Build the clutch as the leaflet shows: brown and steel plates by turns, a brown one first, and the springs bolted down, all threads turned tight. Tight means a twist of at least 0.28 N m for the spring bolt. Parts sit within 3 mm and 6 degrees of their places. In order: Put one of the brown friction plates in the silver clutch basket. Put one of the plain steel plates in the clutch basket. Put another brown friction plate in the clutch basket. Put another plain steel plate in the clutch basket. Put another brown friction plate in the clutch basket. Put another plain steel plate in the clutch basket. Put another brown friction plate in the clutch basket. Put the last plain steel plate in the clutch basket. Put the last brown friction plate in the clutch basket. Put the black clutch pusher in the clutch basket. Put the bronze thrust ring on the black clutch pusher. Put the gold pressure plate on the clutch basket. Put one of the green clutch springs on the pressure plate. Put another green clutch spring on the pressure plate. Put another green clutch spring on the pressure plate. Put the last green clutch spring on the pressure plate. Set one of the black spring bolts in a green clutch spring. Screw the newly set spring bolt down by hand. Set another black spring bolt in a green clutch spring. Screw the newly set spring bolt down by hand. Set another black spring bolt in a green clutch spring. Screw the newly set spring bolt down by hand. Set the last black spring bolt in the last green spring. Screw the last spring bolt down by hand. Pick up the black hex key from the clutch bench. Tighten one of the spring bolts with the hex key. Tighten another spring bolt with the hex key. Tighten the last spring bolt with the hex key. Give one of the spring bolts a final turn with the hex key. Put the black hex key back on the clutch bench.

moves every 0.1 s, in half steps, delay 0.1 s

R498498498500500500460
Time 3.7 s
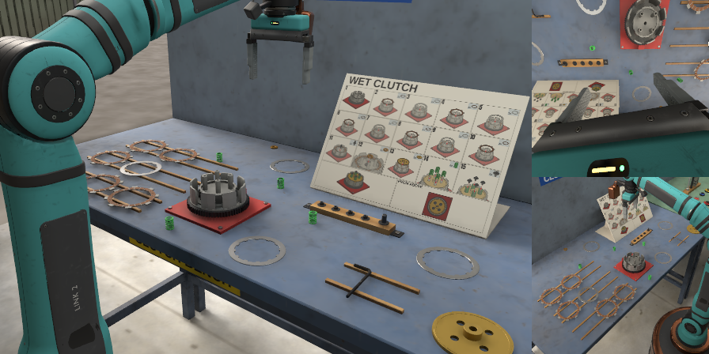C522 R506550506500600500410500543110

R486506499500500500460
R466518500500500500460
R434538500500502500477
R404558501500504500500
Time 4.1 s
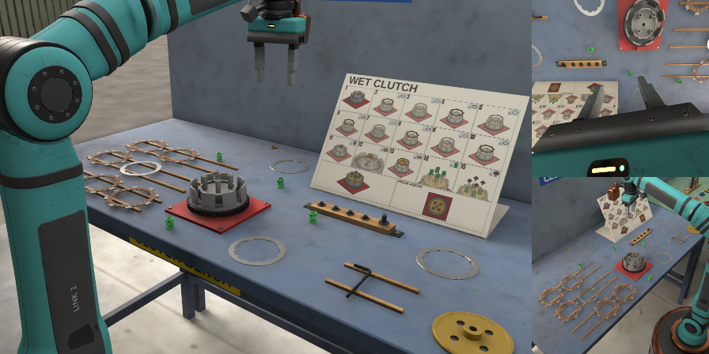C522 R501553506500600500410500543055

R382574503500508500500
R370580503502510500500
R368584505502512500500
R366584505502510500500
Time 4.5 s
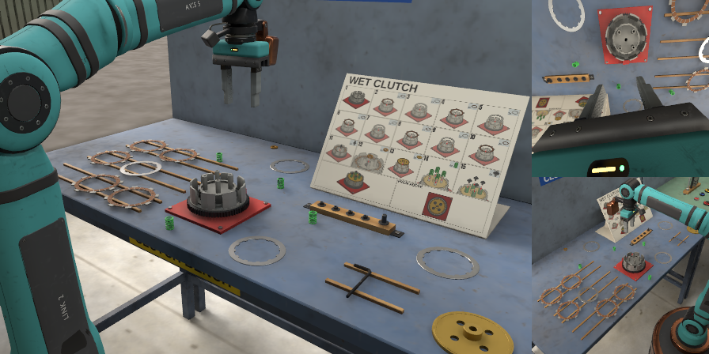C522 R480567507500600500412500548055

R366586505500510500500
R366584505500510502500
R366584505502512502500
R366584505502512502500
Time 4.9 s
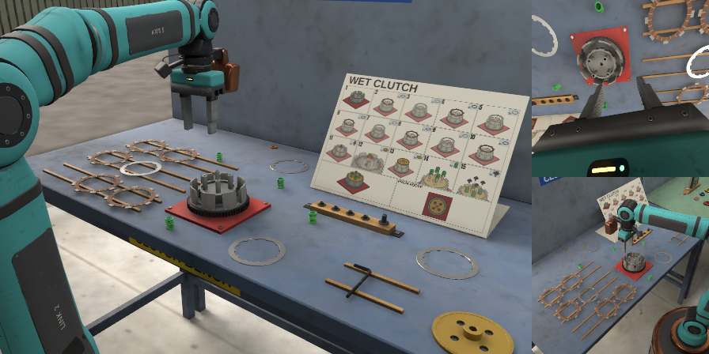C522 R454584509501600500416501554055

R366586505502512502500
R366586505502512502500
R370586503502510502500
R376586503500508502500
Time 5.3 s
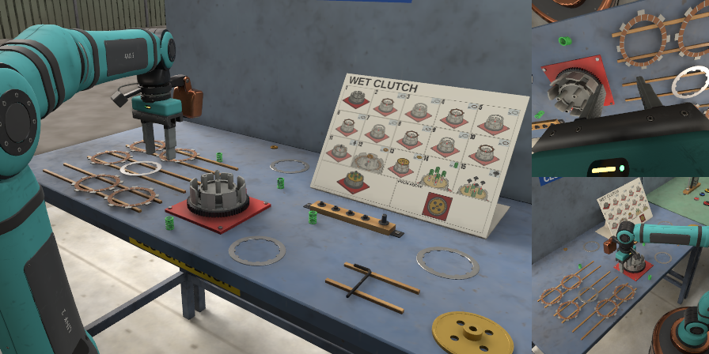C522 R432599509501600500420501560055

R402582503500506502500
R436572502
R468550500
hold
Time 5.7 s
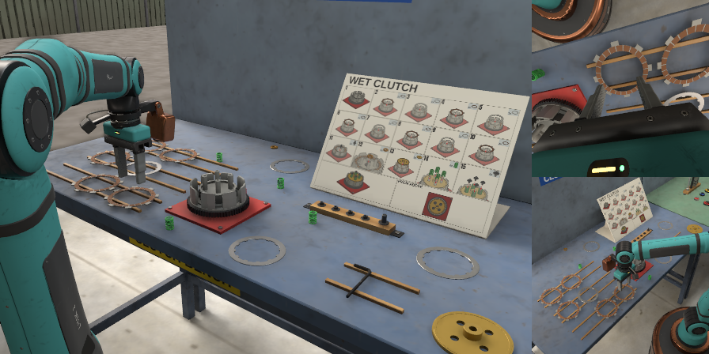C522 R421611510501600500421501561055

hold
hold
R500498498
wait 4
R500514496
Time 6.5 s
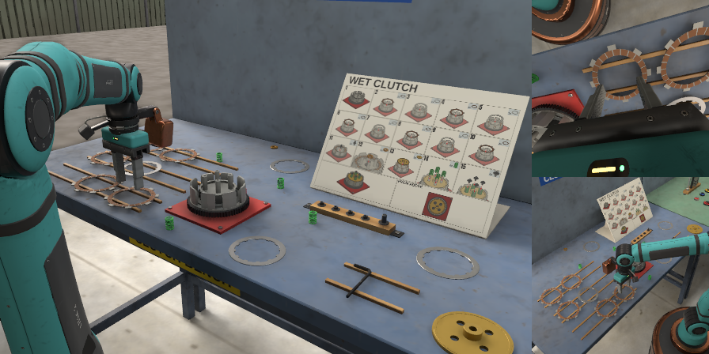C522 R421612510500600500421500561055

R502530496
R502540496
R500538496
R500526498
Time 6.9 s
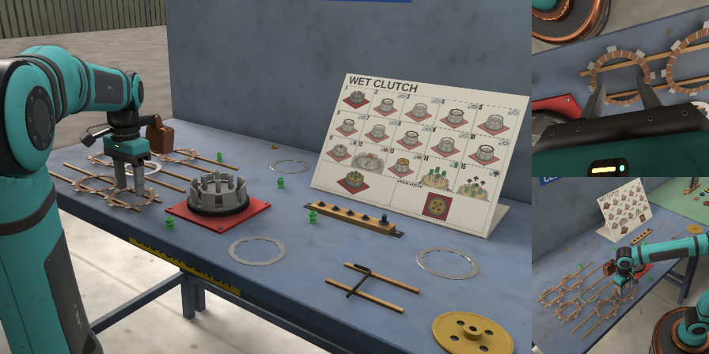C522 R421618510500600500421500561055

R500518498
hold
R500502498502500500515
hold
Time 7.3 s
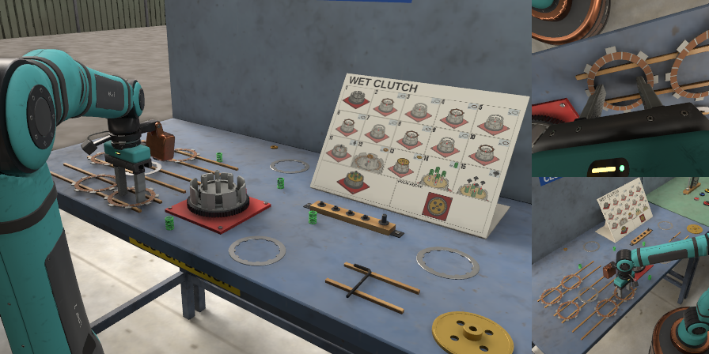C522 R421620510500600500421500561061

hold
hold
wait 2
R500478498500500500507
R504456498
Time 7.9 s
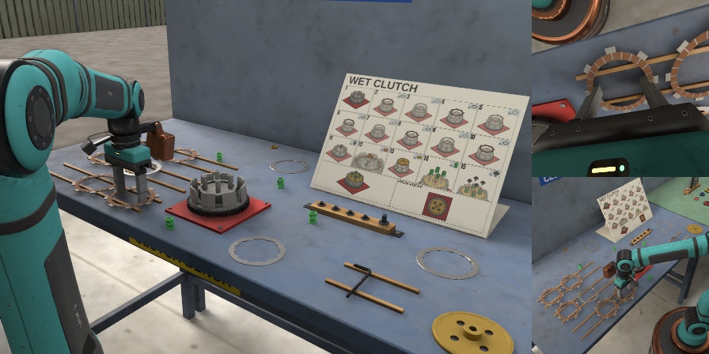C522 R421620510500600500421500561068

R520424493
R543406488
R573402480
R600414475
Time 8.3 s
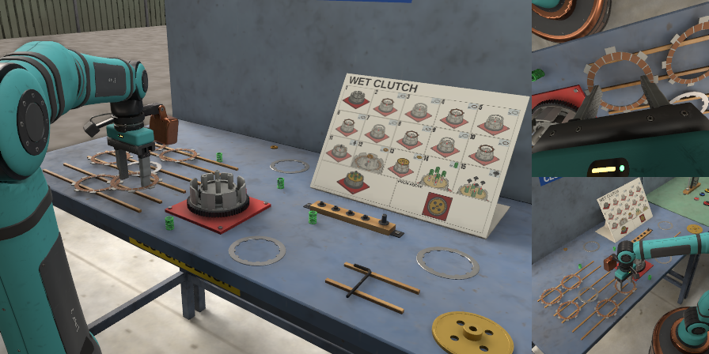C522 R427605508500600501421499561069

R620432471
R630446469
R636464467
R638478468
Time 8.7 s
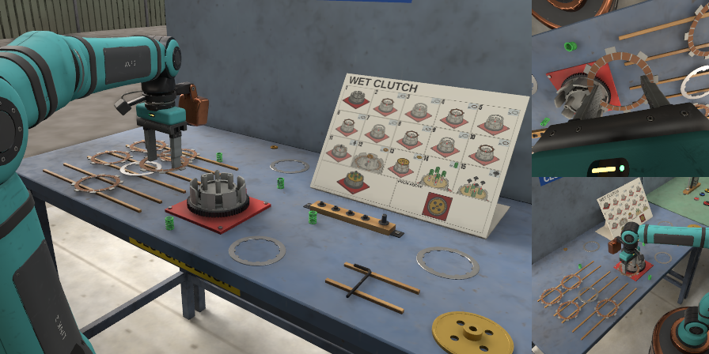C522 R448595503499600501421499561069

R634496467
R624508471
R591522477
R557530485
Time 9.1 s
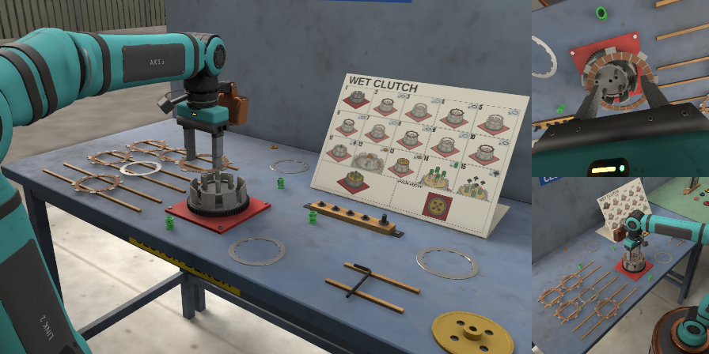C522 R471596498499600501421499561069

R524526493
hold
hold
hold
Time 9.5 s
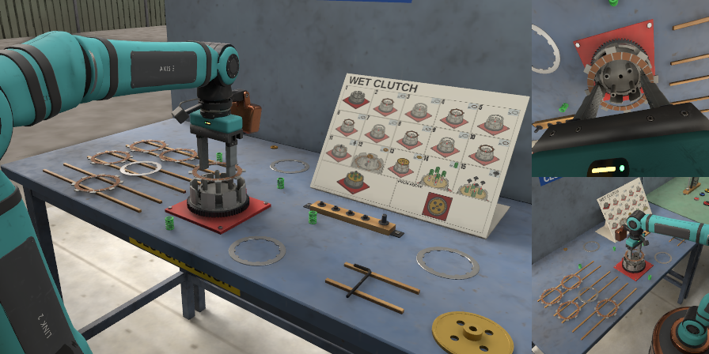C522 R473599498500600500421499561069

hold
R500508498500500498500
R500520498
R500528498
R498530498
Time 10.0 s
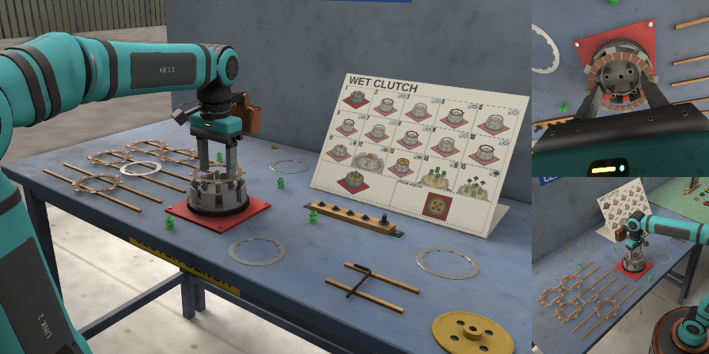C522 R473601498500600500421500561069

R498530498
R498526498
R500516498
hold
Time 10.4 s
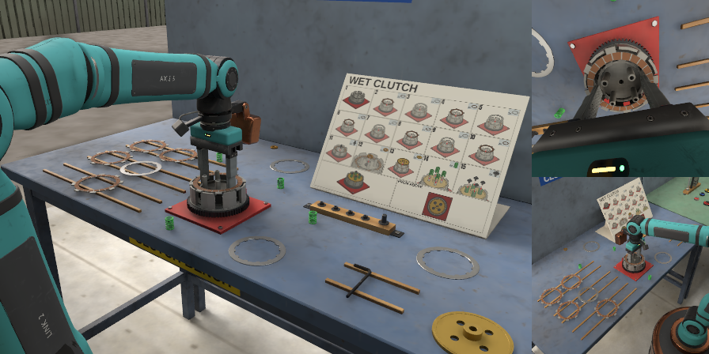C522 R473607498500600500421500561069

R500502498
hold
R500498498500500500490
hold
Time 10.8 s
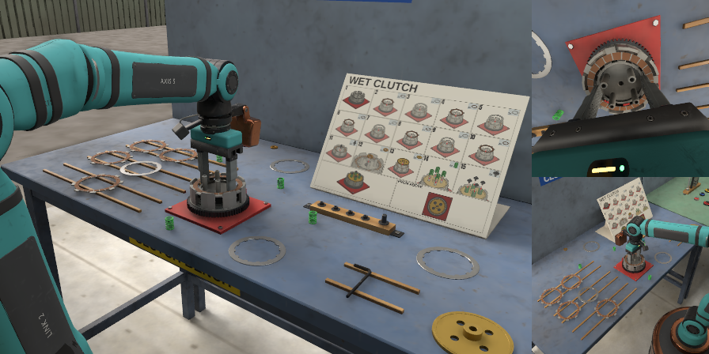C522 R473607498500600500421500561068

hold
hold
hold
hold
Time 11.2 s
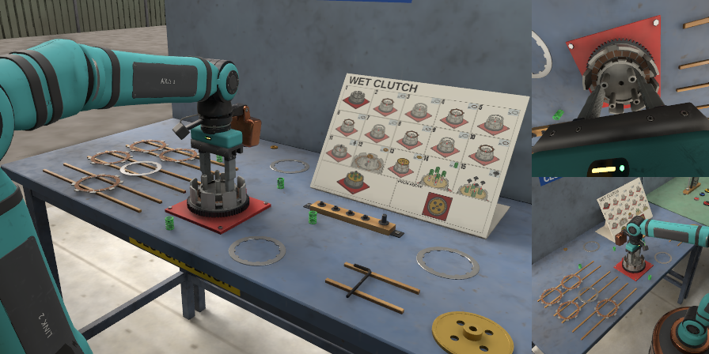C522 R473607498500600500421500561059

R498496498
R498478498
R500456496
R505430488
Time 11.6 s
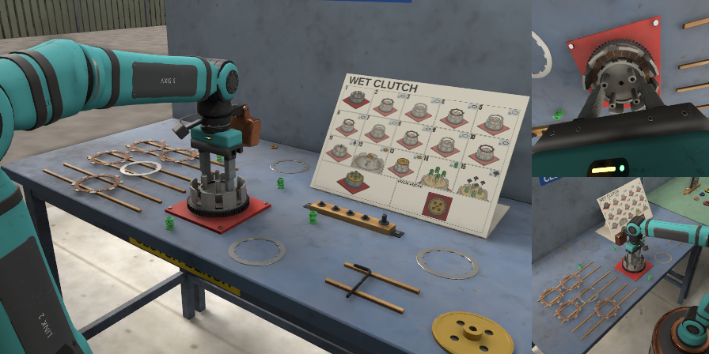C522 R473606498500600500421500561059

R514418471500500500491
R529438438500496500500
R547468404500492500500
R559500381500488500500
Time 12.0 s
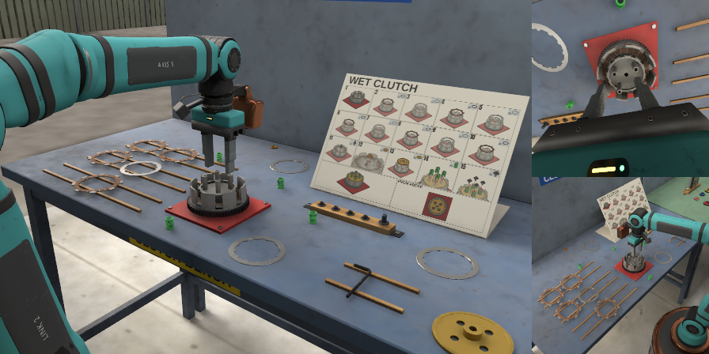C522 R476594491500600500420500560050

R563518371498486500500
R563534371498484498500
R563548373498484498500
R557564383498484498500
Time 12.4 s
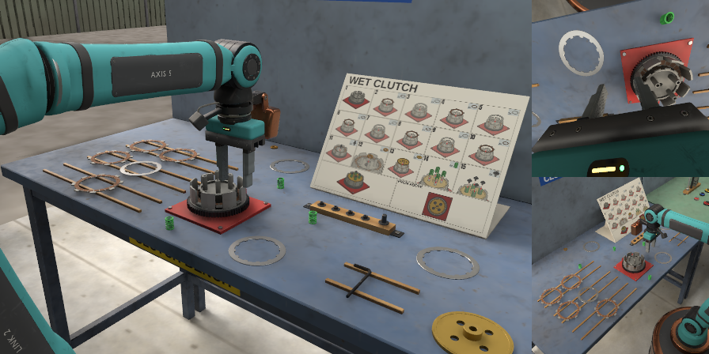C522 R487597470500600501416499554050

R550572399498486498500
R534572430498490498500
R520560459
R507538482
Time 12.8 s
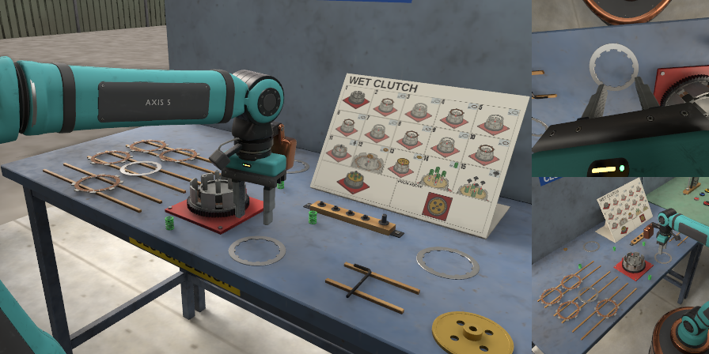C522 R495609454500600501412500547050

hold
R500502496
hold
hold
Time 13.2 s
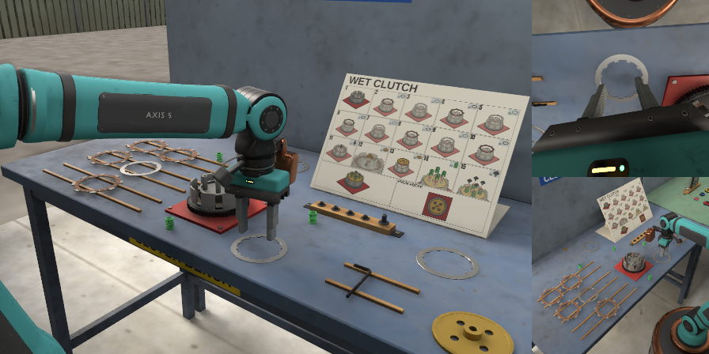C522 R495613453500600500412500547050

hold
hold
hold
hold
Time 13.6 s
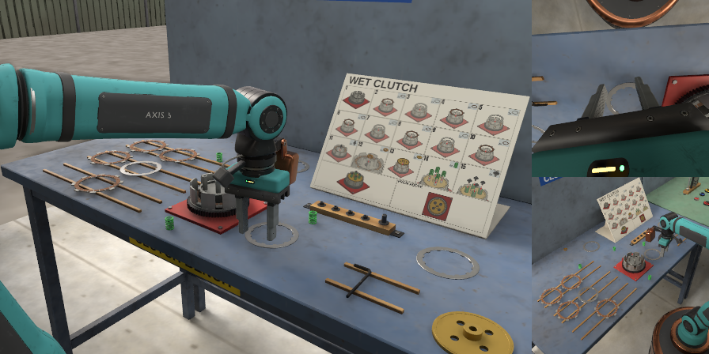C522 R495613453501600500412501547050

hold
R503486510500498500500
R511476525500494500500
R525476555500490500500
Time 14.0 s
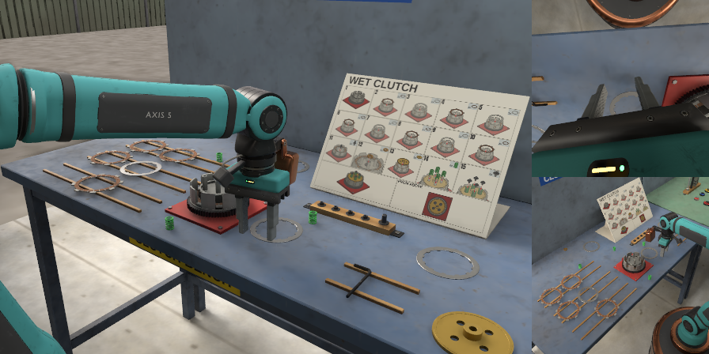C522 R496611454501600500411501546050

R534490578500486502500
R534510578500488502500
R525522557500490502500
R512518529
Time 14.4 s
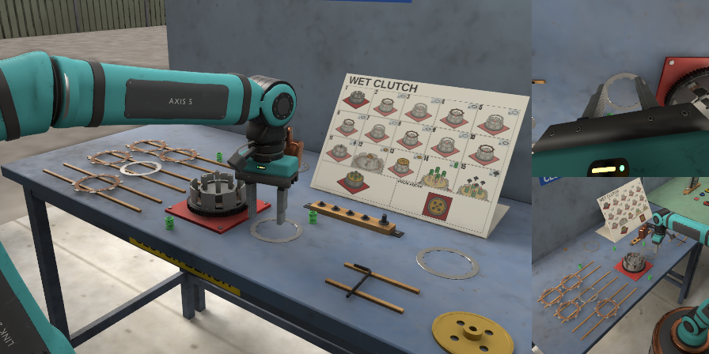C522 R502612467500600499408500539050

hold
hold
hold
R504486508
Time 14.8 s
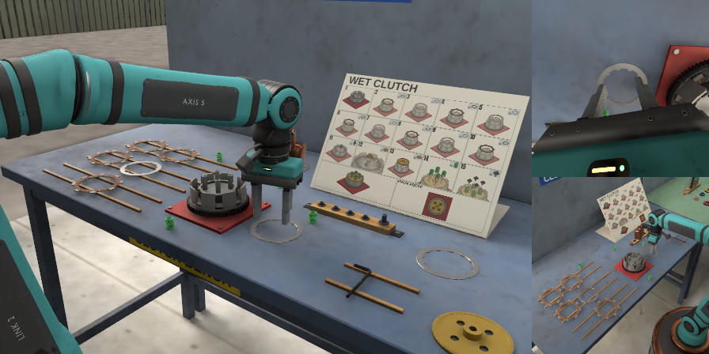C522 R502613468500600500408500538050

R509478521502502498500
R514488531
R514508531
R509516521500502500500
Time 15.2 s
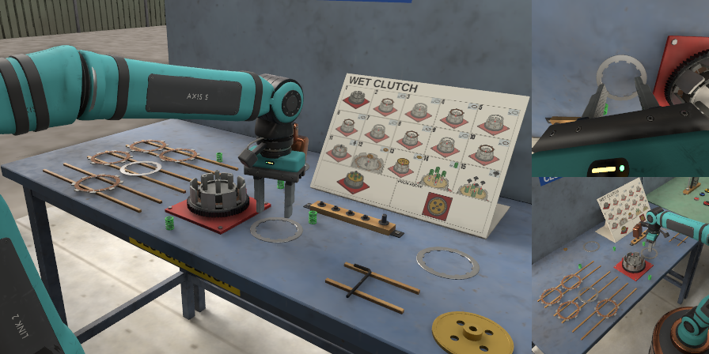C522 R505612473500600500408500539050

R503510510
hold
hold
R498516498
R498534498
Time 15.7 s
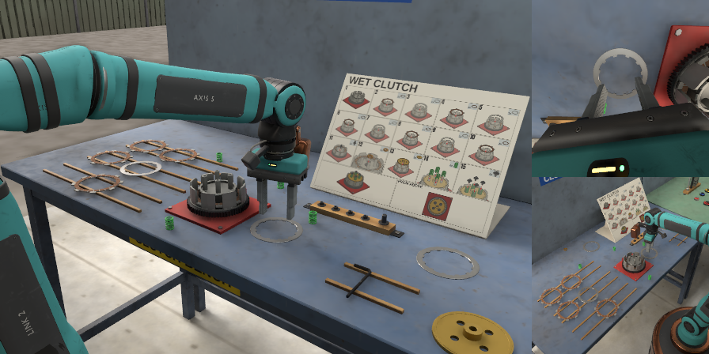C522 R505613474500600500408500540050

R498544498
R500538500
R498528500
R500518500
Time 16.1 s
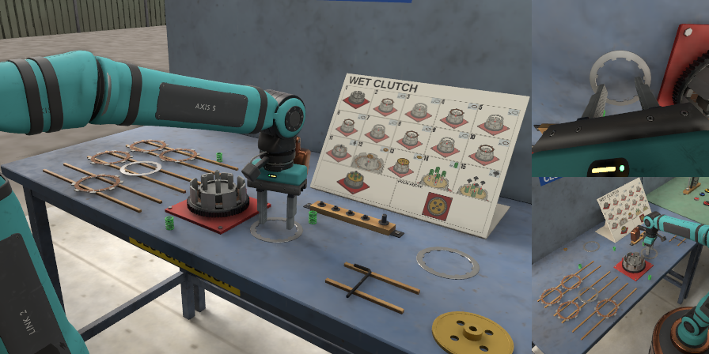C522 R505620474500600500408500540050

hold
R498502498500500500516
hold
hold
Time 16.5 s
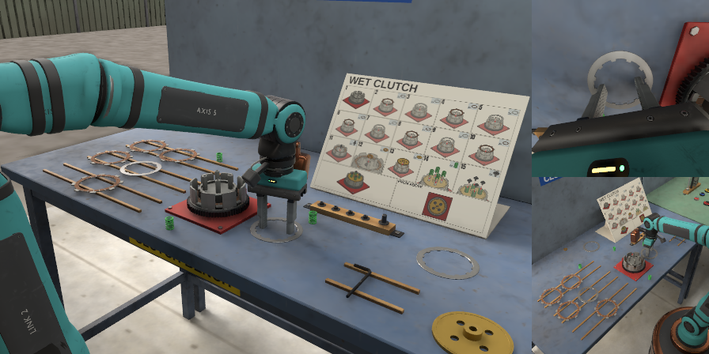C522 R505621474500600500408500540063

hold
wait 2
R498484498500500500506
R498460498
R500420498502504500500
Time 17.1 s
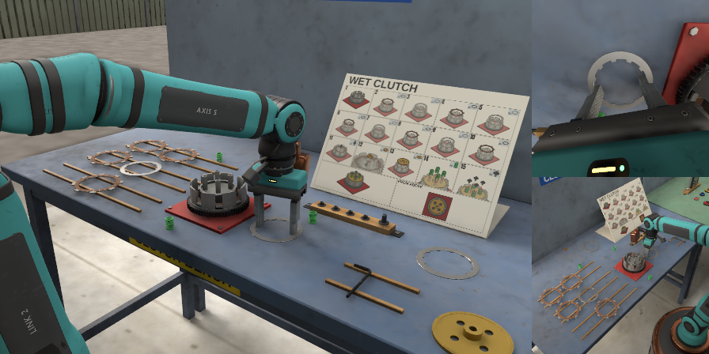C522 R505620474500600500408500540064

R498392500502506498500
R488382507500510500500
R473392519500512500500
R444424541500516500500
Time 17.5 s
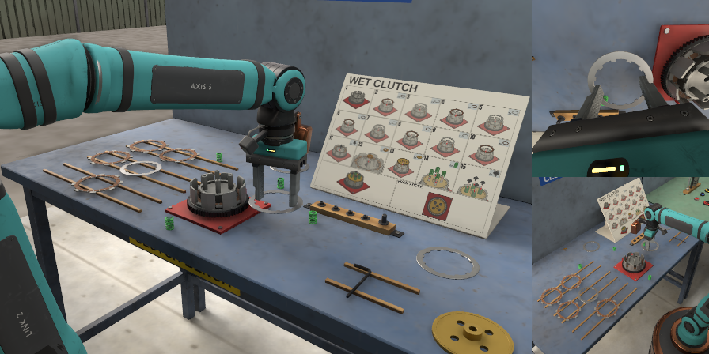C522 R503601475500600501410500544064

R417454560500518500500
R394478574500520500500
R387488580500520500500
R390496578500520502500
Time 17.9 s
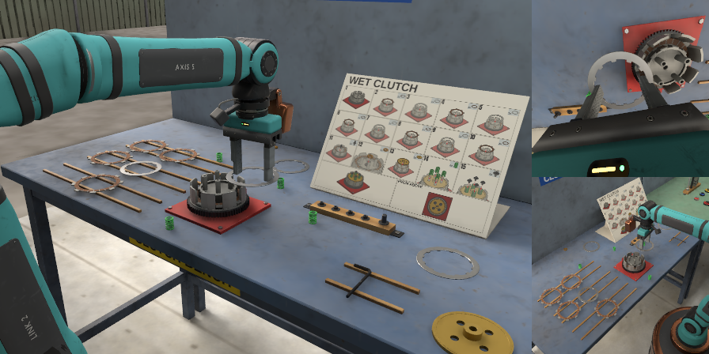C522 R485595489501600500417501556064

R398504572500516502500
R425520552502512502500
R454530532
R479526511
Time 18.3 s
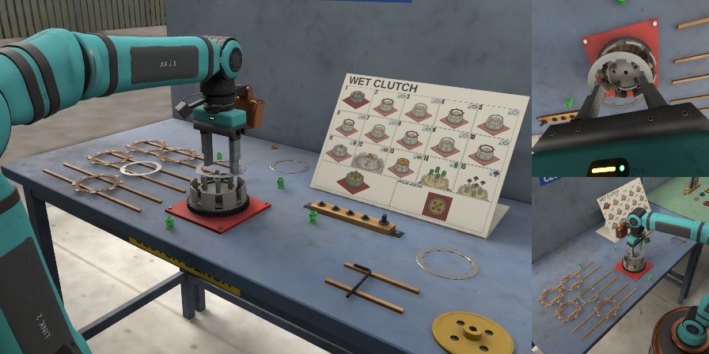C522 R473598498501600500421500561064

hold
R498502500
hold
hold
R500508498
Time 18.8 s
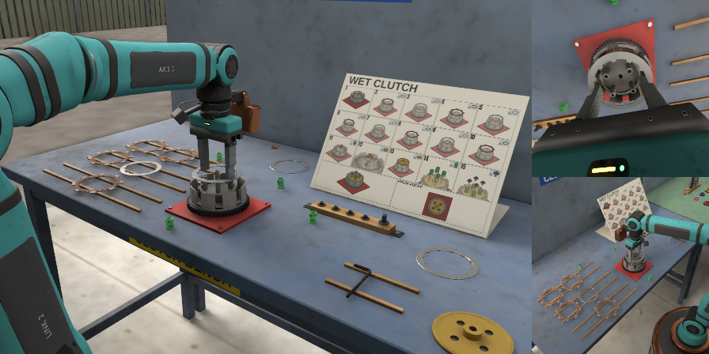C522 R473600498500600501421500561064

R498518498500502500500
R498526498
R498528498
R500528498
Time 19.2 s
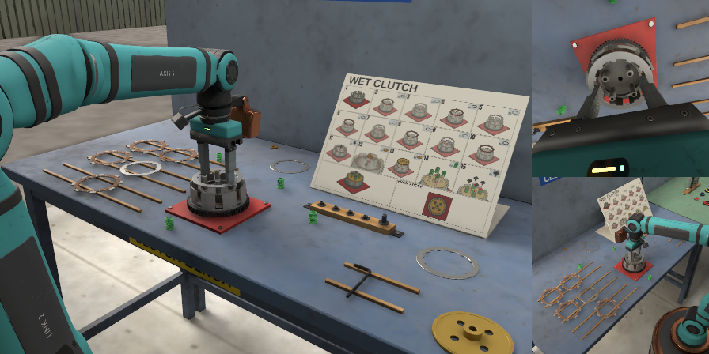C522 R473604498500600500421500562064

R500526498
R500516498
hold
hold
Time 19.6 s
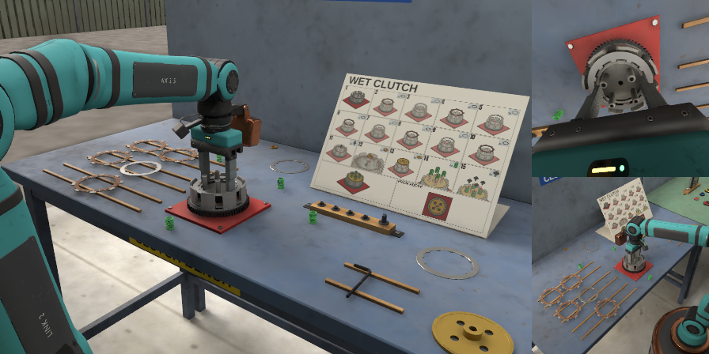C522 R473607498500600500421500562064

hold
R498498498500500500490
hold
hold
hold
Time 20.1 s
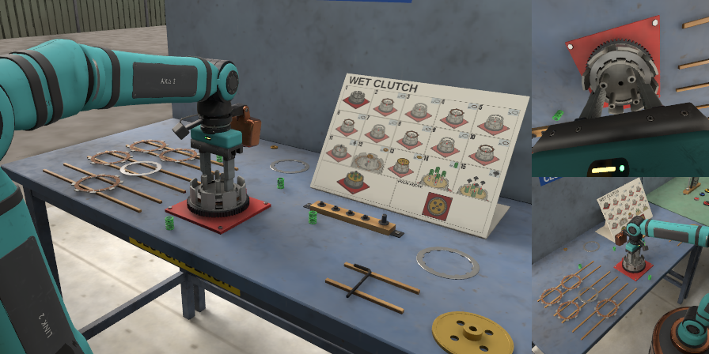C522 R473607498500600500421500562054

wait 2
R500476500
R498450500
R488422503
R469412510
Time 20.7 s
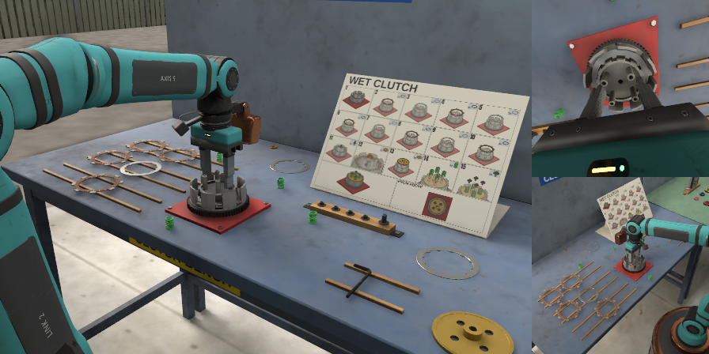C522 R473603498500600500421500562054

R432436526
R396470542
R367502553
R357516556
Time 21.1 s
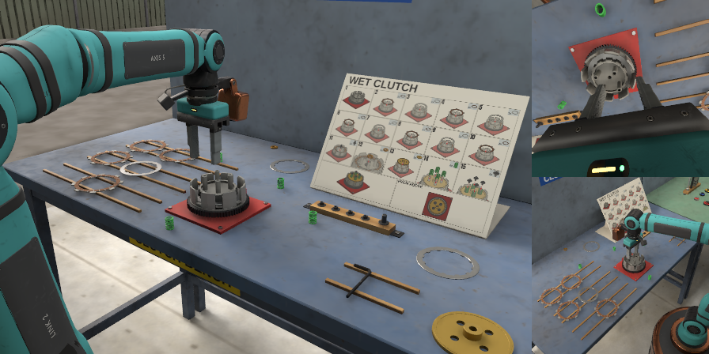C522 R457593504501600500421500562054

R353522558
R353526558
R353528558
R355530556500500502500
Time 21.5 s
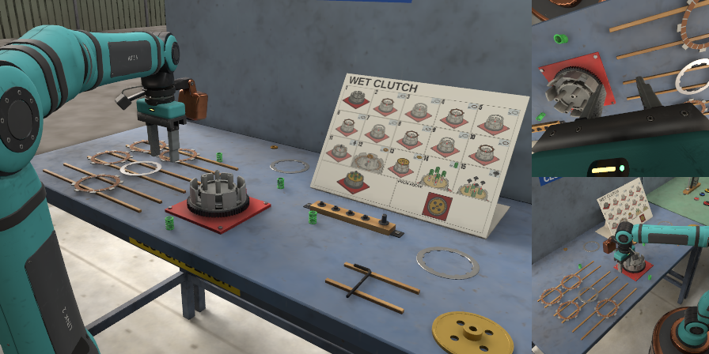C522 R436597514501600500421501562054

R355532558
R355532558
R359536556
R369540551
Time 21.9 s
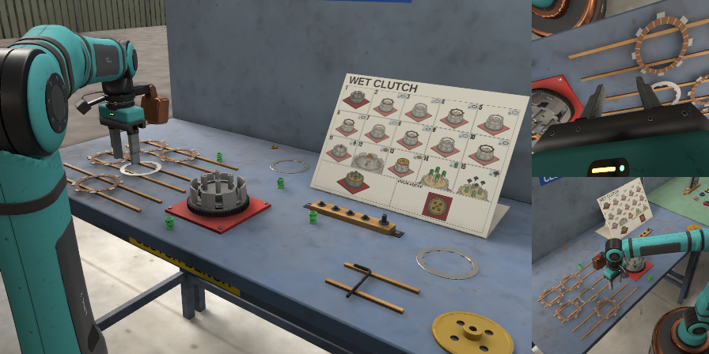C522 R411602524501600500421501562054

R404546537
R441546523
R475534509
R492516502
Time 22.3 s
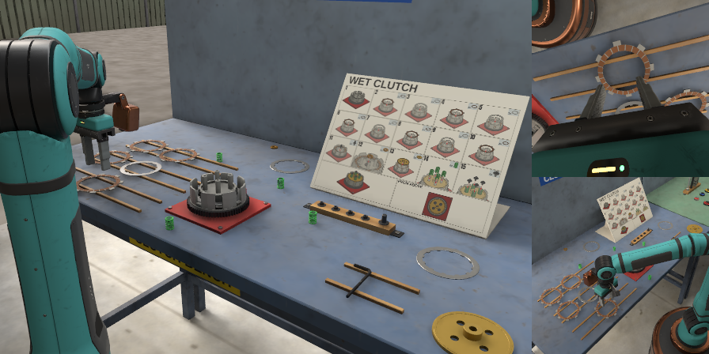C522 R394611531501600500421501562054

hold
hold
hold
R500516496
R500532496
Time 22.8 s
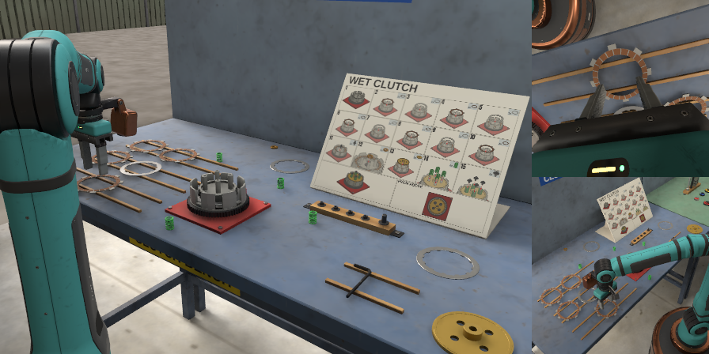C522 R394612531500600500421500562054

R500542496
R500538498
R500528498
R500518498
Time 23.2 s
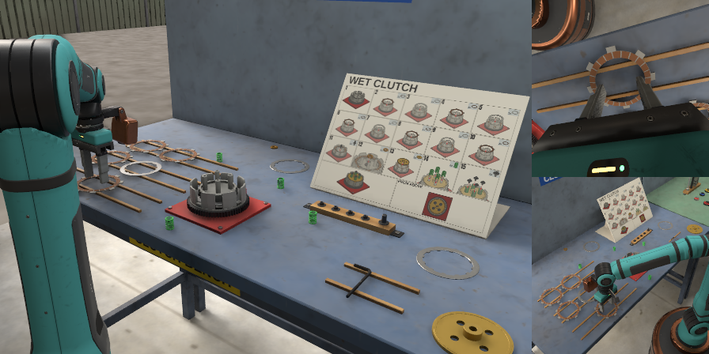C522 R394619530500600500421500562054

hold
R500500498500500500516
R500498498
hold
hold
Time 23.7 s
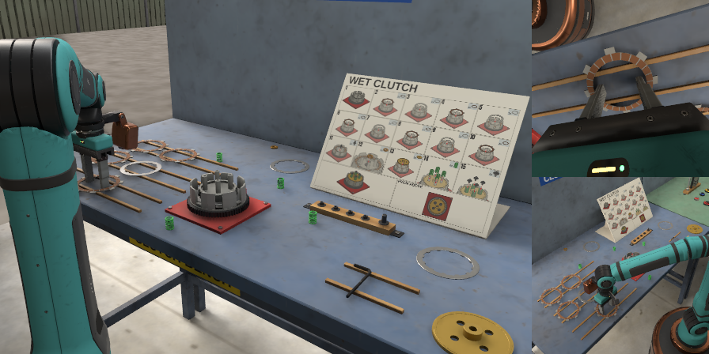C522 R394620531500600500421500562054

hold
hold
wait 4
R502496496
hold
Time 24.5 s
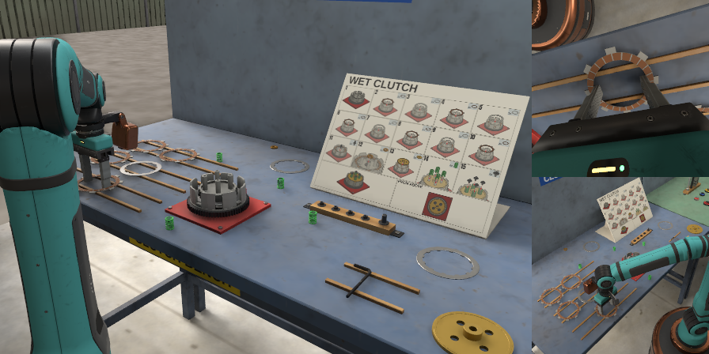C522 R394620531500600500421500562067

hold
R502498498
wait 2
R500494498500500500507
R502476498
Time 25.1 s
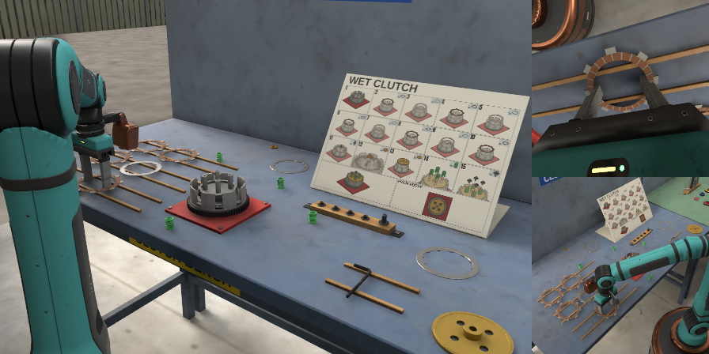C522 R394620530500600500421500562068

R506454494
R531432486
R560420473
R594428459
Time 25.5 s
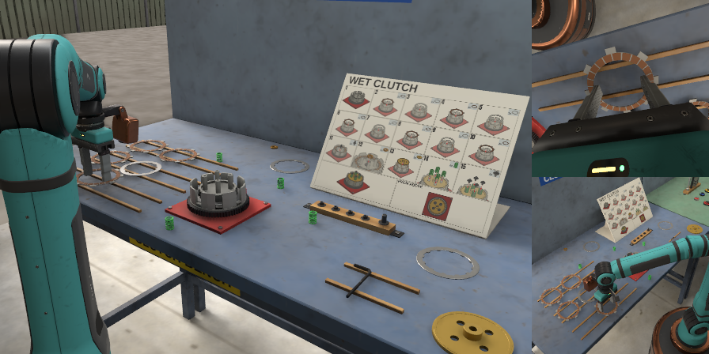C522 R397613529500600500421501562068

R615440450
R629452445
R633456443
R635458443
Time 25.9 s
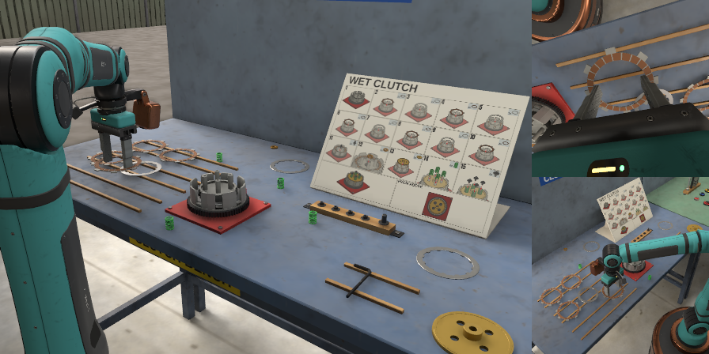C522 R416603521500600500421500562069

R635462443
R635468443
R637472441
R637480441
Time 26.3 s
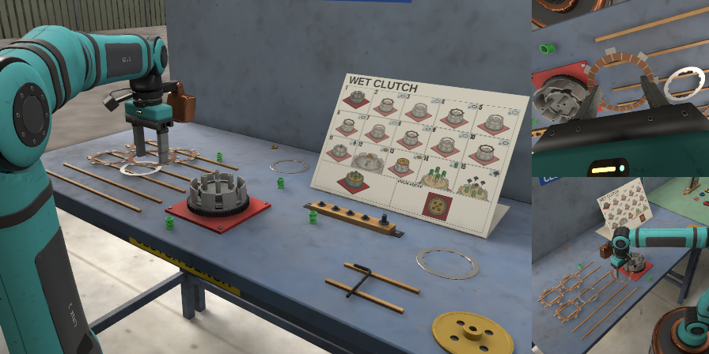C522 R442596511499600500421499562069

R637486441500498498500
R633498443
R623506447
R592522461
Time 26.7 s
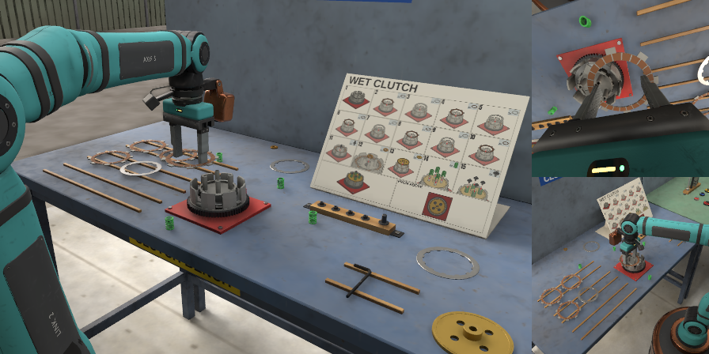C522 R465595501499600500421499561069

R557532475
R527528489
hold
hold
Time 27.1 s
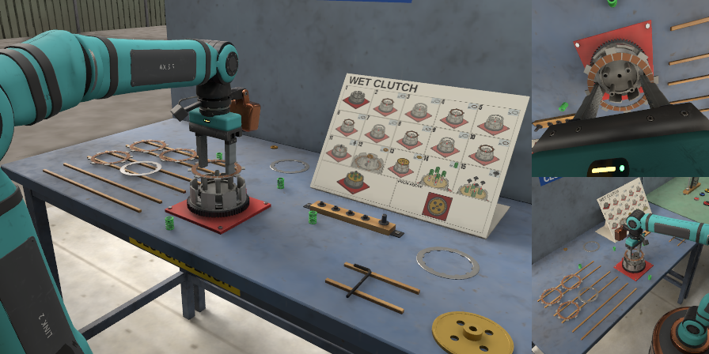C522 R473599498499600500421500561069

hold
R498498498
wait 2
R496498498
hold
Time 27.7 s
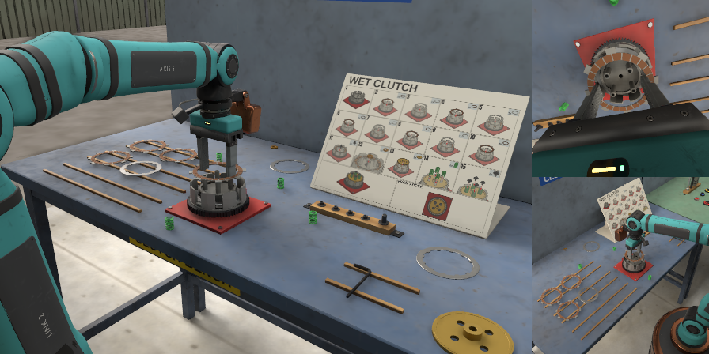C522 R473599498500600500421500561069

hold
hold
R498508498
R498518498500502500500
R498528498
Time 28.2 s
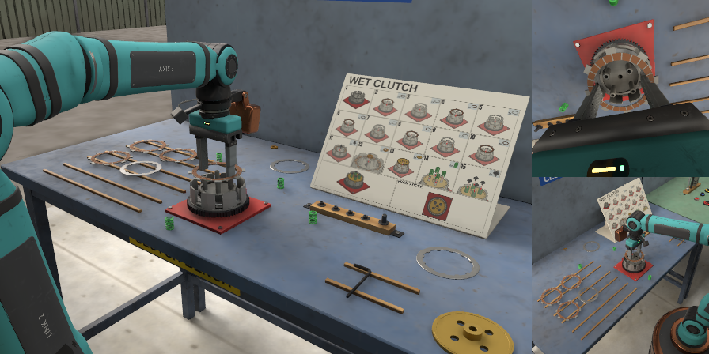C522 R472600498500600500421500561069

R498530498
R498530498
R500526498
R500516498
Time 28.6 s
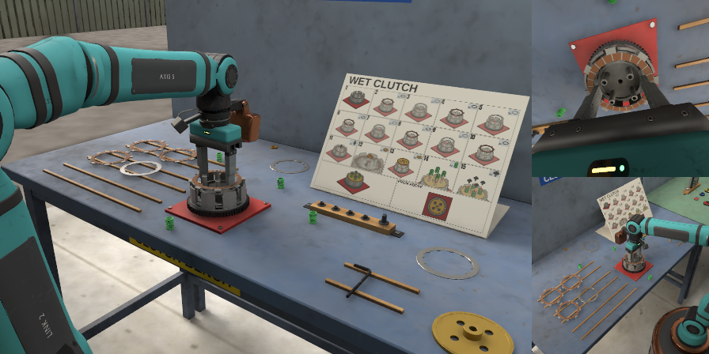C522 R472606498500600500421500562069

hold
hold
hold
R498498498500500500490
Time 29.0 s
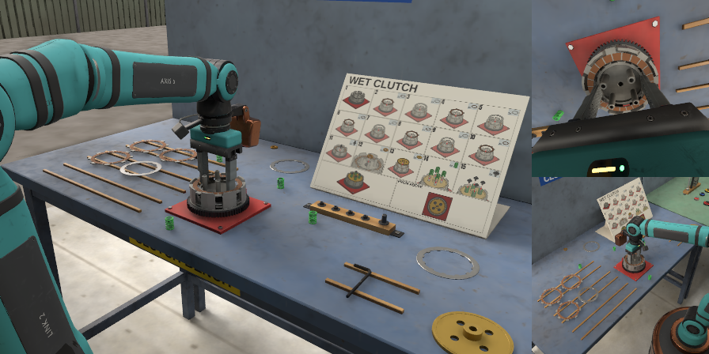C522 R473607498500600500421500562069

hold
hold
hold
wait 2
R500476500
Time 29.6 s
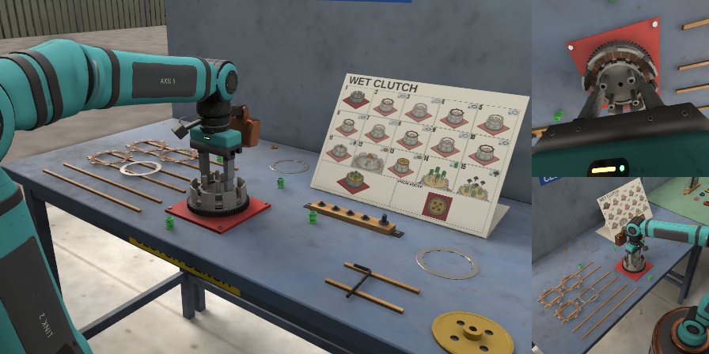C522 R472607498500600500421500562059

R500450500
R506422508
R515412523502498500491
R535436558500486500500
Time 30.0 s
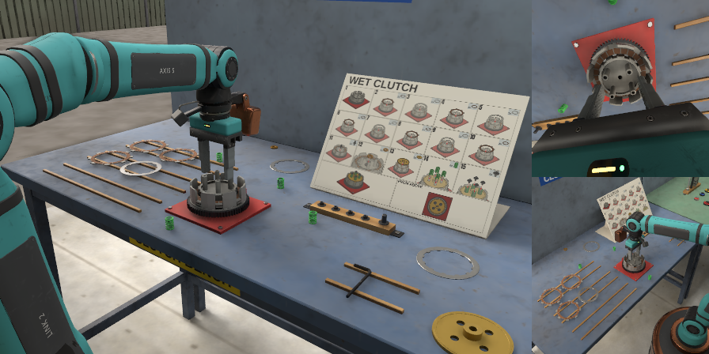C522 R474595500500600500421500561050

R555470589500474500500
R572502616500456500500
R579516627500446500500
R581522629500438500500
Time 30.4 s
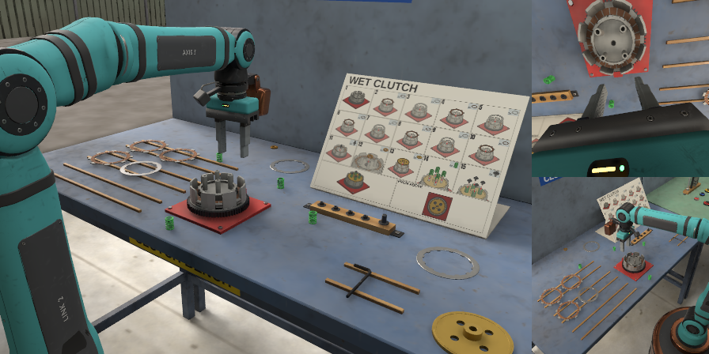C522 R486594520500600500408500539050

R581526627500436500500
R579532627502436500500
R579534627502436500500
R579536627502436500500
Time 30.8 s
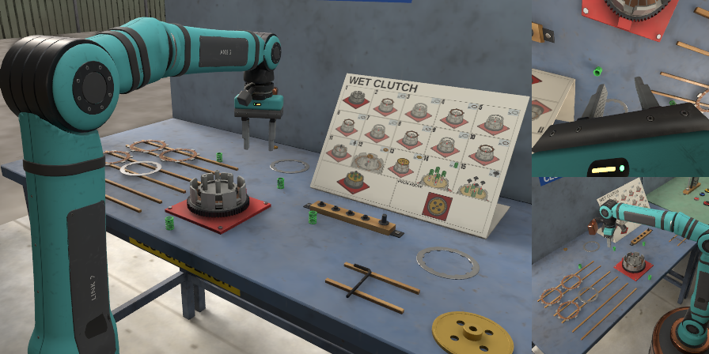C522 R498599539499600500400499506050

R579536627500436500500
R575540620500442500500
R568544610502450500500
R550548579502466500500
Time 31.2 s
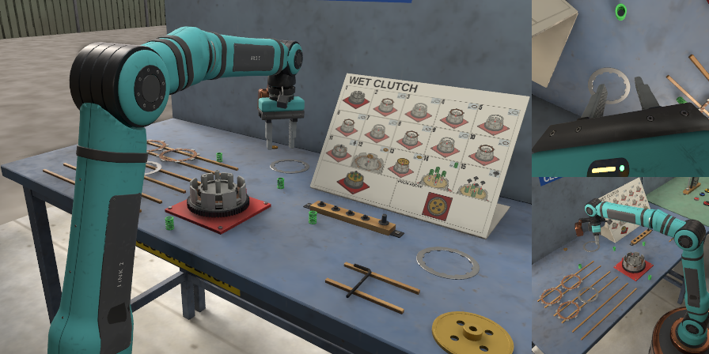C522 R512607561499600499405499470050

R529546548502480498500
R511530519
hold
hold
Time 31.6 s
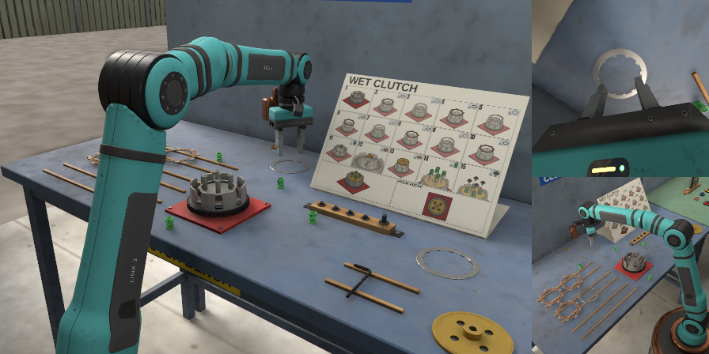C522 R516613567500600500408500461050

hold
hold
R500516498500502500500
R500532498
R500544498
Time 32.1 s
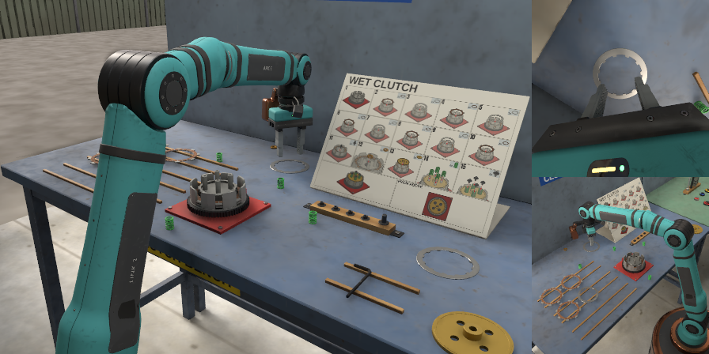C522 R516614567500600500407500462050

R498538498
R498528498
R498516498
hold
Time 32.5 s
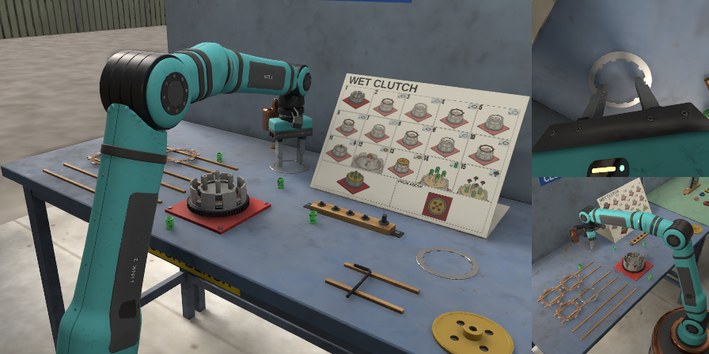C522 R516621567500600500407500462050

R498502498500500500516
hold
hold
hold
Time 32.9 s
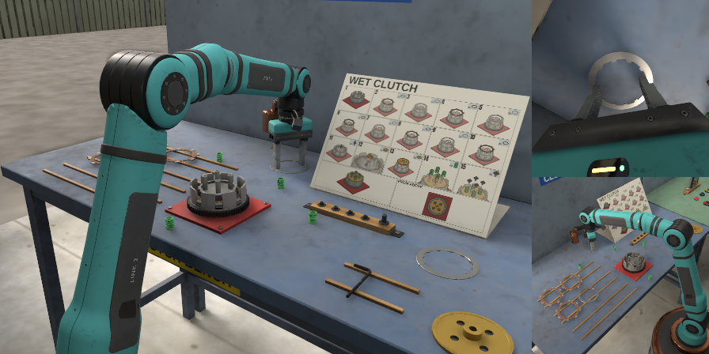C522 R516621567500600500407500462063

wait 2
R500480500500500500506
R498458496
R489426483
R476408461500496500500
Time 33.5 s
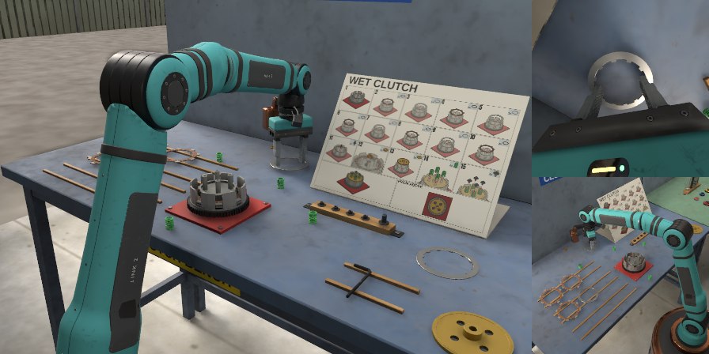C522 R515614566500600500407500462064

R456414429500488500500
R439432403500480500500
R428450384500474500500
R425456378500472500500
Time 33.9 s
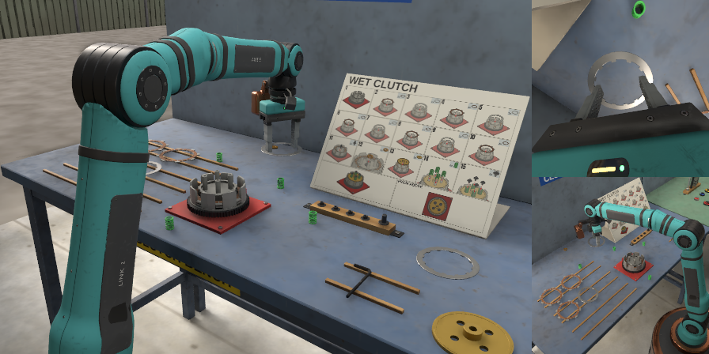C522 R505603549500600500413500452064

R423460376500470502500
R423462376500470502500
R423466376500470502500
R421472375498470500500
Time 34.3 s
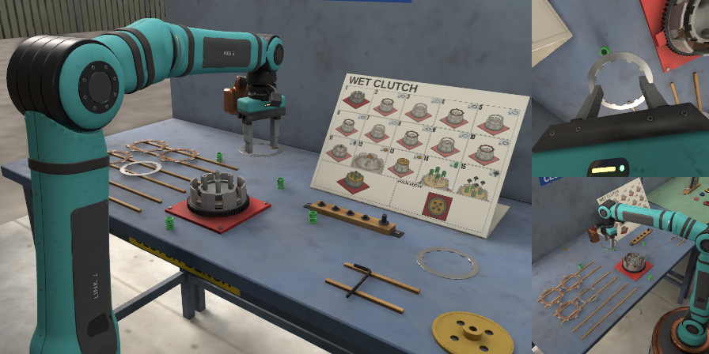C522 R493597531500600501421500438064

R421478373498472500500
R421484373498472500500
R425494378500474500500
R430504388500478500500
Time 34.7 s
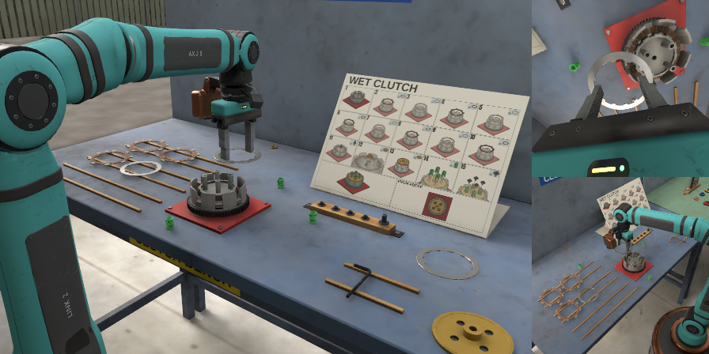C522 R478595507500600500434500425064

R448520417500484502500
R469530448
R487526477
R494514492
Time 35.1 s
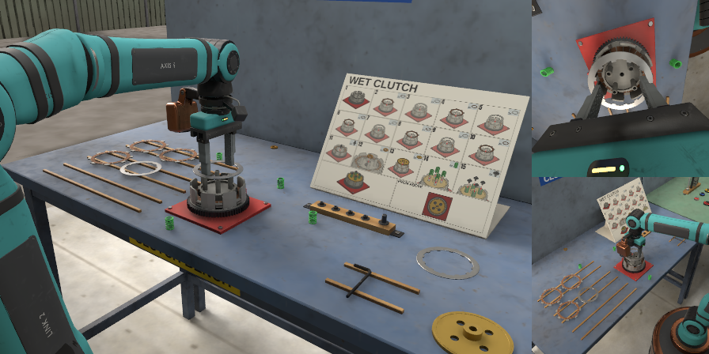C522 R473599498500600500439500421064

hold
hold
hold
R500506498500500498500
R500516498
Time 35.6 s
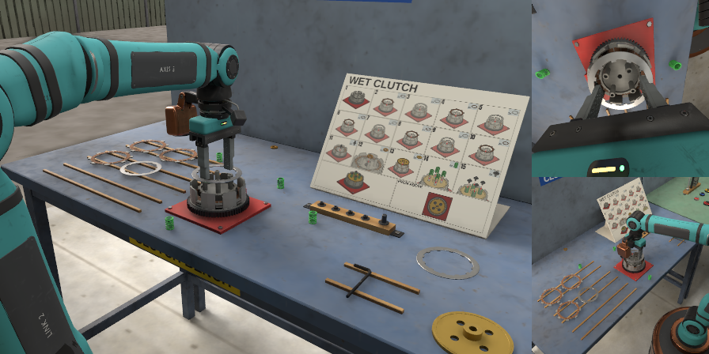C522 R473600498500600500438500421064

R500526498
R498528500
R498530500
R498526498
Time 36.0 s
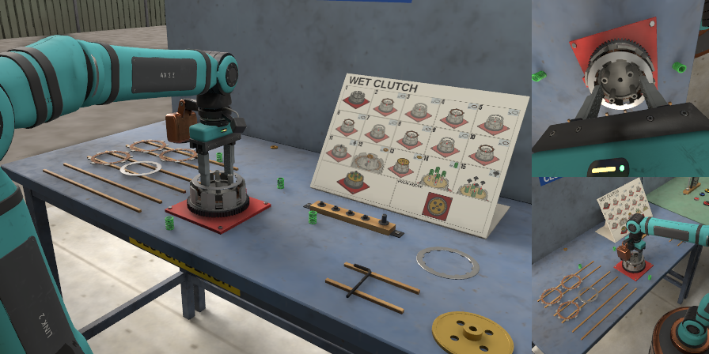C522 R473606498500600500438500421064

R500516498
hold
hold
hold
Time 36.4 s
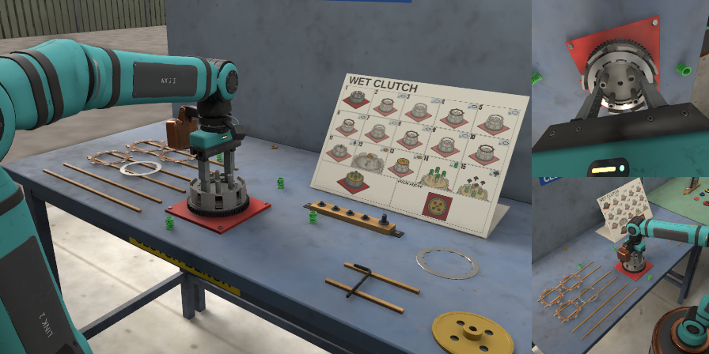C522 R473607498500600500438500421064

R498498498500500500490
hold
hold
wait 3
R500476498
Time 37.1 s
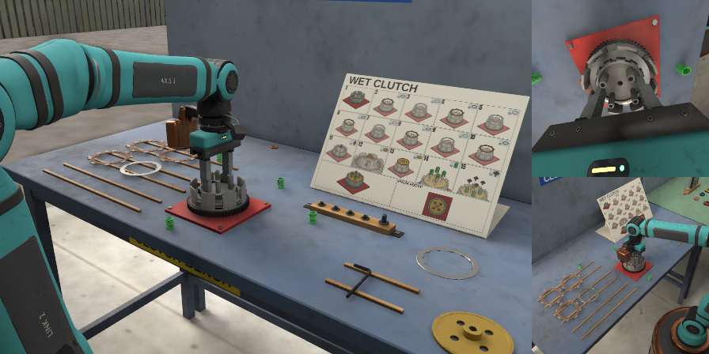C522 R473607498500600500438500421054

R498454500
R493426512
R486418529500504500500
R472438565500516500500
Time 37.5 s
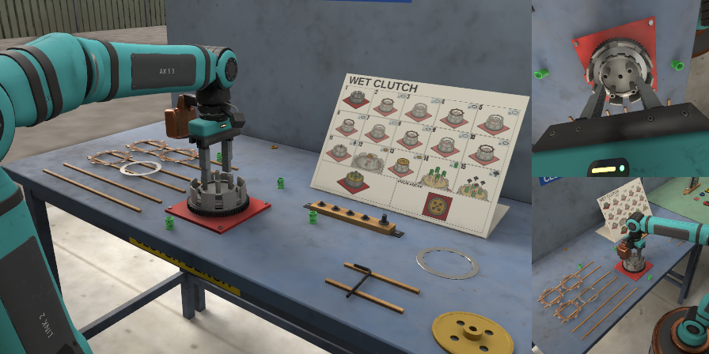C522 R471596501500600500438500422054

R457470596500534500500
R445498621500554500500
R441510633500570500500
R438516637500580500500
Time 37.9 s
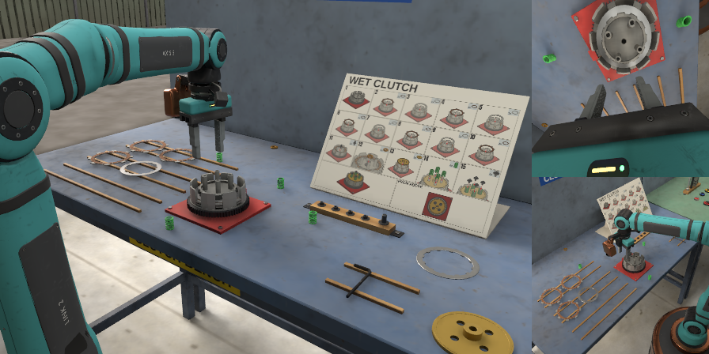C522 R464594519501600499419500441054

R438518637502582502500
R438522635502582500500
R438522635502582500500
R438524635502584500500
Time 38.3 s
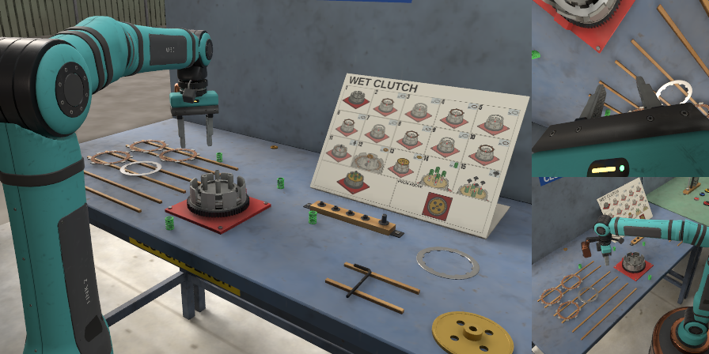C522 R454598542500600499401500486054

R438526637502584500500
R438526635502584500500
R440528635502582500500
R443530627502572500500
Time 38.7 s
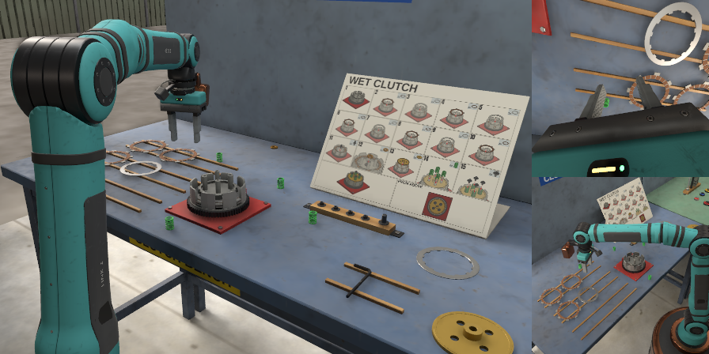C522 R443602566500600499407501536054

R450534615502560500500
R461540582502540500500
R477540549
R491528520502508502500
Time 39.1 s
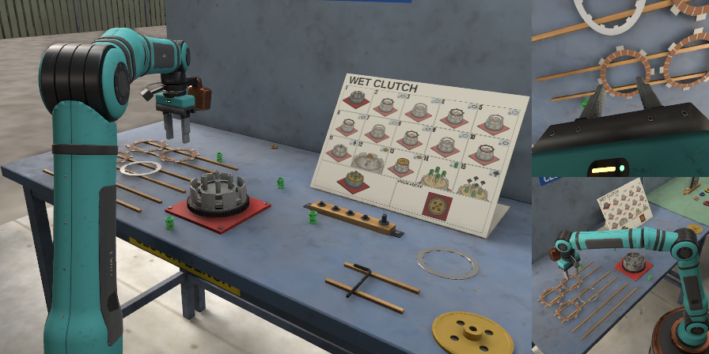C522 R435610583501600500421501561054

hold
hold
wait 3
R502498498
R504498496
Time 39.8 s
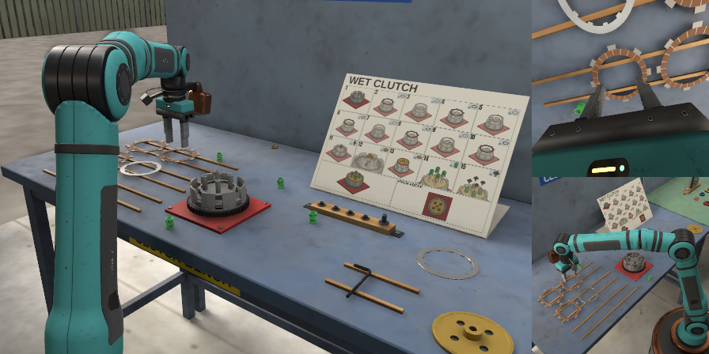C522 R435611584500600500421500562054

hold
hold
R500496498
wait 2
R500514498500498500500
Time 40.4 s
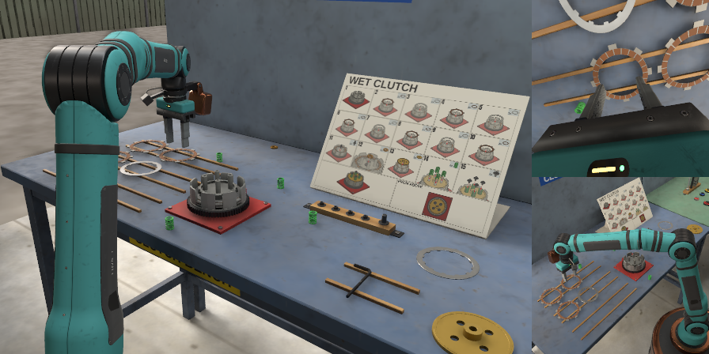C522 R436611584500600500421500562054

R500530498
R500542498
R502538498
R502526496
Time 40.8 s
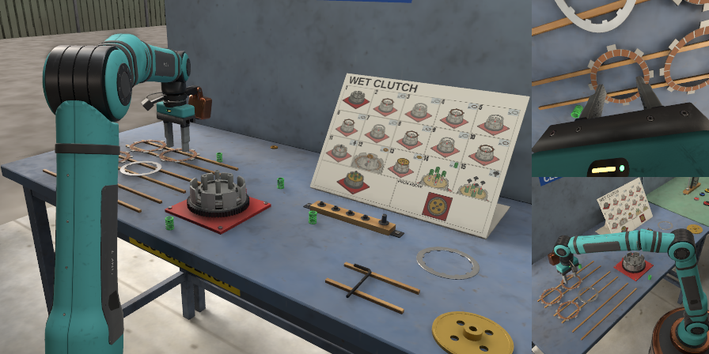C522 R436617584500600500421500561054

R502516498
R500508496
R500502498500500500516
hold
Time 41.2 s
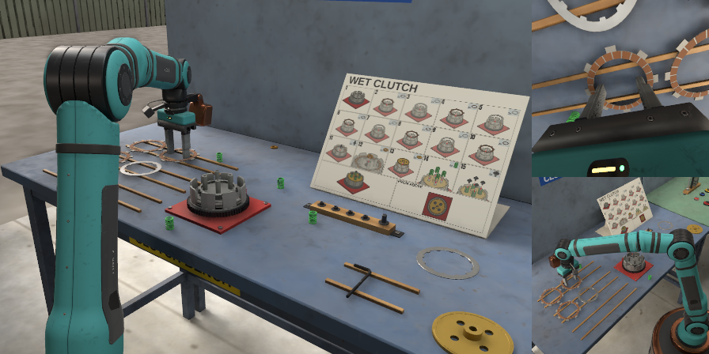C522 R436620584500600500421500561054

hold
hold
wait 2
R500476496502500500507
R502456492
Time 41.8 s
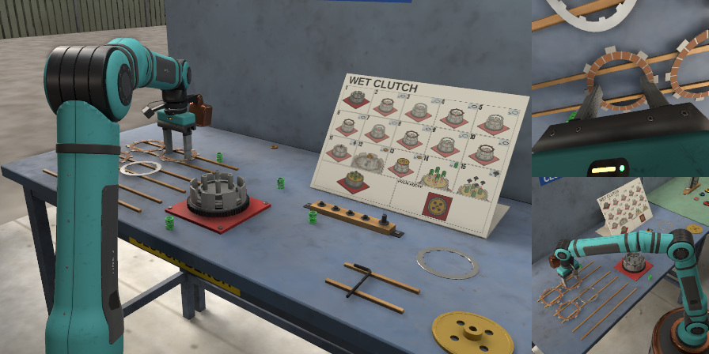C522 R436620584500600500421500561068

R512432471
R525424445
R539432412
R548444388
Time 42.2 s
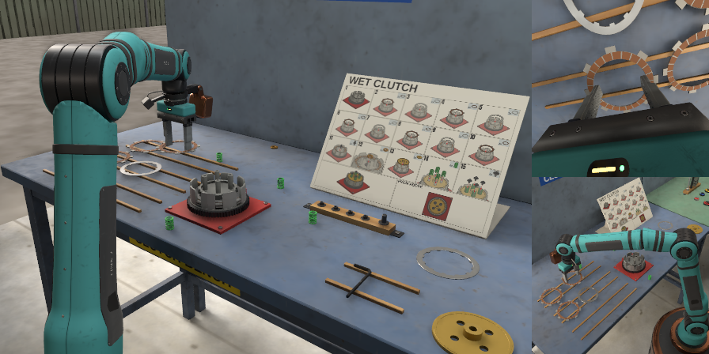C522 R439608577500600501421499561068

R555458375
R557462371
R557464369
R555464369498500498500
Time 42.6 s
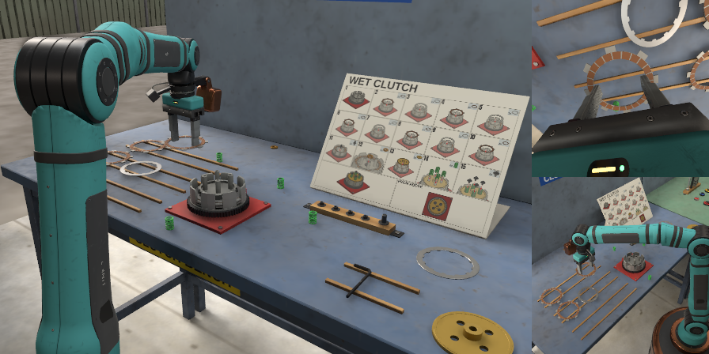C522 R447602558499600501421499561069

R557466369
R557468369
R557472369
R557476367
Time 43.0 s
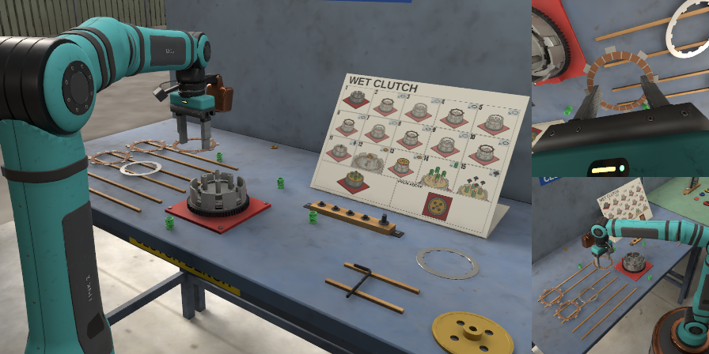C522 R457597535500600500421500561069

R557482367
R557488369
R555498373
R550506385
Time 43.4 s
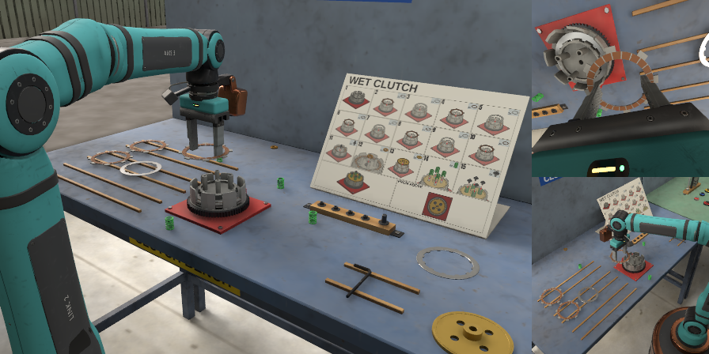C522 R467594513500600501421500561069

R537520414
R523530447
R509526476
hold
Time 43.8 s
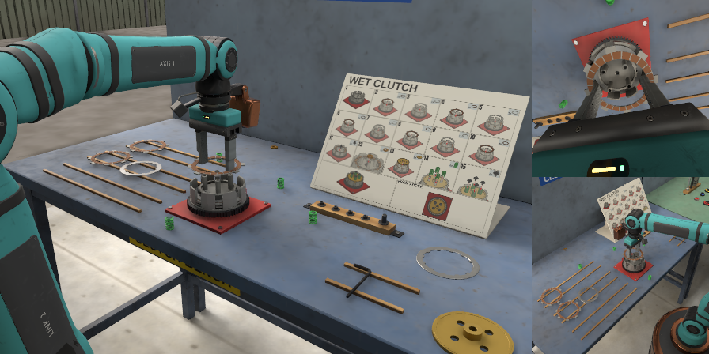C522 R473599498500600500421500561069

R500502498
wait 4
R498498498
hold
hold
R498508500
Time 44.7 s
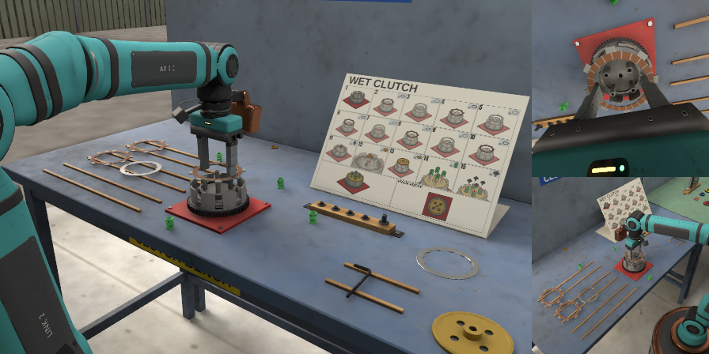C522 R473599498500600500421500561069

R498518500
R498528498
R500530498
R500528498
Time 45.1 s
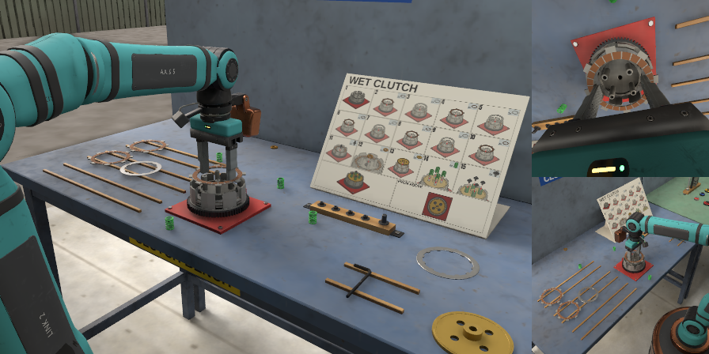C522 R473603498500600500421500561069

R500526498
R498516498
hold
hold
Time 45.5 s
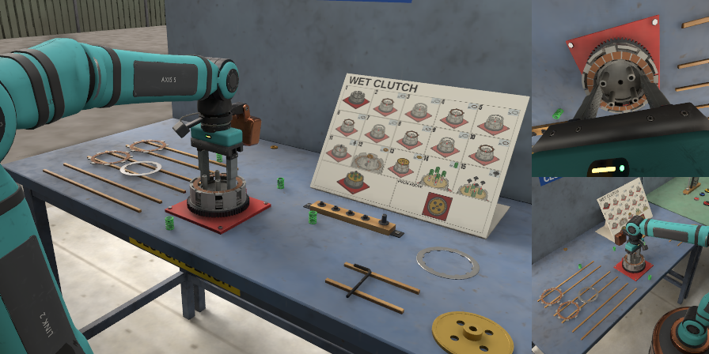C522 R473607498500600500421500561069

hold
R500498498500500500490
hold
hold
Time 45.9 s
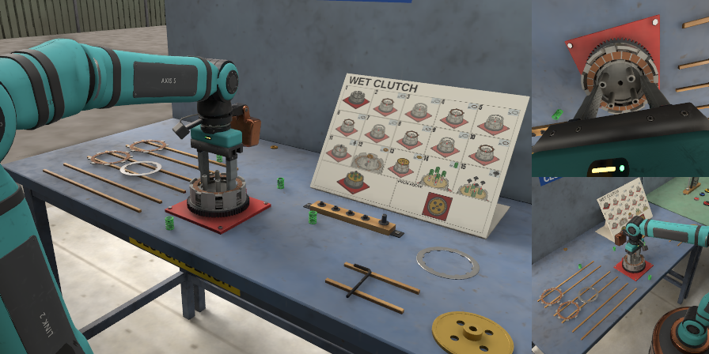C522 R473607498500600500421500561059

hold
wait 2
R498476498
R498450500
R490422507
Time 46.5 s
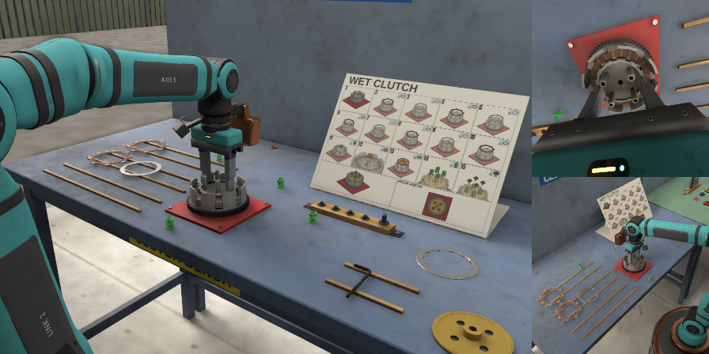C522 R473604498500600500421500561059

R477412521500500500491
R451436547
R424470574
R403502597
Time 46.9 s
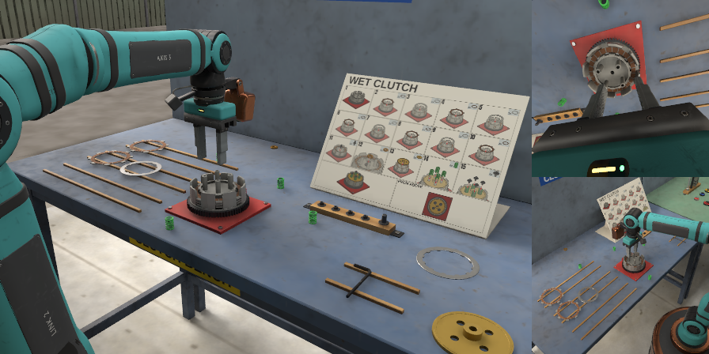C522 R464593507501600500421501561050

R392514606
R390522608502500502500
R390524608
R390528606
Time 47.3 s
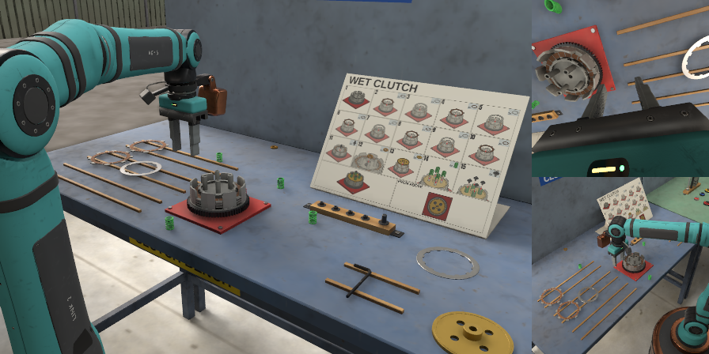C522 R448596524501600500421501561050

R390528608
R390532608
R390532608
R394536602
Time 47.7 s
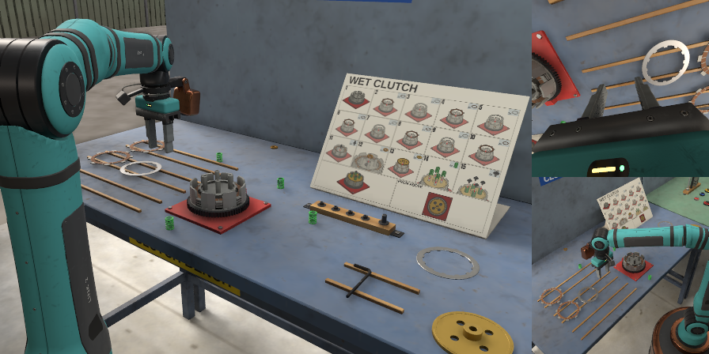C522 R429601543501600500421501561050

R403540595
R428544568
R456546542
R483532517
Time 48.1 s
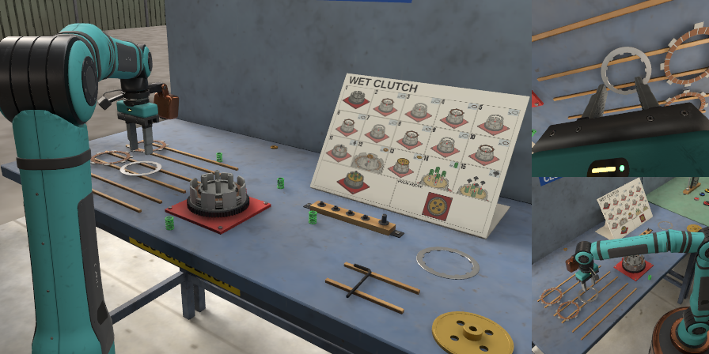C522 R415610557500600500421500561050

hold
hold
hold
hold
hold
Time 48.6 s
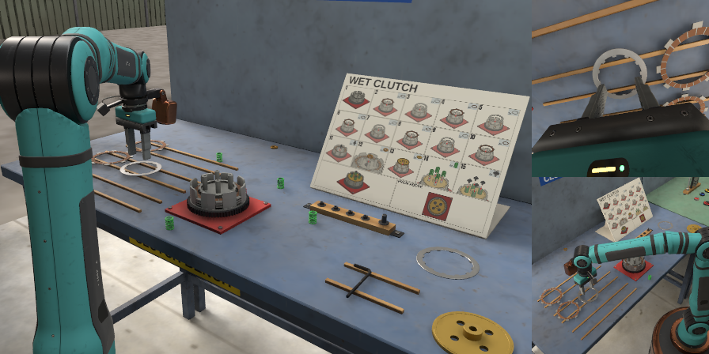C522 R415611557500600500421500561050

R500498496500498500500
R502498496
hold
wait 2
R500514498500502500500
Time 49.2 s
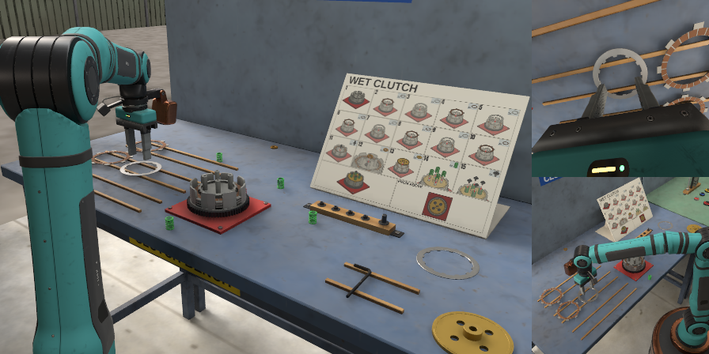C522 R415611557500600500420500561050

R502532498
R502542498
R502538498
R500526496
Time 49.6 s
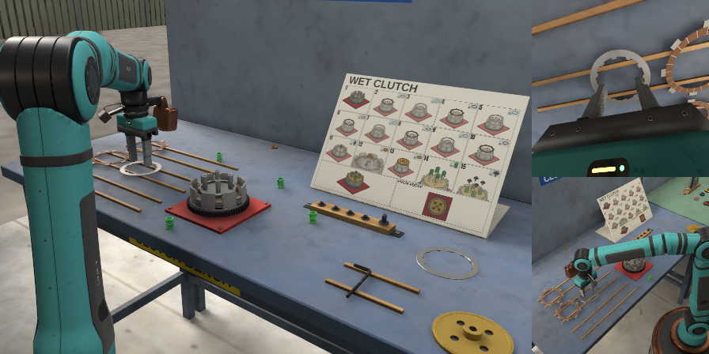C522 R415618557500600500421500561050

R500518496
hold
R502502498500500500516
hold
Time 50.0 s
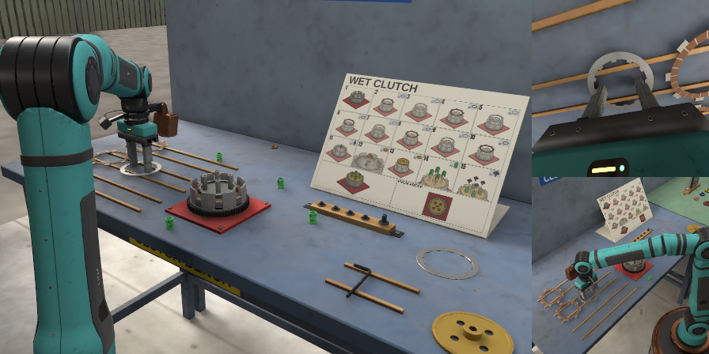C522 R415620557500600500421500561051

hold
R500496498
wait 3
R500476498502500500506
R502454496
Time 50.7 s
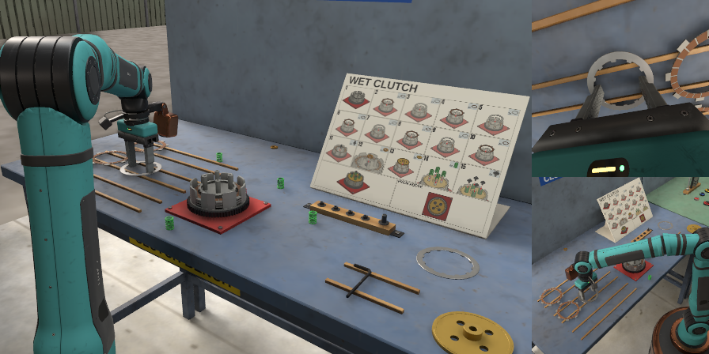C522 R415620557500600500421500561064

R515424483
R534412464
R562420437
R583440414
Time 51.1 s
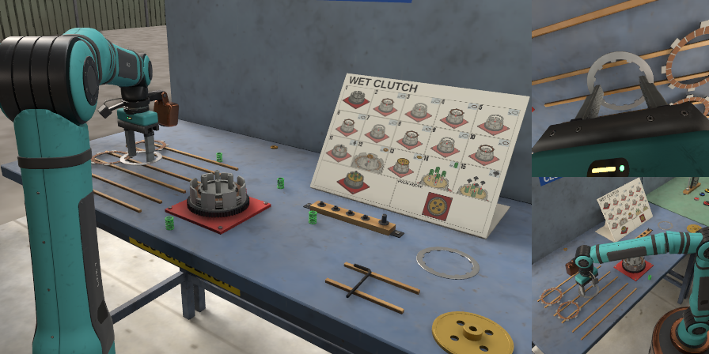C522 R418608554500600501421500561064

R598456399
R600460395
R602464393
R602466393
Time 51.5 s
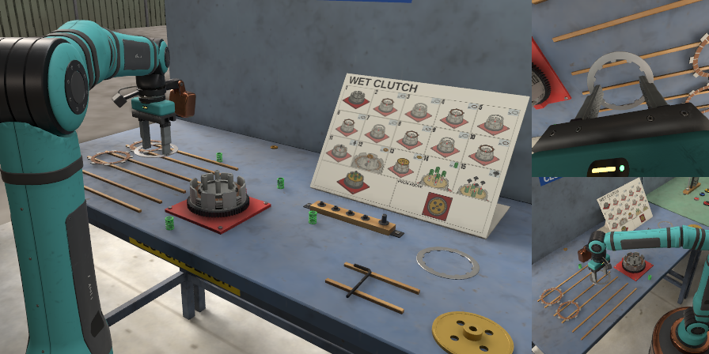C522 R434600538500600501421499561064

R604470392
R604474392
R604480392
R604486394
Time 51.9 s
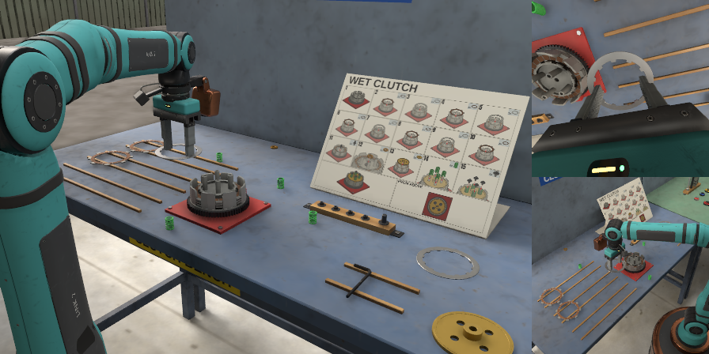C522 R454595517499600501421499561064

R602496395
R593506403
R570520428
R543530454
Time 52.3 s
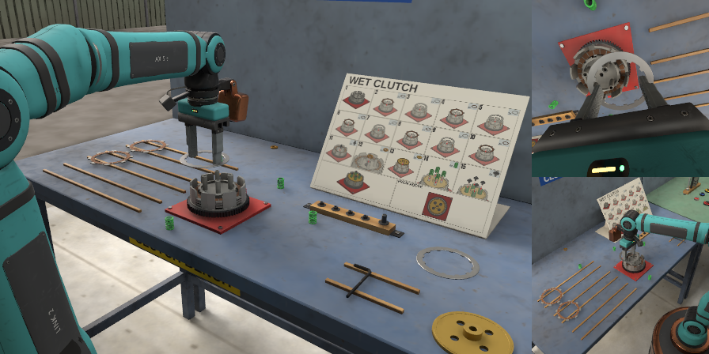C522 R469595502499600501421499561064

R519528479
hold
hold
hold
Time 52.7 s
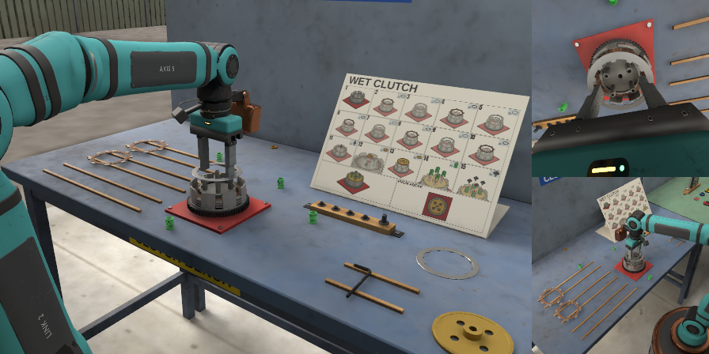C522 R473599498500600501421500561064

hold
hold
hold
R498498500
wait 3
R500508498
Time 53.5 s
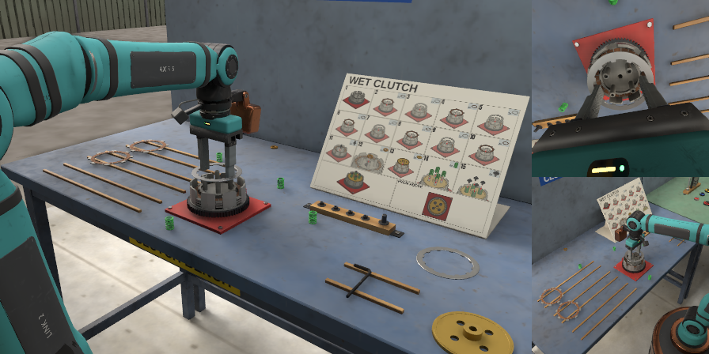C522 R473599498500600500421500561064

R500518498
R500526500
R498528500
R498528500
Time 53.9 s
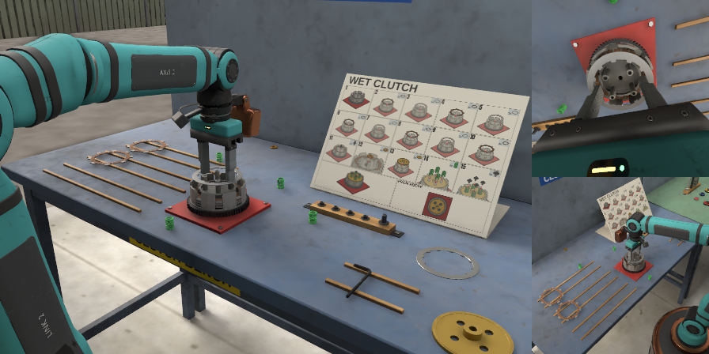C522 R473603498500600500421500561064

R498526498
R500516498
hold
hold
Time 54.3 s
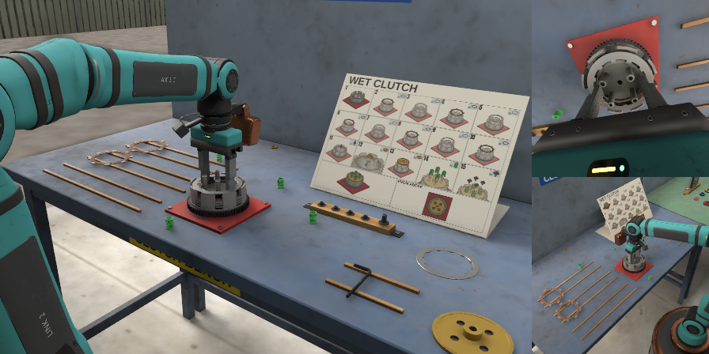C522 R473607498500600500421500561064

hold
R498498498498500500490
hold
hold
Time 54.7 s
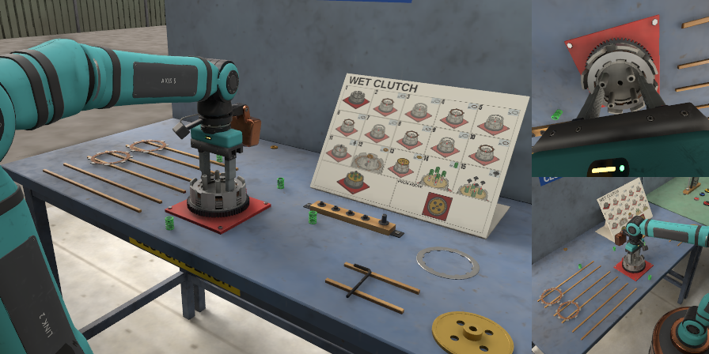C522 R473607498500600500421500561054

hold
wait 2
R500478498
R498456500
R492428506
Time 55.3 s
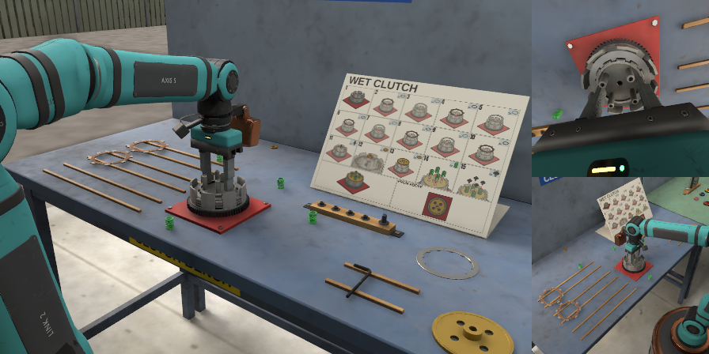C522 R473606498500600499421500561054

R477420519
R452440543
R426472568
R405498587
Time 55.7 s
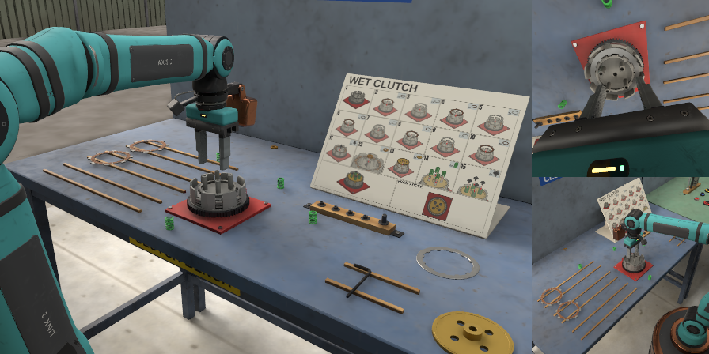C522 R468594503500600500421500561054

R397510594
R392514598502502502500
R392516598
R390516598
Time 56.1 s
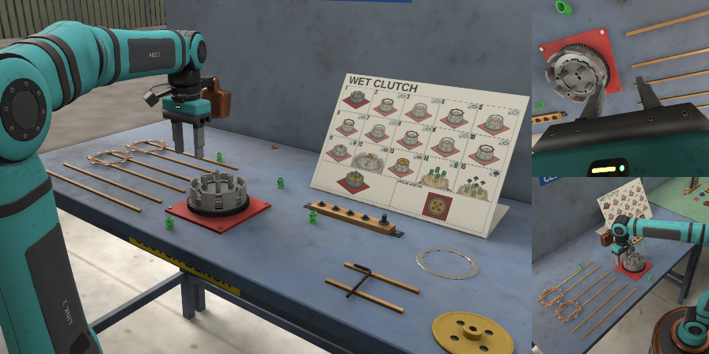C522 R451596519500600499421501562054

R390516598
R390516598
R392516598
R392516598
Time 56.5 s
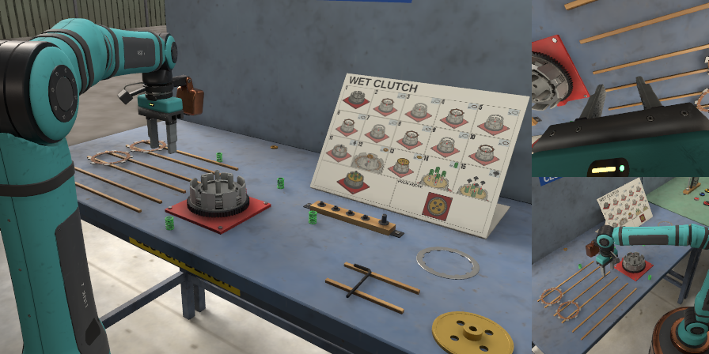C522 R432599537500600500421500562054

R392516598
R392516598
R392516598
R392516600
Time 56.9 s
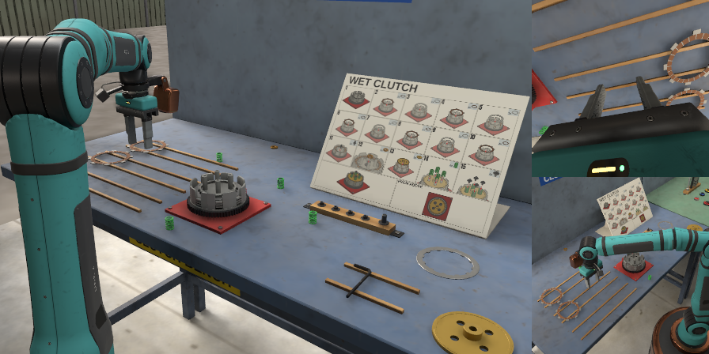C522 R411602556500600500421500562054

R394516598
R399522595
R407526585
R432536562
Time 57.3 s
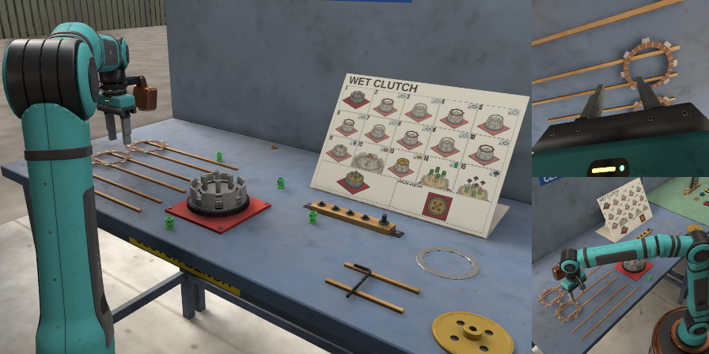C522 R395605571500600500421500562054

R460538536
R485528513
hold
hold
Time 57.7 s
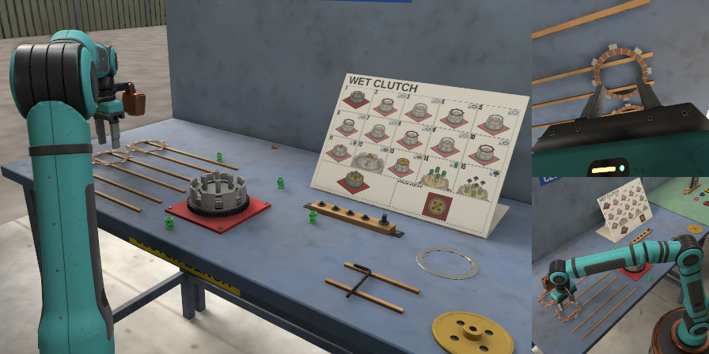C522 R388611578500600500421500562054

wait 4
R502496496
hold
hold
hold
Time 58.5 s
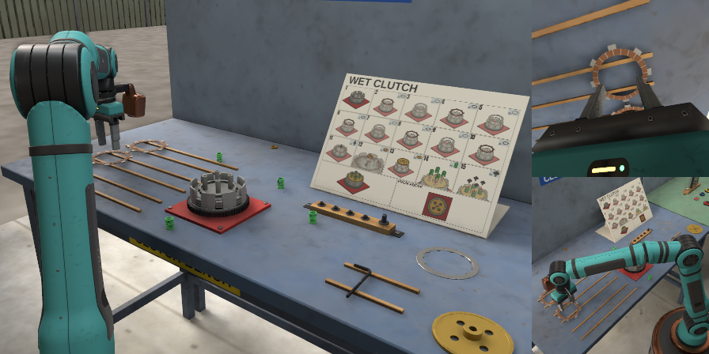C522 R388612578500600500421500562054

R502514498
R502530498
R502540498
R500538496
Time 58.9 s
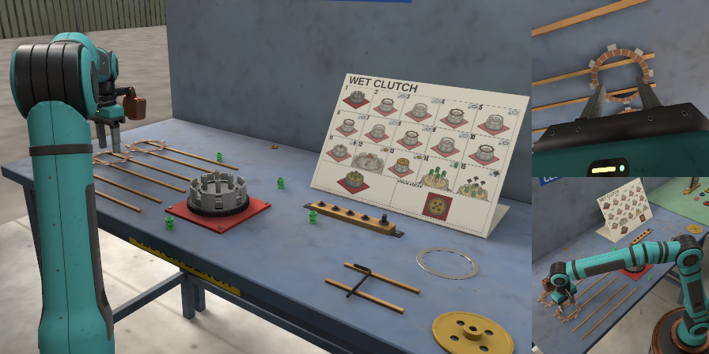C522 R388616578500600500421500562054

R500526496
R500516496
R500508498
R500502498500498500516
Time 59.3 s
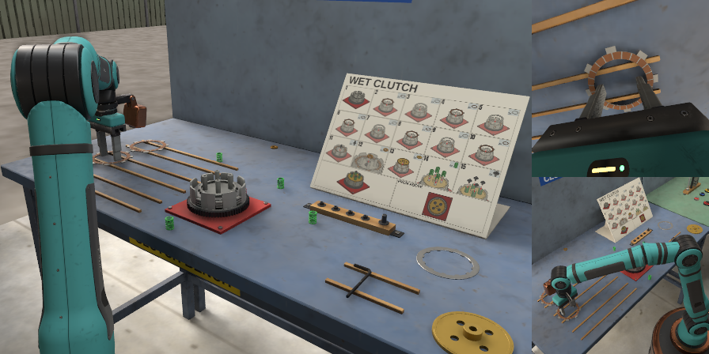C522 R388620578500600500421500562054

hold
hold
hold
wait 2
R502474496502500500507
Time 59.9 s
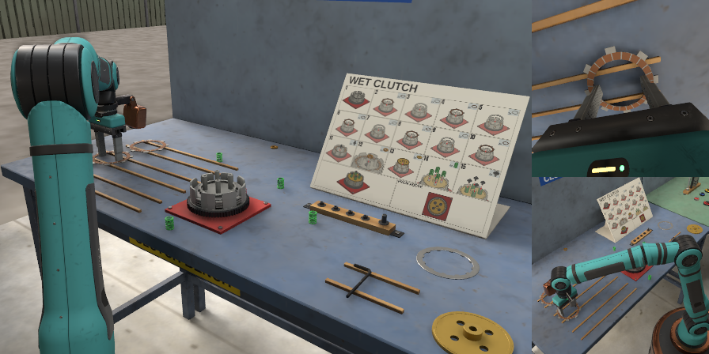C522 R388620578500600500421500561068

R506452492
R528430473
R553428449
R580438424
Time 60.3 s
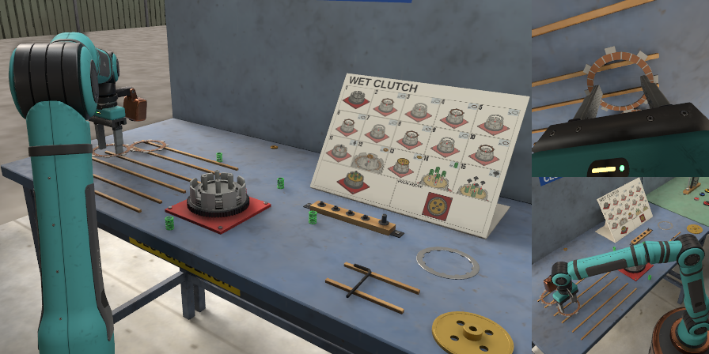C522 R392611574500600501421499561068

R599454405
R608466398
R612470394
R610470394
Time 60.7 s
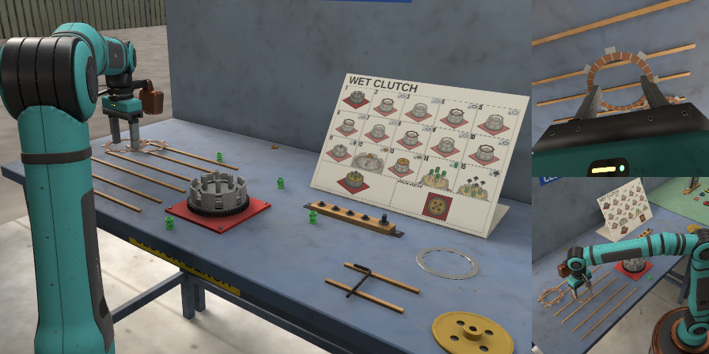C522 R412604556499600501421499561069

R612470394498500498500
R612470394
R612470394
R612470394
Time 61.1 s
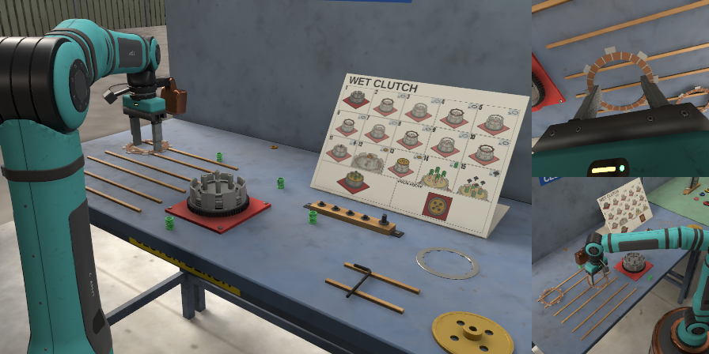C522 R431599538499600500421499561069

R612472394
R612476392
R612480392
R612484392
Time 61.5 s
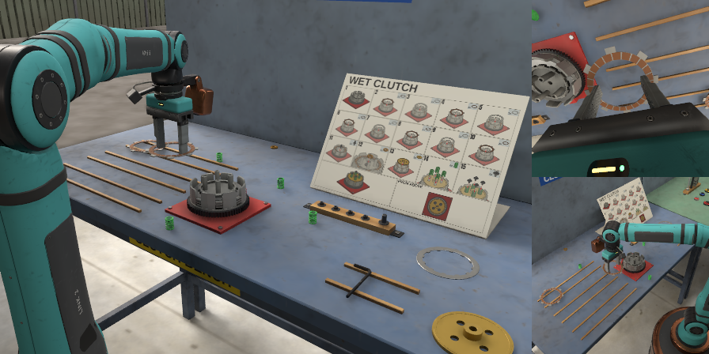C522 R448596522499600500421499561069

R612488394
R610496396
R601504403
R576520428
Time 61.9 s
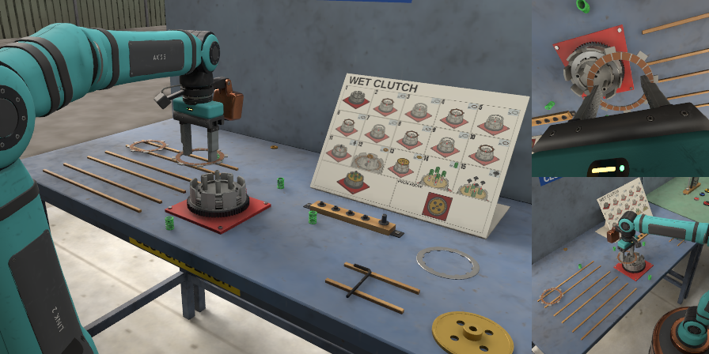C522 R467595504499600501421499561069

R549530455
R521528479
R508514492
hold
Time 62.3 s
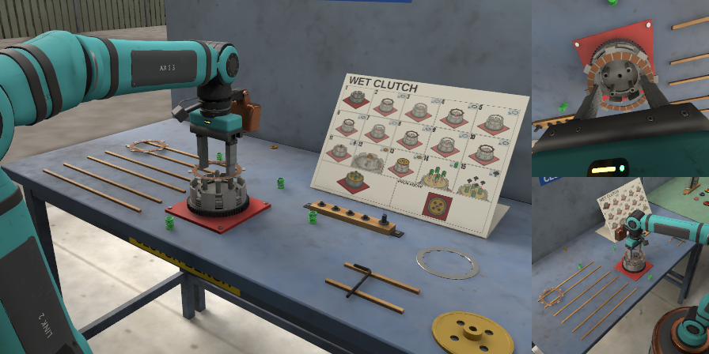C522 R473599498500600500421500561069

R500498498
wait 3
R498498500
hold
hold
R498498498
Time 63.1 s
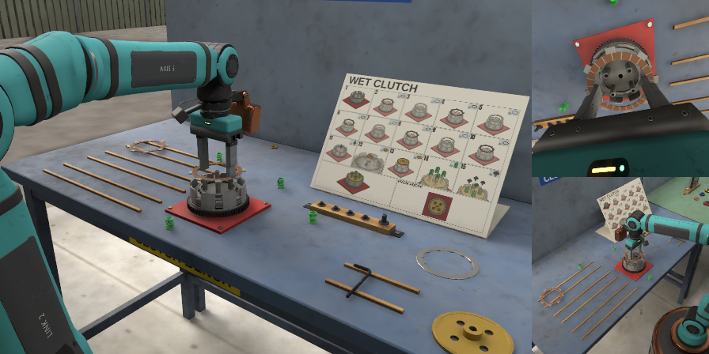C522 R473599498500600500421500561069

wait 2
R500508498
R500520498
R500528498
R498530498
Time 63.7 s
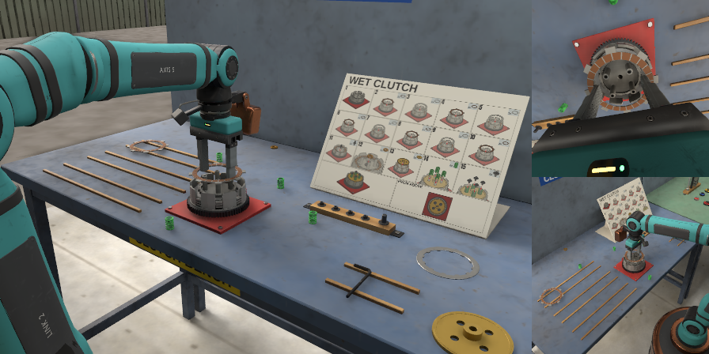C522 R473602498500600500421500561069

R498528498
R498526498
R500516498
hold
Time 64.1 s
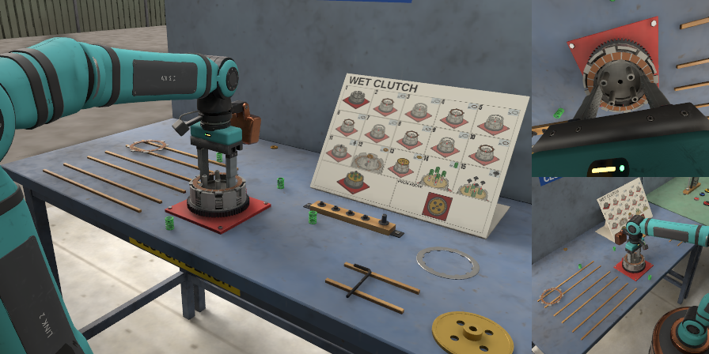C522 R473607498500600500421500561069

hold
hold
R498498498502502500490
hold
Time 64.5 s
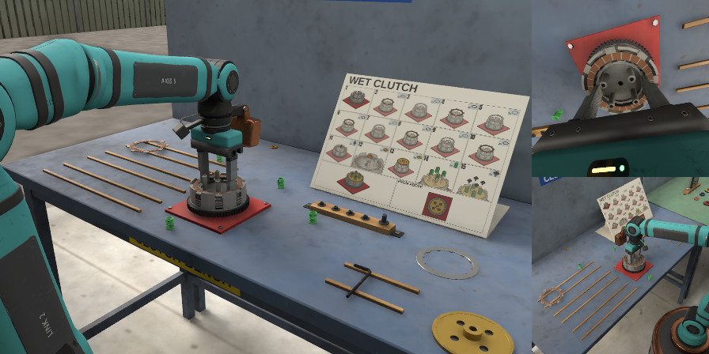C522 R473607498500600500421500561068

hold
hold
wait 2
R500476498
R502450498
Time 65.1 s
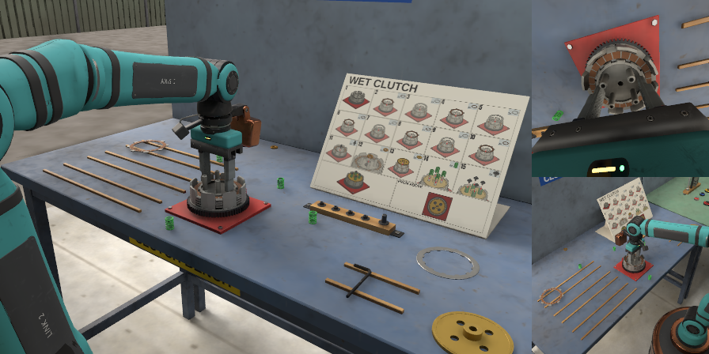C522 R473607498500600501422499562059

R510422495
R525412485500500500491
R560436467498498500500
R593470451
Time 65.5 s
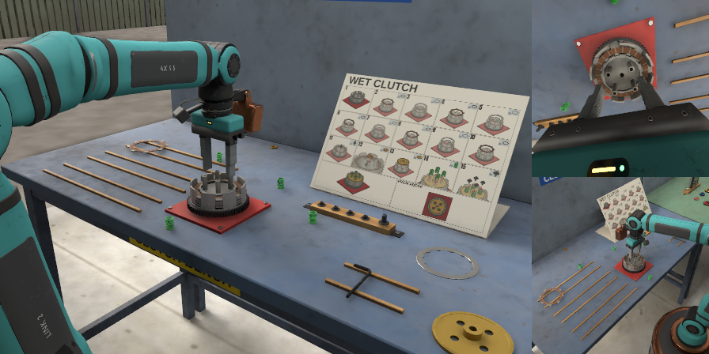C522 R475595497500600501421499562050

R622502439498496500500
R634514433500494500500
R638518429500492498500
R638520427500492498500
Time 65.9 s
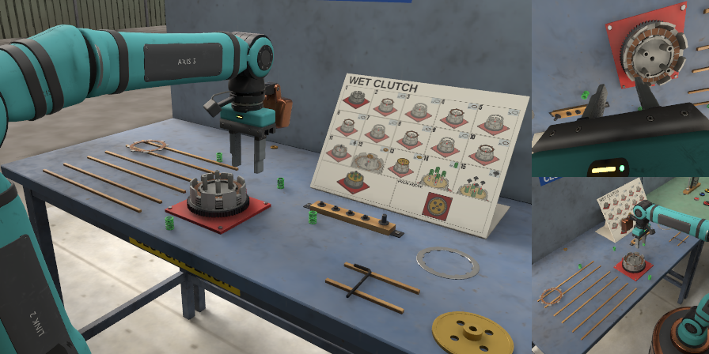C522 R496594487499600501420499560050

R638520427498492498500
R638520427498492498500
R640520430498492498500
R638520427498492498500
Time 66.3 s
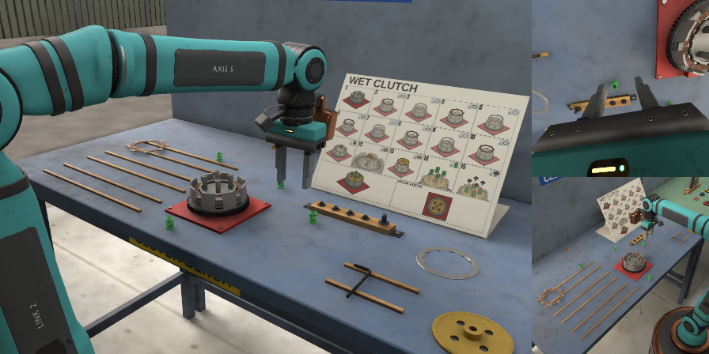C522 R523598473499600501417499555050

R638520429498492498500
R638520427498492498500
R638520429500492498500
R638520429500492498500
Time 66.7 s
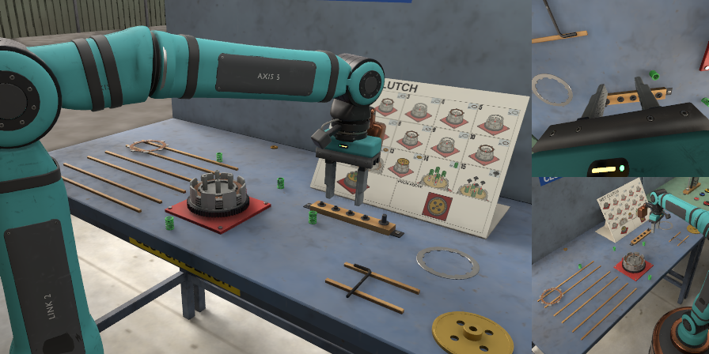C522 R544601463499600500415499552050

R638520429498492498500
R638520429498492498500
R634524431498494498500
R622528437498494498500
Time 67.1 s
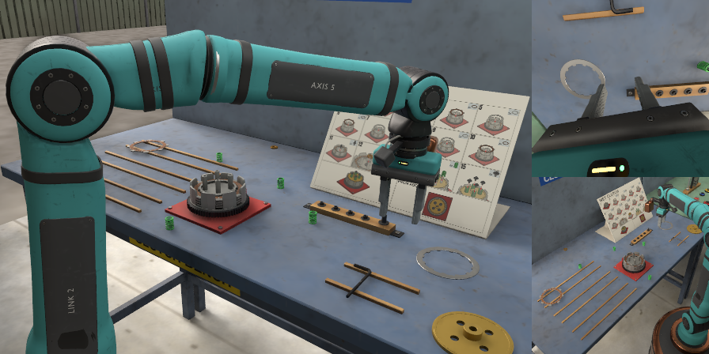C522 R568605451499600501412499548050

R589538453
R554542471
R523532487
R506514496500500498500
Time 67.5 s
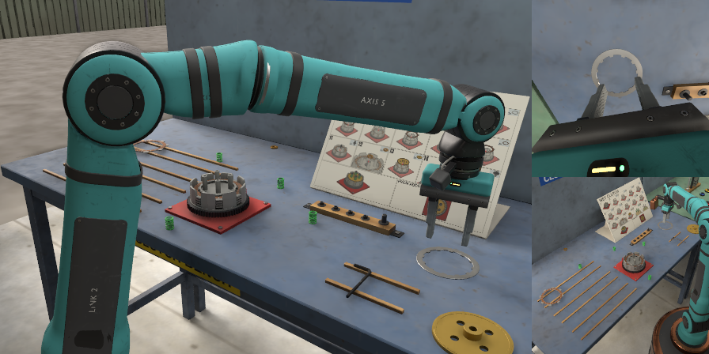C522 R583613443499600500411499546050

hold
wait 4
R496498500
hold
hold
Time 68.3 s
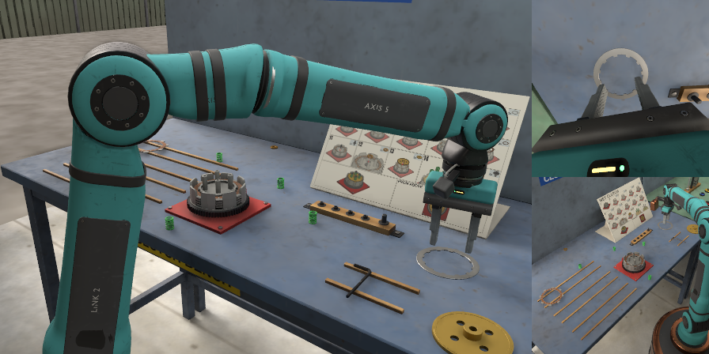C522 R583613443500600500411500546050

hold
R498514500
R496530500
R496542500
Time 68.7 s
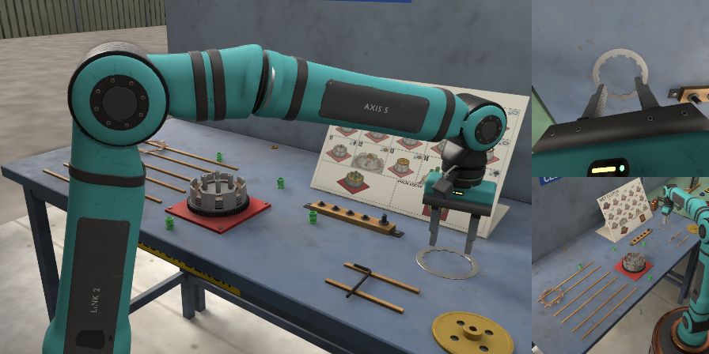C522 R583617443500600500411500546050

R496538500
R498528500
R498516500
hold
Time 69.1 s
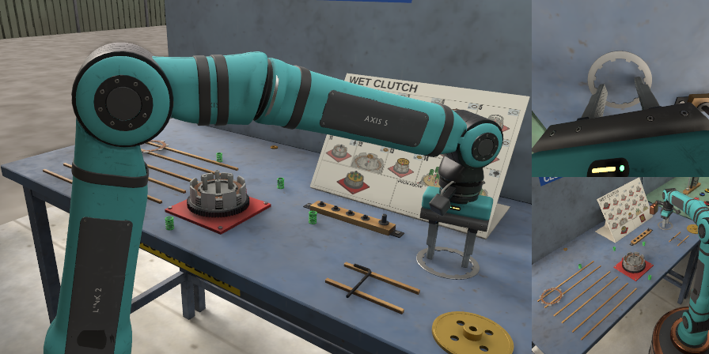C522 R583621443500600500411500546050

R496500498500500500516
hold
hold
hold
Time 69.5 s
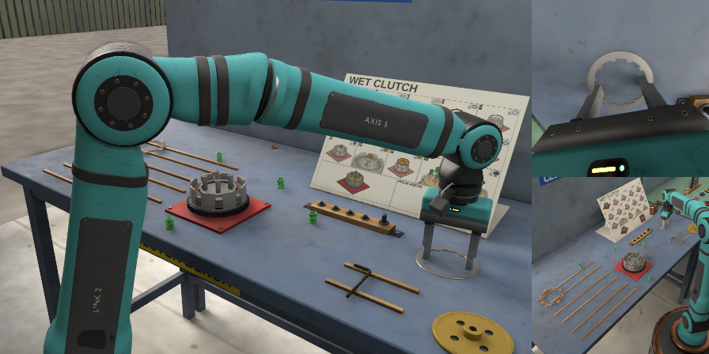C522 R583621443500600500411500546063

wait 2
R498480500500500500506
R494456500
R479426509
R457412518
R422426538500502500500
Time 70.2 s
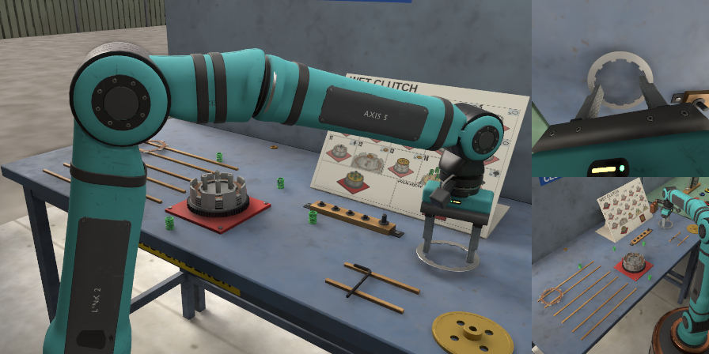C522 R580612444500600500411500546064

R391448552500504500500
R370468563500506500500
R364474565500506500500
R364474565502506500500
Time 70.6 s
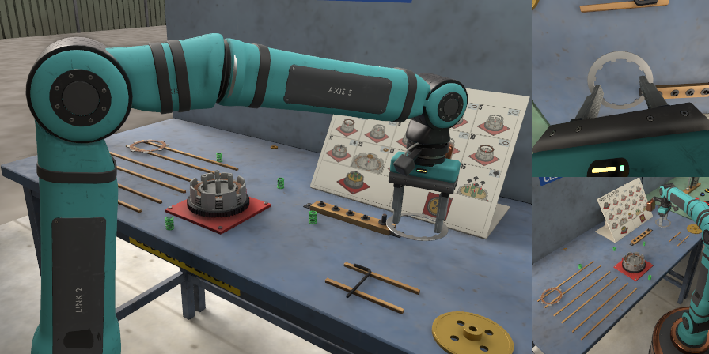C522 R563605453500600500412500548064

R364474565502506500500
R364474567502506500500
R364476567500508500500
R364476567500508502500
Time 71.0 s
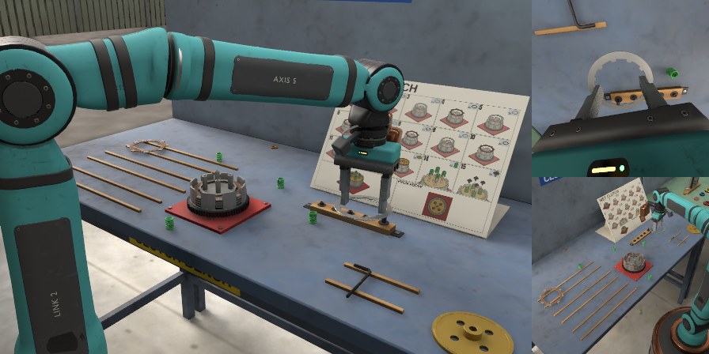C522 R537601466501600500415501552064

R364476567502508502500
R364476567502506502500
R362476565502506500500
R362478567502506500500
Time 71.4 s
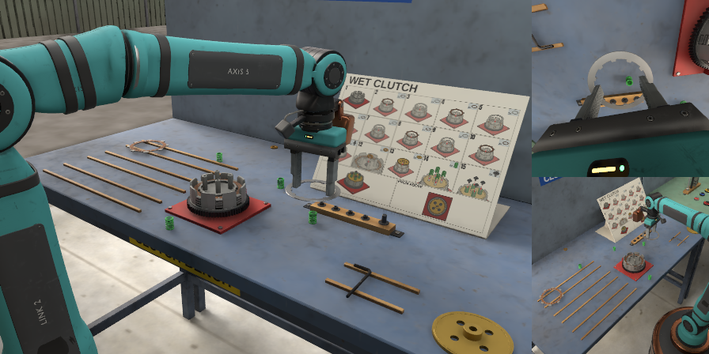C522 R517598476501600500417501555064

R362482567502508502500
R364486567502508502500
R364490567500508502500
R368496563
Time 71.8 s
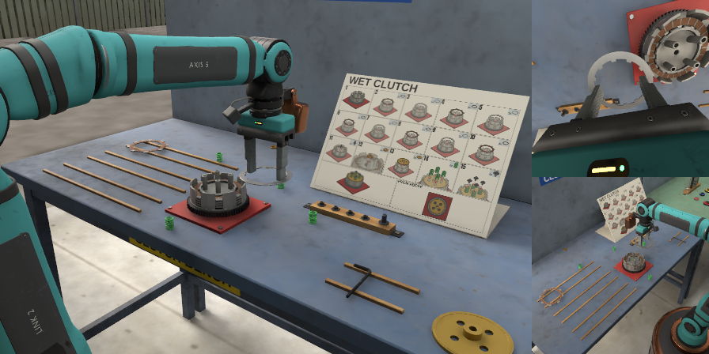C522 R491595489501600500420501559064

R379504559502504502500
R409520543
R442530527502502502500
R473526513
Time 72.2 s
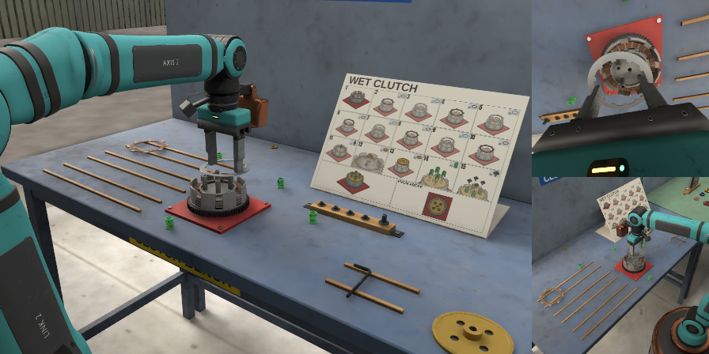C522 R474597497501600500421501561064

hold
hold
hold
R500498498
hold
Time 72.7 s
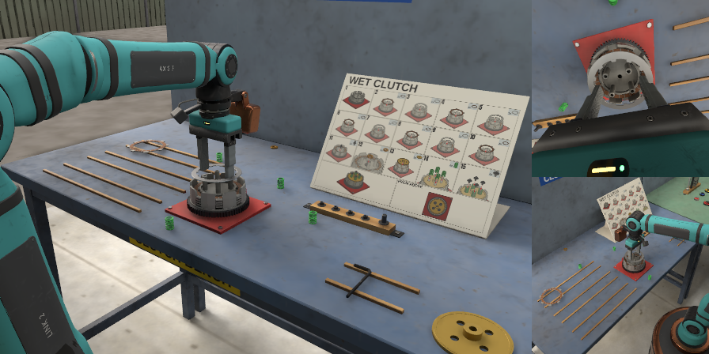C522 R473599498500600500421500561064

hold
R502498498
hold
hold
hold
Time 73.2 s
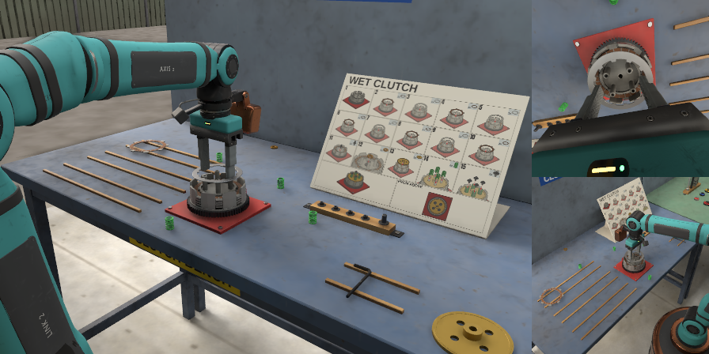C522 R473599498500600500421500561064

R500508498
R500518498
R500528498500502500500
R500530498
R500528498
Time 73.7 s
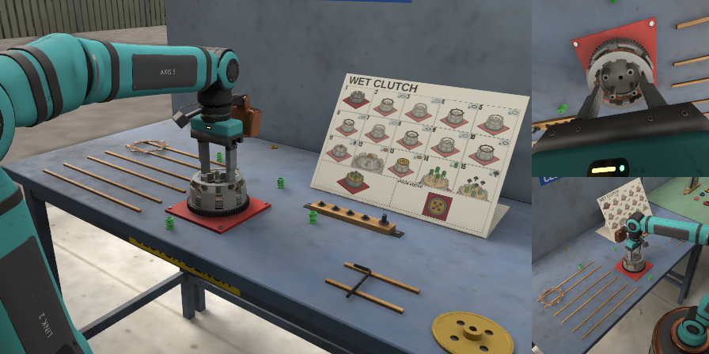C522 R473604498500600500421500562064

R500526498
R498516498
R500508498
hold
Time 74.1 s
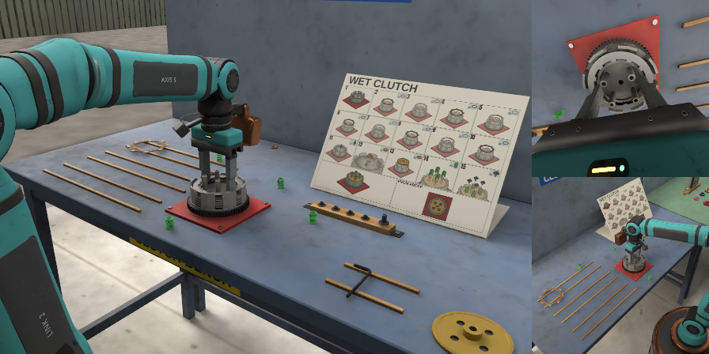C522 R473607498500600500421500562064

hold
R500498498500500500490
hold
hold
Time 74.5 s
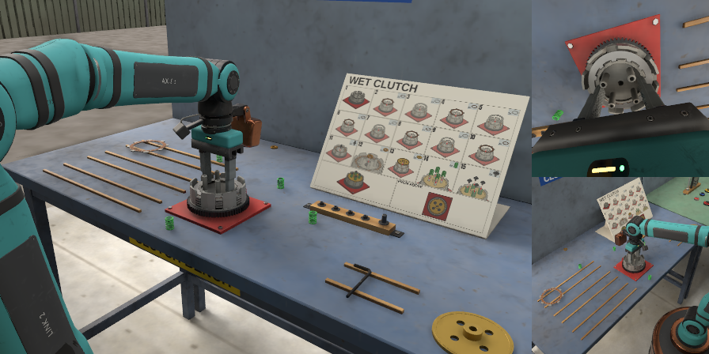C522 R473607498500600500421500562054

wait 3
R498476498
R498450500
R494422508
R485412523
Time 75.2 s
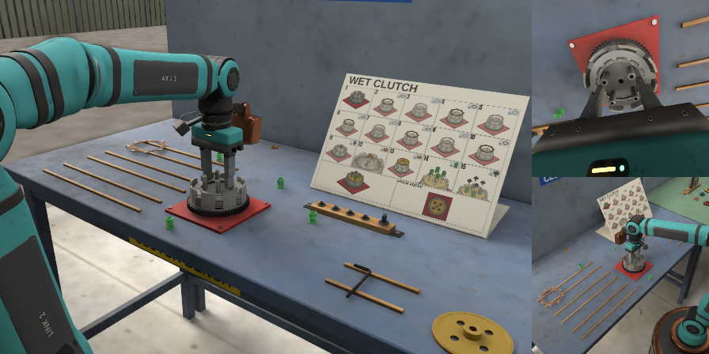C522 R473603498500600500421500562054

R463436558
R443468591
R427500616
R421512628
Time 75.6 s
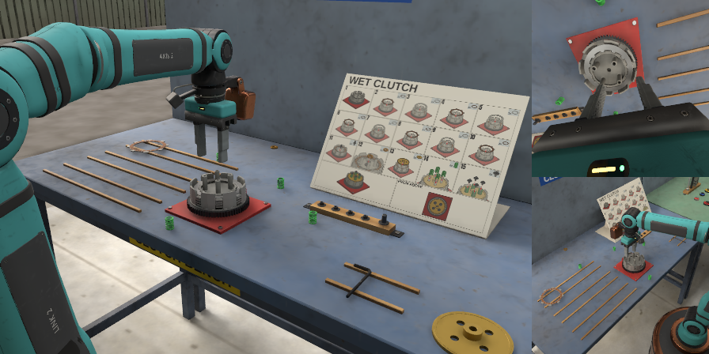C522 R467593509500600500421500562054

R419516632
R417518632
R417518632
R417518632
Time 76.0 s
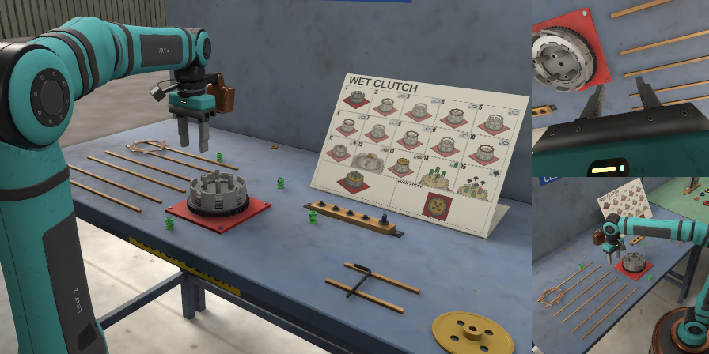C522 R451596535501600499421501562054

R419518632
R419518632
R419518632
R419516632
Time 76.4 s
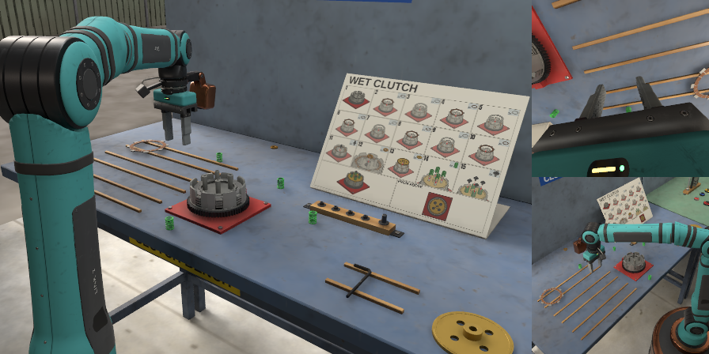C522 R437599558501600499421501562054

R419518632
R419518632
R419518632
R419518632
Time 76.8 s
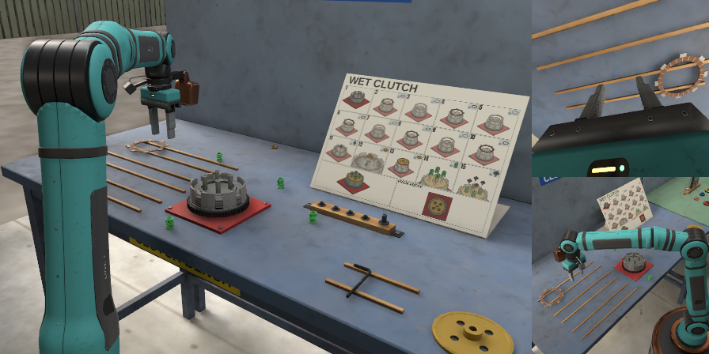C522 R423603581500600499421501562054

R423522626
R427526616
R449534585
R467538550
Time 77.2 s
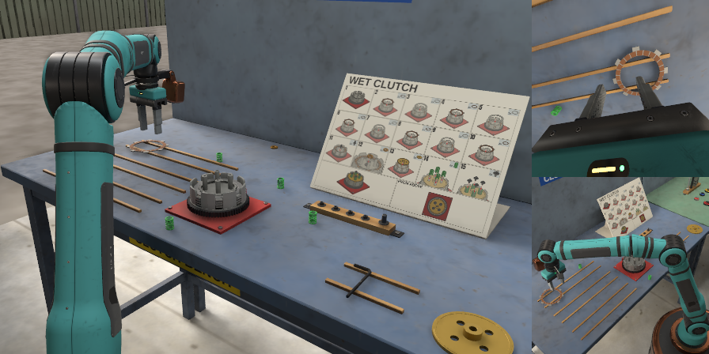C522 R412607600500600499421501562054

R489528519
R496512504
R500502500502500500500
hold
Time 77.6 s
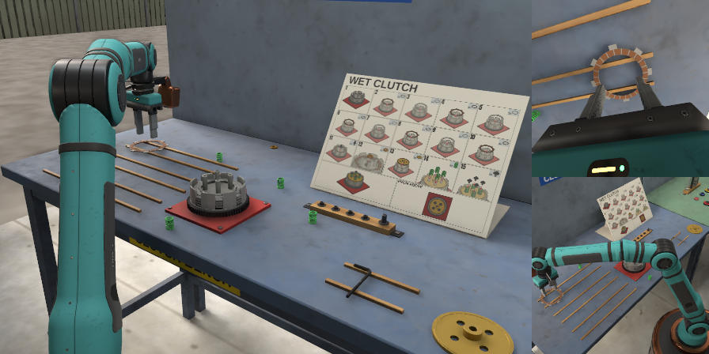C522 R409611605500600500421500562054

hold
R500514498
R500530498
R500542498
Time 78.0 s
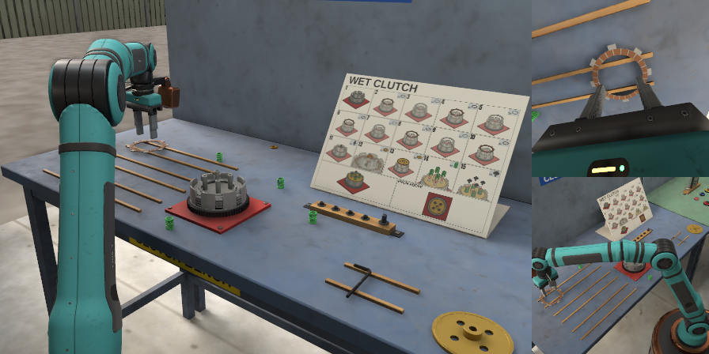C522 R409613605500600500421500562054

R500538498
R500526496
R500516496
hold
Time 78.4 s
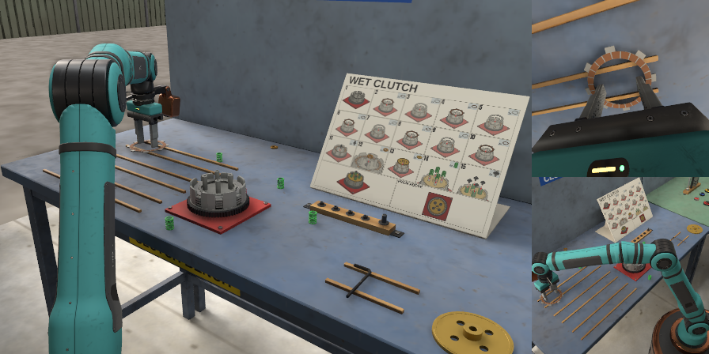C522 R409620605500600500421500562054

R500500498500500500516
hold
hold
R502498498
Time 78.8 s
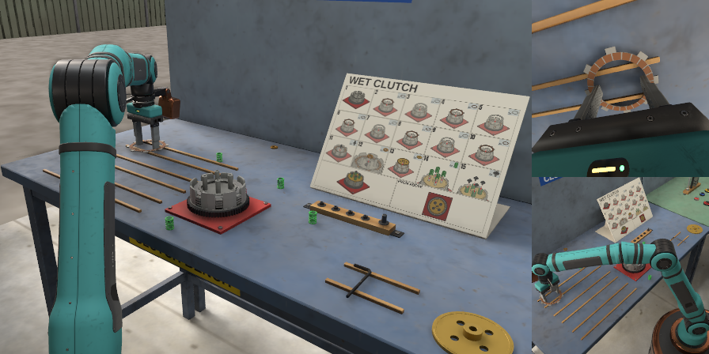C522 R409620605500600500421500562067

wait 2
R500476496500500500507
R504454492
R518432471
R535428442
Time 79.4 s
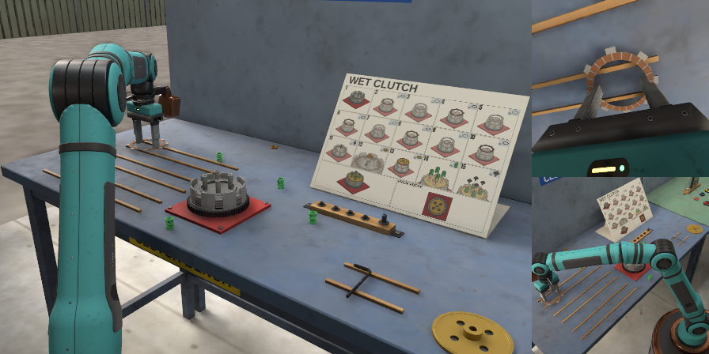C522 R409616604500600500421501562068

R553440409
R566454387
R575468376
R577472372
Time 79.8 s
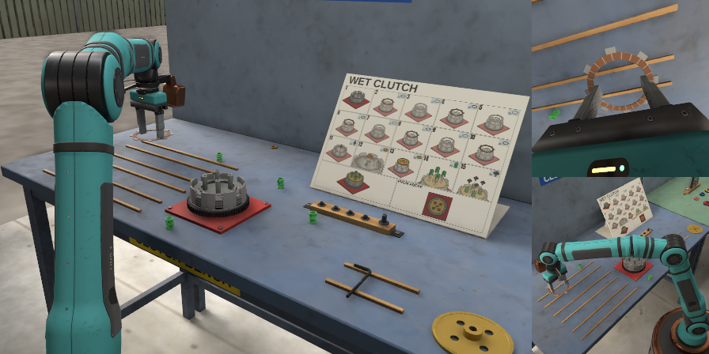C522 R418607589500600500421500562068

R577472372
R575472372
R577472372
R577474372
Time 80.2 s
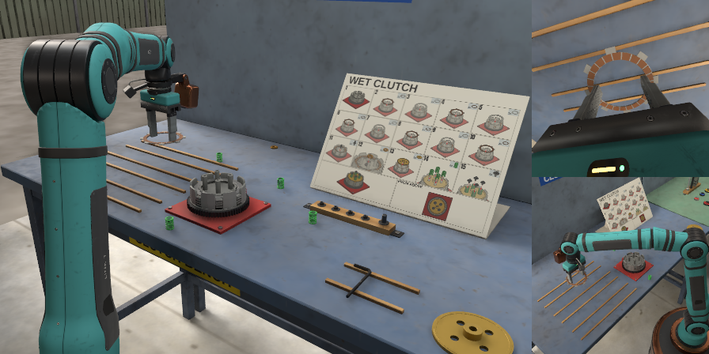C522 R431603567500600500421500562069

R577474372500500500500
R577474372
R577474372
R577474372
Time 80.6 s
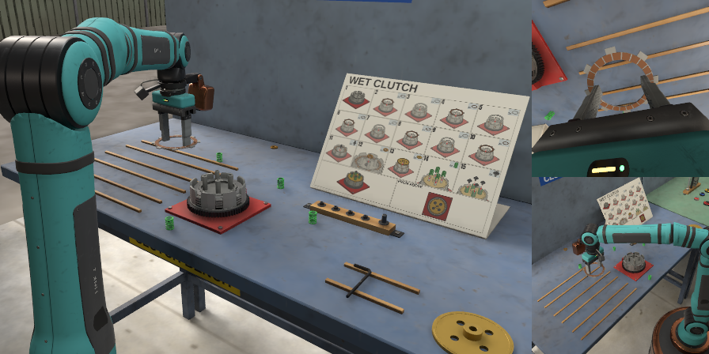C522 R446598543500600501421499562069

R577478372
R577480370
R577486370
R577488372
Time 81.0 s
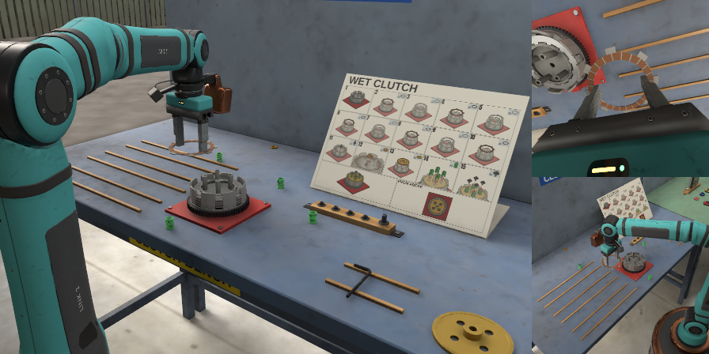C522 R458595523499600501421499562069

R575496376
R568504386
R551520415
R531530448
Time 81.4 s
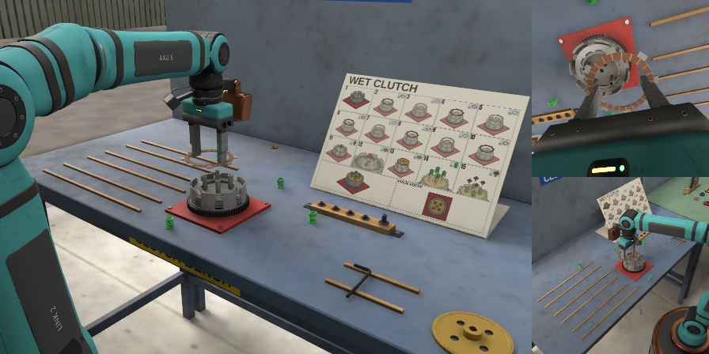C522 R471596501499600501421499562069

R513526477
R504514492
hold
R500498498
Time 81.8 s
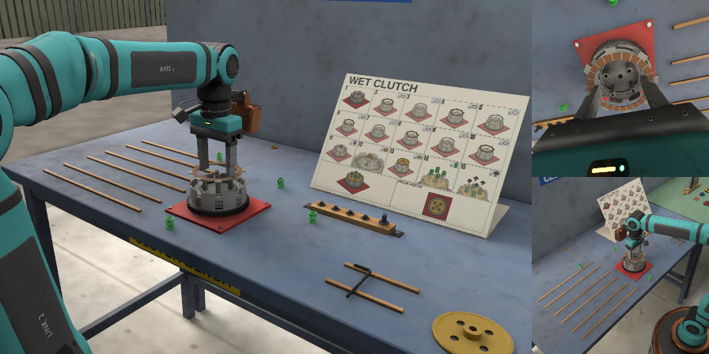C522 R473600498500600500421500562069

hold
R500498498
R500508498
R498518498
R498526498
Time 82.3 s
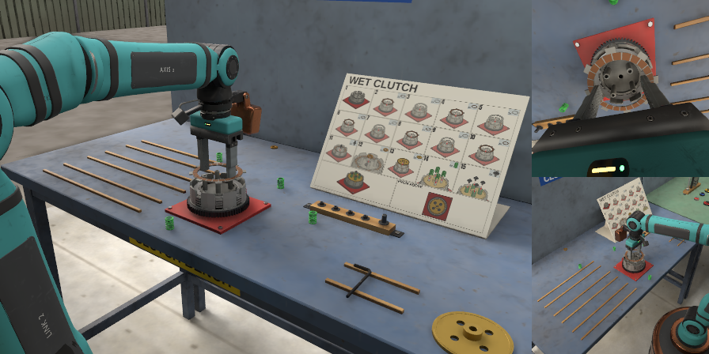C522 R473602498500600500421500562069

R498528498
R500528498
R500526498
R500516498
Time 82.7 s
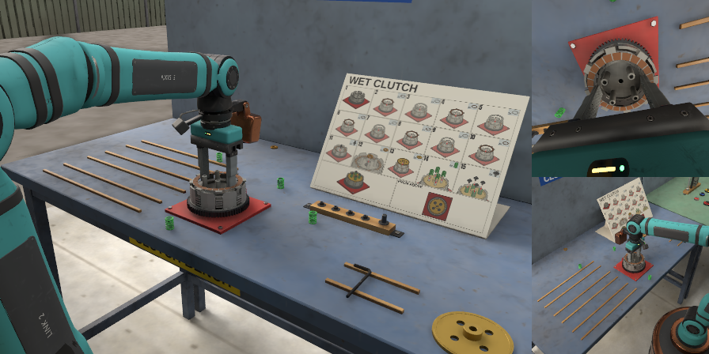C522 R473607498500600500421500562069

R498508498
hold
hold
hold
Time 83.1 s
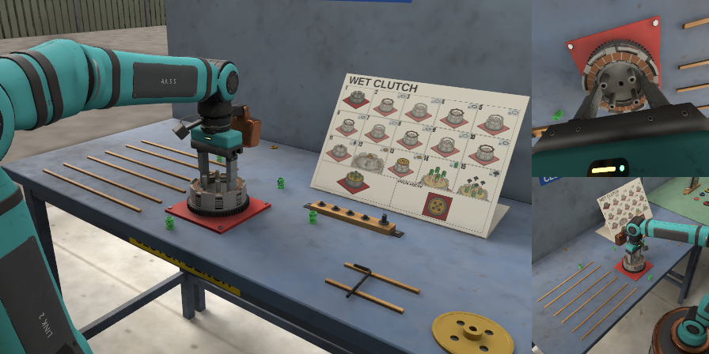C522 R473607498500600500421500562069

R500498498500500500490
hold
hold
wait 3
R498476498
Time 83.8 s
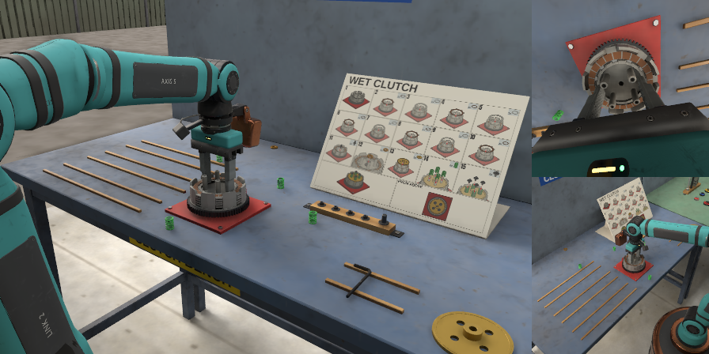C522 R473607498500600500421500562059

R500454498
R510428497
R529418492500500500471
R563438481
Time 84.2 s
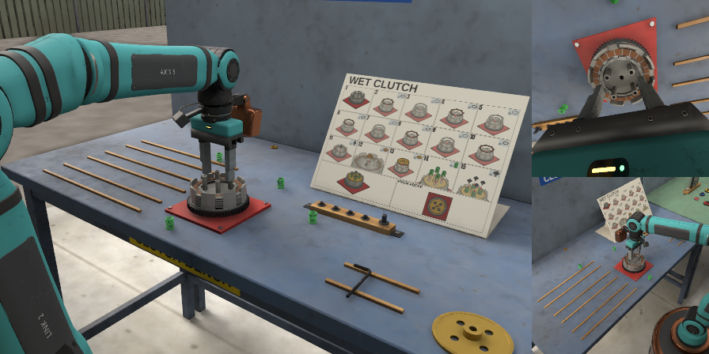C522 R476596497500600500421500561038

R598466473
R624496465
R636508463
R640512460
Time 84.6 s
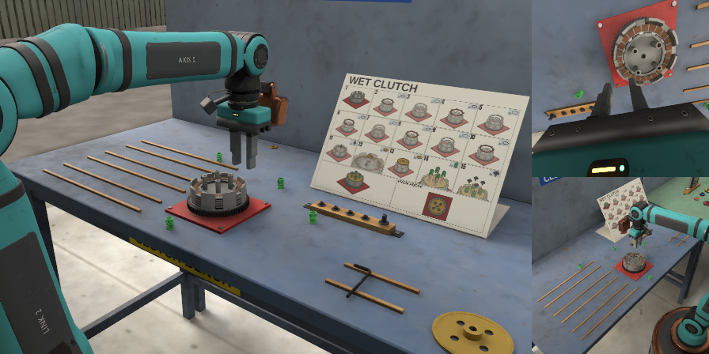C522 R496594492499600500421499562030

R640516460
R642516460
R640520460
R642520460
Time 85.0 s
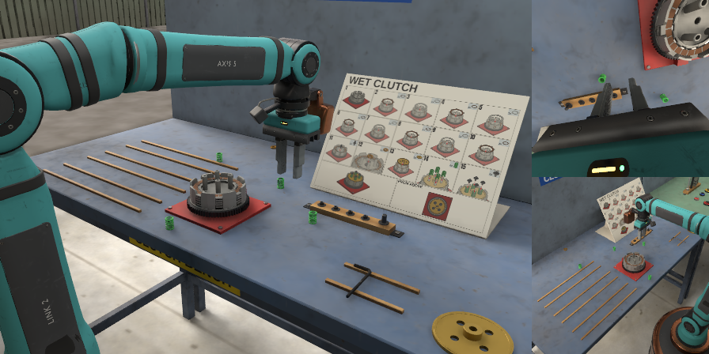C522 R521598485499600500421499562030

R640520460
R640522460
R638522462
R634528463
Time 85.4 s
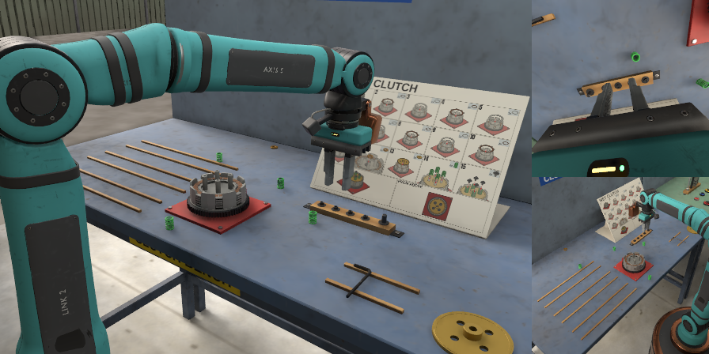C522 R542601479499600500421499562030

R622532467
R588538475
R551540483
R520528493
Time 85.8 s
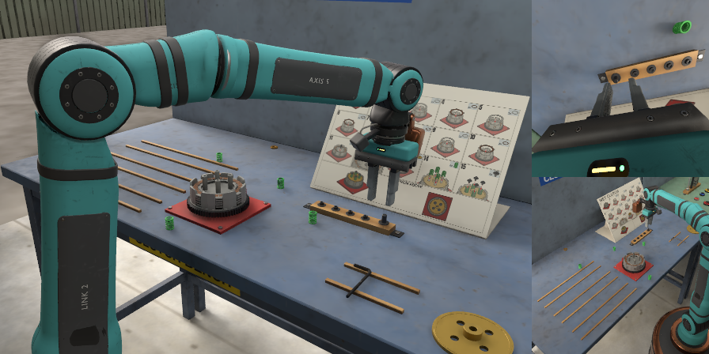C522 R560607475499600500421499562030

hold
hold
hold
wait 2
R496498500
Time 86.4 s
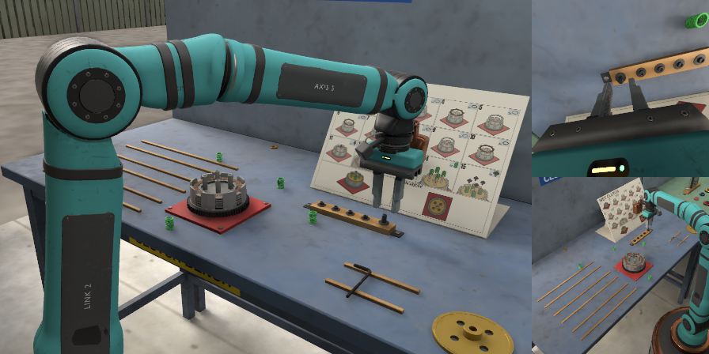C522 R561609474500600500421500562030

R494498500
hold
hold
hold
R498510500
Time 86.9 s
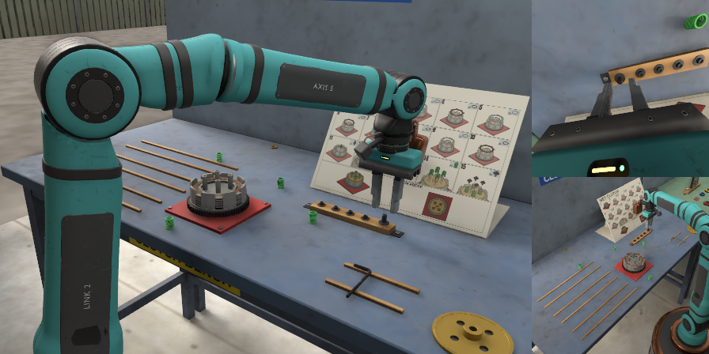C522 R560610474500600500421500562030

R498524500
R498534500
R498534498
R498522498
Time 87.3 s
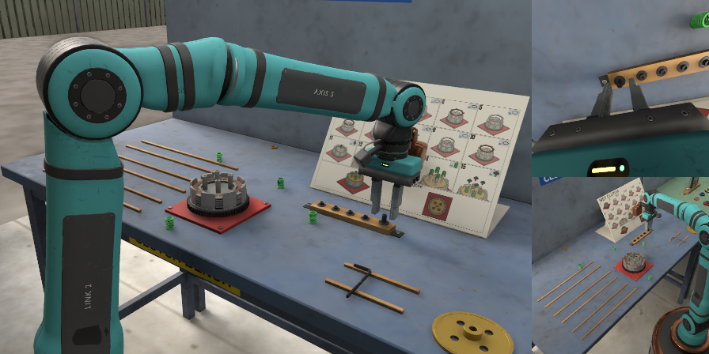C522 R560615474500600500421500562030

hold
hold
hold
R498496500500500498470
hold
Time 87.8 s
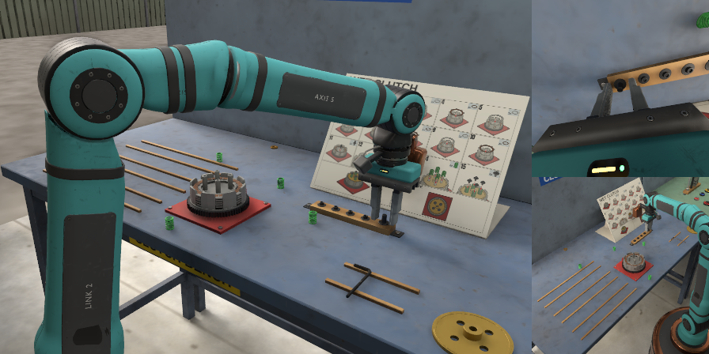C522 R560616474500600500421500562030

hold
hold
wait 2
R496474498
R496448500
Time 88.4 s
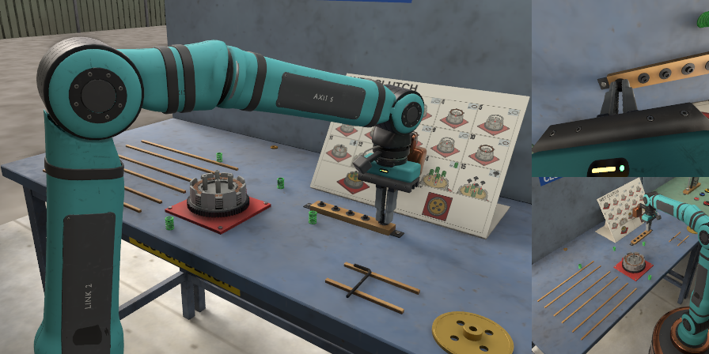C522 R560616474500600500421500562008

R488412501
R474394507
R437402515
R399426524
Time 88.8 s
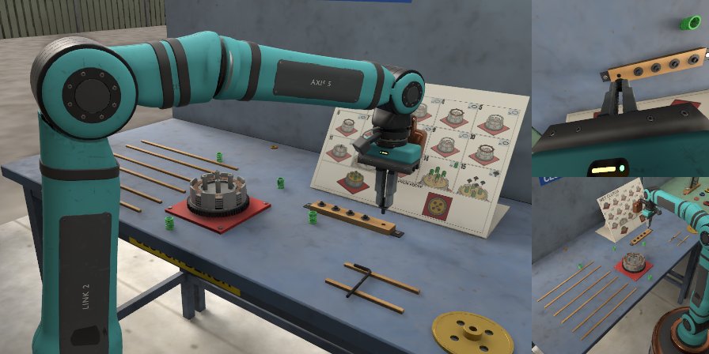C522 R556600476501600500421500561008

R366452535
R354462538
R350468540
R350470538
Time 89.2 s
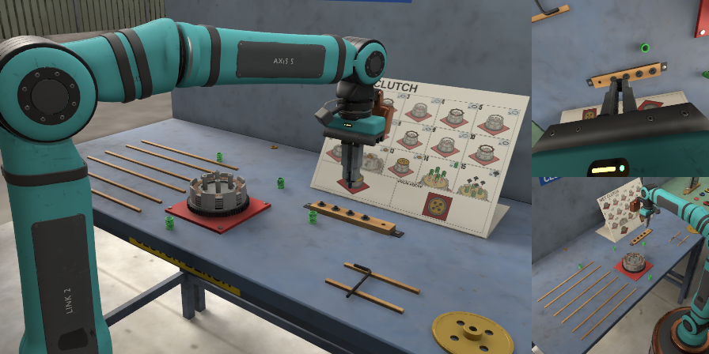C522 R536593481501600500421501561008

R350470538
R350470538
R350468540502498502500
R350470540
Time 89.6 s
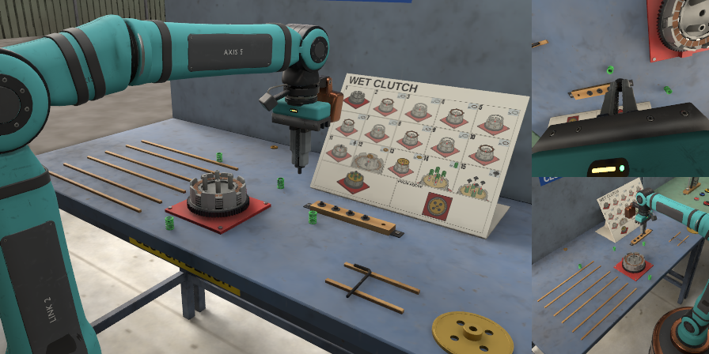C522 R511588488501600500421501561008

R350468540
R352472538
R366484533
R388506528
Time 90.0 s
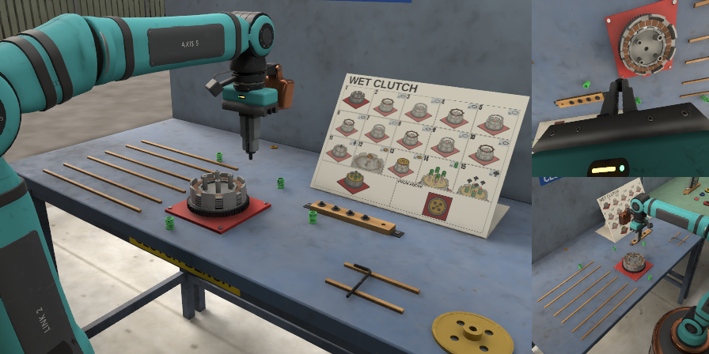C522 R482583496501600500421501561008

R427546518
R461582510
R486592503
R496576502
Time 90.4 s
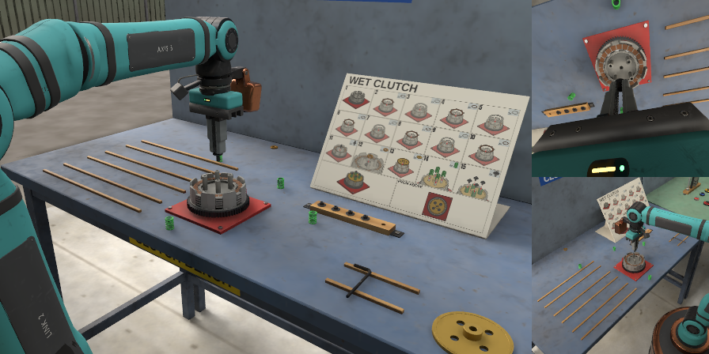C522 R473594498500600500421500561008

R498544500
hold
hold
hold
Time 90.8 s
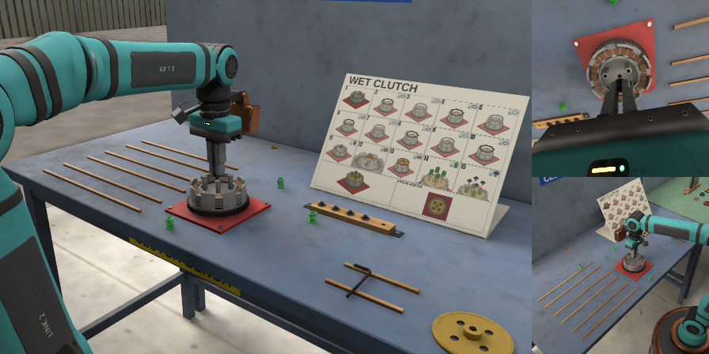C522 R473600498500600500421500561008

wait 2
R500498498
R502498496
hold
R500498498
hold
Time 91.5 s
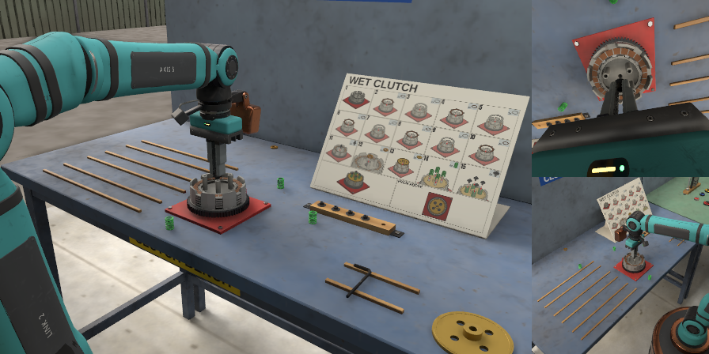C522 R473600498500600500421500561008

hold
R498500498
R498504498
R498508498
R500510498
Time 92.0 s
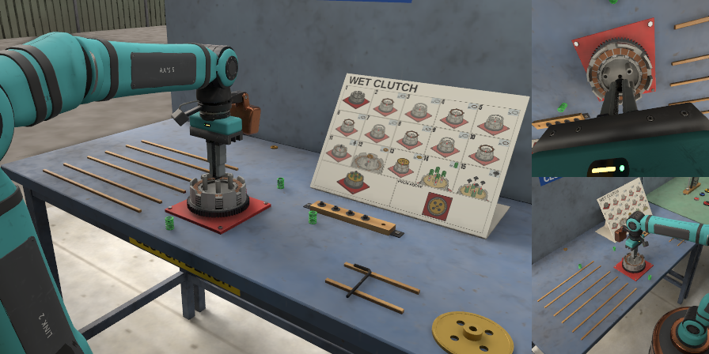C522 R473601498500600500421500561008

R500510498
R500510498
R498510498
R498512498
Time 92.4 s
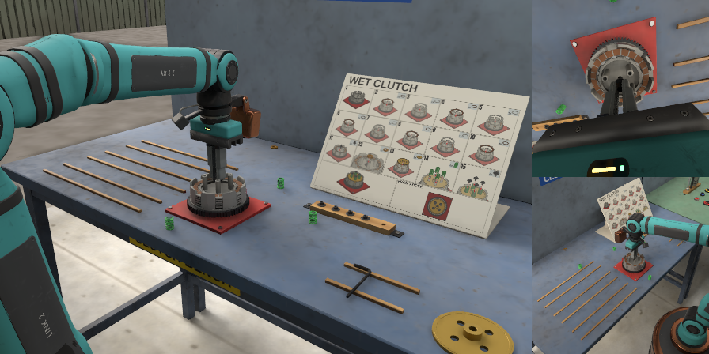C522 R473603498500600500421500561008

R498512498
R500510498
R500510498
R500510498
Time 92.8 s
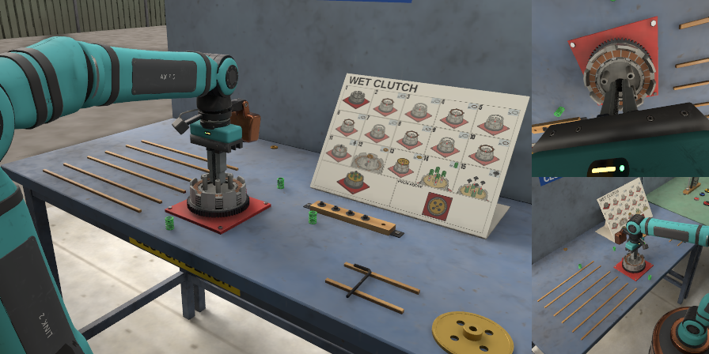C522 R473605498500600500421500561008

R498510498
R498510498
R498508498
hold
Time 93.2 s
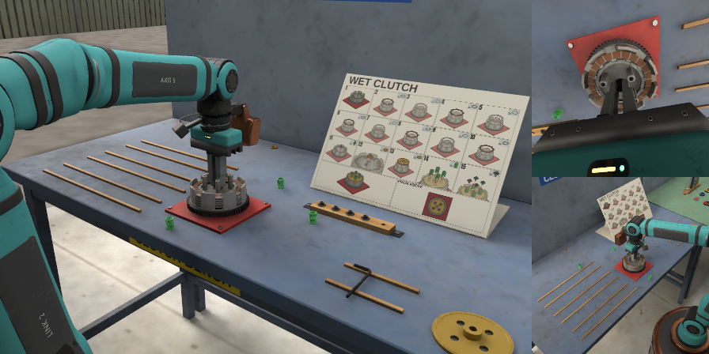C522 R473607498500600500421500561008

R500500500500500500514
hold
hold
hold
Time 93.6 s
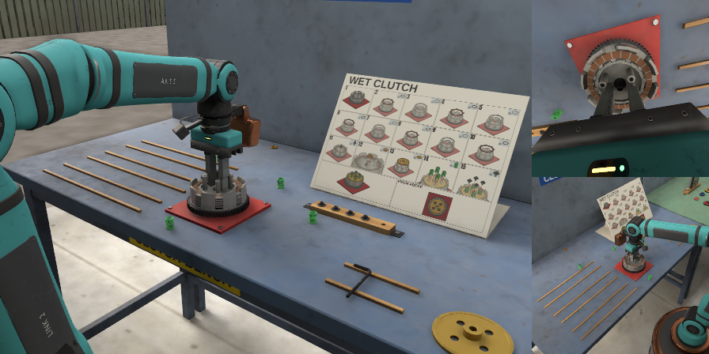C522 R473607498500600500421500561022

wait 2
R498476498
R500450498
R502414504
R505400516500502500540
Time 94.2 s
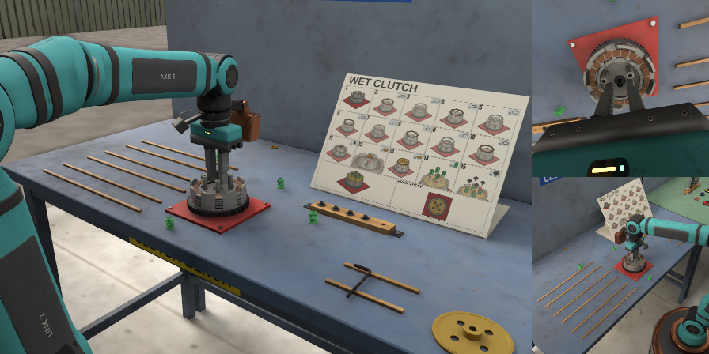C522 R473598499500600500421500561023

R513422551500508500540
R523460587500518502540
R533498622500536502532
R538516640500554500500
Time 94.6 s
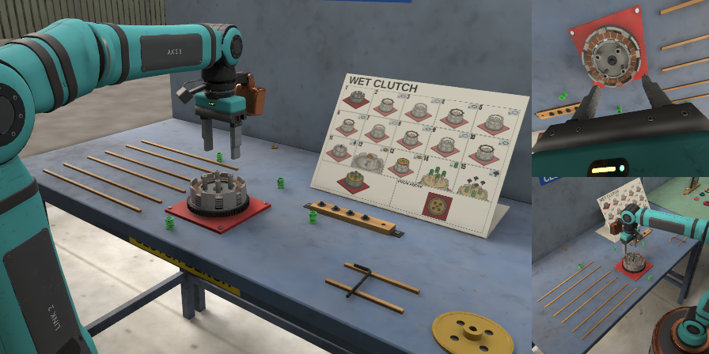C522 R476591511500600500427500568086

R540524648500568500500
R540526648500574500500
R540526648500574500500
R540526648500574500500
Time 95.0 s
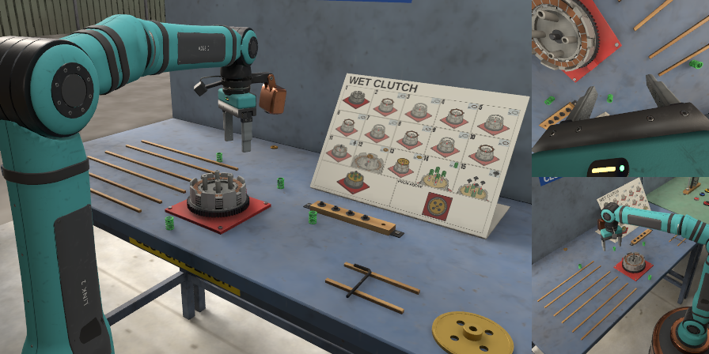C522 R485596540500600499466500594086

R540526648502574500500
R542526649502574500500
R542526649502574500500
R542526649500574500500
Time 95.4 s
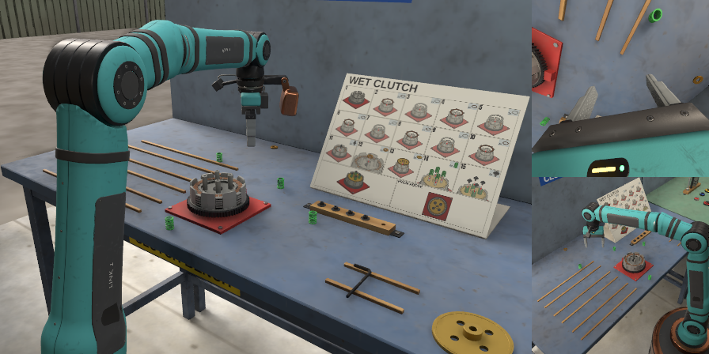C522 R491600563500600500505500600086

R540528648500574500500
R540528648500572500500
R538530644502566498500
R537534632502554498500
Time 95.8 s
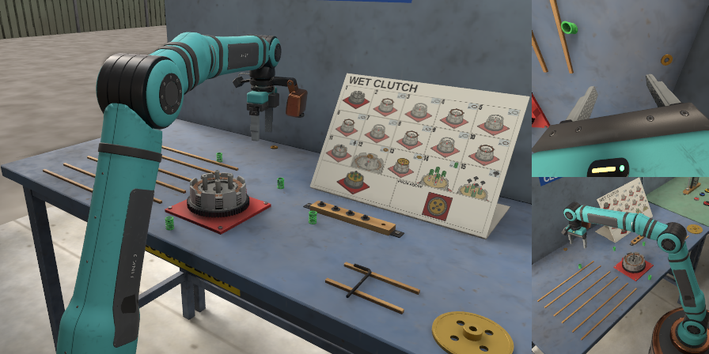C522 R499606592500600500551500586086

R527540596502536500500
R517542557502518500500
R507530522
hold
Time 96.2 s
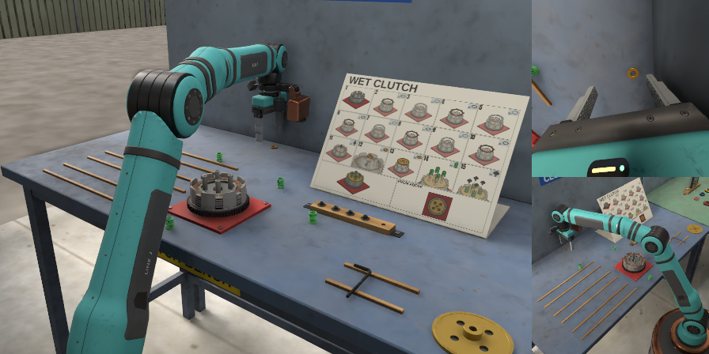C522 R502613603500600500561500579086

R500502498500500500500
R500498498
hold
R500500498
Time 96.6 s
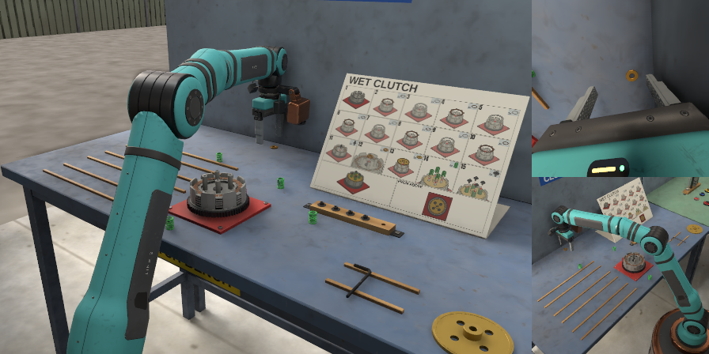C522 R502613603500600500561500579086

R500514498
R498528496
R498536496
R498534496
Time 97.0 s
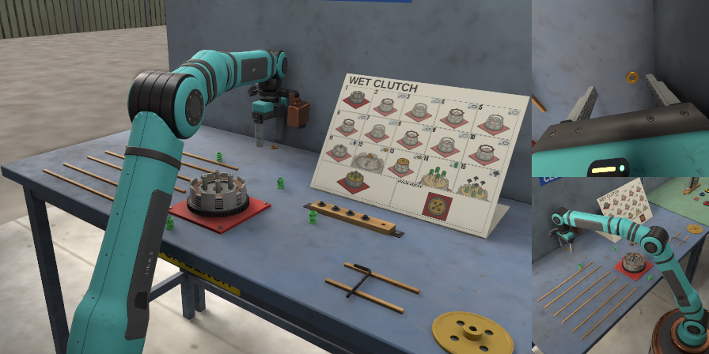C522 R502618603500600500561500579086

R500524498
R500516498
R500506498
hold
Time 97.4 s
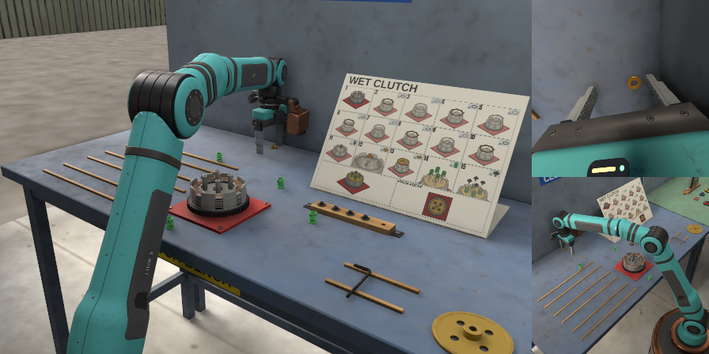C522 R502621603500600500561500579086

hold
R500498498500500500460
R500498498500500500460
R500500498500500500460
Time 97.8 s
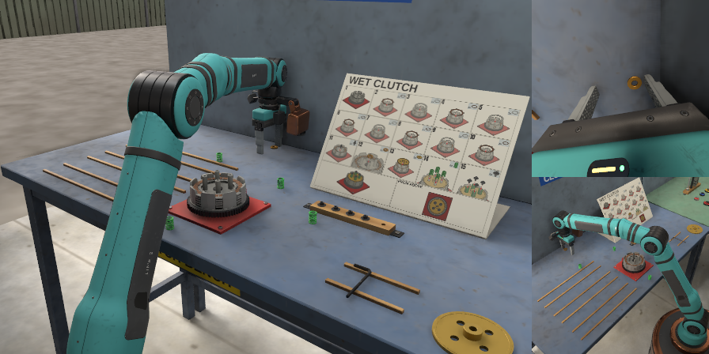C522 R502621603500600500561500579048

R500498498500500500460
R500498498500500500460
hold
hold
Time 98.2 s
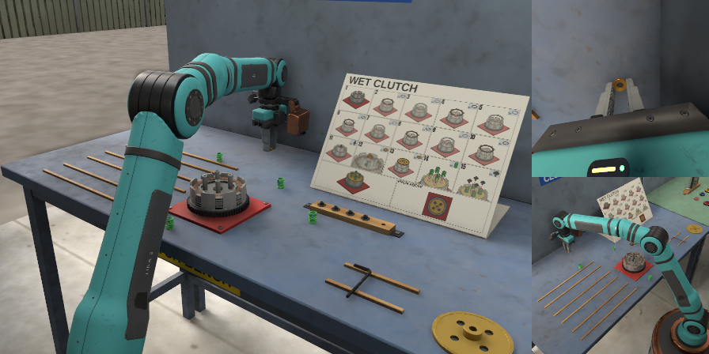C522 R502621603500600500561500579021

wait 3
R498478498
R498456494
R493430476
R487420449
R475430410
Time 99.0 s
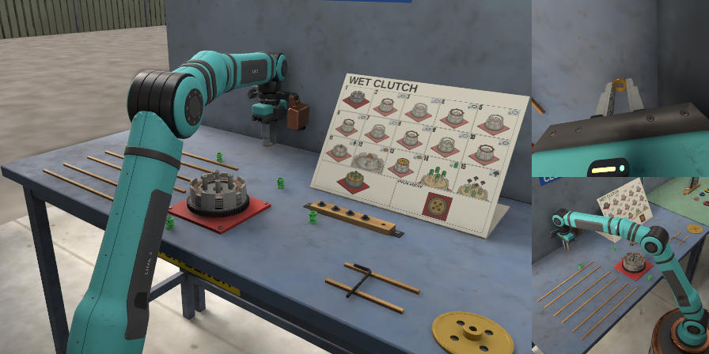C522 R501612599500600500561500579021

R466448382
R461464364
R462470358
R462472358
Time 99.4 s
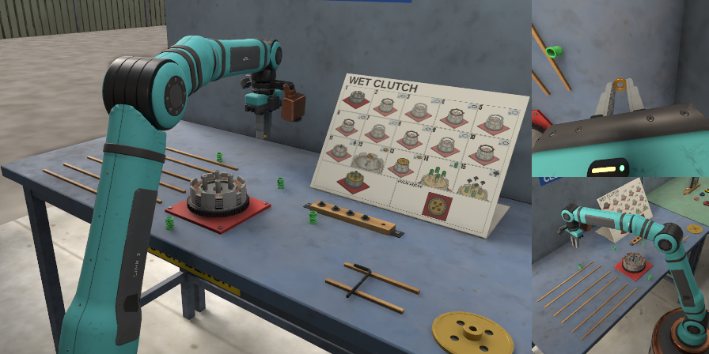C522 R495605578500600500561500579021

R462472358
R460472358
R460472358
R460470358
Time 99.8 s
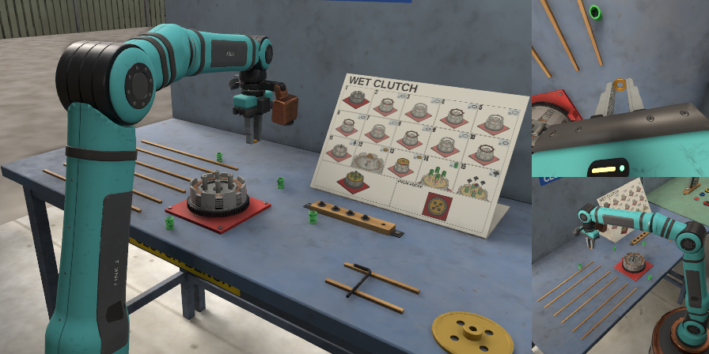C522 R489601557500600500561500579021

R462472358
R462474358
R462476358
R460480358
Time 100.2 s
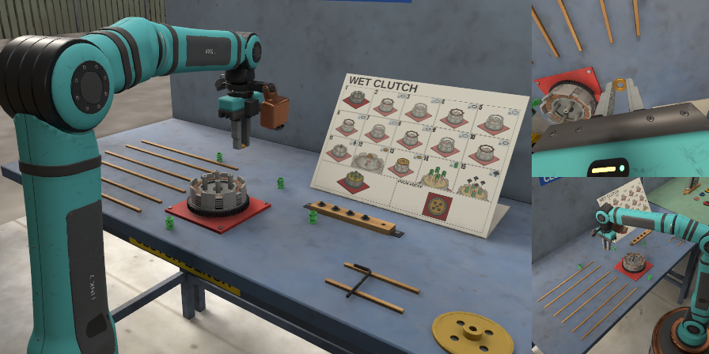C522 R482597532500600500561500579021

R460484358
R462492362
R465502374
R473520406
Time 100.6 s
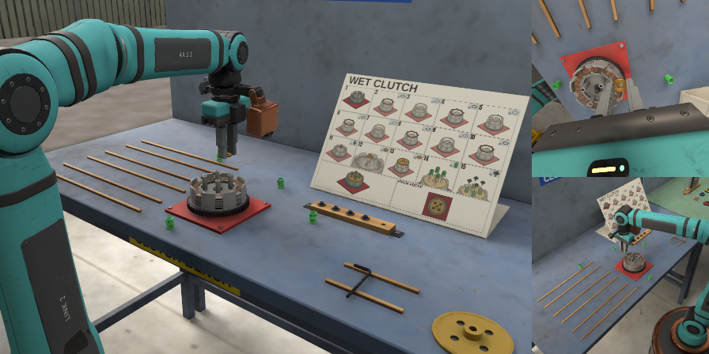C522 R475595505500600501561500579021

R483530443
R493526476
hold
R498502496
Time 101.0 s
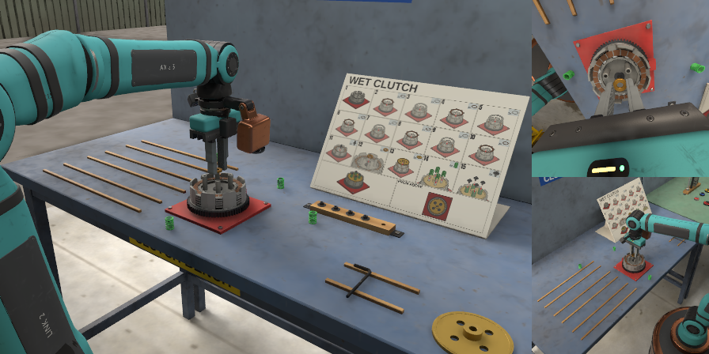C522 R473600498500600500561500579021

hold
hold
hold
R500502498
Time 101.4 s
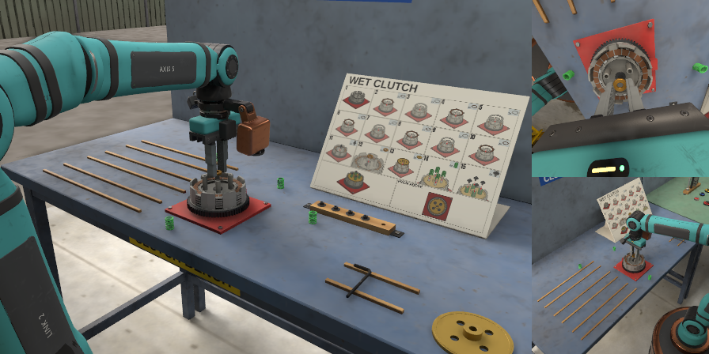C522 R473600498500600500561500579021

R500506498
R502510498
R500510498
R500510498
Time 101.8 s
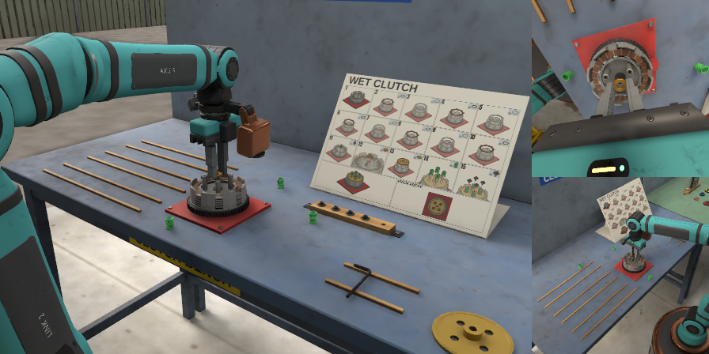C522 R473601498500600500561500579021

R500510496
R500510498
R500512498
R498512498
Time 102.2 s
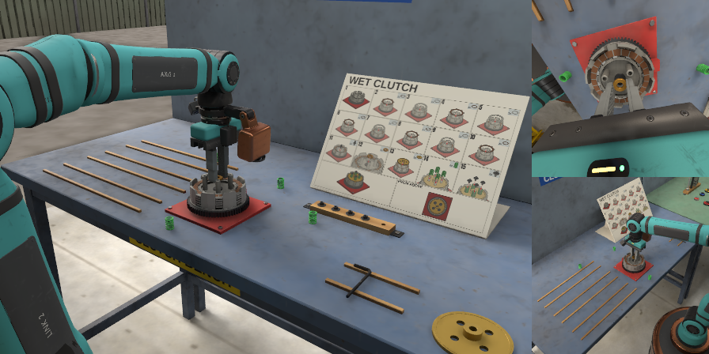C522 R473604498500600500561500579021

R498512498
R498510498
R500510498
R500510498
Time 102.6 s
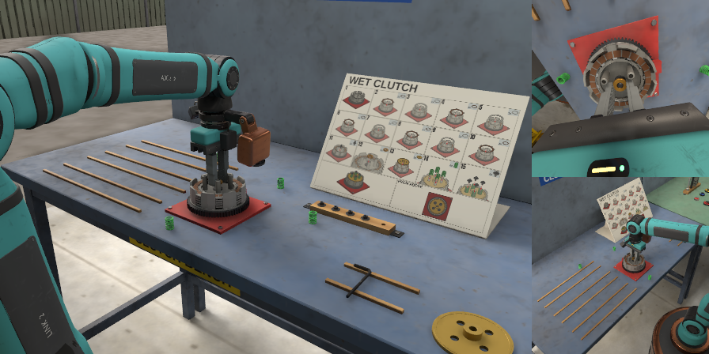C522 R473606498500600500561500579021

R500510498
R498510498
R498510500
hold
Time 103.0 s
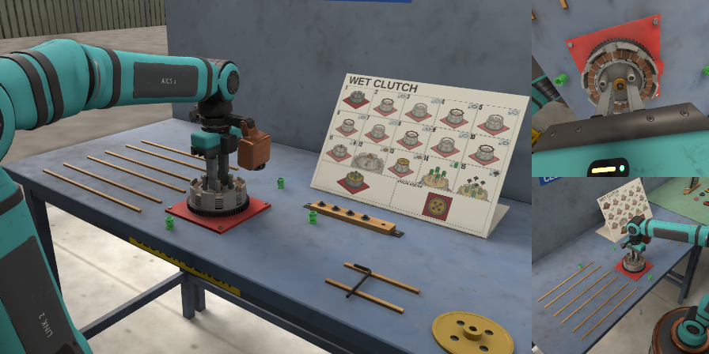C522 R473608498500600500561500579021

R500502498502500500510
R498500498502500500509
hold
hold
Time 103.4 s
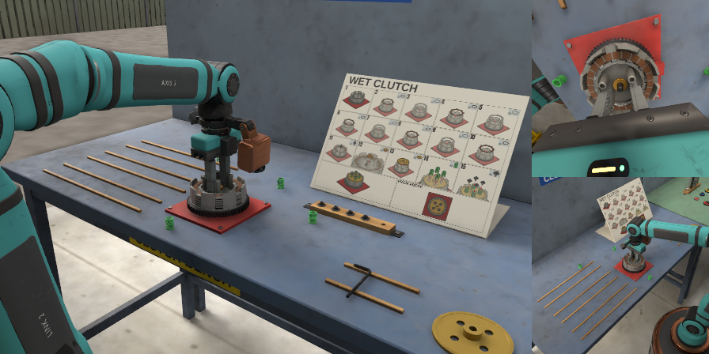C522 R473609498500600501561500579030

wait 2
R500474498
R500450498
R504416494
R513402485500500500514
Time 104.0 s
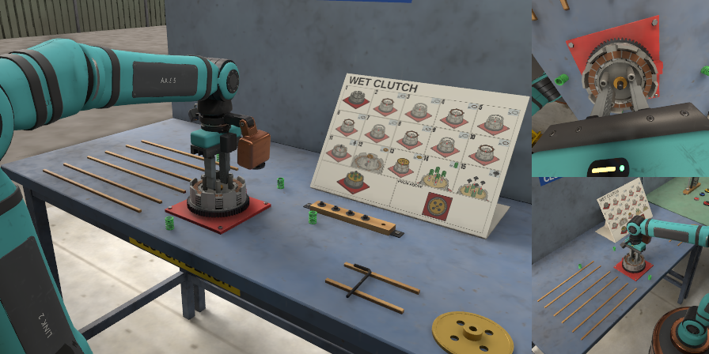C522 R473602498500600501561500579030

R536420460
R562454431
R585488409
R598506395
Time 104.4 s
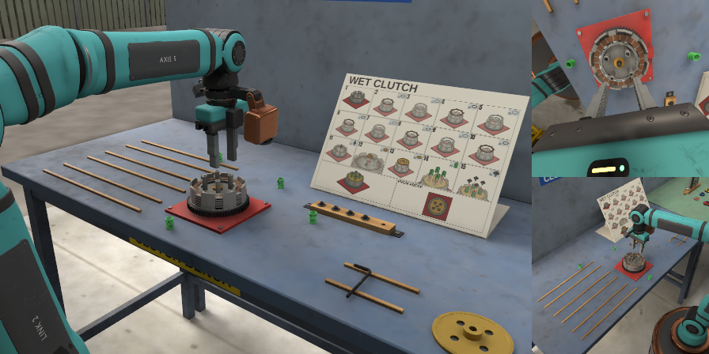C522 R480592490500600501561500579044

R606514390498498498500
R608516386
R606516386498496498500
R606518386
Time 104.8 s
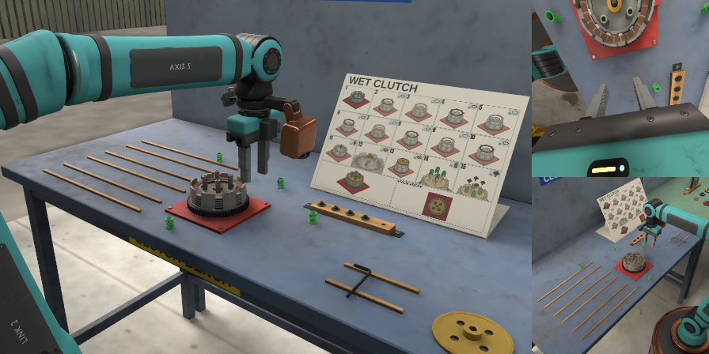C522 R498594472499600501560500580044

R606518386
R606518386498498498500
R606516386
R606516386498496498500
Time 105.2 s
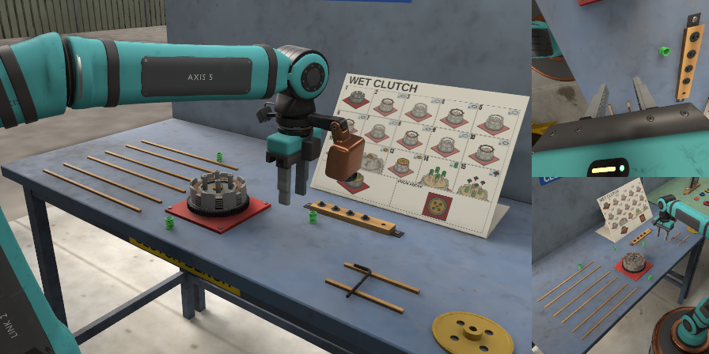C522 R516597453499600501559500581044

R606516386
R606518386
R608518386498498498500
R608518386
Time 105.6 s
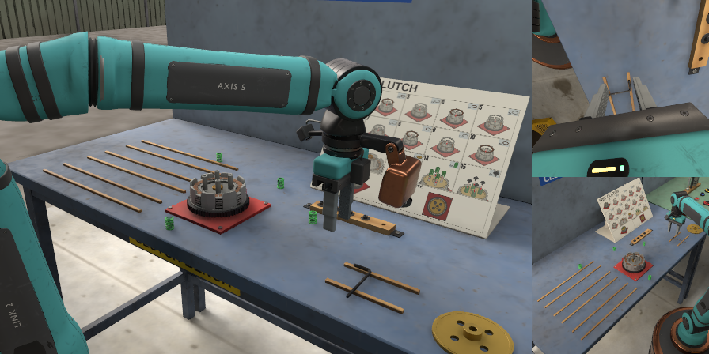C522 R535600433499600501558499582044

R606518386498496498500
R606516388
R606516388
R606516388496498498500
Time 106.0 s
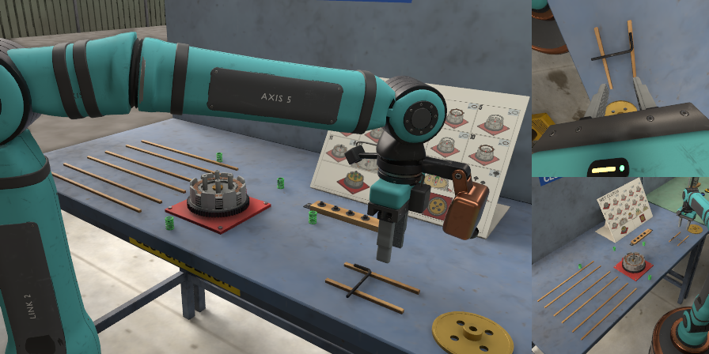C522 R556603412499600501556499583044

R602522389
R594528399
R568536426
R541540454
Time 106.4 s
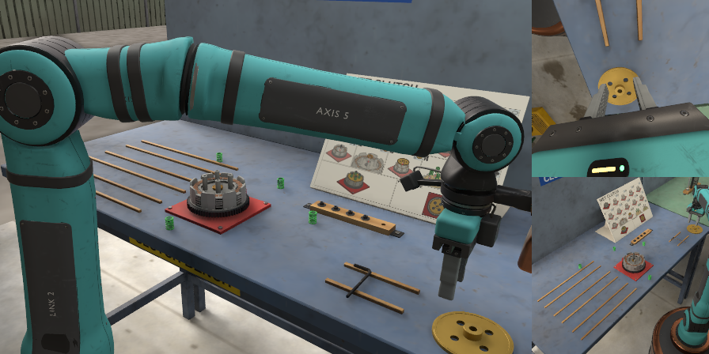C522 R571607396500600500555500583044

R515530479
R504516492
hold
hold
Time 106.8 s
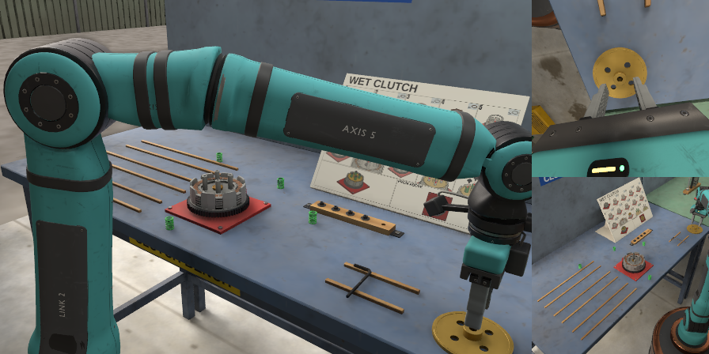C522 R575612392500600500555500583044

hold
R498514500500496500500
R496528500
R496542500502496500500
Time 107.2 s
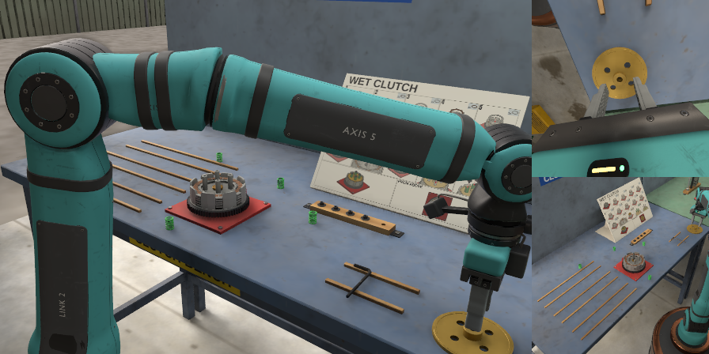C522 R575614392500600500554500584044

R496540500
R496526500
R498510500
hold
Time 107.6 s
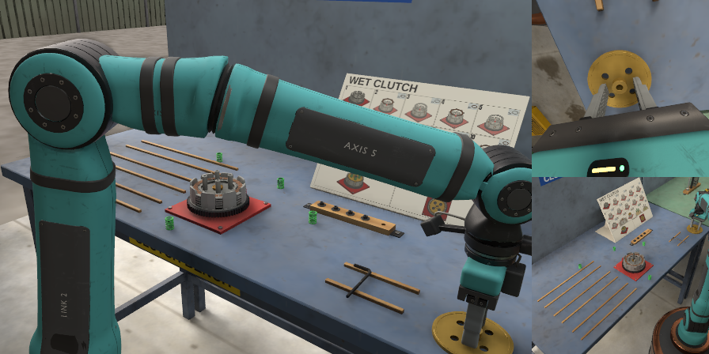C522 R575620392500600501554500584044

R498498498
R498498498500500500460
R498498498500500500460
R498498500500500500468
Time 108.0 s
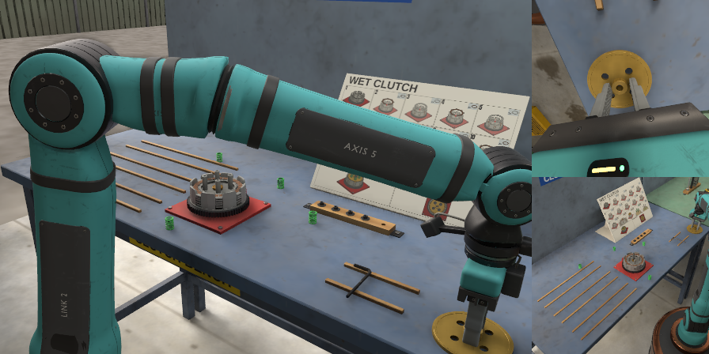C522 R575620392500600501554500584025

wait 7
R496498500
R494498500
hold
hold
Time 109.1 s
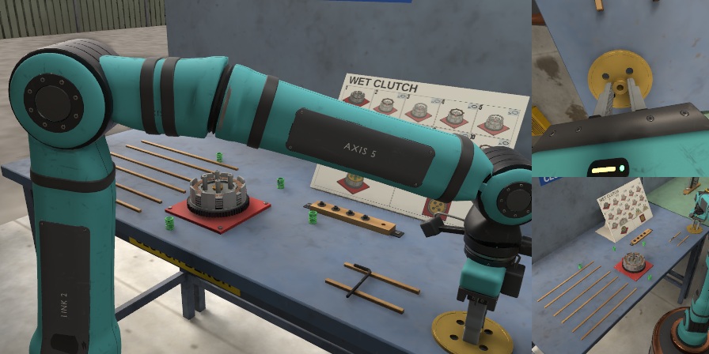C522 R574620392500600501554500584025

hold
R498476498
R496454502
R485426513
R466418532
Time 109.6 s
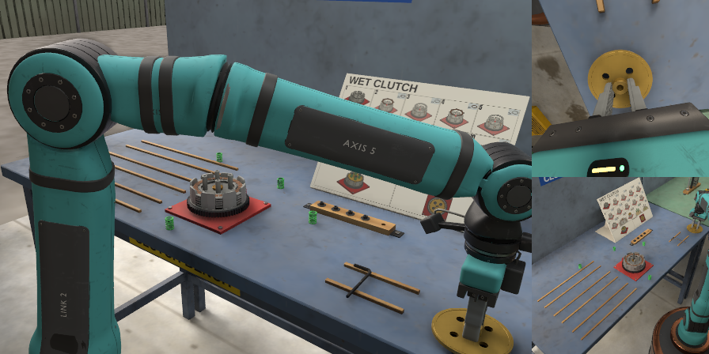C522 R574614393500600501554500584025

R441430559
R415452583
R400470599500502500500
R396478604
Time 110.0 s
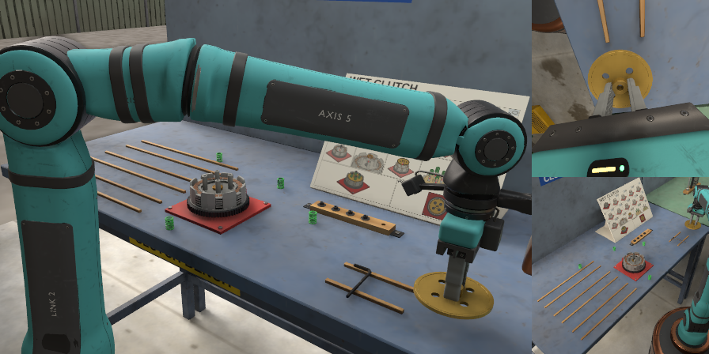C522 R564605403500600500554500584025

R396480606502504500500
R396480606
R394480606502504500500
R394480604
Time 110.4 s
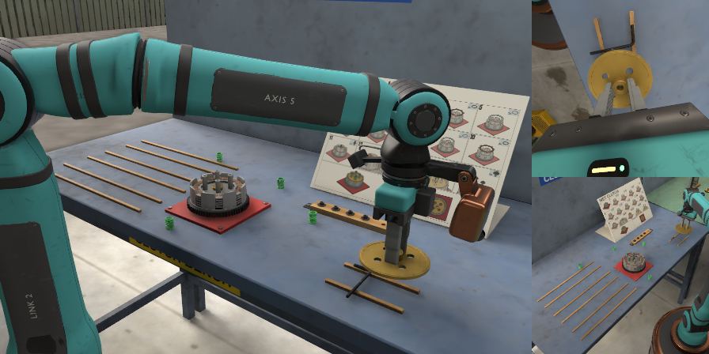C522 R546602421501600500555500583025

R394480606
R394480606502502502500
R394480606502504502500
R396480606
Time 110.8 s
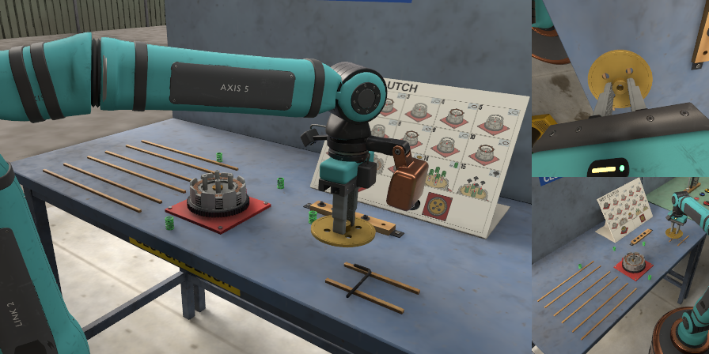C522 R528599440501600500557500583025

R396480606502504500500
R396480606
R394480606502504502500
R396482606
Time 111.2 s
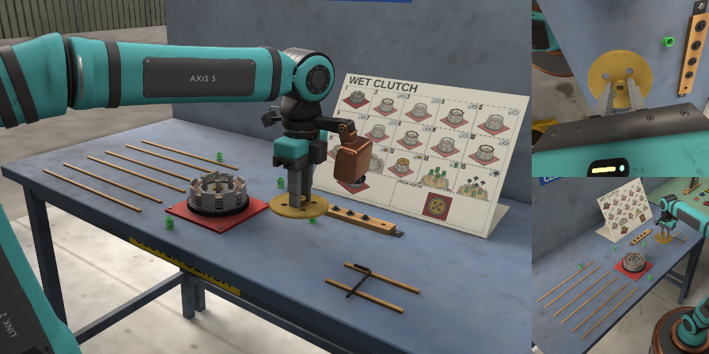C522 R508596461501600499559500581025

R396484606502504502500
R396484606
R394486606
R396488606502502502500
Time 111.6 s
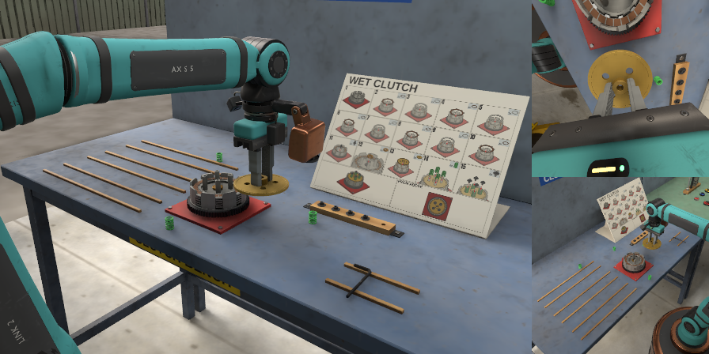C522 R491593479501600499560500580025

R398496603
R407504595502502502500
R430520570
R458530544
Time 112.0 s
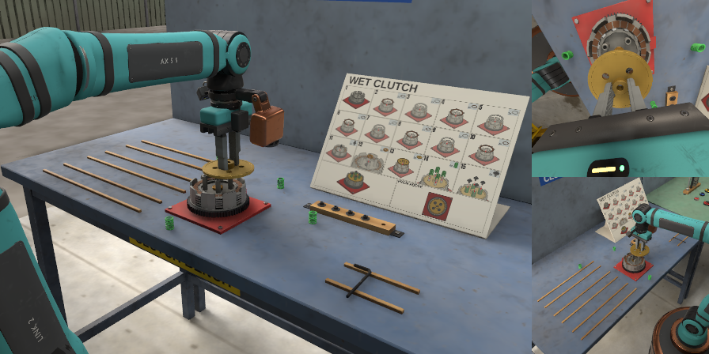C522 R476593494501600500561500579025

R481526519
hold
hold
hold
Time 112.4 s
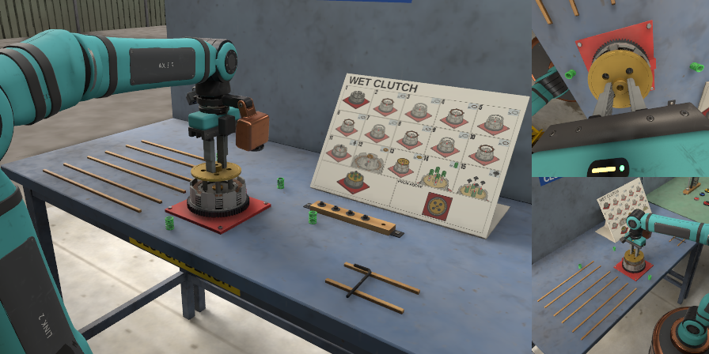C522 R472597498500600500561500579025

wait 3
R500498498
hold
hold
R500500498
R502504496
R502508496
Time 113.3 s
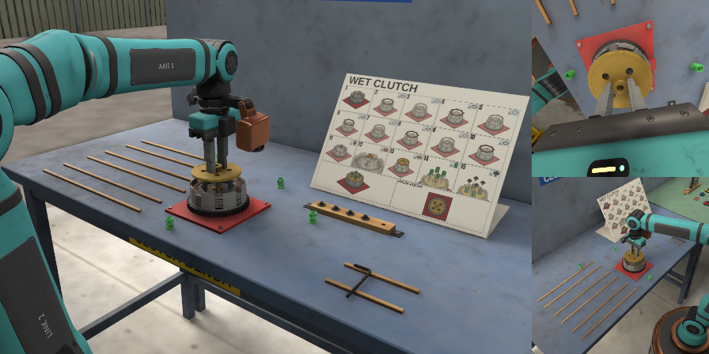C522 R473598498500600500561500579025

R502510496
R500510496
R500510498
R500510498
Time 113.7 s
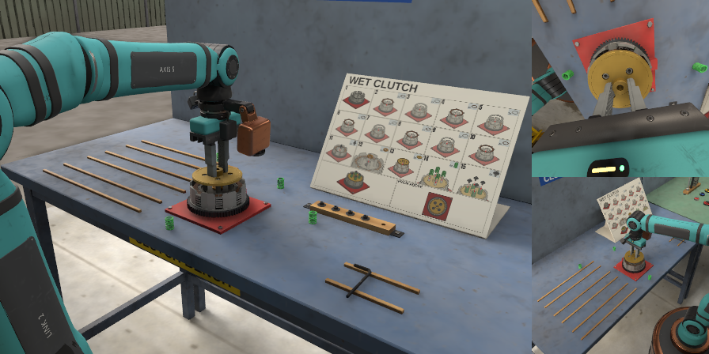C522 R473600498500600500561500579025

R500510498
R500510498
R498510498
R498512498
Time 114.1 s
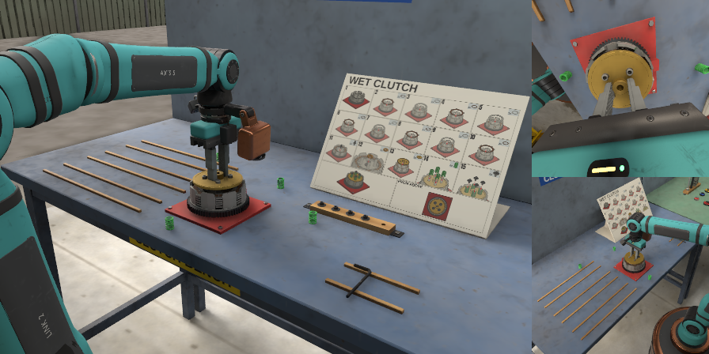C522 R473603498500600500561500579025

R498512498
R500512498
R500510498
R500508498
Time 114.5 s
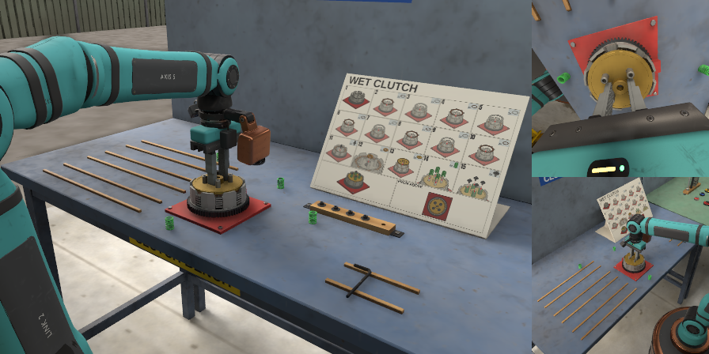C522 R473605498500600500561500579025

hold
R498500500500502500510
R498500500500502500509
hold
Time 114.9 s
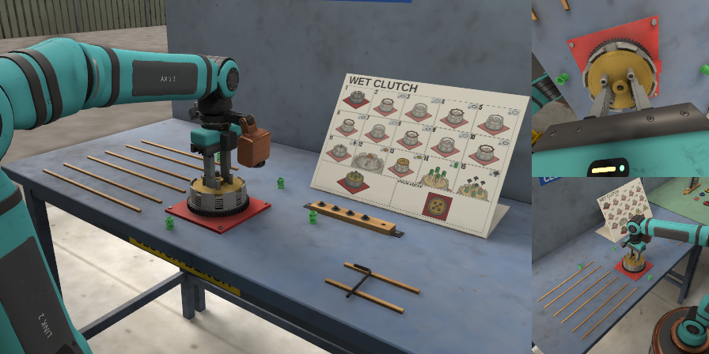C522 R473606498500600500561500579034

R500498498
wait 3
R498478498
R496456496
R491430489
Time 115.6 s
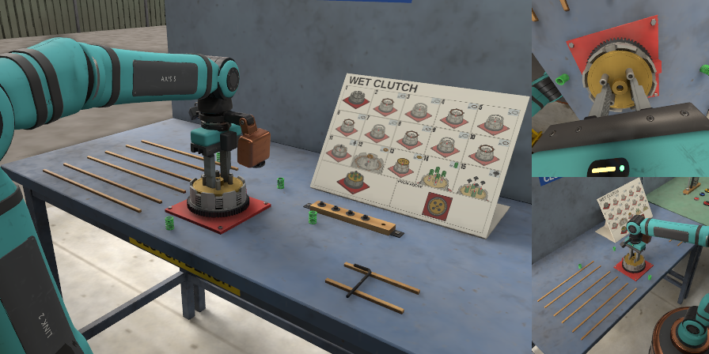C522 R473604498500600500562500579034

R477422477500500500504
R452442453500504500500
R426476428500510500500
R409508409500516500500
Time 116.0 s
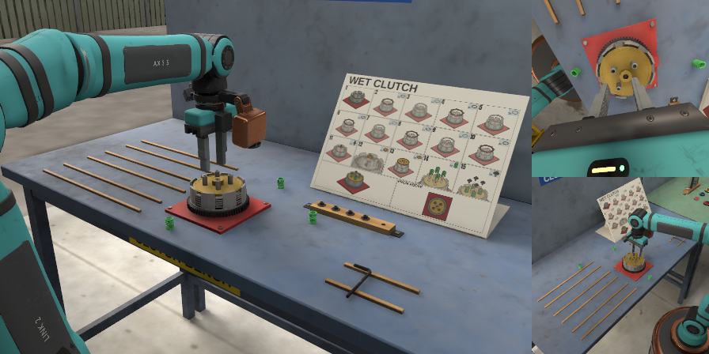C522 R466593491500600500563500577038

R405530405500520500500
R418558419500520500500
R437582438500518502500
R464584464498512502500
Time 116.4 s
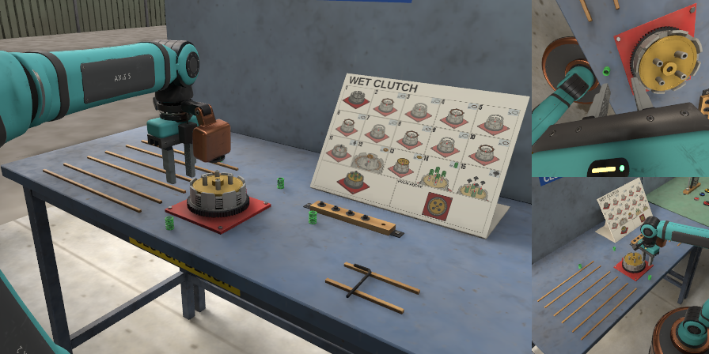C522 R452602477501600501572499570038

R483568483
R494540496
hold
hold
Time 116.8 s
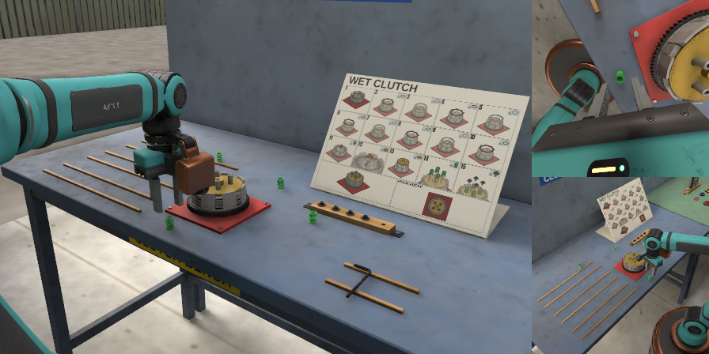C522 R450611475500600500574500568038

hold
R500512498
R498526500502502500500
R498536500
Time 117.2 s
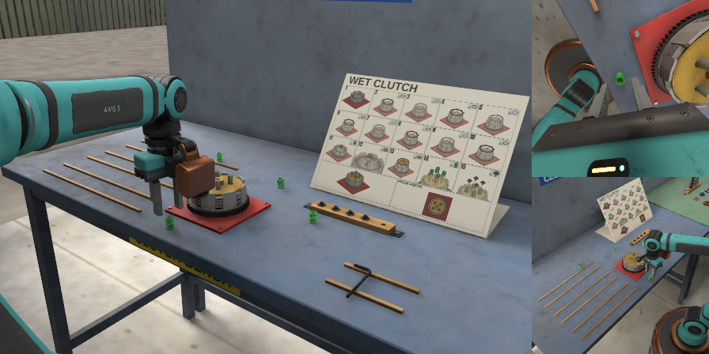C522 R450614475500600500574500567038

R498534500
R500522498
R500510498
hold
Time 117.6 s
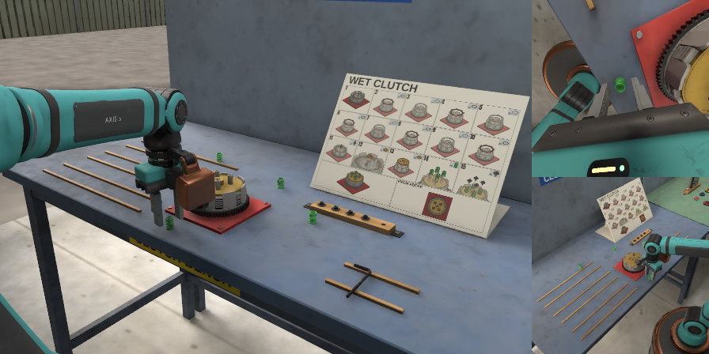C522 R450618475500600500574500567038

hold
R498500500500500500462
hold
hold
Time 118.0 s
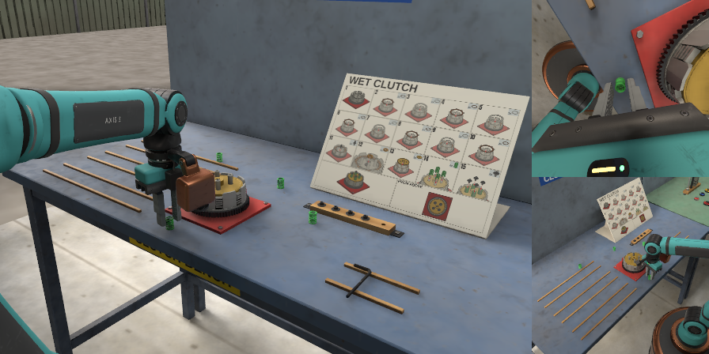C522 R449618475500600500574500567017

R500498498
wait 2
R500480500
R500458500
R500424500
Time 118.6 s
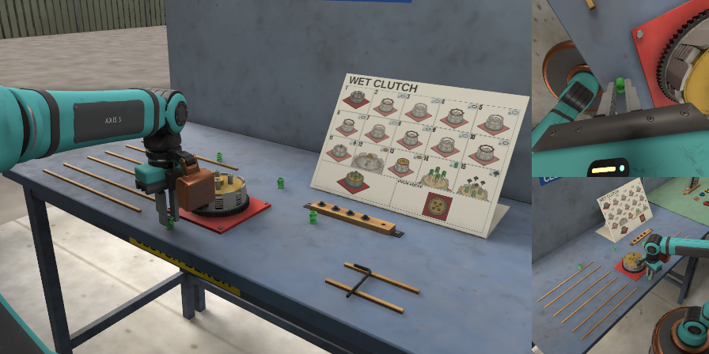C522 R450616475500600500574500567016

R500398500
R508388506
R523392517
R552422541
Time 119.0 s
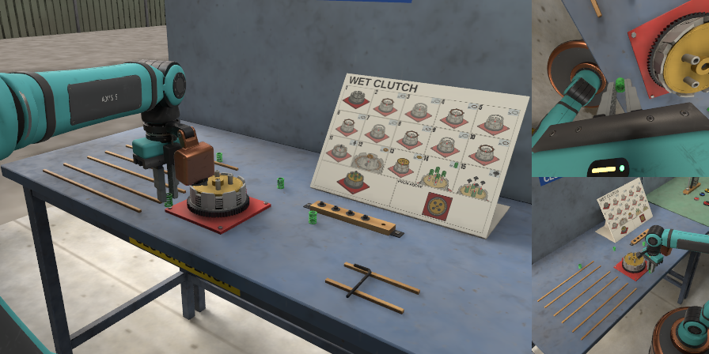C522 R451597476500600501574499567016

R579452562
R598476578
R606488584
R604496580
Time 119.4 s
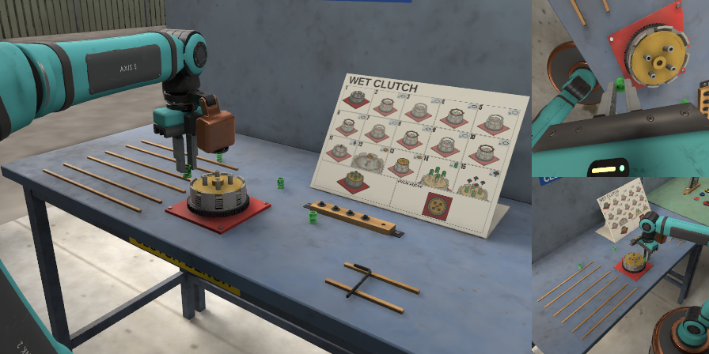C522 R463591486499600500574500567016

R594506573
R569518552
R540528530
R517524511
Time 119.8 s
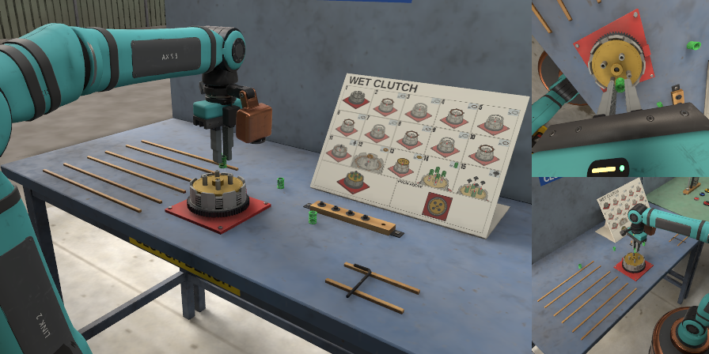C522 R479593499499600500574500567016

hold
hold
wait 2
R498502498
R498508498
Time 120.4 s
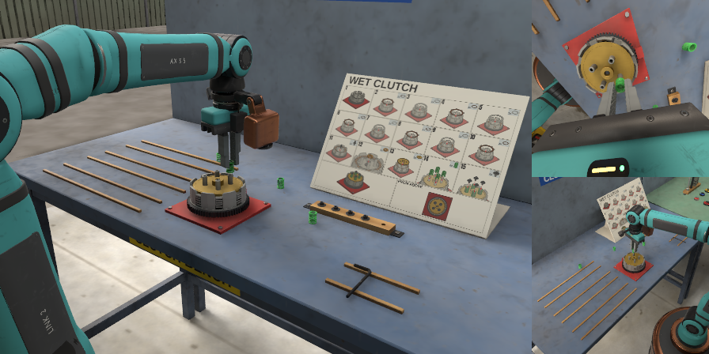C522 R480595499500600500574500567016

R498512498
R500512500
R500512500
R500512498
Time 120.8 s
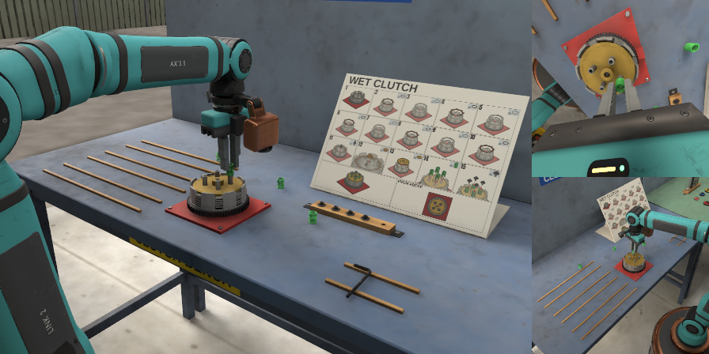C522 R480597499500600500574500567016

R498512498
R498512498
R498510498
R500510498
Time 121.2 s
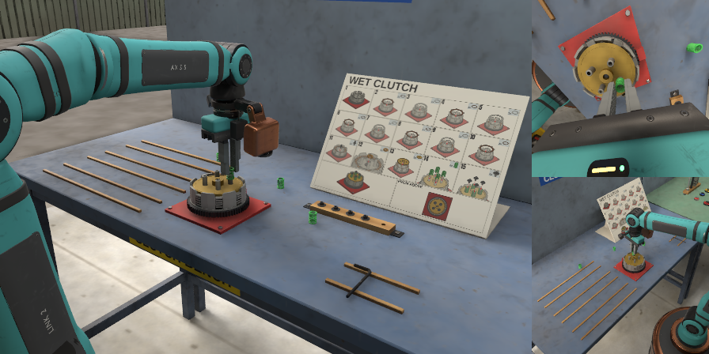C522 R480600499500600500574500567016

R500512498
R500512498
hold
R498502498500500500510
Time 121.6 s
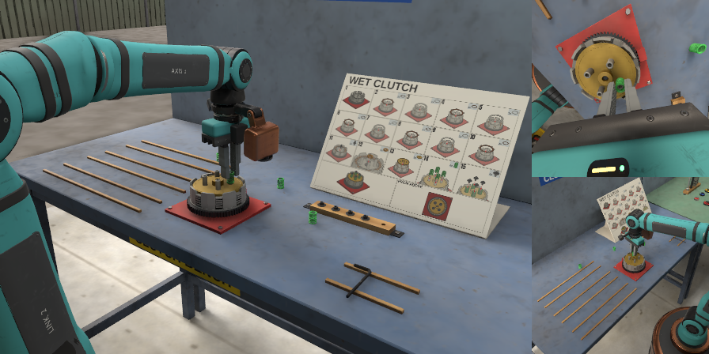C522 R480602499500600500574500567016

hold
hold
hold
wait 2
R504480502
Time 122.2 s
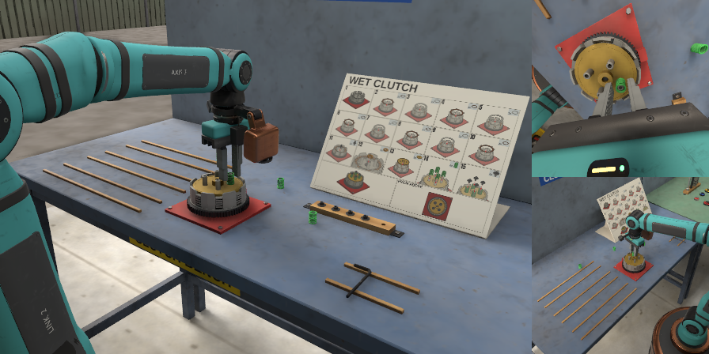C522 R480602499500600500574500567026

R509464511
R530458532
R553466555500500500512
R574484578
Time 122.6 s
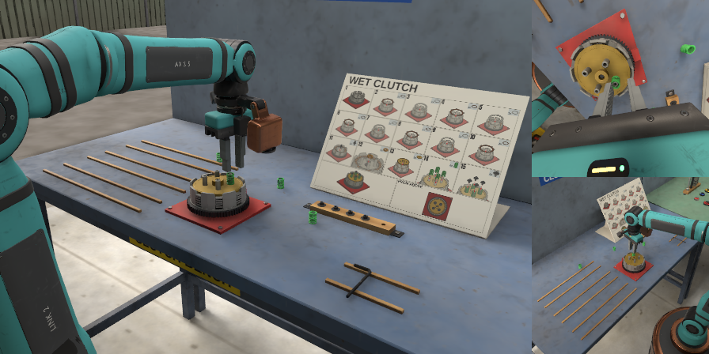C522 R484597504500600500574500567034

R585500591
R589518593
R589532591
R580548583500500498500
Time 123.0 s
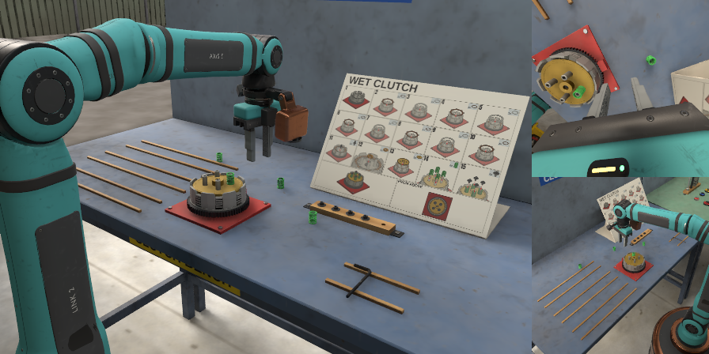C522 R501600522499600500574500567038

R566560568
R542560544
R521552523
R506530508
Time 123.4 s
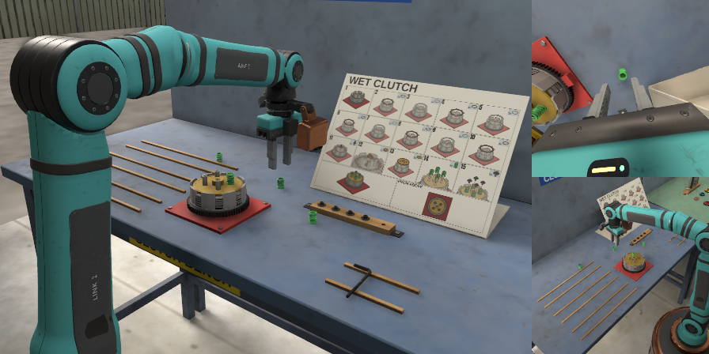C522 R509609529500600500574500567038

hold
hold
R500498498
hold
R500500498
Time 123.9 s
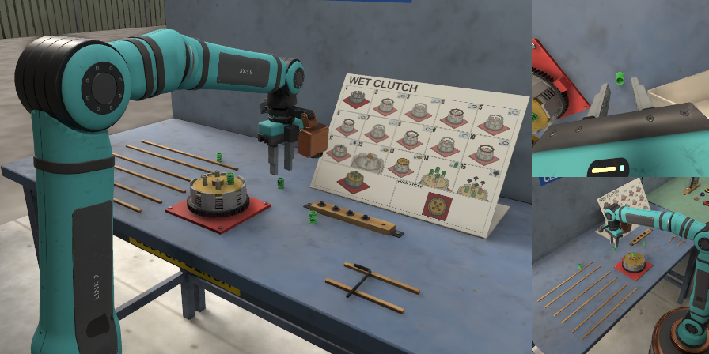C522 R509611530500600500574500567038

R498512498
R498526498
R498534498
R498534498
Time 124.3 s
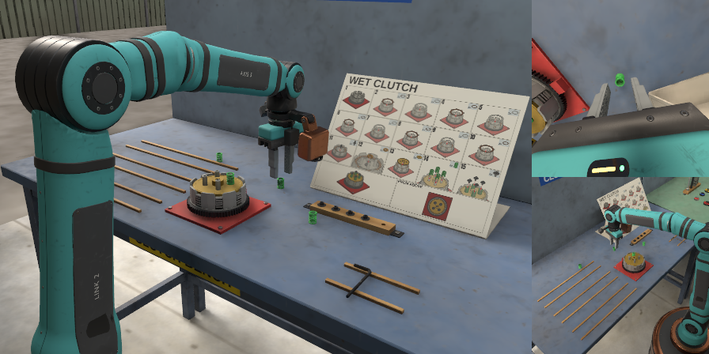C522 R509615530500600500574500567038

R498522498
R498510498
hold
hold
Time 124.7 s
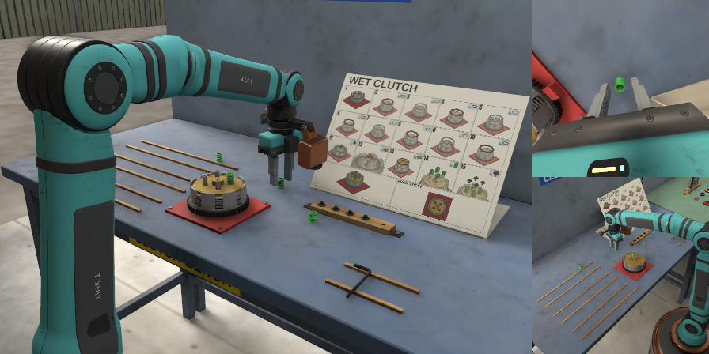C522 R509618529500600500574500567038

R498498500500500500462
hold
hold
hold
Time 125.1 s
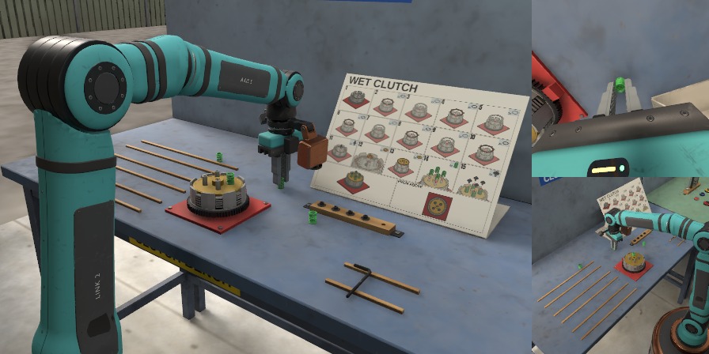C522 R509618530500600500574500567017

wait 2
R500478498
R496454496
R483422485
R463404472
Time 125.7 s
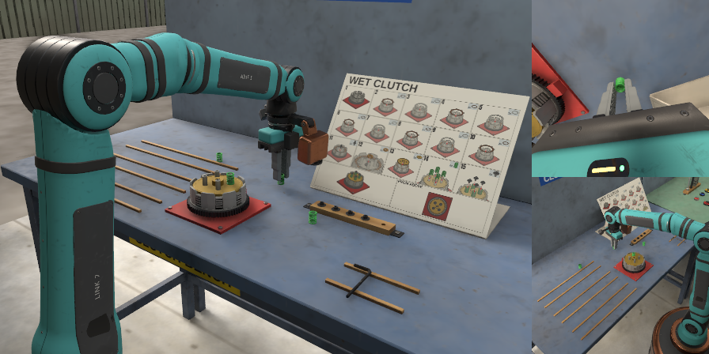C522 R507610528500600500574500567017

R437402452
R415412435
R400428424
R392442418
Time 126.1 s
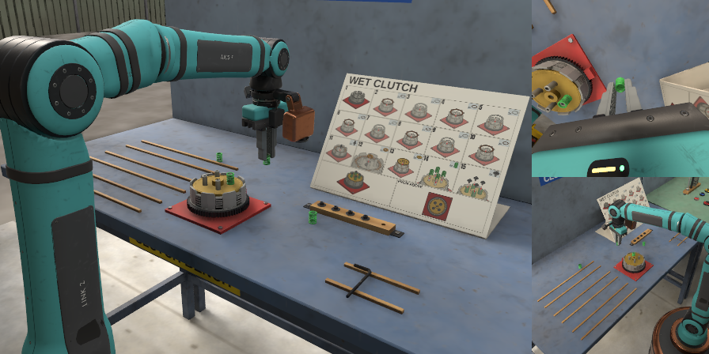C522 R493595518501600500574499567017

R388458416
R387472414
R391486414
R398500420
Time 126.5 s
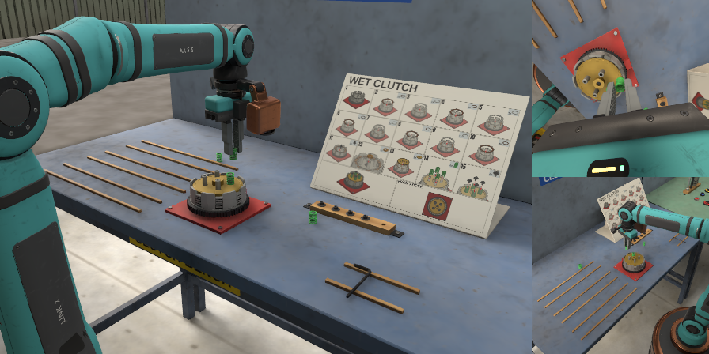C522 R476591505501600500574499567017

R425518442
R454530463
R479528485
hold
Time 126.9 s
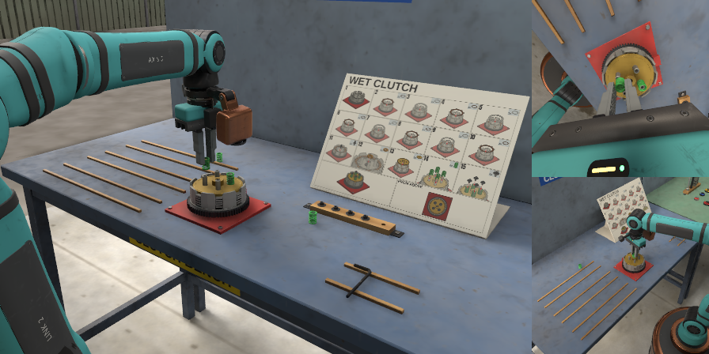C522 R466595497500600500574500567017

hold
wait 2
R498502498
R498508498
R498512498
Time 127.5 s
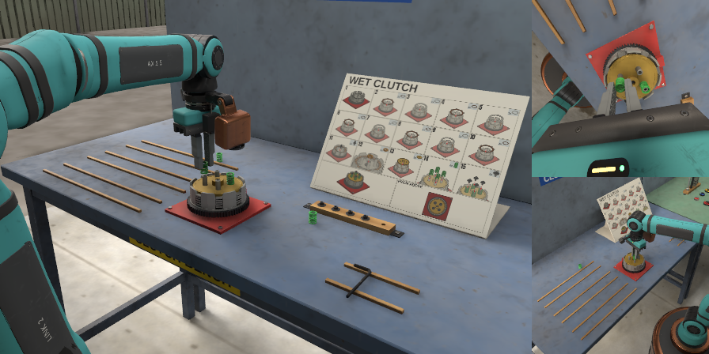C522 R466596497500600500574500567017

R498512498
R500512498
R500512498
R500512500
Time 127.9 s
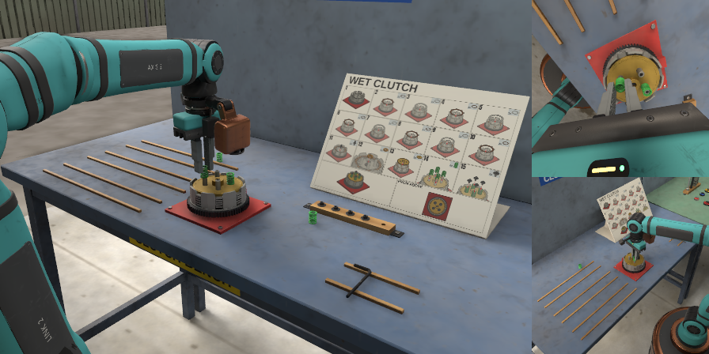C522 R466598497500600500574500567017

R498512500
R498512500
R498512498
R498512498
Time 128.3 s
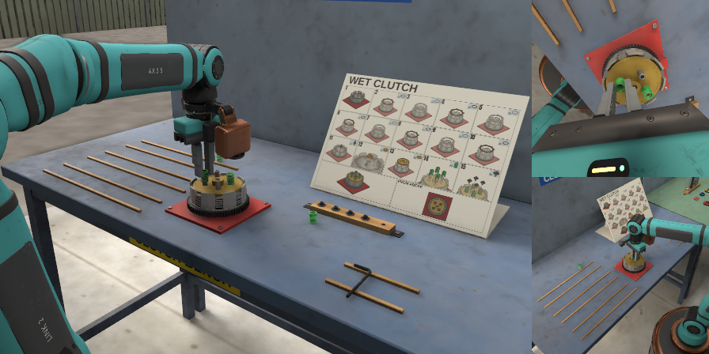C522 R466601497500600500574500567017

R498512498
hold
R498502500500500502510
hold
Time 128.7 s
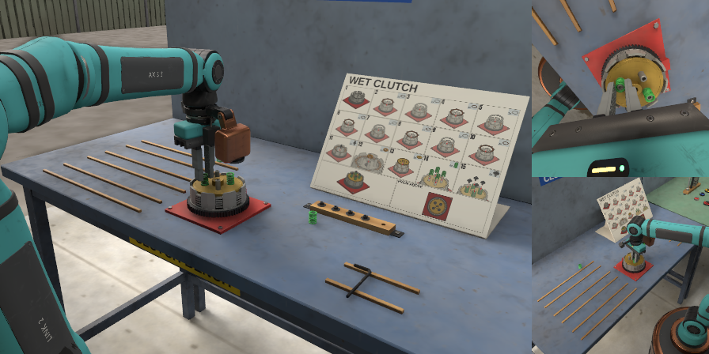C522 R466602497500600500574500567022

R500500500
hold
hold
hold
R502478496
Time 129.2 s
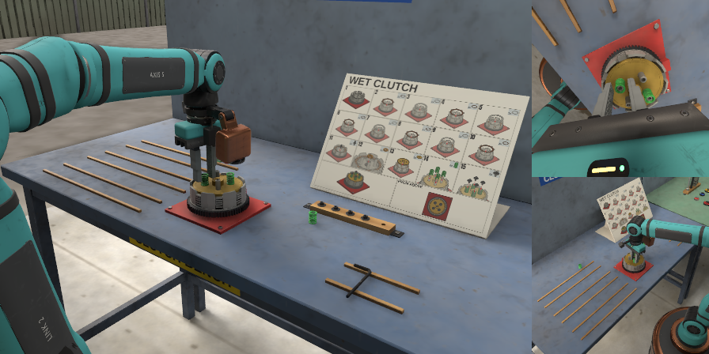C522 R466603497499600500574501567026

R512458495
R543452486
R577462478500500498511
R612478470
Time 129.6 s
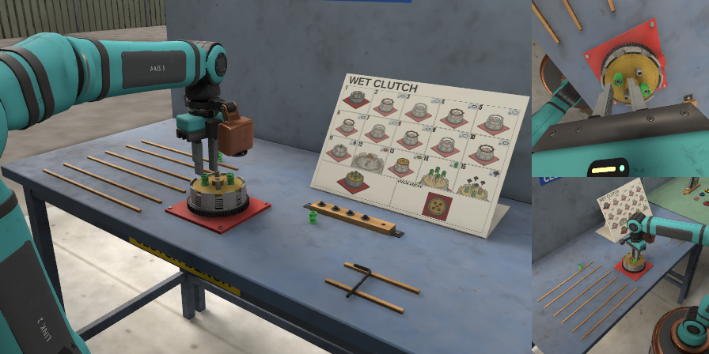C522 R472596496500600500574500567032

R632490465
R642502464
R644514462
R642524462
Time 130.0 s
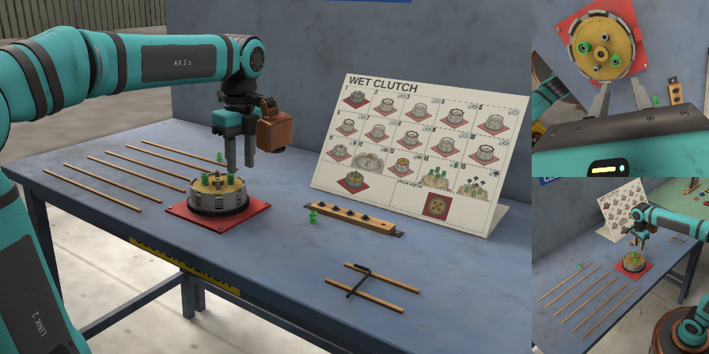C522 R495596490499600500574500567037

R640534462500500498500
R632548465
R616560468
R581562476
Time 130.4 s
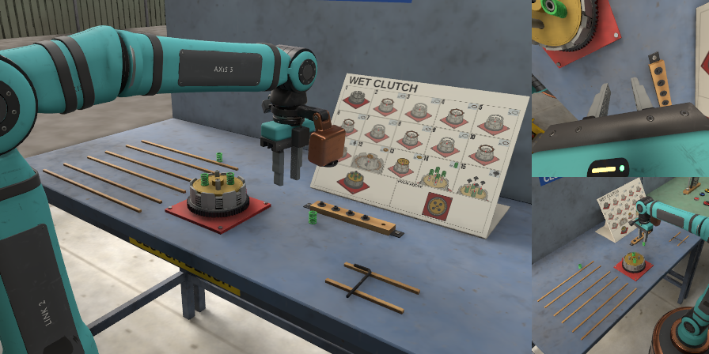C522 R518603484499600500574500567037

R547554487
R518536493
hold
hold
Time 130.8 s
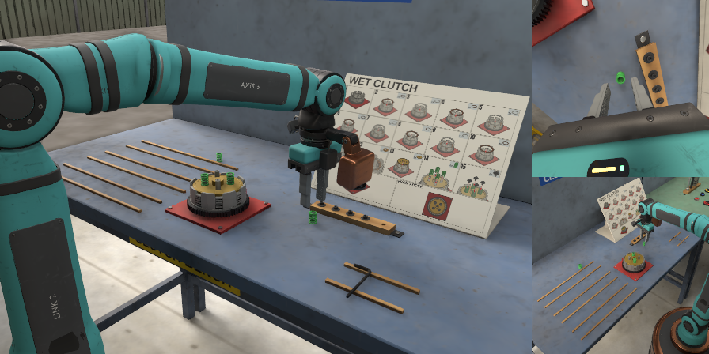C522 R525611482500600500574500567037

hold
R498498500
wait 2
R498512500
R498526498
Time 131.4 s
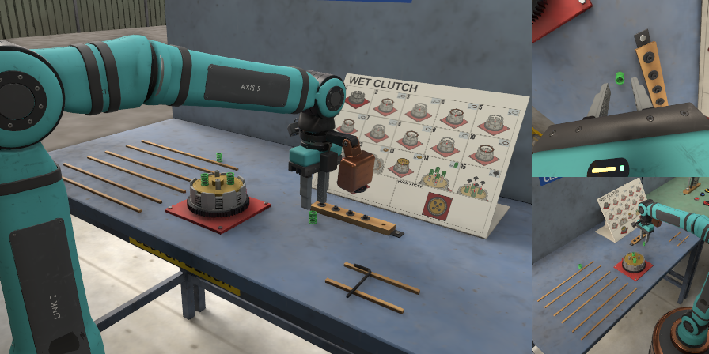C522 R525611482500600500574500567037

R498536498
R498534498
R498522500
hold
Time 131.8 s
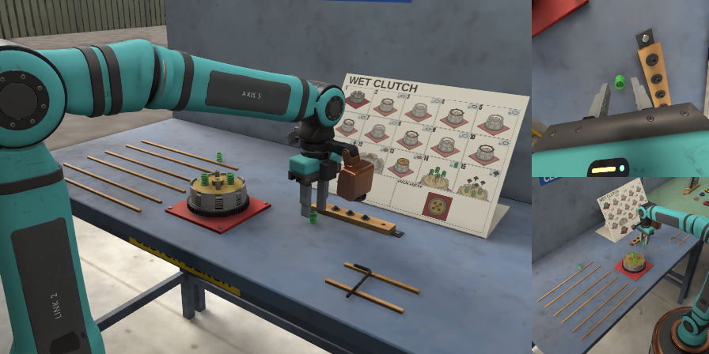C522 R525617482500600500574500567037

hold
hold
R498496498500500500463
hold
hold
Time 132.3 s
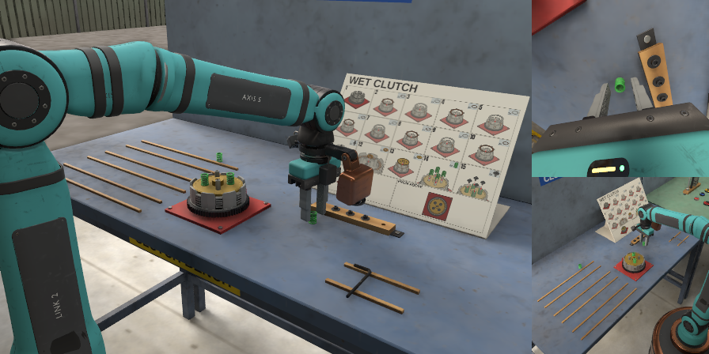C522 R525618482500600500574500567017

hold
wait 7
R496498500
hold
hold
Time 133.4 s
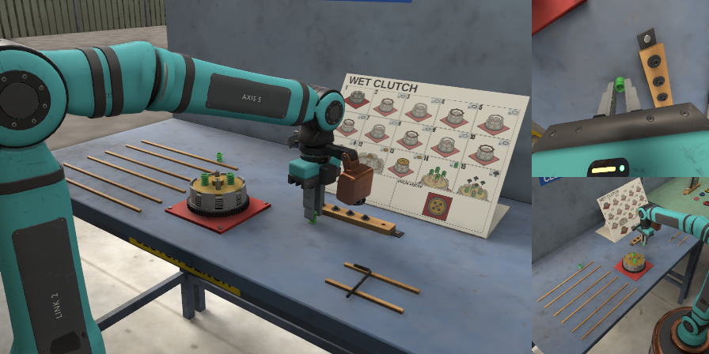C522 R524618482500600500574500567016

hold
R498476498
R494452500
R475422509
R449406519
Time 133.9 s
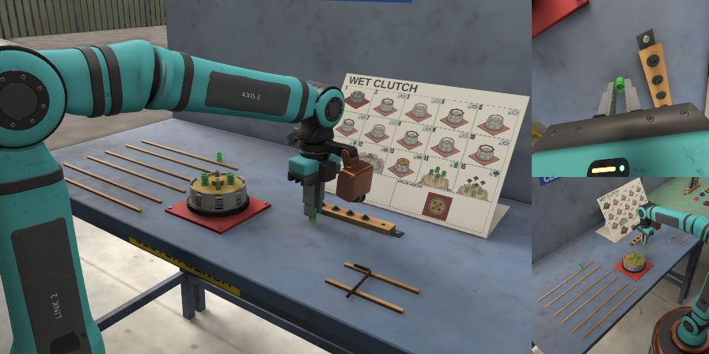C522 R524613482500600500574500567016

R416406533
R391418544
R377436551
R371446555
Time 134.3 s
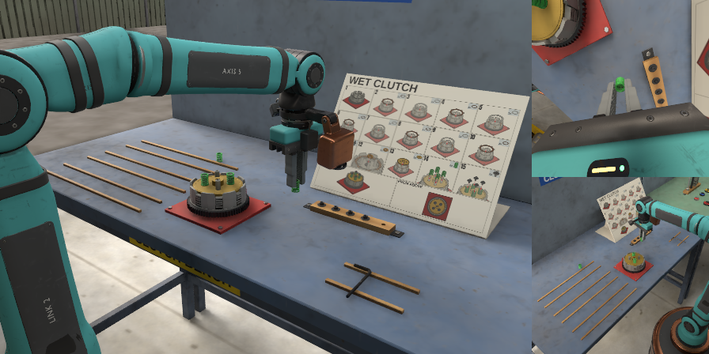C522 R510598489501600500574500567016

R367456555
R363466555502500502500
R365482555
R375498551
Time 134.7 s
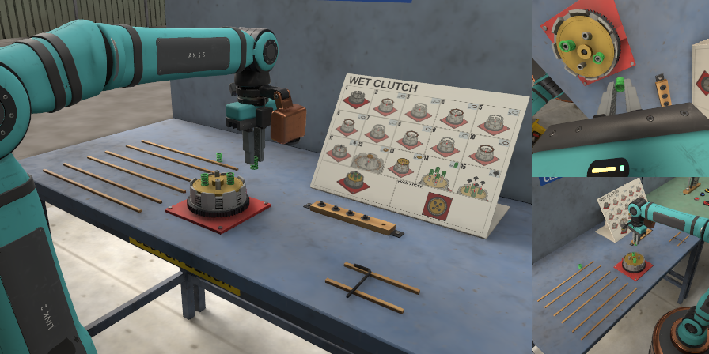C522 R484591500501600500574499567016

R406518539
R441530523
R473526511
hold
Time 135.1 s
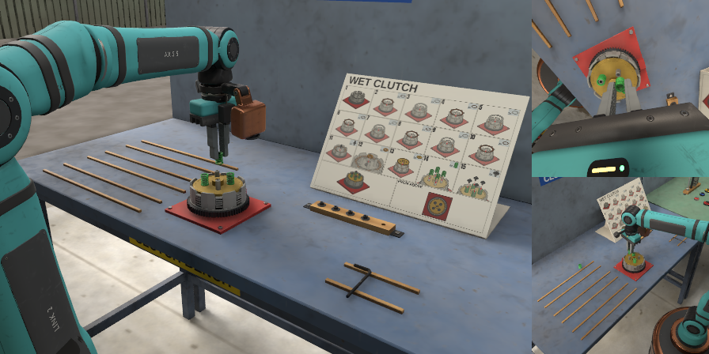C522 R472594505501600500574500567016

R498504500
hold
hold
hold
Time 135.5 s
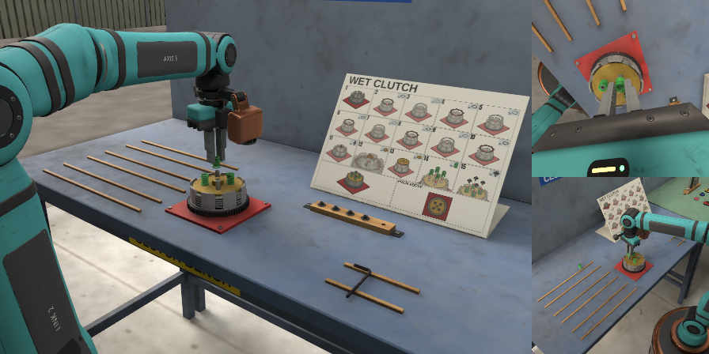C522 R471595505500600500574500567016

hold
R498500498
R500504496
R500510496
R500512496
R500512498
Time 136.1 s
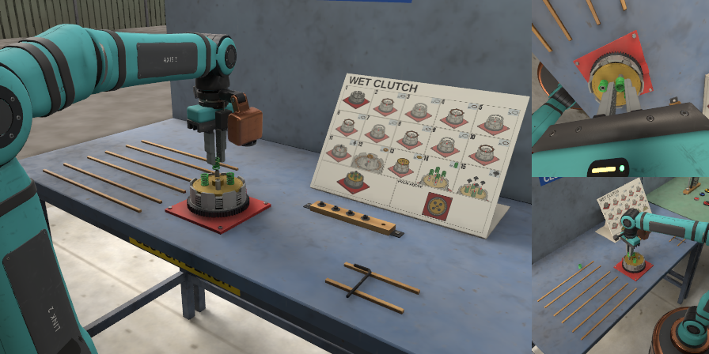C522 R472597505500600500574500567016

R500512498
R498514498
R498516500
R498512498
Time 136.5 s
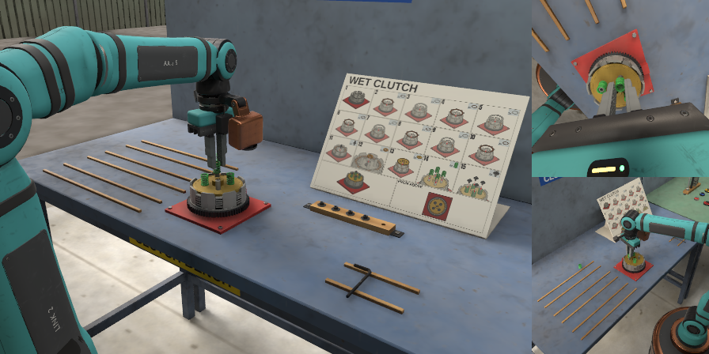C522 R472599505500600500574500567016

R498512498
R498512498
R498512500
R498510500
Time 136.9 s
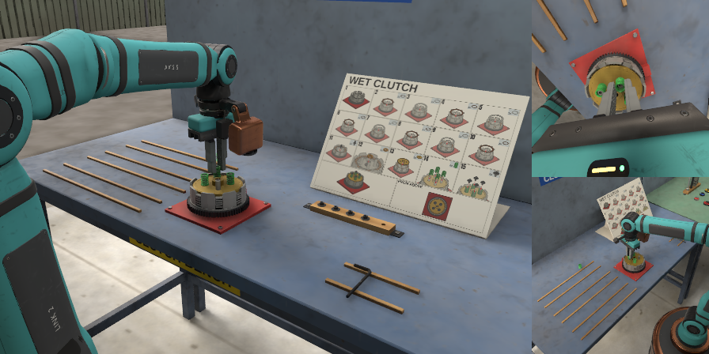C522 R472601505500600500574500567016

hold
R498502498500500500510
hold
hold
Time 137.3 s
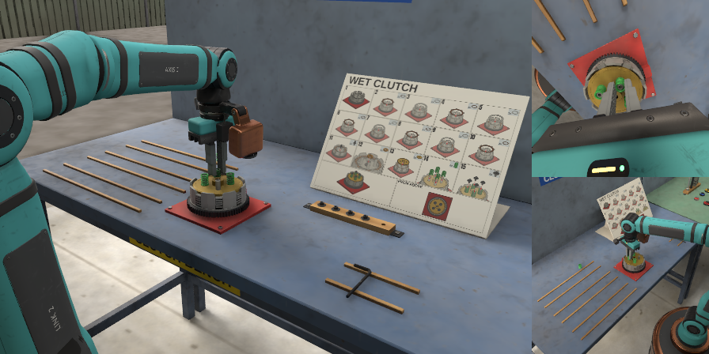C522 R472602505500600500574500567026

hold
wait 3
R498478502
R497460512
R496452542
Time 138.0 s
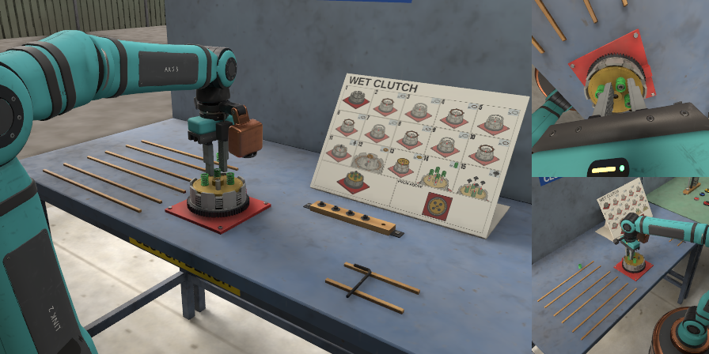C522 R472600505500600500574500567026

R494462576500500500512
R492480610
R489496630
R486508639
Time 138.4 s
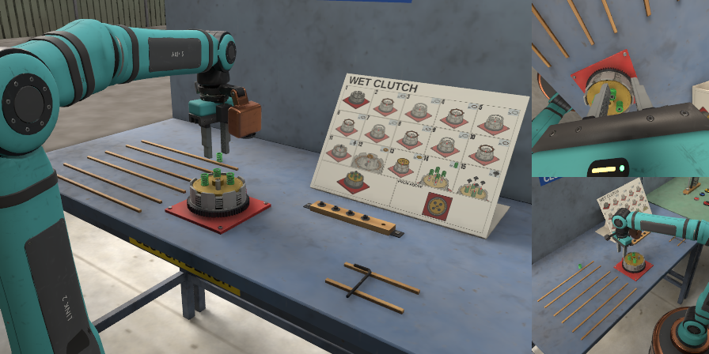C522 R470595525500600500574500567038

R486516641
R488520642
R488524640
R488528640
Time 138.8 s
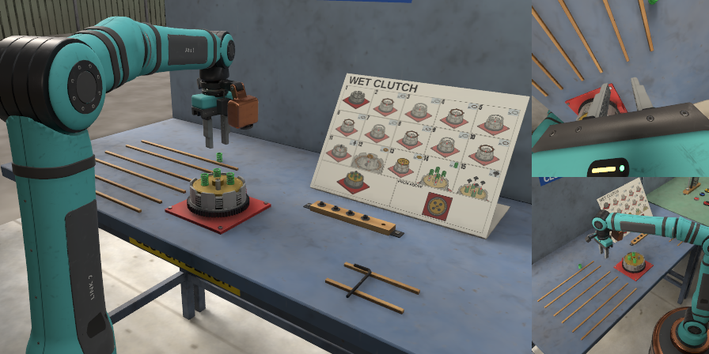C522 R468599550500600499574500567038

R486530637
R489534632
R489540620
R493544586
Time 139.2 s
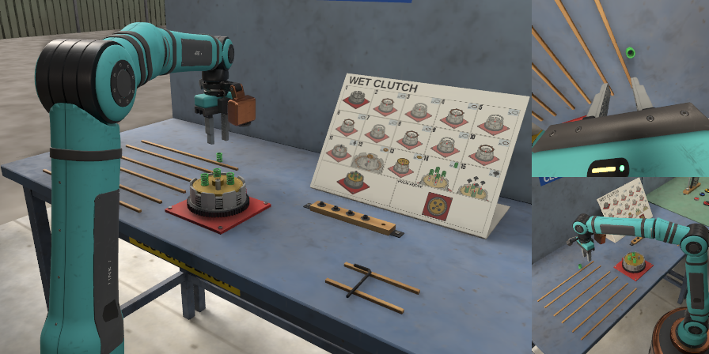C522 R466606573500600499574500567038

R495542550
R499526518
R500512502
hold
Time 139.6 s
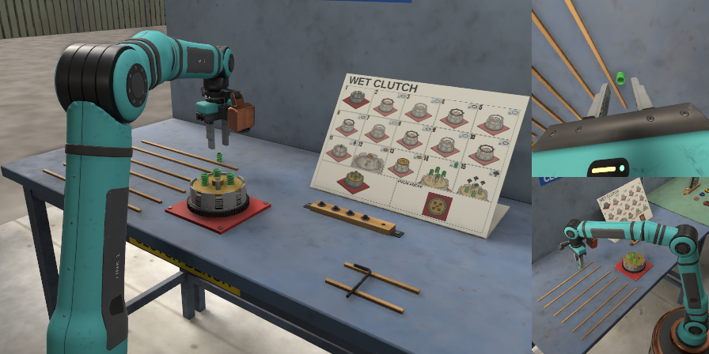C522 R466611577500600500574500567038

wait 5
R502496498
hold
hold
hold
R500512496
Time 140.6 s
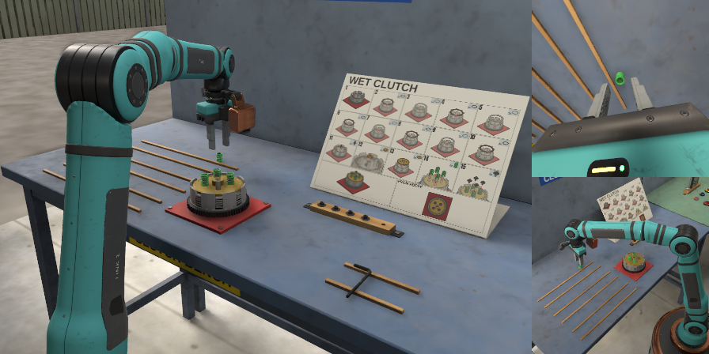C522 R466611577500600500574500567038

R500526496
R500536496
R500534498
R500522498
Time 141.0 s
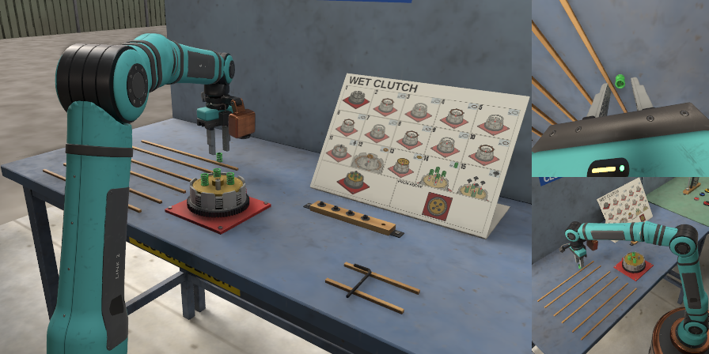C522 R466617577500600500574500567038

hold
hold
R500498498500500500462
hold
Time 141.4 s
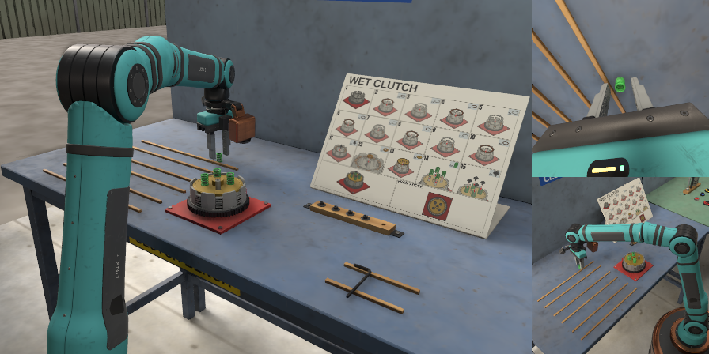C522 R466618577500600500574500567017

hold
hold
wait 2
R500476496
R500452492
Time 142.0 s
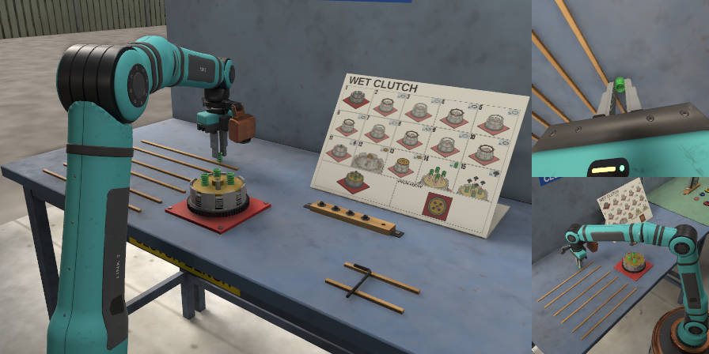C522 R466616577500600500574500567017

R504424470
R505416440
R509424400
R511440372
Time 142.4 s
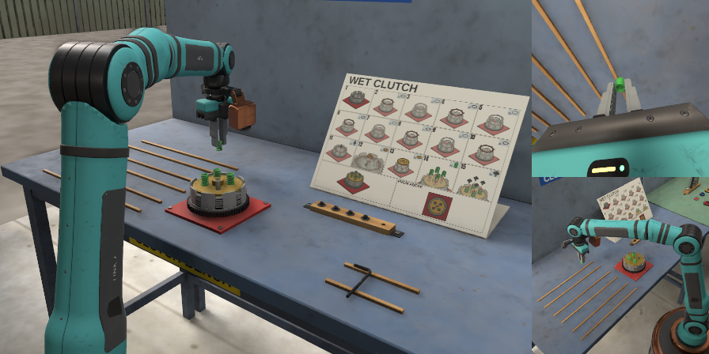C522 R467603566500600500574500567017

R514452357
R514458353
R514460353
R514460351
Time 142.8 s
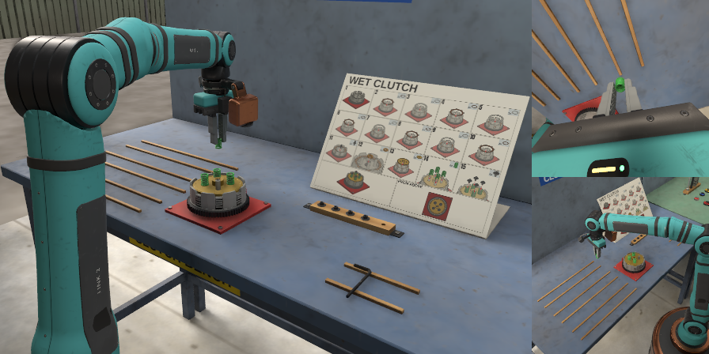C522 R470596541500600501574500567017

R512464350
R512468348
R512476348
R512482348
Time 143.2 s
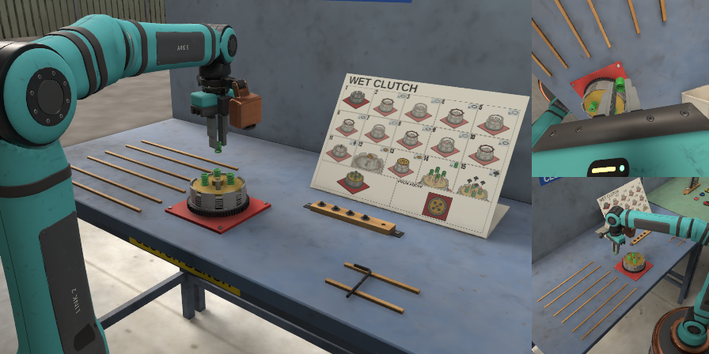C522 R472591515500600501574500567017

R512490352
R511500364
R508518398
R506530436
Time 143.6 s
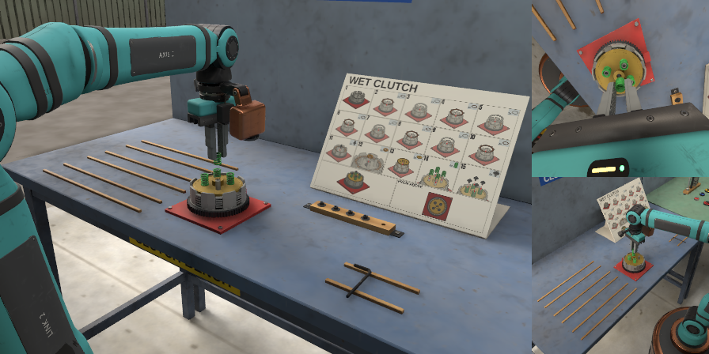C522 R473591494500600501574499567017

R502528472
R501514490
hold
hold
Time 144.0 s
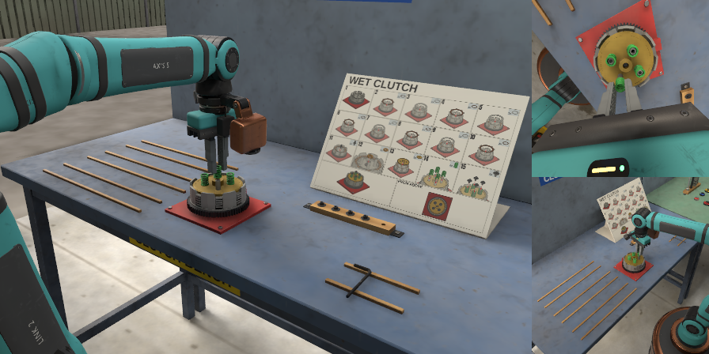C522 R474595491500600500574500567017

hold
R500498498
R500502498
R500508498
R500510498
R500512498
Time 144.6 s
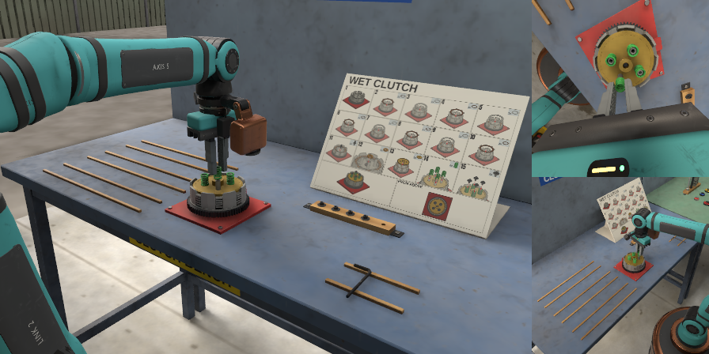C522 R474597491500600500574500567017

R498512498
R498512498
R498512498
R500512498
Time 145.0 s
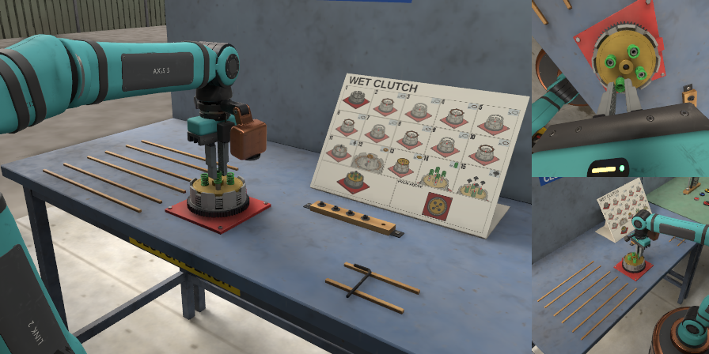C522 R474599491500600500574500567017

R500512498
R500512498
R498512498
R498510498
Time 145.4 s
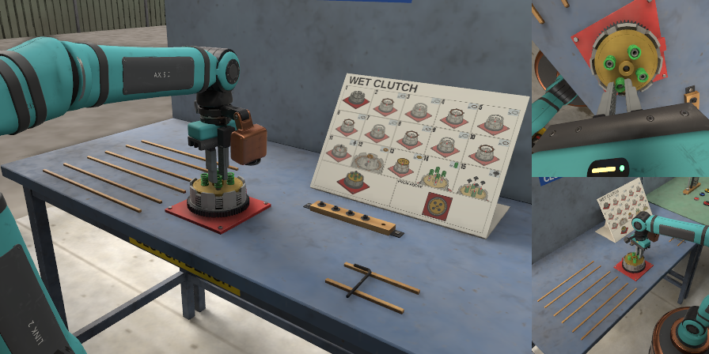C522 R474601491500600500574500567017

R498506498
R500502498500500500510
hold
hold
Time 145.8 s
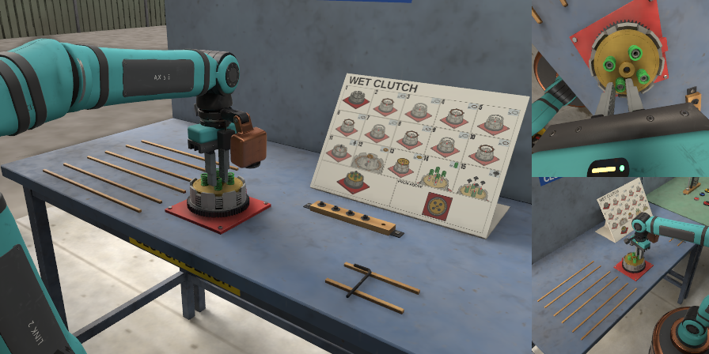C522 R474602491500600500574500567027

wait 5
R498500500
hold
hold
R498498498
hold
hold
R502476498
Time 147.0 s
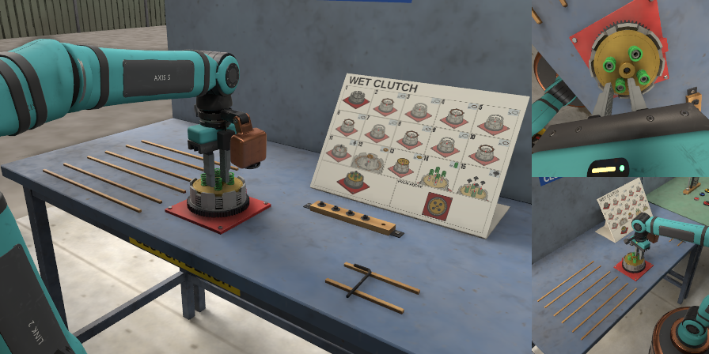C522 R474603491500600500574500567027

R512458499500496500500
R538452502502478500500
R564462506502452500500
R582480509500420500500
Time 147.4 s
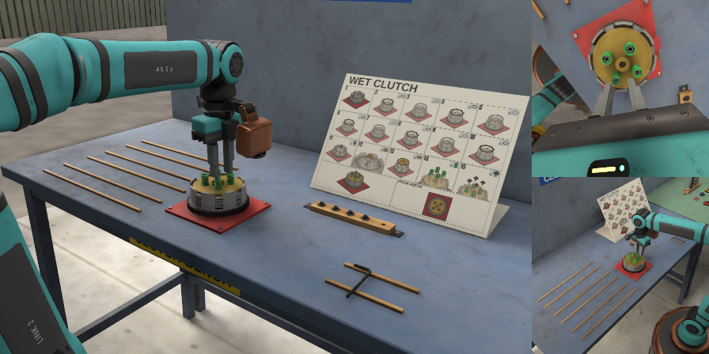C522 R481596492500600501562500579027

R586490509498398500500
R586498509500384500500
R586504507500380500500
R586508507502378498500
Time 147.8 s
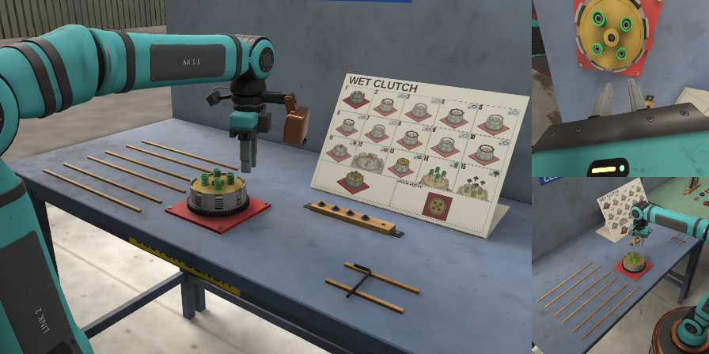C522 R496596493499600500498500600027

R584512507500378498500
R582514509500378498500
R582516509500380498500
R582520509500380500500
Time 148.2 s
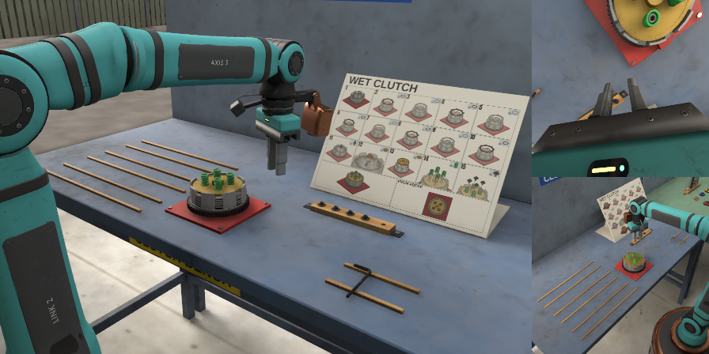C522 R510598495499600499432500573027

R582524507500378500500
R582530507500376500500
R580538506502378500500
R574544506502390500500
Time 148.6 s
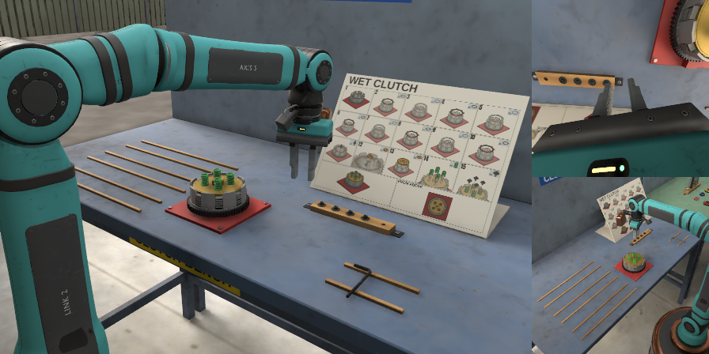C522 R523603496499600499401500517027

R554548505500420498500
R532544502500454498500
R512528501500480498500
hold
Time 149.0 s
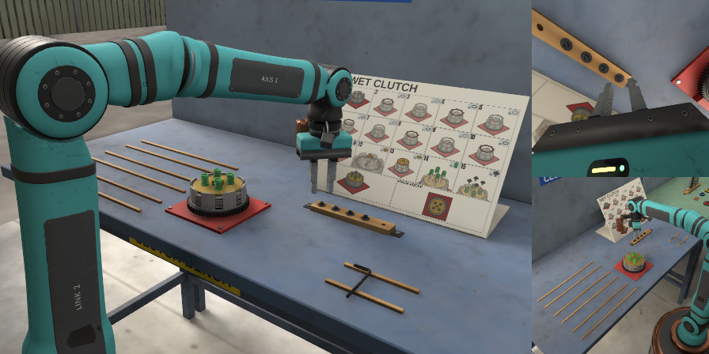C522 R531611497500600499402500480027

hold
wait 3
R496498500
hold
hold
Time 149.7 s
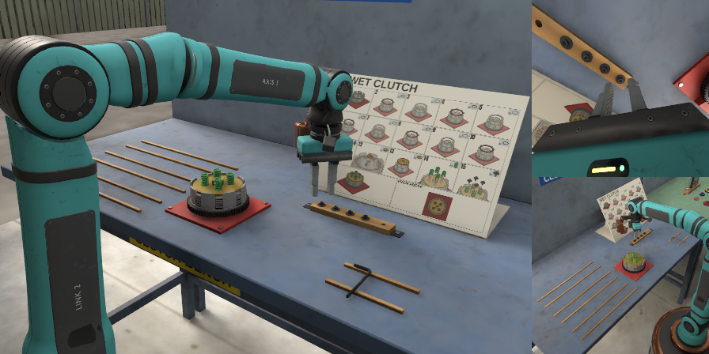C522 R531612497500600500402500479027

hold
R498510500
R498522500
R498532500
R498530500
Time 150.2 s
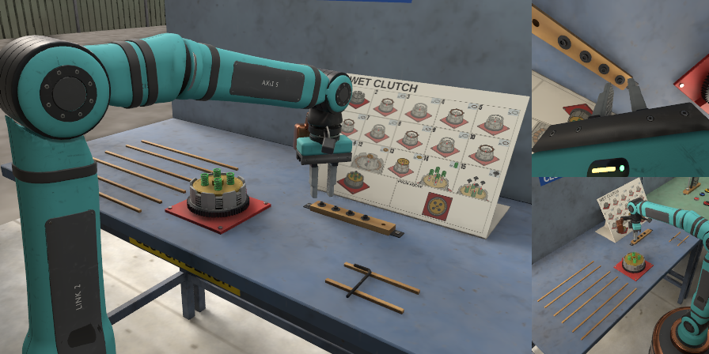C522 R531615497500600499402500479027

R498518498
R498508498
hold
hold
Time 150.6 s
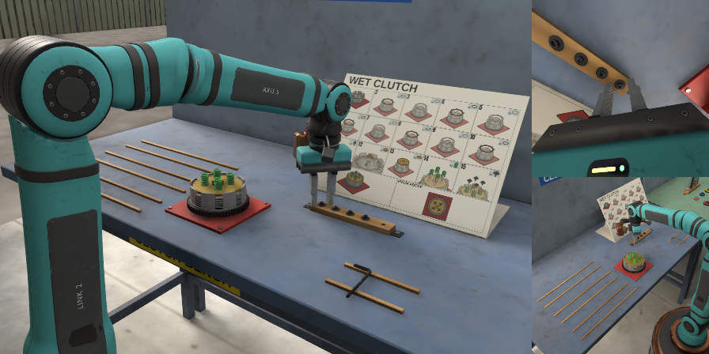C522 R531618497500600500402500479027

R498498500500500500473
hold
hold
hold
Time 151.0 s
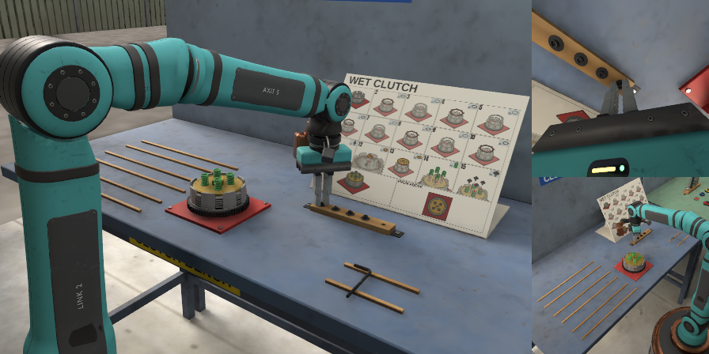C522 R531618497500600499402500479009

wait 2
R498476498
R492450498502496500500
R472422498502476500500
R444410499500450500500
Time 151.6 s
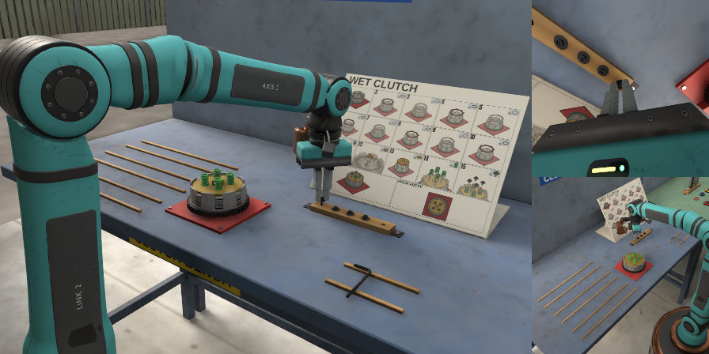C522 R528609497500600500404500472009

R410416499500416500500
R386428498500390500500
R372440499500374502500
R366446499498368502500
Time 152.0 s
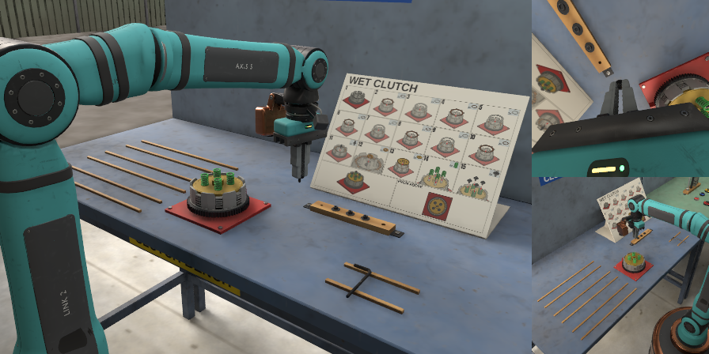C522 R512598497501600500433501426009

R364456499498366502500
R362462496500366502500
R360470496500366502500
R362478498500370502500
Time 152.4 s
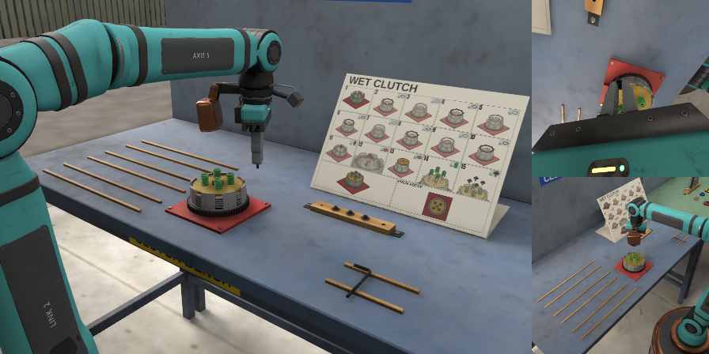C522 R489591497501600500507500400009

R368488499500386502500
R384498498500406502500
R416516497500440502500
R448532497500468502500
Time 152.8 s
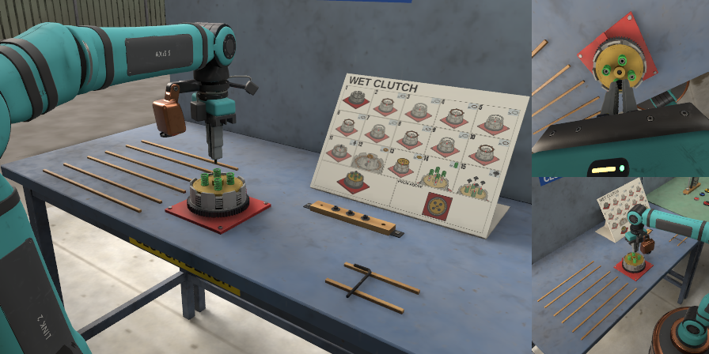C522 R467591497501600500563500423009

R476528499
hold
hold
hold
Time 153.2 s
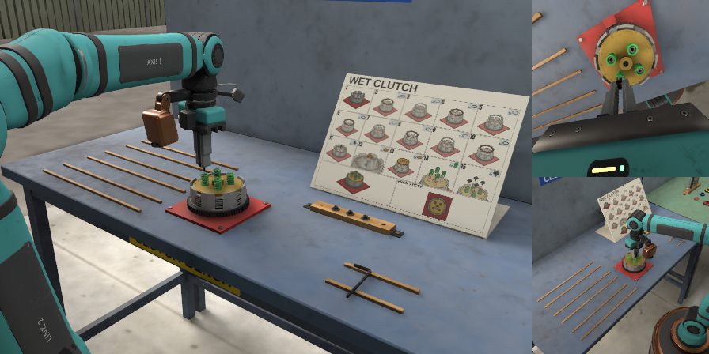C522 R466594497500600500565500424009

hold
hold
R500500498
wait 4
R500502498
R500508498
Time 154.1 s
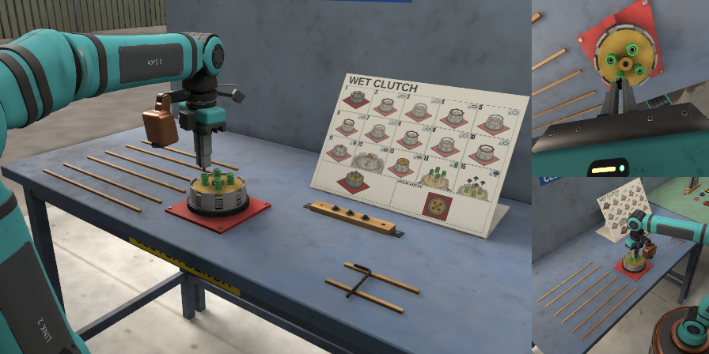C522 R466595497500600500565500424009

R500512498
R500512498
R500512498
R500510498
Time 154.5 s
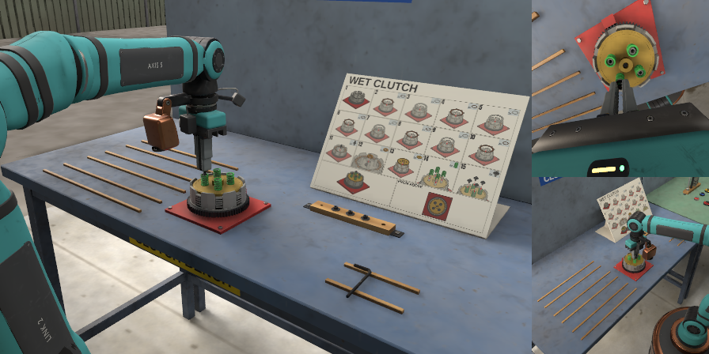C522 R466597497500600500565500424009

R500510498
R500510498
R500508498500500498500
hold
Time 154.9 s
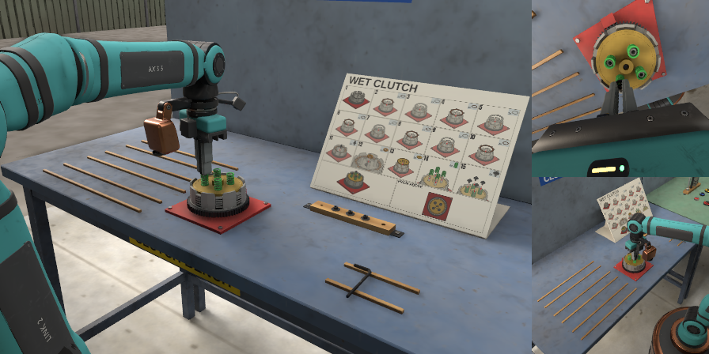C522 R466599497500600500565500424009

hold
hold
R500502498500544500500
R500502498500590500500
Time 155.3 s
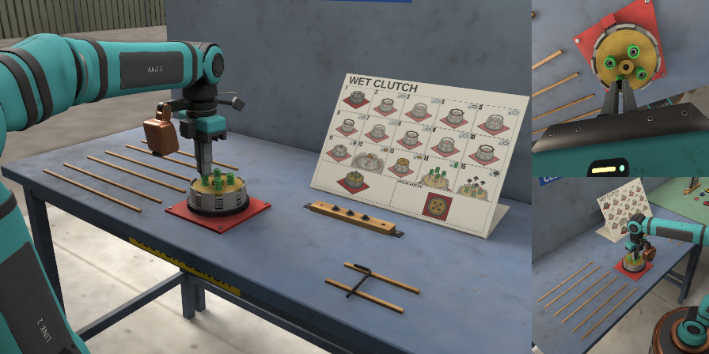C522 R466599497500600500562500421008

R500502498500626500500
R500502498500634500500
R500502498500636500500
R500502498500636500500
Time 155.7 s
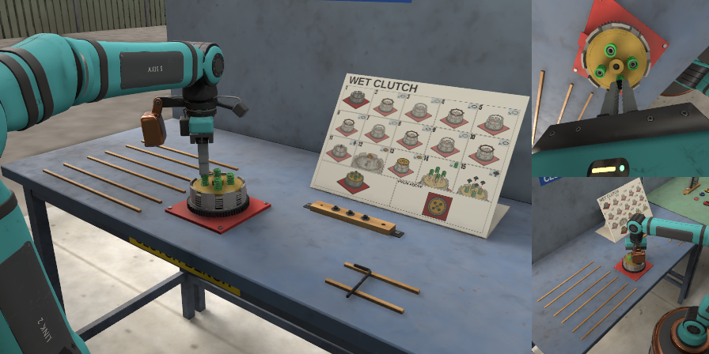C522 R466599497500600500480500402008

R500502498500636500500
R500502498500636500500
R500502498500636500500
R500502498500636500500
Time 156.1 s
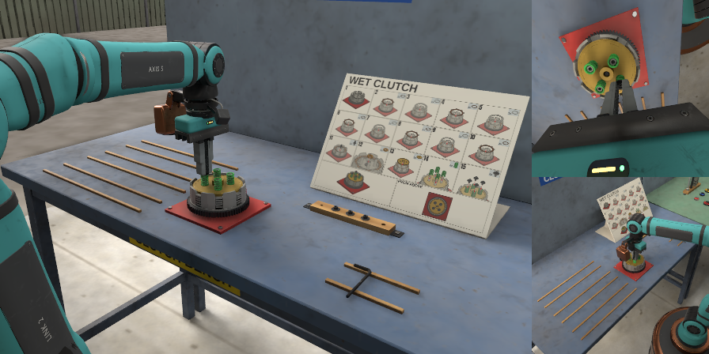C522 R466599497500600499421499439008

R500502498500636498500
R500502498500636498500
R500502498500636498500
R500502498500636498500
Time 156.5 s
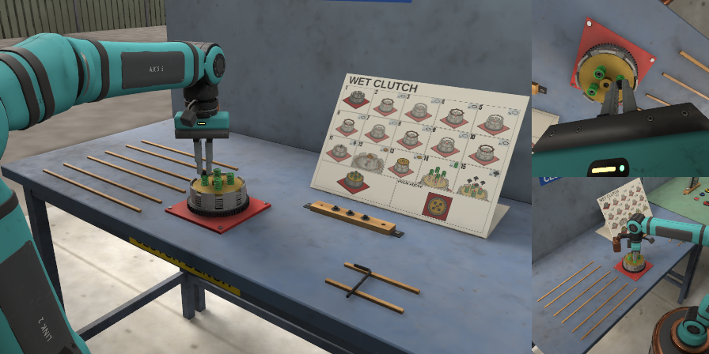C522 R466599497499600500401499516008

R500502498500636498500
R500502498500636498500
R500502498500636500500
R500502498500636500500
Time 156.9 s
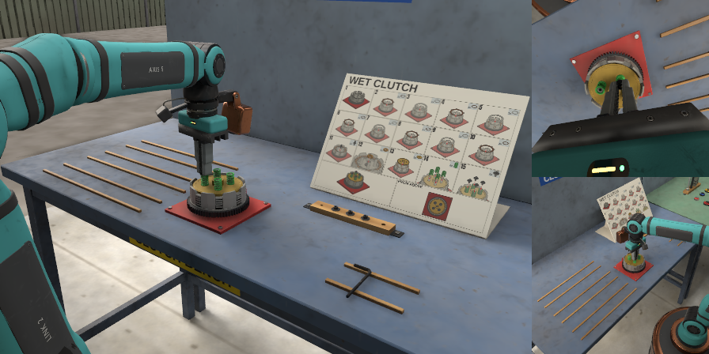C522 R466599497499600500453499588008

R498502498500636500500
R498502498500636500500
R498502498500636500500
R498502498498636500500
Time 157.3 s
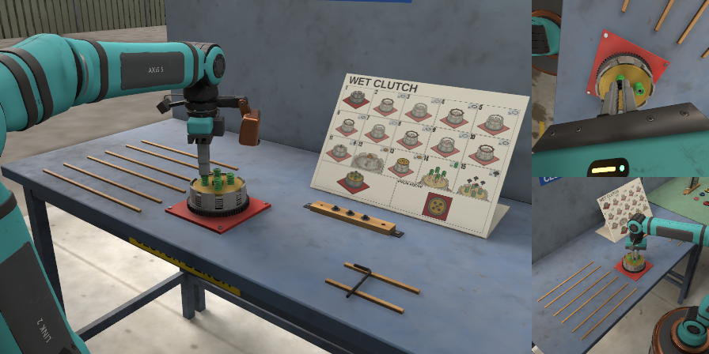C522 R466599497500600501532499595008

R500502498498636500500
R500502498498636500500
R500502498500636500500
R500502498500636500500
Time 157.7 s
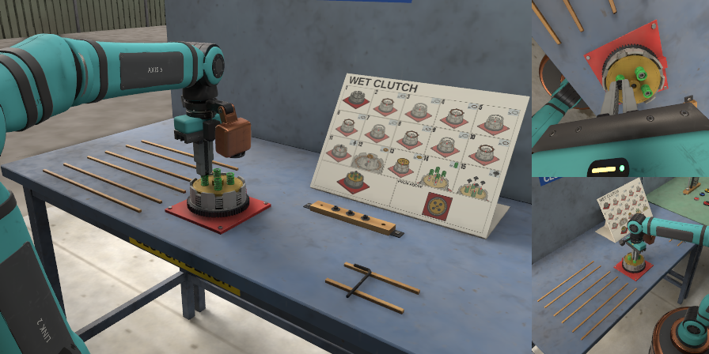C522 R466599497500600501591499542008

R500502498500608500500
R500502498500564500500
R500502498500526500500
R500502498500506500519
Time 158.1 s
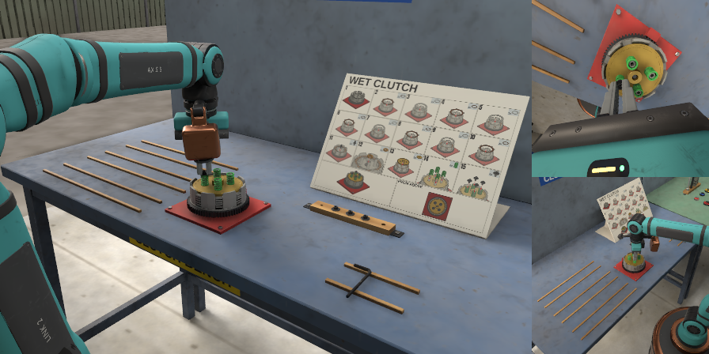C522 R466599497501600500600499505010

hold
hold
R498498498
hold
hold
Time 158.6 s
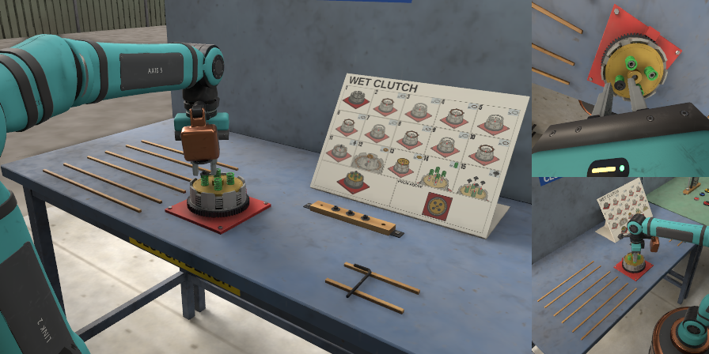C522 R466600497501600500600499505027

R498498500500456500500
R498498500500410500500
R498498498500374500500
R500498498500366500500
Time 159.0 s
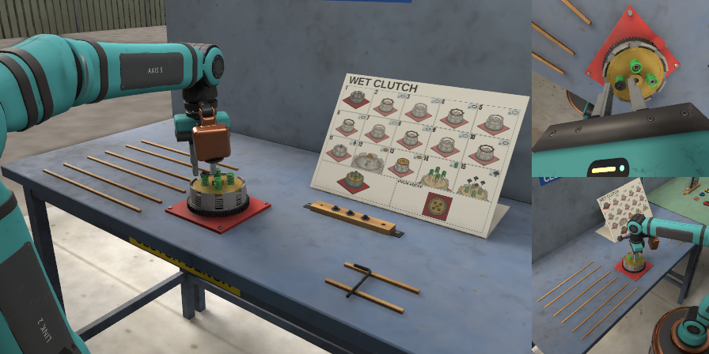C522 R466600497500600500584500554027

R500500498500366500500
R500500498500366500500
R498500498500366500500
R498498498500364500500
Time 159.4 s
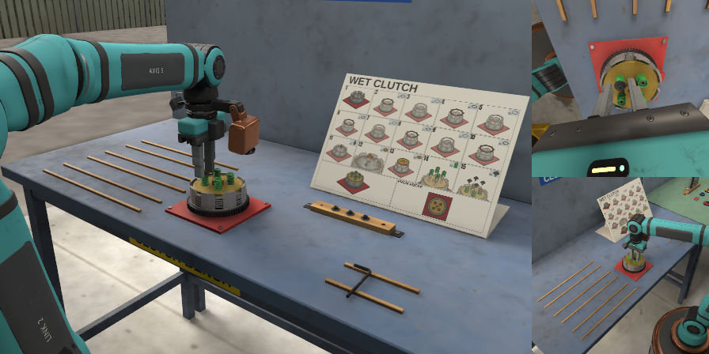C522 R466600497500600500529500596027

R498498498500364500500
R500498498502366500500
R500498498502366500500
R500498498502366500500
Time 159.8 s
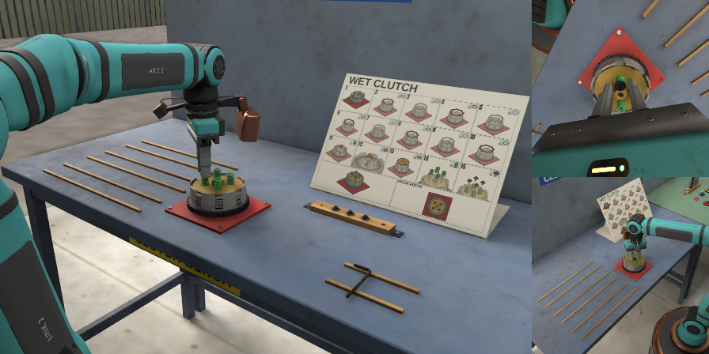C522 R466600497499600500450500587027

R500500498500364500500
R500500498500366500500
R498500498500366500500
R498498498502366500500
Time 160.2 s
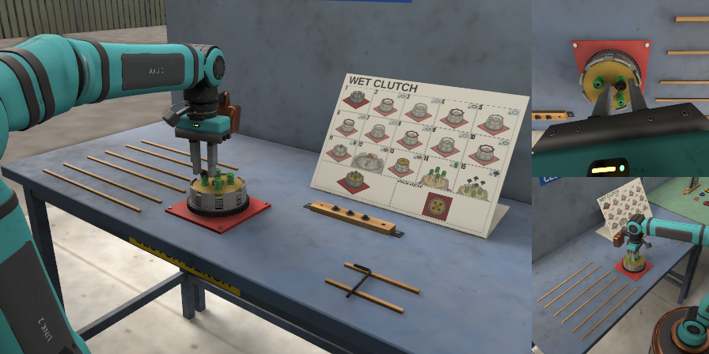C522 R466600497500600499403500523027

R498498498502364500500
R500498498500364500500
R500498498500366500500
R500500498500366500500
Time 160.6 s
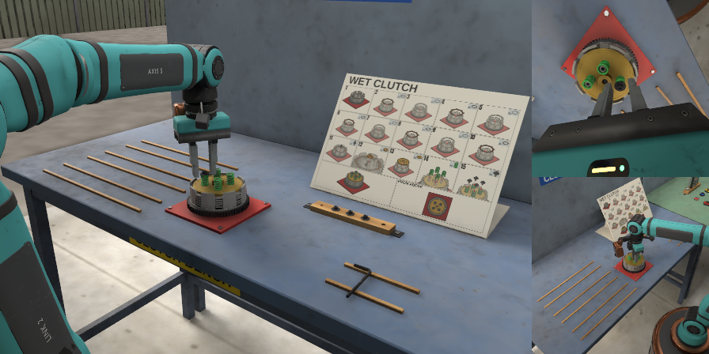C522 R466600497500600500423500437027

R500500498500366500500
R500500498500366500500
R500498500500366500500
R500498498500366500500
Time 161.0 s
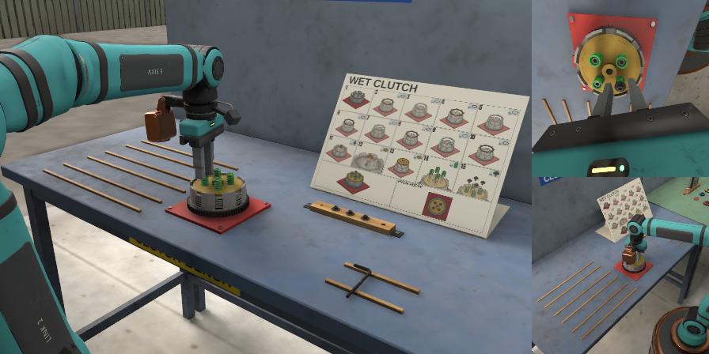C522 R466600497500600500483500402027

R498498498500364500500
R498498498498366500500
R498498500498394500500
R500498500498438500473
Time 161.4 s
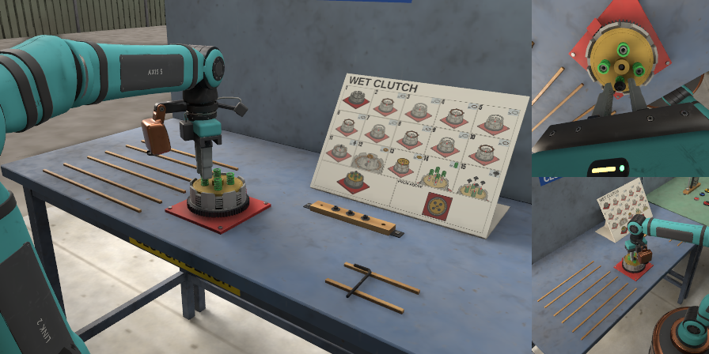C522 R466600497500600500561500421027

R500498498500476500500
hold
hold
hold
R498498498500528500500
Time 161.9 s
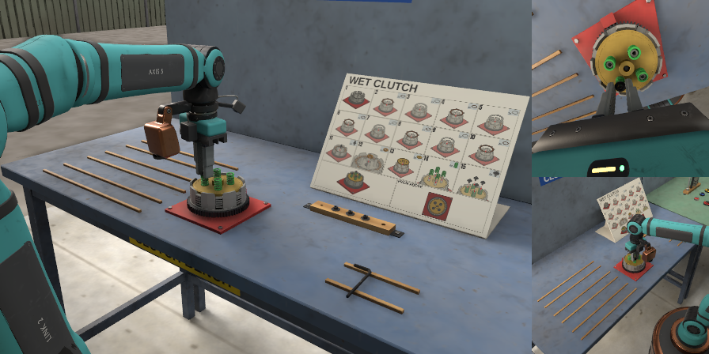C522 R466600497500600500566500425018

R498498498500572500500
R498498498500612500500
R498498498500630500500
R498498498500634500500
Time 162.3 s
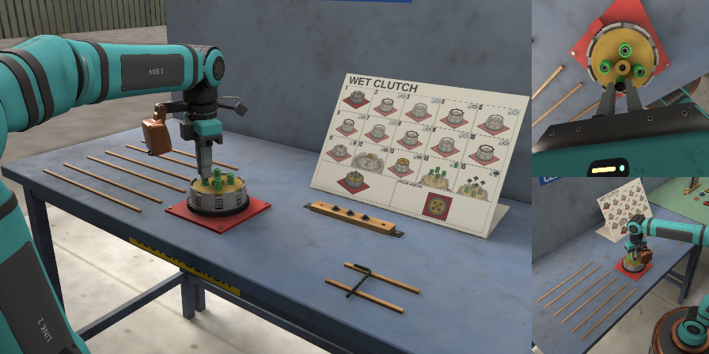C522 R466600497500600500527500404018

R498498498500634500500
R498500498500636500500
R500500498502636500500
R500500498502636500500
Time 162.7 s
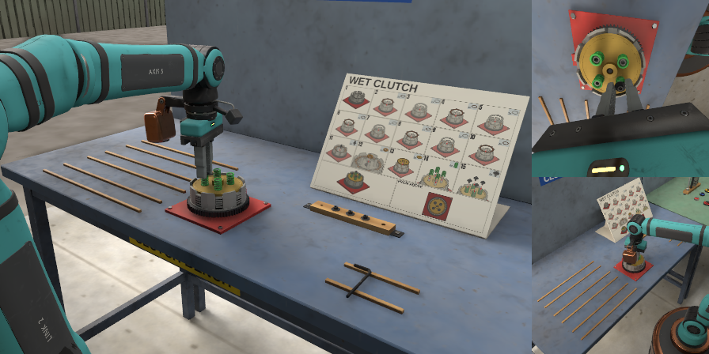C522 R466600497500600499440500420018

R500500498502634500500
R500500498500634500500
R500500498500634500500
R500500498500634498500
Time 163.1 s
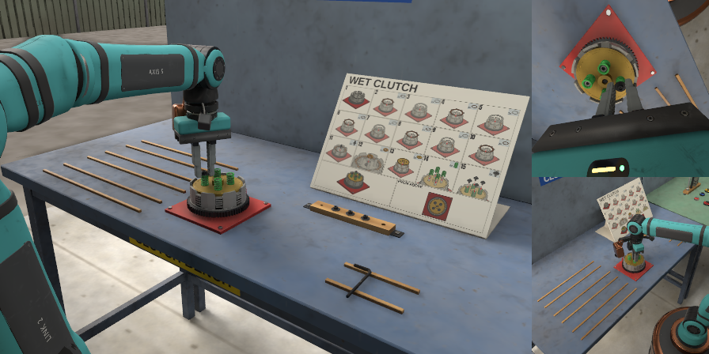C522 R466600497500600500401500489018

R500500498500634498500
R500500498500634498500
R500500498500636500500
R500500498500636500500
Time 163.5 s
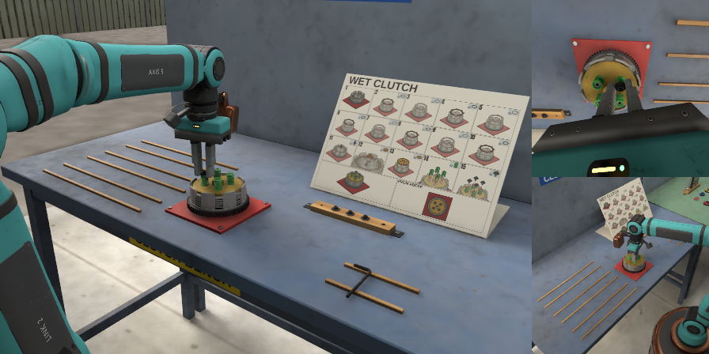C522 R466600497500600500417500556018

R500500498500636500500
R500500498498634500500
R500500498498634500500
R500500498498634500500
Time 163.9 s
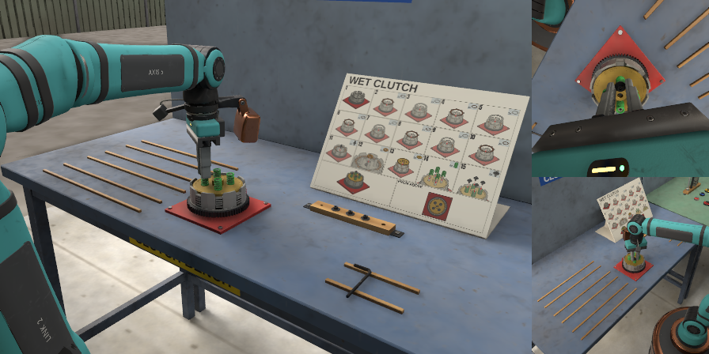C522 R466601497499600500485500599018

R500500498498634498500
R500500498498634498500
R500500498498634500500
R500500498500636500500
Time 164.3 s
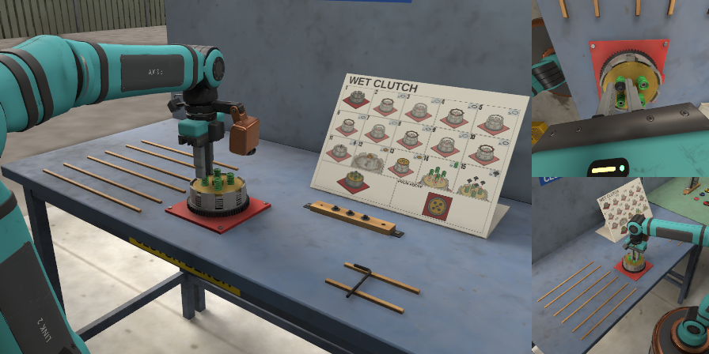C522 R466601497500600500561500579018

R500500498500636500500
R500500498500622500500
R500500498500580500500
R500500498500538500500
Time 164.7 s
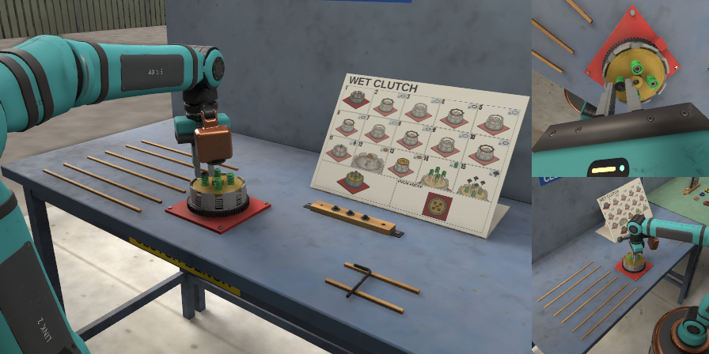C522 R466601497500600500599500513018

hold
R500500498500502500510
R500500498500500500508
hold
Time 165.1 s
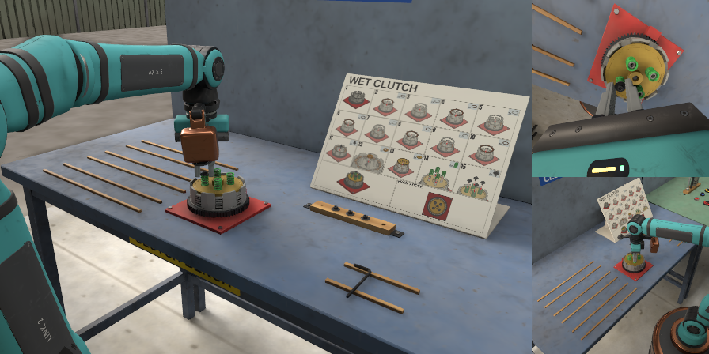C522 R466601497500600500600500504026

hold
hold
hold
R498496498500454500500
R498498498500408500500
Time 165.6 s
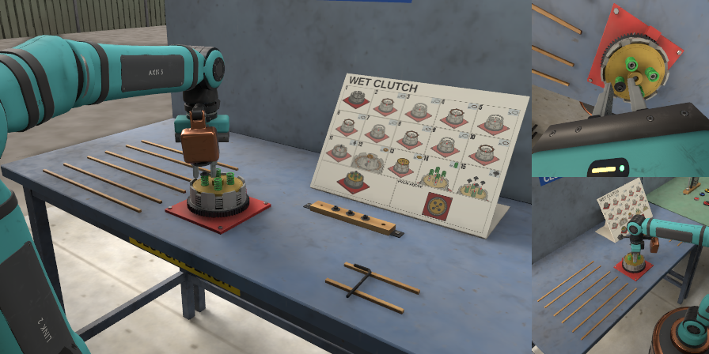C522 R466601497500600500600500509026

R498498498500374500500
R500498498500366500500
R500498498500366500500
R500498498500364500500
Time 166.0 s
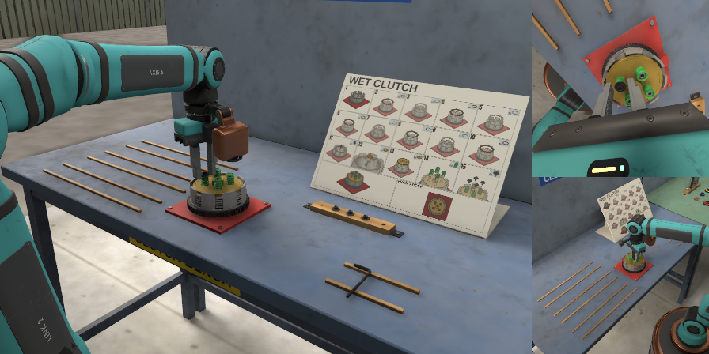C522 R466601497500600500565500576026

R498498498500364500500
R498498498500364500500
R498498498502366500500
R500498498502366500500
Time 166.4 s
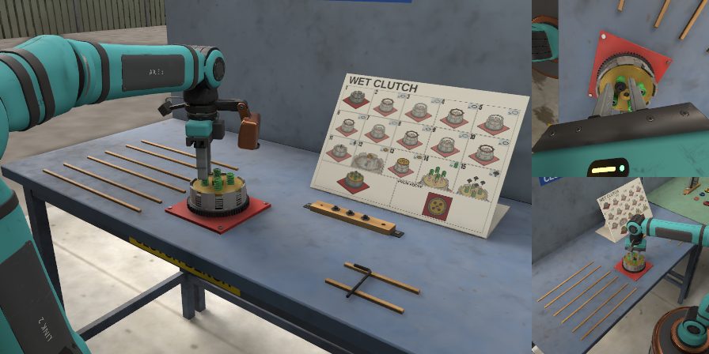C522 R466601497500600499488501599026

R500498498502366500500
R500498498500366500500
R500498498500366500500
R500498498500366500500
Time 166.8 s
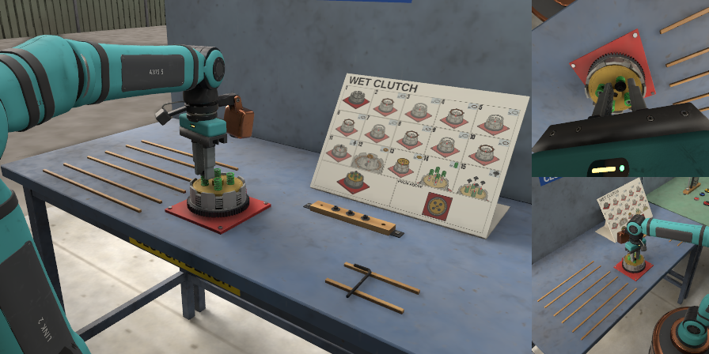C522 R466601497500600499420500560026

R498498498502364500500
R498498498502364500500
R498498498500364500500
R500498498500366500500
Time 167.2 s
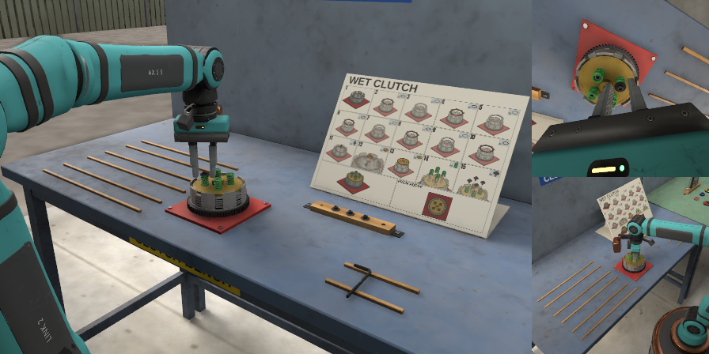C522 R466601497500600500402500482026

R500498498500366500500
R500498498500366500500
R500498498500366500500
R500498500500366500500
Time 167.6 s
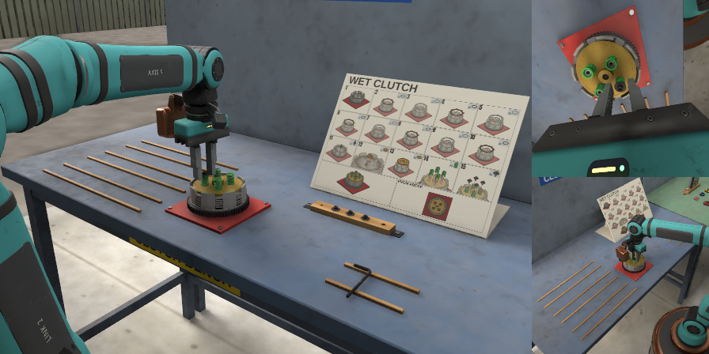C522 R466601497501600500445501416026

R500498500500366500500
R498498498498364500500
R498498498498364500500
R498498498498366500500
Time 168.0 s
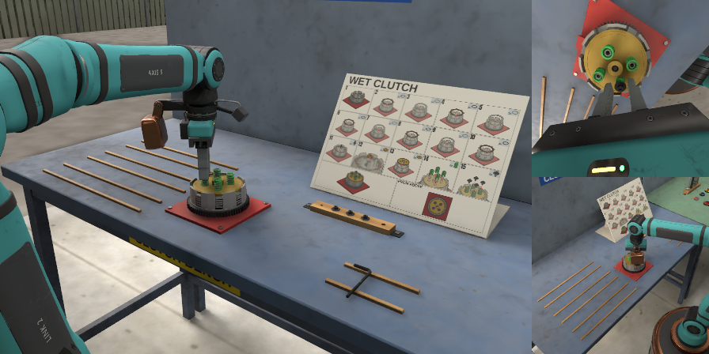C522 R466601497500600500533500406026

R500498500500394500500
R500498498500438500474
hold
hold
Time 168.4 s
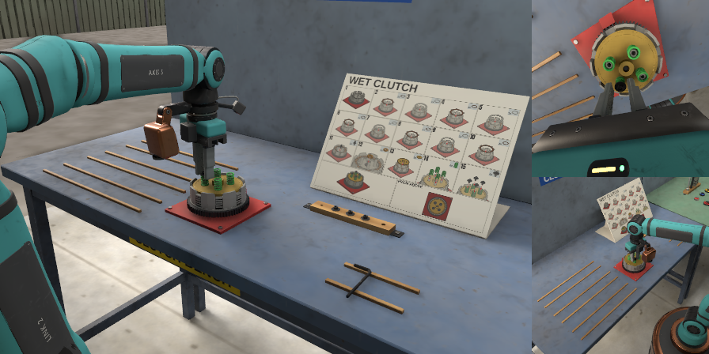C522 R466601497500600500566500425019

hold
hold
R498498498500528500500
R498498498500572500500
R500498498500612500500
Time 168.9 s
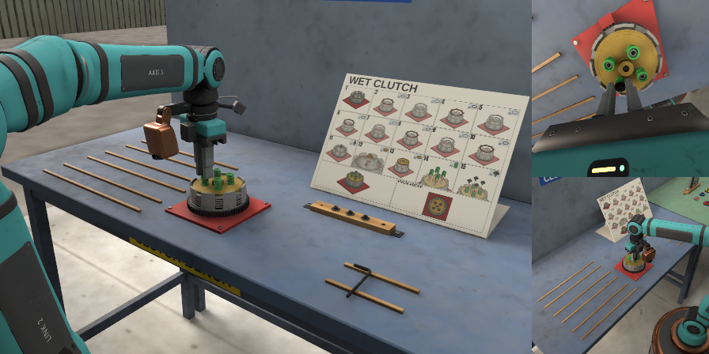C522 R466601497500600500553500415018

R500498498500630500500
R500498498500634500500
R500498498500634500500
R498498498500634500500
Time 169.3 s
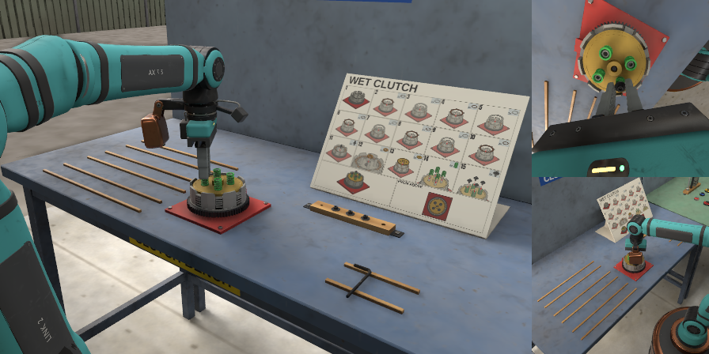C522 R466601497500600500477500403018

R498498498500634500500
R498498498500634500500
R500498498500636500500
R500498498500636500500
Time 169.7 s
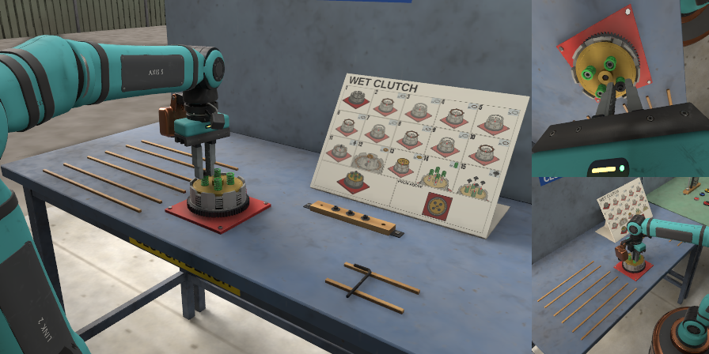C522 R466601497500600500413500450018

R500498498500636500500
R500498498500634500500
R500498498500634498500
R500498498500634498500
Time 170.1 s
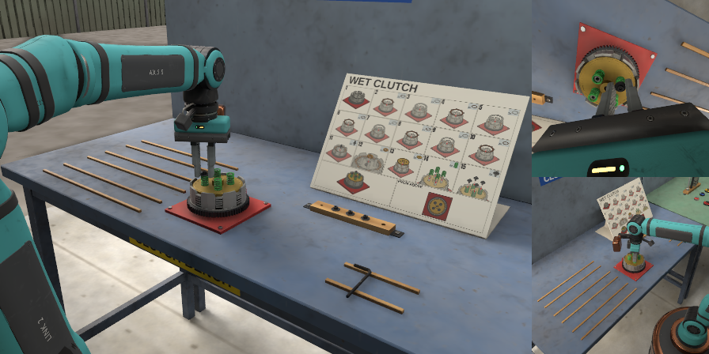C522 R466601497500600500404500529018

R500498498500636498500
R500498498500636498500
R500498498500636498500
R500498498500634498500
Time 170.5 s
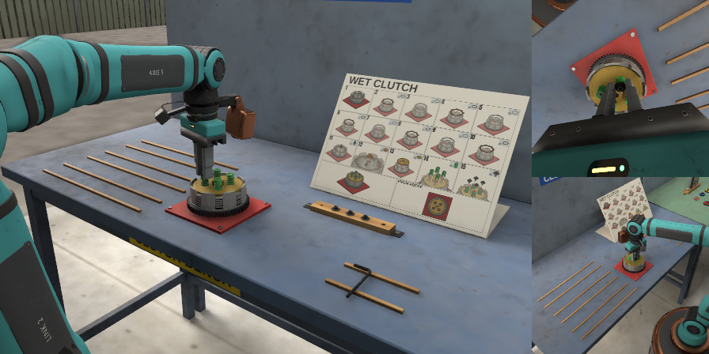C522 R466601497500600500456500590018

R500498498500634500500
R500498498500634500500
R500498498500636500500
R500498498498636500500
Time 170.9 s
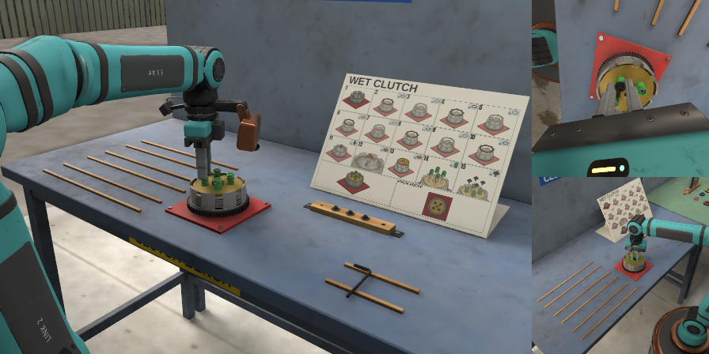C522 R466601497500600500544500590018

R500498498498636500500
R500498498498636500500
R500498498500636500500
R500498498500622502500
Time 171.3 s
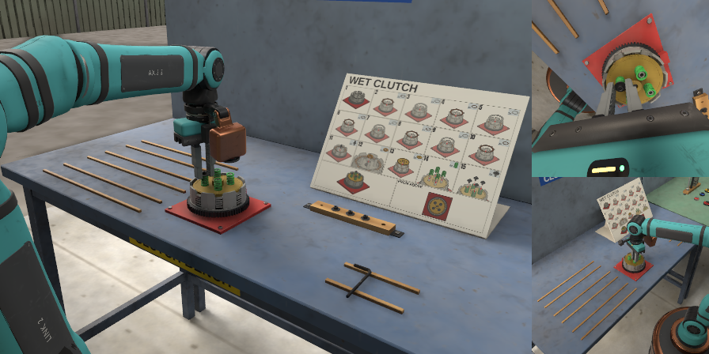C522 R466601497500600500592500539018

R500498498500580502500
R500498498500538500500
hold
R500498498500502500510
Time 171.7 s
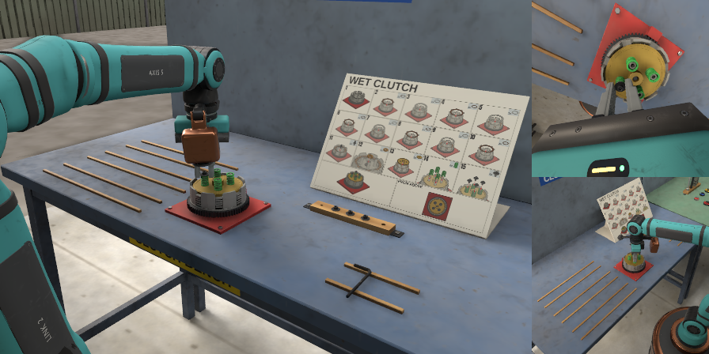C522 R466601497500600500600500505018

R500498498500500500509
hold
hold
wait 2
R502478498
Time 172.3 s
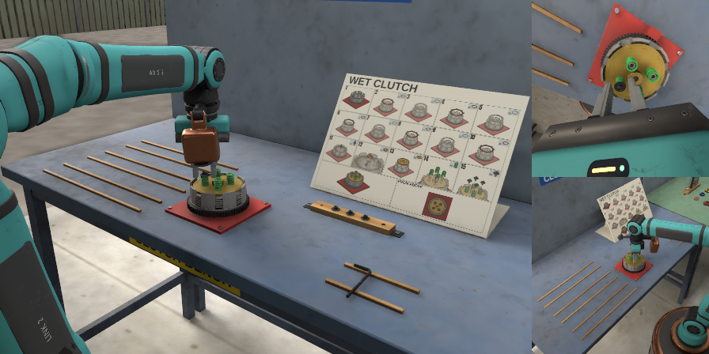C522 R466601497500600500600500505027

R510460497500498500500
R534452496500484500500
R560460493500466500500
R580474494500436500500
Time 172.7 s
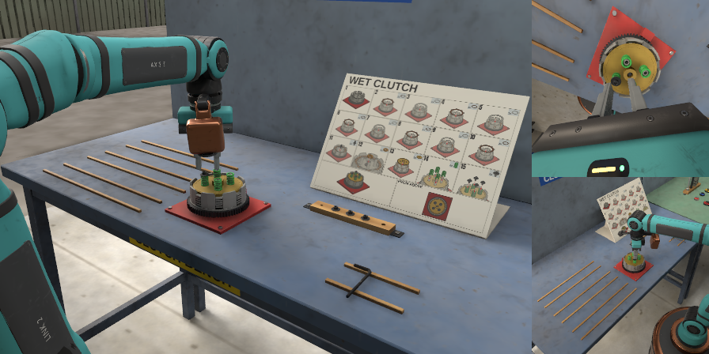C522 R471595497500600500599500513027

R587486493500410500500
R587496491500392498500
R585500491500386498500
R583500491502384498500
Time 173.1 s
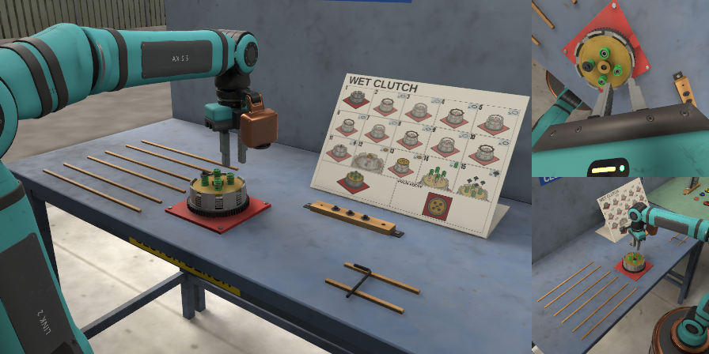C522 R486593496499600500576501565027

R583502493500384498500
R585506493500384498500
R585510493500382498500
R585514493500380498500
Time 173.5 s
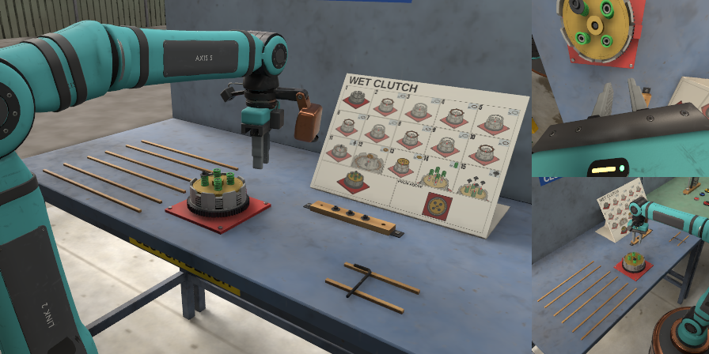C522 R500594495499600500516500599027

R585516493500380498500
R585520493500380498500
R585524493500380500500
R583526493500380500500
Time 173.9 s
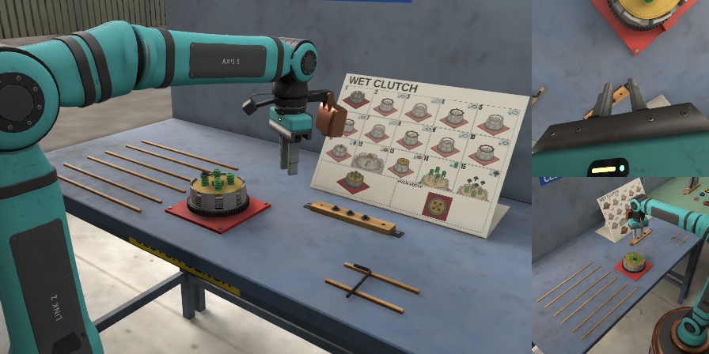C522 R515598494500600499446500584027

R583528493502380500500
R581528490502382500500
R579536492502388498500
R575542492500400498500
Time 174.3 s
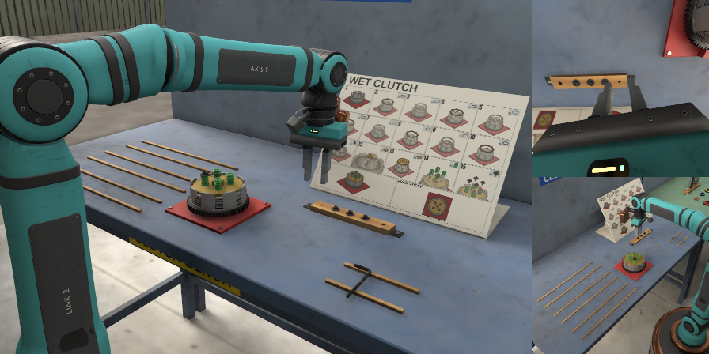C522 R530603492499600500404499528027

R556546495500430498500
R534544496500460500500
R512530497500484500500
R502514498
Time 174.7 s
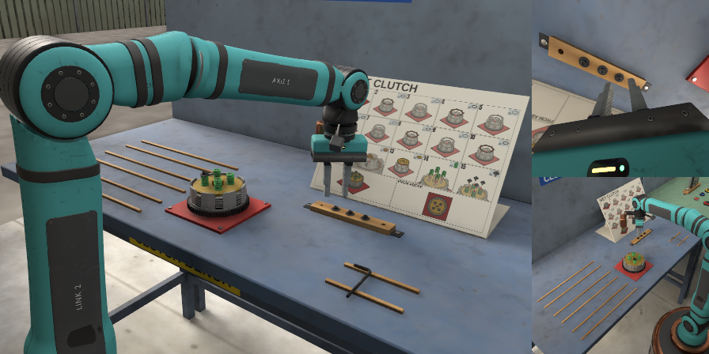C522 R538612492499600500400499496027

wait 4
R498496500
R496496500
hold
hold
hold
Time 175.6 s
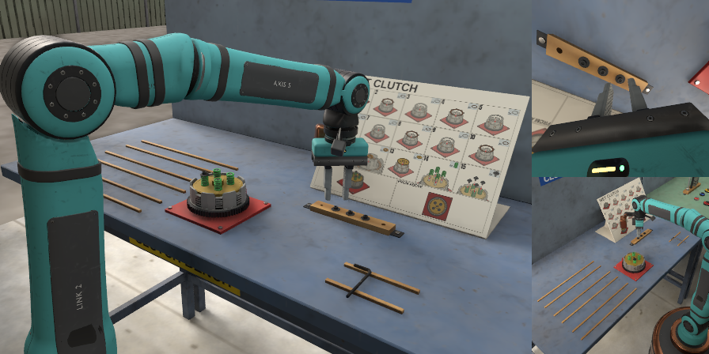C522 R538612492500600500400500496027

R498510500
R498522500
R498532500
R498530498
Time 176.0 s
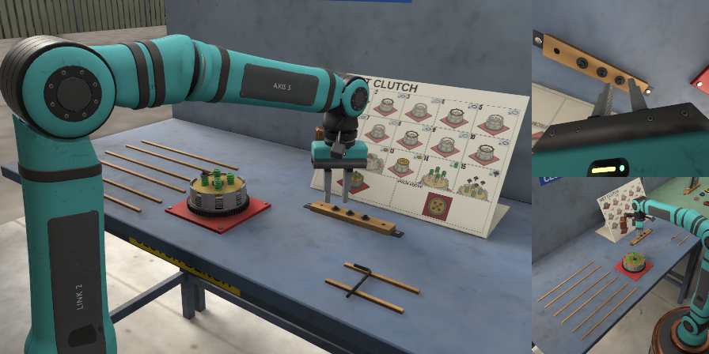C522 R538616492500600500400500496027

R498520498
hold
hold
hold
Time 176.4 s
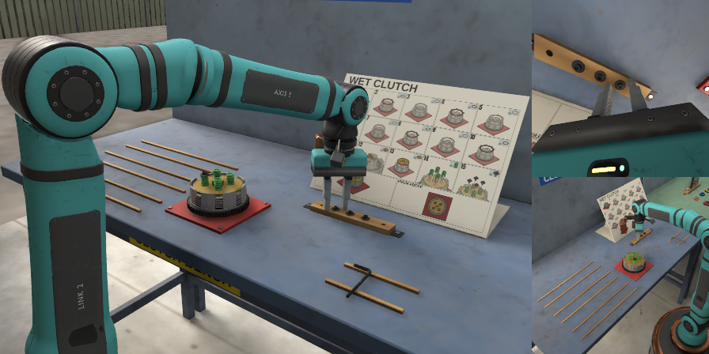C522 R538618492500600500400500496027

R498496500500500498473
hold
hold
hold
hold
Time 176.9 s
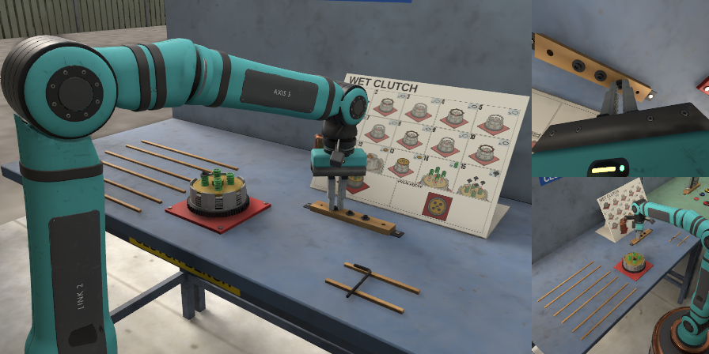C522 R538618492500600500400500496009

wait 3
R498476498
R496452500500498500500
R488420499500492500500
R476402503500482500500
R445408509500452500500
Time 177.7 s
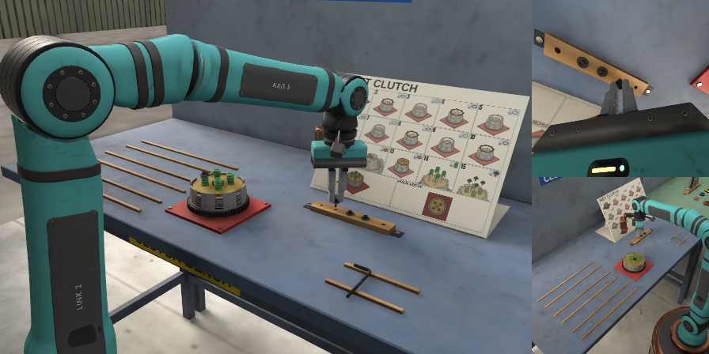C522 R537609492500600500400500493009

R413426515500418500500
R389448520500390500500
R379458523500378502500
R375464523500372502500
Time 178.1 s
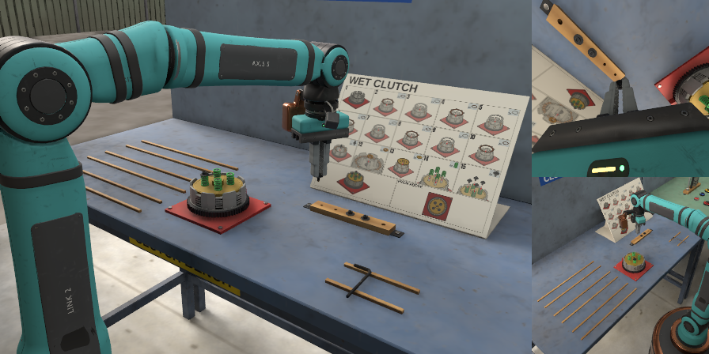C522 R520596495501600500421501439009

R375466523500372502500
R373472523500370502500
R373474523500370502500
R370480525500370502500
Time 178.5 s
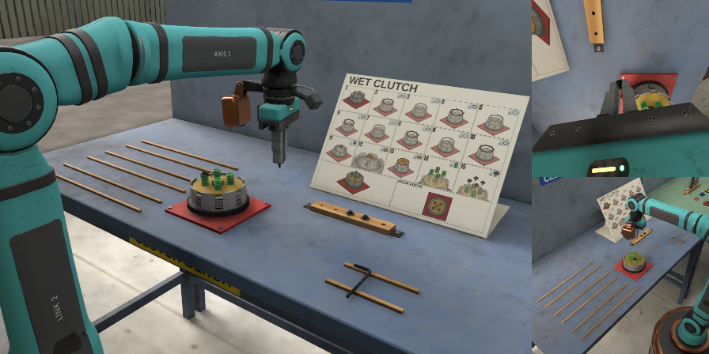C522 R501591499501600500477500403009

R373486523500374500500
R379496521500388500500
R391506518500408502500
R421520514500440502500
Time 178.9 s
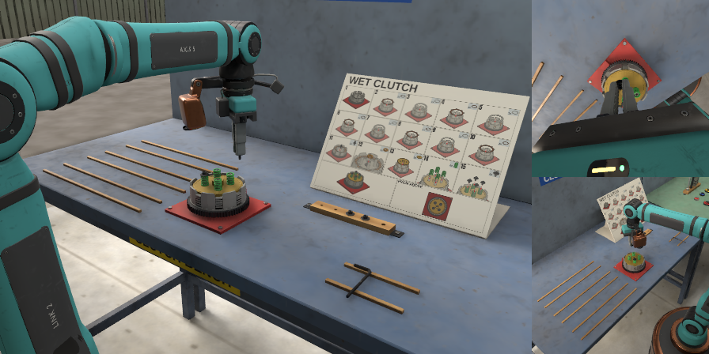C522 R480589503501600500548500412009

R452532507500470502500
R480530503500490502500
hold
hold
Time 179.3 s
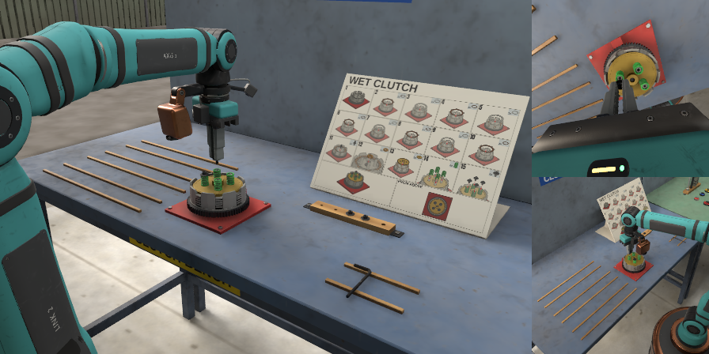C522 R472594505500600500564500423009

hold
R498498498
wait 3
R500498498
hold
hold
R500502498
R500506498
R500510498
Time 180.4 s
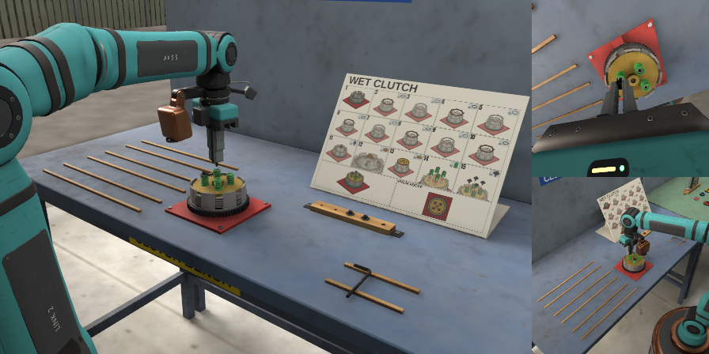C522 R472595505500600500564500423009

R500510498
R500510498
R500510498
R498512498
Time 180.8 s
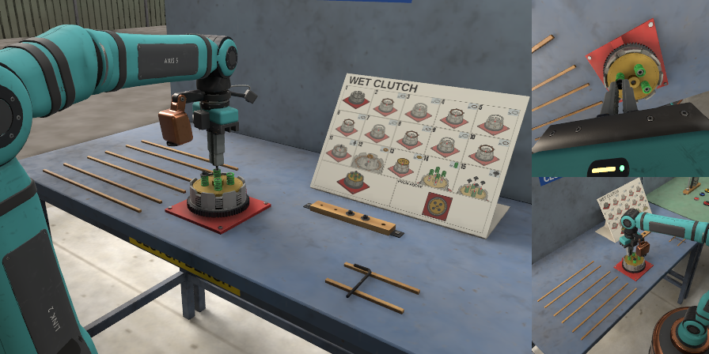C522 R472597505500600500564500423009

R498512498
R498510498
hold
hold
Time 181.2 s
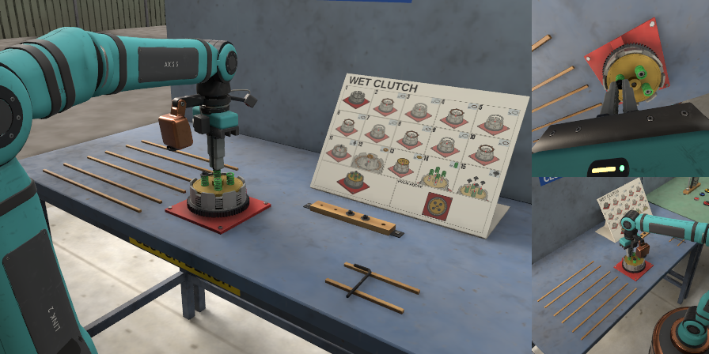C522 R472599505500600500564500423009

R500502498500544500500
R500502498500590500500
R500502498500626500500
R500502498500634500500
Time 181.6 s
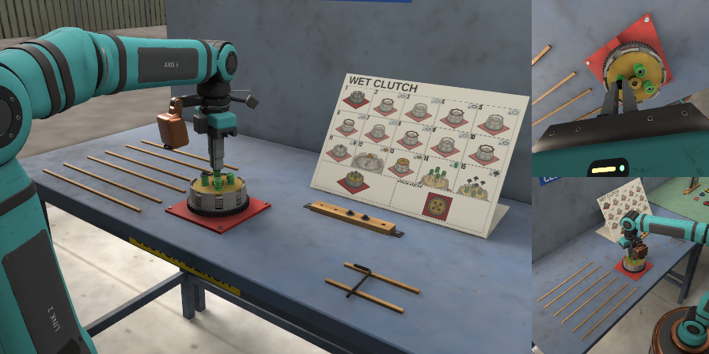C522 R472599505500600500537500407009

R498502498500636500500
R498502498500636500500
R498502498500636500500
R498502496500636500500
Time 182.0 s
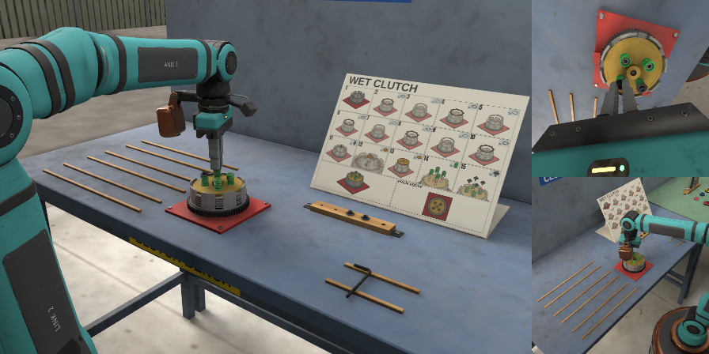C522 R472599505500600500458500409009

R498502496500636500500
R498502496500636500500
R498502496500636500500
R498502496500636500500
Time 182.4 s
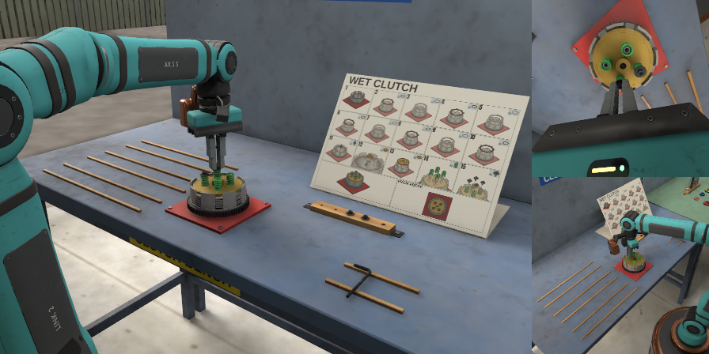C522 R472599505500600500405500468009

R498502496500636500500
R498502496500636500500
R498502496500636500500
R498502496500636500500
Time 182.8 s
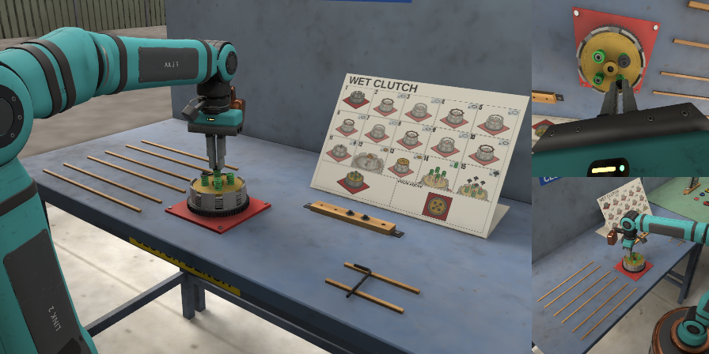C522 R472599505500600500412500547009

R498502496500636500500
R498502496500636502500
R498502496500636502500
R498502498498636502500
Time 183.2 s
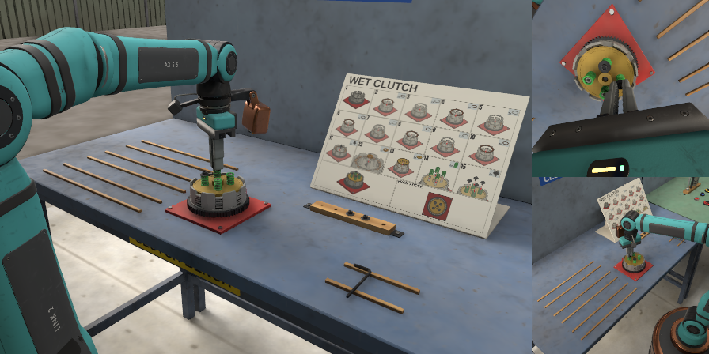C522 R472599505500600501474499596009

R498502498498636500500
R498502498498636500500
R498502498500636500500
R498502498500636502500
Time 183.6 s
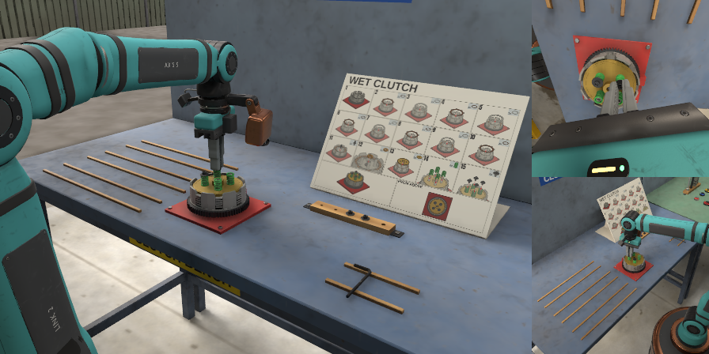C522 R472599505500600501552499585009

R498502498500636502500
R498502498500636502500
R498502498498608502500
R498502498500564502500
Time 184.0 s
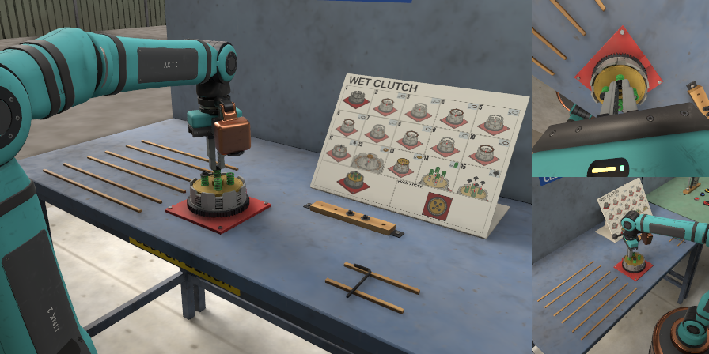C522 R472599505500600501598499521009

hold
R498502498500506500518
hold
hold
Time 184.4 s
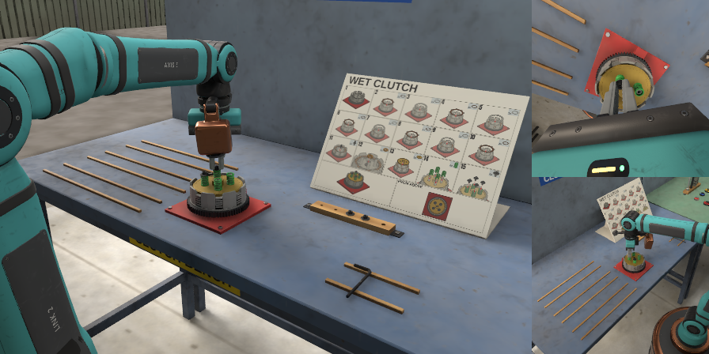C522 R472599505500600500600500503019

hold
hold
hold
R500498498500456500500
R500498498500410500500
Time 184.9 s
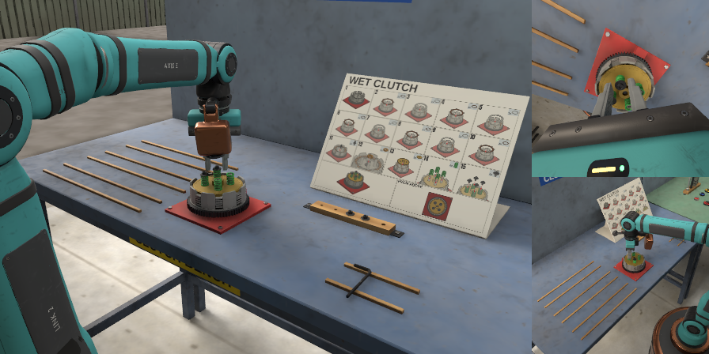C522 R472600505500600500600500508027

R500498498500374500500
R498498498500366500500
R498498498500366500500
R498498498500366500500
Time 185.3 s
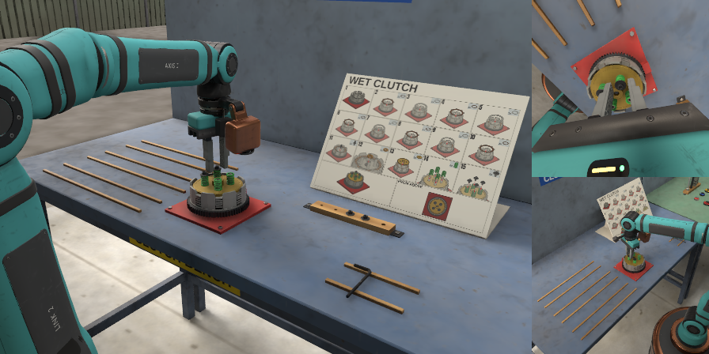C522 R472600505500600500558500581027

R498498498500366500500
R500500498502364500500
R500500498502364500500
R500500498502366500500
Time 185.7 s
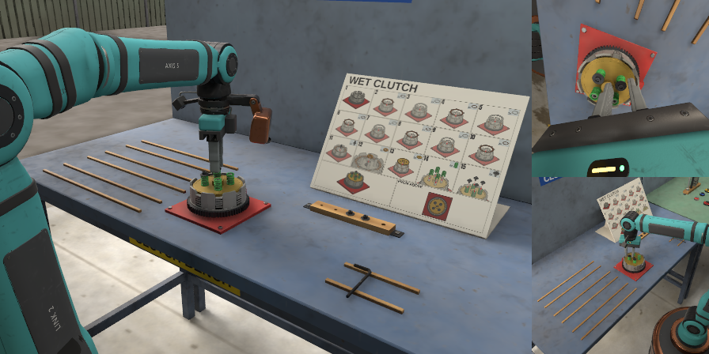C522 R472600505499600500480500598027

R498498498500366498500
R498498498500366498500
R498498498500364500500
R500498498500366500500
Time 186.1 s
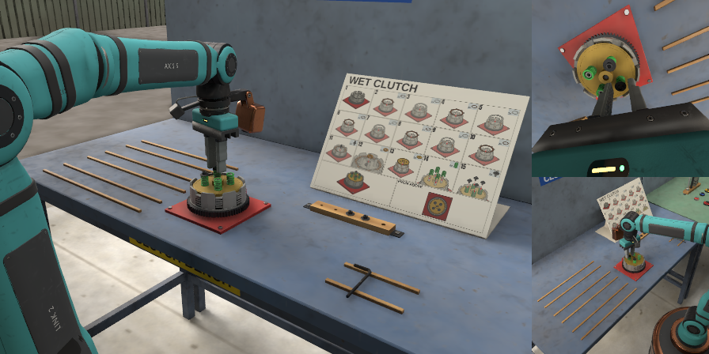C522 R472600505500600499415501553027

R500498498500366502500
R500498498502366500500
R500498498500364502500
R500500498500364500500
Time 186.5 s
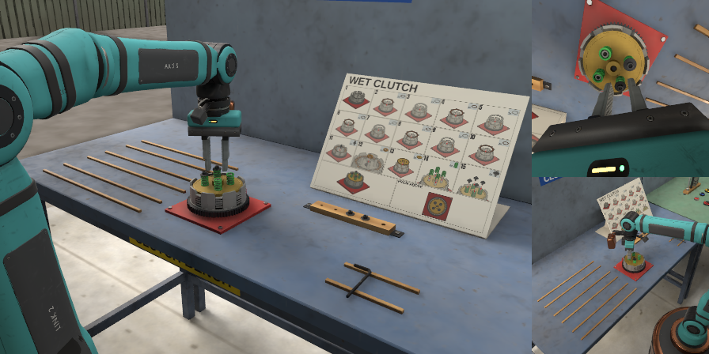C522 R472600505500600500401500485027

R500500500500366500500
R498500500500366500500
R498498498500366500500
R498498498500366500500
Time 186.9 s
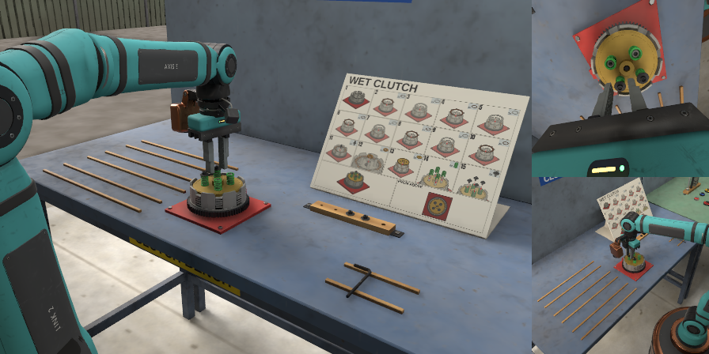C522 R472600505501600500443500417027

R500498498500366500500
R500498498500366500500
R500498500500364500500
R500498498498364500500
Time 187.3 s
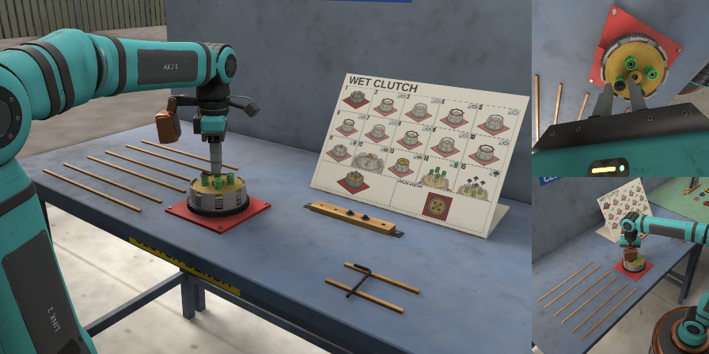C522 R472600505500600501531501405027

R500500498498394500500
R500500498498438500473
hold
hold
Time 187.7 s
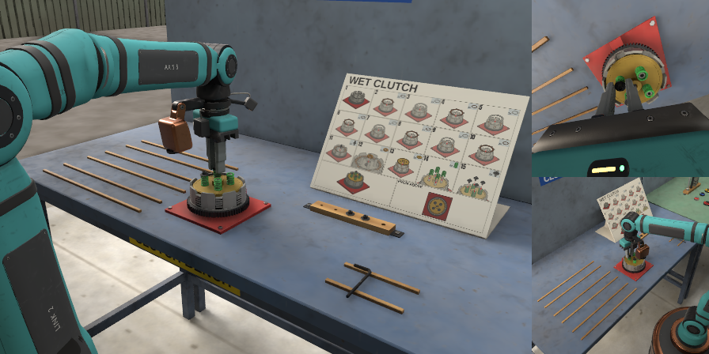C522 R472600505500600500564500423019

R498498498500500500500
hold
R498498498500528500500
R500498498500572500500
R500498498500612500500
R500498498500630500500
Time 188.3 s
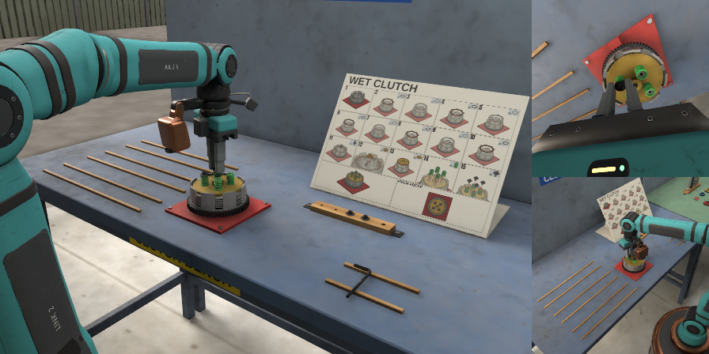C522 R472600505500600500535500406018

R500498498500634500500
R500498498500634500500
R500498498500636500500
R500498498500636500500
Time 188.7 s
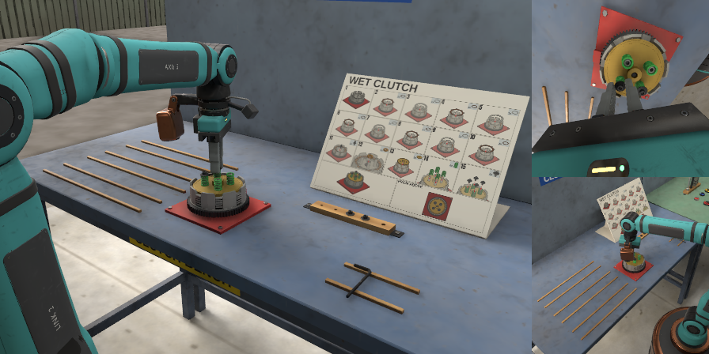C522 R472601505500600500465500406018

R498498496500636500500
R498498496500634500500
R498498496500634500500
R498498496500634500500
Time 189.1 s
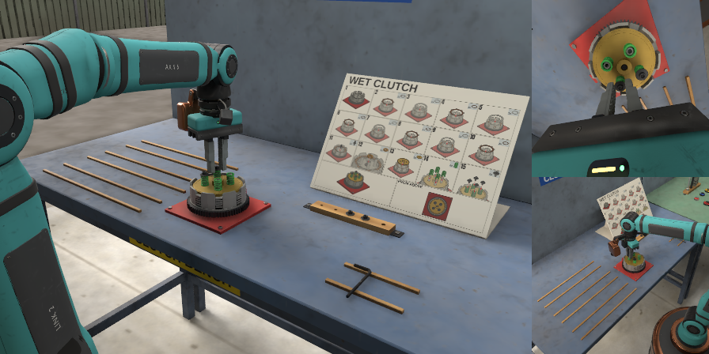C522 R472601505500600500408500461018

R498498496500634500500
R498498496500634500500
R498498496500634500500
R498498496500636500500
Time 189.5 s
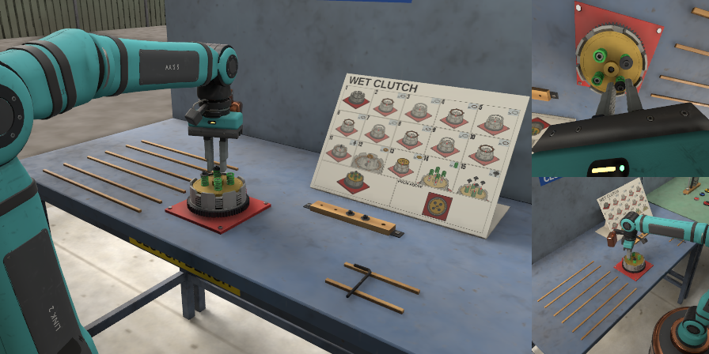C522 R472601505500600500408500540018

R498498496498636500500
R498498496498636500500
R498498496498634500500
R498498496498634500500
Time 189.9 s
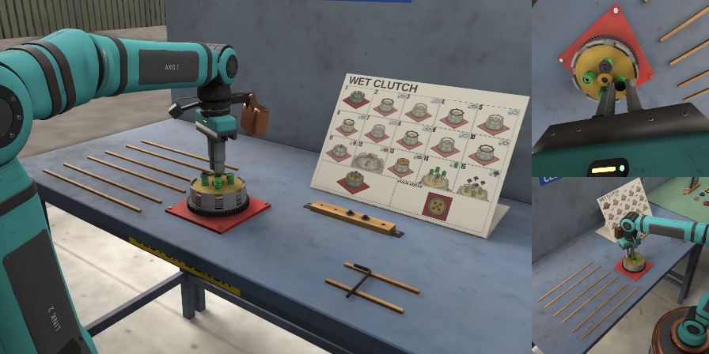C522 R472601505500600500467500594018

R498498498500634500500
R498498498500634500500
R498498498500634500500
R498498498500636502500
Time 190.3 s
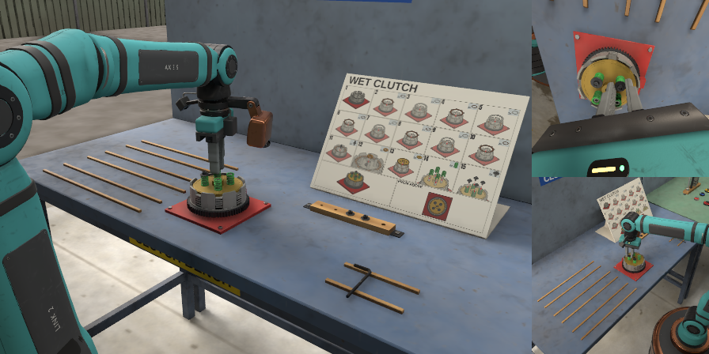C522 R472601505500600500554499584018

R498498498500636502500
R498498498500636502500
R498498498500620502500
R498498498500580502500
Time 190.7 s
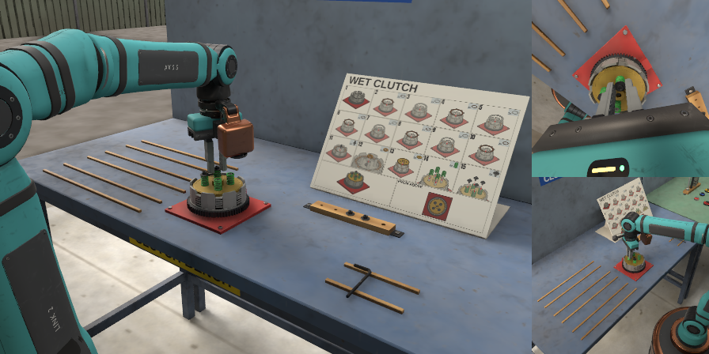C522 R472601505500600501596500527018

hold
hold
R498498498500502500510
R498498498500500500509
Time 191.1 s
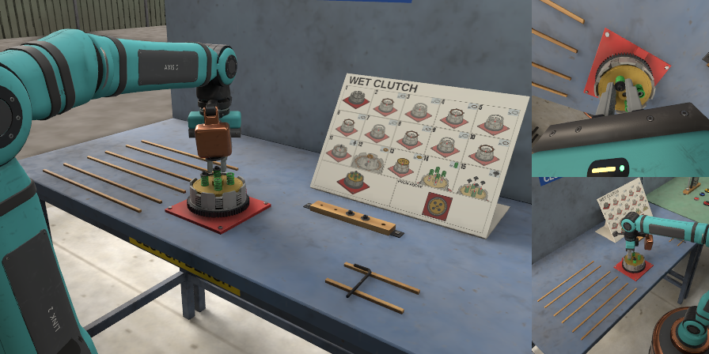C522 R472601505500600500600500503028

hold
hold
hold
hold
R500498498500456500500
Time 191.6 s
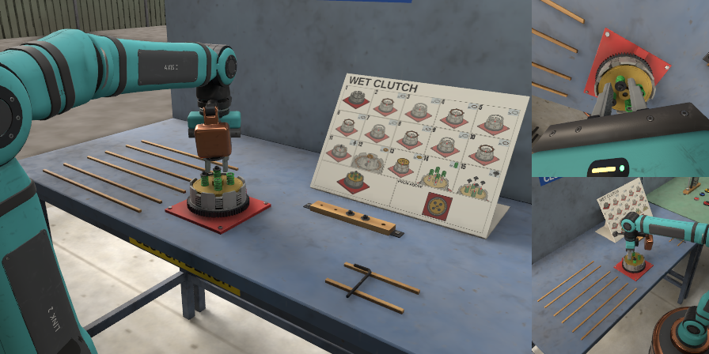C522 R472601505500600500600500503027

R500498498500410500500
R500498498500374500500
R498498498500366500500
R498498498500366500500
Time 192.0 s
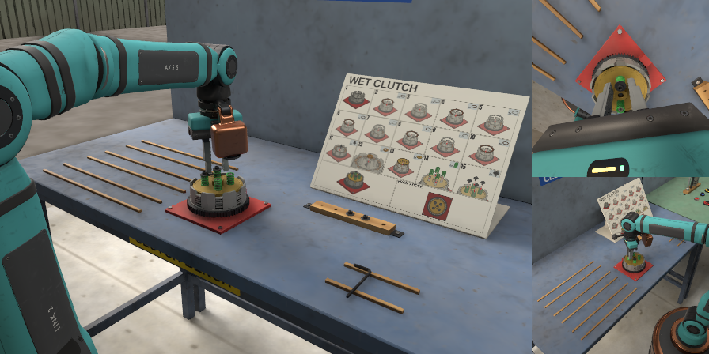C522 R472601505500600500586500552027

R498498498500366500500
R500498498500366498500
R500498498500364498500
R498498498500364498500
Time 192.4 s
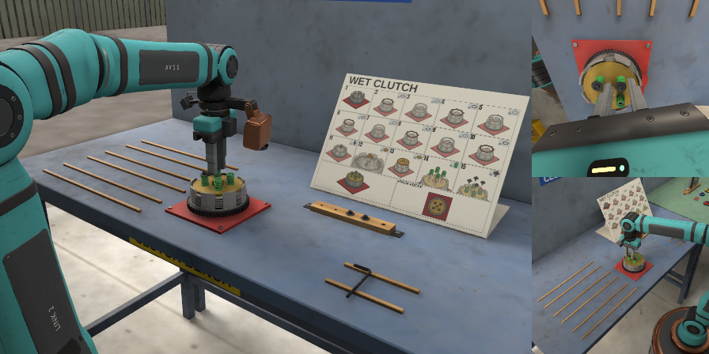C522 R472601505500600500521500598027

R498498498500364500500
R498498498500366500500
R500498498500366500500
R500498498502366500500
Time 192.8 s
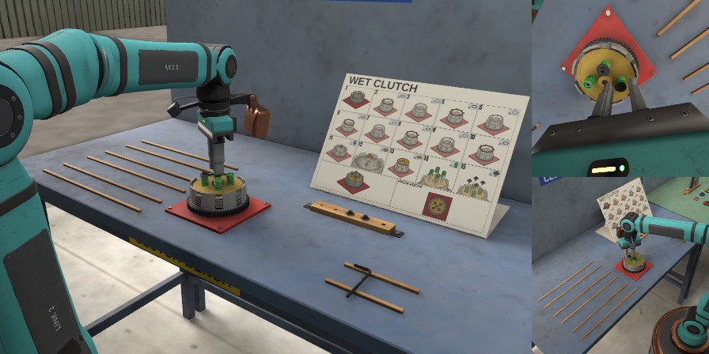C522 R472601505500600499435501576027

R500498498500366500500
R500498498500366500500
R498498500500366500500
R498498500500364502500
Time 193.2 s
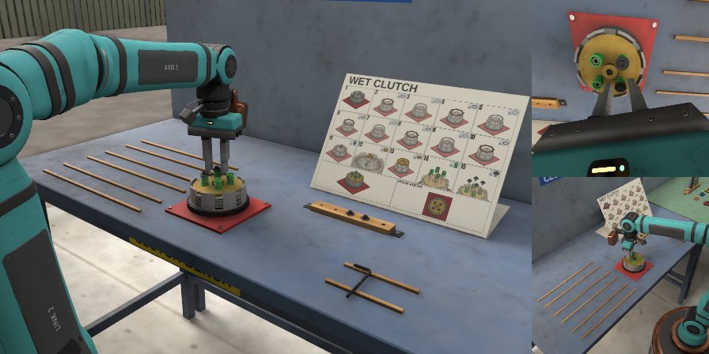C522 R472601505501600500400501505027

R498498498500364502500
R500498498500364500500
R500498498500366500500
R500496498500366500500
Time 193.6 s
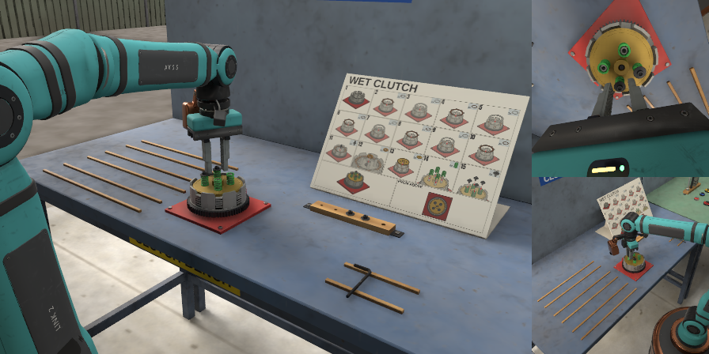C522 R472601505500600500422500438027

R500498498500366500500
R500498498500366500500
R498498498500366500500
R498498500500366500500
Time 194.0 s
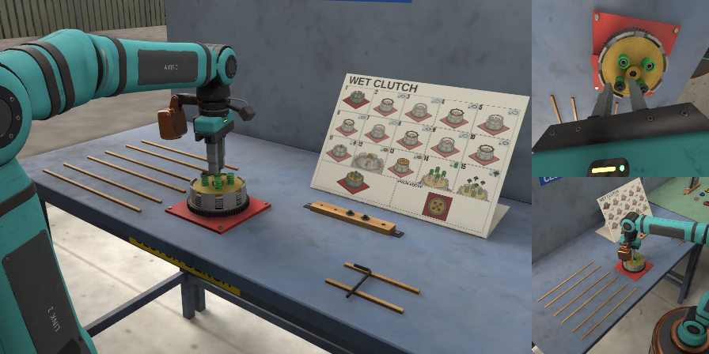C522 R472601505500600501501501400027

R500498500498366500500
R500498498498392500500
R500498498498436500473
hold
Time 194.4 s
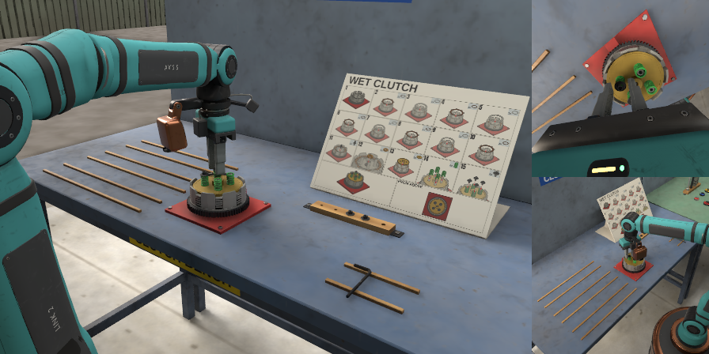C522 R472601505500600500560500420027

hold
hold
R498498498500502500500
R500498498500530500500
R500498498500572500500
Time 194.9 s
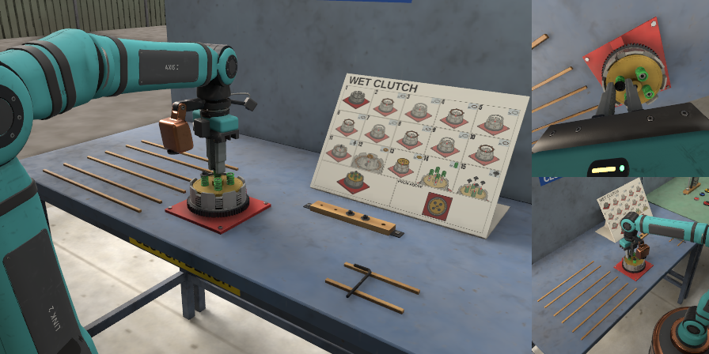C522 R472601505500600500562500421018

R500498498500612500500
R500498498500630500500
R500498498500634500500
R500498498500634500500
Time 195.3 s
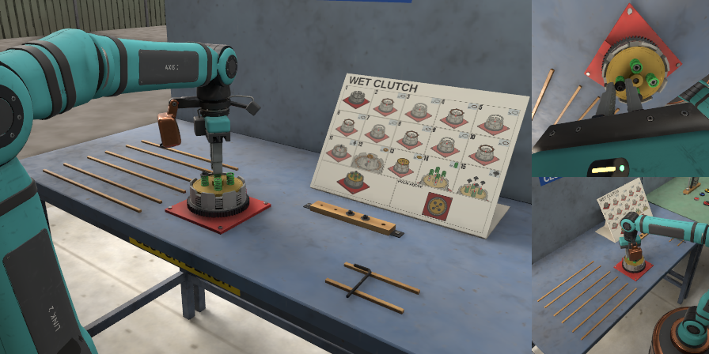C522 R472601505500600500495500400018

R500498498500634500500
R500498498500634500500
R500498496500634500500
R500498496500636500500
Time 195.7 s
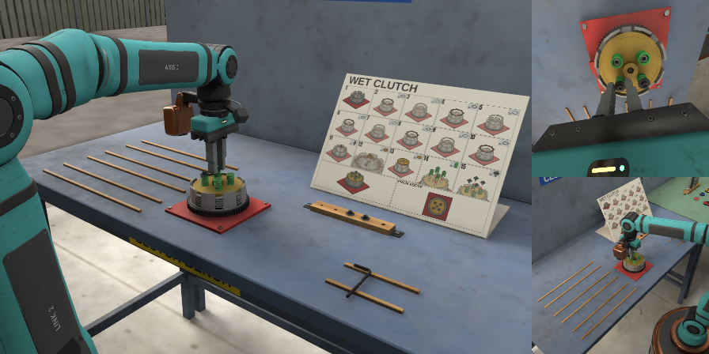C522 R472601505500600500431500428018

R498498496500636500500
R498498496500636500500
R498498496500634500500
R498498496500634500500
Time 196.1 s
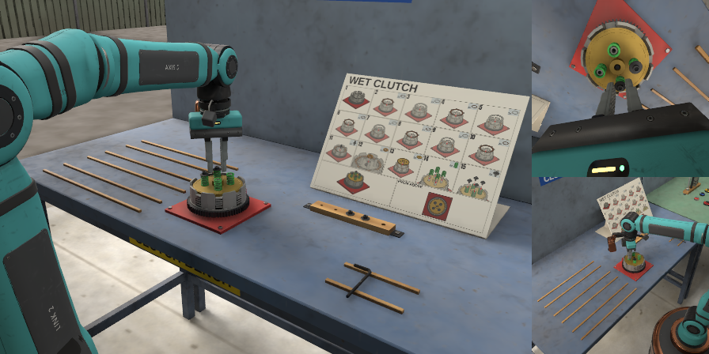C522 R472601505500600500401500511018

R498498496500634500500
R498498496498634500500
R498498496498634500500
R498498496498634500500
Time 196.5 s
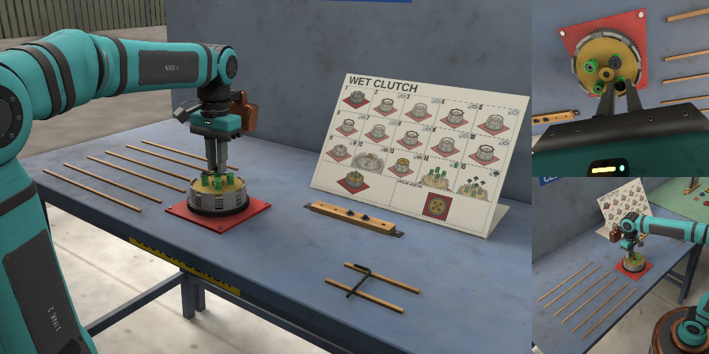C522 R472601505500600500432500573018

R498498496498636500500
R498498496498636500500
R498498496498636500500
R498498498500634500500
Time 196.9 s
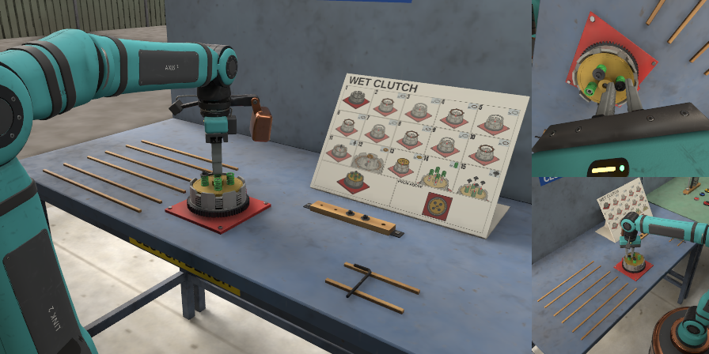C522 R472601505500600500507500600018

R498498498500634500500
R498498498500634500500
R498498498500636502500
R498498498500636502500
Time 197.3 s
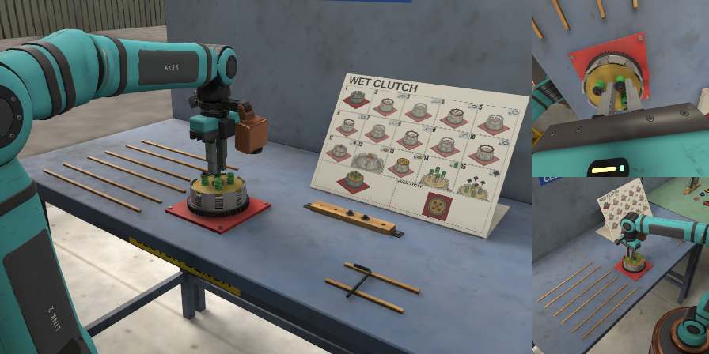C522 R472601505500600500577500564018

R498498498500622502500
R498498498500580502500
R498498498500538502500
hold
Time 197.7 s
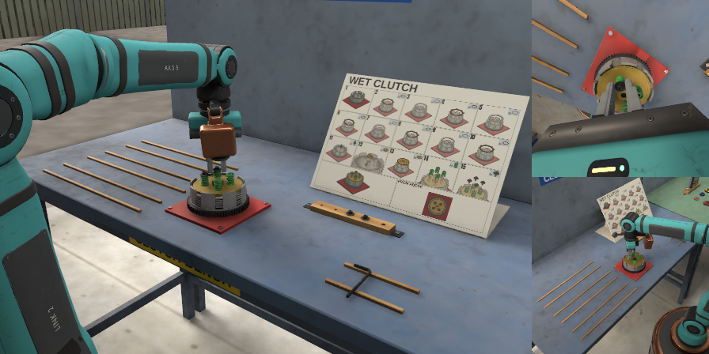C522 R472601505500600500600500503018

R498498498500502500510
R498498498500500500509
hold
hold
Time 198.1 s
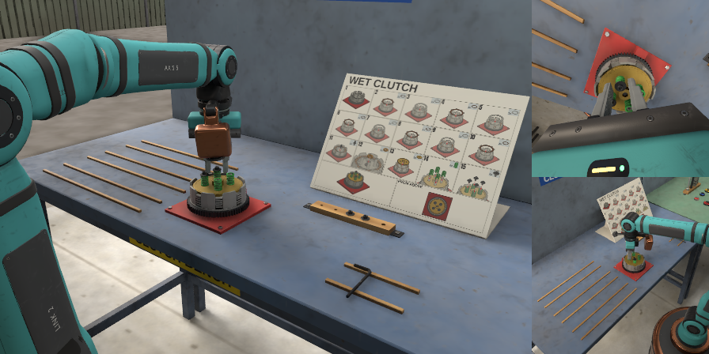C522 R472601505500600500600500503027

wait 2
R504480496
R514462495500496500500
R541456488500480500500
R567464482500456500500
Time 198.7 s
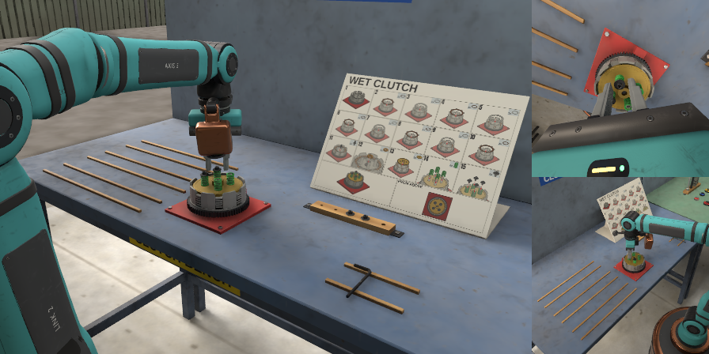C522 R473597504500600500600500504027

R583478477500428500500
R588488475500406500500
R586494475500392498500
R585498477500386498500
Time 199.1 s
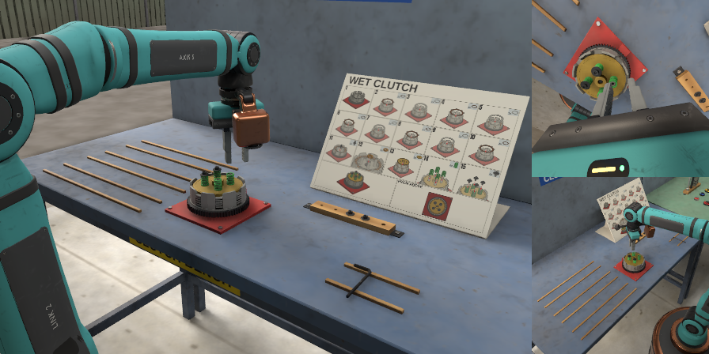C522 R487594501499600500589501546027

R585502477500384498500
R585506477500382498500
R585508477500382498500
R585512477500380498500
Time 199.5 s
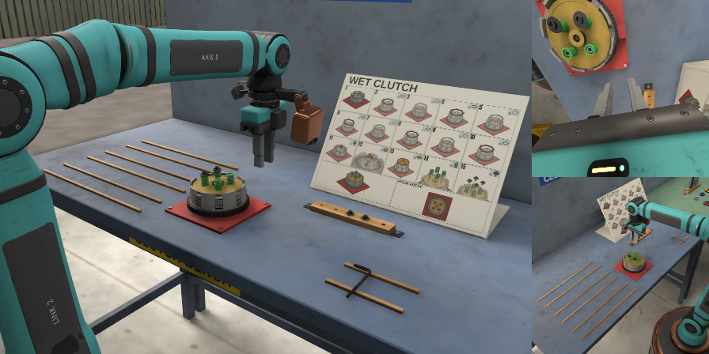C522 R502594497499600500539500592027

R585516477500380498500
R586520475500380498500
R583522477500382498500
R583522477500382498500
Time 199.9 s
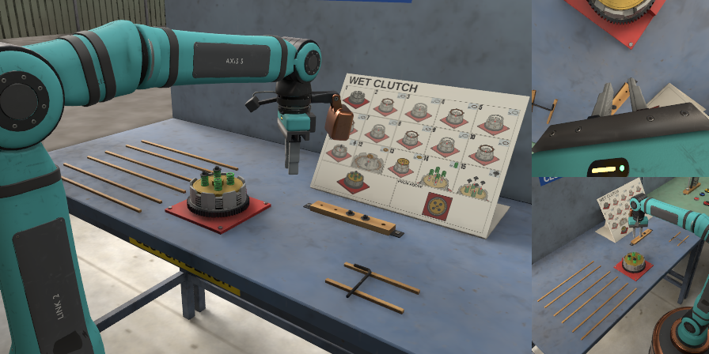C522 R517598493499600500468500595027

R583522479500382498500
R583524477500382498500
R581526476500384500500
R579534478500392500500
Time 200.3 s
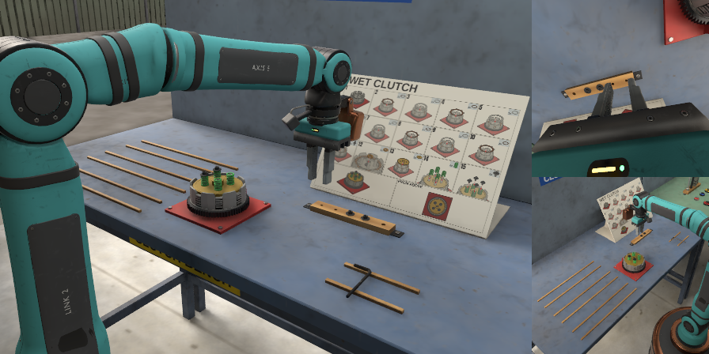C522 R532602490500600500414500551027

R573538480500406500500
R555544485500436498500
R533540490500464498500
R512526495
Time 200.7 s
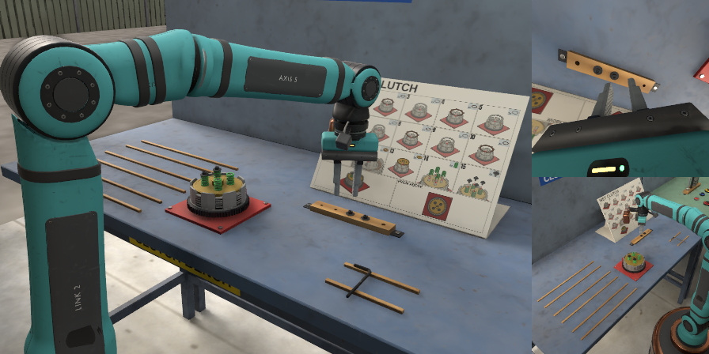C522 R544609486500600500400500501027

R502510498500496500500
hold
hold
hold
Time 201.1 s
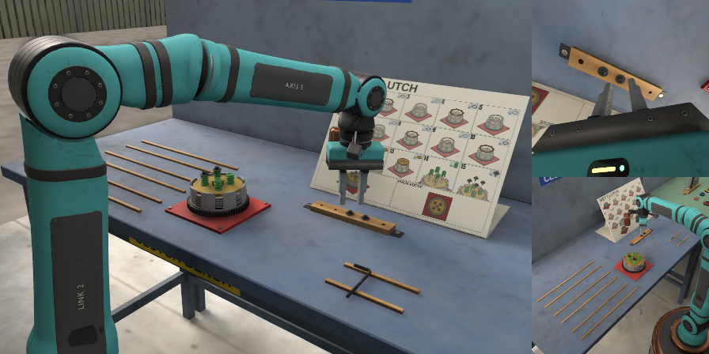C522 R545612486500600500400500498027

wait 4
R498510500
R498522500
R498530500
R498528500
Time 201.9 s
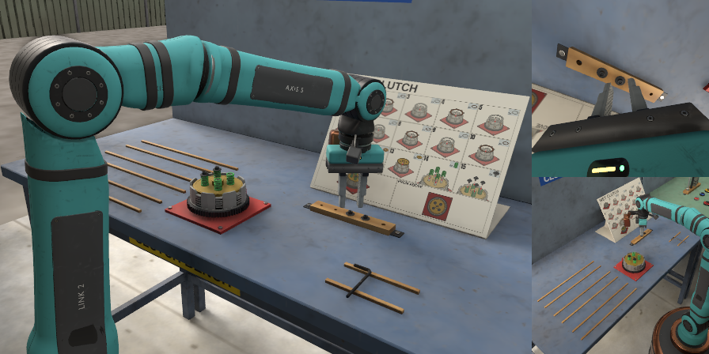C522 R545615486500600500400500498027

R498518498
hold
hold
hold
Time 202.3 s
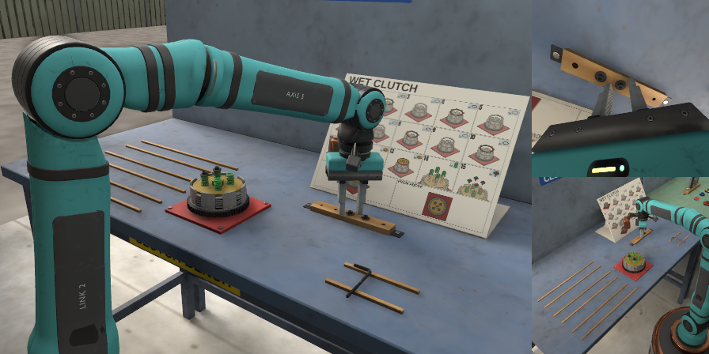C522 R545618486500600500400500498027

R496498500500500500473
hold
hold
hold
hold
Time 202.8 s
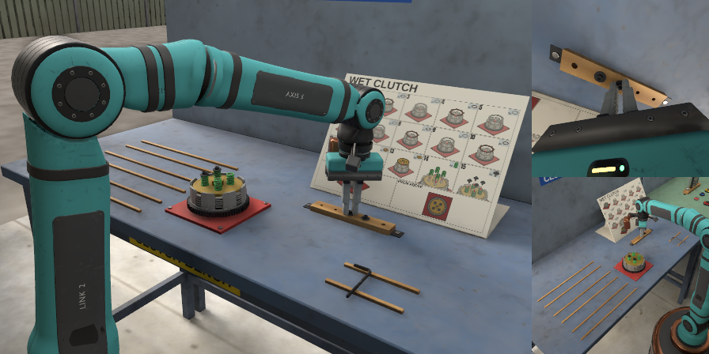C522 R545618486500600500400500498009

hold
R498476500
R498452500502498498500
R490418499502494498500
R474402499500484500500
R440408503500454500500
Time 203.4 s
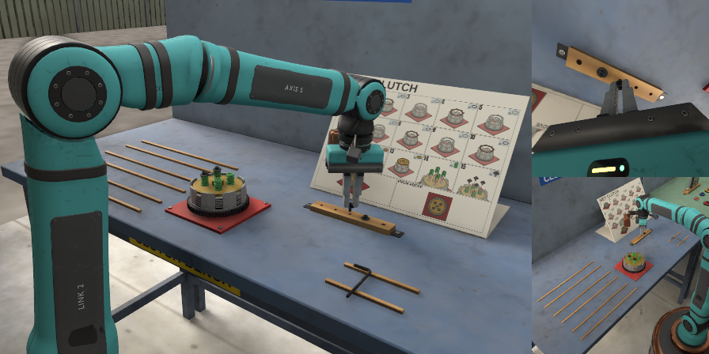C522 R544609486500600501400501496009

R408430505500422500500
R379450507500394500500
R365460507500380500500
R361466508500372502500
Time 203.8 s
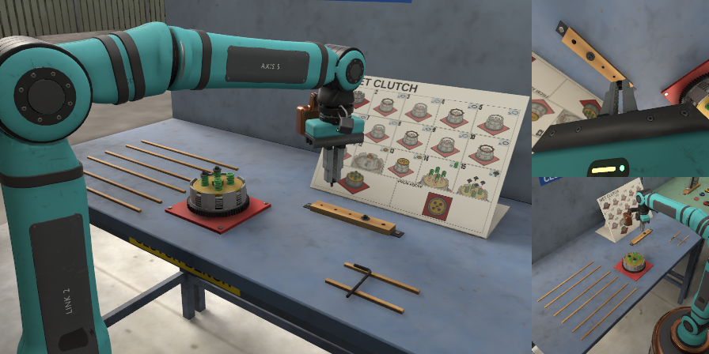C522 R529597487501600500413501451009

R361468508500370502500
R361470508500370502500
R361472508500370502500
R359478508500370502500
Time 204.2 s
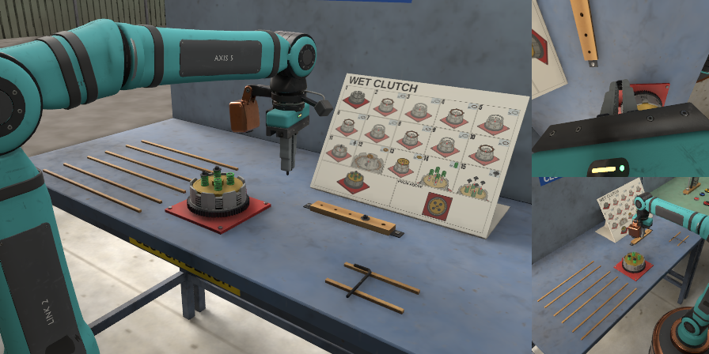C522 R505592489500600500473501404009

R361482508500374502500
R371492507500392502500
R388502506500414502500
R420522504500446502500
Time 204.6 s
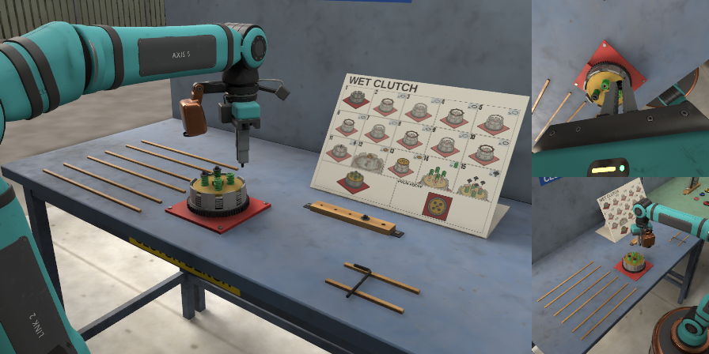C522 R480590491500600500548500412009

R452534501500472500500
R478530501
hold
hold
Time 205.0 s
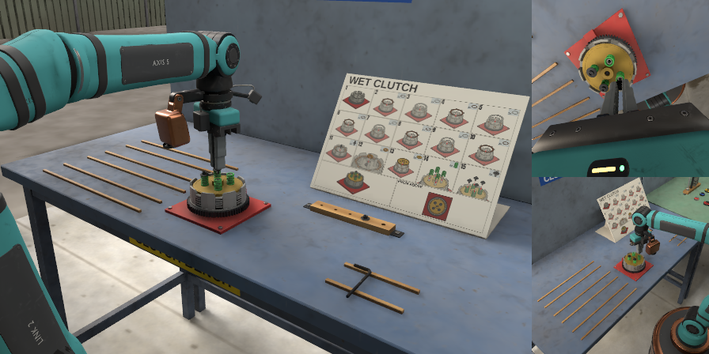C522 R473594491500600500558500419009

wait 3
R500500498
R502500496
hold
hold
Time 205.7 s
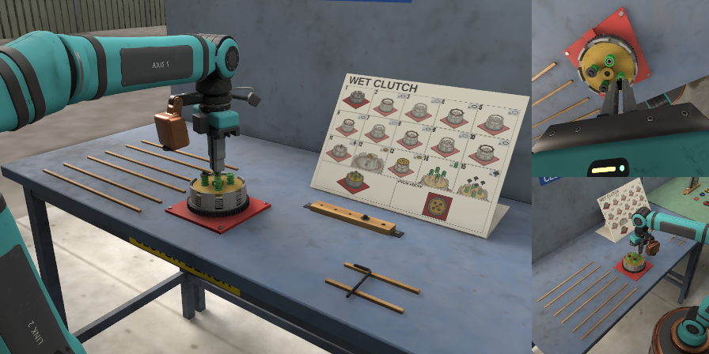C522 R474595491500600500558500419009

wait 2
R500502498
R500506498
R500510498
R498512498
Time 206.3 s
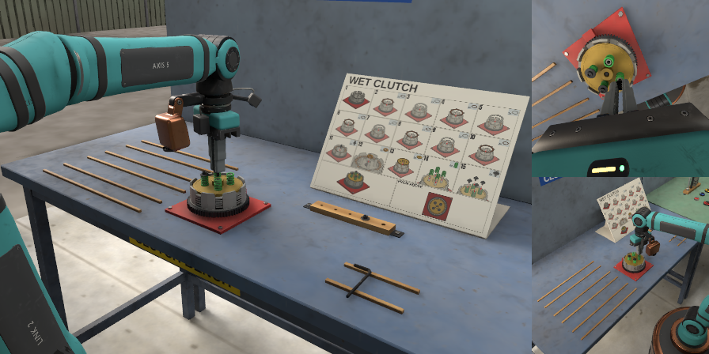C522 R474595491500600500558500419009

R498512498
R498512498
R500512498
R500512498
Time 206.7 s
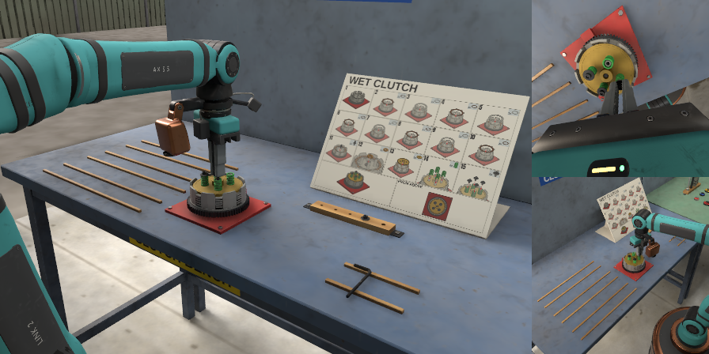C522 R474598491500600500558500419009

hold
hold
hold
R500502498500544500500
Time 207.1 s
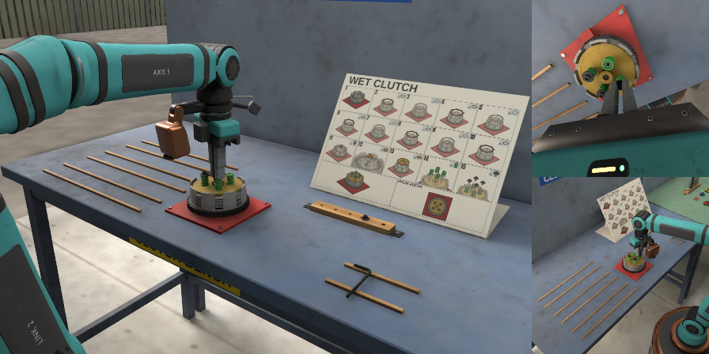C522 R474599491500600500558500419009

R500502498500590500500
R500502498500626500500
R500502498500634500500
R500502498500636500500
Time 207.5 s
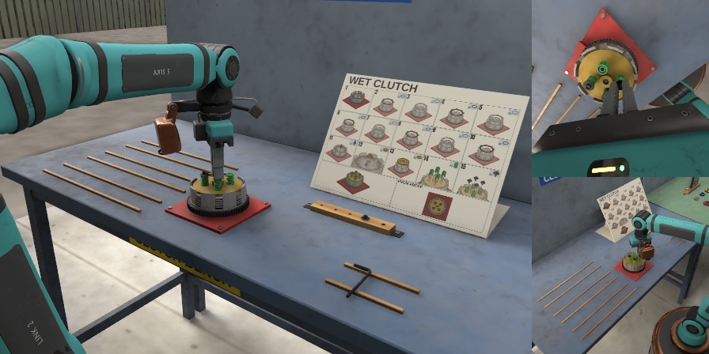C522 R474599491500600500511500401009

R500502498500636500500
R500502498500636500500
R500502498502636500500
R500502498502636500500
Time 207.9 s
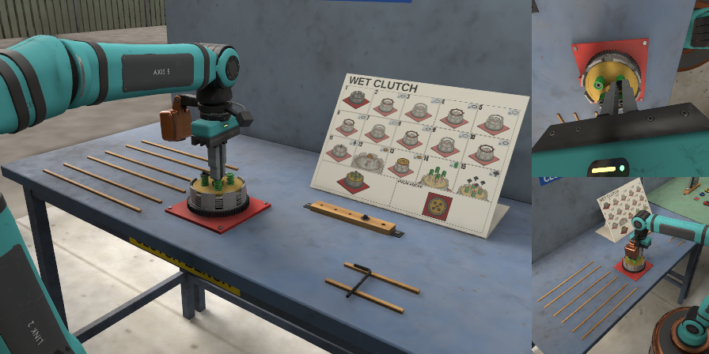C522 R474599491500600500428500431009

R500502498502636500500
R500502498500636500500
R500502498500636500500
R500502498500636500500
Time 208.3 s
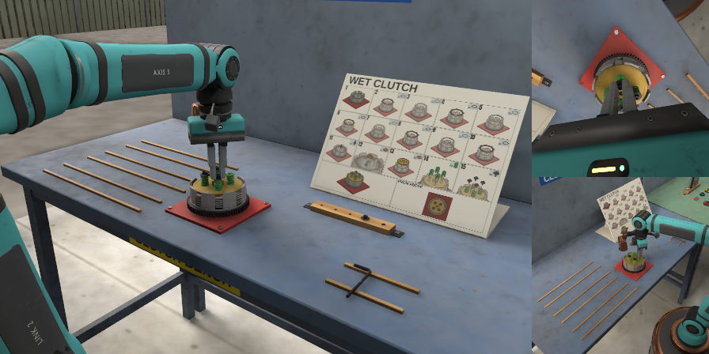C522 R474599491500600500400500495009

R500502498500636498500
R500502498500636498500
R502502498500636498500
R502502498500636500500
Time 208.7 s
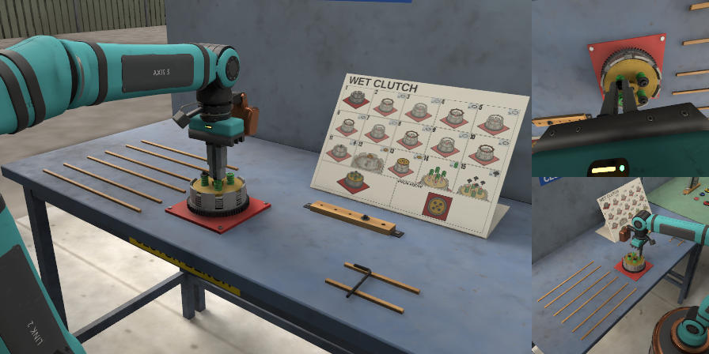C522 R474599491500600500435500576009

R502502498500636500500
R502502498498636500500
R502502498498636500500
R502502498498638500500
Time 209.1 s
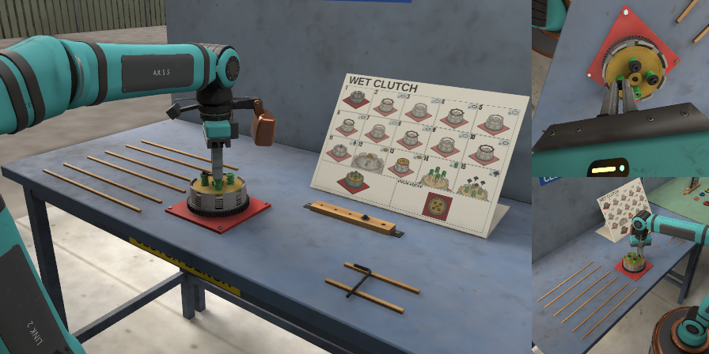C522 R474599491500600500511500599009

R502502498498638498500
R502502498498636498500
R500502498498636500500
R500502498500636500500
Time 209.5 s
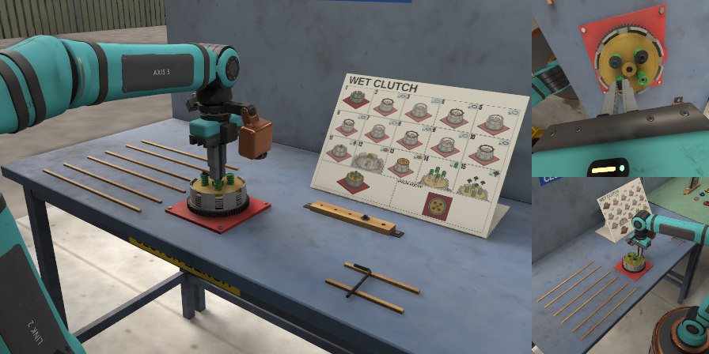C522 R474599491500600500580500560009

R500502498500636500500
R500502496500608500500
R500502496500564500500
hold
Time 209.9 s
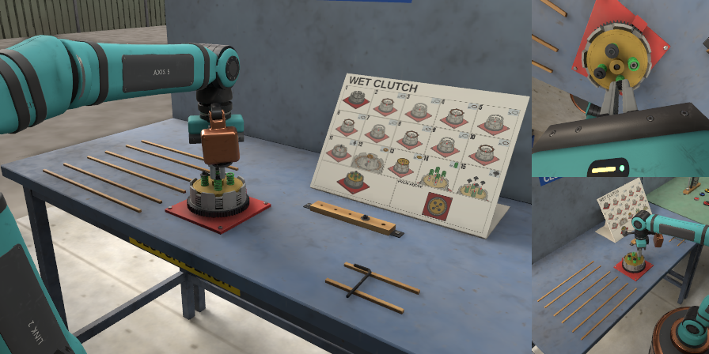C522 R474599491500600500600500501009

R500502496500506500518
hold
hold
hold
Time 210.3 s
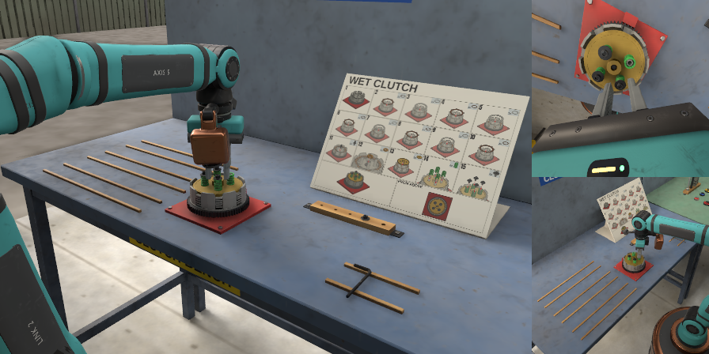C522 R474600491500600500600500495027

hold
hold
R500498500500454500500
R500498500500410500500
R500498500500374500500
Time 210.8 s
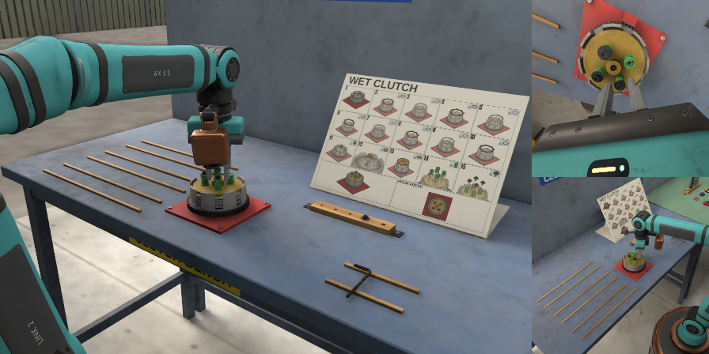C522 R474600491500600500599500517027

R498498498500366500500
R498498498500364500500
R498498498500366500500
R500500498500366500500
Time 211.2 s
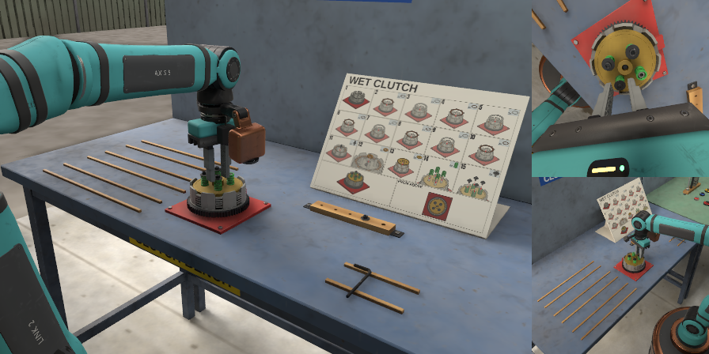C522 R474600491500600499555501583027

R500500498502366500500
R500500498502364500500
R498498498502364500500
R498498498502366498500
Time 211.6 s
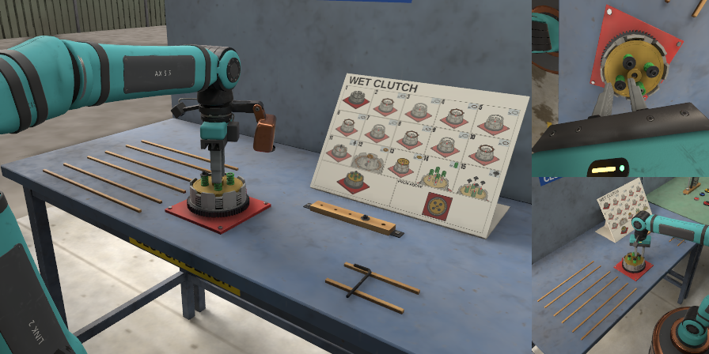C522 R474600491500600500477500597027

R498498498502366498500
R500498498500366500500
R500498498500366500500
R500498498500366500500
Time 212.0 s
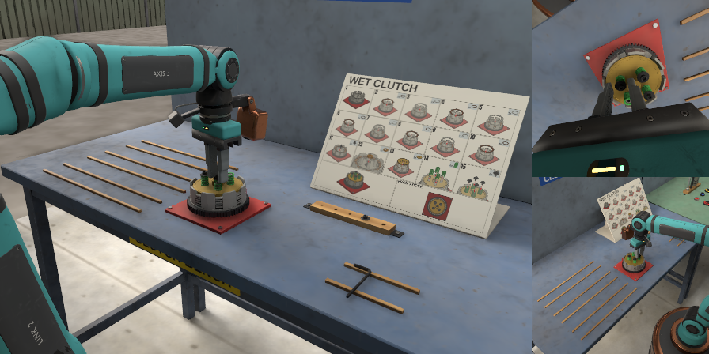C522 R474600491500600500414500550027

R500500498500366500500
R498498498500364500500
R500500500500364500500
R498498498500364502500
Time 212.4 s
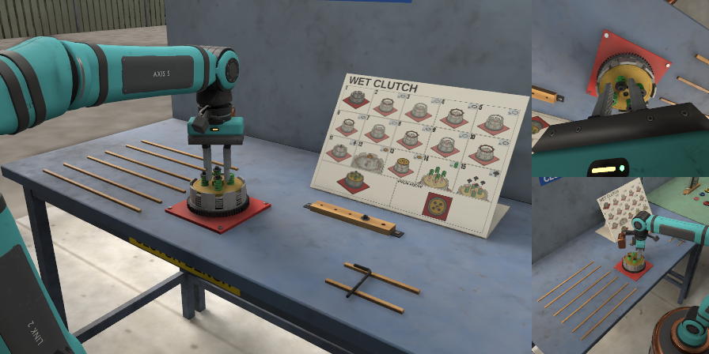C522 R474600491501600500404501471027

R500498498500366502500
R500498498500366500500
R500500498500366500500
R498500498500366500500
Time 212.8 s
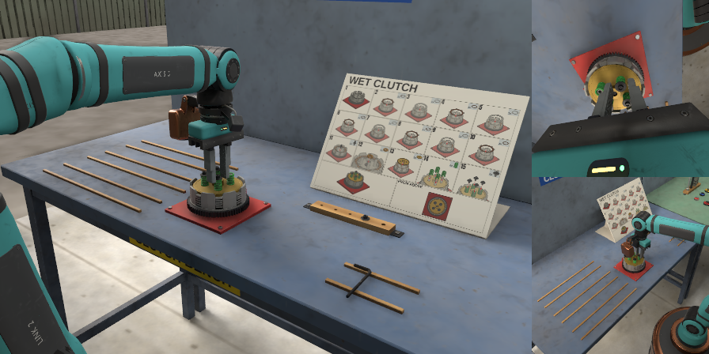C522 R474600491500600500446500416027

R498500498500366500500
R498498500500366500500
R500498498500366500500
R500498498498392500500
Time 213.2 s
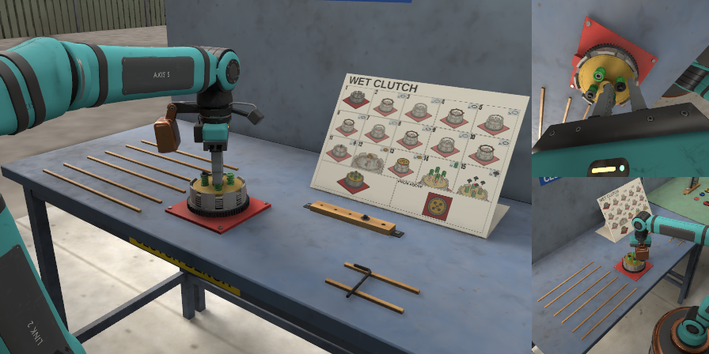C522 R474600491500600500534501406027

R500498498498436500473
hold
hold
hold
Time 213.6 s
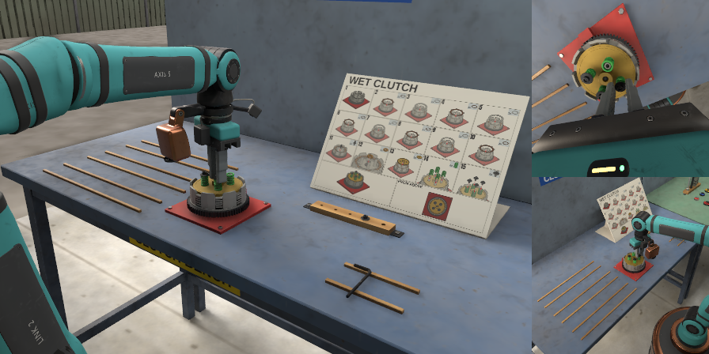C522 R474601491500600500559500419018

hold
R500498498500530500500
R500498498500574500500
R500498498500612500500
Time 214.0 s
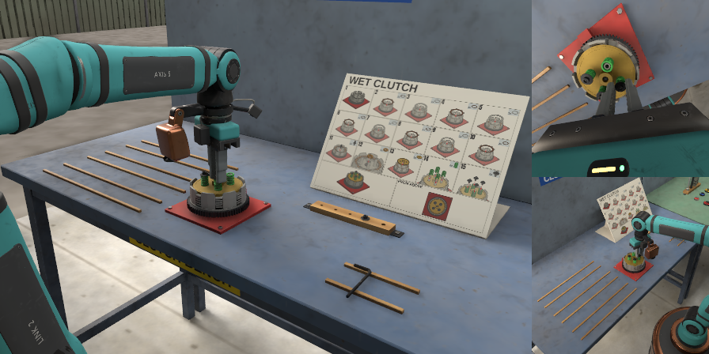C522 R474601491500600500545500411018

R500498498500630500500
R500498498500634500500
R500498498500636500500
R500498498500636500500
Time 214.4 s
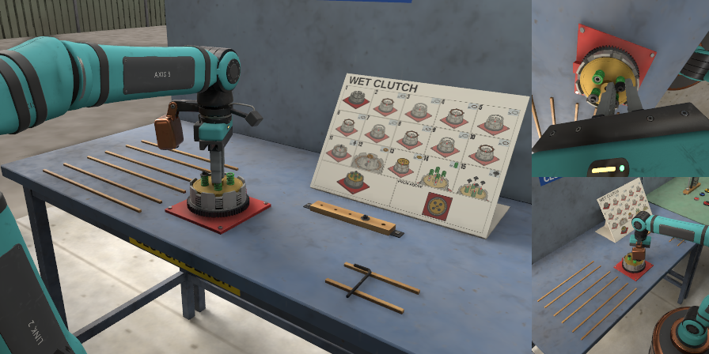C522 R474601491499600500458500409018

R500498498500634500500
R500498498500634498500
R500498498500634498500
R500498498500636500500
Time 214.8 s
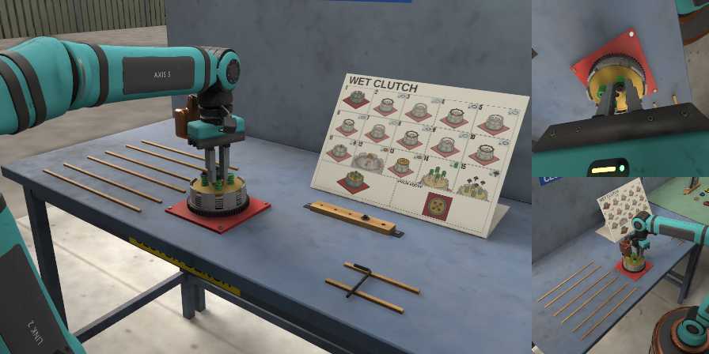C522 R474601491500600500405500468018

R500498498500634500500
R500498498500634500500
R500498498500634498500
R500498498500636498500
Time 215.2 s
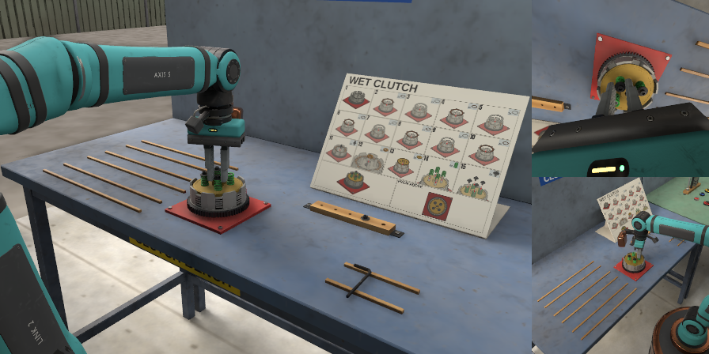C522 R474601491499600500412499547018

R502498498500636498500
R502498498500634498500
R502498498500634498500
R502498498500634498500
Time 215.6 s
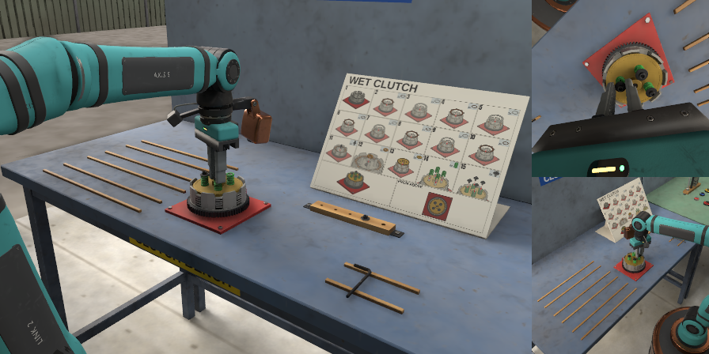C522 R473601491500600500473500596018

R502498498498636500500
R502498498498636500500
R502498498498634500500
R502498498498634498500
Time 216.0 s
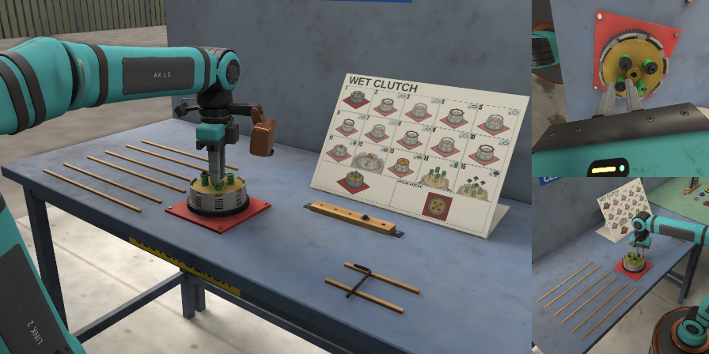C522 R473601491499600500543500590018

R502500498498634498500
R502500496498636500500
R502500496500634500500
R502500496500622500500
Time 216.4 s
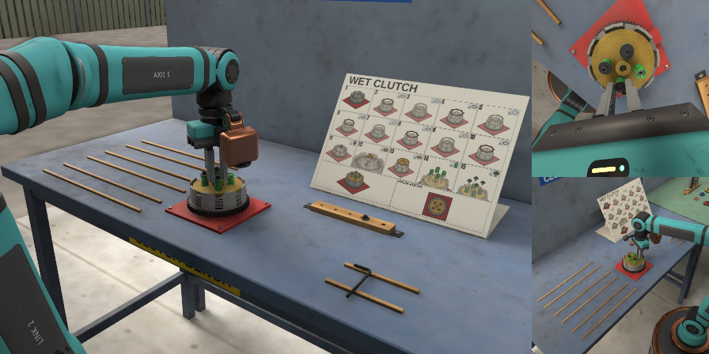C522 R474601491500600500595500530018

R500500496500580500500
hold
hold
R500498496500502500510
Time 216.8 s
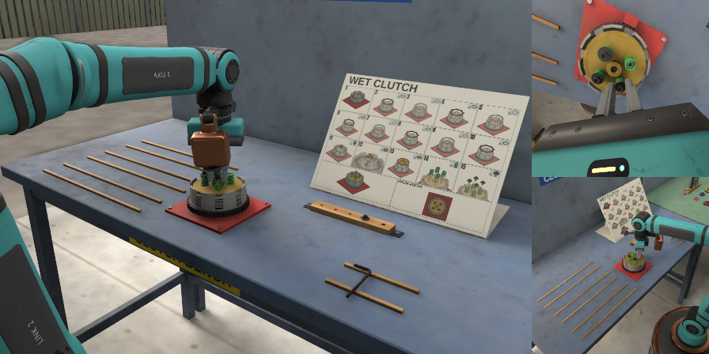C522 R474601491500600500600500495018

R500498496500500500509
hold
hold
hold
hold
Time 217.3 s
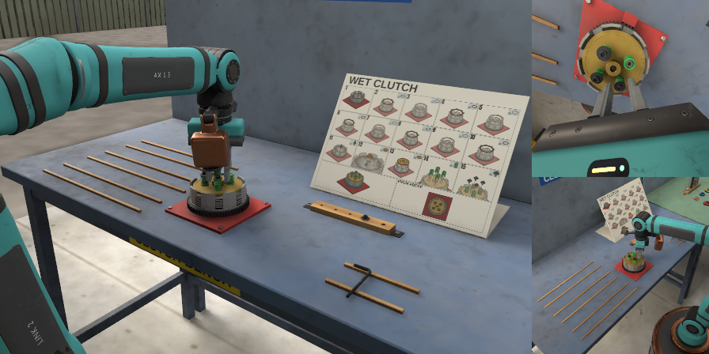C522 R474601491500600500600500495027

R500498498500454500500
R500498498500410500500
R500498498500374500500
R498498500500366498500
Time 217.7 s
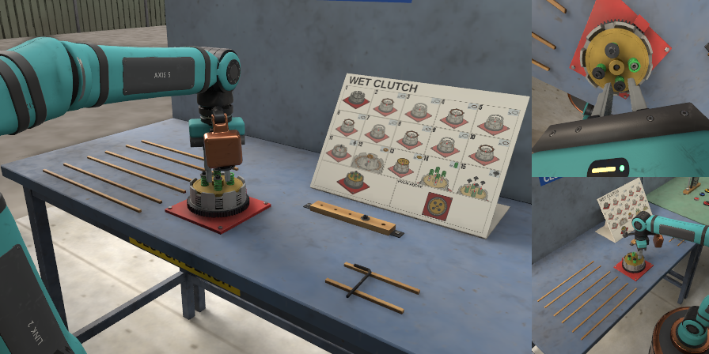C522 R474601491500600500593500536027

R498498500500366498500
R498498498500366498500
R500498498500366500500
R500498498500364500500
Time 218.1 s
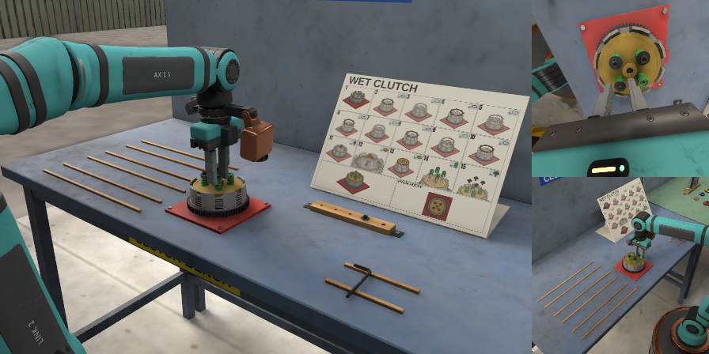C522 R474601491500600500538500593027

R500498498500364500500
R498498498502364500500
R498498498502366500500
R498498498502366500500
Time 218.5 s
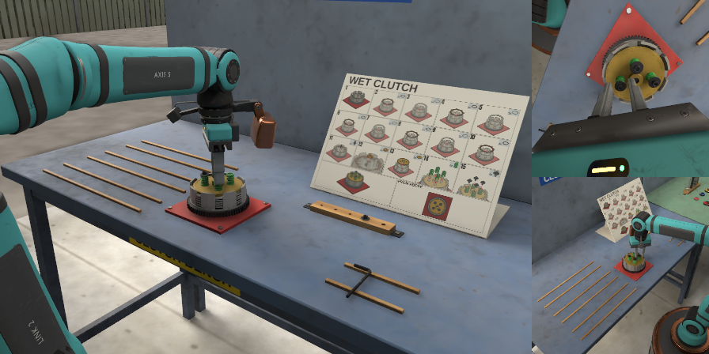C522 R474601491500600500458500591027

R500498498500366500500
R500498498500366500500
R500498498500366500500
R498498498502366500500
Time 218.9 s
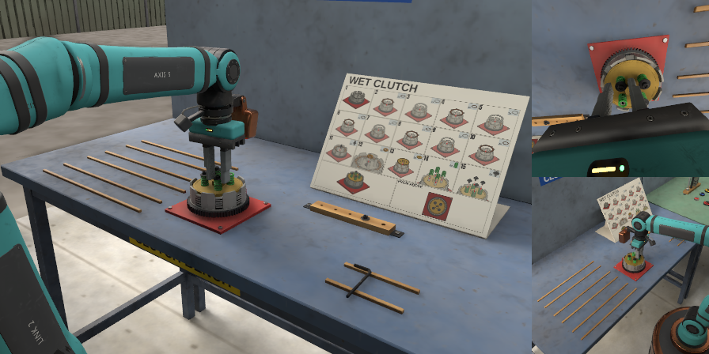C522 R474601491500600500405500532027

R498498498502364500500
R500498498500364500500
R500498498500366500500
R500498498500366500500
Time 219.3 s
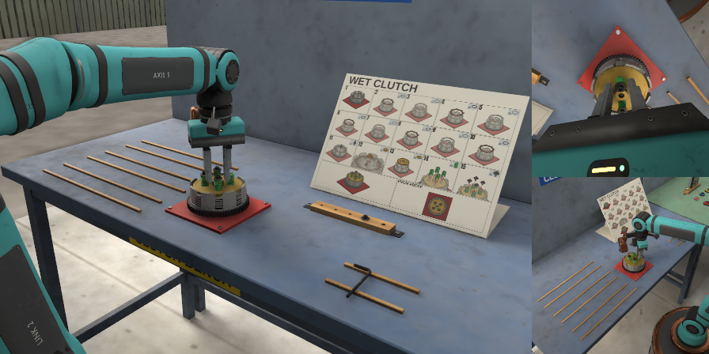C522 R474601491500600500412500453027

R498498498500366500500
R498498498500364500500
R498498500498366500500
R500498500498366500500
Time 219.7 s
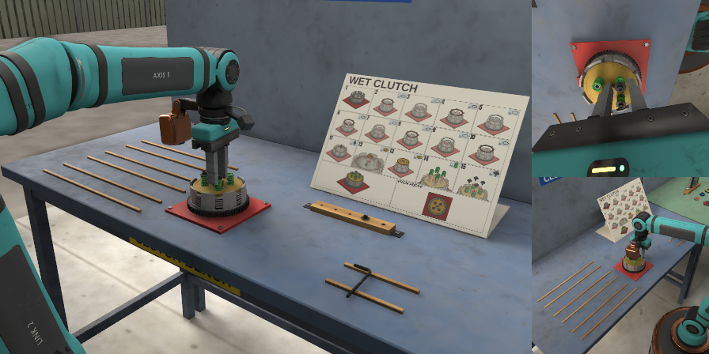C522 R474601491500600500484500401027

R500498500498366500500
R500498498500366500500
R500498498500394500500
R500498498500438500473
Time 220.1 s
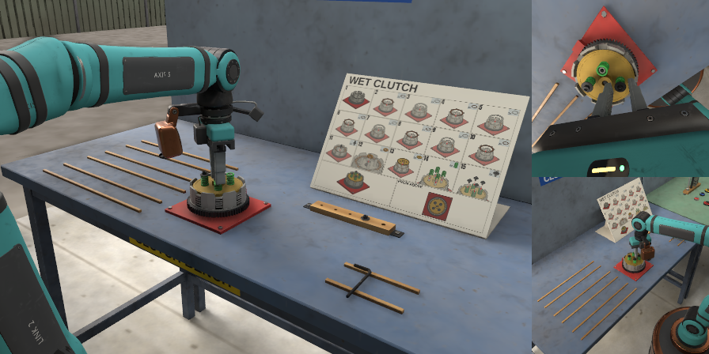C522 R474601491500600500550500413027

R498498498500476500500
hold
hold
hold
R500498496500530500500
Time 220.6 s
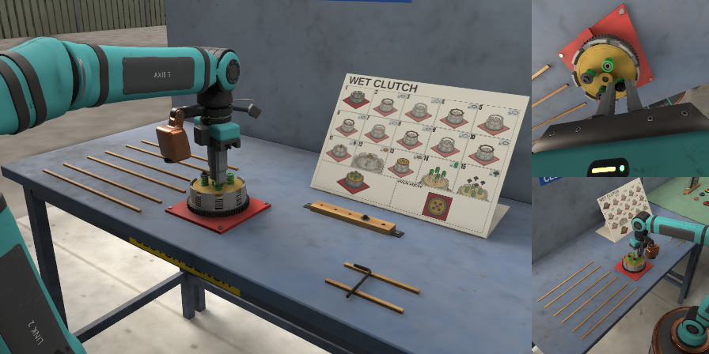C522 R474601491500600500559500419018

R500498496500574500500
R500498496500612500500
R500498498500630500500
R500498498500636500500
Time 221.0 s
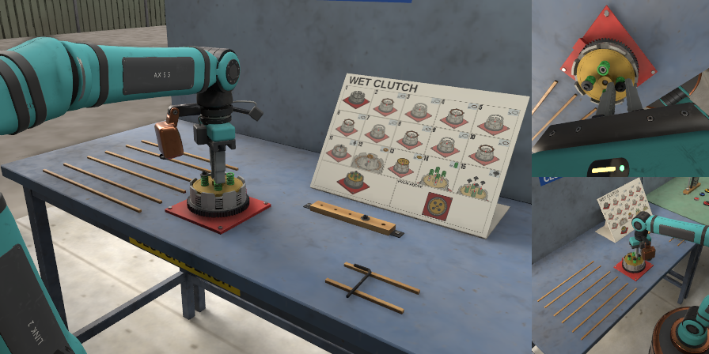C522 R474601491500600500519500402018

R498498498500638500500
R500498498500636502500
R500500498500634502500
R500500498500634500500
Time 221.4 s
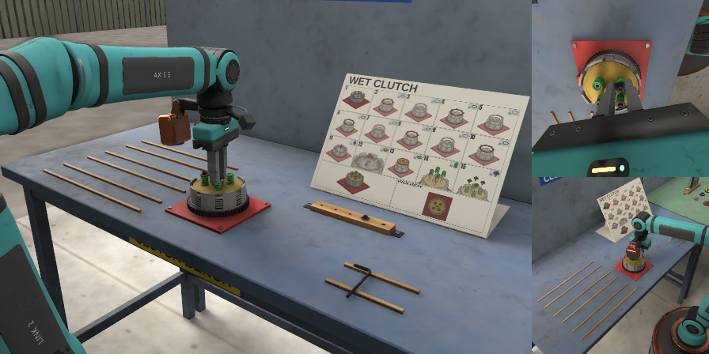C522 R474601491499600500433500426018

R500500498500634500500
R500500498500636498500
R500500498500636498500
R500500500500636498500
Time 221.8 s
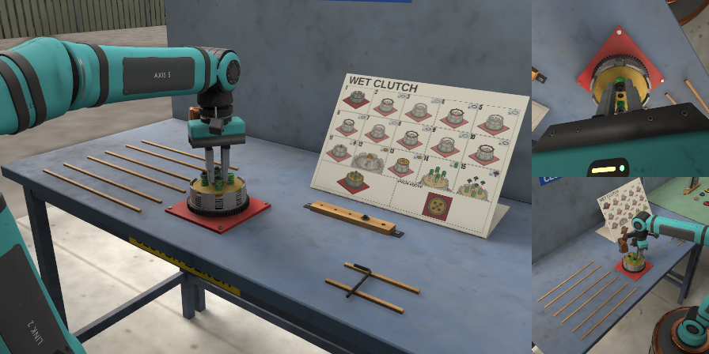C522 R474601491499600500400499498018

R500500500500634498500
R500500500500634498500
R502500498500634498500
R502500498500634498500
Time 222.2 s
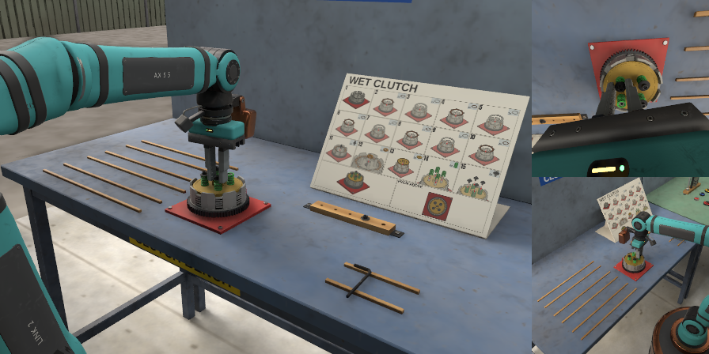C522 R474601491500600500423500564018

R502500498500634498500
R502500498500636498500
R502500498500636498500
R502500498500636498500
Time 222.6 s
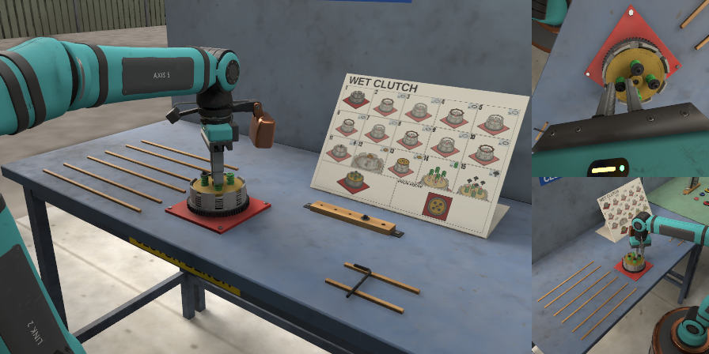C522 R473601491500600500494500600018

R502500498500634500500
R502500498500634500500
R502500496500634500500
R502500496498634500500
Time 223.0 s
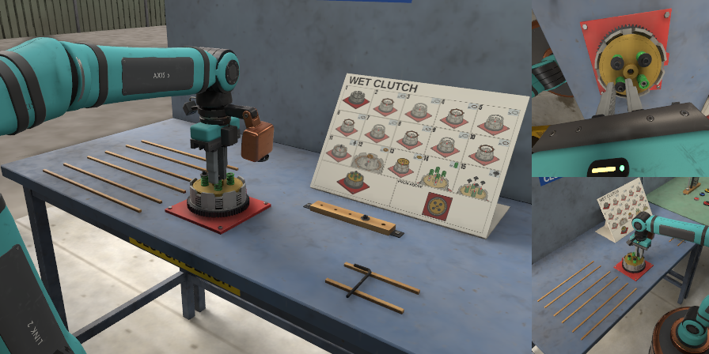C522 R473601491500600501568500573018

R502500496498636500500
R502500496498622500500
R500500496498582500500
hold
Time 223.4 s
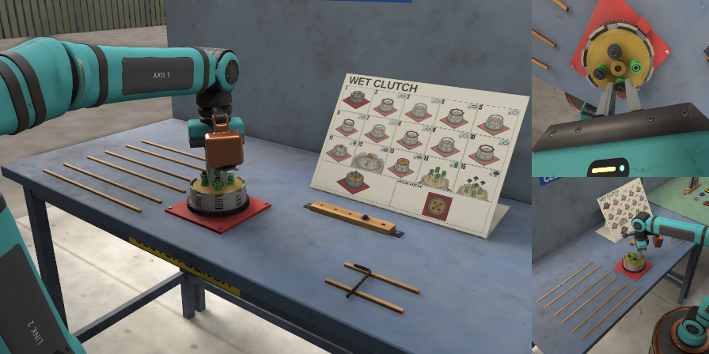C522 R474601491500600500600500505018

R500500496500510500500
R500500496500502500510
R500500496500500500509
hold
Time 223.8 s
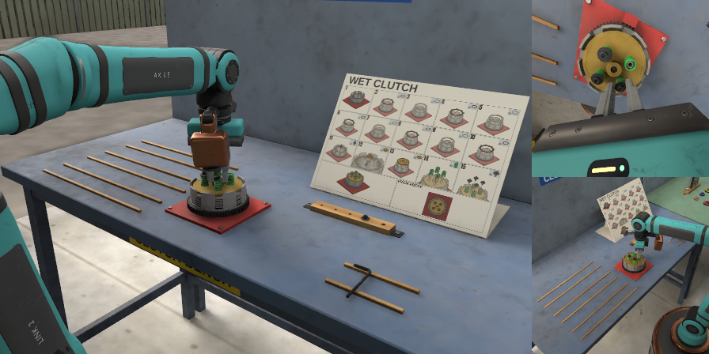C522 R474601491500600500600500495028

hold
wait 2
R504476498
R512456497500496500500
R540448494500482500500
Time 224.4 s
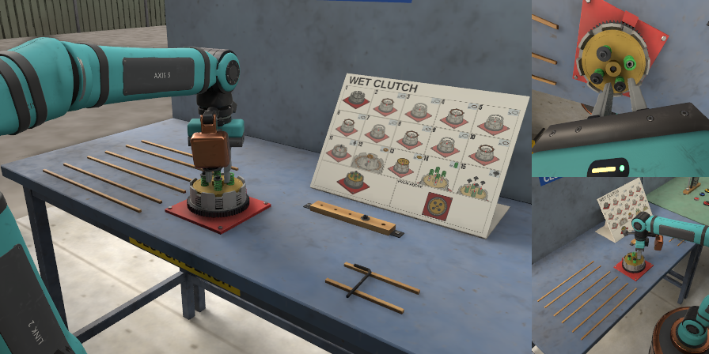C522 R474600491500600500600500495027

R567460490500460500500
R587476489500430500500
R591490487500406500500
R589498487500392500500
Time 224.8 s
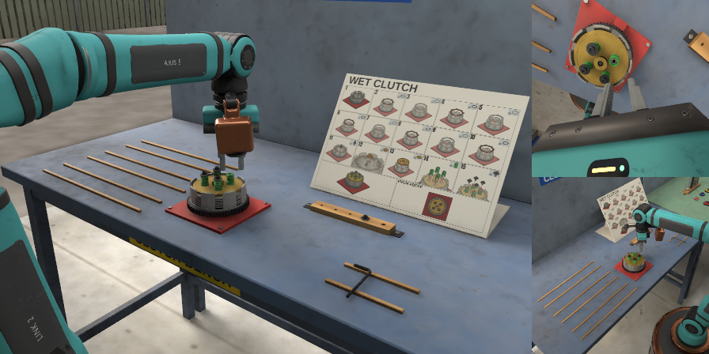C522 R487593489500600500595500530027

R585504487500386498500
R585506487500384498500
R583508487500384498500
R585512487500384498500
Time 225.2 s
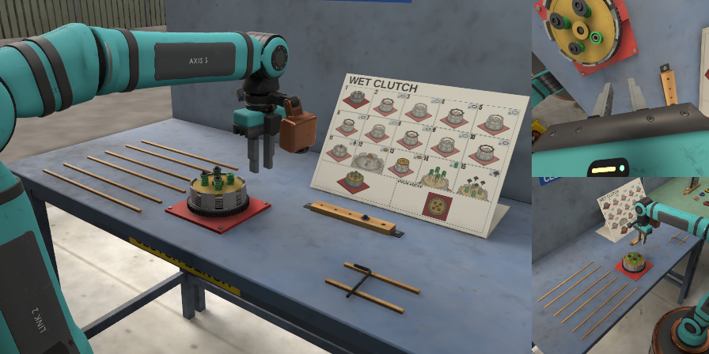C522 R502594487499600500554501584027

R585514489500384498500
R585516487502382498500
R585518487500380498500
R585520487500380498500
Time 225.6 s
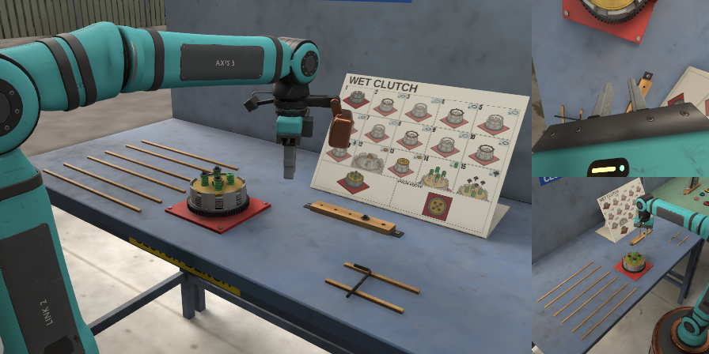C522 R517597485500600500487500599027

R587520489500380498500
R587520489500380500500
R585520487500378500500
R585522487500378500500
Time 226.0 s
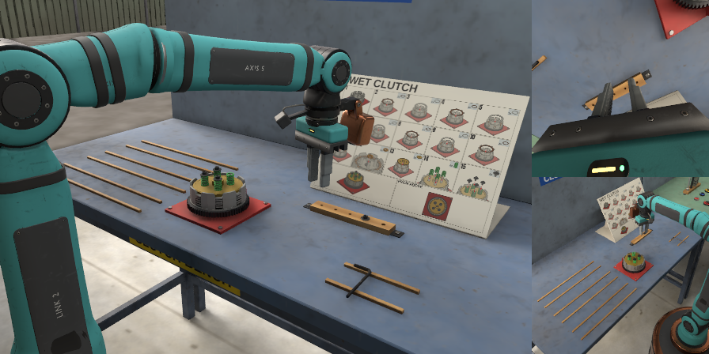C522 R533601483499600500424500565027

R585522487500382498500
R587530489500388498500
R579536488500406500500
R559542491500436500500
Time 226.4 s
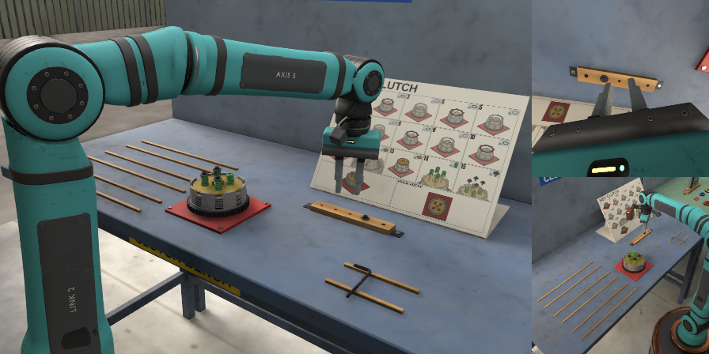C522 R548606481500600500400500503027

R532540494500466500500
R512524497500486498500
hold
hold
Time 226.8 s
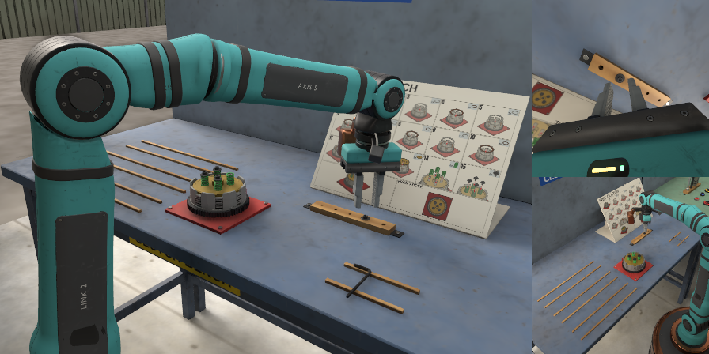C522 R552612481500600500401500487027

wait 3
R496496500
hold
hold
R496498500
hold
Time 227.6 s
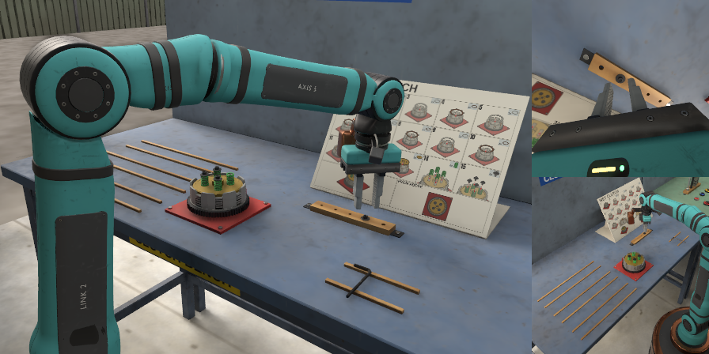C522 R552612481500600500401500487027

hold
R498510498
R498522498
R498530498
R498530500
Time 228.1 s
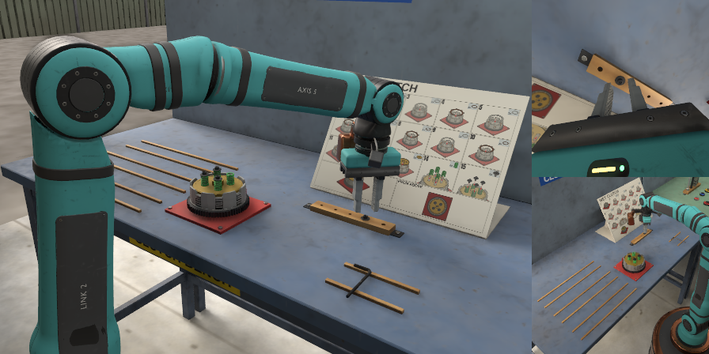C522 R552615481500600500401500487027

hold
R496508500
hold
R498498498500500500473
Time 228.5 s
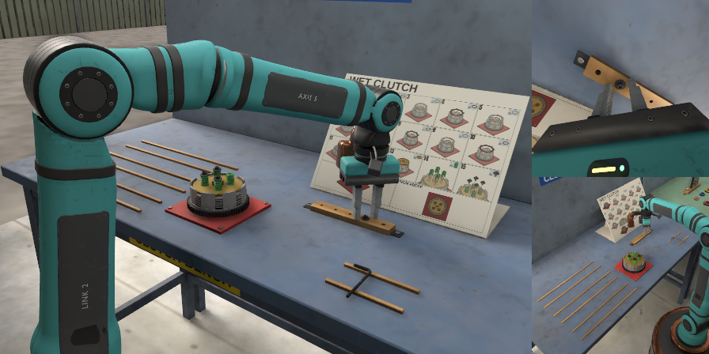C522 R552618481500600500401500487027

hold
hold
R498498500
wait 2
R498476500
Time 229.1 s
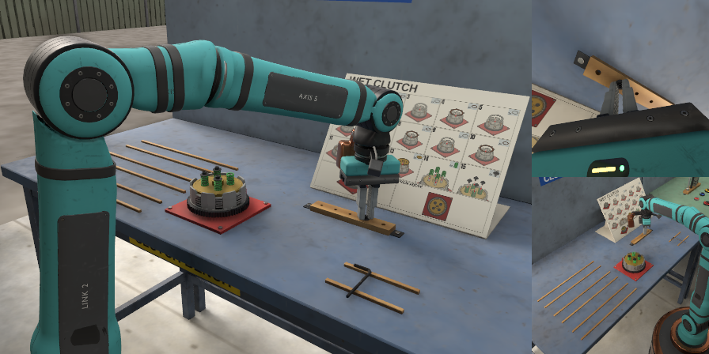C522 R552618481500600500401500487009

R496452500
R488418501500494500500
R472402504500484500500
R439410513500458500500
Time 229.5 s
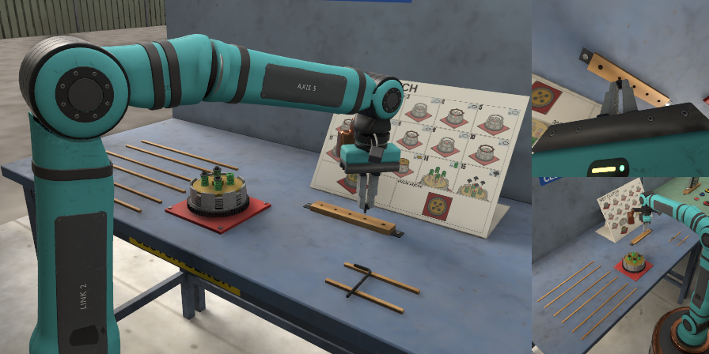C522 R551607481500600500401500484009

R405432521500428500500
R376454529500400500500
R362464532500384502500
R356468534500376502500
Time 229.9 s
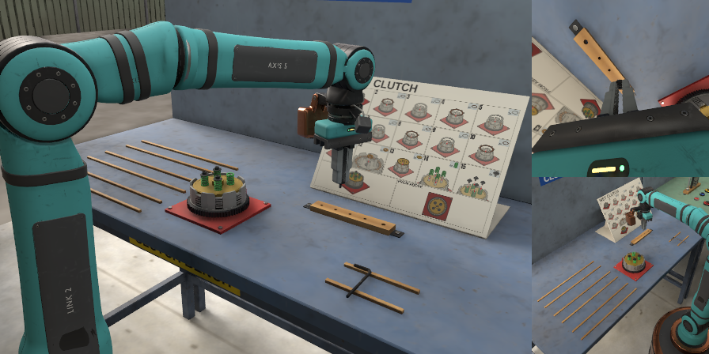C522 R529596487501600500428500430009

R354468534500372502500
R354468534500372502500
R354472534500372502500
R354476534500374502500
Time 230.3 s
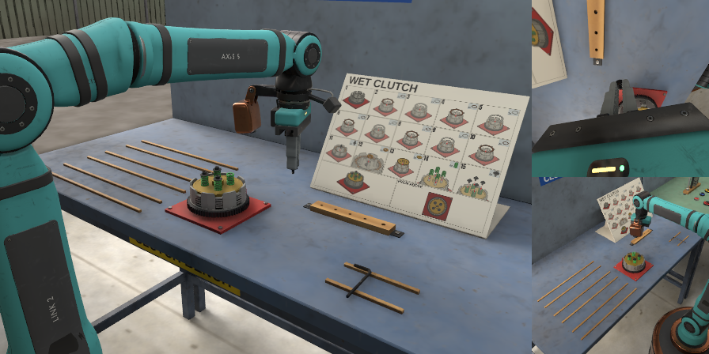C522 R504591493501600500497500400009

R358480534500380502500
R372490531500400502500
R392500526500426502500
R427520516500456502500
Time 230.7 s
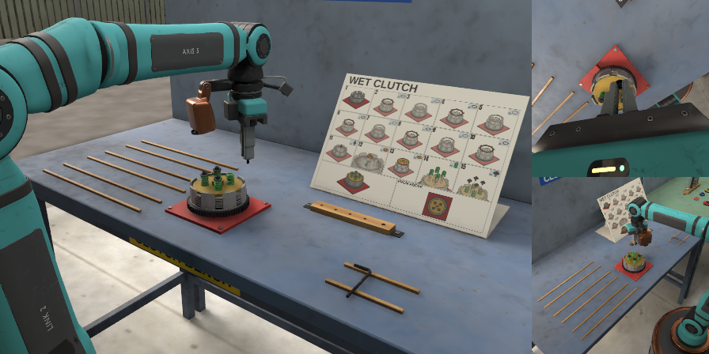C522 R485590498501600500548499413009

R458532508500478502500
R482530503
hold
hold
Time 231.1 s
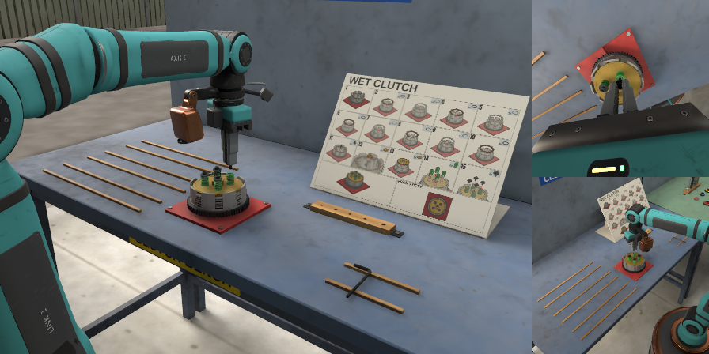C522 R480594499500600499557499418009

hold
R500498498
hold
R502500498
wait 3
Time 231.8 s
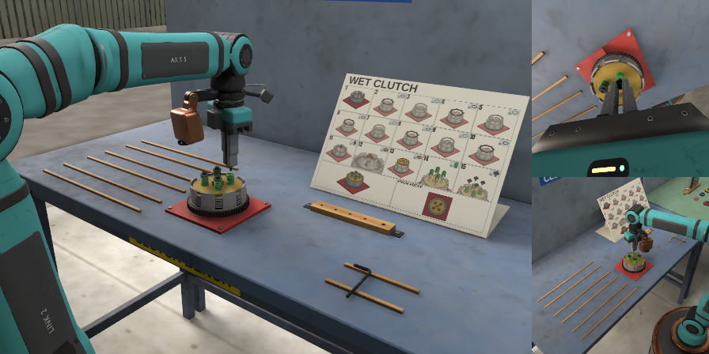C522 R480595499500600499557500418009

hold
R500502498
R500506498502500500500
R498510498
R498512498
R498512498
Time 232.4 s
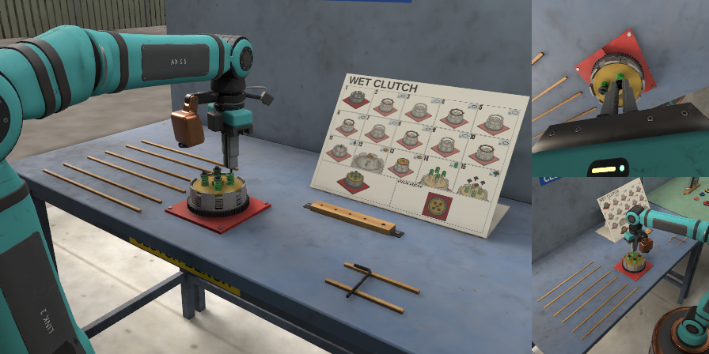C522 R480596499500600500557500418009

R500512498
R500512498
R500512498
R500508498
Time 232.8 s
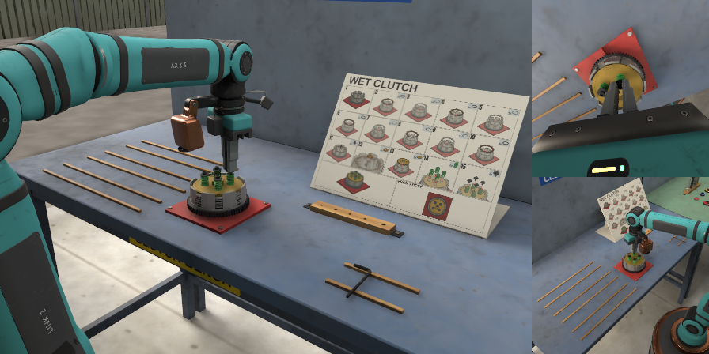C522 R480599499500600500557500418009

hold
hold
R502502498500544500500
R502502498500590500500
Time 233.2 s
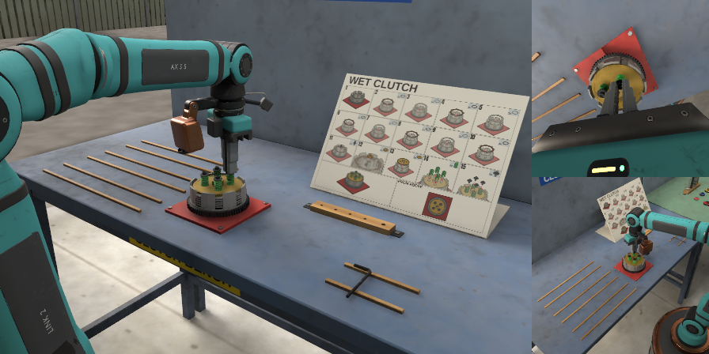C522 R480599499500600500546500411009

R502502498500626500500
R502502498500634500500
R502502498500636500500
R502502498500636500500
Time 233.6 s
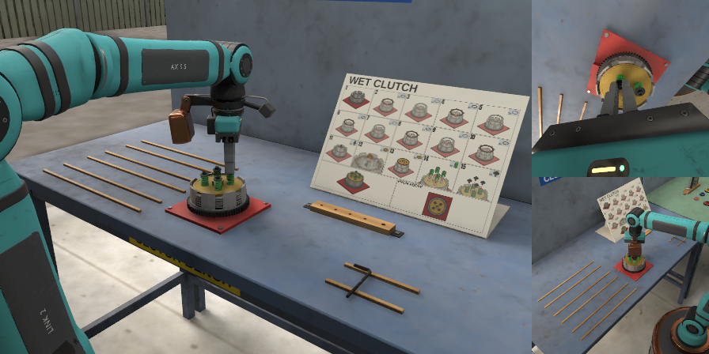C522 R480599499500600500479500402009

R502502498500636500500
R502502498500636498500
R502502498500636498500
R502502498500636498500
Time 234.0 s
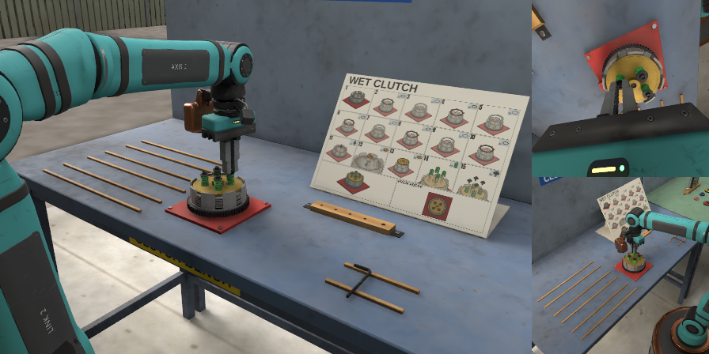C522 R480599499500600500414500448009

R502502498500636498500
R502502498500636500500
R502502498500636500500
R502502498500636498500
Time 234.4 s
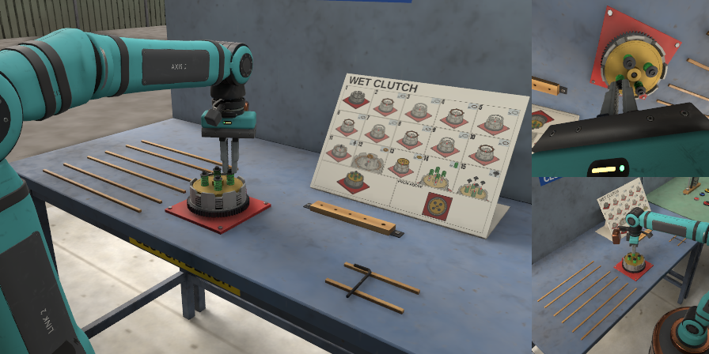C522 R480599499499600500407499537009

R502502498498636498500
R502502498498636498500
R502502498500636498500
R502502498500636498500
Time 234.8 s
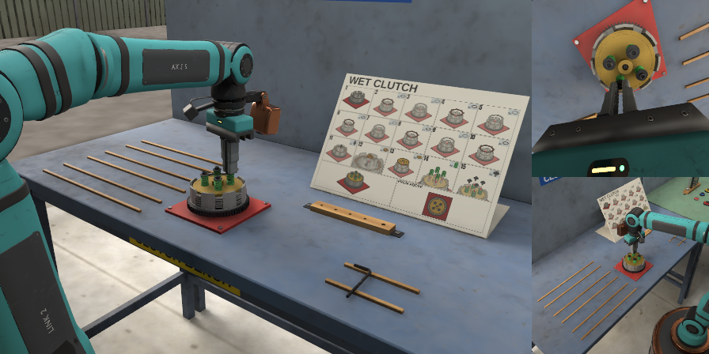C522 R480599499499600500454500589009

R502502498500636498500
R502502498498636500500
R502502498498636500500
R502502498498636500500
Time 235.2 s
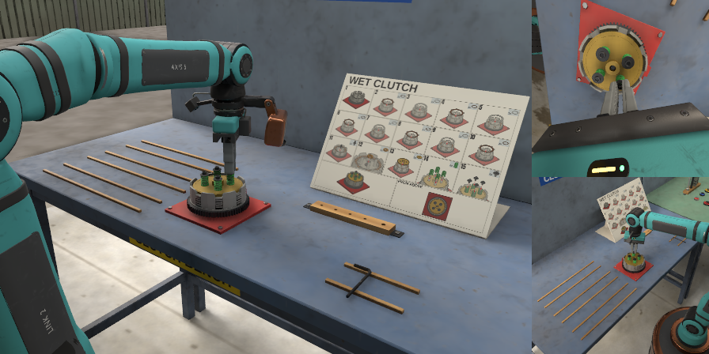C522 R480599499499600500542500591009

R502502498500636500500
R502502498500636500500
R502502498500636500500
R502502498498636500500
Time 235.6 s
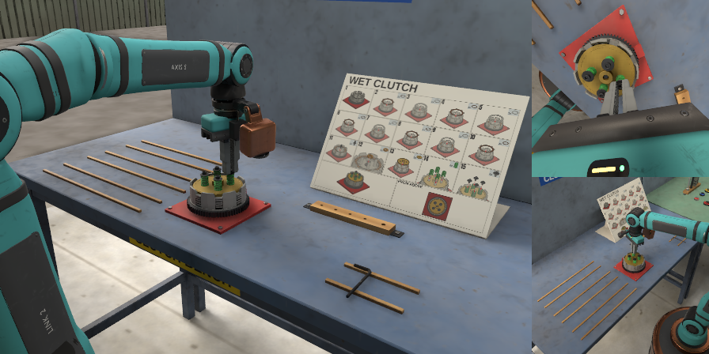C522 R480599499499600501591500541009

R502502498498608500500
R502502498498564500500
hold
R502502498500506500518
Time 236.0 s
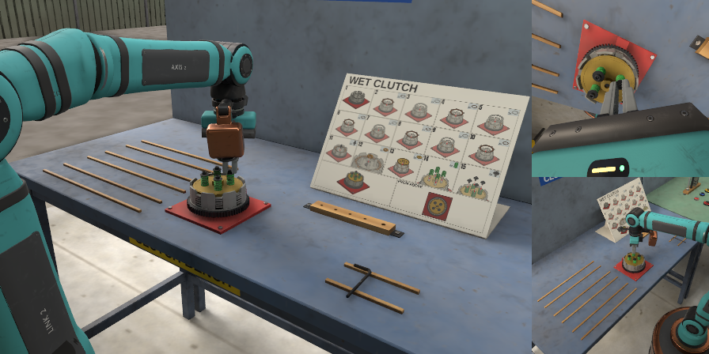C522 R480599499499600500600501494009

hold
hold
hold
hold
hold
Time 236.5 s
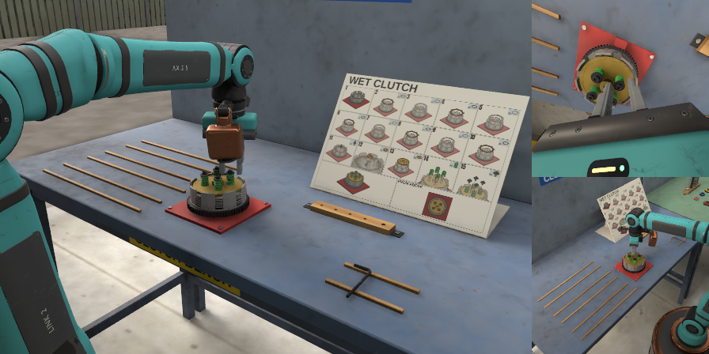C522 R480600499499600500600501494027

hold
hold
R498498498
R496496500
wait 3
R500498498500494500500
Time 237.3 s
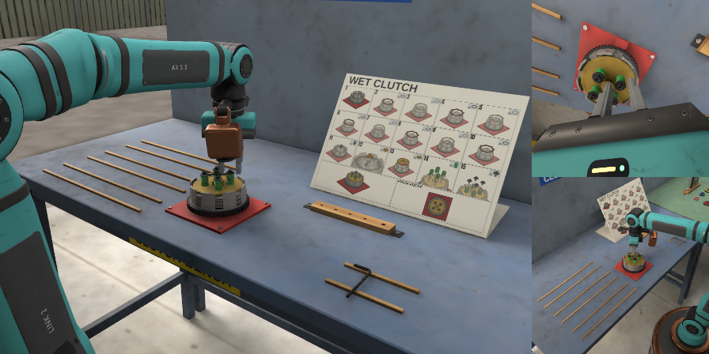C522 R480599499499600500600501494027

R500500498500456500500
R500500498500412500500
R498500498500378500500
R498498498502366498500
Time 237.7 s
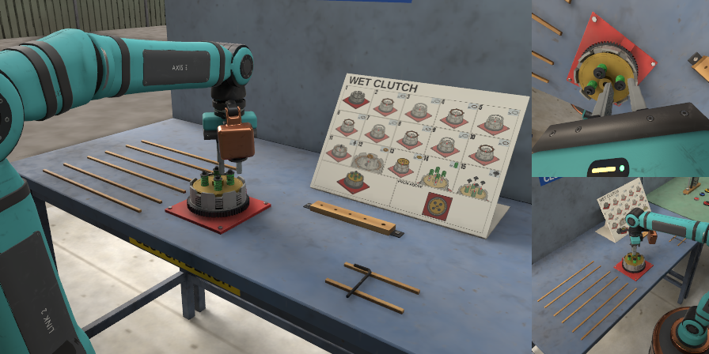C522 R480600499499600499590501544027

R498498498502364498500
R498498498502366500500
R498498498500366500500
R500498498500366500500
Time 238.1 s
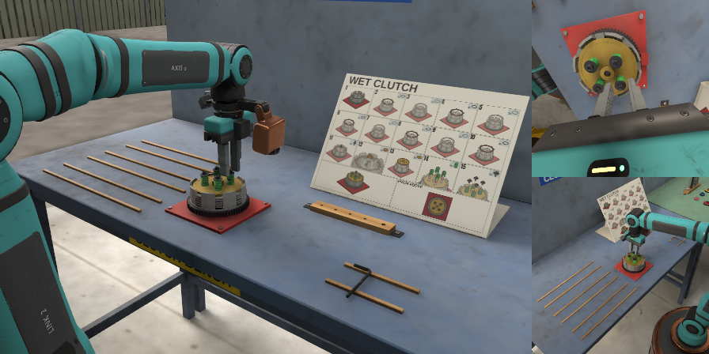C522 R480600499499600500539500592027

R500498498500364498500
R500500498500364500500
R498500498502366500500
R498500498502366500500
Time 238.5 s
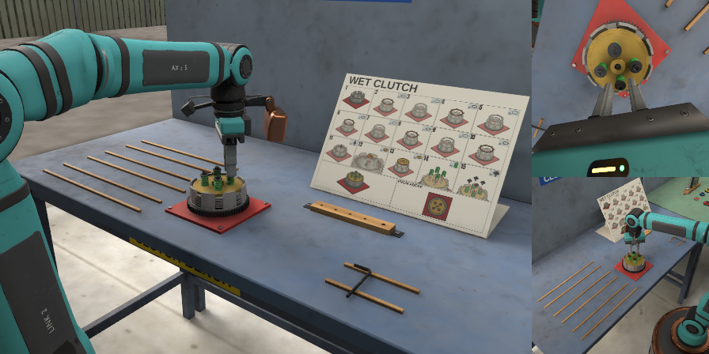C522 R480600499500600499460501591027

R498498498502366500500
R500498498500366500500
R500498498500366500500
R500498498500366500500
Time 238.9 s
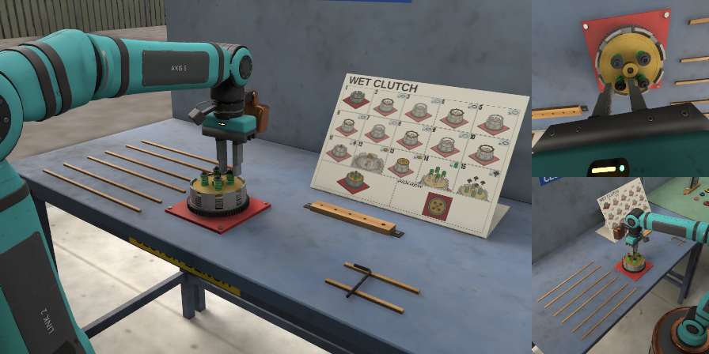C522 R480600499500600500406500534027

R498498498500364500500
R498498498500364500500
R500500498500364500500
R500500498500366502500
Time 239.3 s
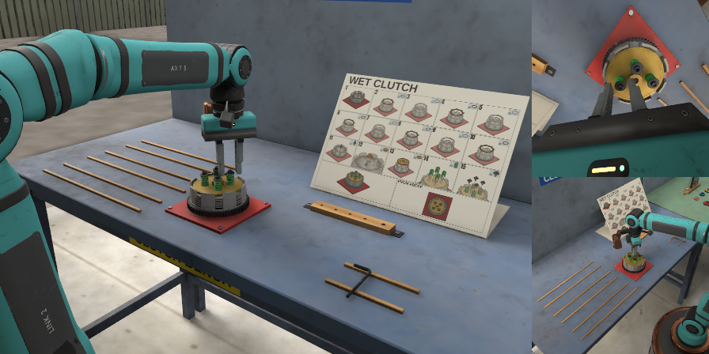C522 R480600499501600500411500454027

R500500498500366502500
R500498500500366500500
R498498500500366500500
R498498498500366500500
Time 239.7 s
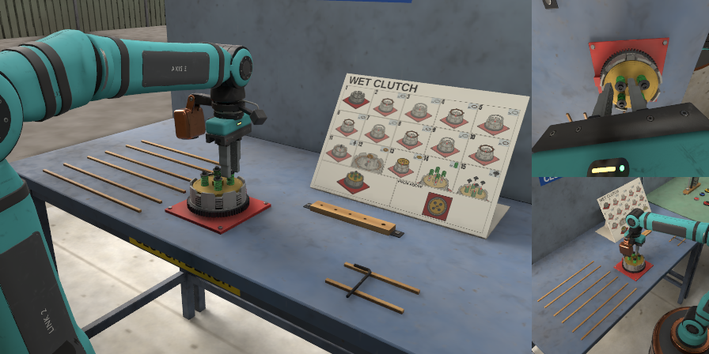C522 R480600499500600500472500404027

R498500498500366500500
R500500498500366500500
R500498498500392500500
R500498498498436500473
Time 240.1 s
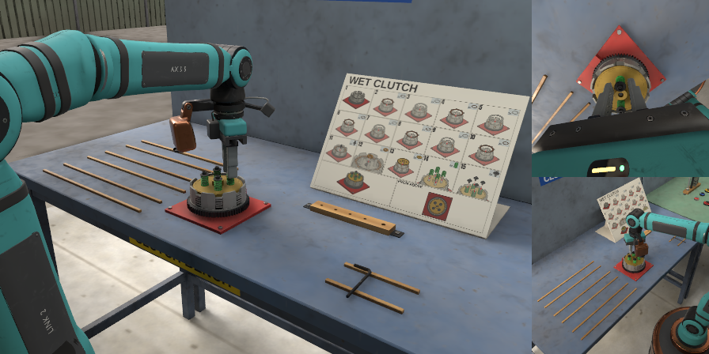C522 R480600499500600500548500412027

hold
hold
hold
hold
R500498498500530498500
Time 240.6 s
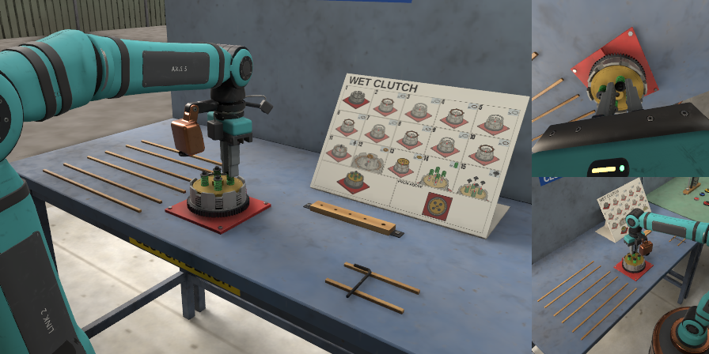C522 R480600499500600500557500418018

R500498498500572500500
R500498498500612500500
R498498498500630500500
R498498498500634500500
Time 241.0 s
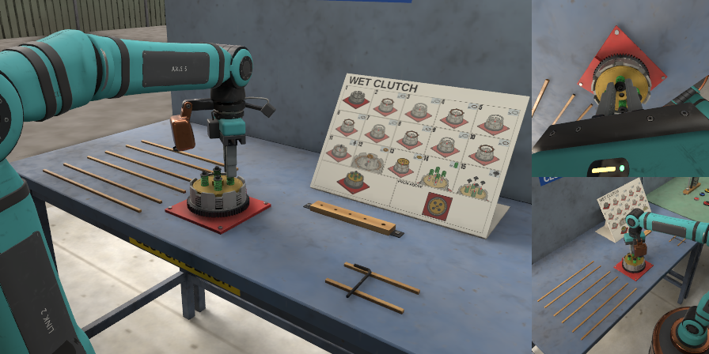C522 R480600499500600500496500400018

R498498498500634500500
R498498498500634500500
R500498498500636500500
R500498498500636500500
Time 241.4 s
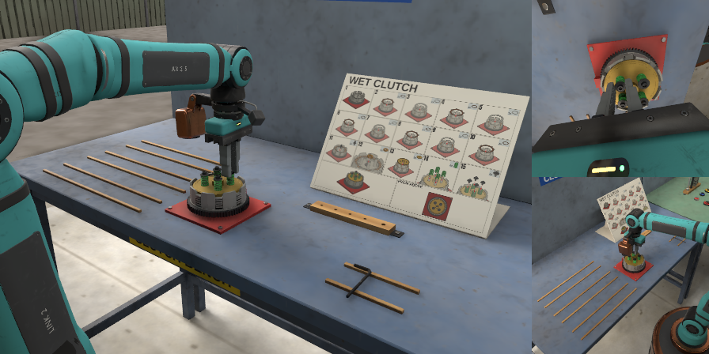C522 R480600499500600500425499434018

R500498498500634500500
R500498498500634500500
R500498500500634500500
R500498500500636498500
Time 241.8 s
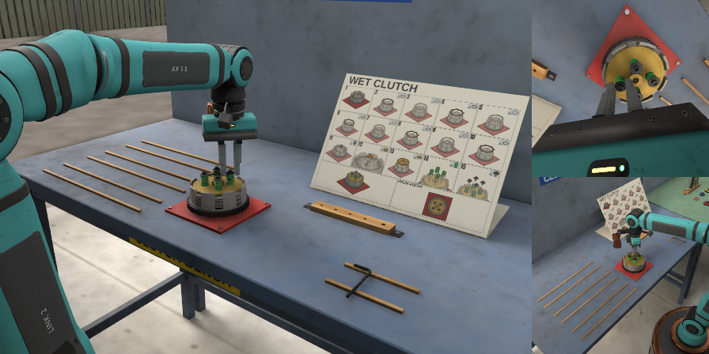C522 R480600499499600500400499499018

R500498500500634498500
R500498500500634498500
R500498500500634498500
R500498498500636498500
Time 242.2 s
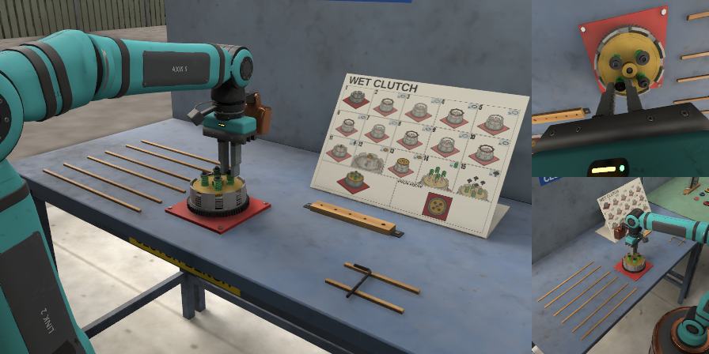C522 R480600499499600500431500572018

R500498498500636498500
R500498498500634498500
R500498498500634500500
R500498498500634500500
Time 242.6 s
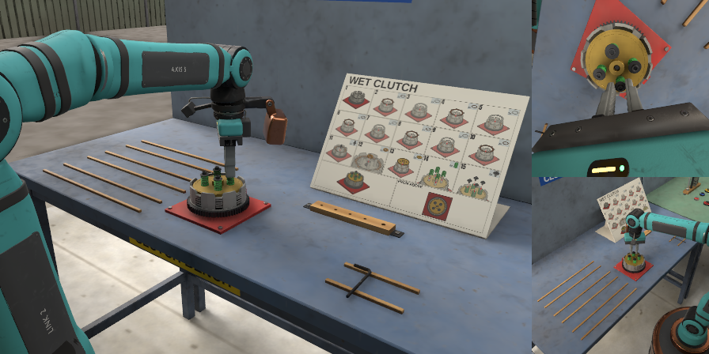C522 R480600499500600501515500599018

R500498498500636500500
R500498498498636500500
R500498498498634500500
R500498498498634500500
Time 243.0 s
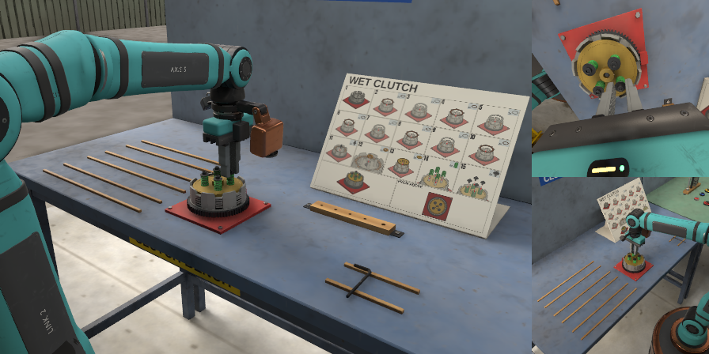C522 R480601499500600501577500564018

R500498498500634500500
R500498498500622500500
R500498498500582500500
hold
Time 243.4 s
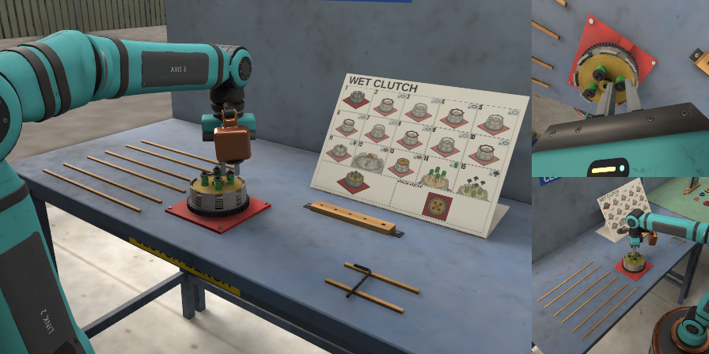C522 R480601499501600500600499498018

hold
R500498498500500500510
R500498498500500500509
hold
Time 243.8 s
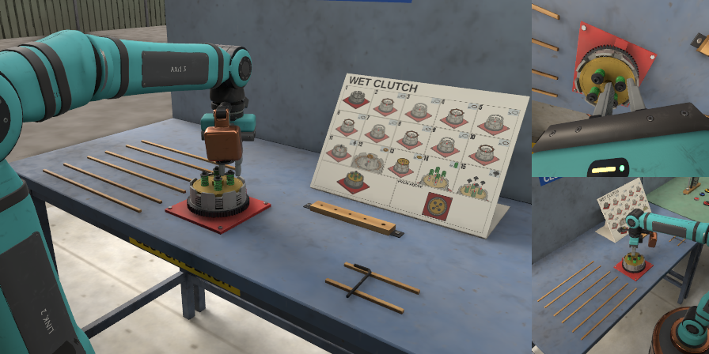C522 R480601499501600500600499494027

hold
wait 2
R498498498500454500500
R498498498500408500500
R498498498500374500500
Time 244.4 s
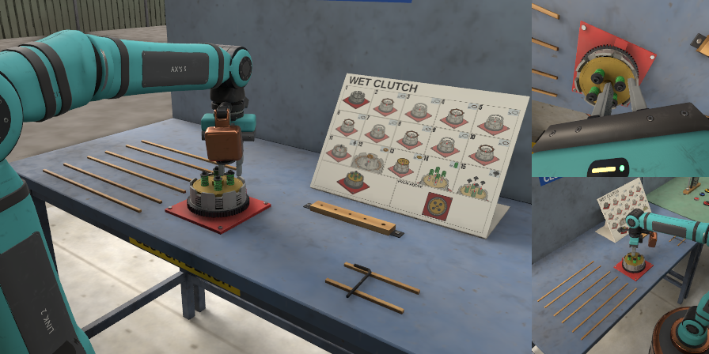C522 R480601499500600500600500506027

R500498498500366500500
R500498498500366500500
R498498498500366500500
R498498498500366500500
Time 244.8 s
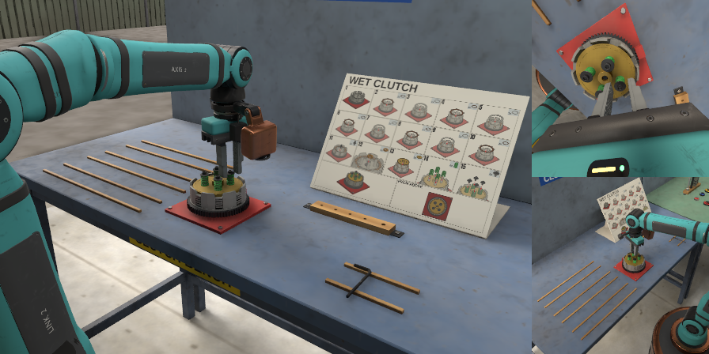C522 R480601499500600500565500576027

R498498498500364500500
R500498498500364500500
R500498498502364500500
R498498498502366500500
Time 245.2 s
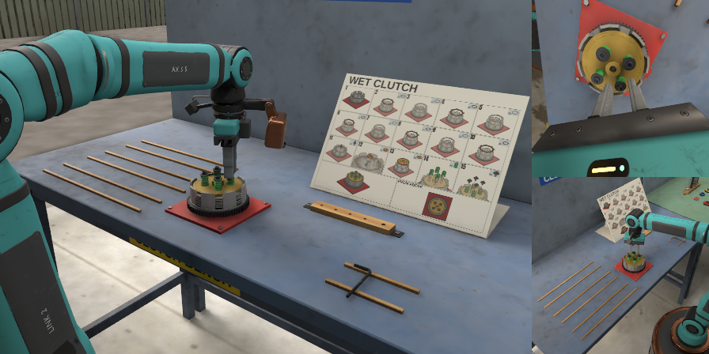C522 R480601499500600499489501599027

R498498498502366500500
R498498498500366500500
R500498498500366500500
R500498498500366500500
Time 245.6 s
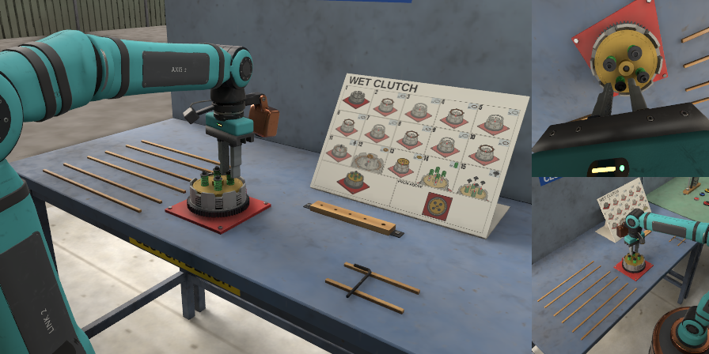C522 R480601499500600500414500552027

R500498498500366500500
R498498498500364500500
R498498500500364500500
R500498500500364500500
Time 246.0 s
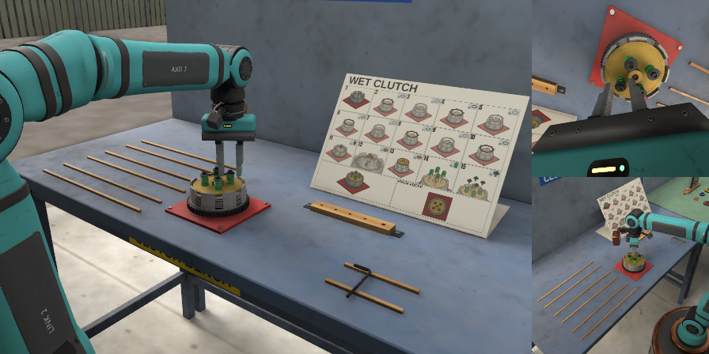C522 R480601499500600499404500473027

R500498498500366500500
R500498498500366502500
R498498498500366502500
R500498498500366500500
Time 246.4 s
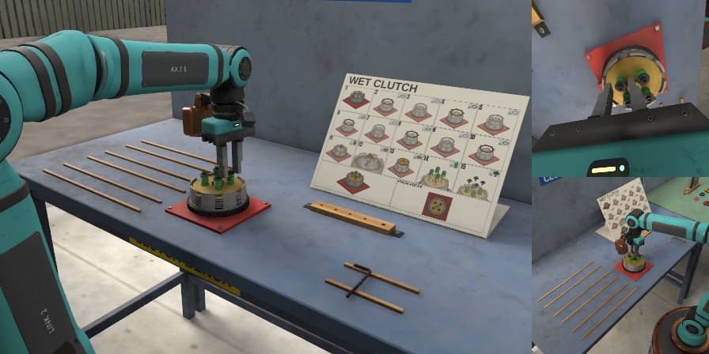C522 R480601499500600500454500411027

R500498498500366500500
R500498498500366500500
R498498500500366500500
R498498500500394500500
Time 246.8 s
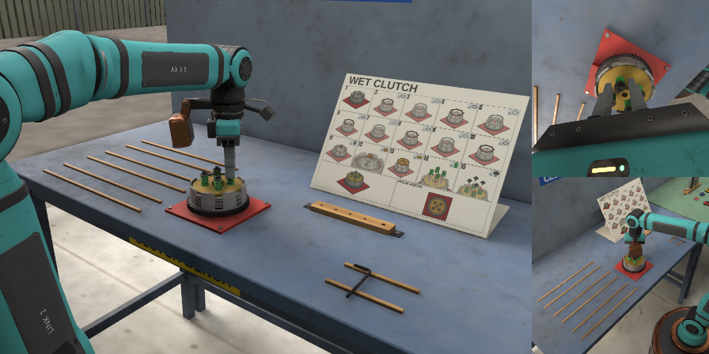C522 R480601499500600500532500405027

R498498498500436500473
hold
hold
hold
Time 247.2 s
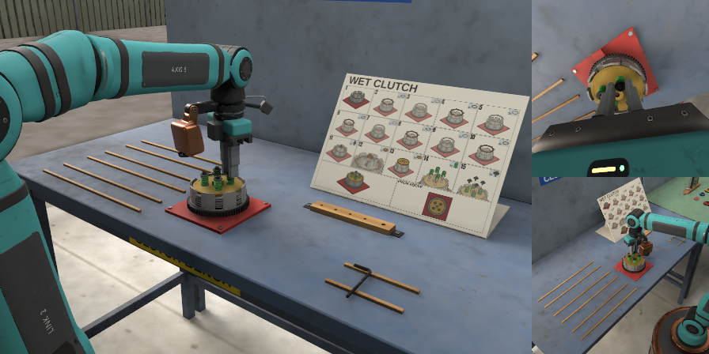C522 R480601499500600500557500418018

hold
R500498498500530500500
R500498498500572500500
R500498498500612500500
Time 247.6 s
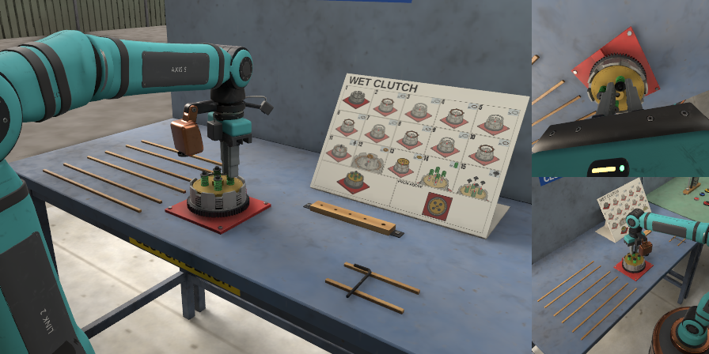C522 R480601499500600500544500410018

R500498498500630500500
R500498498500634500500
R500498498500634500500
R500498498500634500500
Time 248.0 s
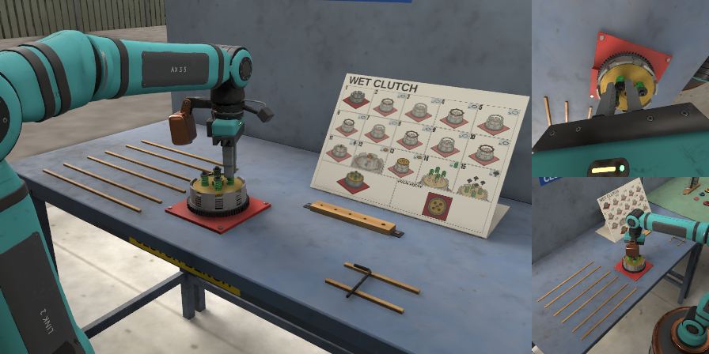C522 R480601499500600500457500410018

R500498498500634500500
R500498498500636500500
R500498498500636500500
R500498498500636500500
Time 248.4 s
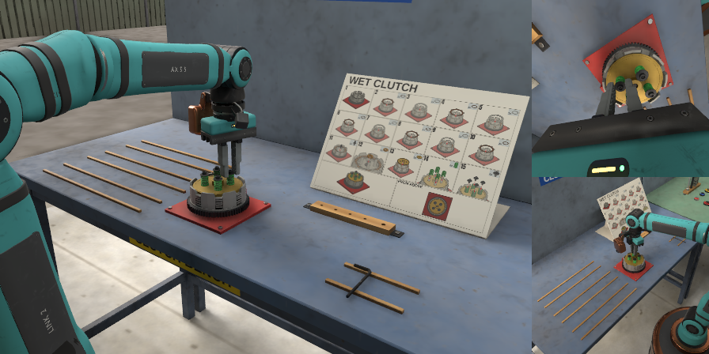C522 R480601499500600500405500470018

R500498498500634500500
R500498498500634500500
R500498498500634500500
R500498498500634500500
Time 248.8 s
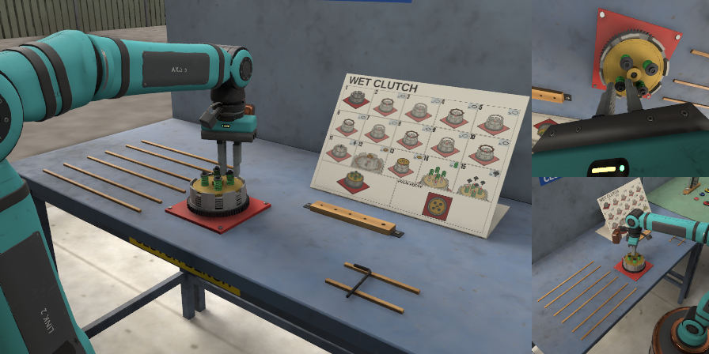C522 R480601499500600500408500539018

R500500498500634500500
R500500498500636498500
R500500498500636498500
R500500498500636500500
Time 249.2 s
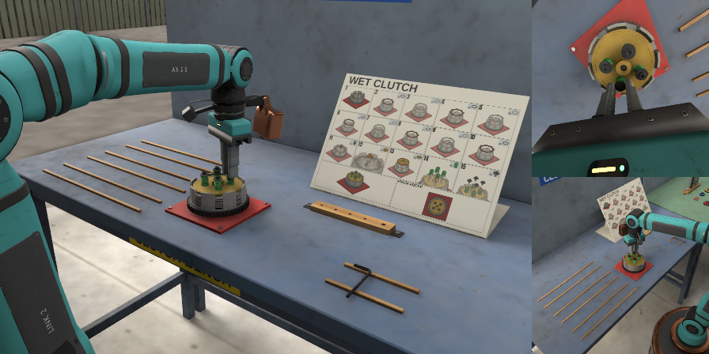C522 R480601499500600500475500597018

R500500498500634500500
R500500498498634500500
R500500498498634500500
R500500498498634500500
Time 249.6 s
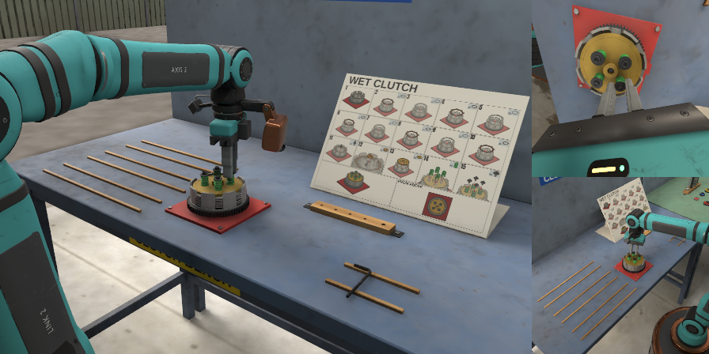C522 R480601499500600500553500584018

R500500498500634500500
R500500498500634500500
R500500498500636500500
R500500498500622500500
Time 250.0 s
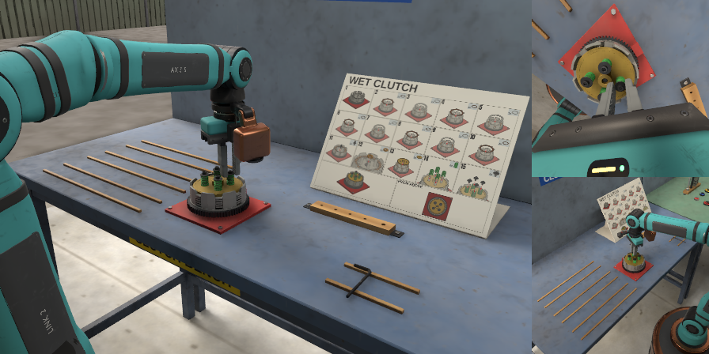C522 R480601499500600501596500529018

R500500498500582502500
hold
hold
R500500498500500500510
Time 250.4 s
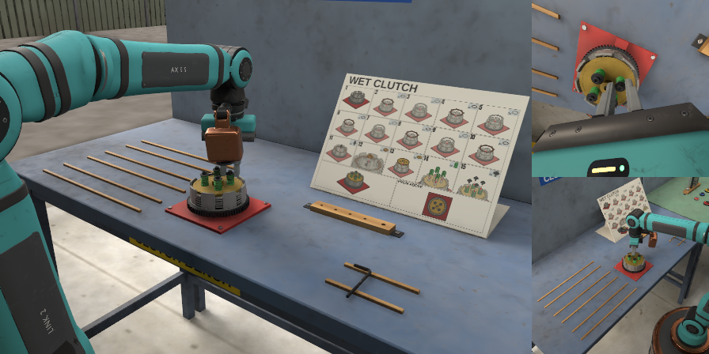C522 R480601499500600500600500493018

R500498498500500500509
hold
hold
R498498498
hold
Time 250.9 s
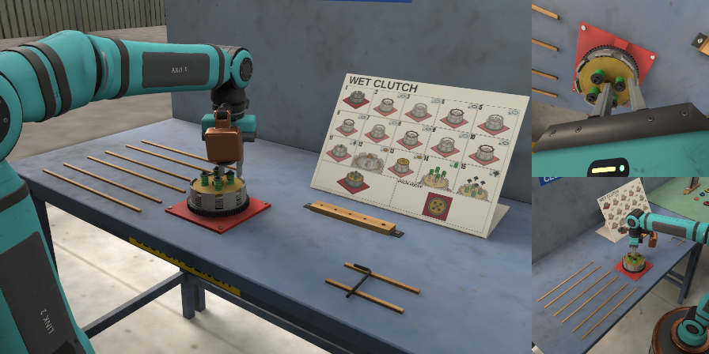C522 R480601499500600500600500493027

hold
R502478496
R509458488500498500500
R528450465500488498500
R551460441500474496494
R575478420501448490500
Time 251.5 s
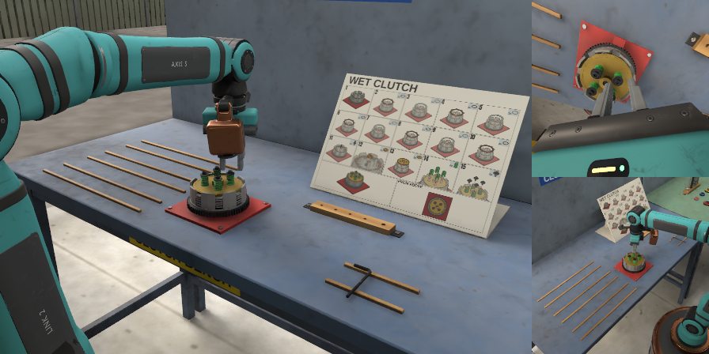C522 R484594494501600500600499500026

R585492411503424486500
R587504409503408484500
R585510411505404484500
R583512414507404484500
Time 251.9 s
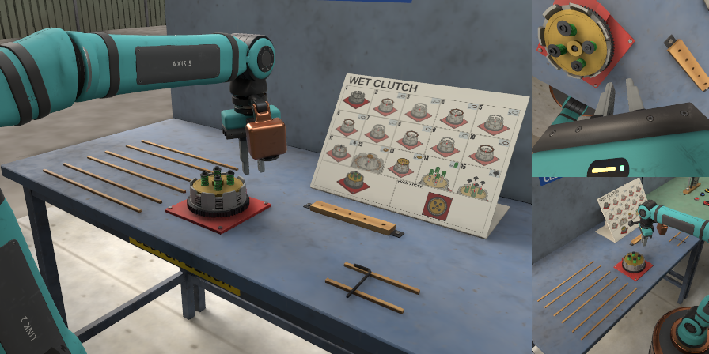C522 R497594481506600504591493540021

R579516420509408484500
R574516422511410487500
R570520424513412489500
R570522426513410491500
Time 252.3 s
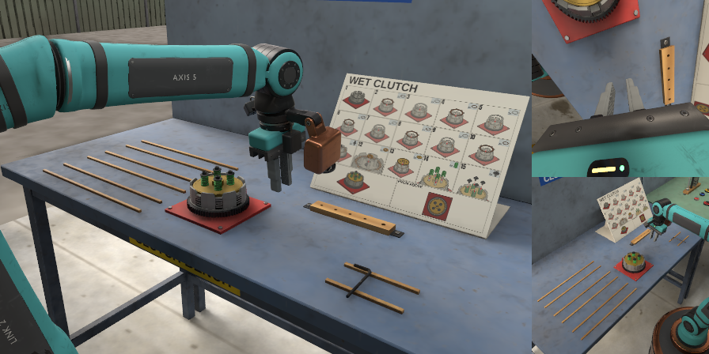C522 R512597466507598516550483585021

R568522426514412493500
R568520424514410495500
R566520422516410497500
R567520420516408499500
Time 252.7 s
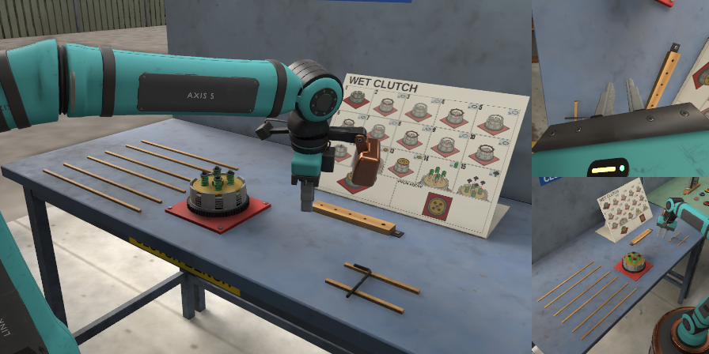C522 R523601453499596527499473596021

R569522416516406503500
R573524410516400505500
R575528406514402507500
R573534406512412507500
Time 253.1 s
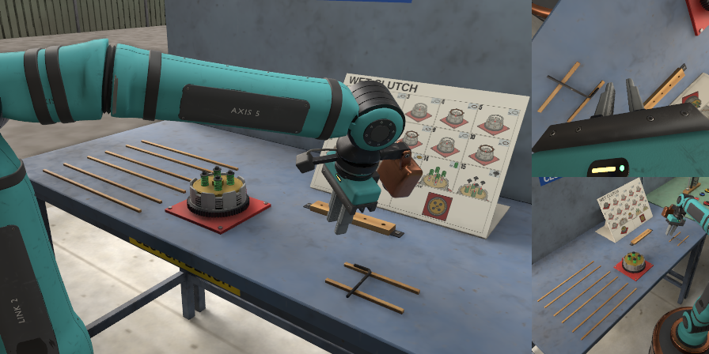C522 R536605438479593530447464577021

R560540421508434506500
R539544446504460504500
R520536473500480502500
R505522488
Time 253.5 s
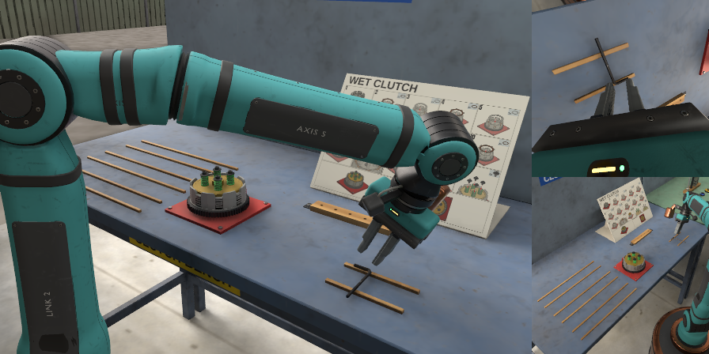C522 R545613427468591526428459556021

hold
hold
hold
R494510504500498500493
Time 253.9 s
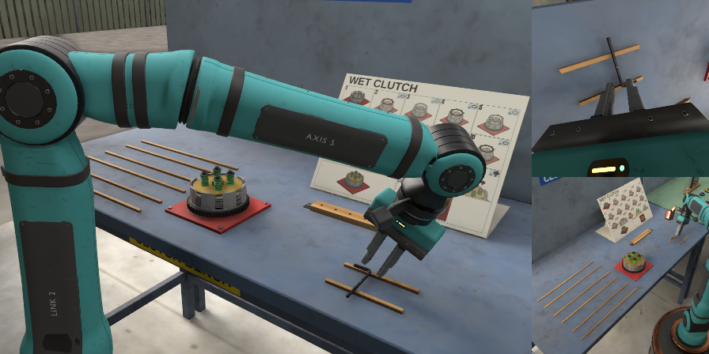C522 R545614427468591525427459556021

R489520509500494500500
R487530511
R487528509
R490520503
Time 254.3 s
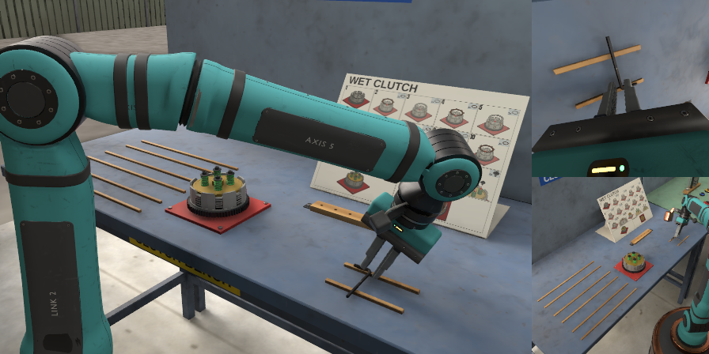C522 R544618428467591524426459554014

hold
R496500500
R498498500500500500486
hold
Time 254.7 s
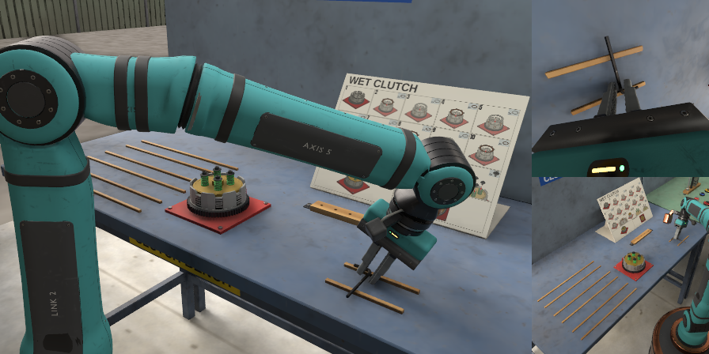C522 R543620429467591524426460554009

hold
hold
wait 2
R496498500500500500517
hold
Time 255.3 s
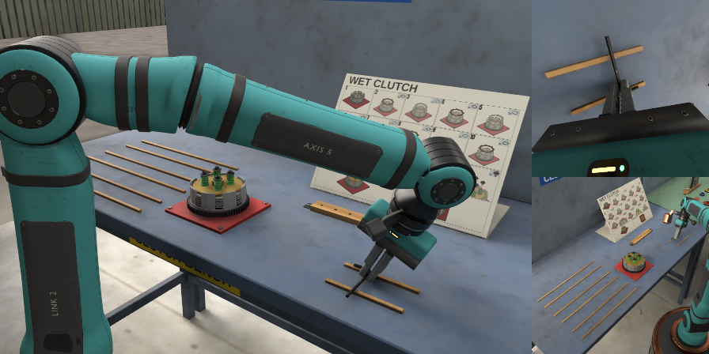C522 R543620429467591524426459554006

hold
R500502498
R502496496
R506484492
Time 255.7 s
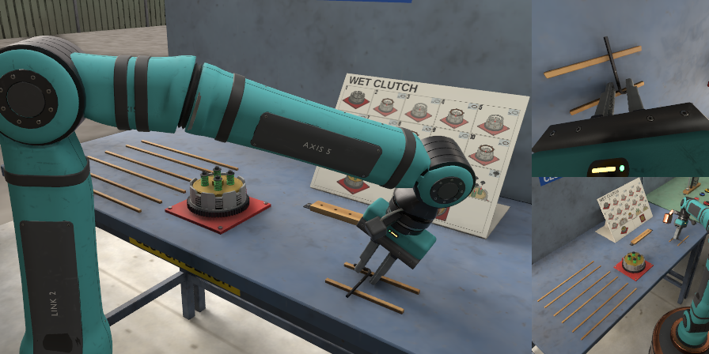C522 R543619429467591524426459553021

R509472490
R509464490
R506470492
hold
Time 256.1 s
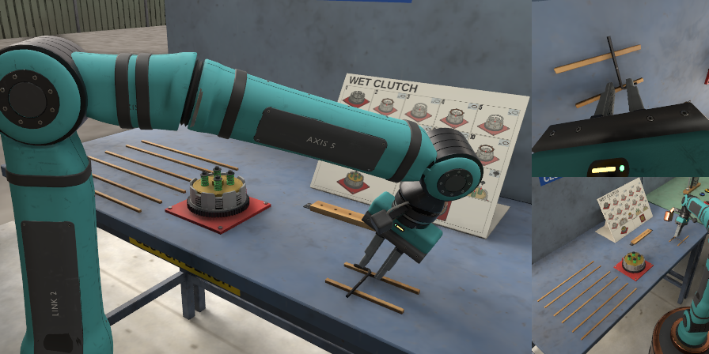C522 R545615427467591524426459554021

R500490498
hold
hold
hold
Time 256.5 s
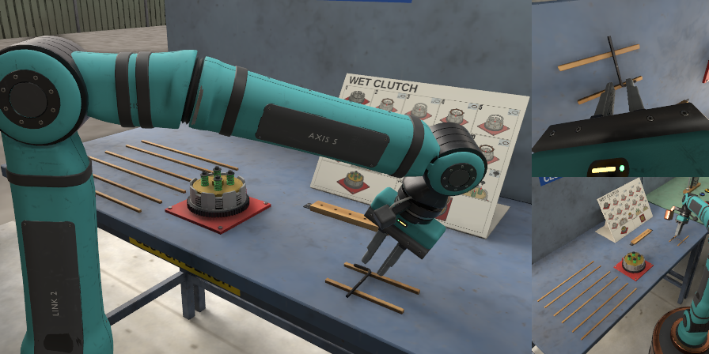C522 R545614427467591524426459554021

R494510504500500500493
R490522507500502500500
R485530509
R485528509
R488520505
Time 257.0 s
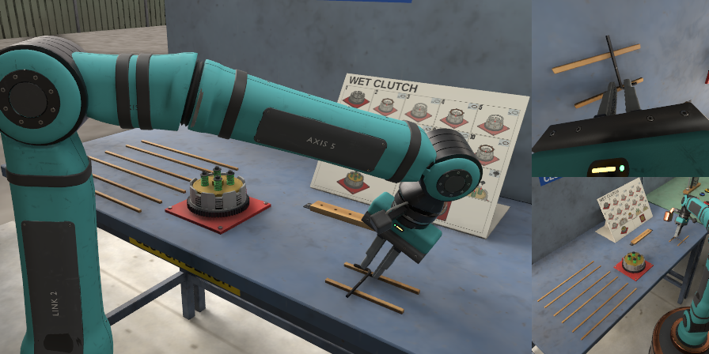C522 R543618429467591524427459554014

hold
hold
hold
R498498500500500500486
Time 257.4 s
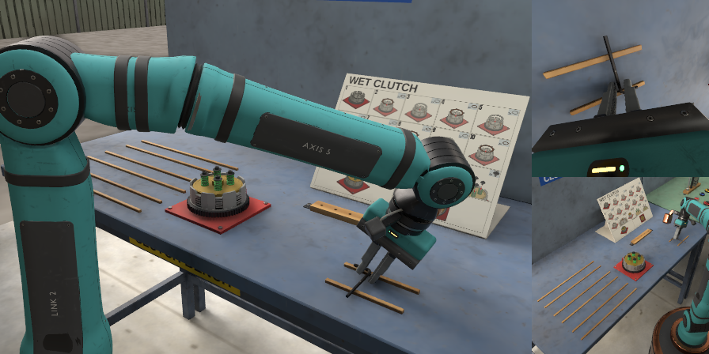C522 R543620429467591524427459554014

hold
hold
hold
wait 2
R498476498
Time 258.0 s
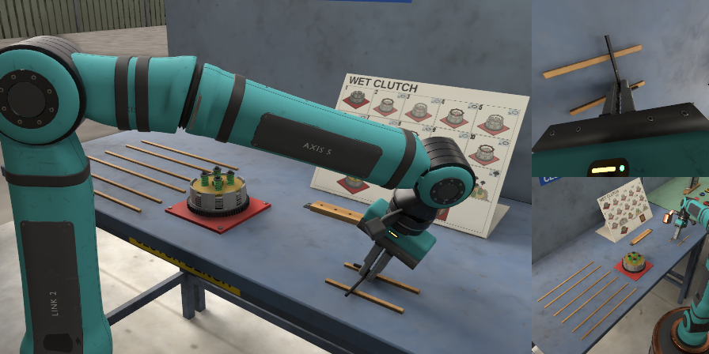C522 R543620429467591524427459554004

R496452500500498498500
R485420509494496492500
R471406522489490481500
R450416543480484469500
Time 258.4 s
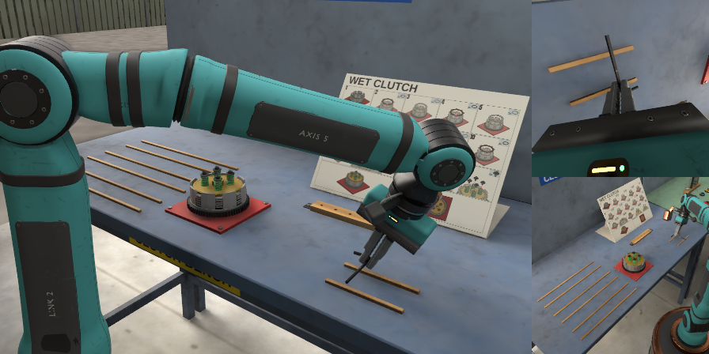C522 R540607432472594519422466553004

R430438562474478457500
R424460572473476450500
R424468570475476451500
R430468566479476451500
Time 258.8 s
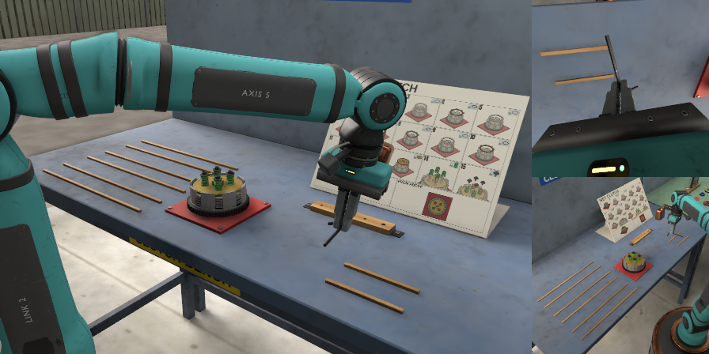C522 R528600443498600500410498544004

R434470564481478453500
R436470563483478453500
R438470563484480455500
R441470561486480455500
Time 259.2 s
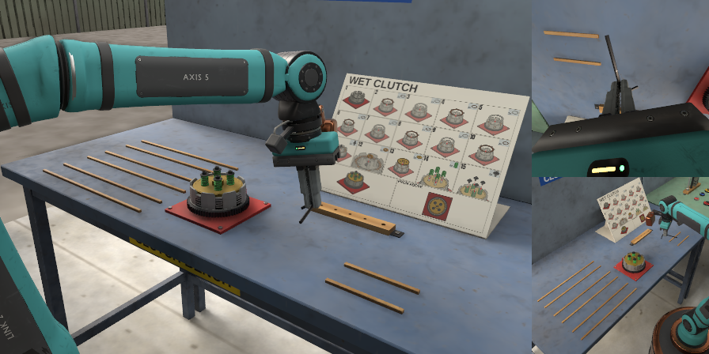C522 R519595453523597491409525533004

R443470561488480457500
R443472561490480457500
R443474561490480457500
R442476563492480456500
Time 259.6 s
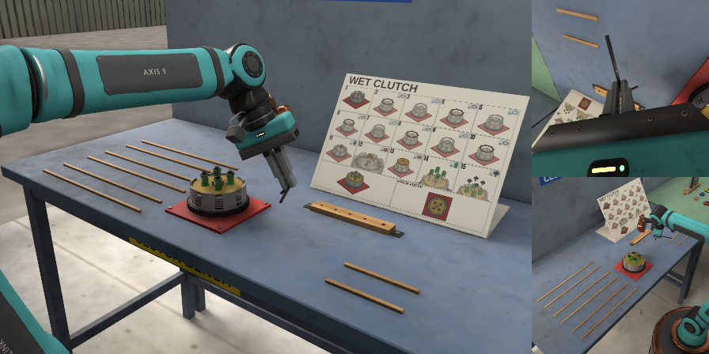C522 R509591464549586489416550519004

R442478563492480456500
R440478563494480456500
R438480565496480456500
R436480569496480456500
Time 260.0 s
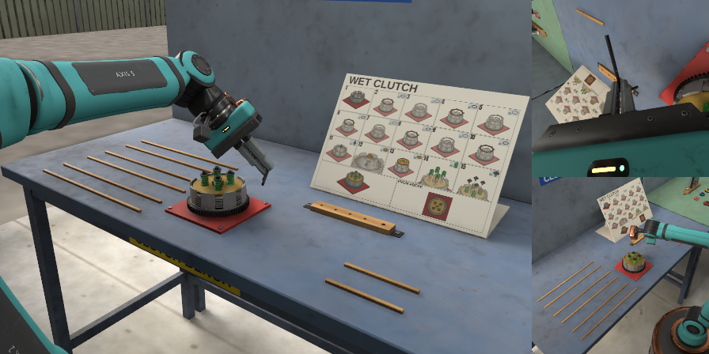C522 R497587477574567493433574506004

R434484572497480454500
R425490580499480454500
R421498582500482458500
R434514566502486470500
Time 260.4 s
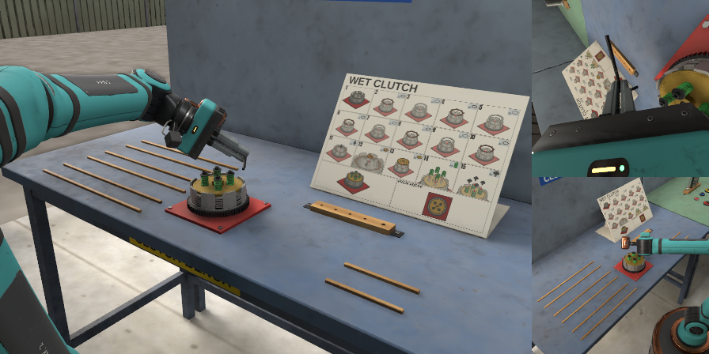C522 R484585491589545502455589499004

R458528542501492484500
R481526517
hold
hold
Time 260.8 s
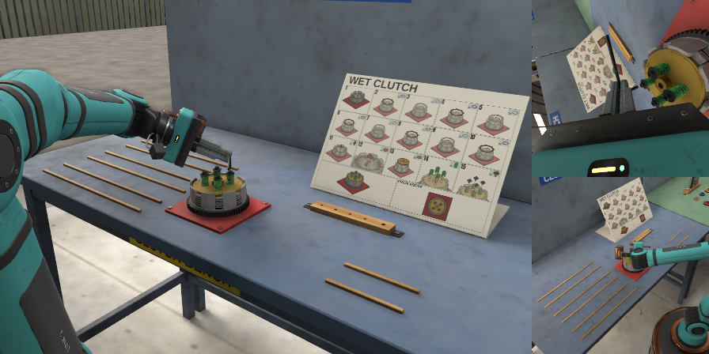C522 R480589495591541505459591498004

hold
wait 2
R498502500498500498500
R498506500
R498510500
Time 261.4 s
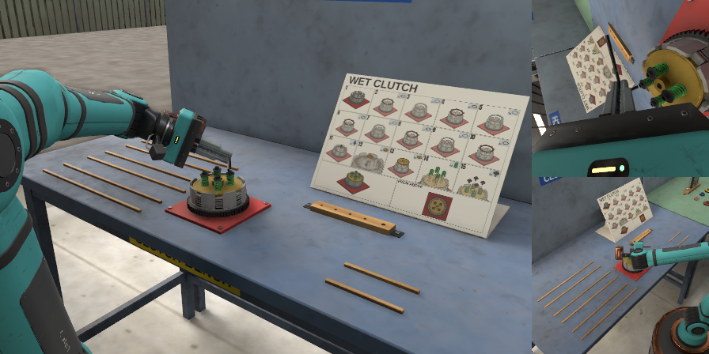C522 R480590495591541504459591498004

R500510498
hold
R500504498
hold
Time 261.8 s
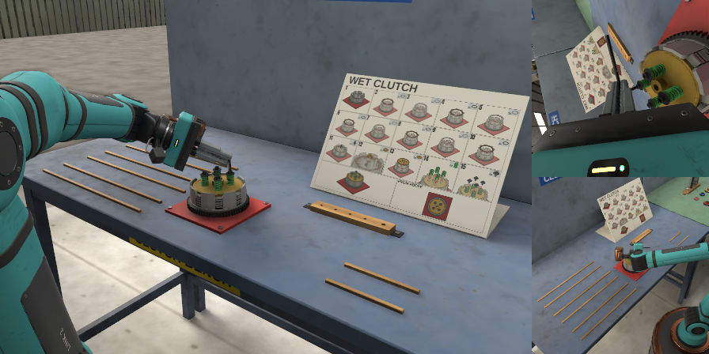C522 R480591495592540504460592498004

hold
R502502500500494502500
R502502500500486502500
R502502500500480500500
R502502500500482500500
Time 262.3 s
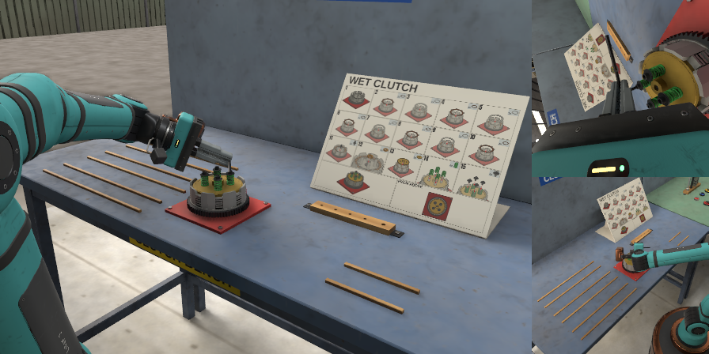C522 R481591495591540511460592495004

R500502498500496500500
R498502498500512502500
R496502498498522500500
R496502498498528500500
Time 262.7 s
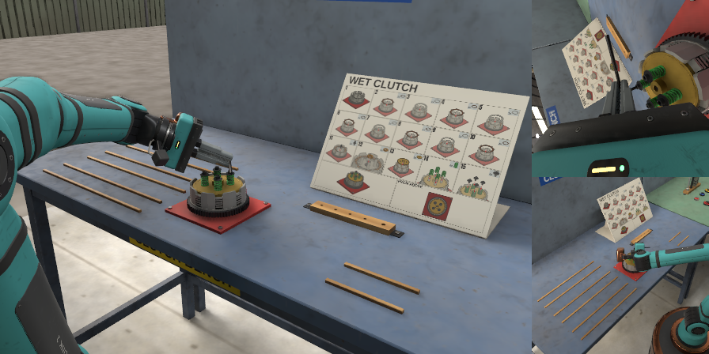C522 R480591495591540506460591497004

R496500498500528500500
R496498498502524500500
R498498498500510500500
R500498498500494500500
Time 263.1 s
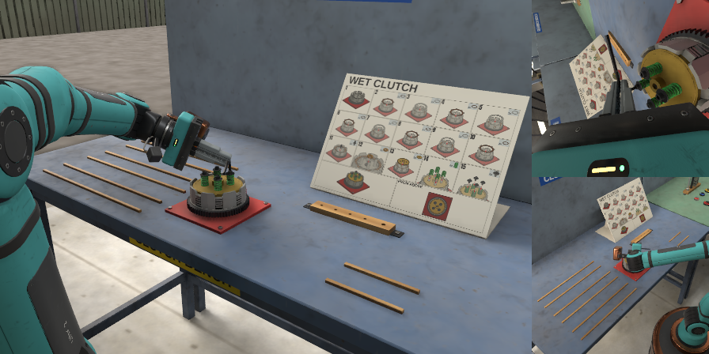C522 R480591495591540495460591502004

R502498498500484500500
R502498498500482500500
R502498498500488500500
hold
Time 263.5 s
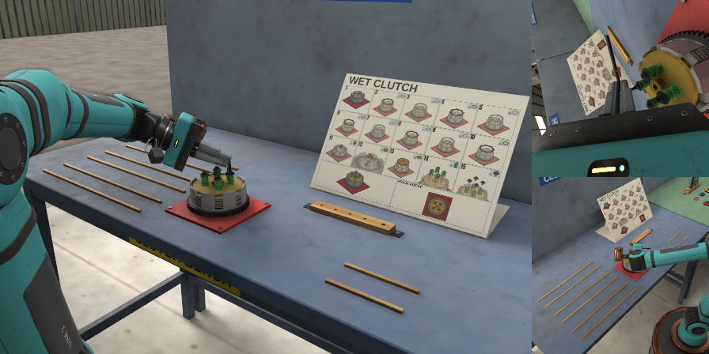C522 R480591495591540504460591498004

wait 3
R500500498
hold
hold
R500500498500500500516
hold
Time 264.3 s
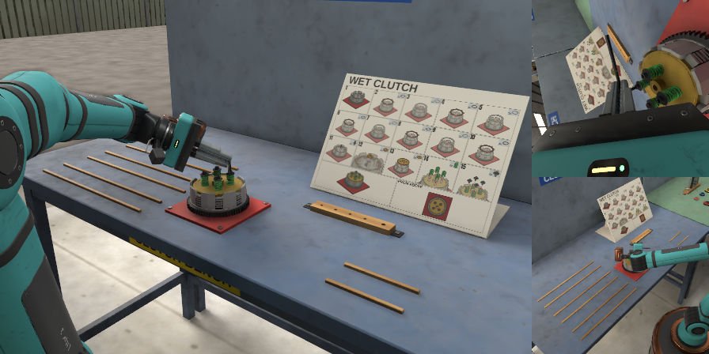C522 R480591495591540504460591498006

hold
hold
R500498498502500504500
R500500498503500520500
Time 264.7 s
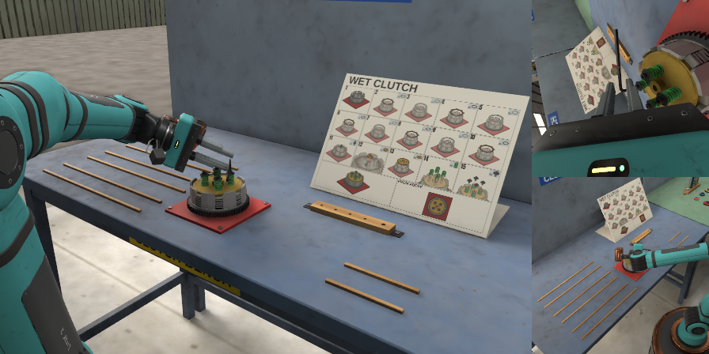C522 R480591495591541504459591498020

R500502496508498540500
R500504494511498563500
R500504494514496579500
R500504498511494587500
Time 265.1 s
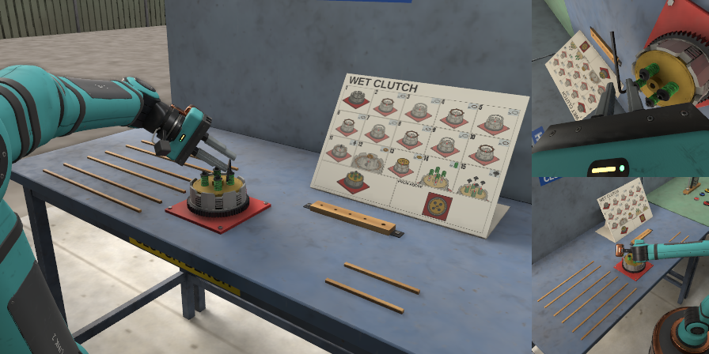C522 R481593494574567507433574502020

R498504502509492587500
R496506504505490588500
R494508506501490588500
R494506508500490580500
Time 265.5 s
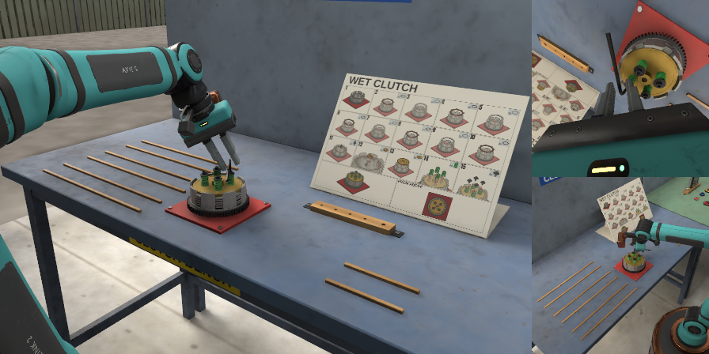C522 R481594495530595513405530499020

R494504508500490564500
R496502504500494542500
R496502500499498520480
hold
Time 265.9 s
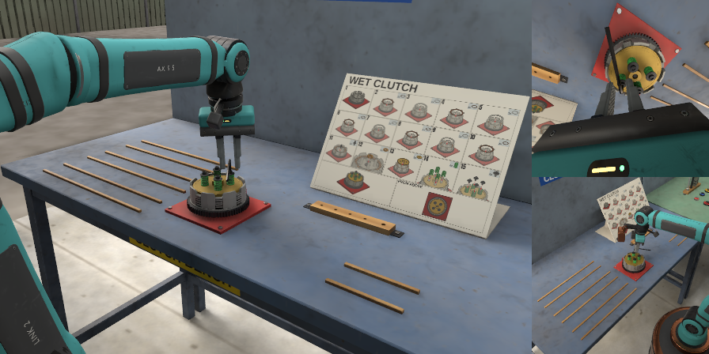C522 R480595496500599513400500495005

R498498498
R498498498500500500500
hold
R500498498494500500500
R500498500484500499500
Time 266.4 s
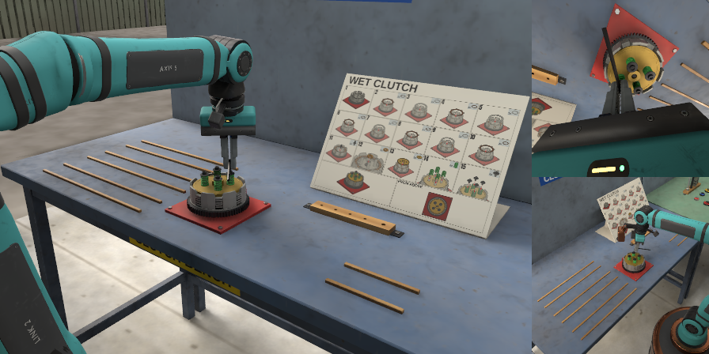C522 R480595496500599513400500495004

R500498500478500499500
R500498502478500499500
hold
R500498500494500500500
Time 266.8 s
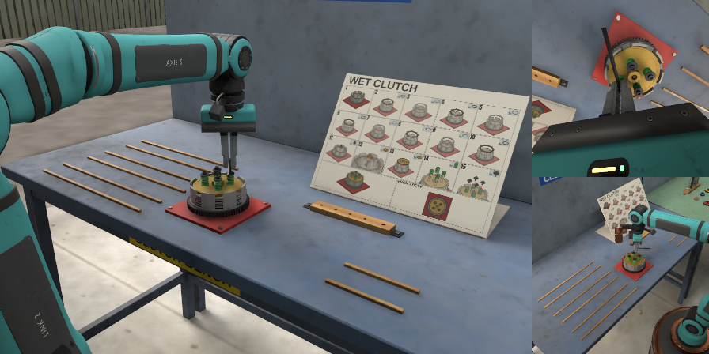C522 R480595497500600500400500495004

hold
hold
R498498498500522500500
R496498498500546500500
R494498500500574500500
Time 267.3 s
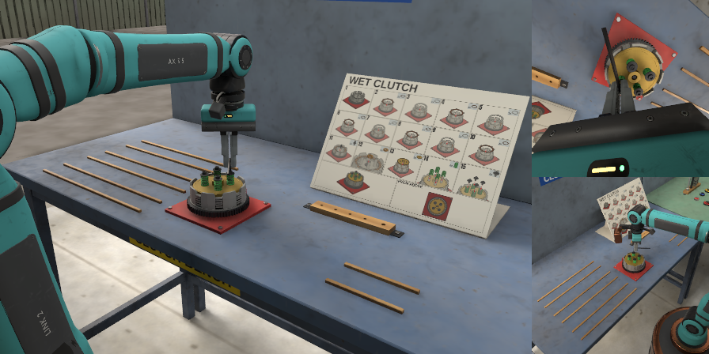C522 R480595497500600500400500501004

R492498500500590500500
R492498502500602498500
R492498504500606498500
R494498504500608498500
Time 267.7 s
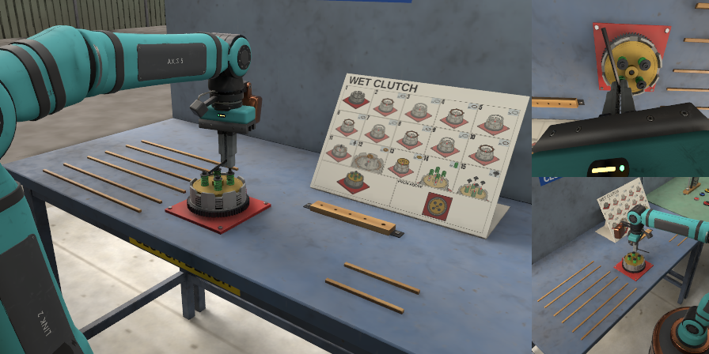C522 R479595497500600499415500553004

R494498506502606500500
R496498506502606500500
R496498506500608498500
R498498506500608498500
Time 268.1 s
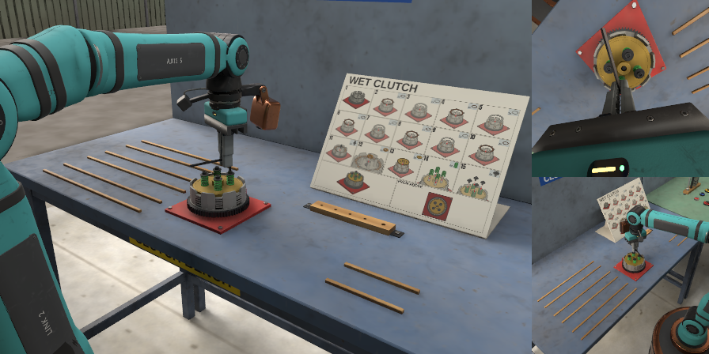C522 R478595498499600500463500593004

R500498506500608498500
R502498506500608500500
R502498506498606500500
R504498504498598500500
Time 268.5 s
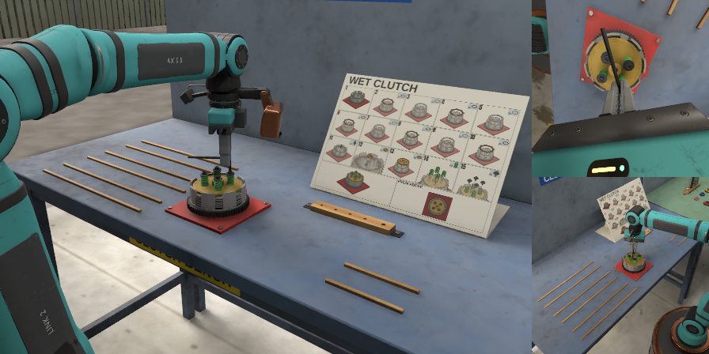C522 R478595500499600500534500594004

R504498504500588498500
R504498502500574498500
R502498500498558498500
R502498500498536500500
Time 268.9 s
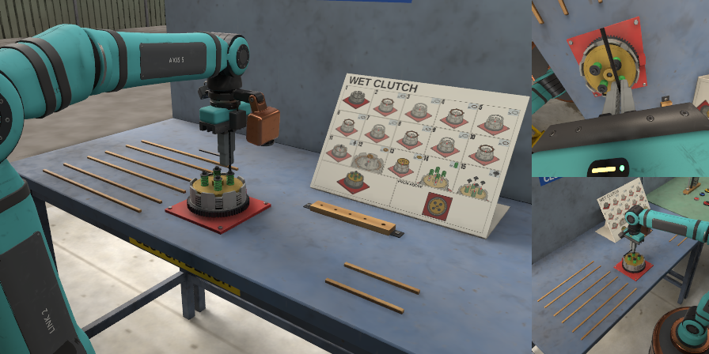C522 R478595501500600501573500569004

hold
hold
hold
R498498498498484500500
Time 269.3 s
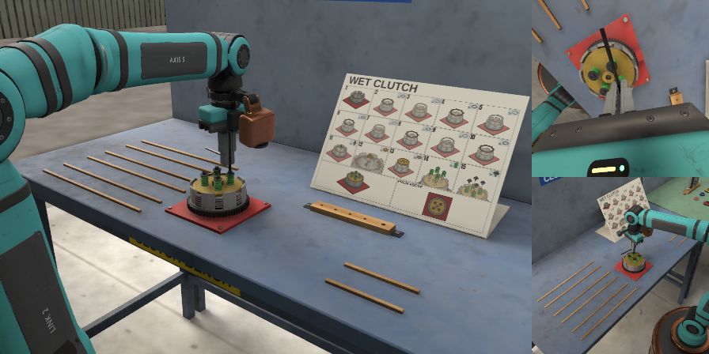C522 R478595501500600500577500563004

R496496496498470500500
R494480496500470500500
R494464496502480500500
R490462495502476500500
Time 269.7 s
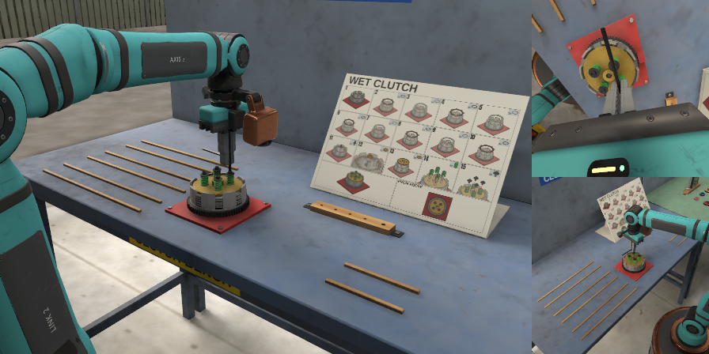C522 R478592500500600500567500574004

R488472493500460500500
R486486493500426500500
R486492493500400500500
R486498493500380500500
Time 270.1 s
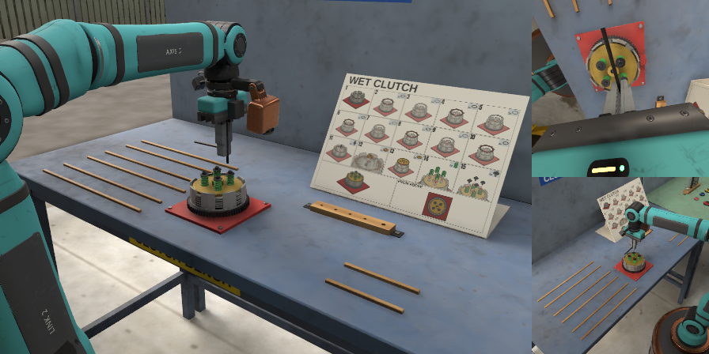C522 R476589500499600500543500590004

R486498493500372500500
R486500491502368500500
R488500491502368500500
R488500493502368500500
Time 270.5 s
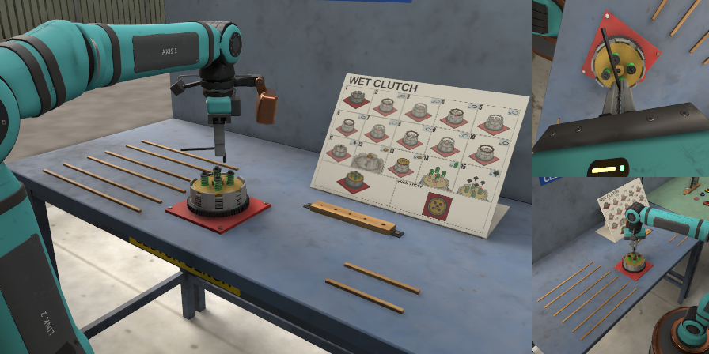C522 R474589499500600499468500595004

R488502493500368500500
R488502493500368500500
R488502493500368500500
R486500493502368500500
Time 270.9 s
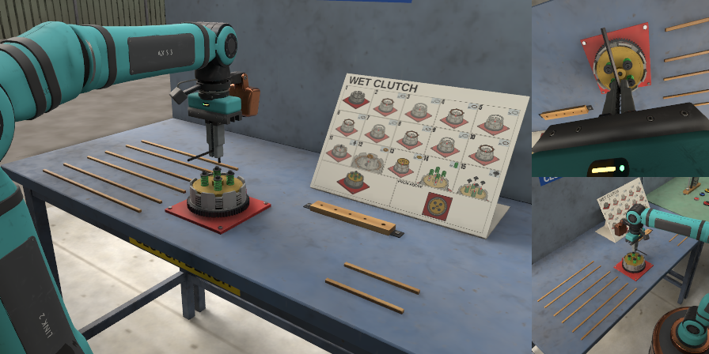C522 R472590498500600499410500543004

R486502493500368500500
R488502493500368500500
R488502493500370500500
R490502493500370502500
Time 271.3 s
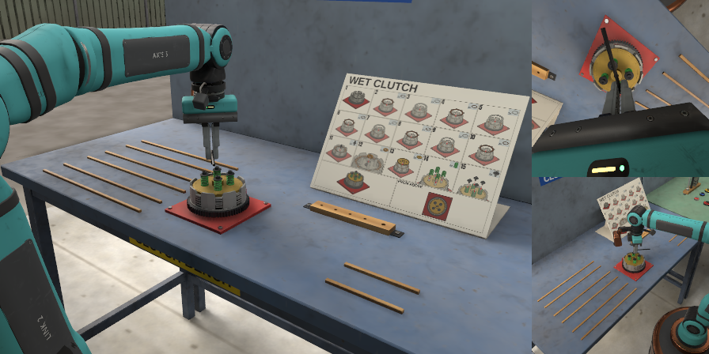C522 R470591497501600500406501466004

R490504493500376502500
R492508496500396500500
R494510496500424500500
R496508498500456500500
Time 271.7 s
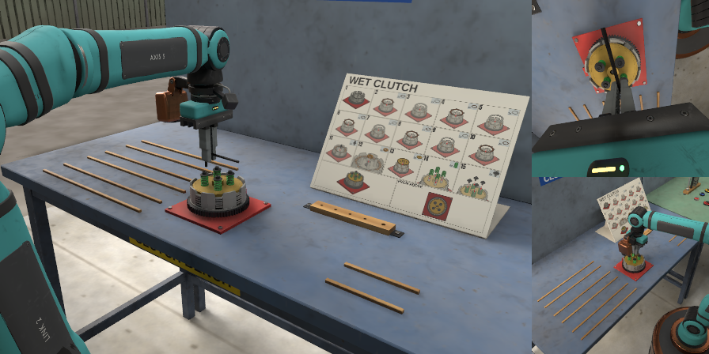C522 R468592496500600501451501413004

hold
R498500498
hold
hold
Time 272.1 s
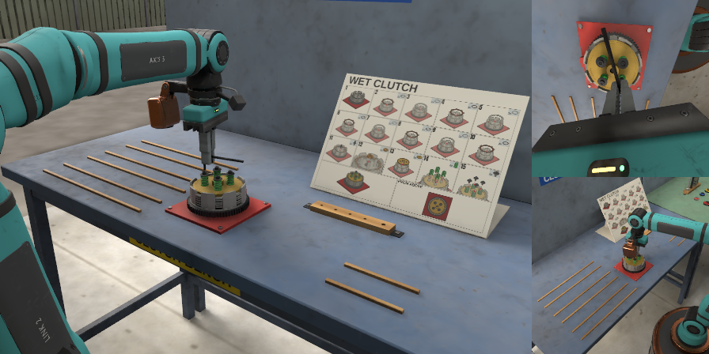C522 R468593496500600500463500407004

R498502498
R498506500498498500500
R498510500
R498510500
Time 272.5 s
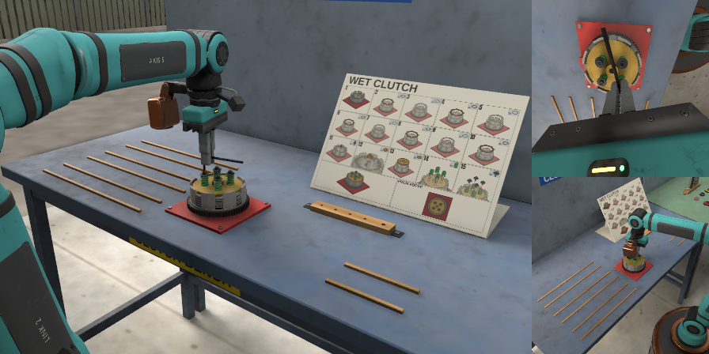C522 R468594496500600500463500407004

hold
hold
R500504498
hold
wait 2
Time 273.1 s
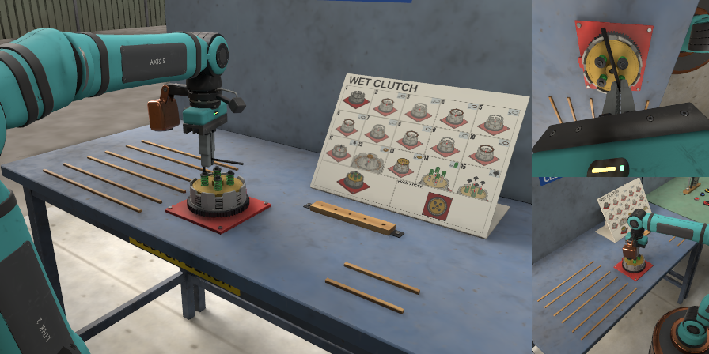C522 R468594496500600500464499407004

R500504496500502498500
R498504496500510498500
R498504498500516498500
R500504500500506500500
R502504502500490500500
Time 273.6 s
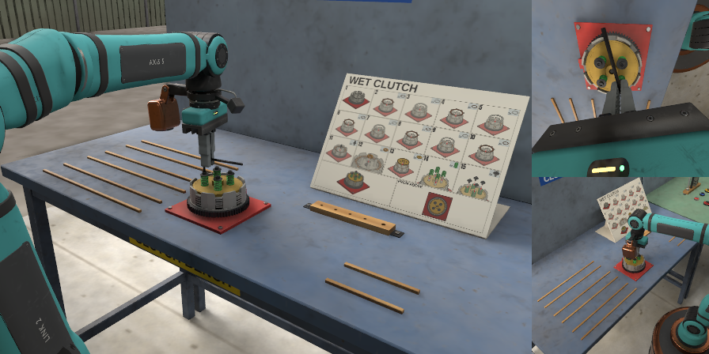C522 R468594496500600500458500409004

R502502500500478500500
R504502500500476500500
R502502498500490498500
R500502498500506498500
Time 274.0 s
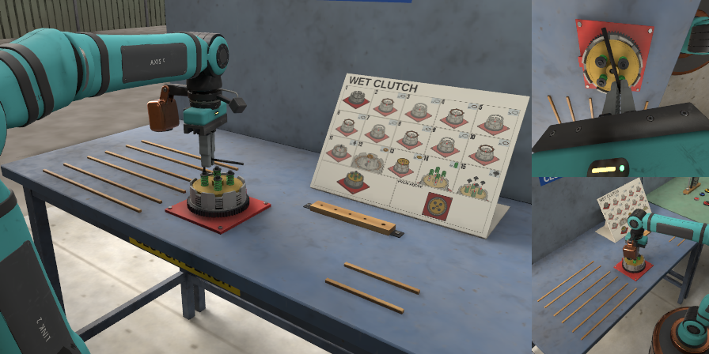C522 R468594496499600499469499405004

R500502498500512498500
hold
R500500498502504500500
R500500498502502498500
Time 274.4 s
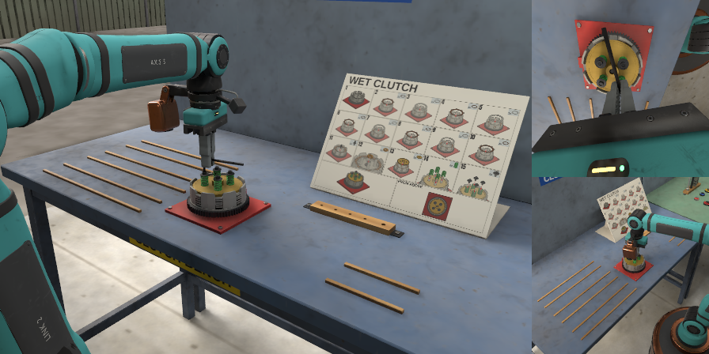C522 R468595496499600499464499407004

hold
hold
R500498496500520500500
R498498494500544500500
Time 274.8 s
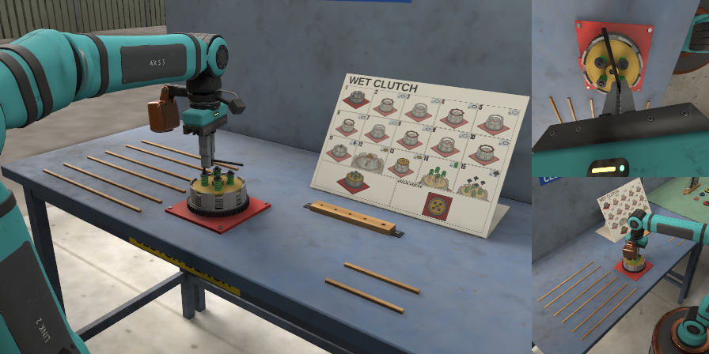C522 R468595496500600500463500407004

R496498492500574500500
R494498492500590498500
R494498492500602498500
R492498492500604500500
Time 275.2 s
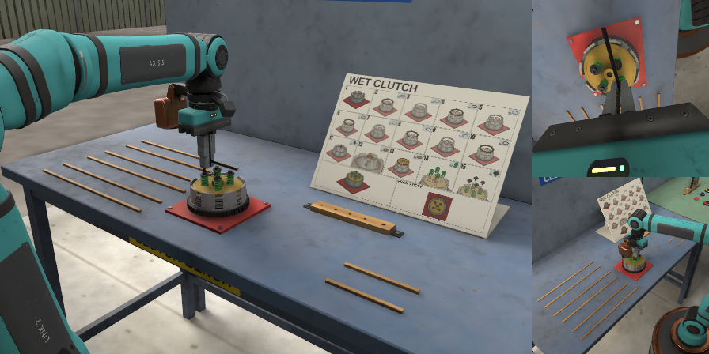C522 R467595495500600500428500431004

R492498494500606500500
R490498493500606500500
R490498495500606500500
R490498495500606500500
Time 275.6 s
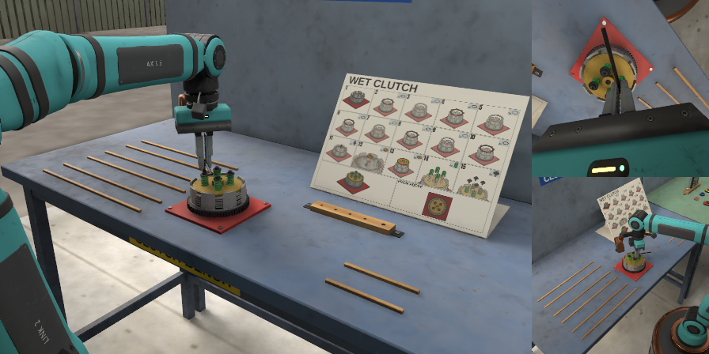C522 R466595495500600499401500488004

R490498497500604500500
R490498499500606500500
R490498499500606500500
R490498501500606500500
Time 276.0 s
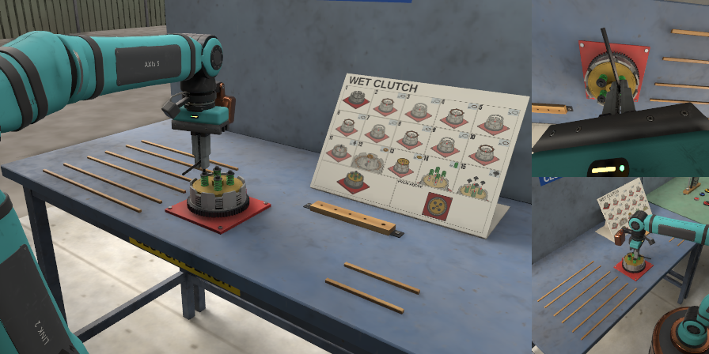C522 R465595495499600500417500556004

R492498504500606500500
R492498504498606500500
R492498506498606500500
R494498506500604500500
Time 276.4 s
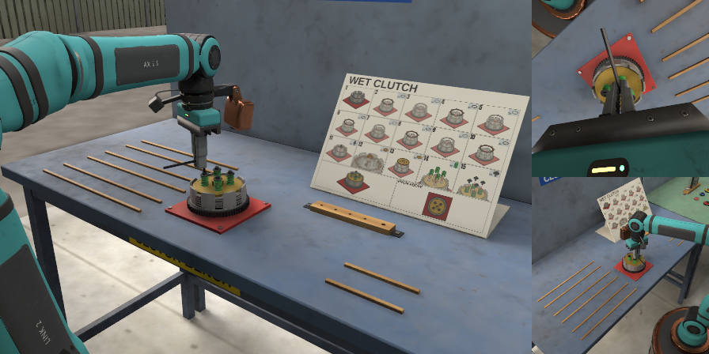C522 R464595496500600500459500591004

R496498506500596500500
R496498506500584500500
R496498504498570500500
R498498504500556500500
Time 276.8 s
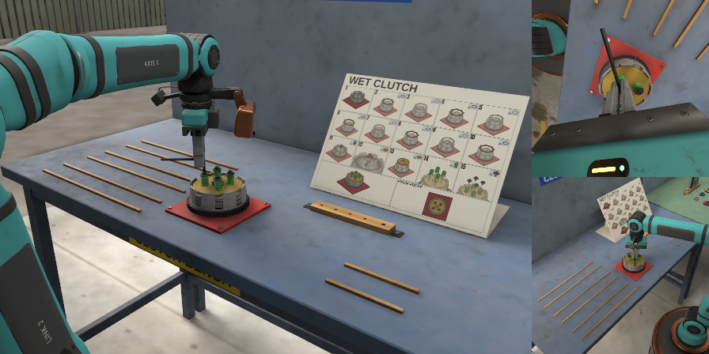C522 R464595497500600500518500598004

R498498502500540500500
R498498502500528500500
R498498502498520500500
R496498502498516500500
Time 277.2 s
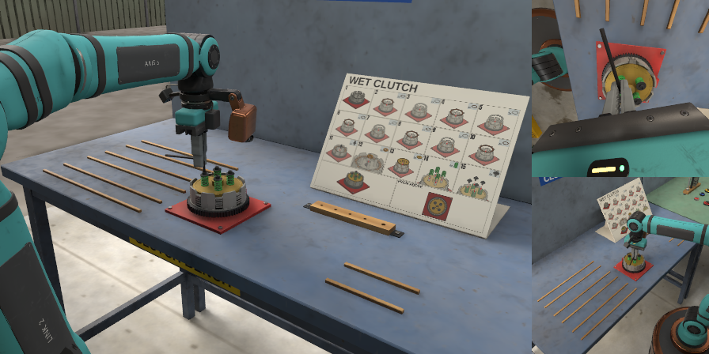C522 R464595498500600500536500593004

R496498502500516500500
R496498502500516500500
R498498502500516500500
R498498502500514500500
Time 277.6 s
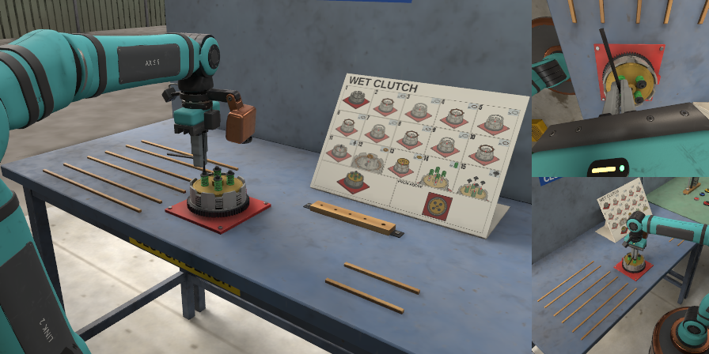C522 R464595498500600500543500590004

R498498502500514500500
R498498502500514500500
R498498502500514500500
R498498502500514500500
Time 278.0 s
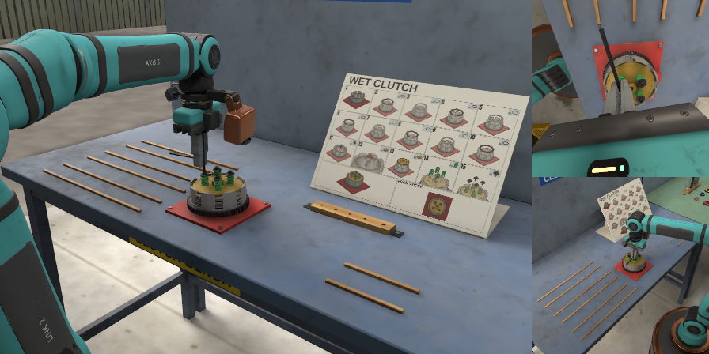C522 R464595498500600500550500586004

R498498502500514500500
R498498502498512500500
R498498502498512500500
R498498502500512500500
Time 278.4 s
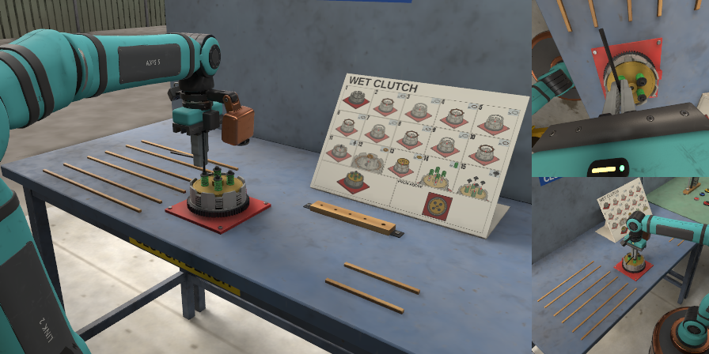C522 R464595498500600500555500583005

R498498502500512500500
R498498502500510500500
R498498502500510500500
R498498502500510500500
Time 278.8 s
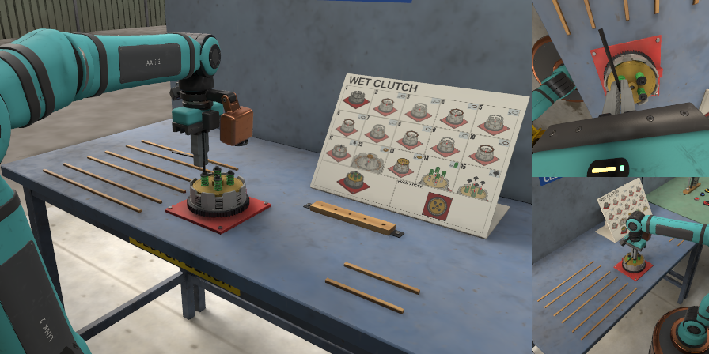C522 R464595499500600500559500581005

R498498502500510500500
hold
R498498502500508500500
R498498502500508500500
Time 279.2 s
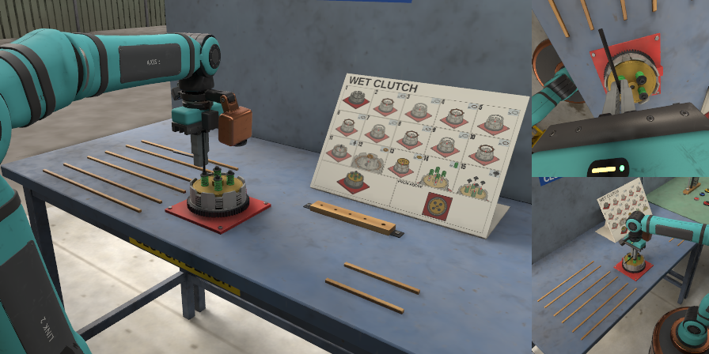C522 R464595499500600500562500578005

hold
hold
hold
R496498498502480502500
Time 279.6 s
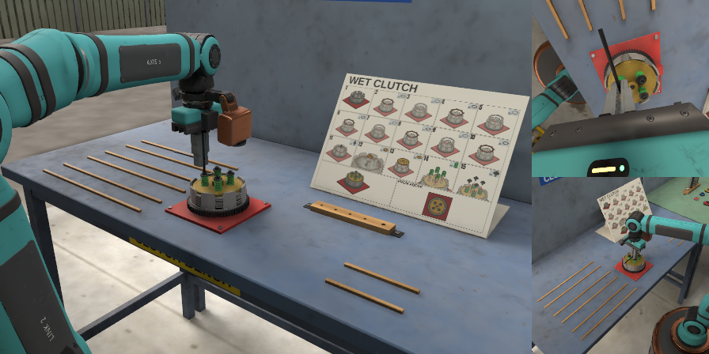C522 R464595499500600500564500577005

R496494496502462502500
R498480496502462500500
R500464498500474500500
R506462502500476500500
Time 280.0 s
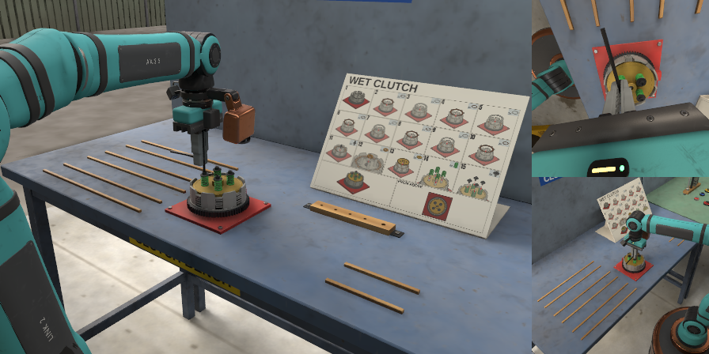C522 R464592498500600500549500587004

R510472505500462500500
R512486507500432500500
R512492505500406500500
R512496505500386500500
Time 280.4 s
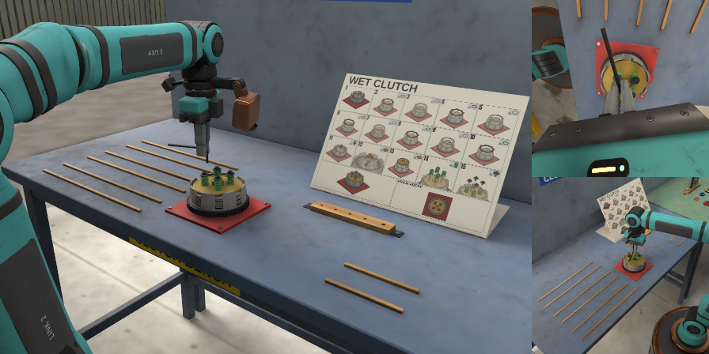C522 R466589500500600500516500599004

R512498505502378500500
R512500505502374500500
R512500505502374500500
R512500505500372500500
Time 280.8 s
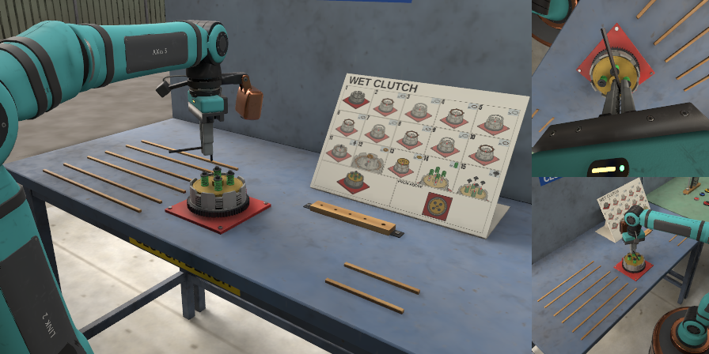C522 R468589501500600500444500583004

R512500505500372500500
R512502505500372500500
R512502507502374500500
R512500507502374500500
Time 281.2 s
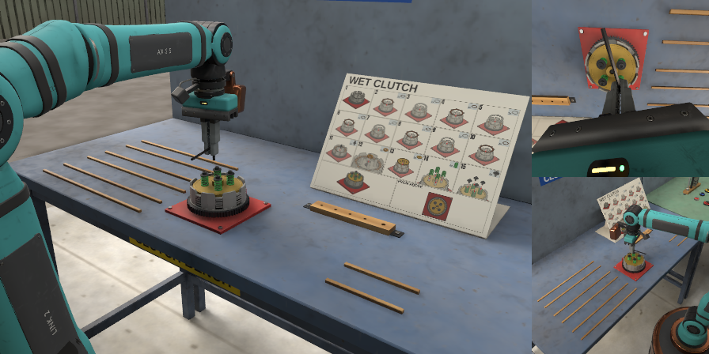C522 R470590502500600500401500511004

R512500507502374500500
R512500505500374500500
R512502505500374500500
R512504505500374500500
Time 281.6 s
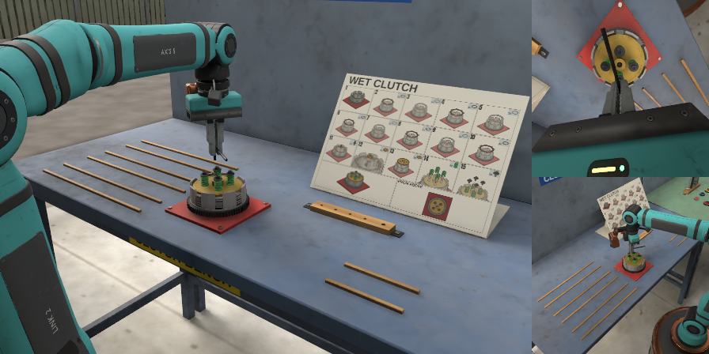C522 R472590503500600500415500447004

R510506505500380500500
R508510502500402500500
R504510500498428500500
R502508500498460500500
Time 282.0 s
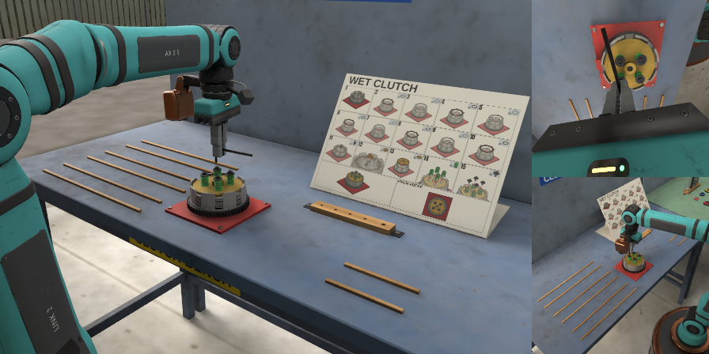C522 R474592504500600500462500407004

R500502500500482500500
hold
hold
R500498498500498500500
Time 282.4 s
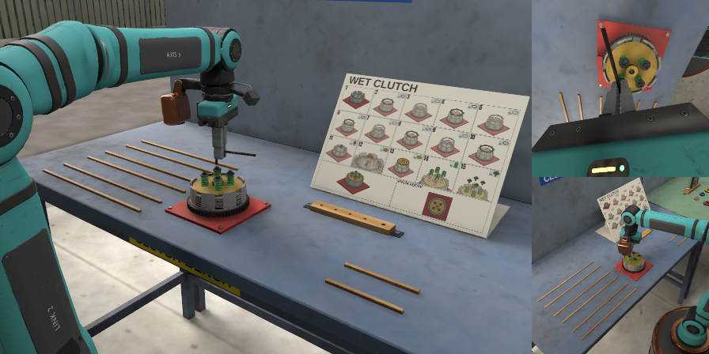C522 R474592504500600500470500405004

hold
hold
hold
R498502498
R498506498
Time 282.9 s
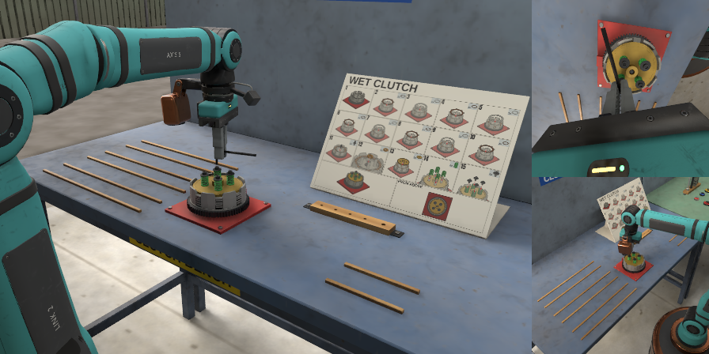C522 R474593504500600500470500404004

R498510498502500498500
R500510498
hold
hold
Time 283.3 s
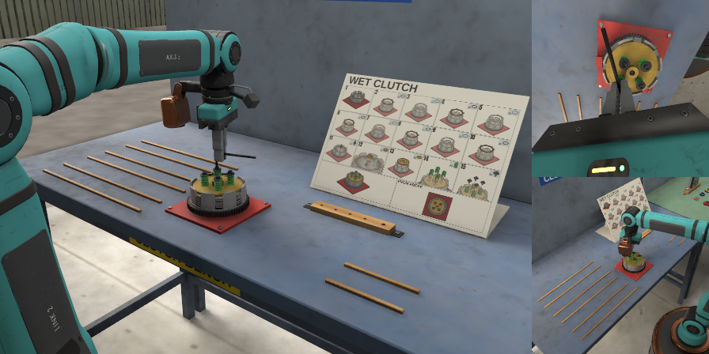C522 R474594504501600501470501404004

hold
R498502498
R498502496498502500500
R496502498500510500500
R496502498500516500500
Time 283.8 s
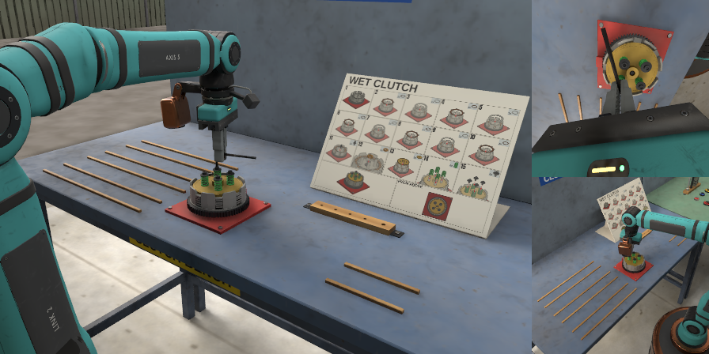C522 R474594504501600500467501405004

R498502500500506500500
R500502502500490502500
R502500502500478502500
R502500500500476500500
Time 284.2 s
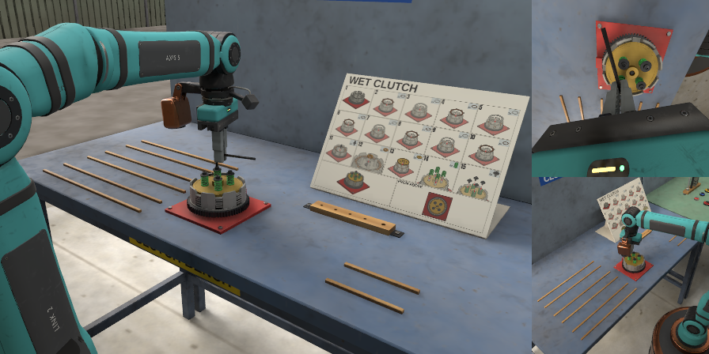C522 R474595504500600500471500404004

R500500498500492500500
R498500498500508498500
R498500498500514500500
hold
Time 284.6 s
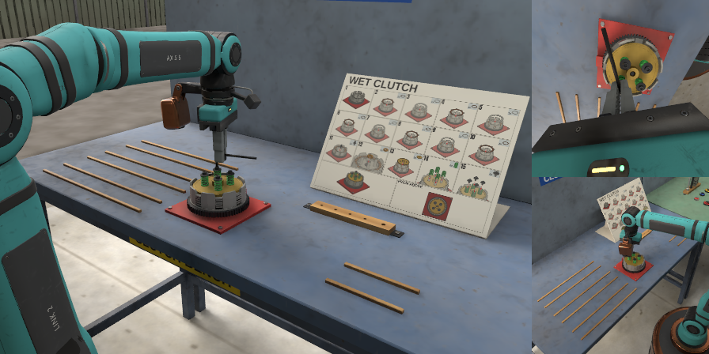C522 R474595504500600500470500404004

hold
R498498498
hold
R498498498500504500500
R498498496500520500500
R496498496500542500500
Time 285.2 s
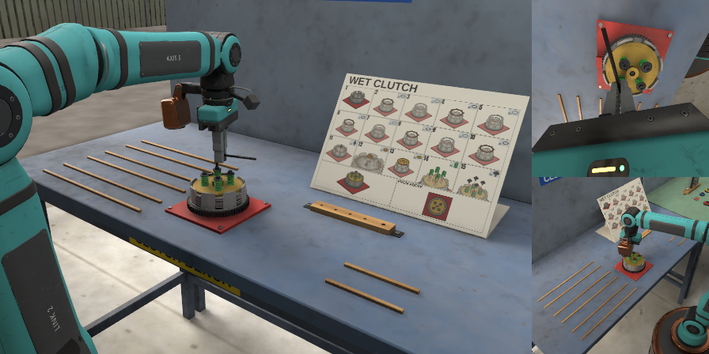C522 R474595504500600500467500406004

R496498494500568500500
R494498492500588500500
R492498492502598500500
R492498494502602500500
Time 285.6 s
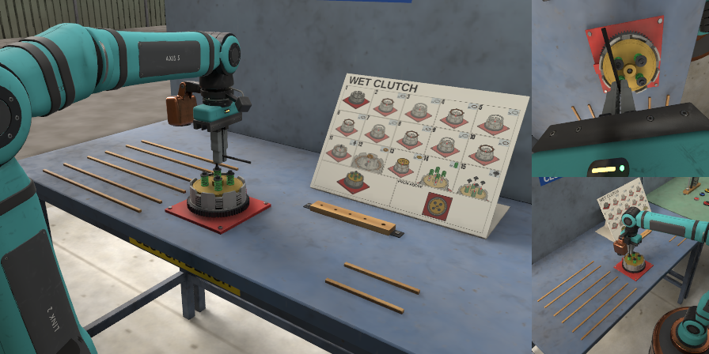C522 R473595503500600500428500431004

R492498494500602500500
R490498495500602500500
R490498497500602500500
R490498497500602500500
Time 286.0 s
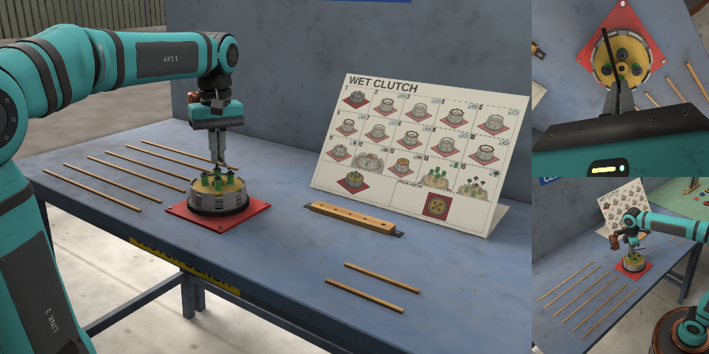C522 R472595503501600499401500486004

R490498499500602500500
R490498499500602500500
R492498502502602500500
R492498502502602500500
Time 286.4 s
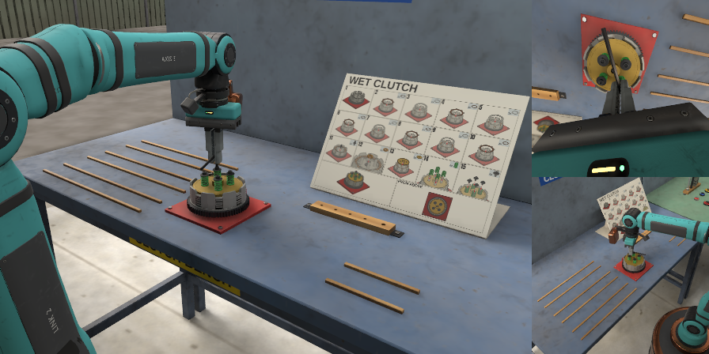C522 R471595503500600499408500539004

R492498504500602500500
R494498504500602498500
R494498506500602500500
R496498506500602500500
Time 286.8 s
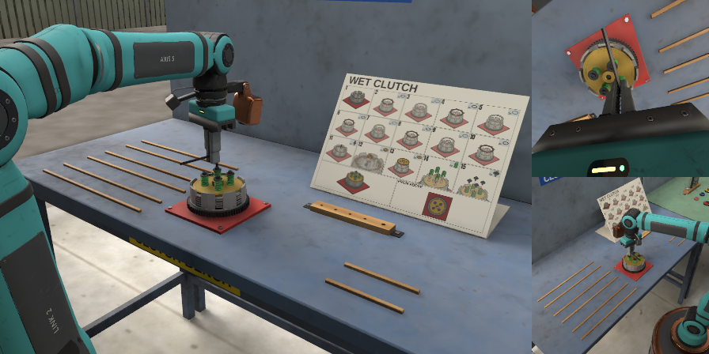C522 R470595504500600500454500589004

R498498506500592500500
R498498504500582500500
R498498504500566500500
R500498502500556500500
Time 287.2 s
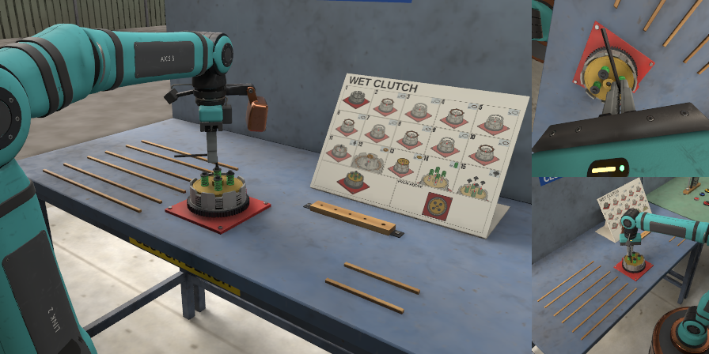C522 R470595505499600500499500600004

R500498502498548500500
R500498502498544500500
R500498500498534498500
R500498500500526498500
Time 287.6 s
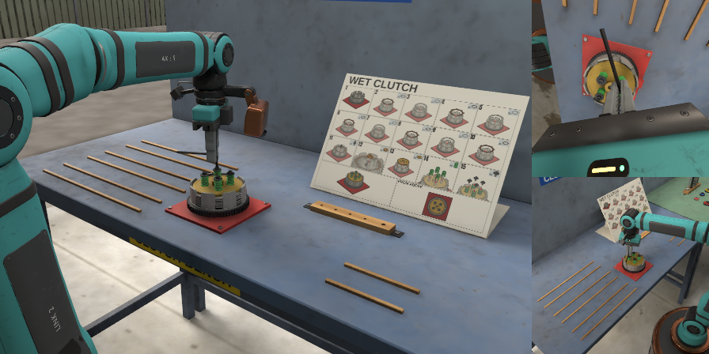C522 R470595506499600500527500596004

R500498500500518498500
R500498500498516500500
R500498498498516500500
R500498498498516498500
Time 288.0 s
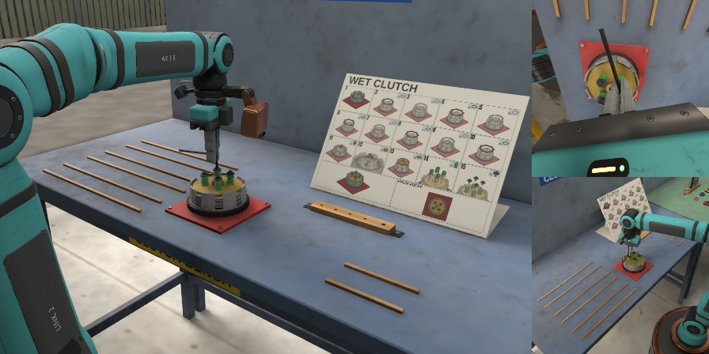C522 R470595506499600500537500593004

R498498498500514498500
R498498498498514500500
R498498498498512500500
R500498498498512500500
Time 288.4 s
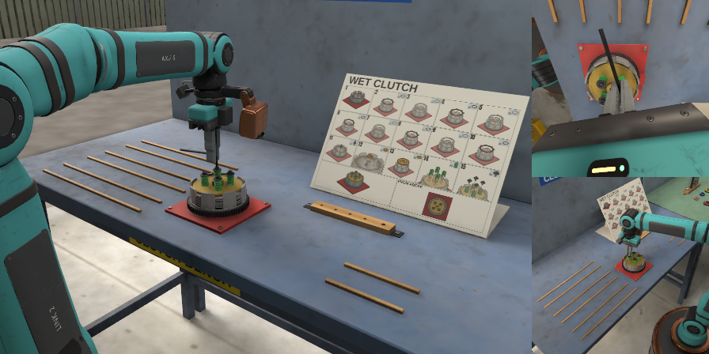C522 R470595506500600500542500591005

R500498498500512500500
R500498498500512500500
R500498498498512500500
R498498498498512500500
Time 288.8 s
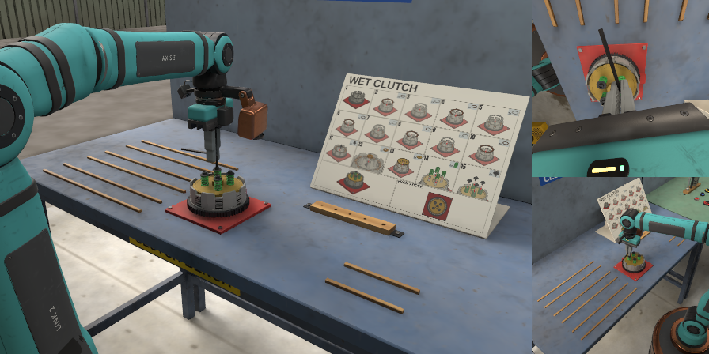C522 R470595506500600500547500588005

R498498498498512500500
R498498498498512500500
R498498498498510500500
R498498498498510500500
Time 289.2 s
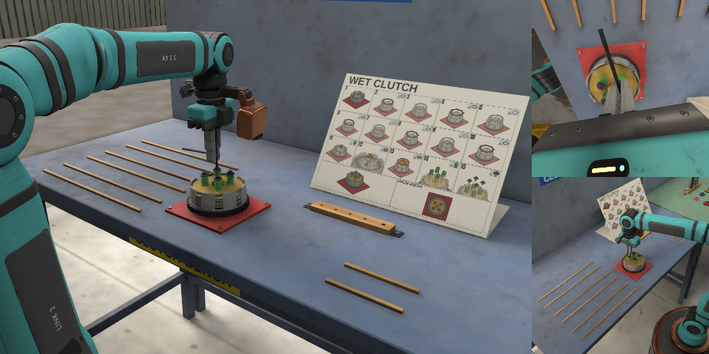C522 R470595506500600500550500586005

hold
hold
hold
R498498496500480500500
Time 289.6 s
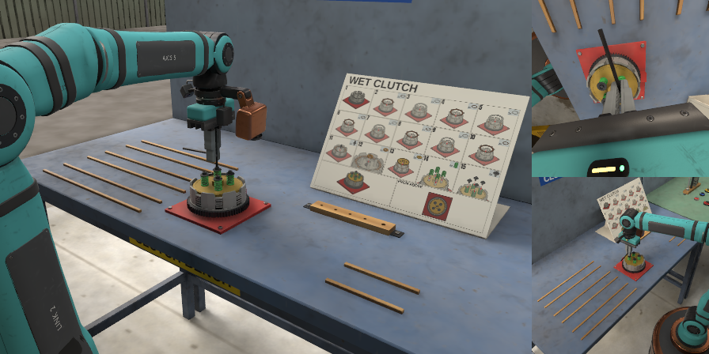C522 R470595506500600500552500585005

R496494494500460500500
R496480494500460500500
R496464492498474500500
R501460486498476500500
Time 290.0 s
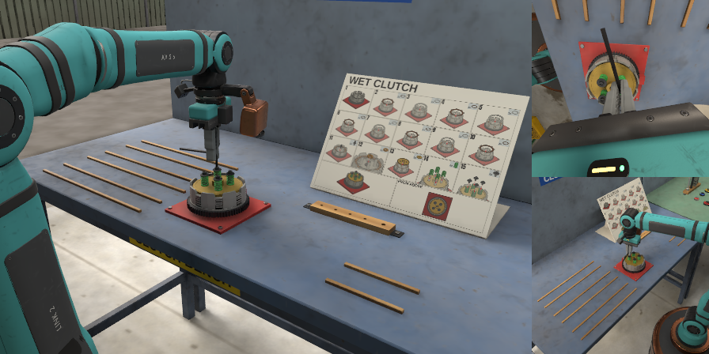C522 R469591505500600499534501594004

R505468478500462500500
R508482472500432500500
R508492468502406502500
R506498466500388500500
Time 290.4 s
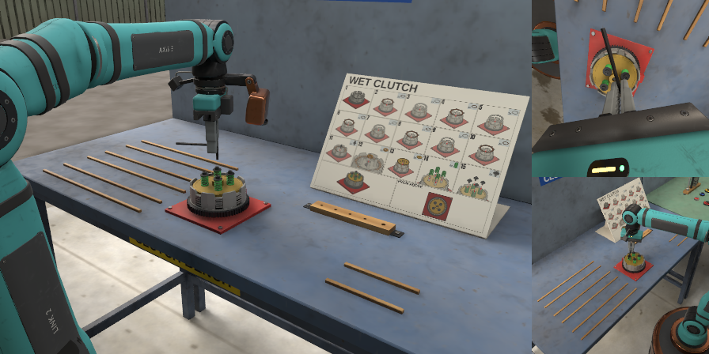C522 R471589501500600499492501600004

R508500466500380500500
R508500466500378500500
R508500466500378500500
R508500466500378500500
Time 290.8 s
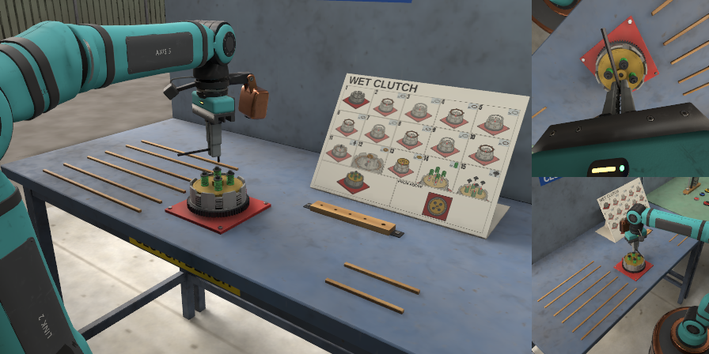C522 R472589495500600499427501568004

R508502464502378500500
R508504466502382500500
R508508470500388500500
R505514476500410500500
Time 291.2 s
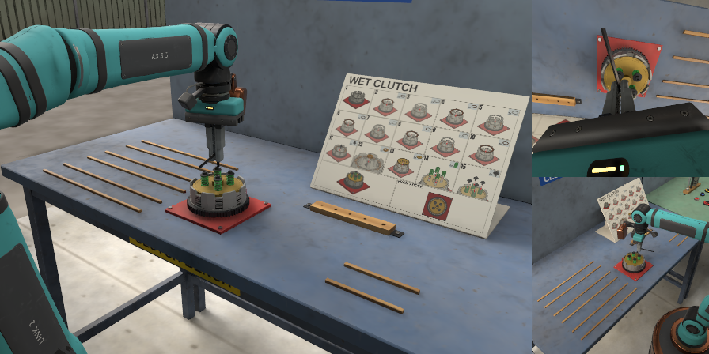C522 R474590490501600500400501505004

R503518484498436500500
R501512490500466500500
R500506496
hold
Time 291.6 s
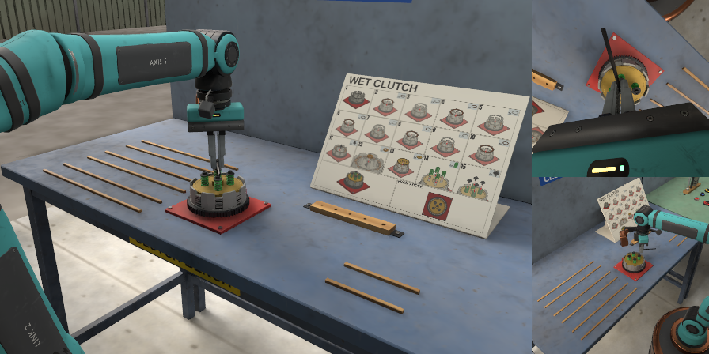C522 R474592489501600500401500484004

hold
hold
R498502498500498500500
R498506498
R498510498
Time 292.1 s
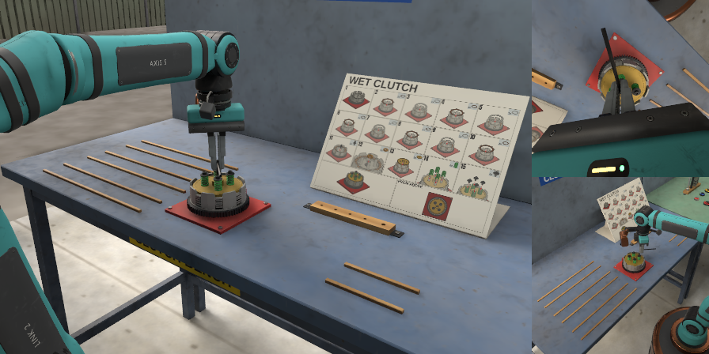C522 R474593489500600500401500483004

R500510498
hold
hold
hold
R498502500
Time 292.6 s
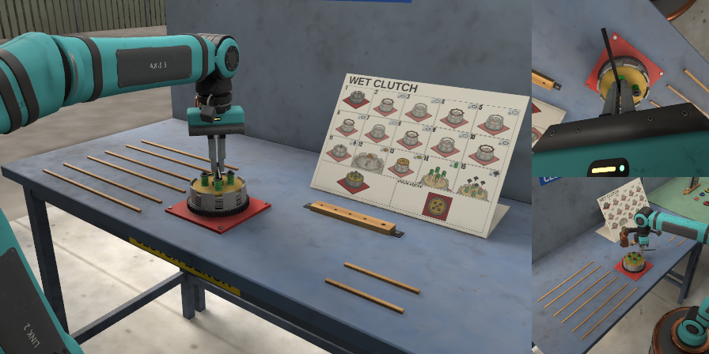C522 R474594489500600500402500483004

hold
hold
R498504498500500502500
R496504498500502502500
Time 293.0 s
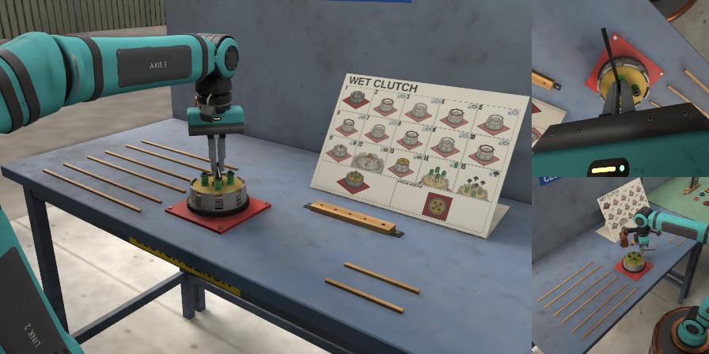C522 R474594489500600500401500483004

R496504500500510502500
R498502500500516500500
R500502500500506500500
R502498498500490500500
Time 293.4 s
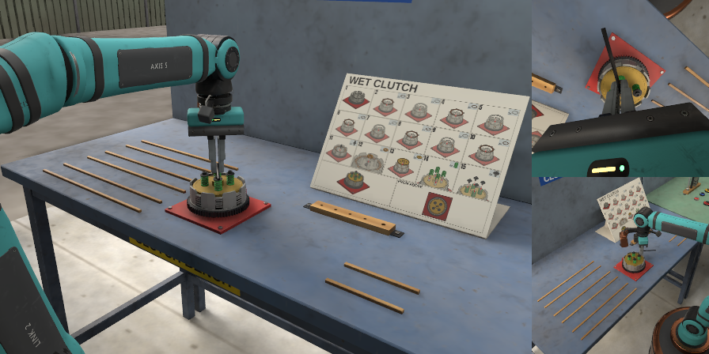C522 R474595489500600500401500489004

R502498498500476500500
R500498496500476500500
R500498498500490500500
R498498498500508500500
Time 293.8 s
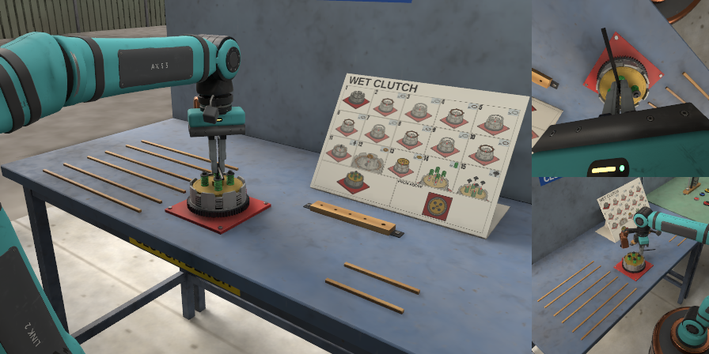C522 R474595489500600500403500477004

R498498498500514500500
hold
hold
hold
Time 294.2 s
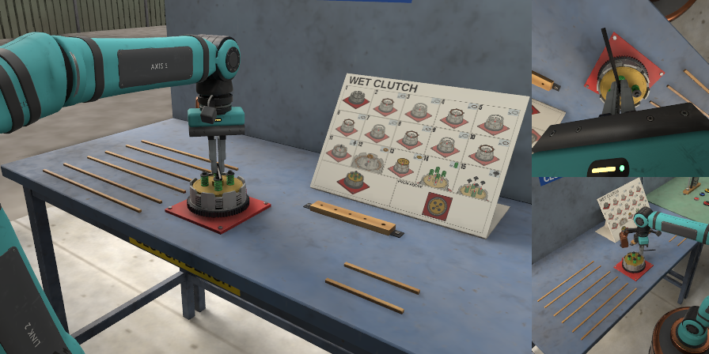C522 R474595489500600500401500483004

R496498500500520500500
R496498500500544500500
R494498500500572500500
R492498500500588500500
R492498502500598498500
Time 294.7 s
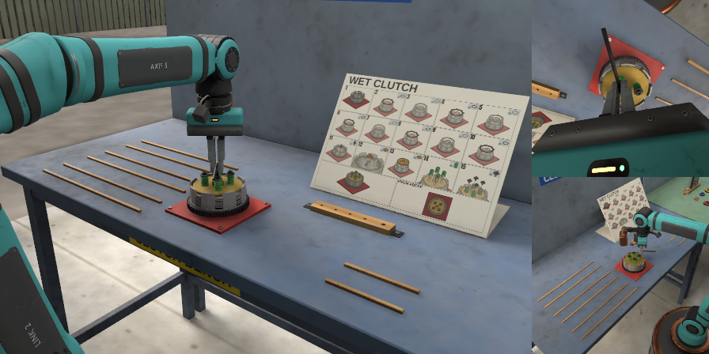C522 R473595489500600499401500511004

R492498502500602498500
R492498504502602500500
R494498504502602500500
R494498504502602500500
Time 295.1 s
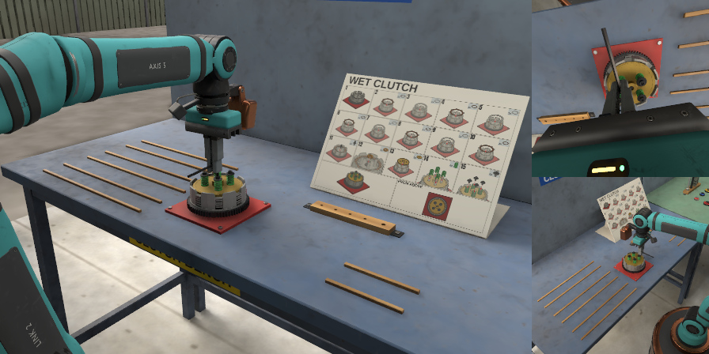C522 R472595489499600500430500572004

R496498506500602500500
R496498506500602500500
R498498506500602500500
R500498506500602498500
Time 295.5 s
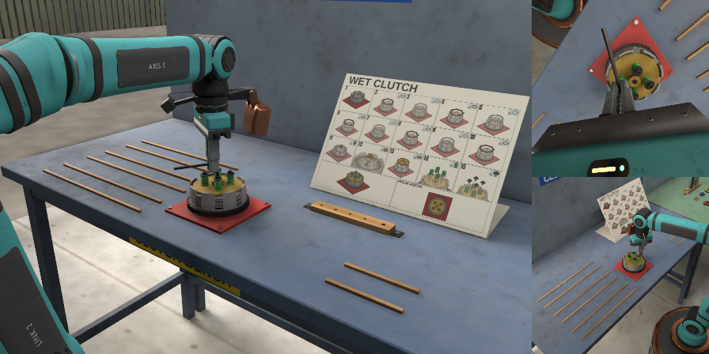C522 R471595491499600500477500597004

R500498506500602498500
R502498506498602500500
R502498506500602500500
R504498504500602500500
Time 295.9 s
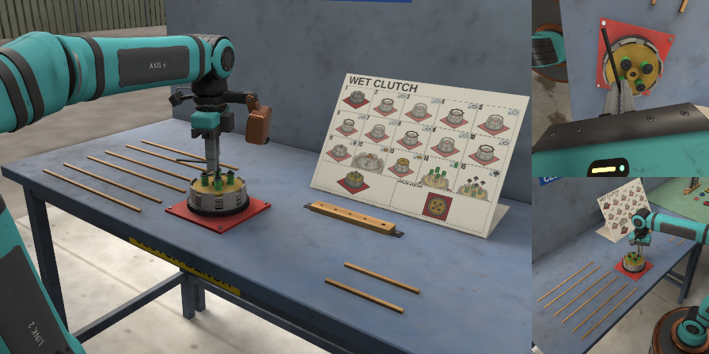C522 R471595492500600500538500593004

R504498504500602500500
R504498502500592500500
R504498500500582500500
R504498500500566500500
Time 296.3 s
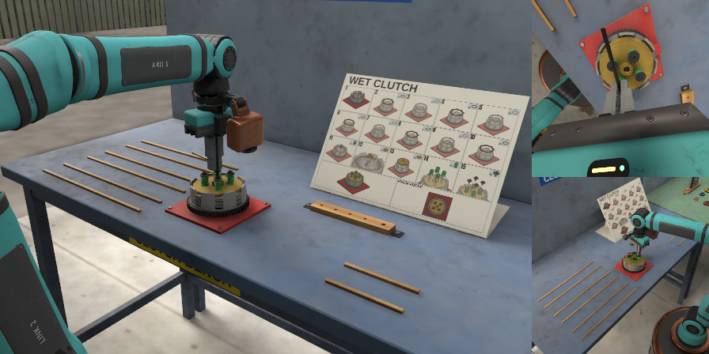C522 R472595493500600501586500552004

R504498498498556500500
R502498498498548500500
R502498498498544500500
R502498498498534500500
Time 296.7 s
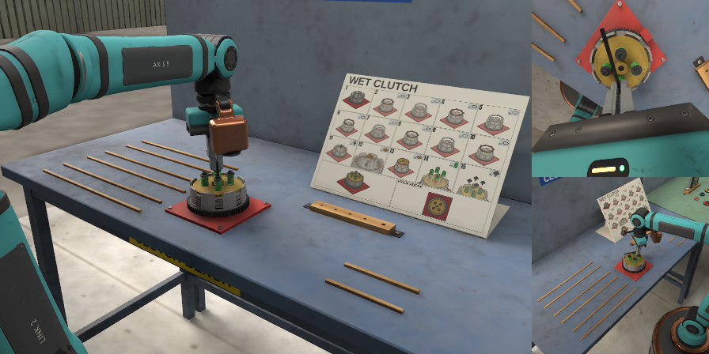C522 R473595493500600501597499523004

R500498498498524502500
R500498498500516502500
R500498498500514500500
R500498498500514500500
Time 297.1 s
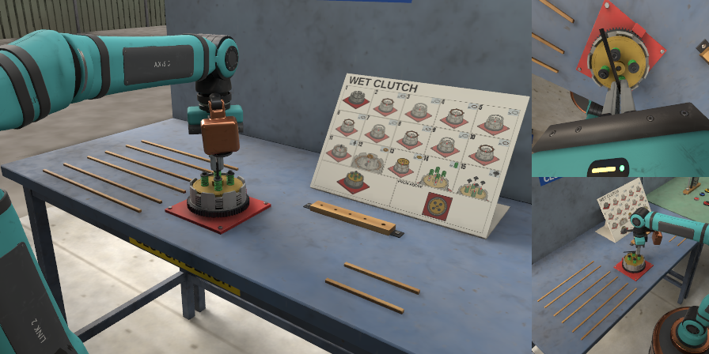C522 R473595493500600500599500513004

R500498498498516500500
R500498498498516502500
R500498498498514502500
R500498498500514502500
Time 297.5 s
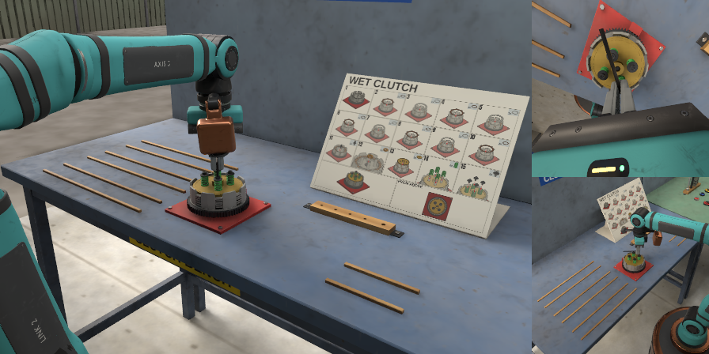C522 R473595493500600500600500506004

R500498498500512500500
R500498498500512500500
R500498498498512500500
R500498498498512502500
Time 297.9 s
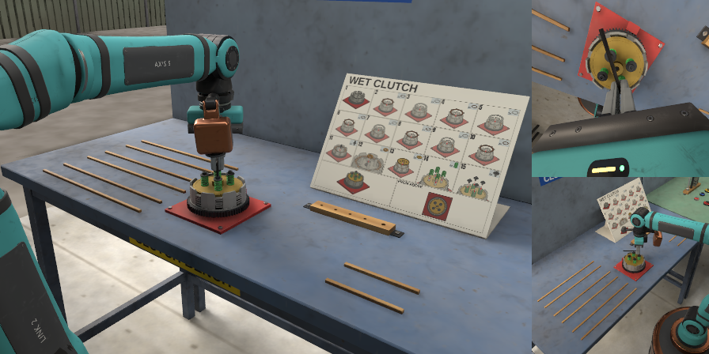C522 R474595493500600500600500500004

R500498498498512502500
R500498498500510502500
R500498498500510500500
R500498498500510500500
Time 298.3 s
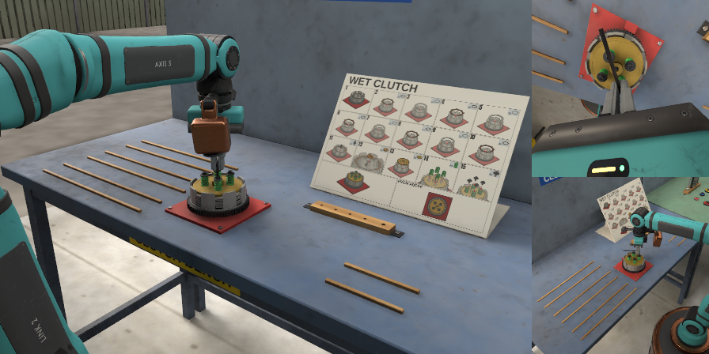C522 R474595493500600500600500495005

hold
R500498498500508502500
hold
hold
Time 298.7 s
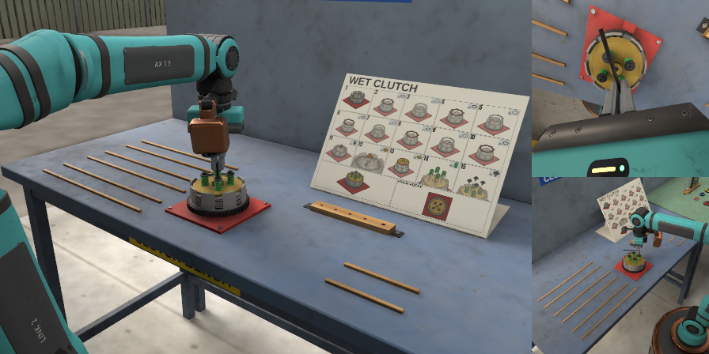C522 R474595493500600500600500493005

hold
R498498498498480500500
R496494498498462500500
R496480500500462500500
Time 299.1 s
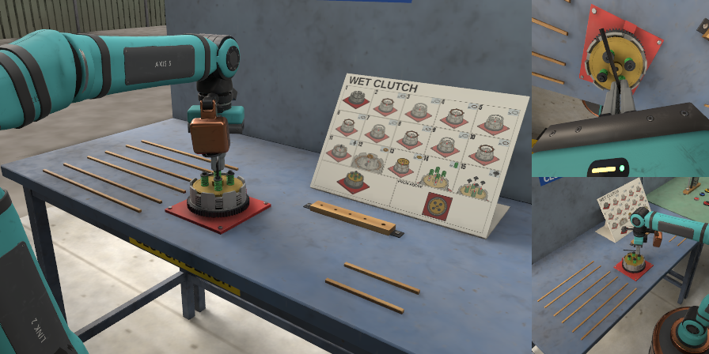C522 R474595493500600499600500506004

R500464500502476500500
R504464500502476500500
R508474502500460500500
R510488505500428500500
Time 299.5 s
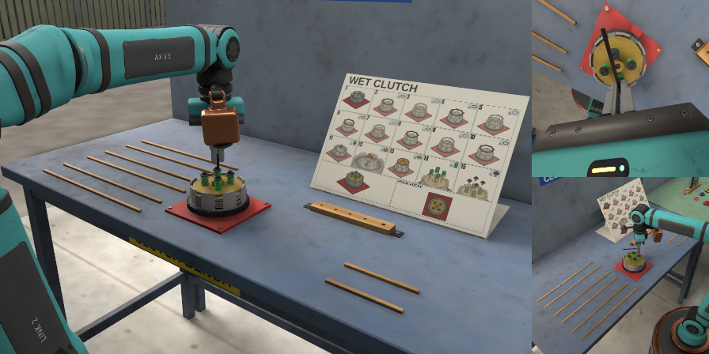C522 R474590494500600500598500520004

R510492505500400500500
R508496502500382500500
R508498500502374498500
R508500500502370498500
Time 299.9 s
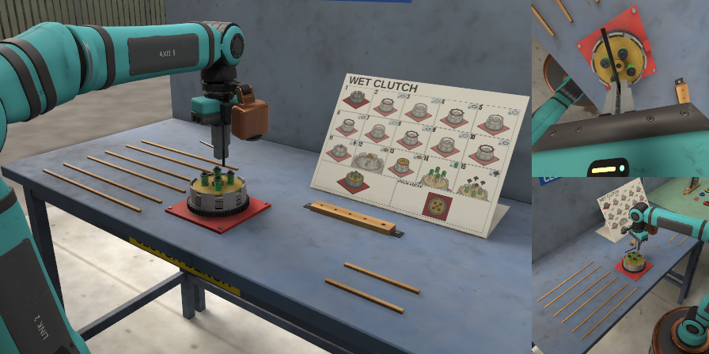C522 R476589495499600500566501575004

R508500502502368500500
R508500502500368500500
R508500502500370500500
R508500502500370500500
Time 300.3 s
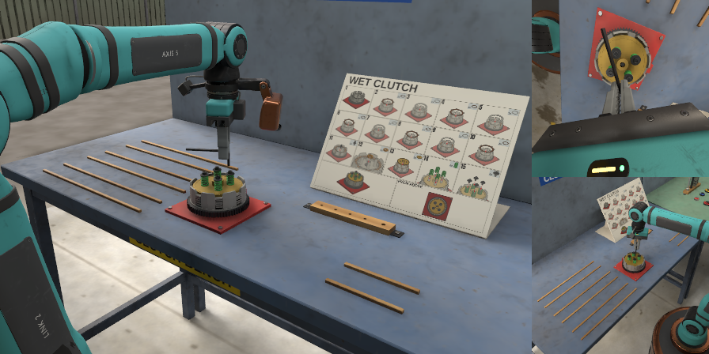C522 R477590495500600500492500600004

R506500502502370500500
R506502502502368500500
R506502502502368500500
R508502502500368500500
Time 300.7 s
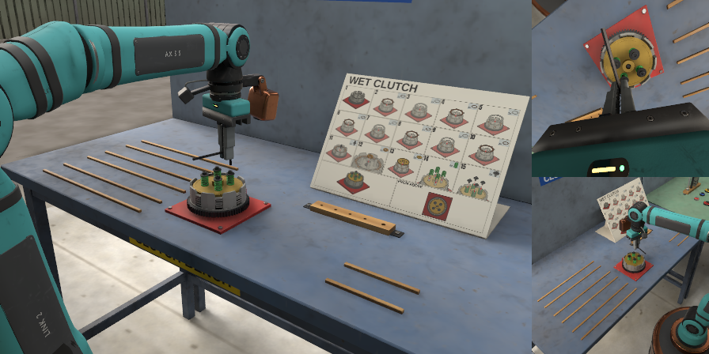C522 R479590496500600500423500564004

R508502502500370500500
R508502502500370500500
R508502500502370500500
R508502500500370500500
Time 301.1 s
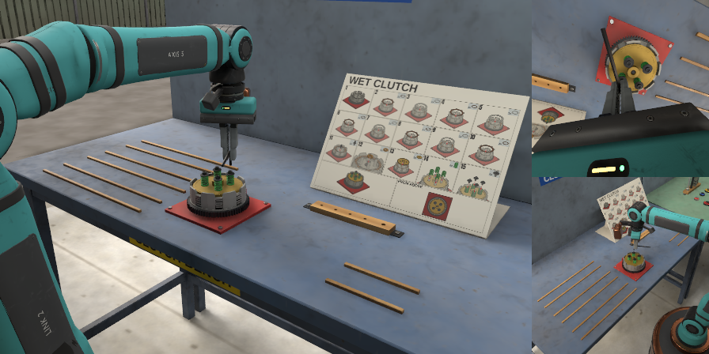C522 R480591497500600500400500491004

R506504500500376500500
R504506500500396500500
R502508500500424500500
R502504500500456500500
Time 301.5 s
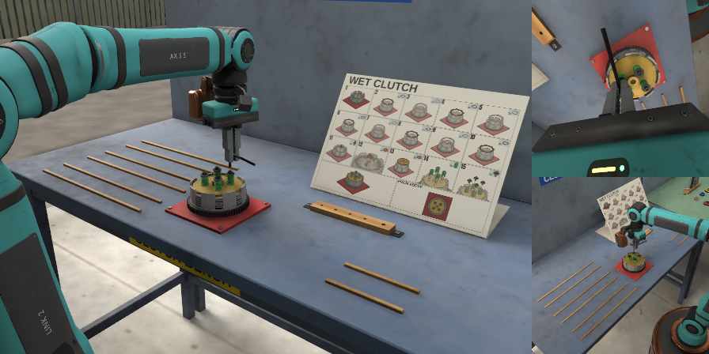C522 R481592497500600500429500429004

hold
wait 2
R498498498500500500500
R498500498
R498504498500498500500
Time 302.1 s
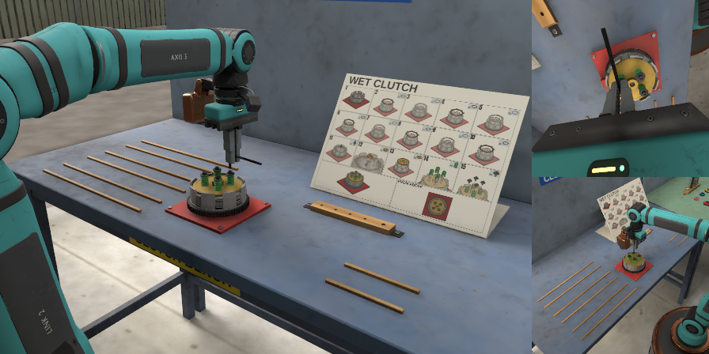C522 R481593497500600500433500426004

R498506498
R498510498
R498510498
hold
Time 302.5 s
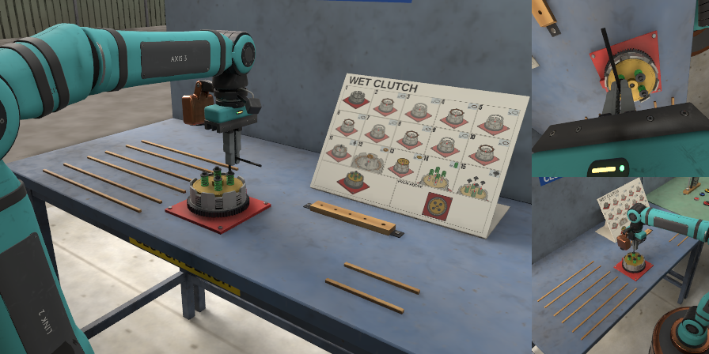C522 R481594497500600500433500425004

hold
hold
hold
R498498498500518500500
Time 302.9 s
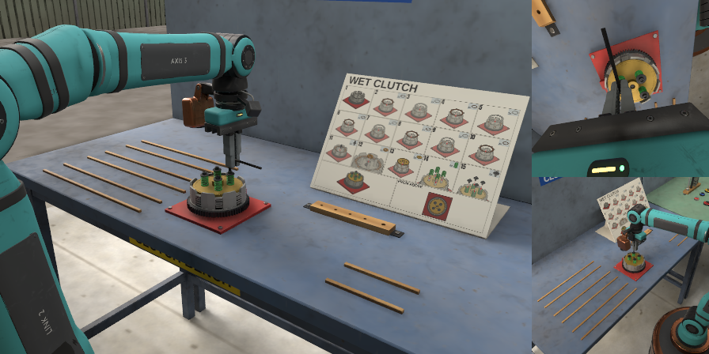C522 R481595497500600500433500426004

R496498496500536500500
R494498496500560500500
R492498494500574500500
R492498496500576502500
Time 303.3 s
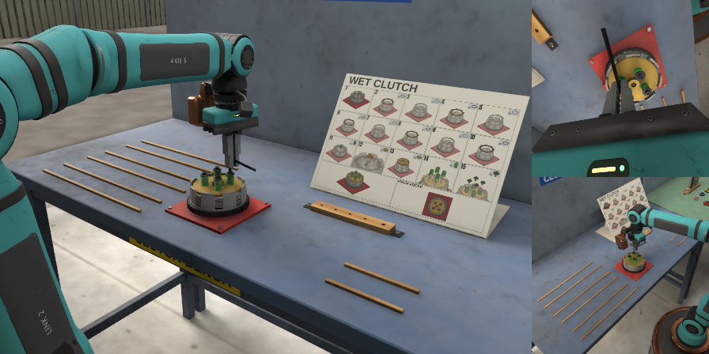C522 R481595497501600500415500448004

R492498496500570502500
R494498496500558500500
R494498496500548500500
R494498498500540500500
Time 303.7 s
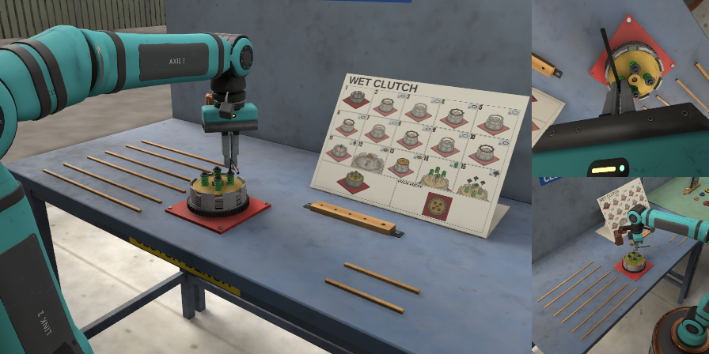C522 R480595497500600500402500482004

R494498498500538500500
R494498498500536500500
R494498498500534500500
R494498498500530500500
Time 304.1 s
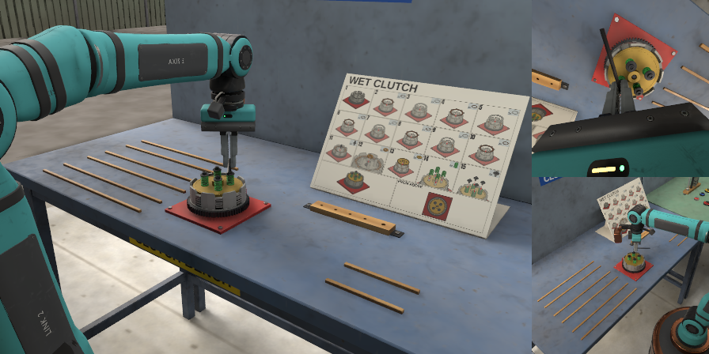C522 R480595497500600500400500503004

R494498498500526500500
R496498498500520500500
R496498498500514500500
R496498498500510500500
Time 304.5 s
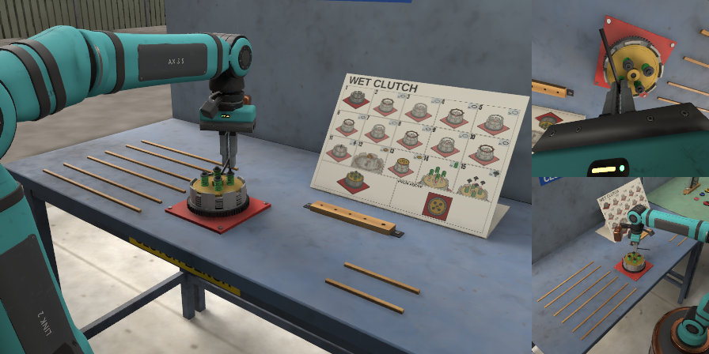C522 R479595497499600500401499515004

R496498498500508498500
R496498498500508498500
hold
R496498498500506500500
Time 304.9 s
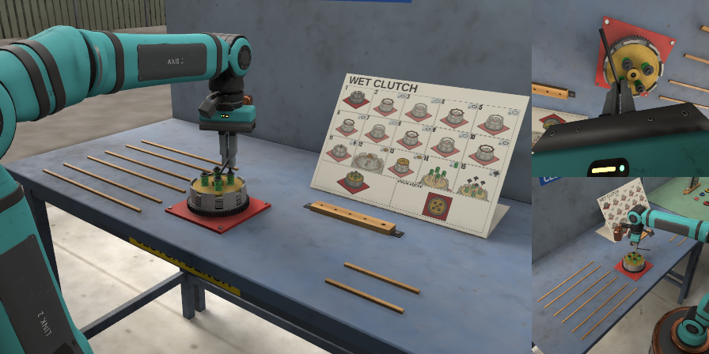C522 R479595497500600500402500518004

hold
hold
hold
R498498498500482500500
R500498498500464500500
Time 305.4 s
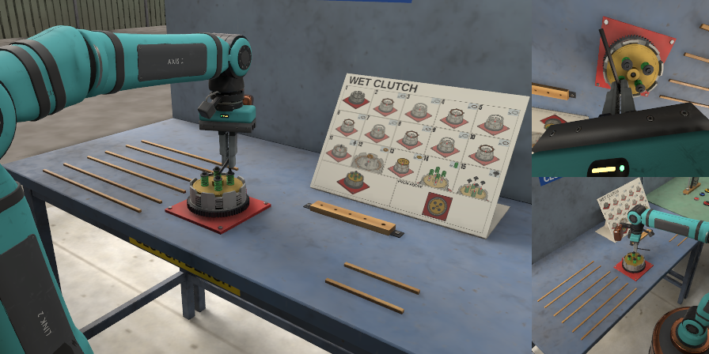C522 R479595497500600500401500514004

R500498498500464500500
R500498498500478500516
hold
hold
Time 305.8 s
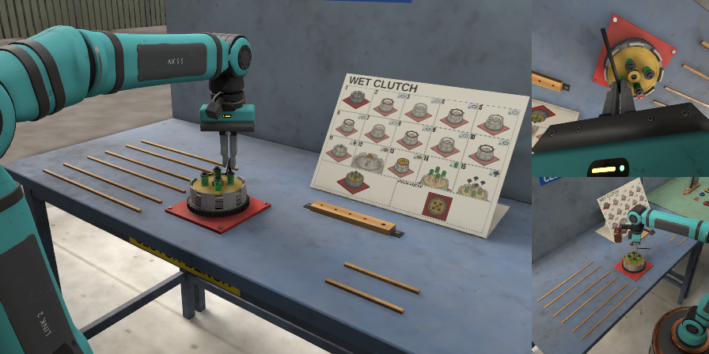C522 R479595496500600500400500501020

hold
R498500498502500500500
R500498496512500497500
R500498494523500489500
R503494490522502469500
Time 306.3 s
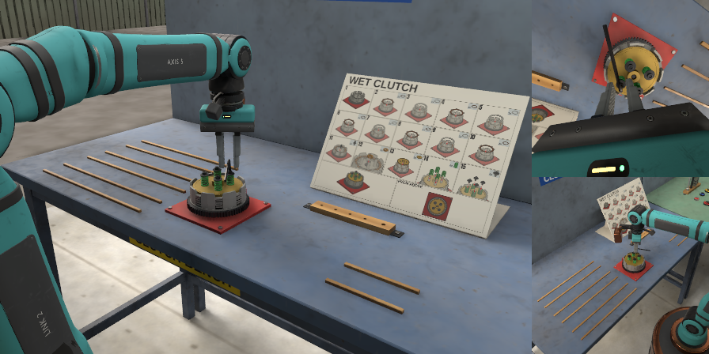C522 R480595496501600503400501501020

R503490488517504449500
R503490488508508432500
R503488490502510422500
R502488492501510416500
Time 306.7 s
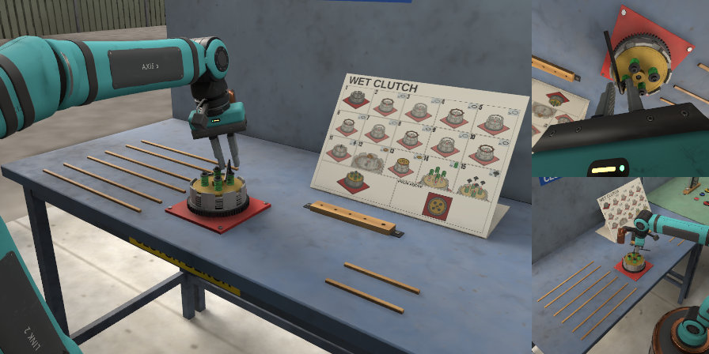C522 R480594494530595511405530505020

R500488494501510414500
R498490496501510414500
R498492498501510416500
R498492500500508428500
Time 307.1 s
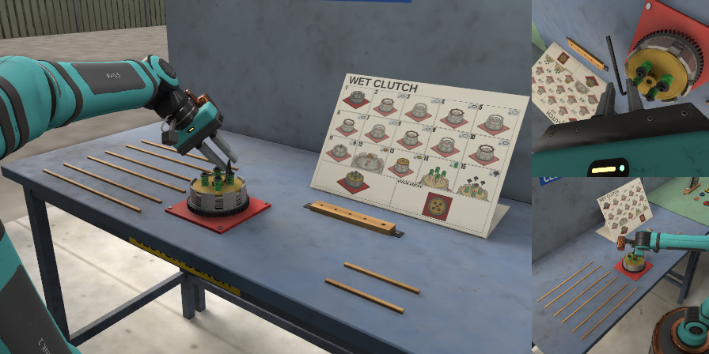C522 R480593493573568507432572510020

R498494500499506442500
R498494498500504464500
R500498498499502482480
hold
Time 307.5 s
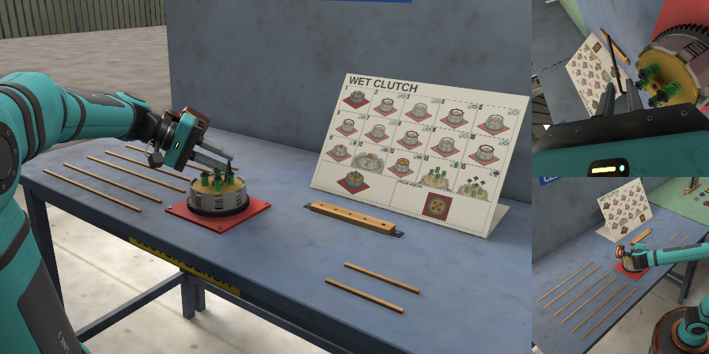C522 R480592494591541504459590512020

hold
hold
hold
R500498498492500502500
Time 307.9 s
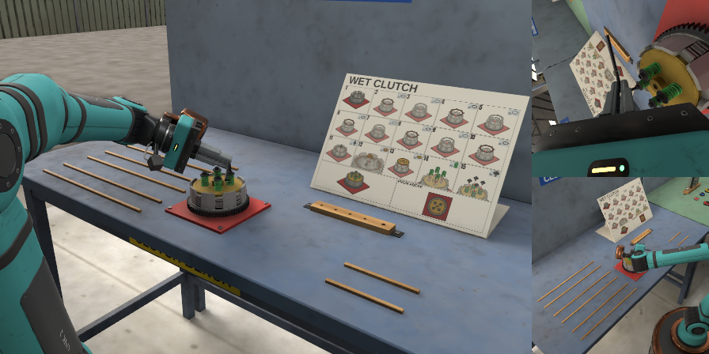C522 R480592494591540504460591512004

R500496500484500501500
R500496502480500501500
R500496502480502499500
R500496500486502499500
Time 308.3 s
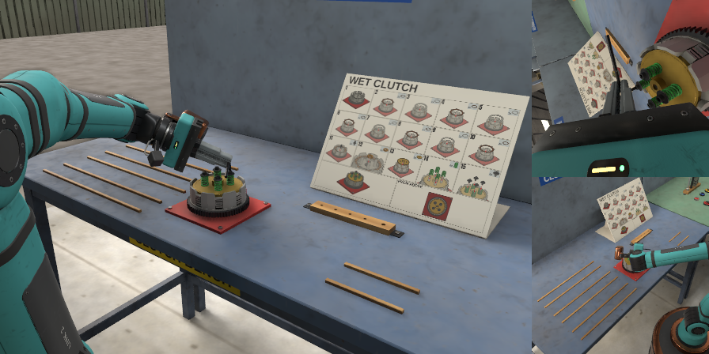C522 R480591495591541500459591503004

hold
R500498498
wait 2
R502476496
R509456490
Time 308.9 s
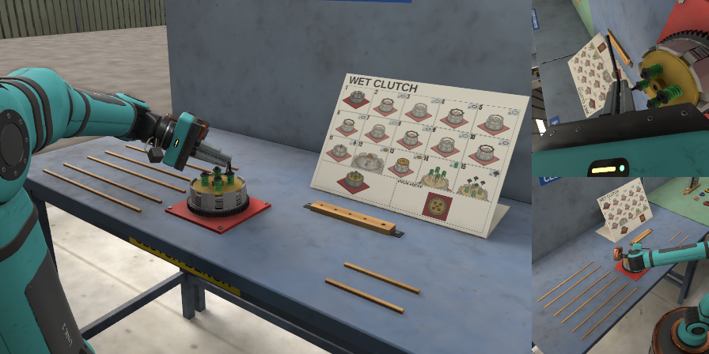C522 R480591495591541499459591500004

R530450468500502506500
R553464445501504514500
R568486428503510526500
R572502422504514536500
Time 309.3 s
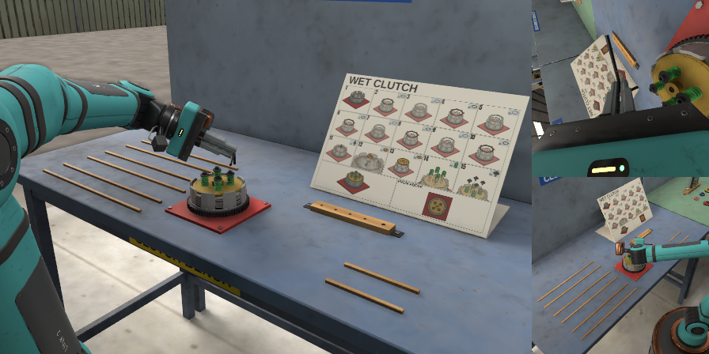C522 R486585489589545497455589501004

R570512422504518544500
R566514426505518546500
R560516429505518546500
R558518431507518546500
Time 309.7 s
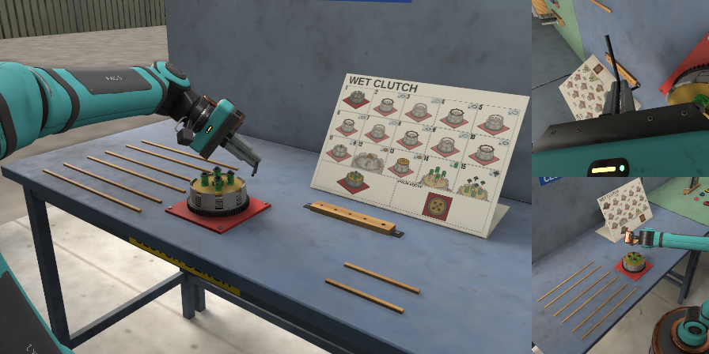C522 R499587476574567490434575509004

R558520433507518546500
R558522435510518545500
R556522435512518545500
R556524435512518543500
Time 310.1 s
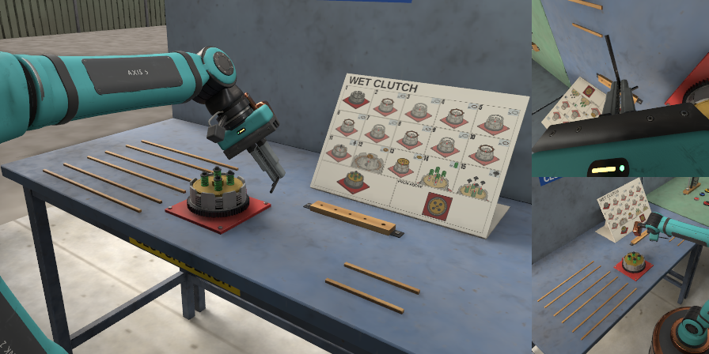C522 R510591463548587488416550521004

R556524437514520543500
R556526437514518543500
R558524437516520543500
R558526435518518545500
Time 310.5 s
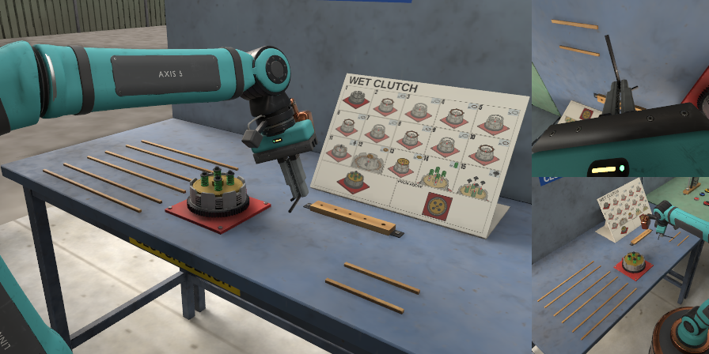C522 R518595454526596491410527533004

R562524433520520545500
R564526431521520547500
R570528428523522549500
R572532426525522551500
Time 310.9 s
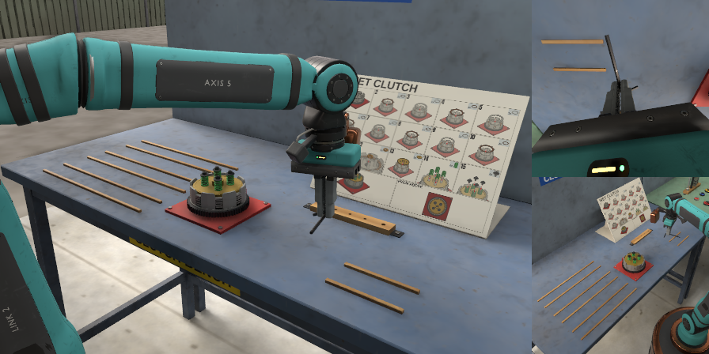C522 R529600442498600502411497545004

R570550430527522550500
R562570437526520543500
R542578456520514531500
R521572475511508517500
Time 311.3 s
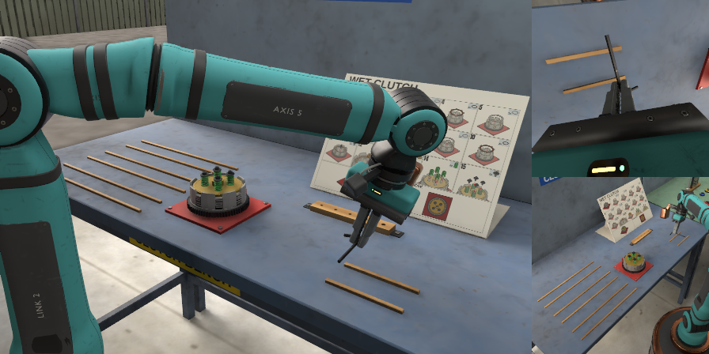C522 R541610431471594520423465553004

R504546492504504506500
hold
hold
hold
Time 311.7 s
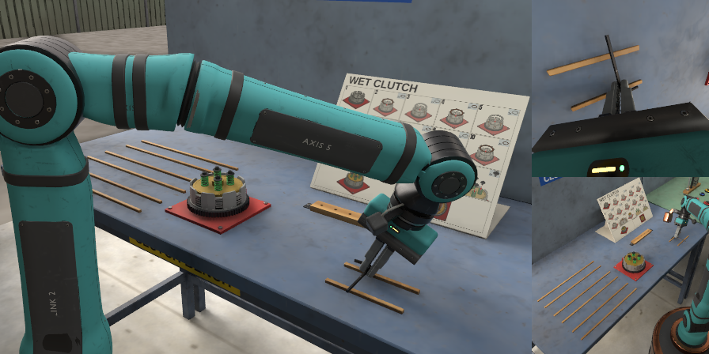C522 R543618429467591524426459554004

R498502498
R498506498
R498510498
R498510500
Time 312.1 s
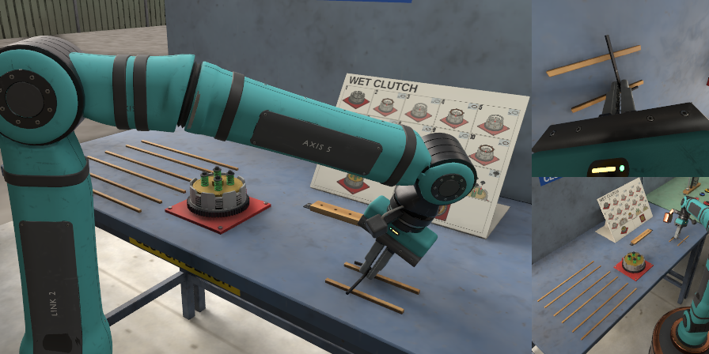C522 R543619429467591524426459554004

hold
R498502500500500500510
R498498498500500500507
hold
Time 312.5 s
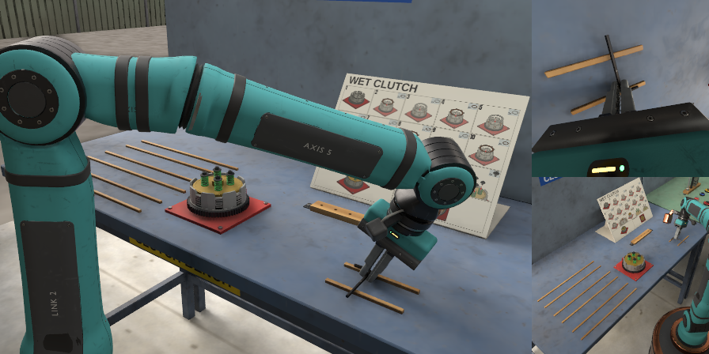C522 R543620429467591524426459554004

hold
hold
hold
R496498500
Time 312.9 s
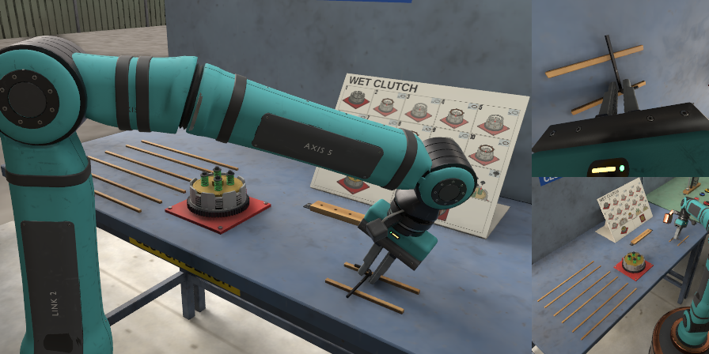C522 R543620429467591524426459554011

hold
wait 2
R504480494
R511460491
R519432485494500494500
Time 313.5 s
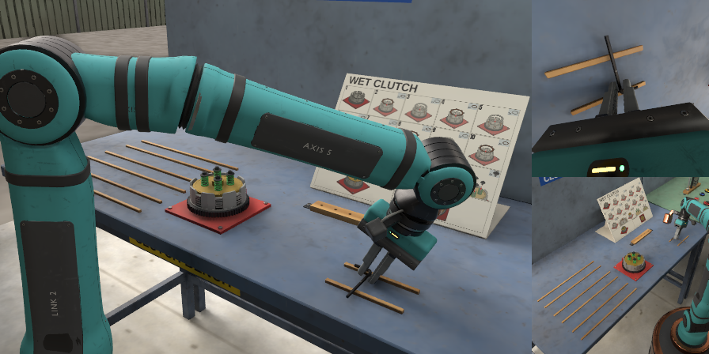C522 R544617428467591524426459554011

R521414481489500485500
R519398483481500473500
R515392487476500465540
R511390491470500460540
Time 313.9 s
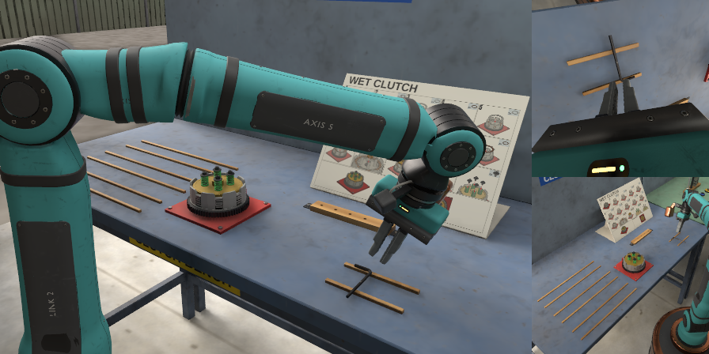C522 R548602425479597515422474557024

R508396492470500460536
R506412494478500469500
R502434496487500479500
R500462496
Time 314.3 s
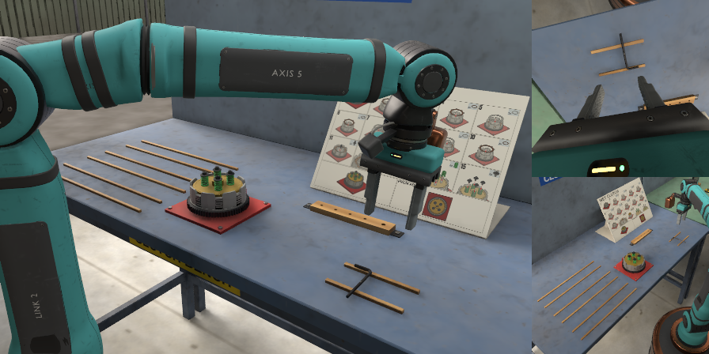C522 R549586425498600501419498559060

hold
hold
hold
R496498500
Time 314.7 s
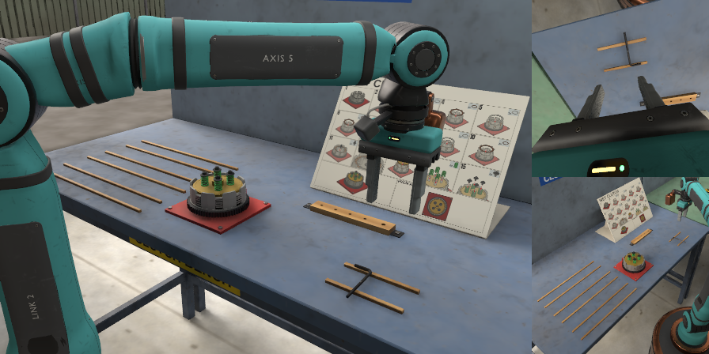C522 R549584424500600500419500559060

hold
hold
hold
R496496500
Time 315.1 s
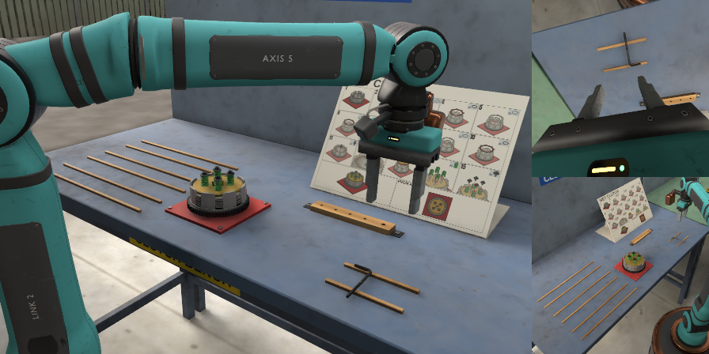C522 R549584424500600500419500559060

hold
hold
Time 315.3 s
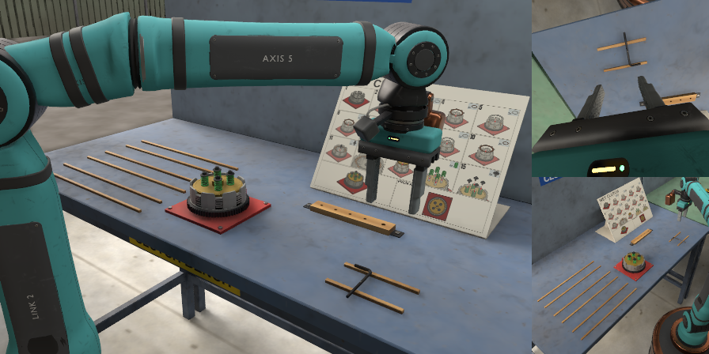C522 R549584424500600500419500559060

R496498500
done
